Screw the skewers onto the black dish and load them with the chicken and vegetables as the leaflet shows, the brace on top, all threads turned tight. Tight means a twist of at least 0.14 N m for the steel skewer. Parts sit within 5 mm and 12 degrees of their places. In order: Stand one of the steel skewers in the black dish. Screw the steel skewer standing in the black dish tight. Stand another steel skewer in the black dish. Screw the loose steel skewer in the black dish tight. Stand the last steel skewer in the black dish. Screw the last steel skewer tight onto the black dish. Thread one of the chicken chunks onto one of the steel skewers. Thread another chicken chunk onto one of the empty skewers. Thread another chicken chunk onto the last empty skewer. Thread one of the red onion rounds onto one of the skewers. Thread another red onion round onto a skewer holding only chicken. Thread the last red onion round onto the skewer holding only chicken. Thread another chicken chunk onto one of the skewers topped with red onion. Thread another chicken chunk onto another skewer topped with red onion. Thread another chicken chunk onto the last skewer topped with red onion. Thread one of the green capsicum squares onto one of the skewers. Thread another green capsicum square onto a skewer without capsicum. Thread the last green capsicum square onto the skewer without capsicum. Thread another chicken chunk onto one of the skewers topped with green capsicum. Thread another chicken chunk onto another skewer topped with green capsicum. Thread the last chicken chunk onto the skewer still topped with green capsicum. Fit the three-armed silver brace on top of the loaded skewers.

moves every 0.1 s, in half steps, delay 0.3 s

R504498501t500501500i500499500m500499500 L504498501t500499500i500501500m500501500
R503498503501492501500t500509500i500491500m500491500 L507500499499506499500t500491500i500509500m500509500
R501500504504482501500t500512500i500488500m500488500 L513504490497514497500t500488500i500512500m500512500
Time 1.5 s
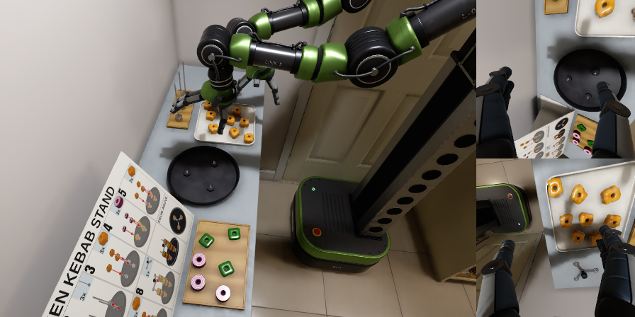C550 R526655446500600500400500510126t500425646i512574647m488574647e587574475 L482644403452588505587548492126t500575645i512426647m488426647e579581394

R500504511506470503500t500511500i500489500m500489500 L521508481496526496500t500489500i500511500m500511500
R500506514507462504500t500510499i500490499m500490499 L527512476493534493500t500489500i500511500m500511500
R500510523507458504500t500511500i500489500m500489500 L532514473490538493500t500489500i500511500m500511500
R497510525509456506500t500511500i500489500m500489500 L534514472490540493500t500489500i500511500m500511500
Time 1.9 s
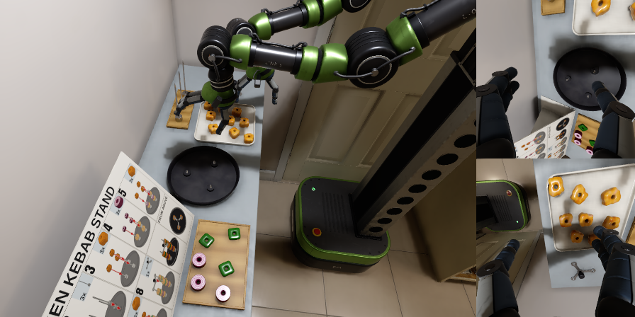C550 R526656446500600501400500505116t500433646i512565647m488565647e587574474 L482644403453588506587547489116t500568646i512434647m488434647e580581394

R495512534509456506500t500512500i500488500m500488500 L537514472489542494500t500489500i500511500m500511500
R493514538509456506500t500511500i500489500m500489500 L538514470489542494500t500489500i500511500m500511500
R490516544509456506500t500511500i500489500m500489500 L539512471489542494500t500489500i500511500m500511500
R486516548507456507500t500511500i500488500m500488500 L541510470487540496500t500489500i500511500m500511500
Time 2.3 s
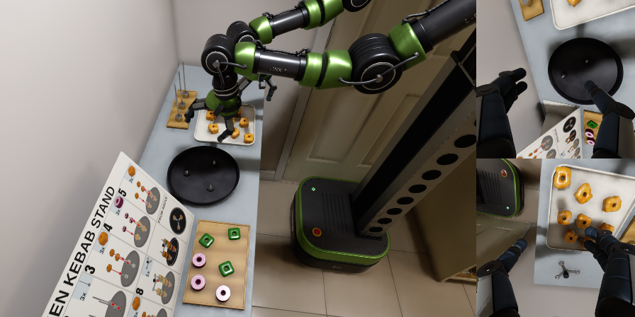C550 R525658450496600505402498478086t500447646i512551647m488551647e586573473 L488647398459591512584542465087t500553646i512449647m488449647e582583392

R481512554507456510500t500512500i500488500m500488500 L544508470487540496500t500489500i500512500m500512500
R476510561507458510500t500512500i500488500m500488500 L548508469486540497500t500499500i500501500m500501500
R472504568507458510500t500504499i500497499m500497499 L552504467486542497500t500492498i500506499m500506499
R472498574507458510500t500511497i500491498m500491498 L555504467487542499500t500495500i500504500m500504500
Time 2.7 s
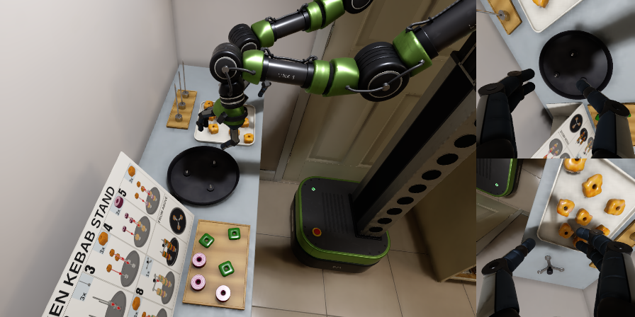C550 R522661457491599508412496453059t500461646i512538647m488538647e588574473 L494649392466593515573537442061t500540646i512461647m488461647e587587391

R474488578506456511500t500503499i500498499m500498499 L558502467487542499500t500493499i500506499m500506499
R479480581504456513500t500510498i500492499m500492499 L561500467486542500500t500485497i500512498m500512498
R486470582504458513500t500498501i500501501m500501501 L561498467487542501500t500496500i500503500m500503500
R496462586504458513500t500505500i500496500m500496500 L561496467487542501500t500503501i500499501m500499501
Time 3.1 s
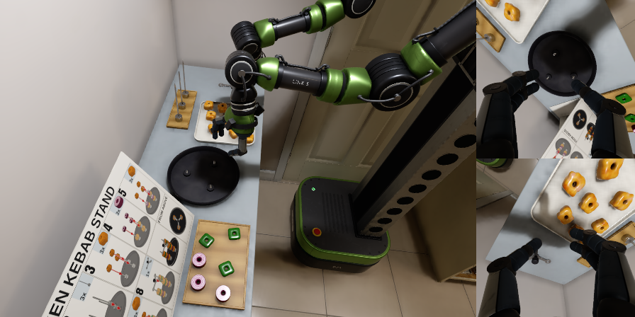C550 R517662467485598508425494434043t500470645i512530646m488530646e591579477 L502650387470594516559531425049t500533645i512467646m488467646e595593389

R505454583501458513500t500496502i500502501m500502501 L561496467487542504500i500496501m500496501
R513448583501458513500 L559496469487542504500
R515450571501464510500t500496501 L558494470487542504500
R514460556503472508500 L558492470487542504500
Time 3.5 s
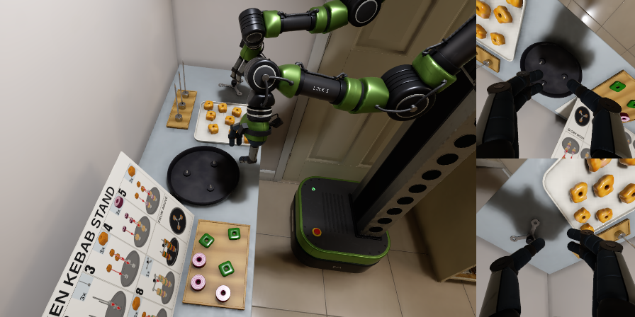C550 R514657483475597504448490415032t500476644i512525646m488525646e600588485 L513650380475595516535525409039t500528645i512472646m488472646e607598388

R510474532 L558494470489544506500
R506488517500492503500 L558494470489544509500
L558494470489544509500
L558492470490542510500
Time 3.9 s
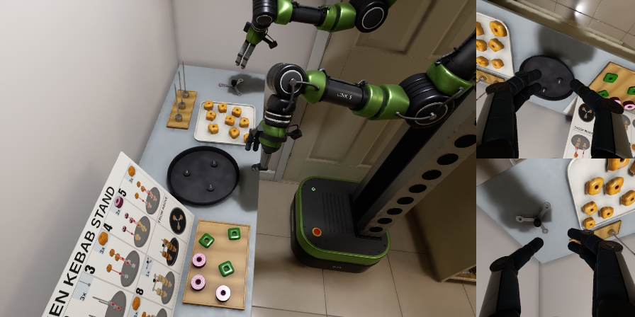C550 R515649494470595499465488407037t500472646i512527646m488527646e612595491 L522650376476596515513519403043t500531646i512470647m488470647e619603387

L552492473492538509500
L545492477493532507500
L532494484494522506500
L518498493497512503500
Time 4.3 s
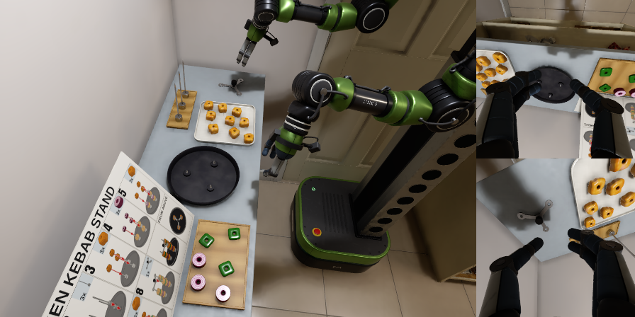C550 R516648496469595498469488406038t500472646i512527647m488527647e613596492 L533649370475596516483512402044t500531646i512470647m488470647e633605387

hold
hold
hold
hold
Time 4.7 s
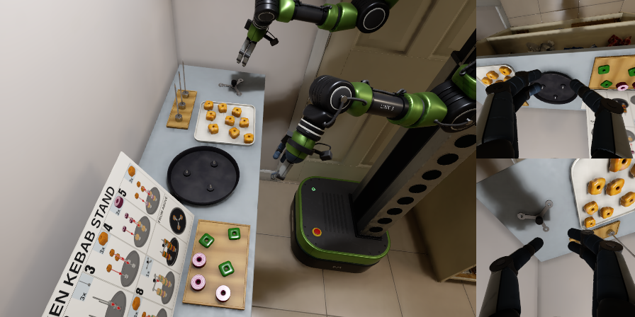C550 R516648496469595498469488406038t500472646i512527647m488527647e613596492 L538648367475595517470509405044t500531646i512470647m488470647e642606388

hold
R504498501
R506498500 L504496501
R504498501 L504496501
R504498501
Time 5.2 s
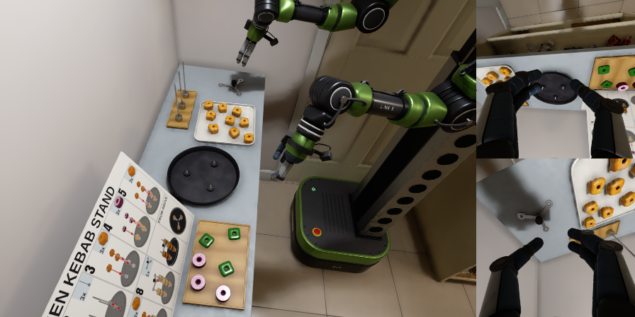C550 R516648496469595498469488406038t500472646i512527647m488527647e613596492 L538648367475595517470509405044t500531646i512470647m488470647e642606388

hold
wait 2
B502503501
B507510502
L501500499 B514519504
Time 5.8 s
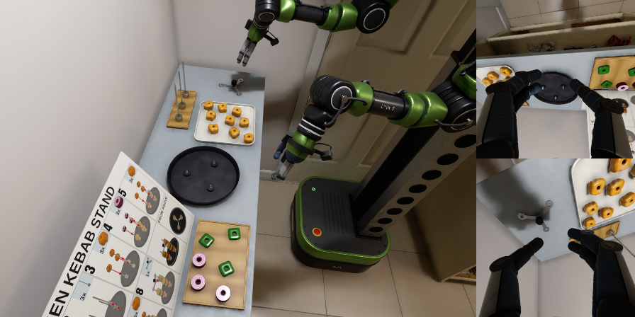C550 R516648496469595498469488406038t500472646i512527647m488527647e614597492 L538648367475595517470509405044t500531646i512470647m488470647e642606388

B521529506
B527537508
B531544509
B535549510
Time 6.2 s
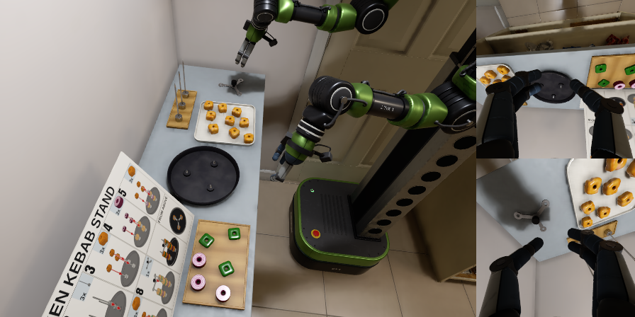C550 R513648492469595497469487406038t500472646i512527647m488527647e610597488 L536647364474595516471508405044t500531646i512470647m488470647e639606384

B537553511
B538554511
B538553511
B536551510
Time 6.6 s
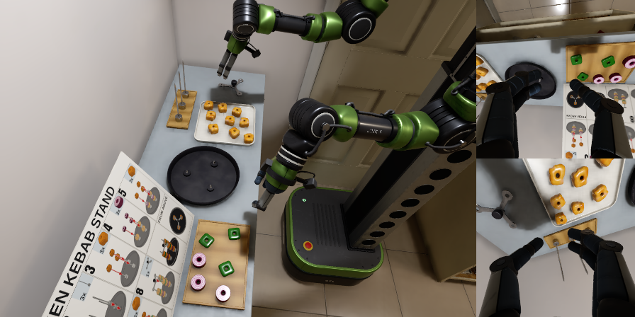C550 R496648470469595497472488405038t500472646i512527647m488527647e594596470 L523648342474595516473509404044t500531646i512470647m488470647e626606366

B533547510
B529541509
B524533507
B518525505
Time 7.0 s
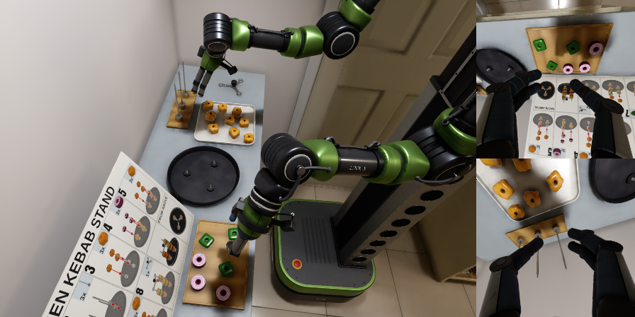C550 R478648443469595496475488404038t500472646i512527647m488527647e575597446 L508648316474595515476509403044t500531646i512470647m488470647e611606344

B511515503
B504506501
hold
hold
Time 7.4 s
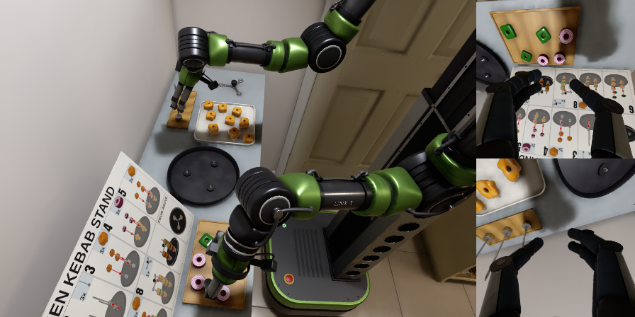C550 R465648424469595496477488403038t500472646i512527647m488527647e564597430 L498648298474595515479509403044t500531646i512470647m488470647e601606329

hold
hold
hold
R501504499 L500506497
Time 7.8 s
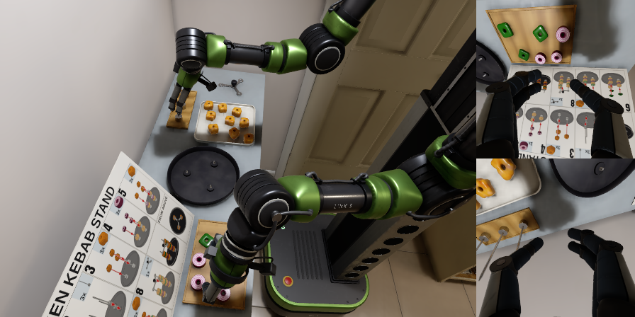C550 R465648424469595495477488403038t500472646i512527647m488527647e563597429 L498648298473595514479509403044t500531646i512470647m488470647e600606327

R504514501e500516500 L504516501e500516500
R506526503e500530500 L506526503e500530500
R504530504e497534500 L504528504e497536500
hold
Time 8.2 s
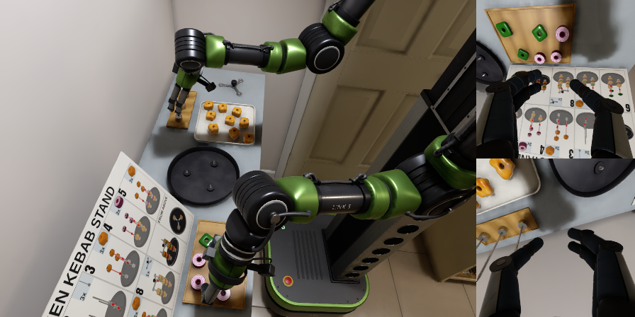C550 R464648423469595495477488403038t500472646i512527647m488527647e562597429 L498648297474595514479509403044t500531646i512470647m488470647e600606327

hold
R500500500
L503500500
R503500500
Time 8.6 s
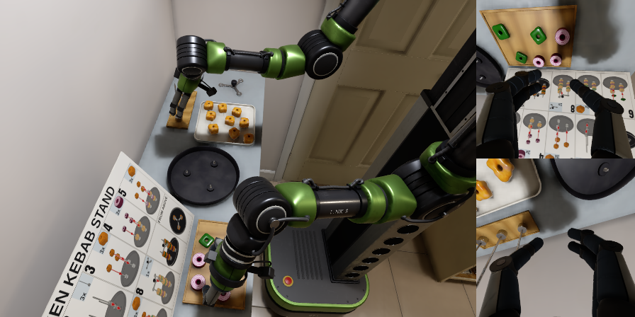C550 R465653424469595495477488403038t500472646i512527647m488527647e562601429 L498653297473595514479509403044t500531646i512470647m488470647e600610327

hold
R503500503
R503508511
R504520524500502500500
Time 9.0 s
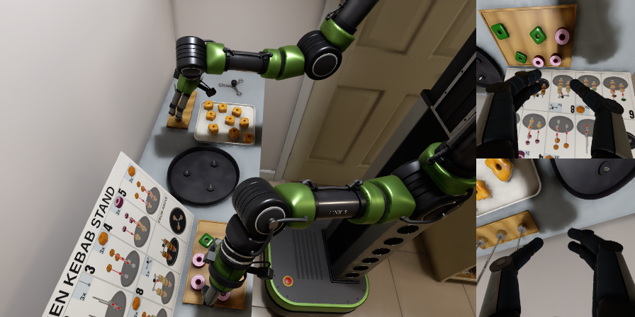C550 R465653423469595495477488403038t500472646i512527647m488527647e562601429 L498653297474595514479509403044t500531646i512470647m488470647e600610327

R507544549
R509564573500504500500
R512580590500504500500
R510582595
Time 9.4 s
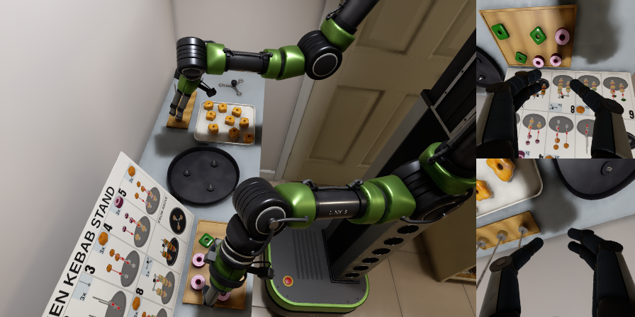C550 R465654425469595495477488403038t500472646i512527647m488527647e563602429 L498653297474595514479509403044t500531646i512470647m488470647e600610327

R510568581500504500500
R507548558
R506524531
R504510513
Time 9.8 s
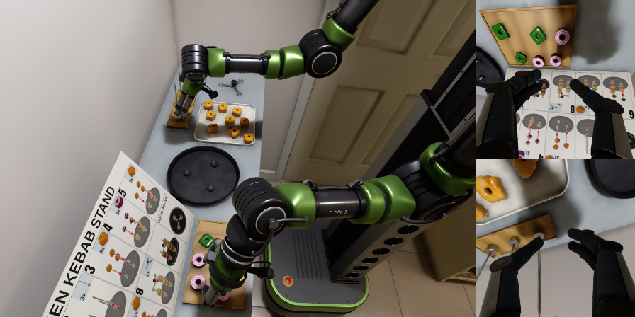C550 R466667439470595496475488404038t500472646i512527647m488527647e564603434 L498653297473595514479509403044t500531646i512470647m488470647e600610327

hold
hold
hold
R492506503
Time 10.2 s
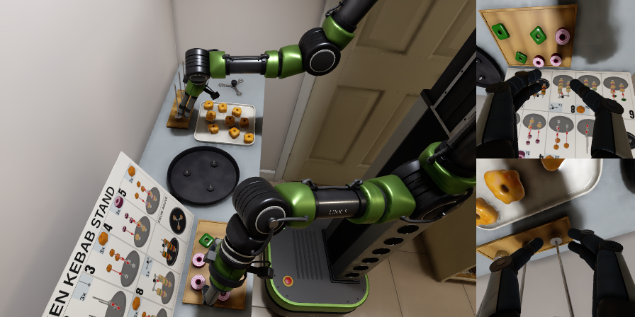C550 R467673446470595496474488404038t500472646i512527647m488527647e564603436 L498653297474595514479509403044t500531646i512470647m488470647e600610327

R482516504500500503500
R466532509
R459544510
R462542510
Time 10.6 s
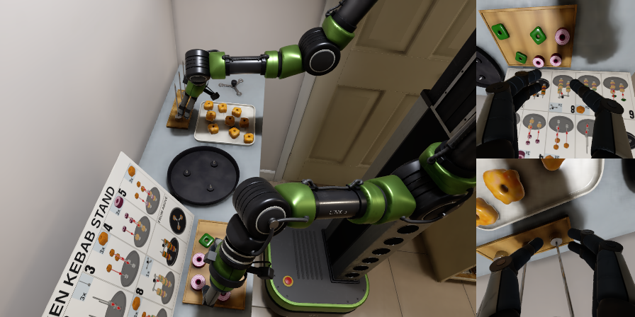C550 R466674446469595496474488404038t500472646i512527647m488527647e564603436 L498653297473595514479509403044t500531646i512470647m488470647e600610327

R473536507
R487520504
hold
hold
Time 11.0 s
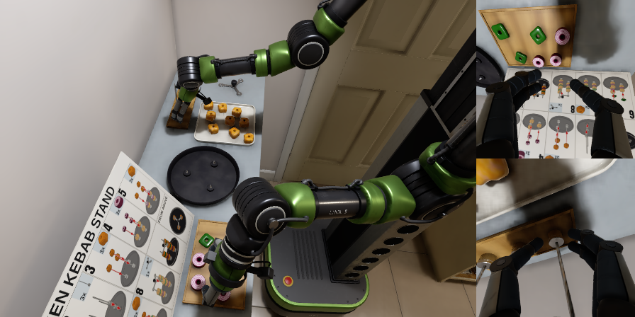C550 R460680448469595496474487404038t500472646i512527647m488527647e555598436 L498653297474595514479509403044t500531646i512470647m488470647e600610327

R503502500t500504500i500496500m500496500
Rt500512500i500488500m500488500
hold
Rt500502500i500498500m500498500
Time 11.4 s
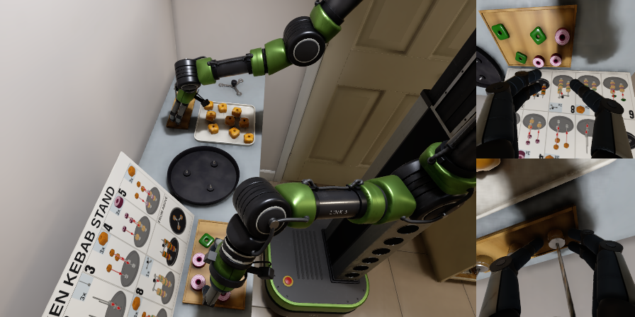C550 R458683448468595497474488404037t500472645i512527647m488527647e552596436 L498653297473595514479509403044t500531646i512470647m488470647e600610327

Rt500504498i500496498m500496498
Rt500508496i500494497m500493497
R503496500t500510496i500492497m500492497
R501484501t500507498i500495499m500494499
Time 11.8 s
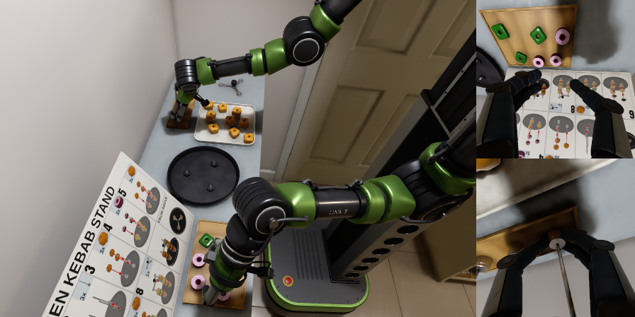C550 R458683448468595497474488404020t500481645i512518647m488519647e552596436 L498653297474595514479509403044t500531646i512470647m488470647e600610327

R503470500t500504499i500497499m500496499
R504458493
R508450480501498501500
R514448452501494501500t500506498i500495499m500494498
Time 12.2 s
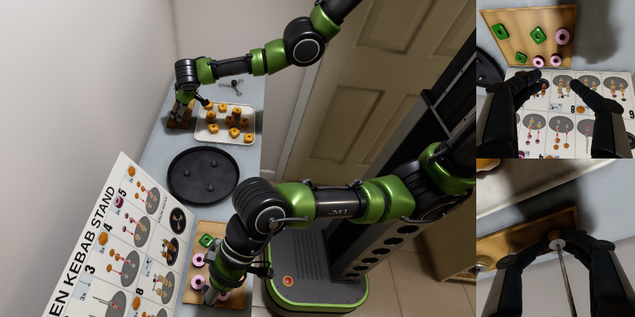C550 R458683448469595496474488404017t500483644i512516645m488517646e552597436 L498653297474595514479509403044t500531646i512470647m488470647e600610327

R519450424501490501500t500507498
R526458399500486500500t500508497i500494498m500493497
R529464388499486499500m500493498
R530476381499486499500
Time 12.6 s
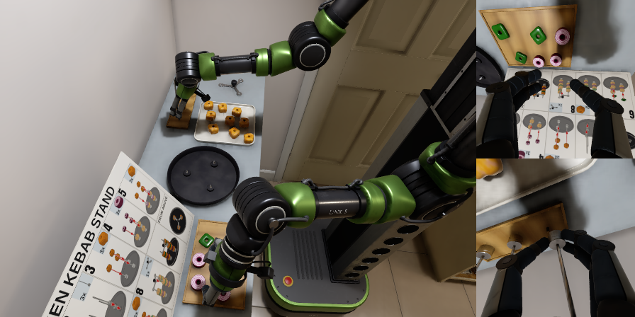C550 R459674443468595496476488404017t500483644i512516646m488517646e556599435 L498653297474595514479509403044t500531646i512470647m488470647e600610327

R530484378499486499500i500494498
R532496377499486499500
R530504378499484499500
R530514381499484499500
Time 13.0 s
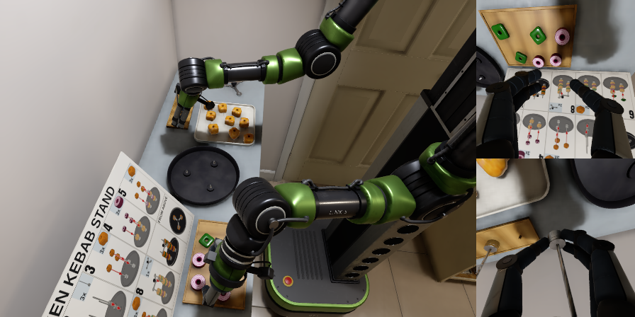C550 R464669424469595494484488402017t500483644i512516646m488517646e562601430 L498653297474595514479509403044t500531646i512470647m488470647e600610327

R530520387499486499500
R526520402500488500500
R522520421500490500500
R517514441499492501500
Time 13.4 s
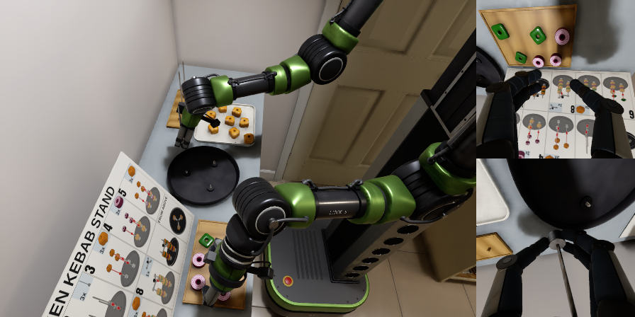C550 R469670403470595491492488401017t500483644i512516646m488517646e564601423 L498653297474595514479509403044t500531646i512470647m488470647e600610327

R512510456499494501500
R510506476
hold
hold
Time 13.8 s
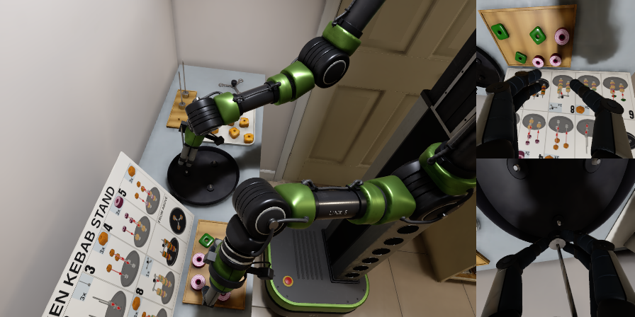C550 R472673389470595489498488401017t500483644i512516646m488517646e563600418 L498653297474595514479509403044t500531646i512470647m488470647e600610327

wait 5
R501498504
hold
hold
hold
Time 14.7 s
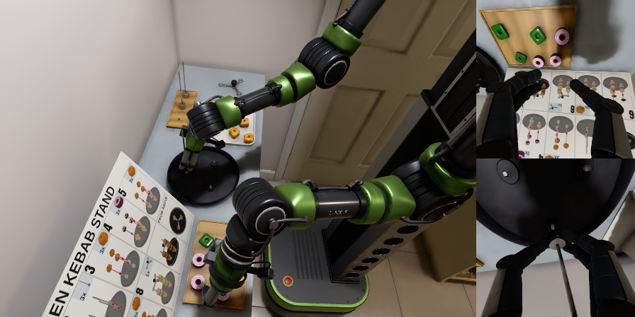C550 R473674387470595489499488401017t500483644i512516646m488517646e563600416 L498653297474595514479509403044t500531646i512470647m488470647e600610327

hold
R503502500
R503506500
R501510501
R503510503
R503510503
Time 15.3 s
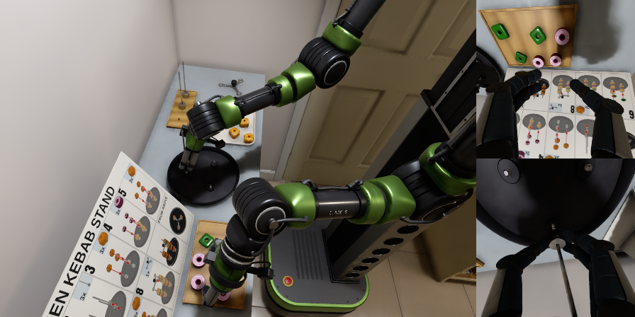C550 R473674387470595489499488401017t500483644i512516646m488517646e563600417 L498653297474595514479509403044t500531646i512470647m488470647e600610327

R503510503
R501512501
R501512501
R501512501
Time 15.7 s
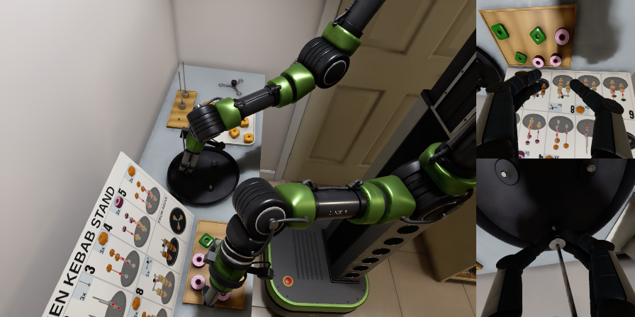C550 R473676387470595489499488401017t500483644i512516646m488517646e563600416 L498653297474595514479509403044t500531646i512470647m488470647e600610327

R501510501
R501510501
R504512501
R503510500
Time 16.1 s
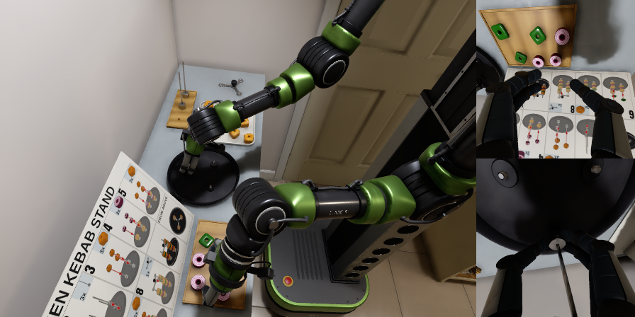C550 R473679387470595489499488401017t500483644i512516646m488517646e562599416 L498653297474595514479509403044t500531646i512470647m488470647e600610327

R503510500
R503506503
R503498503
hold
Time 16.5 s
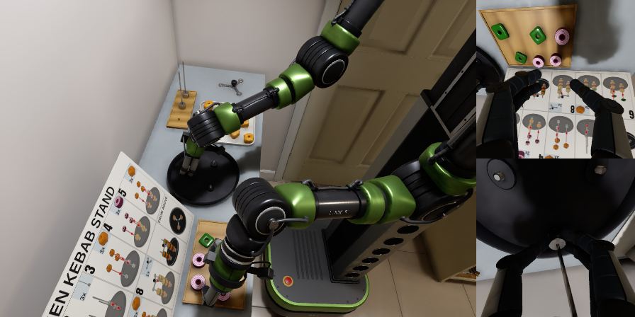C550 R473681387470595489499488401017t500483644i512516646m488517646e561599415 L498653297474595514479509403044t500531646i512470647m488470647e600610327

hold
hold
hold
hold
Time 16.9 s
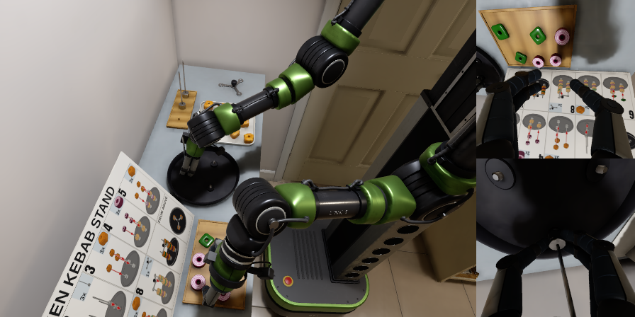C550 R473681387470595489499488401016t500483644i512516646m488517646e561598415 L498653297474595514479509403044t500531646i512470647m488470647e600610327

Rt500506499i500495499m500494498
Rt500502499i500498499m500498499
Rt500499500i500501500m500501500
Rt500498500i500502500m500502500
Rt500497500i500503500m500503500
hold
Ri500502500m500502500
Ri500502500m500502500
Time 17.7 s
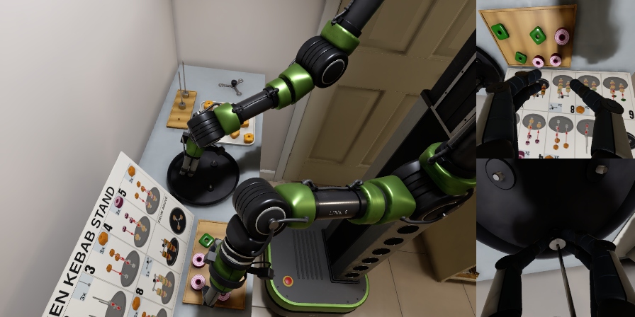C550 R473681387470595489499488401020t500481644i512518646m488519646e561599415 L498653297474595514479509403044t500531646i512470647m488470647e600610327

R503498500500498500500t500498500i500502500
R503498500501492501500t500498501i500502501
R501500501506480503500t500497501i500502501m500501500
R500500503506448503500
R499500504503416503500i500501500
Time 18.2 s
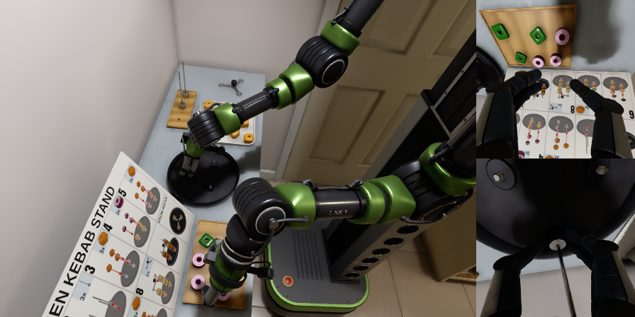C550 R473681387470595489499488401025t500479644i512521646m488522646e561599415 L498653297474595514479509403044t500531646i512470647m488470647e600610327

R499498504500392503500
R497496506500384503500
R497496506500382503500
R496496504500384503500
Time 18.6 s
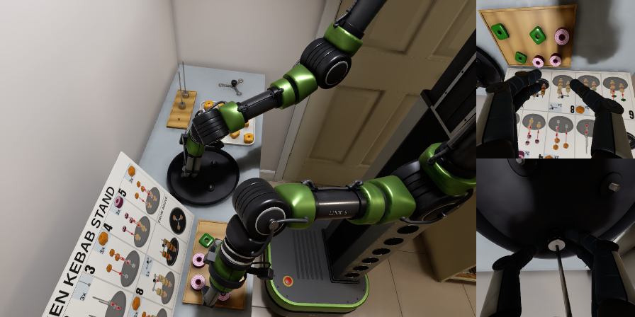C550 R473682387473595484525490404029t500476645i512522647m488522646e565601418 L498653297474595514479509403044t500531646i512470647m488470647e600610327

R496498504499390504500
R493498501499398504500t500502500i500498500m500498500
R494498503499418504500t500504500i500495500m500496500
R496496501500438503500t500504500m500496500
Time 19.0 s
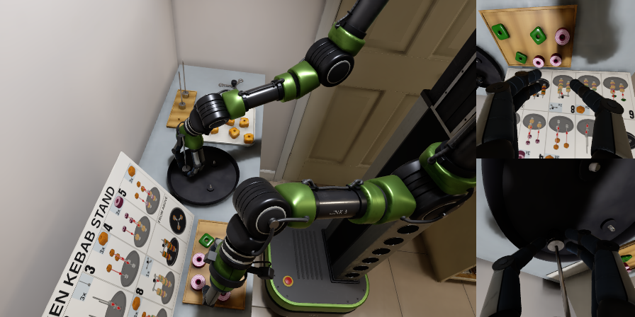C550 R473682387491595470581490443029t500476645i512523647m488523646e570604425 L498653297473595514479509403044t500531646i512470647m488470647e600610327

R500498503499472501500t500504500i500495500m500496500
R501496501499502501500t500502500i500498500m500499500
R506500503500540500500t500507497i500495498m500494498
R507500501501570499500t500512495i500490496m500490496
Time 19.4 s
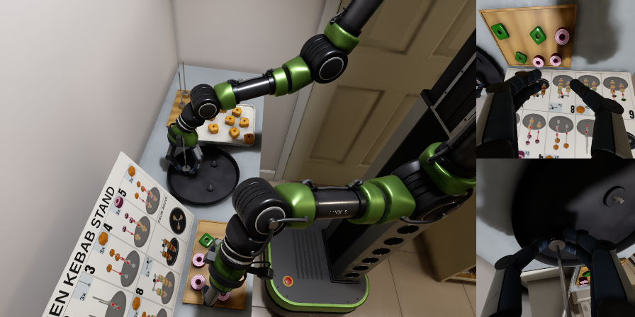C550 R472682387507595469599491494022t500480645i512519647m488519646e566603427 L498653297474595514479509403044t500531646i512470647m488470647e600610327

R507498501500592500500t500509496i500493497m500492497
R508498500500608500500t500511496i500493498m500491497
R508498500500618500500t500512495i500493497m500490497
R507498499500628500500t500514495i500492497m500489497
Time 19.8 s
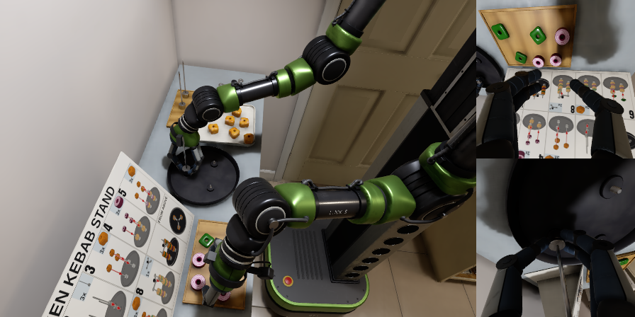C550 R472682387499595468595490470016t500483644i512515645m488517646e568604427 L498653297474595514479509403044t500531646i512470647m488470647e600610327

R506498497501638501500
R507498496503638500500t500513495
R504496496503632500500
R504496496503610497500t500512496
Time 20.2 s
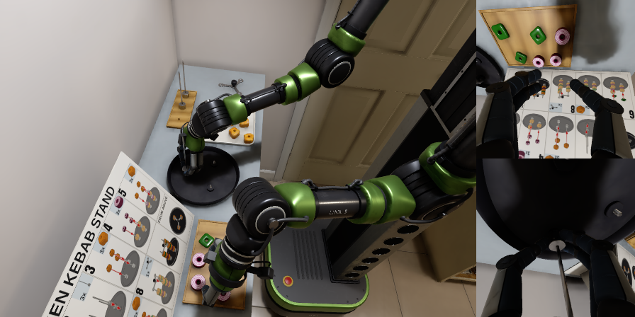C550 R473682387479595475552490416016t500483644i512515645m488517646e569604423 L498653297474595514479509403044t500531646i512470647m488470647e600610327

R503496497503584497500t500511496i500493498m500491497
Rt500505498i500497499m500495498
R501496501501510499500t500500499i500501500m500501500
R500498503499460499500t500499500i500502500m500502500
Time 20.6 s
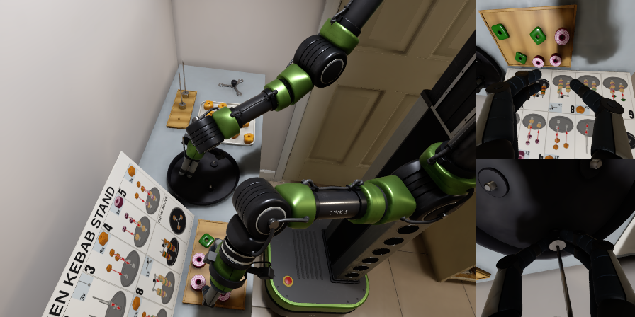C550 R473682387468595497482491402016t500483644i512515645m488517646e559597413 L498653297473595514479509403044t500531646i512470647m488470647e600610327

R500498506497410500500t500498500i500503500m500503500
R500498508499374501500t500498500i500503500m500503500
R500498508500358503500
R497496509501360501500
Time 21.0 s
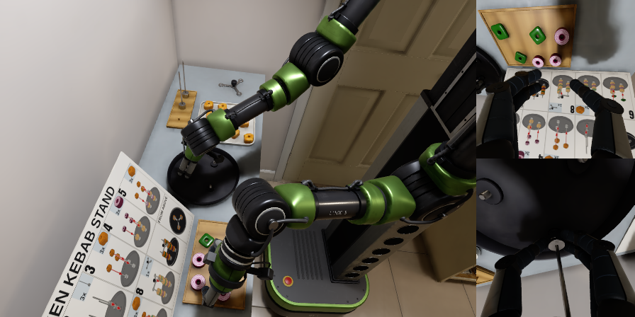C550 R473682386469595497482491402019t500481644i512516645m488518646e556594411 L498653297474595514479509403044t500531646i512470647m488470647e600610327

R497498506500366503500i500501500m500501500
R496498504500376503500t500499500i500503500m500502500
R497500503499384504500t500498501i500503501
R494498503499392504500t500497501i500498501m500497500
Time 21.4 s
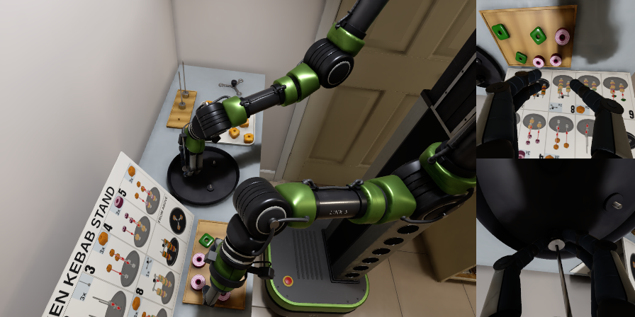C550 R473682387482595475559490420024t500479644i512519645m488521646e568603421 L498653297473595514479509403044t500531646i512470647m488470647e600610327

R494496503499412504500i500497501
R494496503499436504500i500496500
R500498503500472503500i500500501m500499500
R501498501499506501500t500506499i500497499m500497499
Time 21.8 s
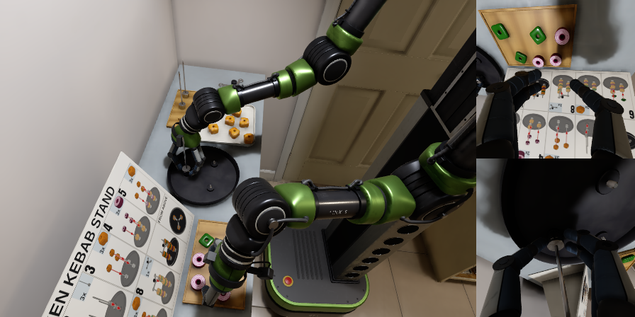C550 R472682387502595468597490476027t500477645i512520646m488521646e568604426 L498653297474595514479509403044t500531646i512470647m488470647e600610327

R507500501500546500500t500513496i500491497m500491497
R507500501499574499500t500520492i500485494m500485495
R507498501500594500500t500517492i500486494m500485494
R507498501500610500500t500516494i500488496m500486496
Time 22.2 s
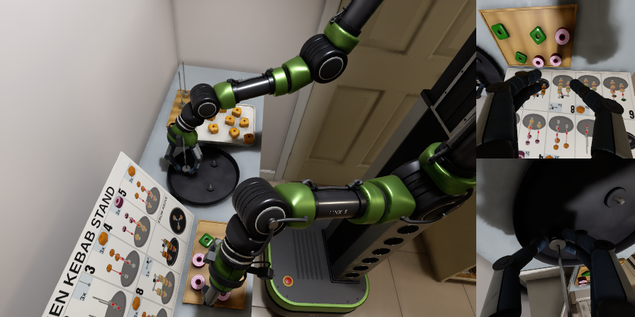C550 R472682387505595468599491490022t500479645i512517646m488519646e566603427 L498653297474595514479509403044t500531646i512470647m488470647e600610327

R507498499503620500500t500515494i500489496
R507498499503632500500
R506498497503638500500i500490496m500488495
R506498497503636500500t500513495
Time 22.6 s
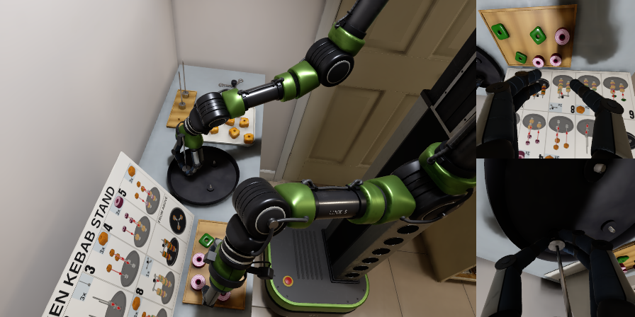C550 R472682387491595469583490446015t500483643i512514645m488516645e570604425 L498653297474595514479509403044t500531646i512470647m488470647e600610327

R503498497503628500500i500491497m500489496
R503496497501604499500
R503496500501578499500t500511497i500492498m500491497
R501496501501538499500t500505499i500497499m500496499
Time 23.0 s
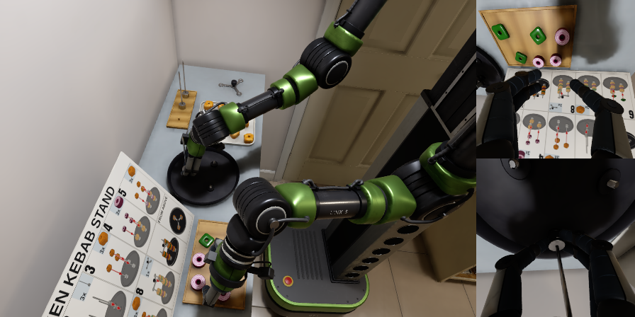C550 R473682387470595488510490401015t500483643i512514645m488516646e564601418 L498653297473595514479509403044t500531646i512470647m488470647e600610327

R501496504501502499500t500499500i500500499m500501500
R500498506499450499500t500498500i500502500m500502500
R499498507499402499500t500497500i500503500m500503500
R500498508499370499500i500502500m500502500
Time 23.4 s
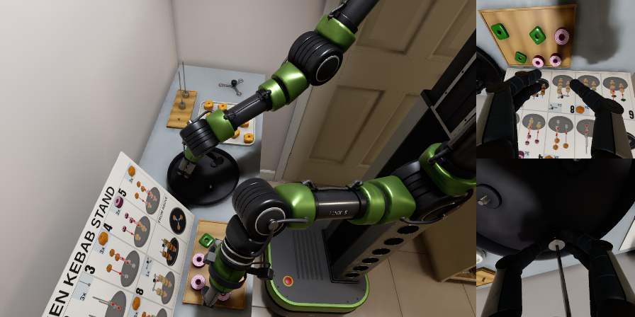C550 R473682386468595502470491405016t500482644i512514646m488517646e554593410 L498653297474595514479509403044t500531646i512470647m488470647e600610327

R500498508501356501500
R499498507500360503500t500500499
R497498506500368503500t500502500
R496498504499376504500t500500501i500503500m500502500
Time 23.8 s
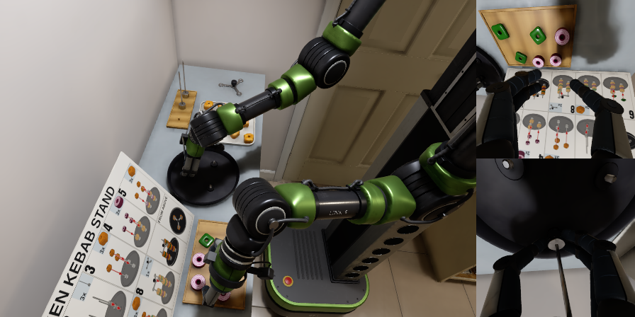C550 R473682387472595486514490402022t500479644i512518646m488519646e563600417 L498653297474595514479509403044t500531646i512470647m488470647e600610327

R497498503499384504500t500499501i500504500
R494498503499396504500t500496501i500498501m500497500
R494496503499416504500t500502500i500497500m500497500
R496496501499438504500t500510497i500491498m500492498
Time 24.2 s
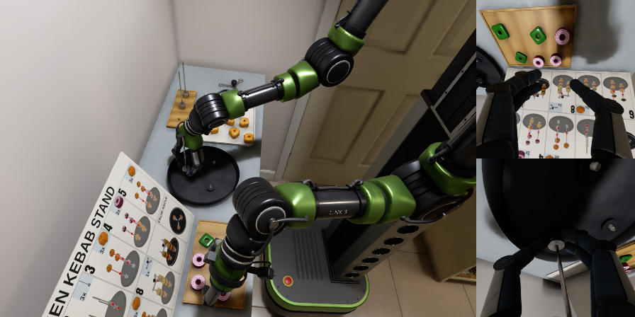C550 R473682387493595469586490450023t500479644i512519646m488520646e569604425 L498653297474595514479509403044t500531646i512470647m488470647e600610327

R500498503499464501500t500504501i500498501m500498501
Rt500498501i500501501m500501501
R501498501500496500500t500505498i500495498m500494498
Rt500513494i500489495m500488495
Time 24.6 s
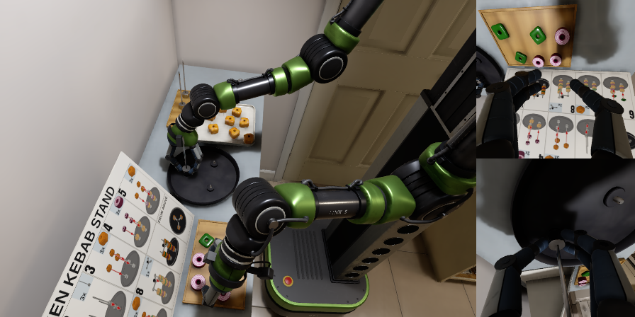C550 R472682387507595469600491496018t500481644i512516646m488518646e566603427 L498653297474595514479509403044t500531646i512470647m488470647e600610327

Rt500509496i500492497m500491497
R501498501500502500500t500509497i500492498
R501498501500510500500t500509497m500491497
R503498503500526500500
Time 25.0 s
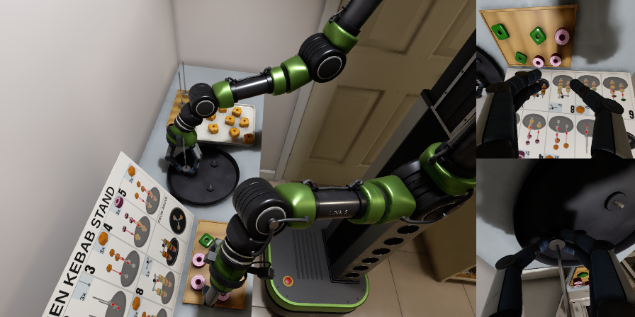C550 R472682387508595469600491499017t500482644i512516645m488517646e565602427 L498653297473595514479509403044t500531646i512470647m488470647e600610327

R504498501500556500500m500491497
R507498501500582500500
R507498501501602501500
R507498499501612501500
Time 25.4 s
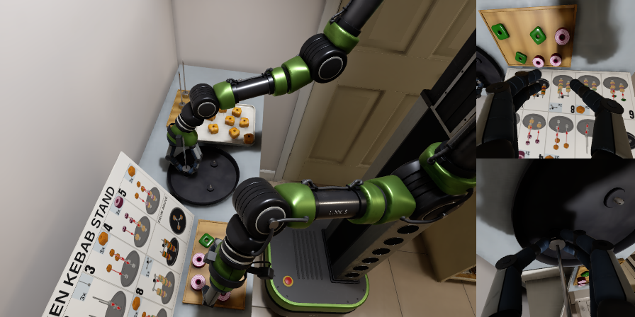C550 R472682387506595468599491490017t500483644i512515646m488517646e565603427 L498653297474595514479509403044t500531646i512470647m488470647e600610327

R507498499501618501500t500511496i500492497m500490496
R506498497501620501500t500512496
R506498497501620501500t500511496m500490497
R503498497500620500500
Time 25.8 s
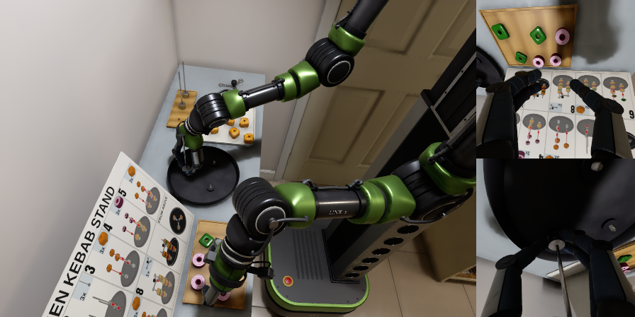C550 R473682387487595471576490436016t500482644i512515646m488517646e570604425 L498653297474595514479509403044t500531646i512470647m488470647e600610327

R503498497500614500500
R503498497501604499500
R501498499501582499500
R501498499501560499500t500508497i500494498m500492497
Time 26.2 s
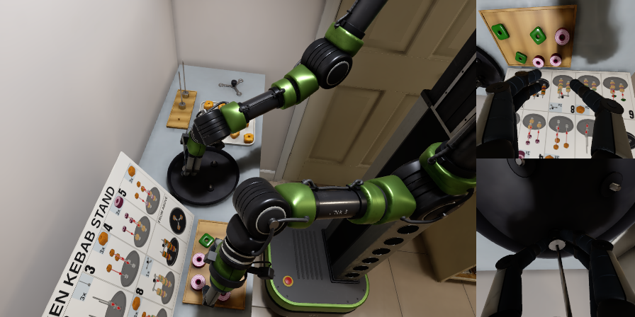C550 R473682387470595486516491402016t500482644i512515646m488517646e565601418 L498653297473595514479509403044t500531646i512470647m488470647e600610327

R501498501500526497500t500503499i500498499m500497499
R500498503499492499500t500499500i500501500m500501500
R499498504499442499500t500498500i500502500m500502500
R499498507499398499500t500497500i500503500m500503500
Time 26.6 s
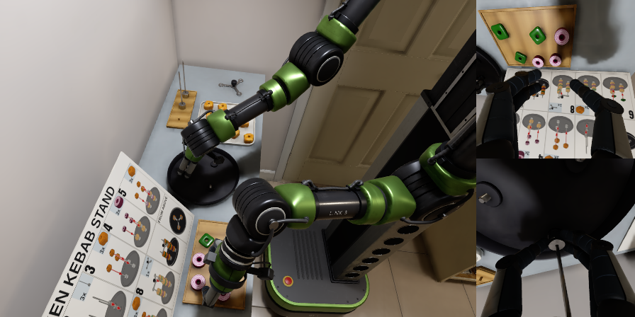C550 R473682387467594501473491404016t500482644i512515646m488517646e555594410 L498653297473595514479509403044t500531646i512470647m488470647e600610327

R499498507500368500500m500503500
R500498508500358500500i500502500
R500498508500360503500t500501500
R497498506500368503500t500500501i500503500m500502500
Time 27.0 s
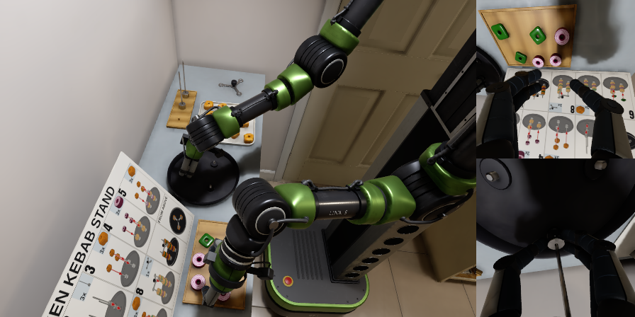C550 R472682386469595493496491401022t500479644i512518646m488518646e560597414 L498653297474595514479509403044t500531646i512470647m488470647e600610327

R497498503500378503500t500499500m500502500
R496498501500386503500t500498501i500503501
R494498503499398504500t500503501i500497501m500496501
R494496503499418504500t500503501
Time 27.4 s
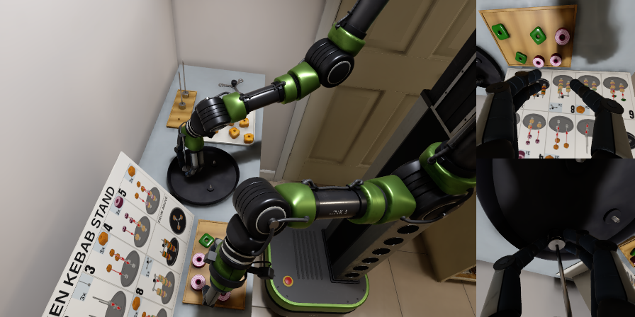C550 R472682387488595471577490436025t500479645i512520646m488521646e569604424 L498653297473595514479509403044t500531646i512470647m488470647e600610327

R497496503497444503500t500504500i500495500m500495500
R500498503499480501500t500504499i500497499m500497499
R501498501499514501500t500507498i500494498m500494498
R506498503500552500500
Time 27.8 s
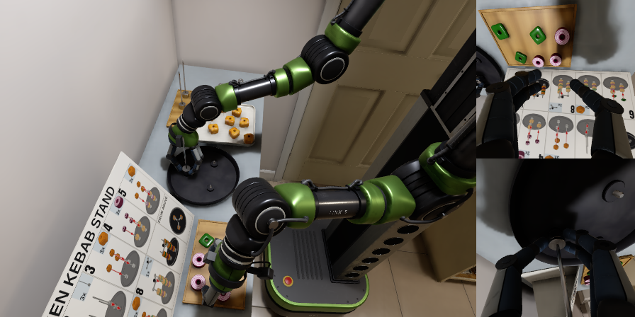C550 R472682387505595469599491488022t500480646i512519647m488519647e567603427 L498653297474595514479509403044t500531646i512470647m488470647e600610327

R507498501500580500500t500506498i500494498m500493498
R507498501500598500500m500494498
R508498500500612500500t500507498
R508498500500622500500
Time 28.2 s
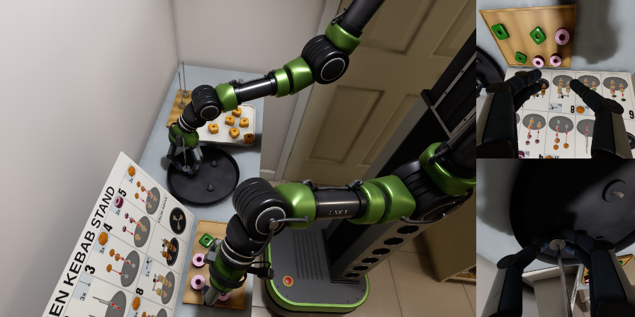C550 R472682387502595468597491477019t500482645i512517646m488518647e567603427 L498653297474595514479509403044t500531646i512470647m488470647e600610327

R507498499501634501500t500508497
R506498497503640500500
R506498497503636500500
R504498496501624499500
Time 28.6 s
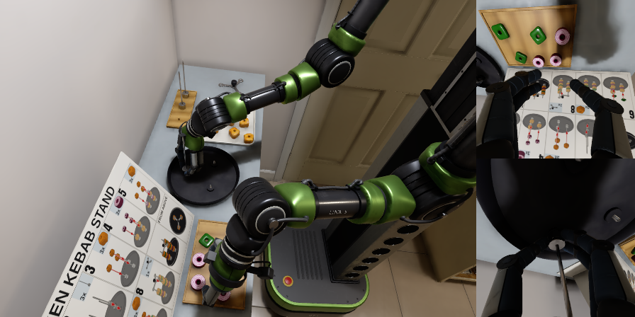C550 R472682387484595472569490429018t500482645i512517646m488517647e570604424 L498653297474595514479509403044t500531646i512470647m488470647e600610327

R504498496501598499500i500494499m500494498
R503496497501570499500t500506498i500495499m500495498
R503496500501530499500t500502500i500498500m500499500
R501496501500492497500t500499500i500501500m500501500
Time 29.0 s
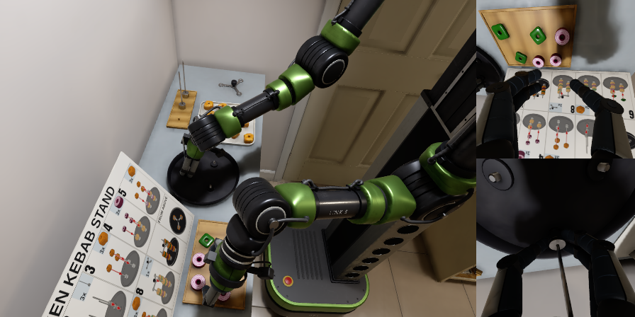C550 R473682387468594495489491401018t500482645i512517646m488517647e560598414 L498653297473595514479509403044t500531646i512470647m488470647e600610327

R500498503499438499500t500498500i500503500m500503500
R500498506499394499500t500497500i500504500m500504500
R503500508500366500500t500497500i500504500m500504500
R500498508501358501500m500503500
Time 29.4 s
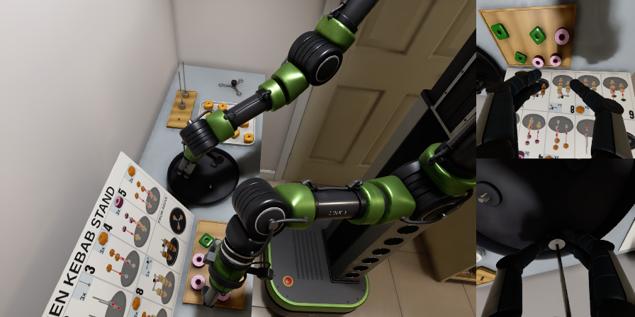C550 R473682387468595500475492404020t500480645i512518647m488518647e554593410 L498653297474595514479509403044t500531646i512470647m488470647e600610327

R497498509500362503500m500502500
R497498506500368503500t500499500i500501500
R496498504500378503500i500501500m500501500
R496498501499388504500t500499500
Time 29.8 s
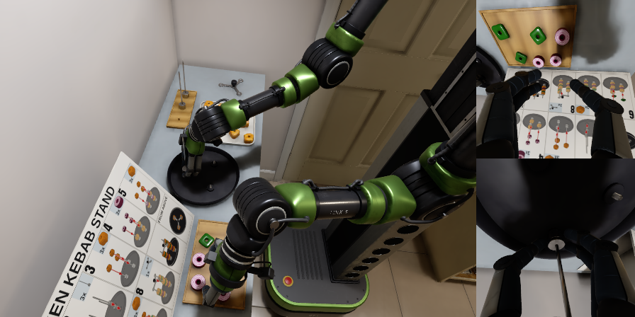C550 R473682387478595478548491413027t500477645i512522647m488522647e566602420 L498653297473595514479509403044t500531646i512470647m488470647e600610327

R493496501497402503500t500505500i500495500m500495500
R494496503497422503500
R497496503500448503500t500505500i500495500m500495500
R500498503500482503500t500504499i500497499m500497499
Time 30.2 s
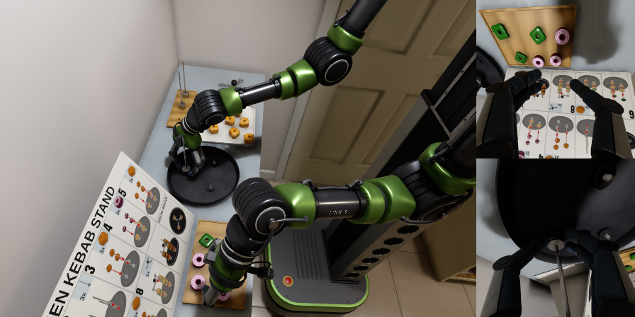C550 R472682387499595469594490467029t500476645i512522647m488523647e569604426 L498653297474595514479509403044t500531646i512470647m488470647e600610327

R501498501499518501500t500508497i500494498m500494498
R507498501499556499500t500510496i500491497m500491497
R507498501500582500500i500492497
R508498500500600500500i500493498
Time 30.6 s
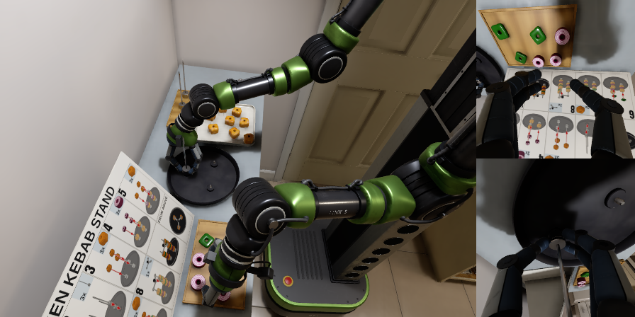C550 R472682387506595469599491493019t500482645i512518647m488519647e565603427 L498653297474595514479509403044t500531646i512470647m488470647e600610327

R508498500501612501500i500494498
R507498499500624500500m500493498
R506498497501634501500t500508497i500495499m500494498
R506498497501640501500
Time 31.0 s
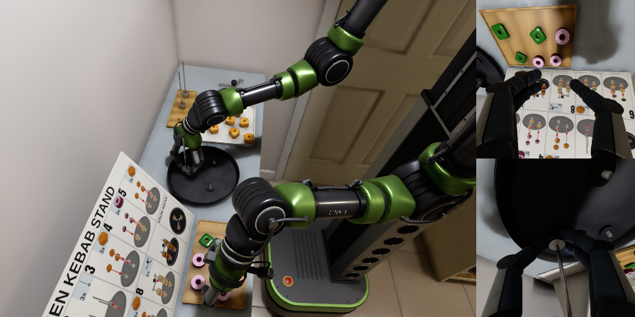C550 R472682387494595468589490455017t500483645i512516646m488517646e570604426 L498653297474595514479509403044t500531646i512470647m488470647e600610327

R504498496503634500500
R504498496501622499500
R503496497501596499500
R501496499501570499500
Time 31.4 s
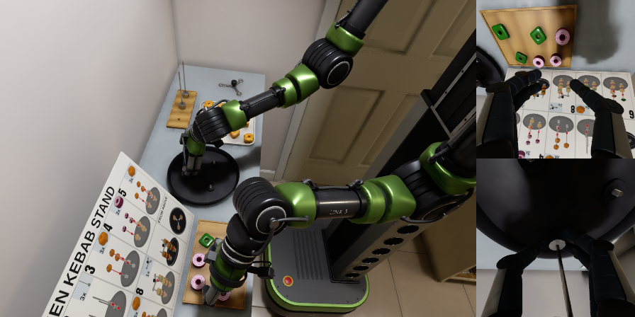C550 R473682387472594484523490403017t500483644i512516646m488517646e566602419 L498653297473595514479509403044t500531646i512470647m488470647e600610327

R500496500501540499500
hold
hold
hold
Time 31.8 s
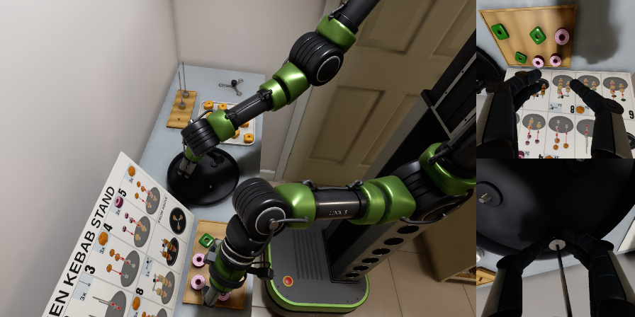C550 R473682387467595500473491404017t500483644i512516646m488517646e555594410 L498653297474595514479509403044t500531646i512470647m488470647e600610327

Rt500507498i500495498
R499496501499490499500t500503499i500498499m500497499
R499496501499476499500t500499500i500501500m500501500
R499496504499444499500t500499500i500502500m500502500
R499498504499414501500t500498500i500503500m500503500
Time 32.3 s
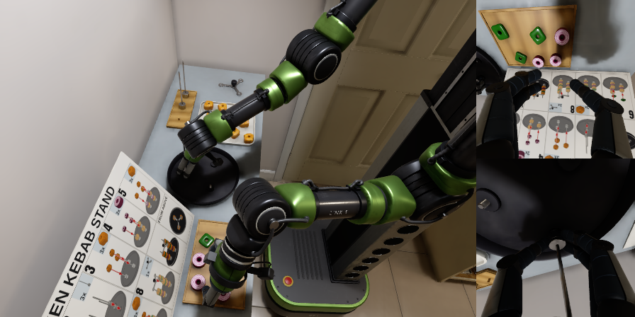C550 R473682387468595503465491407017t500483644i512516646m488517646e553591409 L498653297473595514479509403044t500531646i512470647m488470647e600610327

R499498507499392501500t500497500i500504500m500505500
R501498507500382503500
R500498508500380503500
R499498507500380503500i500502500
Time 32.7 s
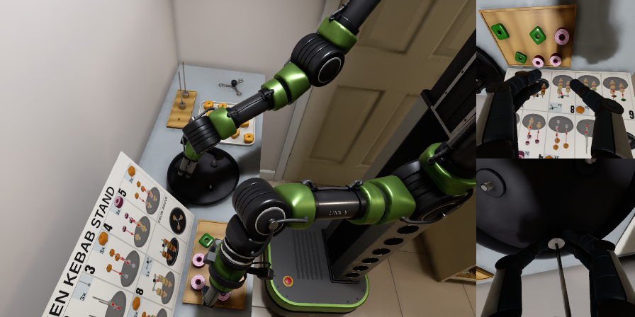C550 R472682387469595494492491401021t500480645i512518646m488518646e558596413 L498653297474595514479509403044t500531646i512470647m488470647e600610327

R496498504500382503500t500499500
R496498504500384503500
R496498504500390503500t500499500i500501500
R494498503499400504500t500503500i500496500m500496500
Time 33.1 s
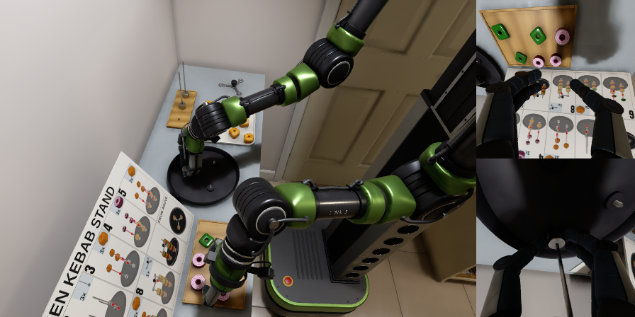C550 R472682387481595475558490419027t500478645i512521646m488522646e568603422 L498653297473595514479509403044t500531646i512470647m488470647e600610327

R496498501499420504500t500504500m500495500
R499498501499444501500i500495500
R500498503499478501500t500501500i500499500m500499500
R503498503500510500500t500503499i500497499m500497499
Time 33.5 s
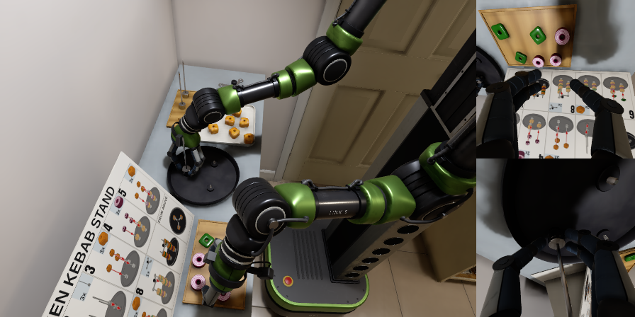C550 R472681387501595468596490473028t500477645i512522646m488522646e567603426 L498653297474595514479509403044t500531646i512470647m488470647e600610327

R506500503500548500500t500509496i500492497m500492497
R507498501500576500500t500515494i500487495m500487495
R507498501500594500500i500489496
R506498500500608500500t500514495i500490497m500487496
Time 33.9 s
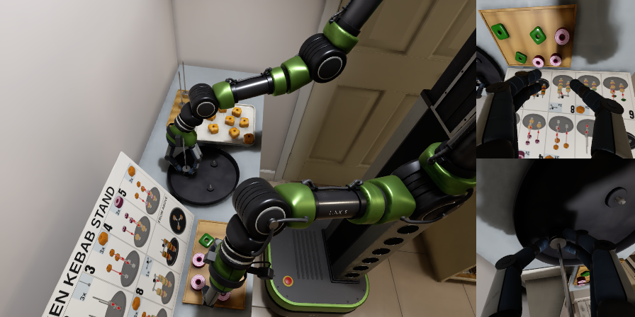C550 R471681387507595468599491495022t500481645i512519647m488520647e565603427 L498653297474595514479509403044t500531646i512470647m488470647e600610327

R506496500500620500500t500514494m500488496
R506496497501632501500
R506496497503638500500t500513495i500491497m500489496
R504496496503636500500
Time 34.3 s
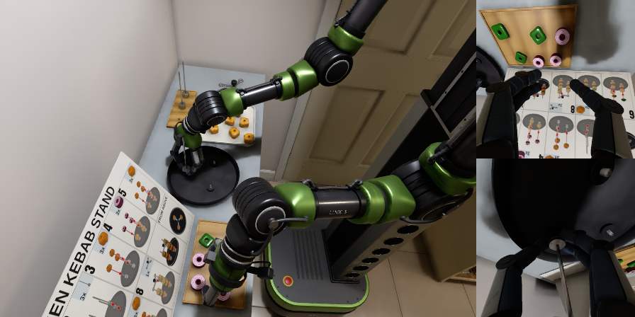C550 R472682387491595469583490446016t500483644i512515645m488517646e570604425 L498653297474595514479509403044t500531646i512470647m488470647e600610327

R503496494503628500500
R501496496503604500500
R500496497501578499500t500510496i500493498m500491497
R500496500501538499500t500504499i500497499m500496499
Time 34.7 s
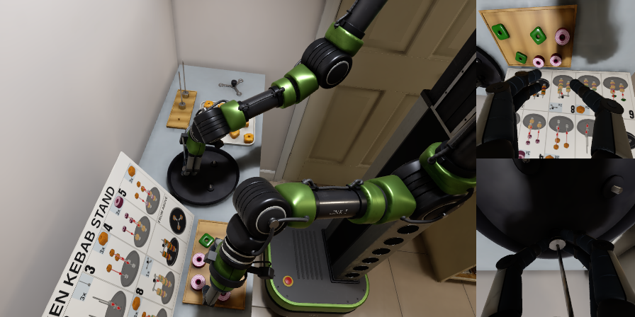C550 R473682387473595482529490405015t500483644i512515645m488517646e564600418 L498653297473595514479509403044t500531646i512470647m488470647e600610327

R499496501500502497500t500499500i500501500m500501500
R499496504499450499500t500499500i500502500m500502500
R497498506499402499500t500498500i500503500m500503500
R499498507500370500500m500503500
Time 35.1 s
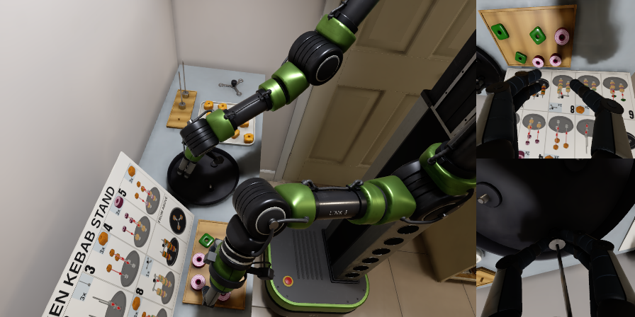C550 R473682387468595502470491405016t500483644i512515645m488517646e554593410 L498653297474595514479509403044t500531646i512470647m488470647e600610327

R499496507500356503500
R500496508500360503500t500500499i500501500
R499498507500366503500
R497498503500376503500i500501500m500501500
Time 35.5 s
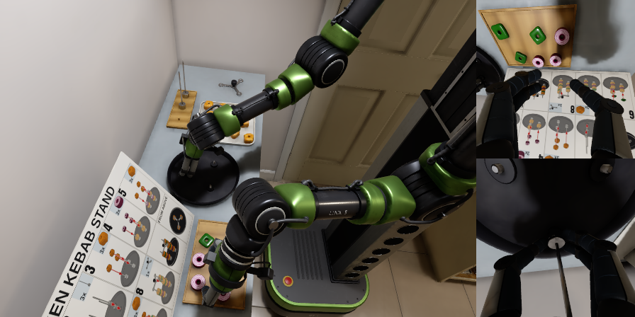C550 R472682387472595487514490401022t500480644i512519646m488519646e562599416 L498653297474595514479509403044t500531646i512470647m488470647e600610327

R496498501499384504500t500499501i500502500
R494498503499396504500t500500502i500497501m500496501
R494498503499416504500t500501502i500497501m500496501
R497498503497442503500t500503501
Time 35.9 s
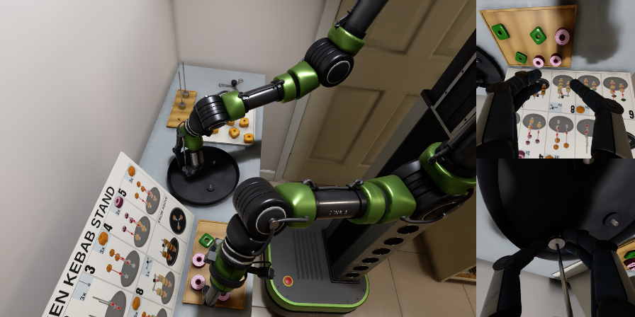C550 R472682387488595471576490435023t500480644i512519646m488520646e569604425 L498653297473595514479509403044t500531646i512470647m488470647e600610327

R500496503499478501500t500501500i500500499m500499500
R503498503500514500500t500504498i500496498m500496498
R506498503500552500500t500507497i500493498m500493497
R507500501500580500500t500508497i500492498m500491497
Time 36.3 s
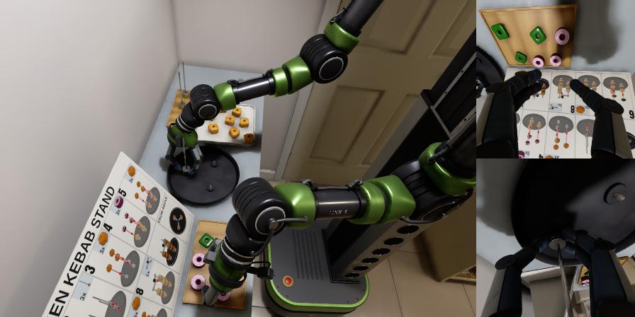C550 R472682387506595469599491492021t500480645i512519647m488519647e565603427 L498653297474595514479509403044t500531646i512470647m488470647e600610327

R507498501500598500500t500510496i500492497m500489496
R507498501500612500500m500491497
R506498500500622500500t500512496i500493498m500490497
R506498497501634501500
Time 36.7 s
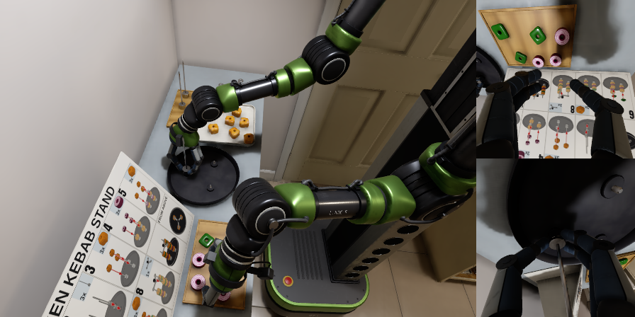C550 R472682387500595468595490471017t500482644i512516646m488517646e568604426 L498653297474595514479509403044t500531646i512470647m488470647e600610327

R506496497503640500500t500511496
R504496496503636500500
R503496497501624499500t500510497m500491497
R501496496501598499500
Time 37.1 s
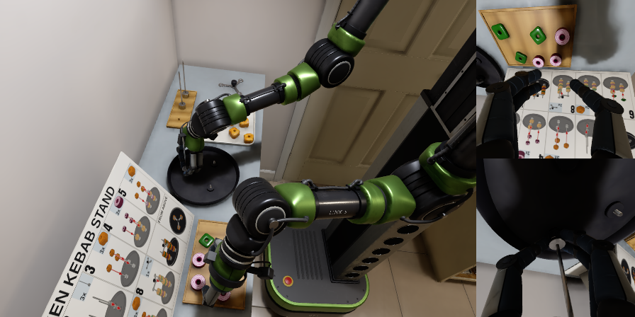C550 R472682387482595473562490422016t500483644i512515645m488517646e568603422 L498653297474595514479509403044t500531646i512470647m488470647e600610327

R501496499501570499500t500507498i500495499m500494498
R500496500501530499500t500502499i500498499m500498499
R499496501499492499500t500499500i500501500m500501500
R499498504497440500500t500498500i500502500m500502500
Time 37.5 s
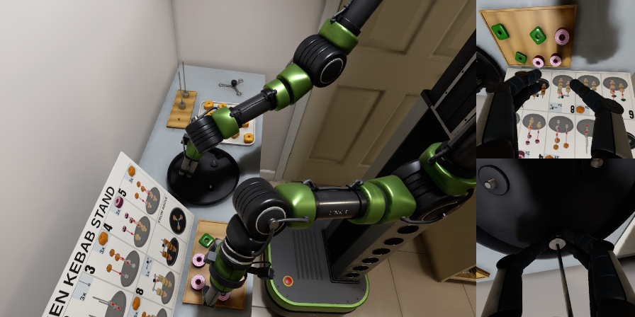C550 R473682387468595497483491402016t500483644i512516646m488516646e557595412 L498653297473595514479509403044t500531646i512470647m488470647e600610327

R497498506497394500500t500497500i500503500m500503500
R499498507499366501500i500503500m500504500
R500498508501356501500i500503500
R499498507500360503500
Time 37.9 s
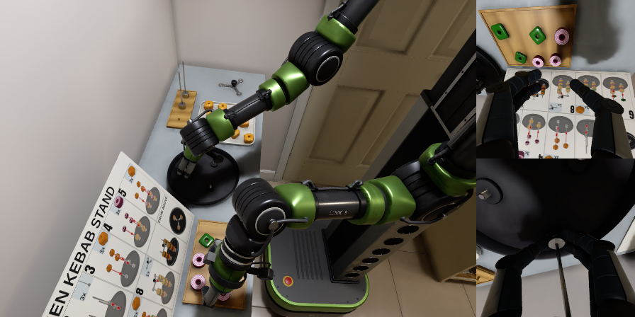C550 R473682387468595500474492404019t500481645i512517646m488517647e556595411 L498653297474595514479509403044t500531646i512470647m488470647e600610327

R497498506500368503500m500502500
R497498503499378504500t500499500i500501500m500502500
R496498501497386503500t500498500i500501500
R494498503497400503500t500503501i500496501m500495500
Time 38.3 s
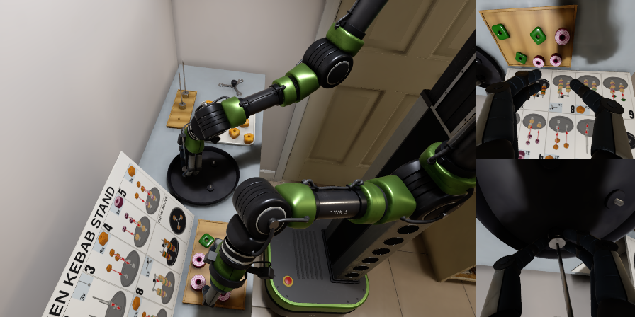C550 R472682387481595475557490418025t500478645i512521646m488521647e568603422 L498653297473595514479509403044t500531646i512470647m488470647e600610327

R493496501499420504500i500496501m500495500
R496496501499444504500m500495500
R499496501t500502499i500498499
R500498503499488501500t500506498i500495498m500495498
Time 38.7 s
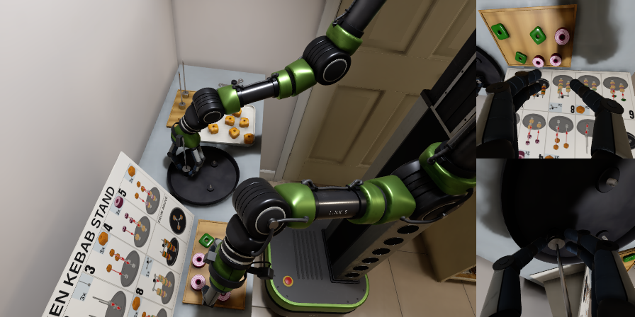C550 R472682387502595468596490474027t500478645i512521646m488522647e567603426 L498653297474595514479509403044t500531646i512470647m488470647e600610327

Rt500509496i500492497m500492497
Rt500508497
Ri500492497
R503496503500504500500t500507497m500492497
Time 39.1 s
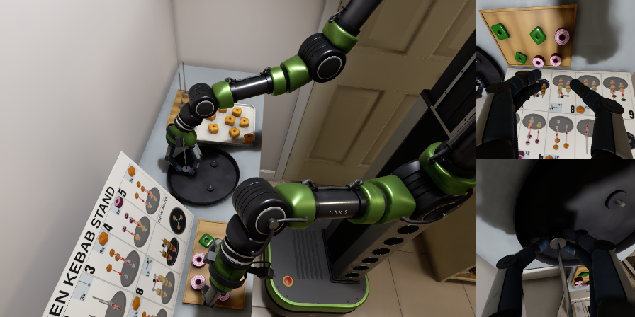C550 R472682387508595469600491498020t500482645i512519647m488519647e564602427 L498653297474595514479509403044t500531646i512470647m488470647e600610327

R503496503500516500500i500491497
R504496504500536500500t500508497
R507496504501562499500t500509497m500491497
R509496503500584500500i500491497
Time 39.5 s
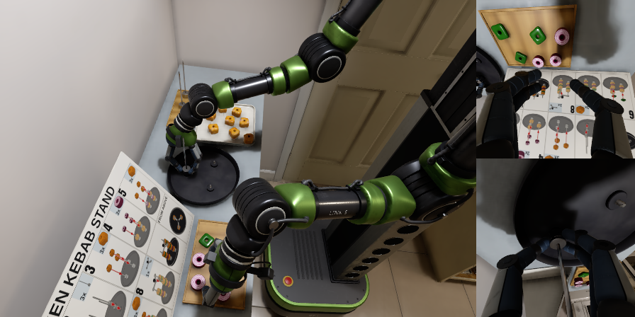C550 R472682387508595469600491498018t500483644i512518646m488518646e564602427 L498653297474595514479509403044t500531646i512470647m488470647e600610327

R507498501500600500500t500510496m500490497
R508498500500614500500m500491497
R508498500500624500500
R507498499503634500500
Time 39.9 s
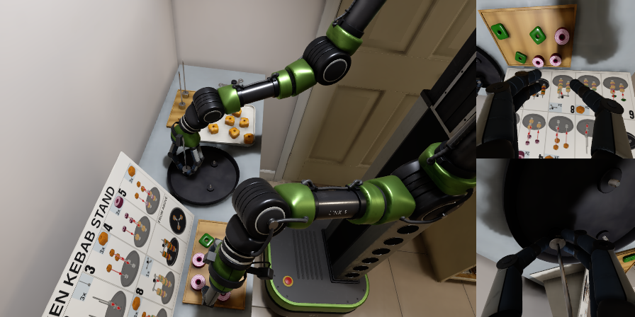C550 R472682387497595468592490461017t500483645i512517646m488517646e568604426 L498653297474595514479509403044t500531646i512470647m488470647e600610327

R506498497503638500500
R504496496503634500500
R504496496501620499500
R503496497501594499500
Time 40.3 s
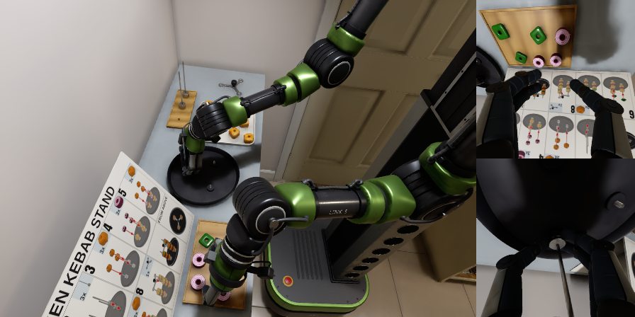C550 R472682387476595479541490409017t500483644i512517646m488517646e568603422 L498653297473595514479509403044t500531646i512470647m488470647e600610327

R503496497501562499500t500507498i500495498m500495498
R501496499501524499500t500502500i500499500m500499500
R501496501499482499500t500499500i500501500m500501500
R499496504499430499500t500498500i500502500m500502500
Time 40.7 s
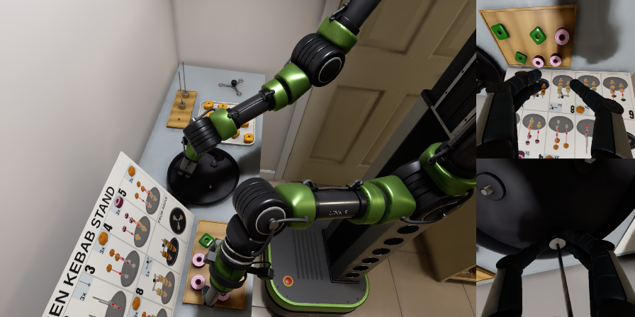C550 R473682387467595499476491403017t500483644i512517646m488517646e557595412 L498653297474595514479509403044t500531646i512470647m488470647e600610327

R499498507499388499500t500497500i500504500m500504500
R500498508500362500500
R501498507499356501500
R499498507500362503500t500499500i500502500m500502500
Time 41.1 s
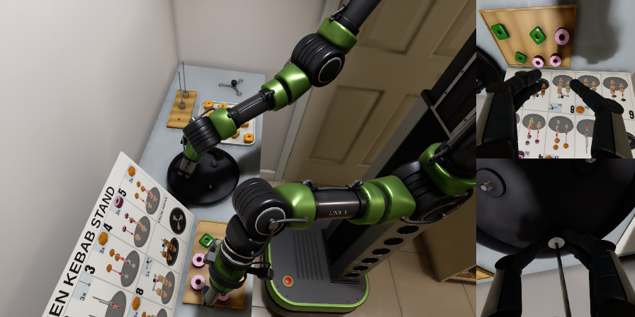C550 R472681387469595494492491401021t500480645i512519646m488518646e557595412 L498653297474595514479509403044t500531646i512470647m488470647e600610327

R497498506500370503500t500498500m500502500
R496498504500380503500
R494498503497386503500t500500501i500499500m500499500
R493496501497404503500t500504500i500495500m500495500
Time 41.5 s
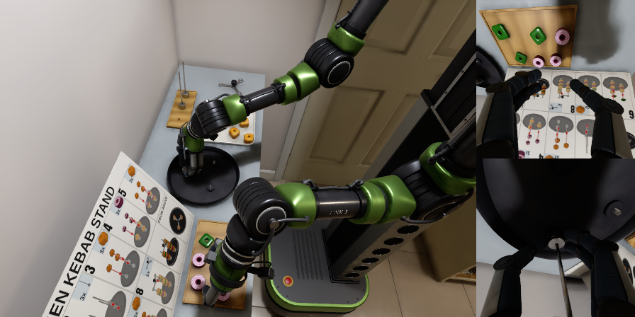C550 R472682387482595474560490421026t500478645i512522646m488521647e568603422 L498653297473595514479509403044t500531646i512470647m488470647e600610327

R493496501499424504500t500504500
Rt500505500i500495500m500495500
R501498501499492501500t500503499i500499499m500498499
R504498504499532501500t500508497i500494498m500494498
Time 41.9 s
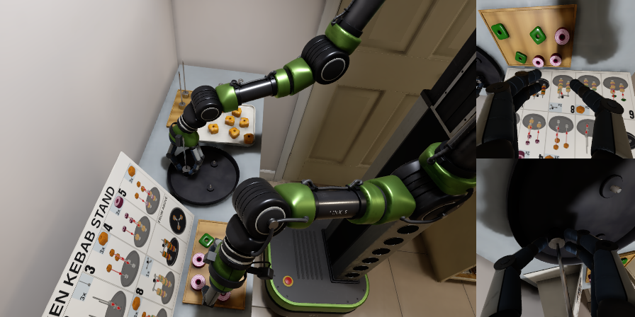C550 R472681387504595468598490483024t500479645i512520646m488520647e567603426 L498653297474595514479509403044t500531646i512470647m488470647e600610327

R507500504500564500500t500508496i500493497m500493497
R507498501500588500500t500510496i500492497m500491497
R507498501500604500500t500511496i500491497m500490496
R508498500500616500500t500513495i500491497m500489496
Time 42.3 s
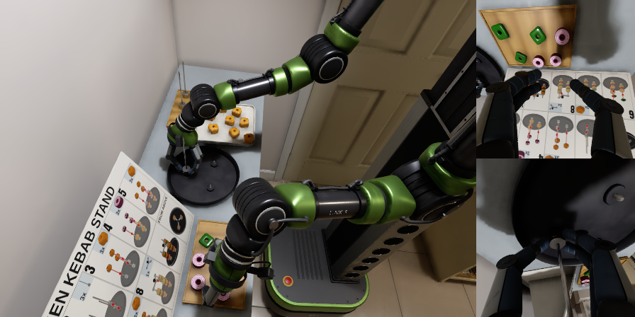C550 R472682387504595468598491484018t500483644i512518646m488518647e566603427 L498653297474595514479509403044t500531646i512470647m488470647e600610327

R507498499501626501500
R506498497501636501500
R506498497501638501500
R504496496503632500500
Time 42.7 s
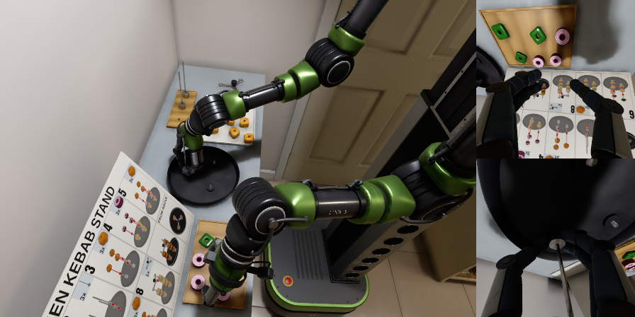C550 R472682387485595471571490430017t500483644i512517645m488517646e570604425 L498653297474595514479509403044t500531646i512470647m488470647e600610327

R503496494501614499500
R501496496501588499500
R501496499501556499500t500507497i500495498m500494498
R500496500500518497500t500501500i500499500m500499500
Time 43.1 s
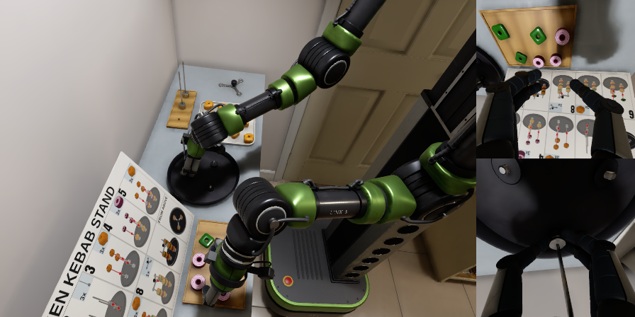C550 R473682387469594488508490401017t500483644i512517645m488517646e563599416 L498653297473595514479509403044t500531646i512470647m488470647e600610327

R500496503499472499500t500499500i500501500m500502500
R499498504499420499500t500498500i500503500m500503500
R499498507499380499500t500498500i500503500m500503500
R499498507500360500500
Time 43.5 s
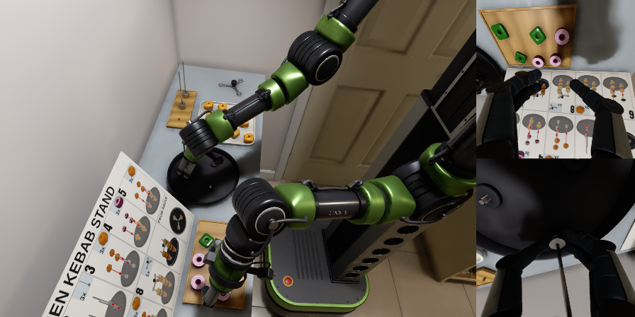C550 R473682387468595502471492405018t500482644i512517646m488518646e554593410 L498653297474595514479509403044t500531646i512470647m488470647e600610327

R499496507500358503500
R497496506500364503500
R497498506500372503500t500499500i500501500m500502500
R496498504499380504500t500498501i500502501
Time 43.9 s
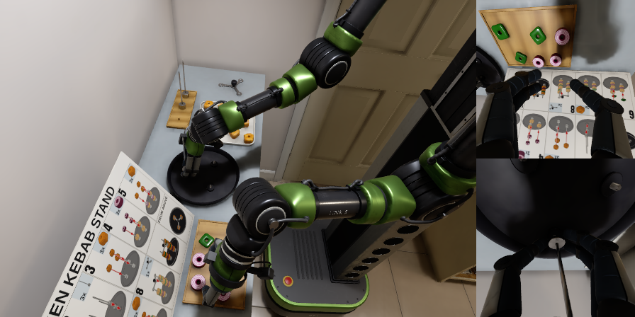C550 R472682387474595483527490404024t500479644i512520646m488520646e564601418 L498653297474595514479509403044t500531646i512470647m488470647e600610327

R494498503497390503500t500500501i500500501m500499501
R494496503497408503500t500503501i500497501m500496501
R494496503499430504500t500504500i500496500m500496500
R499498501499464504500t500501500i500499500m500499500
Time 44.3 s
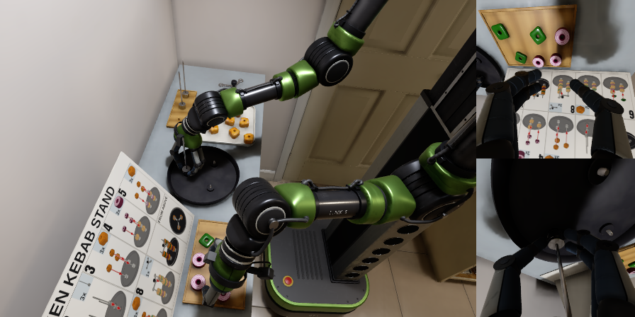C550 R472682387497595469591490459026t500478645i512522646m488522646e569604425 L498653297474595514479509403044t500531646i512470647m488470647e600610327

R501498501499498501500t500506498i500496499m500495498
R506498503500538500500t500509497i500493498m500492497
R507500501499570499500t500508497
R507498501500592500500i500496498
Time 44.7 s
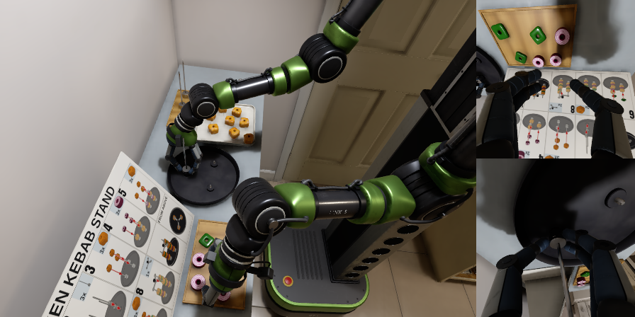C550 R471681387507595469599491495021t500481645i512519647m488520647e565603427 L498653297474595514479509403044t500531646i512470647m488470647e600610327

R507498501500608500500t500508497i500496498m500493498
R507498499501618501500t500509497m500492498
R507498499501630501500t500510496i500495498m500492497
R506498497503638500500t500511496m500491497
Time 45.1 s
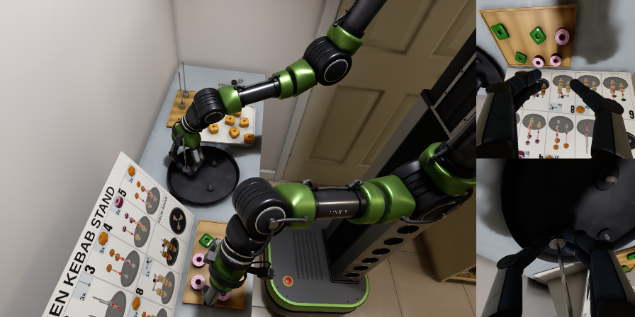C550 R472682387495595468589490456018t500483645i512516646m488518646e569604426 L498653297474595514479509403044t500531646i512470647m488470647e600610327

R504496496503638500500i500494498
R504496496501630499500i500493498
R504496496501610499500t500511496m500490497
R501496496501584499500m500491497
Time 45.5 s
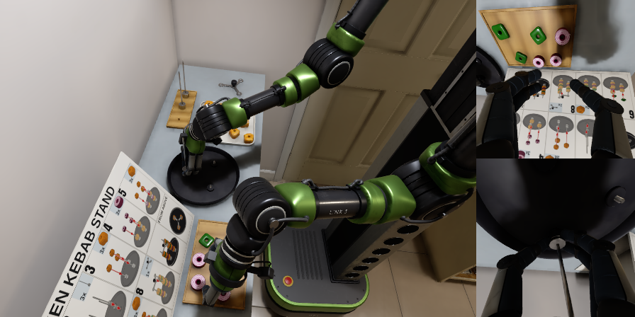C550 R473682387474595481533490406017t500483644i512516645m488518646e568603421 L498653297473595514479509403044t500531646i512470647m488470647e600610327

Rt500505498i500497499m500496499
R500496500501510499500t500499500i500501500m500501500
R500496503499460499500t500498500i500502500m500502500
R499496504499410499500t500498500i500503500m500503500
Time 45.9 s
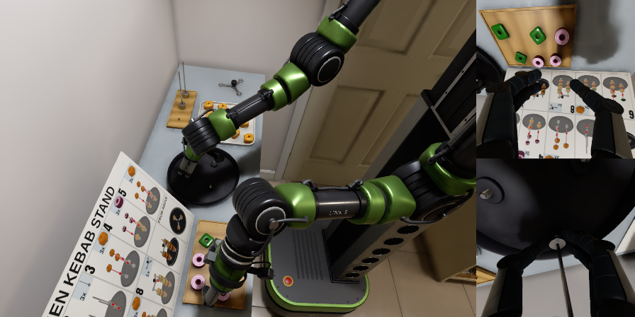C550 R473682387468595500473491404016t500483644i512516645m488517646e556594411 L498653297474595514479509403044t500531646i512470647m488470647e600610327

R499498507500374500500t500498500i500503500m500504500
R500498508501358501500m500503500
R500498508500360503500
R497496506500366503500t500499500i500501500
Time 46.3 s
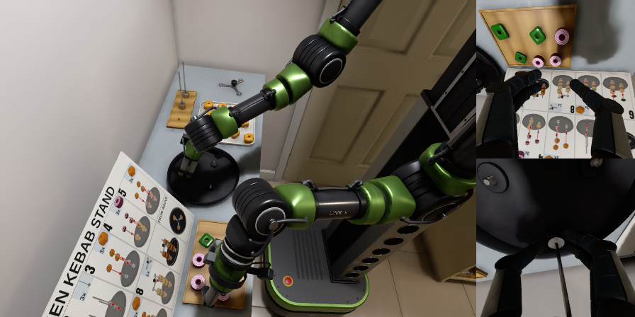C550 R472682387469595494490491401021t500480645i512518645m488519646e558596413 L498653297474595514479509403044t500531646i512470647m488470647e600610327

R496498504500374503500t500498500i500502500m500501500
R494498503499382504500t500498501i500502501
R494498503497392503500t500503500i500498501m500497500
R494496503497412503500t500504500m500496500
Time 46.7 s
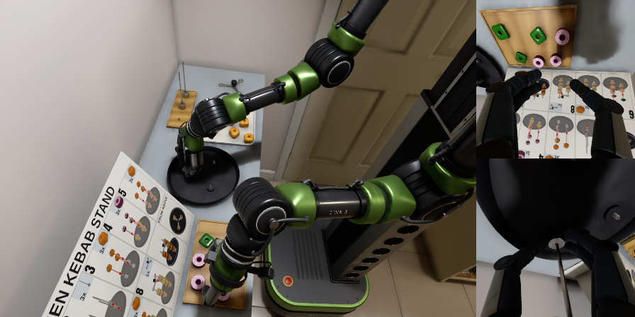C550 R472681387487595472573490433025t500479645i512520646m488522646e569603423 L498653297473595514479509403044t500531646i512470647m488470647e600610327

R496496501499434504500t500504500i500496500
R499498501500462503500t500503500i500496500m500496500
R501498501499482501500t500504499i500497499m500497499
Rt500509497i500493498m500493498
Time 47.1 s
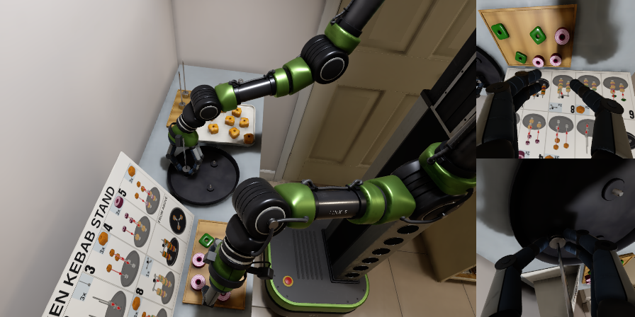C550 R472682387504595468598490482023t500480645i512520646m488520646e566603427 L498653297474595514479509403044t500531646i512470647m488470647e600610327

Rt500512495i500490496m500491496
R501498501500500500500t500510496i500491497m500492497
Rt500507497i500493498m500493498
R503496503500508500500t500507498
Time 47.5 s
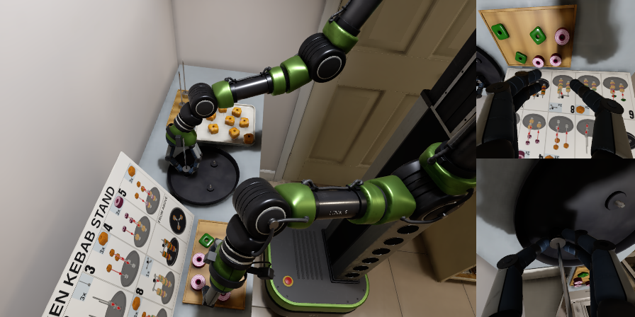C550 R472681387508595469600491499018t500483645i512518646m488518646e564602427 L498653297473595514479509403044t500531646i512470647m488470647e600610327

R503498503500522500500
R506498503500550500500i500494498
R509498503500576500500t500507498
R509498503500598500500t500506498i500495499
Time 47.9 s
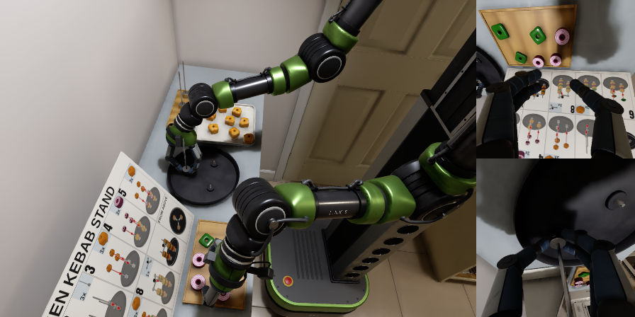C550 R472682387508595469600491498017t500484644i512517646m488518646e565602427 L498653297474595514479509403044t500531646i512470647m488470647e600610327

R508498500500610500500t500507497m500494498
R507498499501618501500t500509497m500494498
R507498499501620501500i500495498
R506498497503620500500
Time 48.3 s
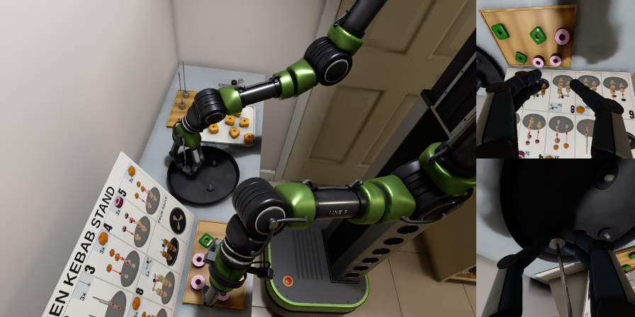C550 R472682387494595468588490454017t500483645i512516646m488518646e569604426 L498653297474595514479509403044t500531646i512470647m488470647e600610327

R506498497501620499500t500508497
R504498496501614499500
R504498496501606499500
R501496496501588499500
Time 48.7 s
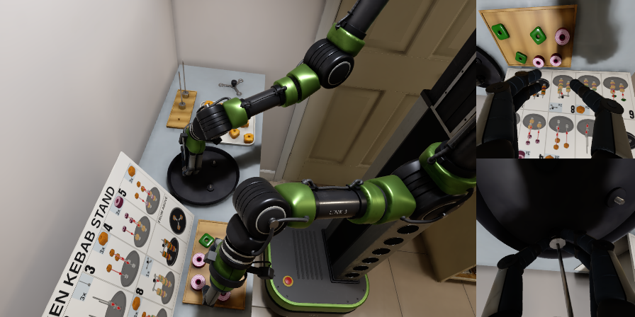C550 R473682387474595481536491407017t500483645i512516646m488518646e568603421 L498653297473595514479509403044t500531646i512470647m488470647e600610327

R500496497501566499500i500497500m500493498
R499494499500534500500t500504499i500499500m500496499
R499496501500502500500t500499500i500501500m500501500
R496496504499458499500t500499500i500503500m500502500
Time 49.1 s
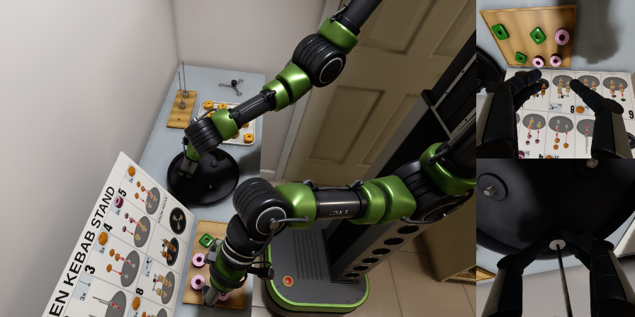C550 R473682387468595497483491402016t500483645i512514645m488518646e558596412 L498653297473595514479509403044t500531646i512470647m488470647e600610327

R494496506499414499500t500497500i500504501m500503500
R496498507499380499500t500497500i500505501m500503500
R499498507500366500500i500503500m500502500
R500498508500368503500i500502500
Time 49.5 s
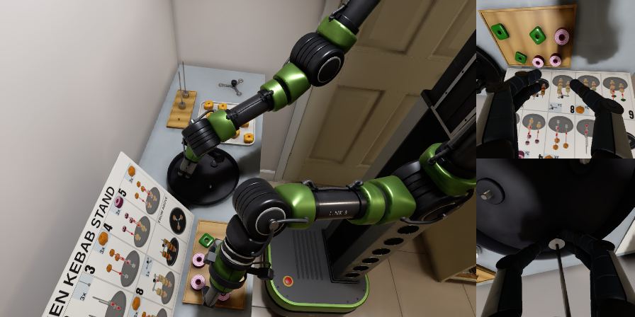C550 R473682387468595500477492403019t500481645i512515645m488520646e556594411 L498653297474595514479509403044t500531646i512470647m488470647e600610327

R499496507500378503500t500501500i500500501m500499500
R497496506500400503500t500504500i500497501m500495500
R497498503500424503500
R499500501499454501500t500503500m500495500
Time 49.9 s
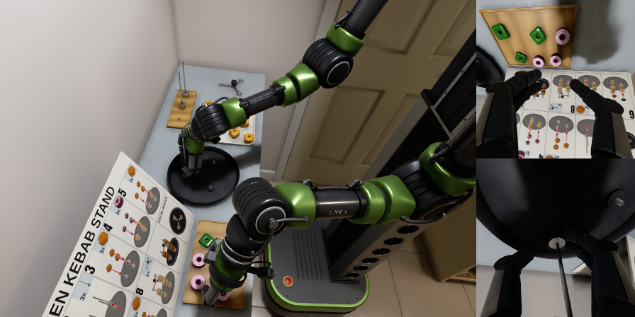C550 R472682387480595476555491417026t500478645i512520646m488522646e567602421 L498653297474595514479509403044t500531646i512470647m488470647e600610327

R501498501499478501500t500502499i500498499m500499499
R501498501499492501500t500507497i500494498m500496498
Rt500510496i500491497m500493497
R501498501t500510496m500492497
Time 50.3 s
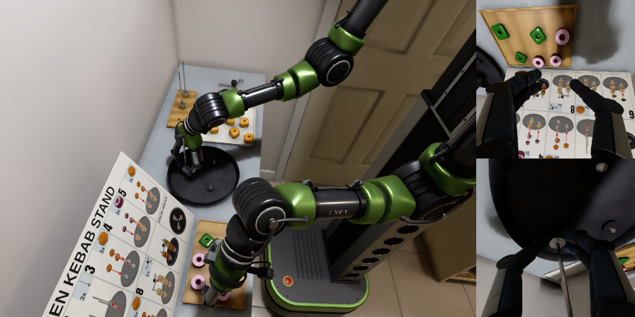C550 R472682387492595470585491448020t500481645i512518647m488519647e569604425 L498653297474595514479509403044t500531646i512470647m488470647e600610327

Rt500511496i500490497m500491497
Rt500517492i500486494m500486495
Rt500518492i500485494m500485495
R503498503500506500500t500519491i500484493m500484494
R504496501499514501500t500518492i500484494
R504496501499522501500
R504496501499530501500
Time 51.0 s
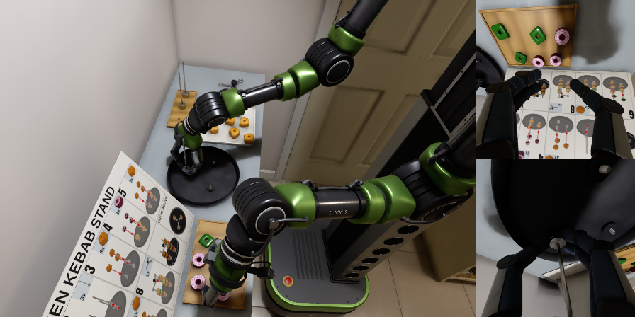C550 R472682387492595469586491450016t500484644i512517646m488518646e570604425 L498653297474595514479509403044t500531646i512470647m488470647e600610327

R504496501500536500500
R504496501500538500500
R504496501500532500500
R503496500500524500500
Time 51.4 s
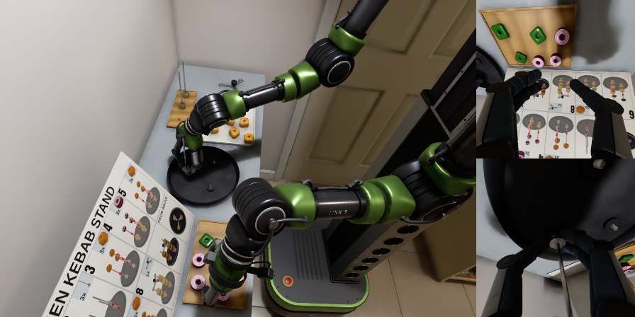C550 R472682387488595470580491440016t500484644i512516646m488517646e570604425 L498653297474595514479509403044t500531646i512470647m488470647e600610327

R501496499500518500500
R501496499500514500500
R499496499500512500500
R501498501500500500500
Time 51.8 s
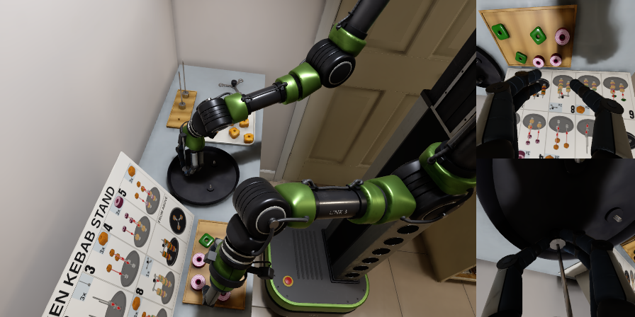C550 R473682387482595473567491426015t500484644i512515646m488518646e570604424 L498653297474595514479509403044t500531646i512470647m488470647e600610327

Ri500487495m500483493
hold
hold
hold
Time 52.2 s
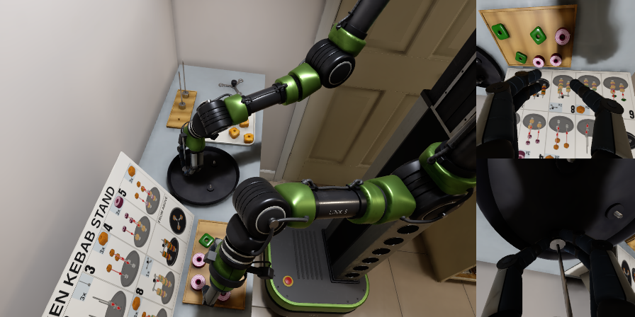C550 R473682387481595475562491422015t500484644i512514646m488518646e570604423 L498653297473595514479509403044t500531646i512470647m488470647e600610327

Rt500516493i500489495m500484494
Rt500508497i500495498m500493498
Rt500499500i500501500m500501500
Rt500498500i500502500m500502500
Rt500497500i500503500m500502500
Rt500496500i500504500m500503500
Rt500492501i500510501m500507500
Ri500512501m500505500
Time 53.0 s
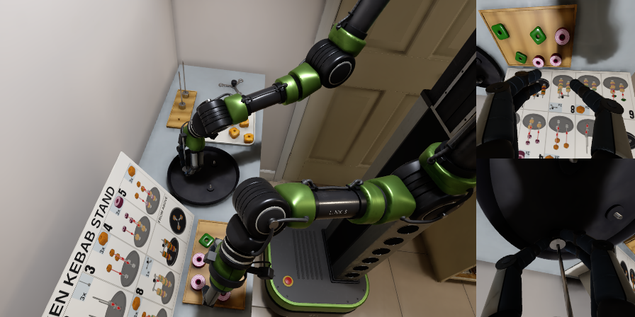C550 R473682388482595474564491423018t500482644i512515646m488520646e570604423 L498653297473595514479509403044t500531646i512470647m488470647e600610327

Rt500494501i500508501
Ri500503500m500501500
Rm500501500
R509492506500502500500
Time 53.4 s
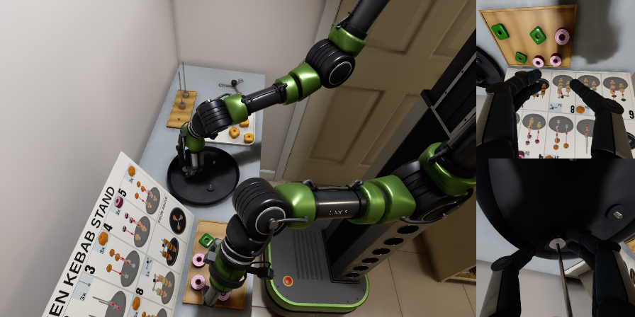C550 R473682387482595474564491423034t500475645i512526647m488526646e570604423 L498653297474595514479509403044t500531646i512470647m488470647e600610327

R514484511500508500500
R527468521500516500500
R540450531500526500500t500499500
R546444545500530500500
R539448558499532499500
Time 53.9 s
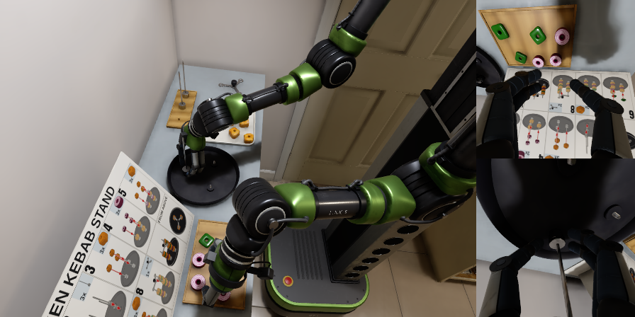C550 R473681388481595474563491423037t500473645i512527646m488527647e571604424 L498653297474595514479509403044t500531646i512470647m488470647e600610327

R526458579499534499500
R515466599499538499500
R505476617499540499500
R498484624499540499500
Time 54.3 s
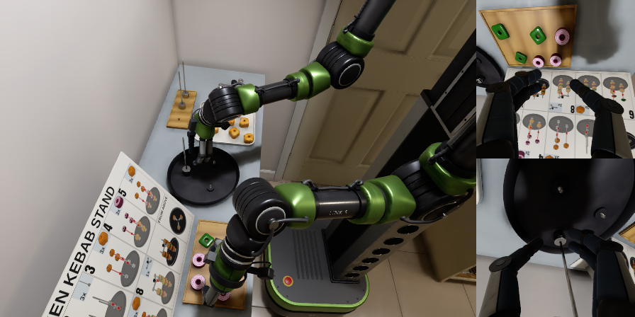C550 R480672395477595478549491413038t500472645i512527646m488527647e579607428 L498653297473595514479509403044t500531646i512470647m488470647e600610327

R487492625499540499500
R480502623499538499500
R472508622500538500500
R470514622500538500500
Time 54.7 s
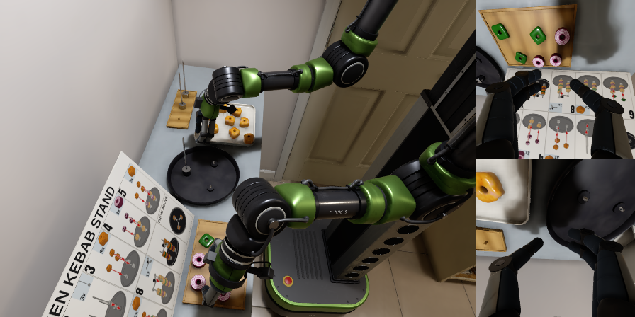C550 R481667413473595482528490404038t500472645i512527646m488527647e583609432 L498653297474595514479509403044t500531646i512470647m488470647e600610327

R465516620500538500500
R465518620499538499500
R467518616500538500500
R468516609500536500500
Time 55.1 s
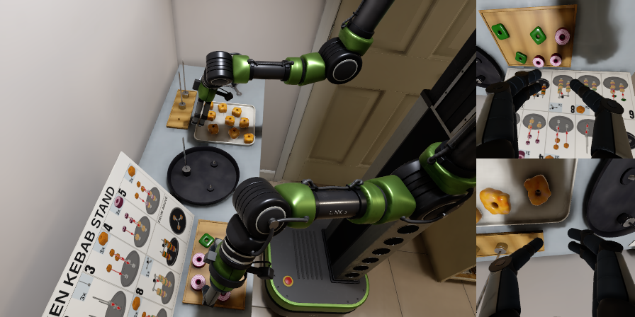C550 R476668435470595487505488401038t500472645i512527646m488527647e579608435 L498653297473595514479509403044t500531646i512470647m488470647e600610327

R475514588500528500500
R482508564500520500500
R492504537500512500500
hold
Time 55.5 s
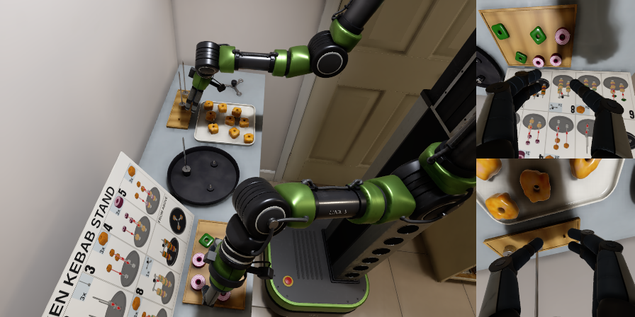C550 R470672455469595493483487402038t500472645i512527646m488527647e570605439 L498653297474595514479509403044t500531646i512470647m488470647e600610327

hold
hold
hold
hold
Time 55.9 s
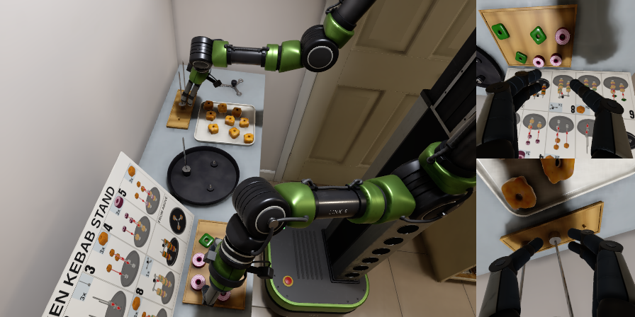C550 R467673464468595496474487404038t500472645i512527646m488527647e565603441 L498653298474595514479509403044t500531646i512470647m488470647e600610327

hold
R500500497
hold
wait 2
R493506501
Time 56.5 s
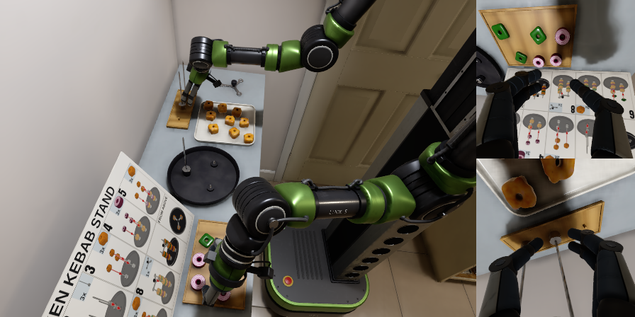C550 R467673464468595496474487404038t500472645i512527646m488527647e565603441 L498653297474595514479509403044t500531646i512470647m488470647e600610327

R484516504
R469532509501500499500
R462544510
R463544509
R473534507
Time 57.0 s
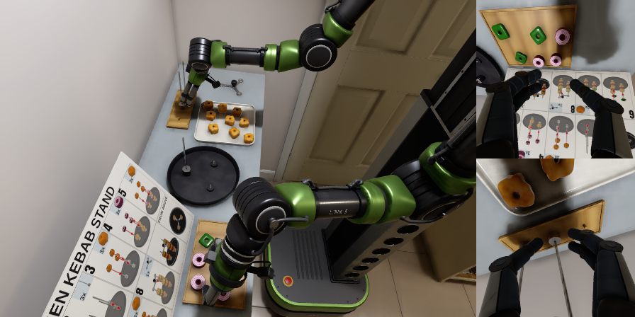C550 R466675464468595496474487404038t500472645i512527646m488527647e564602441 L498653297473595514479509403044t500531646i512470647m488470647e600610327

R487520504
hold
hold
Rt500503501i500496500m500496500
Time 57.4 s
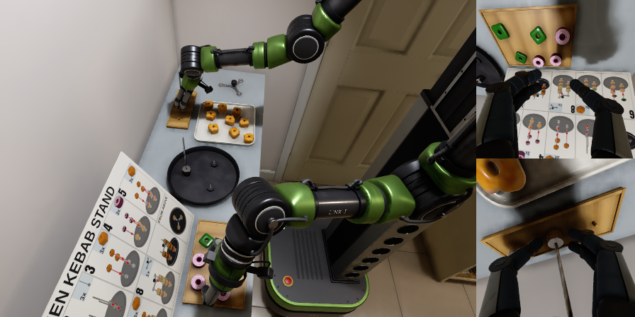C550 R460682465469595497474488404038t500472645i512527646m488527647e553597442 L498653297474595514479509403044t500531646i512470647m488470647e600610327

Rt500511501i500488500m500488500
hold
Rt500502500i500499500m500499500
Rt500505498i500496499m500496499
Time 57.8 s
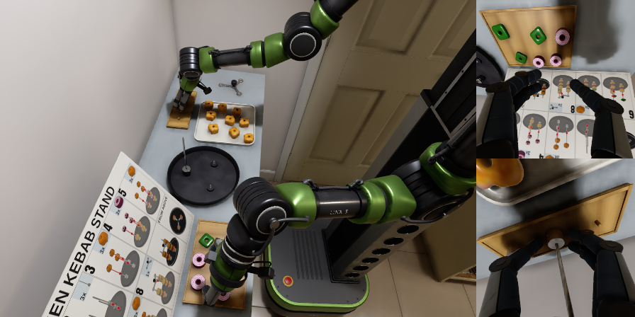C550 R459683466469595497474488404037t500473645i512526646m488526647e552596442 L498653297473595514479509403044t500531646i512470647m488470647e600610327

Rt500508497i500493498m500493498
R503498500t500511496i500491497m500490497
R503484500
R503468497t500508497i500494498m500494498
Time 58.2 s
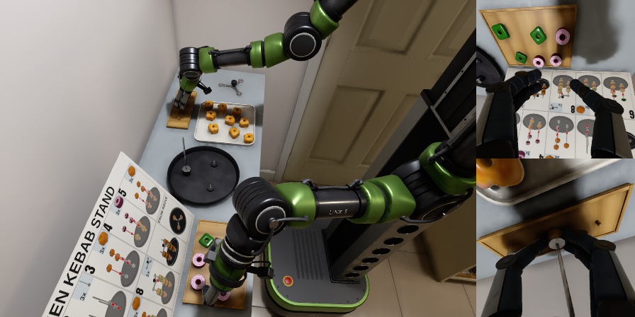C550 R459683466469595497473488404021t500480645i512519646m488519647e552596442 L498653297474595514479509403044t500531646i512470647m488470647e600610327

R506454489499498501500t500506498i500496499m500496499
R513450473500494500500
R524452445500490500500t500507498i500495498m500495498
R533456415500484500500t500508498i500493498m500493498
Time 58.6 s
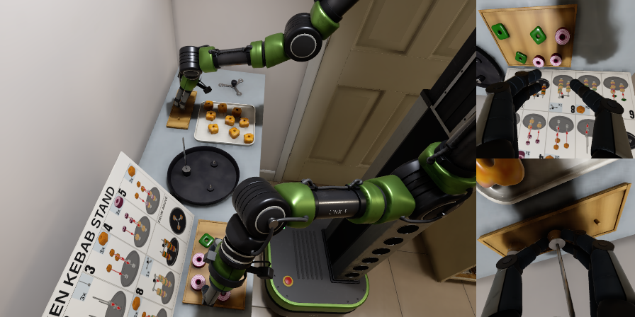C550 R459681466469595497473488404017t500482644i512516646m488516646e553597442 L498653297474595514479509403044t500531646i512470647m488470647e600610327

R540462391500482500500t500509497
R546466380500480500500
R547472375500480500500i500493498m500492498
R549478374500480500500t500509497
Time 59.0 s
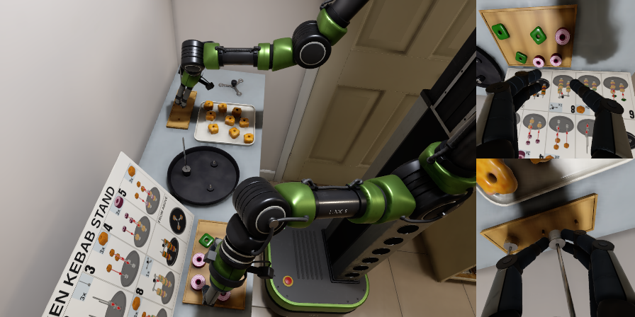C550 R462673457469595495479488403017t500482645i512516646m488516646e560601439 L498653298474595514479509403044t500531646i512470647m488470647e600610327

R547486375499480501500
R547494375497480500500
R549502377499480499500
R549508374499480499500
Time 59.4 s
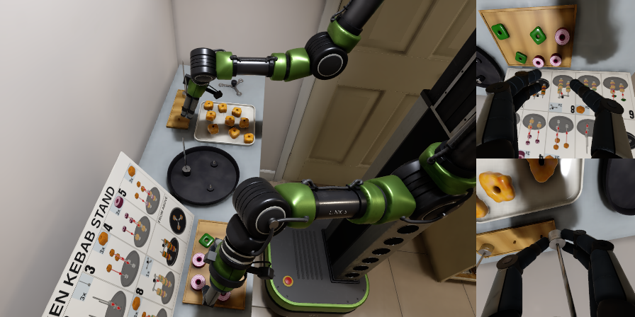C550 R470668436470595492490489401016t500483645i512516646m488516647e570605434 L498653297474595514479509403044t500531646i512470647m488470647e600610327

R549514374500480500500
R549518374499478501500
R547516375497478500500
R547516375499478499500
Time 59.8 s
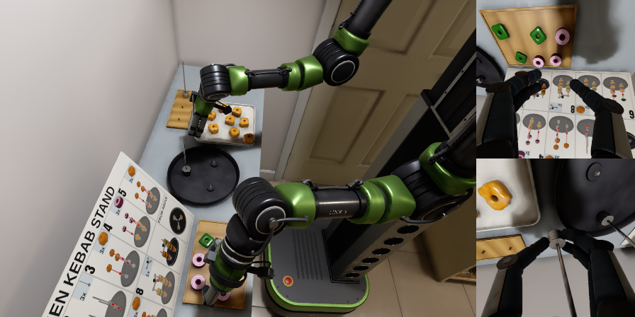C550 R478668414471595488502488401016t500483645i512516646m488516647e576607430 L498653297474595514479509403044t500531646i512470647m488470647e600610327

R546514380499480499500
R543514388499482499500
R535510414499484499500
R525508440
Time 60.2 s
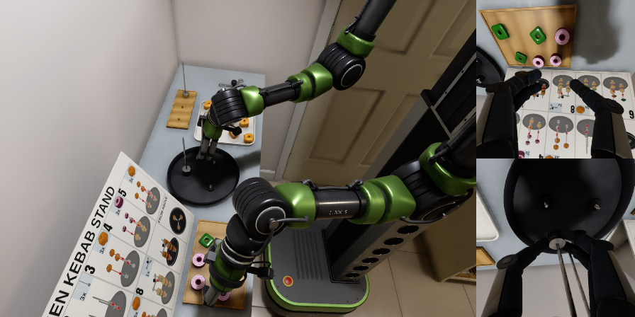C550 R485671395472595485513488402016t500483645i512516646m488516647e579607425 L498653297474595514479509403044t500531646i512470647m488470647e600610327

R514504469499494501500
R507500487
hold
hold
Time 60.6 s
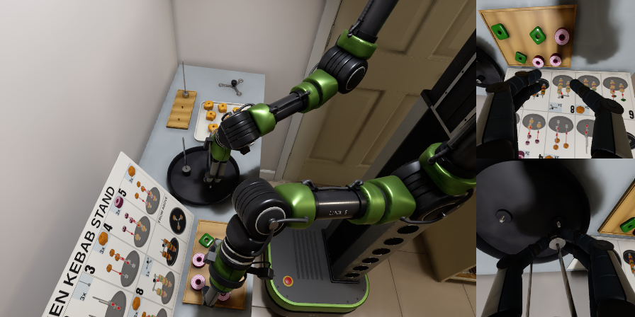C550 R491674376474595482523488403016t500483645i512516646m488516647e578606420 L498653297474595514479509403044t500531646i512470647m488470647e600610327

R501498501
hold
R501500501
R501504501
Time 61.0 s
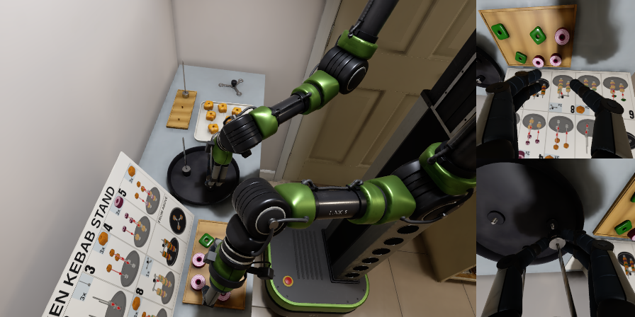C550 R492674373474595482525488404016t500483645i512516646m488516647e579606420 L498653297474595514479509403044t500531646i512470647m488470647e600610327

R500508503
R500510503
R501512501
R503512503
R503512503
R503512503
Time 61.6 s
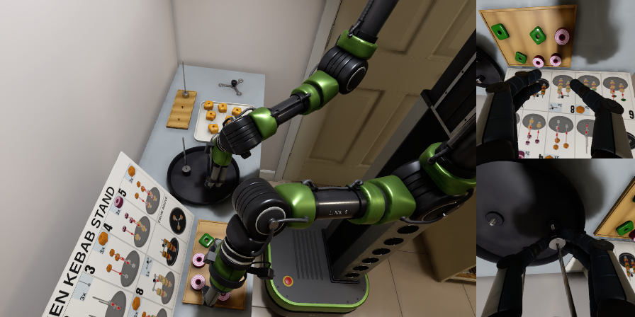C550 R492676374474595481525488404016t500483645i512516646m488516647e578606420 L498653297474595514479509403044t500531646i512470647m488470647e600610327

R501512501
R501512501
R501512501
R503512503
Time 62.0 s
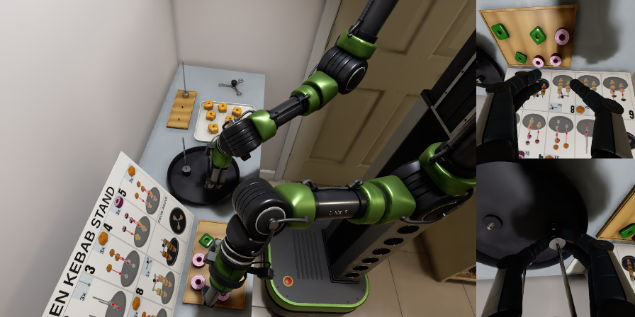C550 R492678374474595482525488404016t500483645i512516646m488516647e578606419 L498653297474595514479509403044t500531646i512470647m488470647e600610327

R501510501
R501510501
R501508501
R501498501
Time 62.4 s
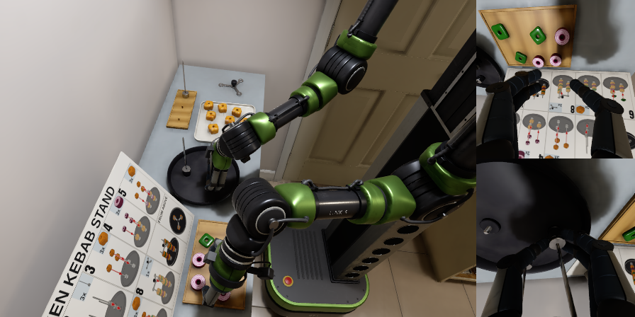C550 R492680374474595482525488404016t500483645i512516646m488516647e577605419 L498653297474595514479509403044t500531646i512470647m488470647e600610327

hold
hold
Rm500492496
hold
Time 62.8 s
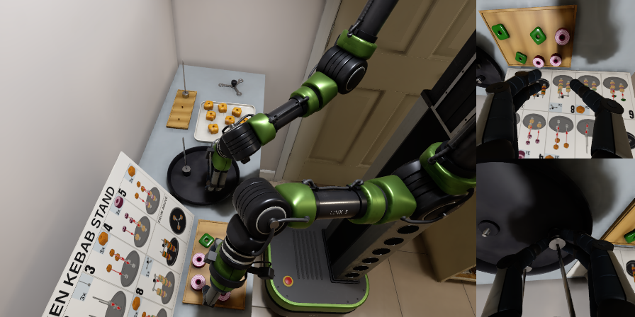C550 R492681374474595481525488404016t500483645i512516646m488516647e577605419 L498653297473595514479509403044t500531646i512470647m488470647e600610327

hold
Rt500507498i500494498m500493498
Rt500503499i500498499m500497499
Rt500499500i500501500m500501500
Rt500498500i500502500m500502500
Rt500497500i500503500m500503500
Rt500496500i500504500m500504500
hold
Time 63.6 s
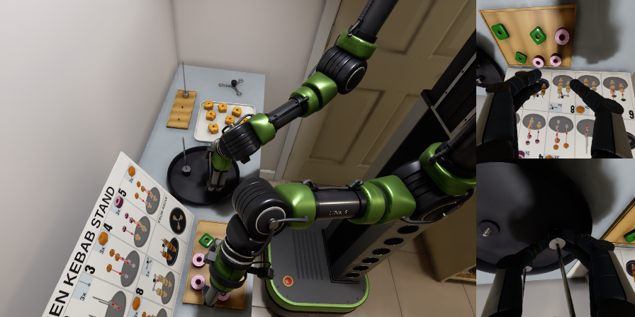C550 R492681374474595482525488404018t500482645i512517646m488517646e577605419 L498653297474595514479509403044t500531646i512470647m488470647e600610327

Ri500503500m500503500
R503498500500498500500i500502500
R503500500503492500500t500499500
R503500500506480503500m500501500
R501502501504448504500
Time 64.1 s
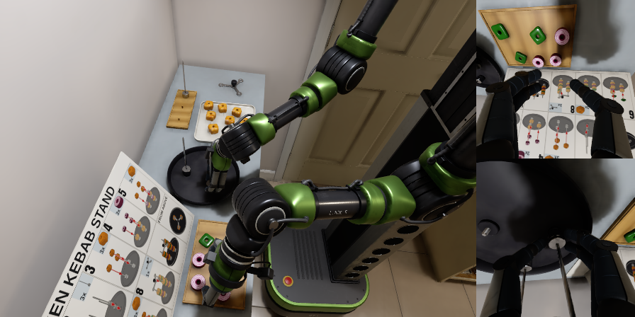C550 R492681374474595481525488404026t500478645i512521646m488521646e577605419 L498653297474595514479509403044t500531646i512470647m488470647e600610327

R500500503501414504500
R499500507500392503500
R497496506499384501500
R496496504499388501500
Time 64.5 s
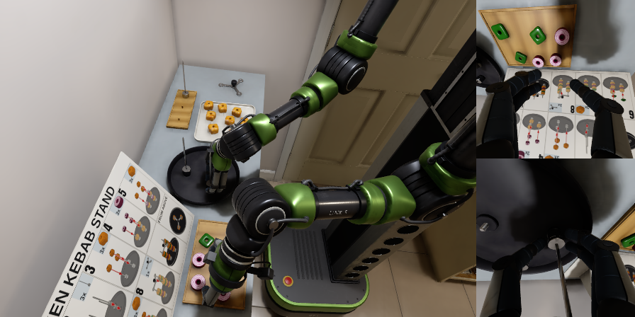C550 R492681373476595480537490407029t500476645i512522646m488523646e578606420 L498653297474595514479509403044t500531646i512470647m488470647e600610327

R494496503499396504500t500502500i500497500m500497500
R494498503499416504500t500504500i500495500m500495500
R497498503499440504500
R500498503499474501500t500504500i500496500m500495500
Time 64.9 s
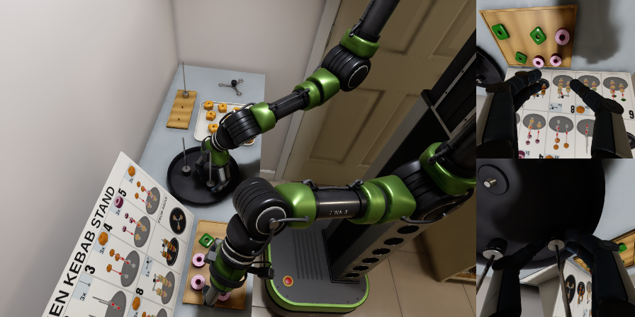C550 R492682374491595470581490442029t500476645i512522646m488523646e583608426 L498653297473595514479509403044t500531646i512470647m488470647e600610327

R501498501499508501500t500501500i500499500m500499500
R504498501500548500500t500505498i500494498m500495498
R507500501500580500500t500511495i500490496m500491496
R508500500500606500500t500511496
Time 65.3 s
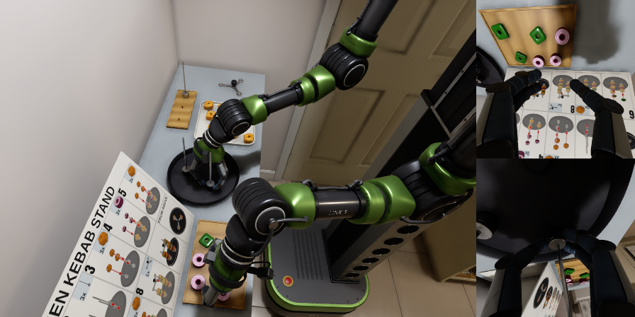C550 R492682373505595468599491487021t500480645i512519647m488518647e582608428 L498653297474595514479509403044t500531646i512470647m488470647e600610327

R508500500500626500500t500513495i500491497m500491497
R508498500501638499500t500514495i500490497m500491497
R507498499503646500500t500514494
R507498496503648500500
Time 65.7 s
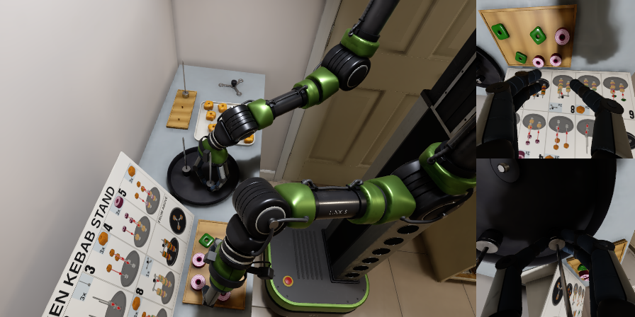C550 R492682374493595468586490451017t500482644i512516646m488516645e583608427 L498653297474595514479509403044t500531646i512470647m488470647e600610327

R506498494503648497500t500513495
R504498493503644497500
R504498493503634497500
R503496494503616497500
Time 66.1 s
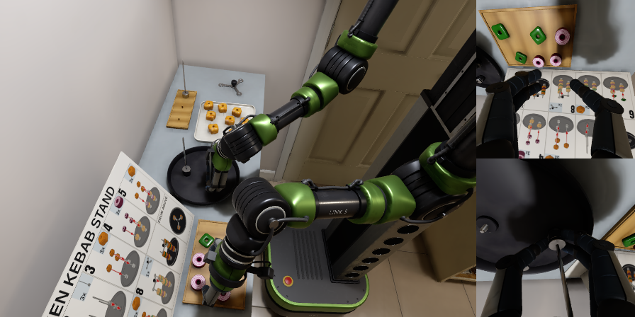C550 R492682374471595484520490403016t500483644i512517646m488516645e577605418 L498653297473595514479509403044t500531646i512470647m488470647e600610327

R503496494500590497500
R503496497500558497500t500508497i500494498m500495498
R501496499499520499500t500501500i500499500m500499500
R503498500499476499500t500499500i500501500m500501500
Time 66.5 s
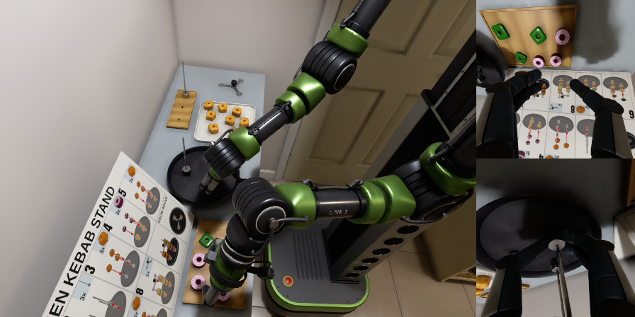C550 R493682373469595511444491418016t500482644i512516646m488515645e561595404 L498653297473595514479509403044t500531646i512470647m488470647e600610327

R503498503499424499500t500498500i500503500m500503500
R503498506499384499500t500499499i500503500m500503500
R503498508500362500500
R501498510499356501500
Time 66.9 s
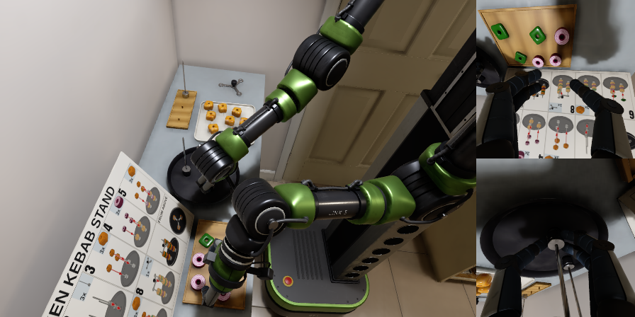C550 R492682373472595516429491430019t500480645i512517646m488516646e557591401 L498653297474595514479509403044t500531646i512470647m488470647e600610327

R501498510500354503500i500501500m500501500
R499498510500354503500
R499498507500354503500i500501500m500501500
R497498506500356503500t500499501i500502500m500503500
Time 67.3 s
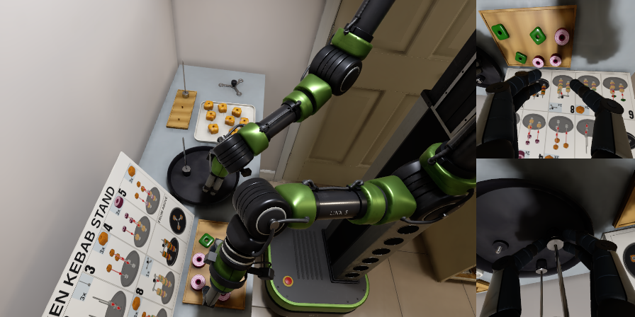C550 R492682373469595496484491402024t500478644i512519646m488518646e572602413 L498653297473595514479509403044t500531646i512470647m488470647e600610327

R496498504499366504500i500502500
R494498503497384506500t500501502i500496501m500497501
R493498501496412504500t500502501i500496500m500497501
R496498501497444503500t500503501i500496500
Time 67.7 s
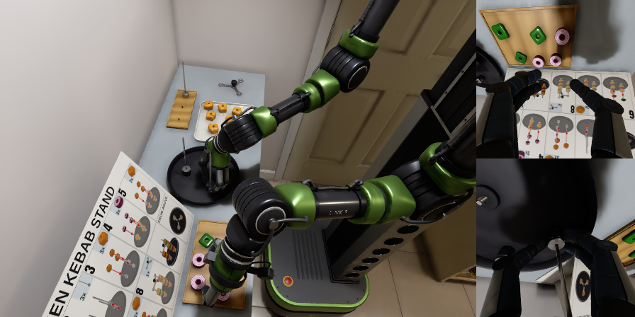C550 R492682373488595472573490432024t500478644i512520646m488520646e582607425 L498653297473595514479509403044t500531646i512470647m488470647e600610327

R500498503499482501500t500501500
R503498503500520500500t500506498i500495499m500496499
R507500501500560500500t500511496i500490497m500491497
R507500501500590500500t500512495i500490496m500490496
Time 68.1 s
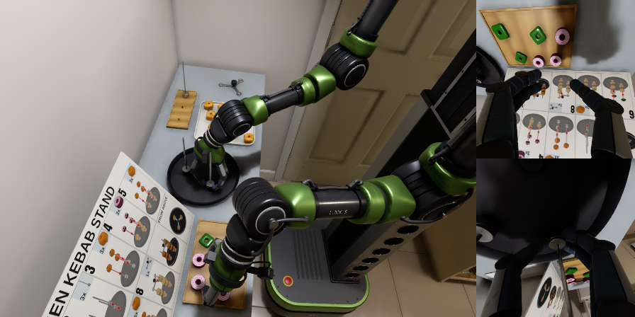C550 R492682374503595468598490481022t500479645i512518647m488519647e582608427 L498653297473595514479509403044t500531646i512470647m488470647e600610327

R508500500500614500500t500510496i500491497m500490497
R507500499500632500500i500493498m500492498
R508500497503642500500
R507498496503648500500
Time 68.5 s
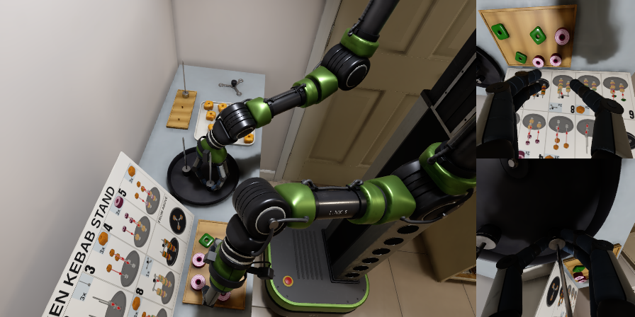C550 R492682374499595468594490467017t500482645i512516646m488517646e583608427 L498653297474595514479509403044t500531646i512470647m488470647e600610327

R506498494503648500500
R503500494501648499500t500510497
R503498494503640497500t500509497m500493498
R503498494503630497500i500494498m500494498
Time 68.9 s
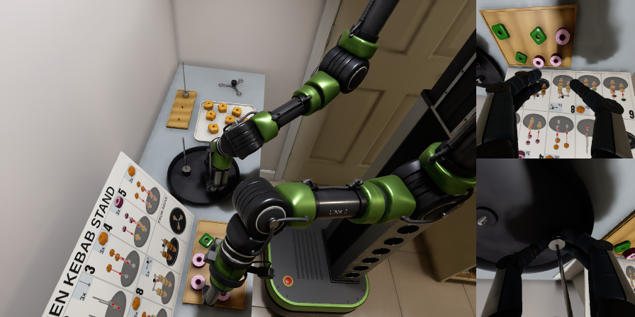C550 R492682374474595480533490406016t500482644i512515646m488516646e579606420 L498653297473595514479509403044t500531646i512470647m488470647e600610327

R501498496503606497500
R500498497500582497500t500508497i500495498m500495498
R501498499500544497500t500504499i500498499m500498499
R501498501500506497500t500500499i500501500m500501500
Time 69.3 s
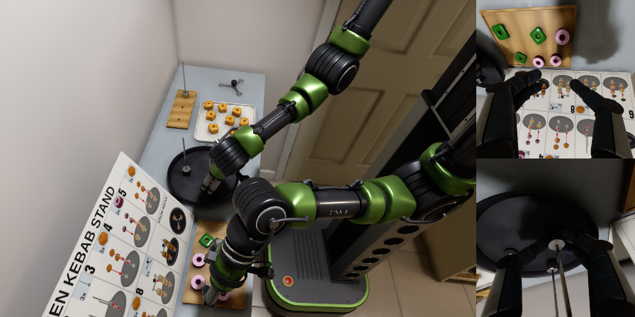C550 R493682373468595507453490413016t500482644i512515646m488516646e564597406 L498653297473595514479509403044t500531646i512470647m488470647e600610327

R503498503499454499500t500499500i500502500m500502500
R503498506497406500500t500498500i500503500m500503500
R503500508497372500500t500498500i500504500m500504500
R501498510500358500500
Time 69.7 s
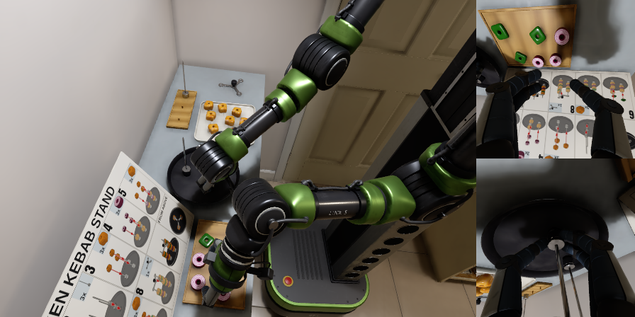C550 R493682373473595518426492433018t500481645i512515646m488516646e555590400 L498653297474595514479509403044t500531646i512470647m488470647e600610327

R501498510501354501500t500499500
R500498508500352503500i500503500m500503500
R497498509500352503500
R499498507499352504500i500503501
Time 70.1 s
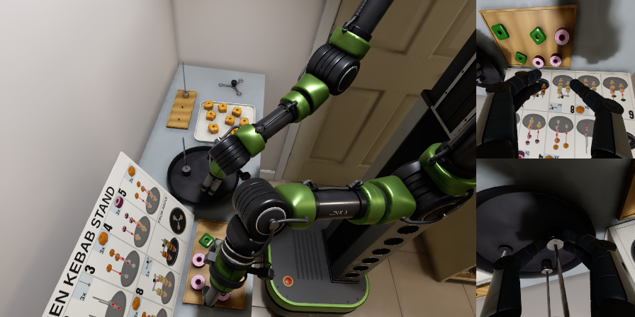C550 R492682373469595500471490405024t500478645i512518646m488519646e569601411 L498653297474595514479509403044t500531646i512470647m488470647e600610327

R497498506499360504500t500499501
R496498504499370504500t500500501i500500501m500499501
R494496503497394506500t500504500i500495500m500496500
R493496501497422506500t500505500
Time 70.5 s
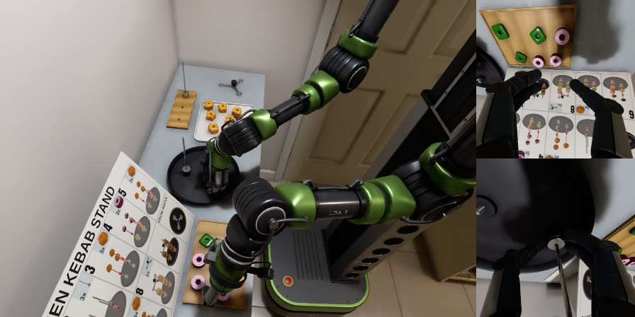C550 R492682373484595474564489424028t500477645i512521646m488522646e581607423 L498653297473595514479509403044t500531646i512470647m488470647e600610327

R496498501499452504500t500505500i500495500m500495500
R499498501499476501500t500503499i500497499m500497499
Rt500508497i500493498m500493498
Rt500507497i500494498m500494498
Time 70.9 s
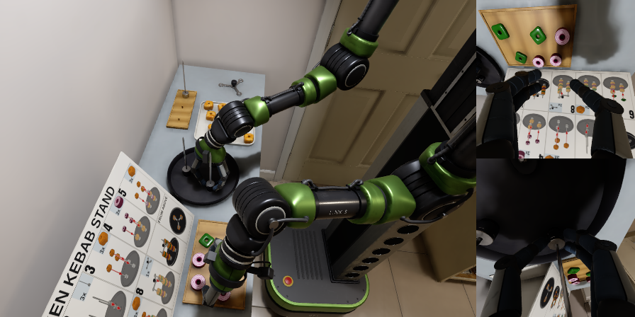C550 R492682374502595468596490476025t500478645i512520647m488520647e582608427 L498653297473595514479509403044t500531646i512470647m488470647e600610327

Rt500507497i500494498m500494498
Ri500494498m500494498
Rt500508498i500492498m500492498
Ri500493498m500493498
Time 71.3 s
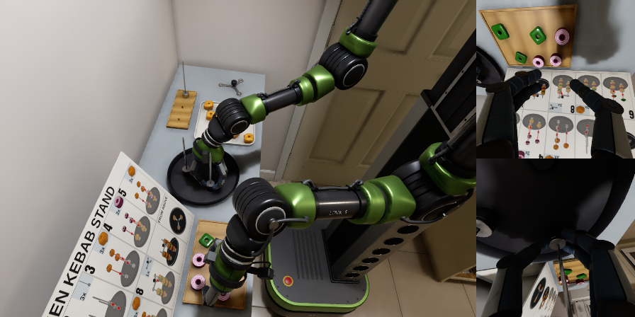C550 R492682374506595468599491491018t500483645i512517646m488517646e581608428 L498653297473595514479509403044t500531646i512470647m488470647e600610327

R501496504t500506498i500494498m500494498
Rt500505498m500495498
Ri500495498
Rm500494498
Rt500506498i500494498
Rt500507498i500493498m500493498
R503496503500502500500
R503496503501510501500
R503496503501528501500t500506498i500494498
R506496503500560500500i500495498m500494498
R507496504500588500500t500503499i500497499m500496499
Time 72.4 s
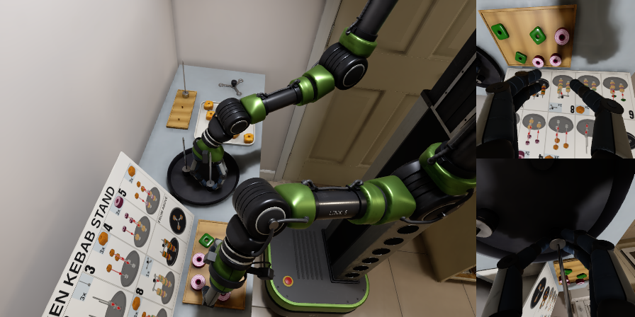C550 R492682374506595468599490490017t500483645i512517646m488517646e581608428 L498653297474595514479509403044t500531646i512470647m488470647e600610327

R509498503499608501500
R507498501500618503500t500504498
R507498499501624501500t500505498m500495498
R506498497501624501500i500497499
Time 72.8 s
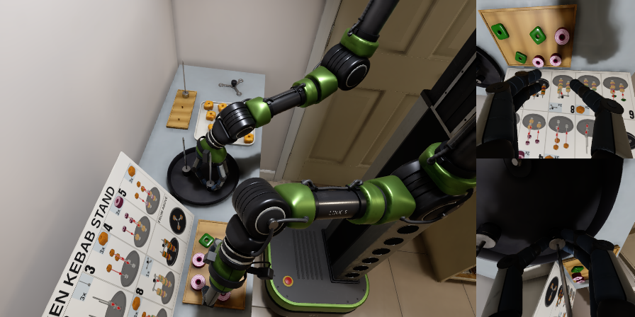C550 R492681374497595468592490462017t500482645i512516646m488517646e583608427 L498653297474595514479509403044t500531646i512470647m488470647e600610327

R504496496500624500500t500507498i500496499m500493498
R503496497500624500500i500495499m500493498
R501496496500624500500t500508498
R501496496500622497500t500507498
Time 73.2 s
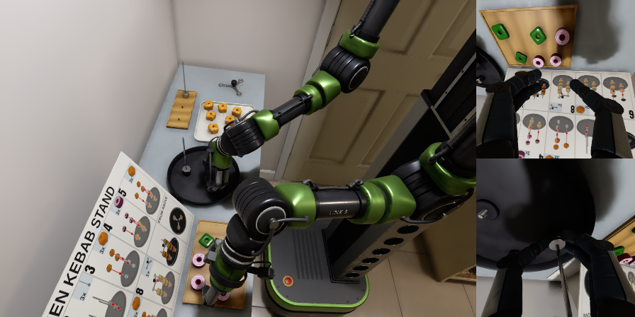C550 R492682374476595478544491411017t500482645i512516646m488517646e580607421 L498653297473595514479509403044t500531646i512470647m488470647e600610327

R501496496500616497500t500506498
R499496496500604497500i500496499m500494498
R500496497499584499500t500505498i500497499m500495498
R500496500499560499500t500504499i500498499m500497499
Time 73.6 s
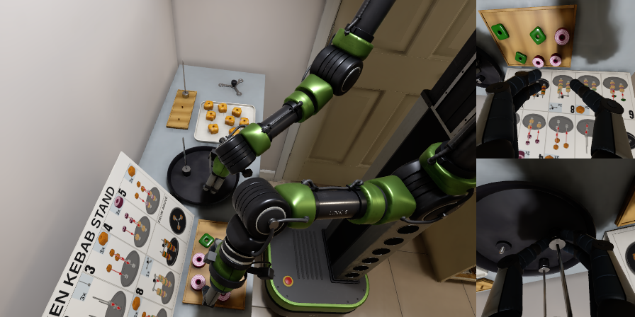C550 R493682374467594497482491402016t500483645i512516646m488517646e569600410 L498653297473595514479509403044t500531646i512470647m488470647e600610327

R500496503499526499500t500502500i500499500m500499500
R500498503499488499500t500499500i500501500m500501500
R501498504497438500500t500498500i500502500m500502500
R500500506497394500500t500497500i500503500m500503500
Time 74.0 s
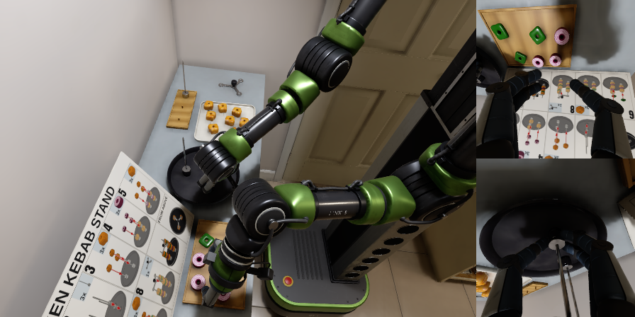C550 R493681373472594517428492431017t500482645i512516646m488517646e557591401 L498653297474595514479509403044t500531646i512470647m488470647e600610327

R500498508499366501500t500497500i500504500m500505500
R501498510500356500500t500497499i500504500
R501498510501354501500t500498499i500504500
R500498508500352503500t500499500
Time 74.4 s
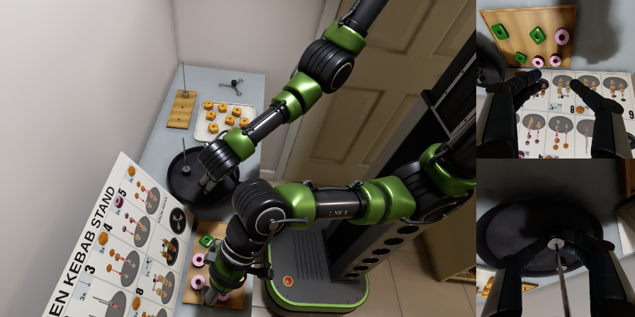C550 R493681373470595512440491420021t500480646i512517647m488518647e563596405 L498653297474595514479509403044t500531646i512470647m488470647e600610327

R497498506500352503500
R497498506500354503500
R496498504499362504500
R494498503499376504500t500504500i500496500m500496500
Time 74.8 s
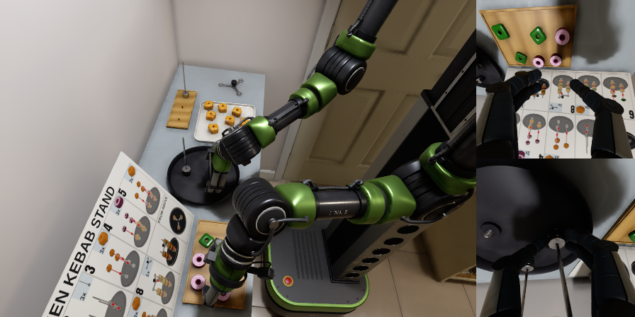C550 R492681374475595482531491405029t500476645i512522647m488523647e578605419 L498653297473595514479509403044t500531646i512470647m488470647e600610327

R493496501497402506500t500505500i500495500m500495500
R493498501497432503500t500505500i500495500m500495500
R497498503497470503500t500502500i500498500m500498500
R501498501499508501500t500507497i500494498m500494498
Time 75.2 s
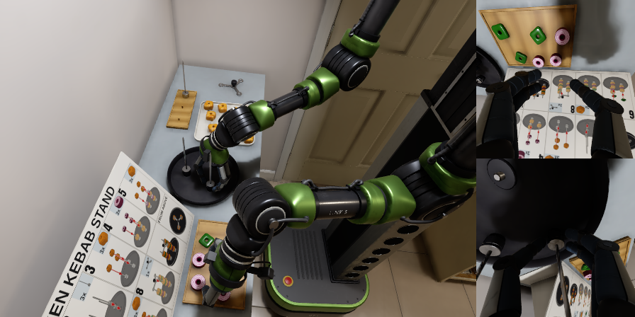C550 R492681374497595469591490459028t500477645i512522647m488522647e583608427 L498653297473595514479509403044t500531646i512470647m488470647e600610327

R504498501499550501500t500511496i500491497m500490497
R507500501500584500500t500510496i500492497
R508498500500608500500t500507498i500495499m500493498
R507498499500626500500t500508498i500495499m500493498
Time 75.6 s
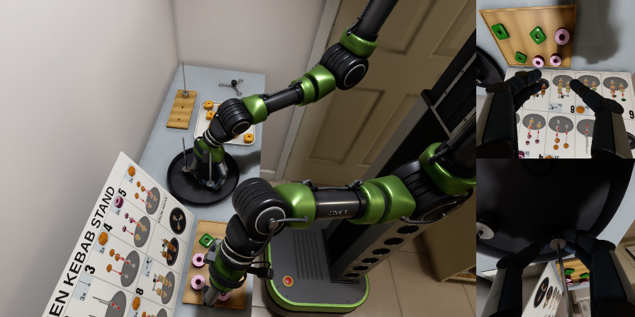C550 R492681374503595468598491484020t500482645i512518647m488519647e582608428 L498653297474595514479509403044t500531646i512470647m488470647e600610327

R507498499500640500500t500509497
R506498497501646501500t500510496i500494498m500492497
R504498496501648501500t500509497i500495498
R503498494503648500500t500508497m500493497
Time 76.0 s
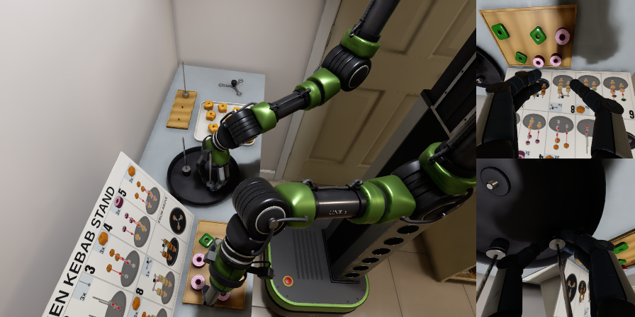C550 R492681374486595471574490433017t500482645i512516646m488518647e583608425 L498653297474595514479509403044t500531646i512470647m488470647e600610327

R501498493501644499500t500507498m500493498
R500498494500634497500t500508497
R499496496500614497500t500509497i500494499m500493498
R500496497500588497500
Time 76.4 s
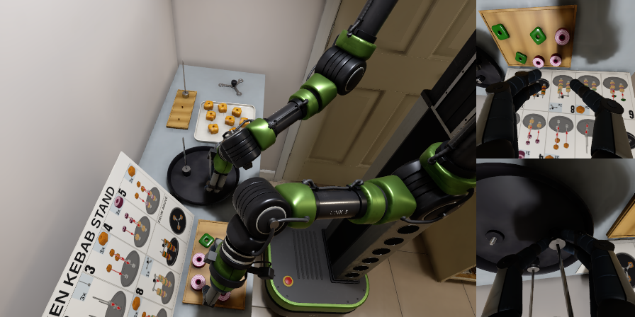C550 R493682374468594492497490401017t500483645i512517646m488517646e573603414 L498653297473595514479509403044t500531646i512470647m488470647e600610327

R500496500500554497500t500505498i500497499m500496499
R499496501500518497500t500501500i500500499m500499500
R500498503499472499500t500499500i500502500m500501500
R500498506500420500500t500498500i500503500m500503500
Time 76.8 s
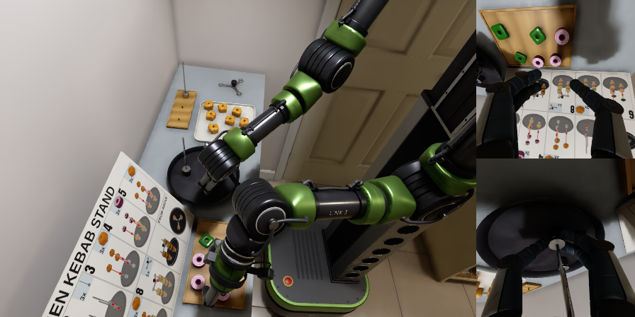C550 R493682373471594515433491426017t500483645i512516646m488517646e559593403 L498653297473595514479509403044t500531646i512470647m488470647e600610327

R501498507499380501500t500497500i500504500m500505500
R503498508500360500500i500503500m500504500
R501496510501356501500t500499499
R501498510501354501500i500501500
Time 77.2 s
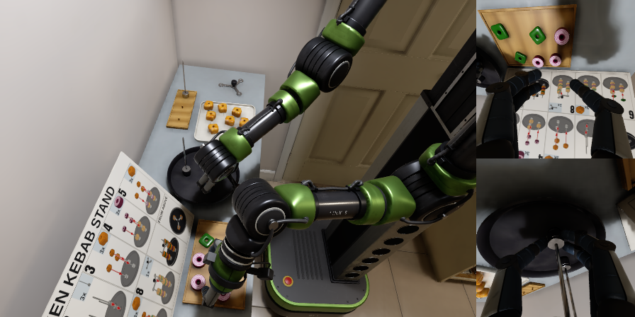C550 R492682373470595512439491421021t500480645i512518646m488518646e560594404 L498653297474595514479509403044t500531646i512470647m488470647e600610327

R499498510500352503500t500499500i500502500m500501500
R499498507500352503500i500502501m500501500
R497498506500358503500t500499501
R496498504499368504500t500499501
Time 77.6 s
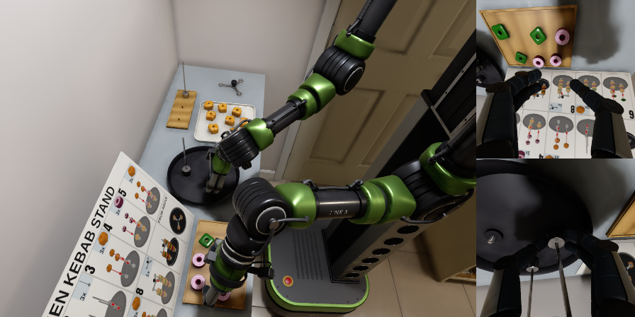C550 R492681374472595486518490402026t500478645i512521646m488522646e576605417 L498653297473595514479509403044t500531646i512470647m488470647e600610327

R493498501499386504500t500504500i500495500m500495500
R493498501499412504500t500505500
R494498500499446504500t500505500i500495500
R499498501497484503500t500502499i500498499
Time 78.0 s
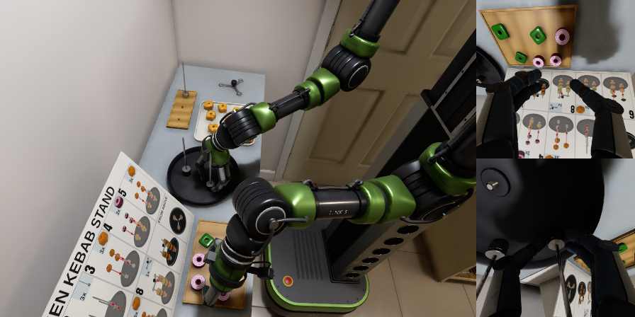C550 R492681374491595471581490442029t500477645i512523647m488522646e583608426 L498653297473595514479509403044t500531646i512470647m488470647e600610327

R503498503499526501500t500507497i500494498m500494498
R506498503499566499500t500511495i500490496m500490496
R507498501500594500500t500511496
R508498500500616500500t500512495i500491497m500489496
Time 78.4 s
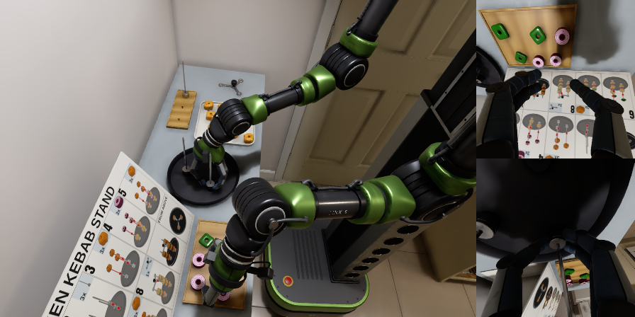C550 R492681374504595469599491486021t500481645i512519647m488519647e582608428 L498653297474595514479509403044t500531646i512470647m488470647e600610327

R507498499500632500500t500514495i500490497m500488496
R507498499500642500500
R506498497501646501500
R506498494503648500500
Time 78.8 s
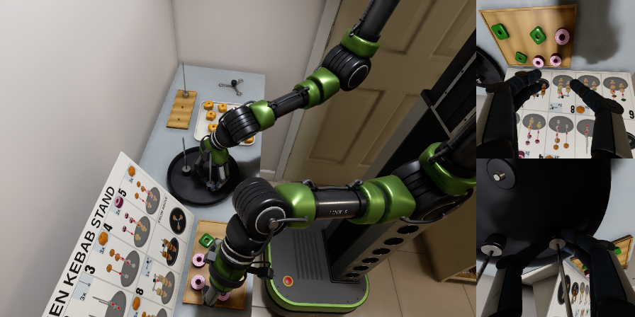C550 R492681374493595469586491450018t500483644i512517646m488518646e583608426 L498653297474595514479509403044t500531646i512470647m488470647e600610327

R504498493501648499500
R501498493501640499500t500512496m500489497
R500498494500628497500
R499496496500604497500t500511496i500491497m500491497
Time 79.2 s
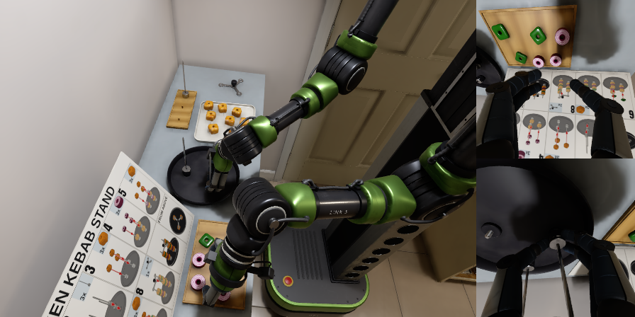C550 R492682374471595485521490403017t500483644i512517646m488518646e575604416 L498653297473595514479509403044t500531646i512470647m488470647e600610327

R500496497500578497500i500492497m500492497
R500498500499548499500t500511496
Rt500510496i500493498m500493497
hold
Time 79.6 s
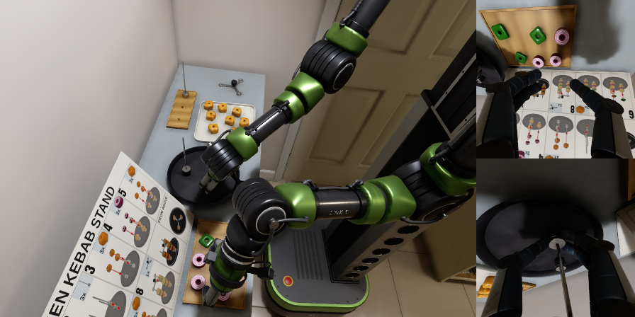C550 R493681373469594511444491418017t500483644i512516646m488517646e560594403 L498653297473595514479509403044t500531646i512470647m488470647e600610327

hold
R499498501499500499500t500511496m500492497
hold
Ri500491497m500491497
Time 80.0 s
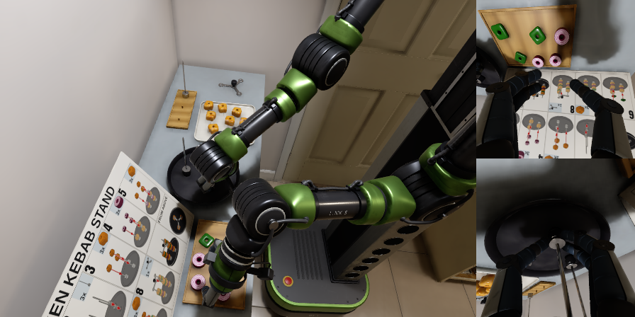C550 R493681373473594519423491437017t500483644i512517646m488517646e555589400 L498653297474595514479509403044t500531646i512470647m488470647e600610327

hold
R501498501500500500500
hold
hold
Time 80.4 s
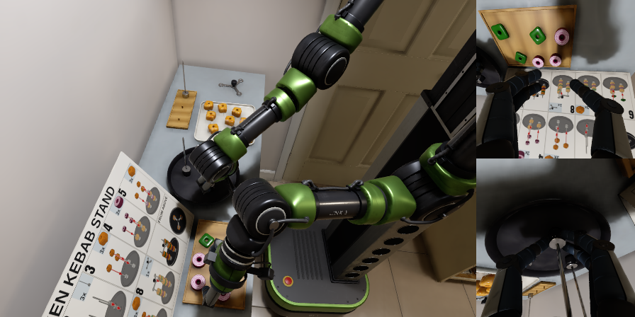C550 R493681373474595519423492437017t500483644i512517646m488517646e554589400 L498653297473595514479509403044t500531646i512470647m488470647e600610327

hold
R501498501497498500500i500492497m500492497
R500498503497488500500t500505499i500496499m500496499
R499498501497472500500t500499500i500501500m500501500
R499498501497432500500t500498500i500501500m500502500
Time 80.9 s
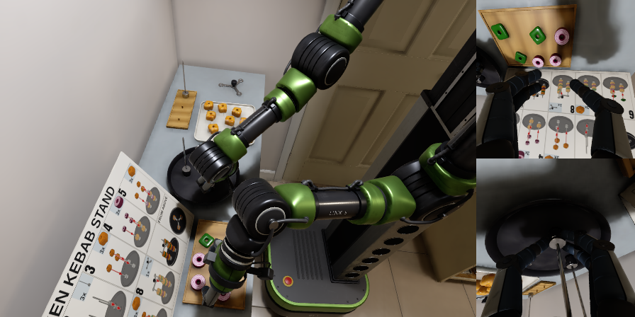C550 R493681373474594520423492437017t500483644i512517646m488517646e554589400 L498653297474595514479509403044t500531646i512470647m488470647e600610327

R499500504497394500500t500497500i500503500m500503500
R501498507499366501500i500503500m500504500
R501498510500356503500
R501496510501354504500t500500499
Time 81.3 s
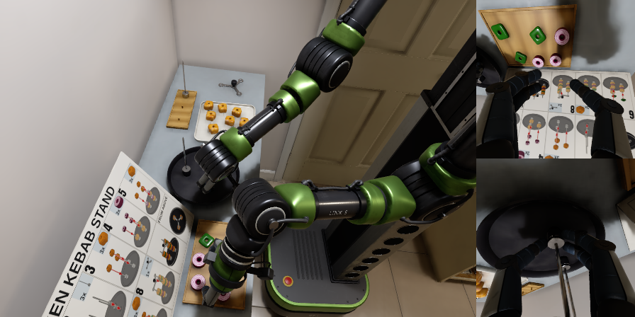C550 R492681373470595511440491420021t500480645i512518646m488518646e558592403 L498653297474595514479509403044t500531646i512470647m488470647e600610327

R500498508503352503500
R499498507501352504500t500499500i500502500m500501500
R497498506500354503500t500498501
R496498504499364504500m500501500
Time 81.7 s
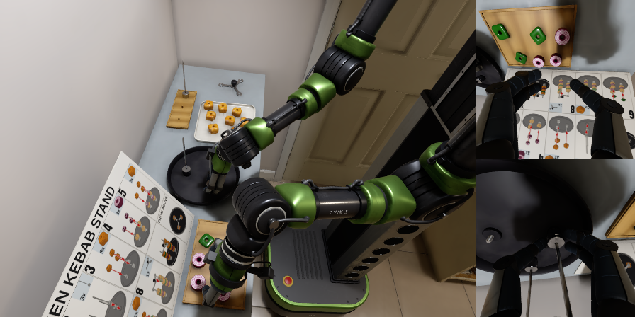C550 R492681373471595487510490401025t500479645i512521646m488521646e575604416 L498653297473595514479509403044t500531646i512470647m488470647e600610327

R494498503499378504500t500502501i500496500m500497500
R493498501499404504500t500504500m500496500
R496498501499432504500t500504500
R499498501497470503500t500501500i500499500m500499500
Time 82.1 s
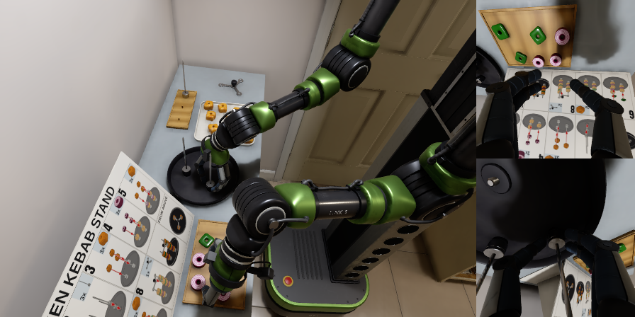C550 R492681374494595469587490452028t500477645i512522646m488522646e583608426 L498653297473595514479509403044t500531646i512470647m488470647e600610327

R501498501499506501500t500504499i500497499m500497499
R506500503499550499500t500511496i500491497m500492497
R507500501499584499500t500517493i500486495m500486495
R508500500500608500500t500514494i500488496
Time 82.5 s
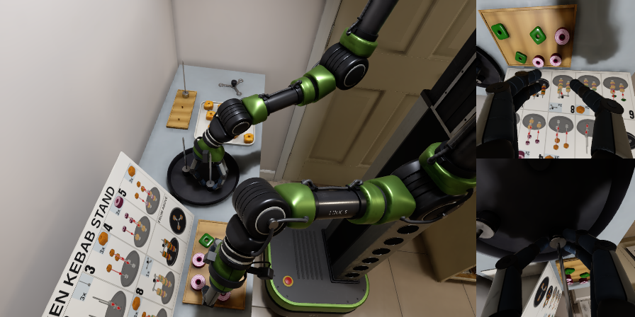C550 R491681374504595468599492486022t500481645i512519646m488520646e582608428 L498653297474595514479509403044t500531646i512470647m488470647e600610327

R507498499500626500500t500515494
R508498497500640500500t500514494m500489496
R507498496500646500500t500513495i500491497m500489497
R506498494501648499500
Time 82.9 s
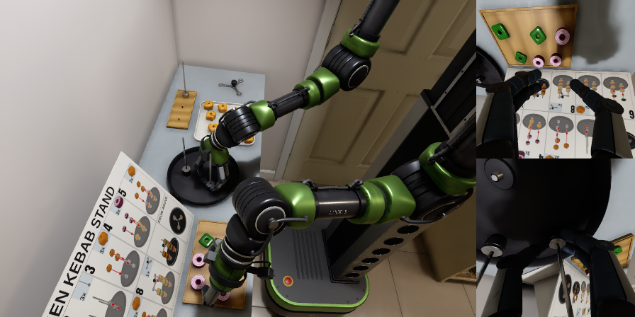C550 R492682374489595469580490441016t500483644i512516645m488517646e583608427 L498653297474595514479509403044t500531646i512470647m488470647e600610327

R504498493501648499500
R501498493503644497500t500512495m500490496
R501498493501634496500i500492498m500491497
R500496494500614497500t500512496
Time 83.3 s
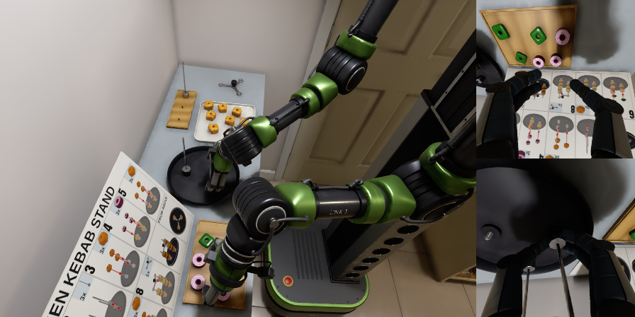C550 R493682374469594488508490401016t500483644i512516645m488517646e577605418 L498653297473595514479509403044t500531646i512470647m488470647e600610327

R499496496500588497500i500493498
R499496499500556497500t500507498i500496499m500495499
R500496500499518499500t500501500i500499500m500499500
R500498503499472499500t500499500i500502500m500501500
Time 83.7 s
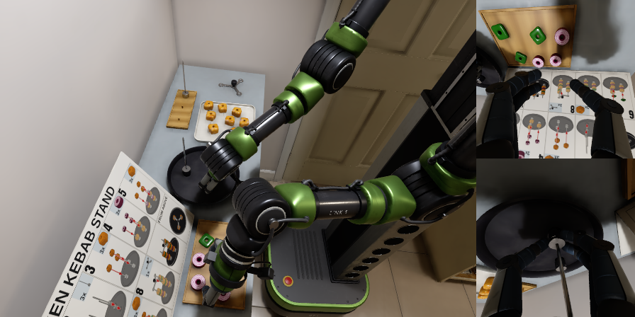C550 R493682373470594513437490423016t500483644i512515645m488517646e562595405 L498653297473595514479509403044t500531646i512470647m488470647e600610327

R501500504497420500500t500498500i500503500m500503500
R500500506499380501500i500503500m500504500
R503498508499360501500t500500499m500503500
R501496510501354501500
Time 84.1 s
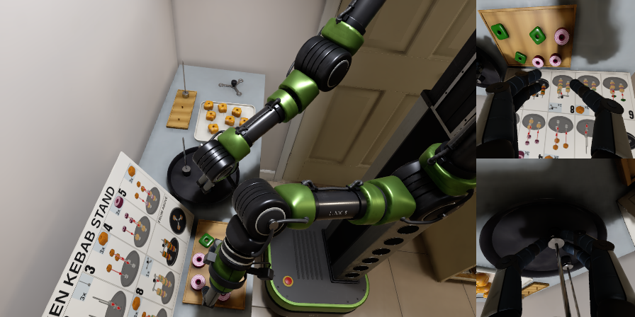C550 R493681373471595514433491426020t500480645i512517646m488517646e557591402 L498653297474595514479509403044t500531646i512470647m488470647e600610327

R501496510503354503500i500501500
R499498507501354504500
R499498507501352504500i500501500m500501500
R497498506500358503500
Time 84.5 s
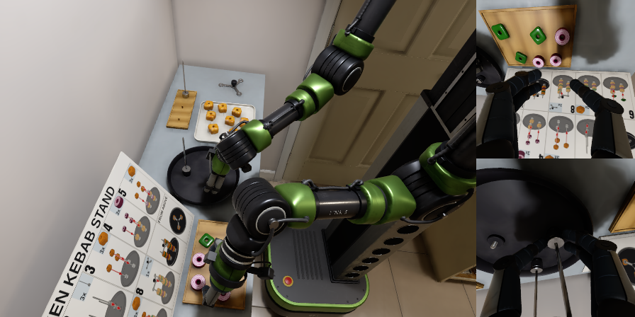C550 R492681373471595488508490401024t500479644i512519646m488520646e573603414 L498653297473595514479509403044t500531646i512470647m488470647e600610327

R496498504499368504500i500501500
R494498503499388504500t500502502i500497501m500496501
R494498503497412506500
R496498501499446504500t500503501m500496500
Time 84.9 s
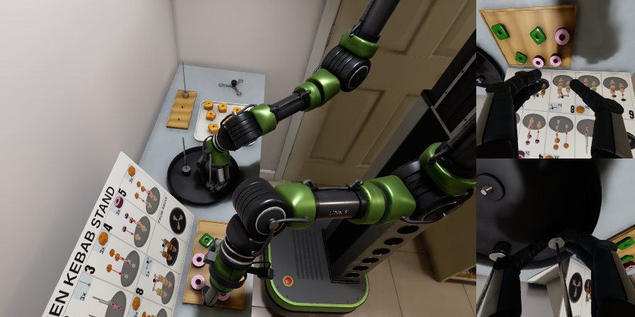C550 R492681374491595470581490442024t500479644i512520646m488521646e582608425 L498653297473595514479509403044t500531646i512470647m488470647e600610327

R499498501499484501500t500501499i500499499m500499499
R503498503500526500500t500504498i500496498m500496498
R506500503499566499500t500501500i500498500m500498500
R507500501500594500500t500504499i500496499m500496499
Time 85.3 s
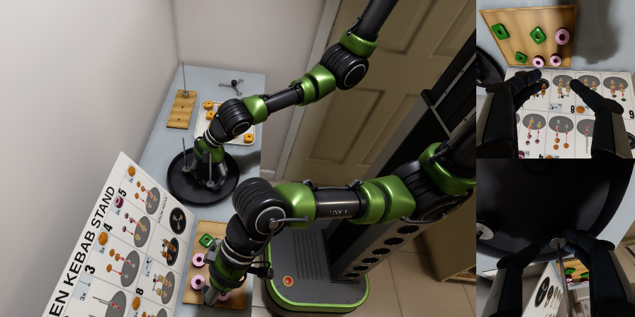C550 R491681374504595468599491486020t500481646i512519647m488519647e582608428 L498653297474595514479509403044t500531646i512470647m488470647e600610327

R508500500500616500500t500509497i500493498m500492497
R507498499500632500500t500512495i500491497m500490496
R506498497500642500500t500511496i500493498m500492497
R504498496501646499500t500510497i500495498m500493498
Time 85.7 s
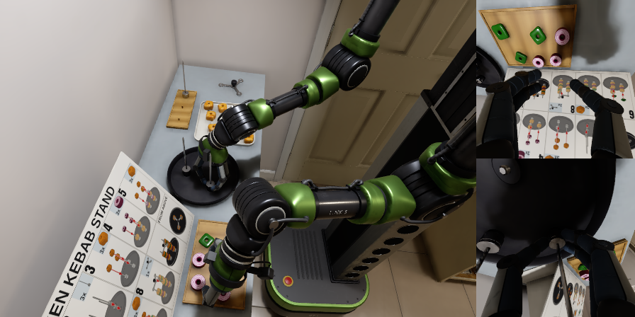C550 R492681374492595468586490450018t500482645i512517646m488518647e583608427 L498653297474595514479509403044t500531646i512470647m488470647e600610327

R504498496501648499500t500509497
R503498494501648499500
R501496493503640497500
R500496494503628497500
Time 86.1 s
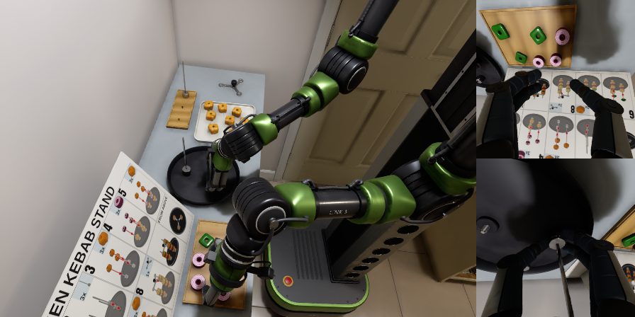C550 R492682374471594484521489403016t500483645i512516646m488517646e579606420 L498653297473595514479509403044t500531646i512470647m488470647e600610327

R499496496501604496500
R500496497500576497500t500508497i500496499m500494498
R500496500499538499500t500503499i500498500m500498500
R500496500499502499500t500499500i500501500m500501500
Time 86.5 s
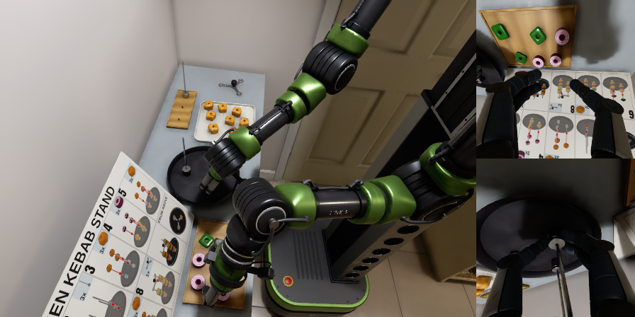C550 R493682373468594508450490414016t500483645i512516646m488517646e564597406 L498653297473595514479509403044t500531646i512470647m488470647e600610327

R500498503499450499500t500499500i500502500m500502500
R500498506499402499500t500498500i500504500m500504500
R501498507500370500500t500498500i500504500m500504500
R501498510500356503500
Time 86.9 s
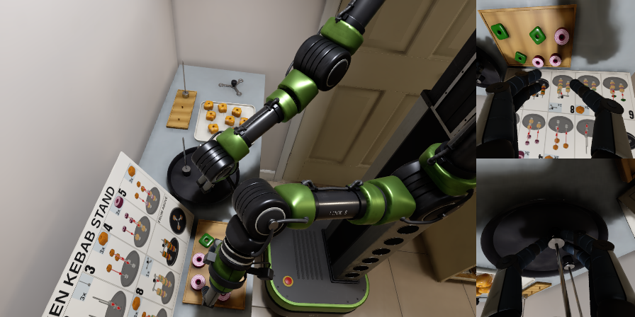C550 R493682373472595517427491433018t500481645i512516646m488517646e556591401 L498653297474595514479509403044t500531646i512470647m488470647e600610327

R501498510500354503500
R501498510501352501500m500501500
R499498507500352503500t500499500i500501500m500501500
R497498506501352504500i500502500m500501500
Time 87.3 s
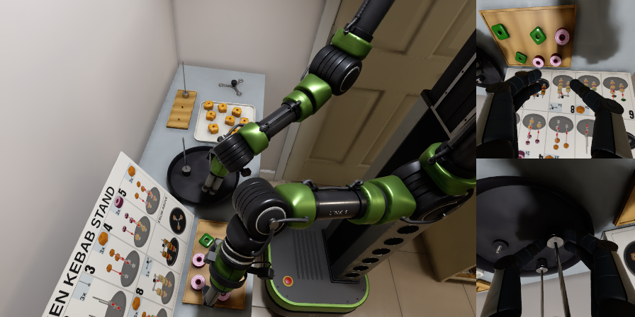C550 R492681373468595496483490402025t500478645i512520646m488521646e570601411 L498653297474595514479509403044t500531646i512470647m488470647e600610327

R496498504499360504500t500498500i500502501m500501500
R496498504499372504500t500502500i500499501m500498500
R494496503499398504500t500505500i500496500m500496500
R494496503497424506500i500495500
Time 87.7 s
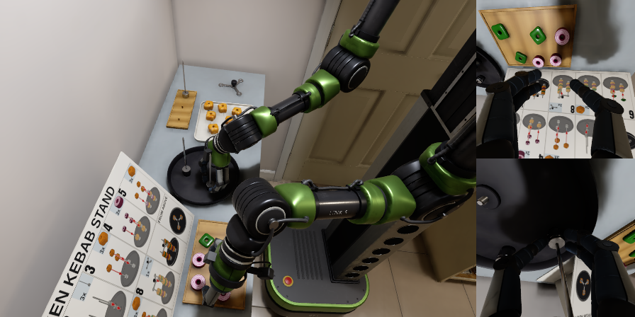C550 R492682374487595472573490432027t500477645i512522646m488522646e581607424 L498653297473595514479509403044t500531646i512470647m488470647e600610327

R497498500499454504500t500504500i500495500m500496500
Rt500503499i500497499m500497499
Rt500508497i500493498m500493498
Rt500512495i500490496m500491497
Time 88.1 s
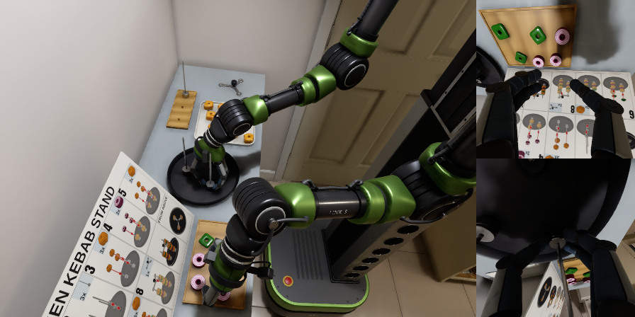C550 R492681374504595468598491485021t500481645i512519647m488519647e582608428 L498653297474595514479509403044t500531646i512470647m488470647e600610327

Rt500510496
Rt500510496i500490497m500491497
R501496501500508500500
R503496503499522499500
R504498501499550499500i500491497
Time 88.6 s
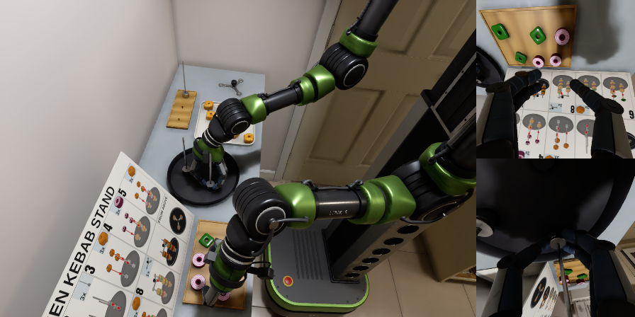C550 R491682374505595468599491490017t500484644i512517646m488518646e581608428 L498653297474595514479509403044t500531646i512470647m488470647e600610327

R507498501499580499500
R508498500500604500500
R508498500500624500500
R507498499500636500500
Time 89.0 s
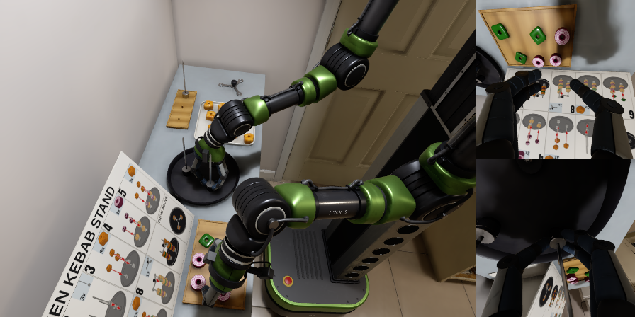C550 R492682374500595467596490473017t500484644i512517646m488518646e582608428 L498653297474595514479509403044t500531646i512470647m488470647e600610327

R507498496503644500500
R506498494503646500500
R504498493501648499500
R503498494501644499500
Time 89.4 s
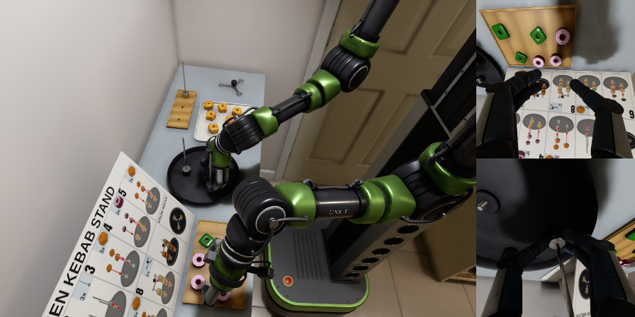C550 R492682374479594475553489416017t500483644i512517646m488517646e582607424 L498653297473595514479509403044t500531646i512470647m488470647e600610327

R500496494501636496500
R500496494501620496500
R500496497501594496500
R500496497500562497500t500508498i500495499m500495499
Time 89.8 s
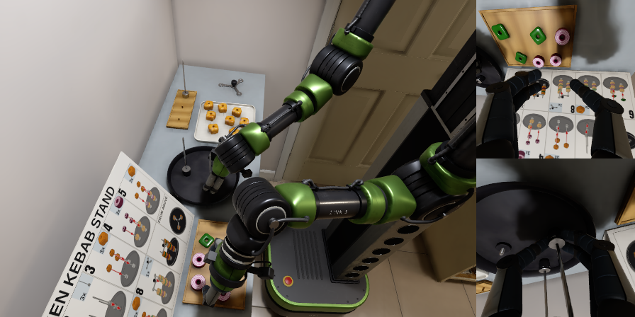C550 R493682374467594497480489403016t500483644i512516646m488516646e570601411 L498653297473595514479509403044t500531646i512470647m488470647e600610327

R500496500499524499500t500502500i500499500m500499500
R500496503499482499500t500499500i500501500m500501500
R501498504499430499500t500498499i500503500m500503500
R501498507499388499500t500498499i500504500m500504500
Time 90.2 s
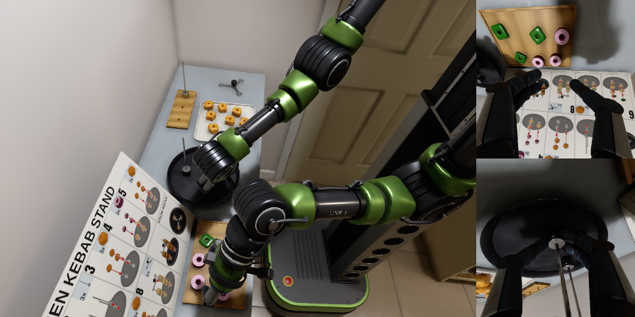C550 R493682373473595517426491433017t500482645i512516646m488516646e557591401 L498653297474595514479509403044t500531646i512470647m488470647e600610327

R503500508499362501500
R501498510500354503500
R501498510501354504500
R500498508501354504500
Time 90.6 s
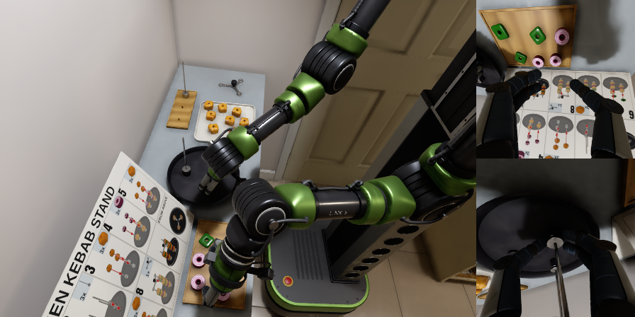C550 R492681373469595503461490409024t500478645i512519646m488519646e563596406 L498653297474595514479509403044t500531646i512470647m488470647e600610327

R499498507500354503500t500499500i500502500m500502500
R497498506500356503500t500498501
R496498504499364504500
R496500504499380504500t500503501i500496501m500496501
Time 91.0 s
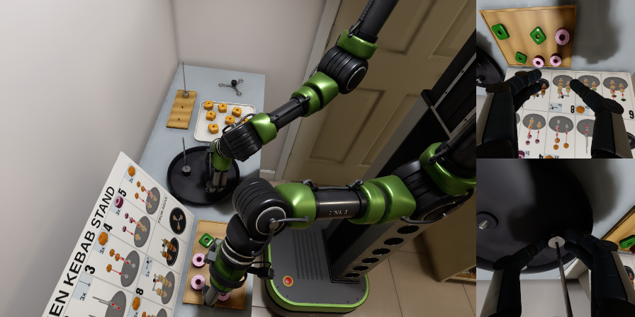C550 R492681374478595478545490411025t500478644i512520646m488520646e578606420 L498653297473595514479509403044t500531646i512470647m488470647e600610327

R494498503497408506500
R496498501499440504500t500505500
R499498501497478503500t500502499i500498499m500498499
R501498501499516501500t500505498i500495498m500495498
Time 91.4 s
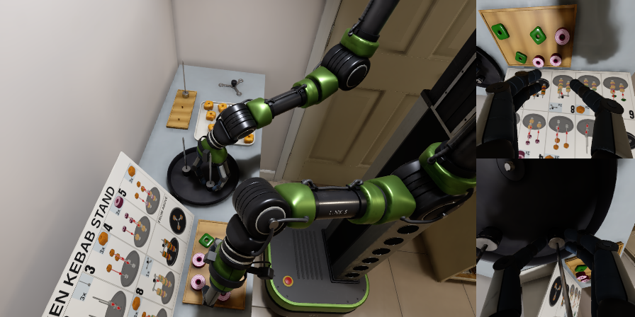C550 R492681374500595468595490470025t500478645i512521647m488521647e583608427 L498653297473595514479509403044t500531646i512470647m488470647e600610327

R506500503499556499500t500507497i500493497m500493497
R507500501499586499500t500508497i500492497m500492497
R508498500500610500500t500511496i500491497m500490496
R507498499500628500500t500513495i500491497m500489496
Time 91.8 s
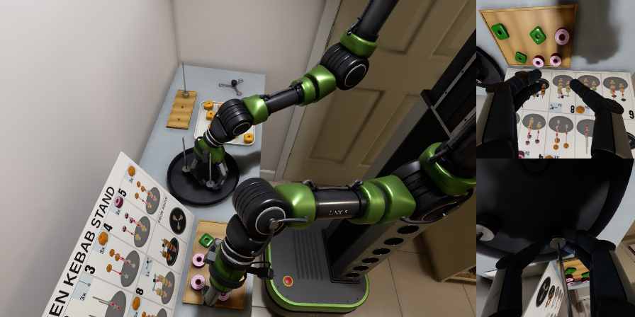C550 R492681374502595468597491479019t500482645i512518647m488518647e582608428 L498653297474595514479509403044t500531646i512470647m488470647e600610327

R506498497501640499500i500491497
R507498496501644499500
R506498494501646499500
R504498493501646499500i500490497
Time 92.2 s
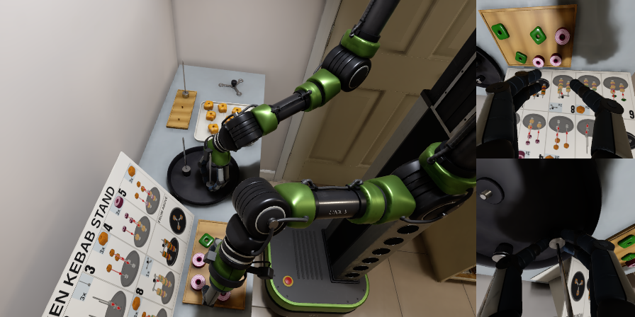C550 R492682374482594472564490424017t500483644i512516646m488517646e583608425 L498653297474595514479509403044t500531646i512470647m488470647e600610327

R501498493501638499500
R500496494501628496500
R500496494501608496500i500493498
R500494497500584497500i500495498m500491497
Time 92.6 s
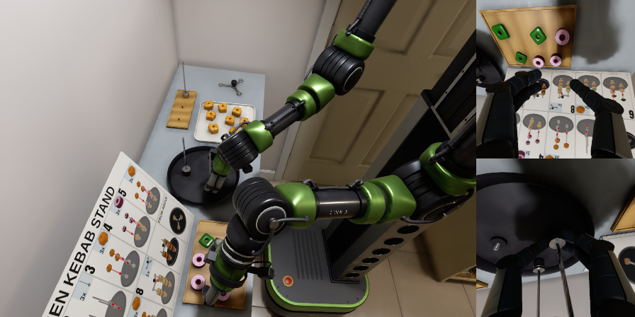C550 R493682374467594496484490402016t500483644i512515646m488517646e573603414 L498653297473595514479509403044t500531646i512470647m488470647e600610327

Rt500506498i500498500m500496499
R500494503499512499500t500500499i500501500m500500501
R499494504499466499500t500499500i500503500m500501500
R499496507499420499500t500498500i500504500m500502499
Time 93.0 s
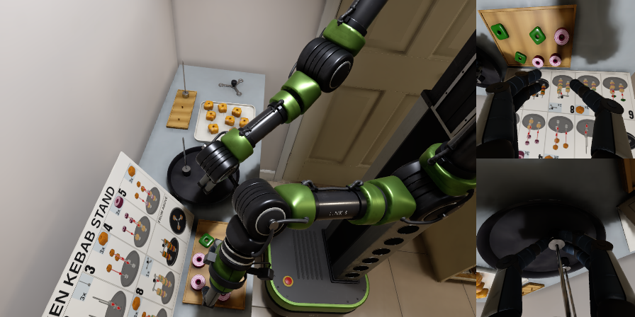C550 R493682373471595516431491428016t500482644i512514645m488517646e559593402 L498653297474595514479509403044t500531646i512470647m488470647e600610327

R500498508497386500500t500498500i500503500m500503499
R503498508499370501500
R503498508500372503500
R501498507503380503500t500499501i500502501m500502501
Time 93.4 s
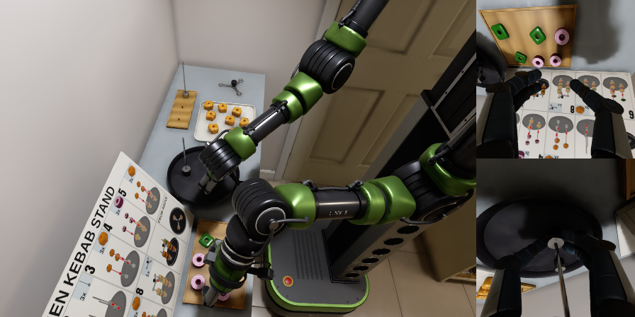C550 R492682373470595510443491418021t500479645i512517645m488518646e561595404 L498653297474595514479509403044t500531646i512470647m488470647e600610327

R499498507503400503500t500503501i500502501m500497501
R500498506500424503500i500502501m500497501
R500498503500452503500t500504500m500496500
R503498503500476503500t500503499i500496499m500498499
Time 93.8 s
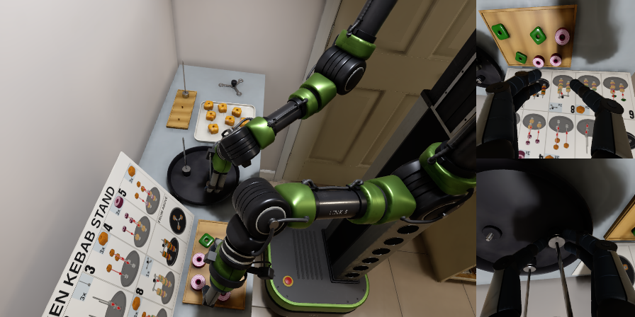C550 R492681374472595486514490402024t500478645i512519646m488520646e575604417 L498653297473595514479509403044t500531646i512470647m488470647e600610327

Rt500509497i500491498m500493498
Rt500508497m500494498
R501500501t500506498i500494499
Rt500507497i500494498
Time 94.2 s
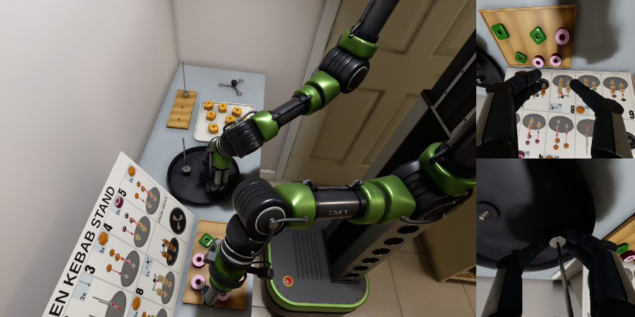C550 R492681374477595478548491413020t500482645i512520646m488518646e580607422 L498653297474595514479509403044t500531646i512470647m488470647e600610327

hold
hold
Rt500506498
hold
R503500500
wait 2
Rt500509497i500492498m500493498
Rt500512495i500489496m500490496
R503500500499502499500t500515494i500487496m500488496
R504500501499508499500t500513495i500489496m500490496
R506498500500516500500t500515494i500488496m500489496
R506498500500526500500t500517493i500486495m500488495
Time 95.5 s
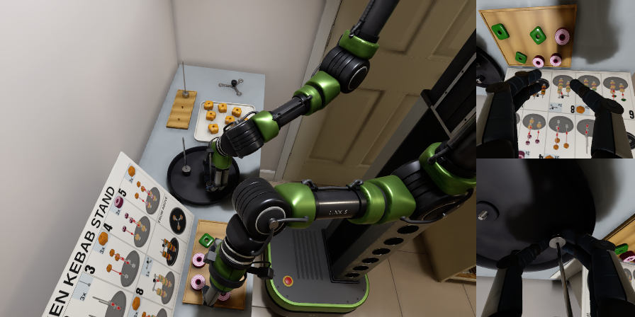C550 R492682374477595478549491413017t500483644i512518646m488516646e580607422 L498653297474595514479509403044t500531646i512470647m488470647e600610327

R506498500500532500500t500519491i500485494m500486494
R506498500500536500500
R504498499500536500500
R504498499500530500500i500487495m500485494
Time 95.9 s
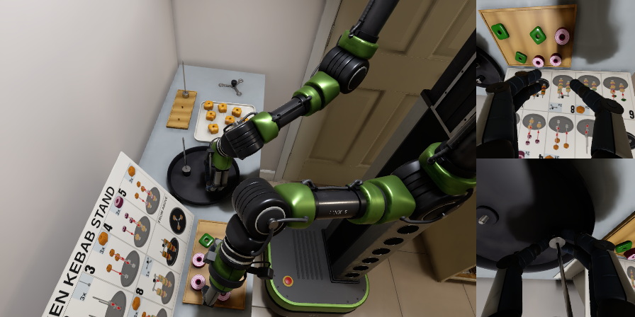C550 R492682374475595479541491409016t500483644i512517646m488516646e580606421 L498653297474595514479509403044t500531646i512470647m488470647e600610327

R504498499500522500500
R503498500500516500500
R501498501500500500500
hold
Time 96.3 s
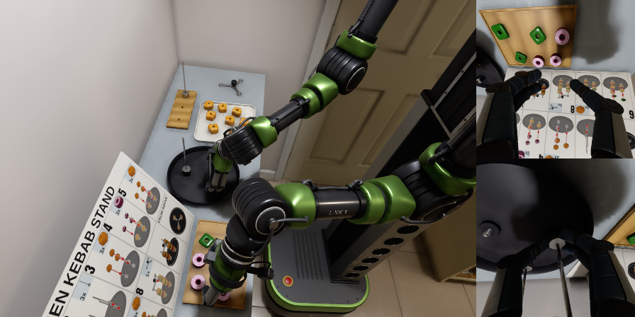C550 R493682374472595485522491403015t500483644i512515645m488516646e577605418 L498653297474595514479509403044t500531646i512470647m488470647e600610327

hold
hold
hold
Rt500518492i500489496
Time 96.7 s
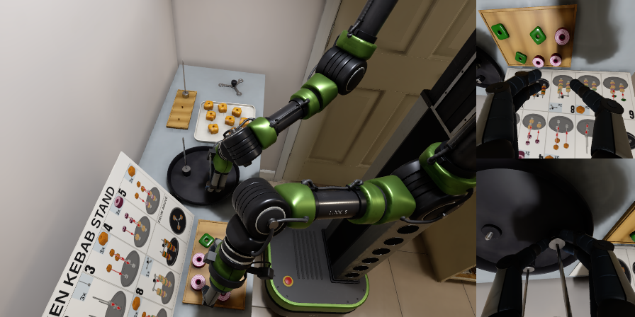C550 R493682374471595486520491402015t500483644i512515645m488517646e577605418 L498653297474595514479509403044t500531646i512470647m488470647e600610327

Rt500509497i500495499m500493498
Rt500499500i500501500m500500501
Rt500498500i500502500m500501500
Rt500497500i500503500m500503500
Rt500497500i500504500m500504499
Rt500493500i500508500m500508500
Rt500493501i500508501
hold
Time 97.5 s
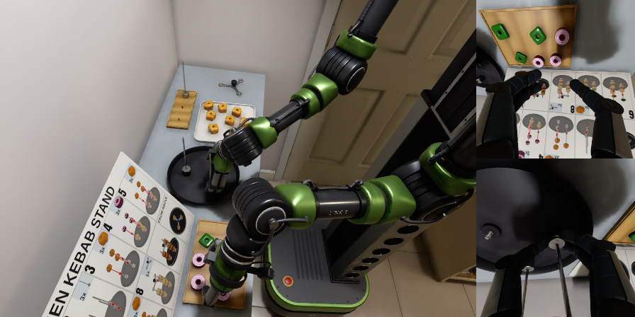C550 R493682374471595486520491402020t500480644i512517645m488518646e577605418 L498653297473595514479509403044t500531646i512470647m488470647e600610327

Ri500504501
hold
R509492503t500499500
R518484504500498500500
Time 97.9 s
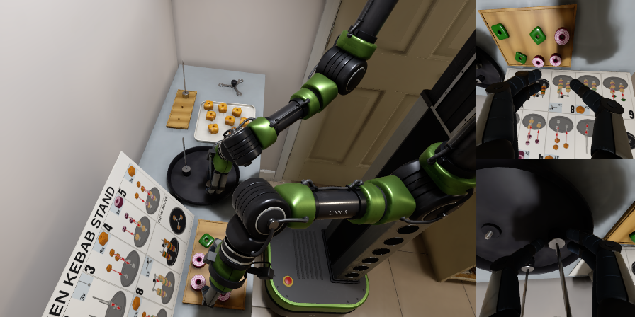C550 R493682374471595486520491402035t500473645i512525646m488526646e577605418 L498653297474595514479509403044t500531646i512470647m488470647e600610327

R534468508500494500500
R548452511500492500500
R548450522500490500500
R533460535500492500500
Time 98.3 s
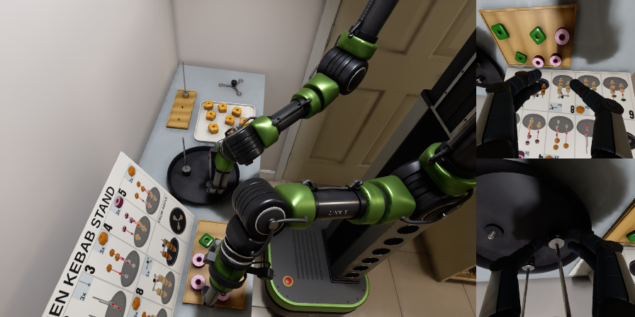C550 R494680374471595486520491402037t500472645i512526646m488526646e578605418 L498653297474595514479509403044t500531646i512470647m488470647e600610327

R510476561500492500500
R491486589499492499500
R478492613499492499500
R471494626
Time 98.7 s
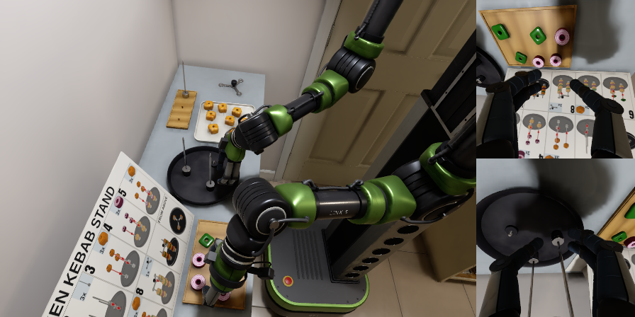C550 R501673378472595484525491404037t500472645i512527646m488526646e586608425 L498653297473595514479509403044t500531646i512470647m488470647e600610327

R470496630499494501500
R468498632501494501500
R468498632501494501500
R467500630501496501500
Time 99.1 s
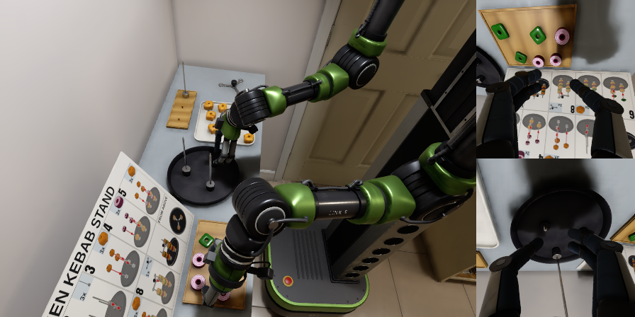C550 R497671397474595482529490405037t500472645i512527646m488526646e591610432 L498653297474595514479509403044t500531646i512470647m488470647e600610327

R464500630501496501500
R464500630501496501500
R464500630501496501500
R464500630501496501500
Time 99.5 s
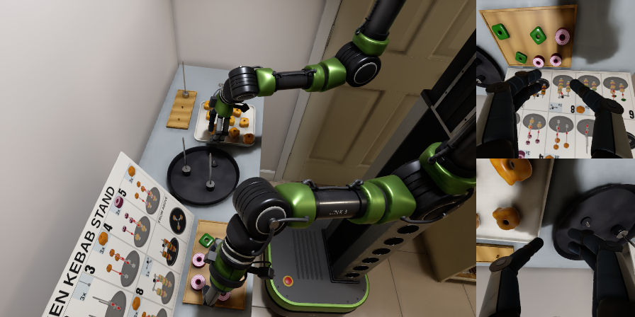C550 R491671420475595481533490406037t500472645i512527646m488526646e594610436 L498653297473595514479509403044t500531646i512470647m488470647e600610327

R465500626501496501500
R467500619500494500500
R472500596
R481500565500494500500
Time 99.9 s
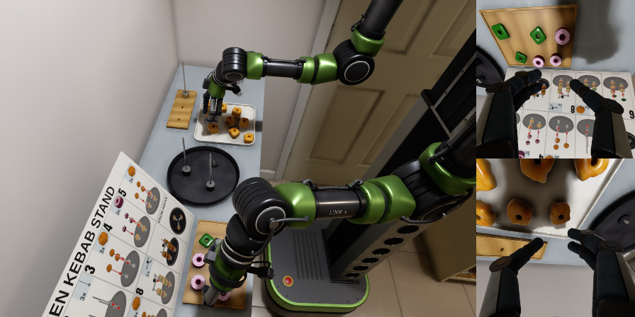C550 R484672442475595480536489407037t500472645i512527646m488526646e591610437 L498653297473595514479509403044t500531646i512470647m488470647e600610327

R485500550
R485500552501494499500
R475500574501494499500
R467502596500492500500
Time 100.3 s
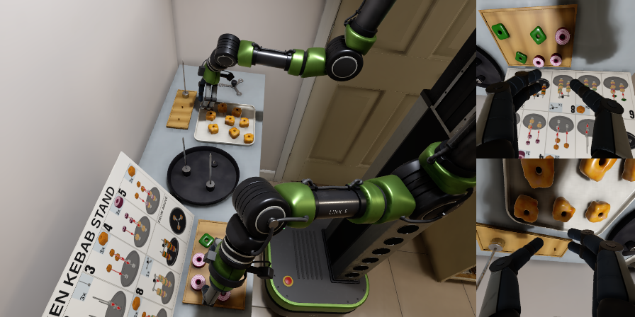C550 R480672458476595478539489409037t500472645i512527646m488526646e585609440 L498653298474595514479509403044t500531646i512470647m488470647e600610327

R457502612500490500500
R455504616500488500500
R461502599500490500500
R472500574500492500500
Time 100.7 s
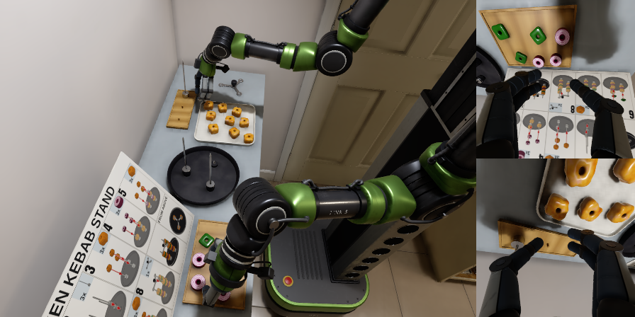C550 R475672471478595477543488410037t500472645i512527646m488526646e579607444 L498653297473595514479509403044t500531646i512470647m488470647e600610327

R485498544
hold
hold
hold
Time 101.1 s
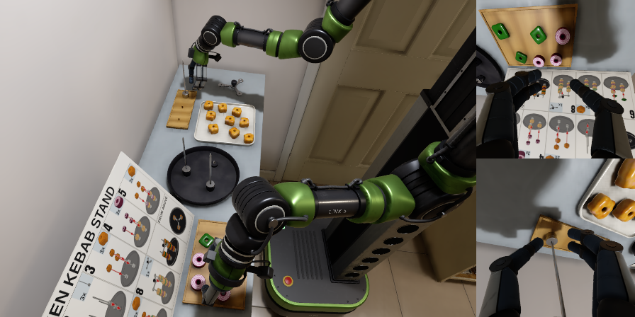C550 R468673486480595475548487413037t500472645i512527646m488526646e567603452 L498653298474595514479509403044t500531646i512470647m488470647e600610327

hold
hold
hold
hold
R501498499
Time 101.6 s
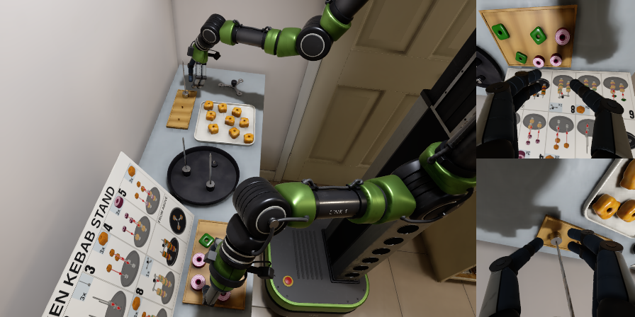C550 R467673488480595475548488413037t500472645i512527646m488526646e565602453 L498653298474595514479509403044t500531646i512470647m488470647e600610327

hold
hold
R501498499
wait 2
R494506494
R484516487
R473532479500498500500
R466544475
R469544478
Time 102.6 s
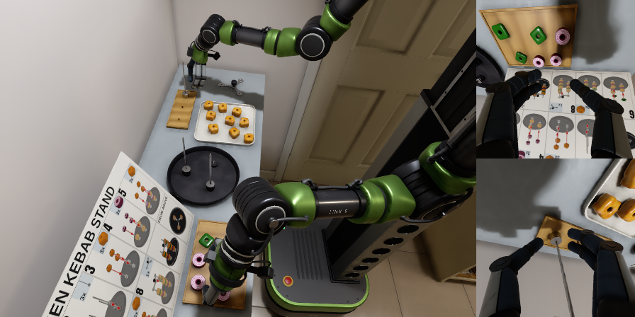C550 R467674488480595475548488413037t500472645i512527646m488526646e565602453 L498653298474595514479509403044t500531646i512470647m488470647e600610327

R477536483
R489520489
R497508494
hold
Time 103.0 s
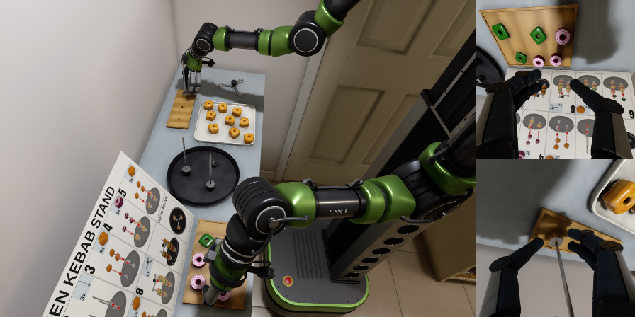C550 R462680484480595475549488414037t500472645i512527646m488526646e558599454 L498653298474595514479509403044t500531646i512470647m488470647e600610327

Rt500504500i500496500m500497500
Rt500511500i500489500m500489500
Rt500511500i500489500
Rt500501500i500499500m500499500
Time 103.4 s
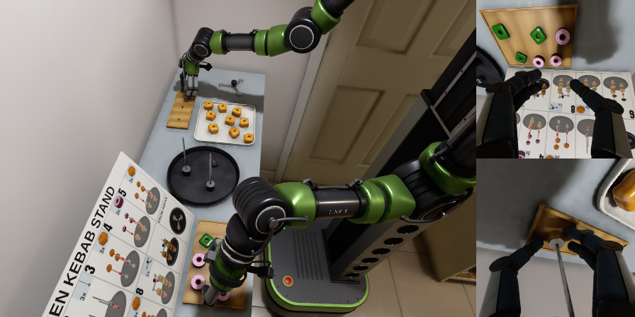C550 R460683483480595475549488414037t500472645i512527646m488526646e556597454 L498653298473595514479509403044t500531646i512470647m488470647e600610327

Rt500504498i500497499m500498499
Rt500507497i500495498m500494498
R503496500t500511497i500492498m500492498
R501484499t500509497m500492498
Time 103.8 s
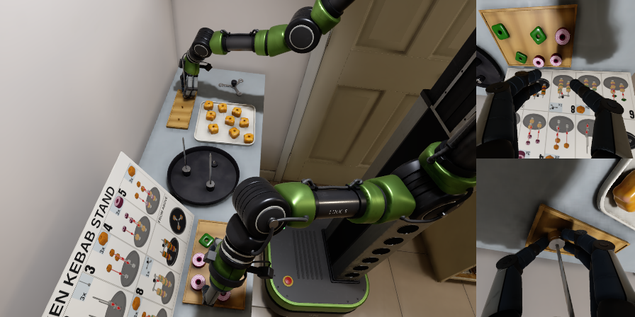C550 R460683483480595475549488414021t500481645i512518646m488519647e556597454 L498653298474595514479509403044t500531646i512470647m488470647e600610327

R501470499t500505499i500498500m500494499
R506462491t500504499m500494498
R510458479i500497499
R522466452t500506498i500496498m500493497
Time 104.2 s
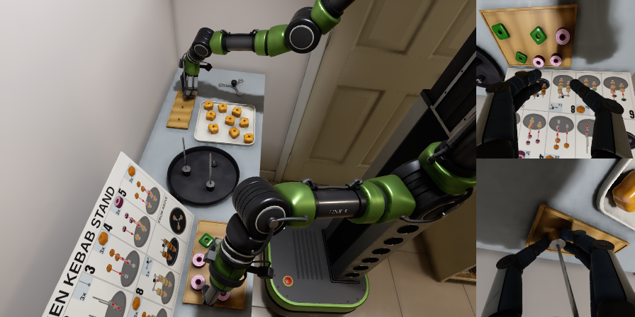C550 R460683483480595475549488414017t500483644i512516646m488519646e556597454 L498653298474595514479509403044t500531646i512470647m488470647e600610327

R532474425t500507497i500495498
R542484401500498500500t500508497m500492497
R546488385m500492498
R549492380m500491498
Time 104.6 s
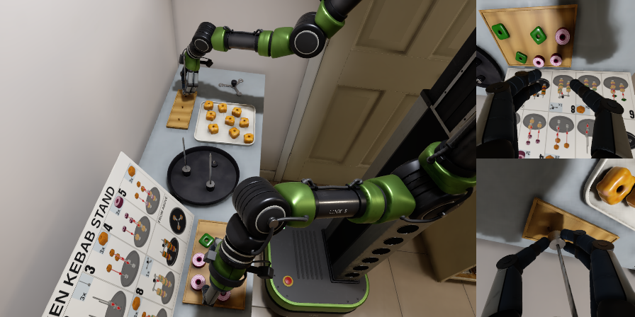C550 R461676480480595475549488414017t500482645i512516646m488518646e561600451 L498653298474595514479509403044t500531646i512470647m488470647e600610327

R549494380500498500500
R550496381
R549498380499498499500
R549498380
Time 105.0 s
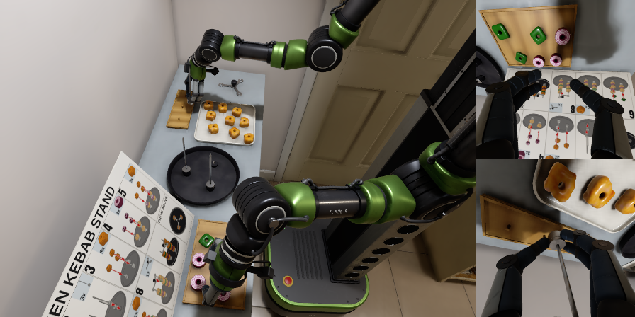C550 R468674462480595476550488414017t500483644i512515645m488518646e572606443 L498653297474595514479509403044t500531646i512470647m488470647e600610327

R549498380499496499500
R550498381
R550498381
R549498382497498500500
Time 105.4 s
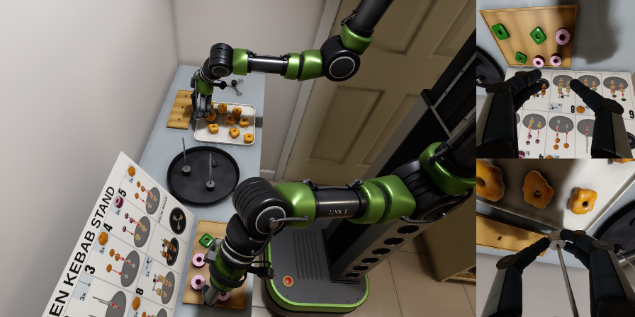C550 R477674441481595476550488414017t500483644i512515645m488518647e582608438 L498653297474595514479509403044t500531646i512470647m488470647e600610327

R547498381497496500500
R546498385497494500500
R545500395500494500500
R535498419500492500500
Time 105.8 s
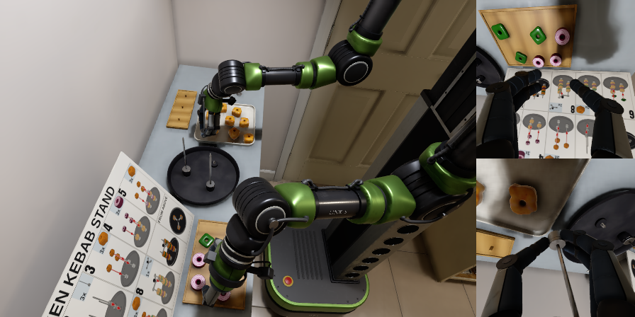C550 R485674420481595476551489415017t500483644i512515645m488518647e589610435 L498653297474595514479509403044t500531646i512470647m488470647e600610327

R524498445
R513498470499494499500
hold
hold
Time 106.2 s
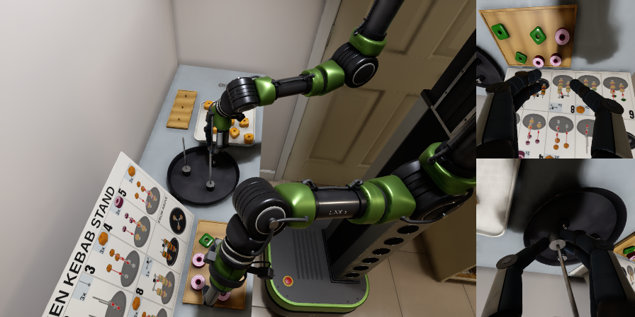C550 R492674403481595475554489416017t500483644i512515645m488518647e592610434 L498653297474595514479509403044t500531646i512470647m488470647e600610327

hold
hold
hold
hold
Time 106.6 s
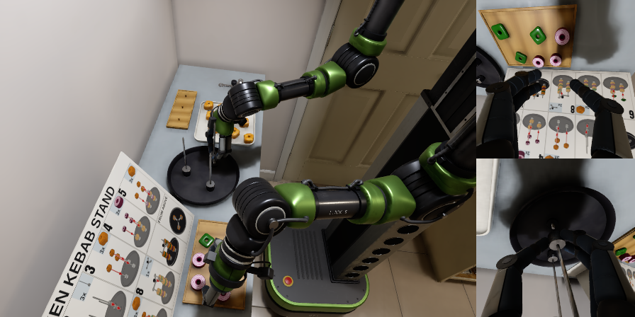C550 R494674397483595474556488418017t500483644i512515645m488518647e592610433 L498653297474595514479509403044t500531646i512470647m488470647e600610327

R504502501
R504506501
R504510501
R504512501
R504512501
R504512501
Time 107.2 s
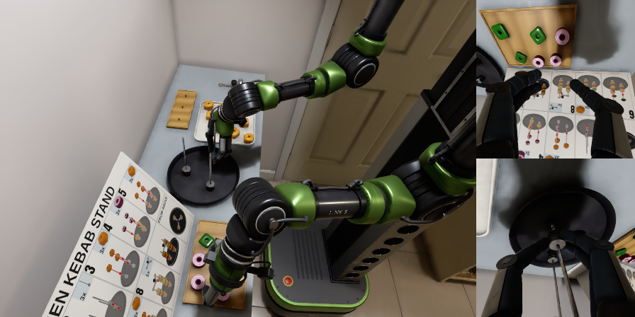C550 R494674398483595474556488418017t500483644i512515645m488518647e592610433 L498653297474595514479509403044t500531646i512470647m488470647e600610327

R501512501499500501500m500490497
R501512501
R501512501
R501512501
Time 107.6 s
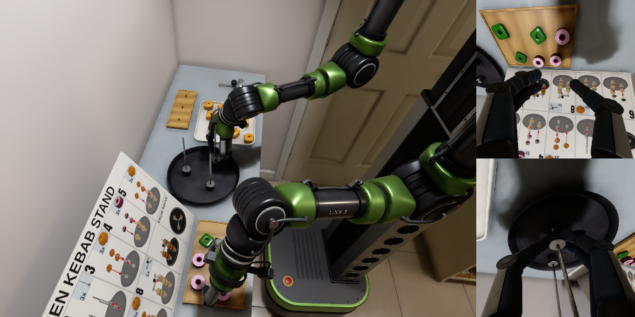C550 R494677398483595474556488418017t500483644i512515645m488518647e592610433 L498653297474595514479509403044t500531646i512470647m488470647e600610327

R501512501
R501512501
R503510500
R503510500
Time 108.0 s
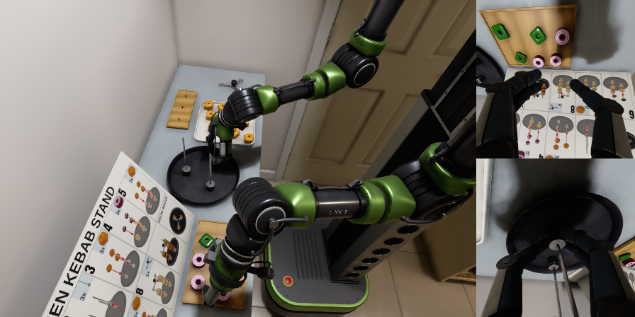C550 R494680398482595474556488418017t500483644i512515645m488518647e592610433 L498653297474595514479509403044t500531646i512470647m488470647e600610327

hold
R503498500
hold
hold
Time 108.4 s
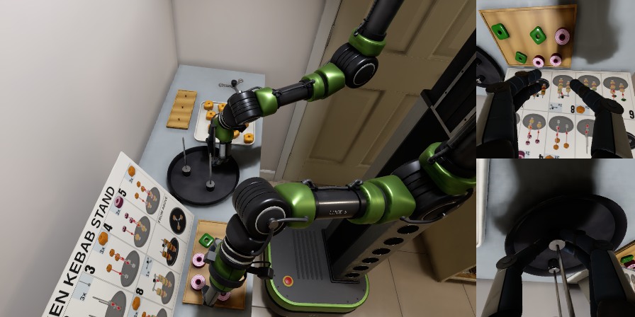C550 R494681398482595474556488418017t500482644i512515645m488517646e591610433 L498653297474595514479509403044t500531646i512470647m488470647e600610327

hold
hold
hold
Rt500507498i500497499m500492497
Rt500503499i500499500m500497499
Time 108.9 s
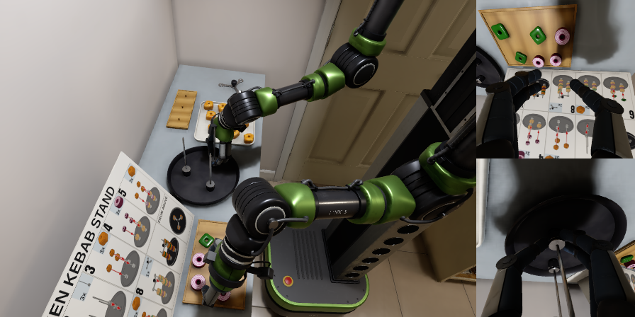C550 R494681398482595474556488418017t500482644i512515645m488517646e591610433 L498653297474595514479509403044t500531646i512470647m488470647e600610327

Rt500499500i500501500m500501500
Rt500498500i500502500m500502500
Rt500497500i500503500m500503500
Ri500504500m500503500
Rt500498500i500503500
Ri500503500m500502500
Rt500498500i500503501m500502500
R501500501503494503500i500503501
R500500500504482507500t500499501
R500500500504450507500
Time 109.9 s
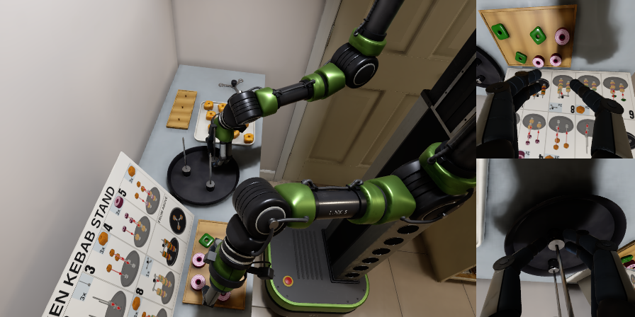C550 R494681398482595474556488418025t500478645i512519645m488522647e591610433 L498653297474595514479509403044t500531646i512470647m488470647e600610327

R499500501501418504500i500501500
R497498503500400503500
R494498503499398501500t500503500i500498500m500498500
R494496503500414503500t500506500i500496500m500495500
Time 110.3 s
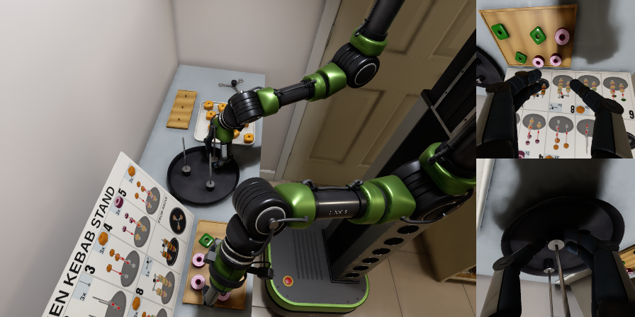C550 R494682397485595473570491429029t500476646i512522646m488523647e592610434 L498653297474595514479509403044t500531646i512470647m488470647e600610327

R494498503500436503500i500496500
R500498503500470503500i500496500m500495500
R501498501499502501500t500503498i500499499m500499499
R507500501500542500500t500507497i500496499m500496498
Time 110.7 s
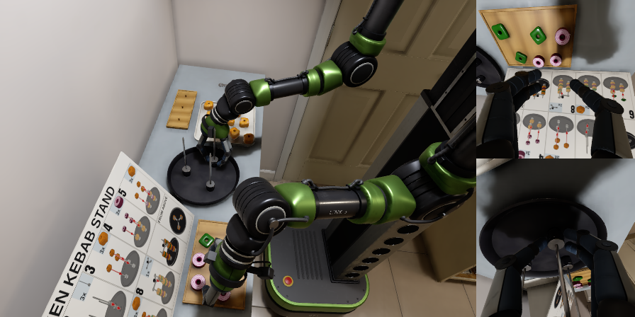C550 R493681397502595468597491478023t500480646i512520646m488520647e591610435 L498653297474595514479509403044t500531646i512470647m488470647e600610327

R508500500500574500500t500509496i500495498m500494498
R508500500500596500500t500511496i500493498m500492498
R508498500500612500500t500512495m500493498
R510498499500624500500t500513495i500493498m500493498
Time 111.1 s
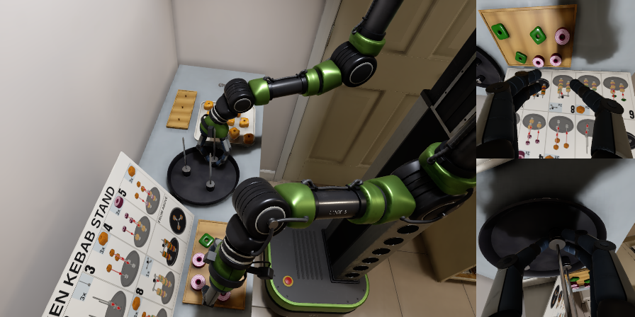C550 R493681397502595468597491478019t500482645i512518646m488518646e591610435 L498653297474595514479509403044t500531646i512470647m488470647e600610327

R508498497501634501500i500494499
R508498497501642501500t500512496i500495498
R507498496503638500500m500494498
R506498494501628499500t500511496i500495498
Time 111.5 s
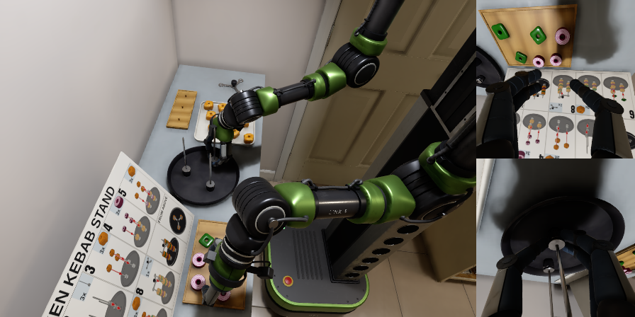C550 R494682397483595472566490426016t500482645i512515645m488516646e592610434 L498653297474595514479509403044t500531646i512470647m488470647e600610327

R504498496501604499500m500494498
R504498496501578499500t500509497i500496499m500495498
R504498499501540499500t500504499i500498499m500498499
R503498500501502499500t500499500i500501500m500501500
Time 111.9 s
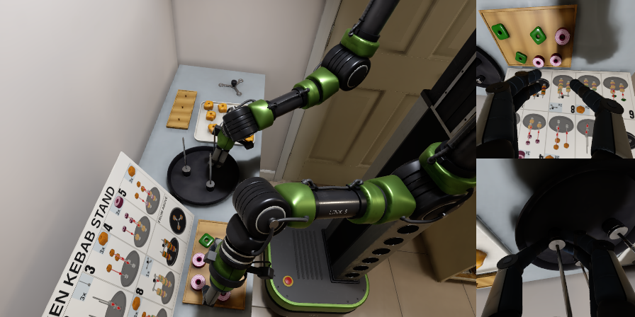C550 R494682397467594496484491402016t500483645i512516645m488517646e583608427 L498653297474595514479509403044t500531646i512470647m488470647e600610327

R501498501499450499500t500498500i500502500m500502500
R501498504499402499500t500497500i500503500m500503500
R501498507500370500500t500497500i500503500m500503500
R499498507501358501500m500503500
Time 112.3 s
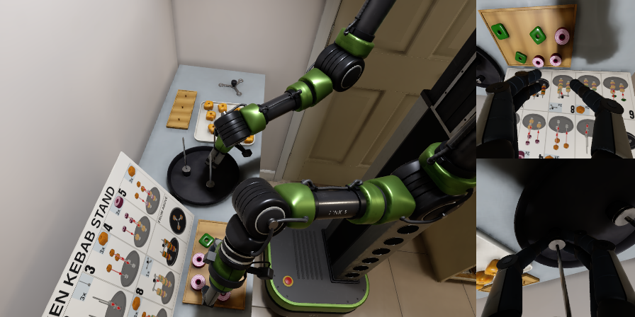C550 R494682397468595505462492408018t500482645i512517645m488517646e577606423 L498653297474595514479509403044t500531646i512470647m488470647e600610327

R497498509501360501500
R496498507500364503500t500499500i500502500
R496498504500372503500i500502501
R496498504499382504500
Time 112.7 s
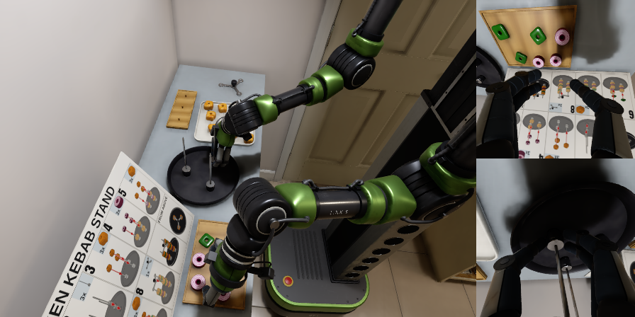C550 R494682397474595483527491404025t500478645i512519645m488520646e588609430 L498653297473595514479509403044t500531646i512470647m488470647e600610327

R494498503499398504500t500504500i500497501m500496501
R496498504499418504500
R497496503500446503500t500504500i500495500
R500498503500482503500t500501499i500499499m500499499
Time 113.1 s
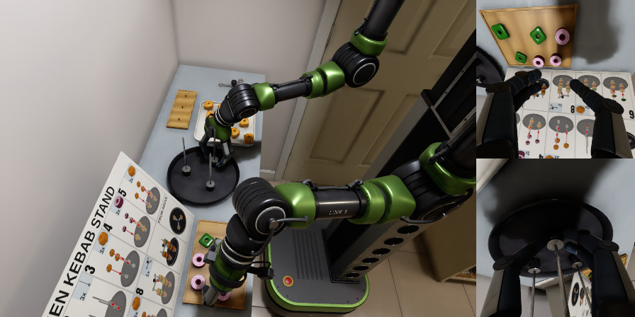C550 R494682397494595469587490451027t500477645i512522646m488522646e592610434 L498653297474595514479509403044t500531646i512470647m488470647e600610327

R503498500500520500500t500505498i500497498m500497498
R506500500500558500500t500507497i500495498m500495497
R508498500500584500500t500505498i500497499m500496498
R508498500500604500500t500508497i500496499m500495498
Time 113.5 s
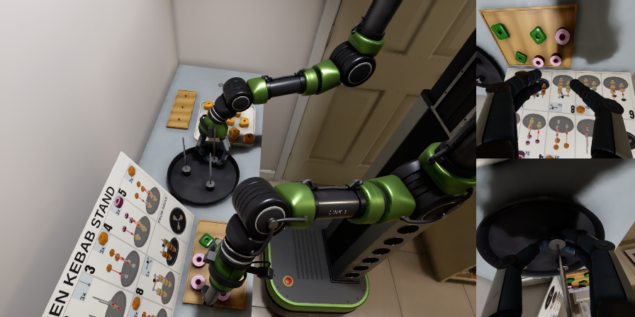C550 R493681397504595468599491486021t500480645i512518647m488518647e590610435 L498653297474595514479509403044t500531646i512470647m488470647e600610327

R508498500500618500500t500510496i500495498m500494498
R507500499501630501500t500514495i500493498m500492498
R507498499501638501500t500516494i500492497m500490497
R507498496501640501500t500517493i500490497m500489497
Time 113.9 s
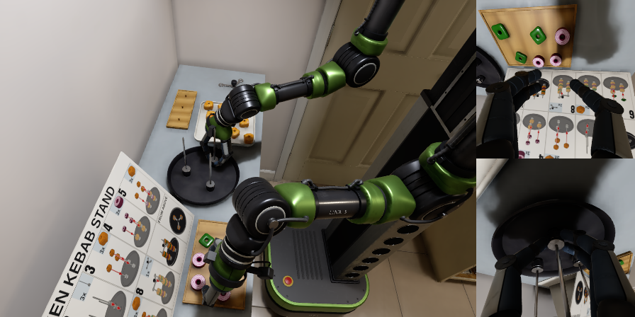C550 R494682397491595469584490447018t500481644i512515645m488517645e593610435 L498653297474595514479509403044t500531646i512470647m488470647e600610327

R506498494503634500500
R504498496501618499500m500488496
R504498496501592499500t500515494m500489496
R504498499501558499500t500509497i500494498m500493498
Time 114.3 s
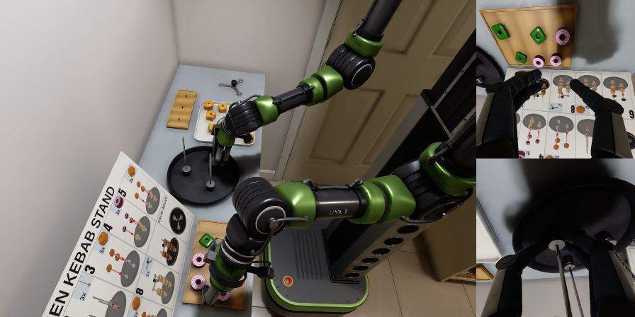C550 R494682397470594487511490401015t500483644i512515645m488516645e588609430 L498653297474595514479509403044t500531646i512470647m488470647e600610327

R503498500500520497500t500502500i500499500m500499500
R503498503500476497500t500499500i500501500m500501500
R501498504499424499500t500498500i500503500m500503500
R500498506500384500500t500498500i500503500m500503500
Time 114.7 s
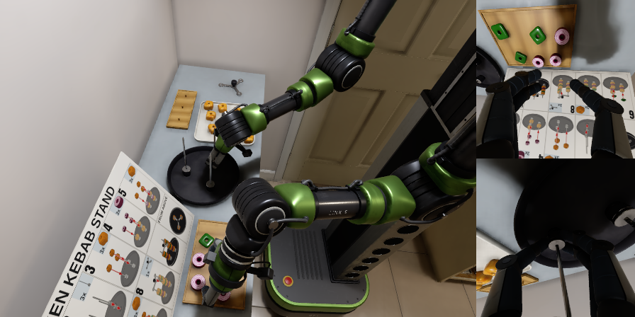C550 R494682397467594505461491408016t500482644i512515645m488516646e577606423 L498653297474595514479509403044t500531646i512470647m488470647e600610327

R499498507500362500500
R497498509501358501500t500500499
R499498507500362503500
R497498506500368503500
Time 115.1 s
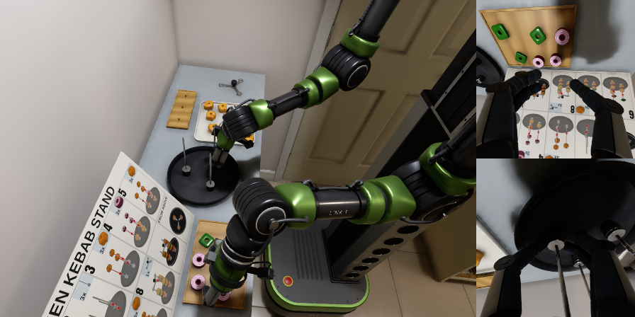C550 R494682397470595489506490401022t500479645i512518645m488519646e583608427 L498653297473595514479509403044t500531646i512470647m488470647e600610327

R497498503499378504500
R494496503499388504500t500497501i500500501m500499500
R494498503500408506500t500499501i500501501m500500501
R494496503501430504500t500506499i500496499m500495499
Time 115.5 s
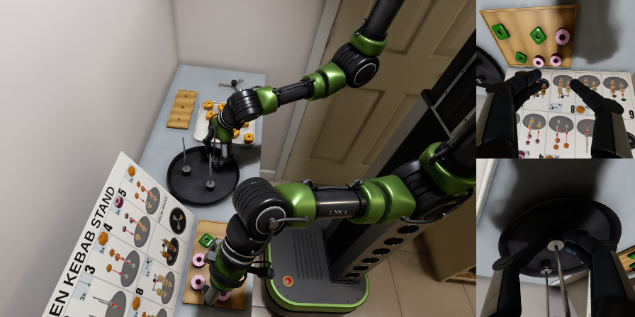C550 R494682397486595472570490430023t500478644i512518645m488520646e592610434 L498653297473595514479509403044t500531646i512470647m488470647e600610327

R499498501500464503500t500515495i500489496m500489496
R501498501499498501500t500499501i500500501m500499500
R504500501500540500500t500499501i500499500m500499500
R507498501500572500500t500507498i500493498m500492498
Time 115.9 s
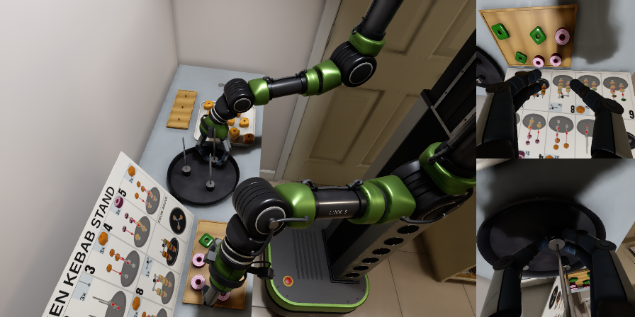C550 R493681397503595469598491484020t500480644i512517646m488518646e591610435 L498653297474595514479509403044t500531646i512470647m488470647e600610327

R507500501500596500500t500518493i500486495m500485495
R508500500500612500500t500518492i500487495m500485494
R507498499500624500500t500517493i500489496m500487495
R507498499501634501500t500515494i500491497m500488496
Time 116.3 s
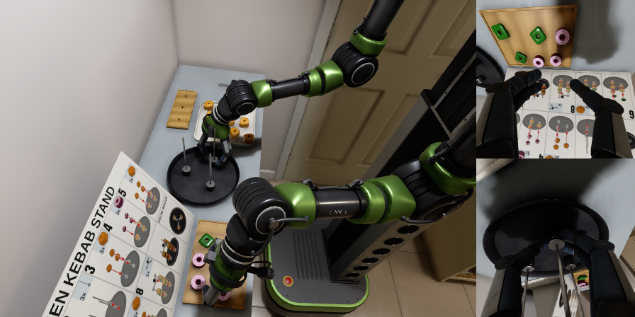C550 R494682397496595468591491460017t500481644i512515645m488516646e592610435 L498653297474595514479509403044t500531646i512470647m488470647e600610327

R506498497501640501500t500514495m500489496
R506498497501638501500i500492497
R504498496501628499500t500513495m500489496
R504498496501604499500t500512496i500492498
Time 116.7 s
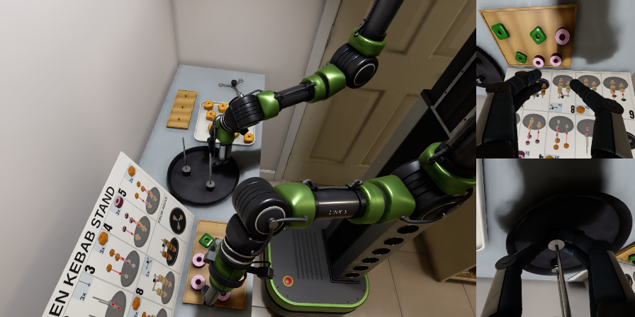C550 R494682397478595477550490414015t500482644i512514645m488515646e591610433 L498653297474595514479509403044t500531646i512470647m488470647e600610327

R503498497501578499500m500490497
R503498500501546499500t500511496i500493498
hold
Rt500510497m500491497
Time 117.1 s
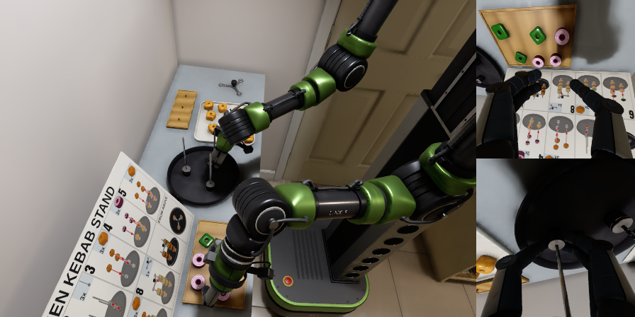C550 R494682397468595501470491405016t500482644i512514645m488515646e580607425 L498653297474595514479509403044t500531646i512470647m488470647e600610327

R503498503500502500500i500494498
Rt500509497
Ri500495498m500492497
Rt500507498m500493498
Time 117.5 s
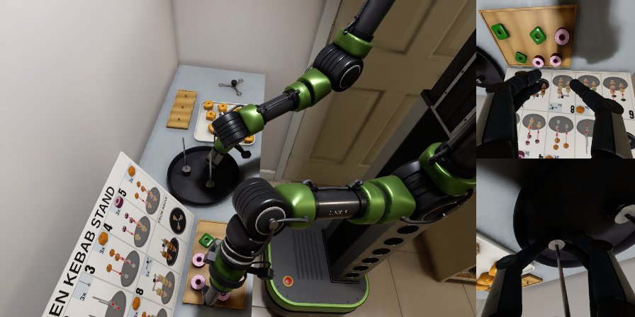C550 R494682397469595506457492410016t500482644i512514646m488516646e576605422 L498653297474595514479509403044t500531646i512470647m488470647e600610327

R503498503499492499500t500503499i500498499m500497499
R503498503497482500500t500499500i500501500m500501500
R501498504497452500500t500498500i500502500m500502500
R501498504499420501500t500497500i500503500m500503500
R500498506501394501500t500497500i500503500m500503500
R499498507501384501500t500497500m500503500
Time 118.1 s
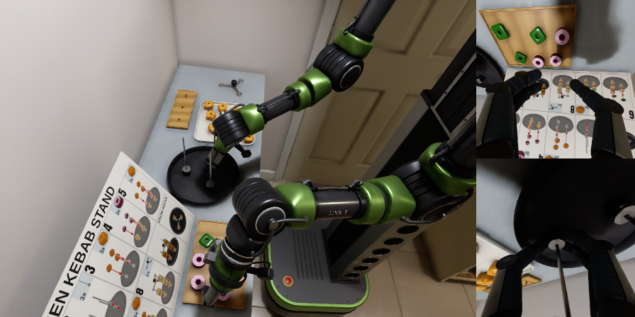C550 R494681397469595505459492409017t500482645i512515646m488516646e576606422 L498653297474595514479509403044t500531646i512470647m488470647e600610327

R499498507500380503500
R497498506500380503500t500499500i500503500m500503500
R497498506500380503500
R496498504500382503500i500503501
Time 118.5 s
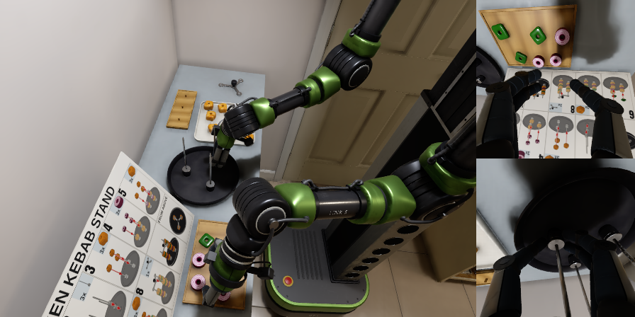C550 R494682397472595487514491401025t500478645i512519646m488520647e586609429 L498653297473595514479509403044t500531646i512470647m488470647e600610327

R494498503499388504500t500499501
R494496503499398504500t500501501i500499501m500498500
R494496503499418504500t500504500i500495500m500495500
R497498503499438504500t500505500i500494500
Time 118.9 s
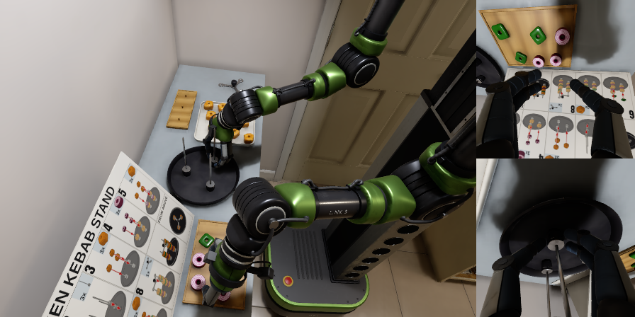C550 R494682397485595473569490429028t500477645i512521646m488522647e592610434 L498653297473595514479509403044t500531646i512470647m488470647e600610327

R499498501500470503500t500505500m500495500
R501498501500502500500t500505499i500496499m500497499
R504500501500542500500t500509496i500493497m500493497
R507500501500574500500t500509496i500492497m500492497
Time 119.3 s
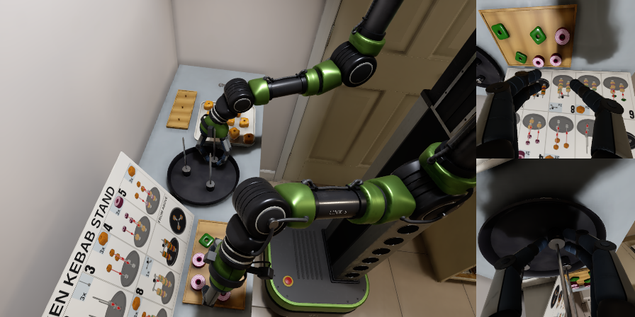C550 R493681397502595468597491478024t500479645i512520647m488520647e591610435 L498653297474595514479509403044t500531646i512470647m488470647e600610327

R508500500500596500500t500507498i500494498m500494498
R508498500500612500500t500508498m500494499
R507498499500624500500t500511496i500493498m500492498
R507498499500634500500t500513496i500493498
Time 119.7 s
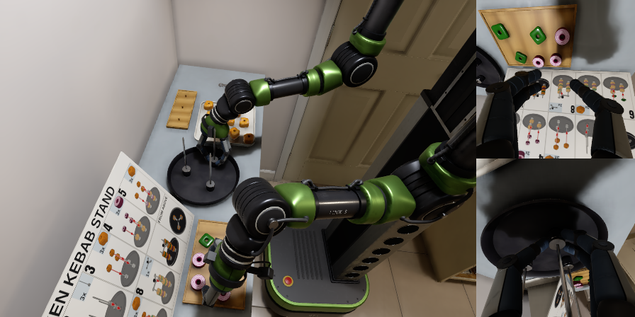C550 R493682397500595468596491473018t500482645i512516646m488517646e592610435 L498653297474595514479509403044t500531646i512470647m488470647e600610327

R507498496501640499500t500511496
R506498494501638499500i500494498m500493498
R506498494503628497500t500509497i500495498m500494498
R504498496503604497500t500508497
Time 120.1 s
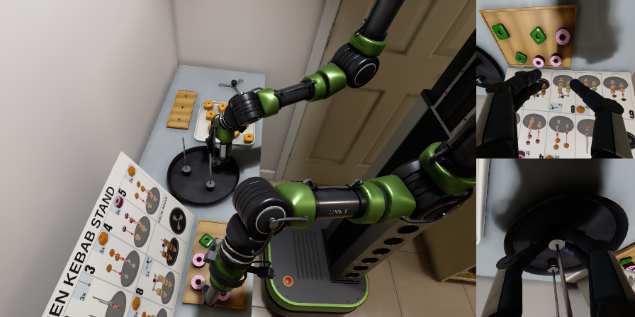C550 R494682398478594476550490414017t500482645i512515646m488516646e591610433 L498653297474595514479509403044t500531646i512470647m488470647e600610327

R503498497501578499500t500507498i500496499m500495499
R501498499501538499500t500503499i500498499m500498499
R501498501501502499500t500499500i500501500m500501500
R500498503499450499500t500498500i500502500m500502500
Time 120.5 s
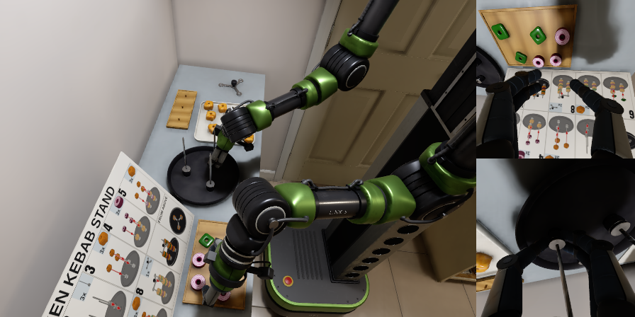C550 R494682397468595498477490403017t500482645i512516646m488517646e580607425 L498653297474595514479509403044t500531646i512470647m488470647e600610327

R500498506499402499500t500497500i500503500m500503500
R500500506500370500500t500497500i500504500m500504500
R500498508501358501500
R499498507500358503500i500503500
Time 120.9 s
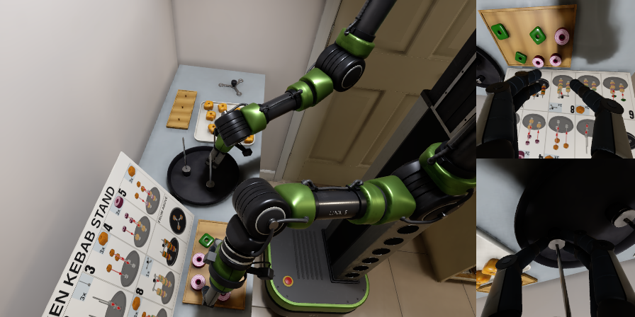C550 R494681397468595503465491407019t500481645i512517646m488518646e578606424 L498653297474595514479509403044t500531646i512470647m488470647e600610327

R497498506500364503500t500499500i500502500m500502500
R496498504499374504500t500499500i500502500
R496498504499382504500
R494496503499396504500t500505500i500496500m500495500
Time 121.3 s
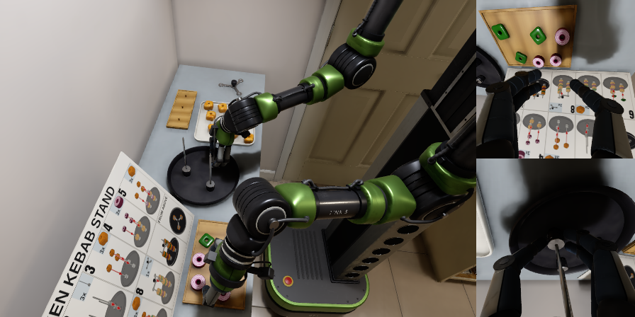C550 R494682397476595480537490408026t500477645i512520646m488521646e590610432 L498653297473595514479509403044t500531646i512470647m488470647e600610327

R494496503499418504500t500505500m500495500
R497496503499446504500
R500498503500482503500t500501500i500499500m500499500
R504500501500520500500t500505498i500497499m500496499
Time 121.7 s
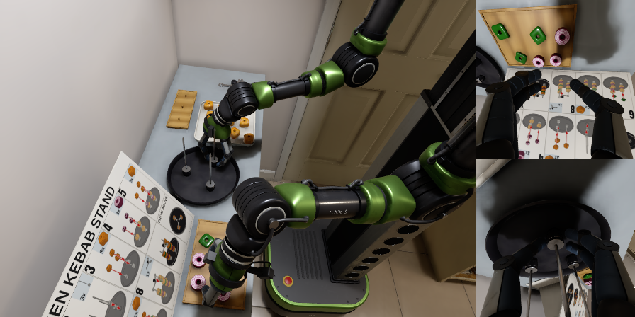C550 R494682397496595468590490458029t500477645i512522646m488523646e592610435 L498653297474595514479509403044t500531646i512470647m488470647e600610327

R507500501500558500500t500507497i500495498m500495498
R507500501500584500500t500505498i500497499m500496499
R508500500500604500500t500507498i500496499m500495499
R508500500500618500500t500509497i500495499m500494498
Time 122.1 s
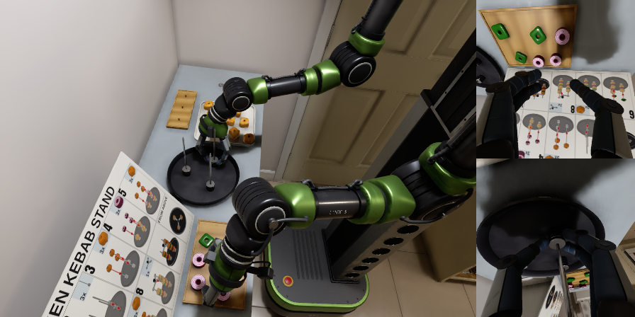C550 R493681397504595468598491485021t500481645i512519646m488519647e591610435 L498653297474595514479509403044t500531646i512470647m488470647e600610327

R507500499500630500500t500512496i500493498m500492497
R507500499501640499500t500514495i500493498m500492497
R507498496503642500500t500514495i500492498m500491497
R506498494503634500500
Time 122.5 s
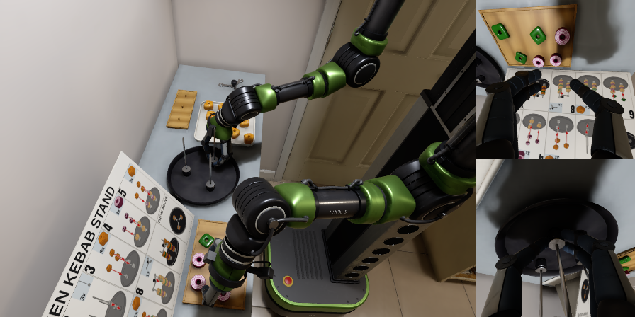C550 R494682397486595471573490433018t500481645i512516646m488517646e593610434 L498653297474595514479509403044t500531646i512470647m488470647e600610327

R504498496501618499500t500513495m500492497
R504498496501592499500t500512495i500493497
R503498497501560499500t500507498i500496499m500495499
R503498500501520499500t500501500i500499500m500499500
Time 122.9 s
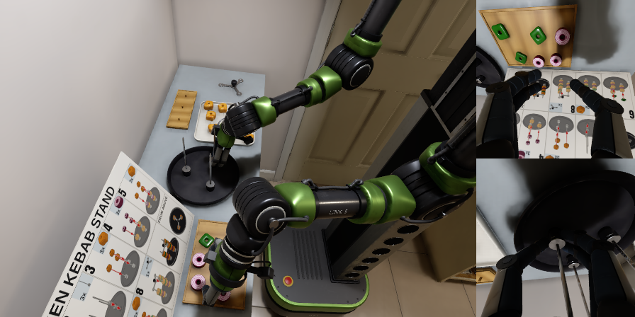C550 R494682397470595487511490401017t500482645i512516646m488516646e584608428 L498653297474595514479509403044t500531646i512470647m488470647e600610327

R501498501500476497500t500499500i500501500m500501500
R501498504499424499500t500498500i500502500m500502500
R500498506500384500500t500497500i500504500m500504500
R500498508499362501500
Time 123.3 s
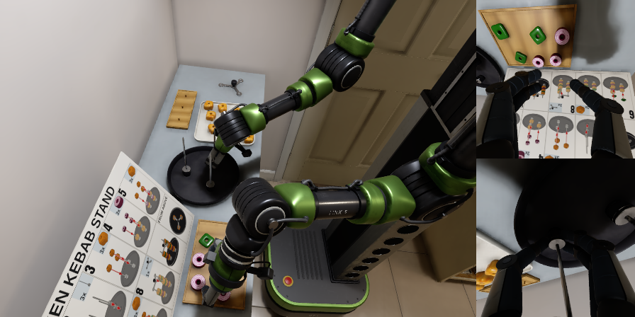C550 R494682397468595504461491408018t500482645i512517646m488517646e577606423 L498653297474595514479509403044t500531646i512470647m488470647e600610327

R499498507500358503500
R499498507500362503500i500502500
R497498506501368504500m500501500
R496498504499378504500t500499500m500501500
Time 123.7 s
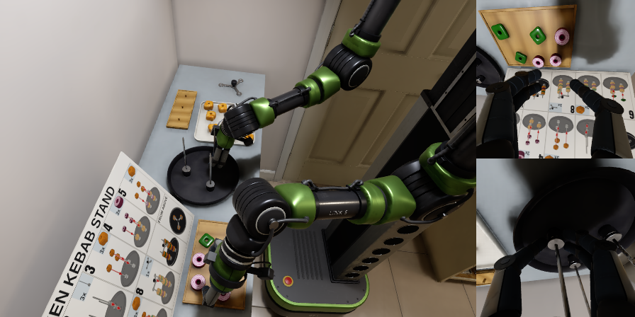C550 R494682397472595486516490402025t500478645i512520646m488520646e586609429 L498653297473595514479509403044t500531646i512470647m488470647e600610327

R494498503499388504500t500502500i500498500m500498500
R493496504499408504500t500504500i500496500m500495500
R494496503499428504500
R497496503499456504500t500504500i500496500
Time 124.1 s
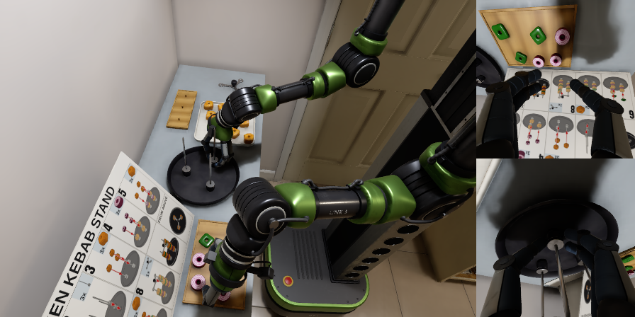C550 R494682397491595470582489444027t500478645i512522646m488521646e592610434 L498653297473595514479509403044t500531646i512470647m488470647e600610327

R499498501500478503500t500504499m500497499
R501498501t500509497i500493498m500493498
Rt500511495i500491496m500491496
Rt500509496i500492497m500491497
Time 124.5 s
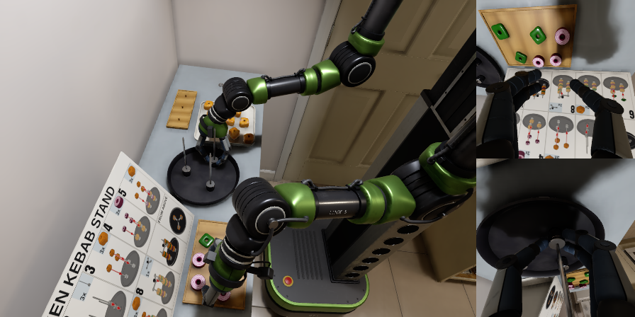C550 R493681397505595468599491487020t500481645i512519646m488518647e590610435 L498653297474595514479509403044t500531646i512470647m488470647e600610327

Rt500509497i500492498m500491497
hold
Rt500510497i500492498m500491497
R503496503
hold
Rt500508497i500494498m500492498
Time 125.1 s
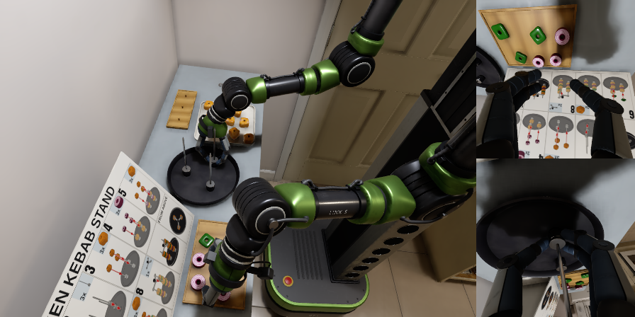C550 R493681397505595468599491490016t500483645i512517646m488517646e590610435 L498653297474595514479509403044t500531646i512470647m488470647e600610327

R503498503m500493498
Rt500507498
Ri500495499
R503498503500504500500t500506498i500496499m500494498
R503498503500514500500t500506498
R506498503500532500500t500505498m500495498
R506498503500562500500i500497499
R509498503500588500500
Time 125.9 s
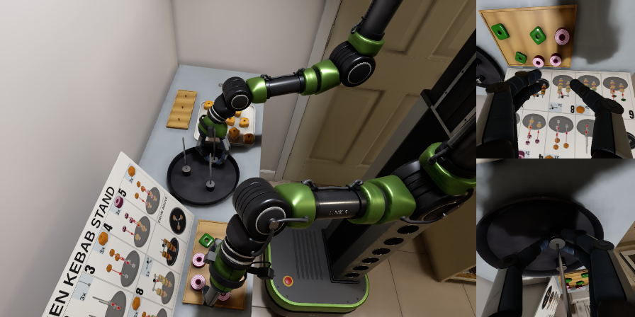C550 R493681397505595468599491489017t500483645i512517646m488517647e590610435 L498653297474595514479509403044t500531646i512470647m488470647e600610327

R510498501500608500500
R508498500500620500500
R507498499500632500500t500508498i500497499
R507498499501640499500t500508497m500494498
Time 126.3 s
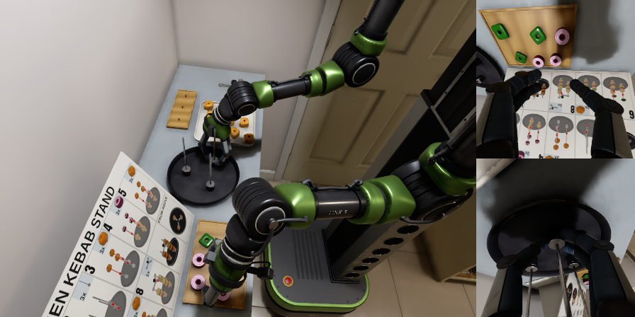C550 R494681398493595469588491453018t500482645i512516646m488517646e593610435 L498653297474595514479509403044t500531646i512470647m488470647e600610327

R506498497501640499500
R506498497503632500500t500507498i500496499
R504498496503614500500
R503498497501588499500i500495498
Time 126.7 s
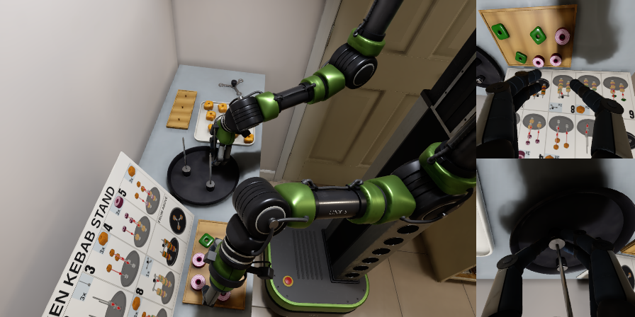C550 R494681398473595482528490405017t500483645i512516646m488517646e590610432 L498653297474595514479509403044t500531646i512470647m488470647e600610327

R503498500500554497500t500504499i500497499m500496499
R501498501499514499500t500501500i500499500m500499500
R501498504500470500500t500499500i500502500m500501500
R500498506499420501500t500497500i500503500m500503500
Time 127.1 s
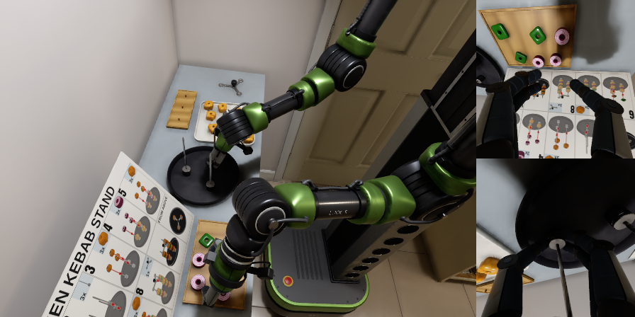C550 R494681397468595503465491407017t500483645i512517646m488517646e579607424 L498653297474595514479509403044t500531646i512470647m488470647e600610327

R500498508500382500500t500496500i500504500m500504500
R500498508500360500500t500497499m500504500
R499496507500356503500
R497498506500362503500t500498500i500502500m500502500
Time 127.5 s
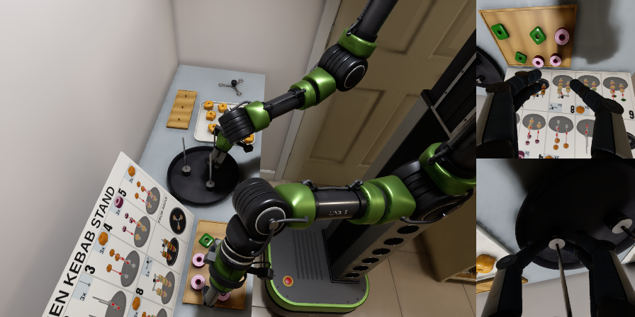C550 R494681397469595495487491401022t500480645i512519646m488519647e580607425 L498653297474595514479509403044t500531646i512470647m488470647e600610327

R496498504499368504500
R496498504499378504500
R493496504499388504500t500502501i500497500m500496500
R494496503500410506500t500504500i500495500m500494500
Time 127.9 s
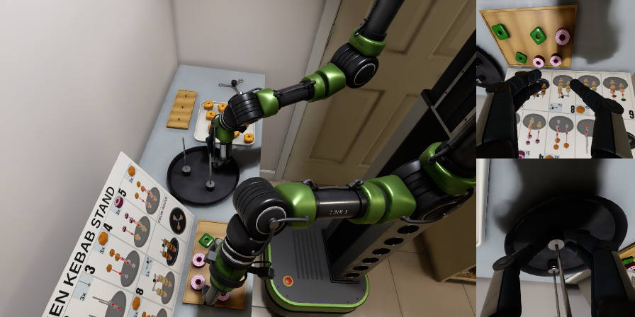C550 R494681398482595475557490418027t500478645i512521646m488522647e591610433 L498653297473595514479509403044t500531646i512470647m488470647e600610327

R494496503499432504500t500505500
R499498501499468504500t500502500i500499500m500498500
R501498501499504501500t500507498i500495499m500495498
R504498501500546500500t500512495i500492497m500490496
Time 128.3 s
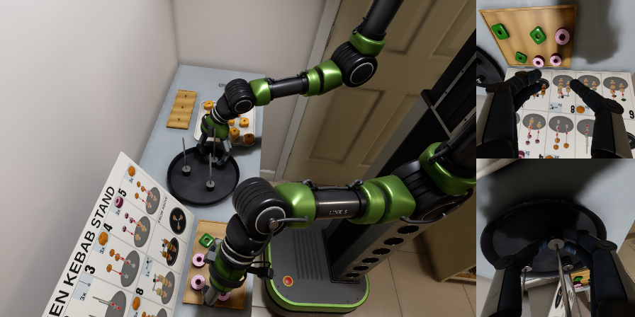C550 R494681398502595468597490478023t500479645i512519646m488519647e591610435 L498653297474595514479509403044t500531646i512470647m488470647e600610327

R507498501500578500500t500507497i500496498m500494497
R508498500500600500500t500504499i500500499m500496499
R508498500500616500500t500504499m500496499
R507498499501628501500t500508497i500498499m500494498
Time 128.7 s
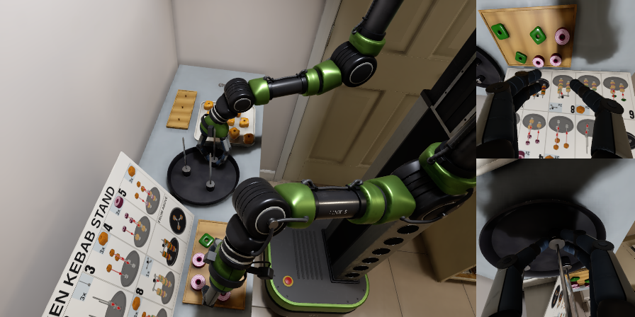C550 R493682398500595468595490472017t500482645i512515645m488517646e591610435 L498653297474595514479509403044t500531646i512470647m488470647e600610327

R506498497503636500500t500510496i500496499m500493497
R506498497503642500500t500511496i500495499m500492497
R504496496503636500500t500512495i500494498m500490496
R504496496503624500500t500512495i500493498
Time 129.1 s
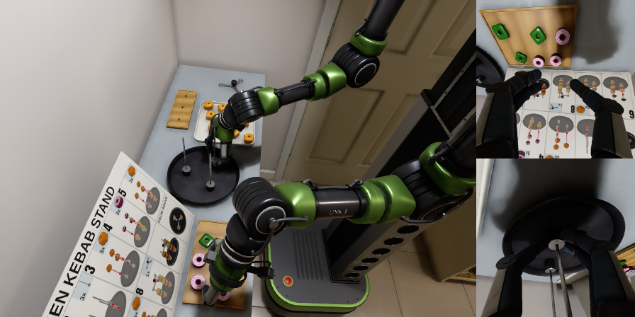C550 R494682398480595475556490417017t500482645i512515645m488517646e592610434 L498653297473595514479509403044t500531646i512470647m488470647e600610327

R503496497501598499500m500489497
R501496499501570499500t500509497i500494499m500492498
R501496501500532497500t500503499i500498499m500497499
R501496501500492497500t500499500i500501500m500501500
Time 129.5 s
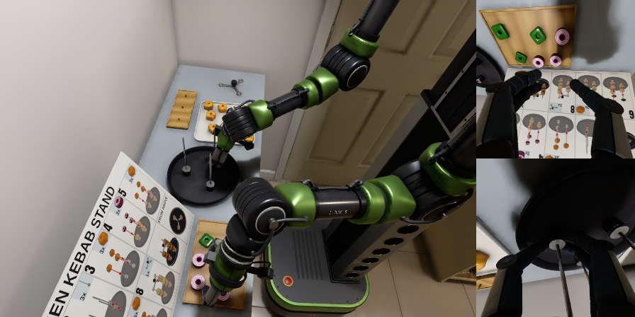C550 R494682397468595497481491402016t500483644i512515645m488517646e583608426 L498653297474595514479509403044t500531646i512470647m488470647e600610327

R500496506499440499500t500498500i500502500m500502500
R499496507500396500500t500497500i500503500m500503500
R500498508499366501500
R500498508500356503500
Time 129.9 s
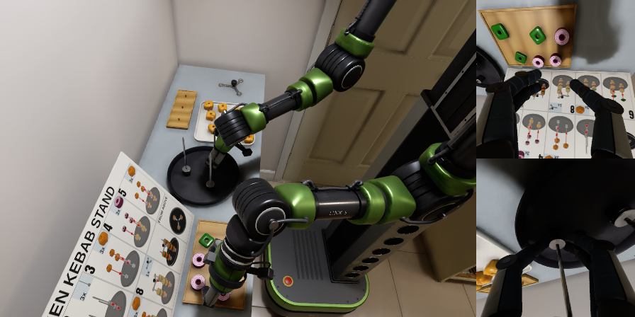C550 R494682397469595502467491406019t500481644i512516645m488518646e577606423 L498653297474595514479509403044t500531646i512470647m488470647e600610327

R499498507500360503500
R497498506500366503500t500499500i500502500m500501500
R497498503500376503500t500498501i500503501m500501500
R494498503499384504500t500498501m500501500
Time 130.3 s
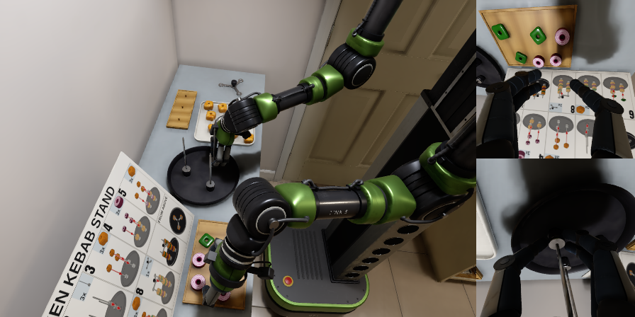C550 R494681398477595479541490410024t500479644i512519645m488521646e588609431 L498653297473595514479509403044t500531646i512470647m488470647e600610327

R494498503499402504500t500503501i500497501m500495500
R494498503499422504500m500495500
R497496503499454504500t500505500i500496500m500495500
R500498503500488503500t500503499m500498499
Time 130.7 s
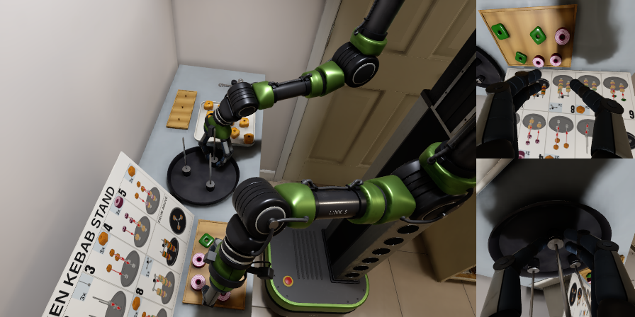C550 R494681398495595469588489454027t500478645i512521646m488522647e592610435 L498653297474595514479509403044t500531646i512470647m488470647e600610327

R504498501500528500500t500507498i500496499m500494498
R507500501500566500500t500509496i500493498m500491497
R508498500500592500500i500494498
R508498500500610500500t500509496i500495498m500491497
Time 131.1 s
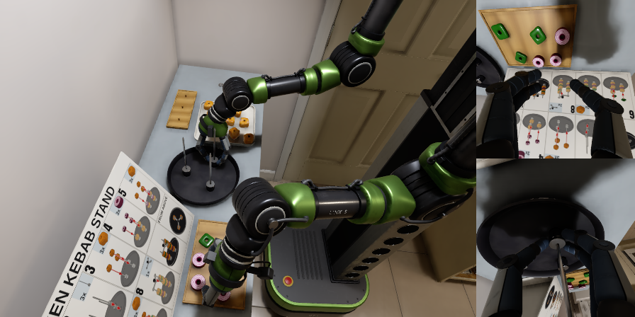C550 R493681398504595468598491484020t500482645i512518646m488519647e590610435 L498653297474595514479509403044t500531646i512470647m488470647e600610327

R508498500500622500500t500510497
R507498499501634501500i500496499
R506498497503642500500t500511497
R504498496503640500500
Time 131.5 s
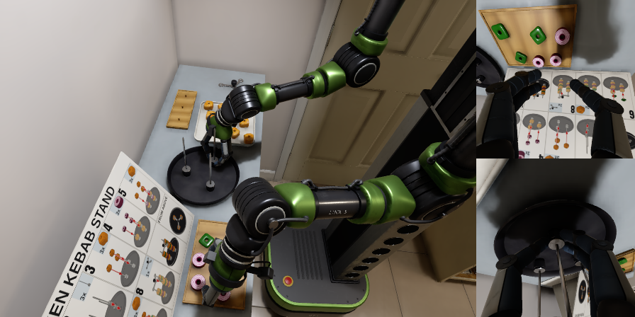C550 R494682398488595470576490436017t500482645i512515646m488517646e593610435 L498653297474595514479509403044t500531646i512470647m488470647e600610327

R504496496501630499500
R503496497501608499500t500508497
R501496499501582499500t500507498i500496499m500492498
Rt500503499i500498499m500496499
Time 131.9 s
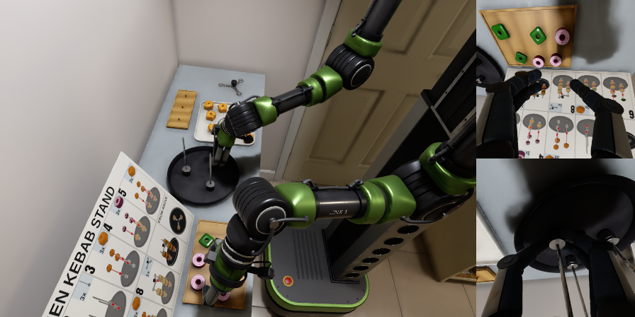C550 R494682398469595489505490401017t500483645i512515646m488518646e587609429 L498653297473595514479509403044t500531646i512470647m488470647e600610327

R501498501500510500500t500499500i500499500m500500499
R500498503499460499500t500498500i500501500m500501500
R500498506499410499500t500497500i500503500m500502500
R499498507499374499500t500497500i500504500m500504500
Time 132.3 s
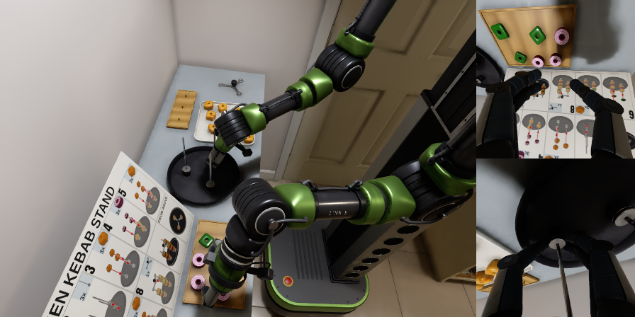C550 R495681397468595505461492408018t500482645i512516646m488518647e577606423 L498653297474595514479509403044t500531646i512470647m488470647e600610327

R497498509499358501500t500497500i500504500
R497498509500358503500i500503500
R497498506500364503500t500498500
R496498504499370504500i500502500
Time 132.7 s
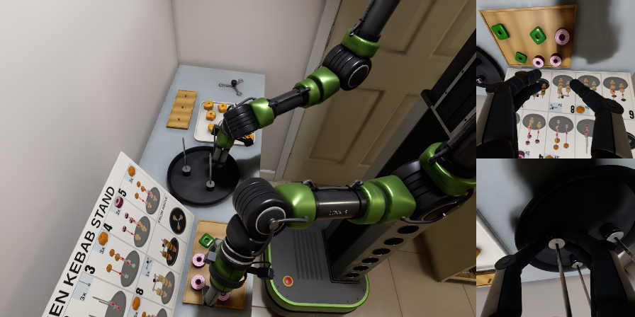C550 R494681397470595491502491400023t500479645i512519646m488520647e584608428 L498653297474595514479509403044t500531646i512470647m488470647e600610327

R494498503499380504500
R494496503499392504500t500505500i500496500m500495500
R494496503499414504500
R494496503499436504500t500505500m500495500
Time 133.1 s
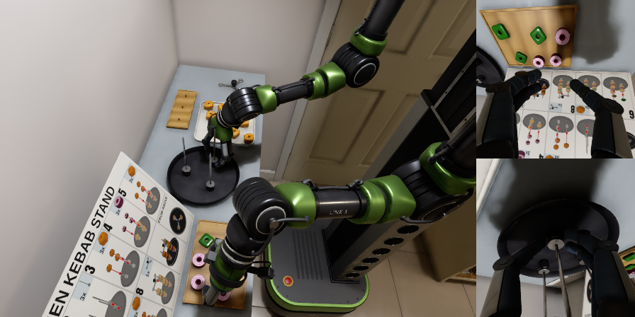C550 R494682398491595470580489441029t500476645i512522646m488523647e592610434 L498653297473595514479509403044t500531646i512470647m488470647e600610327

R499498501499464504500t500502499i500499499m500499499
Rt500507497i500496498m500495498
Rt500511495i500492497m500491496
R503498503500498500500t500511496m500491497
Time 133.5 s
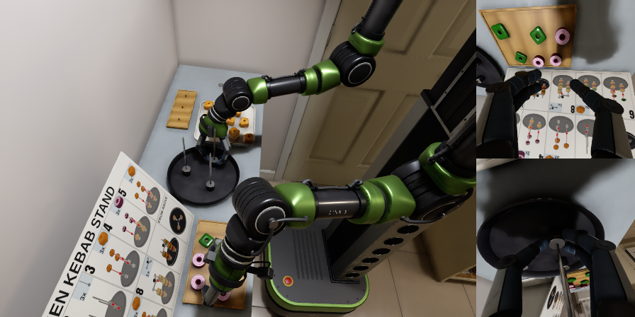C550 R493681398504595468598490483021t500480646i512518646m488519647e590610435 L498653297474595514479509403044t500531646i512470647m488470647e600610327

Rt500512495i500491497m500490497
Rt500514494i500490497m500489496
Rt500515494m500488496
R503498503500502500500t500515494i500489497m500487496
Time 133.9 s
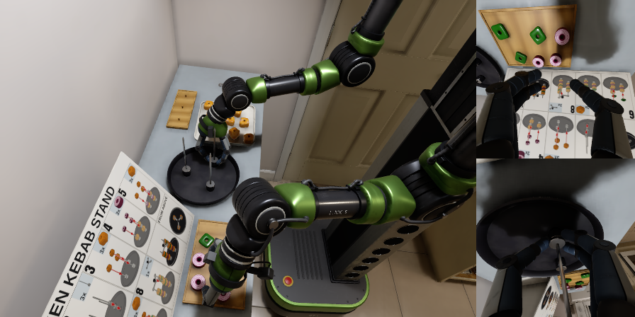C550 R493681398505595468599491491018t500483644i512517645m488518646e590610435 L498653297474595514479509403044t500531646i512470647m488470647e600610327

R504498501500510500500i500489496
R504498501500526500500
R507498501500554500500
R508498500500582500500t500514495i500491497m500489496
R508498500500604500500t500513495
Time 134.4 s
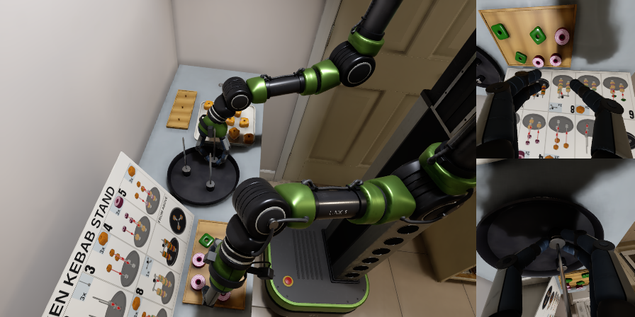C550 R493681398504595468599491488017t500483644i512516645m488517646e590610435 L498653297474595514479509403044t500531646i512470647m488470647e600610327

R508498500500614500500m500490496
R508498500500618500500t500513495i500492497
R508498497501620501500m500491496
R507498496503622500500
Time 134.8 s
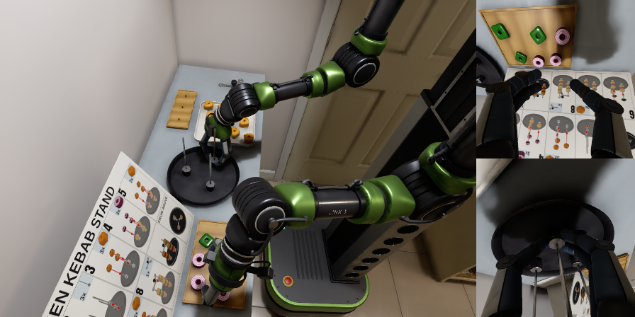C550 R494681398490595469582490443017t500482644i512516645m488517646e593610435 L498653297474595514479509403044t500531646i512470647m488470647e600610327

R504498496501620499500
R504498496501612499500
R504498496501602499500
R503498497501582499500t500513495i500491497m500489496
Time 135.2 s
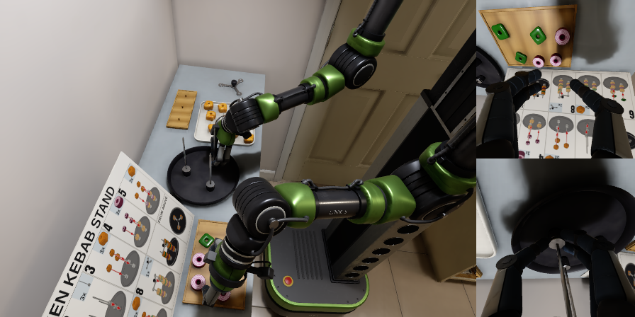C550 R494681398472595484524491403017t500482644i512516645m488517646e589609431 L498653297474595514479509403044t500531646i512470647m488470647e600610327

R503496497501560499500t500511496i500492498m500491497
R501498499499526499500t500504499i500497499m500496499
R501498501499492499500t500499500i500501500m500501500
R500498503499442499500t500498500i500502500m500502500
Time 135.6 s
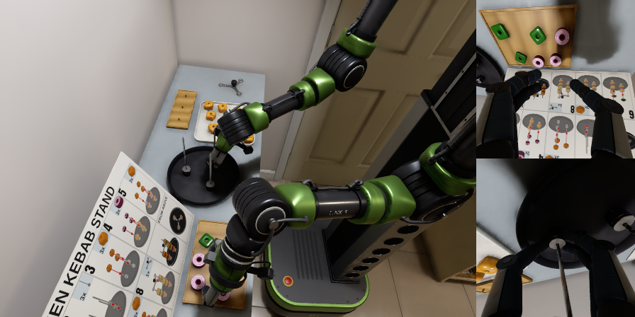C550 R494681397468595503468492406017t500483644i512516645m488517646e579607424 L498653297474595514479509403044t500531646i512470647m488470647e600610327

R500498506500398500500t500497500i500503500m500503500
R500498508499368501500
R500498508499358501500
R499498507500360503500m500501500
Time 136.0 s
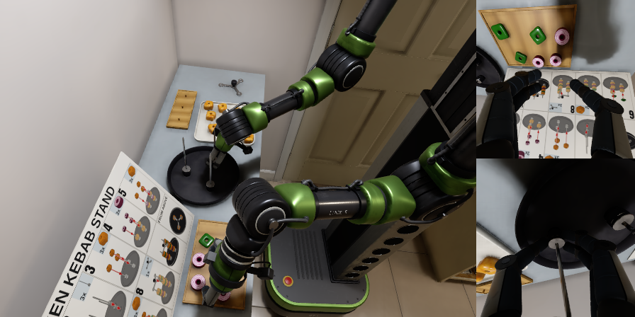C550 R494681397469595498478491403021t500480645i512518646m488519646e579607424 L498653297474595514479509403044t500531646i512470647m488470647e600610327

R497498506500366503500i500501500m500501500
R496498504500374503500
R494496503499382504500t500499500i500501500m500501500
R494496503499398504500t500498501i500497501m500496501
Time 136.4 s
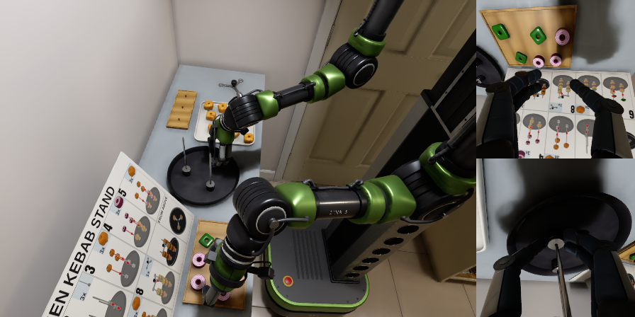C550 R494681397479595477548490413025t500479645i512520646m488521646e590610432 L498653297473595514479509403044t500531646i512470647m488470647e600610327

R494498503499420504500
R497498503499450504500
R500498503500486503500t500503499m500498499
R504498501500524500500t500510497i500494498m500494497
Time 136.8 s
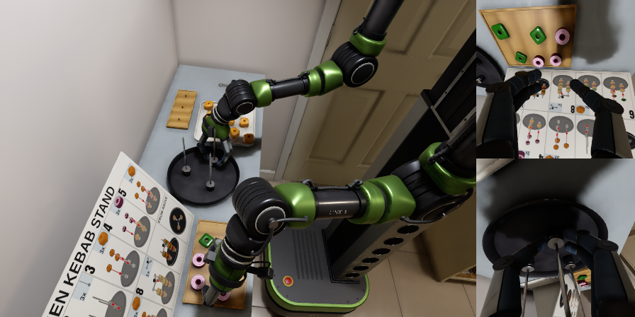C550 R494681397501595468595490472026t500477645i512520646m488520647e592610435 L498653297474595514479509403044t500531646i512470647m488470647e600610327

R507500501500562500500t500517494i500489496m500488495
R507498501500590500500t500518492i500486494m500485494
R508498500500610500500t500512496i500493497m500490497
R507498499501622501500t500513495i500492497m500489496
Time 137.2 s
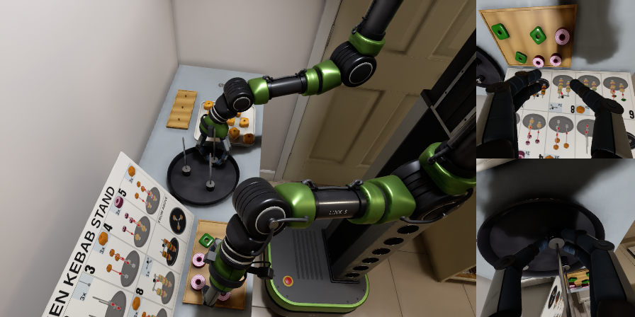C550 R494681398502595468597490477019t500481644i512516646m488517646e591610435 L498653297474595514479509403044t500531646i512470647m488470647e600610327

R507498499501632501500t500515495i500491497m500488496
R506498497501640501500t500516494m500487495
R506498497503640500500t500515494
R504498496503632500500t500514495
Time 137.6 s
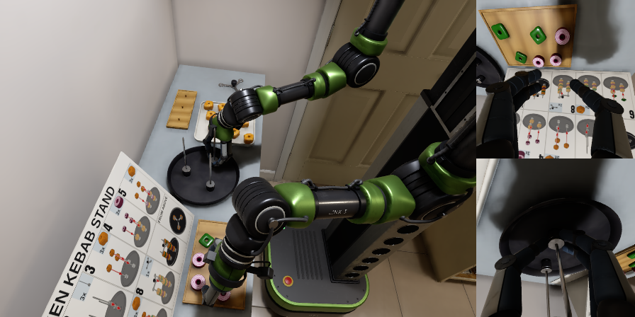C550 R494682398485595471571490430017t500482644i512514645m488516646e593610434 L498653297474595514479509403044t500531646i512470647m488470647e600610327

R503496497501612499500i500491497m500488496
R503496497501586499500t500513495
R503496500501552499500t500507498i500496499m500494498
R501498501501514499500t500499500i500499500m500499500
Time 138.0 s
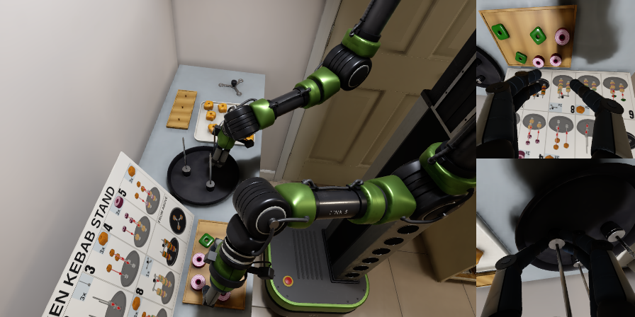C550 R494682397469595492498491400016t500482644i512515645m488516646e584608427 L498653297473595514479509403044t500531646i512470647m488470647e600610327

R501498504499466499500t500498500i500501500m500501500
R500498506499416499500t500497500i500502500m500502500
R500498508500378500500i500503500m500503500
R500498508500360500500
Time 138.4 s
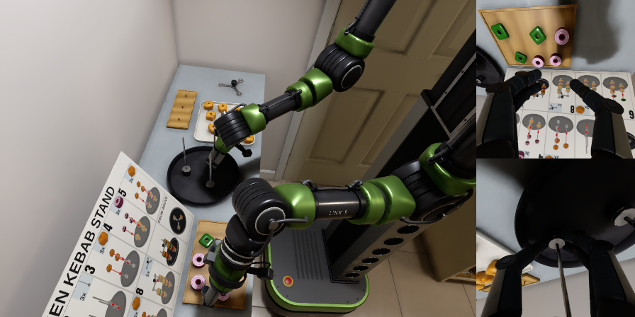C550 R494681397468595505461492408018t500482644i512515646m488517646e577606423 L498653297474595514479509403044t500531646i512470647m488470647e600610327

R497498509500358503500
R497498506500362503500
R496498504500370503500i500503500m500502500
R496498504500380503500t500499501i500504500
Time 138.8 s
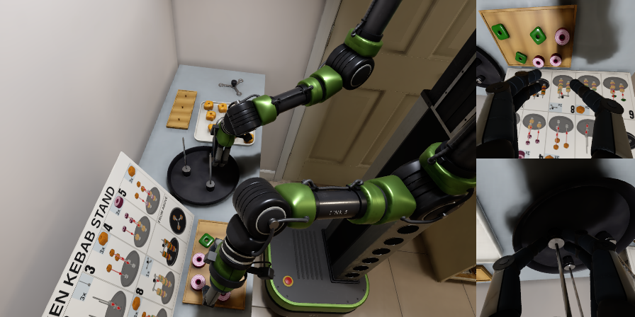C550 R494681397475595482531490405023t500479644i512518646m488520647e587609430 L498653297473595514479509403044t500531646i512470647m488470647e600610327

R494496503499392504500t500497501i500497501m500496500
R496498504499412504500t500503500i500496500m500495499
R497498503499434504500t500511496i500490497m500490497
R499498501500470503500t500502500i500498500m500498500
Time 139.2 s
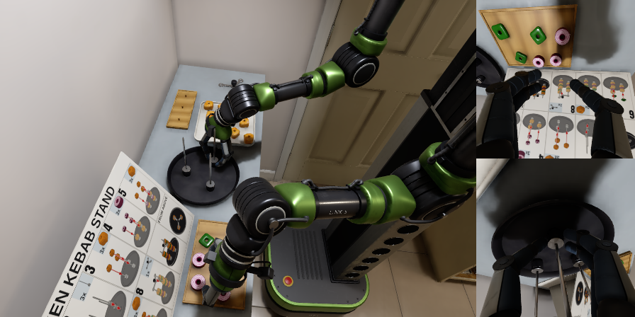C550 R494681397495595469588489454026t500478645i512521646m488522647e592610434 L498653297474595514479509403044t500531646i512470647m488470647e600610327

R501498501499506501500
R504498501500548500500t500506499i500494499m500493498
R507498501500580500500t500515494i500487495m500487495
R508498500500604500500t500517493i500487495m500486495
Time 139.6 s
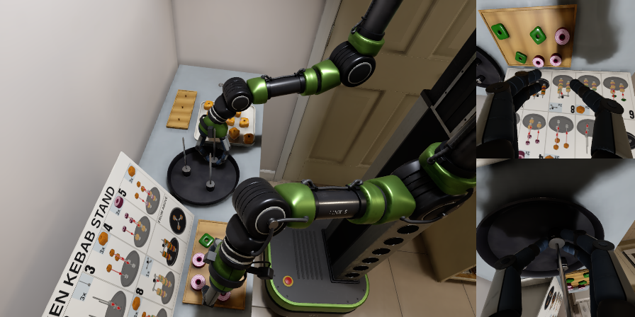C550 R493681397504595469599491486019t500481644i512517646m488518646e590610435 L498653297474595514479509403044t500531646i512470647m488470647e600610327

R508498500501618501500t500516494
R507498499501628501500t500514495i500490497m500488496
R507498499501638501500t500513495i500491497m500489496
R506498497501642501500i500492497m500490496
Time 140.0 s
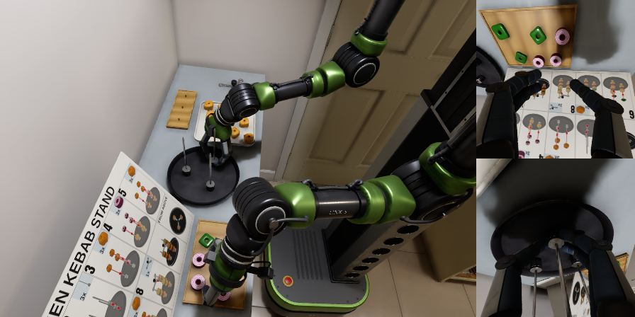C550 R494681398493595469586490450016t500482644i512514646m488516646e593610435 L498653297474595514479509403044t500531646i512470647m488470647e600610327

R504498496501636499500t500512496m500490497
R503498497501622499500t500511496i500492497
R503498497501596499500m500490497
R501498499501566499500t500507498i500495499m500493498
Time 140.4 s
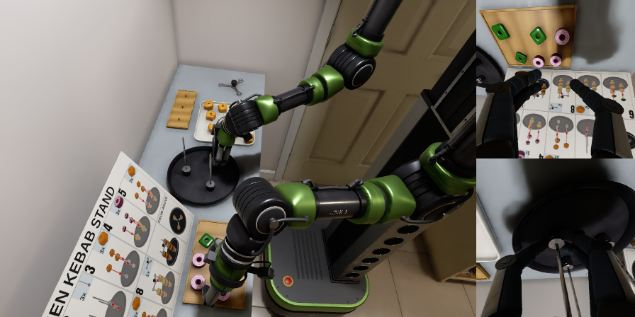C550 R494682397472595484524490404016t500482644i512514646m488516646e588609430 L498653297473595514479509403044t500531646i512470647m488470647e600610327

R501498501501526499500t500502499i500499500m500497499
R500498503499488499500t500499500i500502501m500501500
R497498506497438500500t500497500i500503500m500501499
R497498509497398500500t500496500i500504500m500502499
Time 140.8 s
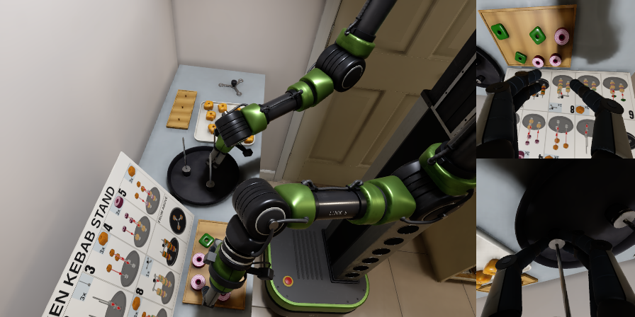C550 R495681397468595505462492408017t500482644i512513646m488518647e578606423 L498653297474595514479509403044t500531646i512470647m488470647e600610327

R497498509499372501500i500504500m500503500
R497498509501366501500t500499500
R499498507500372503500t500501500
R497498506500386503500t500502501i500498500m500495500
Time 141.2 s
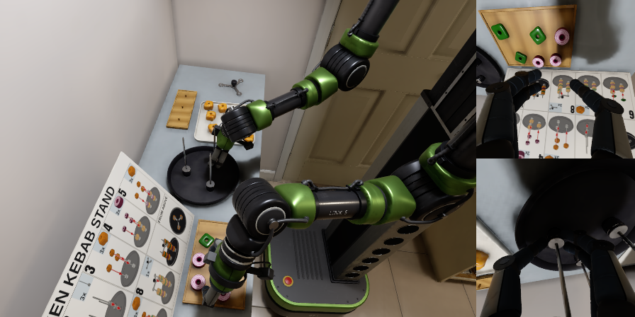C550 R494681397470595492499491400023t500478644i512517646m488519646e582608426 L498653297474595514479509403044t500531646i512470647m488470647e600610327

R499498504500410503500t500502501m500495500
R497496503499434504500t500503501
R500498503500464503500t500499500i500501500m500499499
R500498503499484501500t500504498i500497499m500496498
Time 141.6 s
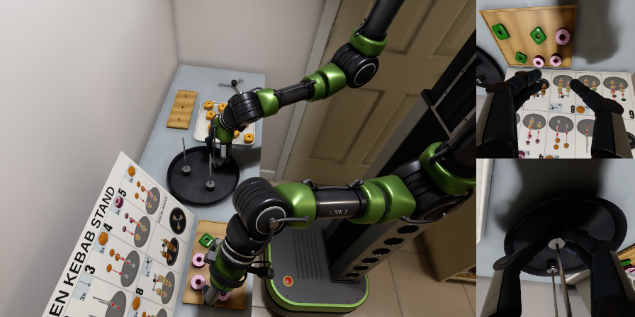C550 R494682398482595475560490421024t500478645i512519646m488521647e592610433 L498653297473595514479509403044t500531646i512470647m488470647e600610327

Rt500508497i500493498m500492497
hold
Rt500506498i500495498m500493498
Rt500509497i500492498m500490497
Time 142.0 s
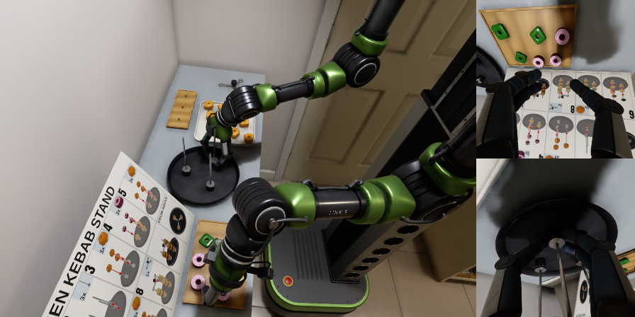C550 R494681398489595470581491442020t500481644i512517646m488518646e593610435 L498653297474595514479509403044t500531646i512470647m488470647e600610327

Rt500511496i500490497m500488496
R501498501500502500500t500512495i500489496m500487495
R503498500499508501500t500514494i500488495m500486494
R503498500500516503500t500516493i500486494m500484494
R503498500500526503500t500511496i500491497m500488496
R503498500500534500500
R503498500500538500500t500513495i500490496m500487495
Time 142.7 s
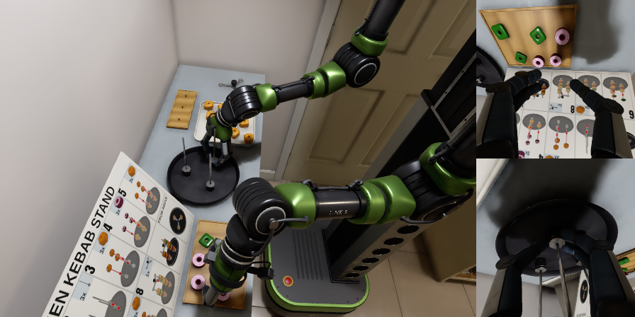C550 R494681398489595470580491441016t500483644i512515646m488517646e593610435 L498653297474595514479509403044t500531646i512470647m488470647e600610327

R504498499500536500500t500515494i500488496m500484494
R501498499500528500500t500517492i500487495m500482493
R501498499500520500500i500489495
R500498500500516500500
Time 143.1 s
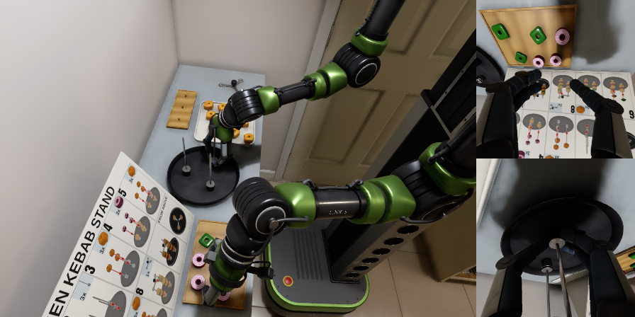C550 R494681398483595473568491428016t500483644i512514645m488517646e593610434 L498653297473595514479509403044t500531646i512470647m488470647e600610327

R499498499500514500500i500489496
R499498499500514500500
R500498497499514501500
R501498501500498500500
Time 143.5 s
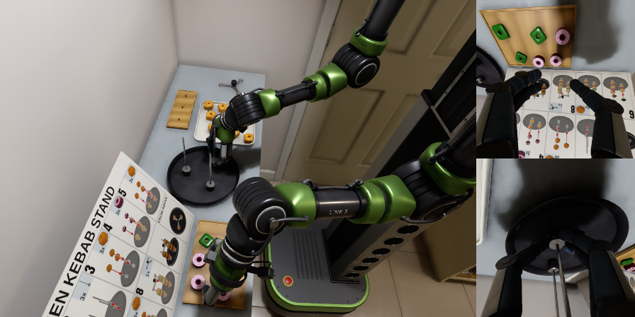C550 R494682398479595476558492419015t500483643i512513645m488517646e592610433 L498653297473595514479509403044t500531646i512470647m488470647e600610327

hold
hold
hold
hold
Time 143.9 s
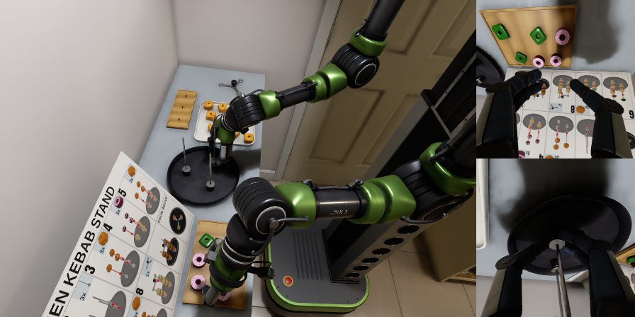C550 R494681398478595477553492415015t500483643i512513645m488517646e592610433 L498653297473595514479509403044t500531646i512470647m488470647e600610327

Rt500511496i500493497m500488495
Rt500503499i500498499m500497499
Rt500499500i500501500m500501500
Rt500498500i500503500m500502500
Rt500497500i500504500m500503500
R501500499t500494500i500508500m500505500
Rt500487501i500517501m500512500
Rt500489501m500510500
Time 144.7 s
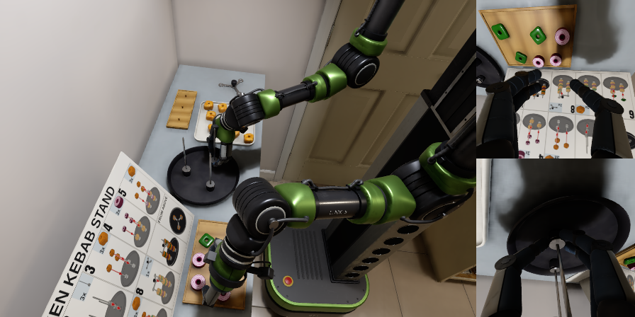C550 R494681398479595477555492417019t500481644i512515645m488520647e592610433 L498653297473595514479509403044t500531646i512470647m488470647e600610327

Rt500492501i500510501
Rt500497501i500503501
R504496504
R513486510
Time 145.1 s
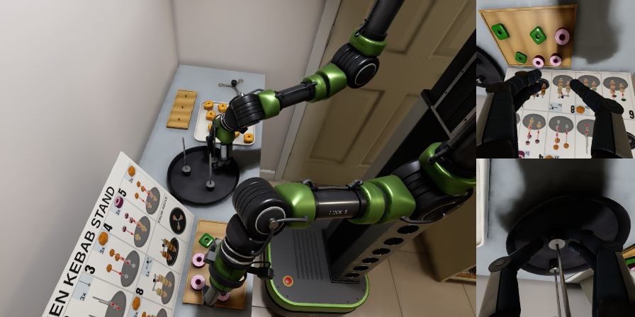C550 R494682398479595477555492417041t500471644i512528646m488529647e592610433 L498653297474595514479509403044t500531646i512470647m488470647e600610327

R524472515500498500500
R540454525
R545446537500496500500
R539450555500492500500
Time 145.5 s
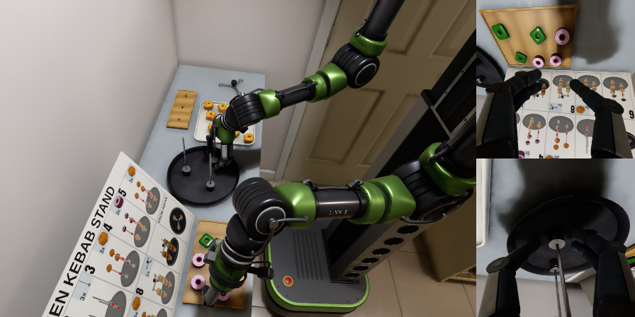C550 R495681398479595477555492417047t500468645i512532647m488532647e593610434 L498653297474595514479509403044t500531646i512470647m488470647e600610327

R522462575500486500500
R503474599500482500500
R491480620500480500500
R482486632500478500500
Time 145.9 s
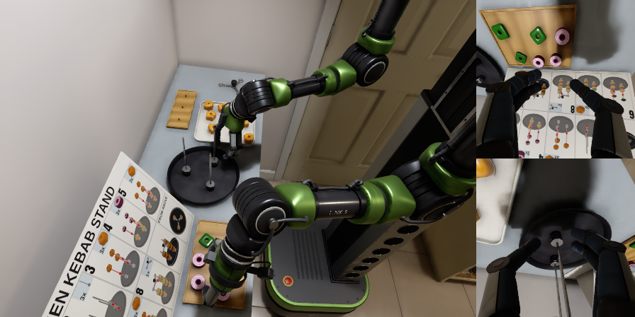C550 R501673404480595476557492418047t500468645i512531647m488532647e601610438 L498653297473595514479509403044t500531646i512470647m488470647e600610327

R477492634503476500500
R468502635503476500500
R463508632503478500500
R455516625501478501500
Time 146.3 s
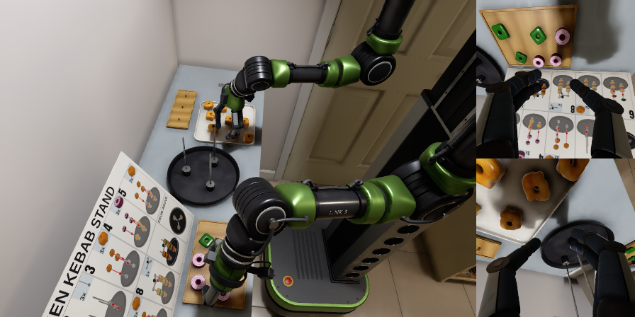C550 R501669420483595474565491425047t500468645i512531647m488532647e607610439 L498653297473595514479509403044t500531646i512470647m488470647e600610327

R457518612501480501500
R464516585501484501500
R478512557503488500500
R489506528
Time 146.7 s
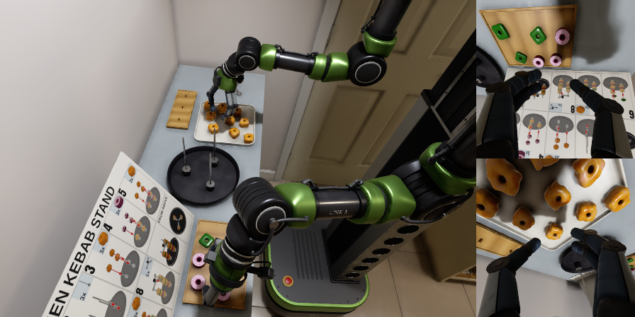C550 R495670443487595472575490434047t500468645i512531647m488532647e600610438 L498653297473595514479509403044t500531646i512470647m488470647e600610327

R497500511
R501498501501500501500
R503498500
hold
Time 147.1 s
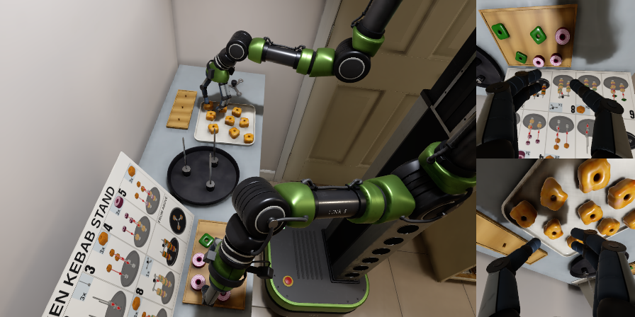C550 R489673457490595471581491442047t500468645i512531647m488532647e592610440 L498653298474595514479509403044t500531646i512470647m488470647e600610327

R501502499
R500512494
R497524492
R494542486
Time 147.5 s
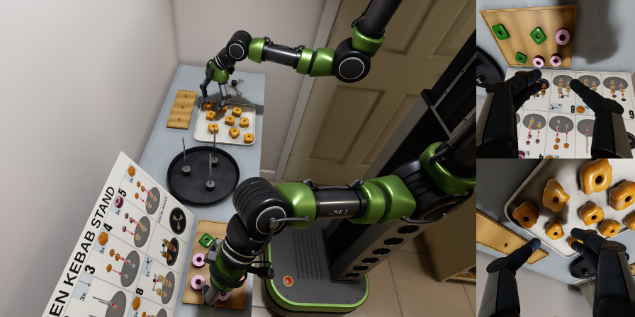C550 R489673457490595471581492442047t500468645i512531647m488532647e592610440 L498653297473595514479509403044t500531646i512470647m488470647e600610327

R493552484
R494548486
R497536492
R499520496
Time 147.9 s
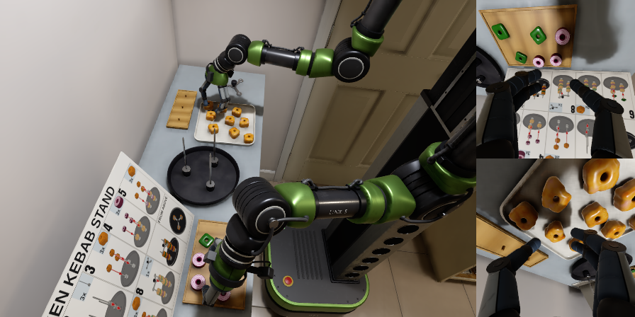C550 R488677456490595471581491442047t500468645i512531647m488532647e591610440 L498653297474595514479509403044t500531646i512470647m488470647e600610327

hold
hold
Rt500506500i500493500m500494500
Rt500512500i500488500m500488500
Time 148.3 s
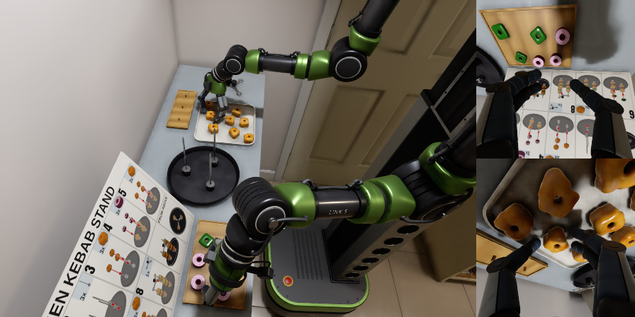C550 R487684454490595471581491442047t500468645i512531647m488532647e589610441 L498653297474595514479509403044t500531646i512470647m488470647e600610327

Rt500508500i500492500m500491500
Rt500504499i500496499m500496499
Rt500509496i500493497m500493497
Rt500515494i500489496m500488496
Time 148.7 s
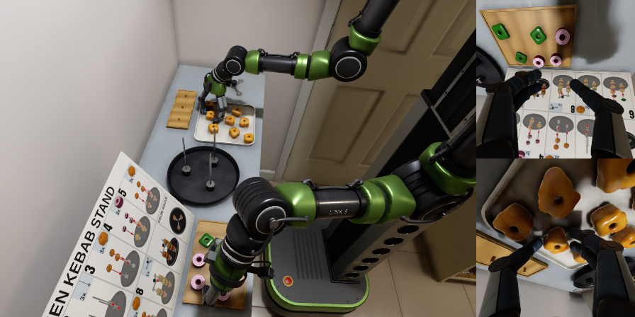C550 R487684454489595471581492442037t500473645i512526647m488527647e589610441 L498653297474595514479509403044t500531646i512470647m488470647e600610327

R503494500
R501480499t500515495i500487496m500486496
R500464492
R494442469500498500500
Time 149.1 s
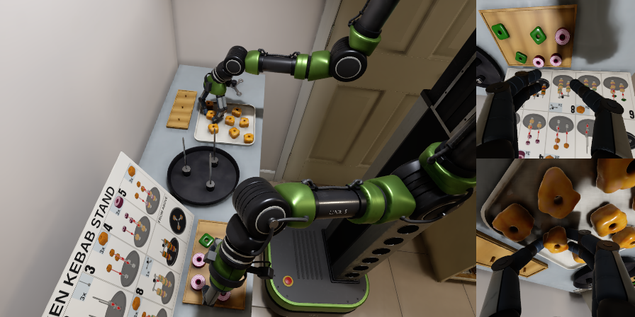C550 R487684454490595471581492442030t500476645i512523646m488525646e589610441 L498653297474595514479509403044t500531646i512470647m488470647e600610327

R491426443
R485412421500496500500
R484408408
R481408403500496500500
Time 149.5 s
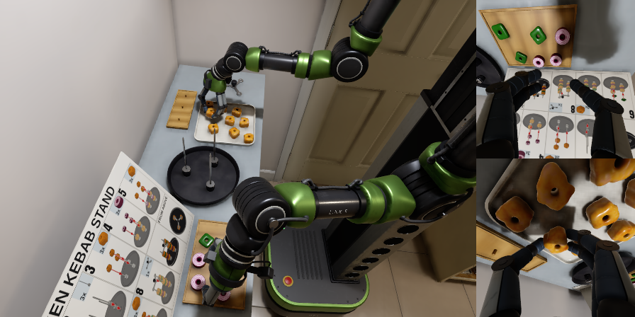C550 R487679453490595471581492442028t500477644i512522646m488524646e590610440 L498653298474595514479509403044t500531646i512470647m488470647e600610327

R481410400499496499500
R480412395499496499500
R481414394499496499500
R480416393499494499500
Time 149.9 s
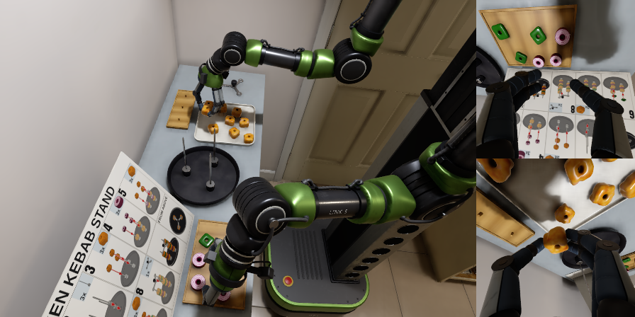C550 R484664438490595472582492444028t500477644i512522646m488524646e590610438 L498653297474595514479509403044t500531646i512470647m488470647e600610327

R478420391497494500500
R475428386499494501500
R475442383499492501500
R474458381499490501500
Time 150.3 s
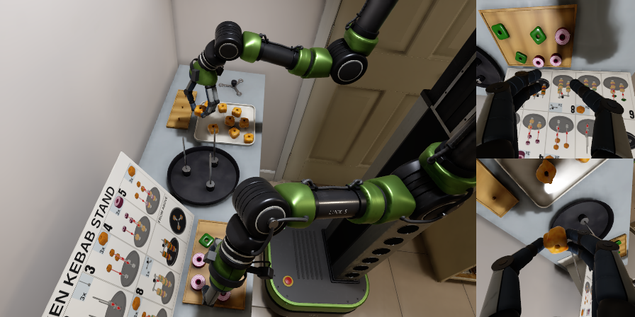C550 R480649420491595472584492446028t500477644i512522646m488524646e584609436 L498653297474595514479509403044t500531646i512470647m488470647e600610327

R475474388497490500500
R480488412497490500500
R488498441
R496500470500496500500
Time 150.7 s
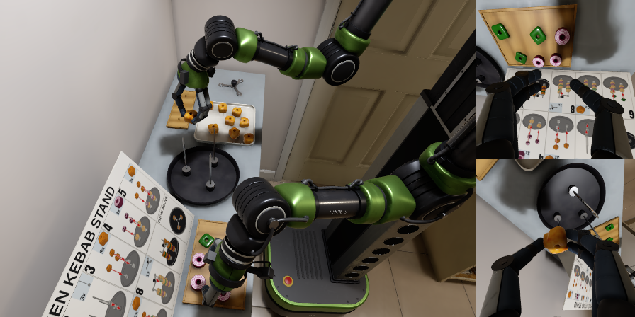C550 R476639402492595471586492449028t500477644i512522646m488524646e575606430 L498653297474595514479509403044t500531646i512470647m488470647e600610327

hold
hold
hold
R500510503
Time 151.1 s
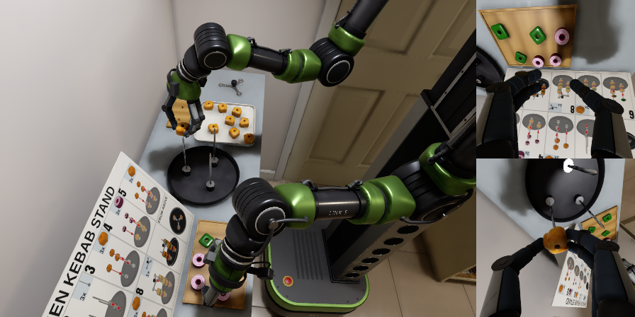C550 R472638387493595470588491454028t500477644i512522646m488524646e570604426 L498653297474595514479509403044t500531646i512470647m488470647e600610327

R500520503
R501532501
R501542501
R501562501
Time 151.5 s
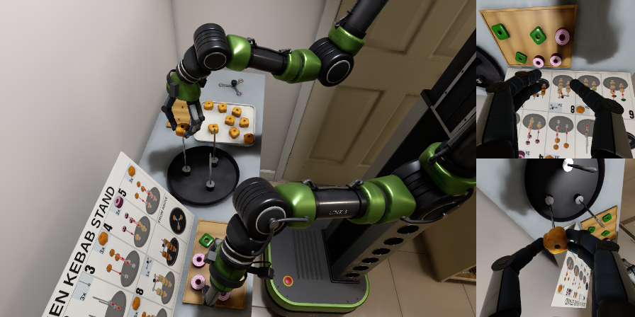C550 R472638387493595470588492454028t500477644i512522646m488524646e570604426 L498653297473595514479509403044t500531646i512470647m488470647e600610327

R503582503
R504600501
R504610501
R503612500
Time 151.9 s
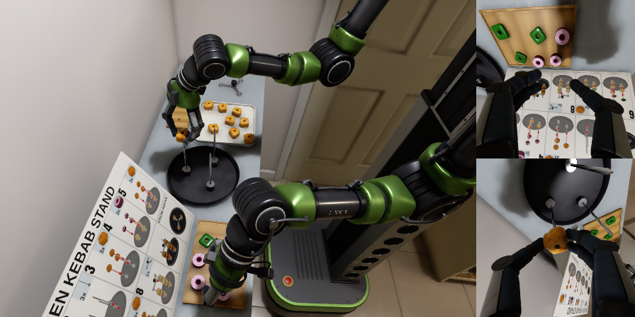C550 R472645387494595470588491454028t500477644i512522646m488524646e571605426 L498653297474595514479509403044t500531646i512470647m488470647e600610327

R501606501
R501584501
R501558501t500510497i500491497m500490497
R504532501t500504499i500497499m500497499
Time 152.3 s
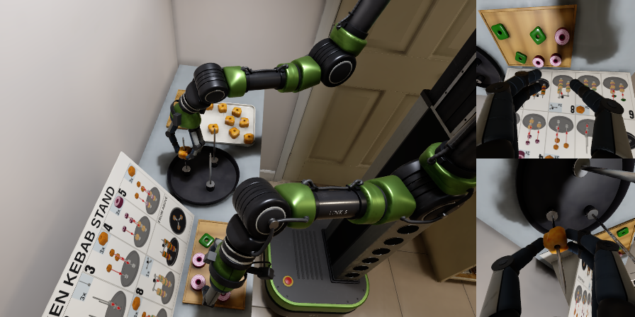C550 R472664387494595470588491454028t500477644i512522646m488524646e572605426 L498653297473595514479509403044t500531646i512470647m488470647e600610327

Rt500499500i500501500m500501500
Rt500498500i500502500m500502500
R501498501t500497500i500503500m500503500
Rt500497500i500504500m500504500
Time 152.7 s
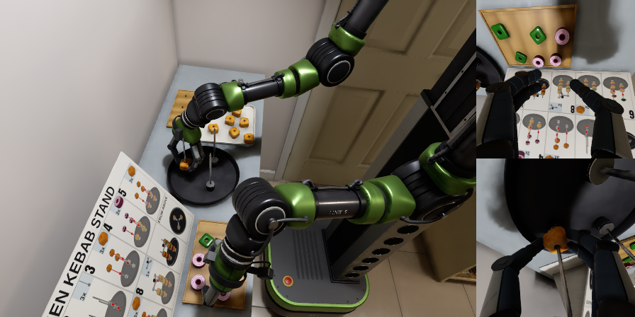C550 R472675387494595470588491454029t500477644i512522646m488524646e570604426 L498653297474595514479509403044t500531646i512470647m488470647e600610327

Rt500493500i500507500m500505500
Rt500495501
Rt500496501
hold
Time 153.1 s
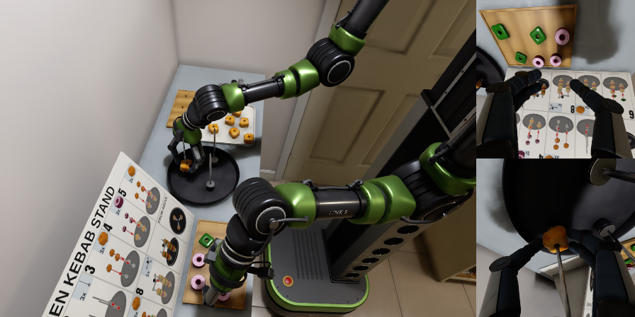C550 R472676387493595470588492454036t500473644i512526646m488527646e571604426 L498653297474595514479509403044t500531646i512470647m488470647e600610327

R503496503
R507488510
R514476523
R521458538
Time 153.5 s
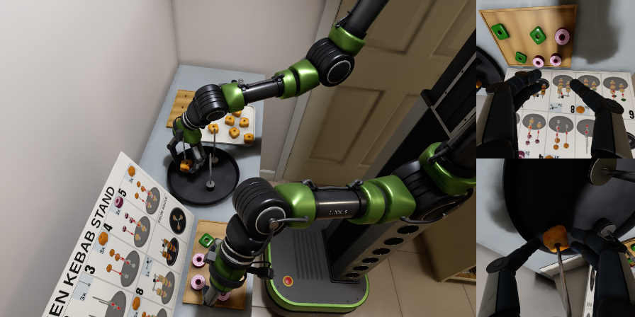C550 R472676387493595470588492454046t500468645i512531646m488531646e570604426 L498653297474595514479509403044t500531646i512470647m488470647e600610327

R524446549500502500500
R516450555503512497500
R503462559507522496500
R493478581506528497500
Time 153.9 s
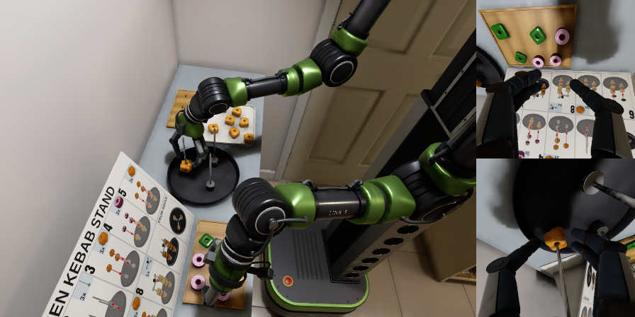C550 R474672391493595470588492454046t500468645i512531646m488531646e574606428 L498653297474595514479509403044t500531646i512470647m488470647e600610327

R494488603501526499500
R515502622499524501500
R538512627497520503500
R563522624499516501500
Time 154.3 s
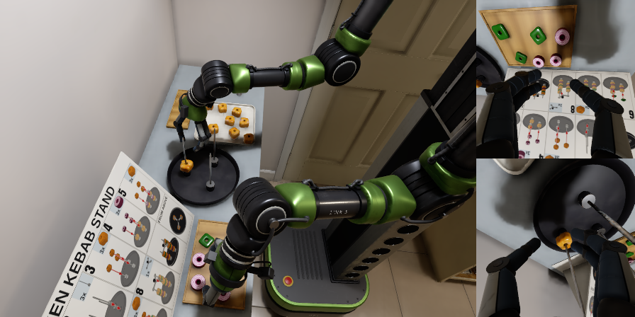C550 R475666403491596473582492443046t500468645i512531646m488531646e577607430 L498653297473595514479509403044t500531646i512470647m488470647e600610327

R574526616499514501500
R573526597499510501500
R563524579499508501500
R548520559500508500500
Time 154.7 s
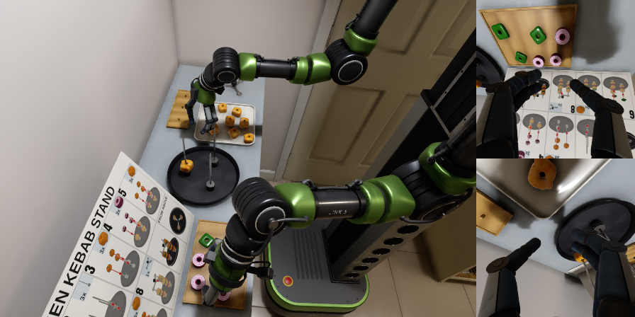C550 R481668424487595473575491434046t500468645i512531646m488531646e585609436 L498653297474595514479509403044t500531646i512470647m488470647e600610327

R537514542500508500500
R523508525
R513502513
hold
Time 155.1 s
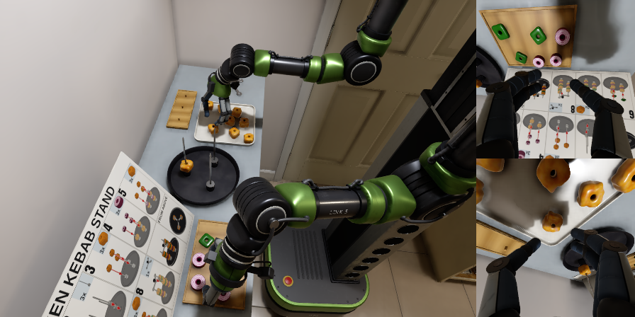C550 R491672438486595473571491430046t500468645i512531646m488531646e597610438 L498653297473595514479509403044t500531646i512470647m488470647e600610327

hold
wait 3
R501500499
hold
hold
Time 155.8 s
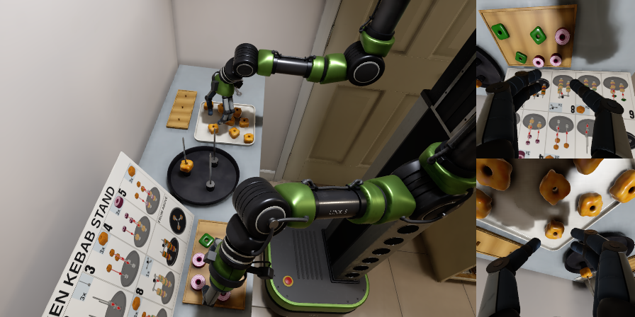C550 R493673440485595473570491429046t500468645i512531646m488531646e600610438 L498653297474595514479509403044t500531646i512470647m488470647e600610327

R500500500
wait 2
R500508497
R497520494
R493538490
R490552487501500501500
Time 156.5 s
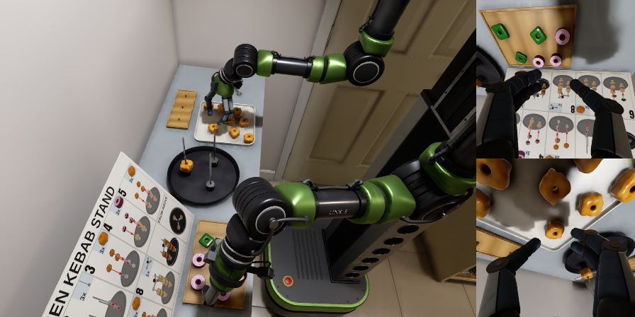C550 R493673440485595473570491429046t500468645i512531646m488531646e599610438 L498653297474595514479509403044t500531646i512470647m488470647e600610327

R491550489
R494540492
R497522497
hold
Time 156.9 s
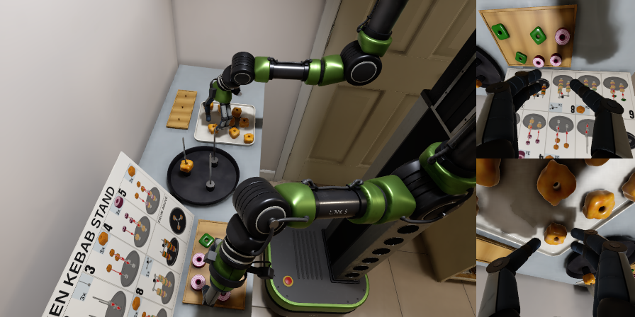C550 R491680438485595473570491429046t500468645i512531646m488531646e597610438 L498653297474595514479509403044t500531646i512470647m488470647e600610327

hold
Rt500504500i500496500m500496500
Rt500512500i500488500m500488500
hold
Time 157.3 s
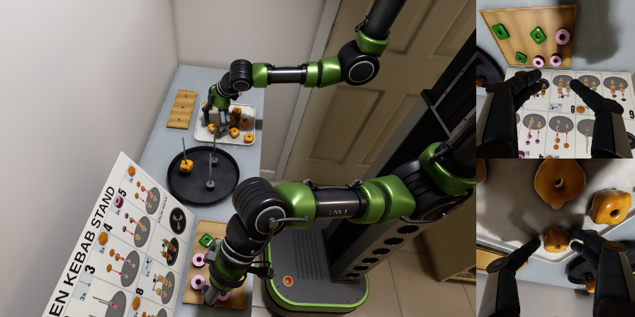C550 R490684437485595474570492429046t500468645i512531646m488531646e596610438 L498653297474595514479509403044t500531646i512470647m488470647e600610327

Rt500502500i500498500m500498500
Rt500507497i500494498m500498498
Rt500513495i500490496m500493497
R501498499t500516494i500487496m500490497
R501484499500502500500t500516495i500485496m500488497
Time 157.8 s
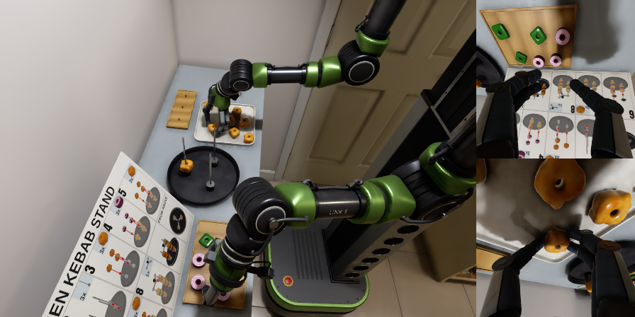C550 R490684437485595474570492429034t500474646i512526647m488524647e596610438 L498653297474595514479509403044t500531646i512470647m488470647e600610327

R500466494
R494436480500508500500
R486414460500512500500m500487497
R478396442500514500500
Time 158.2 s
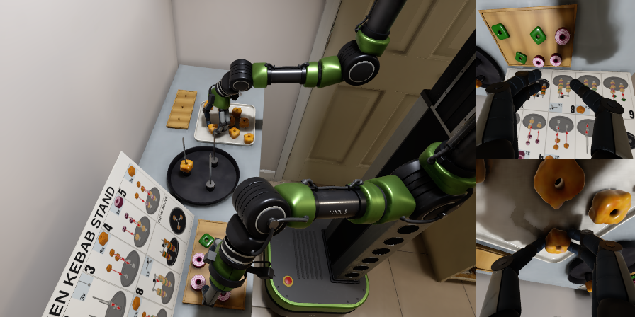C550 R490684437485595474570492429031t500476644i512526646m488523646e596610438 L498653297474595514479509403044t500531646i512470647m488470647e600610327

R474392429500516497500
R473392420500516497500
R475396414500516497500
R478402408500516500500
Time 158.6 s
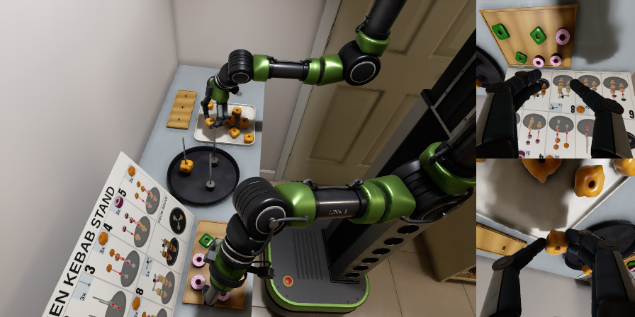C550 R489673433483595475566492426028t500478644i512523646m488522646e595610437 L498653297473595514479509403044t500531646i512470647m488470647e600610327

R484408400500518500500
R495420391499518499500
R506430383499518499500
R522446378499518499500
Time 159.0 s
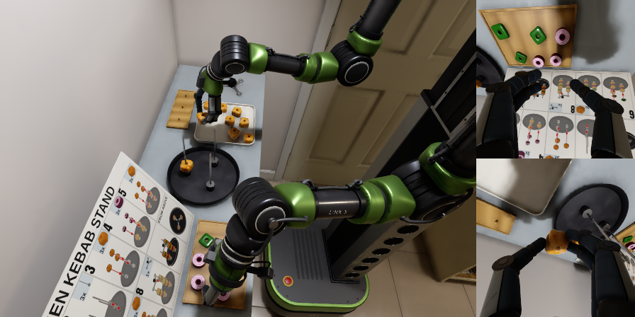C550 R484655419482596477559492419028t500478644i512523646m488522646e588609435 L498653297474595514479509403044t500531646i512470647m488470647e600610327

R536458375499516501500
R546476380499516501500
R549490388499514501500
R539498412499512499500
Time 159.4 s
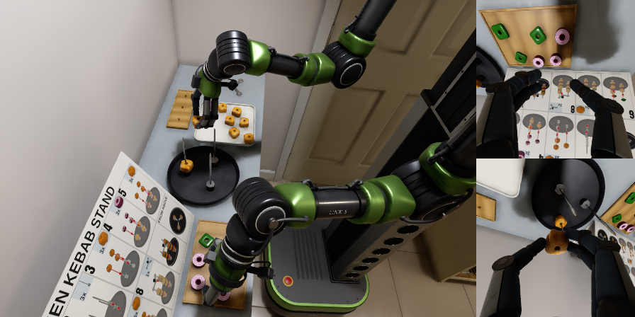C550 R483641400479595479549492413028t500478644i512523646m488522646e580607428 L498653297474595514479509403044t500531646i512470647m488470647e600610327

R529504439499508499500
R515502467
hold
hold
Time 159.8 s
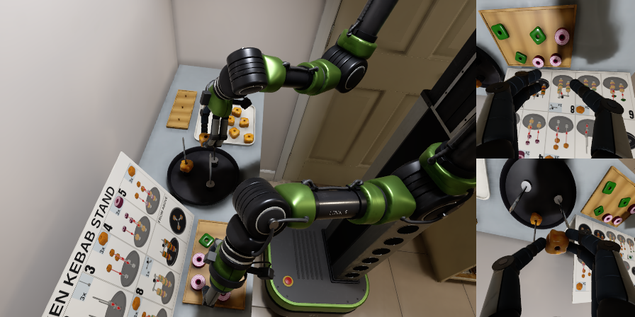C550 R491637378476595481540492409028t500478644i512523646m488522646e579606421 L498653297474595514479509403044t500531646i512470647m488470647e600610327

hold
hold
hold
hold
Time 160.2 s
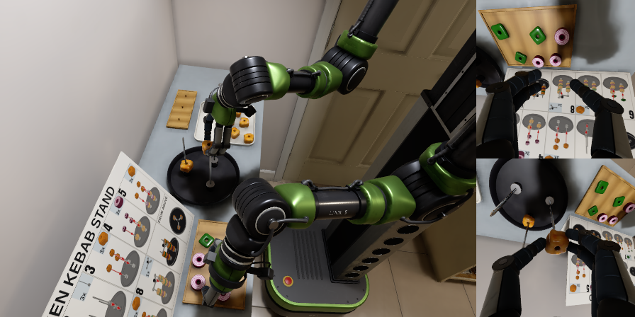C550 R492638373476595481538492408028t500478644i512523646m488522646e578606419 L498653297474595514479509403044t500531646i512470647m488470647e600610327

R503498503
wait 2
R504508504
R507520504
R507532504
R504540501
R503560503
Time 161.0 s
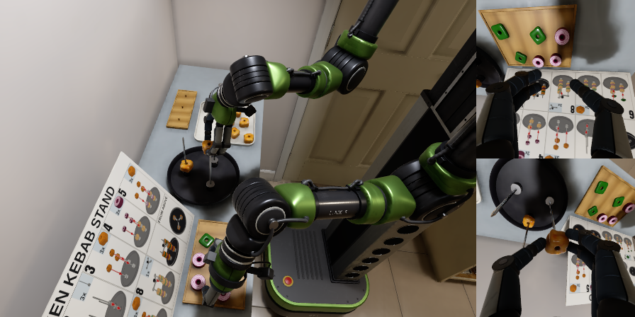C550 R492638374476595481538491408028t500478644i512523646m488522646e578606420 L498653297474595514479509403044t500531646i512470647m488470647e600610327

R501580501
R503600503
R501610501
R503614503
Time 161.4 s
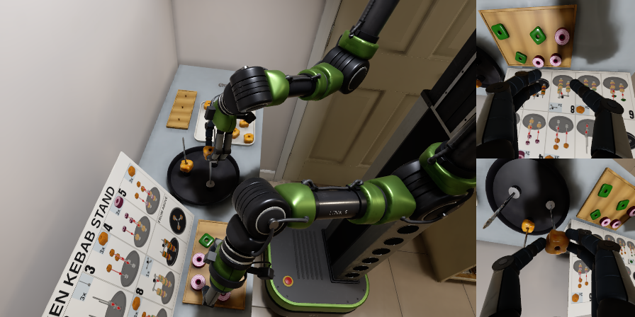C550 R493644374476595481538491408028t500478644i512523646m488522646e580606421 L498653297474595514479509403044t500531646i512470647m488470647e600610327

R501608501
R504586501
R503558500t500510497i500490497m500490497
R504530501t500503499i500497499m500497499
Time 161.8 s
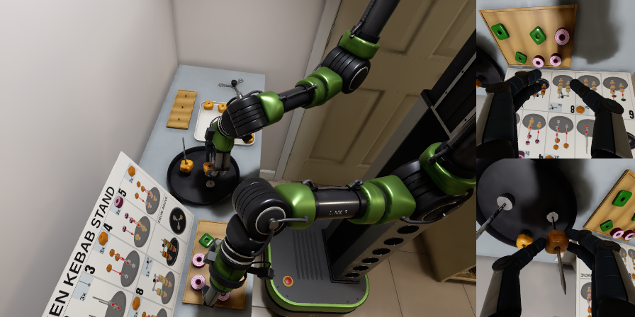C550 R493661374476595481538492408028t500478644i512523646m488522646e581607422 L498653297474595514479509403044t500531646i512470647m488470647e600610327

R501512501t500499500i500501500m500501500
Rt500498500i500502500m500502500
Rt500497500i500503500m500503500
Rt500497500i500504500m500504500
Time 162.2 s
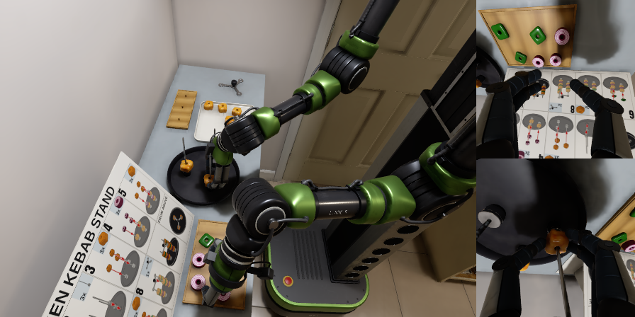C550 R493675374476595481538491408028t500477644i512523646m488522646e580606421 L498653297474595514479509403044t500531646i512470647m488470647e600610327

Rt500497500i500504500
Rm500504500
Rt500497500
Rt500498501
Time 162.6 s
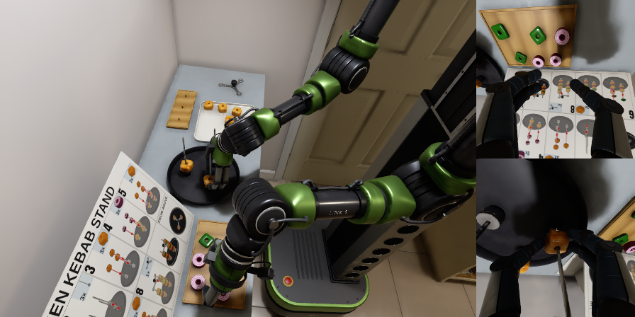C550 R493676374476595481539491408035t500474644i512526646m488526646e580606421 L498653297474595514479509403044t500531646i512470647m488470647e600610327

R504498501t500498501
R511490506
R521478510
R540460517
R552446524499502501500
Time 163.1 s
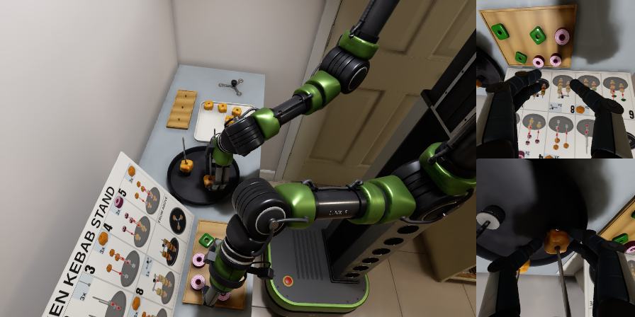C550 R493676374476595481539491408042t500470645i512529646m488529646e580606421 L498653297474595514479509403044t500531646i512470647m488470647e600610327

R557448539499506504500
R551458556497508506500
R547472583499508504500
R543480604
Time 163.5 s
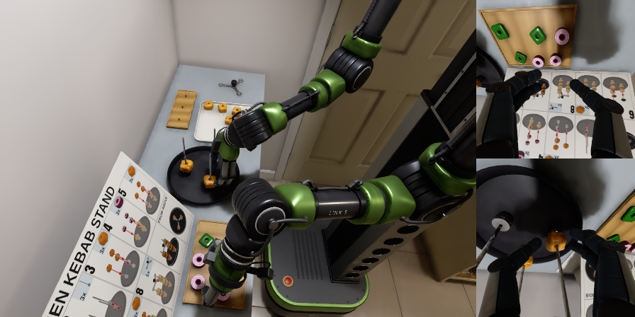C550 R498671376476595481538491408043t500469646i512529646m488529646e585608425 L498653297474595514479509403044t500531646i512470647m488470647e600610327

R539488620500500500500
R533496626501498499500
R523504627503496497500
R513510629503496497500
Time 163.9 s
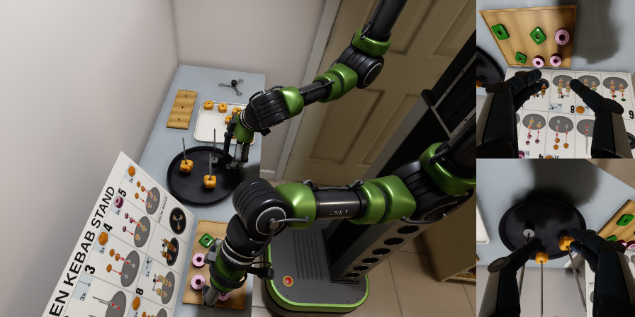C550 R506665386473594481535491407043t500469646i512529646m488529646e597610435 L498653297473595514479509403044t500531646i512470647m488470647e600610327

R504516627501494499500
R498522627501494499500
R494524629
R494524629503496500500
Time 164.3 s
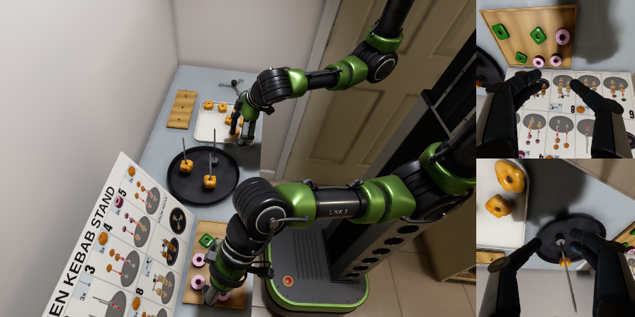C550 R511665411475595481537491407043t500469646i512529646m488529646e609610442 L498653297473595514479509403044t500531646i512470647m488470647e600610327

R495524624503496500500
R496524615
R498518591501498501500
R499512564
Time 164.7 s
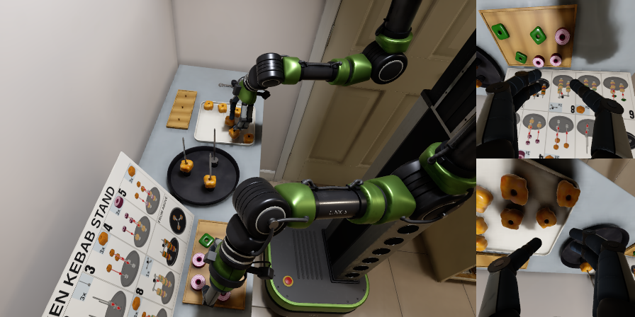C550 R510669433476595480539490409043t500469646i512529646m488529646e615609440 L498653297473595514479509403044t500531646i512470647m488470647e600610327

R500506534
hold
hold
hold
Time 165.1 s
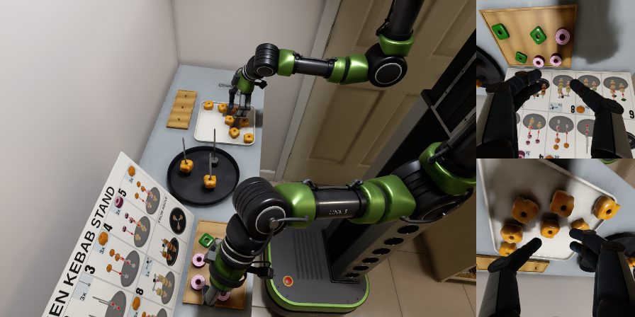C550 R509672449477595480541491409043t500469646i512529646m488529646e615609436 L498653297473595514479509403044t500531646i512470647m488470647e600610327

hold
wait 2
R501500499
hold
hold
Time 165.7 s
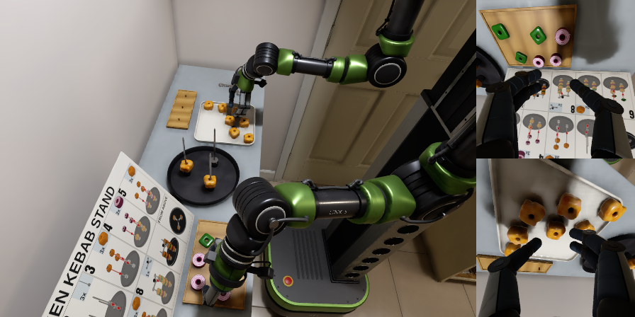C550 R509673451476595480541491409043t500469646i512529646m488529646e615609436 L498653297474595514479509403044t500531646i512470647m488470647e600610327

hold
R497508497 L499510501500508500500
R494520494 L494526503500516500500
R489540492 L490546504500528500500
R486552492 L487562507500536500500
R487550493 L484570507500542500500
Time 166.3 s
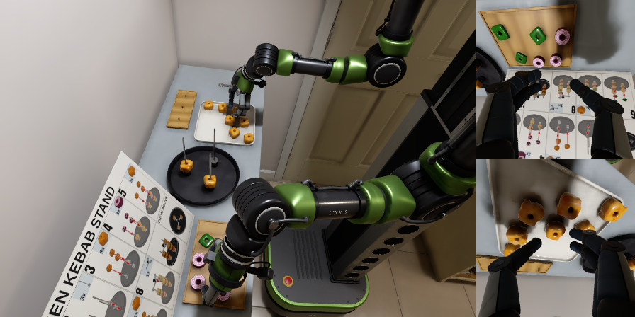C550 R508674451476595480541491409043t500469646i512529646m488529646e614609436 L498654298474595515476509403044t500531646i512470647m488470647e600610327

R493540496t500504500i500497500m500496500 L483572509500542503500
R497522497500500500500t500508500i500493500m500493500 L486560506500536503500
Rt500505499i500497500m500497500 L490546504500528503500
R503502500t500501500i500501500m500498500 L494526503
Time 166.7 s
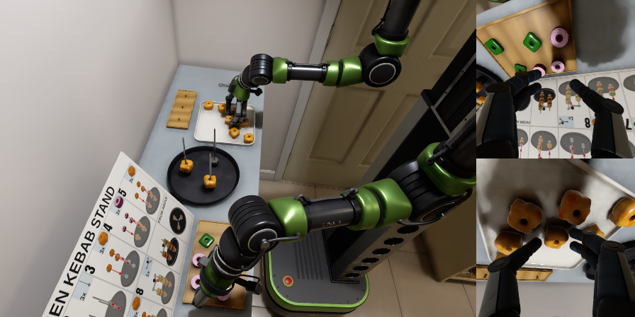C550 R506681449477595480541491409043t500469646i512529646m488529646e611610437 L496663299478596519459509409044t500531646i512470647m488470647e599610327

Rt500499500i500501500m500495500 L500512503500508500500
Rm500495500
Rt500501500m500499500
Rt500509498i500495499m500497499
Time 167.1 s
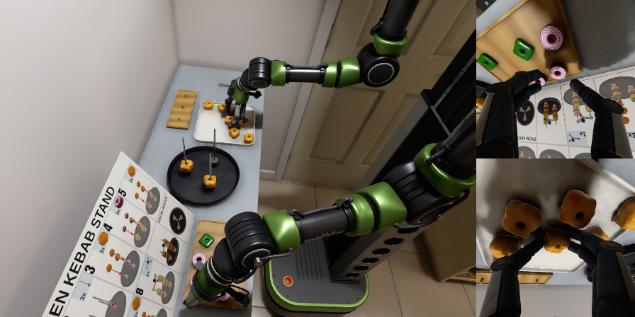C550 R506684449477595480541491409035t500474645i512527646m488525646e610610437 L493672300481595523443509418044t500531646i512470647m488470647e596610326

R503496500t500514496i500490498m500493498
R501484499t500516495i500489498m500490497
R500468494t500510497i500491498m500491497
R496442479t500510497i500490498m500490497
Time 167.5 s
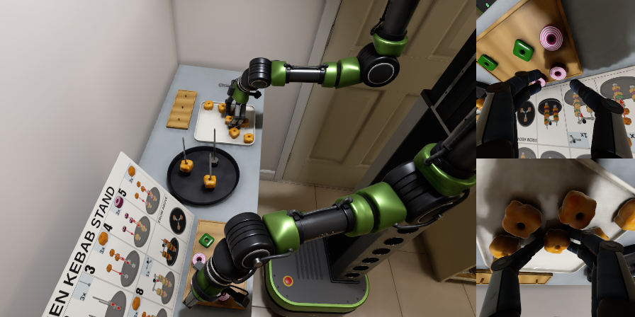C550 R506684449477595480541491409033t500475645i512527646m488523647e610610437 L493672300481595524442509419044t500531646i512470647m488470647e596610326

R491420458500498500500
R487402436
R484396425t500511496i500489497m500490497
R483396418t500513496i500488497m500488497
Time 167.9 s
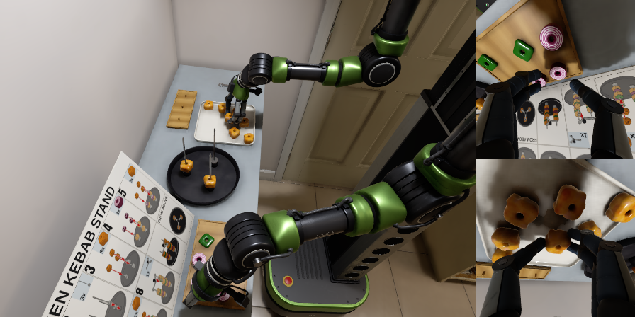C550 R505678447477595480541491409030t500477645i512526646m488523646e611610437 L493672300481595524442509419044t500531646i512470647m488470647e596610326

R481398414t500515495i500487496m500487496
R483400410499498499500i500486496
R480402407
R480412401
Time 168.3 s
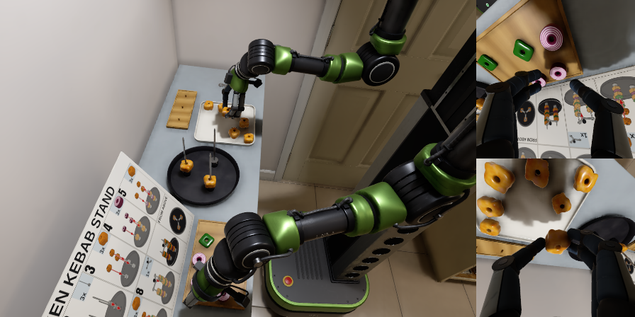C550 R502660434477595481542492409030t500477645i512526646m488522646e609610438 L493672300481595524442509419044t500531646i512470647m488470647e596610326

R477422395499498501500
R477440390499496501500
R477458390t500514496i500488497m500489497
R481478411499496499500t500512496i500490497m500490497
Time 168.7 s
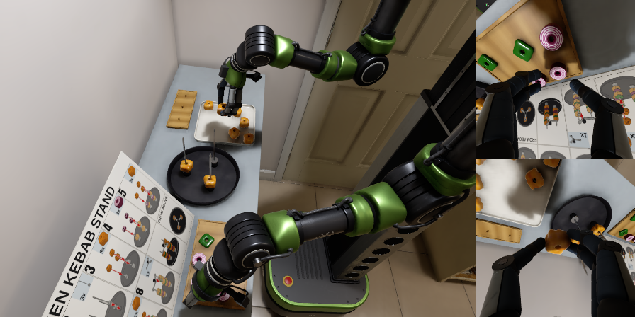C550 R499644418477595480542492410030t500477645i512525646m488522646e601610438 L493672300481595524442509419044t500531646i512470647m488470647e596610326

R487494436t500510497i500491498m500491498
R494500466
hold
Rm500491497
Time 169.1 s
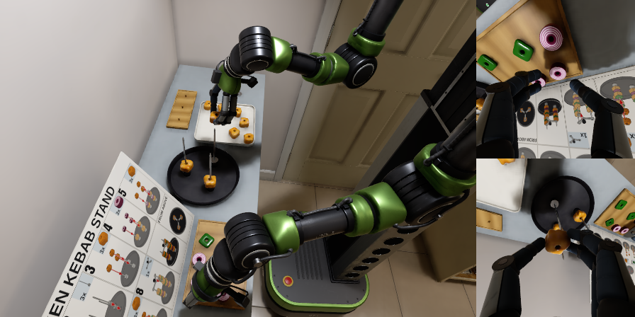C550 R494637400477595480544492411030t500477645i512525646m488522646e590610432 L493672300481595524442509419044t500531646i512470647m488470647e596610326

hold
hold
hold
hold
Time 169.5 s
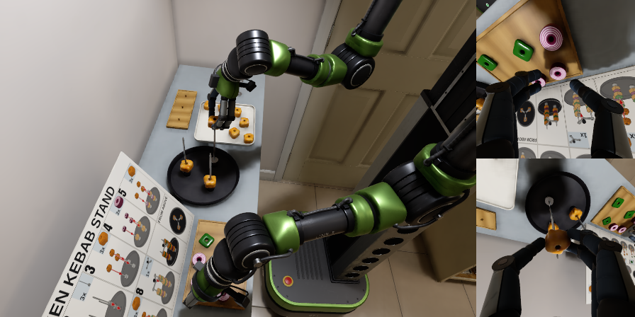C550 R494638397477595480544491411030t500477645i512526646m488522646e588609431 L493672300481595524442509419044t500531646i512470647m488470647e596610326

L500498500
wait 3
R501508501 L497508503
R503520503 L494520506
R503532503 L489540509
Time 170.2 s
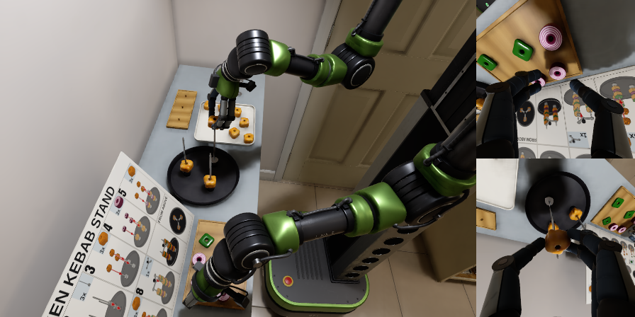C550 R494638397477595479544491411030t500477645i512526646m488522646e588609431 L493672300481595524442509419044t500531646i512470647m488470647e596610326

R503540503 L485552510
R501560501 L487550510
R501582501 L493540507t500496500i500504500m500504500
R501600501 L499522504t500488500i500512500m500512500
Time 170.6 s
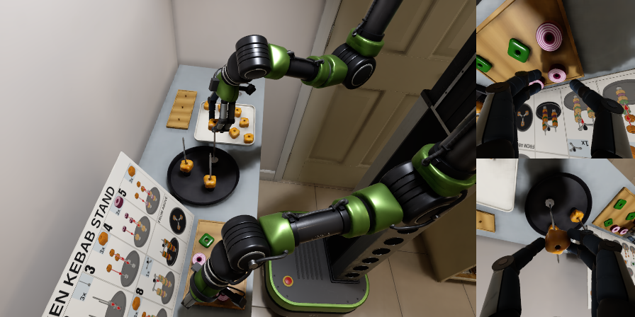C550 R494642397477595479544491411030t500477645i512526646m488522646e589609431 L492677300481595524442509419044t500531646i512470647m488470647e595610326

R503610503t500511497i500490497m500490497 Lt500495499i500503499m500503499
R503612503t500513497i500488497m500489497 Lt500489497i500508498m500508498
R503606503t500514495i500487496m500488496 Lt500484494i500512496m500512496
R503584500t500515495m500487496 Lt500483494i500514496m500513496
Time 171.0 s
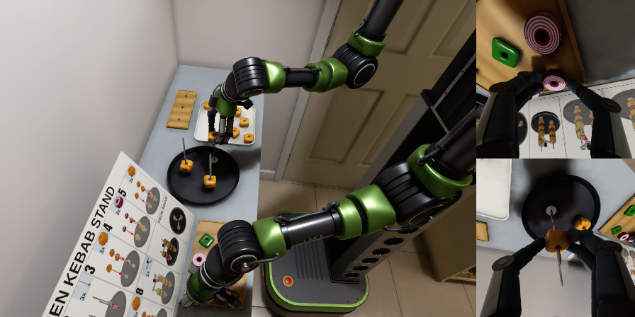C550 R494654397478595479544491411030t500477645i512526646m488522646e591610432 L490683301481595524442509419036t500527646i512474647m488474647e592610325

R503558500500500500500t500512496i500490497m500490497 Lt500486495m500512497
R503530500t500504499i500497499m500497499
R501512501t500499500i500501500m500501500
Rt500498500i500502500m500502500
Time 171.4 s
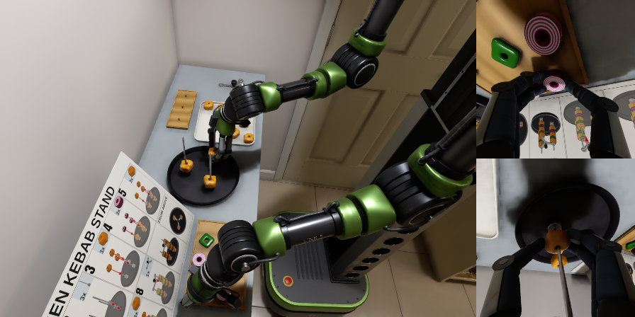C550 R494672398478595479544491411030t500477645i512525646m488522646e591610433 L490683301481595523442509419025t500521644i512478646m488479645e592610325

R501500501t500497500i500503500m500503500
Rt500496500i500504500m500504500
Rt500493500i500506500m500507500
Ri500503500
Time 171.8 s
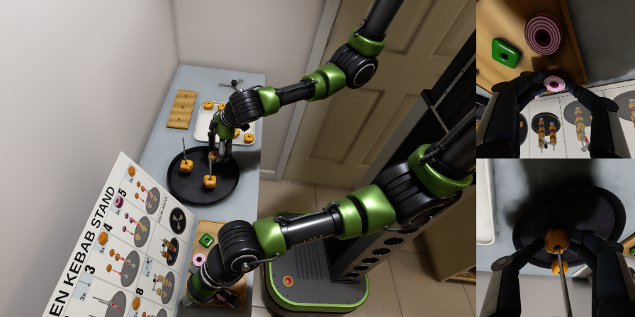C550 R494676398478595480544491411034t500475645i512527646m488524646e591610432 L490683301481595524442509419025t500521644i512478646m488479646e592610325

hold
Rt500499500
L501498501
L500486503
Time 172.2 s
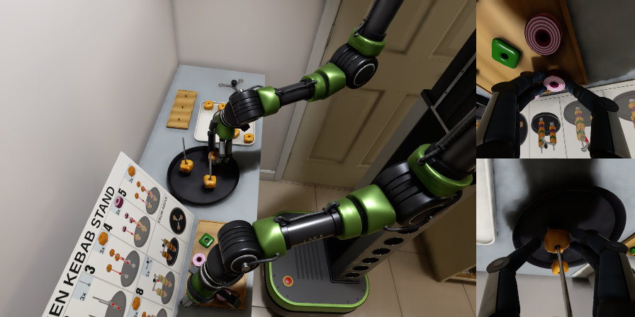C550 R494676398478595480544491411045t500469645i512532646m488530646e591610432 L490683301481595524442509419025t500521644i512478646m488479646e592610325

L500472508500502500500
L495452531500504500500
R504496501 L490438558500508500500
R511488506 L484428585501508501500
R524474513 L481424602501510501500
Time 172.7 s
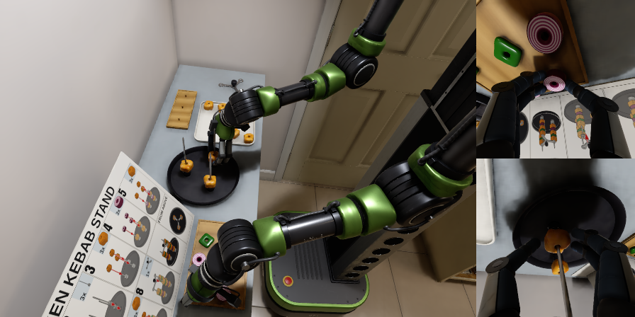C550 R494676398478595480544491411047t500467645i512532646m488531646e591610432 L490683302481595524442509419025t500521644i512478646m488479646e592610325

R541456521 L478422613500510500500
R554444531500502500500 L478422616500510500500
R565450548500510500500 L478422616500508500500
R570464566500518500500 L478422616501508501500
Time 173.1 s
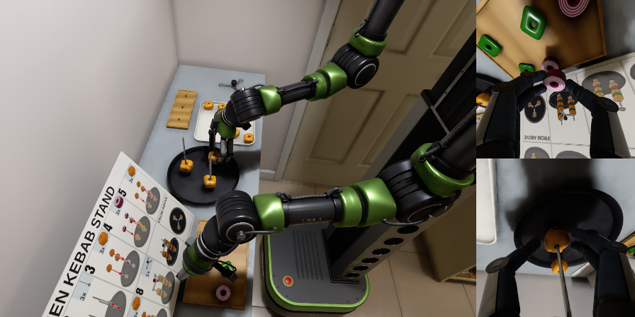C550 R495675398478595480544491411047t500467645i512532646m488531646e592610433 L488672312482595524439509421025t500521644i512478646m488479646e594610326

R574482587500524500500 L477424618503508500500
R576494603500528500500 L478426616501508499500
R576508614500530500500 L479432609501508499500
R571520618500532500500 L484442593
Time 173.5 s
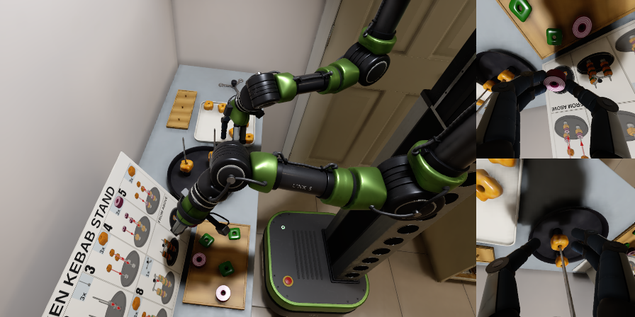C550 R505666406477595481540491409047t500467645i512532646m488531646e603610439 L483657334483595525435508425025t500521644i512478646m488479646e590610328

R566530616500530500500 L490462561500506500500
R559532609501528499500 L496480530
R546528585503522500500 L497486520501504501500
R533520558503516500500 L495482531503504500500
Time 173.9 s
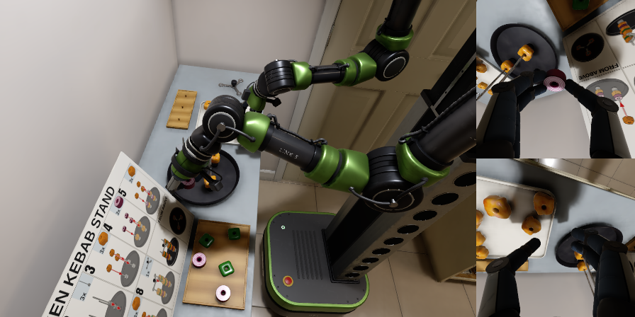C550 R518667425474595484524491403047t500467645i512532646m488531646e619609444 L479646353485595526431508428025t500521644i512478646m488479646e582609332

R519510530 L488472564503506500500
R509504514501504501500 L482468595500510500500
L477472615500512500500
L475484619500512500500
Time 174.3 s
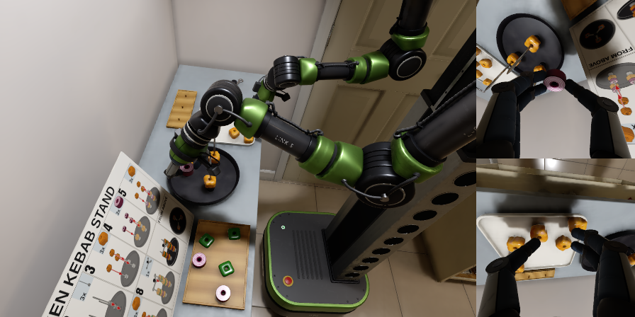C550 R526672441472595488510491401047t500467645i512532646m488531646e628606442 L478642359485595526430508429025t500521644i512478646m488479646e580608333

L482496598500510500500
R501498499 L489502568500508500500
L496504535
hold
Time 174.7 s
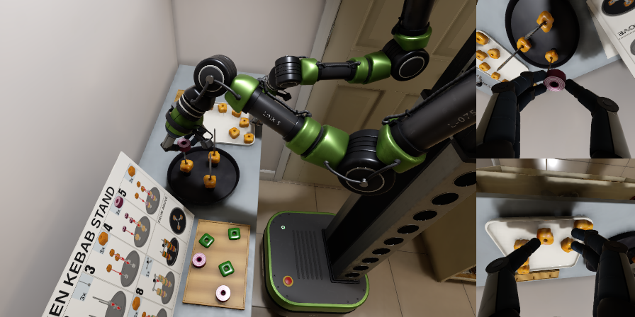C550 R527673443471595489508491401047t500467645i512532646m488531646e629606441 L474638377487595527425509434025t500521644i512478646m488479646e571605340

hold
Lt500487496m500512496
hold
hold
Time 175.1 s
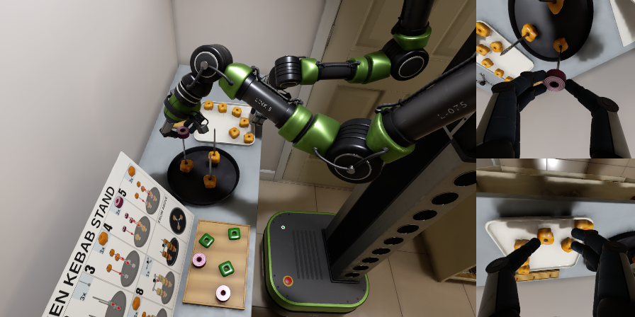C550 R527673443471595489508491401047t500467645i512532646m488531646e629606441 L472639386488595527423509436025t500521644i512478646m488479646e568603344

hold
hold
L503498497
hold
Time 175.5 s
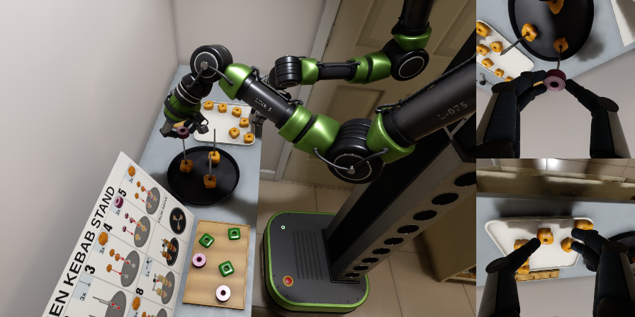C550 R527673443471595489508491401047t500467645i512532646m488531646e629606441 L472639386488595528423509437025t500521644i512479646m488480646e568603344

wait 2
L500508500
L500520500
L500534500
L501548499
L501572499
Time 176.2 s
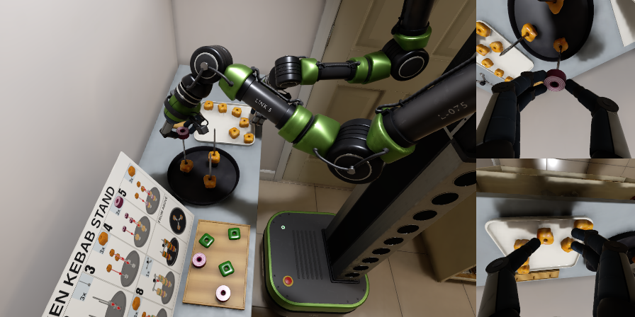C550 R527673443471595489508491401047t500467645i512532646m488531646e629606441 L472639386488595528423509437025t500521644i512479646m488480646e568603344

L501594499
L504610499
L504612499
L504594499
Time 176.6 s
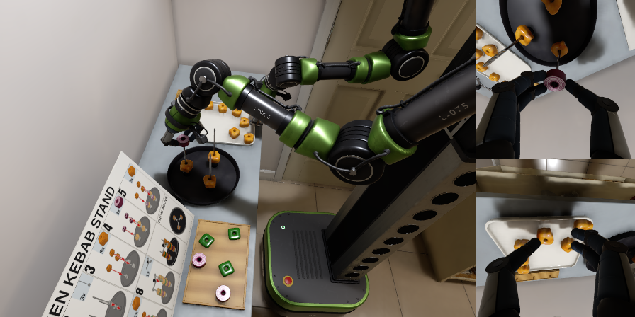C550 R527673443471595489508491401047t500467645i512532646m488531646e629606441 L472649386488595528423509437025t500521644i512479646m488480646e569603343

L501568499t500490497i500509497m500509497
L501536499t500497499i500503499m500503499
Lt500501500i500499500m500499500
Lt500502500i500498500m500498500
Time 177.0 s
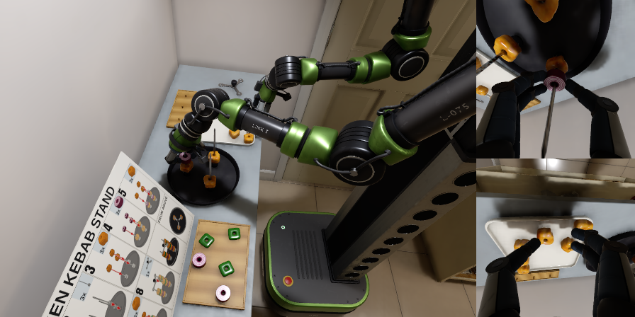C550 R527673443471595489508491401047t500467645i512532646m488531646e629606441 L472666386488595528423509437025t500521644i512479646m488480646e569604343

Lt500503500i500497500m500497500
Lt500504500i500496500m500496500
Lt500506500i500495500m500494500
Lt500505501i500496501m500494501
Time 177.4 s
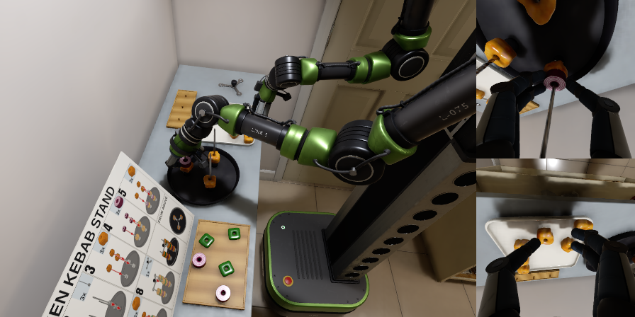C550 R527673443471595489508491401047t500467645i512532646m488531646e629606441 L472671386488595528423509437030t500524644i512476646m488478646e569604343

Li500497501
hold
hold
L508490491
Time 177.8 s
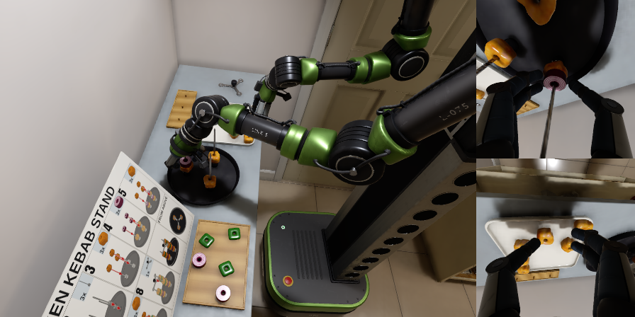C550 R527673443471595489508491401047t500467645i512532646m488531646e629606441 L472671386488595528423509437042t500530645i512471646m488471646e569604343

L515478484
L527462470
L532448462500498500500
L531448460496492496500
L518448465491482492500
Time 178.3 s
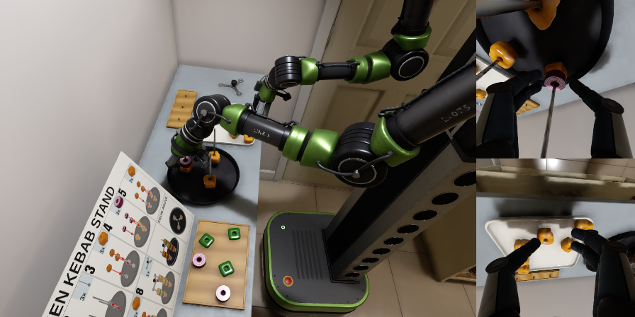C550 R527673443471595489508491401047t500467645i512532646m488531646e629606441 L473668384488595528423509437043t500530645i512471647m488471647e570604342

L501442462489474489500
L490432451490468490500
L488436432494468494500
L495452417499470499500
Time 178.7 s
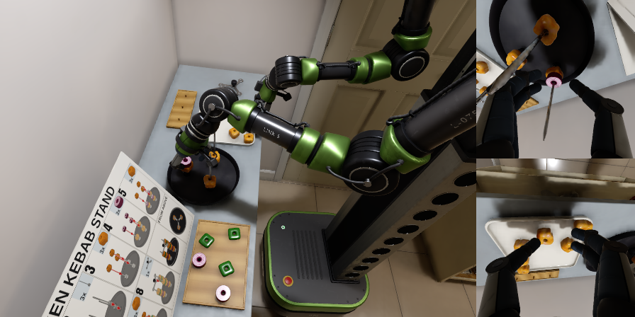C550 R527673443471595489508491401047t500467645i512532646m488531646e629606441 L478661378488596525426509433043t500530645i512471647m488471647e575606339

L511478398501474501500
L523502385503476503500
L533524381501478504500
L537538382501478504500
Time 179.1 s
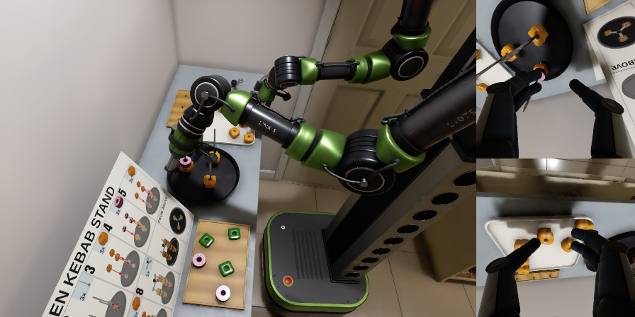C550 R527673443471595489508491401047t500467645i512532646m488531646e629606441 L476650366487597519442509419043t500530645i512471647m488471647e573605339

L542548387503480506500
L542552389503480506500
L543558394501480507500
L542560395500478506500
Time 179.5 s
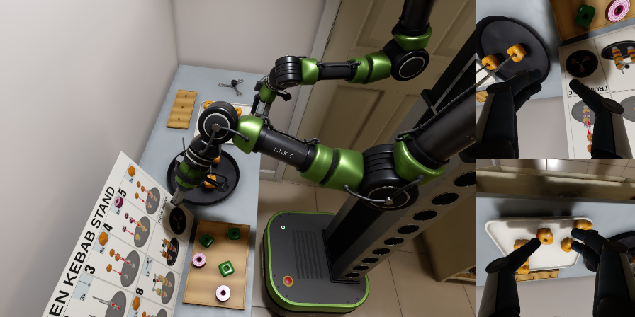C550 R527673442471595489508491401047t500467645i512532646m488531646e629606441 L481654345483597519453509412043t500530645i512471647m488471647e581608332

L542562401500478506500
L539558409500478503500
L532546431500482503500
L521530450
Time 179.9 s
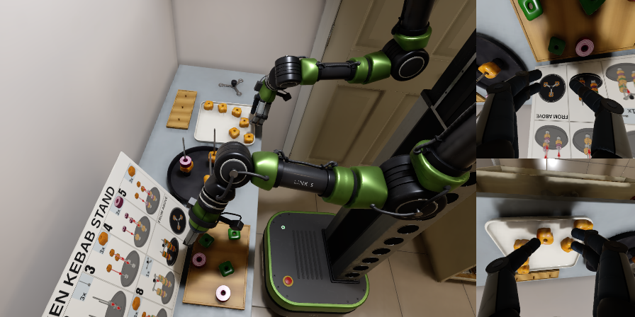C550 R527673443471595489508491401047t500467645i512532646m488531646e629606441 L488664327477596518464509407043t500530645i512471647m488471647e592610328

L513518473499494501500
hold
hold
hold
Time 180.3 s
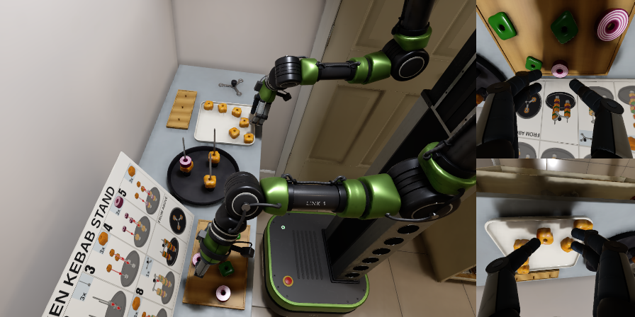C550 R527673442471595490508492401047t500467645i512532646m488531646e629606441 L493672315474595516473509404043t500530645i512471647m488471647e598610327

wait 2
L499508501
L494520503
L489538503
L484552504
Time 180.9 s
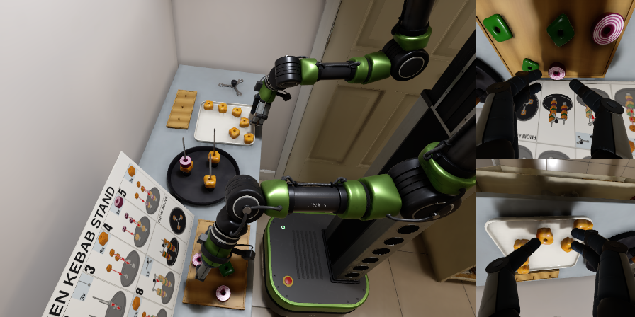C550 R527673442471595490508492401047t500467645i512532646m488531646e629606441 L493673314474595516474509404043t500530645i512471647m488471647e598610327

L486550503
L492540503
L496522501
hold
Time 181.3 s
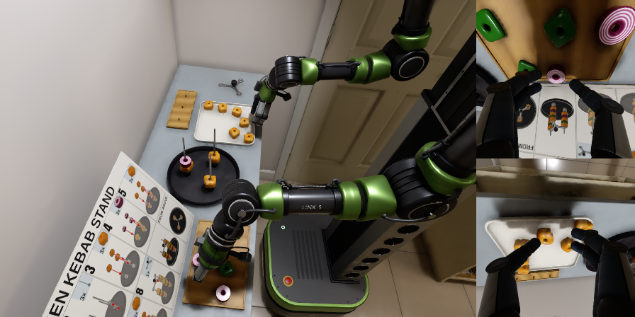C550 R527673442471595490508492401047t500467645i512532646m488531646e629606441 L491678315474595516474509404043t500530645i512471647m488471647e595610327

hold
Lt500497501i500504500m500504500
Lt500489501i500511500m500511500
Lt500496499i500504499m500504499
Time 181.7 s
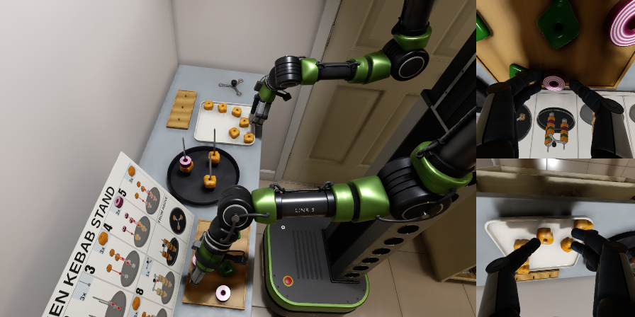C550 R527673442471595490508492401047t500467645i512532646m488531646e629606441 L489683315474595515474508404042t500530645i512471647m488471647e593610327

L504504501t500489497i500508498m500508498
Lt500483494i500513496m500513496
L504502501t500483494i500514496m500514496
L504498501t500485495i500514496
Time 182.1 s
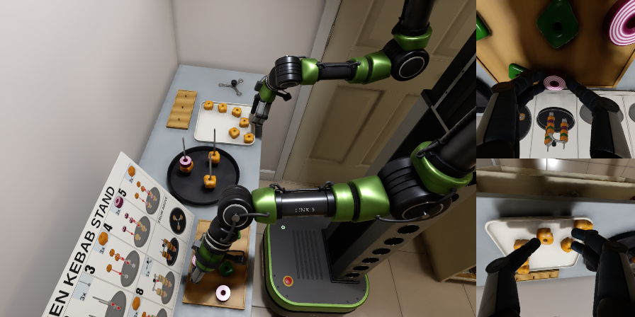C550 R527673442471595490508492401047t500467645i512532646m488531646e629606441 L489683315474595515474508404030t500525646i512477647m488477647e593610327

L504486501
L503468506
L503442525500504500500
L503424551500506500500
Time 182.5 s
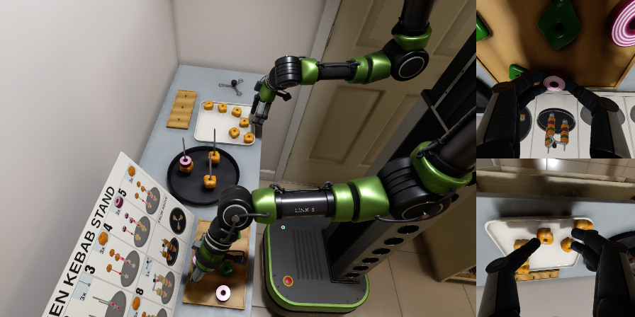C550 R527673443471595490508491401047t500467645i512532646m488531646e629606441 L489683315474595516473508404025t500521644i512479646m488479646e593610327

L505410575500508500500
L505404589501508499500
L505402598501508499500
L503404602501508499500
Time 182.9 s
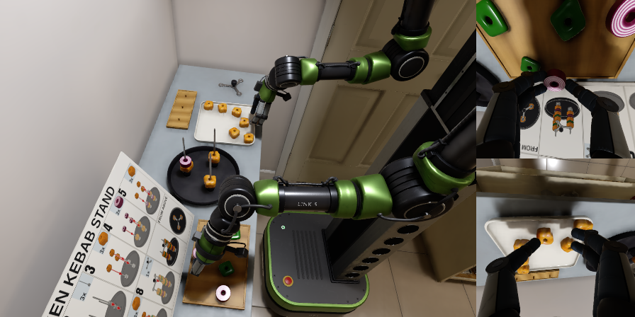C550 R527673442471595490508492401047t500467645i512532646m488531646e629606441 L490677317474595516473508404025t500521644i512479646m488480646e595610327

L503406605501508499500
L502410609501510499500
L502416612500512500500
L504422616500512500500
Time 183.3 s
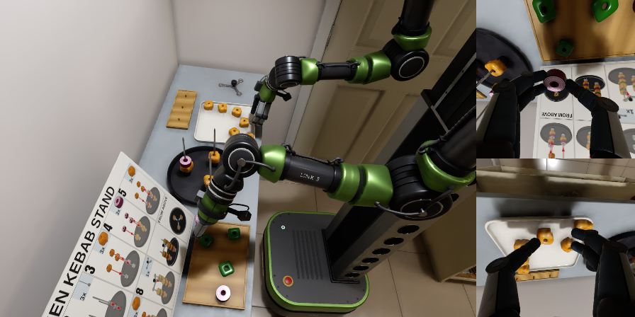C550 R527673443471595490508492401047t500467645i512532646m488531646e629606441 L490659335475595517468508406025t500521644i512479646m488480646e595610328

L505430620501512501500
L508438623503512500500
L511456629503512500500
L515474633503512500500
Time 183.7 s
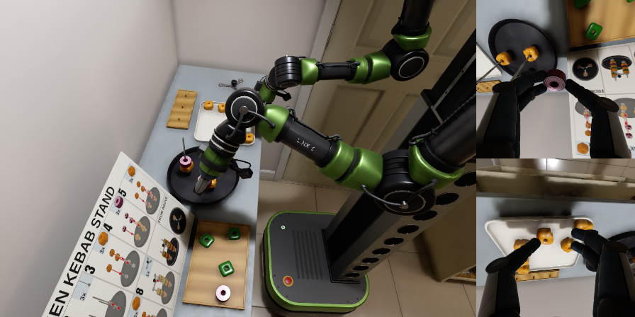C550 R527673443471595490508492401047t500467645i512532646m488531646e629606441 L490644354476595518462508408025t500521644i512479646m488480646e589610331

L516494631500512500500
L516508623500512500500
L512514596501510499500
L510512566501508499500
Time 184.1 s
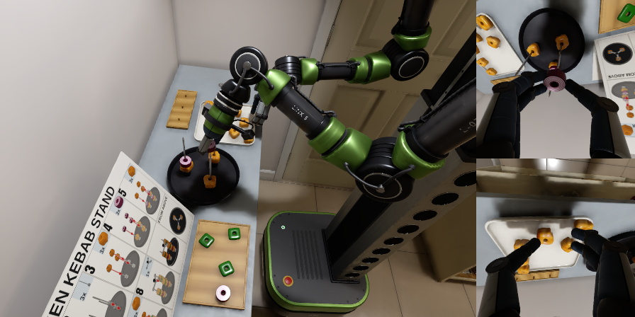C550 R527673443471595490508492401047t500467645i512532646m488531646e629606441 L492636376477595520456508411025t500521644i512479646m488480646e583608338

L506506534
L504502513
Lt500487496m500513496
hold
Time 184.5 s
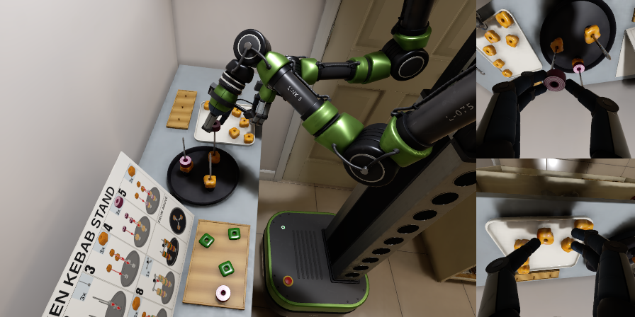C550 R527673443471595489508491401047t500467645i512532646m488531646e629606441 L494638394479595521450508414025t500521644i512479646m488480646e579606345

hold
L500510500
L500522500
L499536499
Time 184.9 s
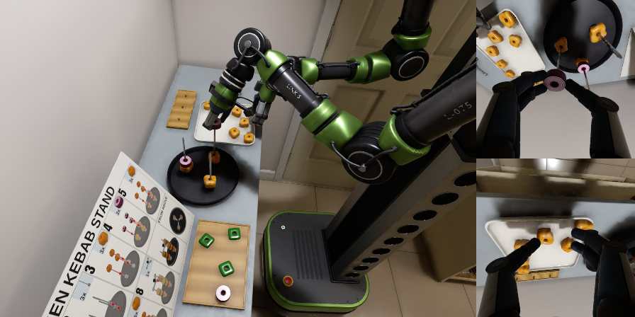C550 R527673443471595489508491401047t500467645i512532646m488531646e629606441 L494638396479595522450508414025t500522644i512479646m488480646e578606346

L500548497
L501570499
L501594499
L503610500
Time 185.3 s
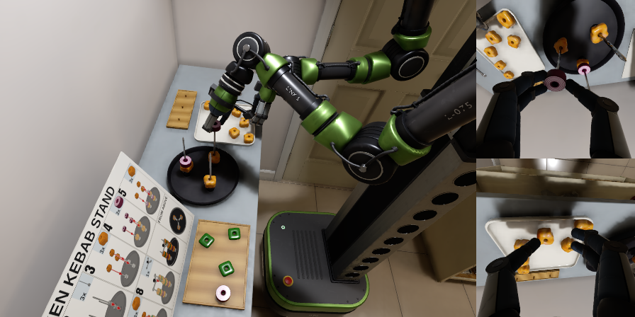C550 R527673443471595489508491401047t500467645i512532646m488531646e629606441 L493642396479595522450509414025t500522644i512479646m488480646e579606345

L504614499
L504594499501500501500
L503568497t500489497i500509497m500509497
L501536499t500496499i500503499m500503499
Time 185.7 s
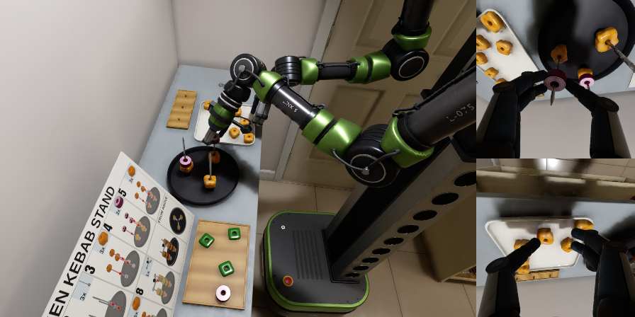C550 R527673443471595489508491401047t500467645i512532646m488531646e629606441 L493654396479595522450509414025t500522644i512479646m488480646e580606344

L501516499t500501500i500499500m500499500
Lt500502500i500498500m500498500
Lt500503500i500497500m500497500
Lt500504500i500496500m500496500
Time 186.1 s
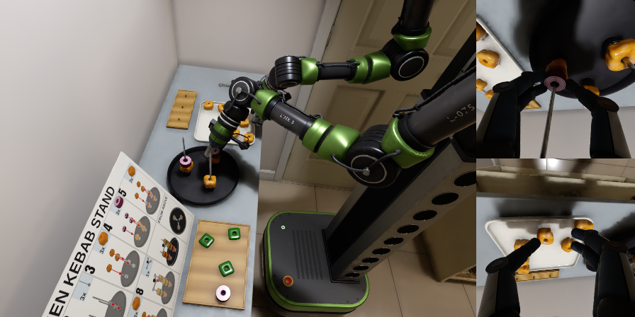C550 R527673443471595489508491401047t500467645i512532646m488531646e629606441 L493670396479595522450509414026t500522645i512479646m488480646e580607344

Lt500506500i500494500m500493500
Lm500494501
Lt500503501
hold
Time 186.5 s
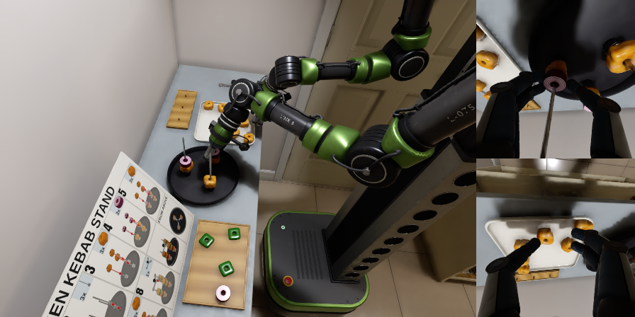C550 R527673443471595489508491401047t500467645i512532646m488531646e629606441 L493671396479595522450509414031t500525645i512476646m488477646e580607344

L504496499
L511488494
L520476489
L535460479i500499501
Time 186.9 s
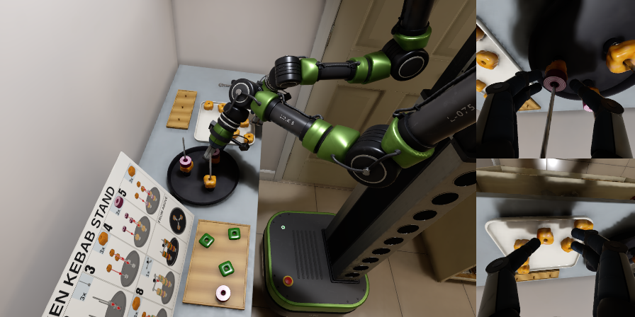C550 R527673443471595489508491401047t500467645i512532646m488531646e629606441 L493671396479595522450509414043t500531646i512471646m488471647e580607344

L549446467
L553446452501494501500
L551456435501488501500
L546472411501484501500
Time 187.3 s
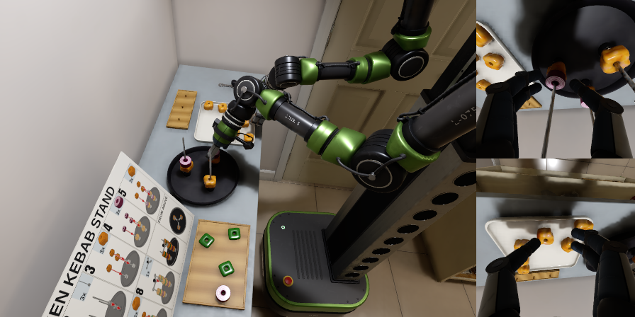C550 R527673443471595489508491401047t500467645i512532646m488531646e629606441 L496667395479595522450509414043t500531646i512471646m488471647e583608342

L542484392500484500500
L536494378500486500500
L529500374499488499500
L523506371499488499500
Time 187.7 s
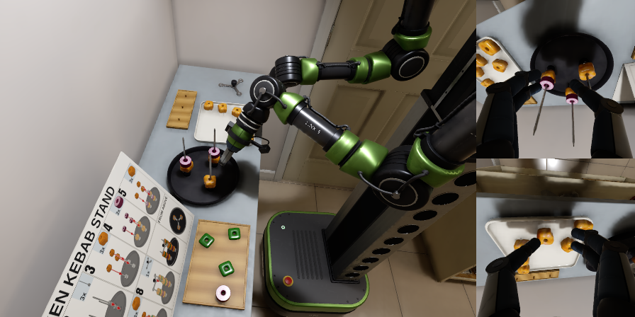C550 R527673443471595489508491401047t500467645i512532646m488531646e629606441 L505659385477595522454509412043t500531646i512470647m488471647e592610334

L515510371497490500500
L509516371497490500500
L503520371499490501500
L499524373500488500500
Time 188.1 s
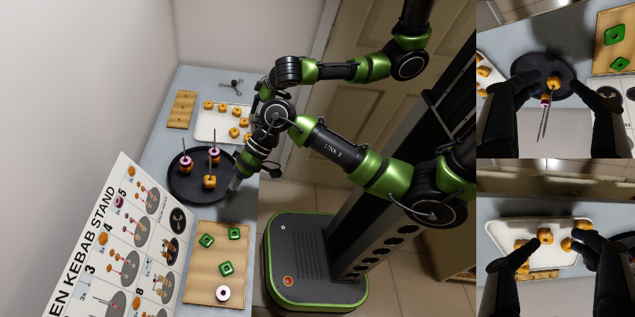C550 R527673442471595489508491401047t500467645i512532646m488531646e629606441 L510659360476595520462510408043t500531646i512470647m488471647e604610325

L498526371497488500500
L495528371497488500500
L496528373497488500500
L498526371499488501500
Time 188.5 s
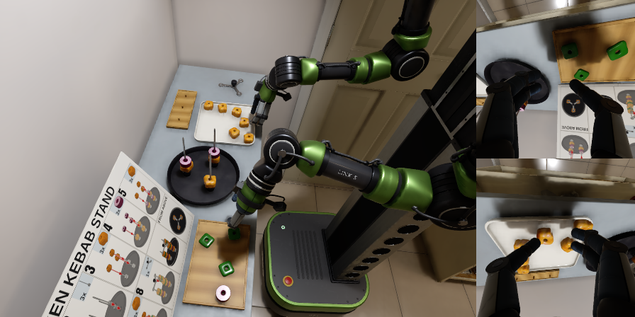C550 R527673443471595489508491401047t500467645i512532646m488531646e629606441 L510663338475595519468510406043t500531646i512470647m488471647e613609324

L496526373499488501500
L496526376499488501500
L496524384497488500500
L499518409497490500500
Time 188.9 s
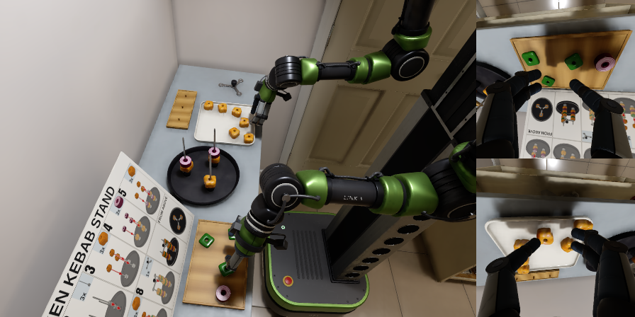C550 R527673443471595489508491401047t500467645i512532646m488531646e629606441 L510668316474595517474510404043t500531646i512470647m488471647e615609327

L498512436497492500500
L500506466
hold
hold
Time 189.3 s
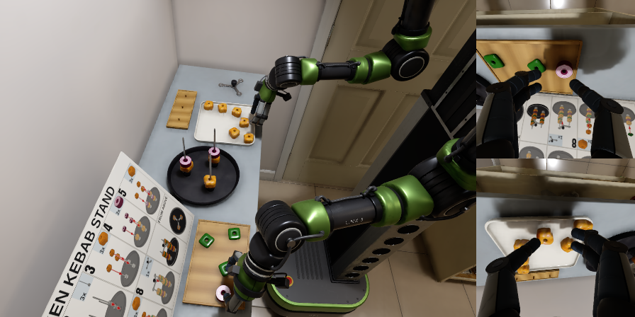C550 R527673442471595490508492401047t500467645i512532646m488531646e629606441 L509671297473595515480509402043t500531646i512470647m488471647e611610330

hold
hold
hold
hold
L500498503
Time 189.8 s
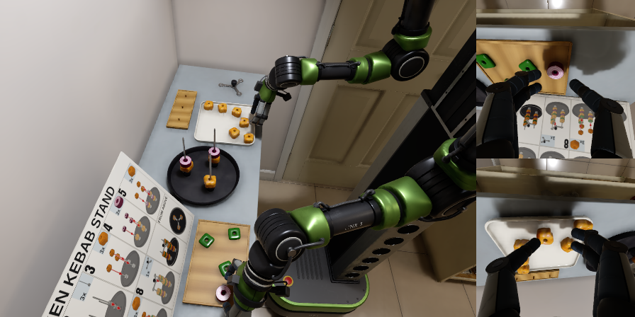C550 R527673442471595490508492401047t500467645i512532646m488531646e629606441 L509672294473595514482509402043t500531646i512470647m488471647e609610330

hold
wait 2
R490500493 L497510500
R477500483 L493522501
R453500468 L487540501
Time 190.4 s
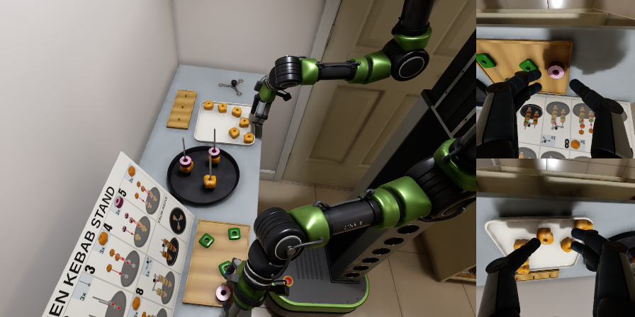C550 R527673442471595490508492401047t500467645i512532646m488531646e629606441 L509672295473595513482509402043t500531646i512470647m488471647e609610330

R436498457 L484552502
R438498458 L487552501
R452498466 L490540501
R473500482 L496522501
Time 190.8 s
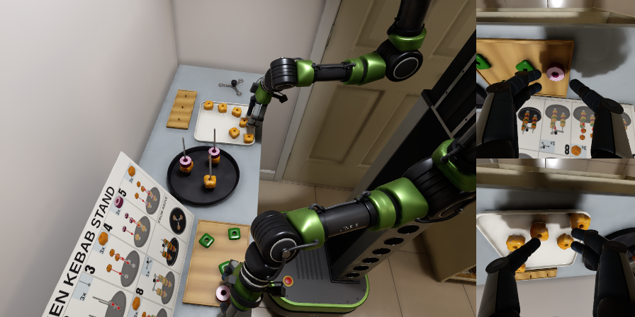C550 R523673440471595490508492401047t500467645i512532646m488531646e625607441 L508675295473595513482509402043t500531646i512470647m488471647e608610330

hold
hold
R503498500 Lt500495500i500505500m500504500
Lt500488500i500512500m500511500
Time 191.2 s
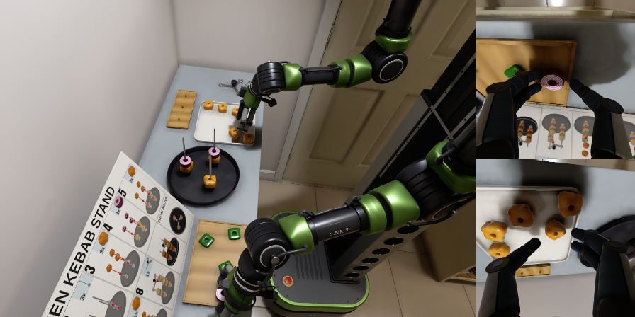C550 R514673434471595490508492401047t500467645i512532646m488531646e615609441 L505683295473595514482509402043t500531646i512470647m488471647e605610329

Lt500495499i500504499m500504499
Lt500489497i500509498m500509498
Lt500484494i500513496m500513496
Lt500483494i500514496m500514496
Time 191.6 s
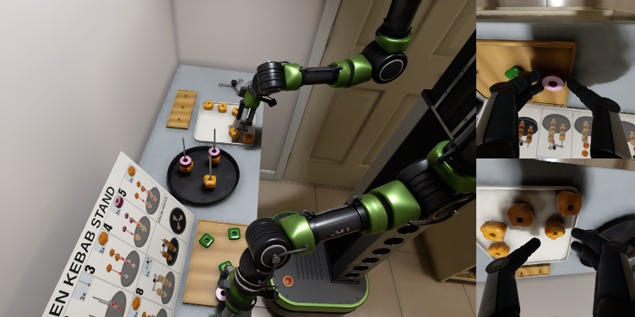C550 R514673434471595490508492401047t500467645i512532646m488531646e615609441 L506683295473595513482509402035t500527646i512474647m488474647e605610329

hold
hold
L501500501
hold
hold
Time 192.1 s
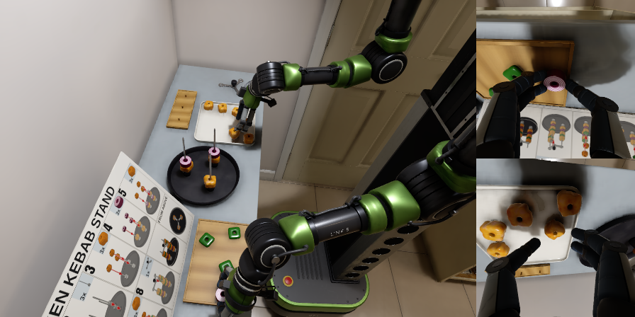C550 R514673433471595490508492401047t500467645i512532646m488531646e615609441 L505683295473595513482509402025t500522644i512479646m488480646e605610329

hold
L501498501
L501486501
L501472507500502500500
L497452525500504500500
L493438550500508500500
L489426574500510500500
L486420591501512501500
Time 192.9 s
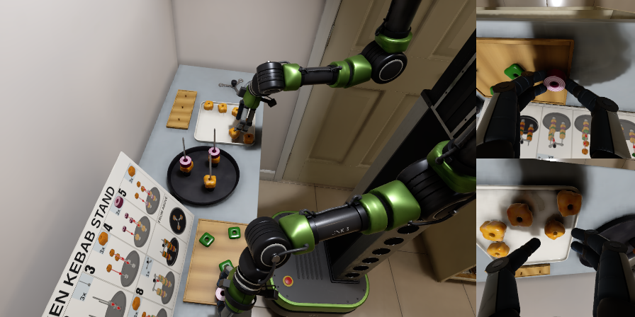C550 R514673433471595490508492401047t500467645i512532646m488531646e615609441 L505682295473595513482509402025t500521644i512479646m488480646e605610329

L485418600501512501500
L485420606503512500500
L484420608501512499500
L484422608501512499500
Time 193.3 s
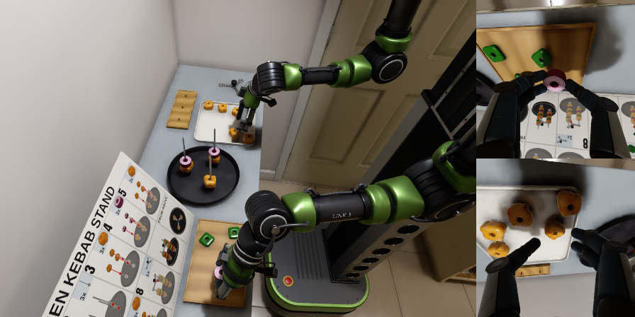C550 R514673434471595490508492401047t500467645i512532646m488531646e615609441 L503670306473595514477508403025t500521644i512479646m488480646e608610328

L484422608500512500500
L484424608501512501500
L482428612503514500500
L482432615503516500500
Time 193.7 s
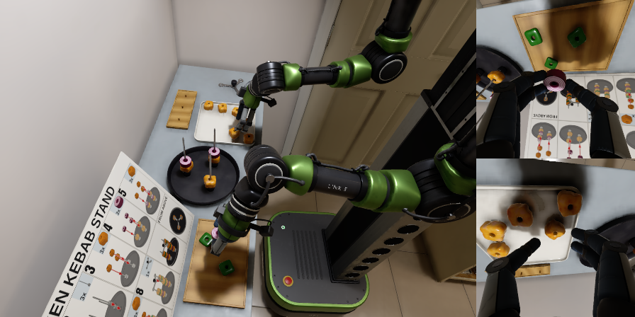C550 R514673434471595490508492401047t500467645i512532646m488531646e615609441 L500656324474595516470508405025t500521644i512479646m488480646e606610327

L482440617503518500500
L482450620501518501500
L481468619500518500500
L482484615501516499500
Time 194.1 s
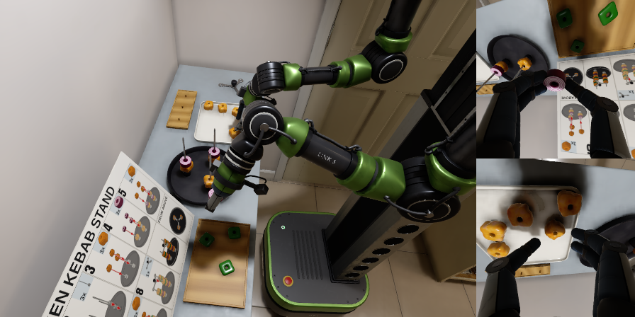C550 R514673434471595490508492401047t500467645i512532646m488531646e615609441 L497644344475595518463508408025t500521644i512479646m488480646e598610328

L486496591501514499500
L490502564501510499500
L496504533
hold
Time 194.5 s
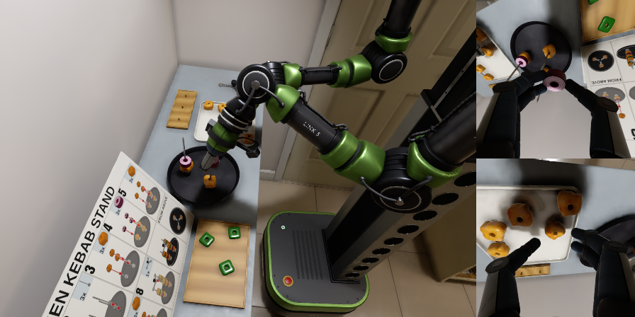C550 R514673434471595490508492401047t500467645i512532646m488531646e615609441 L494638364477595521453508412025t500521644i512479646m488480646e589609333

hold
hold
hold
hold
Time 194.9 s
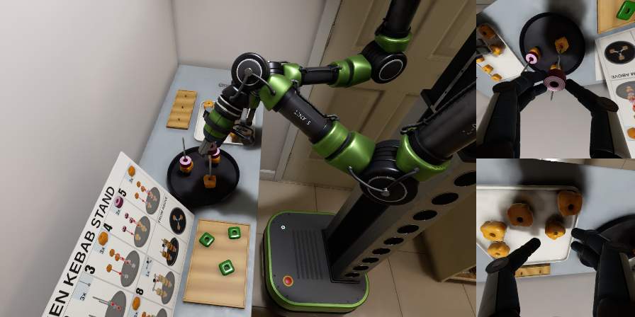C550 R514673434471595489508491401047t500467645i512532646m488531646e615609441 L492638373479595522450509414025t500521644i512479646m488480646e585609336

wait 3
R499508499 L503510497
R494520497 L503522497
R489540497 L501536499
R484552499 L503548500
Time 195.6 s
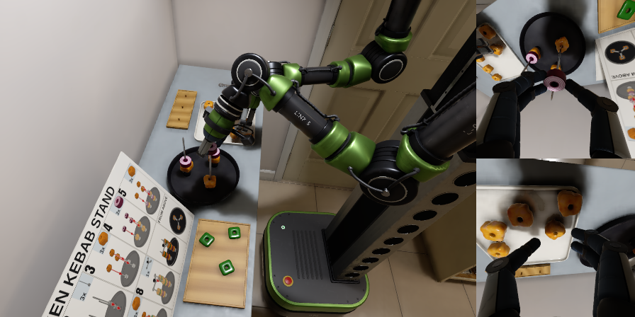C550 R514673434471595489508491401047t500467645i512532646m488531646e615609441 L492638373479595522450509414025t500521644i512479646m488480646e585609336

R486552497 L503572500
R490540499t500504500i500496500m500496500 L503594500
R496522499t500511500i500489500m500488500 L504610499
R500508500t500511500i500489500 L504612499
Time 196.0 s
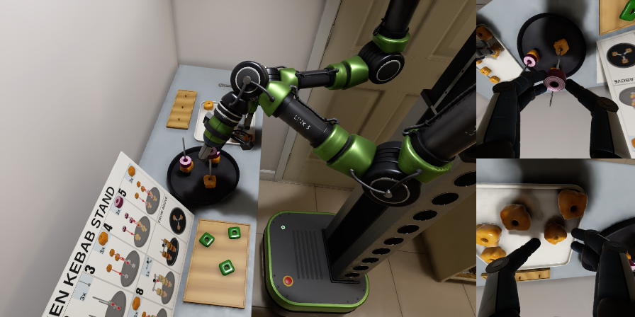C550 R512679433471595490508492401047t500467645i512532646m488531646e612610440 L492644372479595522450509414025t500521644i512479646m488480646e586609335

Rt500501500i500499500m500499500 L504592499
Rt500504498i500499499m500496498 L501566499t500489497i500510497m500509497
Rt500510496i500495498m500492497 L501536499t500496499i500503499m500503499
Rt500514495i500491497m500488496 Lt500501500i500499500m500499500
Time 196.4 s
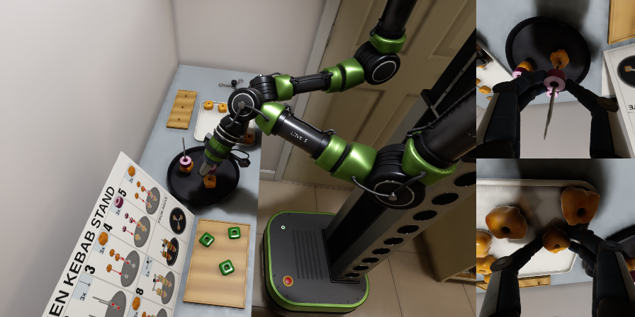C550 R510684433471595489508491401034t500474646i512525646m488526647e610610440 L492661372479595522450509414025t500521644i512479646m488480646e589609334

Rt500513496i500491498 Lt500502500i500498500m500498500
Rt500514496i500489497m500486496 Lt500503500i500497500m500497500
Lt500504500i500496500m500496500
Rt500511497i500492498m500488497 Lt500505500i500495500m500495500
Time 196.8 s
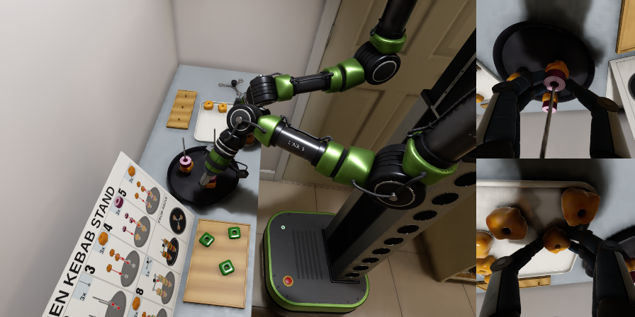C550 R510684433471595490508492401032t500475644i512524646m488526646e610610440 L492670372479595522450509414027t500523645i512478646m488479646e589609334

Rt500509498i500493499m500490498
Lm500497500
hold
hold
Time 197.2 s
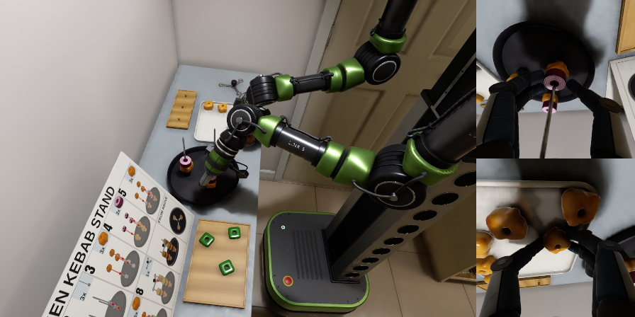C550 R510684433471595490508492401031t500476644i512523646m488525646e610610440 L492670372479595522450509414034t500526645i512474646m488475646e589609334

hold
Lt500501500
hold
R501498499 L503498500
R501486499 L510490496
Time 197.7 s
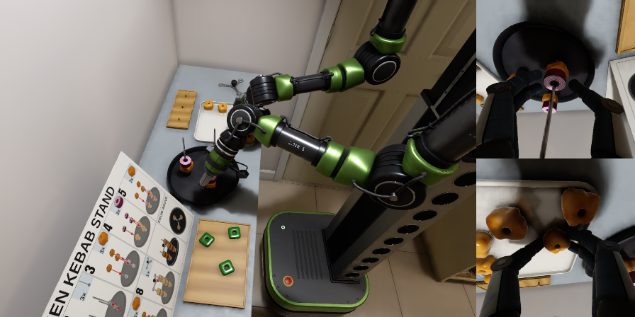C550 R510684433471595490508491401032t500475644i512523646m488525646e610610440 L492670372479595522450509414041t500530645i512471646m488472646e589609334

R500470497500496500500 L518480490
R491442489500488500500 L534462480
R481418479500476500500 L546450470
R466402463500470500500 L551450460496502499500
R456398454500466500500 L548464449491506494500
R445398445500466500500 L545484429487508490500
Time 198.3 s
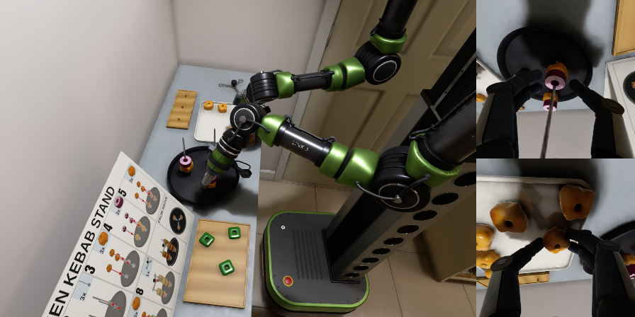C550 R510680433472595489511492401032t500475644i512523646m488525646e611610440 L495667371479595522450509414041t500530645i512471646m488472646e591610332

R439404440500466500500 L543500408486510486500
R436408434500466500500 L540518394486510486500
R435414430500464500500 L535530388486512486500
R435420424500464500500 L529544388484512487500
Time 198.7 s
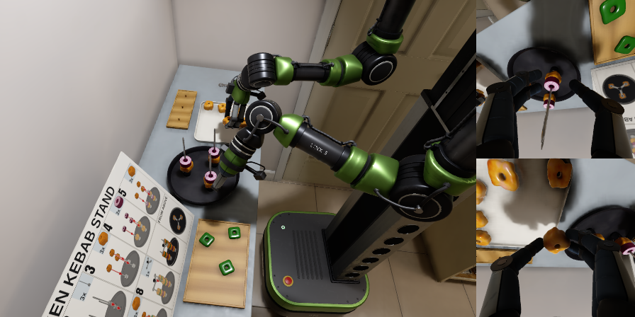C550 R503663426474595484529491405032t500475644i512523646m488525646e606610439 L503661362482596519448507415041t500530645i512471646m488472646e599610328

R433426420499464501500 L523552391482510487500
R432436413499466501500 L516556398482510487500
R432448407497466500500 L512554408483510489500
R433464406500466500500 L511542429486508492500
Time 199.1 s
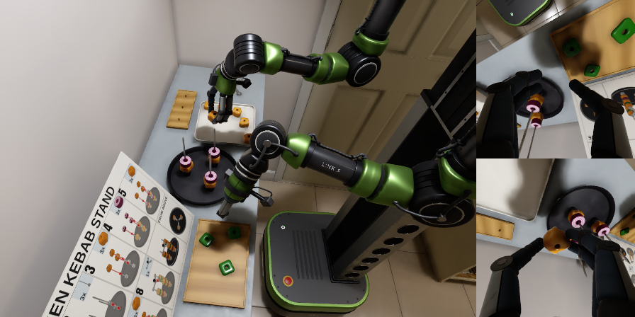C550 R491648413479595479548492413032t500475644i512523646m488525646e592610435 L509665343491599512442505419041t500530645i512471646m488472646e607610325

R440480410500468500500 L508530452490506496500
R456492428500474500500t500511497i500492497m500489497 L506516475
R470498451499482501500t500513496i500491497m500487496
R486500475t500515496i500489497m500486496
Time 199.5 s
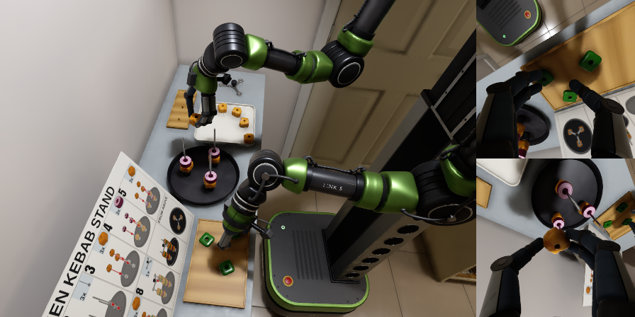C550 R479638398484595475565491425032t500475644i512523646m488525646e577607428 L512675327499600503438502422042t500530645i512471646m488472646e608610326

Rt500510498i500494499m500490498
Ri500494498
R501498501
Rm500490497
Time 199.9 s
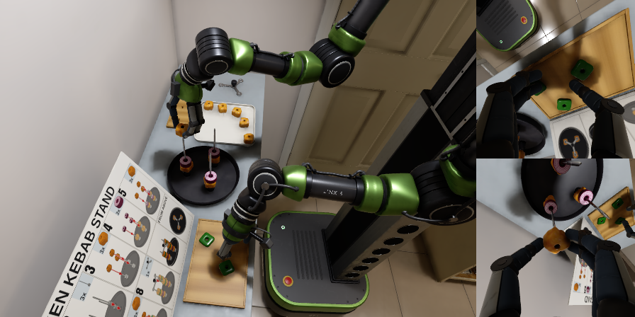C550 R472638387487595473574491434031t500476644i512523646m488525646e570604424 L512677323500600500437500423042t500530645i512471646m488472646e609610326

hold
L503498500
Lt500502501i500498501m500497501
Lt500513504i500487503m500487503
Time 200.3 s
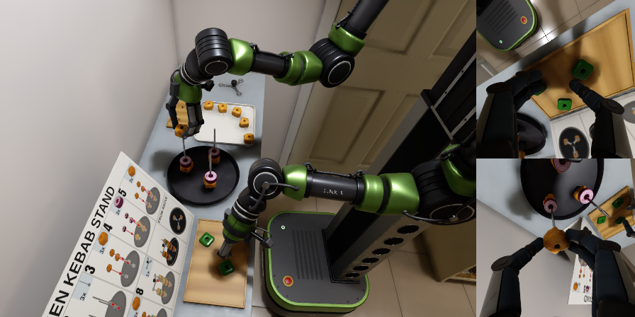C550 R472638387487595473575491434032t500475645i512523646m488525646e570604424 L512677324500600500437500423042t500530645i512471646m488472646e609610326

Lt500526504i500471503m500473503
Lt500535501i500466500m500461500
Lt500532497i500468497m500470498
Li500479496m500481497
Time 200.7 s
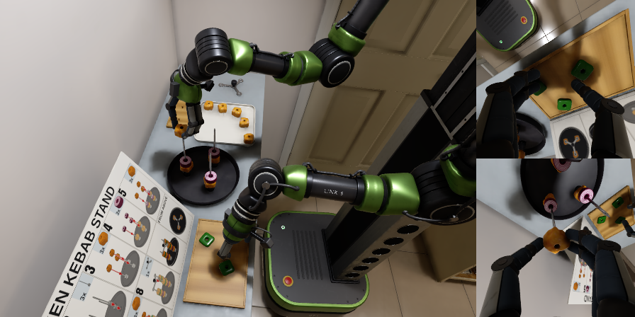C550 R472638387487595473575491434031t500475645i512523646m488525646e570604424 L512677323500600500437500423048t500533646i512468648m488468647e609610326

Lt500511498i500489498m500491498
Lt500504499
hold
R503504500 Lt500491500i500509500m500509500
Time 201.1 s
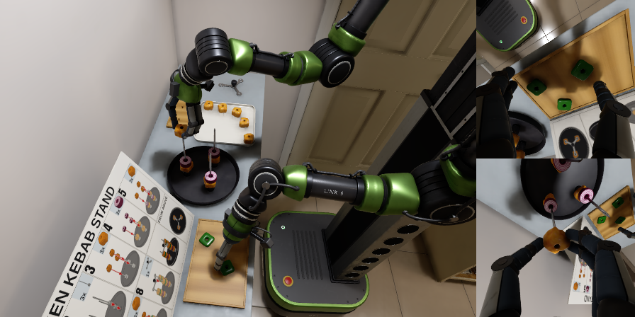C550 R472638387487595473574491434031t500475645i512523646m488525646e570604424 L512677323500600500437500423126t500572646i512428647m488430647e609610326

R503514500 Lt500488500i500512500m500512500
R501526499 Lt500489500i500511500m500511500
R500534500 Lt500490499i500510499m500510499
R501550501 Lt500490499i500511499m500510499
R501570501 Lt500489500i500511500m500511500
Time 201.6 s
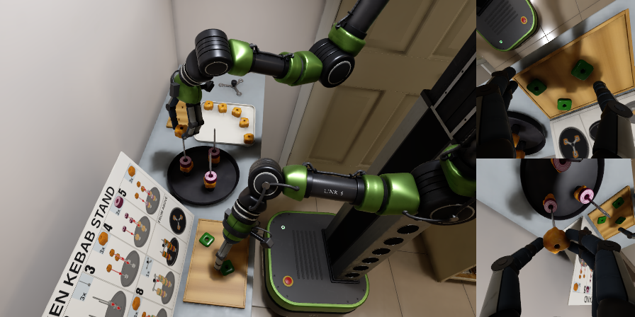C550 R472638387487595473574491434031t500475645i512523646m488525646e570604424 L512677323500600500437500423122t500570646i512431647m488432647e609610326

R504590501 Lt500488500i500512500m500512500
R504600501 Lt500488497i500513496m500512496
R504592501t500512496i500493498m500489497 Lt500489493i500512492m500512492
R503572500t500513496i500491498m500488497 Lt500487486i500513485m500513485
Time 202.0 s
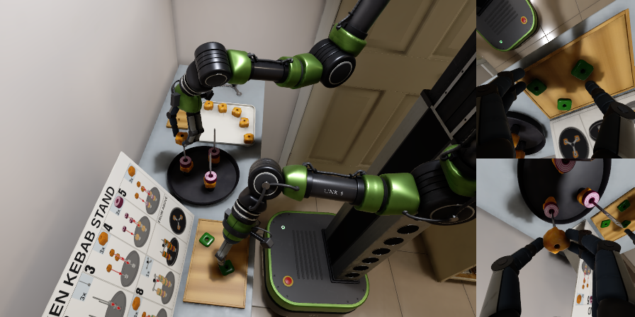C550 R472647387487595473575491434031t500475645i512523646m488525646e571604424 L512677323500600500437500423091t500555645i512447646m488447646e609610326

R501544501t500507498i500496499m500494498 Lt500488487i500511488m500511488
R501520501t500499500i500499500m500499500 Lt500498499i500501500m500501500
Rt500498500i500502500m500501500 Lt500495498i500503499m500503499
Rt500497500i500503500m500503500 Lt500500499i500499499m500499499
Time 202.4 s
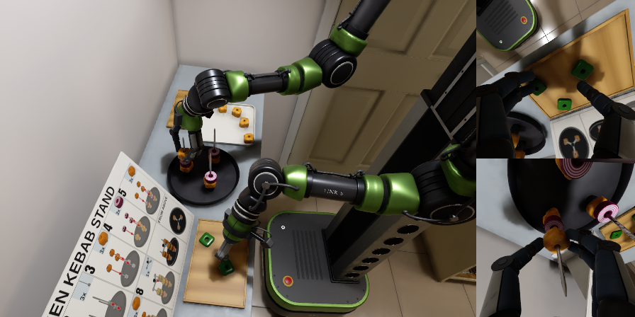C550 R472663387487595473575491434031t500476645i512523646m488525646e572605425 L512677323500600500437500423059t500540639i512464639m488463639e609610326

Rt500497500i500504500m500504500 Lt500494496i500504496m500504496
Rt500495500i500506500m500505500 Lt500492496i500505497m500506497
Lt500489495i500508497m500508497
R503500500 Lt500500498i500501498m500501498
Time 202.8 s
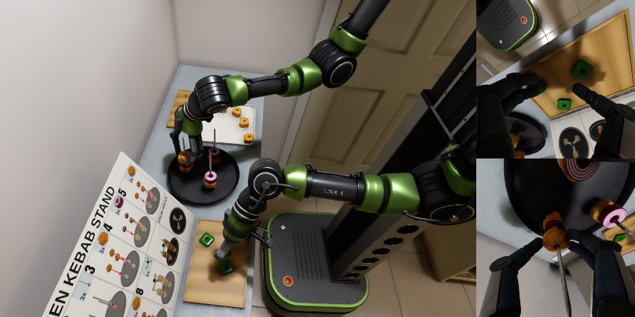C550 R472666387487595473574491434035t500473645i512524646m488526647e572605425 L512677323500600500437500423048t500533634i512468635m488468635e609610326

Lt500505500i500498500m500497500
hold
R506492506
R513482513 Lm500499500
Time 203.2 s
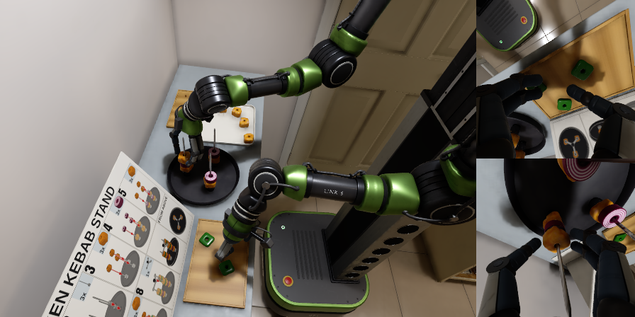C550 R472666387487595473574491434045t500468645i512530646m488531647e572605425 L512677323500600500437500423032t500524628i512474630m488475630e609610326

R523466525 Li500499500
R534450537
R543444537501504499500
R550448527506514494500
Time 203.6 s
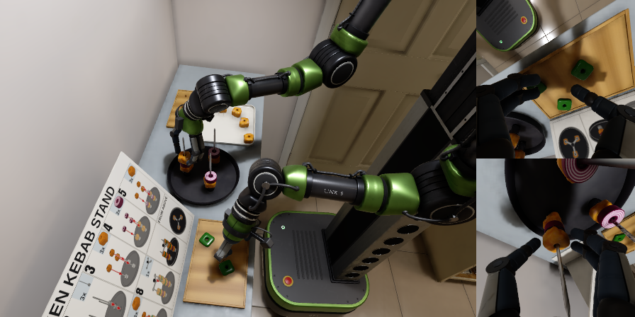C550 R472665387487595473575491434046t500468645i512531646m488531647e573605425 L512677323500600500437500423042t500530629i512471631m488471631e609610326

R564462518506516494500
R586476518503506497500
R603496532500494500500
R611516553497482500500
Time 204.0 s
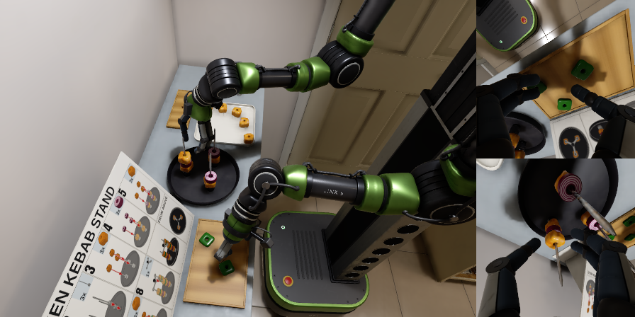C550 R479656393487596474573492432046t500468645i512531646m488531647e579607429 L512677324500600500437500423043t500530629i512471631m488470631e609610326

R607532574496476501500
R598544589496474501500
R590550594499474501500
R584554597499476501500
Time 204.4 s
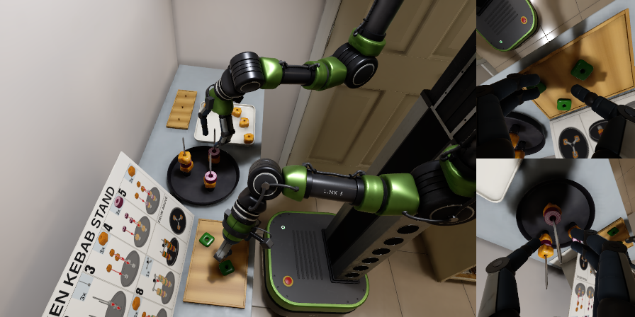C550 R495655398488596475573492432046t500468645i512531646m488531647e594610434 L512677323500600500437500423043t500530629i512471631m488470631e609610326

R580554596499476501500
R576554594499476501500
R564546580501480501500
R548534562501486501500
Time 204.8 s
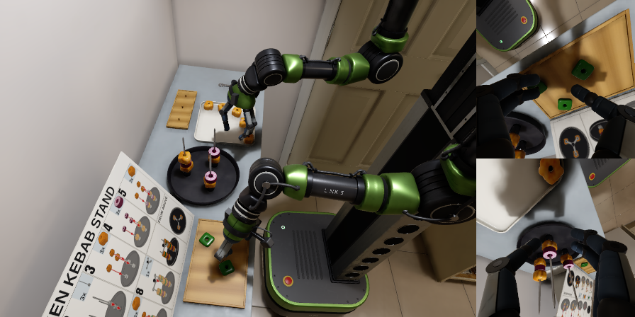C550 R511663414491595471583491444046t500468645i512531646m488531647e614609441 L512677324500600500437500423043t500530629i512471631m488470631e609610326

R530522538501490501500
R516510518
hold
hold
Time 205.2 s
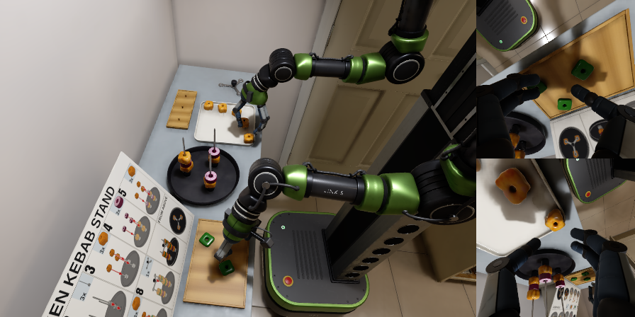C550 R522671428495595470589491455046t500468645i512531646m488531647e627607438 L512677324500600500437500423043t500530629i512471631m488470631e609610326

hold
R500508497
R499520493
R496540487
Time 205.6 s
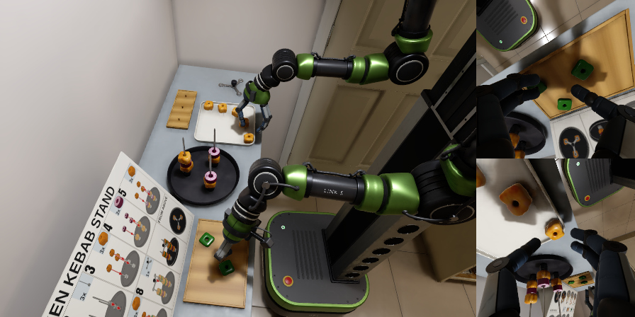C550 R524673431495595470590491457046t500468645i512531646m488531647e628606437 L512677324500600500437500423043t500530629i512471631m488470631e609610326

R494552483
R496552484
R497540489
R500524494
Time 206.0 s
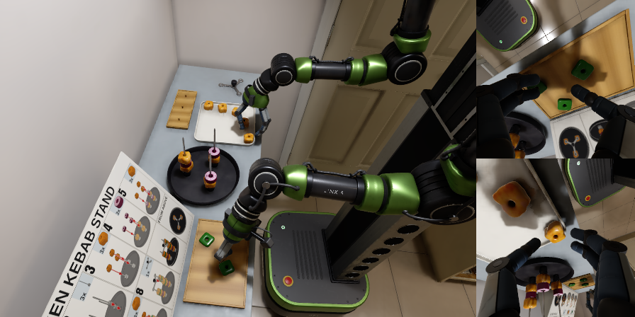C550 R524676430495595470590491457046t500468645i512531646m488531647e627607437 L512677324500600500437500423043t500530629i512471631m488470631e609610326

hold
hold
Rt500503500i500497500m500496500
Rt500511500i500489500m500488500
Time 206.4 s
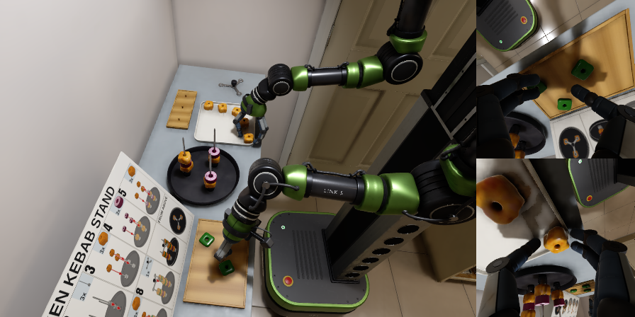C550 R523684427495595470590491457046t500468645i512531646m488531647e625607438 L512677324500600500437500423043t500530629i512471631m488470631e609610326

Rm500492500
Rt500499500i500501500m500498499
Rt500500499i500500499m500497498
hold
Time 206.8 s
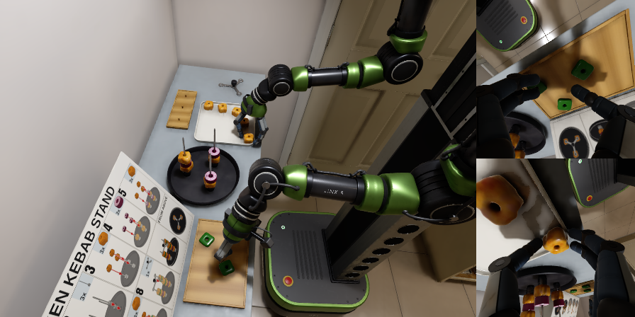C550 R523684427495595470590491457041t500471645i512528646m488530647e625607438 L512677324500600500437500423043t500530629i512471631m488470631e609610326

R500498500t500506499i500494499m500492499
R500486500
R499470496
R491444483500502500500t500505499
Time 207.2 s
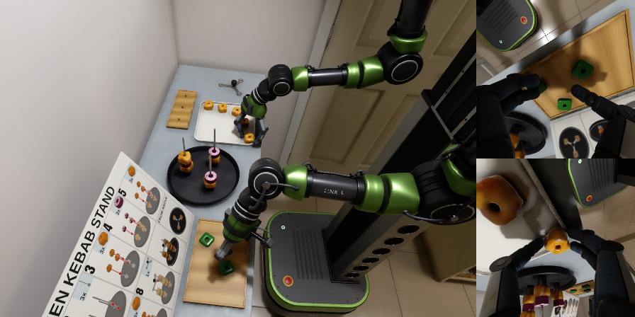C550 R523684427495595470590491457038t500474645i512527646m488529646e625607438 L512677324500600500437500423043t500530629i512471631m488470631e609610326

R484422465t500506499i500497500m500493499
R477404446500504500500t500507498m500492498
R473400434t500508498i500496499m500491498
R468400427t500509498i500495499m500490498
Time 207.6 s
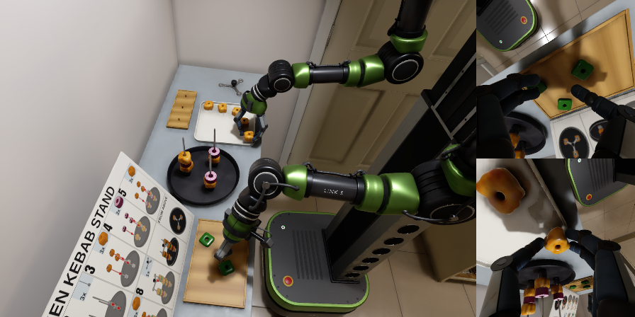C550 R522678426495595470590491457033t500475645i512523646m488527647e625607439 L512677324500600500437500423043t500530629i512471631m488470631e609610326

R466404421499502499500t500510498
R461408417t500510497i500494499m500489498
R457412413499504499500t500512496i500493498m500488497
R453420408499504501500t500512496i500492498m500487497
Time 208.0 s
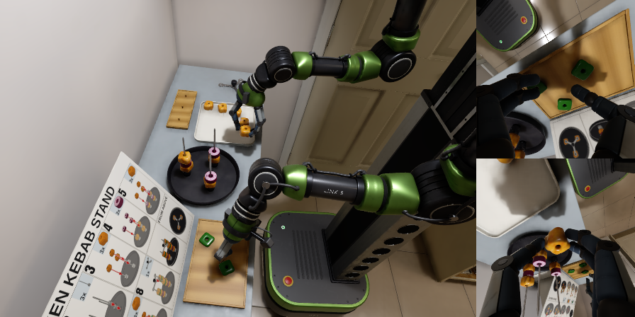C550 R518663416494595471589492455032t500476645i512522646m488527647e621608442 L512677324500600500437500423043t500530629i512471631m488470631e609610326

R450426406499504501500t500513496i500491498m500486497
R446438404497504500500t500513496i500491497m500485496
R440446401497504500500t500514495i500490497m500485496
R436462403
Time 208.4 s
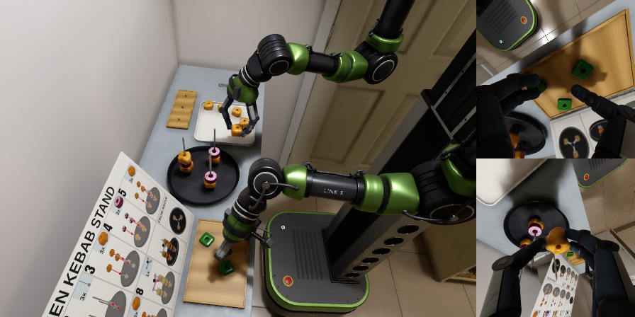C550 R510648401494595470588491454031t500477645i512522646m488527647e608610440 L512677324500600500437500423043t500530629i512471631m488470631e609610326

R439476408500502500500t500516494m500484495
R450490428
R467498451
R483500475500500500500
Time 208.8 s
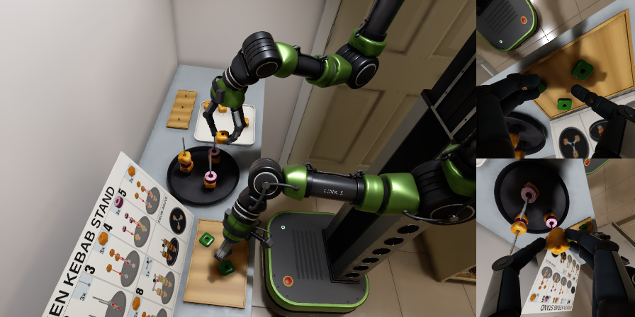C550 R499639384493595470587491452030t500477645i512521646m488526647e591610432 L512677324500600500437500423043t500530629i512471631m488470631e609610326

hold
hold
L501498501
hold
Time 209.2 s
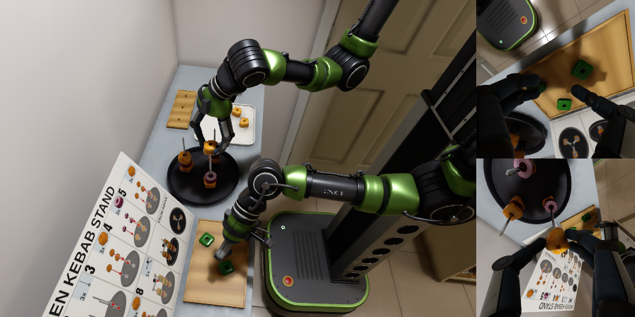C550 R492638374493595470587491451030t500477644i512521646m488526647e582608426 L512677323500600500437500423043t500530629i512471631m488470631e609610326

R501500501
R501508501
R503520503
R503530503
R503540503
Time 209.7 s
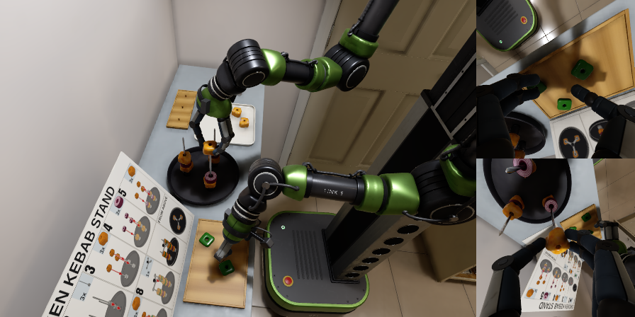C550 R492638374493595470587491451030t500477644i512521646m488526647e581607425 L512677323500600500437500423043t500530629i512471631m488470631e609610326

R501560501
R501580501
R501598501
R501600501
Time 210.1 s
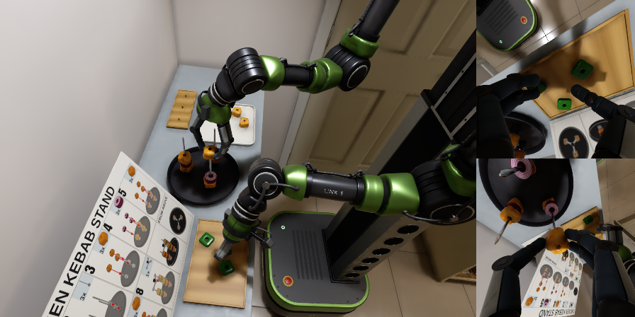C550 R492643374493595470587491451030t500477644i512521646m488526647e582608426 L512677323500600500437500423043t500530629i512471631m488470631e609610326

R501584501
R503560500t500511497i500492498m500487497
R503532500t500504499i500497499m500496499
Rt500499500i500501500m500501500
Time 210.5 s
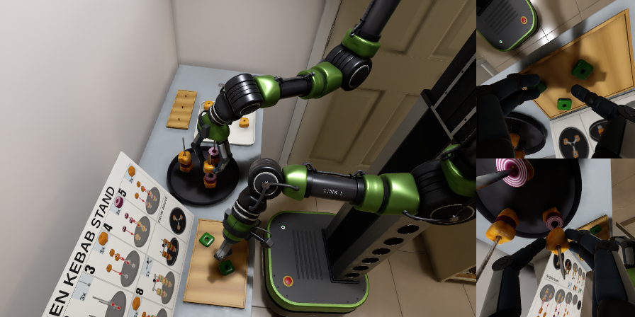C550 R492660374493595470587491451029t500477644i512521646m488526647e584608427 L512677323500600500437500423043t500530629i512471631m488470631e609610326

Rt500498500i500502500m500502500
Rt500497500i500503500m500503500
Rt500497500i500504500m500504500
hold
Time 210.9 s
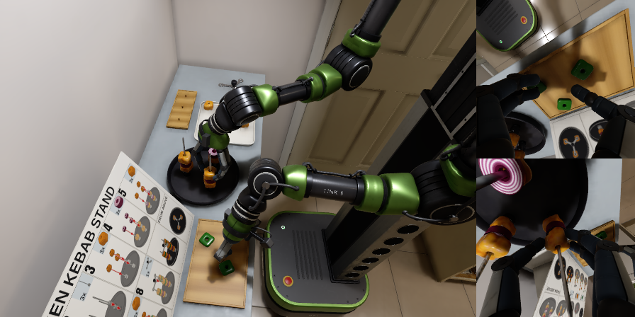C550 R492666374493595470587491451033t500475645i512523646m488528647e584608427 L512677323500600500437500423043t500530629i512471631m488470631e609610326

Rt500498500i500504500m500501500
R503496503t500498500i500503500m500499499
R507488510t500498500i500503500
R513476521m500499500
R521458538
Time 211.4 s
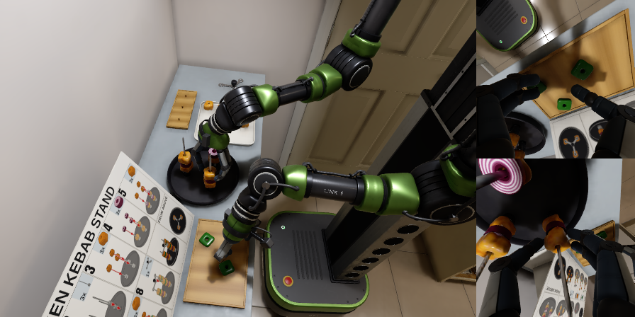C550 R492666374493595470587491451040t500472645i512527646m488531647e585608427 L512677323500600500437500423043t500530629i512471631m488470631e609610326

R527444552
R516440566
R502448578t500499501
R493462589500504500500
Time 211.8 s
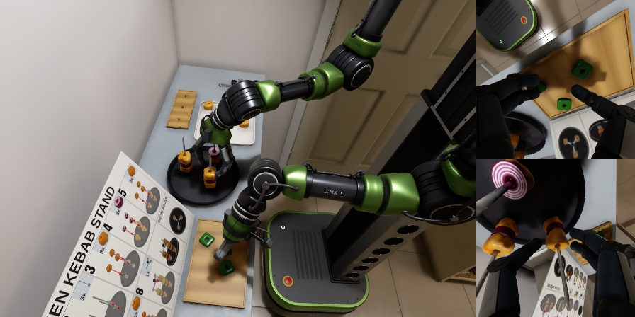C550 R493662377493595470587491451043t500470645i512529646m488530647e587609429 L512677323500600500437500423043t500530629i512471631m488470631e609610326

R498478599500512500500
R518494607500520500500
R542510614500524500500
R554522618503526500500
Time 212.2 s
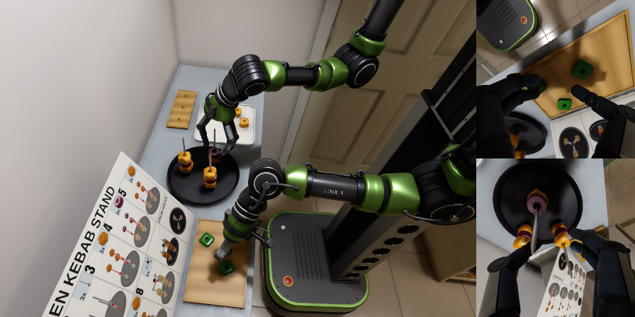C550 R495654387493595470587491451043t500469645i512530646m488530647e592610433 L512677323500600500437500423043t500530629i512471631m488470631e609610326

R556530620503528500500
R550536620503528500500
R543538621500526500500
R537540621500526500500
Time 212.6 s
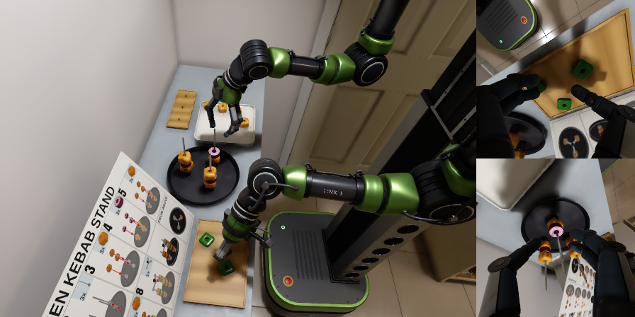C550 R499654409489595471580491440044t500469646i512530646m488530647e602610438 L512677324500600500437500423043t500530629i512471631m488470631e609610326

R535542624500526500500
R535544624503526500500
R532542624503526500500
R530542620503524500500
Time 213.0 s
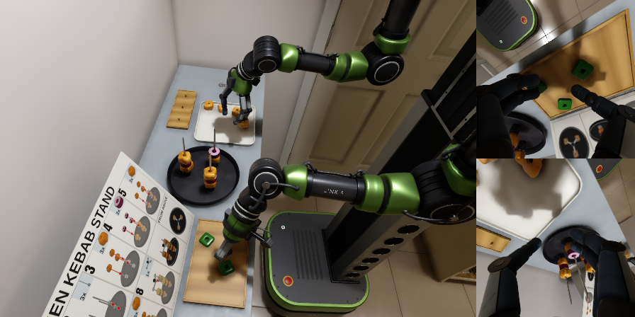C550 R507660430485595473569490428044t500469646i512530646m488530647e613610439 L512677324500600500437500423043t500530629i512471631m488470631e609610326

R528540612503524500500
R522532589503518500500
R515520562503514500500
R509510534
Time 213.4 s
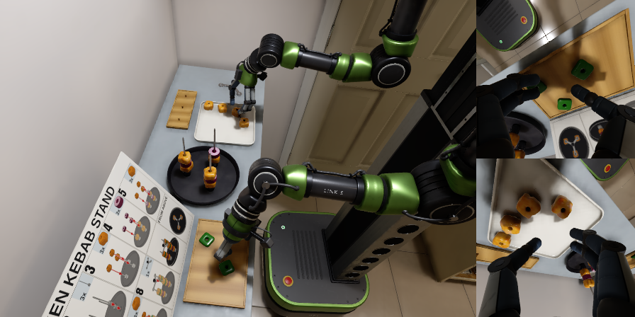C550 R512668451481595475557490419044t500469646i512530646m488530647e617609435 L512677324500600500437500423043t500530629i512471631m488470631e609610326

hold
hold
hold
hold
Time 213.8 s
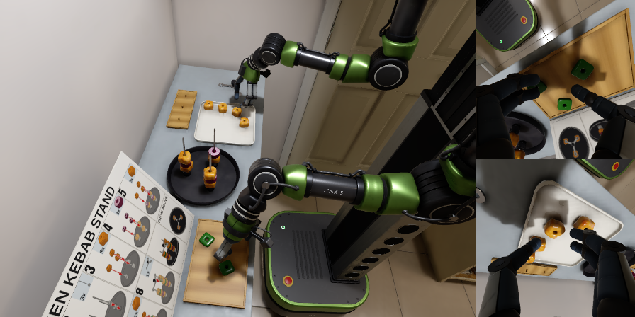C550 R515673464479595478549491414044t500469646i512530646m488530647e616609432 L512677324500600500437500423043t500530629i512471631m488470631e609610326

R497508497 L503500508
R494520494 L503500520
R489540492 L506498537499500499500
R487552490 L506498548
R489552492 L505498547
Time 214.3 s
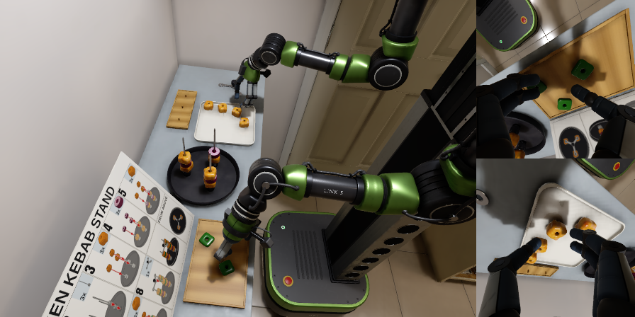C550 R515673464479595478549491413044t500469646i512530646m488530647e616609432 L512677324500600500437500423043t500530629i512471631m488470631e609610326

R493540493 L503500537
R497522497 L504498521
hold
L503498503
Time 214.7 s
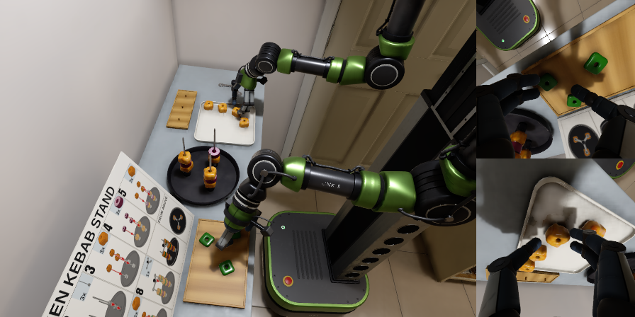C550 R513680463479595478549491413044t500469646i512530646m488530647e613609434 L513677330500600499437500423043t500530629i512470631m488470631e607610326

Rt500505500i500496501m500495500
Rt500511500i500489501m500489500
Rt500505498i500497499m500496499
Rt500510497i500493498m500492498
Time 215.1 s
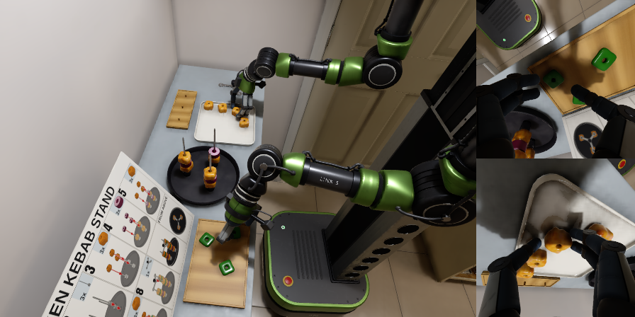C550 R512684463479595479549491413044t500469646i512530646m488530647e613610434 L513677334500600499437500423043t500530629i512470631m488470631e607610325

Rt500515494i500491496m500488496
Ri500490497
Ri500489497m500487496
Rt500514496
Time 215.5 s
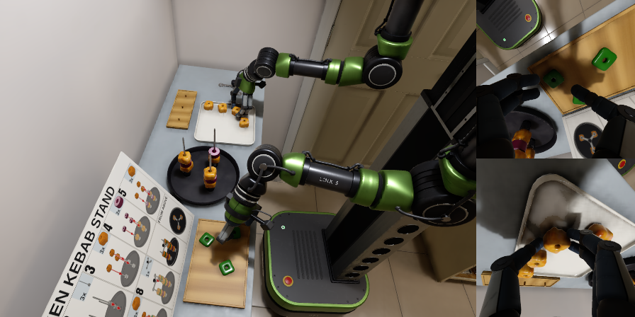C550 R512684463479595478549491413035t500474645i512525646m488526647e613610434 L513677334500600500437500423043t500530629i512470631m488470631e607610326

Ri500488497m500486496
hold
Rt500514496
hold
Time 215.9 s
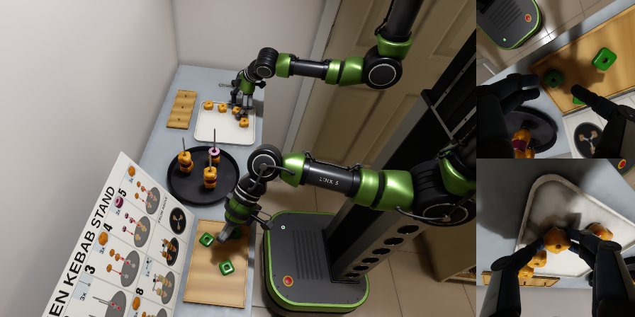C550 R512684463479595479549491413032t500476644i512525646m488525646e613610434 L513677334500600500437500423043t500530629i512470631m488470631e607610326

Rt500515495
R501486499
R500470494
R494446475500496500500
R488428452500494500500
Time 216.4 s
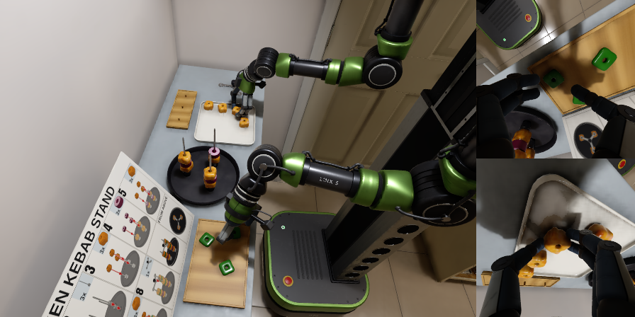C550 R512684463479595479549491413031t500476644i512524646m488525646e613610434 L513677334500600500437500423043t500530629i512470631m488470631e607610326

R481414428500492500500
R478410414500492500500
R475408405499490501500
R475410403497490500500
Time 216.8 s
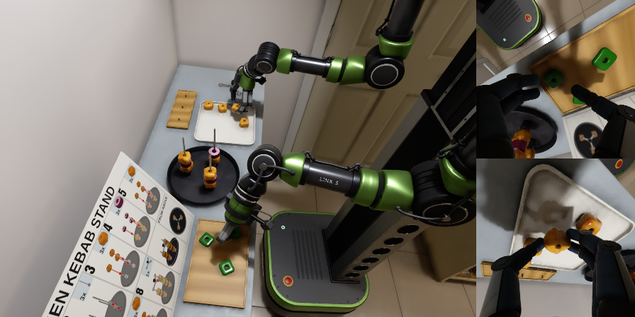C550 R511676459479595478550492414031t500476644i512524646m488525646e614609434 L513677334500600500437500423043t500530629i512470631m488470631e607610326

R474410401499490499500
R473412400499490499500
R473416397500490500500
R473420394499490501500
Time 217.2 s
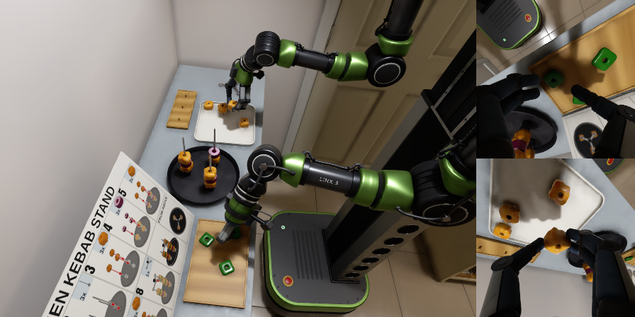C550 R507661444480595478555492417031t500476644i512524646m488525646e614610437 L513677334500600500437500423043t500530629i512470631m488470631e607610326

R472428388497488500500
R471438384496486501500
R468456384497484500500
R470472388499486499500
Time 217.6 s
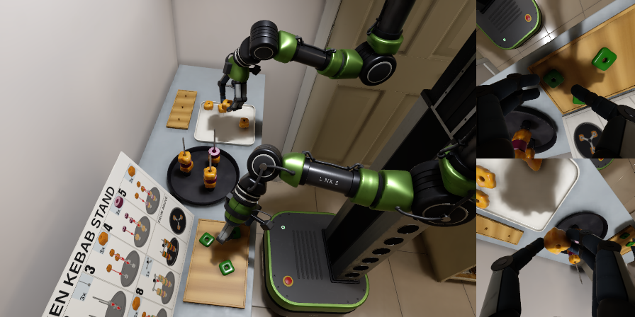C550 R502648428481595477559492420031t500476644i512524646m488525646e606610438 L513677334500600500437500423043t500530629i512470631m488470631e607610326

R475486408499488499500
R484496436
R493500468500496500500
R499500487
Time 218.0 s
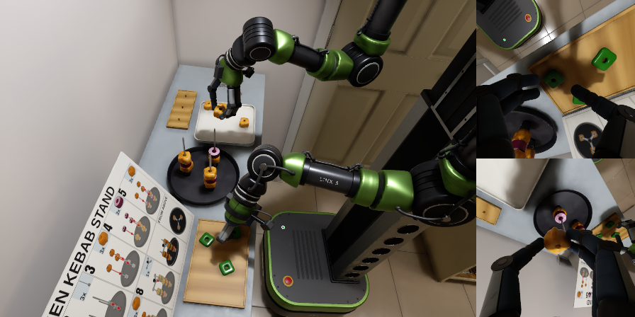C550 R496638406483595475566492425031t500476644i512524646m488525646e594610435 L513677334500600500437500423043t500530629i512470631m488470631e607610325

hold
hold
hold
hold
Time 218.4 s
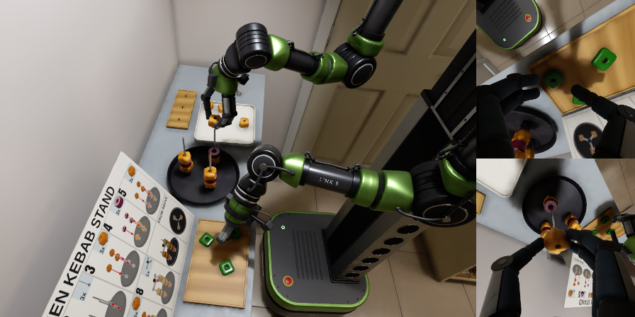C550 R494638398484595474568492427031t500476644i512524646m488525646e590610433 L513677334500600500437500423043t500530629i512470631m488470631e607610325

R500508500 L499508501500498500500
R500520500 L497520506500496500500
R501532501 L493538510500494500500
R501540501 L492548511500492500500
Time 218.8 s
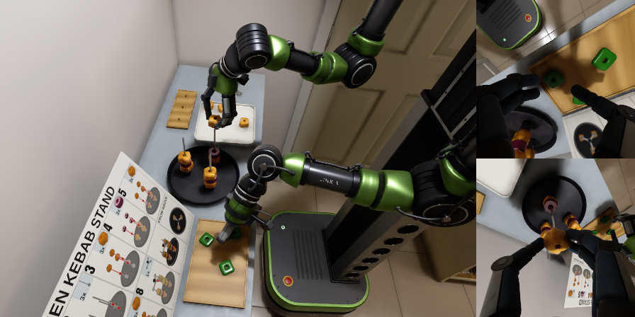C550 R494638398484595474568491428031t500476644i512524646m488525646e590610433 L513677334500600500437500423043t500530629i512470631m488470631e607610325

R501560501 L493548510
R501580501 L496536507
R503596500 L499522504
R503600500 Lt500496500i500504500m500504500
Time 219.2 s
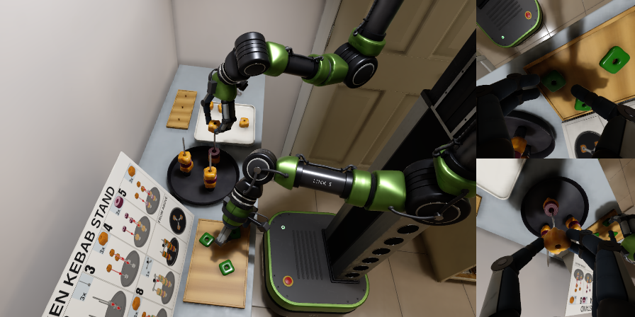C550 R493643398485595474568491428031t500476644i512524646m488525646e591610433 L512682335501600500439500421043t500530629i512470631m488470631e604610326

R503582500 L503502500t500488500i500512500m500512500
R503560500t500511497i500491497m500489497 Lt500488500i500512500m500512500
R503532500t500504499i500497499m500496499 Lt500489500i500512500m500512500
Rt500499500i500501500m500501500 Lt500499498i500501498m500501498
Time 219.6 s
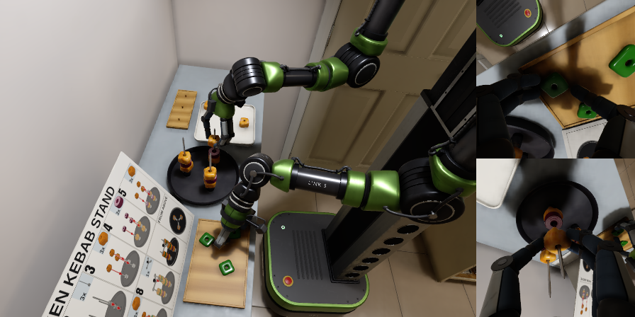C550 R493660398485595474568491428031t500476644i512524646m488525646e593610434 L511687336501600500440500420039t500529629i512472631m488472631e602610327

Rt500498500i500502500m500502500 Li500501497
Rt500497500i500503500m500503500 Lt500499497
Rt500496500i500504500m500504500
Rt500495500i500505500m500505500 Lt500496499i500503499m500503499
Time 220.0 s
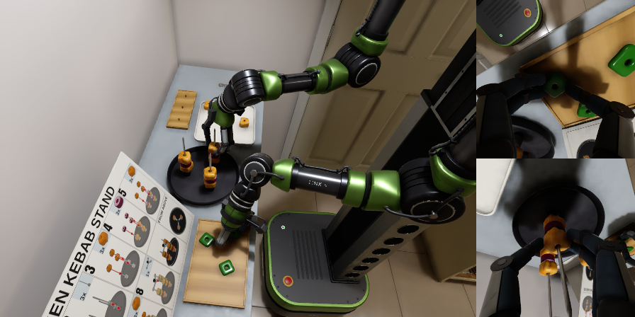C550 R493666398484595474568491428034t500474645i512525646m488526646e593610434 L511687336500600500440500420027t500522630i512478632m488478632e602610327

Rm500503500 Li500504499
Lt500496499i500505499m500504499
Rt500498500 Lt500496499i500505498
Rt500499501 Lt500495498i500505498m500505499
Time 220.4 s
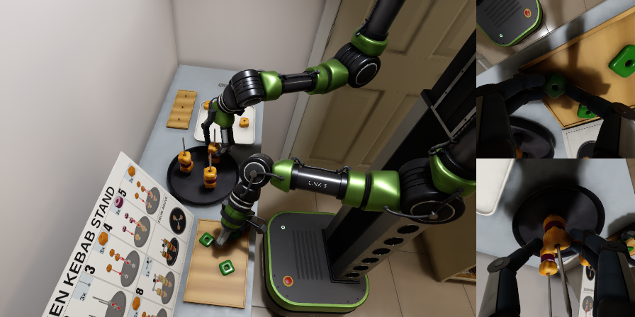C550 R493666398484595474568491428043t500470645i512530646m488530646e593610434 L511687336501600500440500420027t500522628i512477630m488478630e602610327

Lt500494498i500506498
Lm500505498
Lt500493497i500506497
R503496503
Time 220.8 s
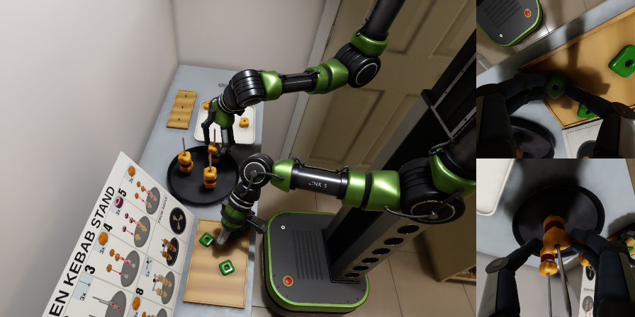C550 R493666398484595474568491428047t500468645i512532646m488531646e593610434 L511687336501600500440500420026t500522628i512478631m488478630e602610327

R509488508 Lt500492496i500507496m500506497
R517476517
R531460528 L501498501
R540448539 L501496501t500490496i500508497m500507497
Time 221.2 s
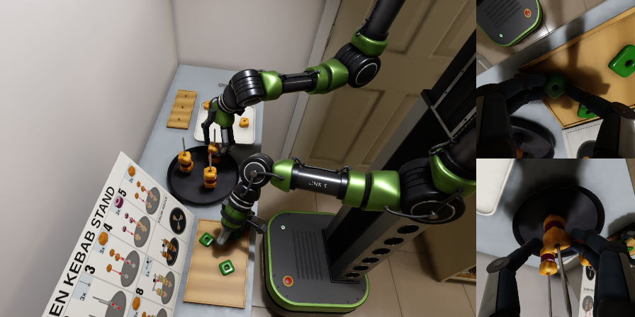C550 R493666398484595474568492428047t500468646i512532646m488531646e593610434 L511687336501600500440500420026t500522629i512478630m488479630e602610327

R537458551
R527478563499502501500 L503494500
R515502588
R506518610 L501492499
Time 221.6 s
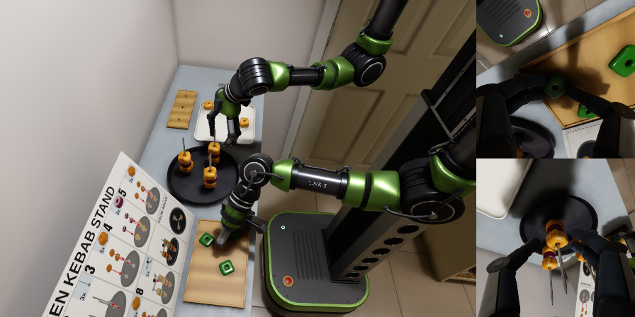C550 R498659403484595474568492428047t500468646i512532646m488531646e598610436 L511687336501600500440500420026t500522629i512478630m488479630e602610327

R502526626500500500500 L500482500
R501532630 L497466503
R499536632 L487438513501504501500
R499536632503498500500 L476414524501508501500
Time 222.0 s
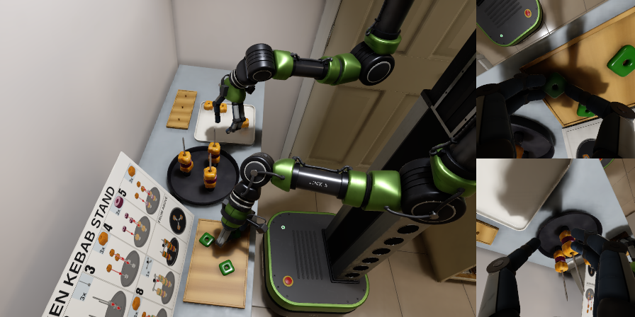C550 R501659416484595473568491427047t500468646i512532646m488531646e605610439 L511686336501600500440500420026t500521629i512478630m488479630e602610327

R499536632 L462396538501512501500
R499536632503496500500 L454392547500512500500
R501534627 L447392557500512500500
R501530619 L442396564500512500500
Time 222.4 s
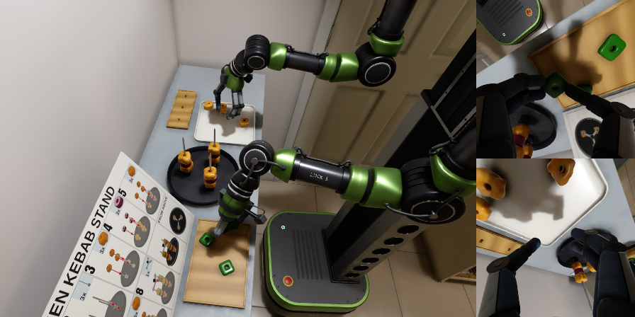C550 R500665441484595473569491428047t500468646i512532646m488531646e607610437 L508675338500600500438500421026t500521629i512478630m488479630e602610327

R502522595 L440404572500510500500
R505514566 L438412580500508500500
R503506537 L437422587500506500500
L435430591500506500500
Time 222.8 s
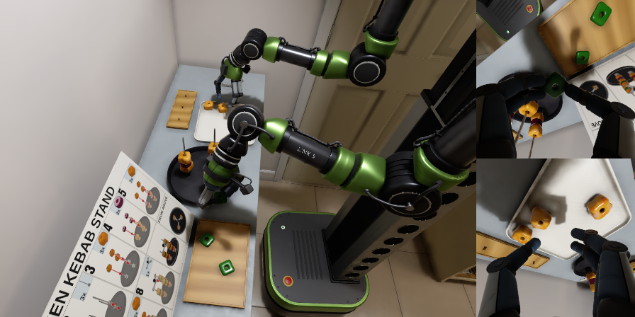C550 R500671463485595473570490429047t500468646i512532646m488531646e603610437 L499657348499600500433500426026t500521629i512478630m488479630e593610330

L434444598501506501500
L433456602503506500500
L433478602501506499500
L436494597500508500500
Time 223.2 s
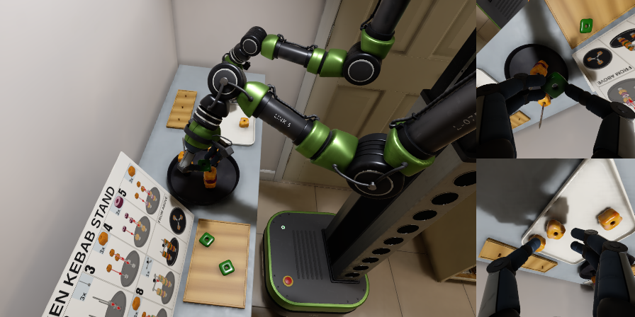C550 R500673469485595473570491429047t500468646i512532646m488531646e600610438 L489645361500600500430500429025t500521629i512478630m488479630e578607338

L450506577500508500500
L466510551500506500500
L483508526
hold
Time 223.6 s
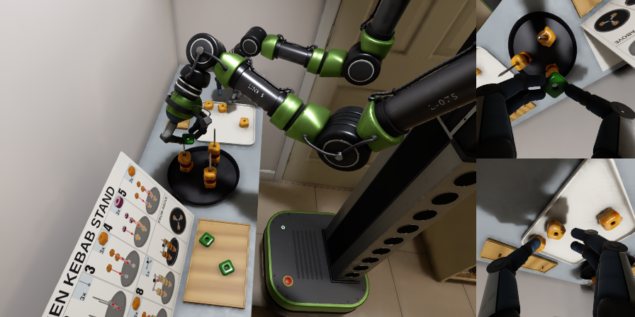C550 R500673470485595473570491429047t500468646i512532646m488531646e600610438 L475640381500600500427500432025t500521629i512478630m488479630e563600349

hold
hold
hold
L501510499
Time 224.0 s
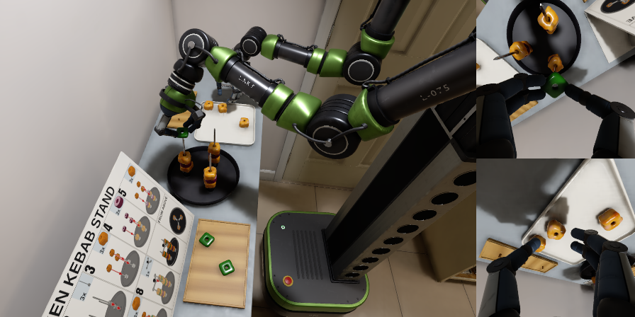C550 R500673470485595473570491429047t500468646i512532646m488531646e600610438 L472642386501600500425500433025t500521629i512478630m488479630e558596353

L504522499
L504538499
L504550499
L503570497
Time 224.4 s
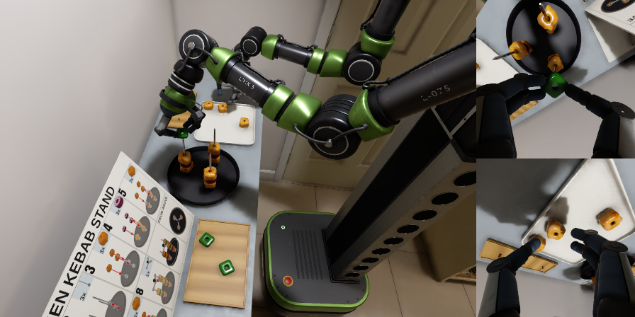C550 R500673469485595473570491429047t500468646i512532646m488531646e600610438 L472643386500600500425500433025t500521629i512478630m488479630e558596353

L503588497
L503584497
L503564497t500493496i500507497m500505498
L501534499t500498499i500502499m500502499
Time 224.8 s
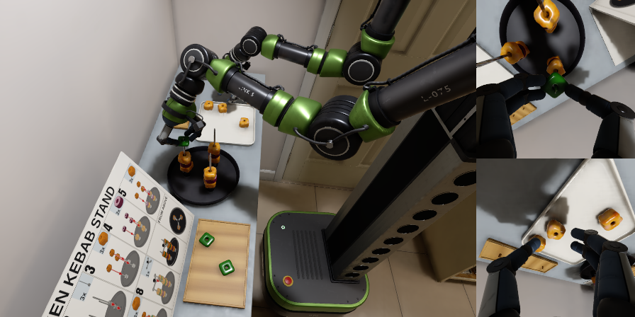C550 R500673469485595473570491429047t500468646i512532646m488531646e600610438 L472652386501600500425500433025t500521629i512478630m488479630e559597353

L501514499t500501500i500499500m500499500
Lt500502500i500498500m500498500
Lt500504500i500496500m500496500
L503498497t500505500i500495500m500495500
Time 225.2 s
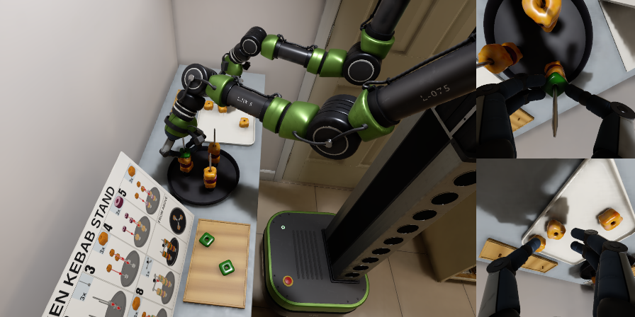C550 R500673470485595473570491429047t500468646i512532646m488531646e600610438 L472663386501600500425500433026t500522629i512478630m488479630e558596353

Lt500507500i500494500m500494500
hold
hold
Lm500498500
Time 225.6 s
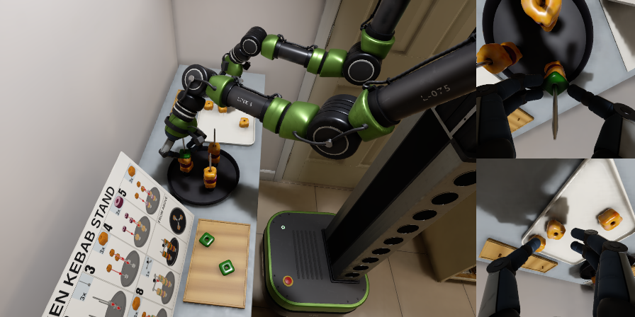C550 R500673469485595473570491429047t500468646i512532646m488531646e600610438 L472663386500600500425500433034t500526629i512474631m488475630e558596353

L503498497
L508490491
L515478482
L528460469
L541446459
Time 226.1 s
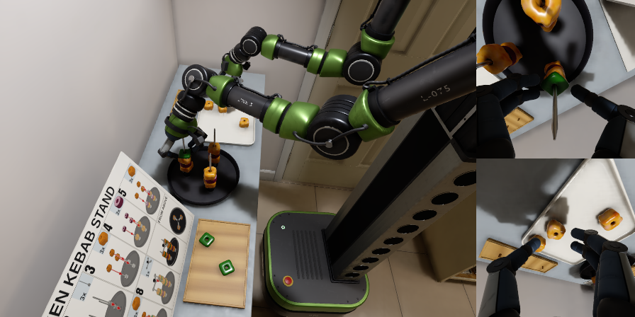C550 R500673469485595473570491429047t500468646i512532646m488531646e600610438 L472663386500600500425500433042t500530629i512471631m488471630e558597353

L555446459500492500500
L569456461500484500500
L585476460499478499500
L596492449499474499500
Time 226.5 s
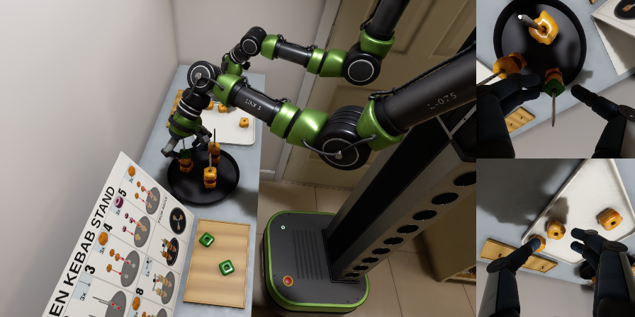C550 R500673470485595473570491429047t500468646i512532646m488531646e600610438 L477656381500600500426500433043t500530629i512471631m488470630e563600349

L593512429499474499500
L581524409500476500500
L563534394500480500500
L549540388500482500500
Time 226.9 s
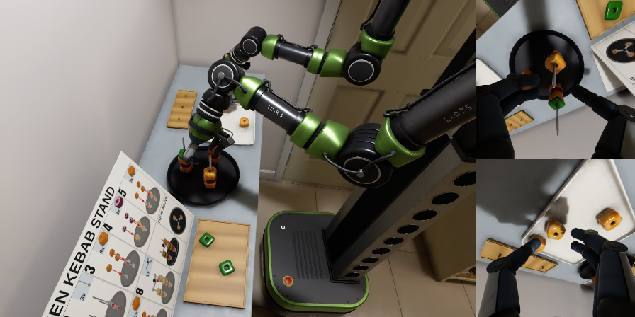C550 R500673470485595473570491429047t500468646i512532646m488531646e600610438 L491652373500600500435500424043t500530629i512471631m488470630e574605343

L536544384500484500500
L530546384500484500500
L526546382500484500500
L522546381499484499500
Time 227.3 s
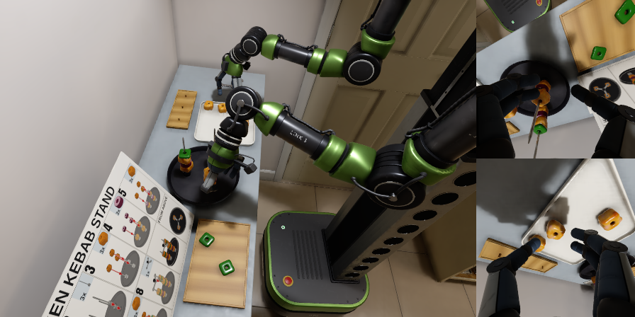C550 R500673469485595473570491429047t500468646i512532646m488531646e600610438 L502658355500600500445500417043t500530629i512471631m488470630e588609334

L521546380497482500500
L519546381497482500500
L516546387499480501500
L514542395499480501500
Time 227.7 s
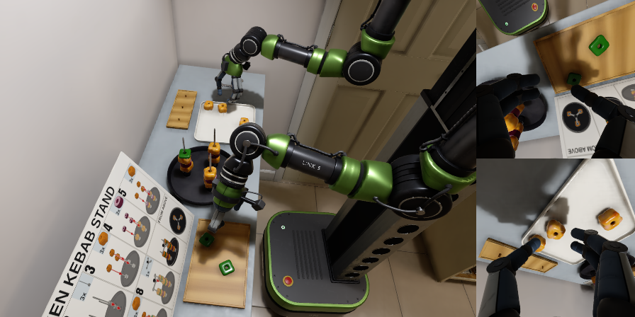C550 R500673469485595473570491429047t500468646i512532646m488531646e600610438 L505666338500600501452501412043t500530629i512471631m488470630e597610328

L511534418499484501500
L508522443499490501500
L504512470
hold
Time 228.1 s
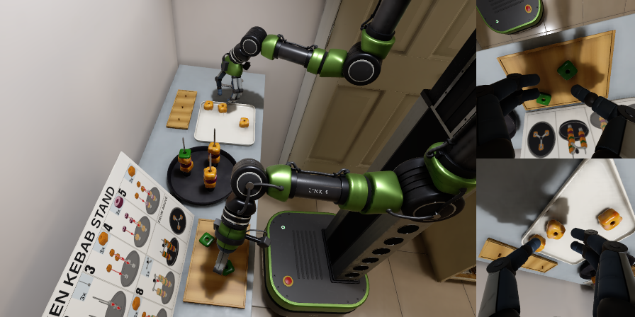C550 R500673469485595473570491429047t500468646i512532646m488531646e600610438 L508674316500600501464501407043t500530629i512471631m488470630e600610327

hold
L501498499
hold
L501500499
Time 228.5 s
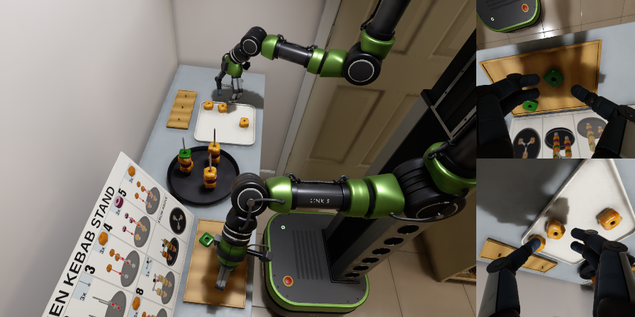C550 R500673469485595473570491429047t500468646i512532646m488531646e600610438 L509677310500600500467500406043t500530629i512471631m488470630e601610327

L500508500500498500500
L497518503
L493536507500496500500
L490548507
L492548506
L494536503500498500500
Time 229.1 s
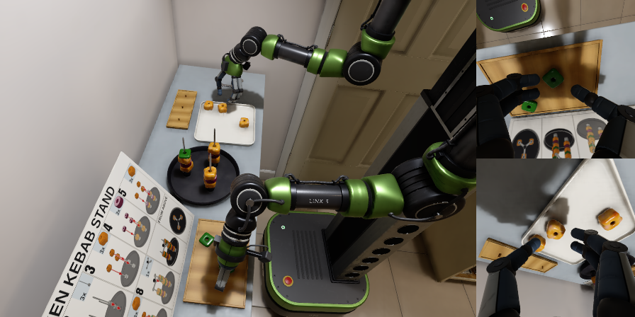C550 R500673469485595473570491429047t500468646i512532646m488531646e600610438 L508678310500600500467500405043t500530629i512471631m488470630e600610327

L499520501
hold
L503502500
hold
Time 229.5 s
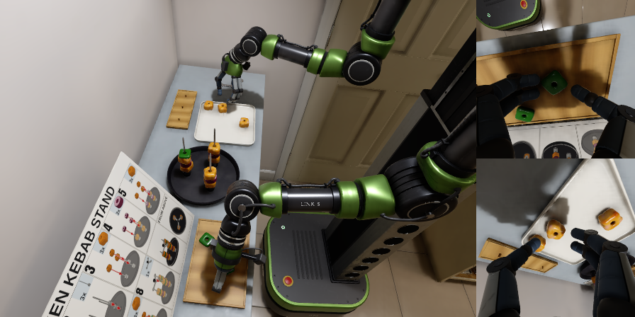C550 R500673469485595473570491429047t500468646i512532646m488531646e600610438 L507685311500600500469500405043t500530629i512471631m488470630e596610327

Lt500492500i500508500m500508500
Lt500489500i500512500m500512500
Lt500489500i500512500m500512500
Lt500495500i500504500m500504500
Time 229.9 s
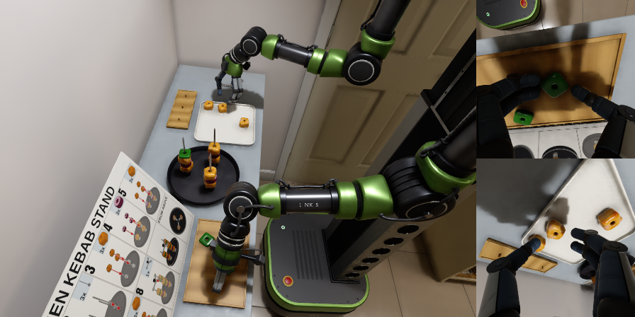C550 R500673469485595473570491429047t500468646i512532646m488531646e600610438 L507687312500600500469500405042t500530629i512471631m488470630e596610327

Lt500498498i500501498m500500498
Li500501497m500501497
Lt500494497i500506497m500505497
Lm500506499
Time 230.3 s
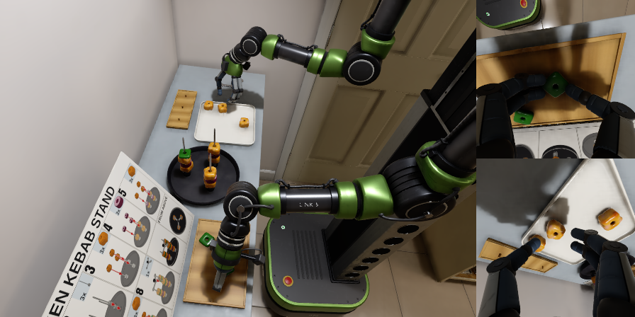C550 R500673469485595473570491429047t500468646i512532646m488531646e600610438 L506687312500600500469500405027t500522630i512478632m488478632e596610327

Lt500493498i500507498
L501498499
L501496499t500492497i500507497m500507497
Li500508497
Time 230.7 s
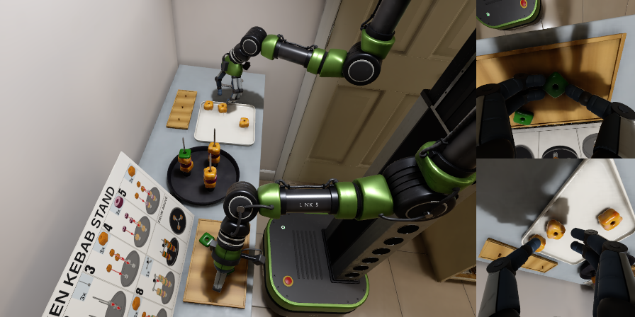C550 R500673469485595473570491429047t500468646i512532646m488531646e600610438 L507687312500600500469500405027t500522628i512478631m488478630e596610327

L503494500
Lt500491496i500509497m500508497
L501488501t500490495i500509496
L501478501t500489495m500509497
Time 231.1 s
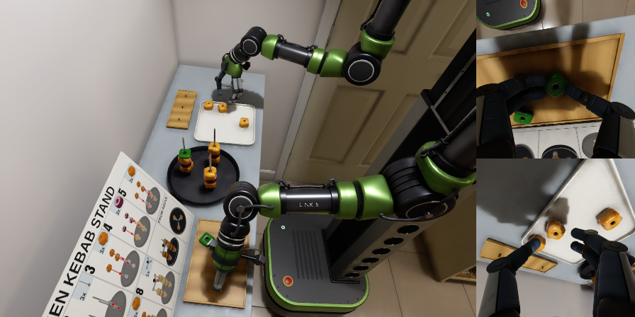C550 R500673469485595473570491429047t500468646i512532646m488531646e600610438 L507687312500600500469500405026t500522629i512478631m488478631e596610327

L500462514500504500500m500509496
L497448534500508500500t500488494i500510495
L498436559500514500500
L493426581500516500500
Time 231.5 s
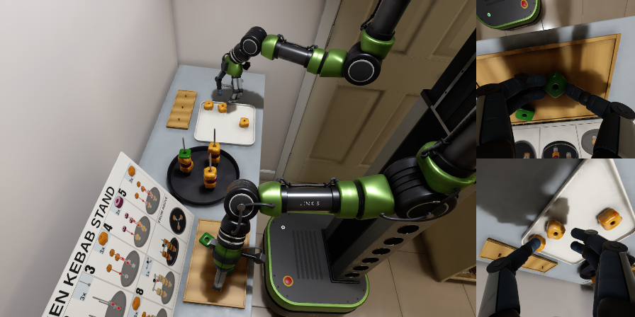C550 R500673469485595473570491429047t500468646i512532646m488531646e600610438 L507684312500600500469500405026t500522629i512479631m488479631e596610327

L493422595500516500500
L492422602500516500500
L494424603500518500500
L492424605503518500500
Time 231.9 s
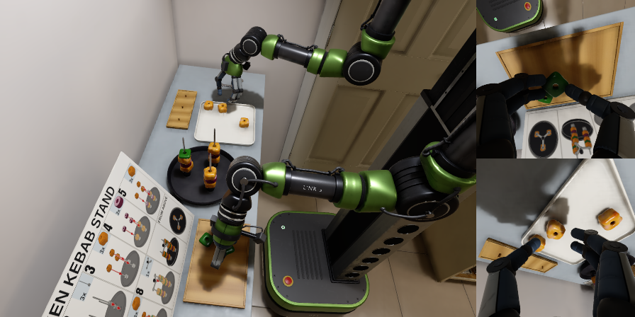C550 R500673469485595473570491429047t500468646i512532646m488531646e600610438 L506673322500600500462500408026t500522629i512479631m488479631e598610328

L492424605503518500500
L492426605503518500500
L492428608501518499500
L491432609501520499500
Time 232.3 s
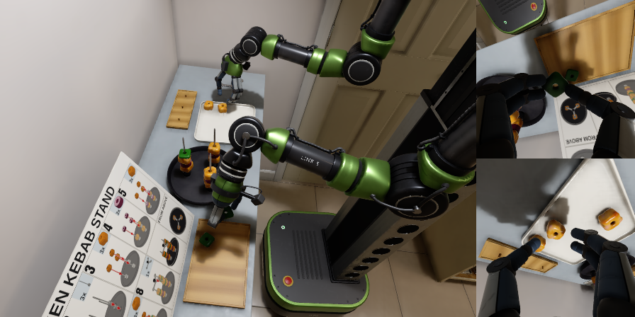C550 R500673469485595473570491429047t500468646i512532646m488531646e600610438 L504660340499600499452499412026t500522629i512479631m488479631e595610329

L488436612501520499500
L484444613501520501500
L481452616501520501500
L477464618503522500500
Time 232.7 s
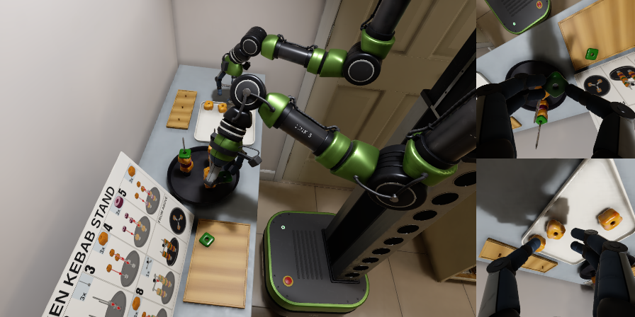C550 R500673469485595474570491429047t500468646i512532646m488531646e600610438 L502648359500600500443499418026t500521629i512479631m488479631e588609333

L474478618501522499500
L472494613501520499500
L474506595500516500500
L481512568500512500500
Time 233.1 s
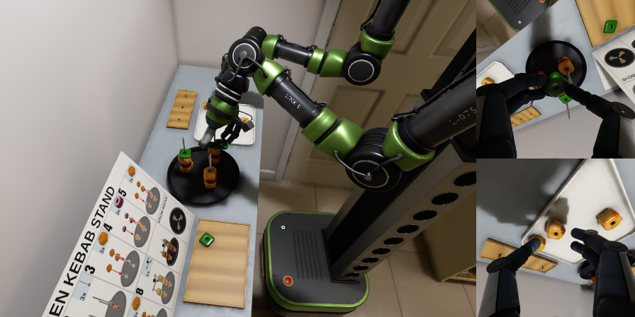C550 R500673469485595473570491429047t500468646i512532646m488531646e600610438 L498640380499600500433500426026t500521629i512479631m488479631e579607342

L489510540500508500500
hold
hold
L501500499
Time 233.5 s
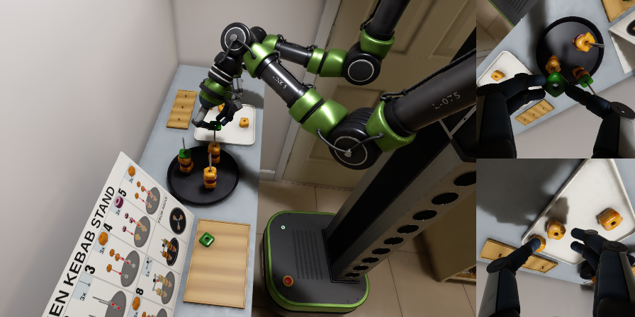C550 R500673470485595473570491429047t500468646i512532646m488531646e600610438 L494641395500600499426499433026t500521629i512479631m488479631e572603352

hold
hold
L503510500
L503522500
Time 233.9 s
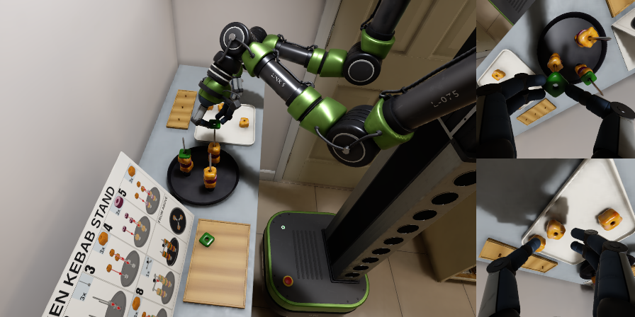C550 R500673469485595473570491429047t500468646i512532646m488531646e600610438 L493642397500600500425500433026t500521629i512479631m488479631e571602353

L504536499
L503548497
L503570497
L503588497
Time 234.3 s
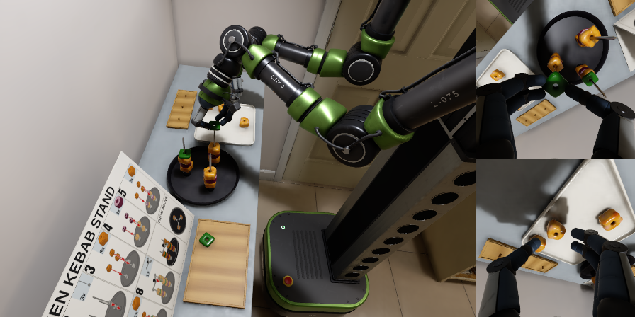C550 R500673470485595473570491429047t500468646i512532646m488531646e600610438 L493644397500600500426500433026t500521629i512479631m488479631e571602353

L503584497
L503564497t500491496i500508496m500507496
L501536499t500497499i500503499m500503499
L503516497t500501500i500499500m500499500
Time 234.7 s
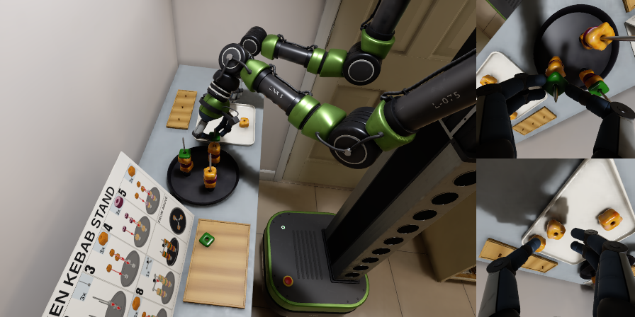C550 R500673469485595473570491429047t500468646i512532646m488531646e600610438 L493655397500600499425500433026t500521629i512479631m488479631e572602352

Lt500502500i500498500m500498500
Lt500504500i500496500m500496500
Lt500505500i500495500m500495500
Lt500508500i500493500m500493500
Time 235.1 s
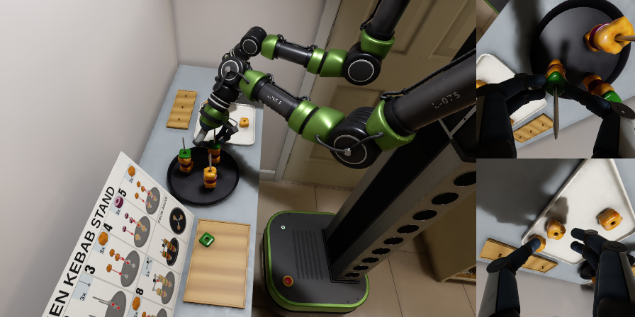C550 R500673470485595473570491429047t500468646i512532646m488531646e600610438 L493663397500600500425500433027t500522629i512478631m488478631e572602352

Lt500505500m500495500
hold
Li500499499
L503496497
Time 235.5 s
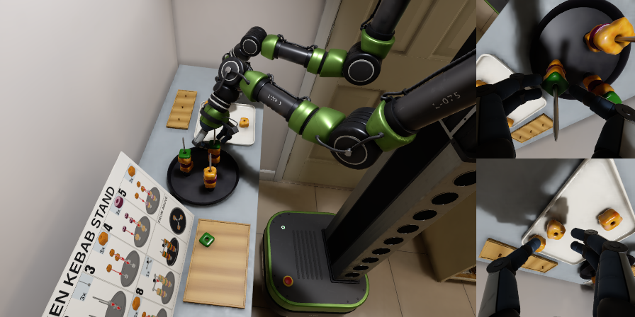C550 R500673469485595473570491429047t500468646i512532646m488531646e600610438 L493663397500600500425500433039t500529629i512472631m488472631e572602352

L508488491
L517478483
L528458469
L541440456
L551430452499492499500
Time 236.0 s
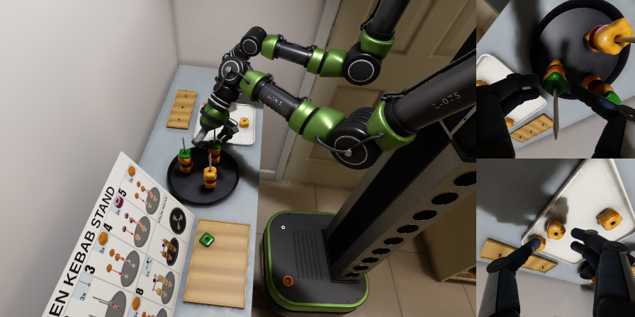C550 R500673470485595473570491429047t500468646i512532646m488531646e600610438 L494663397500600500425500433042t500530629i512471630m488471631e572603352

L555430453499480499500
L548444446500470500500
L538464436501462501500
L524490416503458503500
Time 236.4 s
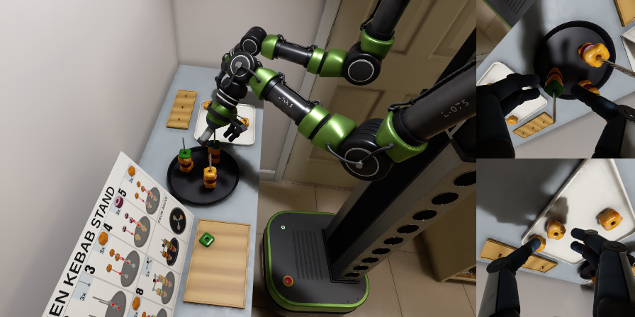C550 R500673469485595473570491429047t500468646i512532646m488531646e600610438 L499654391500600500426500433042t500530629i512471630m488471631e578606346

L514510401503456503500
L504528391501456501500
L497538387501456501500
L489548388500456500500
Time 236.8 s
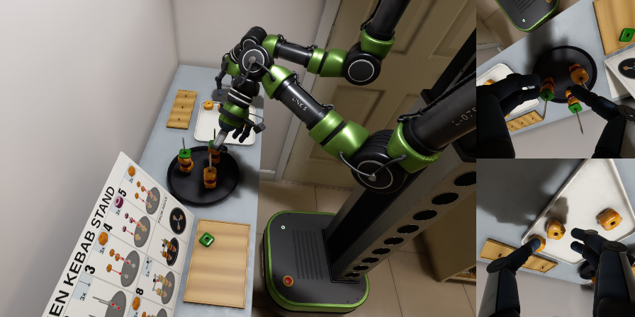C550 R500673470485595473570491429047t500468646i512532646m488531646e600610438 L506647380499600501441500419042t500530629i512471630m488471631e584608341

L485552393499456501500
L480556401499456499500
L475560408499456499500
L471562415499456499500
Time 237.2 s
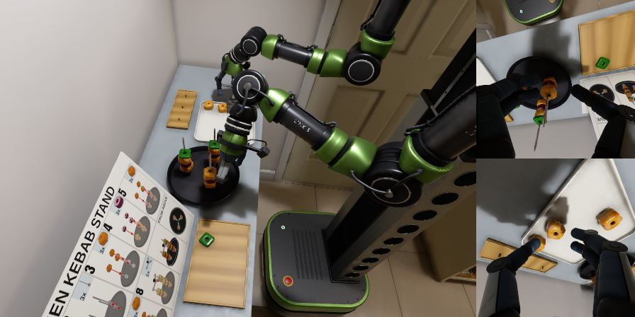C550 R500673469485595473570491429047t500468646i512532646m488531646e600610438 L506653361498600502465501406042t500530629i512471630m488471631e588609334

L470564422497456497500
L470564425497458497500
L470562431499460499500
L477550444500468500500
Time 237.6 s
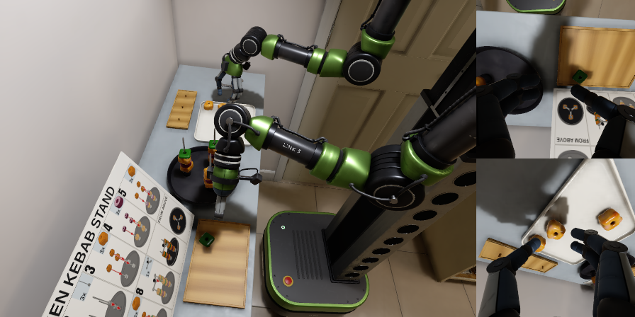C550 R500673469485595473570491429047t500468646i512532646m488531646e600610438 L501663345498600501491501400042t500530629i512471630m488471631e585609333

L483534461500478500500
L493516479500488500500
L499506490
hold
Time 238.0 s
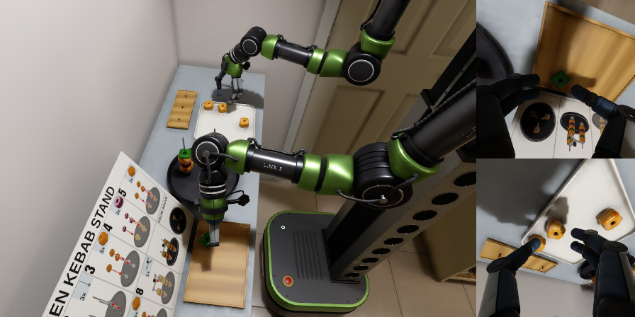C550 R500673469485595473570491429047t500468646i512532646m488531646e600610438 L496674333500600500515500401042t500530629i512471630m488471631e578607332

hold
L499508501
L494520500500504500500
L492538500
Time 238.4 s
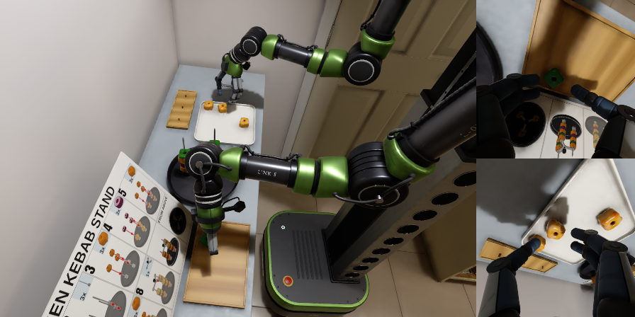C550 R500673469485595473570491429047t500468646i512532646m488531646e600610438 L495677330500600500520500402042t500530629i512471630m488471631e575607332

L490548499499506501500
L493548499
L496536499
L499520499
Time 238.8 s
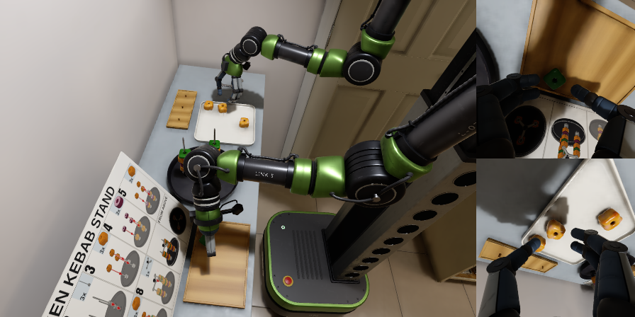C550 R500673469485595473570491429047t500468646i512532646m488531646e600610438 L494681330500600500518500402042t500530629i512471630m488471631e574606332

hold
L501502499
hold
Lt500492500i500508500m500509499
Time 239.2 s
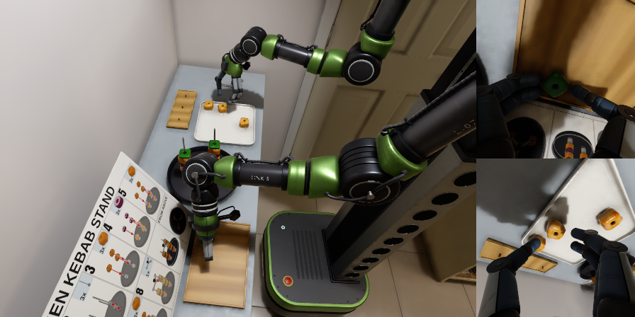C550 R500673469485595473570491429047t500468646i512532646m488531646e600610438 L492687330500600499517499401042t500530629i512471630m488471631e571605333

Lt500488500i500512500m500512499
Lt500488500i500512500m500512500
Lt500497500i500502500m500501500
Lt500499498i500501498m500501498
hold
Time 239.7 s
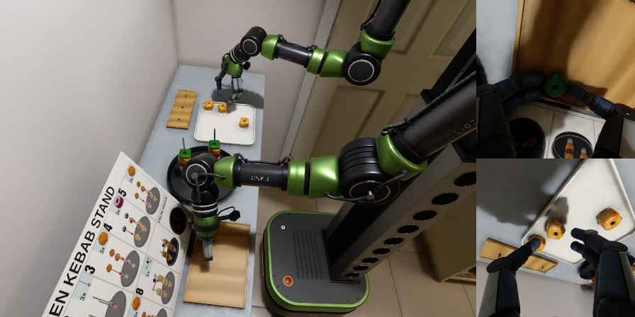C550 R500673469485595473570491429047t500468646i512532646m488531646e600610438 L492687330500600500517500401035t500527629i512474630m488474631e571605333

Lt500495498i500505498m500505498
L501498499
Lt500494499i500505499
Lt500495498i500505498m500505499
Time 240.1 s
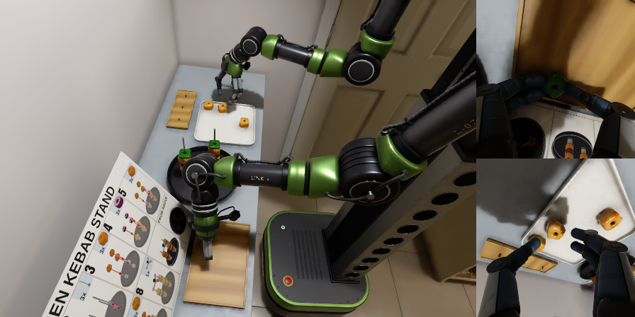C550 R500673469485595473570491429047t500468646i512532646m488531646e600610438 L492687330500600499517499401028t500522629i512477630m488478630e571605333

L503496500t500494497i500506498
Lm500506498
L503494500
Lt500492496i500507497
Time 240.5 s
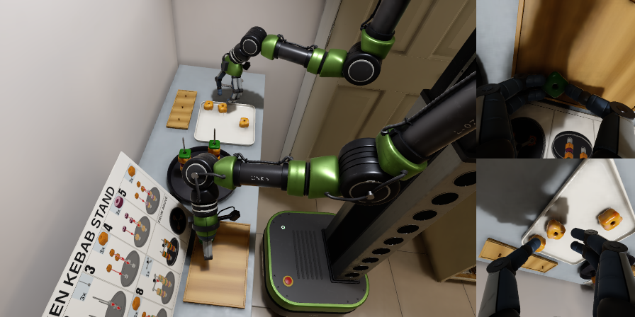C550 R500673469485595473570491429047t500468646i512532646m488531646e600610438 L492687330500600499517499401026t500521629i512478631m488479631e571605333

L501488499
L501476499500502500500t500491496i500508497m500507497
L500454503500512500500
L501432510500524500500
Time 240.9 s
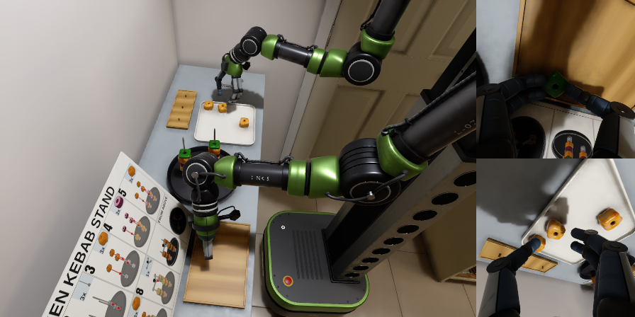C550 R500673469485595473570491429047t500468646i512532646m488531646e600610438 L492687330500600500517500401025t500521629i512478631m488480631e571606333

L500412520500536500500t500490495m500508497
L503402531500542500500t500489494i500509496m500508496
L502400541500544500500
L503400551500544500500
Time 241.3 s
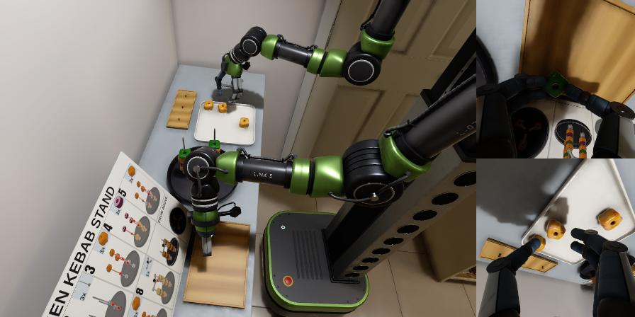C550 R500673469485595473570491429047t500468646i512532646m488531646e600610438 L492680331500600500511500401025t500521629i512479631m488480631e574606332

L502404558500544500500
L502408564500544500500
L502416569500544500500
L502422578501544499500
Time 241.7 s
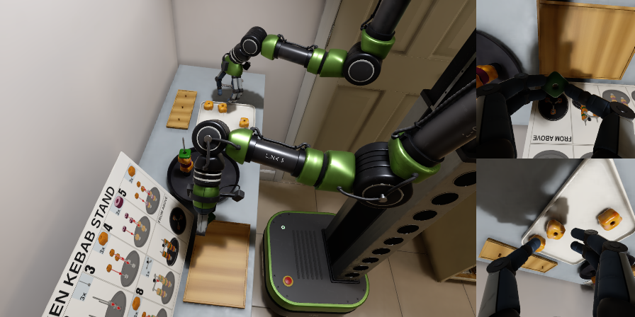C550 R500673469485595473570491429047t500468646i512532646m488531646e600610438 L492663337500600500485500401024t500521629i512479630m488480630e579608333

L502432583501546499500
L501444588501546501500
L501462588501544501500
L501480588500544500500
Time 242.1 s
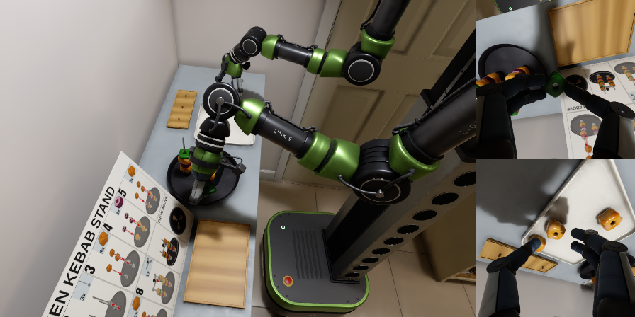C550 R500673469485595473570491429047t500468646i512532646m488531646e600610438 L492648349500600499460499408024t500521629i512479630m488480630e579608335

L502496578501538499500
L500506559501532499500
L502510538501520499500
hold
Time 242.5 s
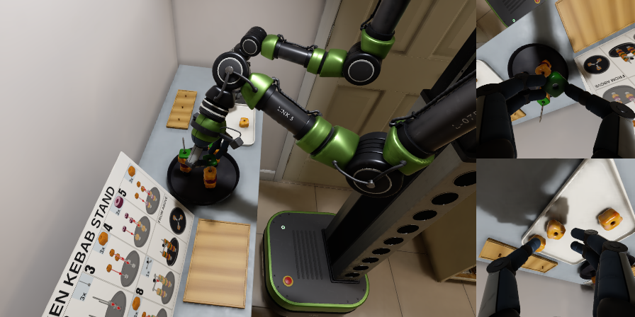C550 R500673469485595473570491429047t500468646i512532646m488531646e600610438 L492640364499600500437499423024t500521629i512479630m488480630e578607339

hold
hold
L501498499501500501500
hold
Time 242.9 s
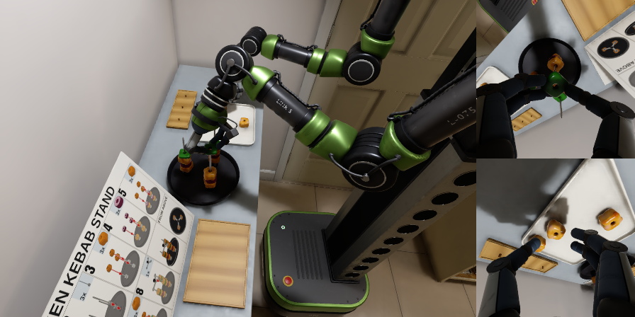C550 R500673469485595473570491429047t500468646i512532646m488531646e600610438 L492642373501600500426500433024t500521629i512479630m488480630e577606341

R500504497 L501504499
R497512494 L504516499
R494528489 L504530499
R491546486 L504542499
R491552486 L501560499
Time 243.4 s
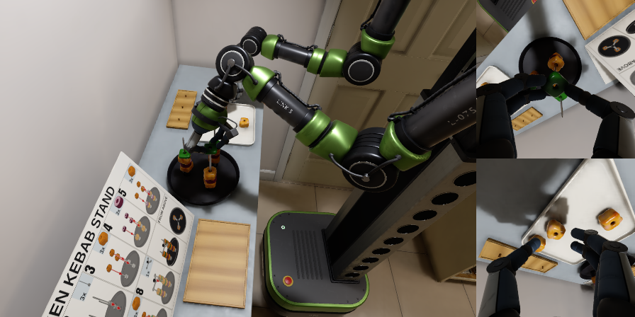C550 R500673469485595473570491429047t500468646i512532646m488531646e600610438 L492642373500600500426500433024t500521629i512479630m488480630e577606341

R491546489 L501582499
R496530493t500509500i500492500m500492500 L501588499
Rt500512500i500489500m500489500 L503576497
Ri500489501m500489501 L503550497t500494497i500505498m500504498
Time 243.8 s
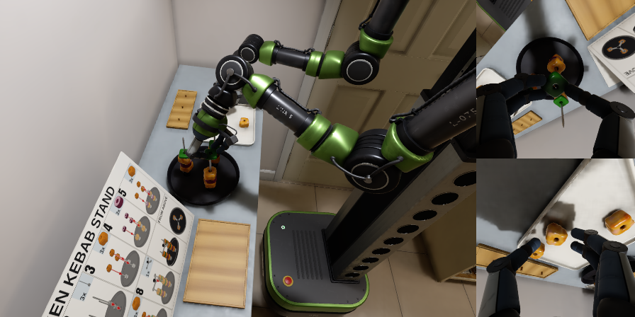C550 R499680468485595473570491429047t500468646i512532646m488531646e599610439 L492649373500600500426500433024t500521629i512479630m488480630e578607341

Rt500504499i500497500m500497500 Lt500501500i500501500m500501500
Rt500509496i500495498m500493497 Lt500502500i500498500m500498500
R501500499t500516493i500491496m500488495 L501500499t500503500i500497500m500497500
Ri500489496 Lt500504500i500495500m500495500
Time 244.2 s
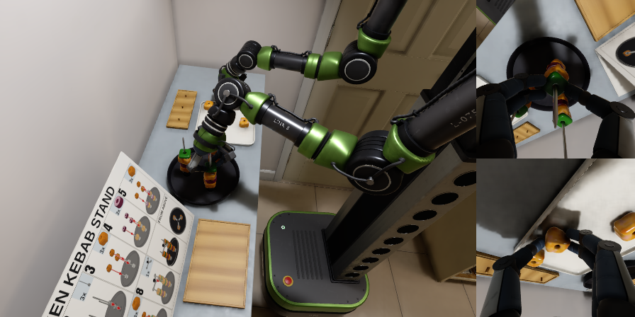C550 R498684467485595473570491429031t500476646i512524647m488524647e597610439 L492662373500600500426500433024t500521629i512479630m488480630e579607340

Rt500516495i500488497m500486496 Lt500505500m500495500
Rt500515495i500488497 Li500497500m500496500
hold
Rm500486496
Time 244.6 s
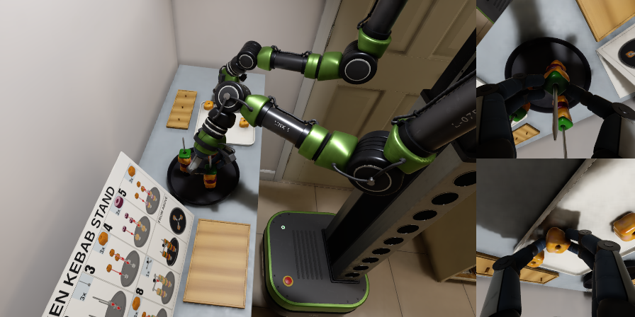C550 R498684467485595473570491429028t500478644i512523646m488524646e597610439 L492663373500600500426500433030t500524629i512476631m488478630e579607340

Lm500499500
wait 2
L506494494
L513482487
R503492497 L525466474
R501478496 L538446459501500501500
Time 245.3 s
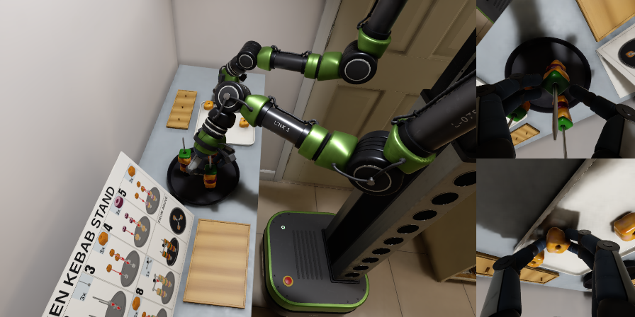C550 R498684467485595473570491429027t500479644i512522646m488523646e597610439 L492663373500600500426500433037t500528629i512473631m488473631e579607340

R498460482500502500500 L548440443509500508500
R490442459500504500500 L556444429518500518500
R481430431500508500500 L562458415528500525500
R474424410500510500500 L566472402534500531500
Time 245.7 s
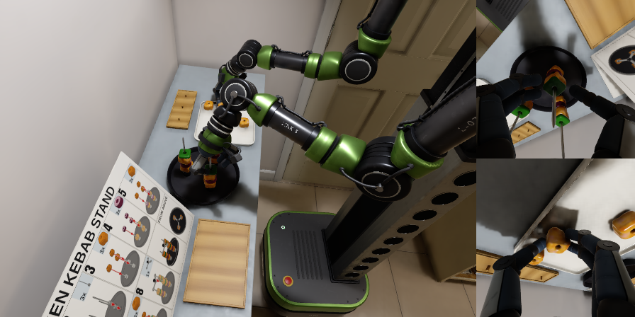C550 R498682467485595473570491429027t500479644i512522646m488523646e598610439 L496657368499600501426500433037t500528629i512473631m488473631e583608337

R470420397500510500500 L566484394536500532500
R467420391500510500500 L564494395534500531500
R465422390500510500500 L556498409530500527500
R465424390500508500500 L542500432523500522500
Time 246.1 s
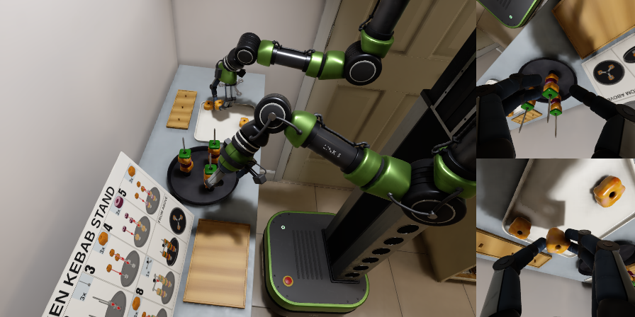C550 R494671455484595474566491426027t500479644i512522646m488523646e599610438 L506650354484597517426500433037t500528629i512473631m488473631e603610326

R465426390499508499500t500514496i500488496m500485496 L527500456513500515500
R465426390497510500500 L513500479506500508500
R465430387497512500500
R465432384497514500500
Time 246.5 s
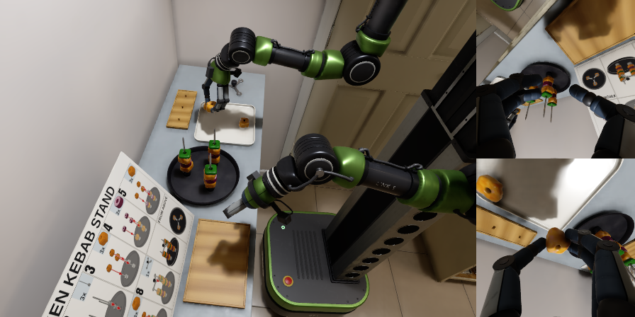C550 R488657436482595476562492422027t500479644i512522646m488523646e596610438 L515650339470589534425500433037t500528629i512473631m488473631e628606324

R465436381500514500500
R467440380500514500500
R467452380500514500500
R465468381499514499500
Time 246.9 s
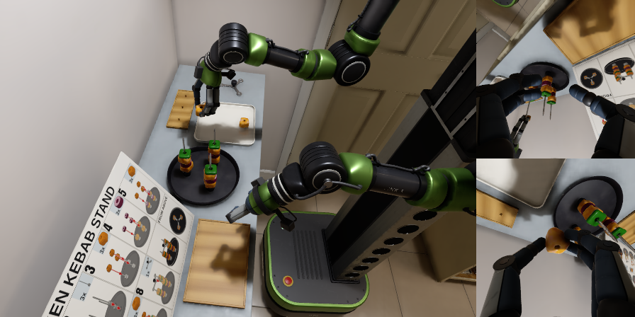C550 R481645416480595477556492417027t500478645i512522646m488523646e586609435 L515650338468588535425500433037t500528629i512473631m488473631e632605326

R468484396499512499500 L503498500
R477494421499510499500
R487500451
hold
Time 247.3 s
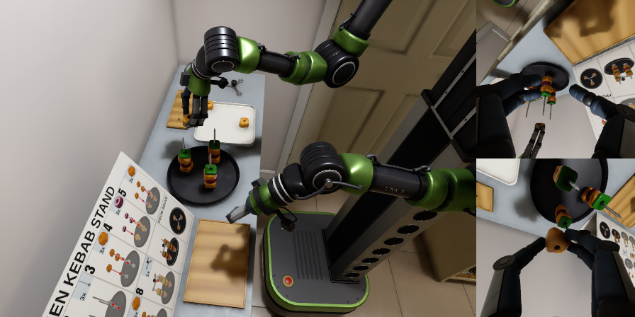C550 R476638398479595479549492413027t500478645i512522646m488523646e574606426 L515650338468588535425500433037t500528629i512473631m488473631e632605326

R501498493
R503498500499500501500
hold
hold
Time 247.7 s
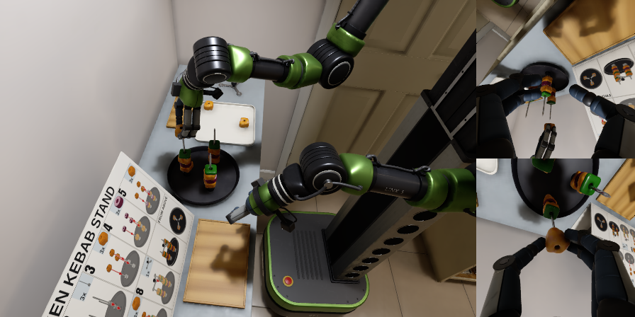C550 R472638387478595480545491411027t500478645i512522646m488522646e568603421 L515650337468588535425500433037t500528629i512473631m488473631e633605326

hold
hold
L503500503
hold
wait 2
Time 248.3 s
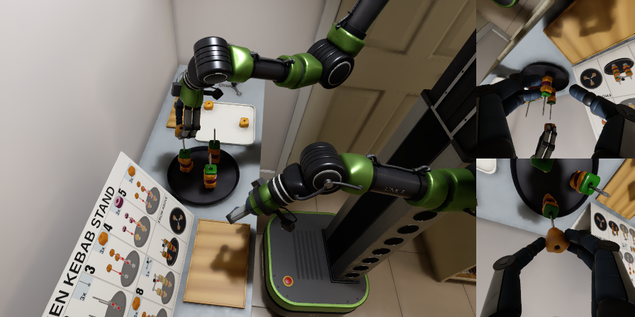C550 R472638386478595479545491411027t500478645i512522646m488522646e568603421 L515650338468588535425500433037t500528629i512473631m488473631e632605326

R503508503
R503520503
R503534503
R501542501
R501562501
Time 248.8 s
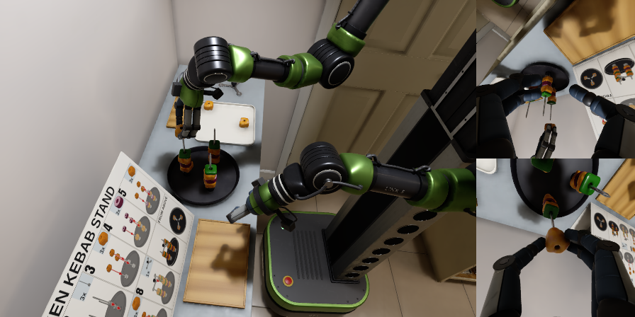C550 R473638387478595479545491411027t500478645i512522646m488522646e568603421 L515650338468588535425500433037t500528629i512473631m488473631e633605325

R501576501
R503574503
R503556503t500511497i500492498m500490497
R504530501t500504499i500497499m500496499
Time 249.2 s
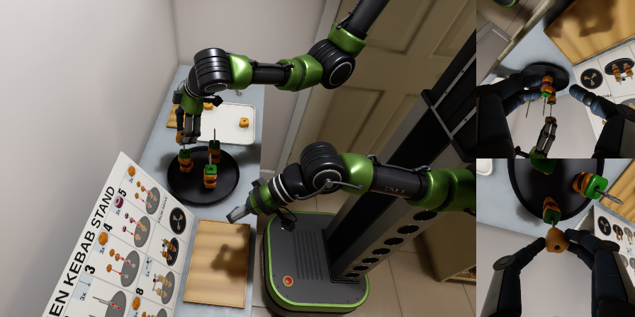C550 R472645387478595479545491411027t500478645i512522646m488522646e569603421 L515650338468588535425500433037t500528629i512473631m488473631e633605325

R504512501t500499500i500501500m500501500
R503502500t500498500i500502500m500502500
Rt500497500i500503500m500503500
Rt500497500i500504500m500504500
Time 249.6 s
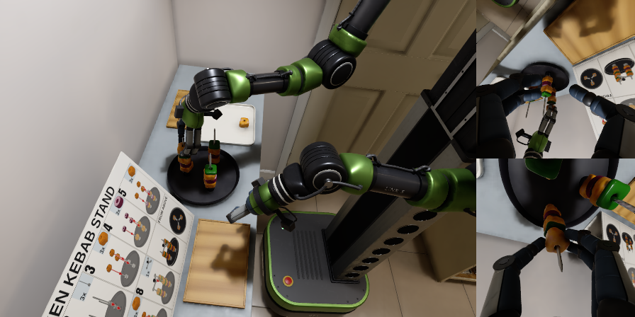C550 R473656387478595479545491411028t500477645i512522646m488523646e570604422 L515650338468588535425500433037t500528629i512473631m488473631e633605325

Rt500493500i500508500m500507500
Ri500506500
Ri500504501
Rm500501500
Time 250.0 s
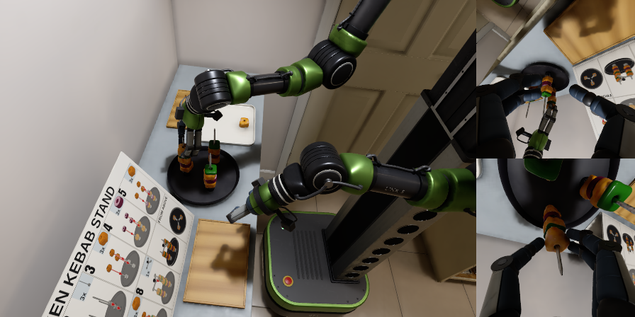C550 R473657387478595479545491411035t500474645i512525646m488526646e570604422 L515650338468588535425500433037t500528629i512473631m488473631e633605325

R504498501
R511488506
R523476511
R538458521
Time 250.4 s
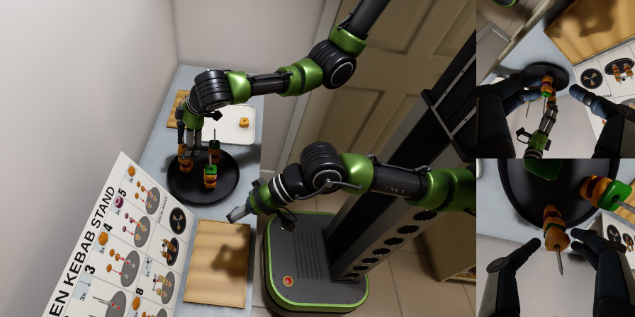C550 R473657387478595479545491411046t500468645i512531647m488532646e570604422 L515650338468588535425500433037t500528629i512473631m488473631e633605325

R554444528
R572450535
R587464541500498500500
R599488550
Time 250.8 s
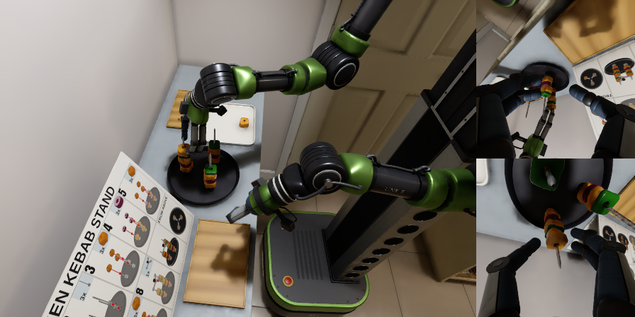C550 R477652389478595479545491411046t500468645i512531647m488532646e573605423 L515650338468588535425500433037t500528629i512473631m488473631e633605326

R605506562
R601524577
R592534589501502499500
R580542599500506500500
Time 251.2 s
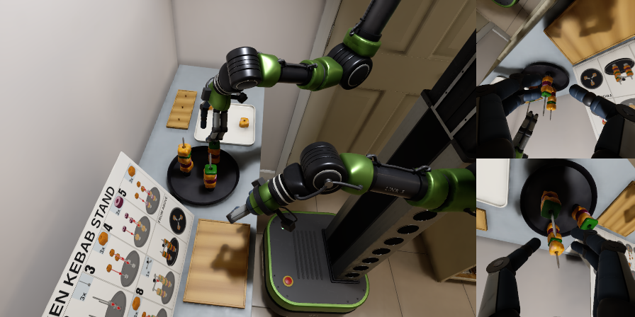C550 R491647396478595479546491412046t500468645i512531647m488531646e585609430 L515650338468588535425500433037t500528629i512473631m488473631e633605326

R570548603500508500500
R560554607500508500500
R552556610503510500500
R547558611503510500500
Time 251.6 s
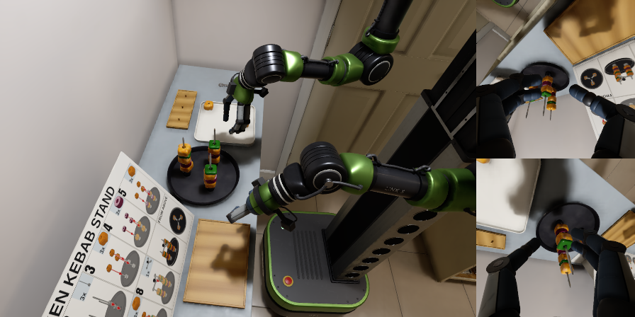C550 R505652409478595479545491411046t500468645i512531647m488531646e604610439 L516650338468588535425500433037t500528629i512473631m488473631e632605326

R544558611501512501500
R542556609500510500500
R539552600501510501500
R530542580501508501500
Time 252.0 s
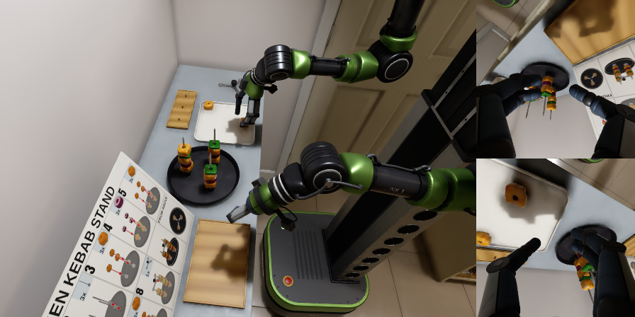C550 R515661428477595481540491409046t500468645i512531647m488531646e619609442 L516650338468588535425500433037t500528629i512473631m488473631e632605326

R523530556503506500500
R511516531
hold
hold
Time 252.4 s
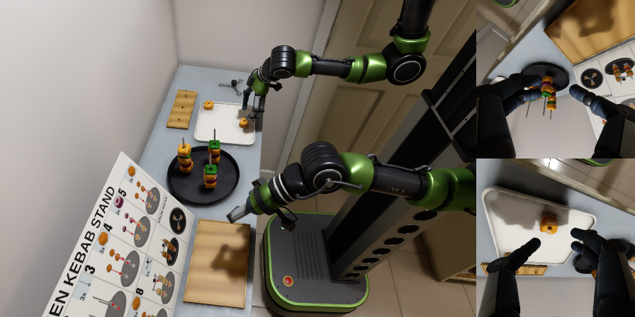C550 R521671446475595481535491407046t500468645i512531647m488531646e627607437 L516650338468588535425500433037t500528629i512473631m488473631e632605326

hold
hold
R497508497
R494520494
R487540490
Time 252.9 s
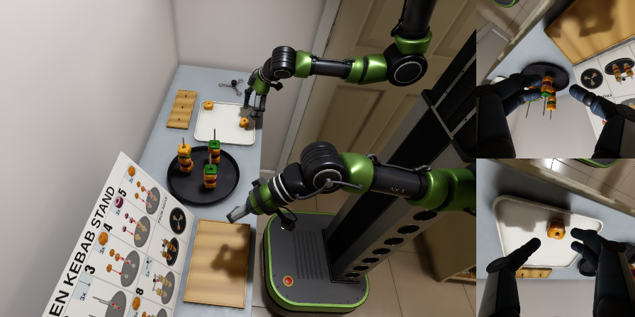C550 R522673450475595483534492406046t500468645i512531647m488531646e627607435 L516650338468588535425500433037t500528629i512473631m488473631e632605326

R484552487
R486550489
R490540493499502501500
R496524499
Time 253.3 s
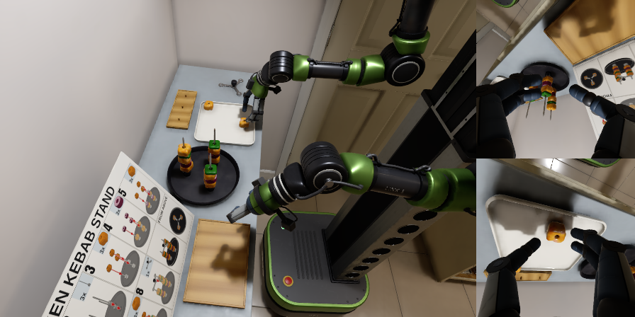C550 R521676449476595483534492406046t500468645i512531647m488531646e626607436 L516650338468588535425500433037t500528629i512473631m488473631e632605326

R500510500
hold
Rt500504500i500495500m500496500
Rt500512500i500488500m500488500
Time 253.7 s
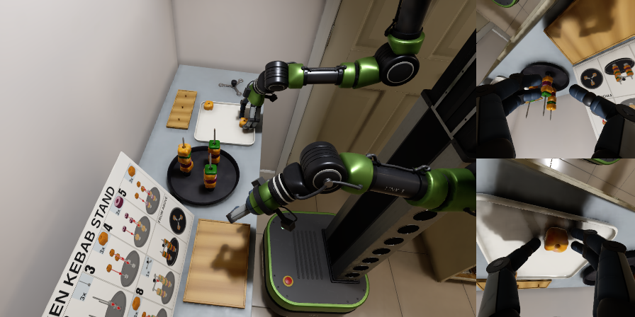C550 R519684448475595482533491406046t500468645i512531647m488531646e623608437 L515650338468588535425500433037t500528629i512473631m488473631e632605326

Rm500488500
Rt500504499i500496499m500497499
Rt500509497i500493498m500494498
Rt500515494i500488496m500489496
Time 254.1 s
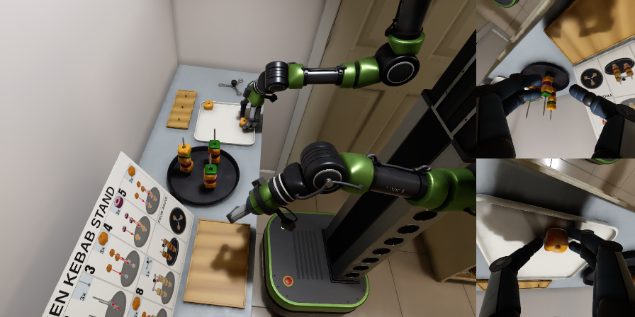C550 R519684448475595482533491406034t500474646i512525647m488525647e623608437 L516650338468588535425500433037t500528629i512473631m488473631e632605326

R500496500t500516494i500488496
R500486500t500516494i500486495m500486496
R500470494t500515495
R493450476i500486496
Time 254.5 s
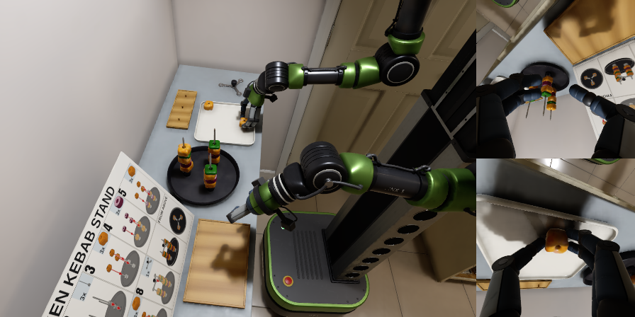C550 R519684448475595482533491406030t500477645i512523647m488524646e623608437 L516650338468588535425500433037t500528629i512473631m488473631e632605326

R486434452501502499500
R477422429
R473416414
R471416404499502499500
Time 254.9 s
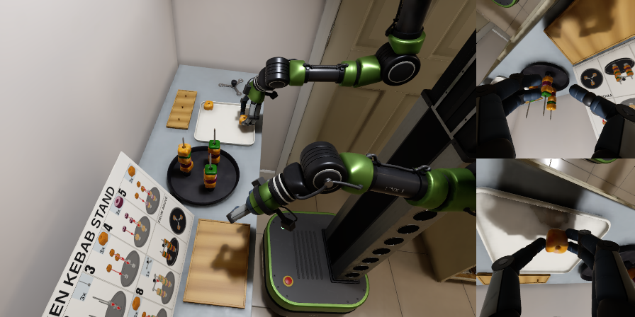C550 R518678445475595483533491406029t500477644i512523646m488523646e623608437 L516650338468588535425500433037t500528629i512473631m488473631e632605326

R473416400
R473418397499502499500
R475420394499502499500
R478424391
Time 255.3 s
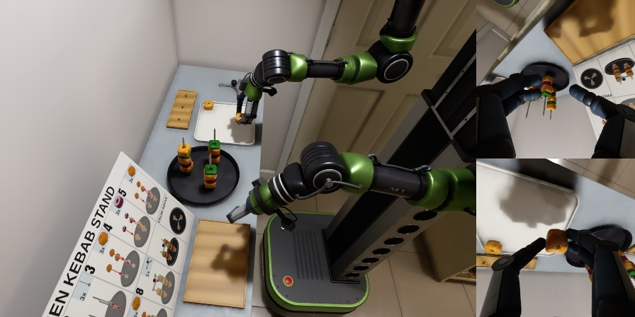C550 R514666433475595484532492405028t500477644i512523646m488523646e619609441 L516650338468588535425500433037t500528629i512473631m488473631e632605326

R477428390497498500500
R471434390499496501500
R464440388497494503500
R454448387
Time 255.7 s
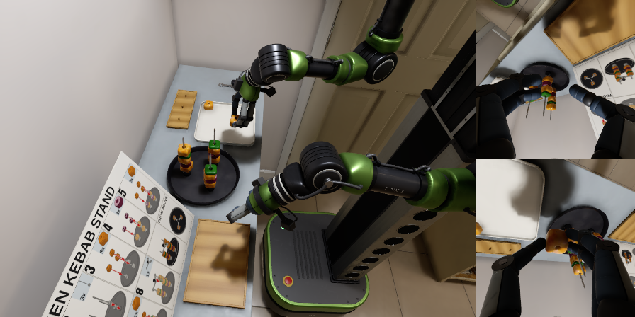C550 R509651413475595484530492405028t500477644i512523646m488523646e607610440 L515650338468588535425500433037t500528629i512473631m488473631e632605326

R448456387
R447468389500502500500
R448480396499504499500
R460490418499506499500
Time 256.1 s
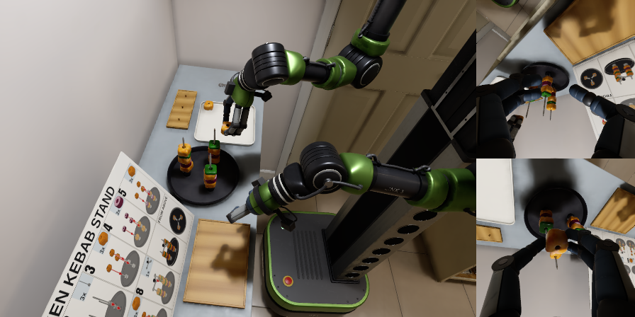C550 R502641393474595483533492406028t500477644i512523646m488523646e594610433 L515650338468588535425500433037t500528629i512473631m488473631e632605325

R474496444499506499500
R489500472
R497500489500502500500
hold
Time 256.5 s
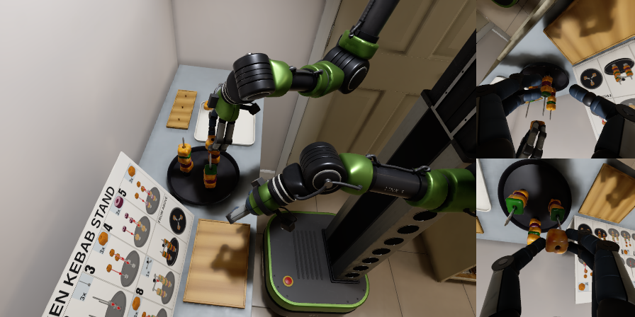C550 R494638377474595483531492405028t500477644i512523646m488523646e580606421 L515650338468588535425500433037t500528629i512473631m488473631e632605325

R501498501
hold
hold
hold
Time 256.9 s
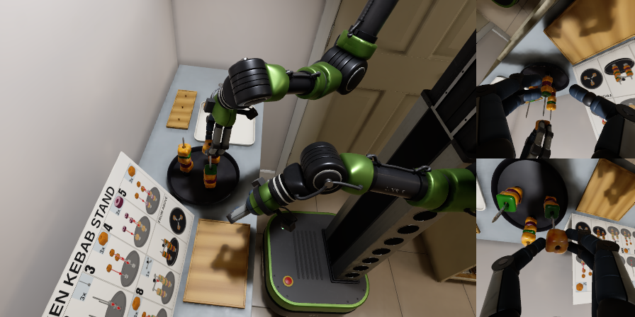C550 R493638374474595484529492405028t500477644i512523646m488523646e577605418 L516650338468588535425500433037t500528629i512473631m488473631e633605325

R503508503
R504520504
R504534504
R503544503
R504562501
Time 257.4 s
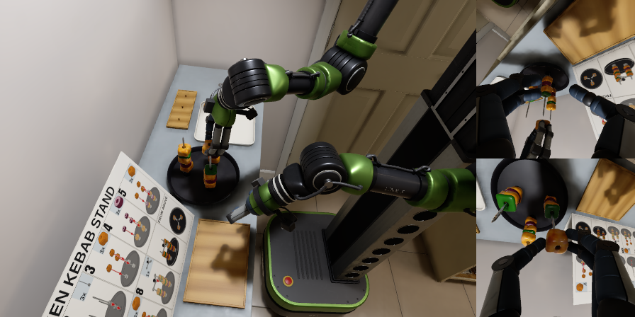C550 R492638374474595484529492405028t500477644i512523646m488523646e577605418 L515650338468588535425500433037t500528629i512473631m488473631e632605326

R503576500
R504574501
R501558501t500511497i500490497m500490497
R501532501t500504499i500496499m500497499
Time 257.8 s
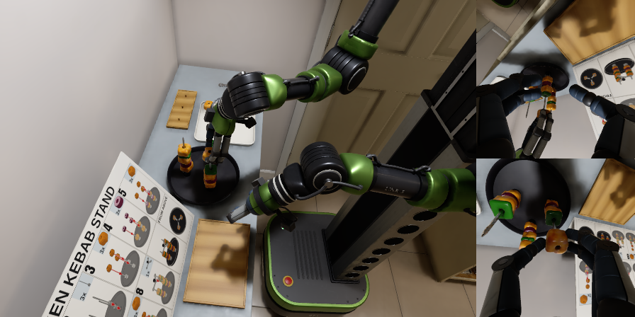C550 R493647374474595484529492405028t500477644i512523646m488523646e578606419 L515650338468588535425500433037t500528629i512473631m488473631e633605325

Rt500499500i500501500m500501500
Rt500498500i500502500m500502500
Rt500497500i500503500m500503500
Rt500497500i500504500m500504500
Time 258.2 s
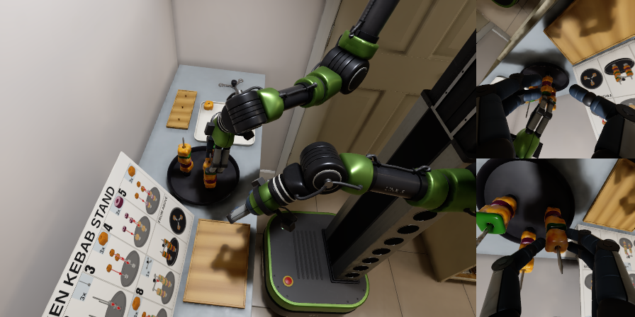C550 R493657374474595484529492405030t500476645i512523646m488524646e579606420 L515650338468588535425500433037t500528629i512473631m488473631e632605326

hold
Rt500498500i500503500
R504498501t500498500i500502500
R513488504m500501500
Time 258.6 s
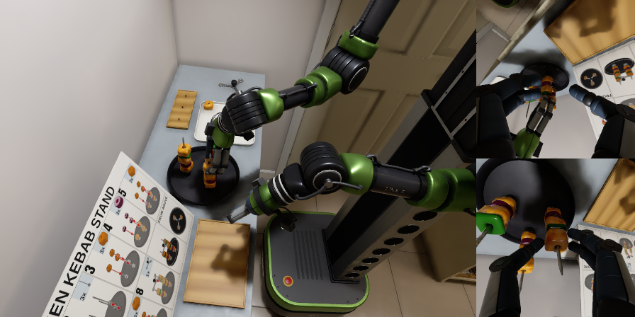C550 R493657374474595484529492405037t500473645i512527647m488527646e579606420 L515650338468588535425500433037t500528629i512473631m488473631e633605325

R526476508t500498501i500501500
R543456514
R554446522
R551452539499506501500
R539468561499512504500
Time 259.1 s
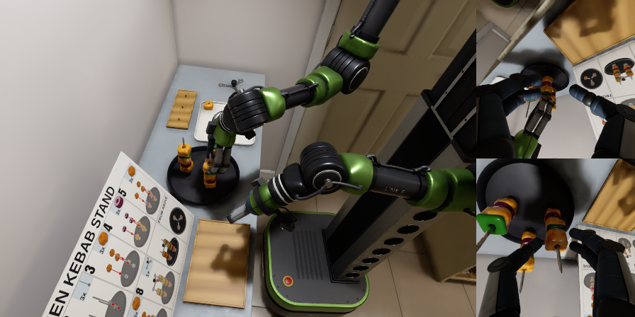C550 R494655374474595484529492405042t500470645i512529647m488529646e581607421 L515650338468588535425500433037t500528629i512473631m488473631e632605326

R527486592499524504500
R518496616499532507500
R512506633499540507500
R508512637500544508500
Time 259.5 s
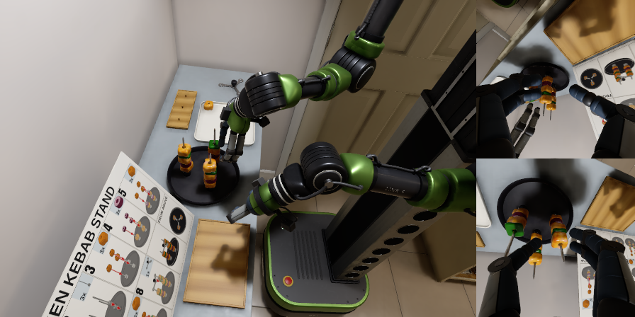C550 R502647380473595484526491404043t500469646i512529647m488529646e587609426 L516650338468588535425500433037t500528629i512473631m488473631e633605326

R501518639500546506500
R495522636501548504500
R485528629501548501500
R477536623503548500500
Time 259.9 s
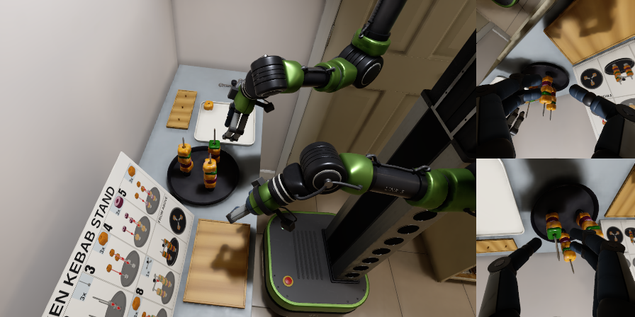C550 R504648401466593489506491401043t500469646i512529647m488529646e596610434 L515650338468588535425500433037t500528629i512473631m488473631e632605326

R467544613501548499500
R461548608500548497500
R458550602499548496500
R457548598497548494500
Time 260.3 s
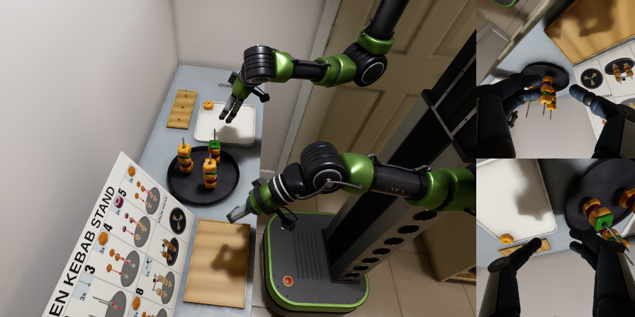C550 R502652424463593500478491403043t500469646i512529647m488529646e599610437 L516650338468588535425500433037t500528629i512473631m488473631e632605326

R460548595497548494500
R464546594497548494500
R468544589499548496500
R471540584499546496500
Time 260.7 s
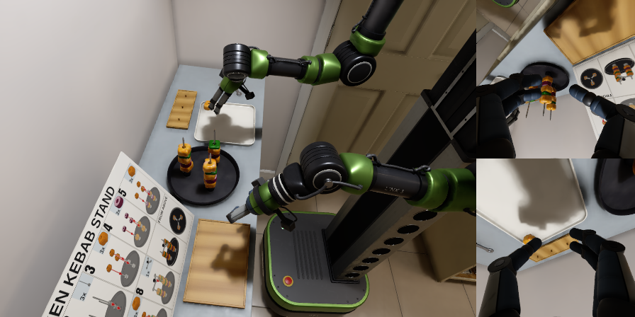C550 R495660441466594508454491412043t500469646i512529647m488529646e590610436 L515650338468588535425500433037t500528629i512473631m488473631e632605326

R476532567499542499500
R483522548499534499500
R492512526500522500500
hold
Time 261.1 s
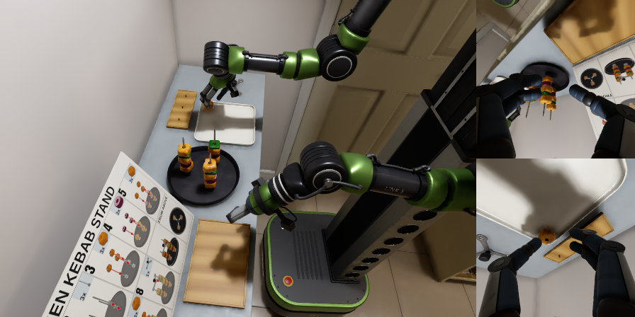C550 R489669457473595515430491429043t500469646i512529647m488529646e576607438 L515650338468588535425500433037t500528629i512473631m488473631e633605325

hold
hold
R499508504
R497520509
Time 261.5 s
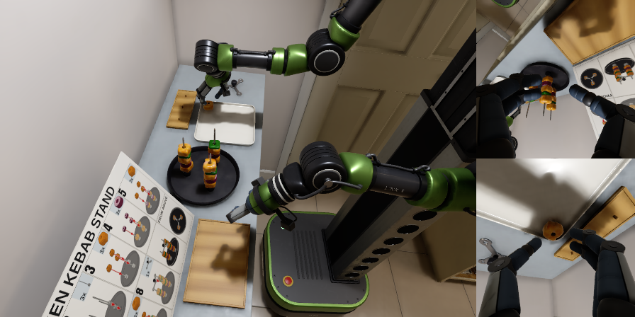C550 R486673465477595519418491443043t500469646i512529647m488529646e570605439 L515650338468588535425500433037t500528629i512473631m488473631e633605325

R496538516
R496552518
R496550516
R497540509
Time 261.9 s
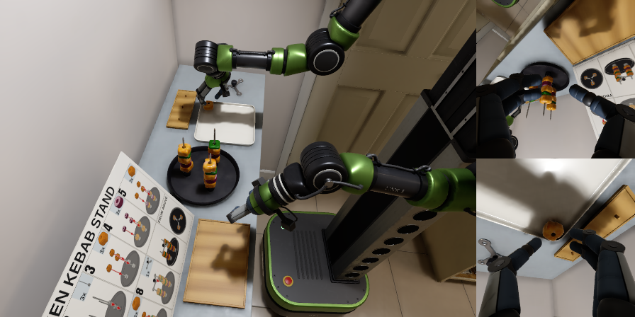C550 R486674465477595519418491444043t500469646i512529647m488529646e569605440 L516650338468588535425500433037t500528629i512473631m488473631e633605325

R500522503
hold
hold
Rt500505500i500496500m500496500
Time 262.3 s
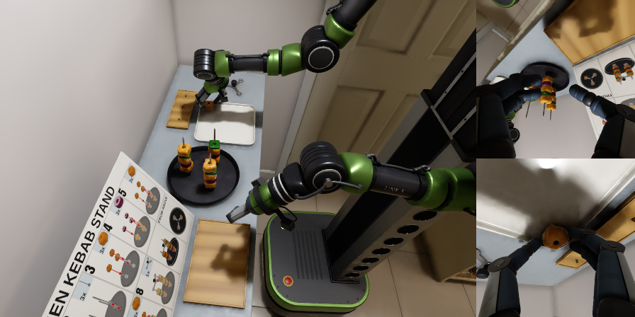C550 R484682468477595519418491444043t500469646i512529647m488529646e566603441 L515650338468588535425500433037t500528629i512473631m488473631e633605326

Rt500508500i500493500m500493500
Rt500505499i500496500m500497500
Rt500510497i500492498m500493499
Rt500514494i500488496m500490497
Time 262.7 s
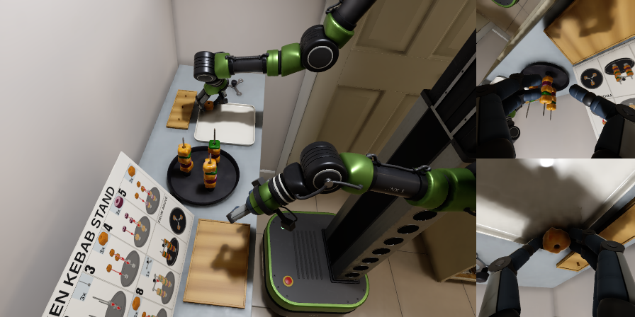C550 R484684468477595519418491444039t500471646i512528647m488528646e565603441 L516650338468588535425500433037t500528629i512473631m488473631e633605325

Rt500514495
R501496501t500515496i500486497m500488497
R501484501500496500500t500514496i500486496
R503468500500492500500
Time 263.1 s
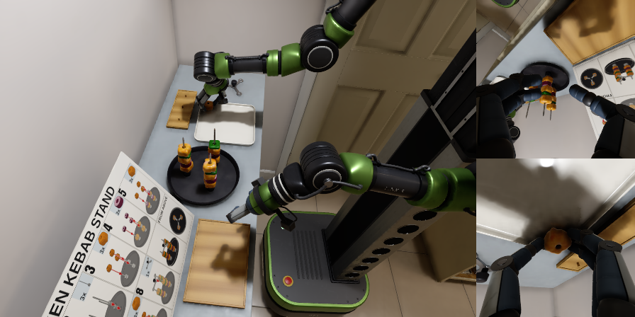C550 R484684468477595519418491444033t500475644i512526646m488525646e565603441 L515650338468588535425500433037t500528629i512473631m488473631e633605325

R504450493500478500500i500486496
R506436486501466501500t500515495m500489497
R506428475501456501500
R508428463500454500500
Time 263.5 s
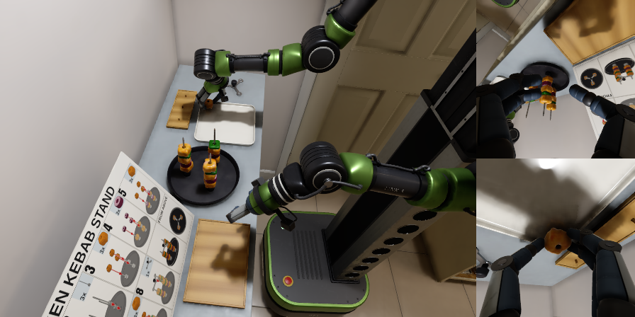C550 R484682468476595519419491442032t500476644i512525646m488524646e566604441 L515650338468588535425500433037t500528629i512473631m488473631e633605325

R510430453500454500500
R510432445500454500500
R510432439500452500500
R510434433500452500500
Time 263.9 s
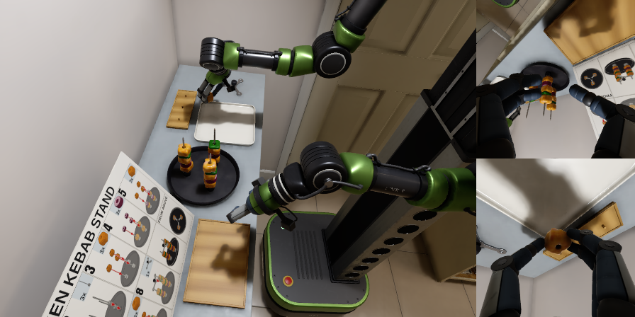C550 R485669463472595512437491423031t500476644i512525646m488524646e575607439 L516650338468588535425500433037t500528629i512473631m488473631e633605326

R511438429500452500500
R512442428500452500500
R512446428500452500500
R511450426500452500500
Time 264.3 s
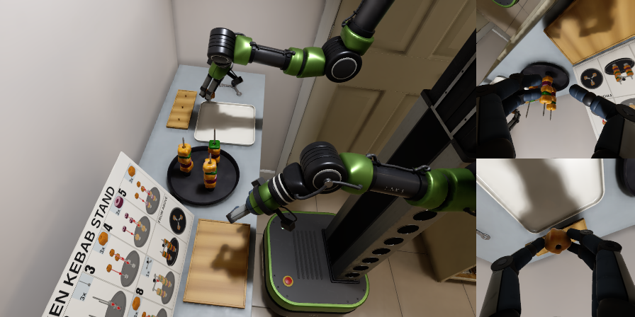C550 R486657453470595504461491408031t500476644i512525646m488524646e582608437 L515650338468588535425500433037t500528629i512473631m488473631e633605325

R511454424500452500500
R511458421499454501500
R512458419499454501500
R512460416499452501500
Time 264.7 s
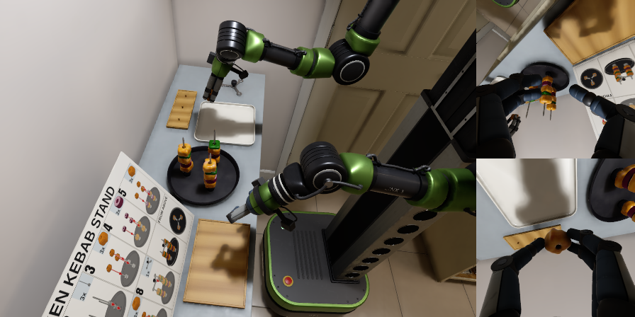C550 R488648440470595495489492401031t500476644i512525646m488524646e586609436 L515650338468588535425500433037t500528629i512473631m488473631e632605326

R512464416500452500500
R512470416500452500500
R514476415500452500500
R512480414499452501500
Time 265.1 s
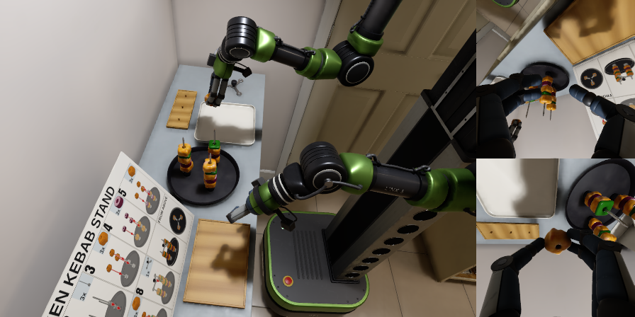C550 R490641425472595487517492402031t500476644i512525646m488524646e589610435 L515650338468588535425500433037t500528629i512473631m488473631e632605326

R514488415499452501500
R514494418499454499500
R511500432499462499500
R508502446500470500500
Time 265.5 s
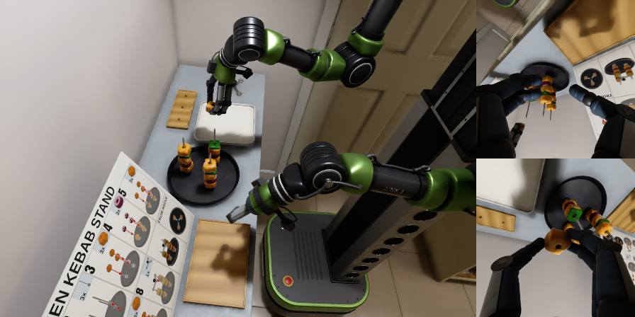C550 R492637410477595480545492411031t500476644i512525646m488524646e589610434 L515650338468588535425500433037t500528629i512473631m488473631e632605326

R505504469499482501500
hold
hold
hold
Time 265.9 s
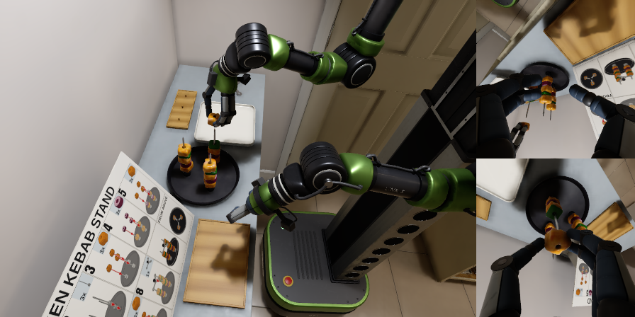C550 R493637398483595476563492423031t500476644i512525646m488524646e589609432 L515650338468588535425500433037t500528629i512473631m488473631e632605326

hold
Rt500514496i500485495m500488496
R501500501
R501508501
R501520501
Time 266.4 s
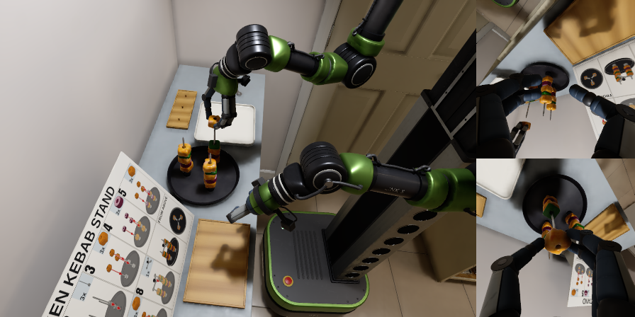C550 R494638397483595475565492424031t500476644i512525646m488524646e589609432 L515650338468588535425500433037t500528629i512473631m488473631e632605326

R503532503
R503542503
R503562503
R501576501
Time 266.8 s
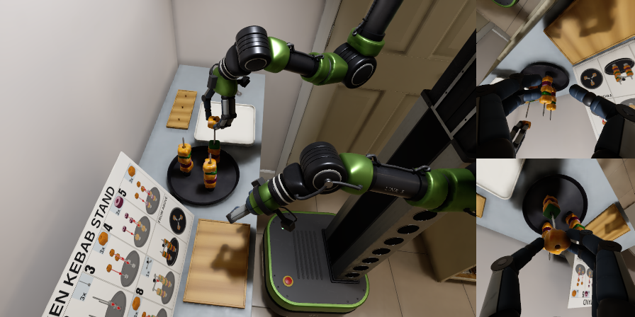C550 R493639398483595475565491424031t500475645i512525646m488523646e590610432 L515650338468588535425500433037t500528629i512473631m488473631e632605326

R501574501
R501556501500500500500t500511497i500489497m500492498
R503532500t500504499i500496499m500497499
R503514500t500499500i500501500m500501500
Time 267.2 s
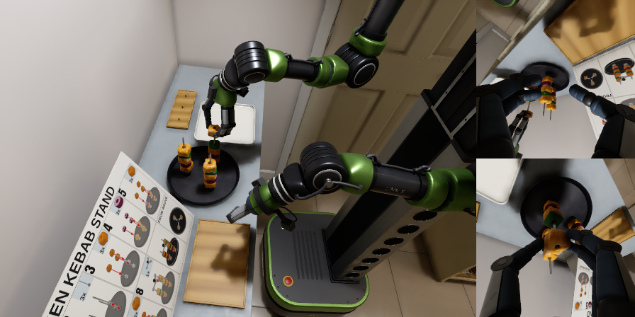C550 R493649398483595475565491424031t500475645i512525646m488523646e592610433 L515650338468588535425500433037t500528629i512473631m488473631e632605326

Rt500498500i500502500m500502500
Rt500497500i500503500m500503500
Rt500496500i500504500m500504500
Rt500495500i500505500m500506500
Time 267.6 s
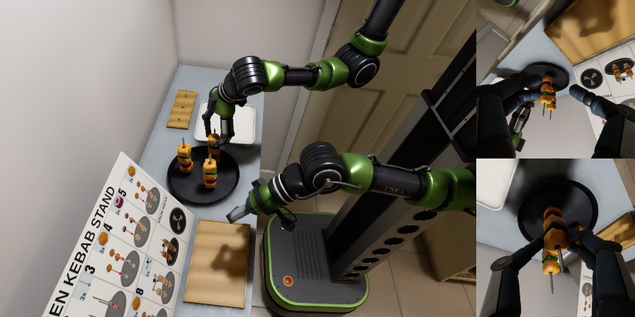C550 R493657398483595475565491424034t500474645i512526646m488524646e592610434 L515650338468588535425500433037t500528629i512473631m488473631e632605326

Ri500503500
hold
Rm500501500
R504496501m500501501
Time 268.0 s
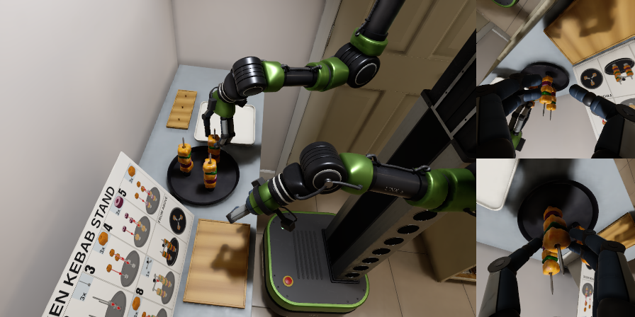C550 R493657398483595475565491424042t500470645i512530646m488528646e593610434 L515650338468588535425500433037t500528629i512473631m488473631e632605326

R511488508
R520476517
R534458528
R541446538t500503501i500497501m500496500
R540458554503502497500t500504501i500496501m500495500
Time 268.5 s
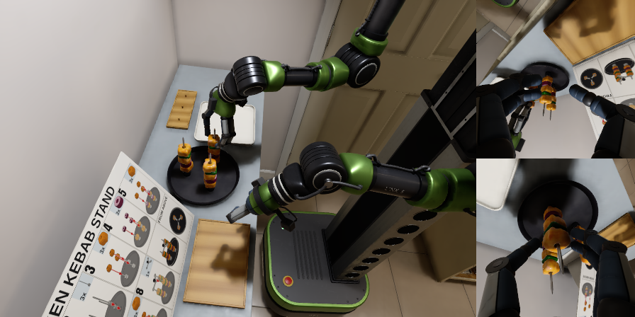C550 R494656398483595475565491424047t500468645i512531646m488532647e593610434 L515650338468588535425500433037t500528629i512473631m488473631e632605326

R532478571504504496500t500504500i500495500m500495500
R523502596507504493500t500503499i500497499
R519514617507506493500t500508498i500494499m500494499
R518522630507506493500t500502500i500498500m500498500
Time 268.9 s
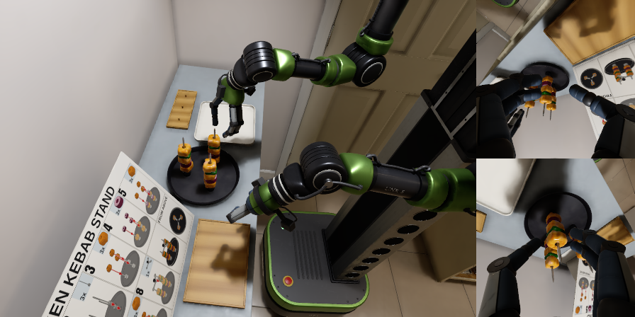C550 R500649404483595475565492424043t500470646i512529647m488529647e599610437 L516650338468588535425500433037t500528629i512473631m488473631e632605326

R518526636507506493500t500505499i500496499m500496499
R518528636507506493500t500497501i500502500m500502500
R516528637507506496500
R516530637507506496500
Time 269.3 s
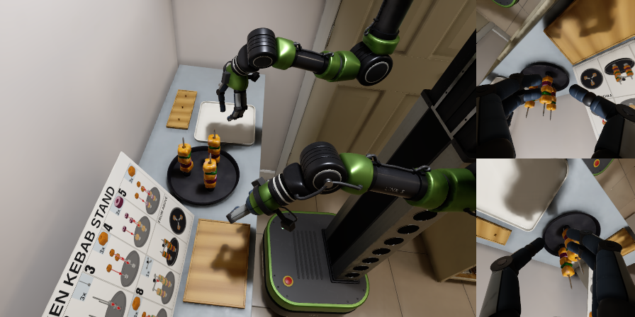C550 R503650423487597479562491422031t500476644i512524646m488524646e604610438 L515650338468588535425500433037t500528629i512473631m488473631e632605326

R515530636507506496500
R515530636507506496500
R514532634507506496500
R513530629506506494500
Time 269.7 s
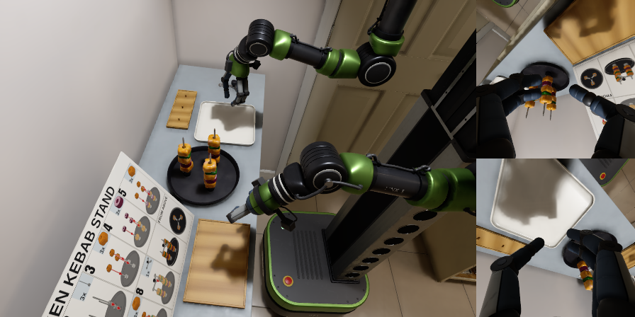C550 R506655447490598482559492420035t500473645i512525646m488526646e607610437 L515650338468588535425500433037t500528629i512473631m488473631e632605326

R512526613506504494500
R508516578507502496500
R506510542
R503506528506502497500
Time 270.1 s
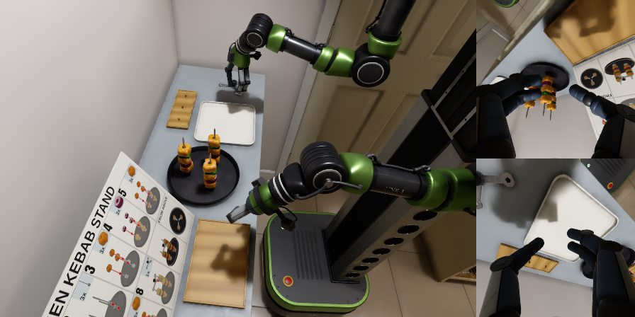C550 R508661470492599485556492417036t500473645i512526646m488526646e604610437 L515650338468588535425500433037t500528629i512473631m488473631e632605326

R504508538506502497500
R506514568507504496500
R509524599507506493500
R509528619508506491500
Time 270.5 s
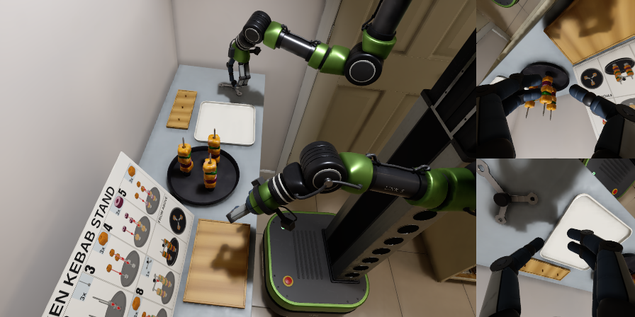C550 R509664481494599488555493417036t500473645i512526646m488526646e601610438 L515650338468588535425500433037t500528629i512473631m488473631e632605326

R511530620508506489500
R509524596508506491500
R506516568507506493500
R504508535
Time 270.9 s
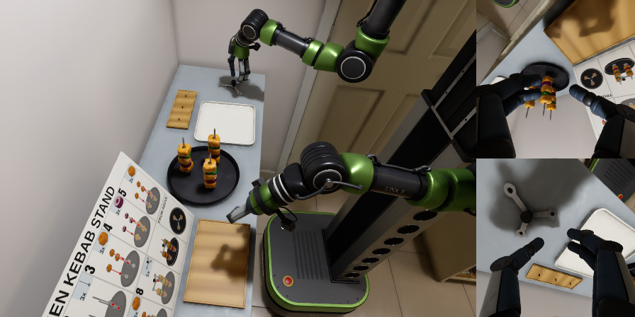C550 R510667495498600491552494415036t500473645i512526646m488526646e595610441 L516650338468588535425500433037t500528629i512473631m488473631e632605326

hold
hold
hold
hold
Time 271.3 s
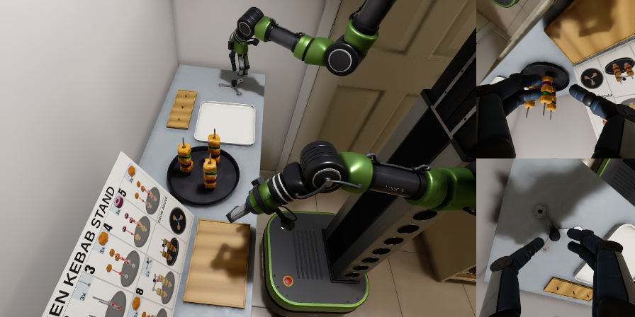C550 R511671509502600494549494413036t500473645i512526646m488526646e589609447 L515650338468588535425500433037t500528629i512473631m488473631e632605326

R499510496
R494522494
R490542490
R486556489
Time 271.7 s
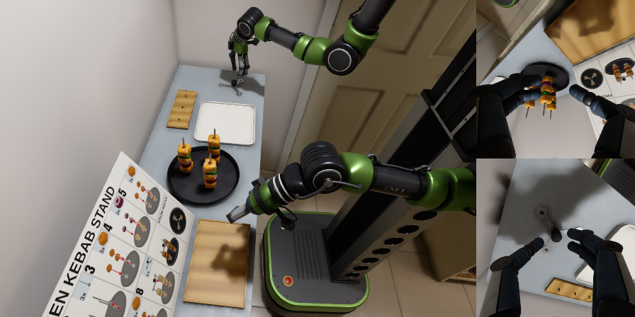C550 R511671510502600495549495413036t500473645i512526646m488526646e588609447 L515650338468588535425500433037t500528629i512473631m488473631e632605326

R489556489
R491544492
R497526494
hold
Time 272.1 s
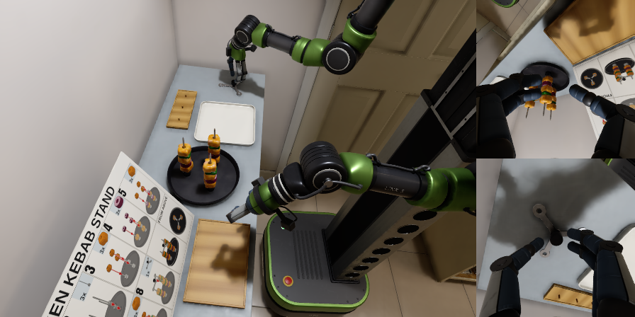C550 R509677508503600495549494413036t500473645i512526646m488526646e587609447 L515650338468588535425500433037t500528629i512473631m488473631e632605326

hold
Rt500504500i500497500m500497500
Rt500512500i500489500m500489500
Rt500512500m500489500
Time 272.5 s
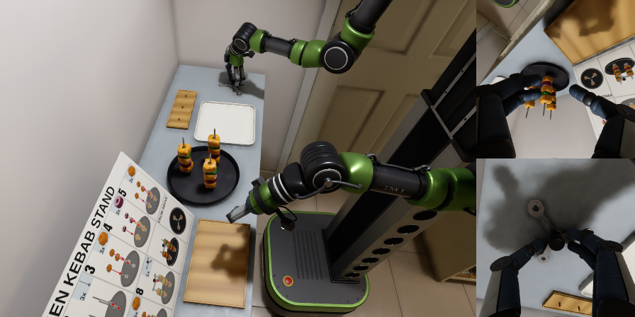C550 R508683508503600495549495413036t500473645i512526646m488526646e586608448 L515650338468588535425500433037t500528629i512473631m488473631e632605326

Rt500511500i500489500m500489500
Rt500500499i500496500m500495500
Rt500503498i500499499m500498499
Rt500509496i500495498m500495498
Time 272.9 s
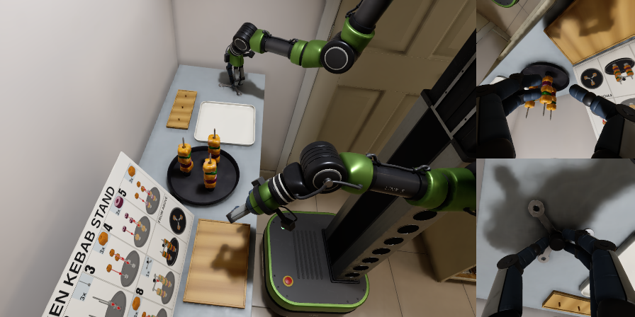C550 R508684507502600495549495413018t500483646i512517646m488517647e586608448 L515650338468588535425500433037t500528629i512473631m488473631e632605326

Rt500516494i500492496m500491496
R503496500t500516494i500490496m500490496
R501484499i500489496m500489495
R500470492
R494456466
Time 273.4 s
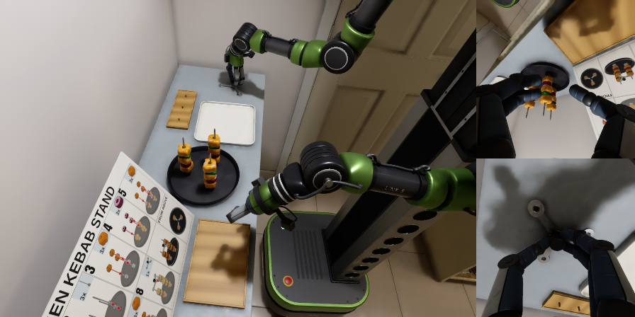C550 R508684507502600495549495413015t500484645i512516646m488516647e586609448 L515650338468588535425500433037t500528629i512473631m488473631e632605326

R488446438500498500500
R483438410
R478434391
R478434380
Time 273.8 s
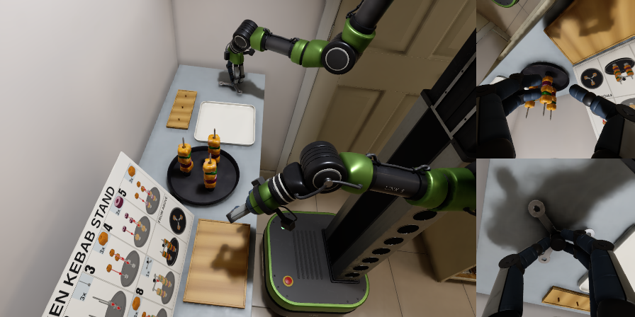C550 R508680506502600495549495413014t500485645i512516646m488516646e587609447 L515650338468588535425500433037t500528629i512473631m488473631e632605326

R478434377
R477436376499498499500
R477436376
R475438374
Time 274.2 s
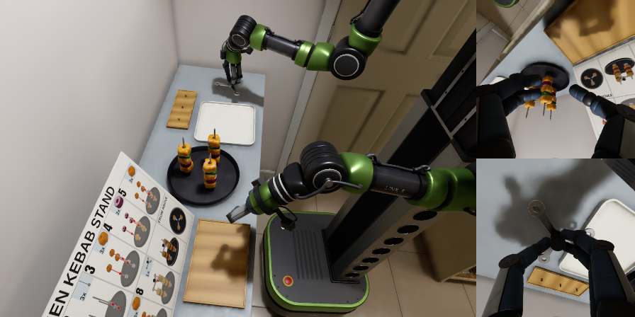C550 R504669489502600496550495413014t500485645i512516646m488516646e591610442 L515650338468588535425500433037t500528629i512473631m488473631e632605326

R475438374
R475438374
R475438374497498500500
R475440374
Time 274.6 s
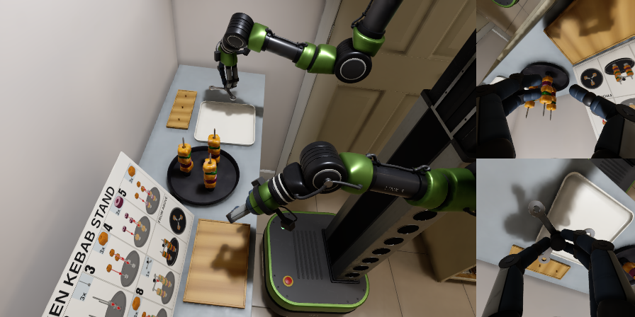C550 R500658467503600496550495414014t500485645i512516646m488516646e592610439 L515650338468588535425500433037t500528629i512473631m488473631e632605325

R475440374
R475442371500496500500
R475444371500494500500
R477448370499492501500
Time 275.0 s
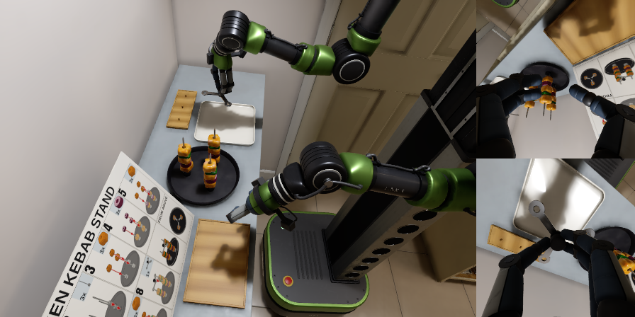C550 R495648446503600496551495414014t500485645i512516646m488516646e587609437 L515650338468588535425500433037t500528629i512473631m488473631e632605326

R477454370497492500500
R481466366
R482476364499500499500
R485492367499506499500
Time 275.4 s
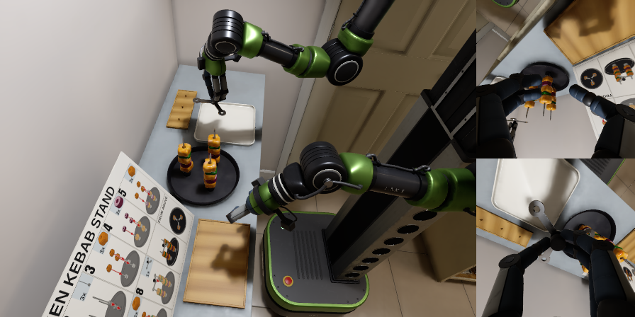C550 R491638424502600497553496416014t500485645i512516646m488516646e579607432 L515650338468588535425500433037t500528629i512473631m488473631e632605325

R488504376500508500500
R494510401500508500500
R498510431500508500500
R501506465
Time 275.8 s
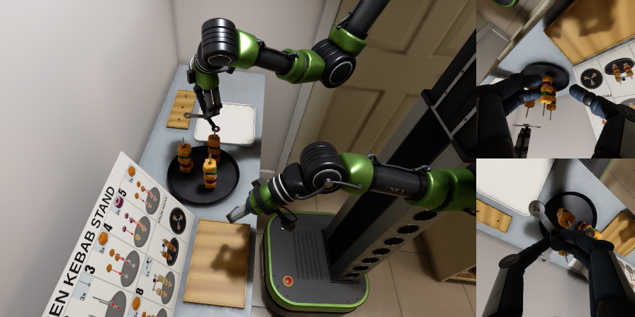C550 R487634400503600496554495416014t500485645i512516646m488516646e569604423 L515650338468588535425500433037t500528629i512473631m488473631e633605325

R503504486497502500500
Rt500513495m500488496
hold
hold
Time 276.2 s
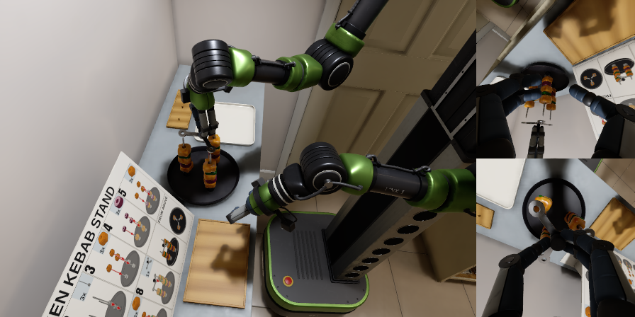C550 R486636386503600497550496414014t500485645i512516646m488516646e565600416 L515650338468588535425500433037t500528629i512473631m488473631e633605325

hold
hold
R501500504
R501504504500502500500
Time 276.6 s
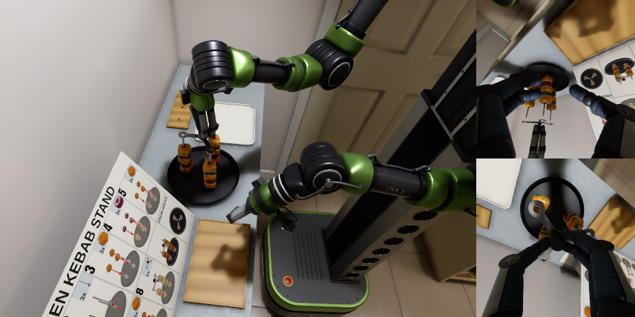C550 R486636385503600496550495414014t500485645i512516646m488516646e565600416 L515650338468588535425500433037t500528629i512473631m488473631e633605325

R501508504500504500500
R501510504
R500512503
R501512501
R501512501
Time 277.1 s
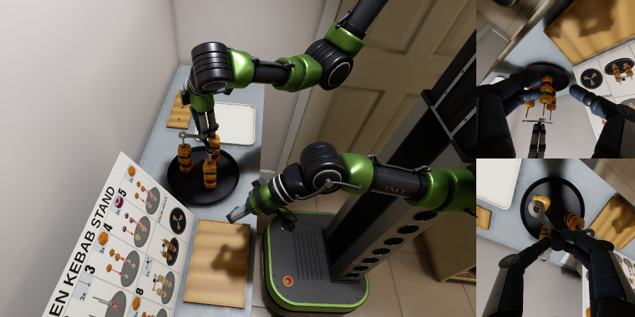C550 R486637386503600496549495413014t500485645i512516646m488516646e565601416 L515650338468588535425500433037t500528629i512473631m488473631e633605325

R503512503
R503510503
hold
hold
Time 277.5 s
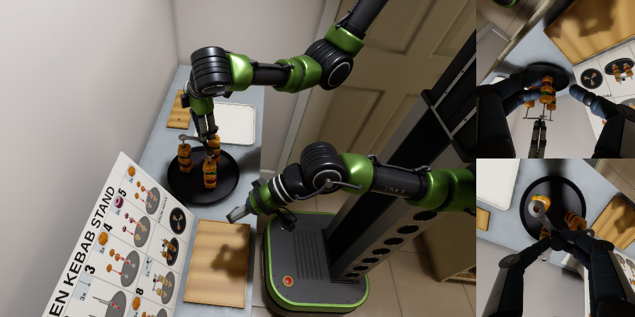C550 R486640386503600496549495413014t500485645i512516646m488516646e565601416 L515650338468588535425500433037t500528629i512473631m488473631e633605325

hold
R503506500
R503516500
R503528500
R501532501
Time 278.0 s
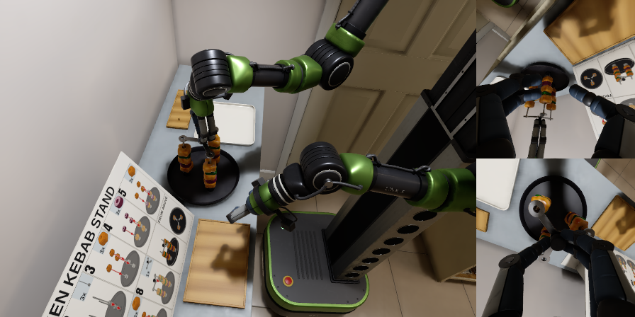C550 R486641386503600496549495413014t500485645i512516646m488516646e566601417 L515650338468588535425500433037t500528629i512473631m488473631e633605325

R503532503
R503526503t500509497i500491497m500491497
R504516501t500503499i500497499m500497499
Rt500499500i500501500m500501500
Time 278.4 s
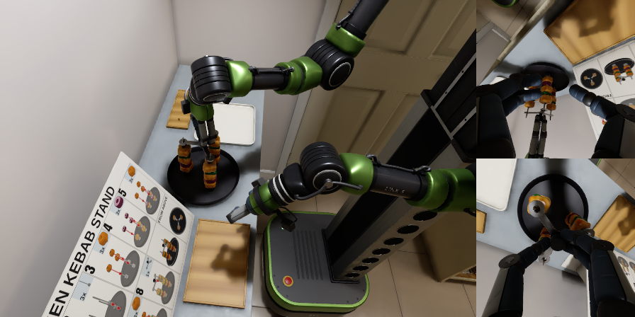C550 R486645386503600496549495413014t500485645i512516646m488516646e566601417 L515650338468588535425500433037t500528629i512473631m488473631e633605325

Rt500498500i500502500m500502500
Rt500497500i500503500m500503500
R501498501t500496500i500504500m500504500
Rt500495500i500505500m500505500
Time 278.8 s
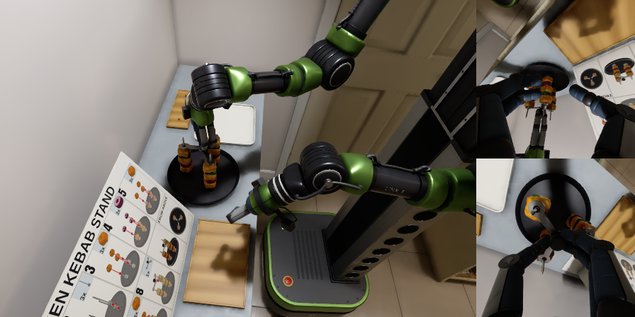C550 R486649386503600496549495413016t500484645i512517646m488517646e567601417 L515650338468588535425500433037t500528629i512473631m488473631e633605325

Ri500503500m500503500
Rt500497500
hold
R501496501
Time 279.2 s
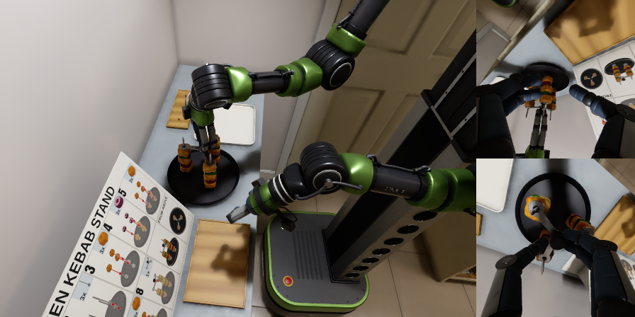C550 R486649386503600496549495413024t500479645i512521646m488521646e567601417 L515650338468588535425500433037t500528629i512473631m488473631e633605325

R501484501
R501464501
R501438501
R504418501500500503500
R506418503496502513500
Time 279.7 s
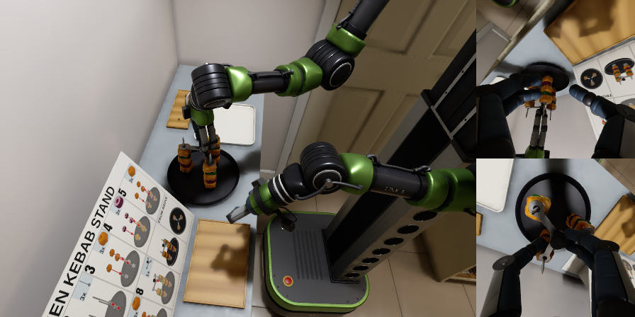C550 R486648386503600496549495413029t500477645i512522646m488522646e567601417 L515650338468588535425500433037t500528629i512473631m488473631e633605325

R511428506489502526500
R523436511485502535500
R531438517482502541500
R538438521482502544500
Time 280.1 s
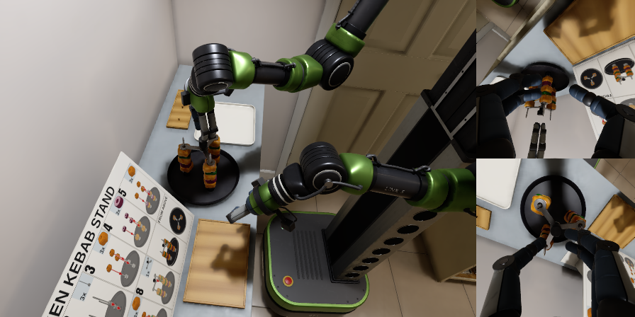C550 R486638386502600495549495413029t500477645i512522646m488522646e566601417 L515650338468588535425500433037t500528629i512473631m488473631e633605326

R543442522482500544500
R538450521483500537500
R533460518486500528500
R520476511492500517500
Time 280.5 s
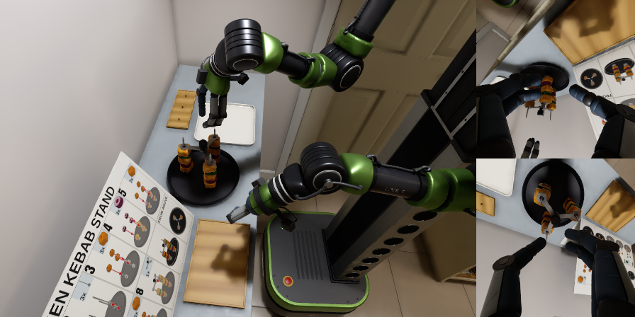C550 R489625388477596485548498412029t500477645i512522646m488522646e577606423 L516650338468588535425500433037t500528629i512473631m488473631e633605326

R510490504497500509500
hold
hold
R503498500
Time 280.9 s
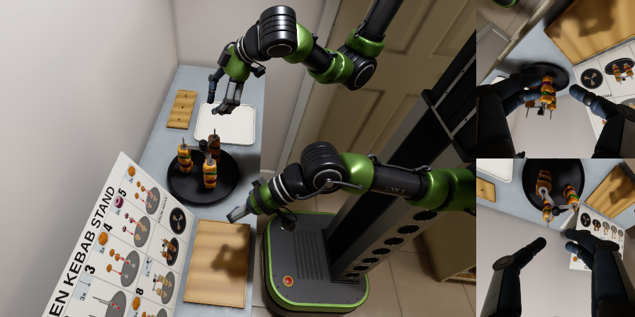C550 R494618391461589478549499413029t500476645i512522646m488522646e589609430 L516650338468588535425500433037t500528629i512473631m488473631e632605326

hold
hold
hold
hold
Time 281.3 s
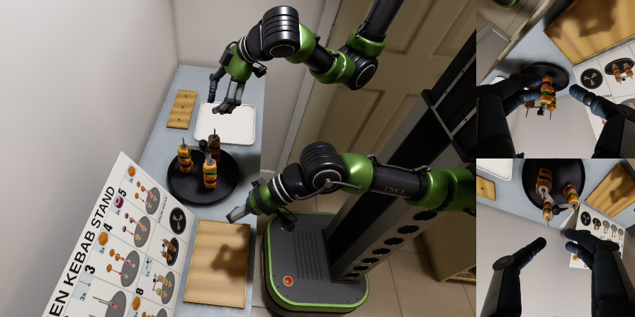C550 R495618391459588477549500413029t500476645i512522646m488522646e590609430 L515650338468588535425500433037t500528629i512473631m488473631e632605326

hold
hold
hold
hold
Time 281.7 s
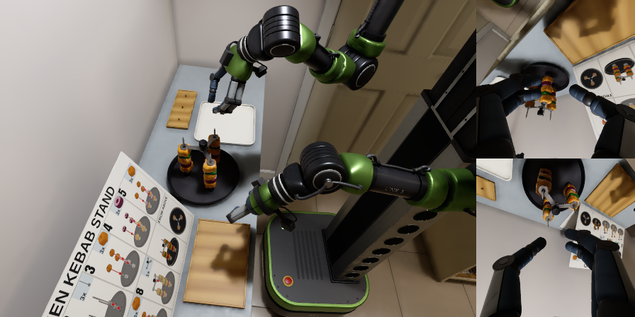C550 R495617391459588477549500413029t500477645i512522646m488522646e590609430 L515650338468588535425500433037t500528629i512473631m488473631e632605326

hold
hold
hold
hold
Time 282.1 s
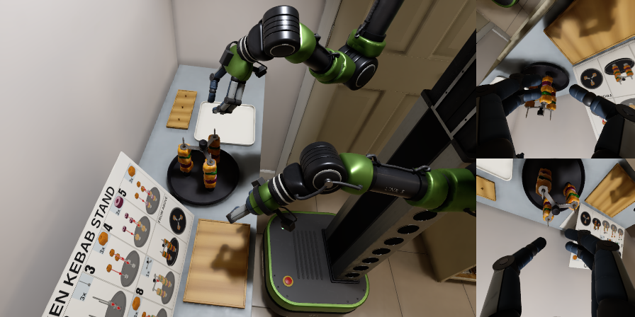C550 R495618391459588477549500413029t500476645i512522646m488522646e590609430 L515650338468588535425500433037t500528629i512473631m488473631e632605326

done
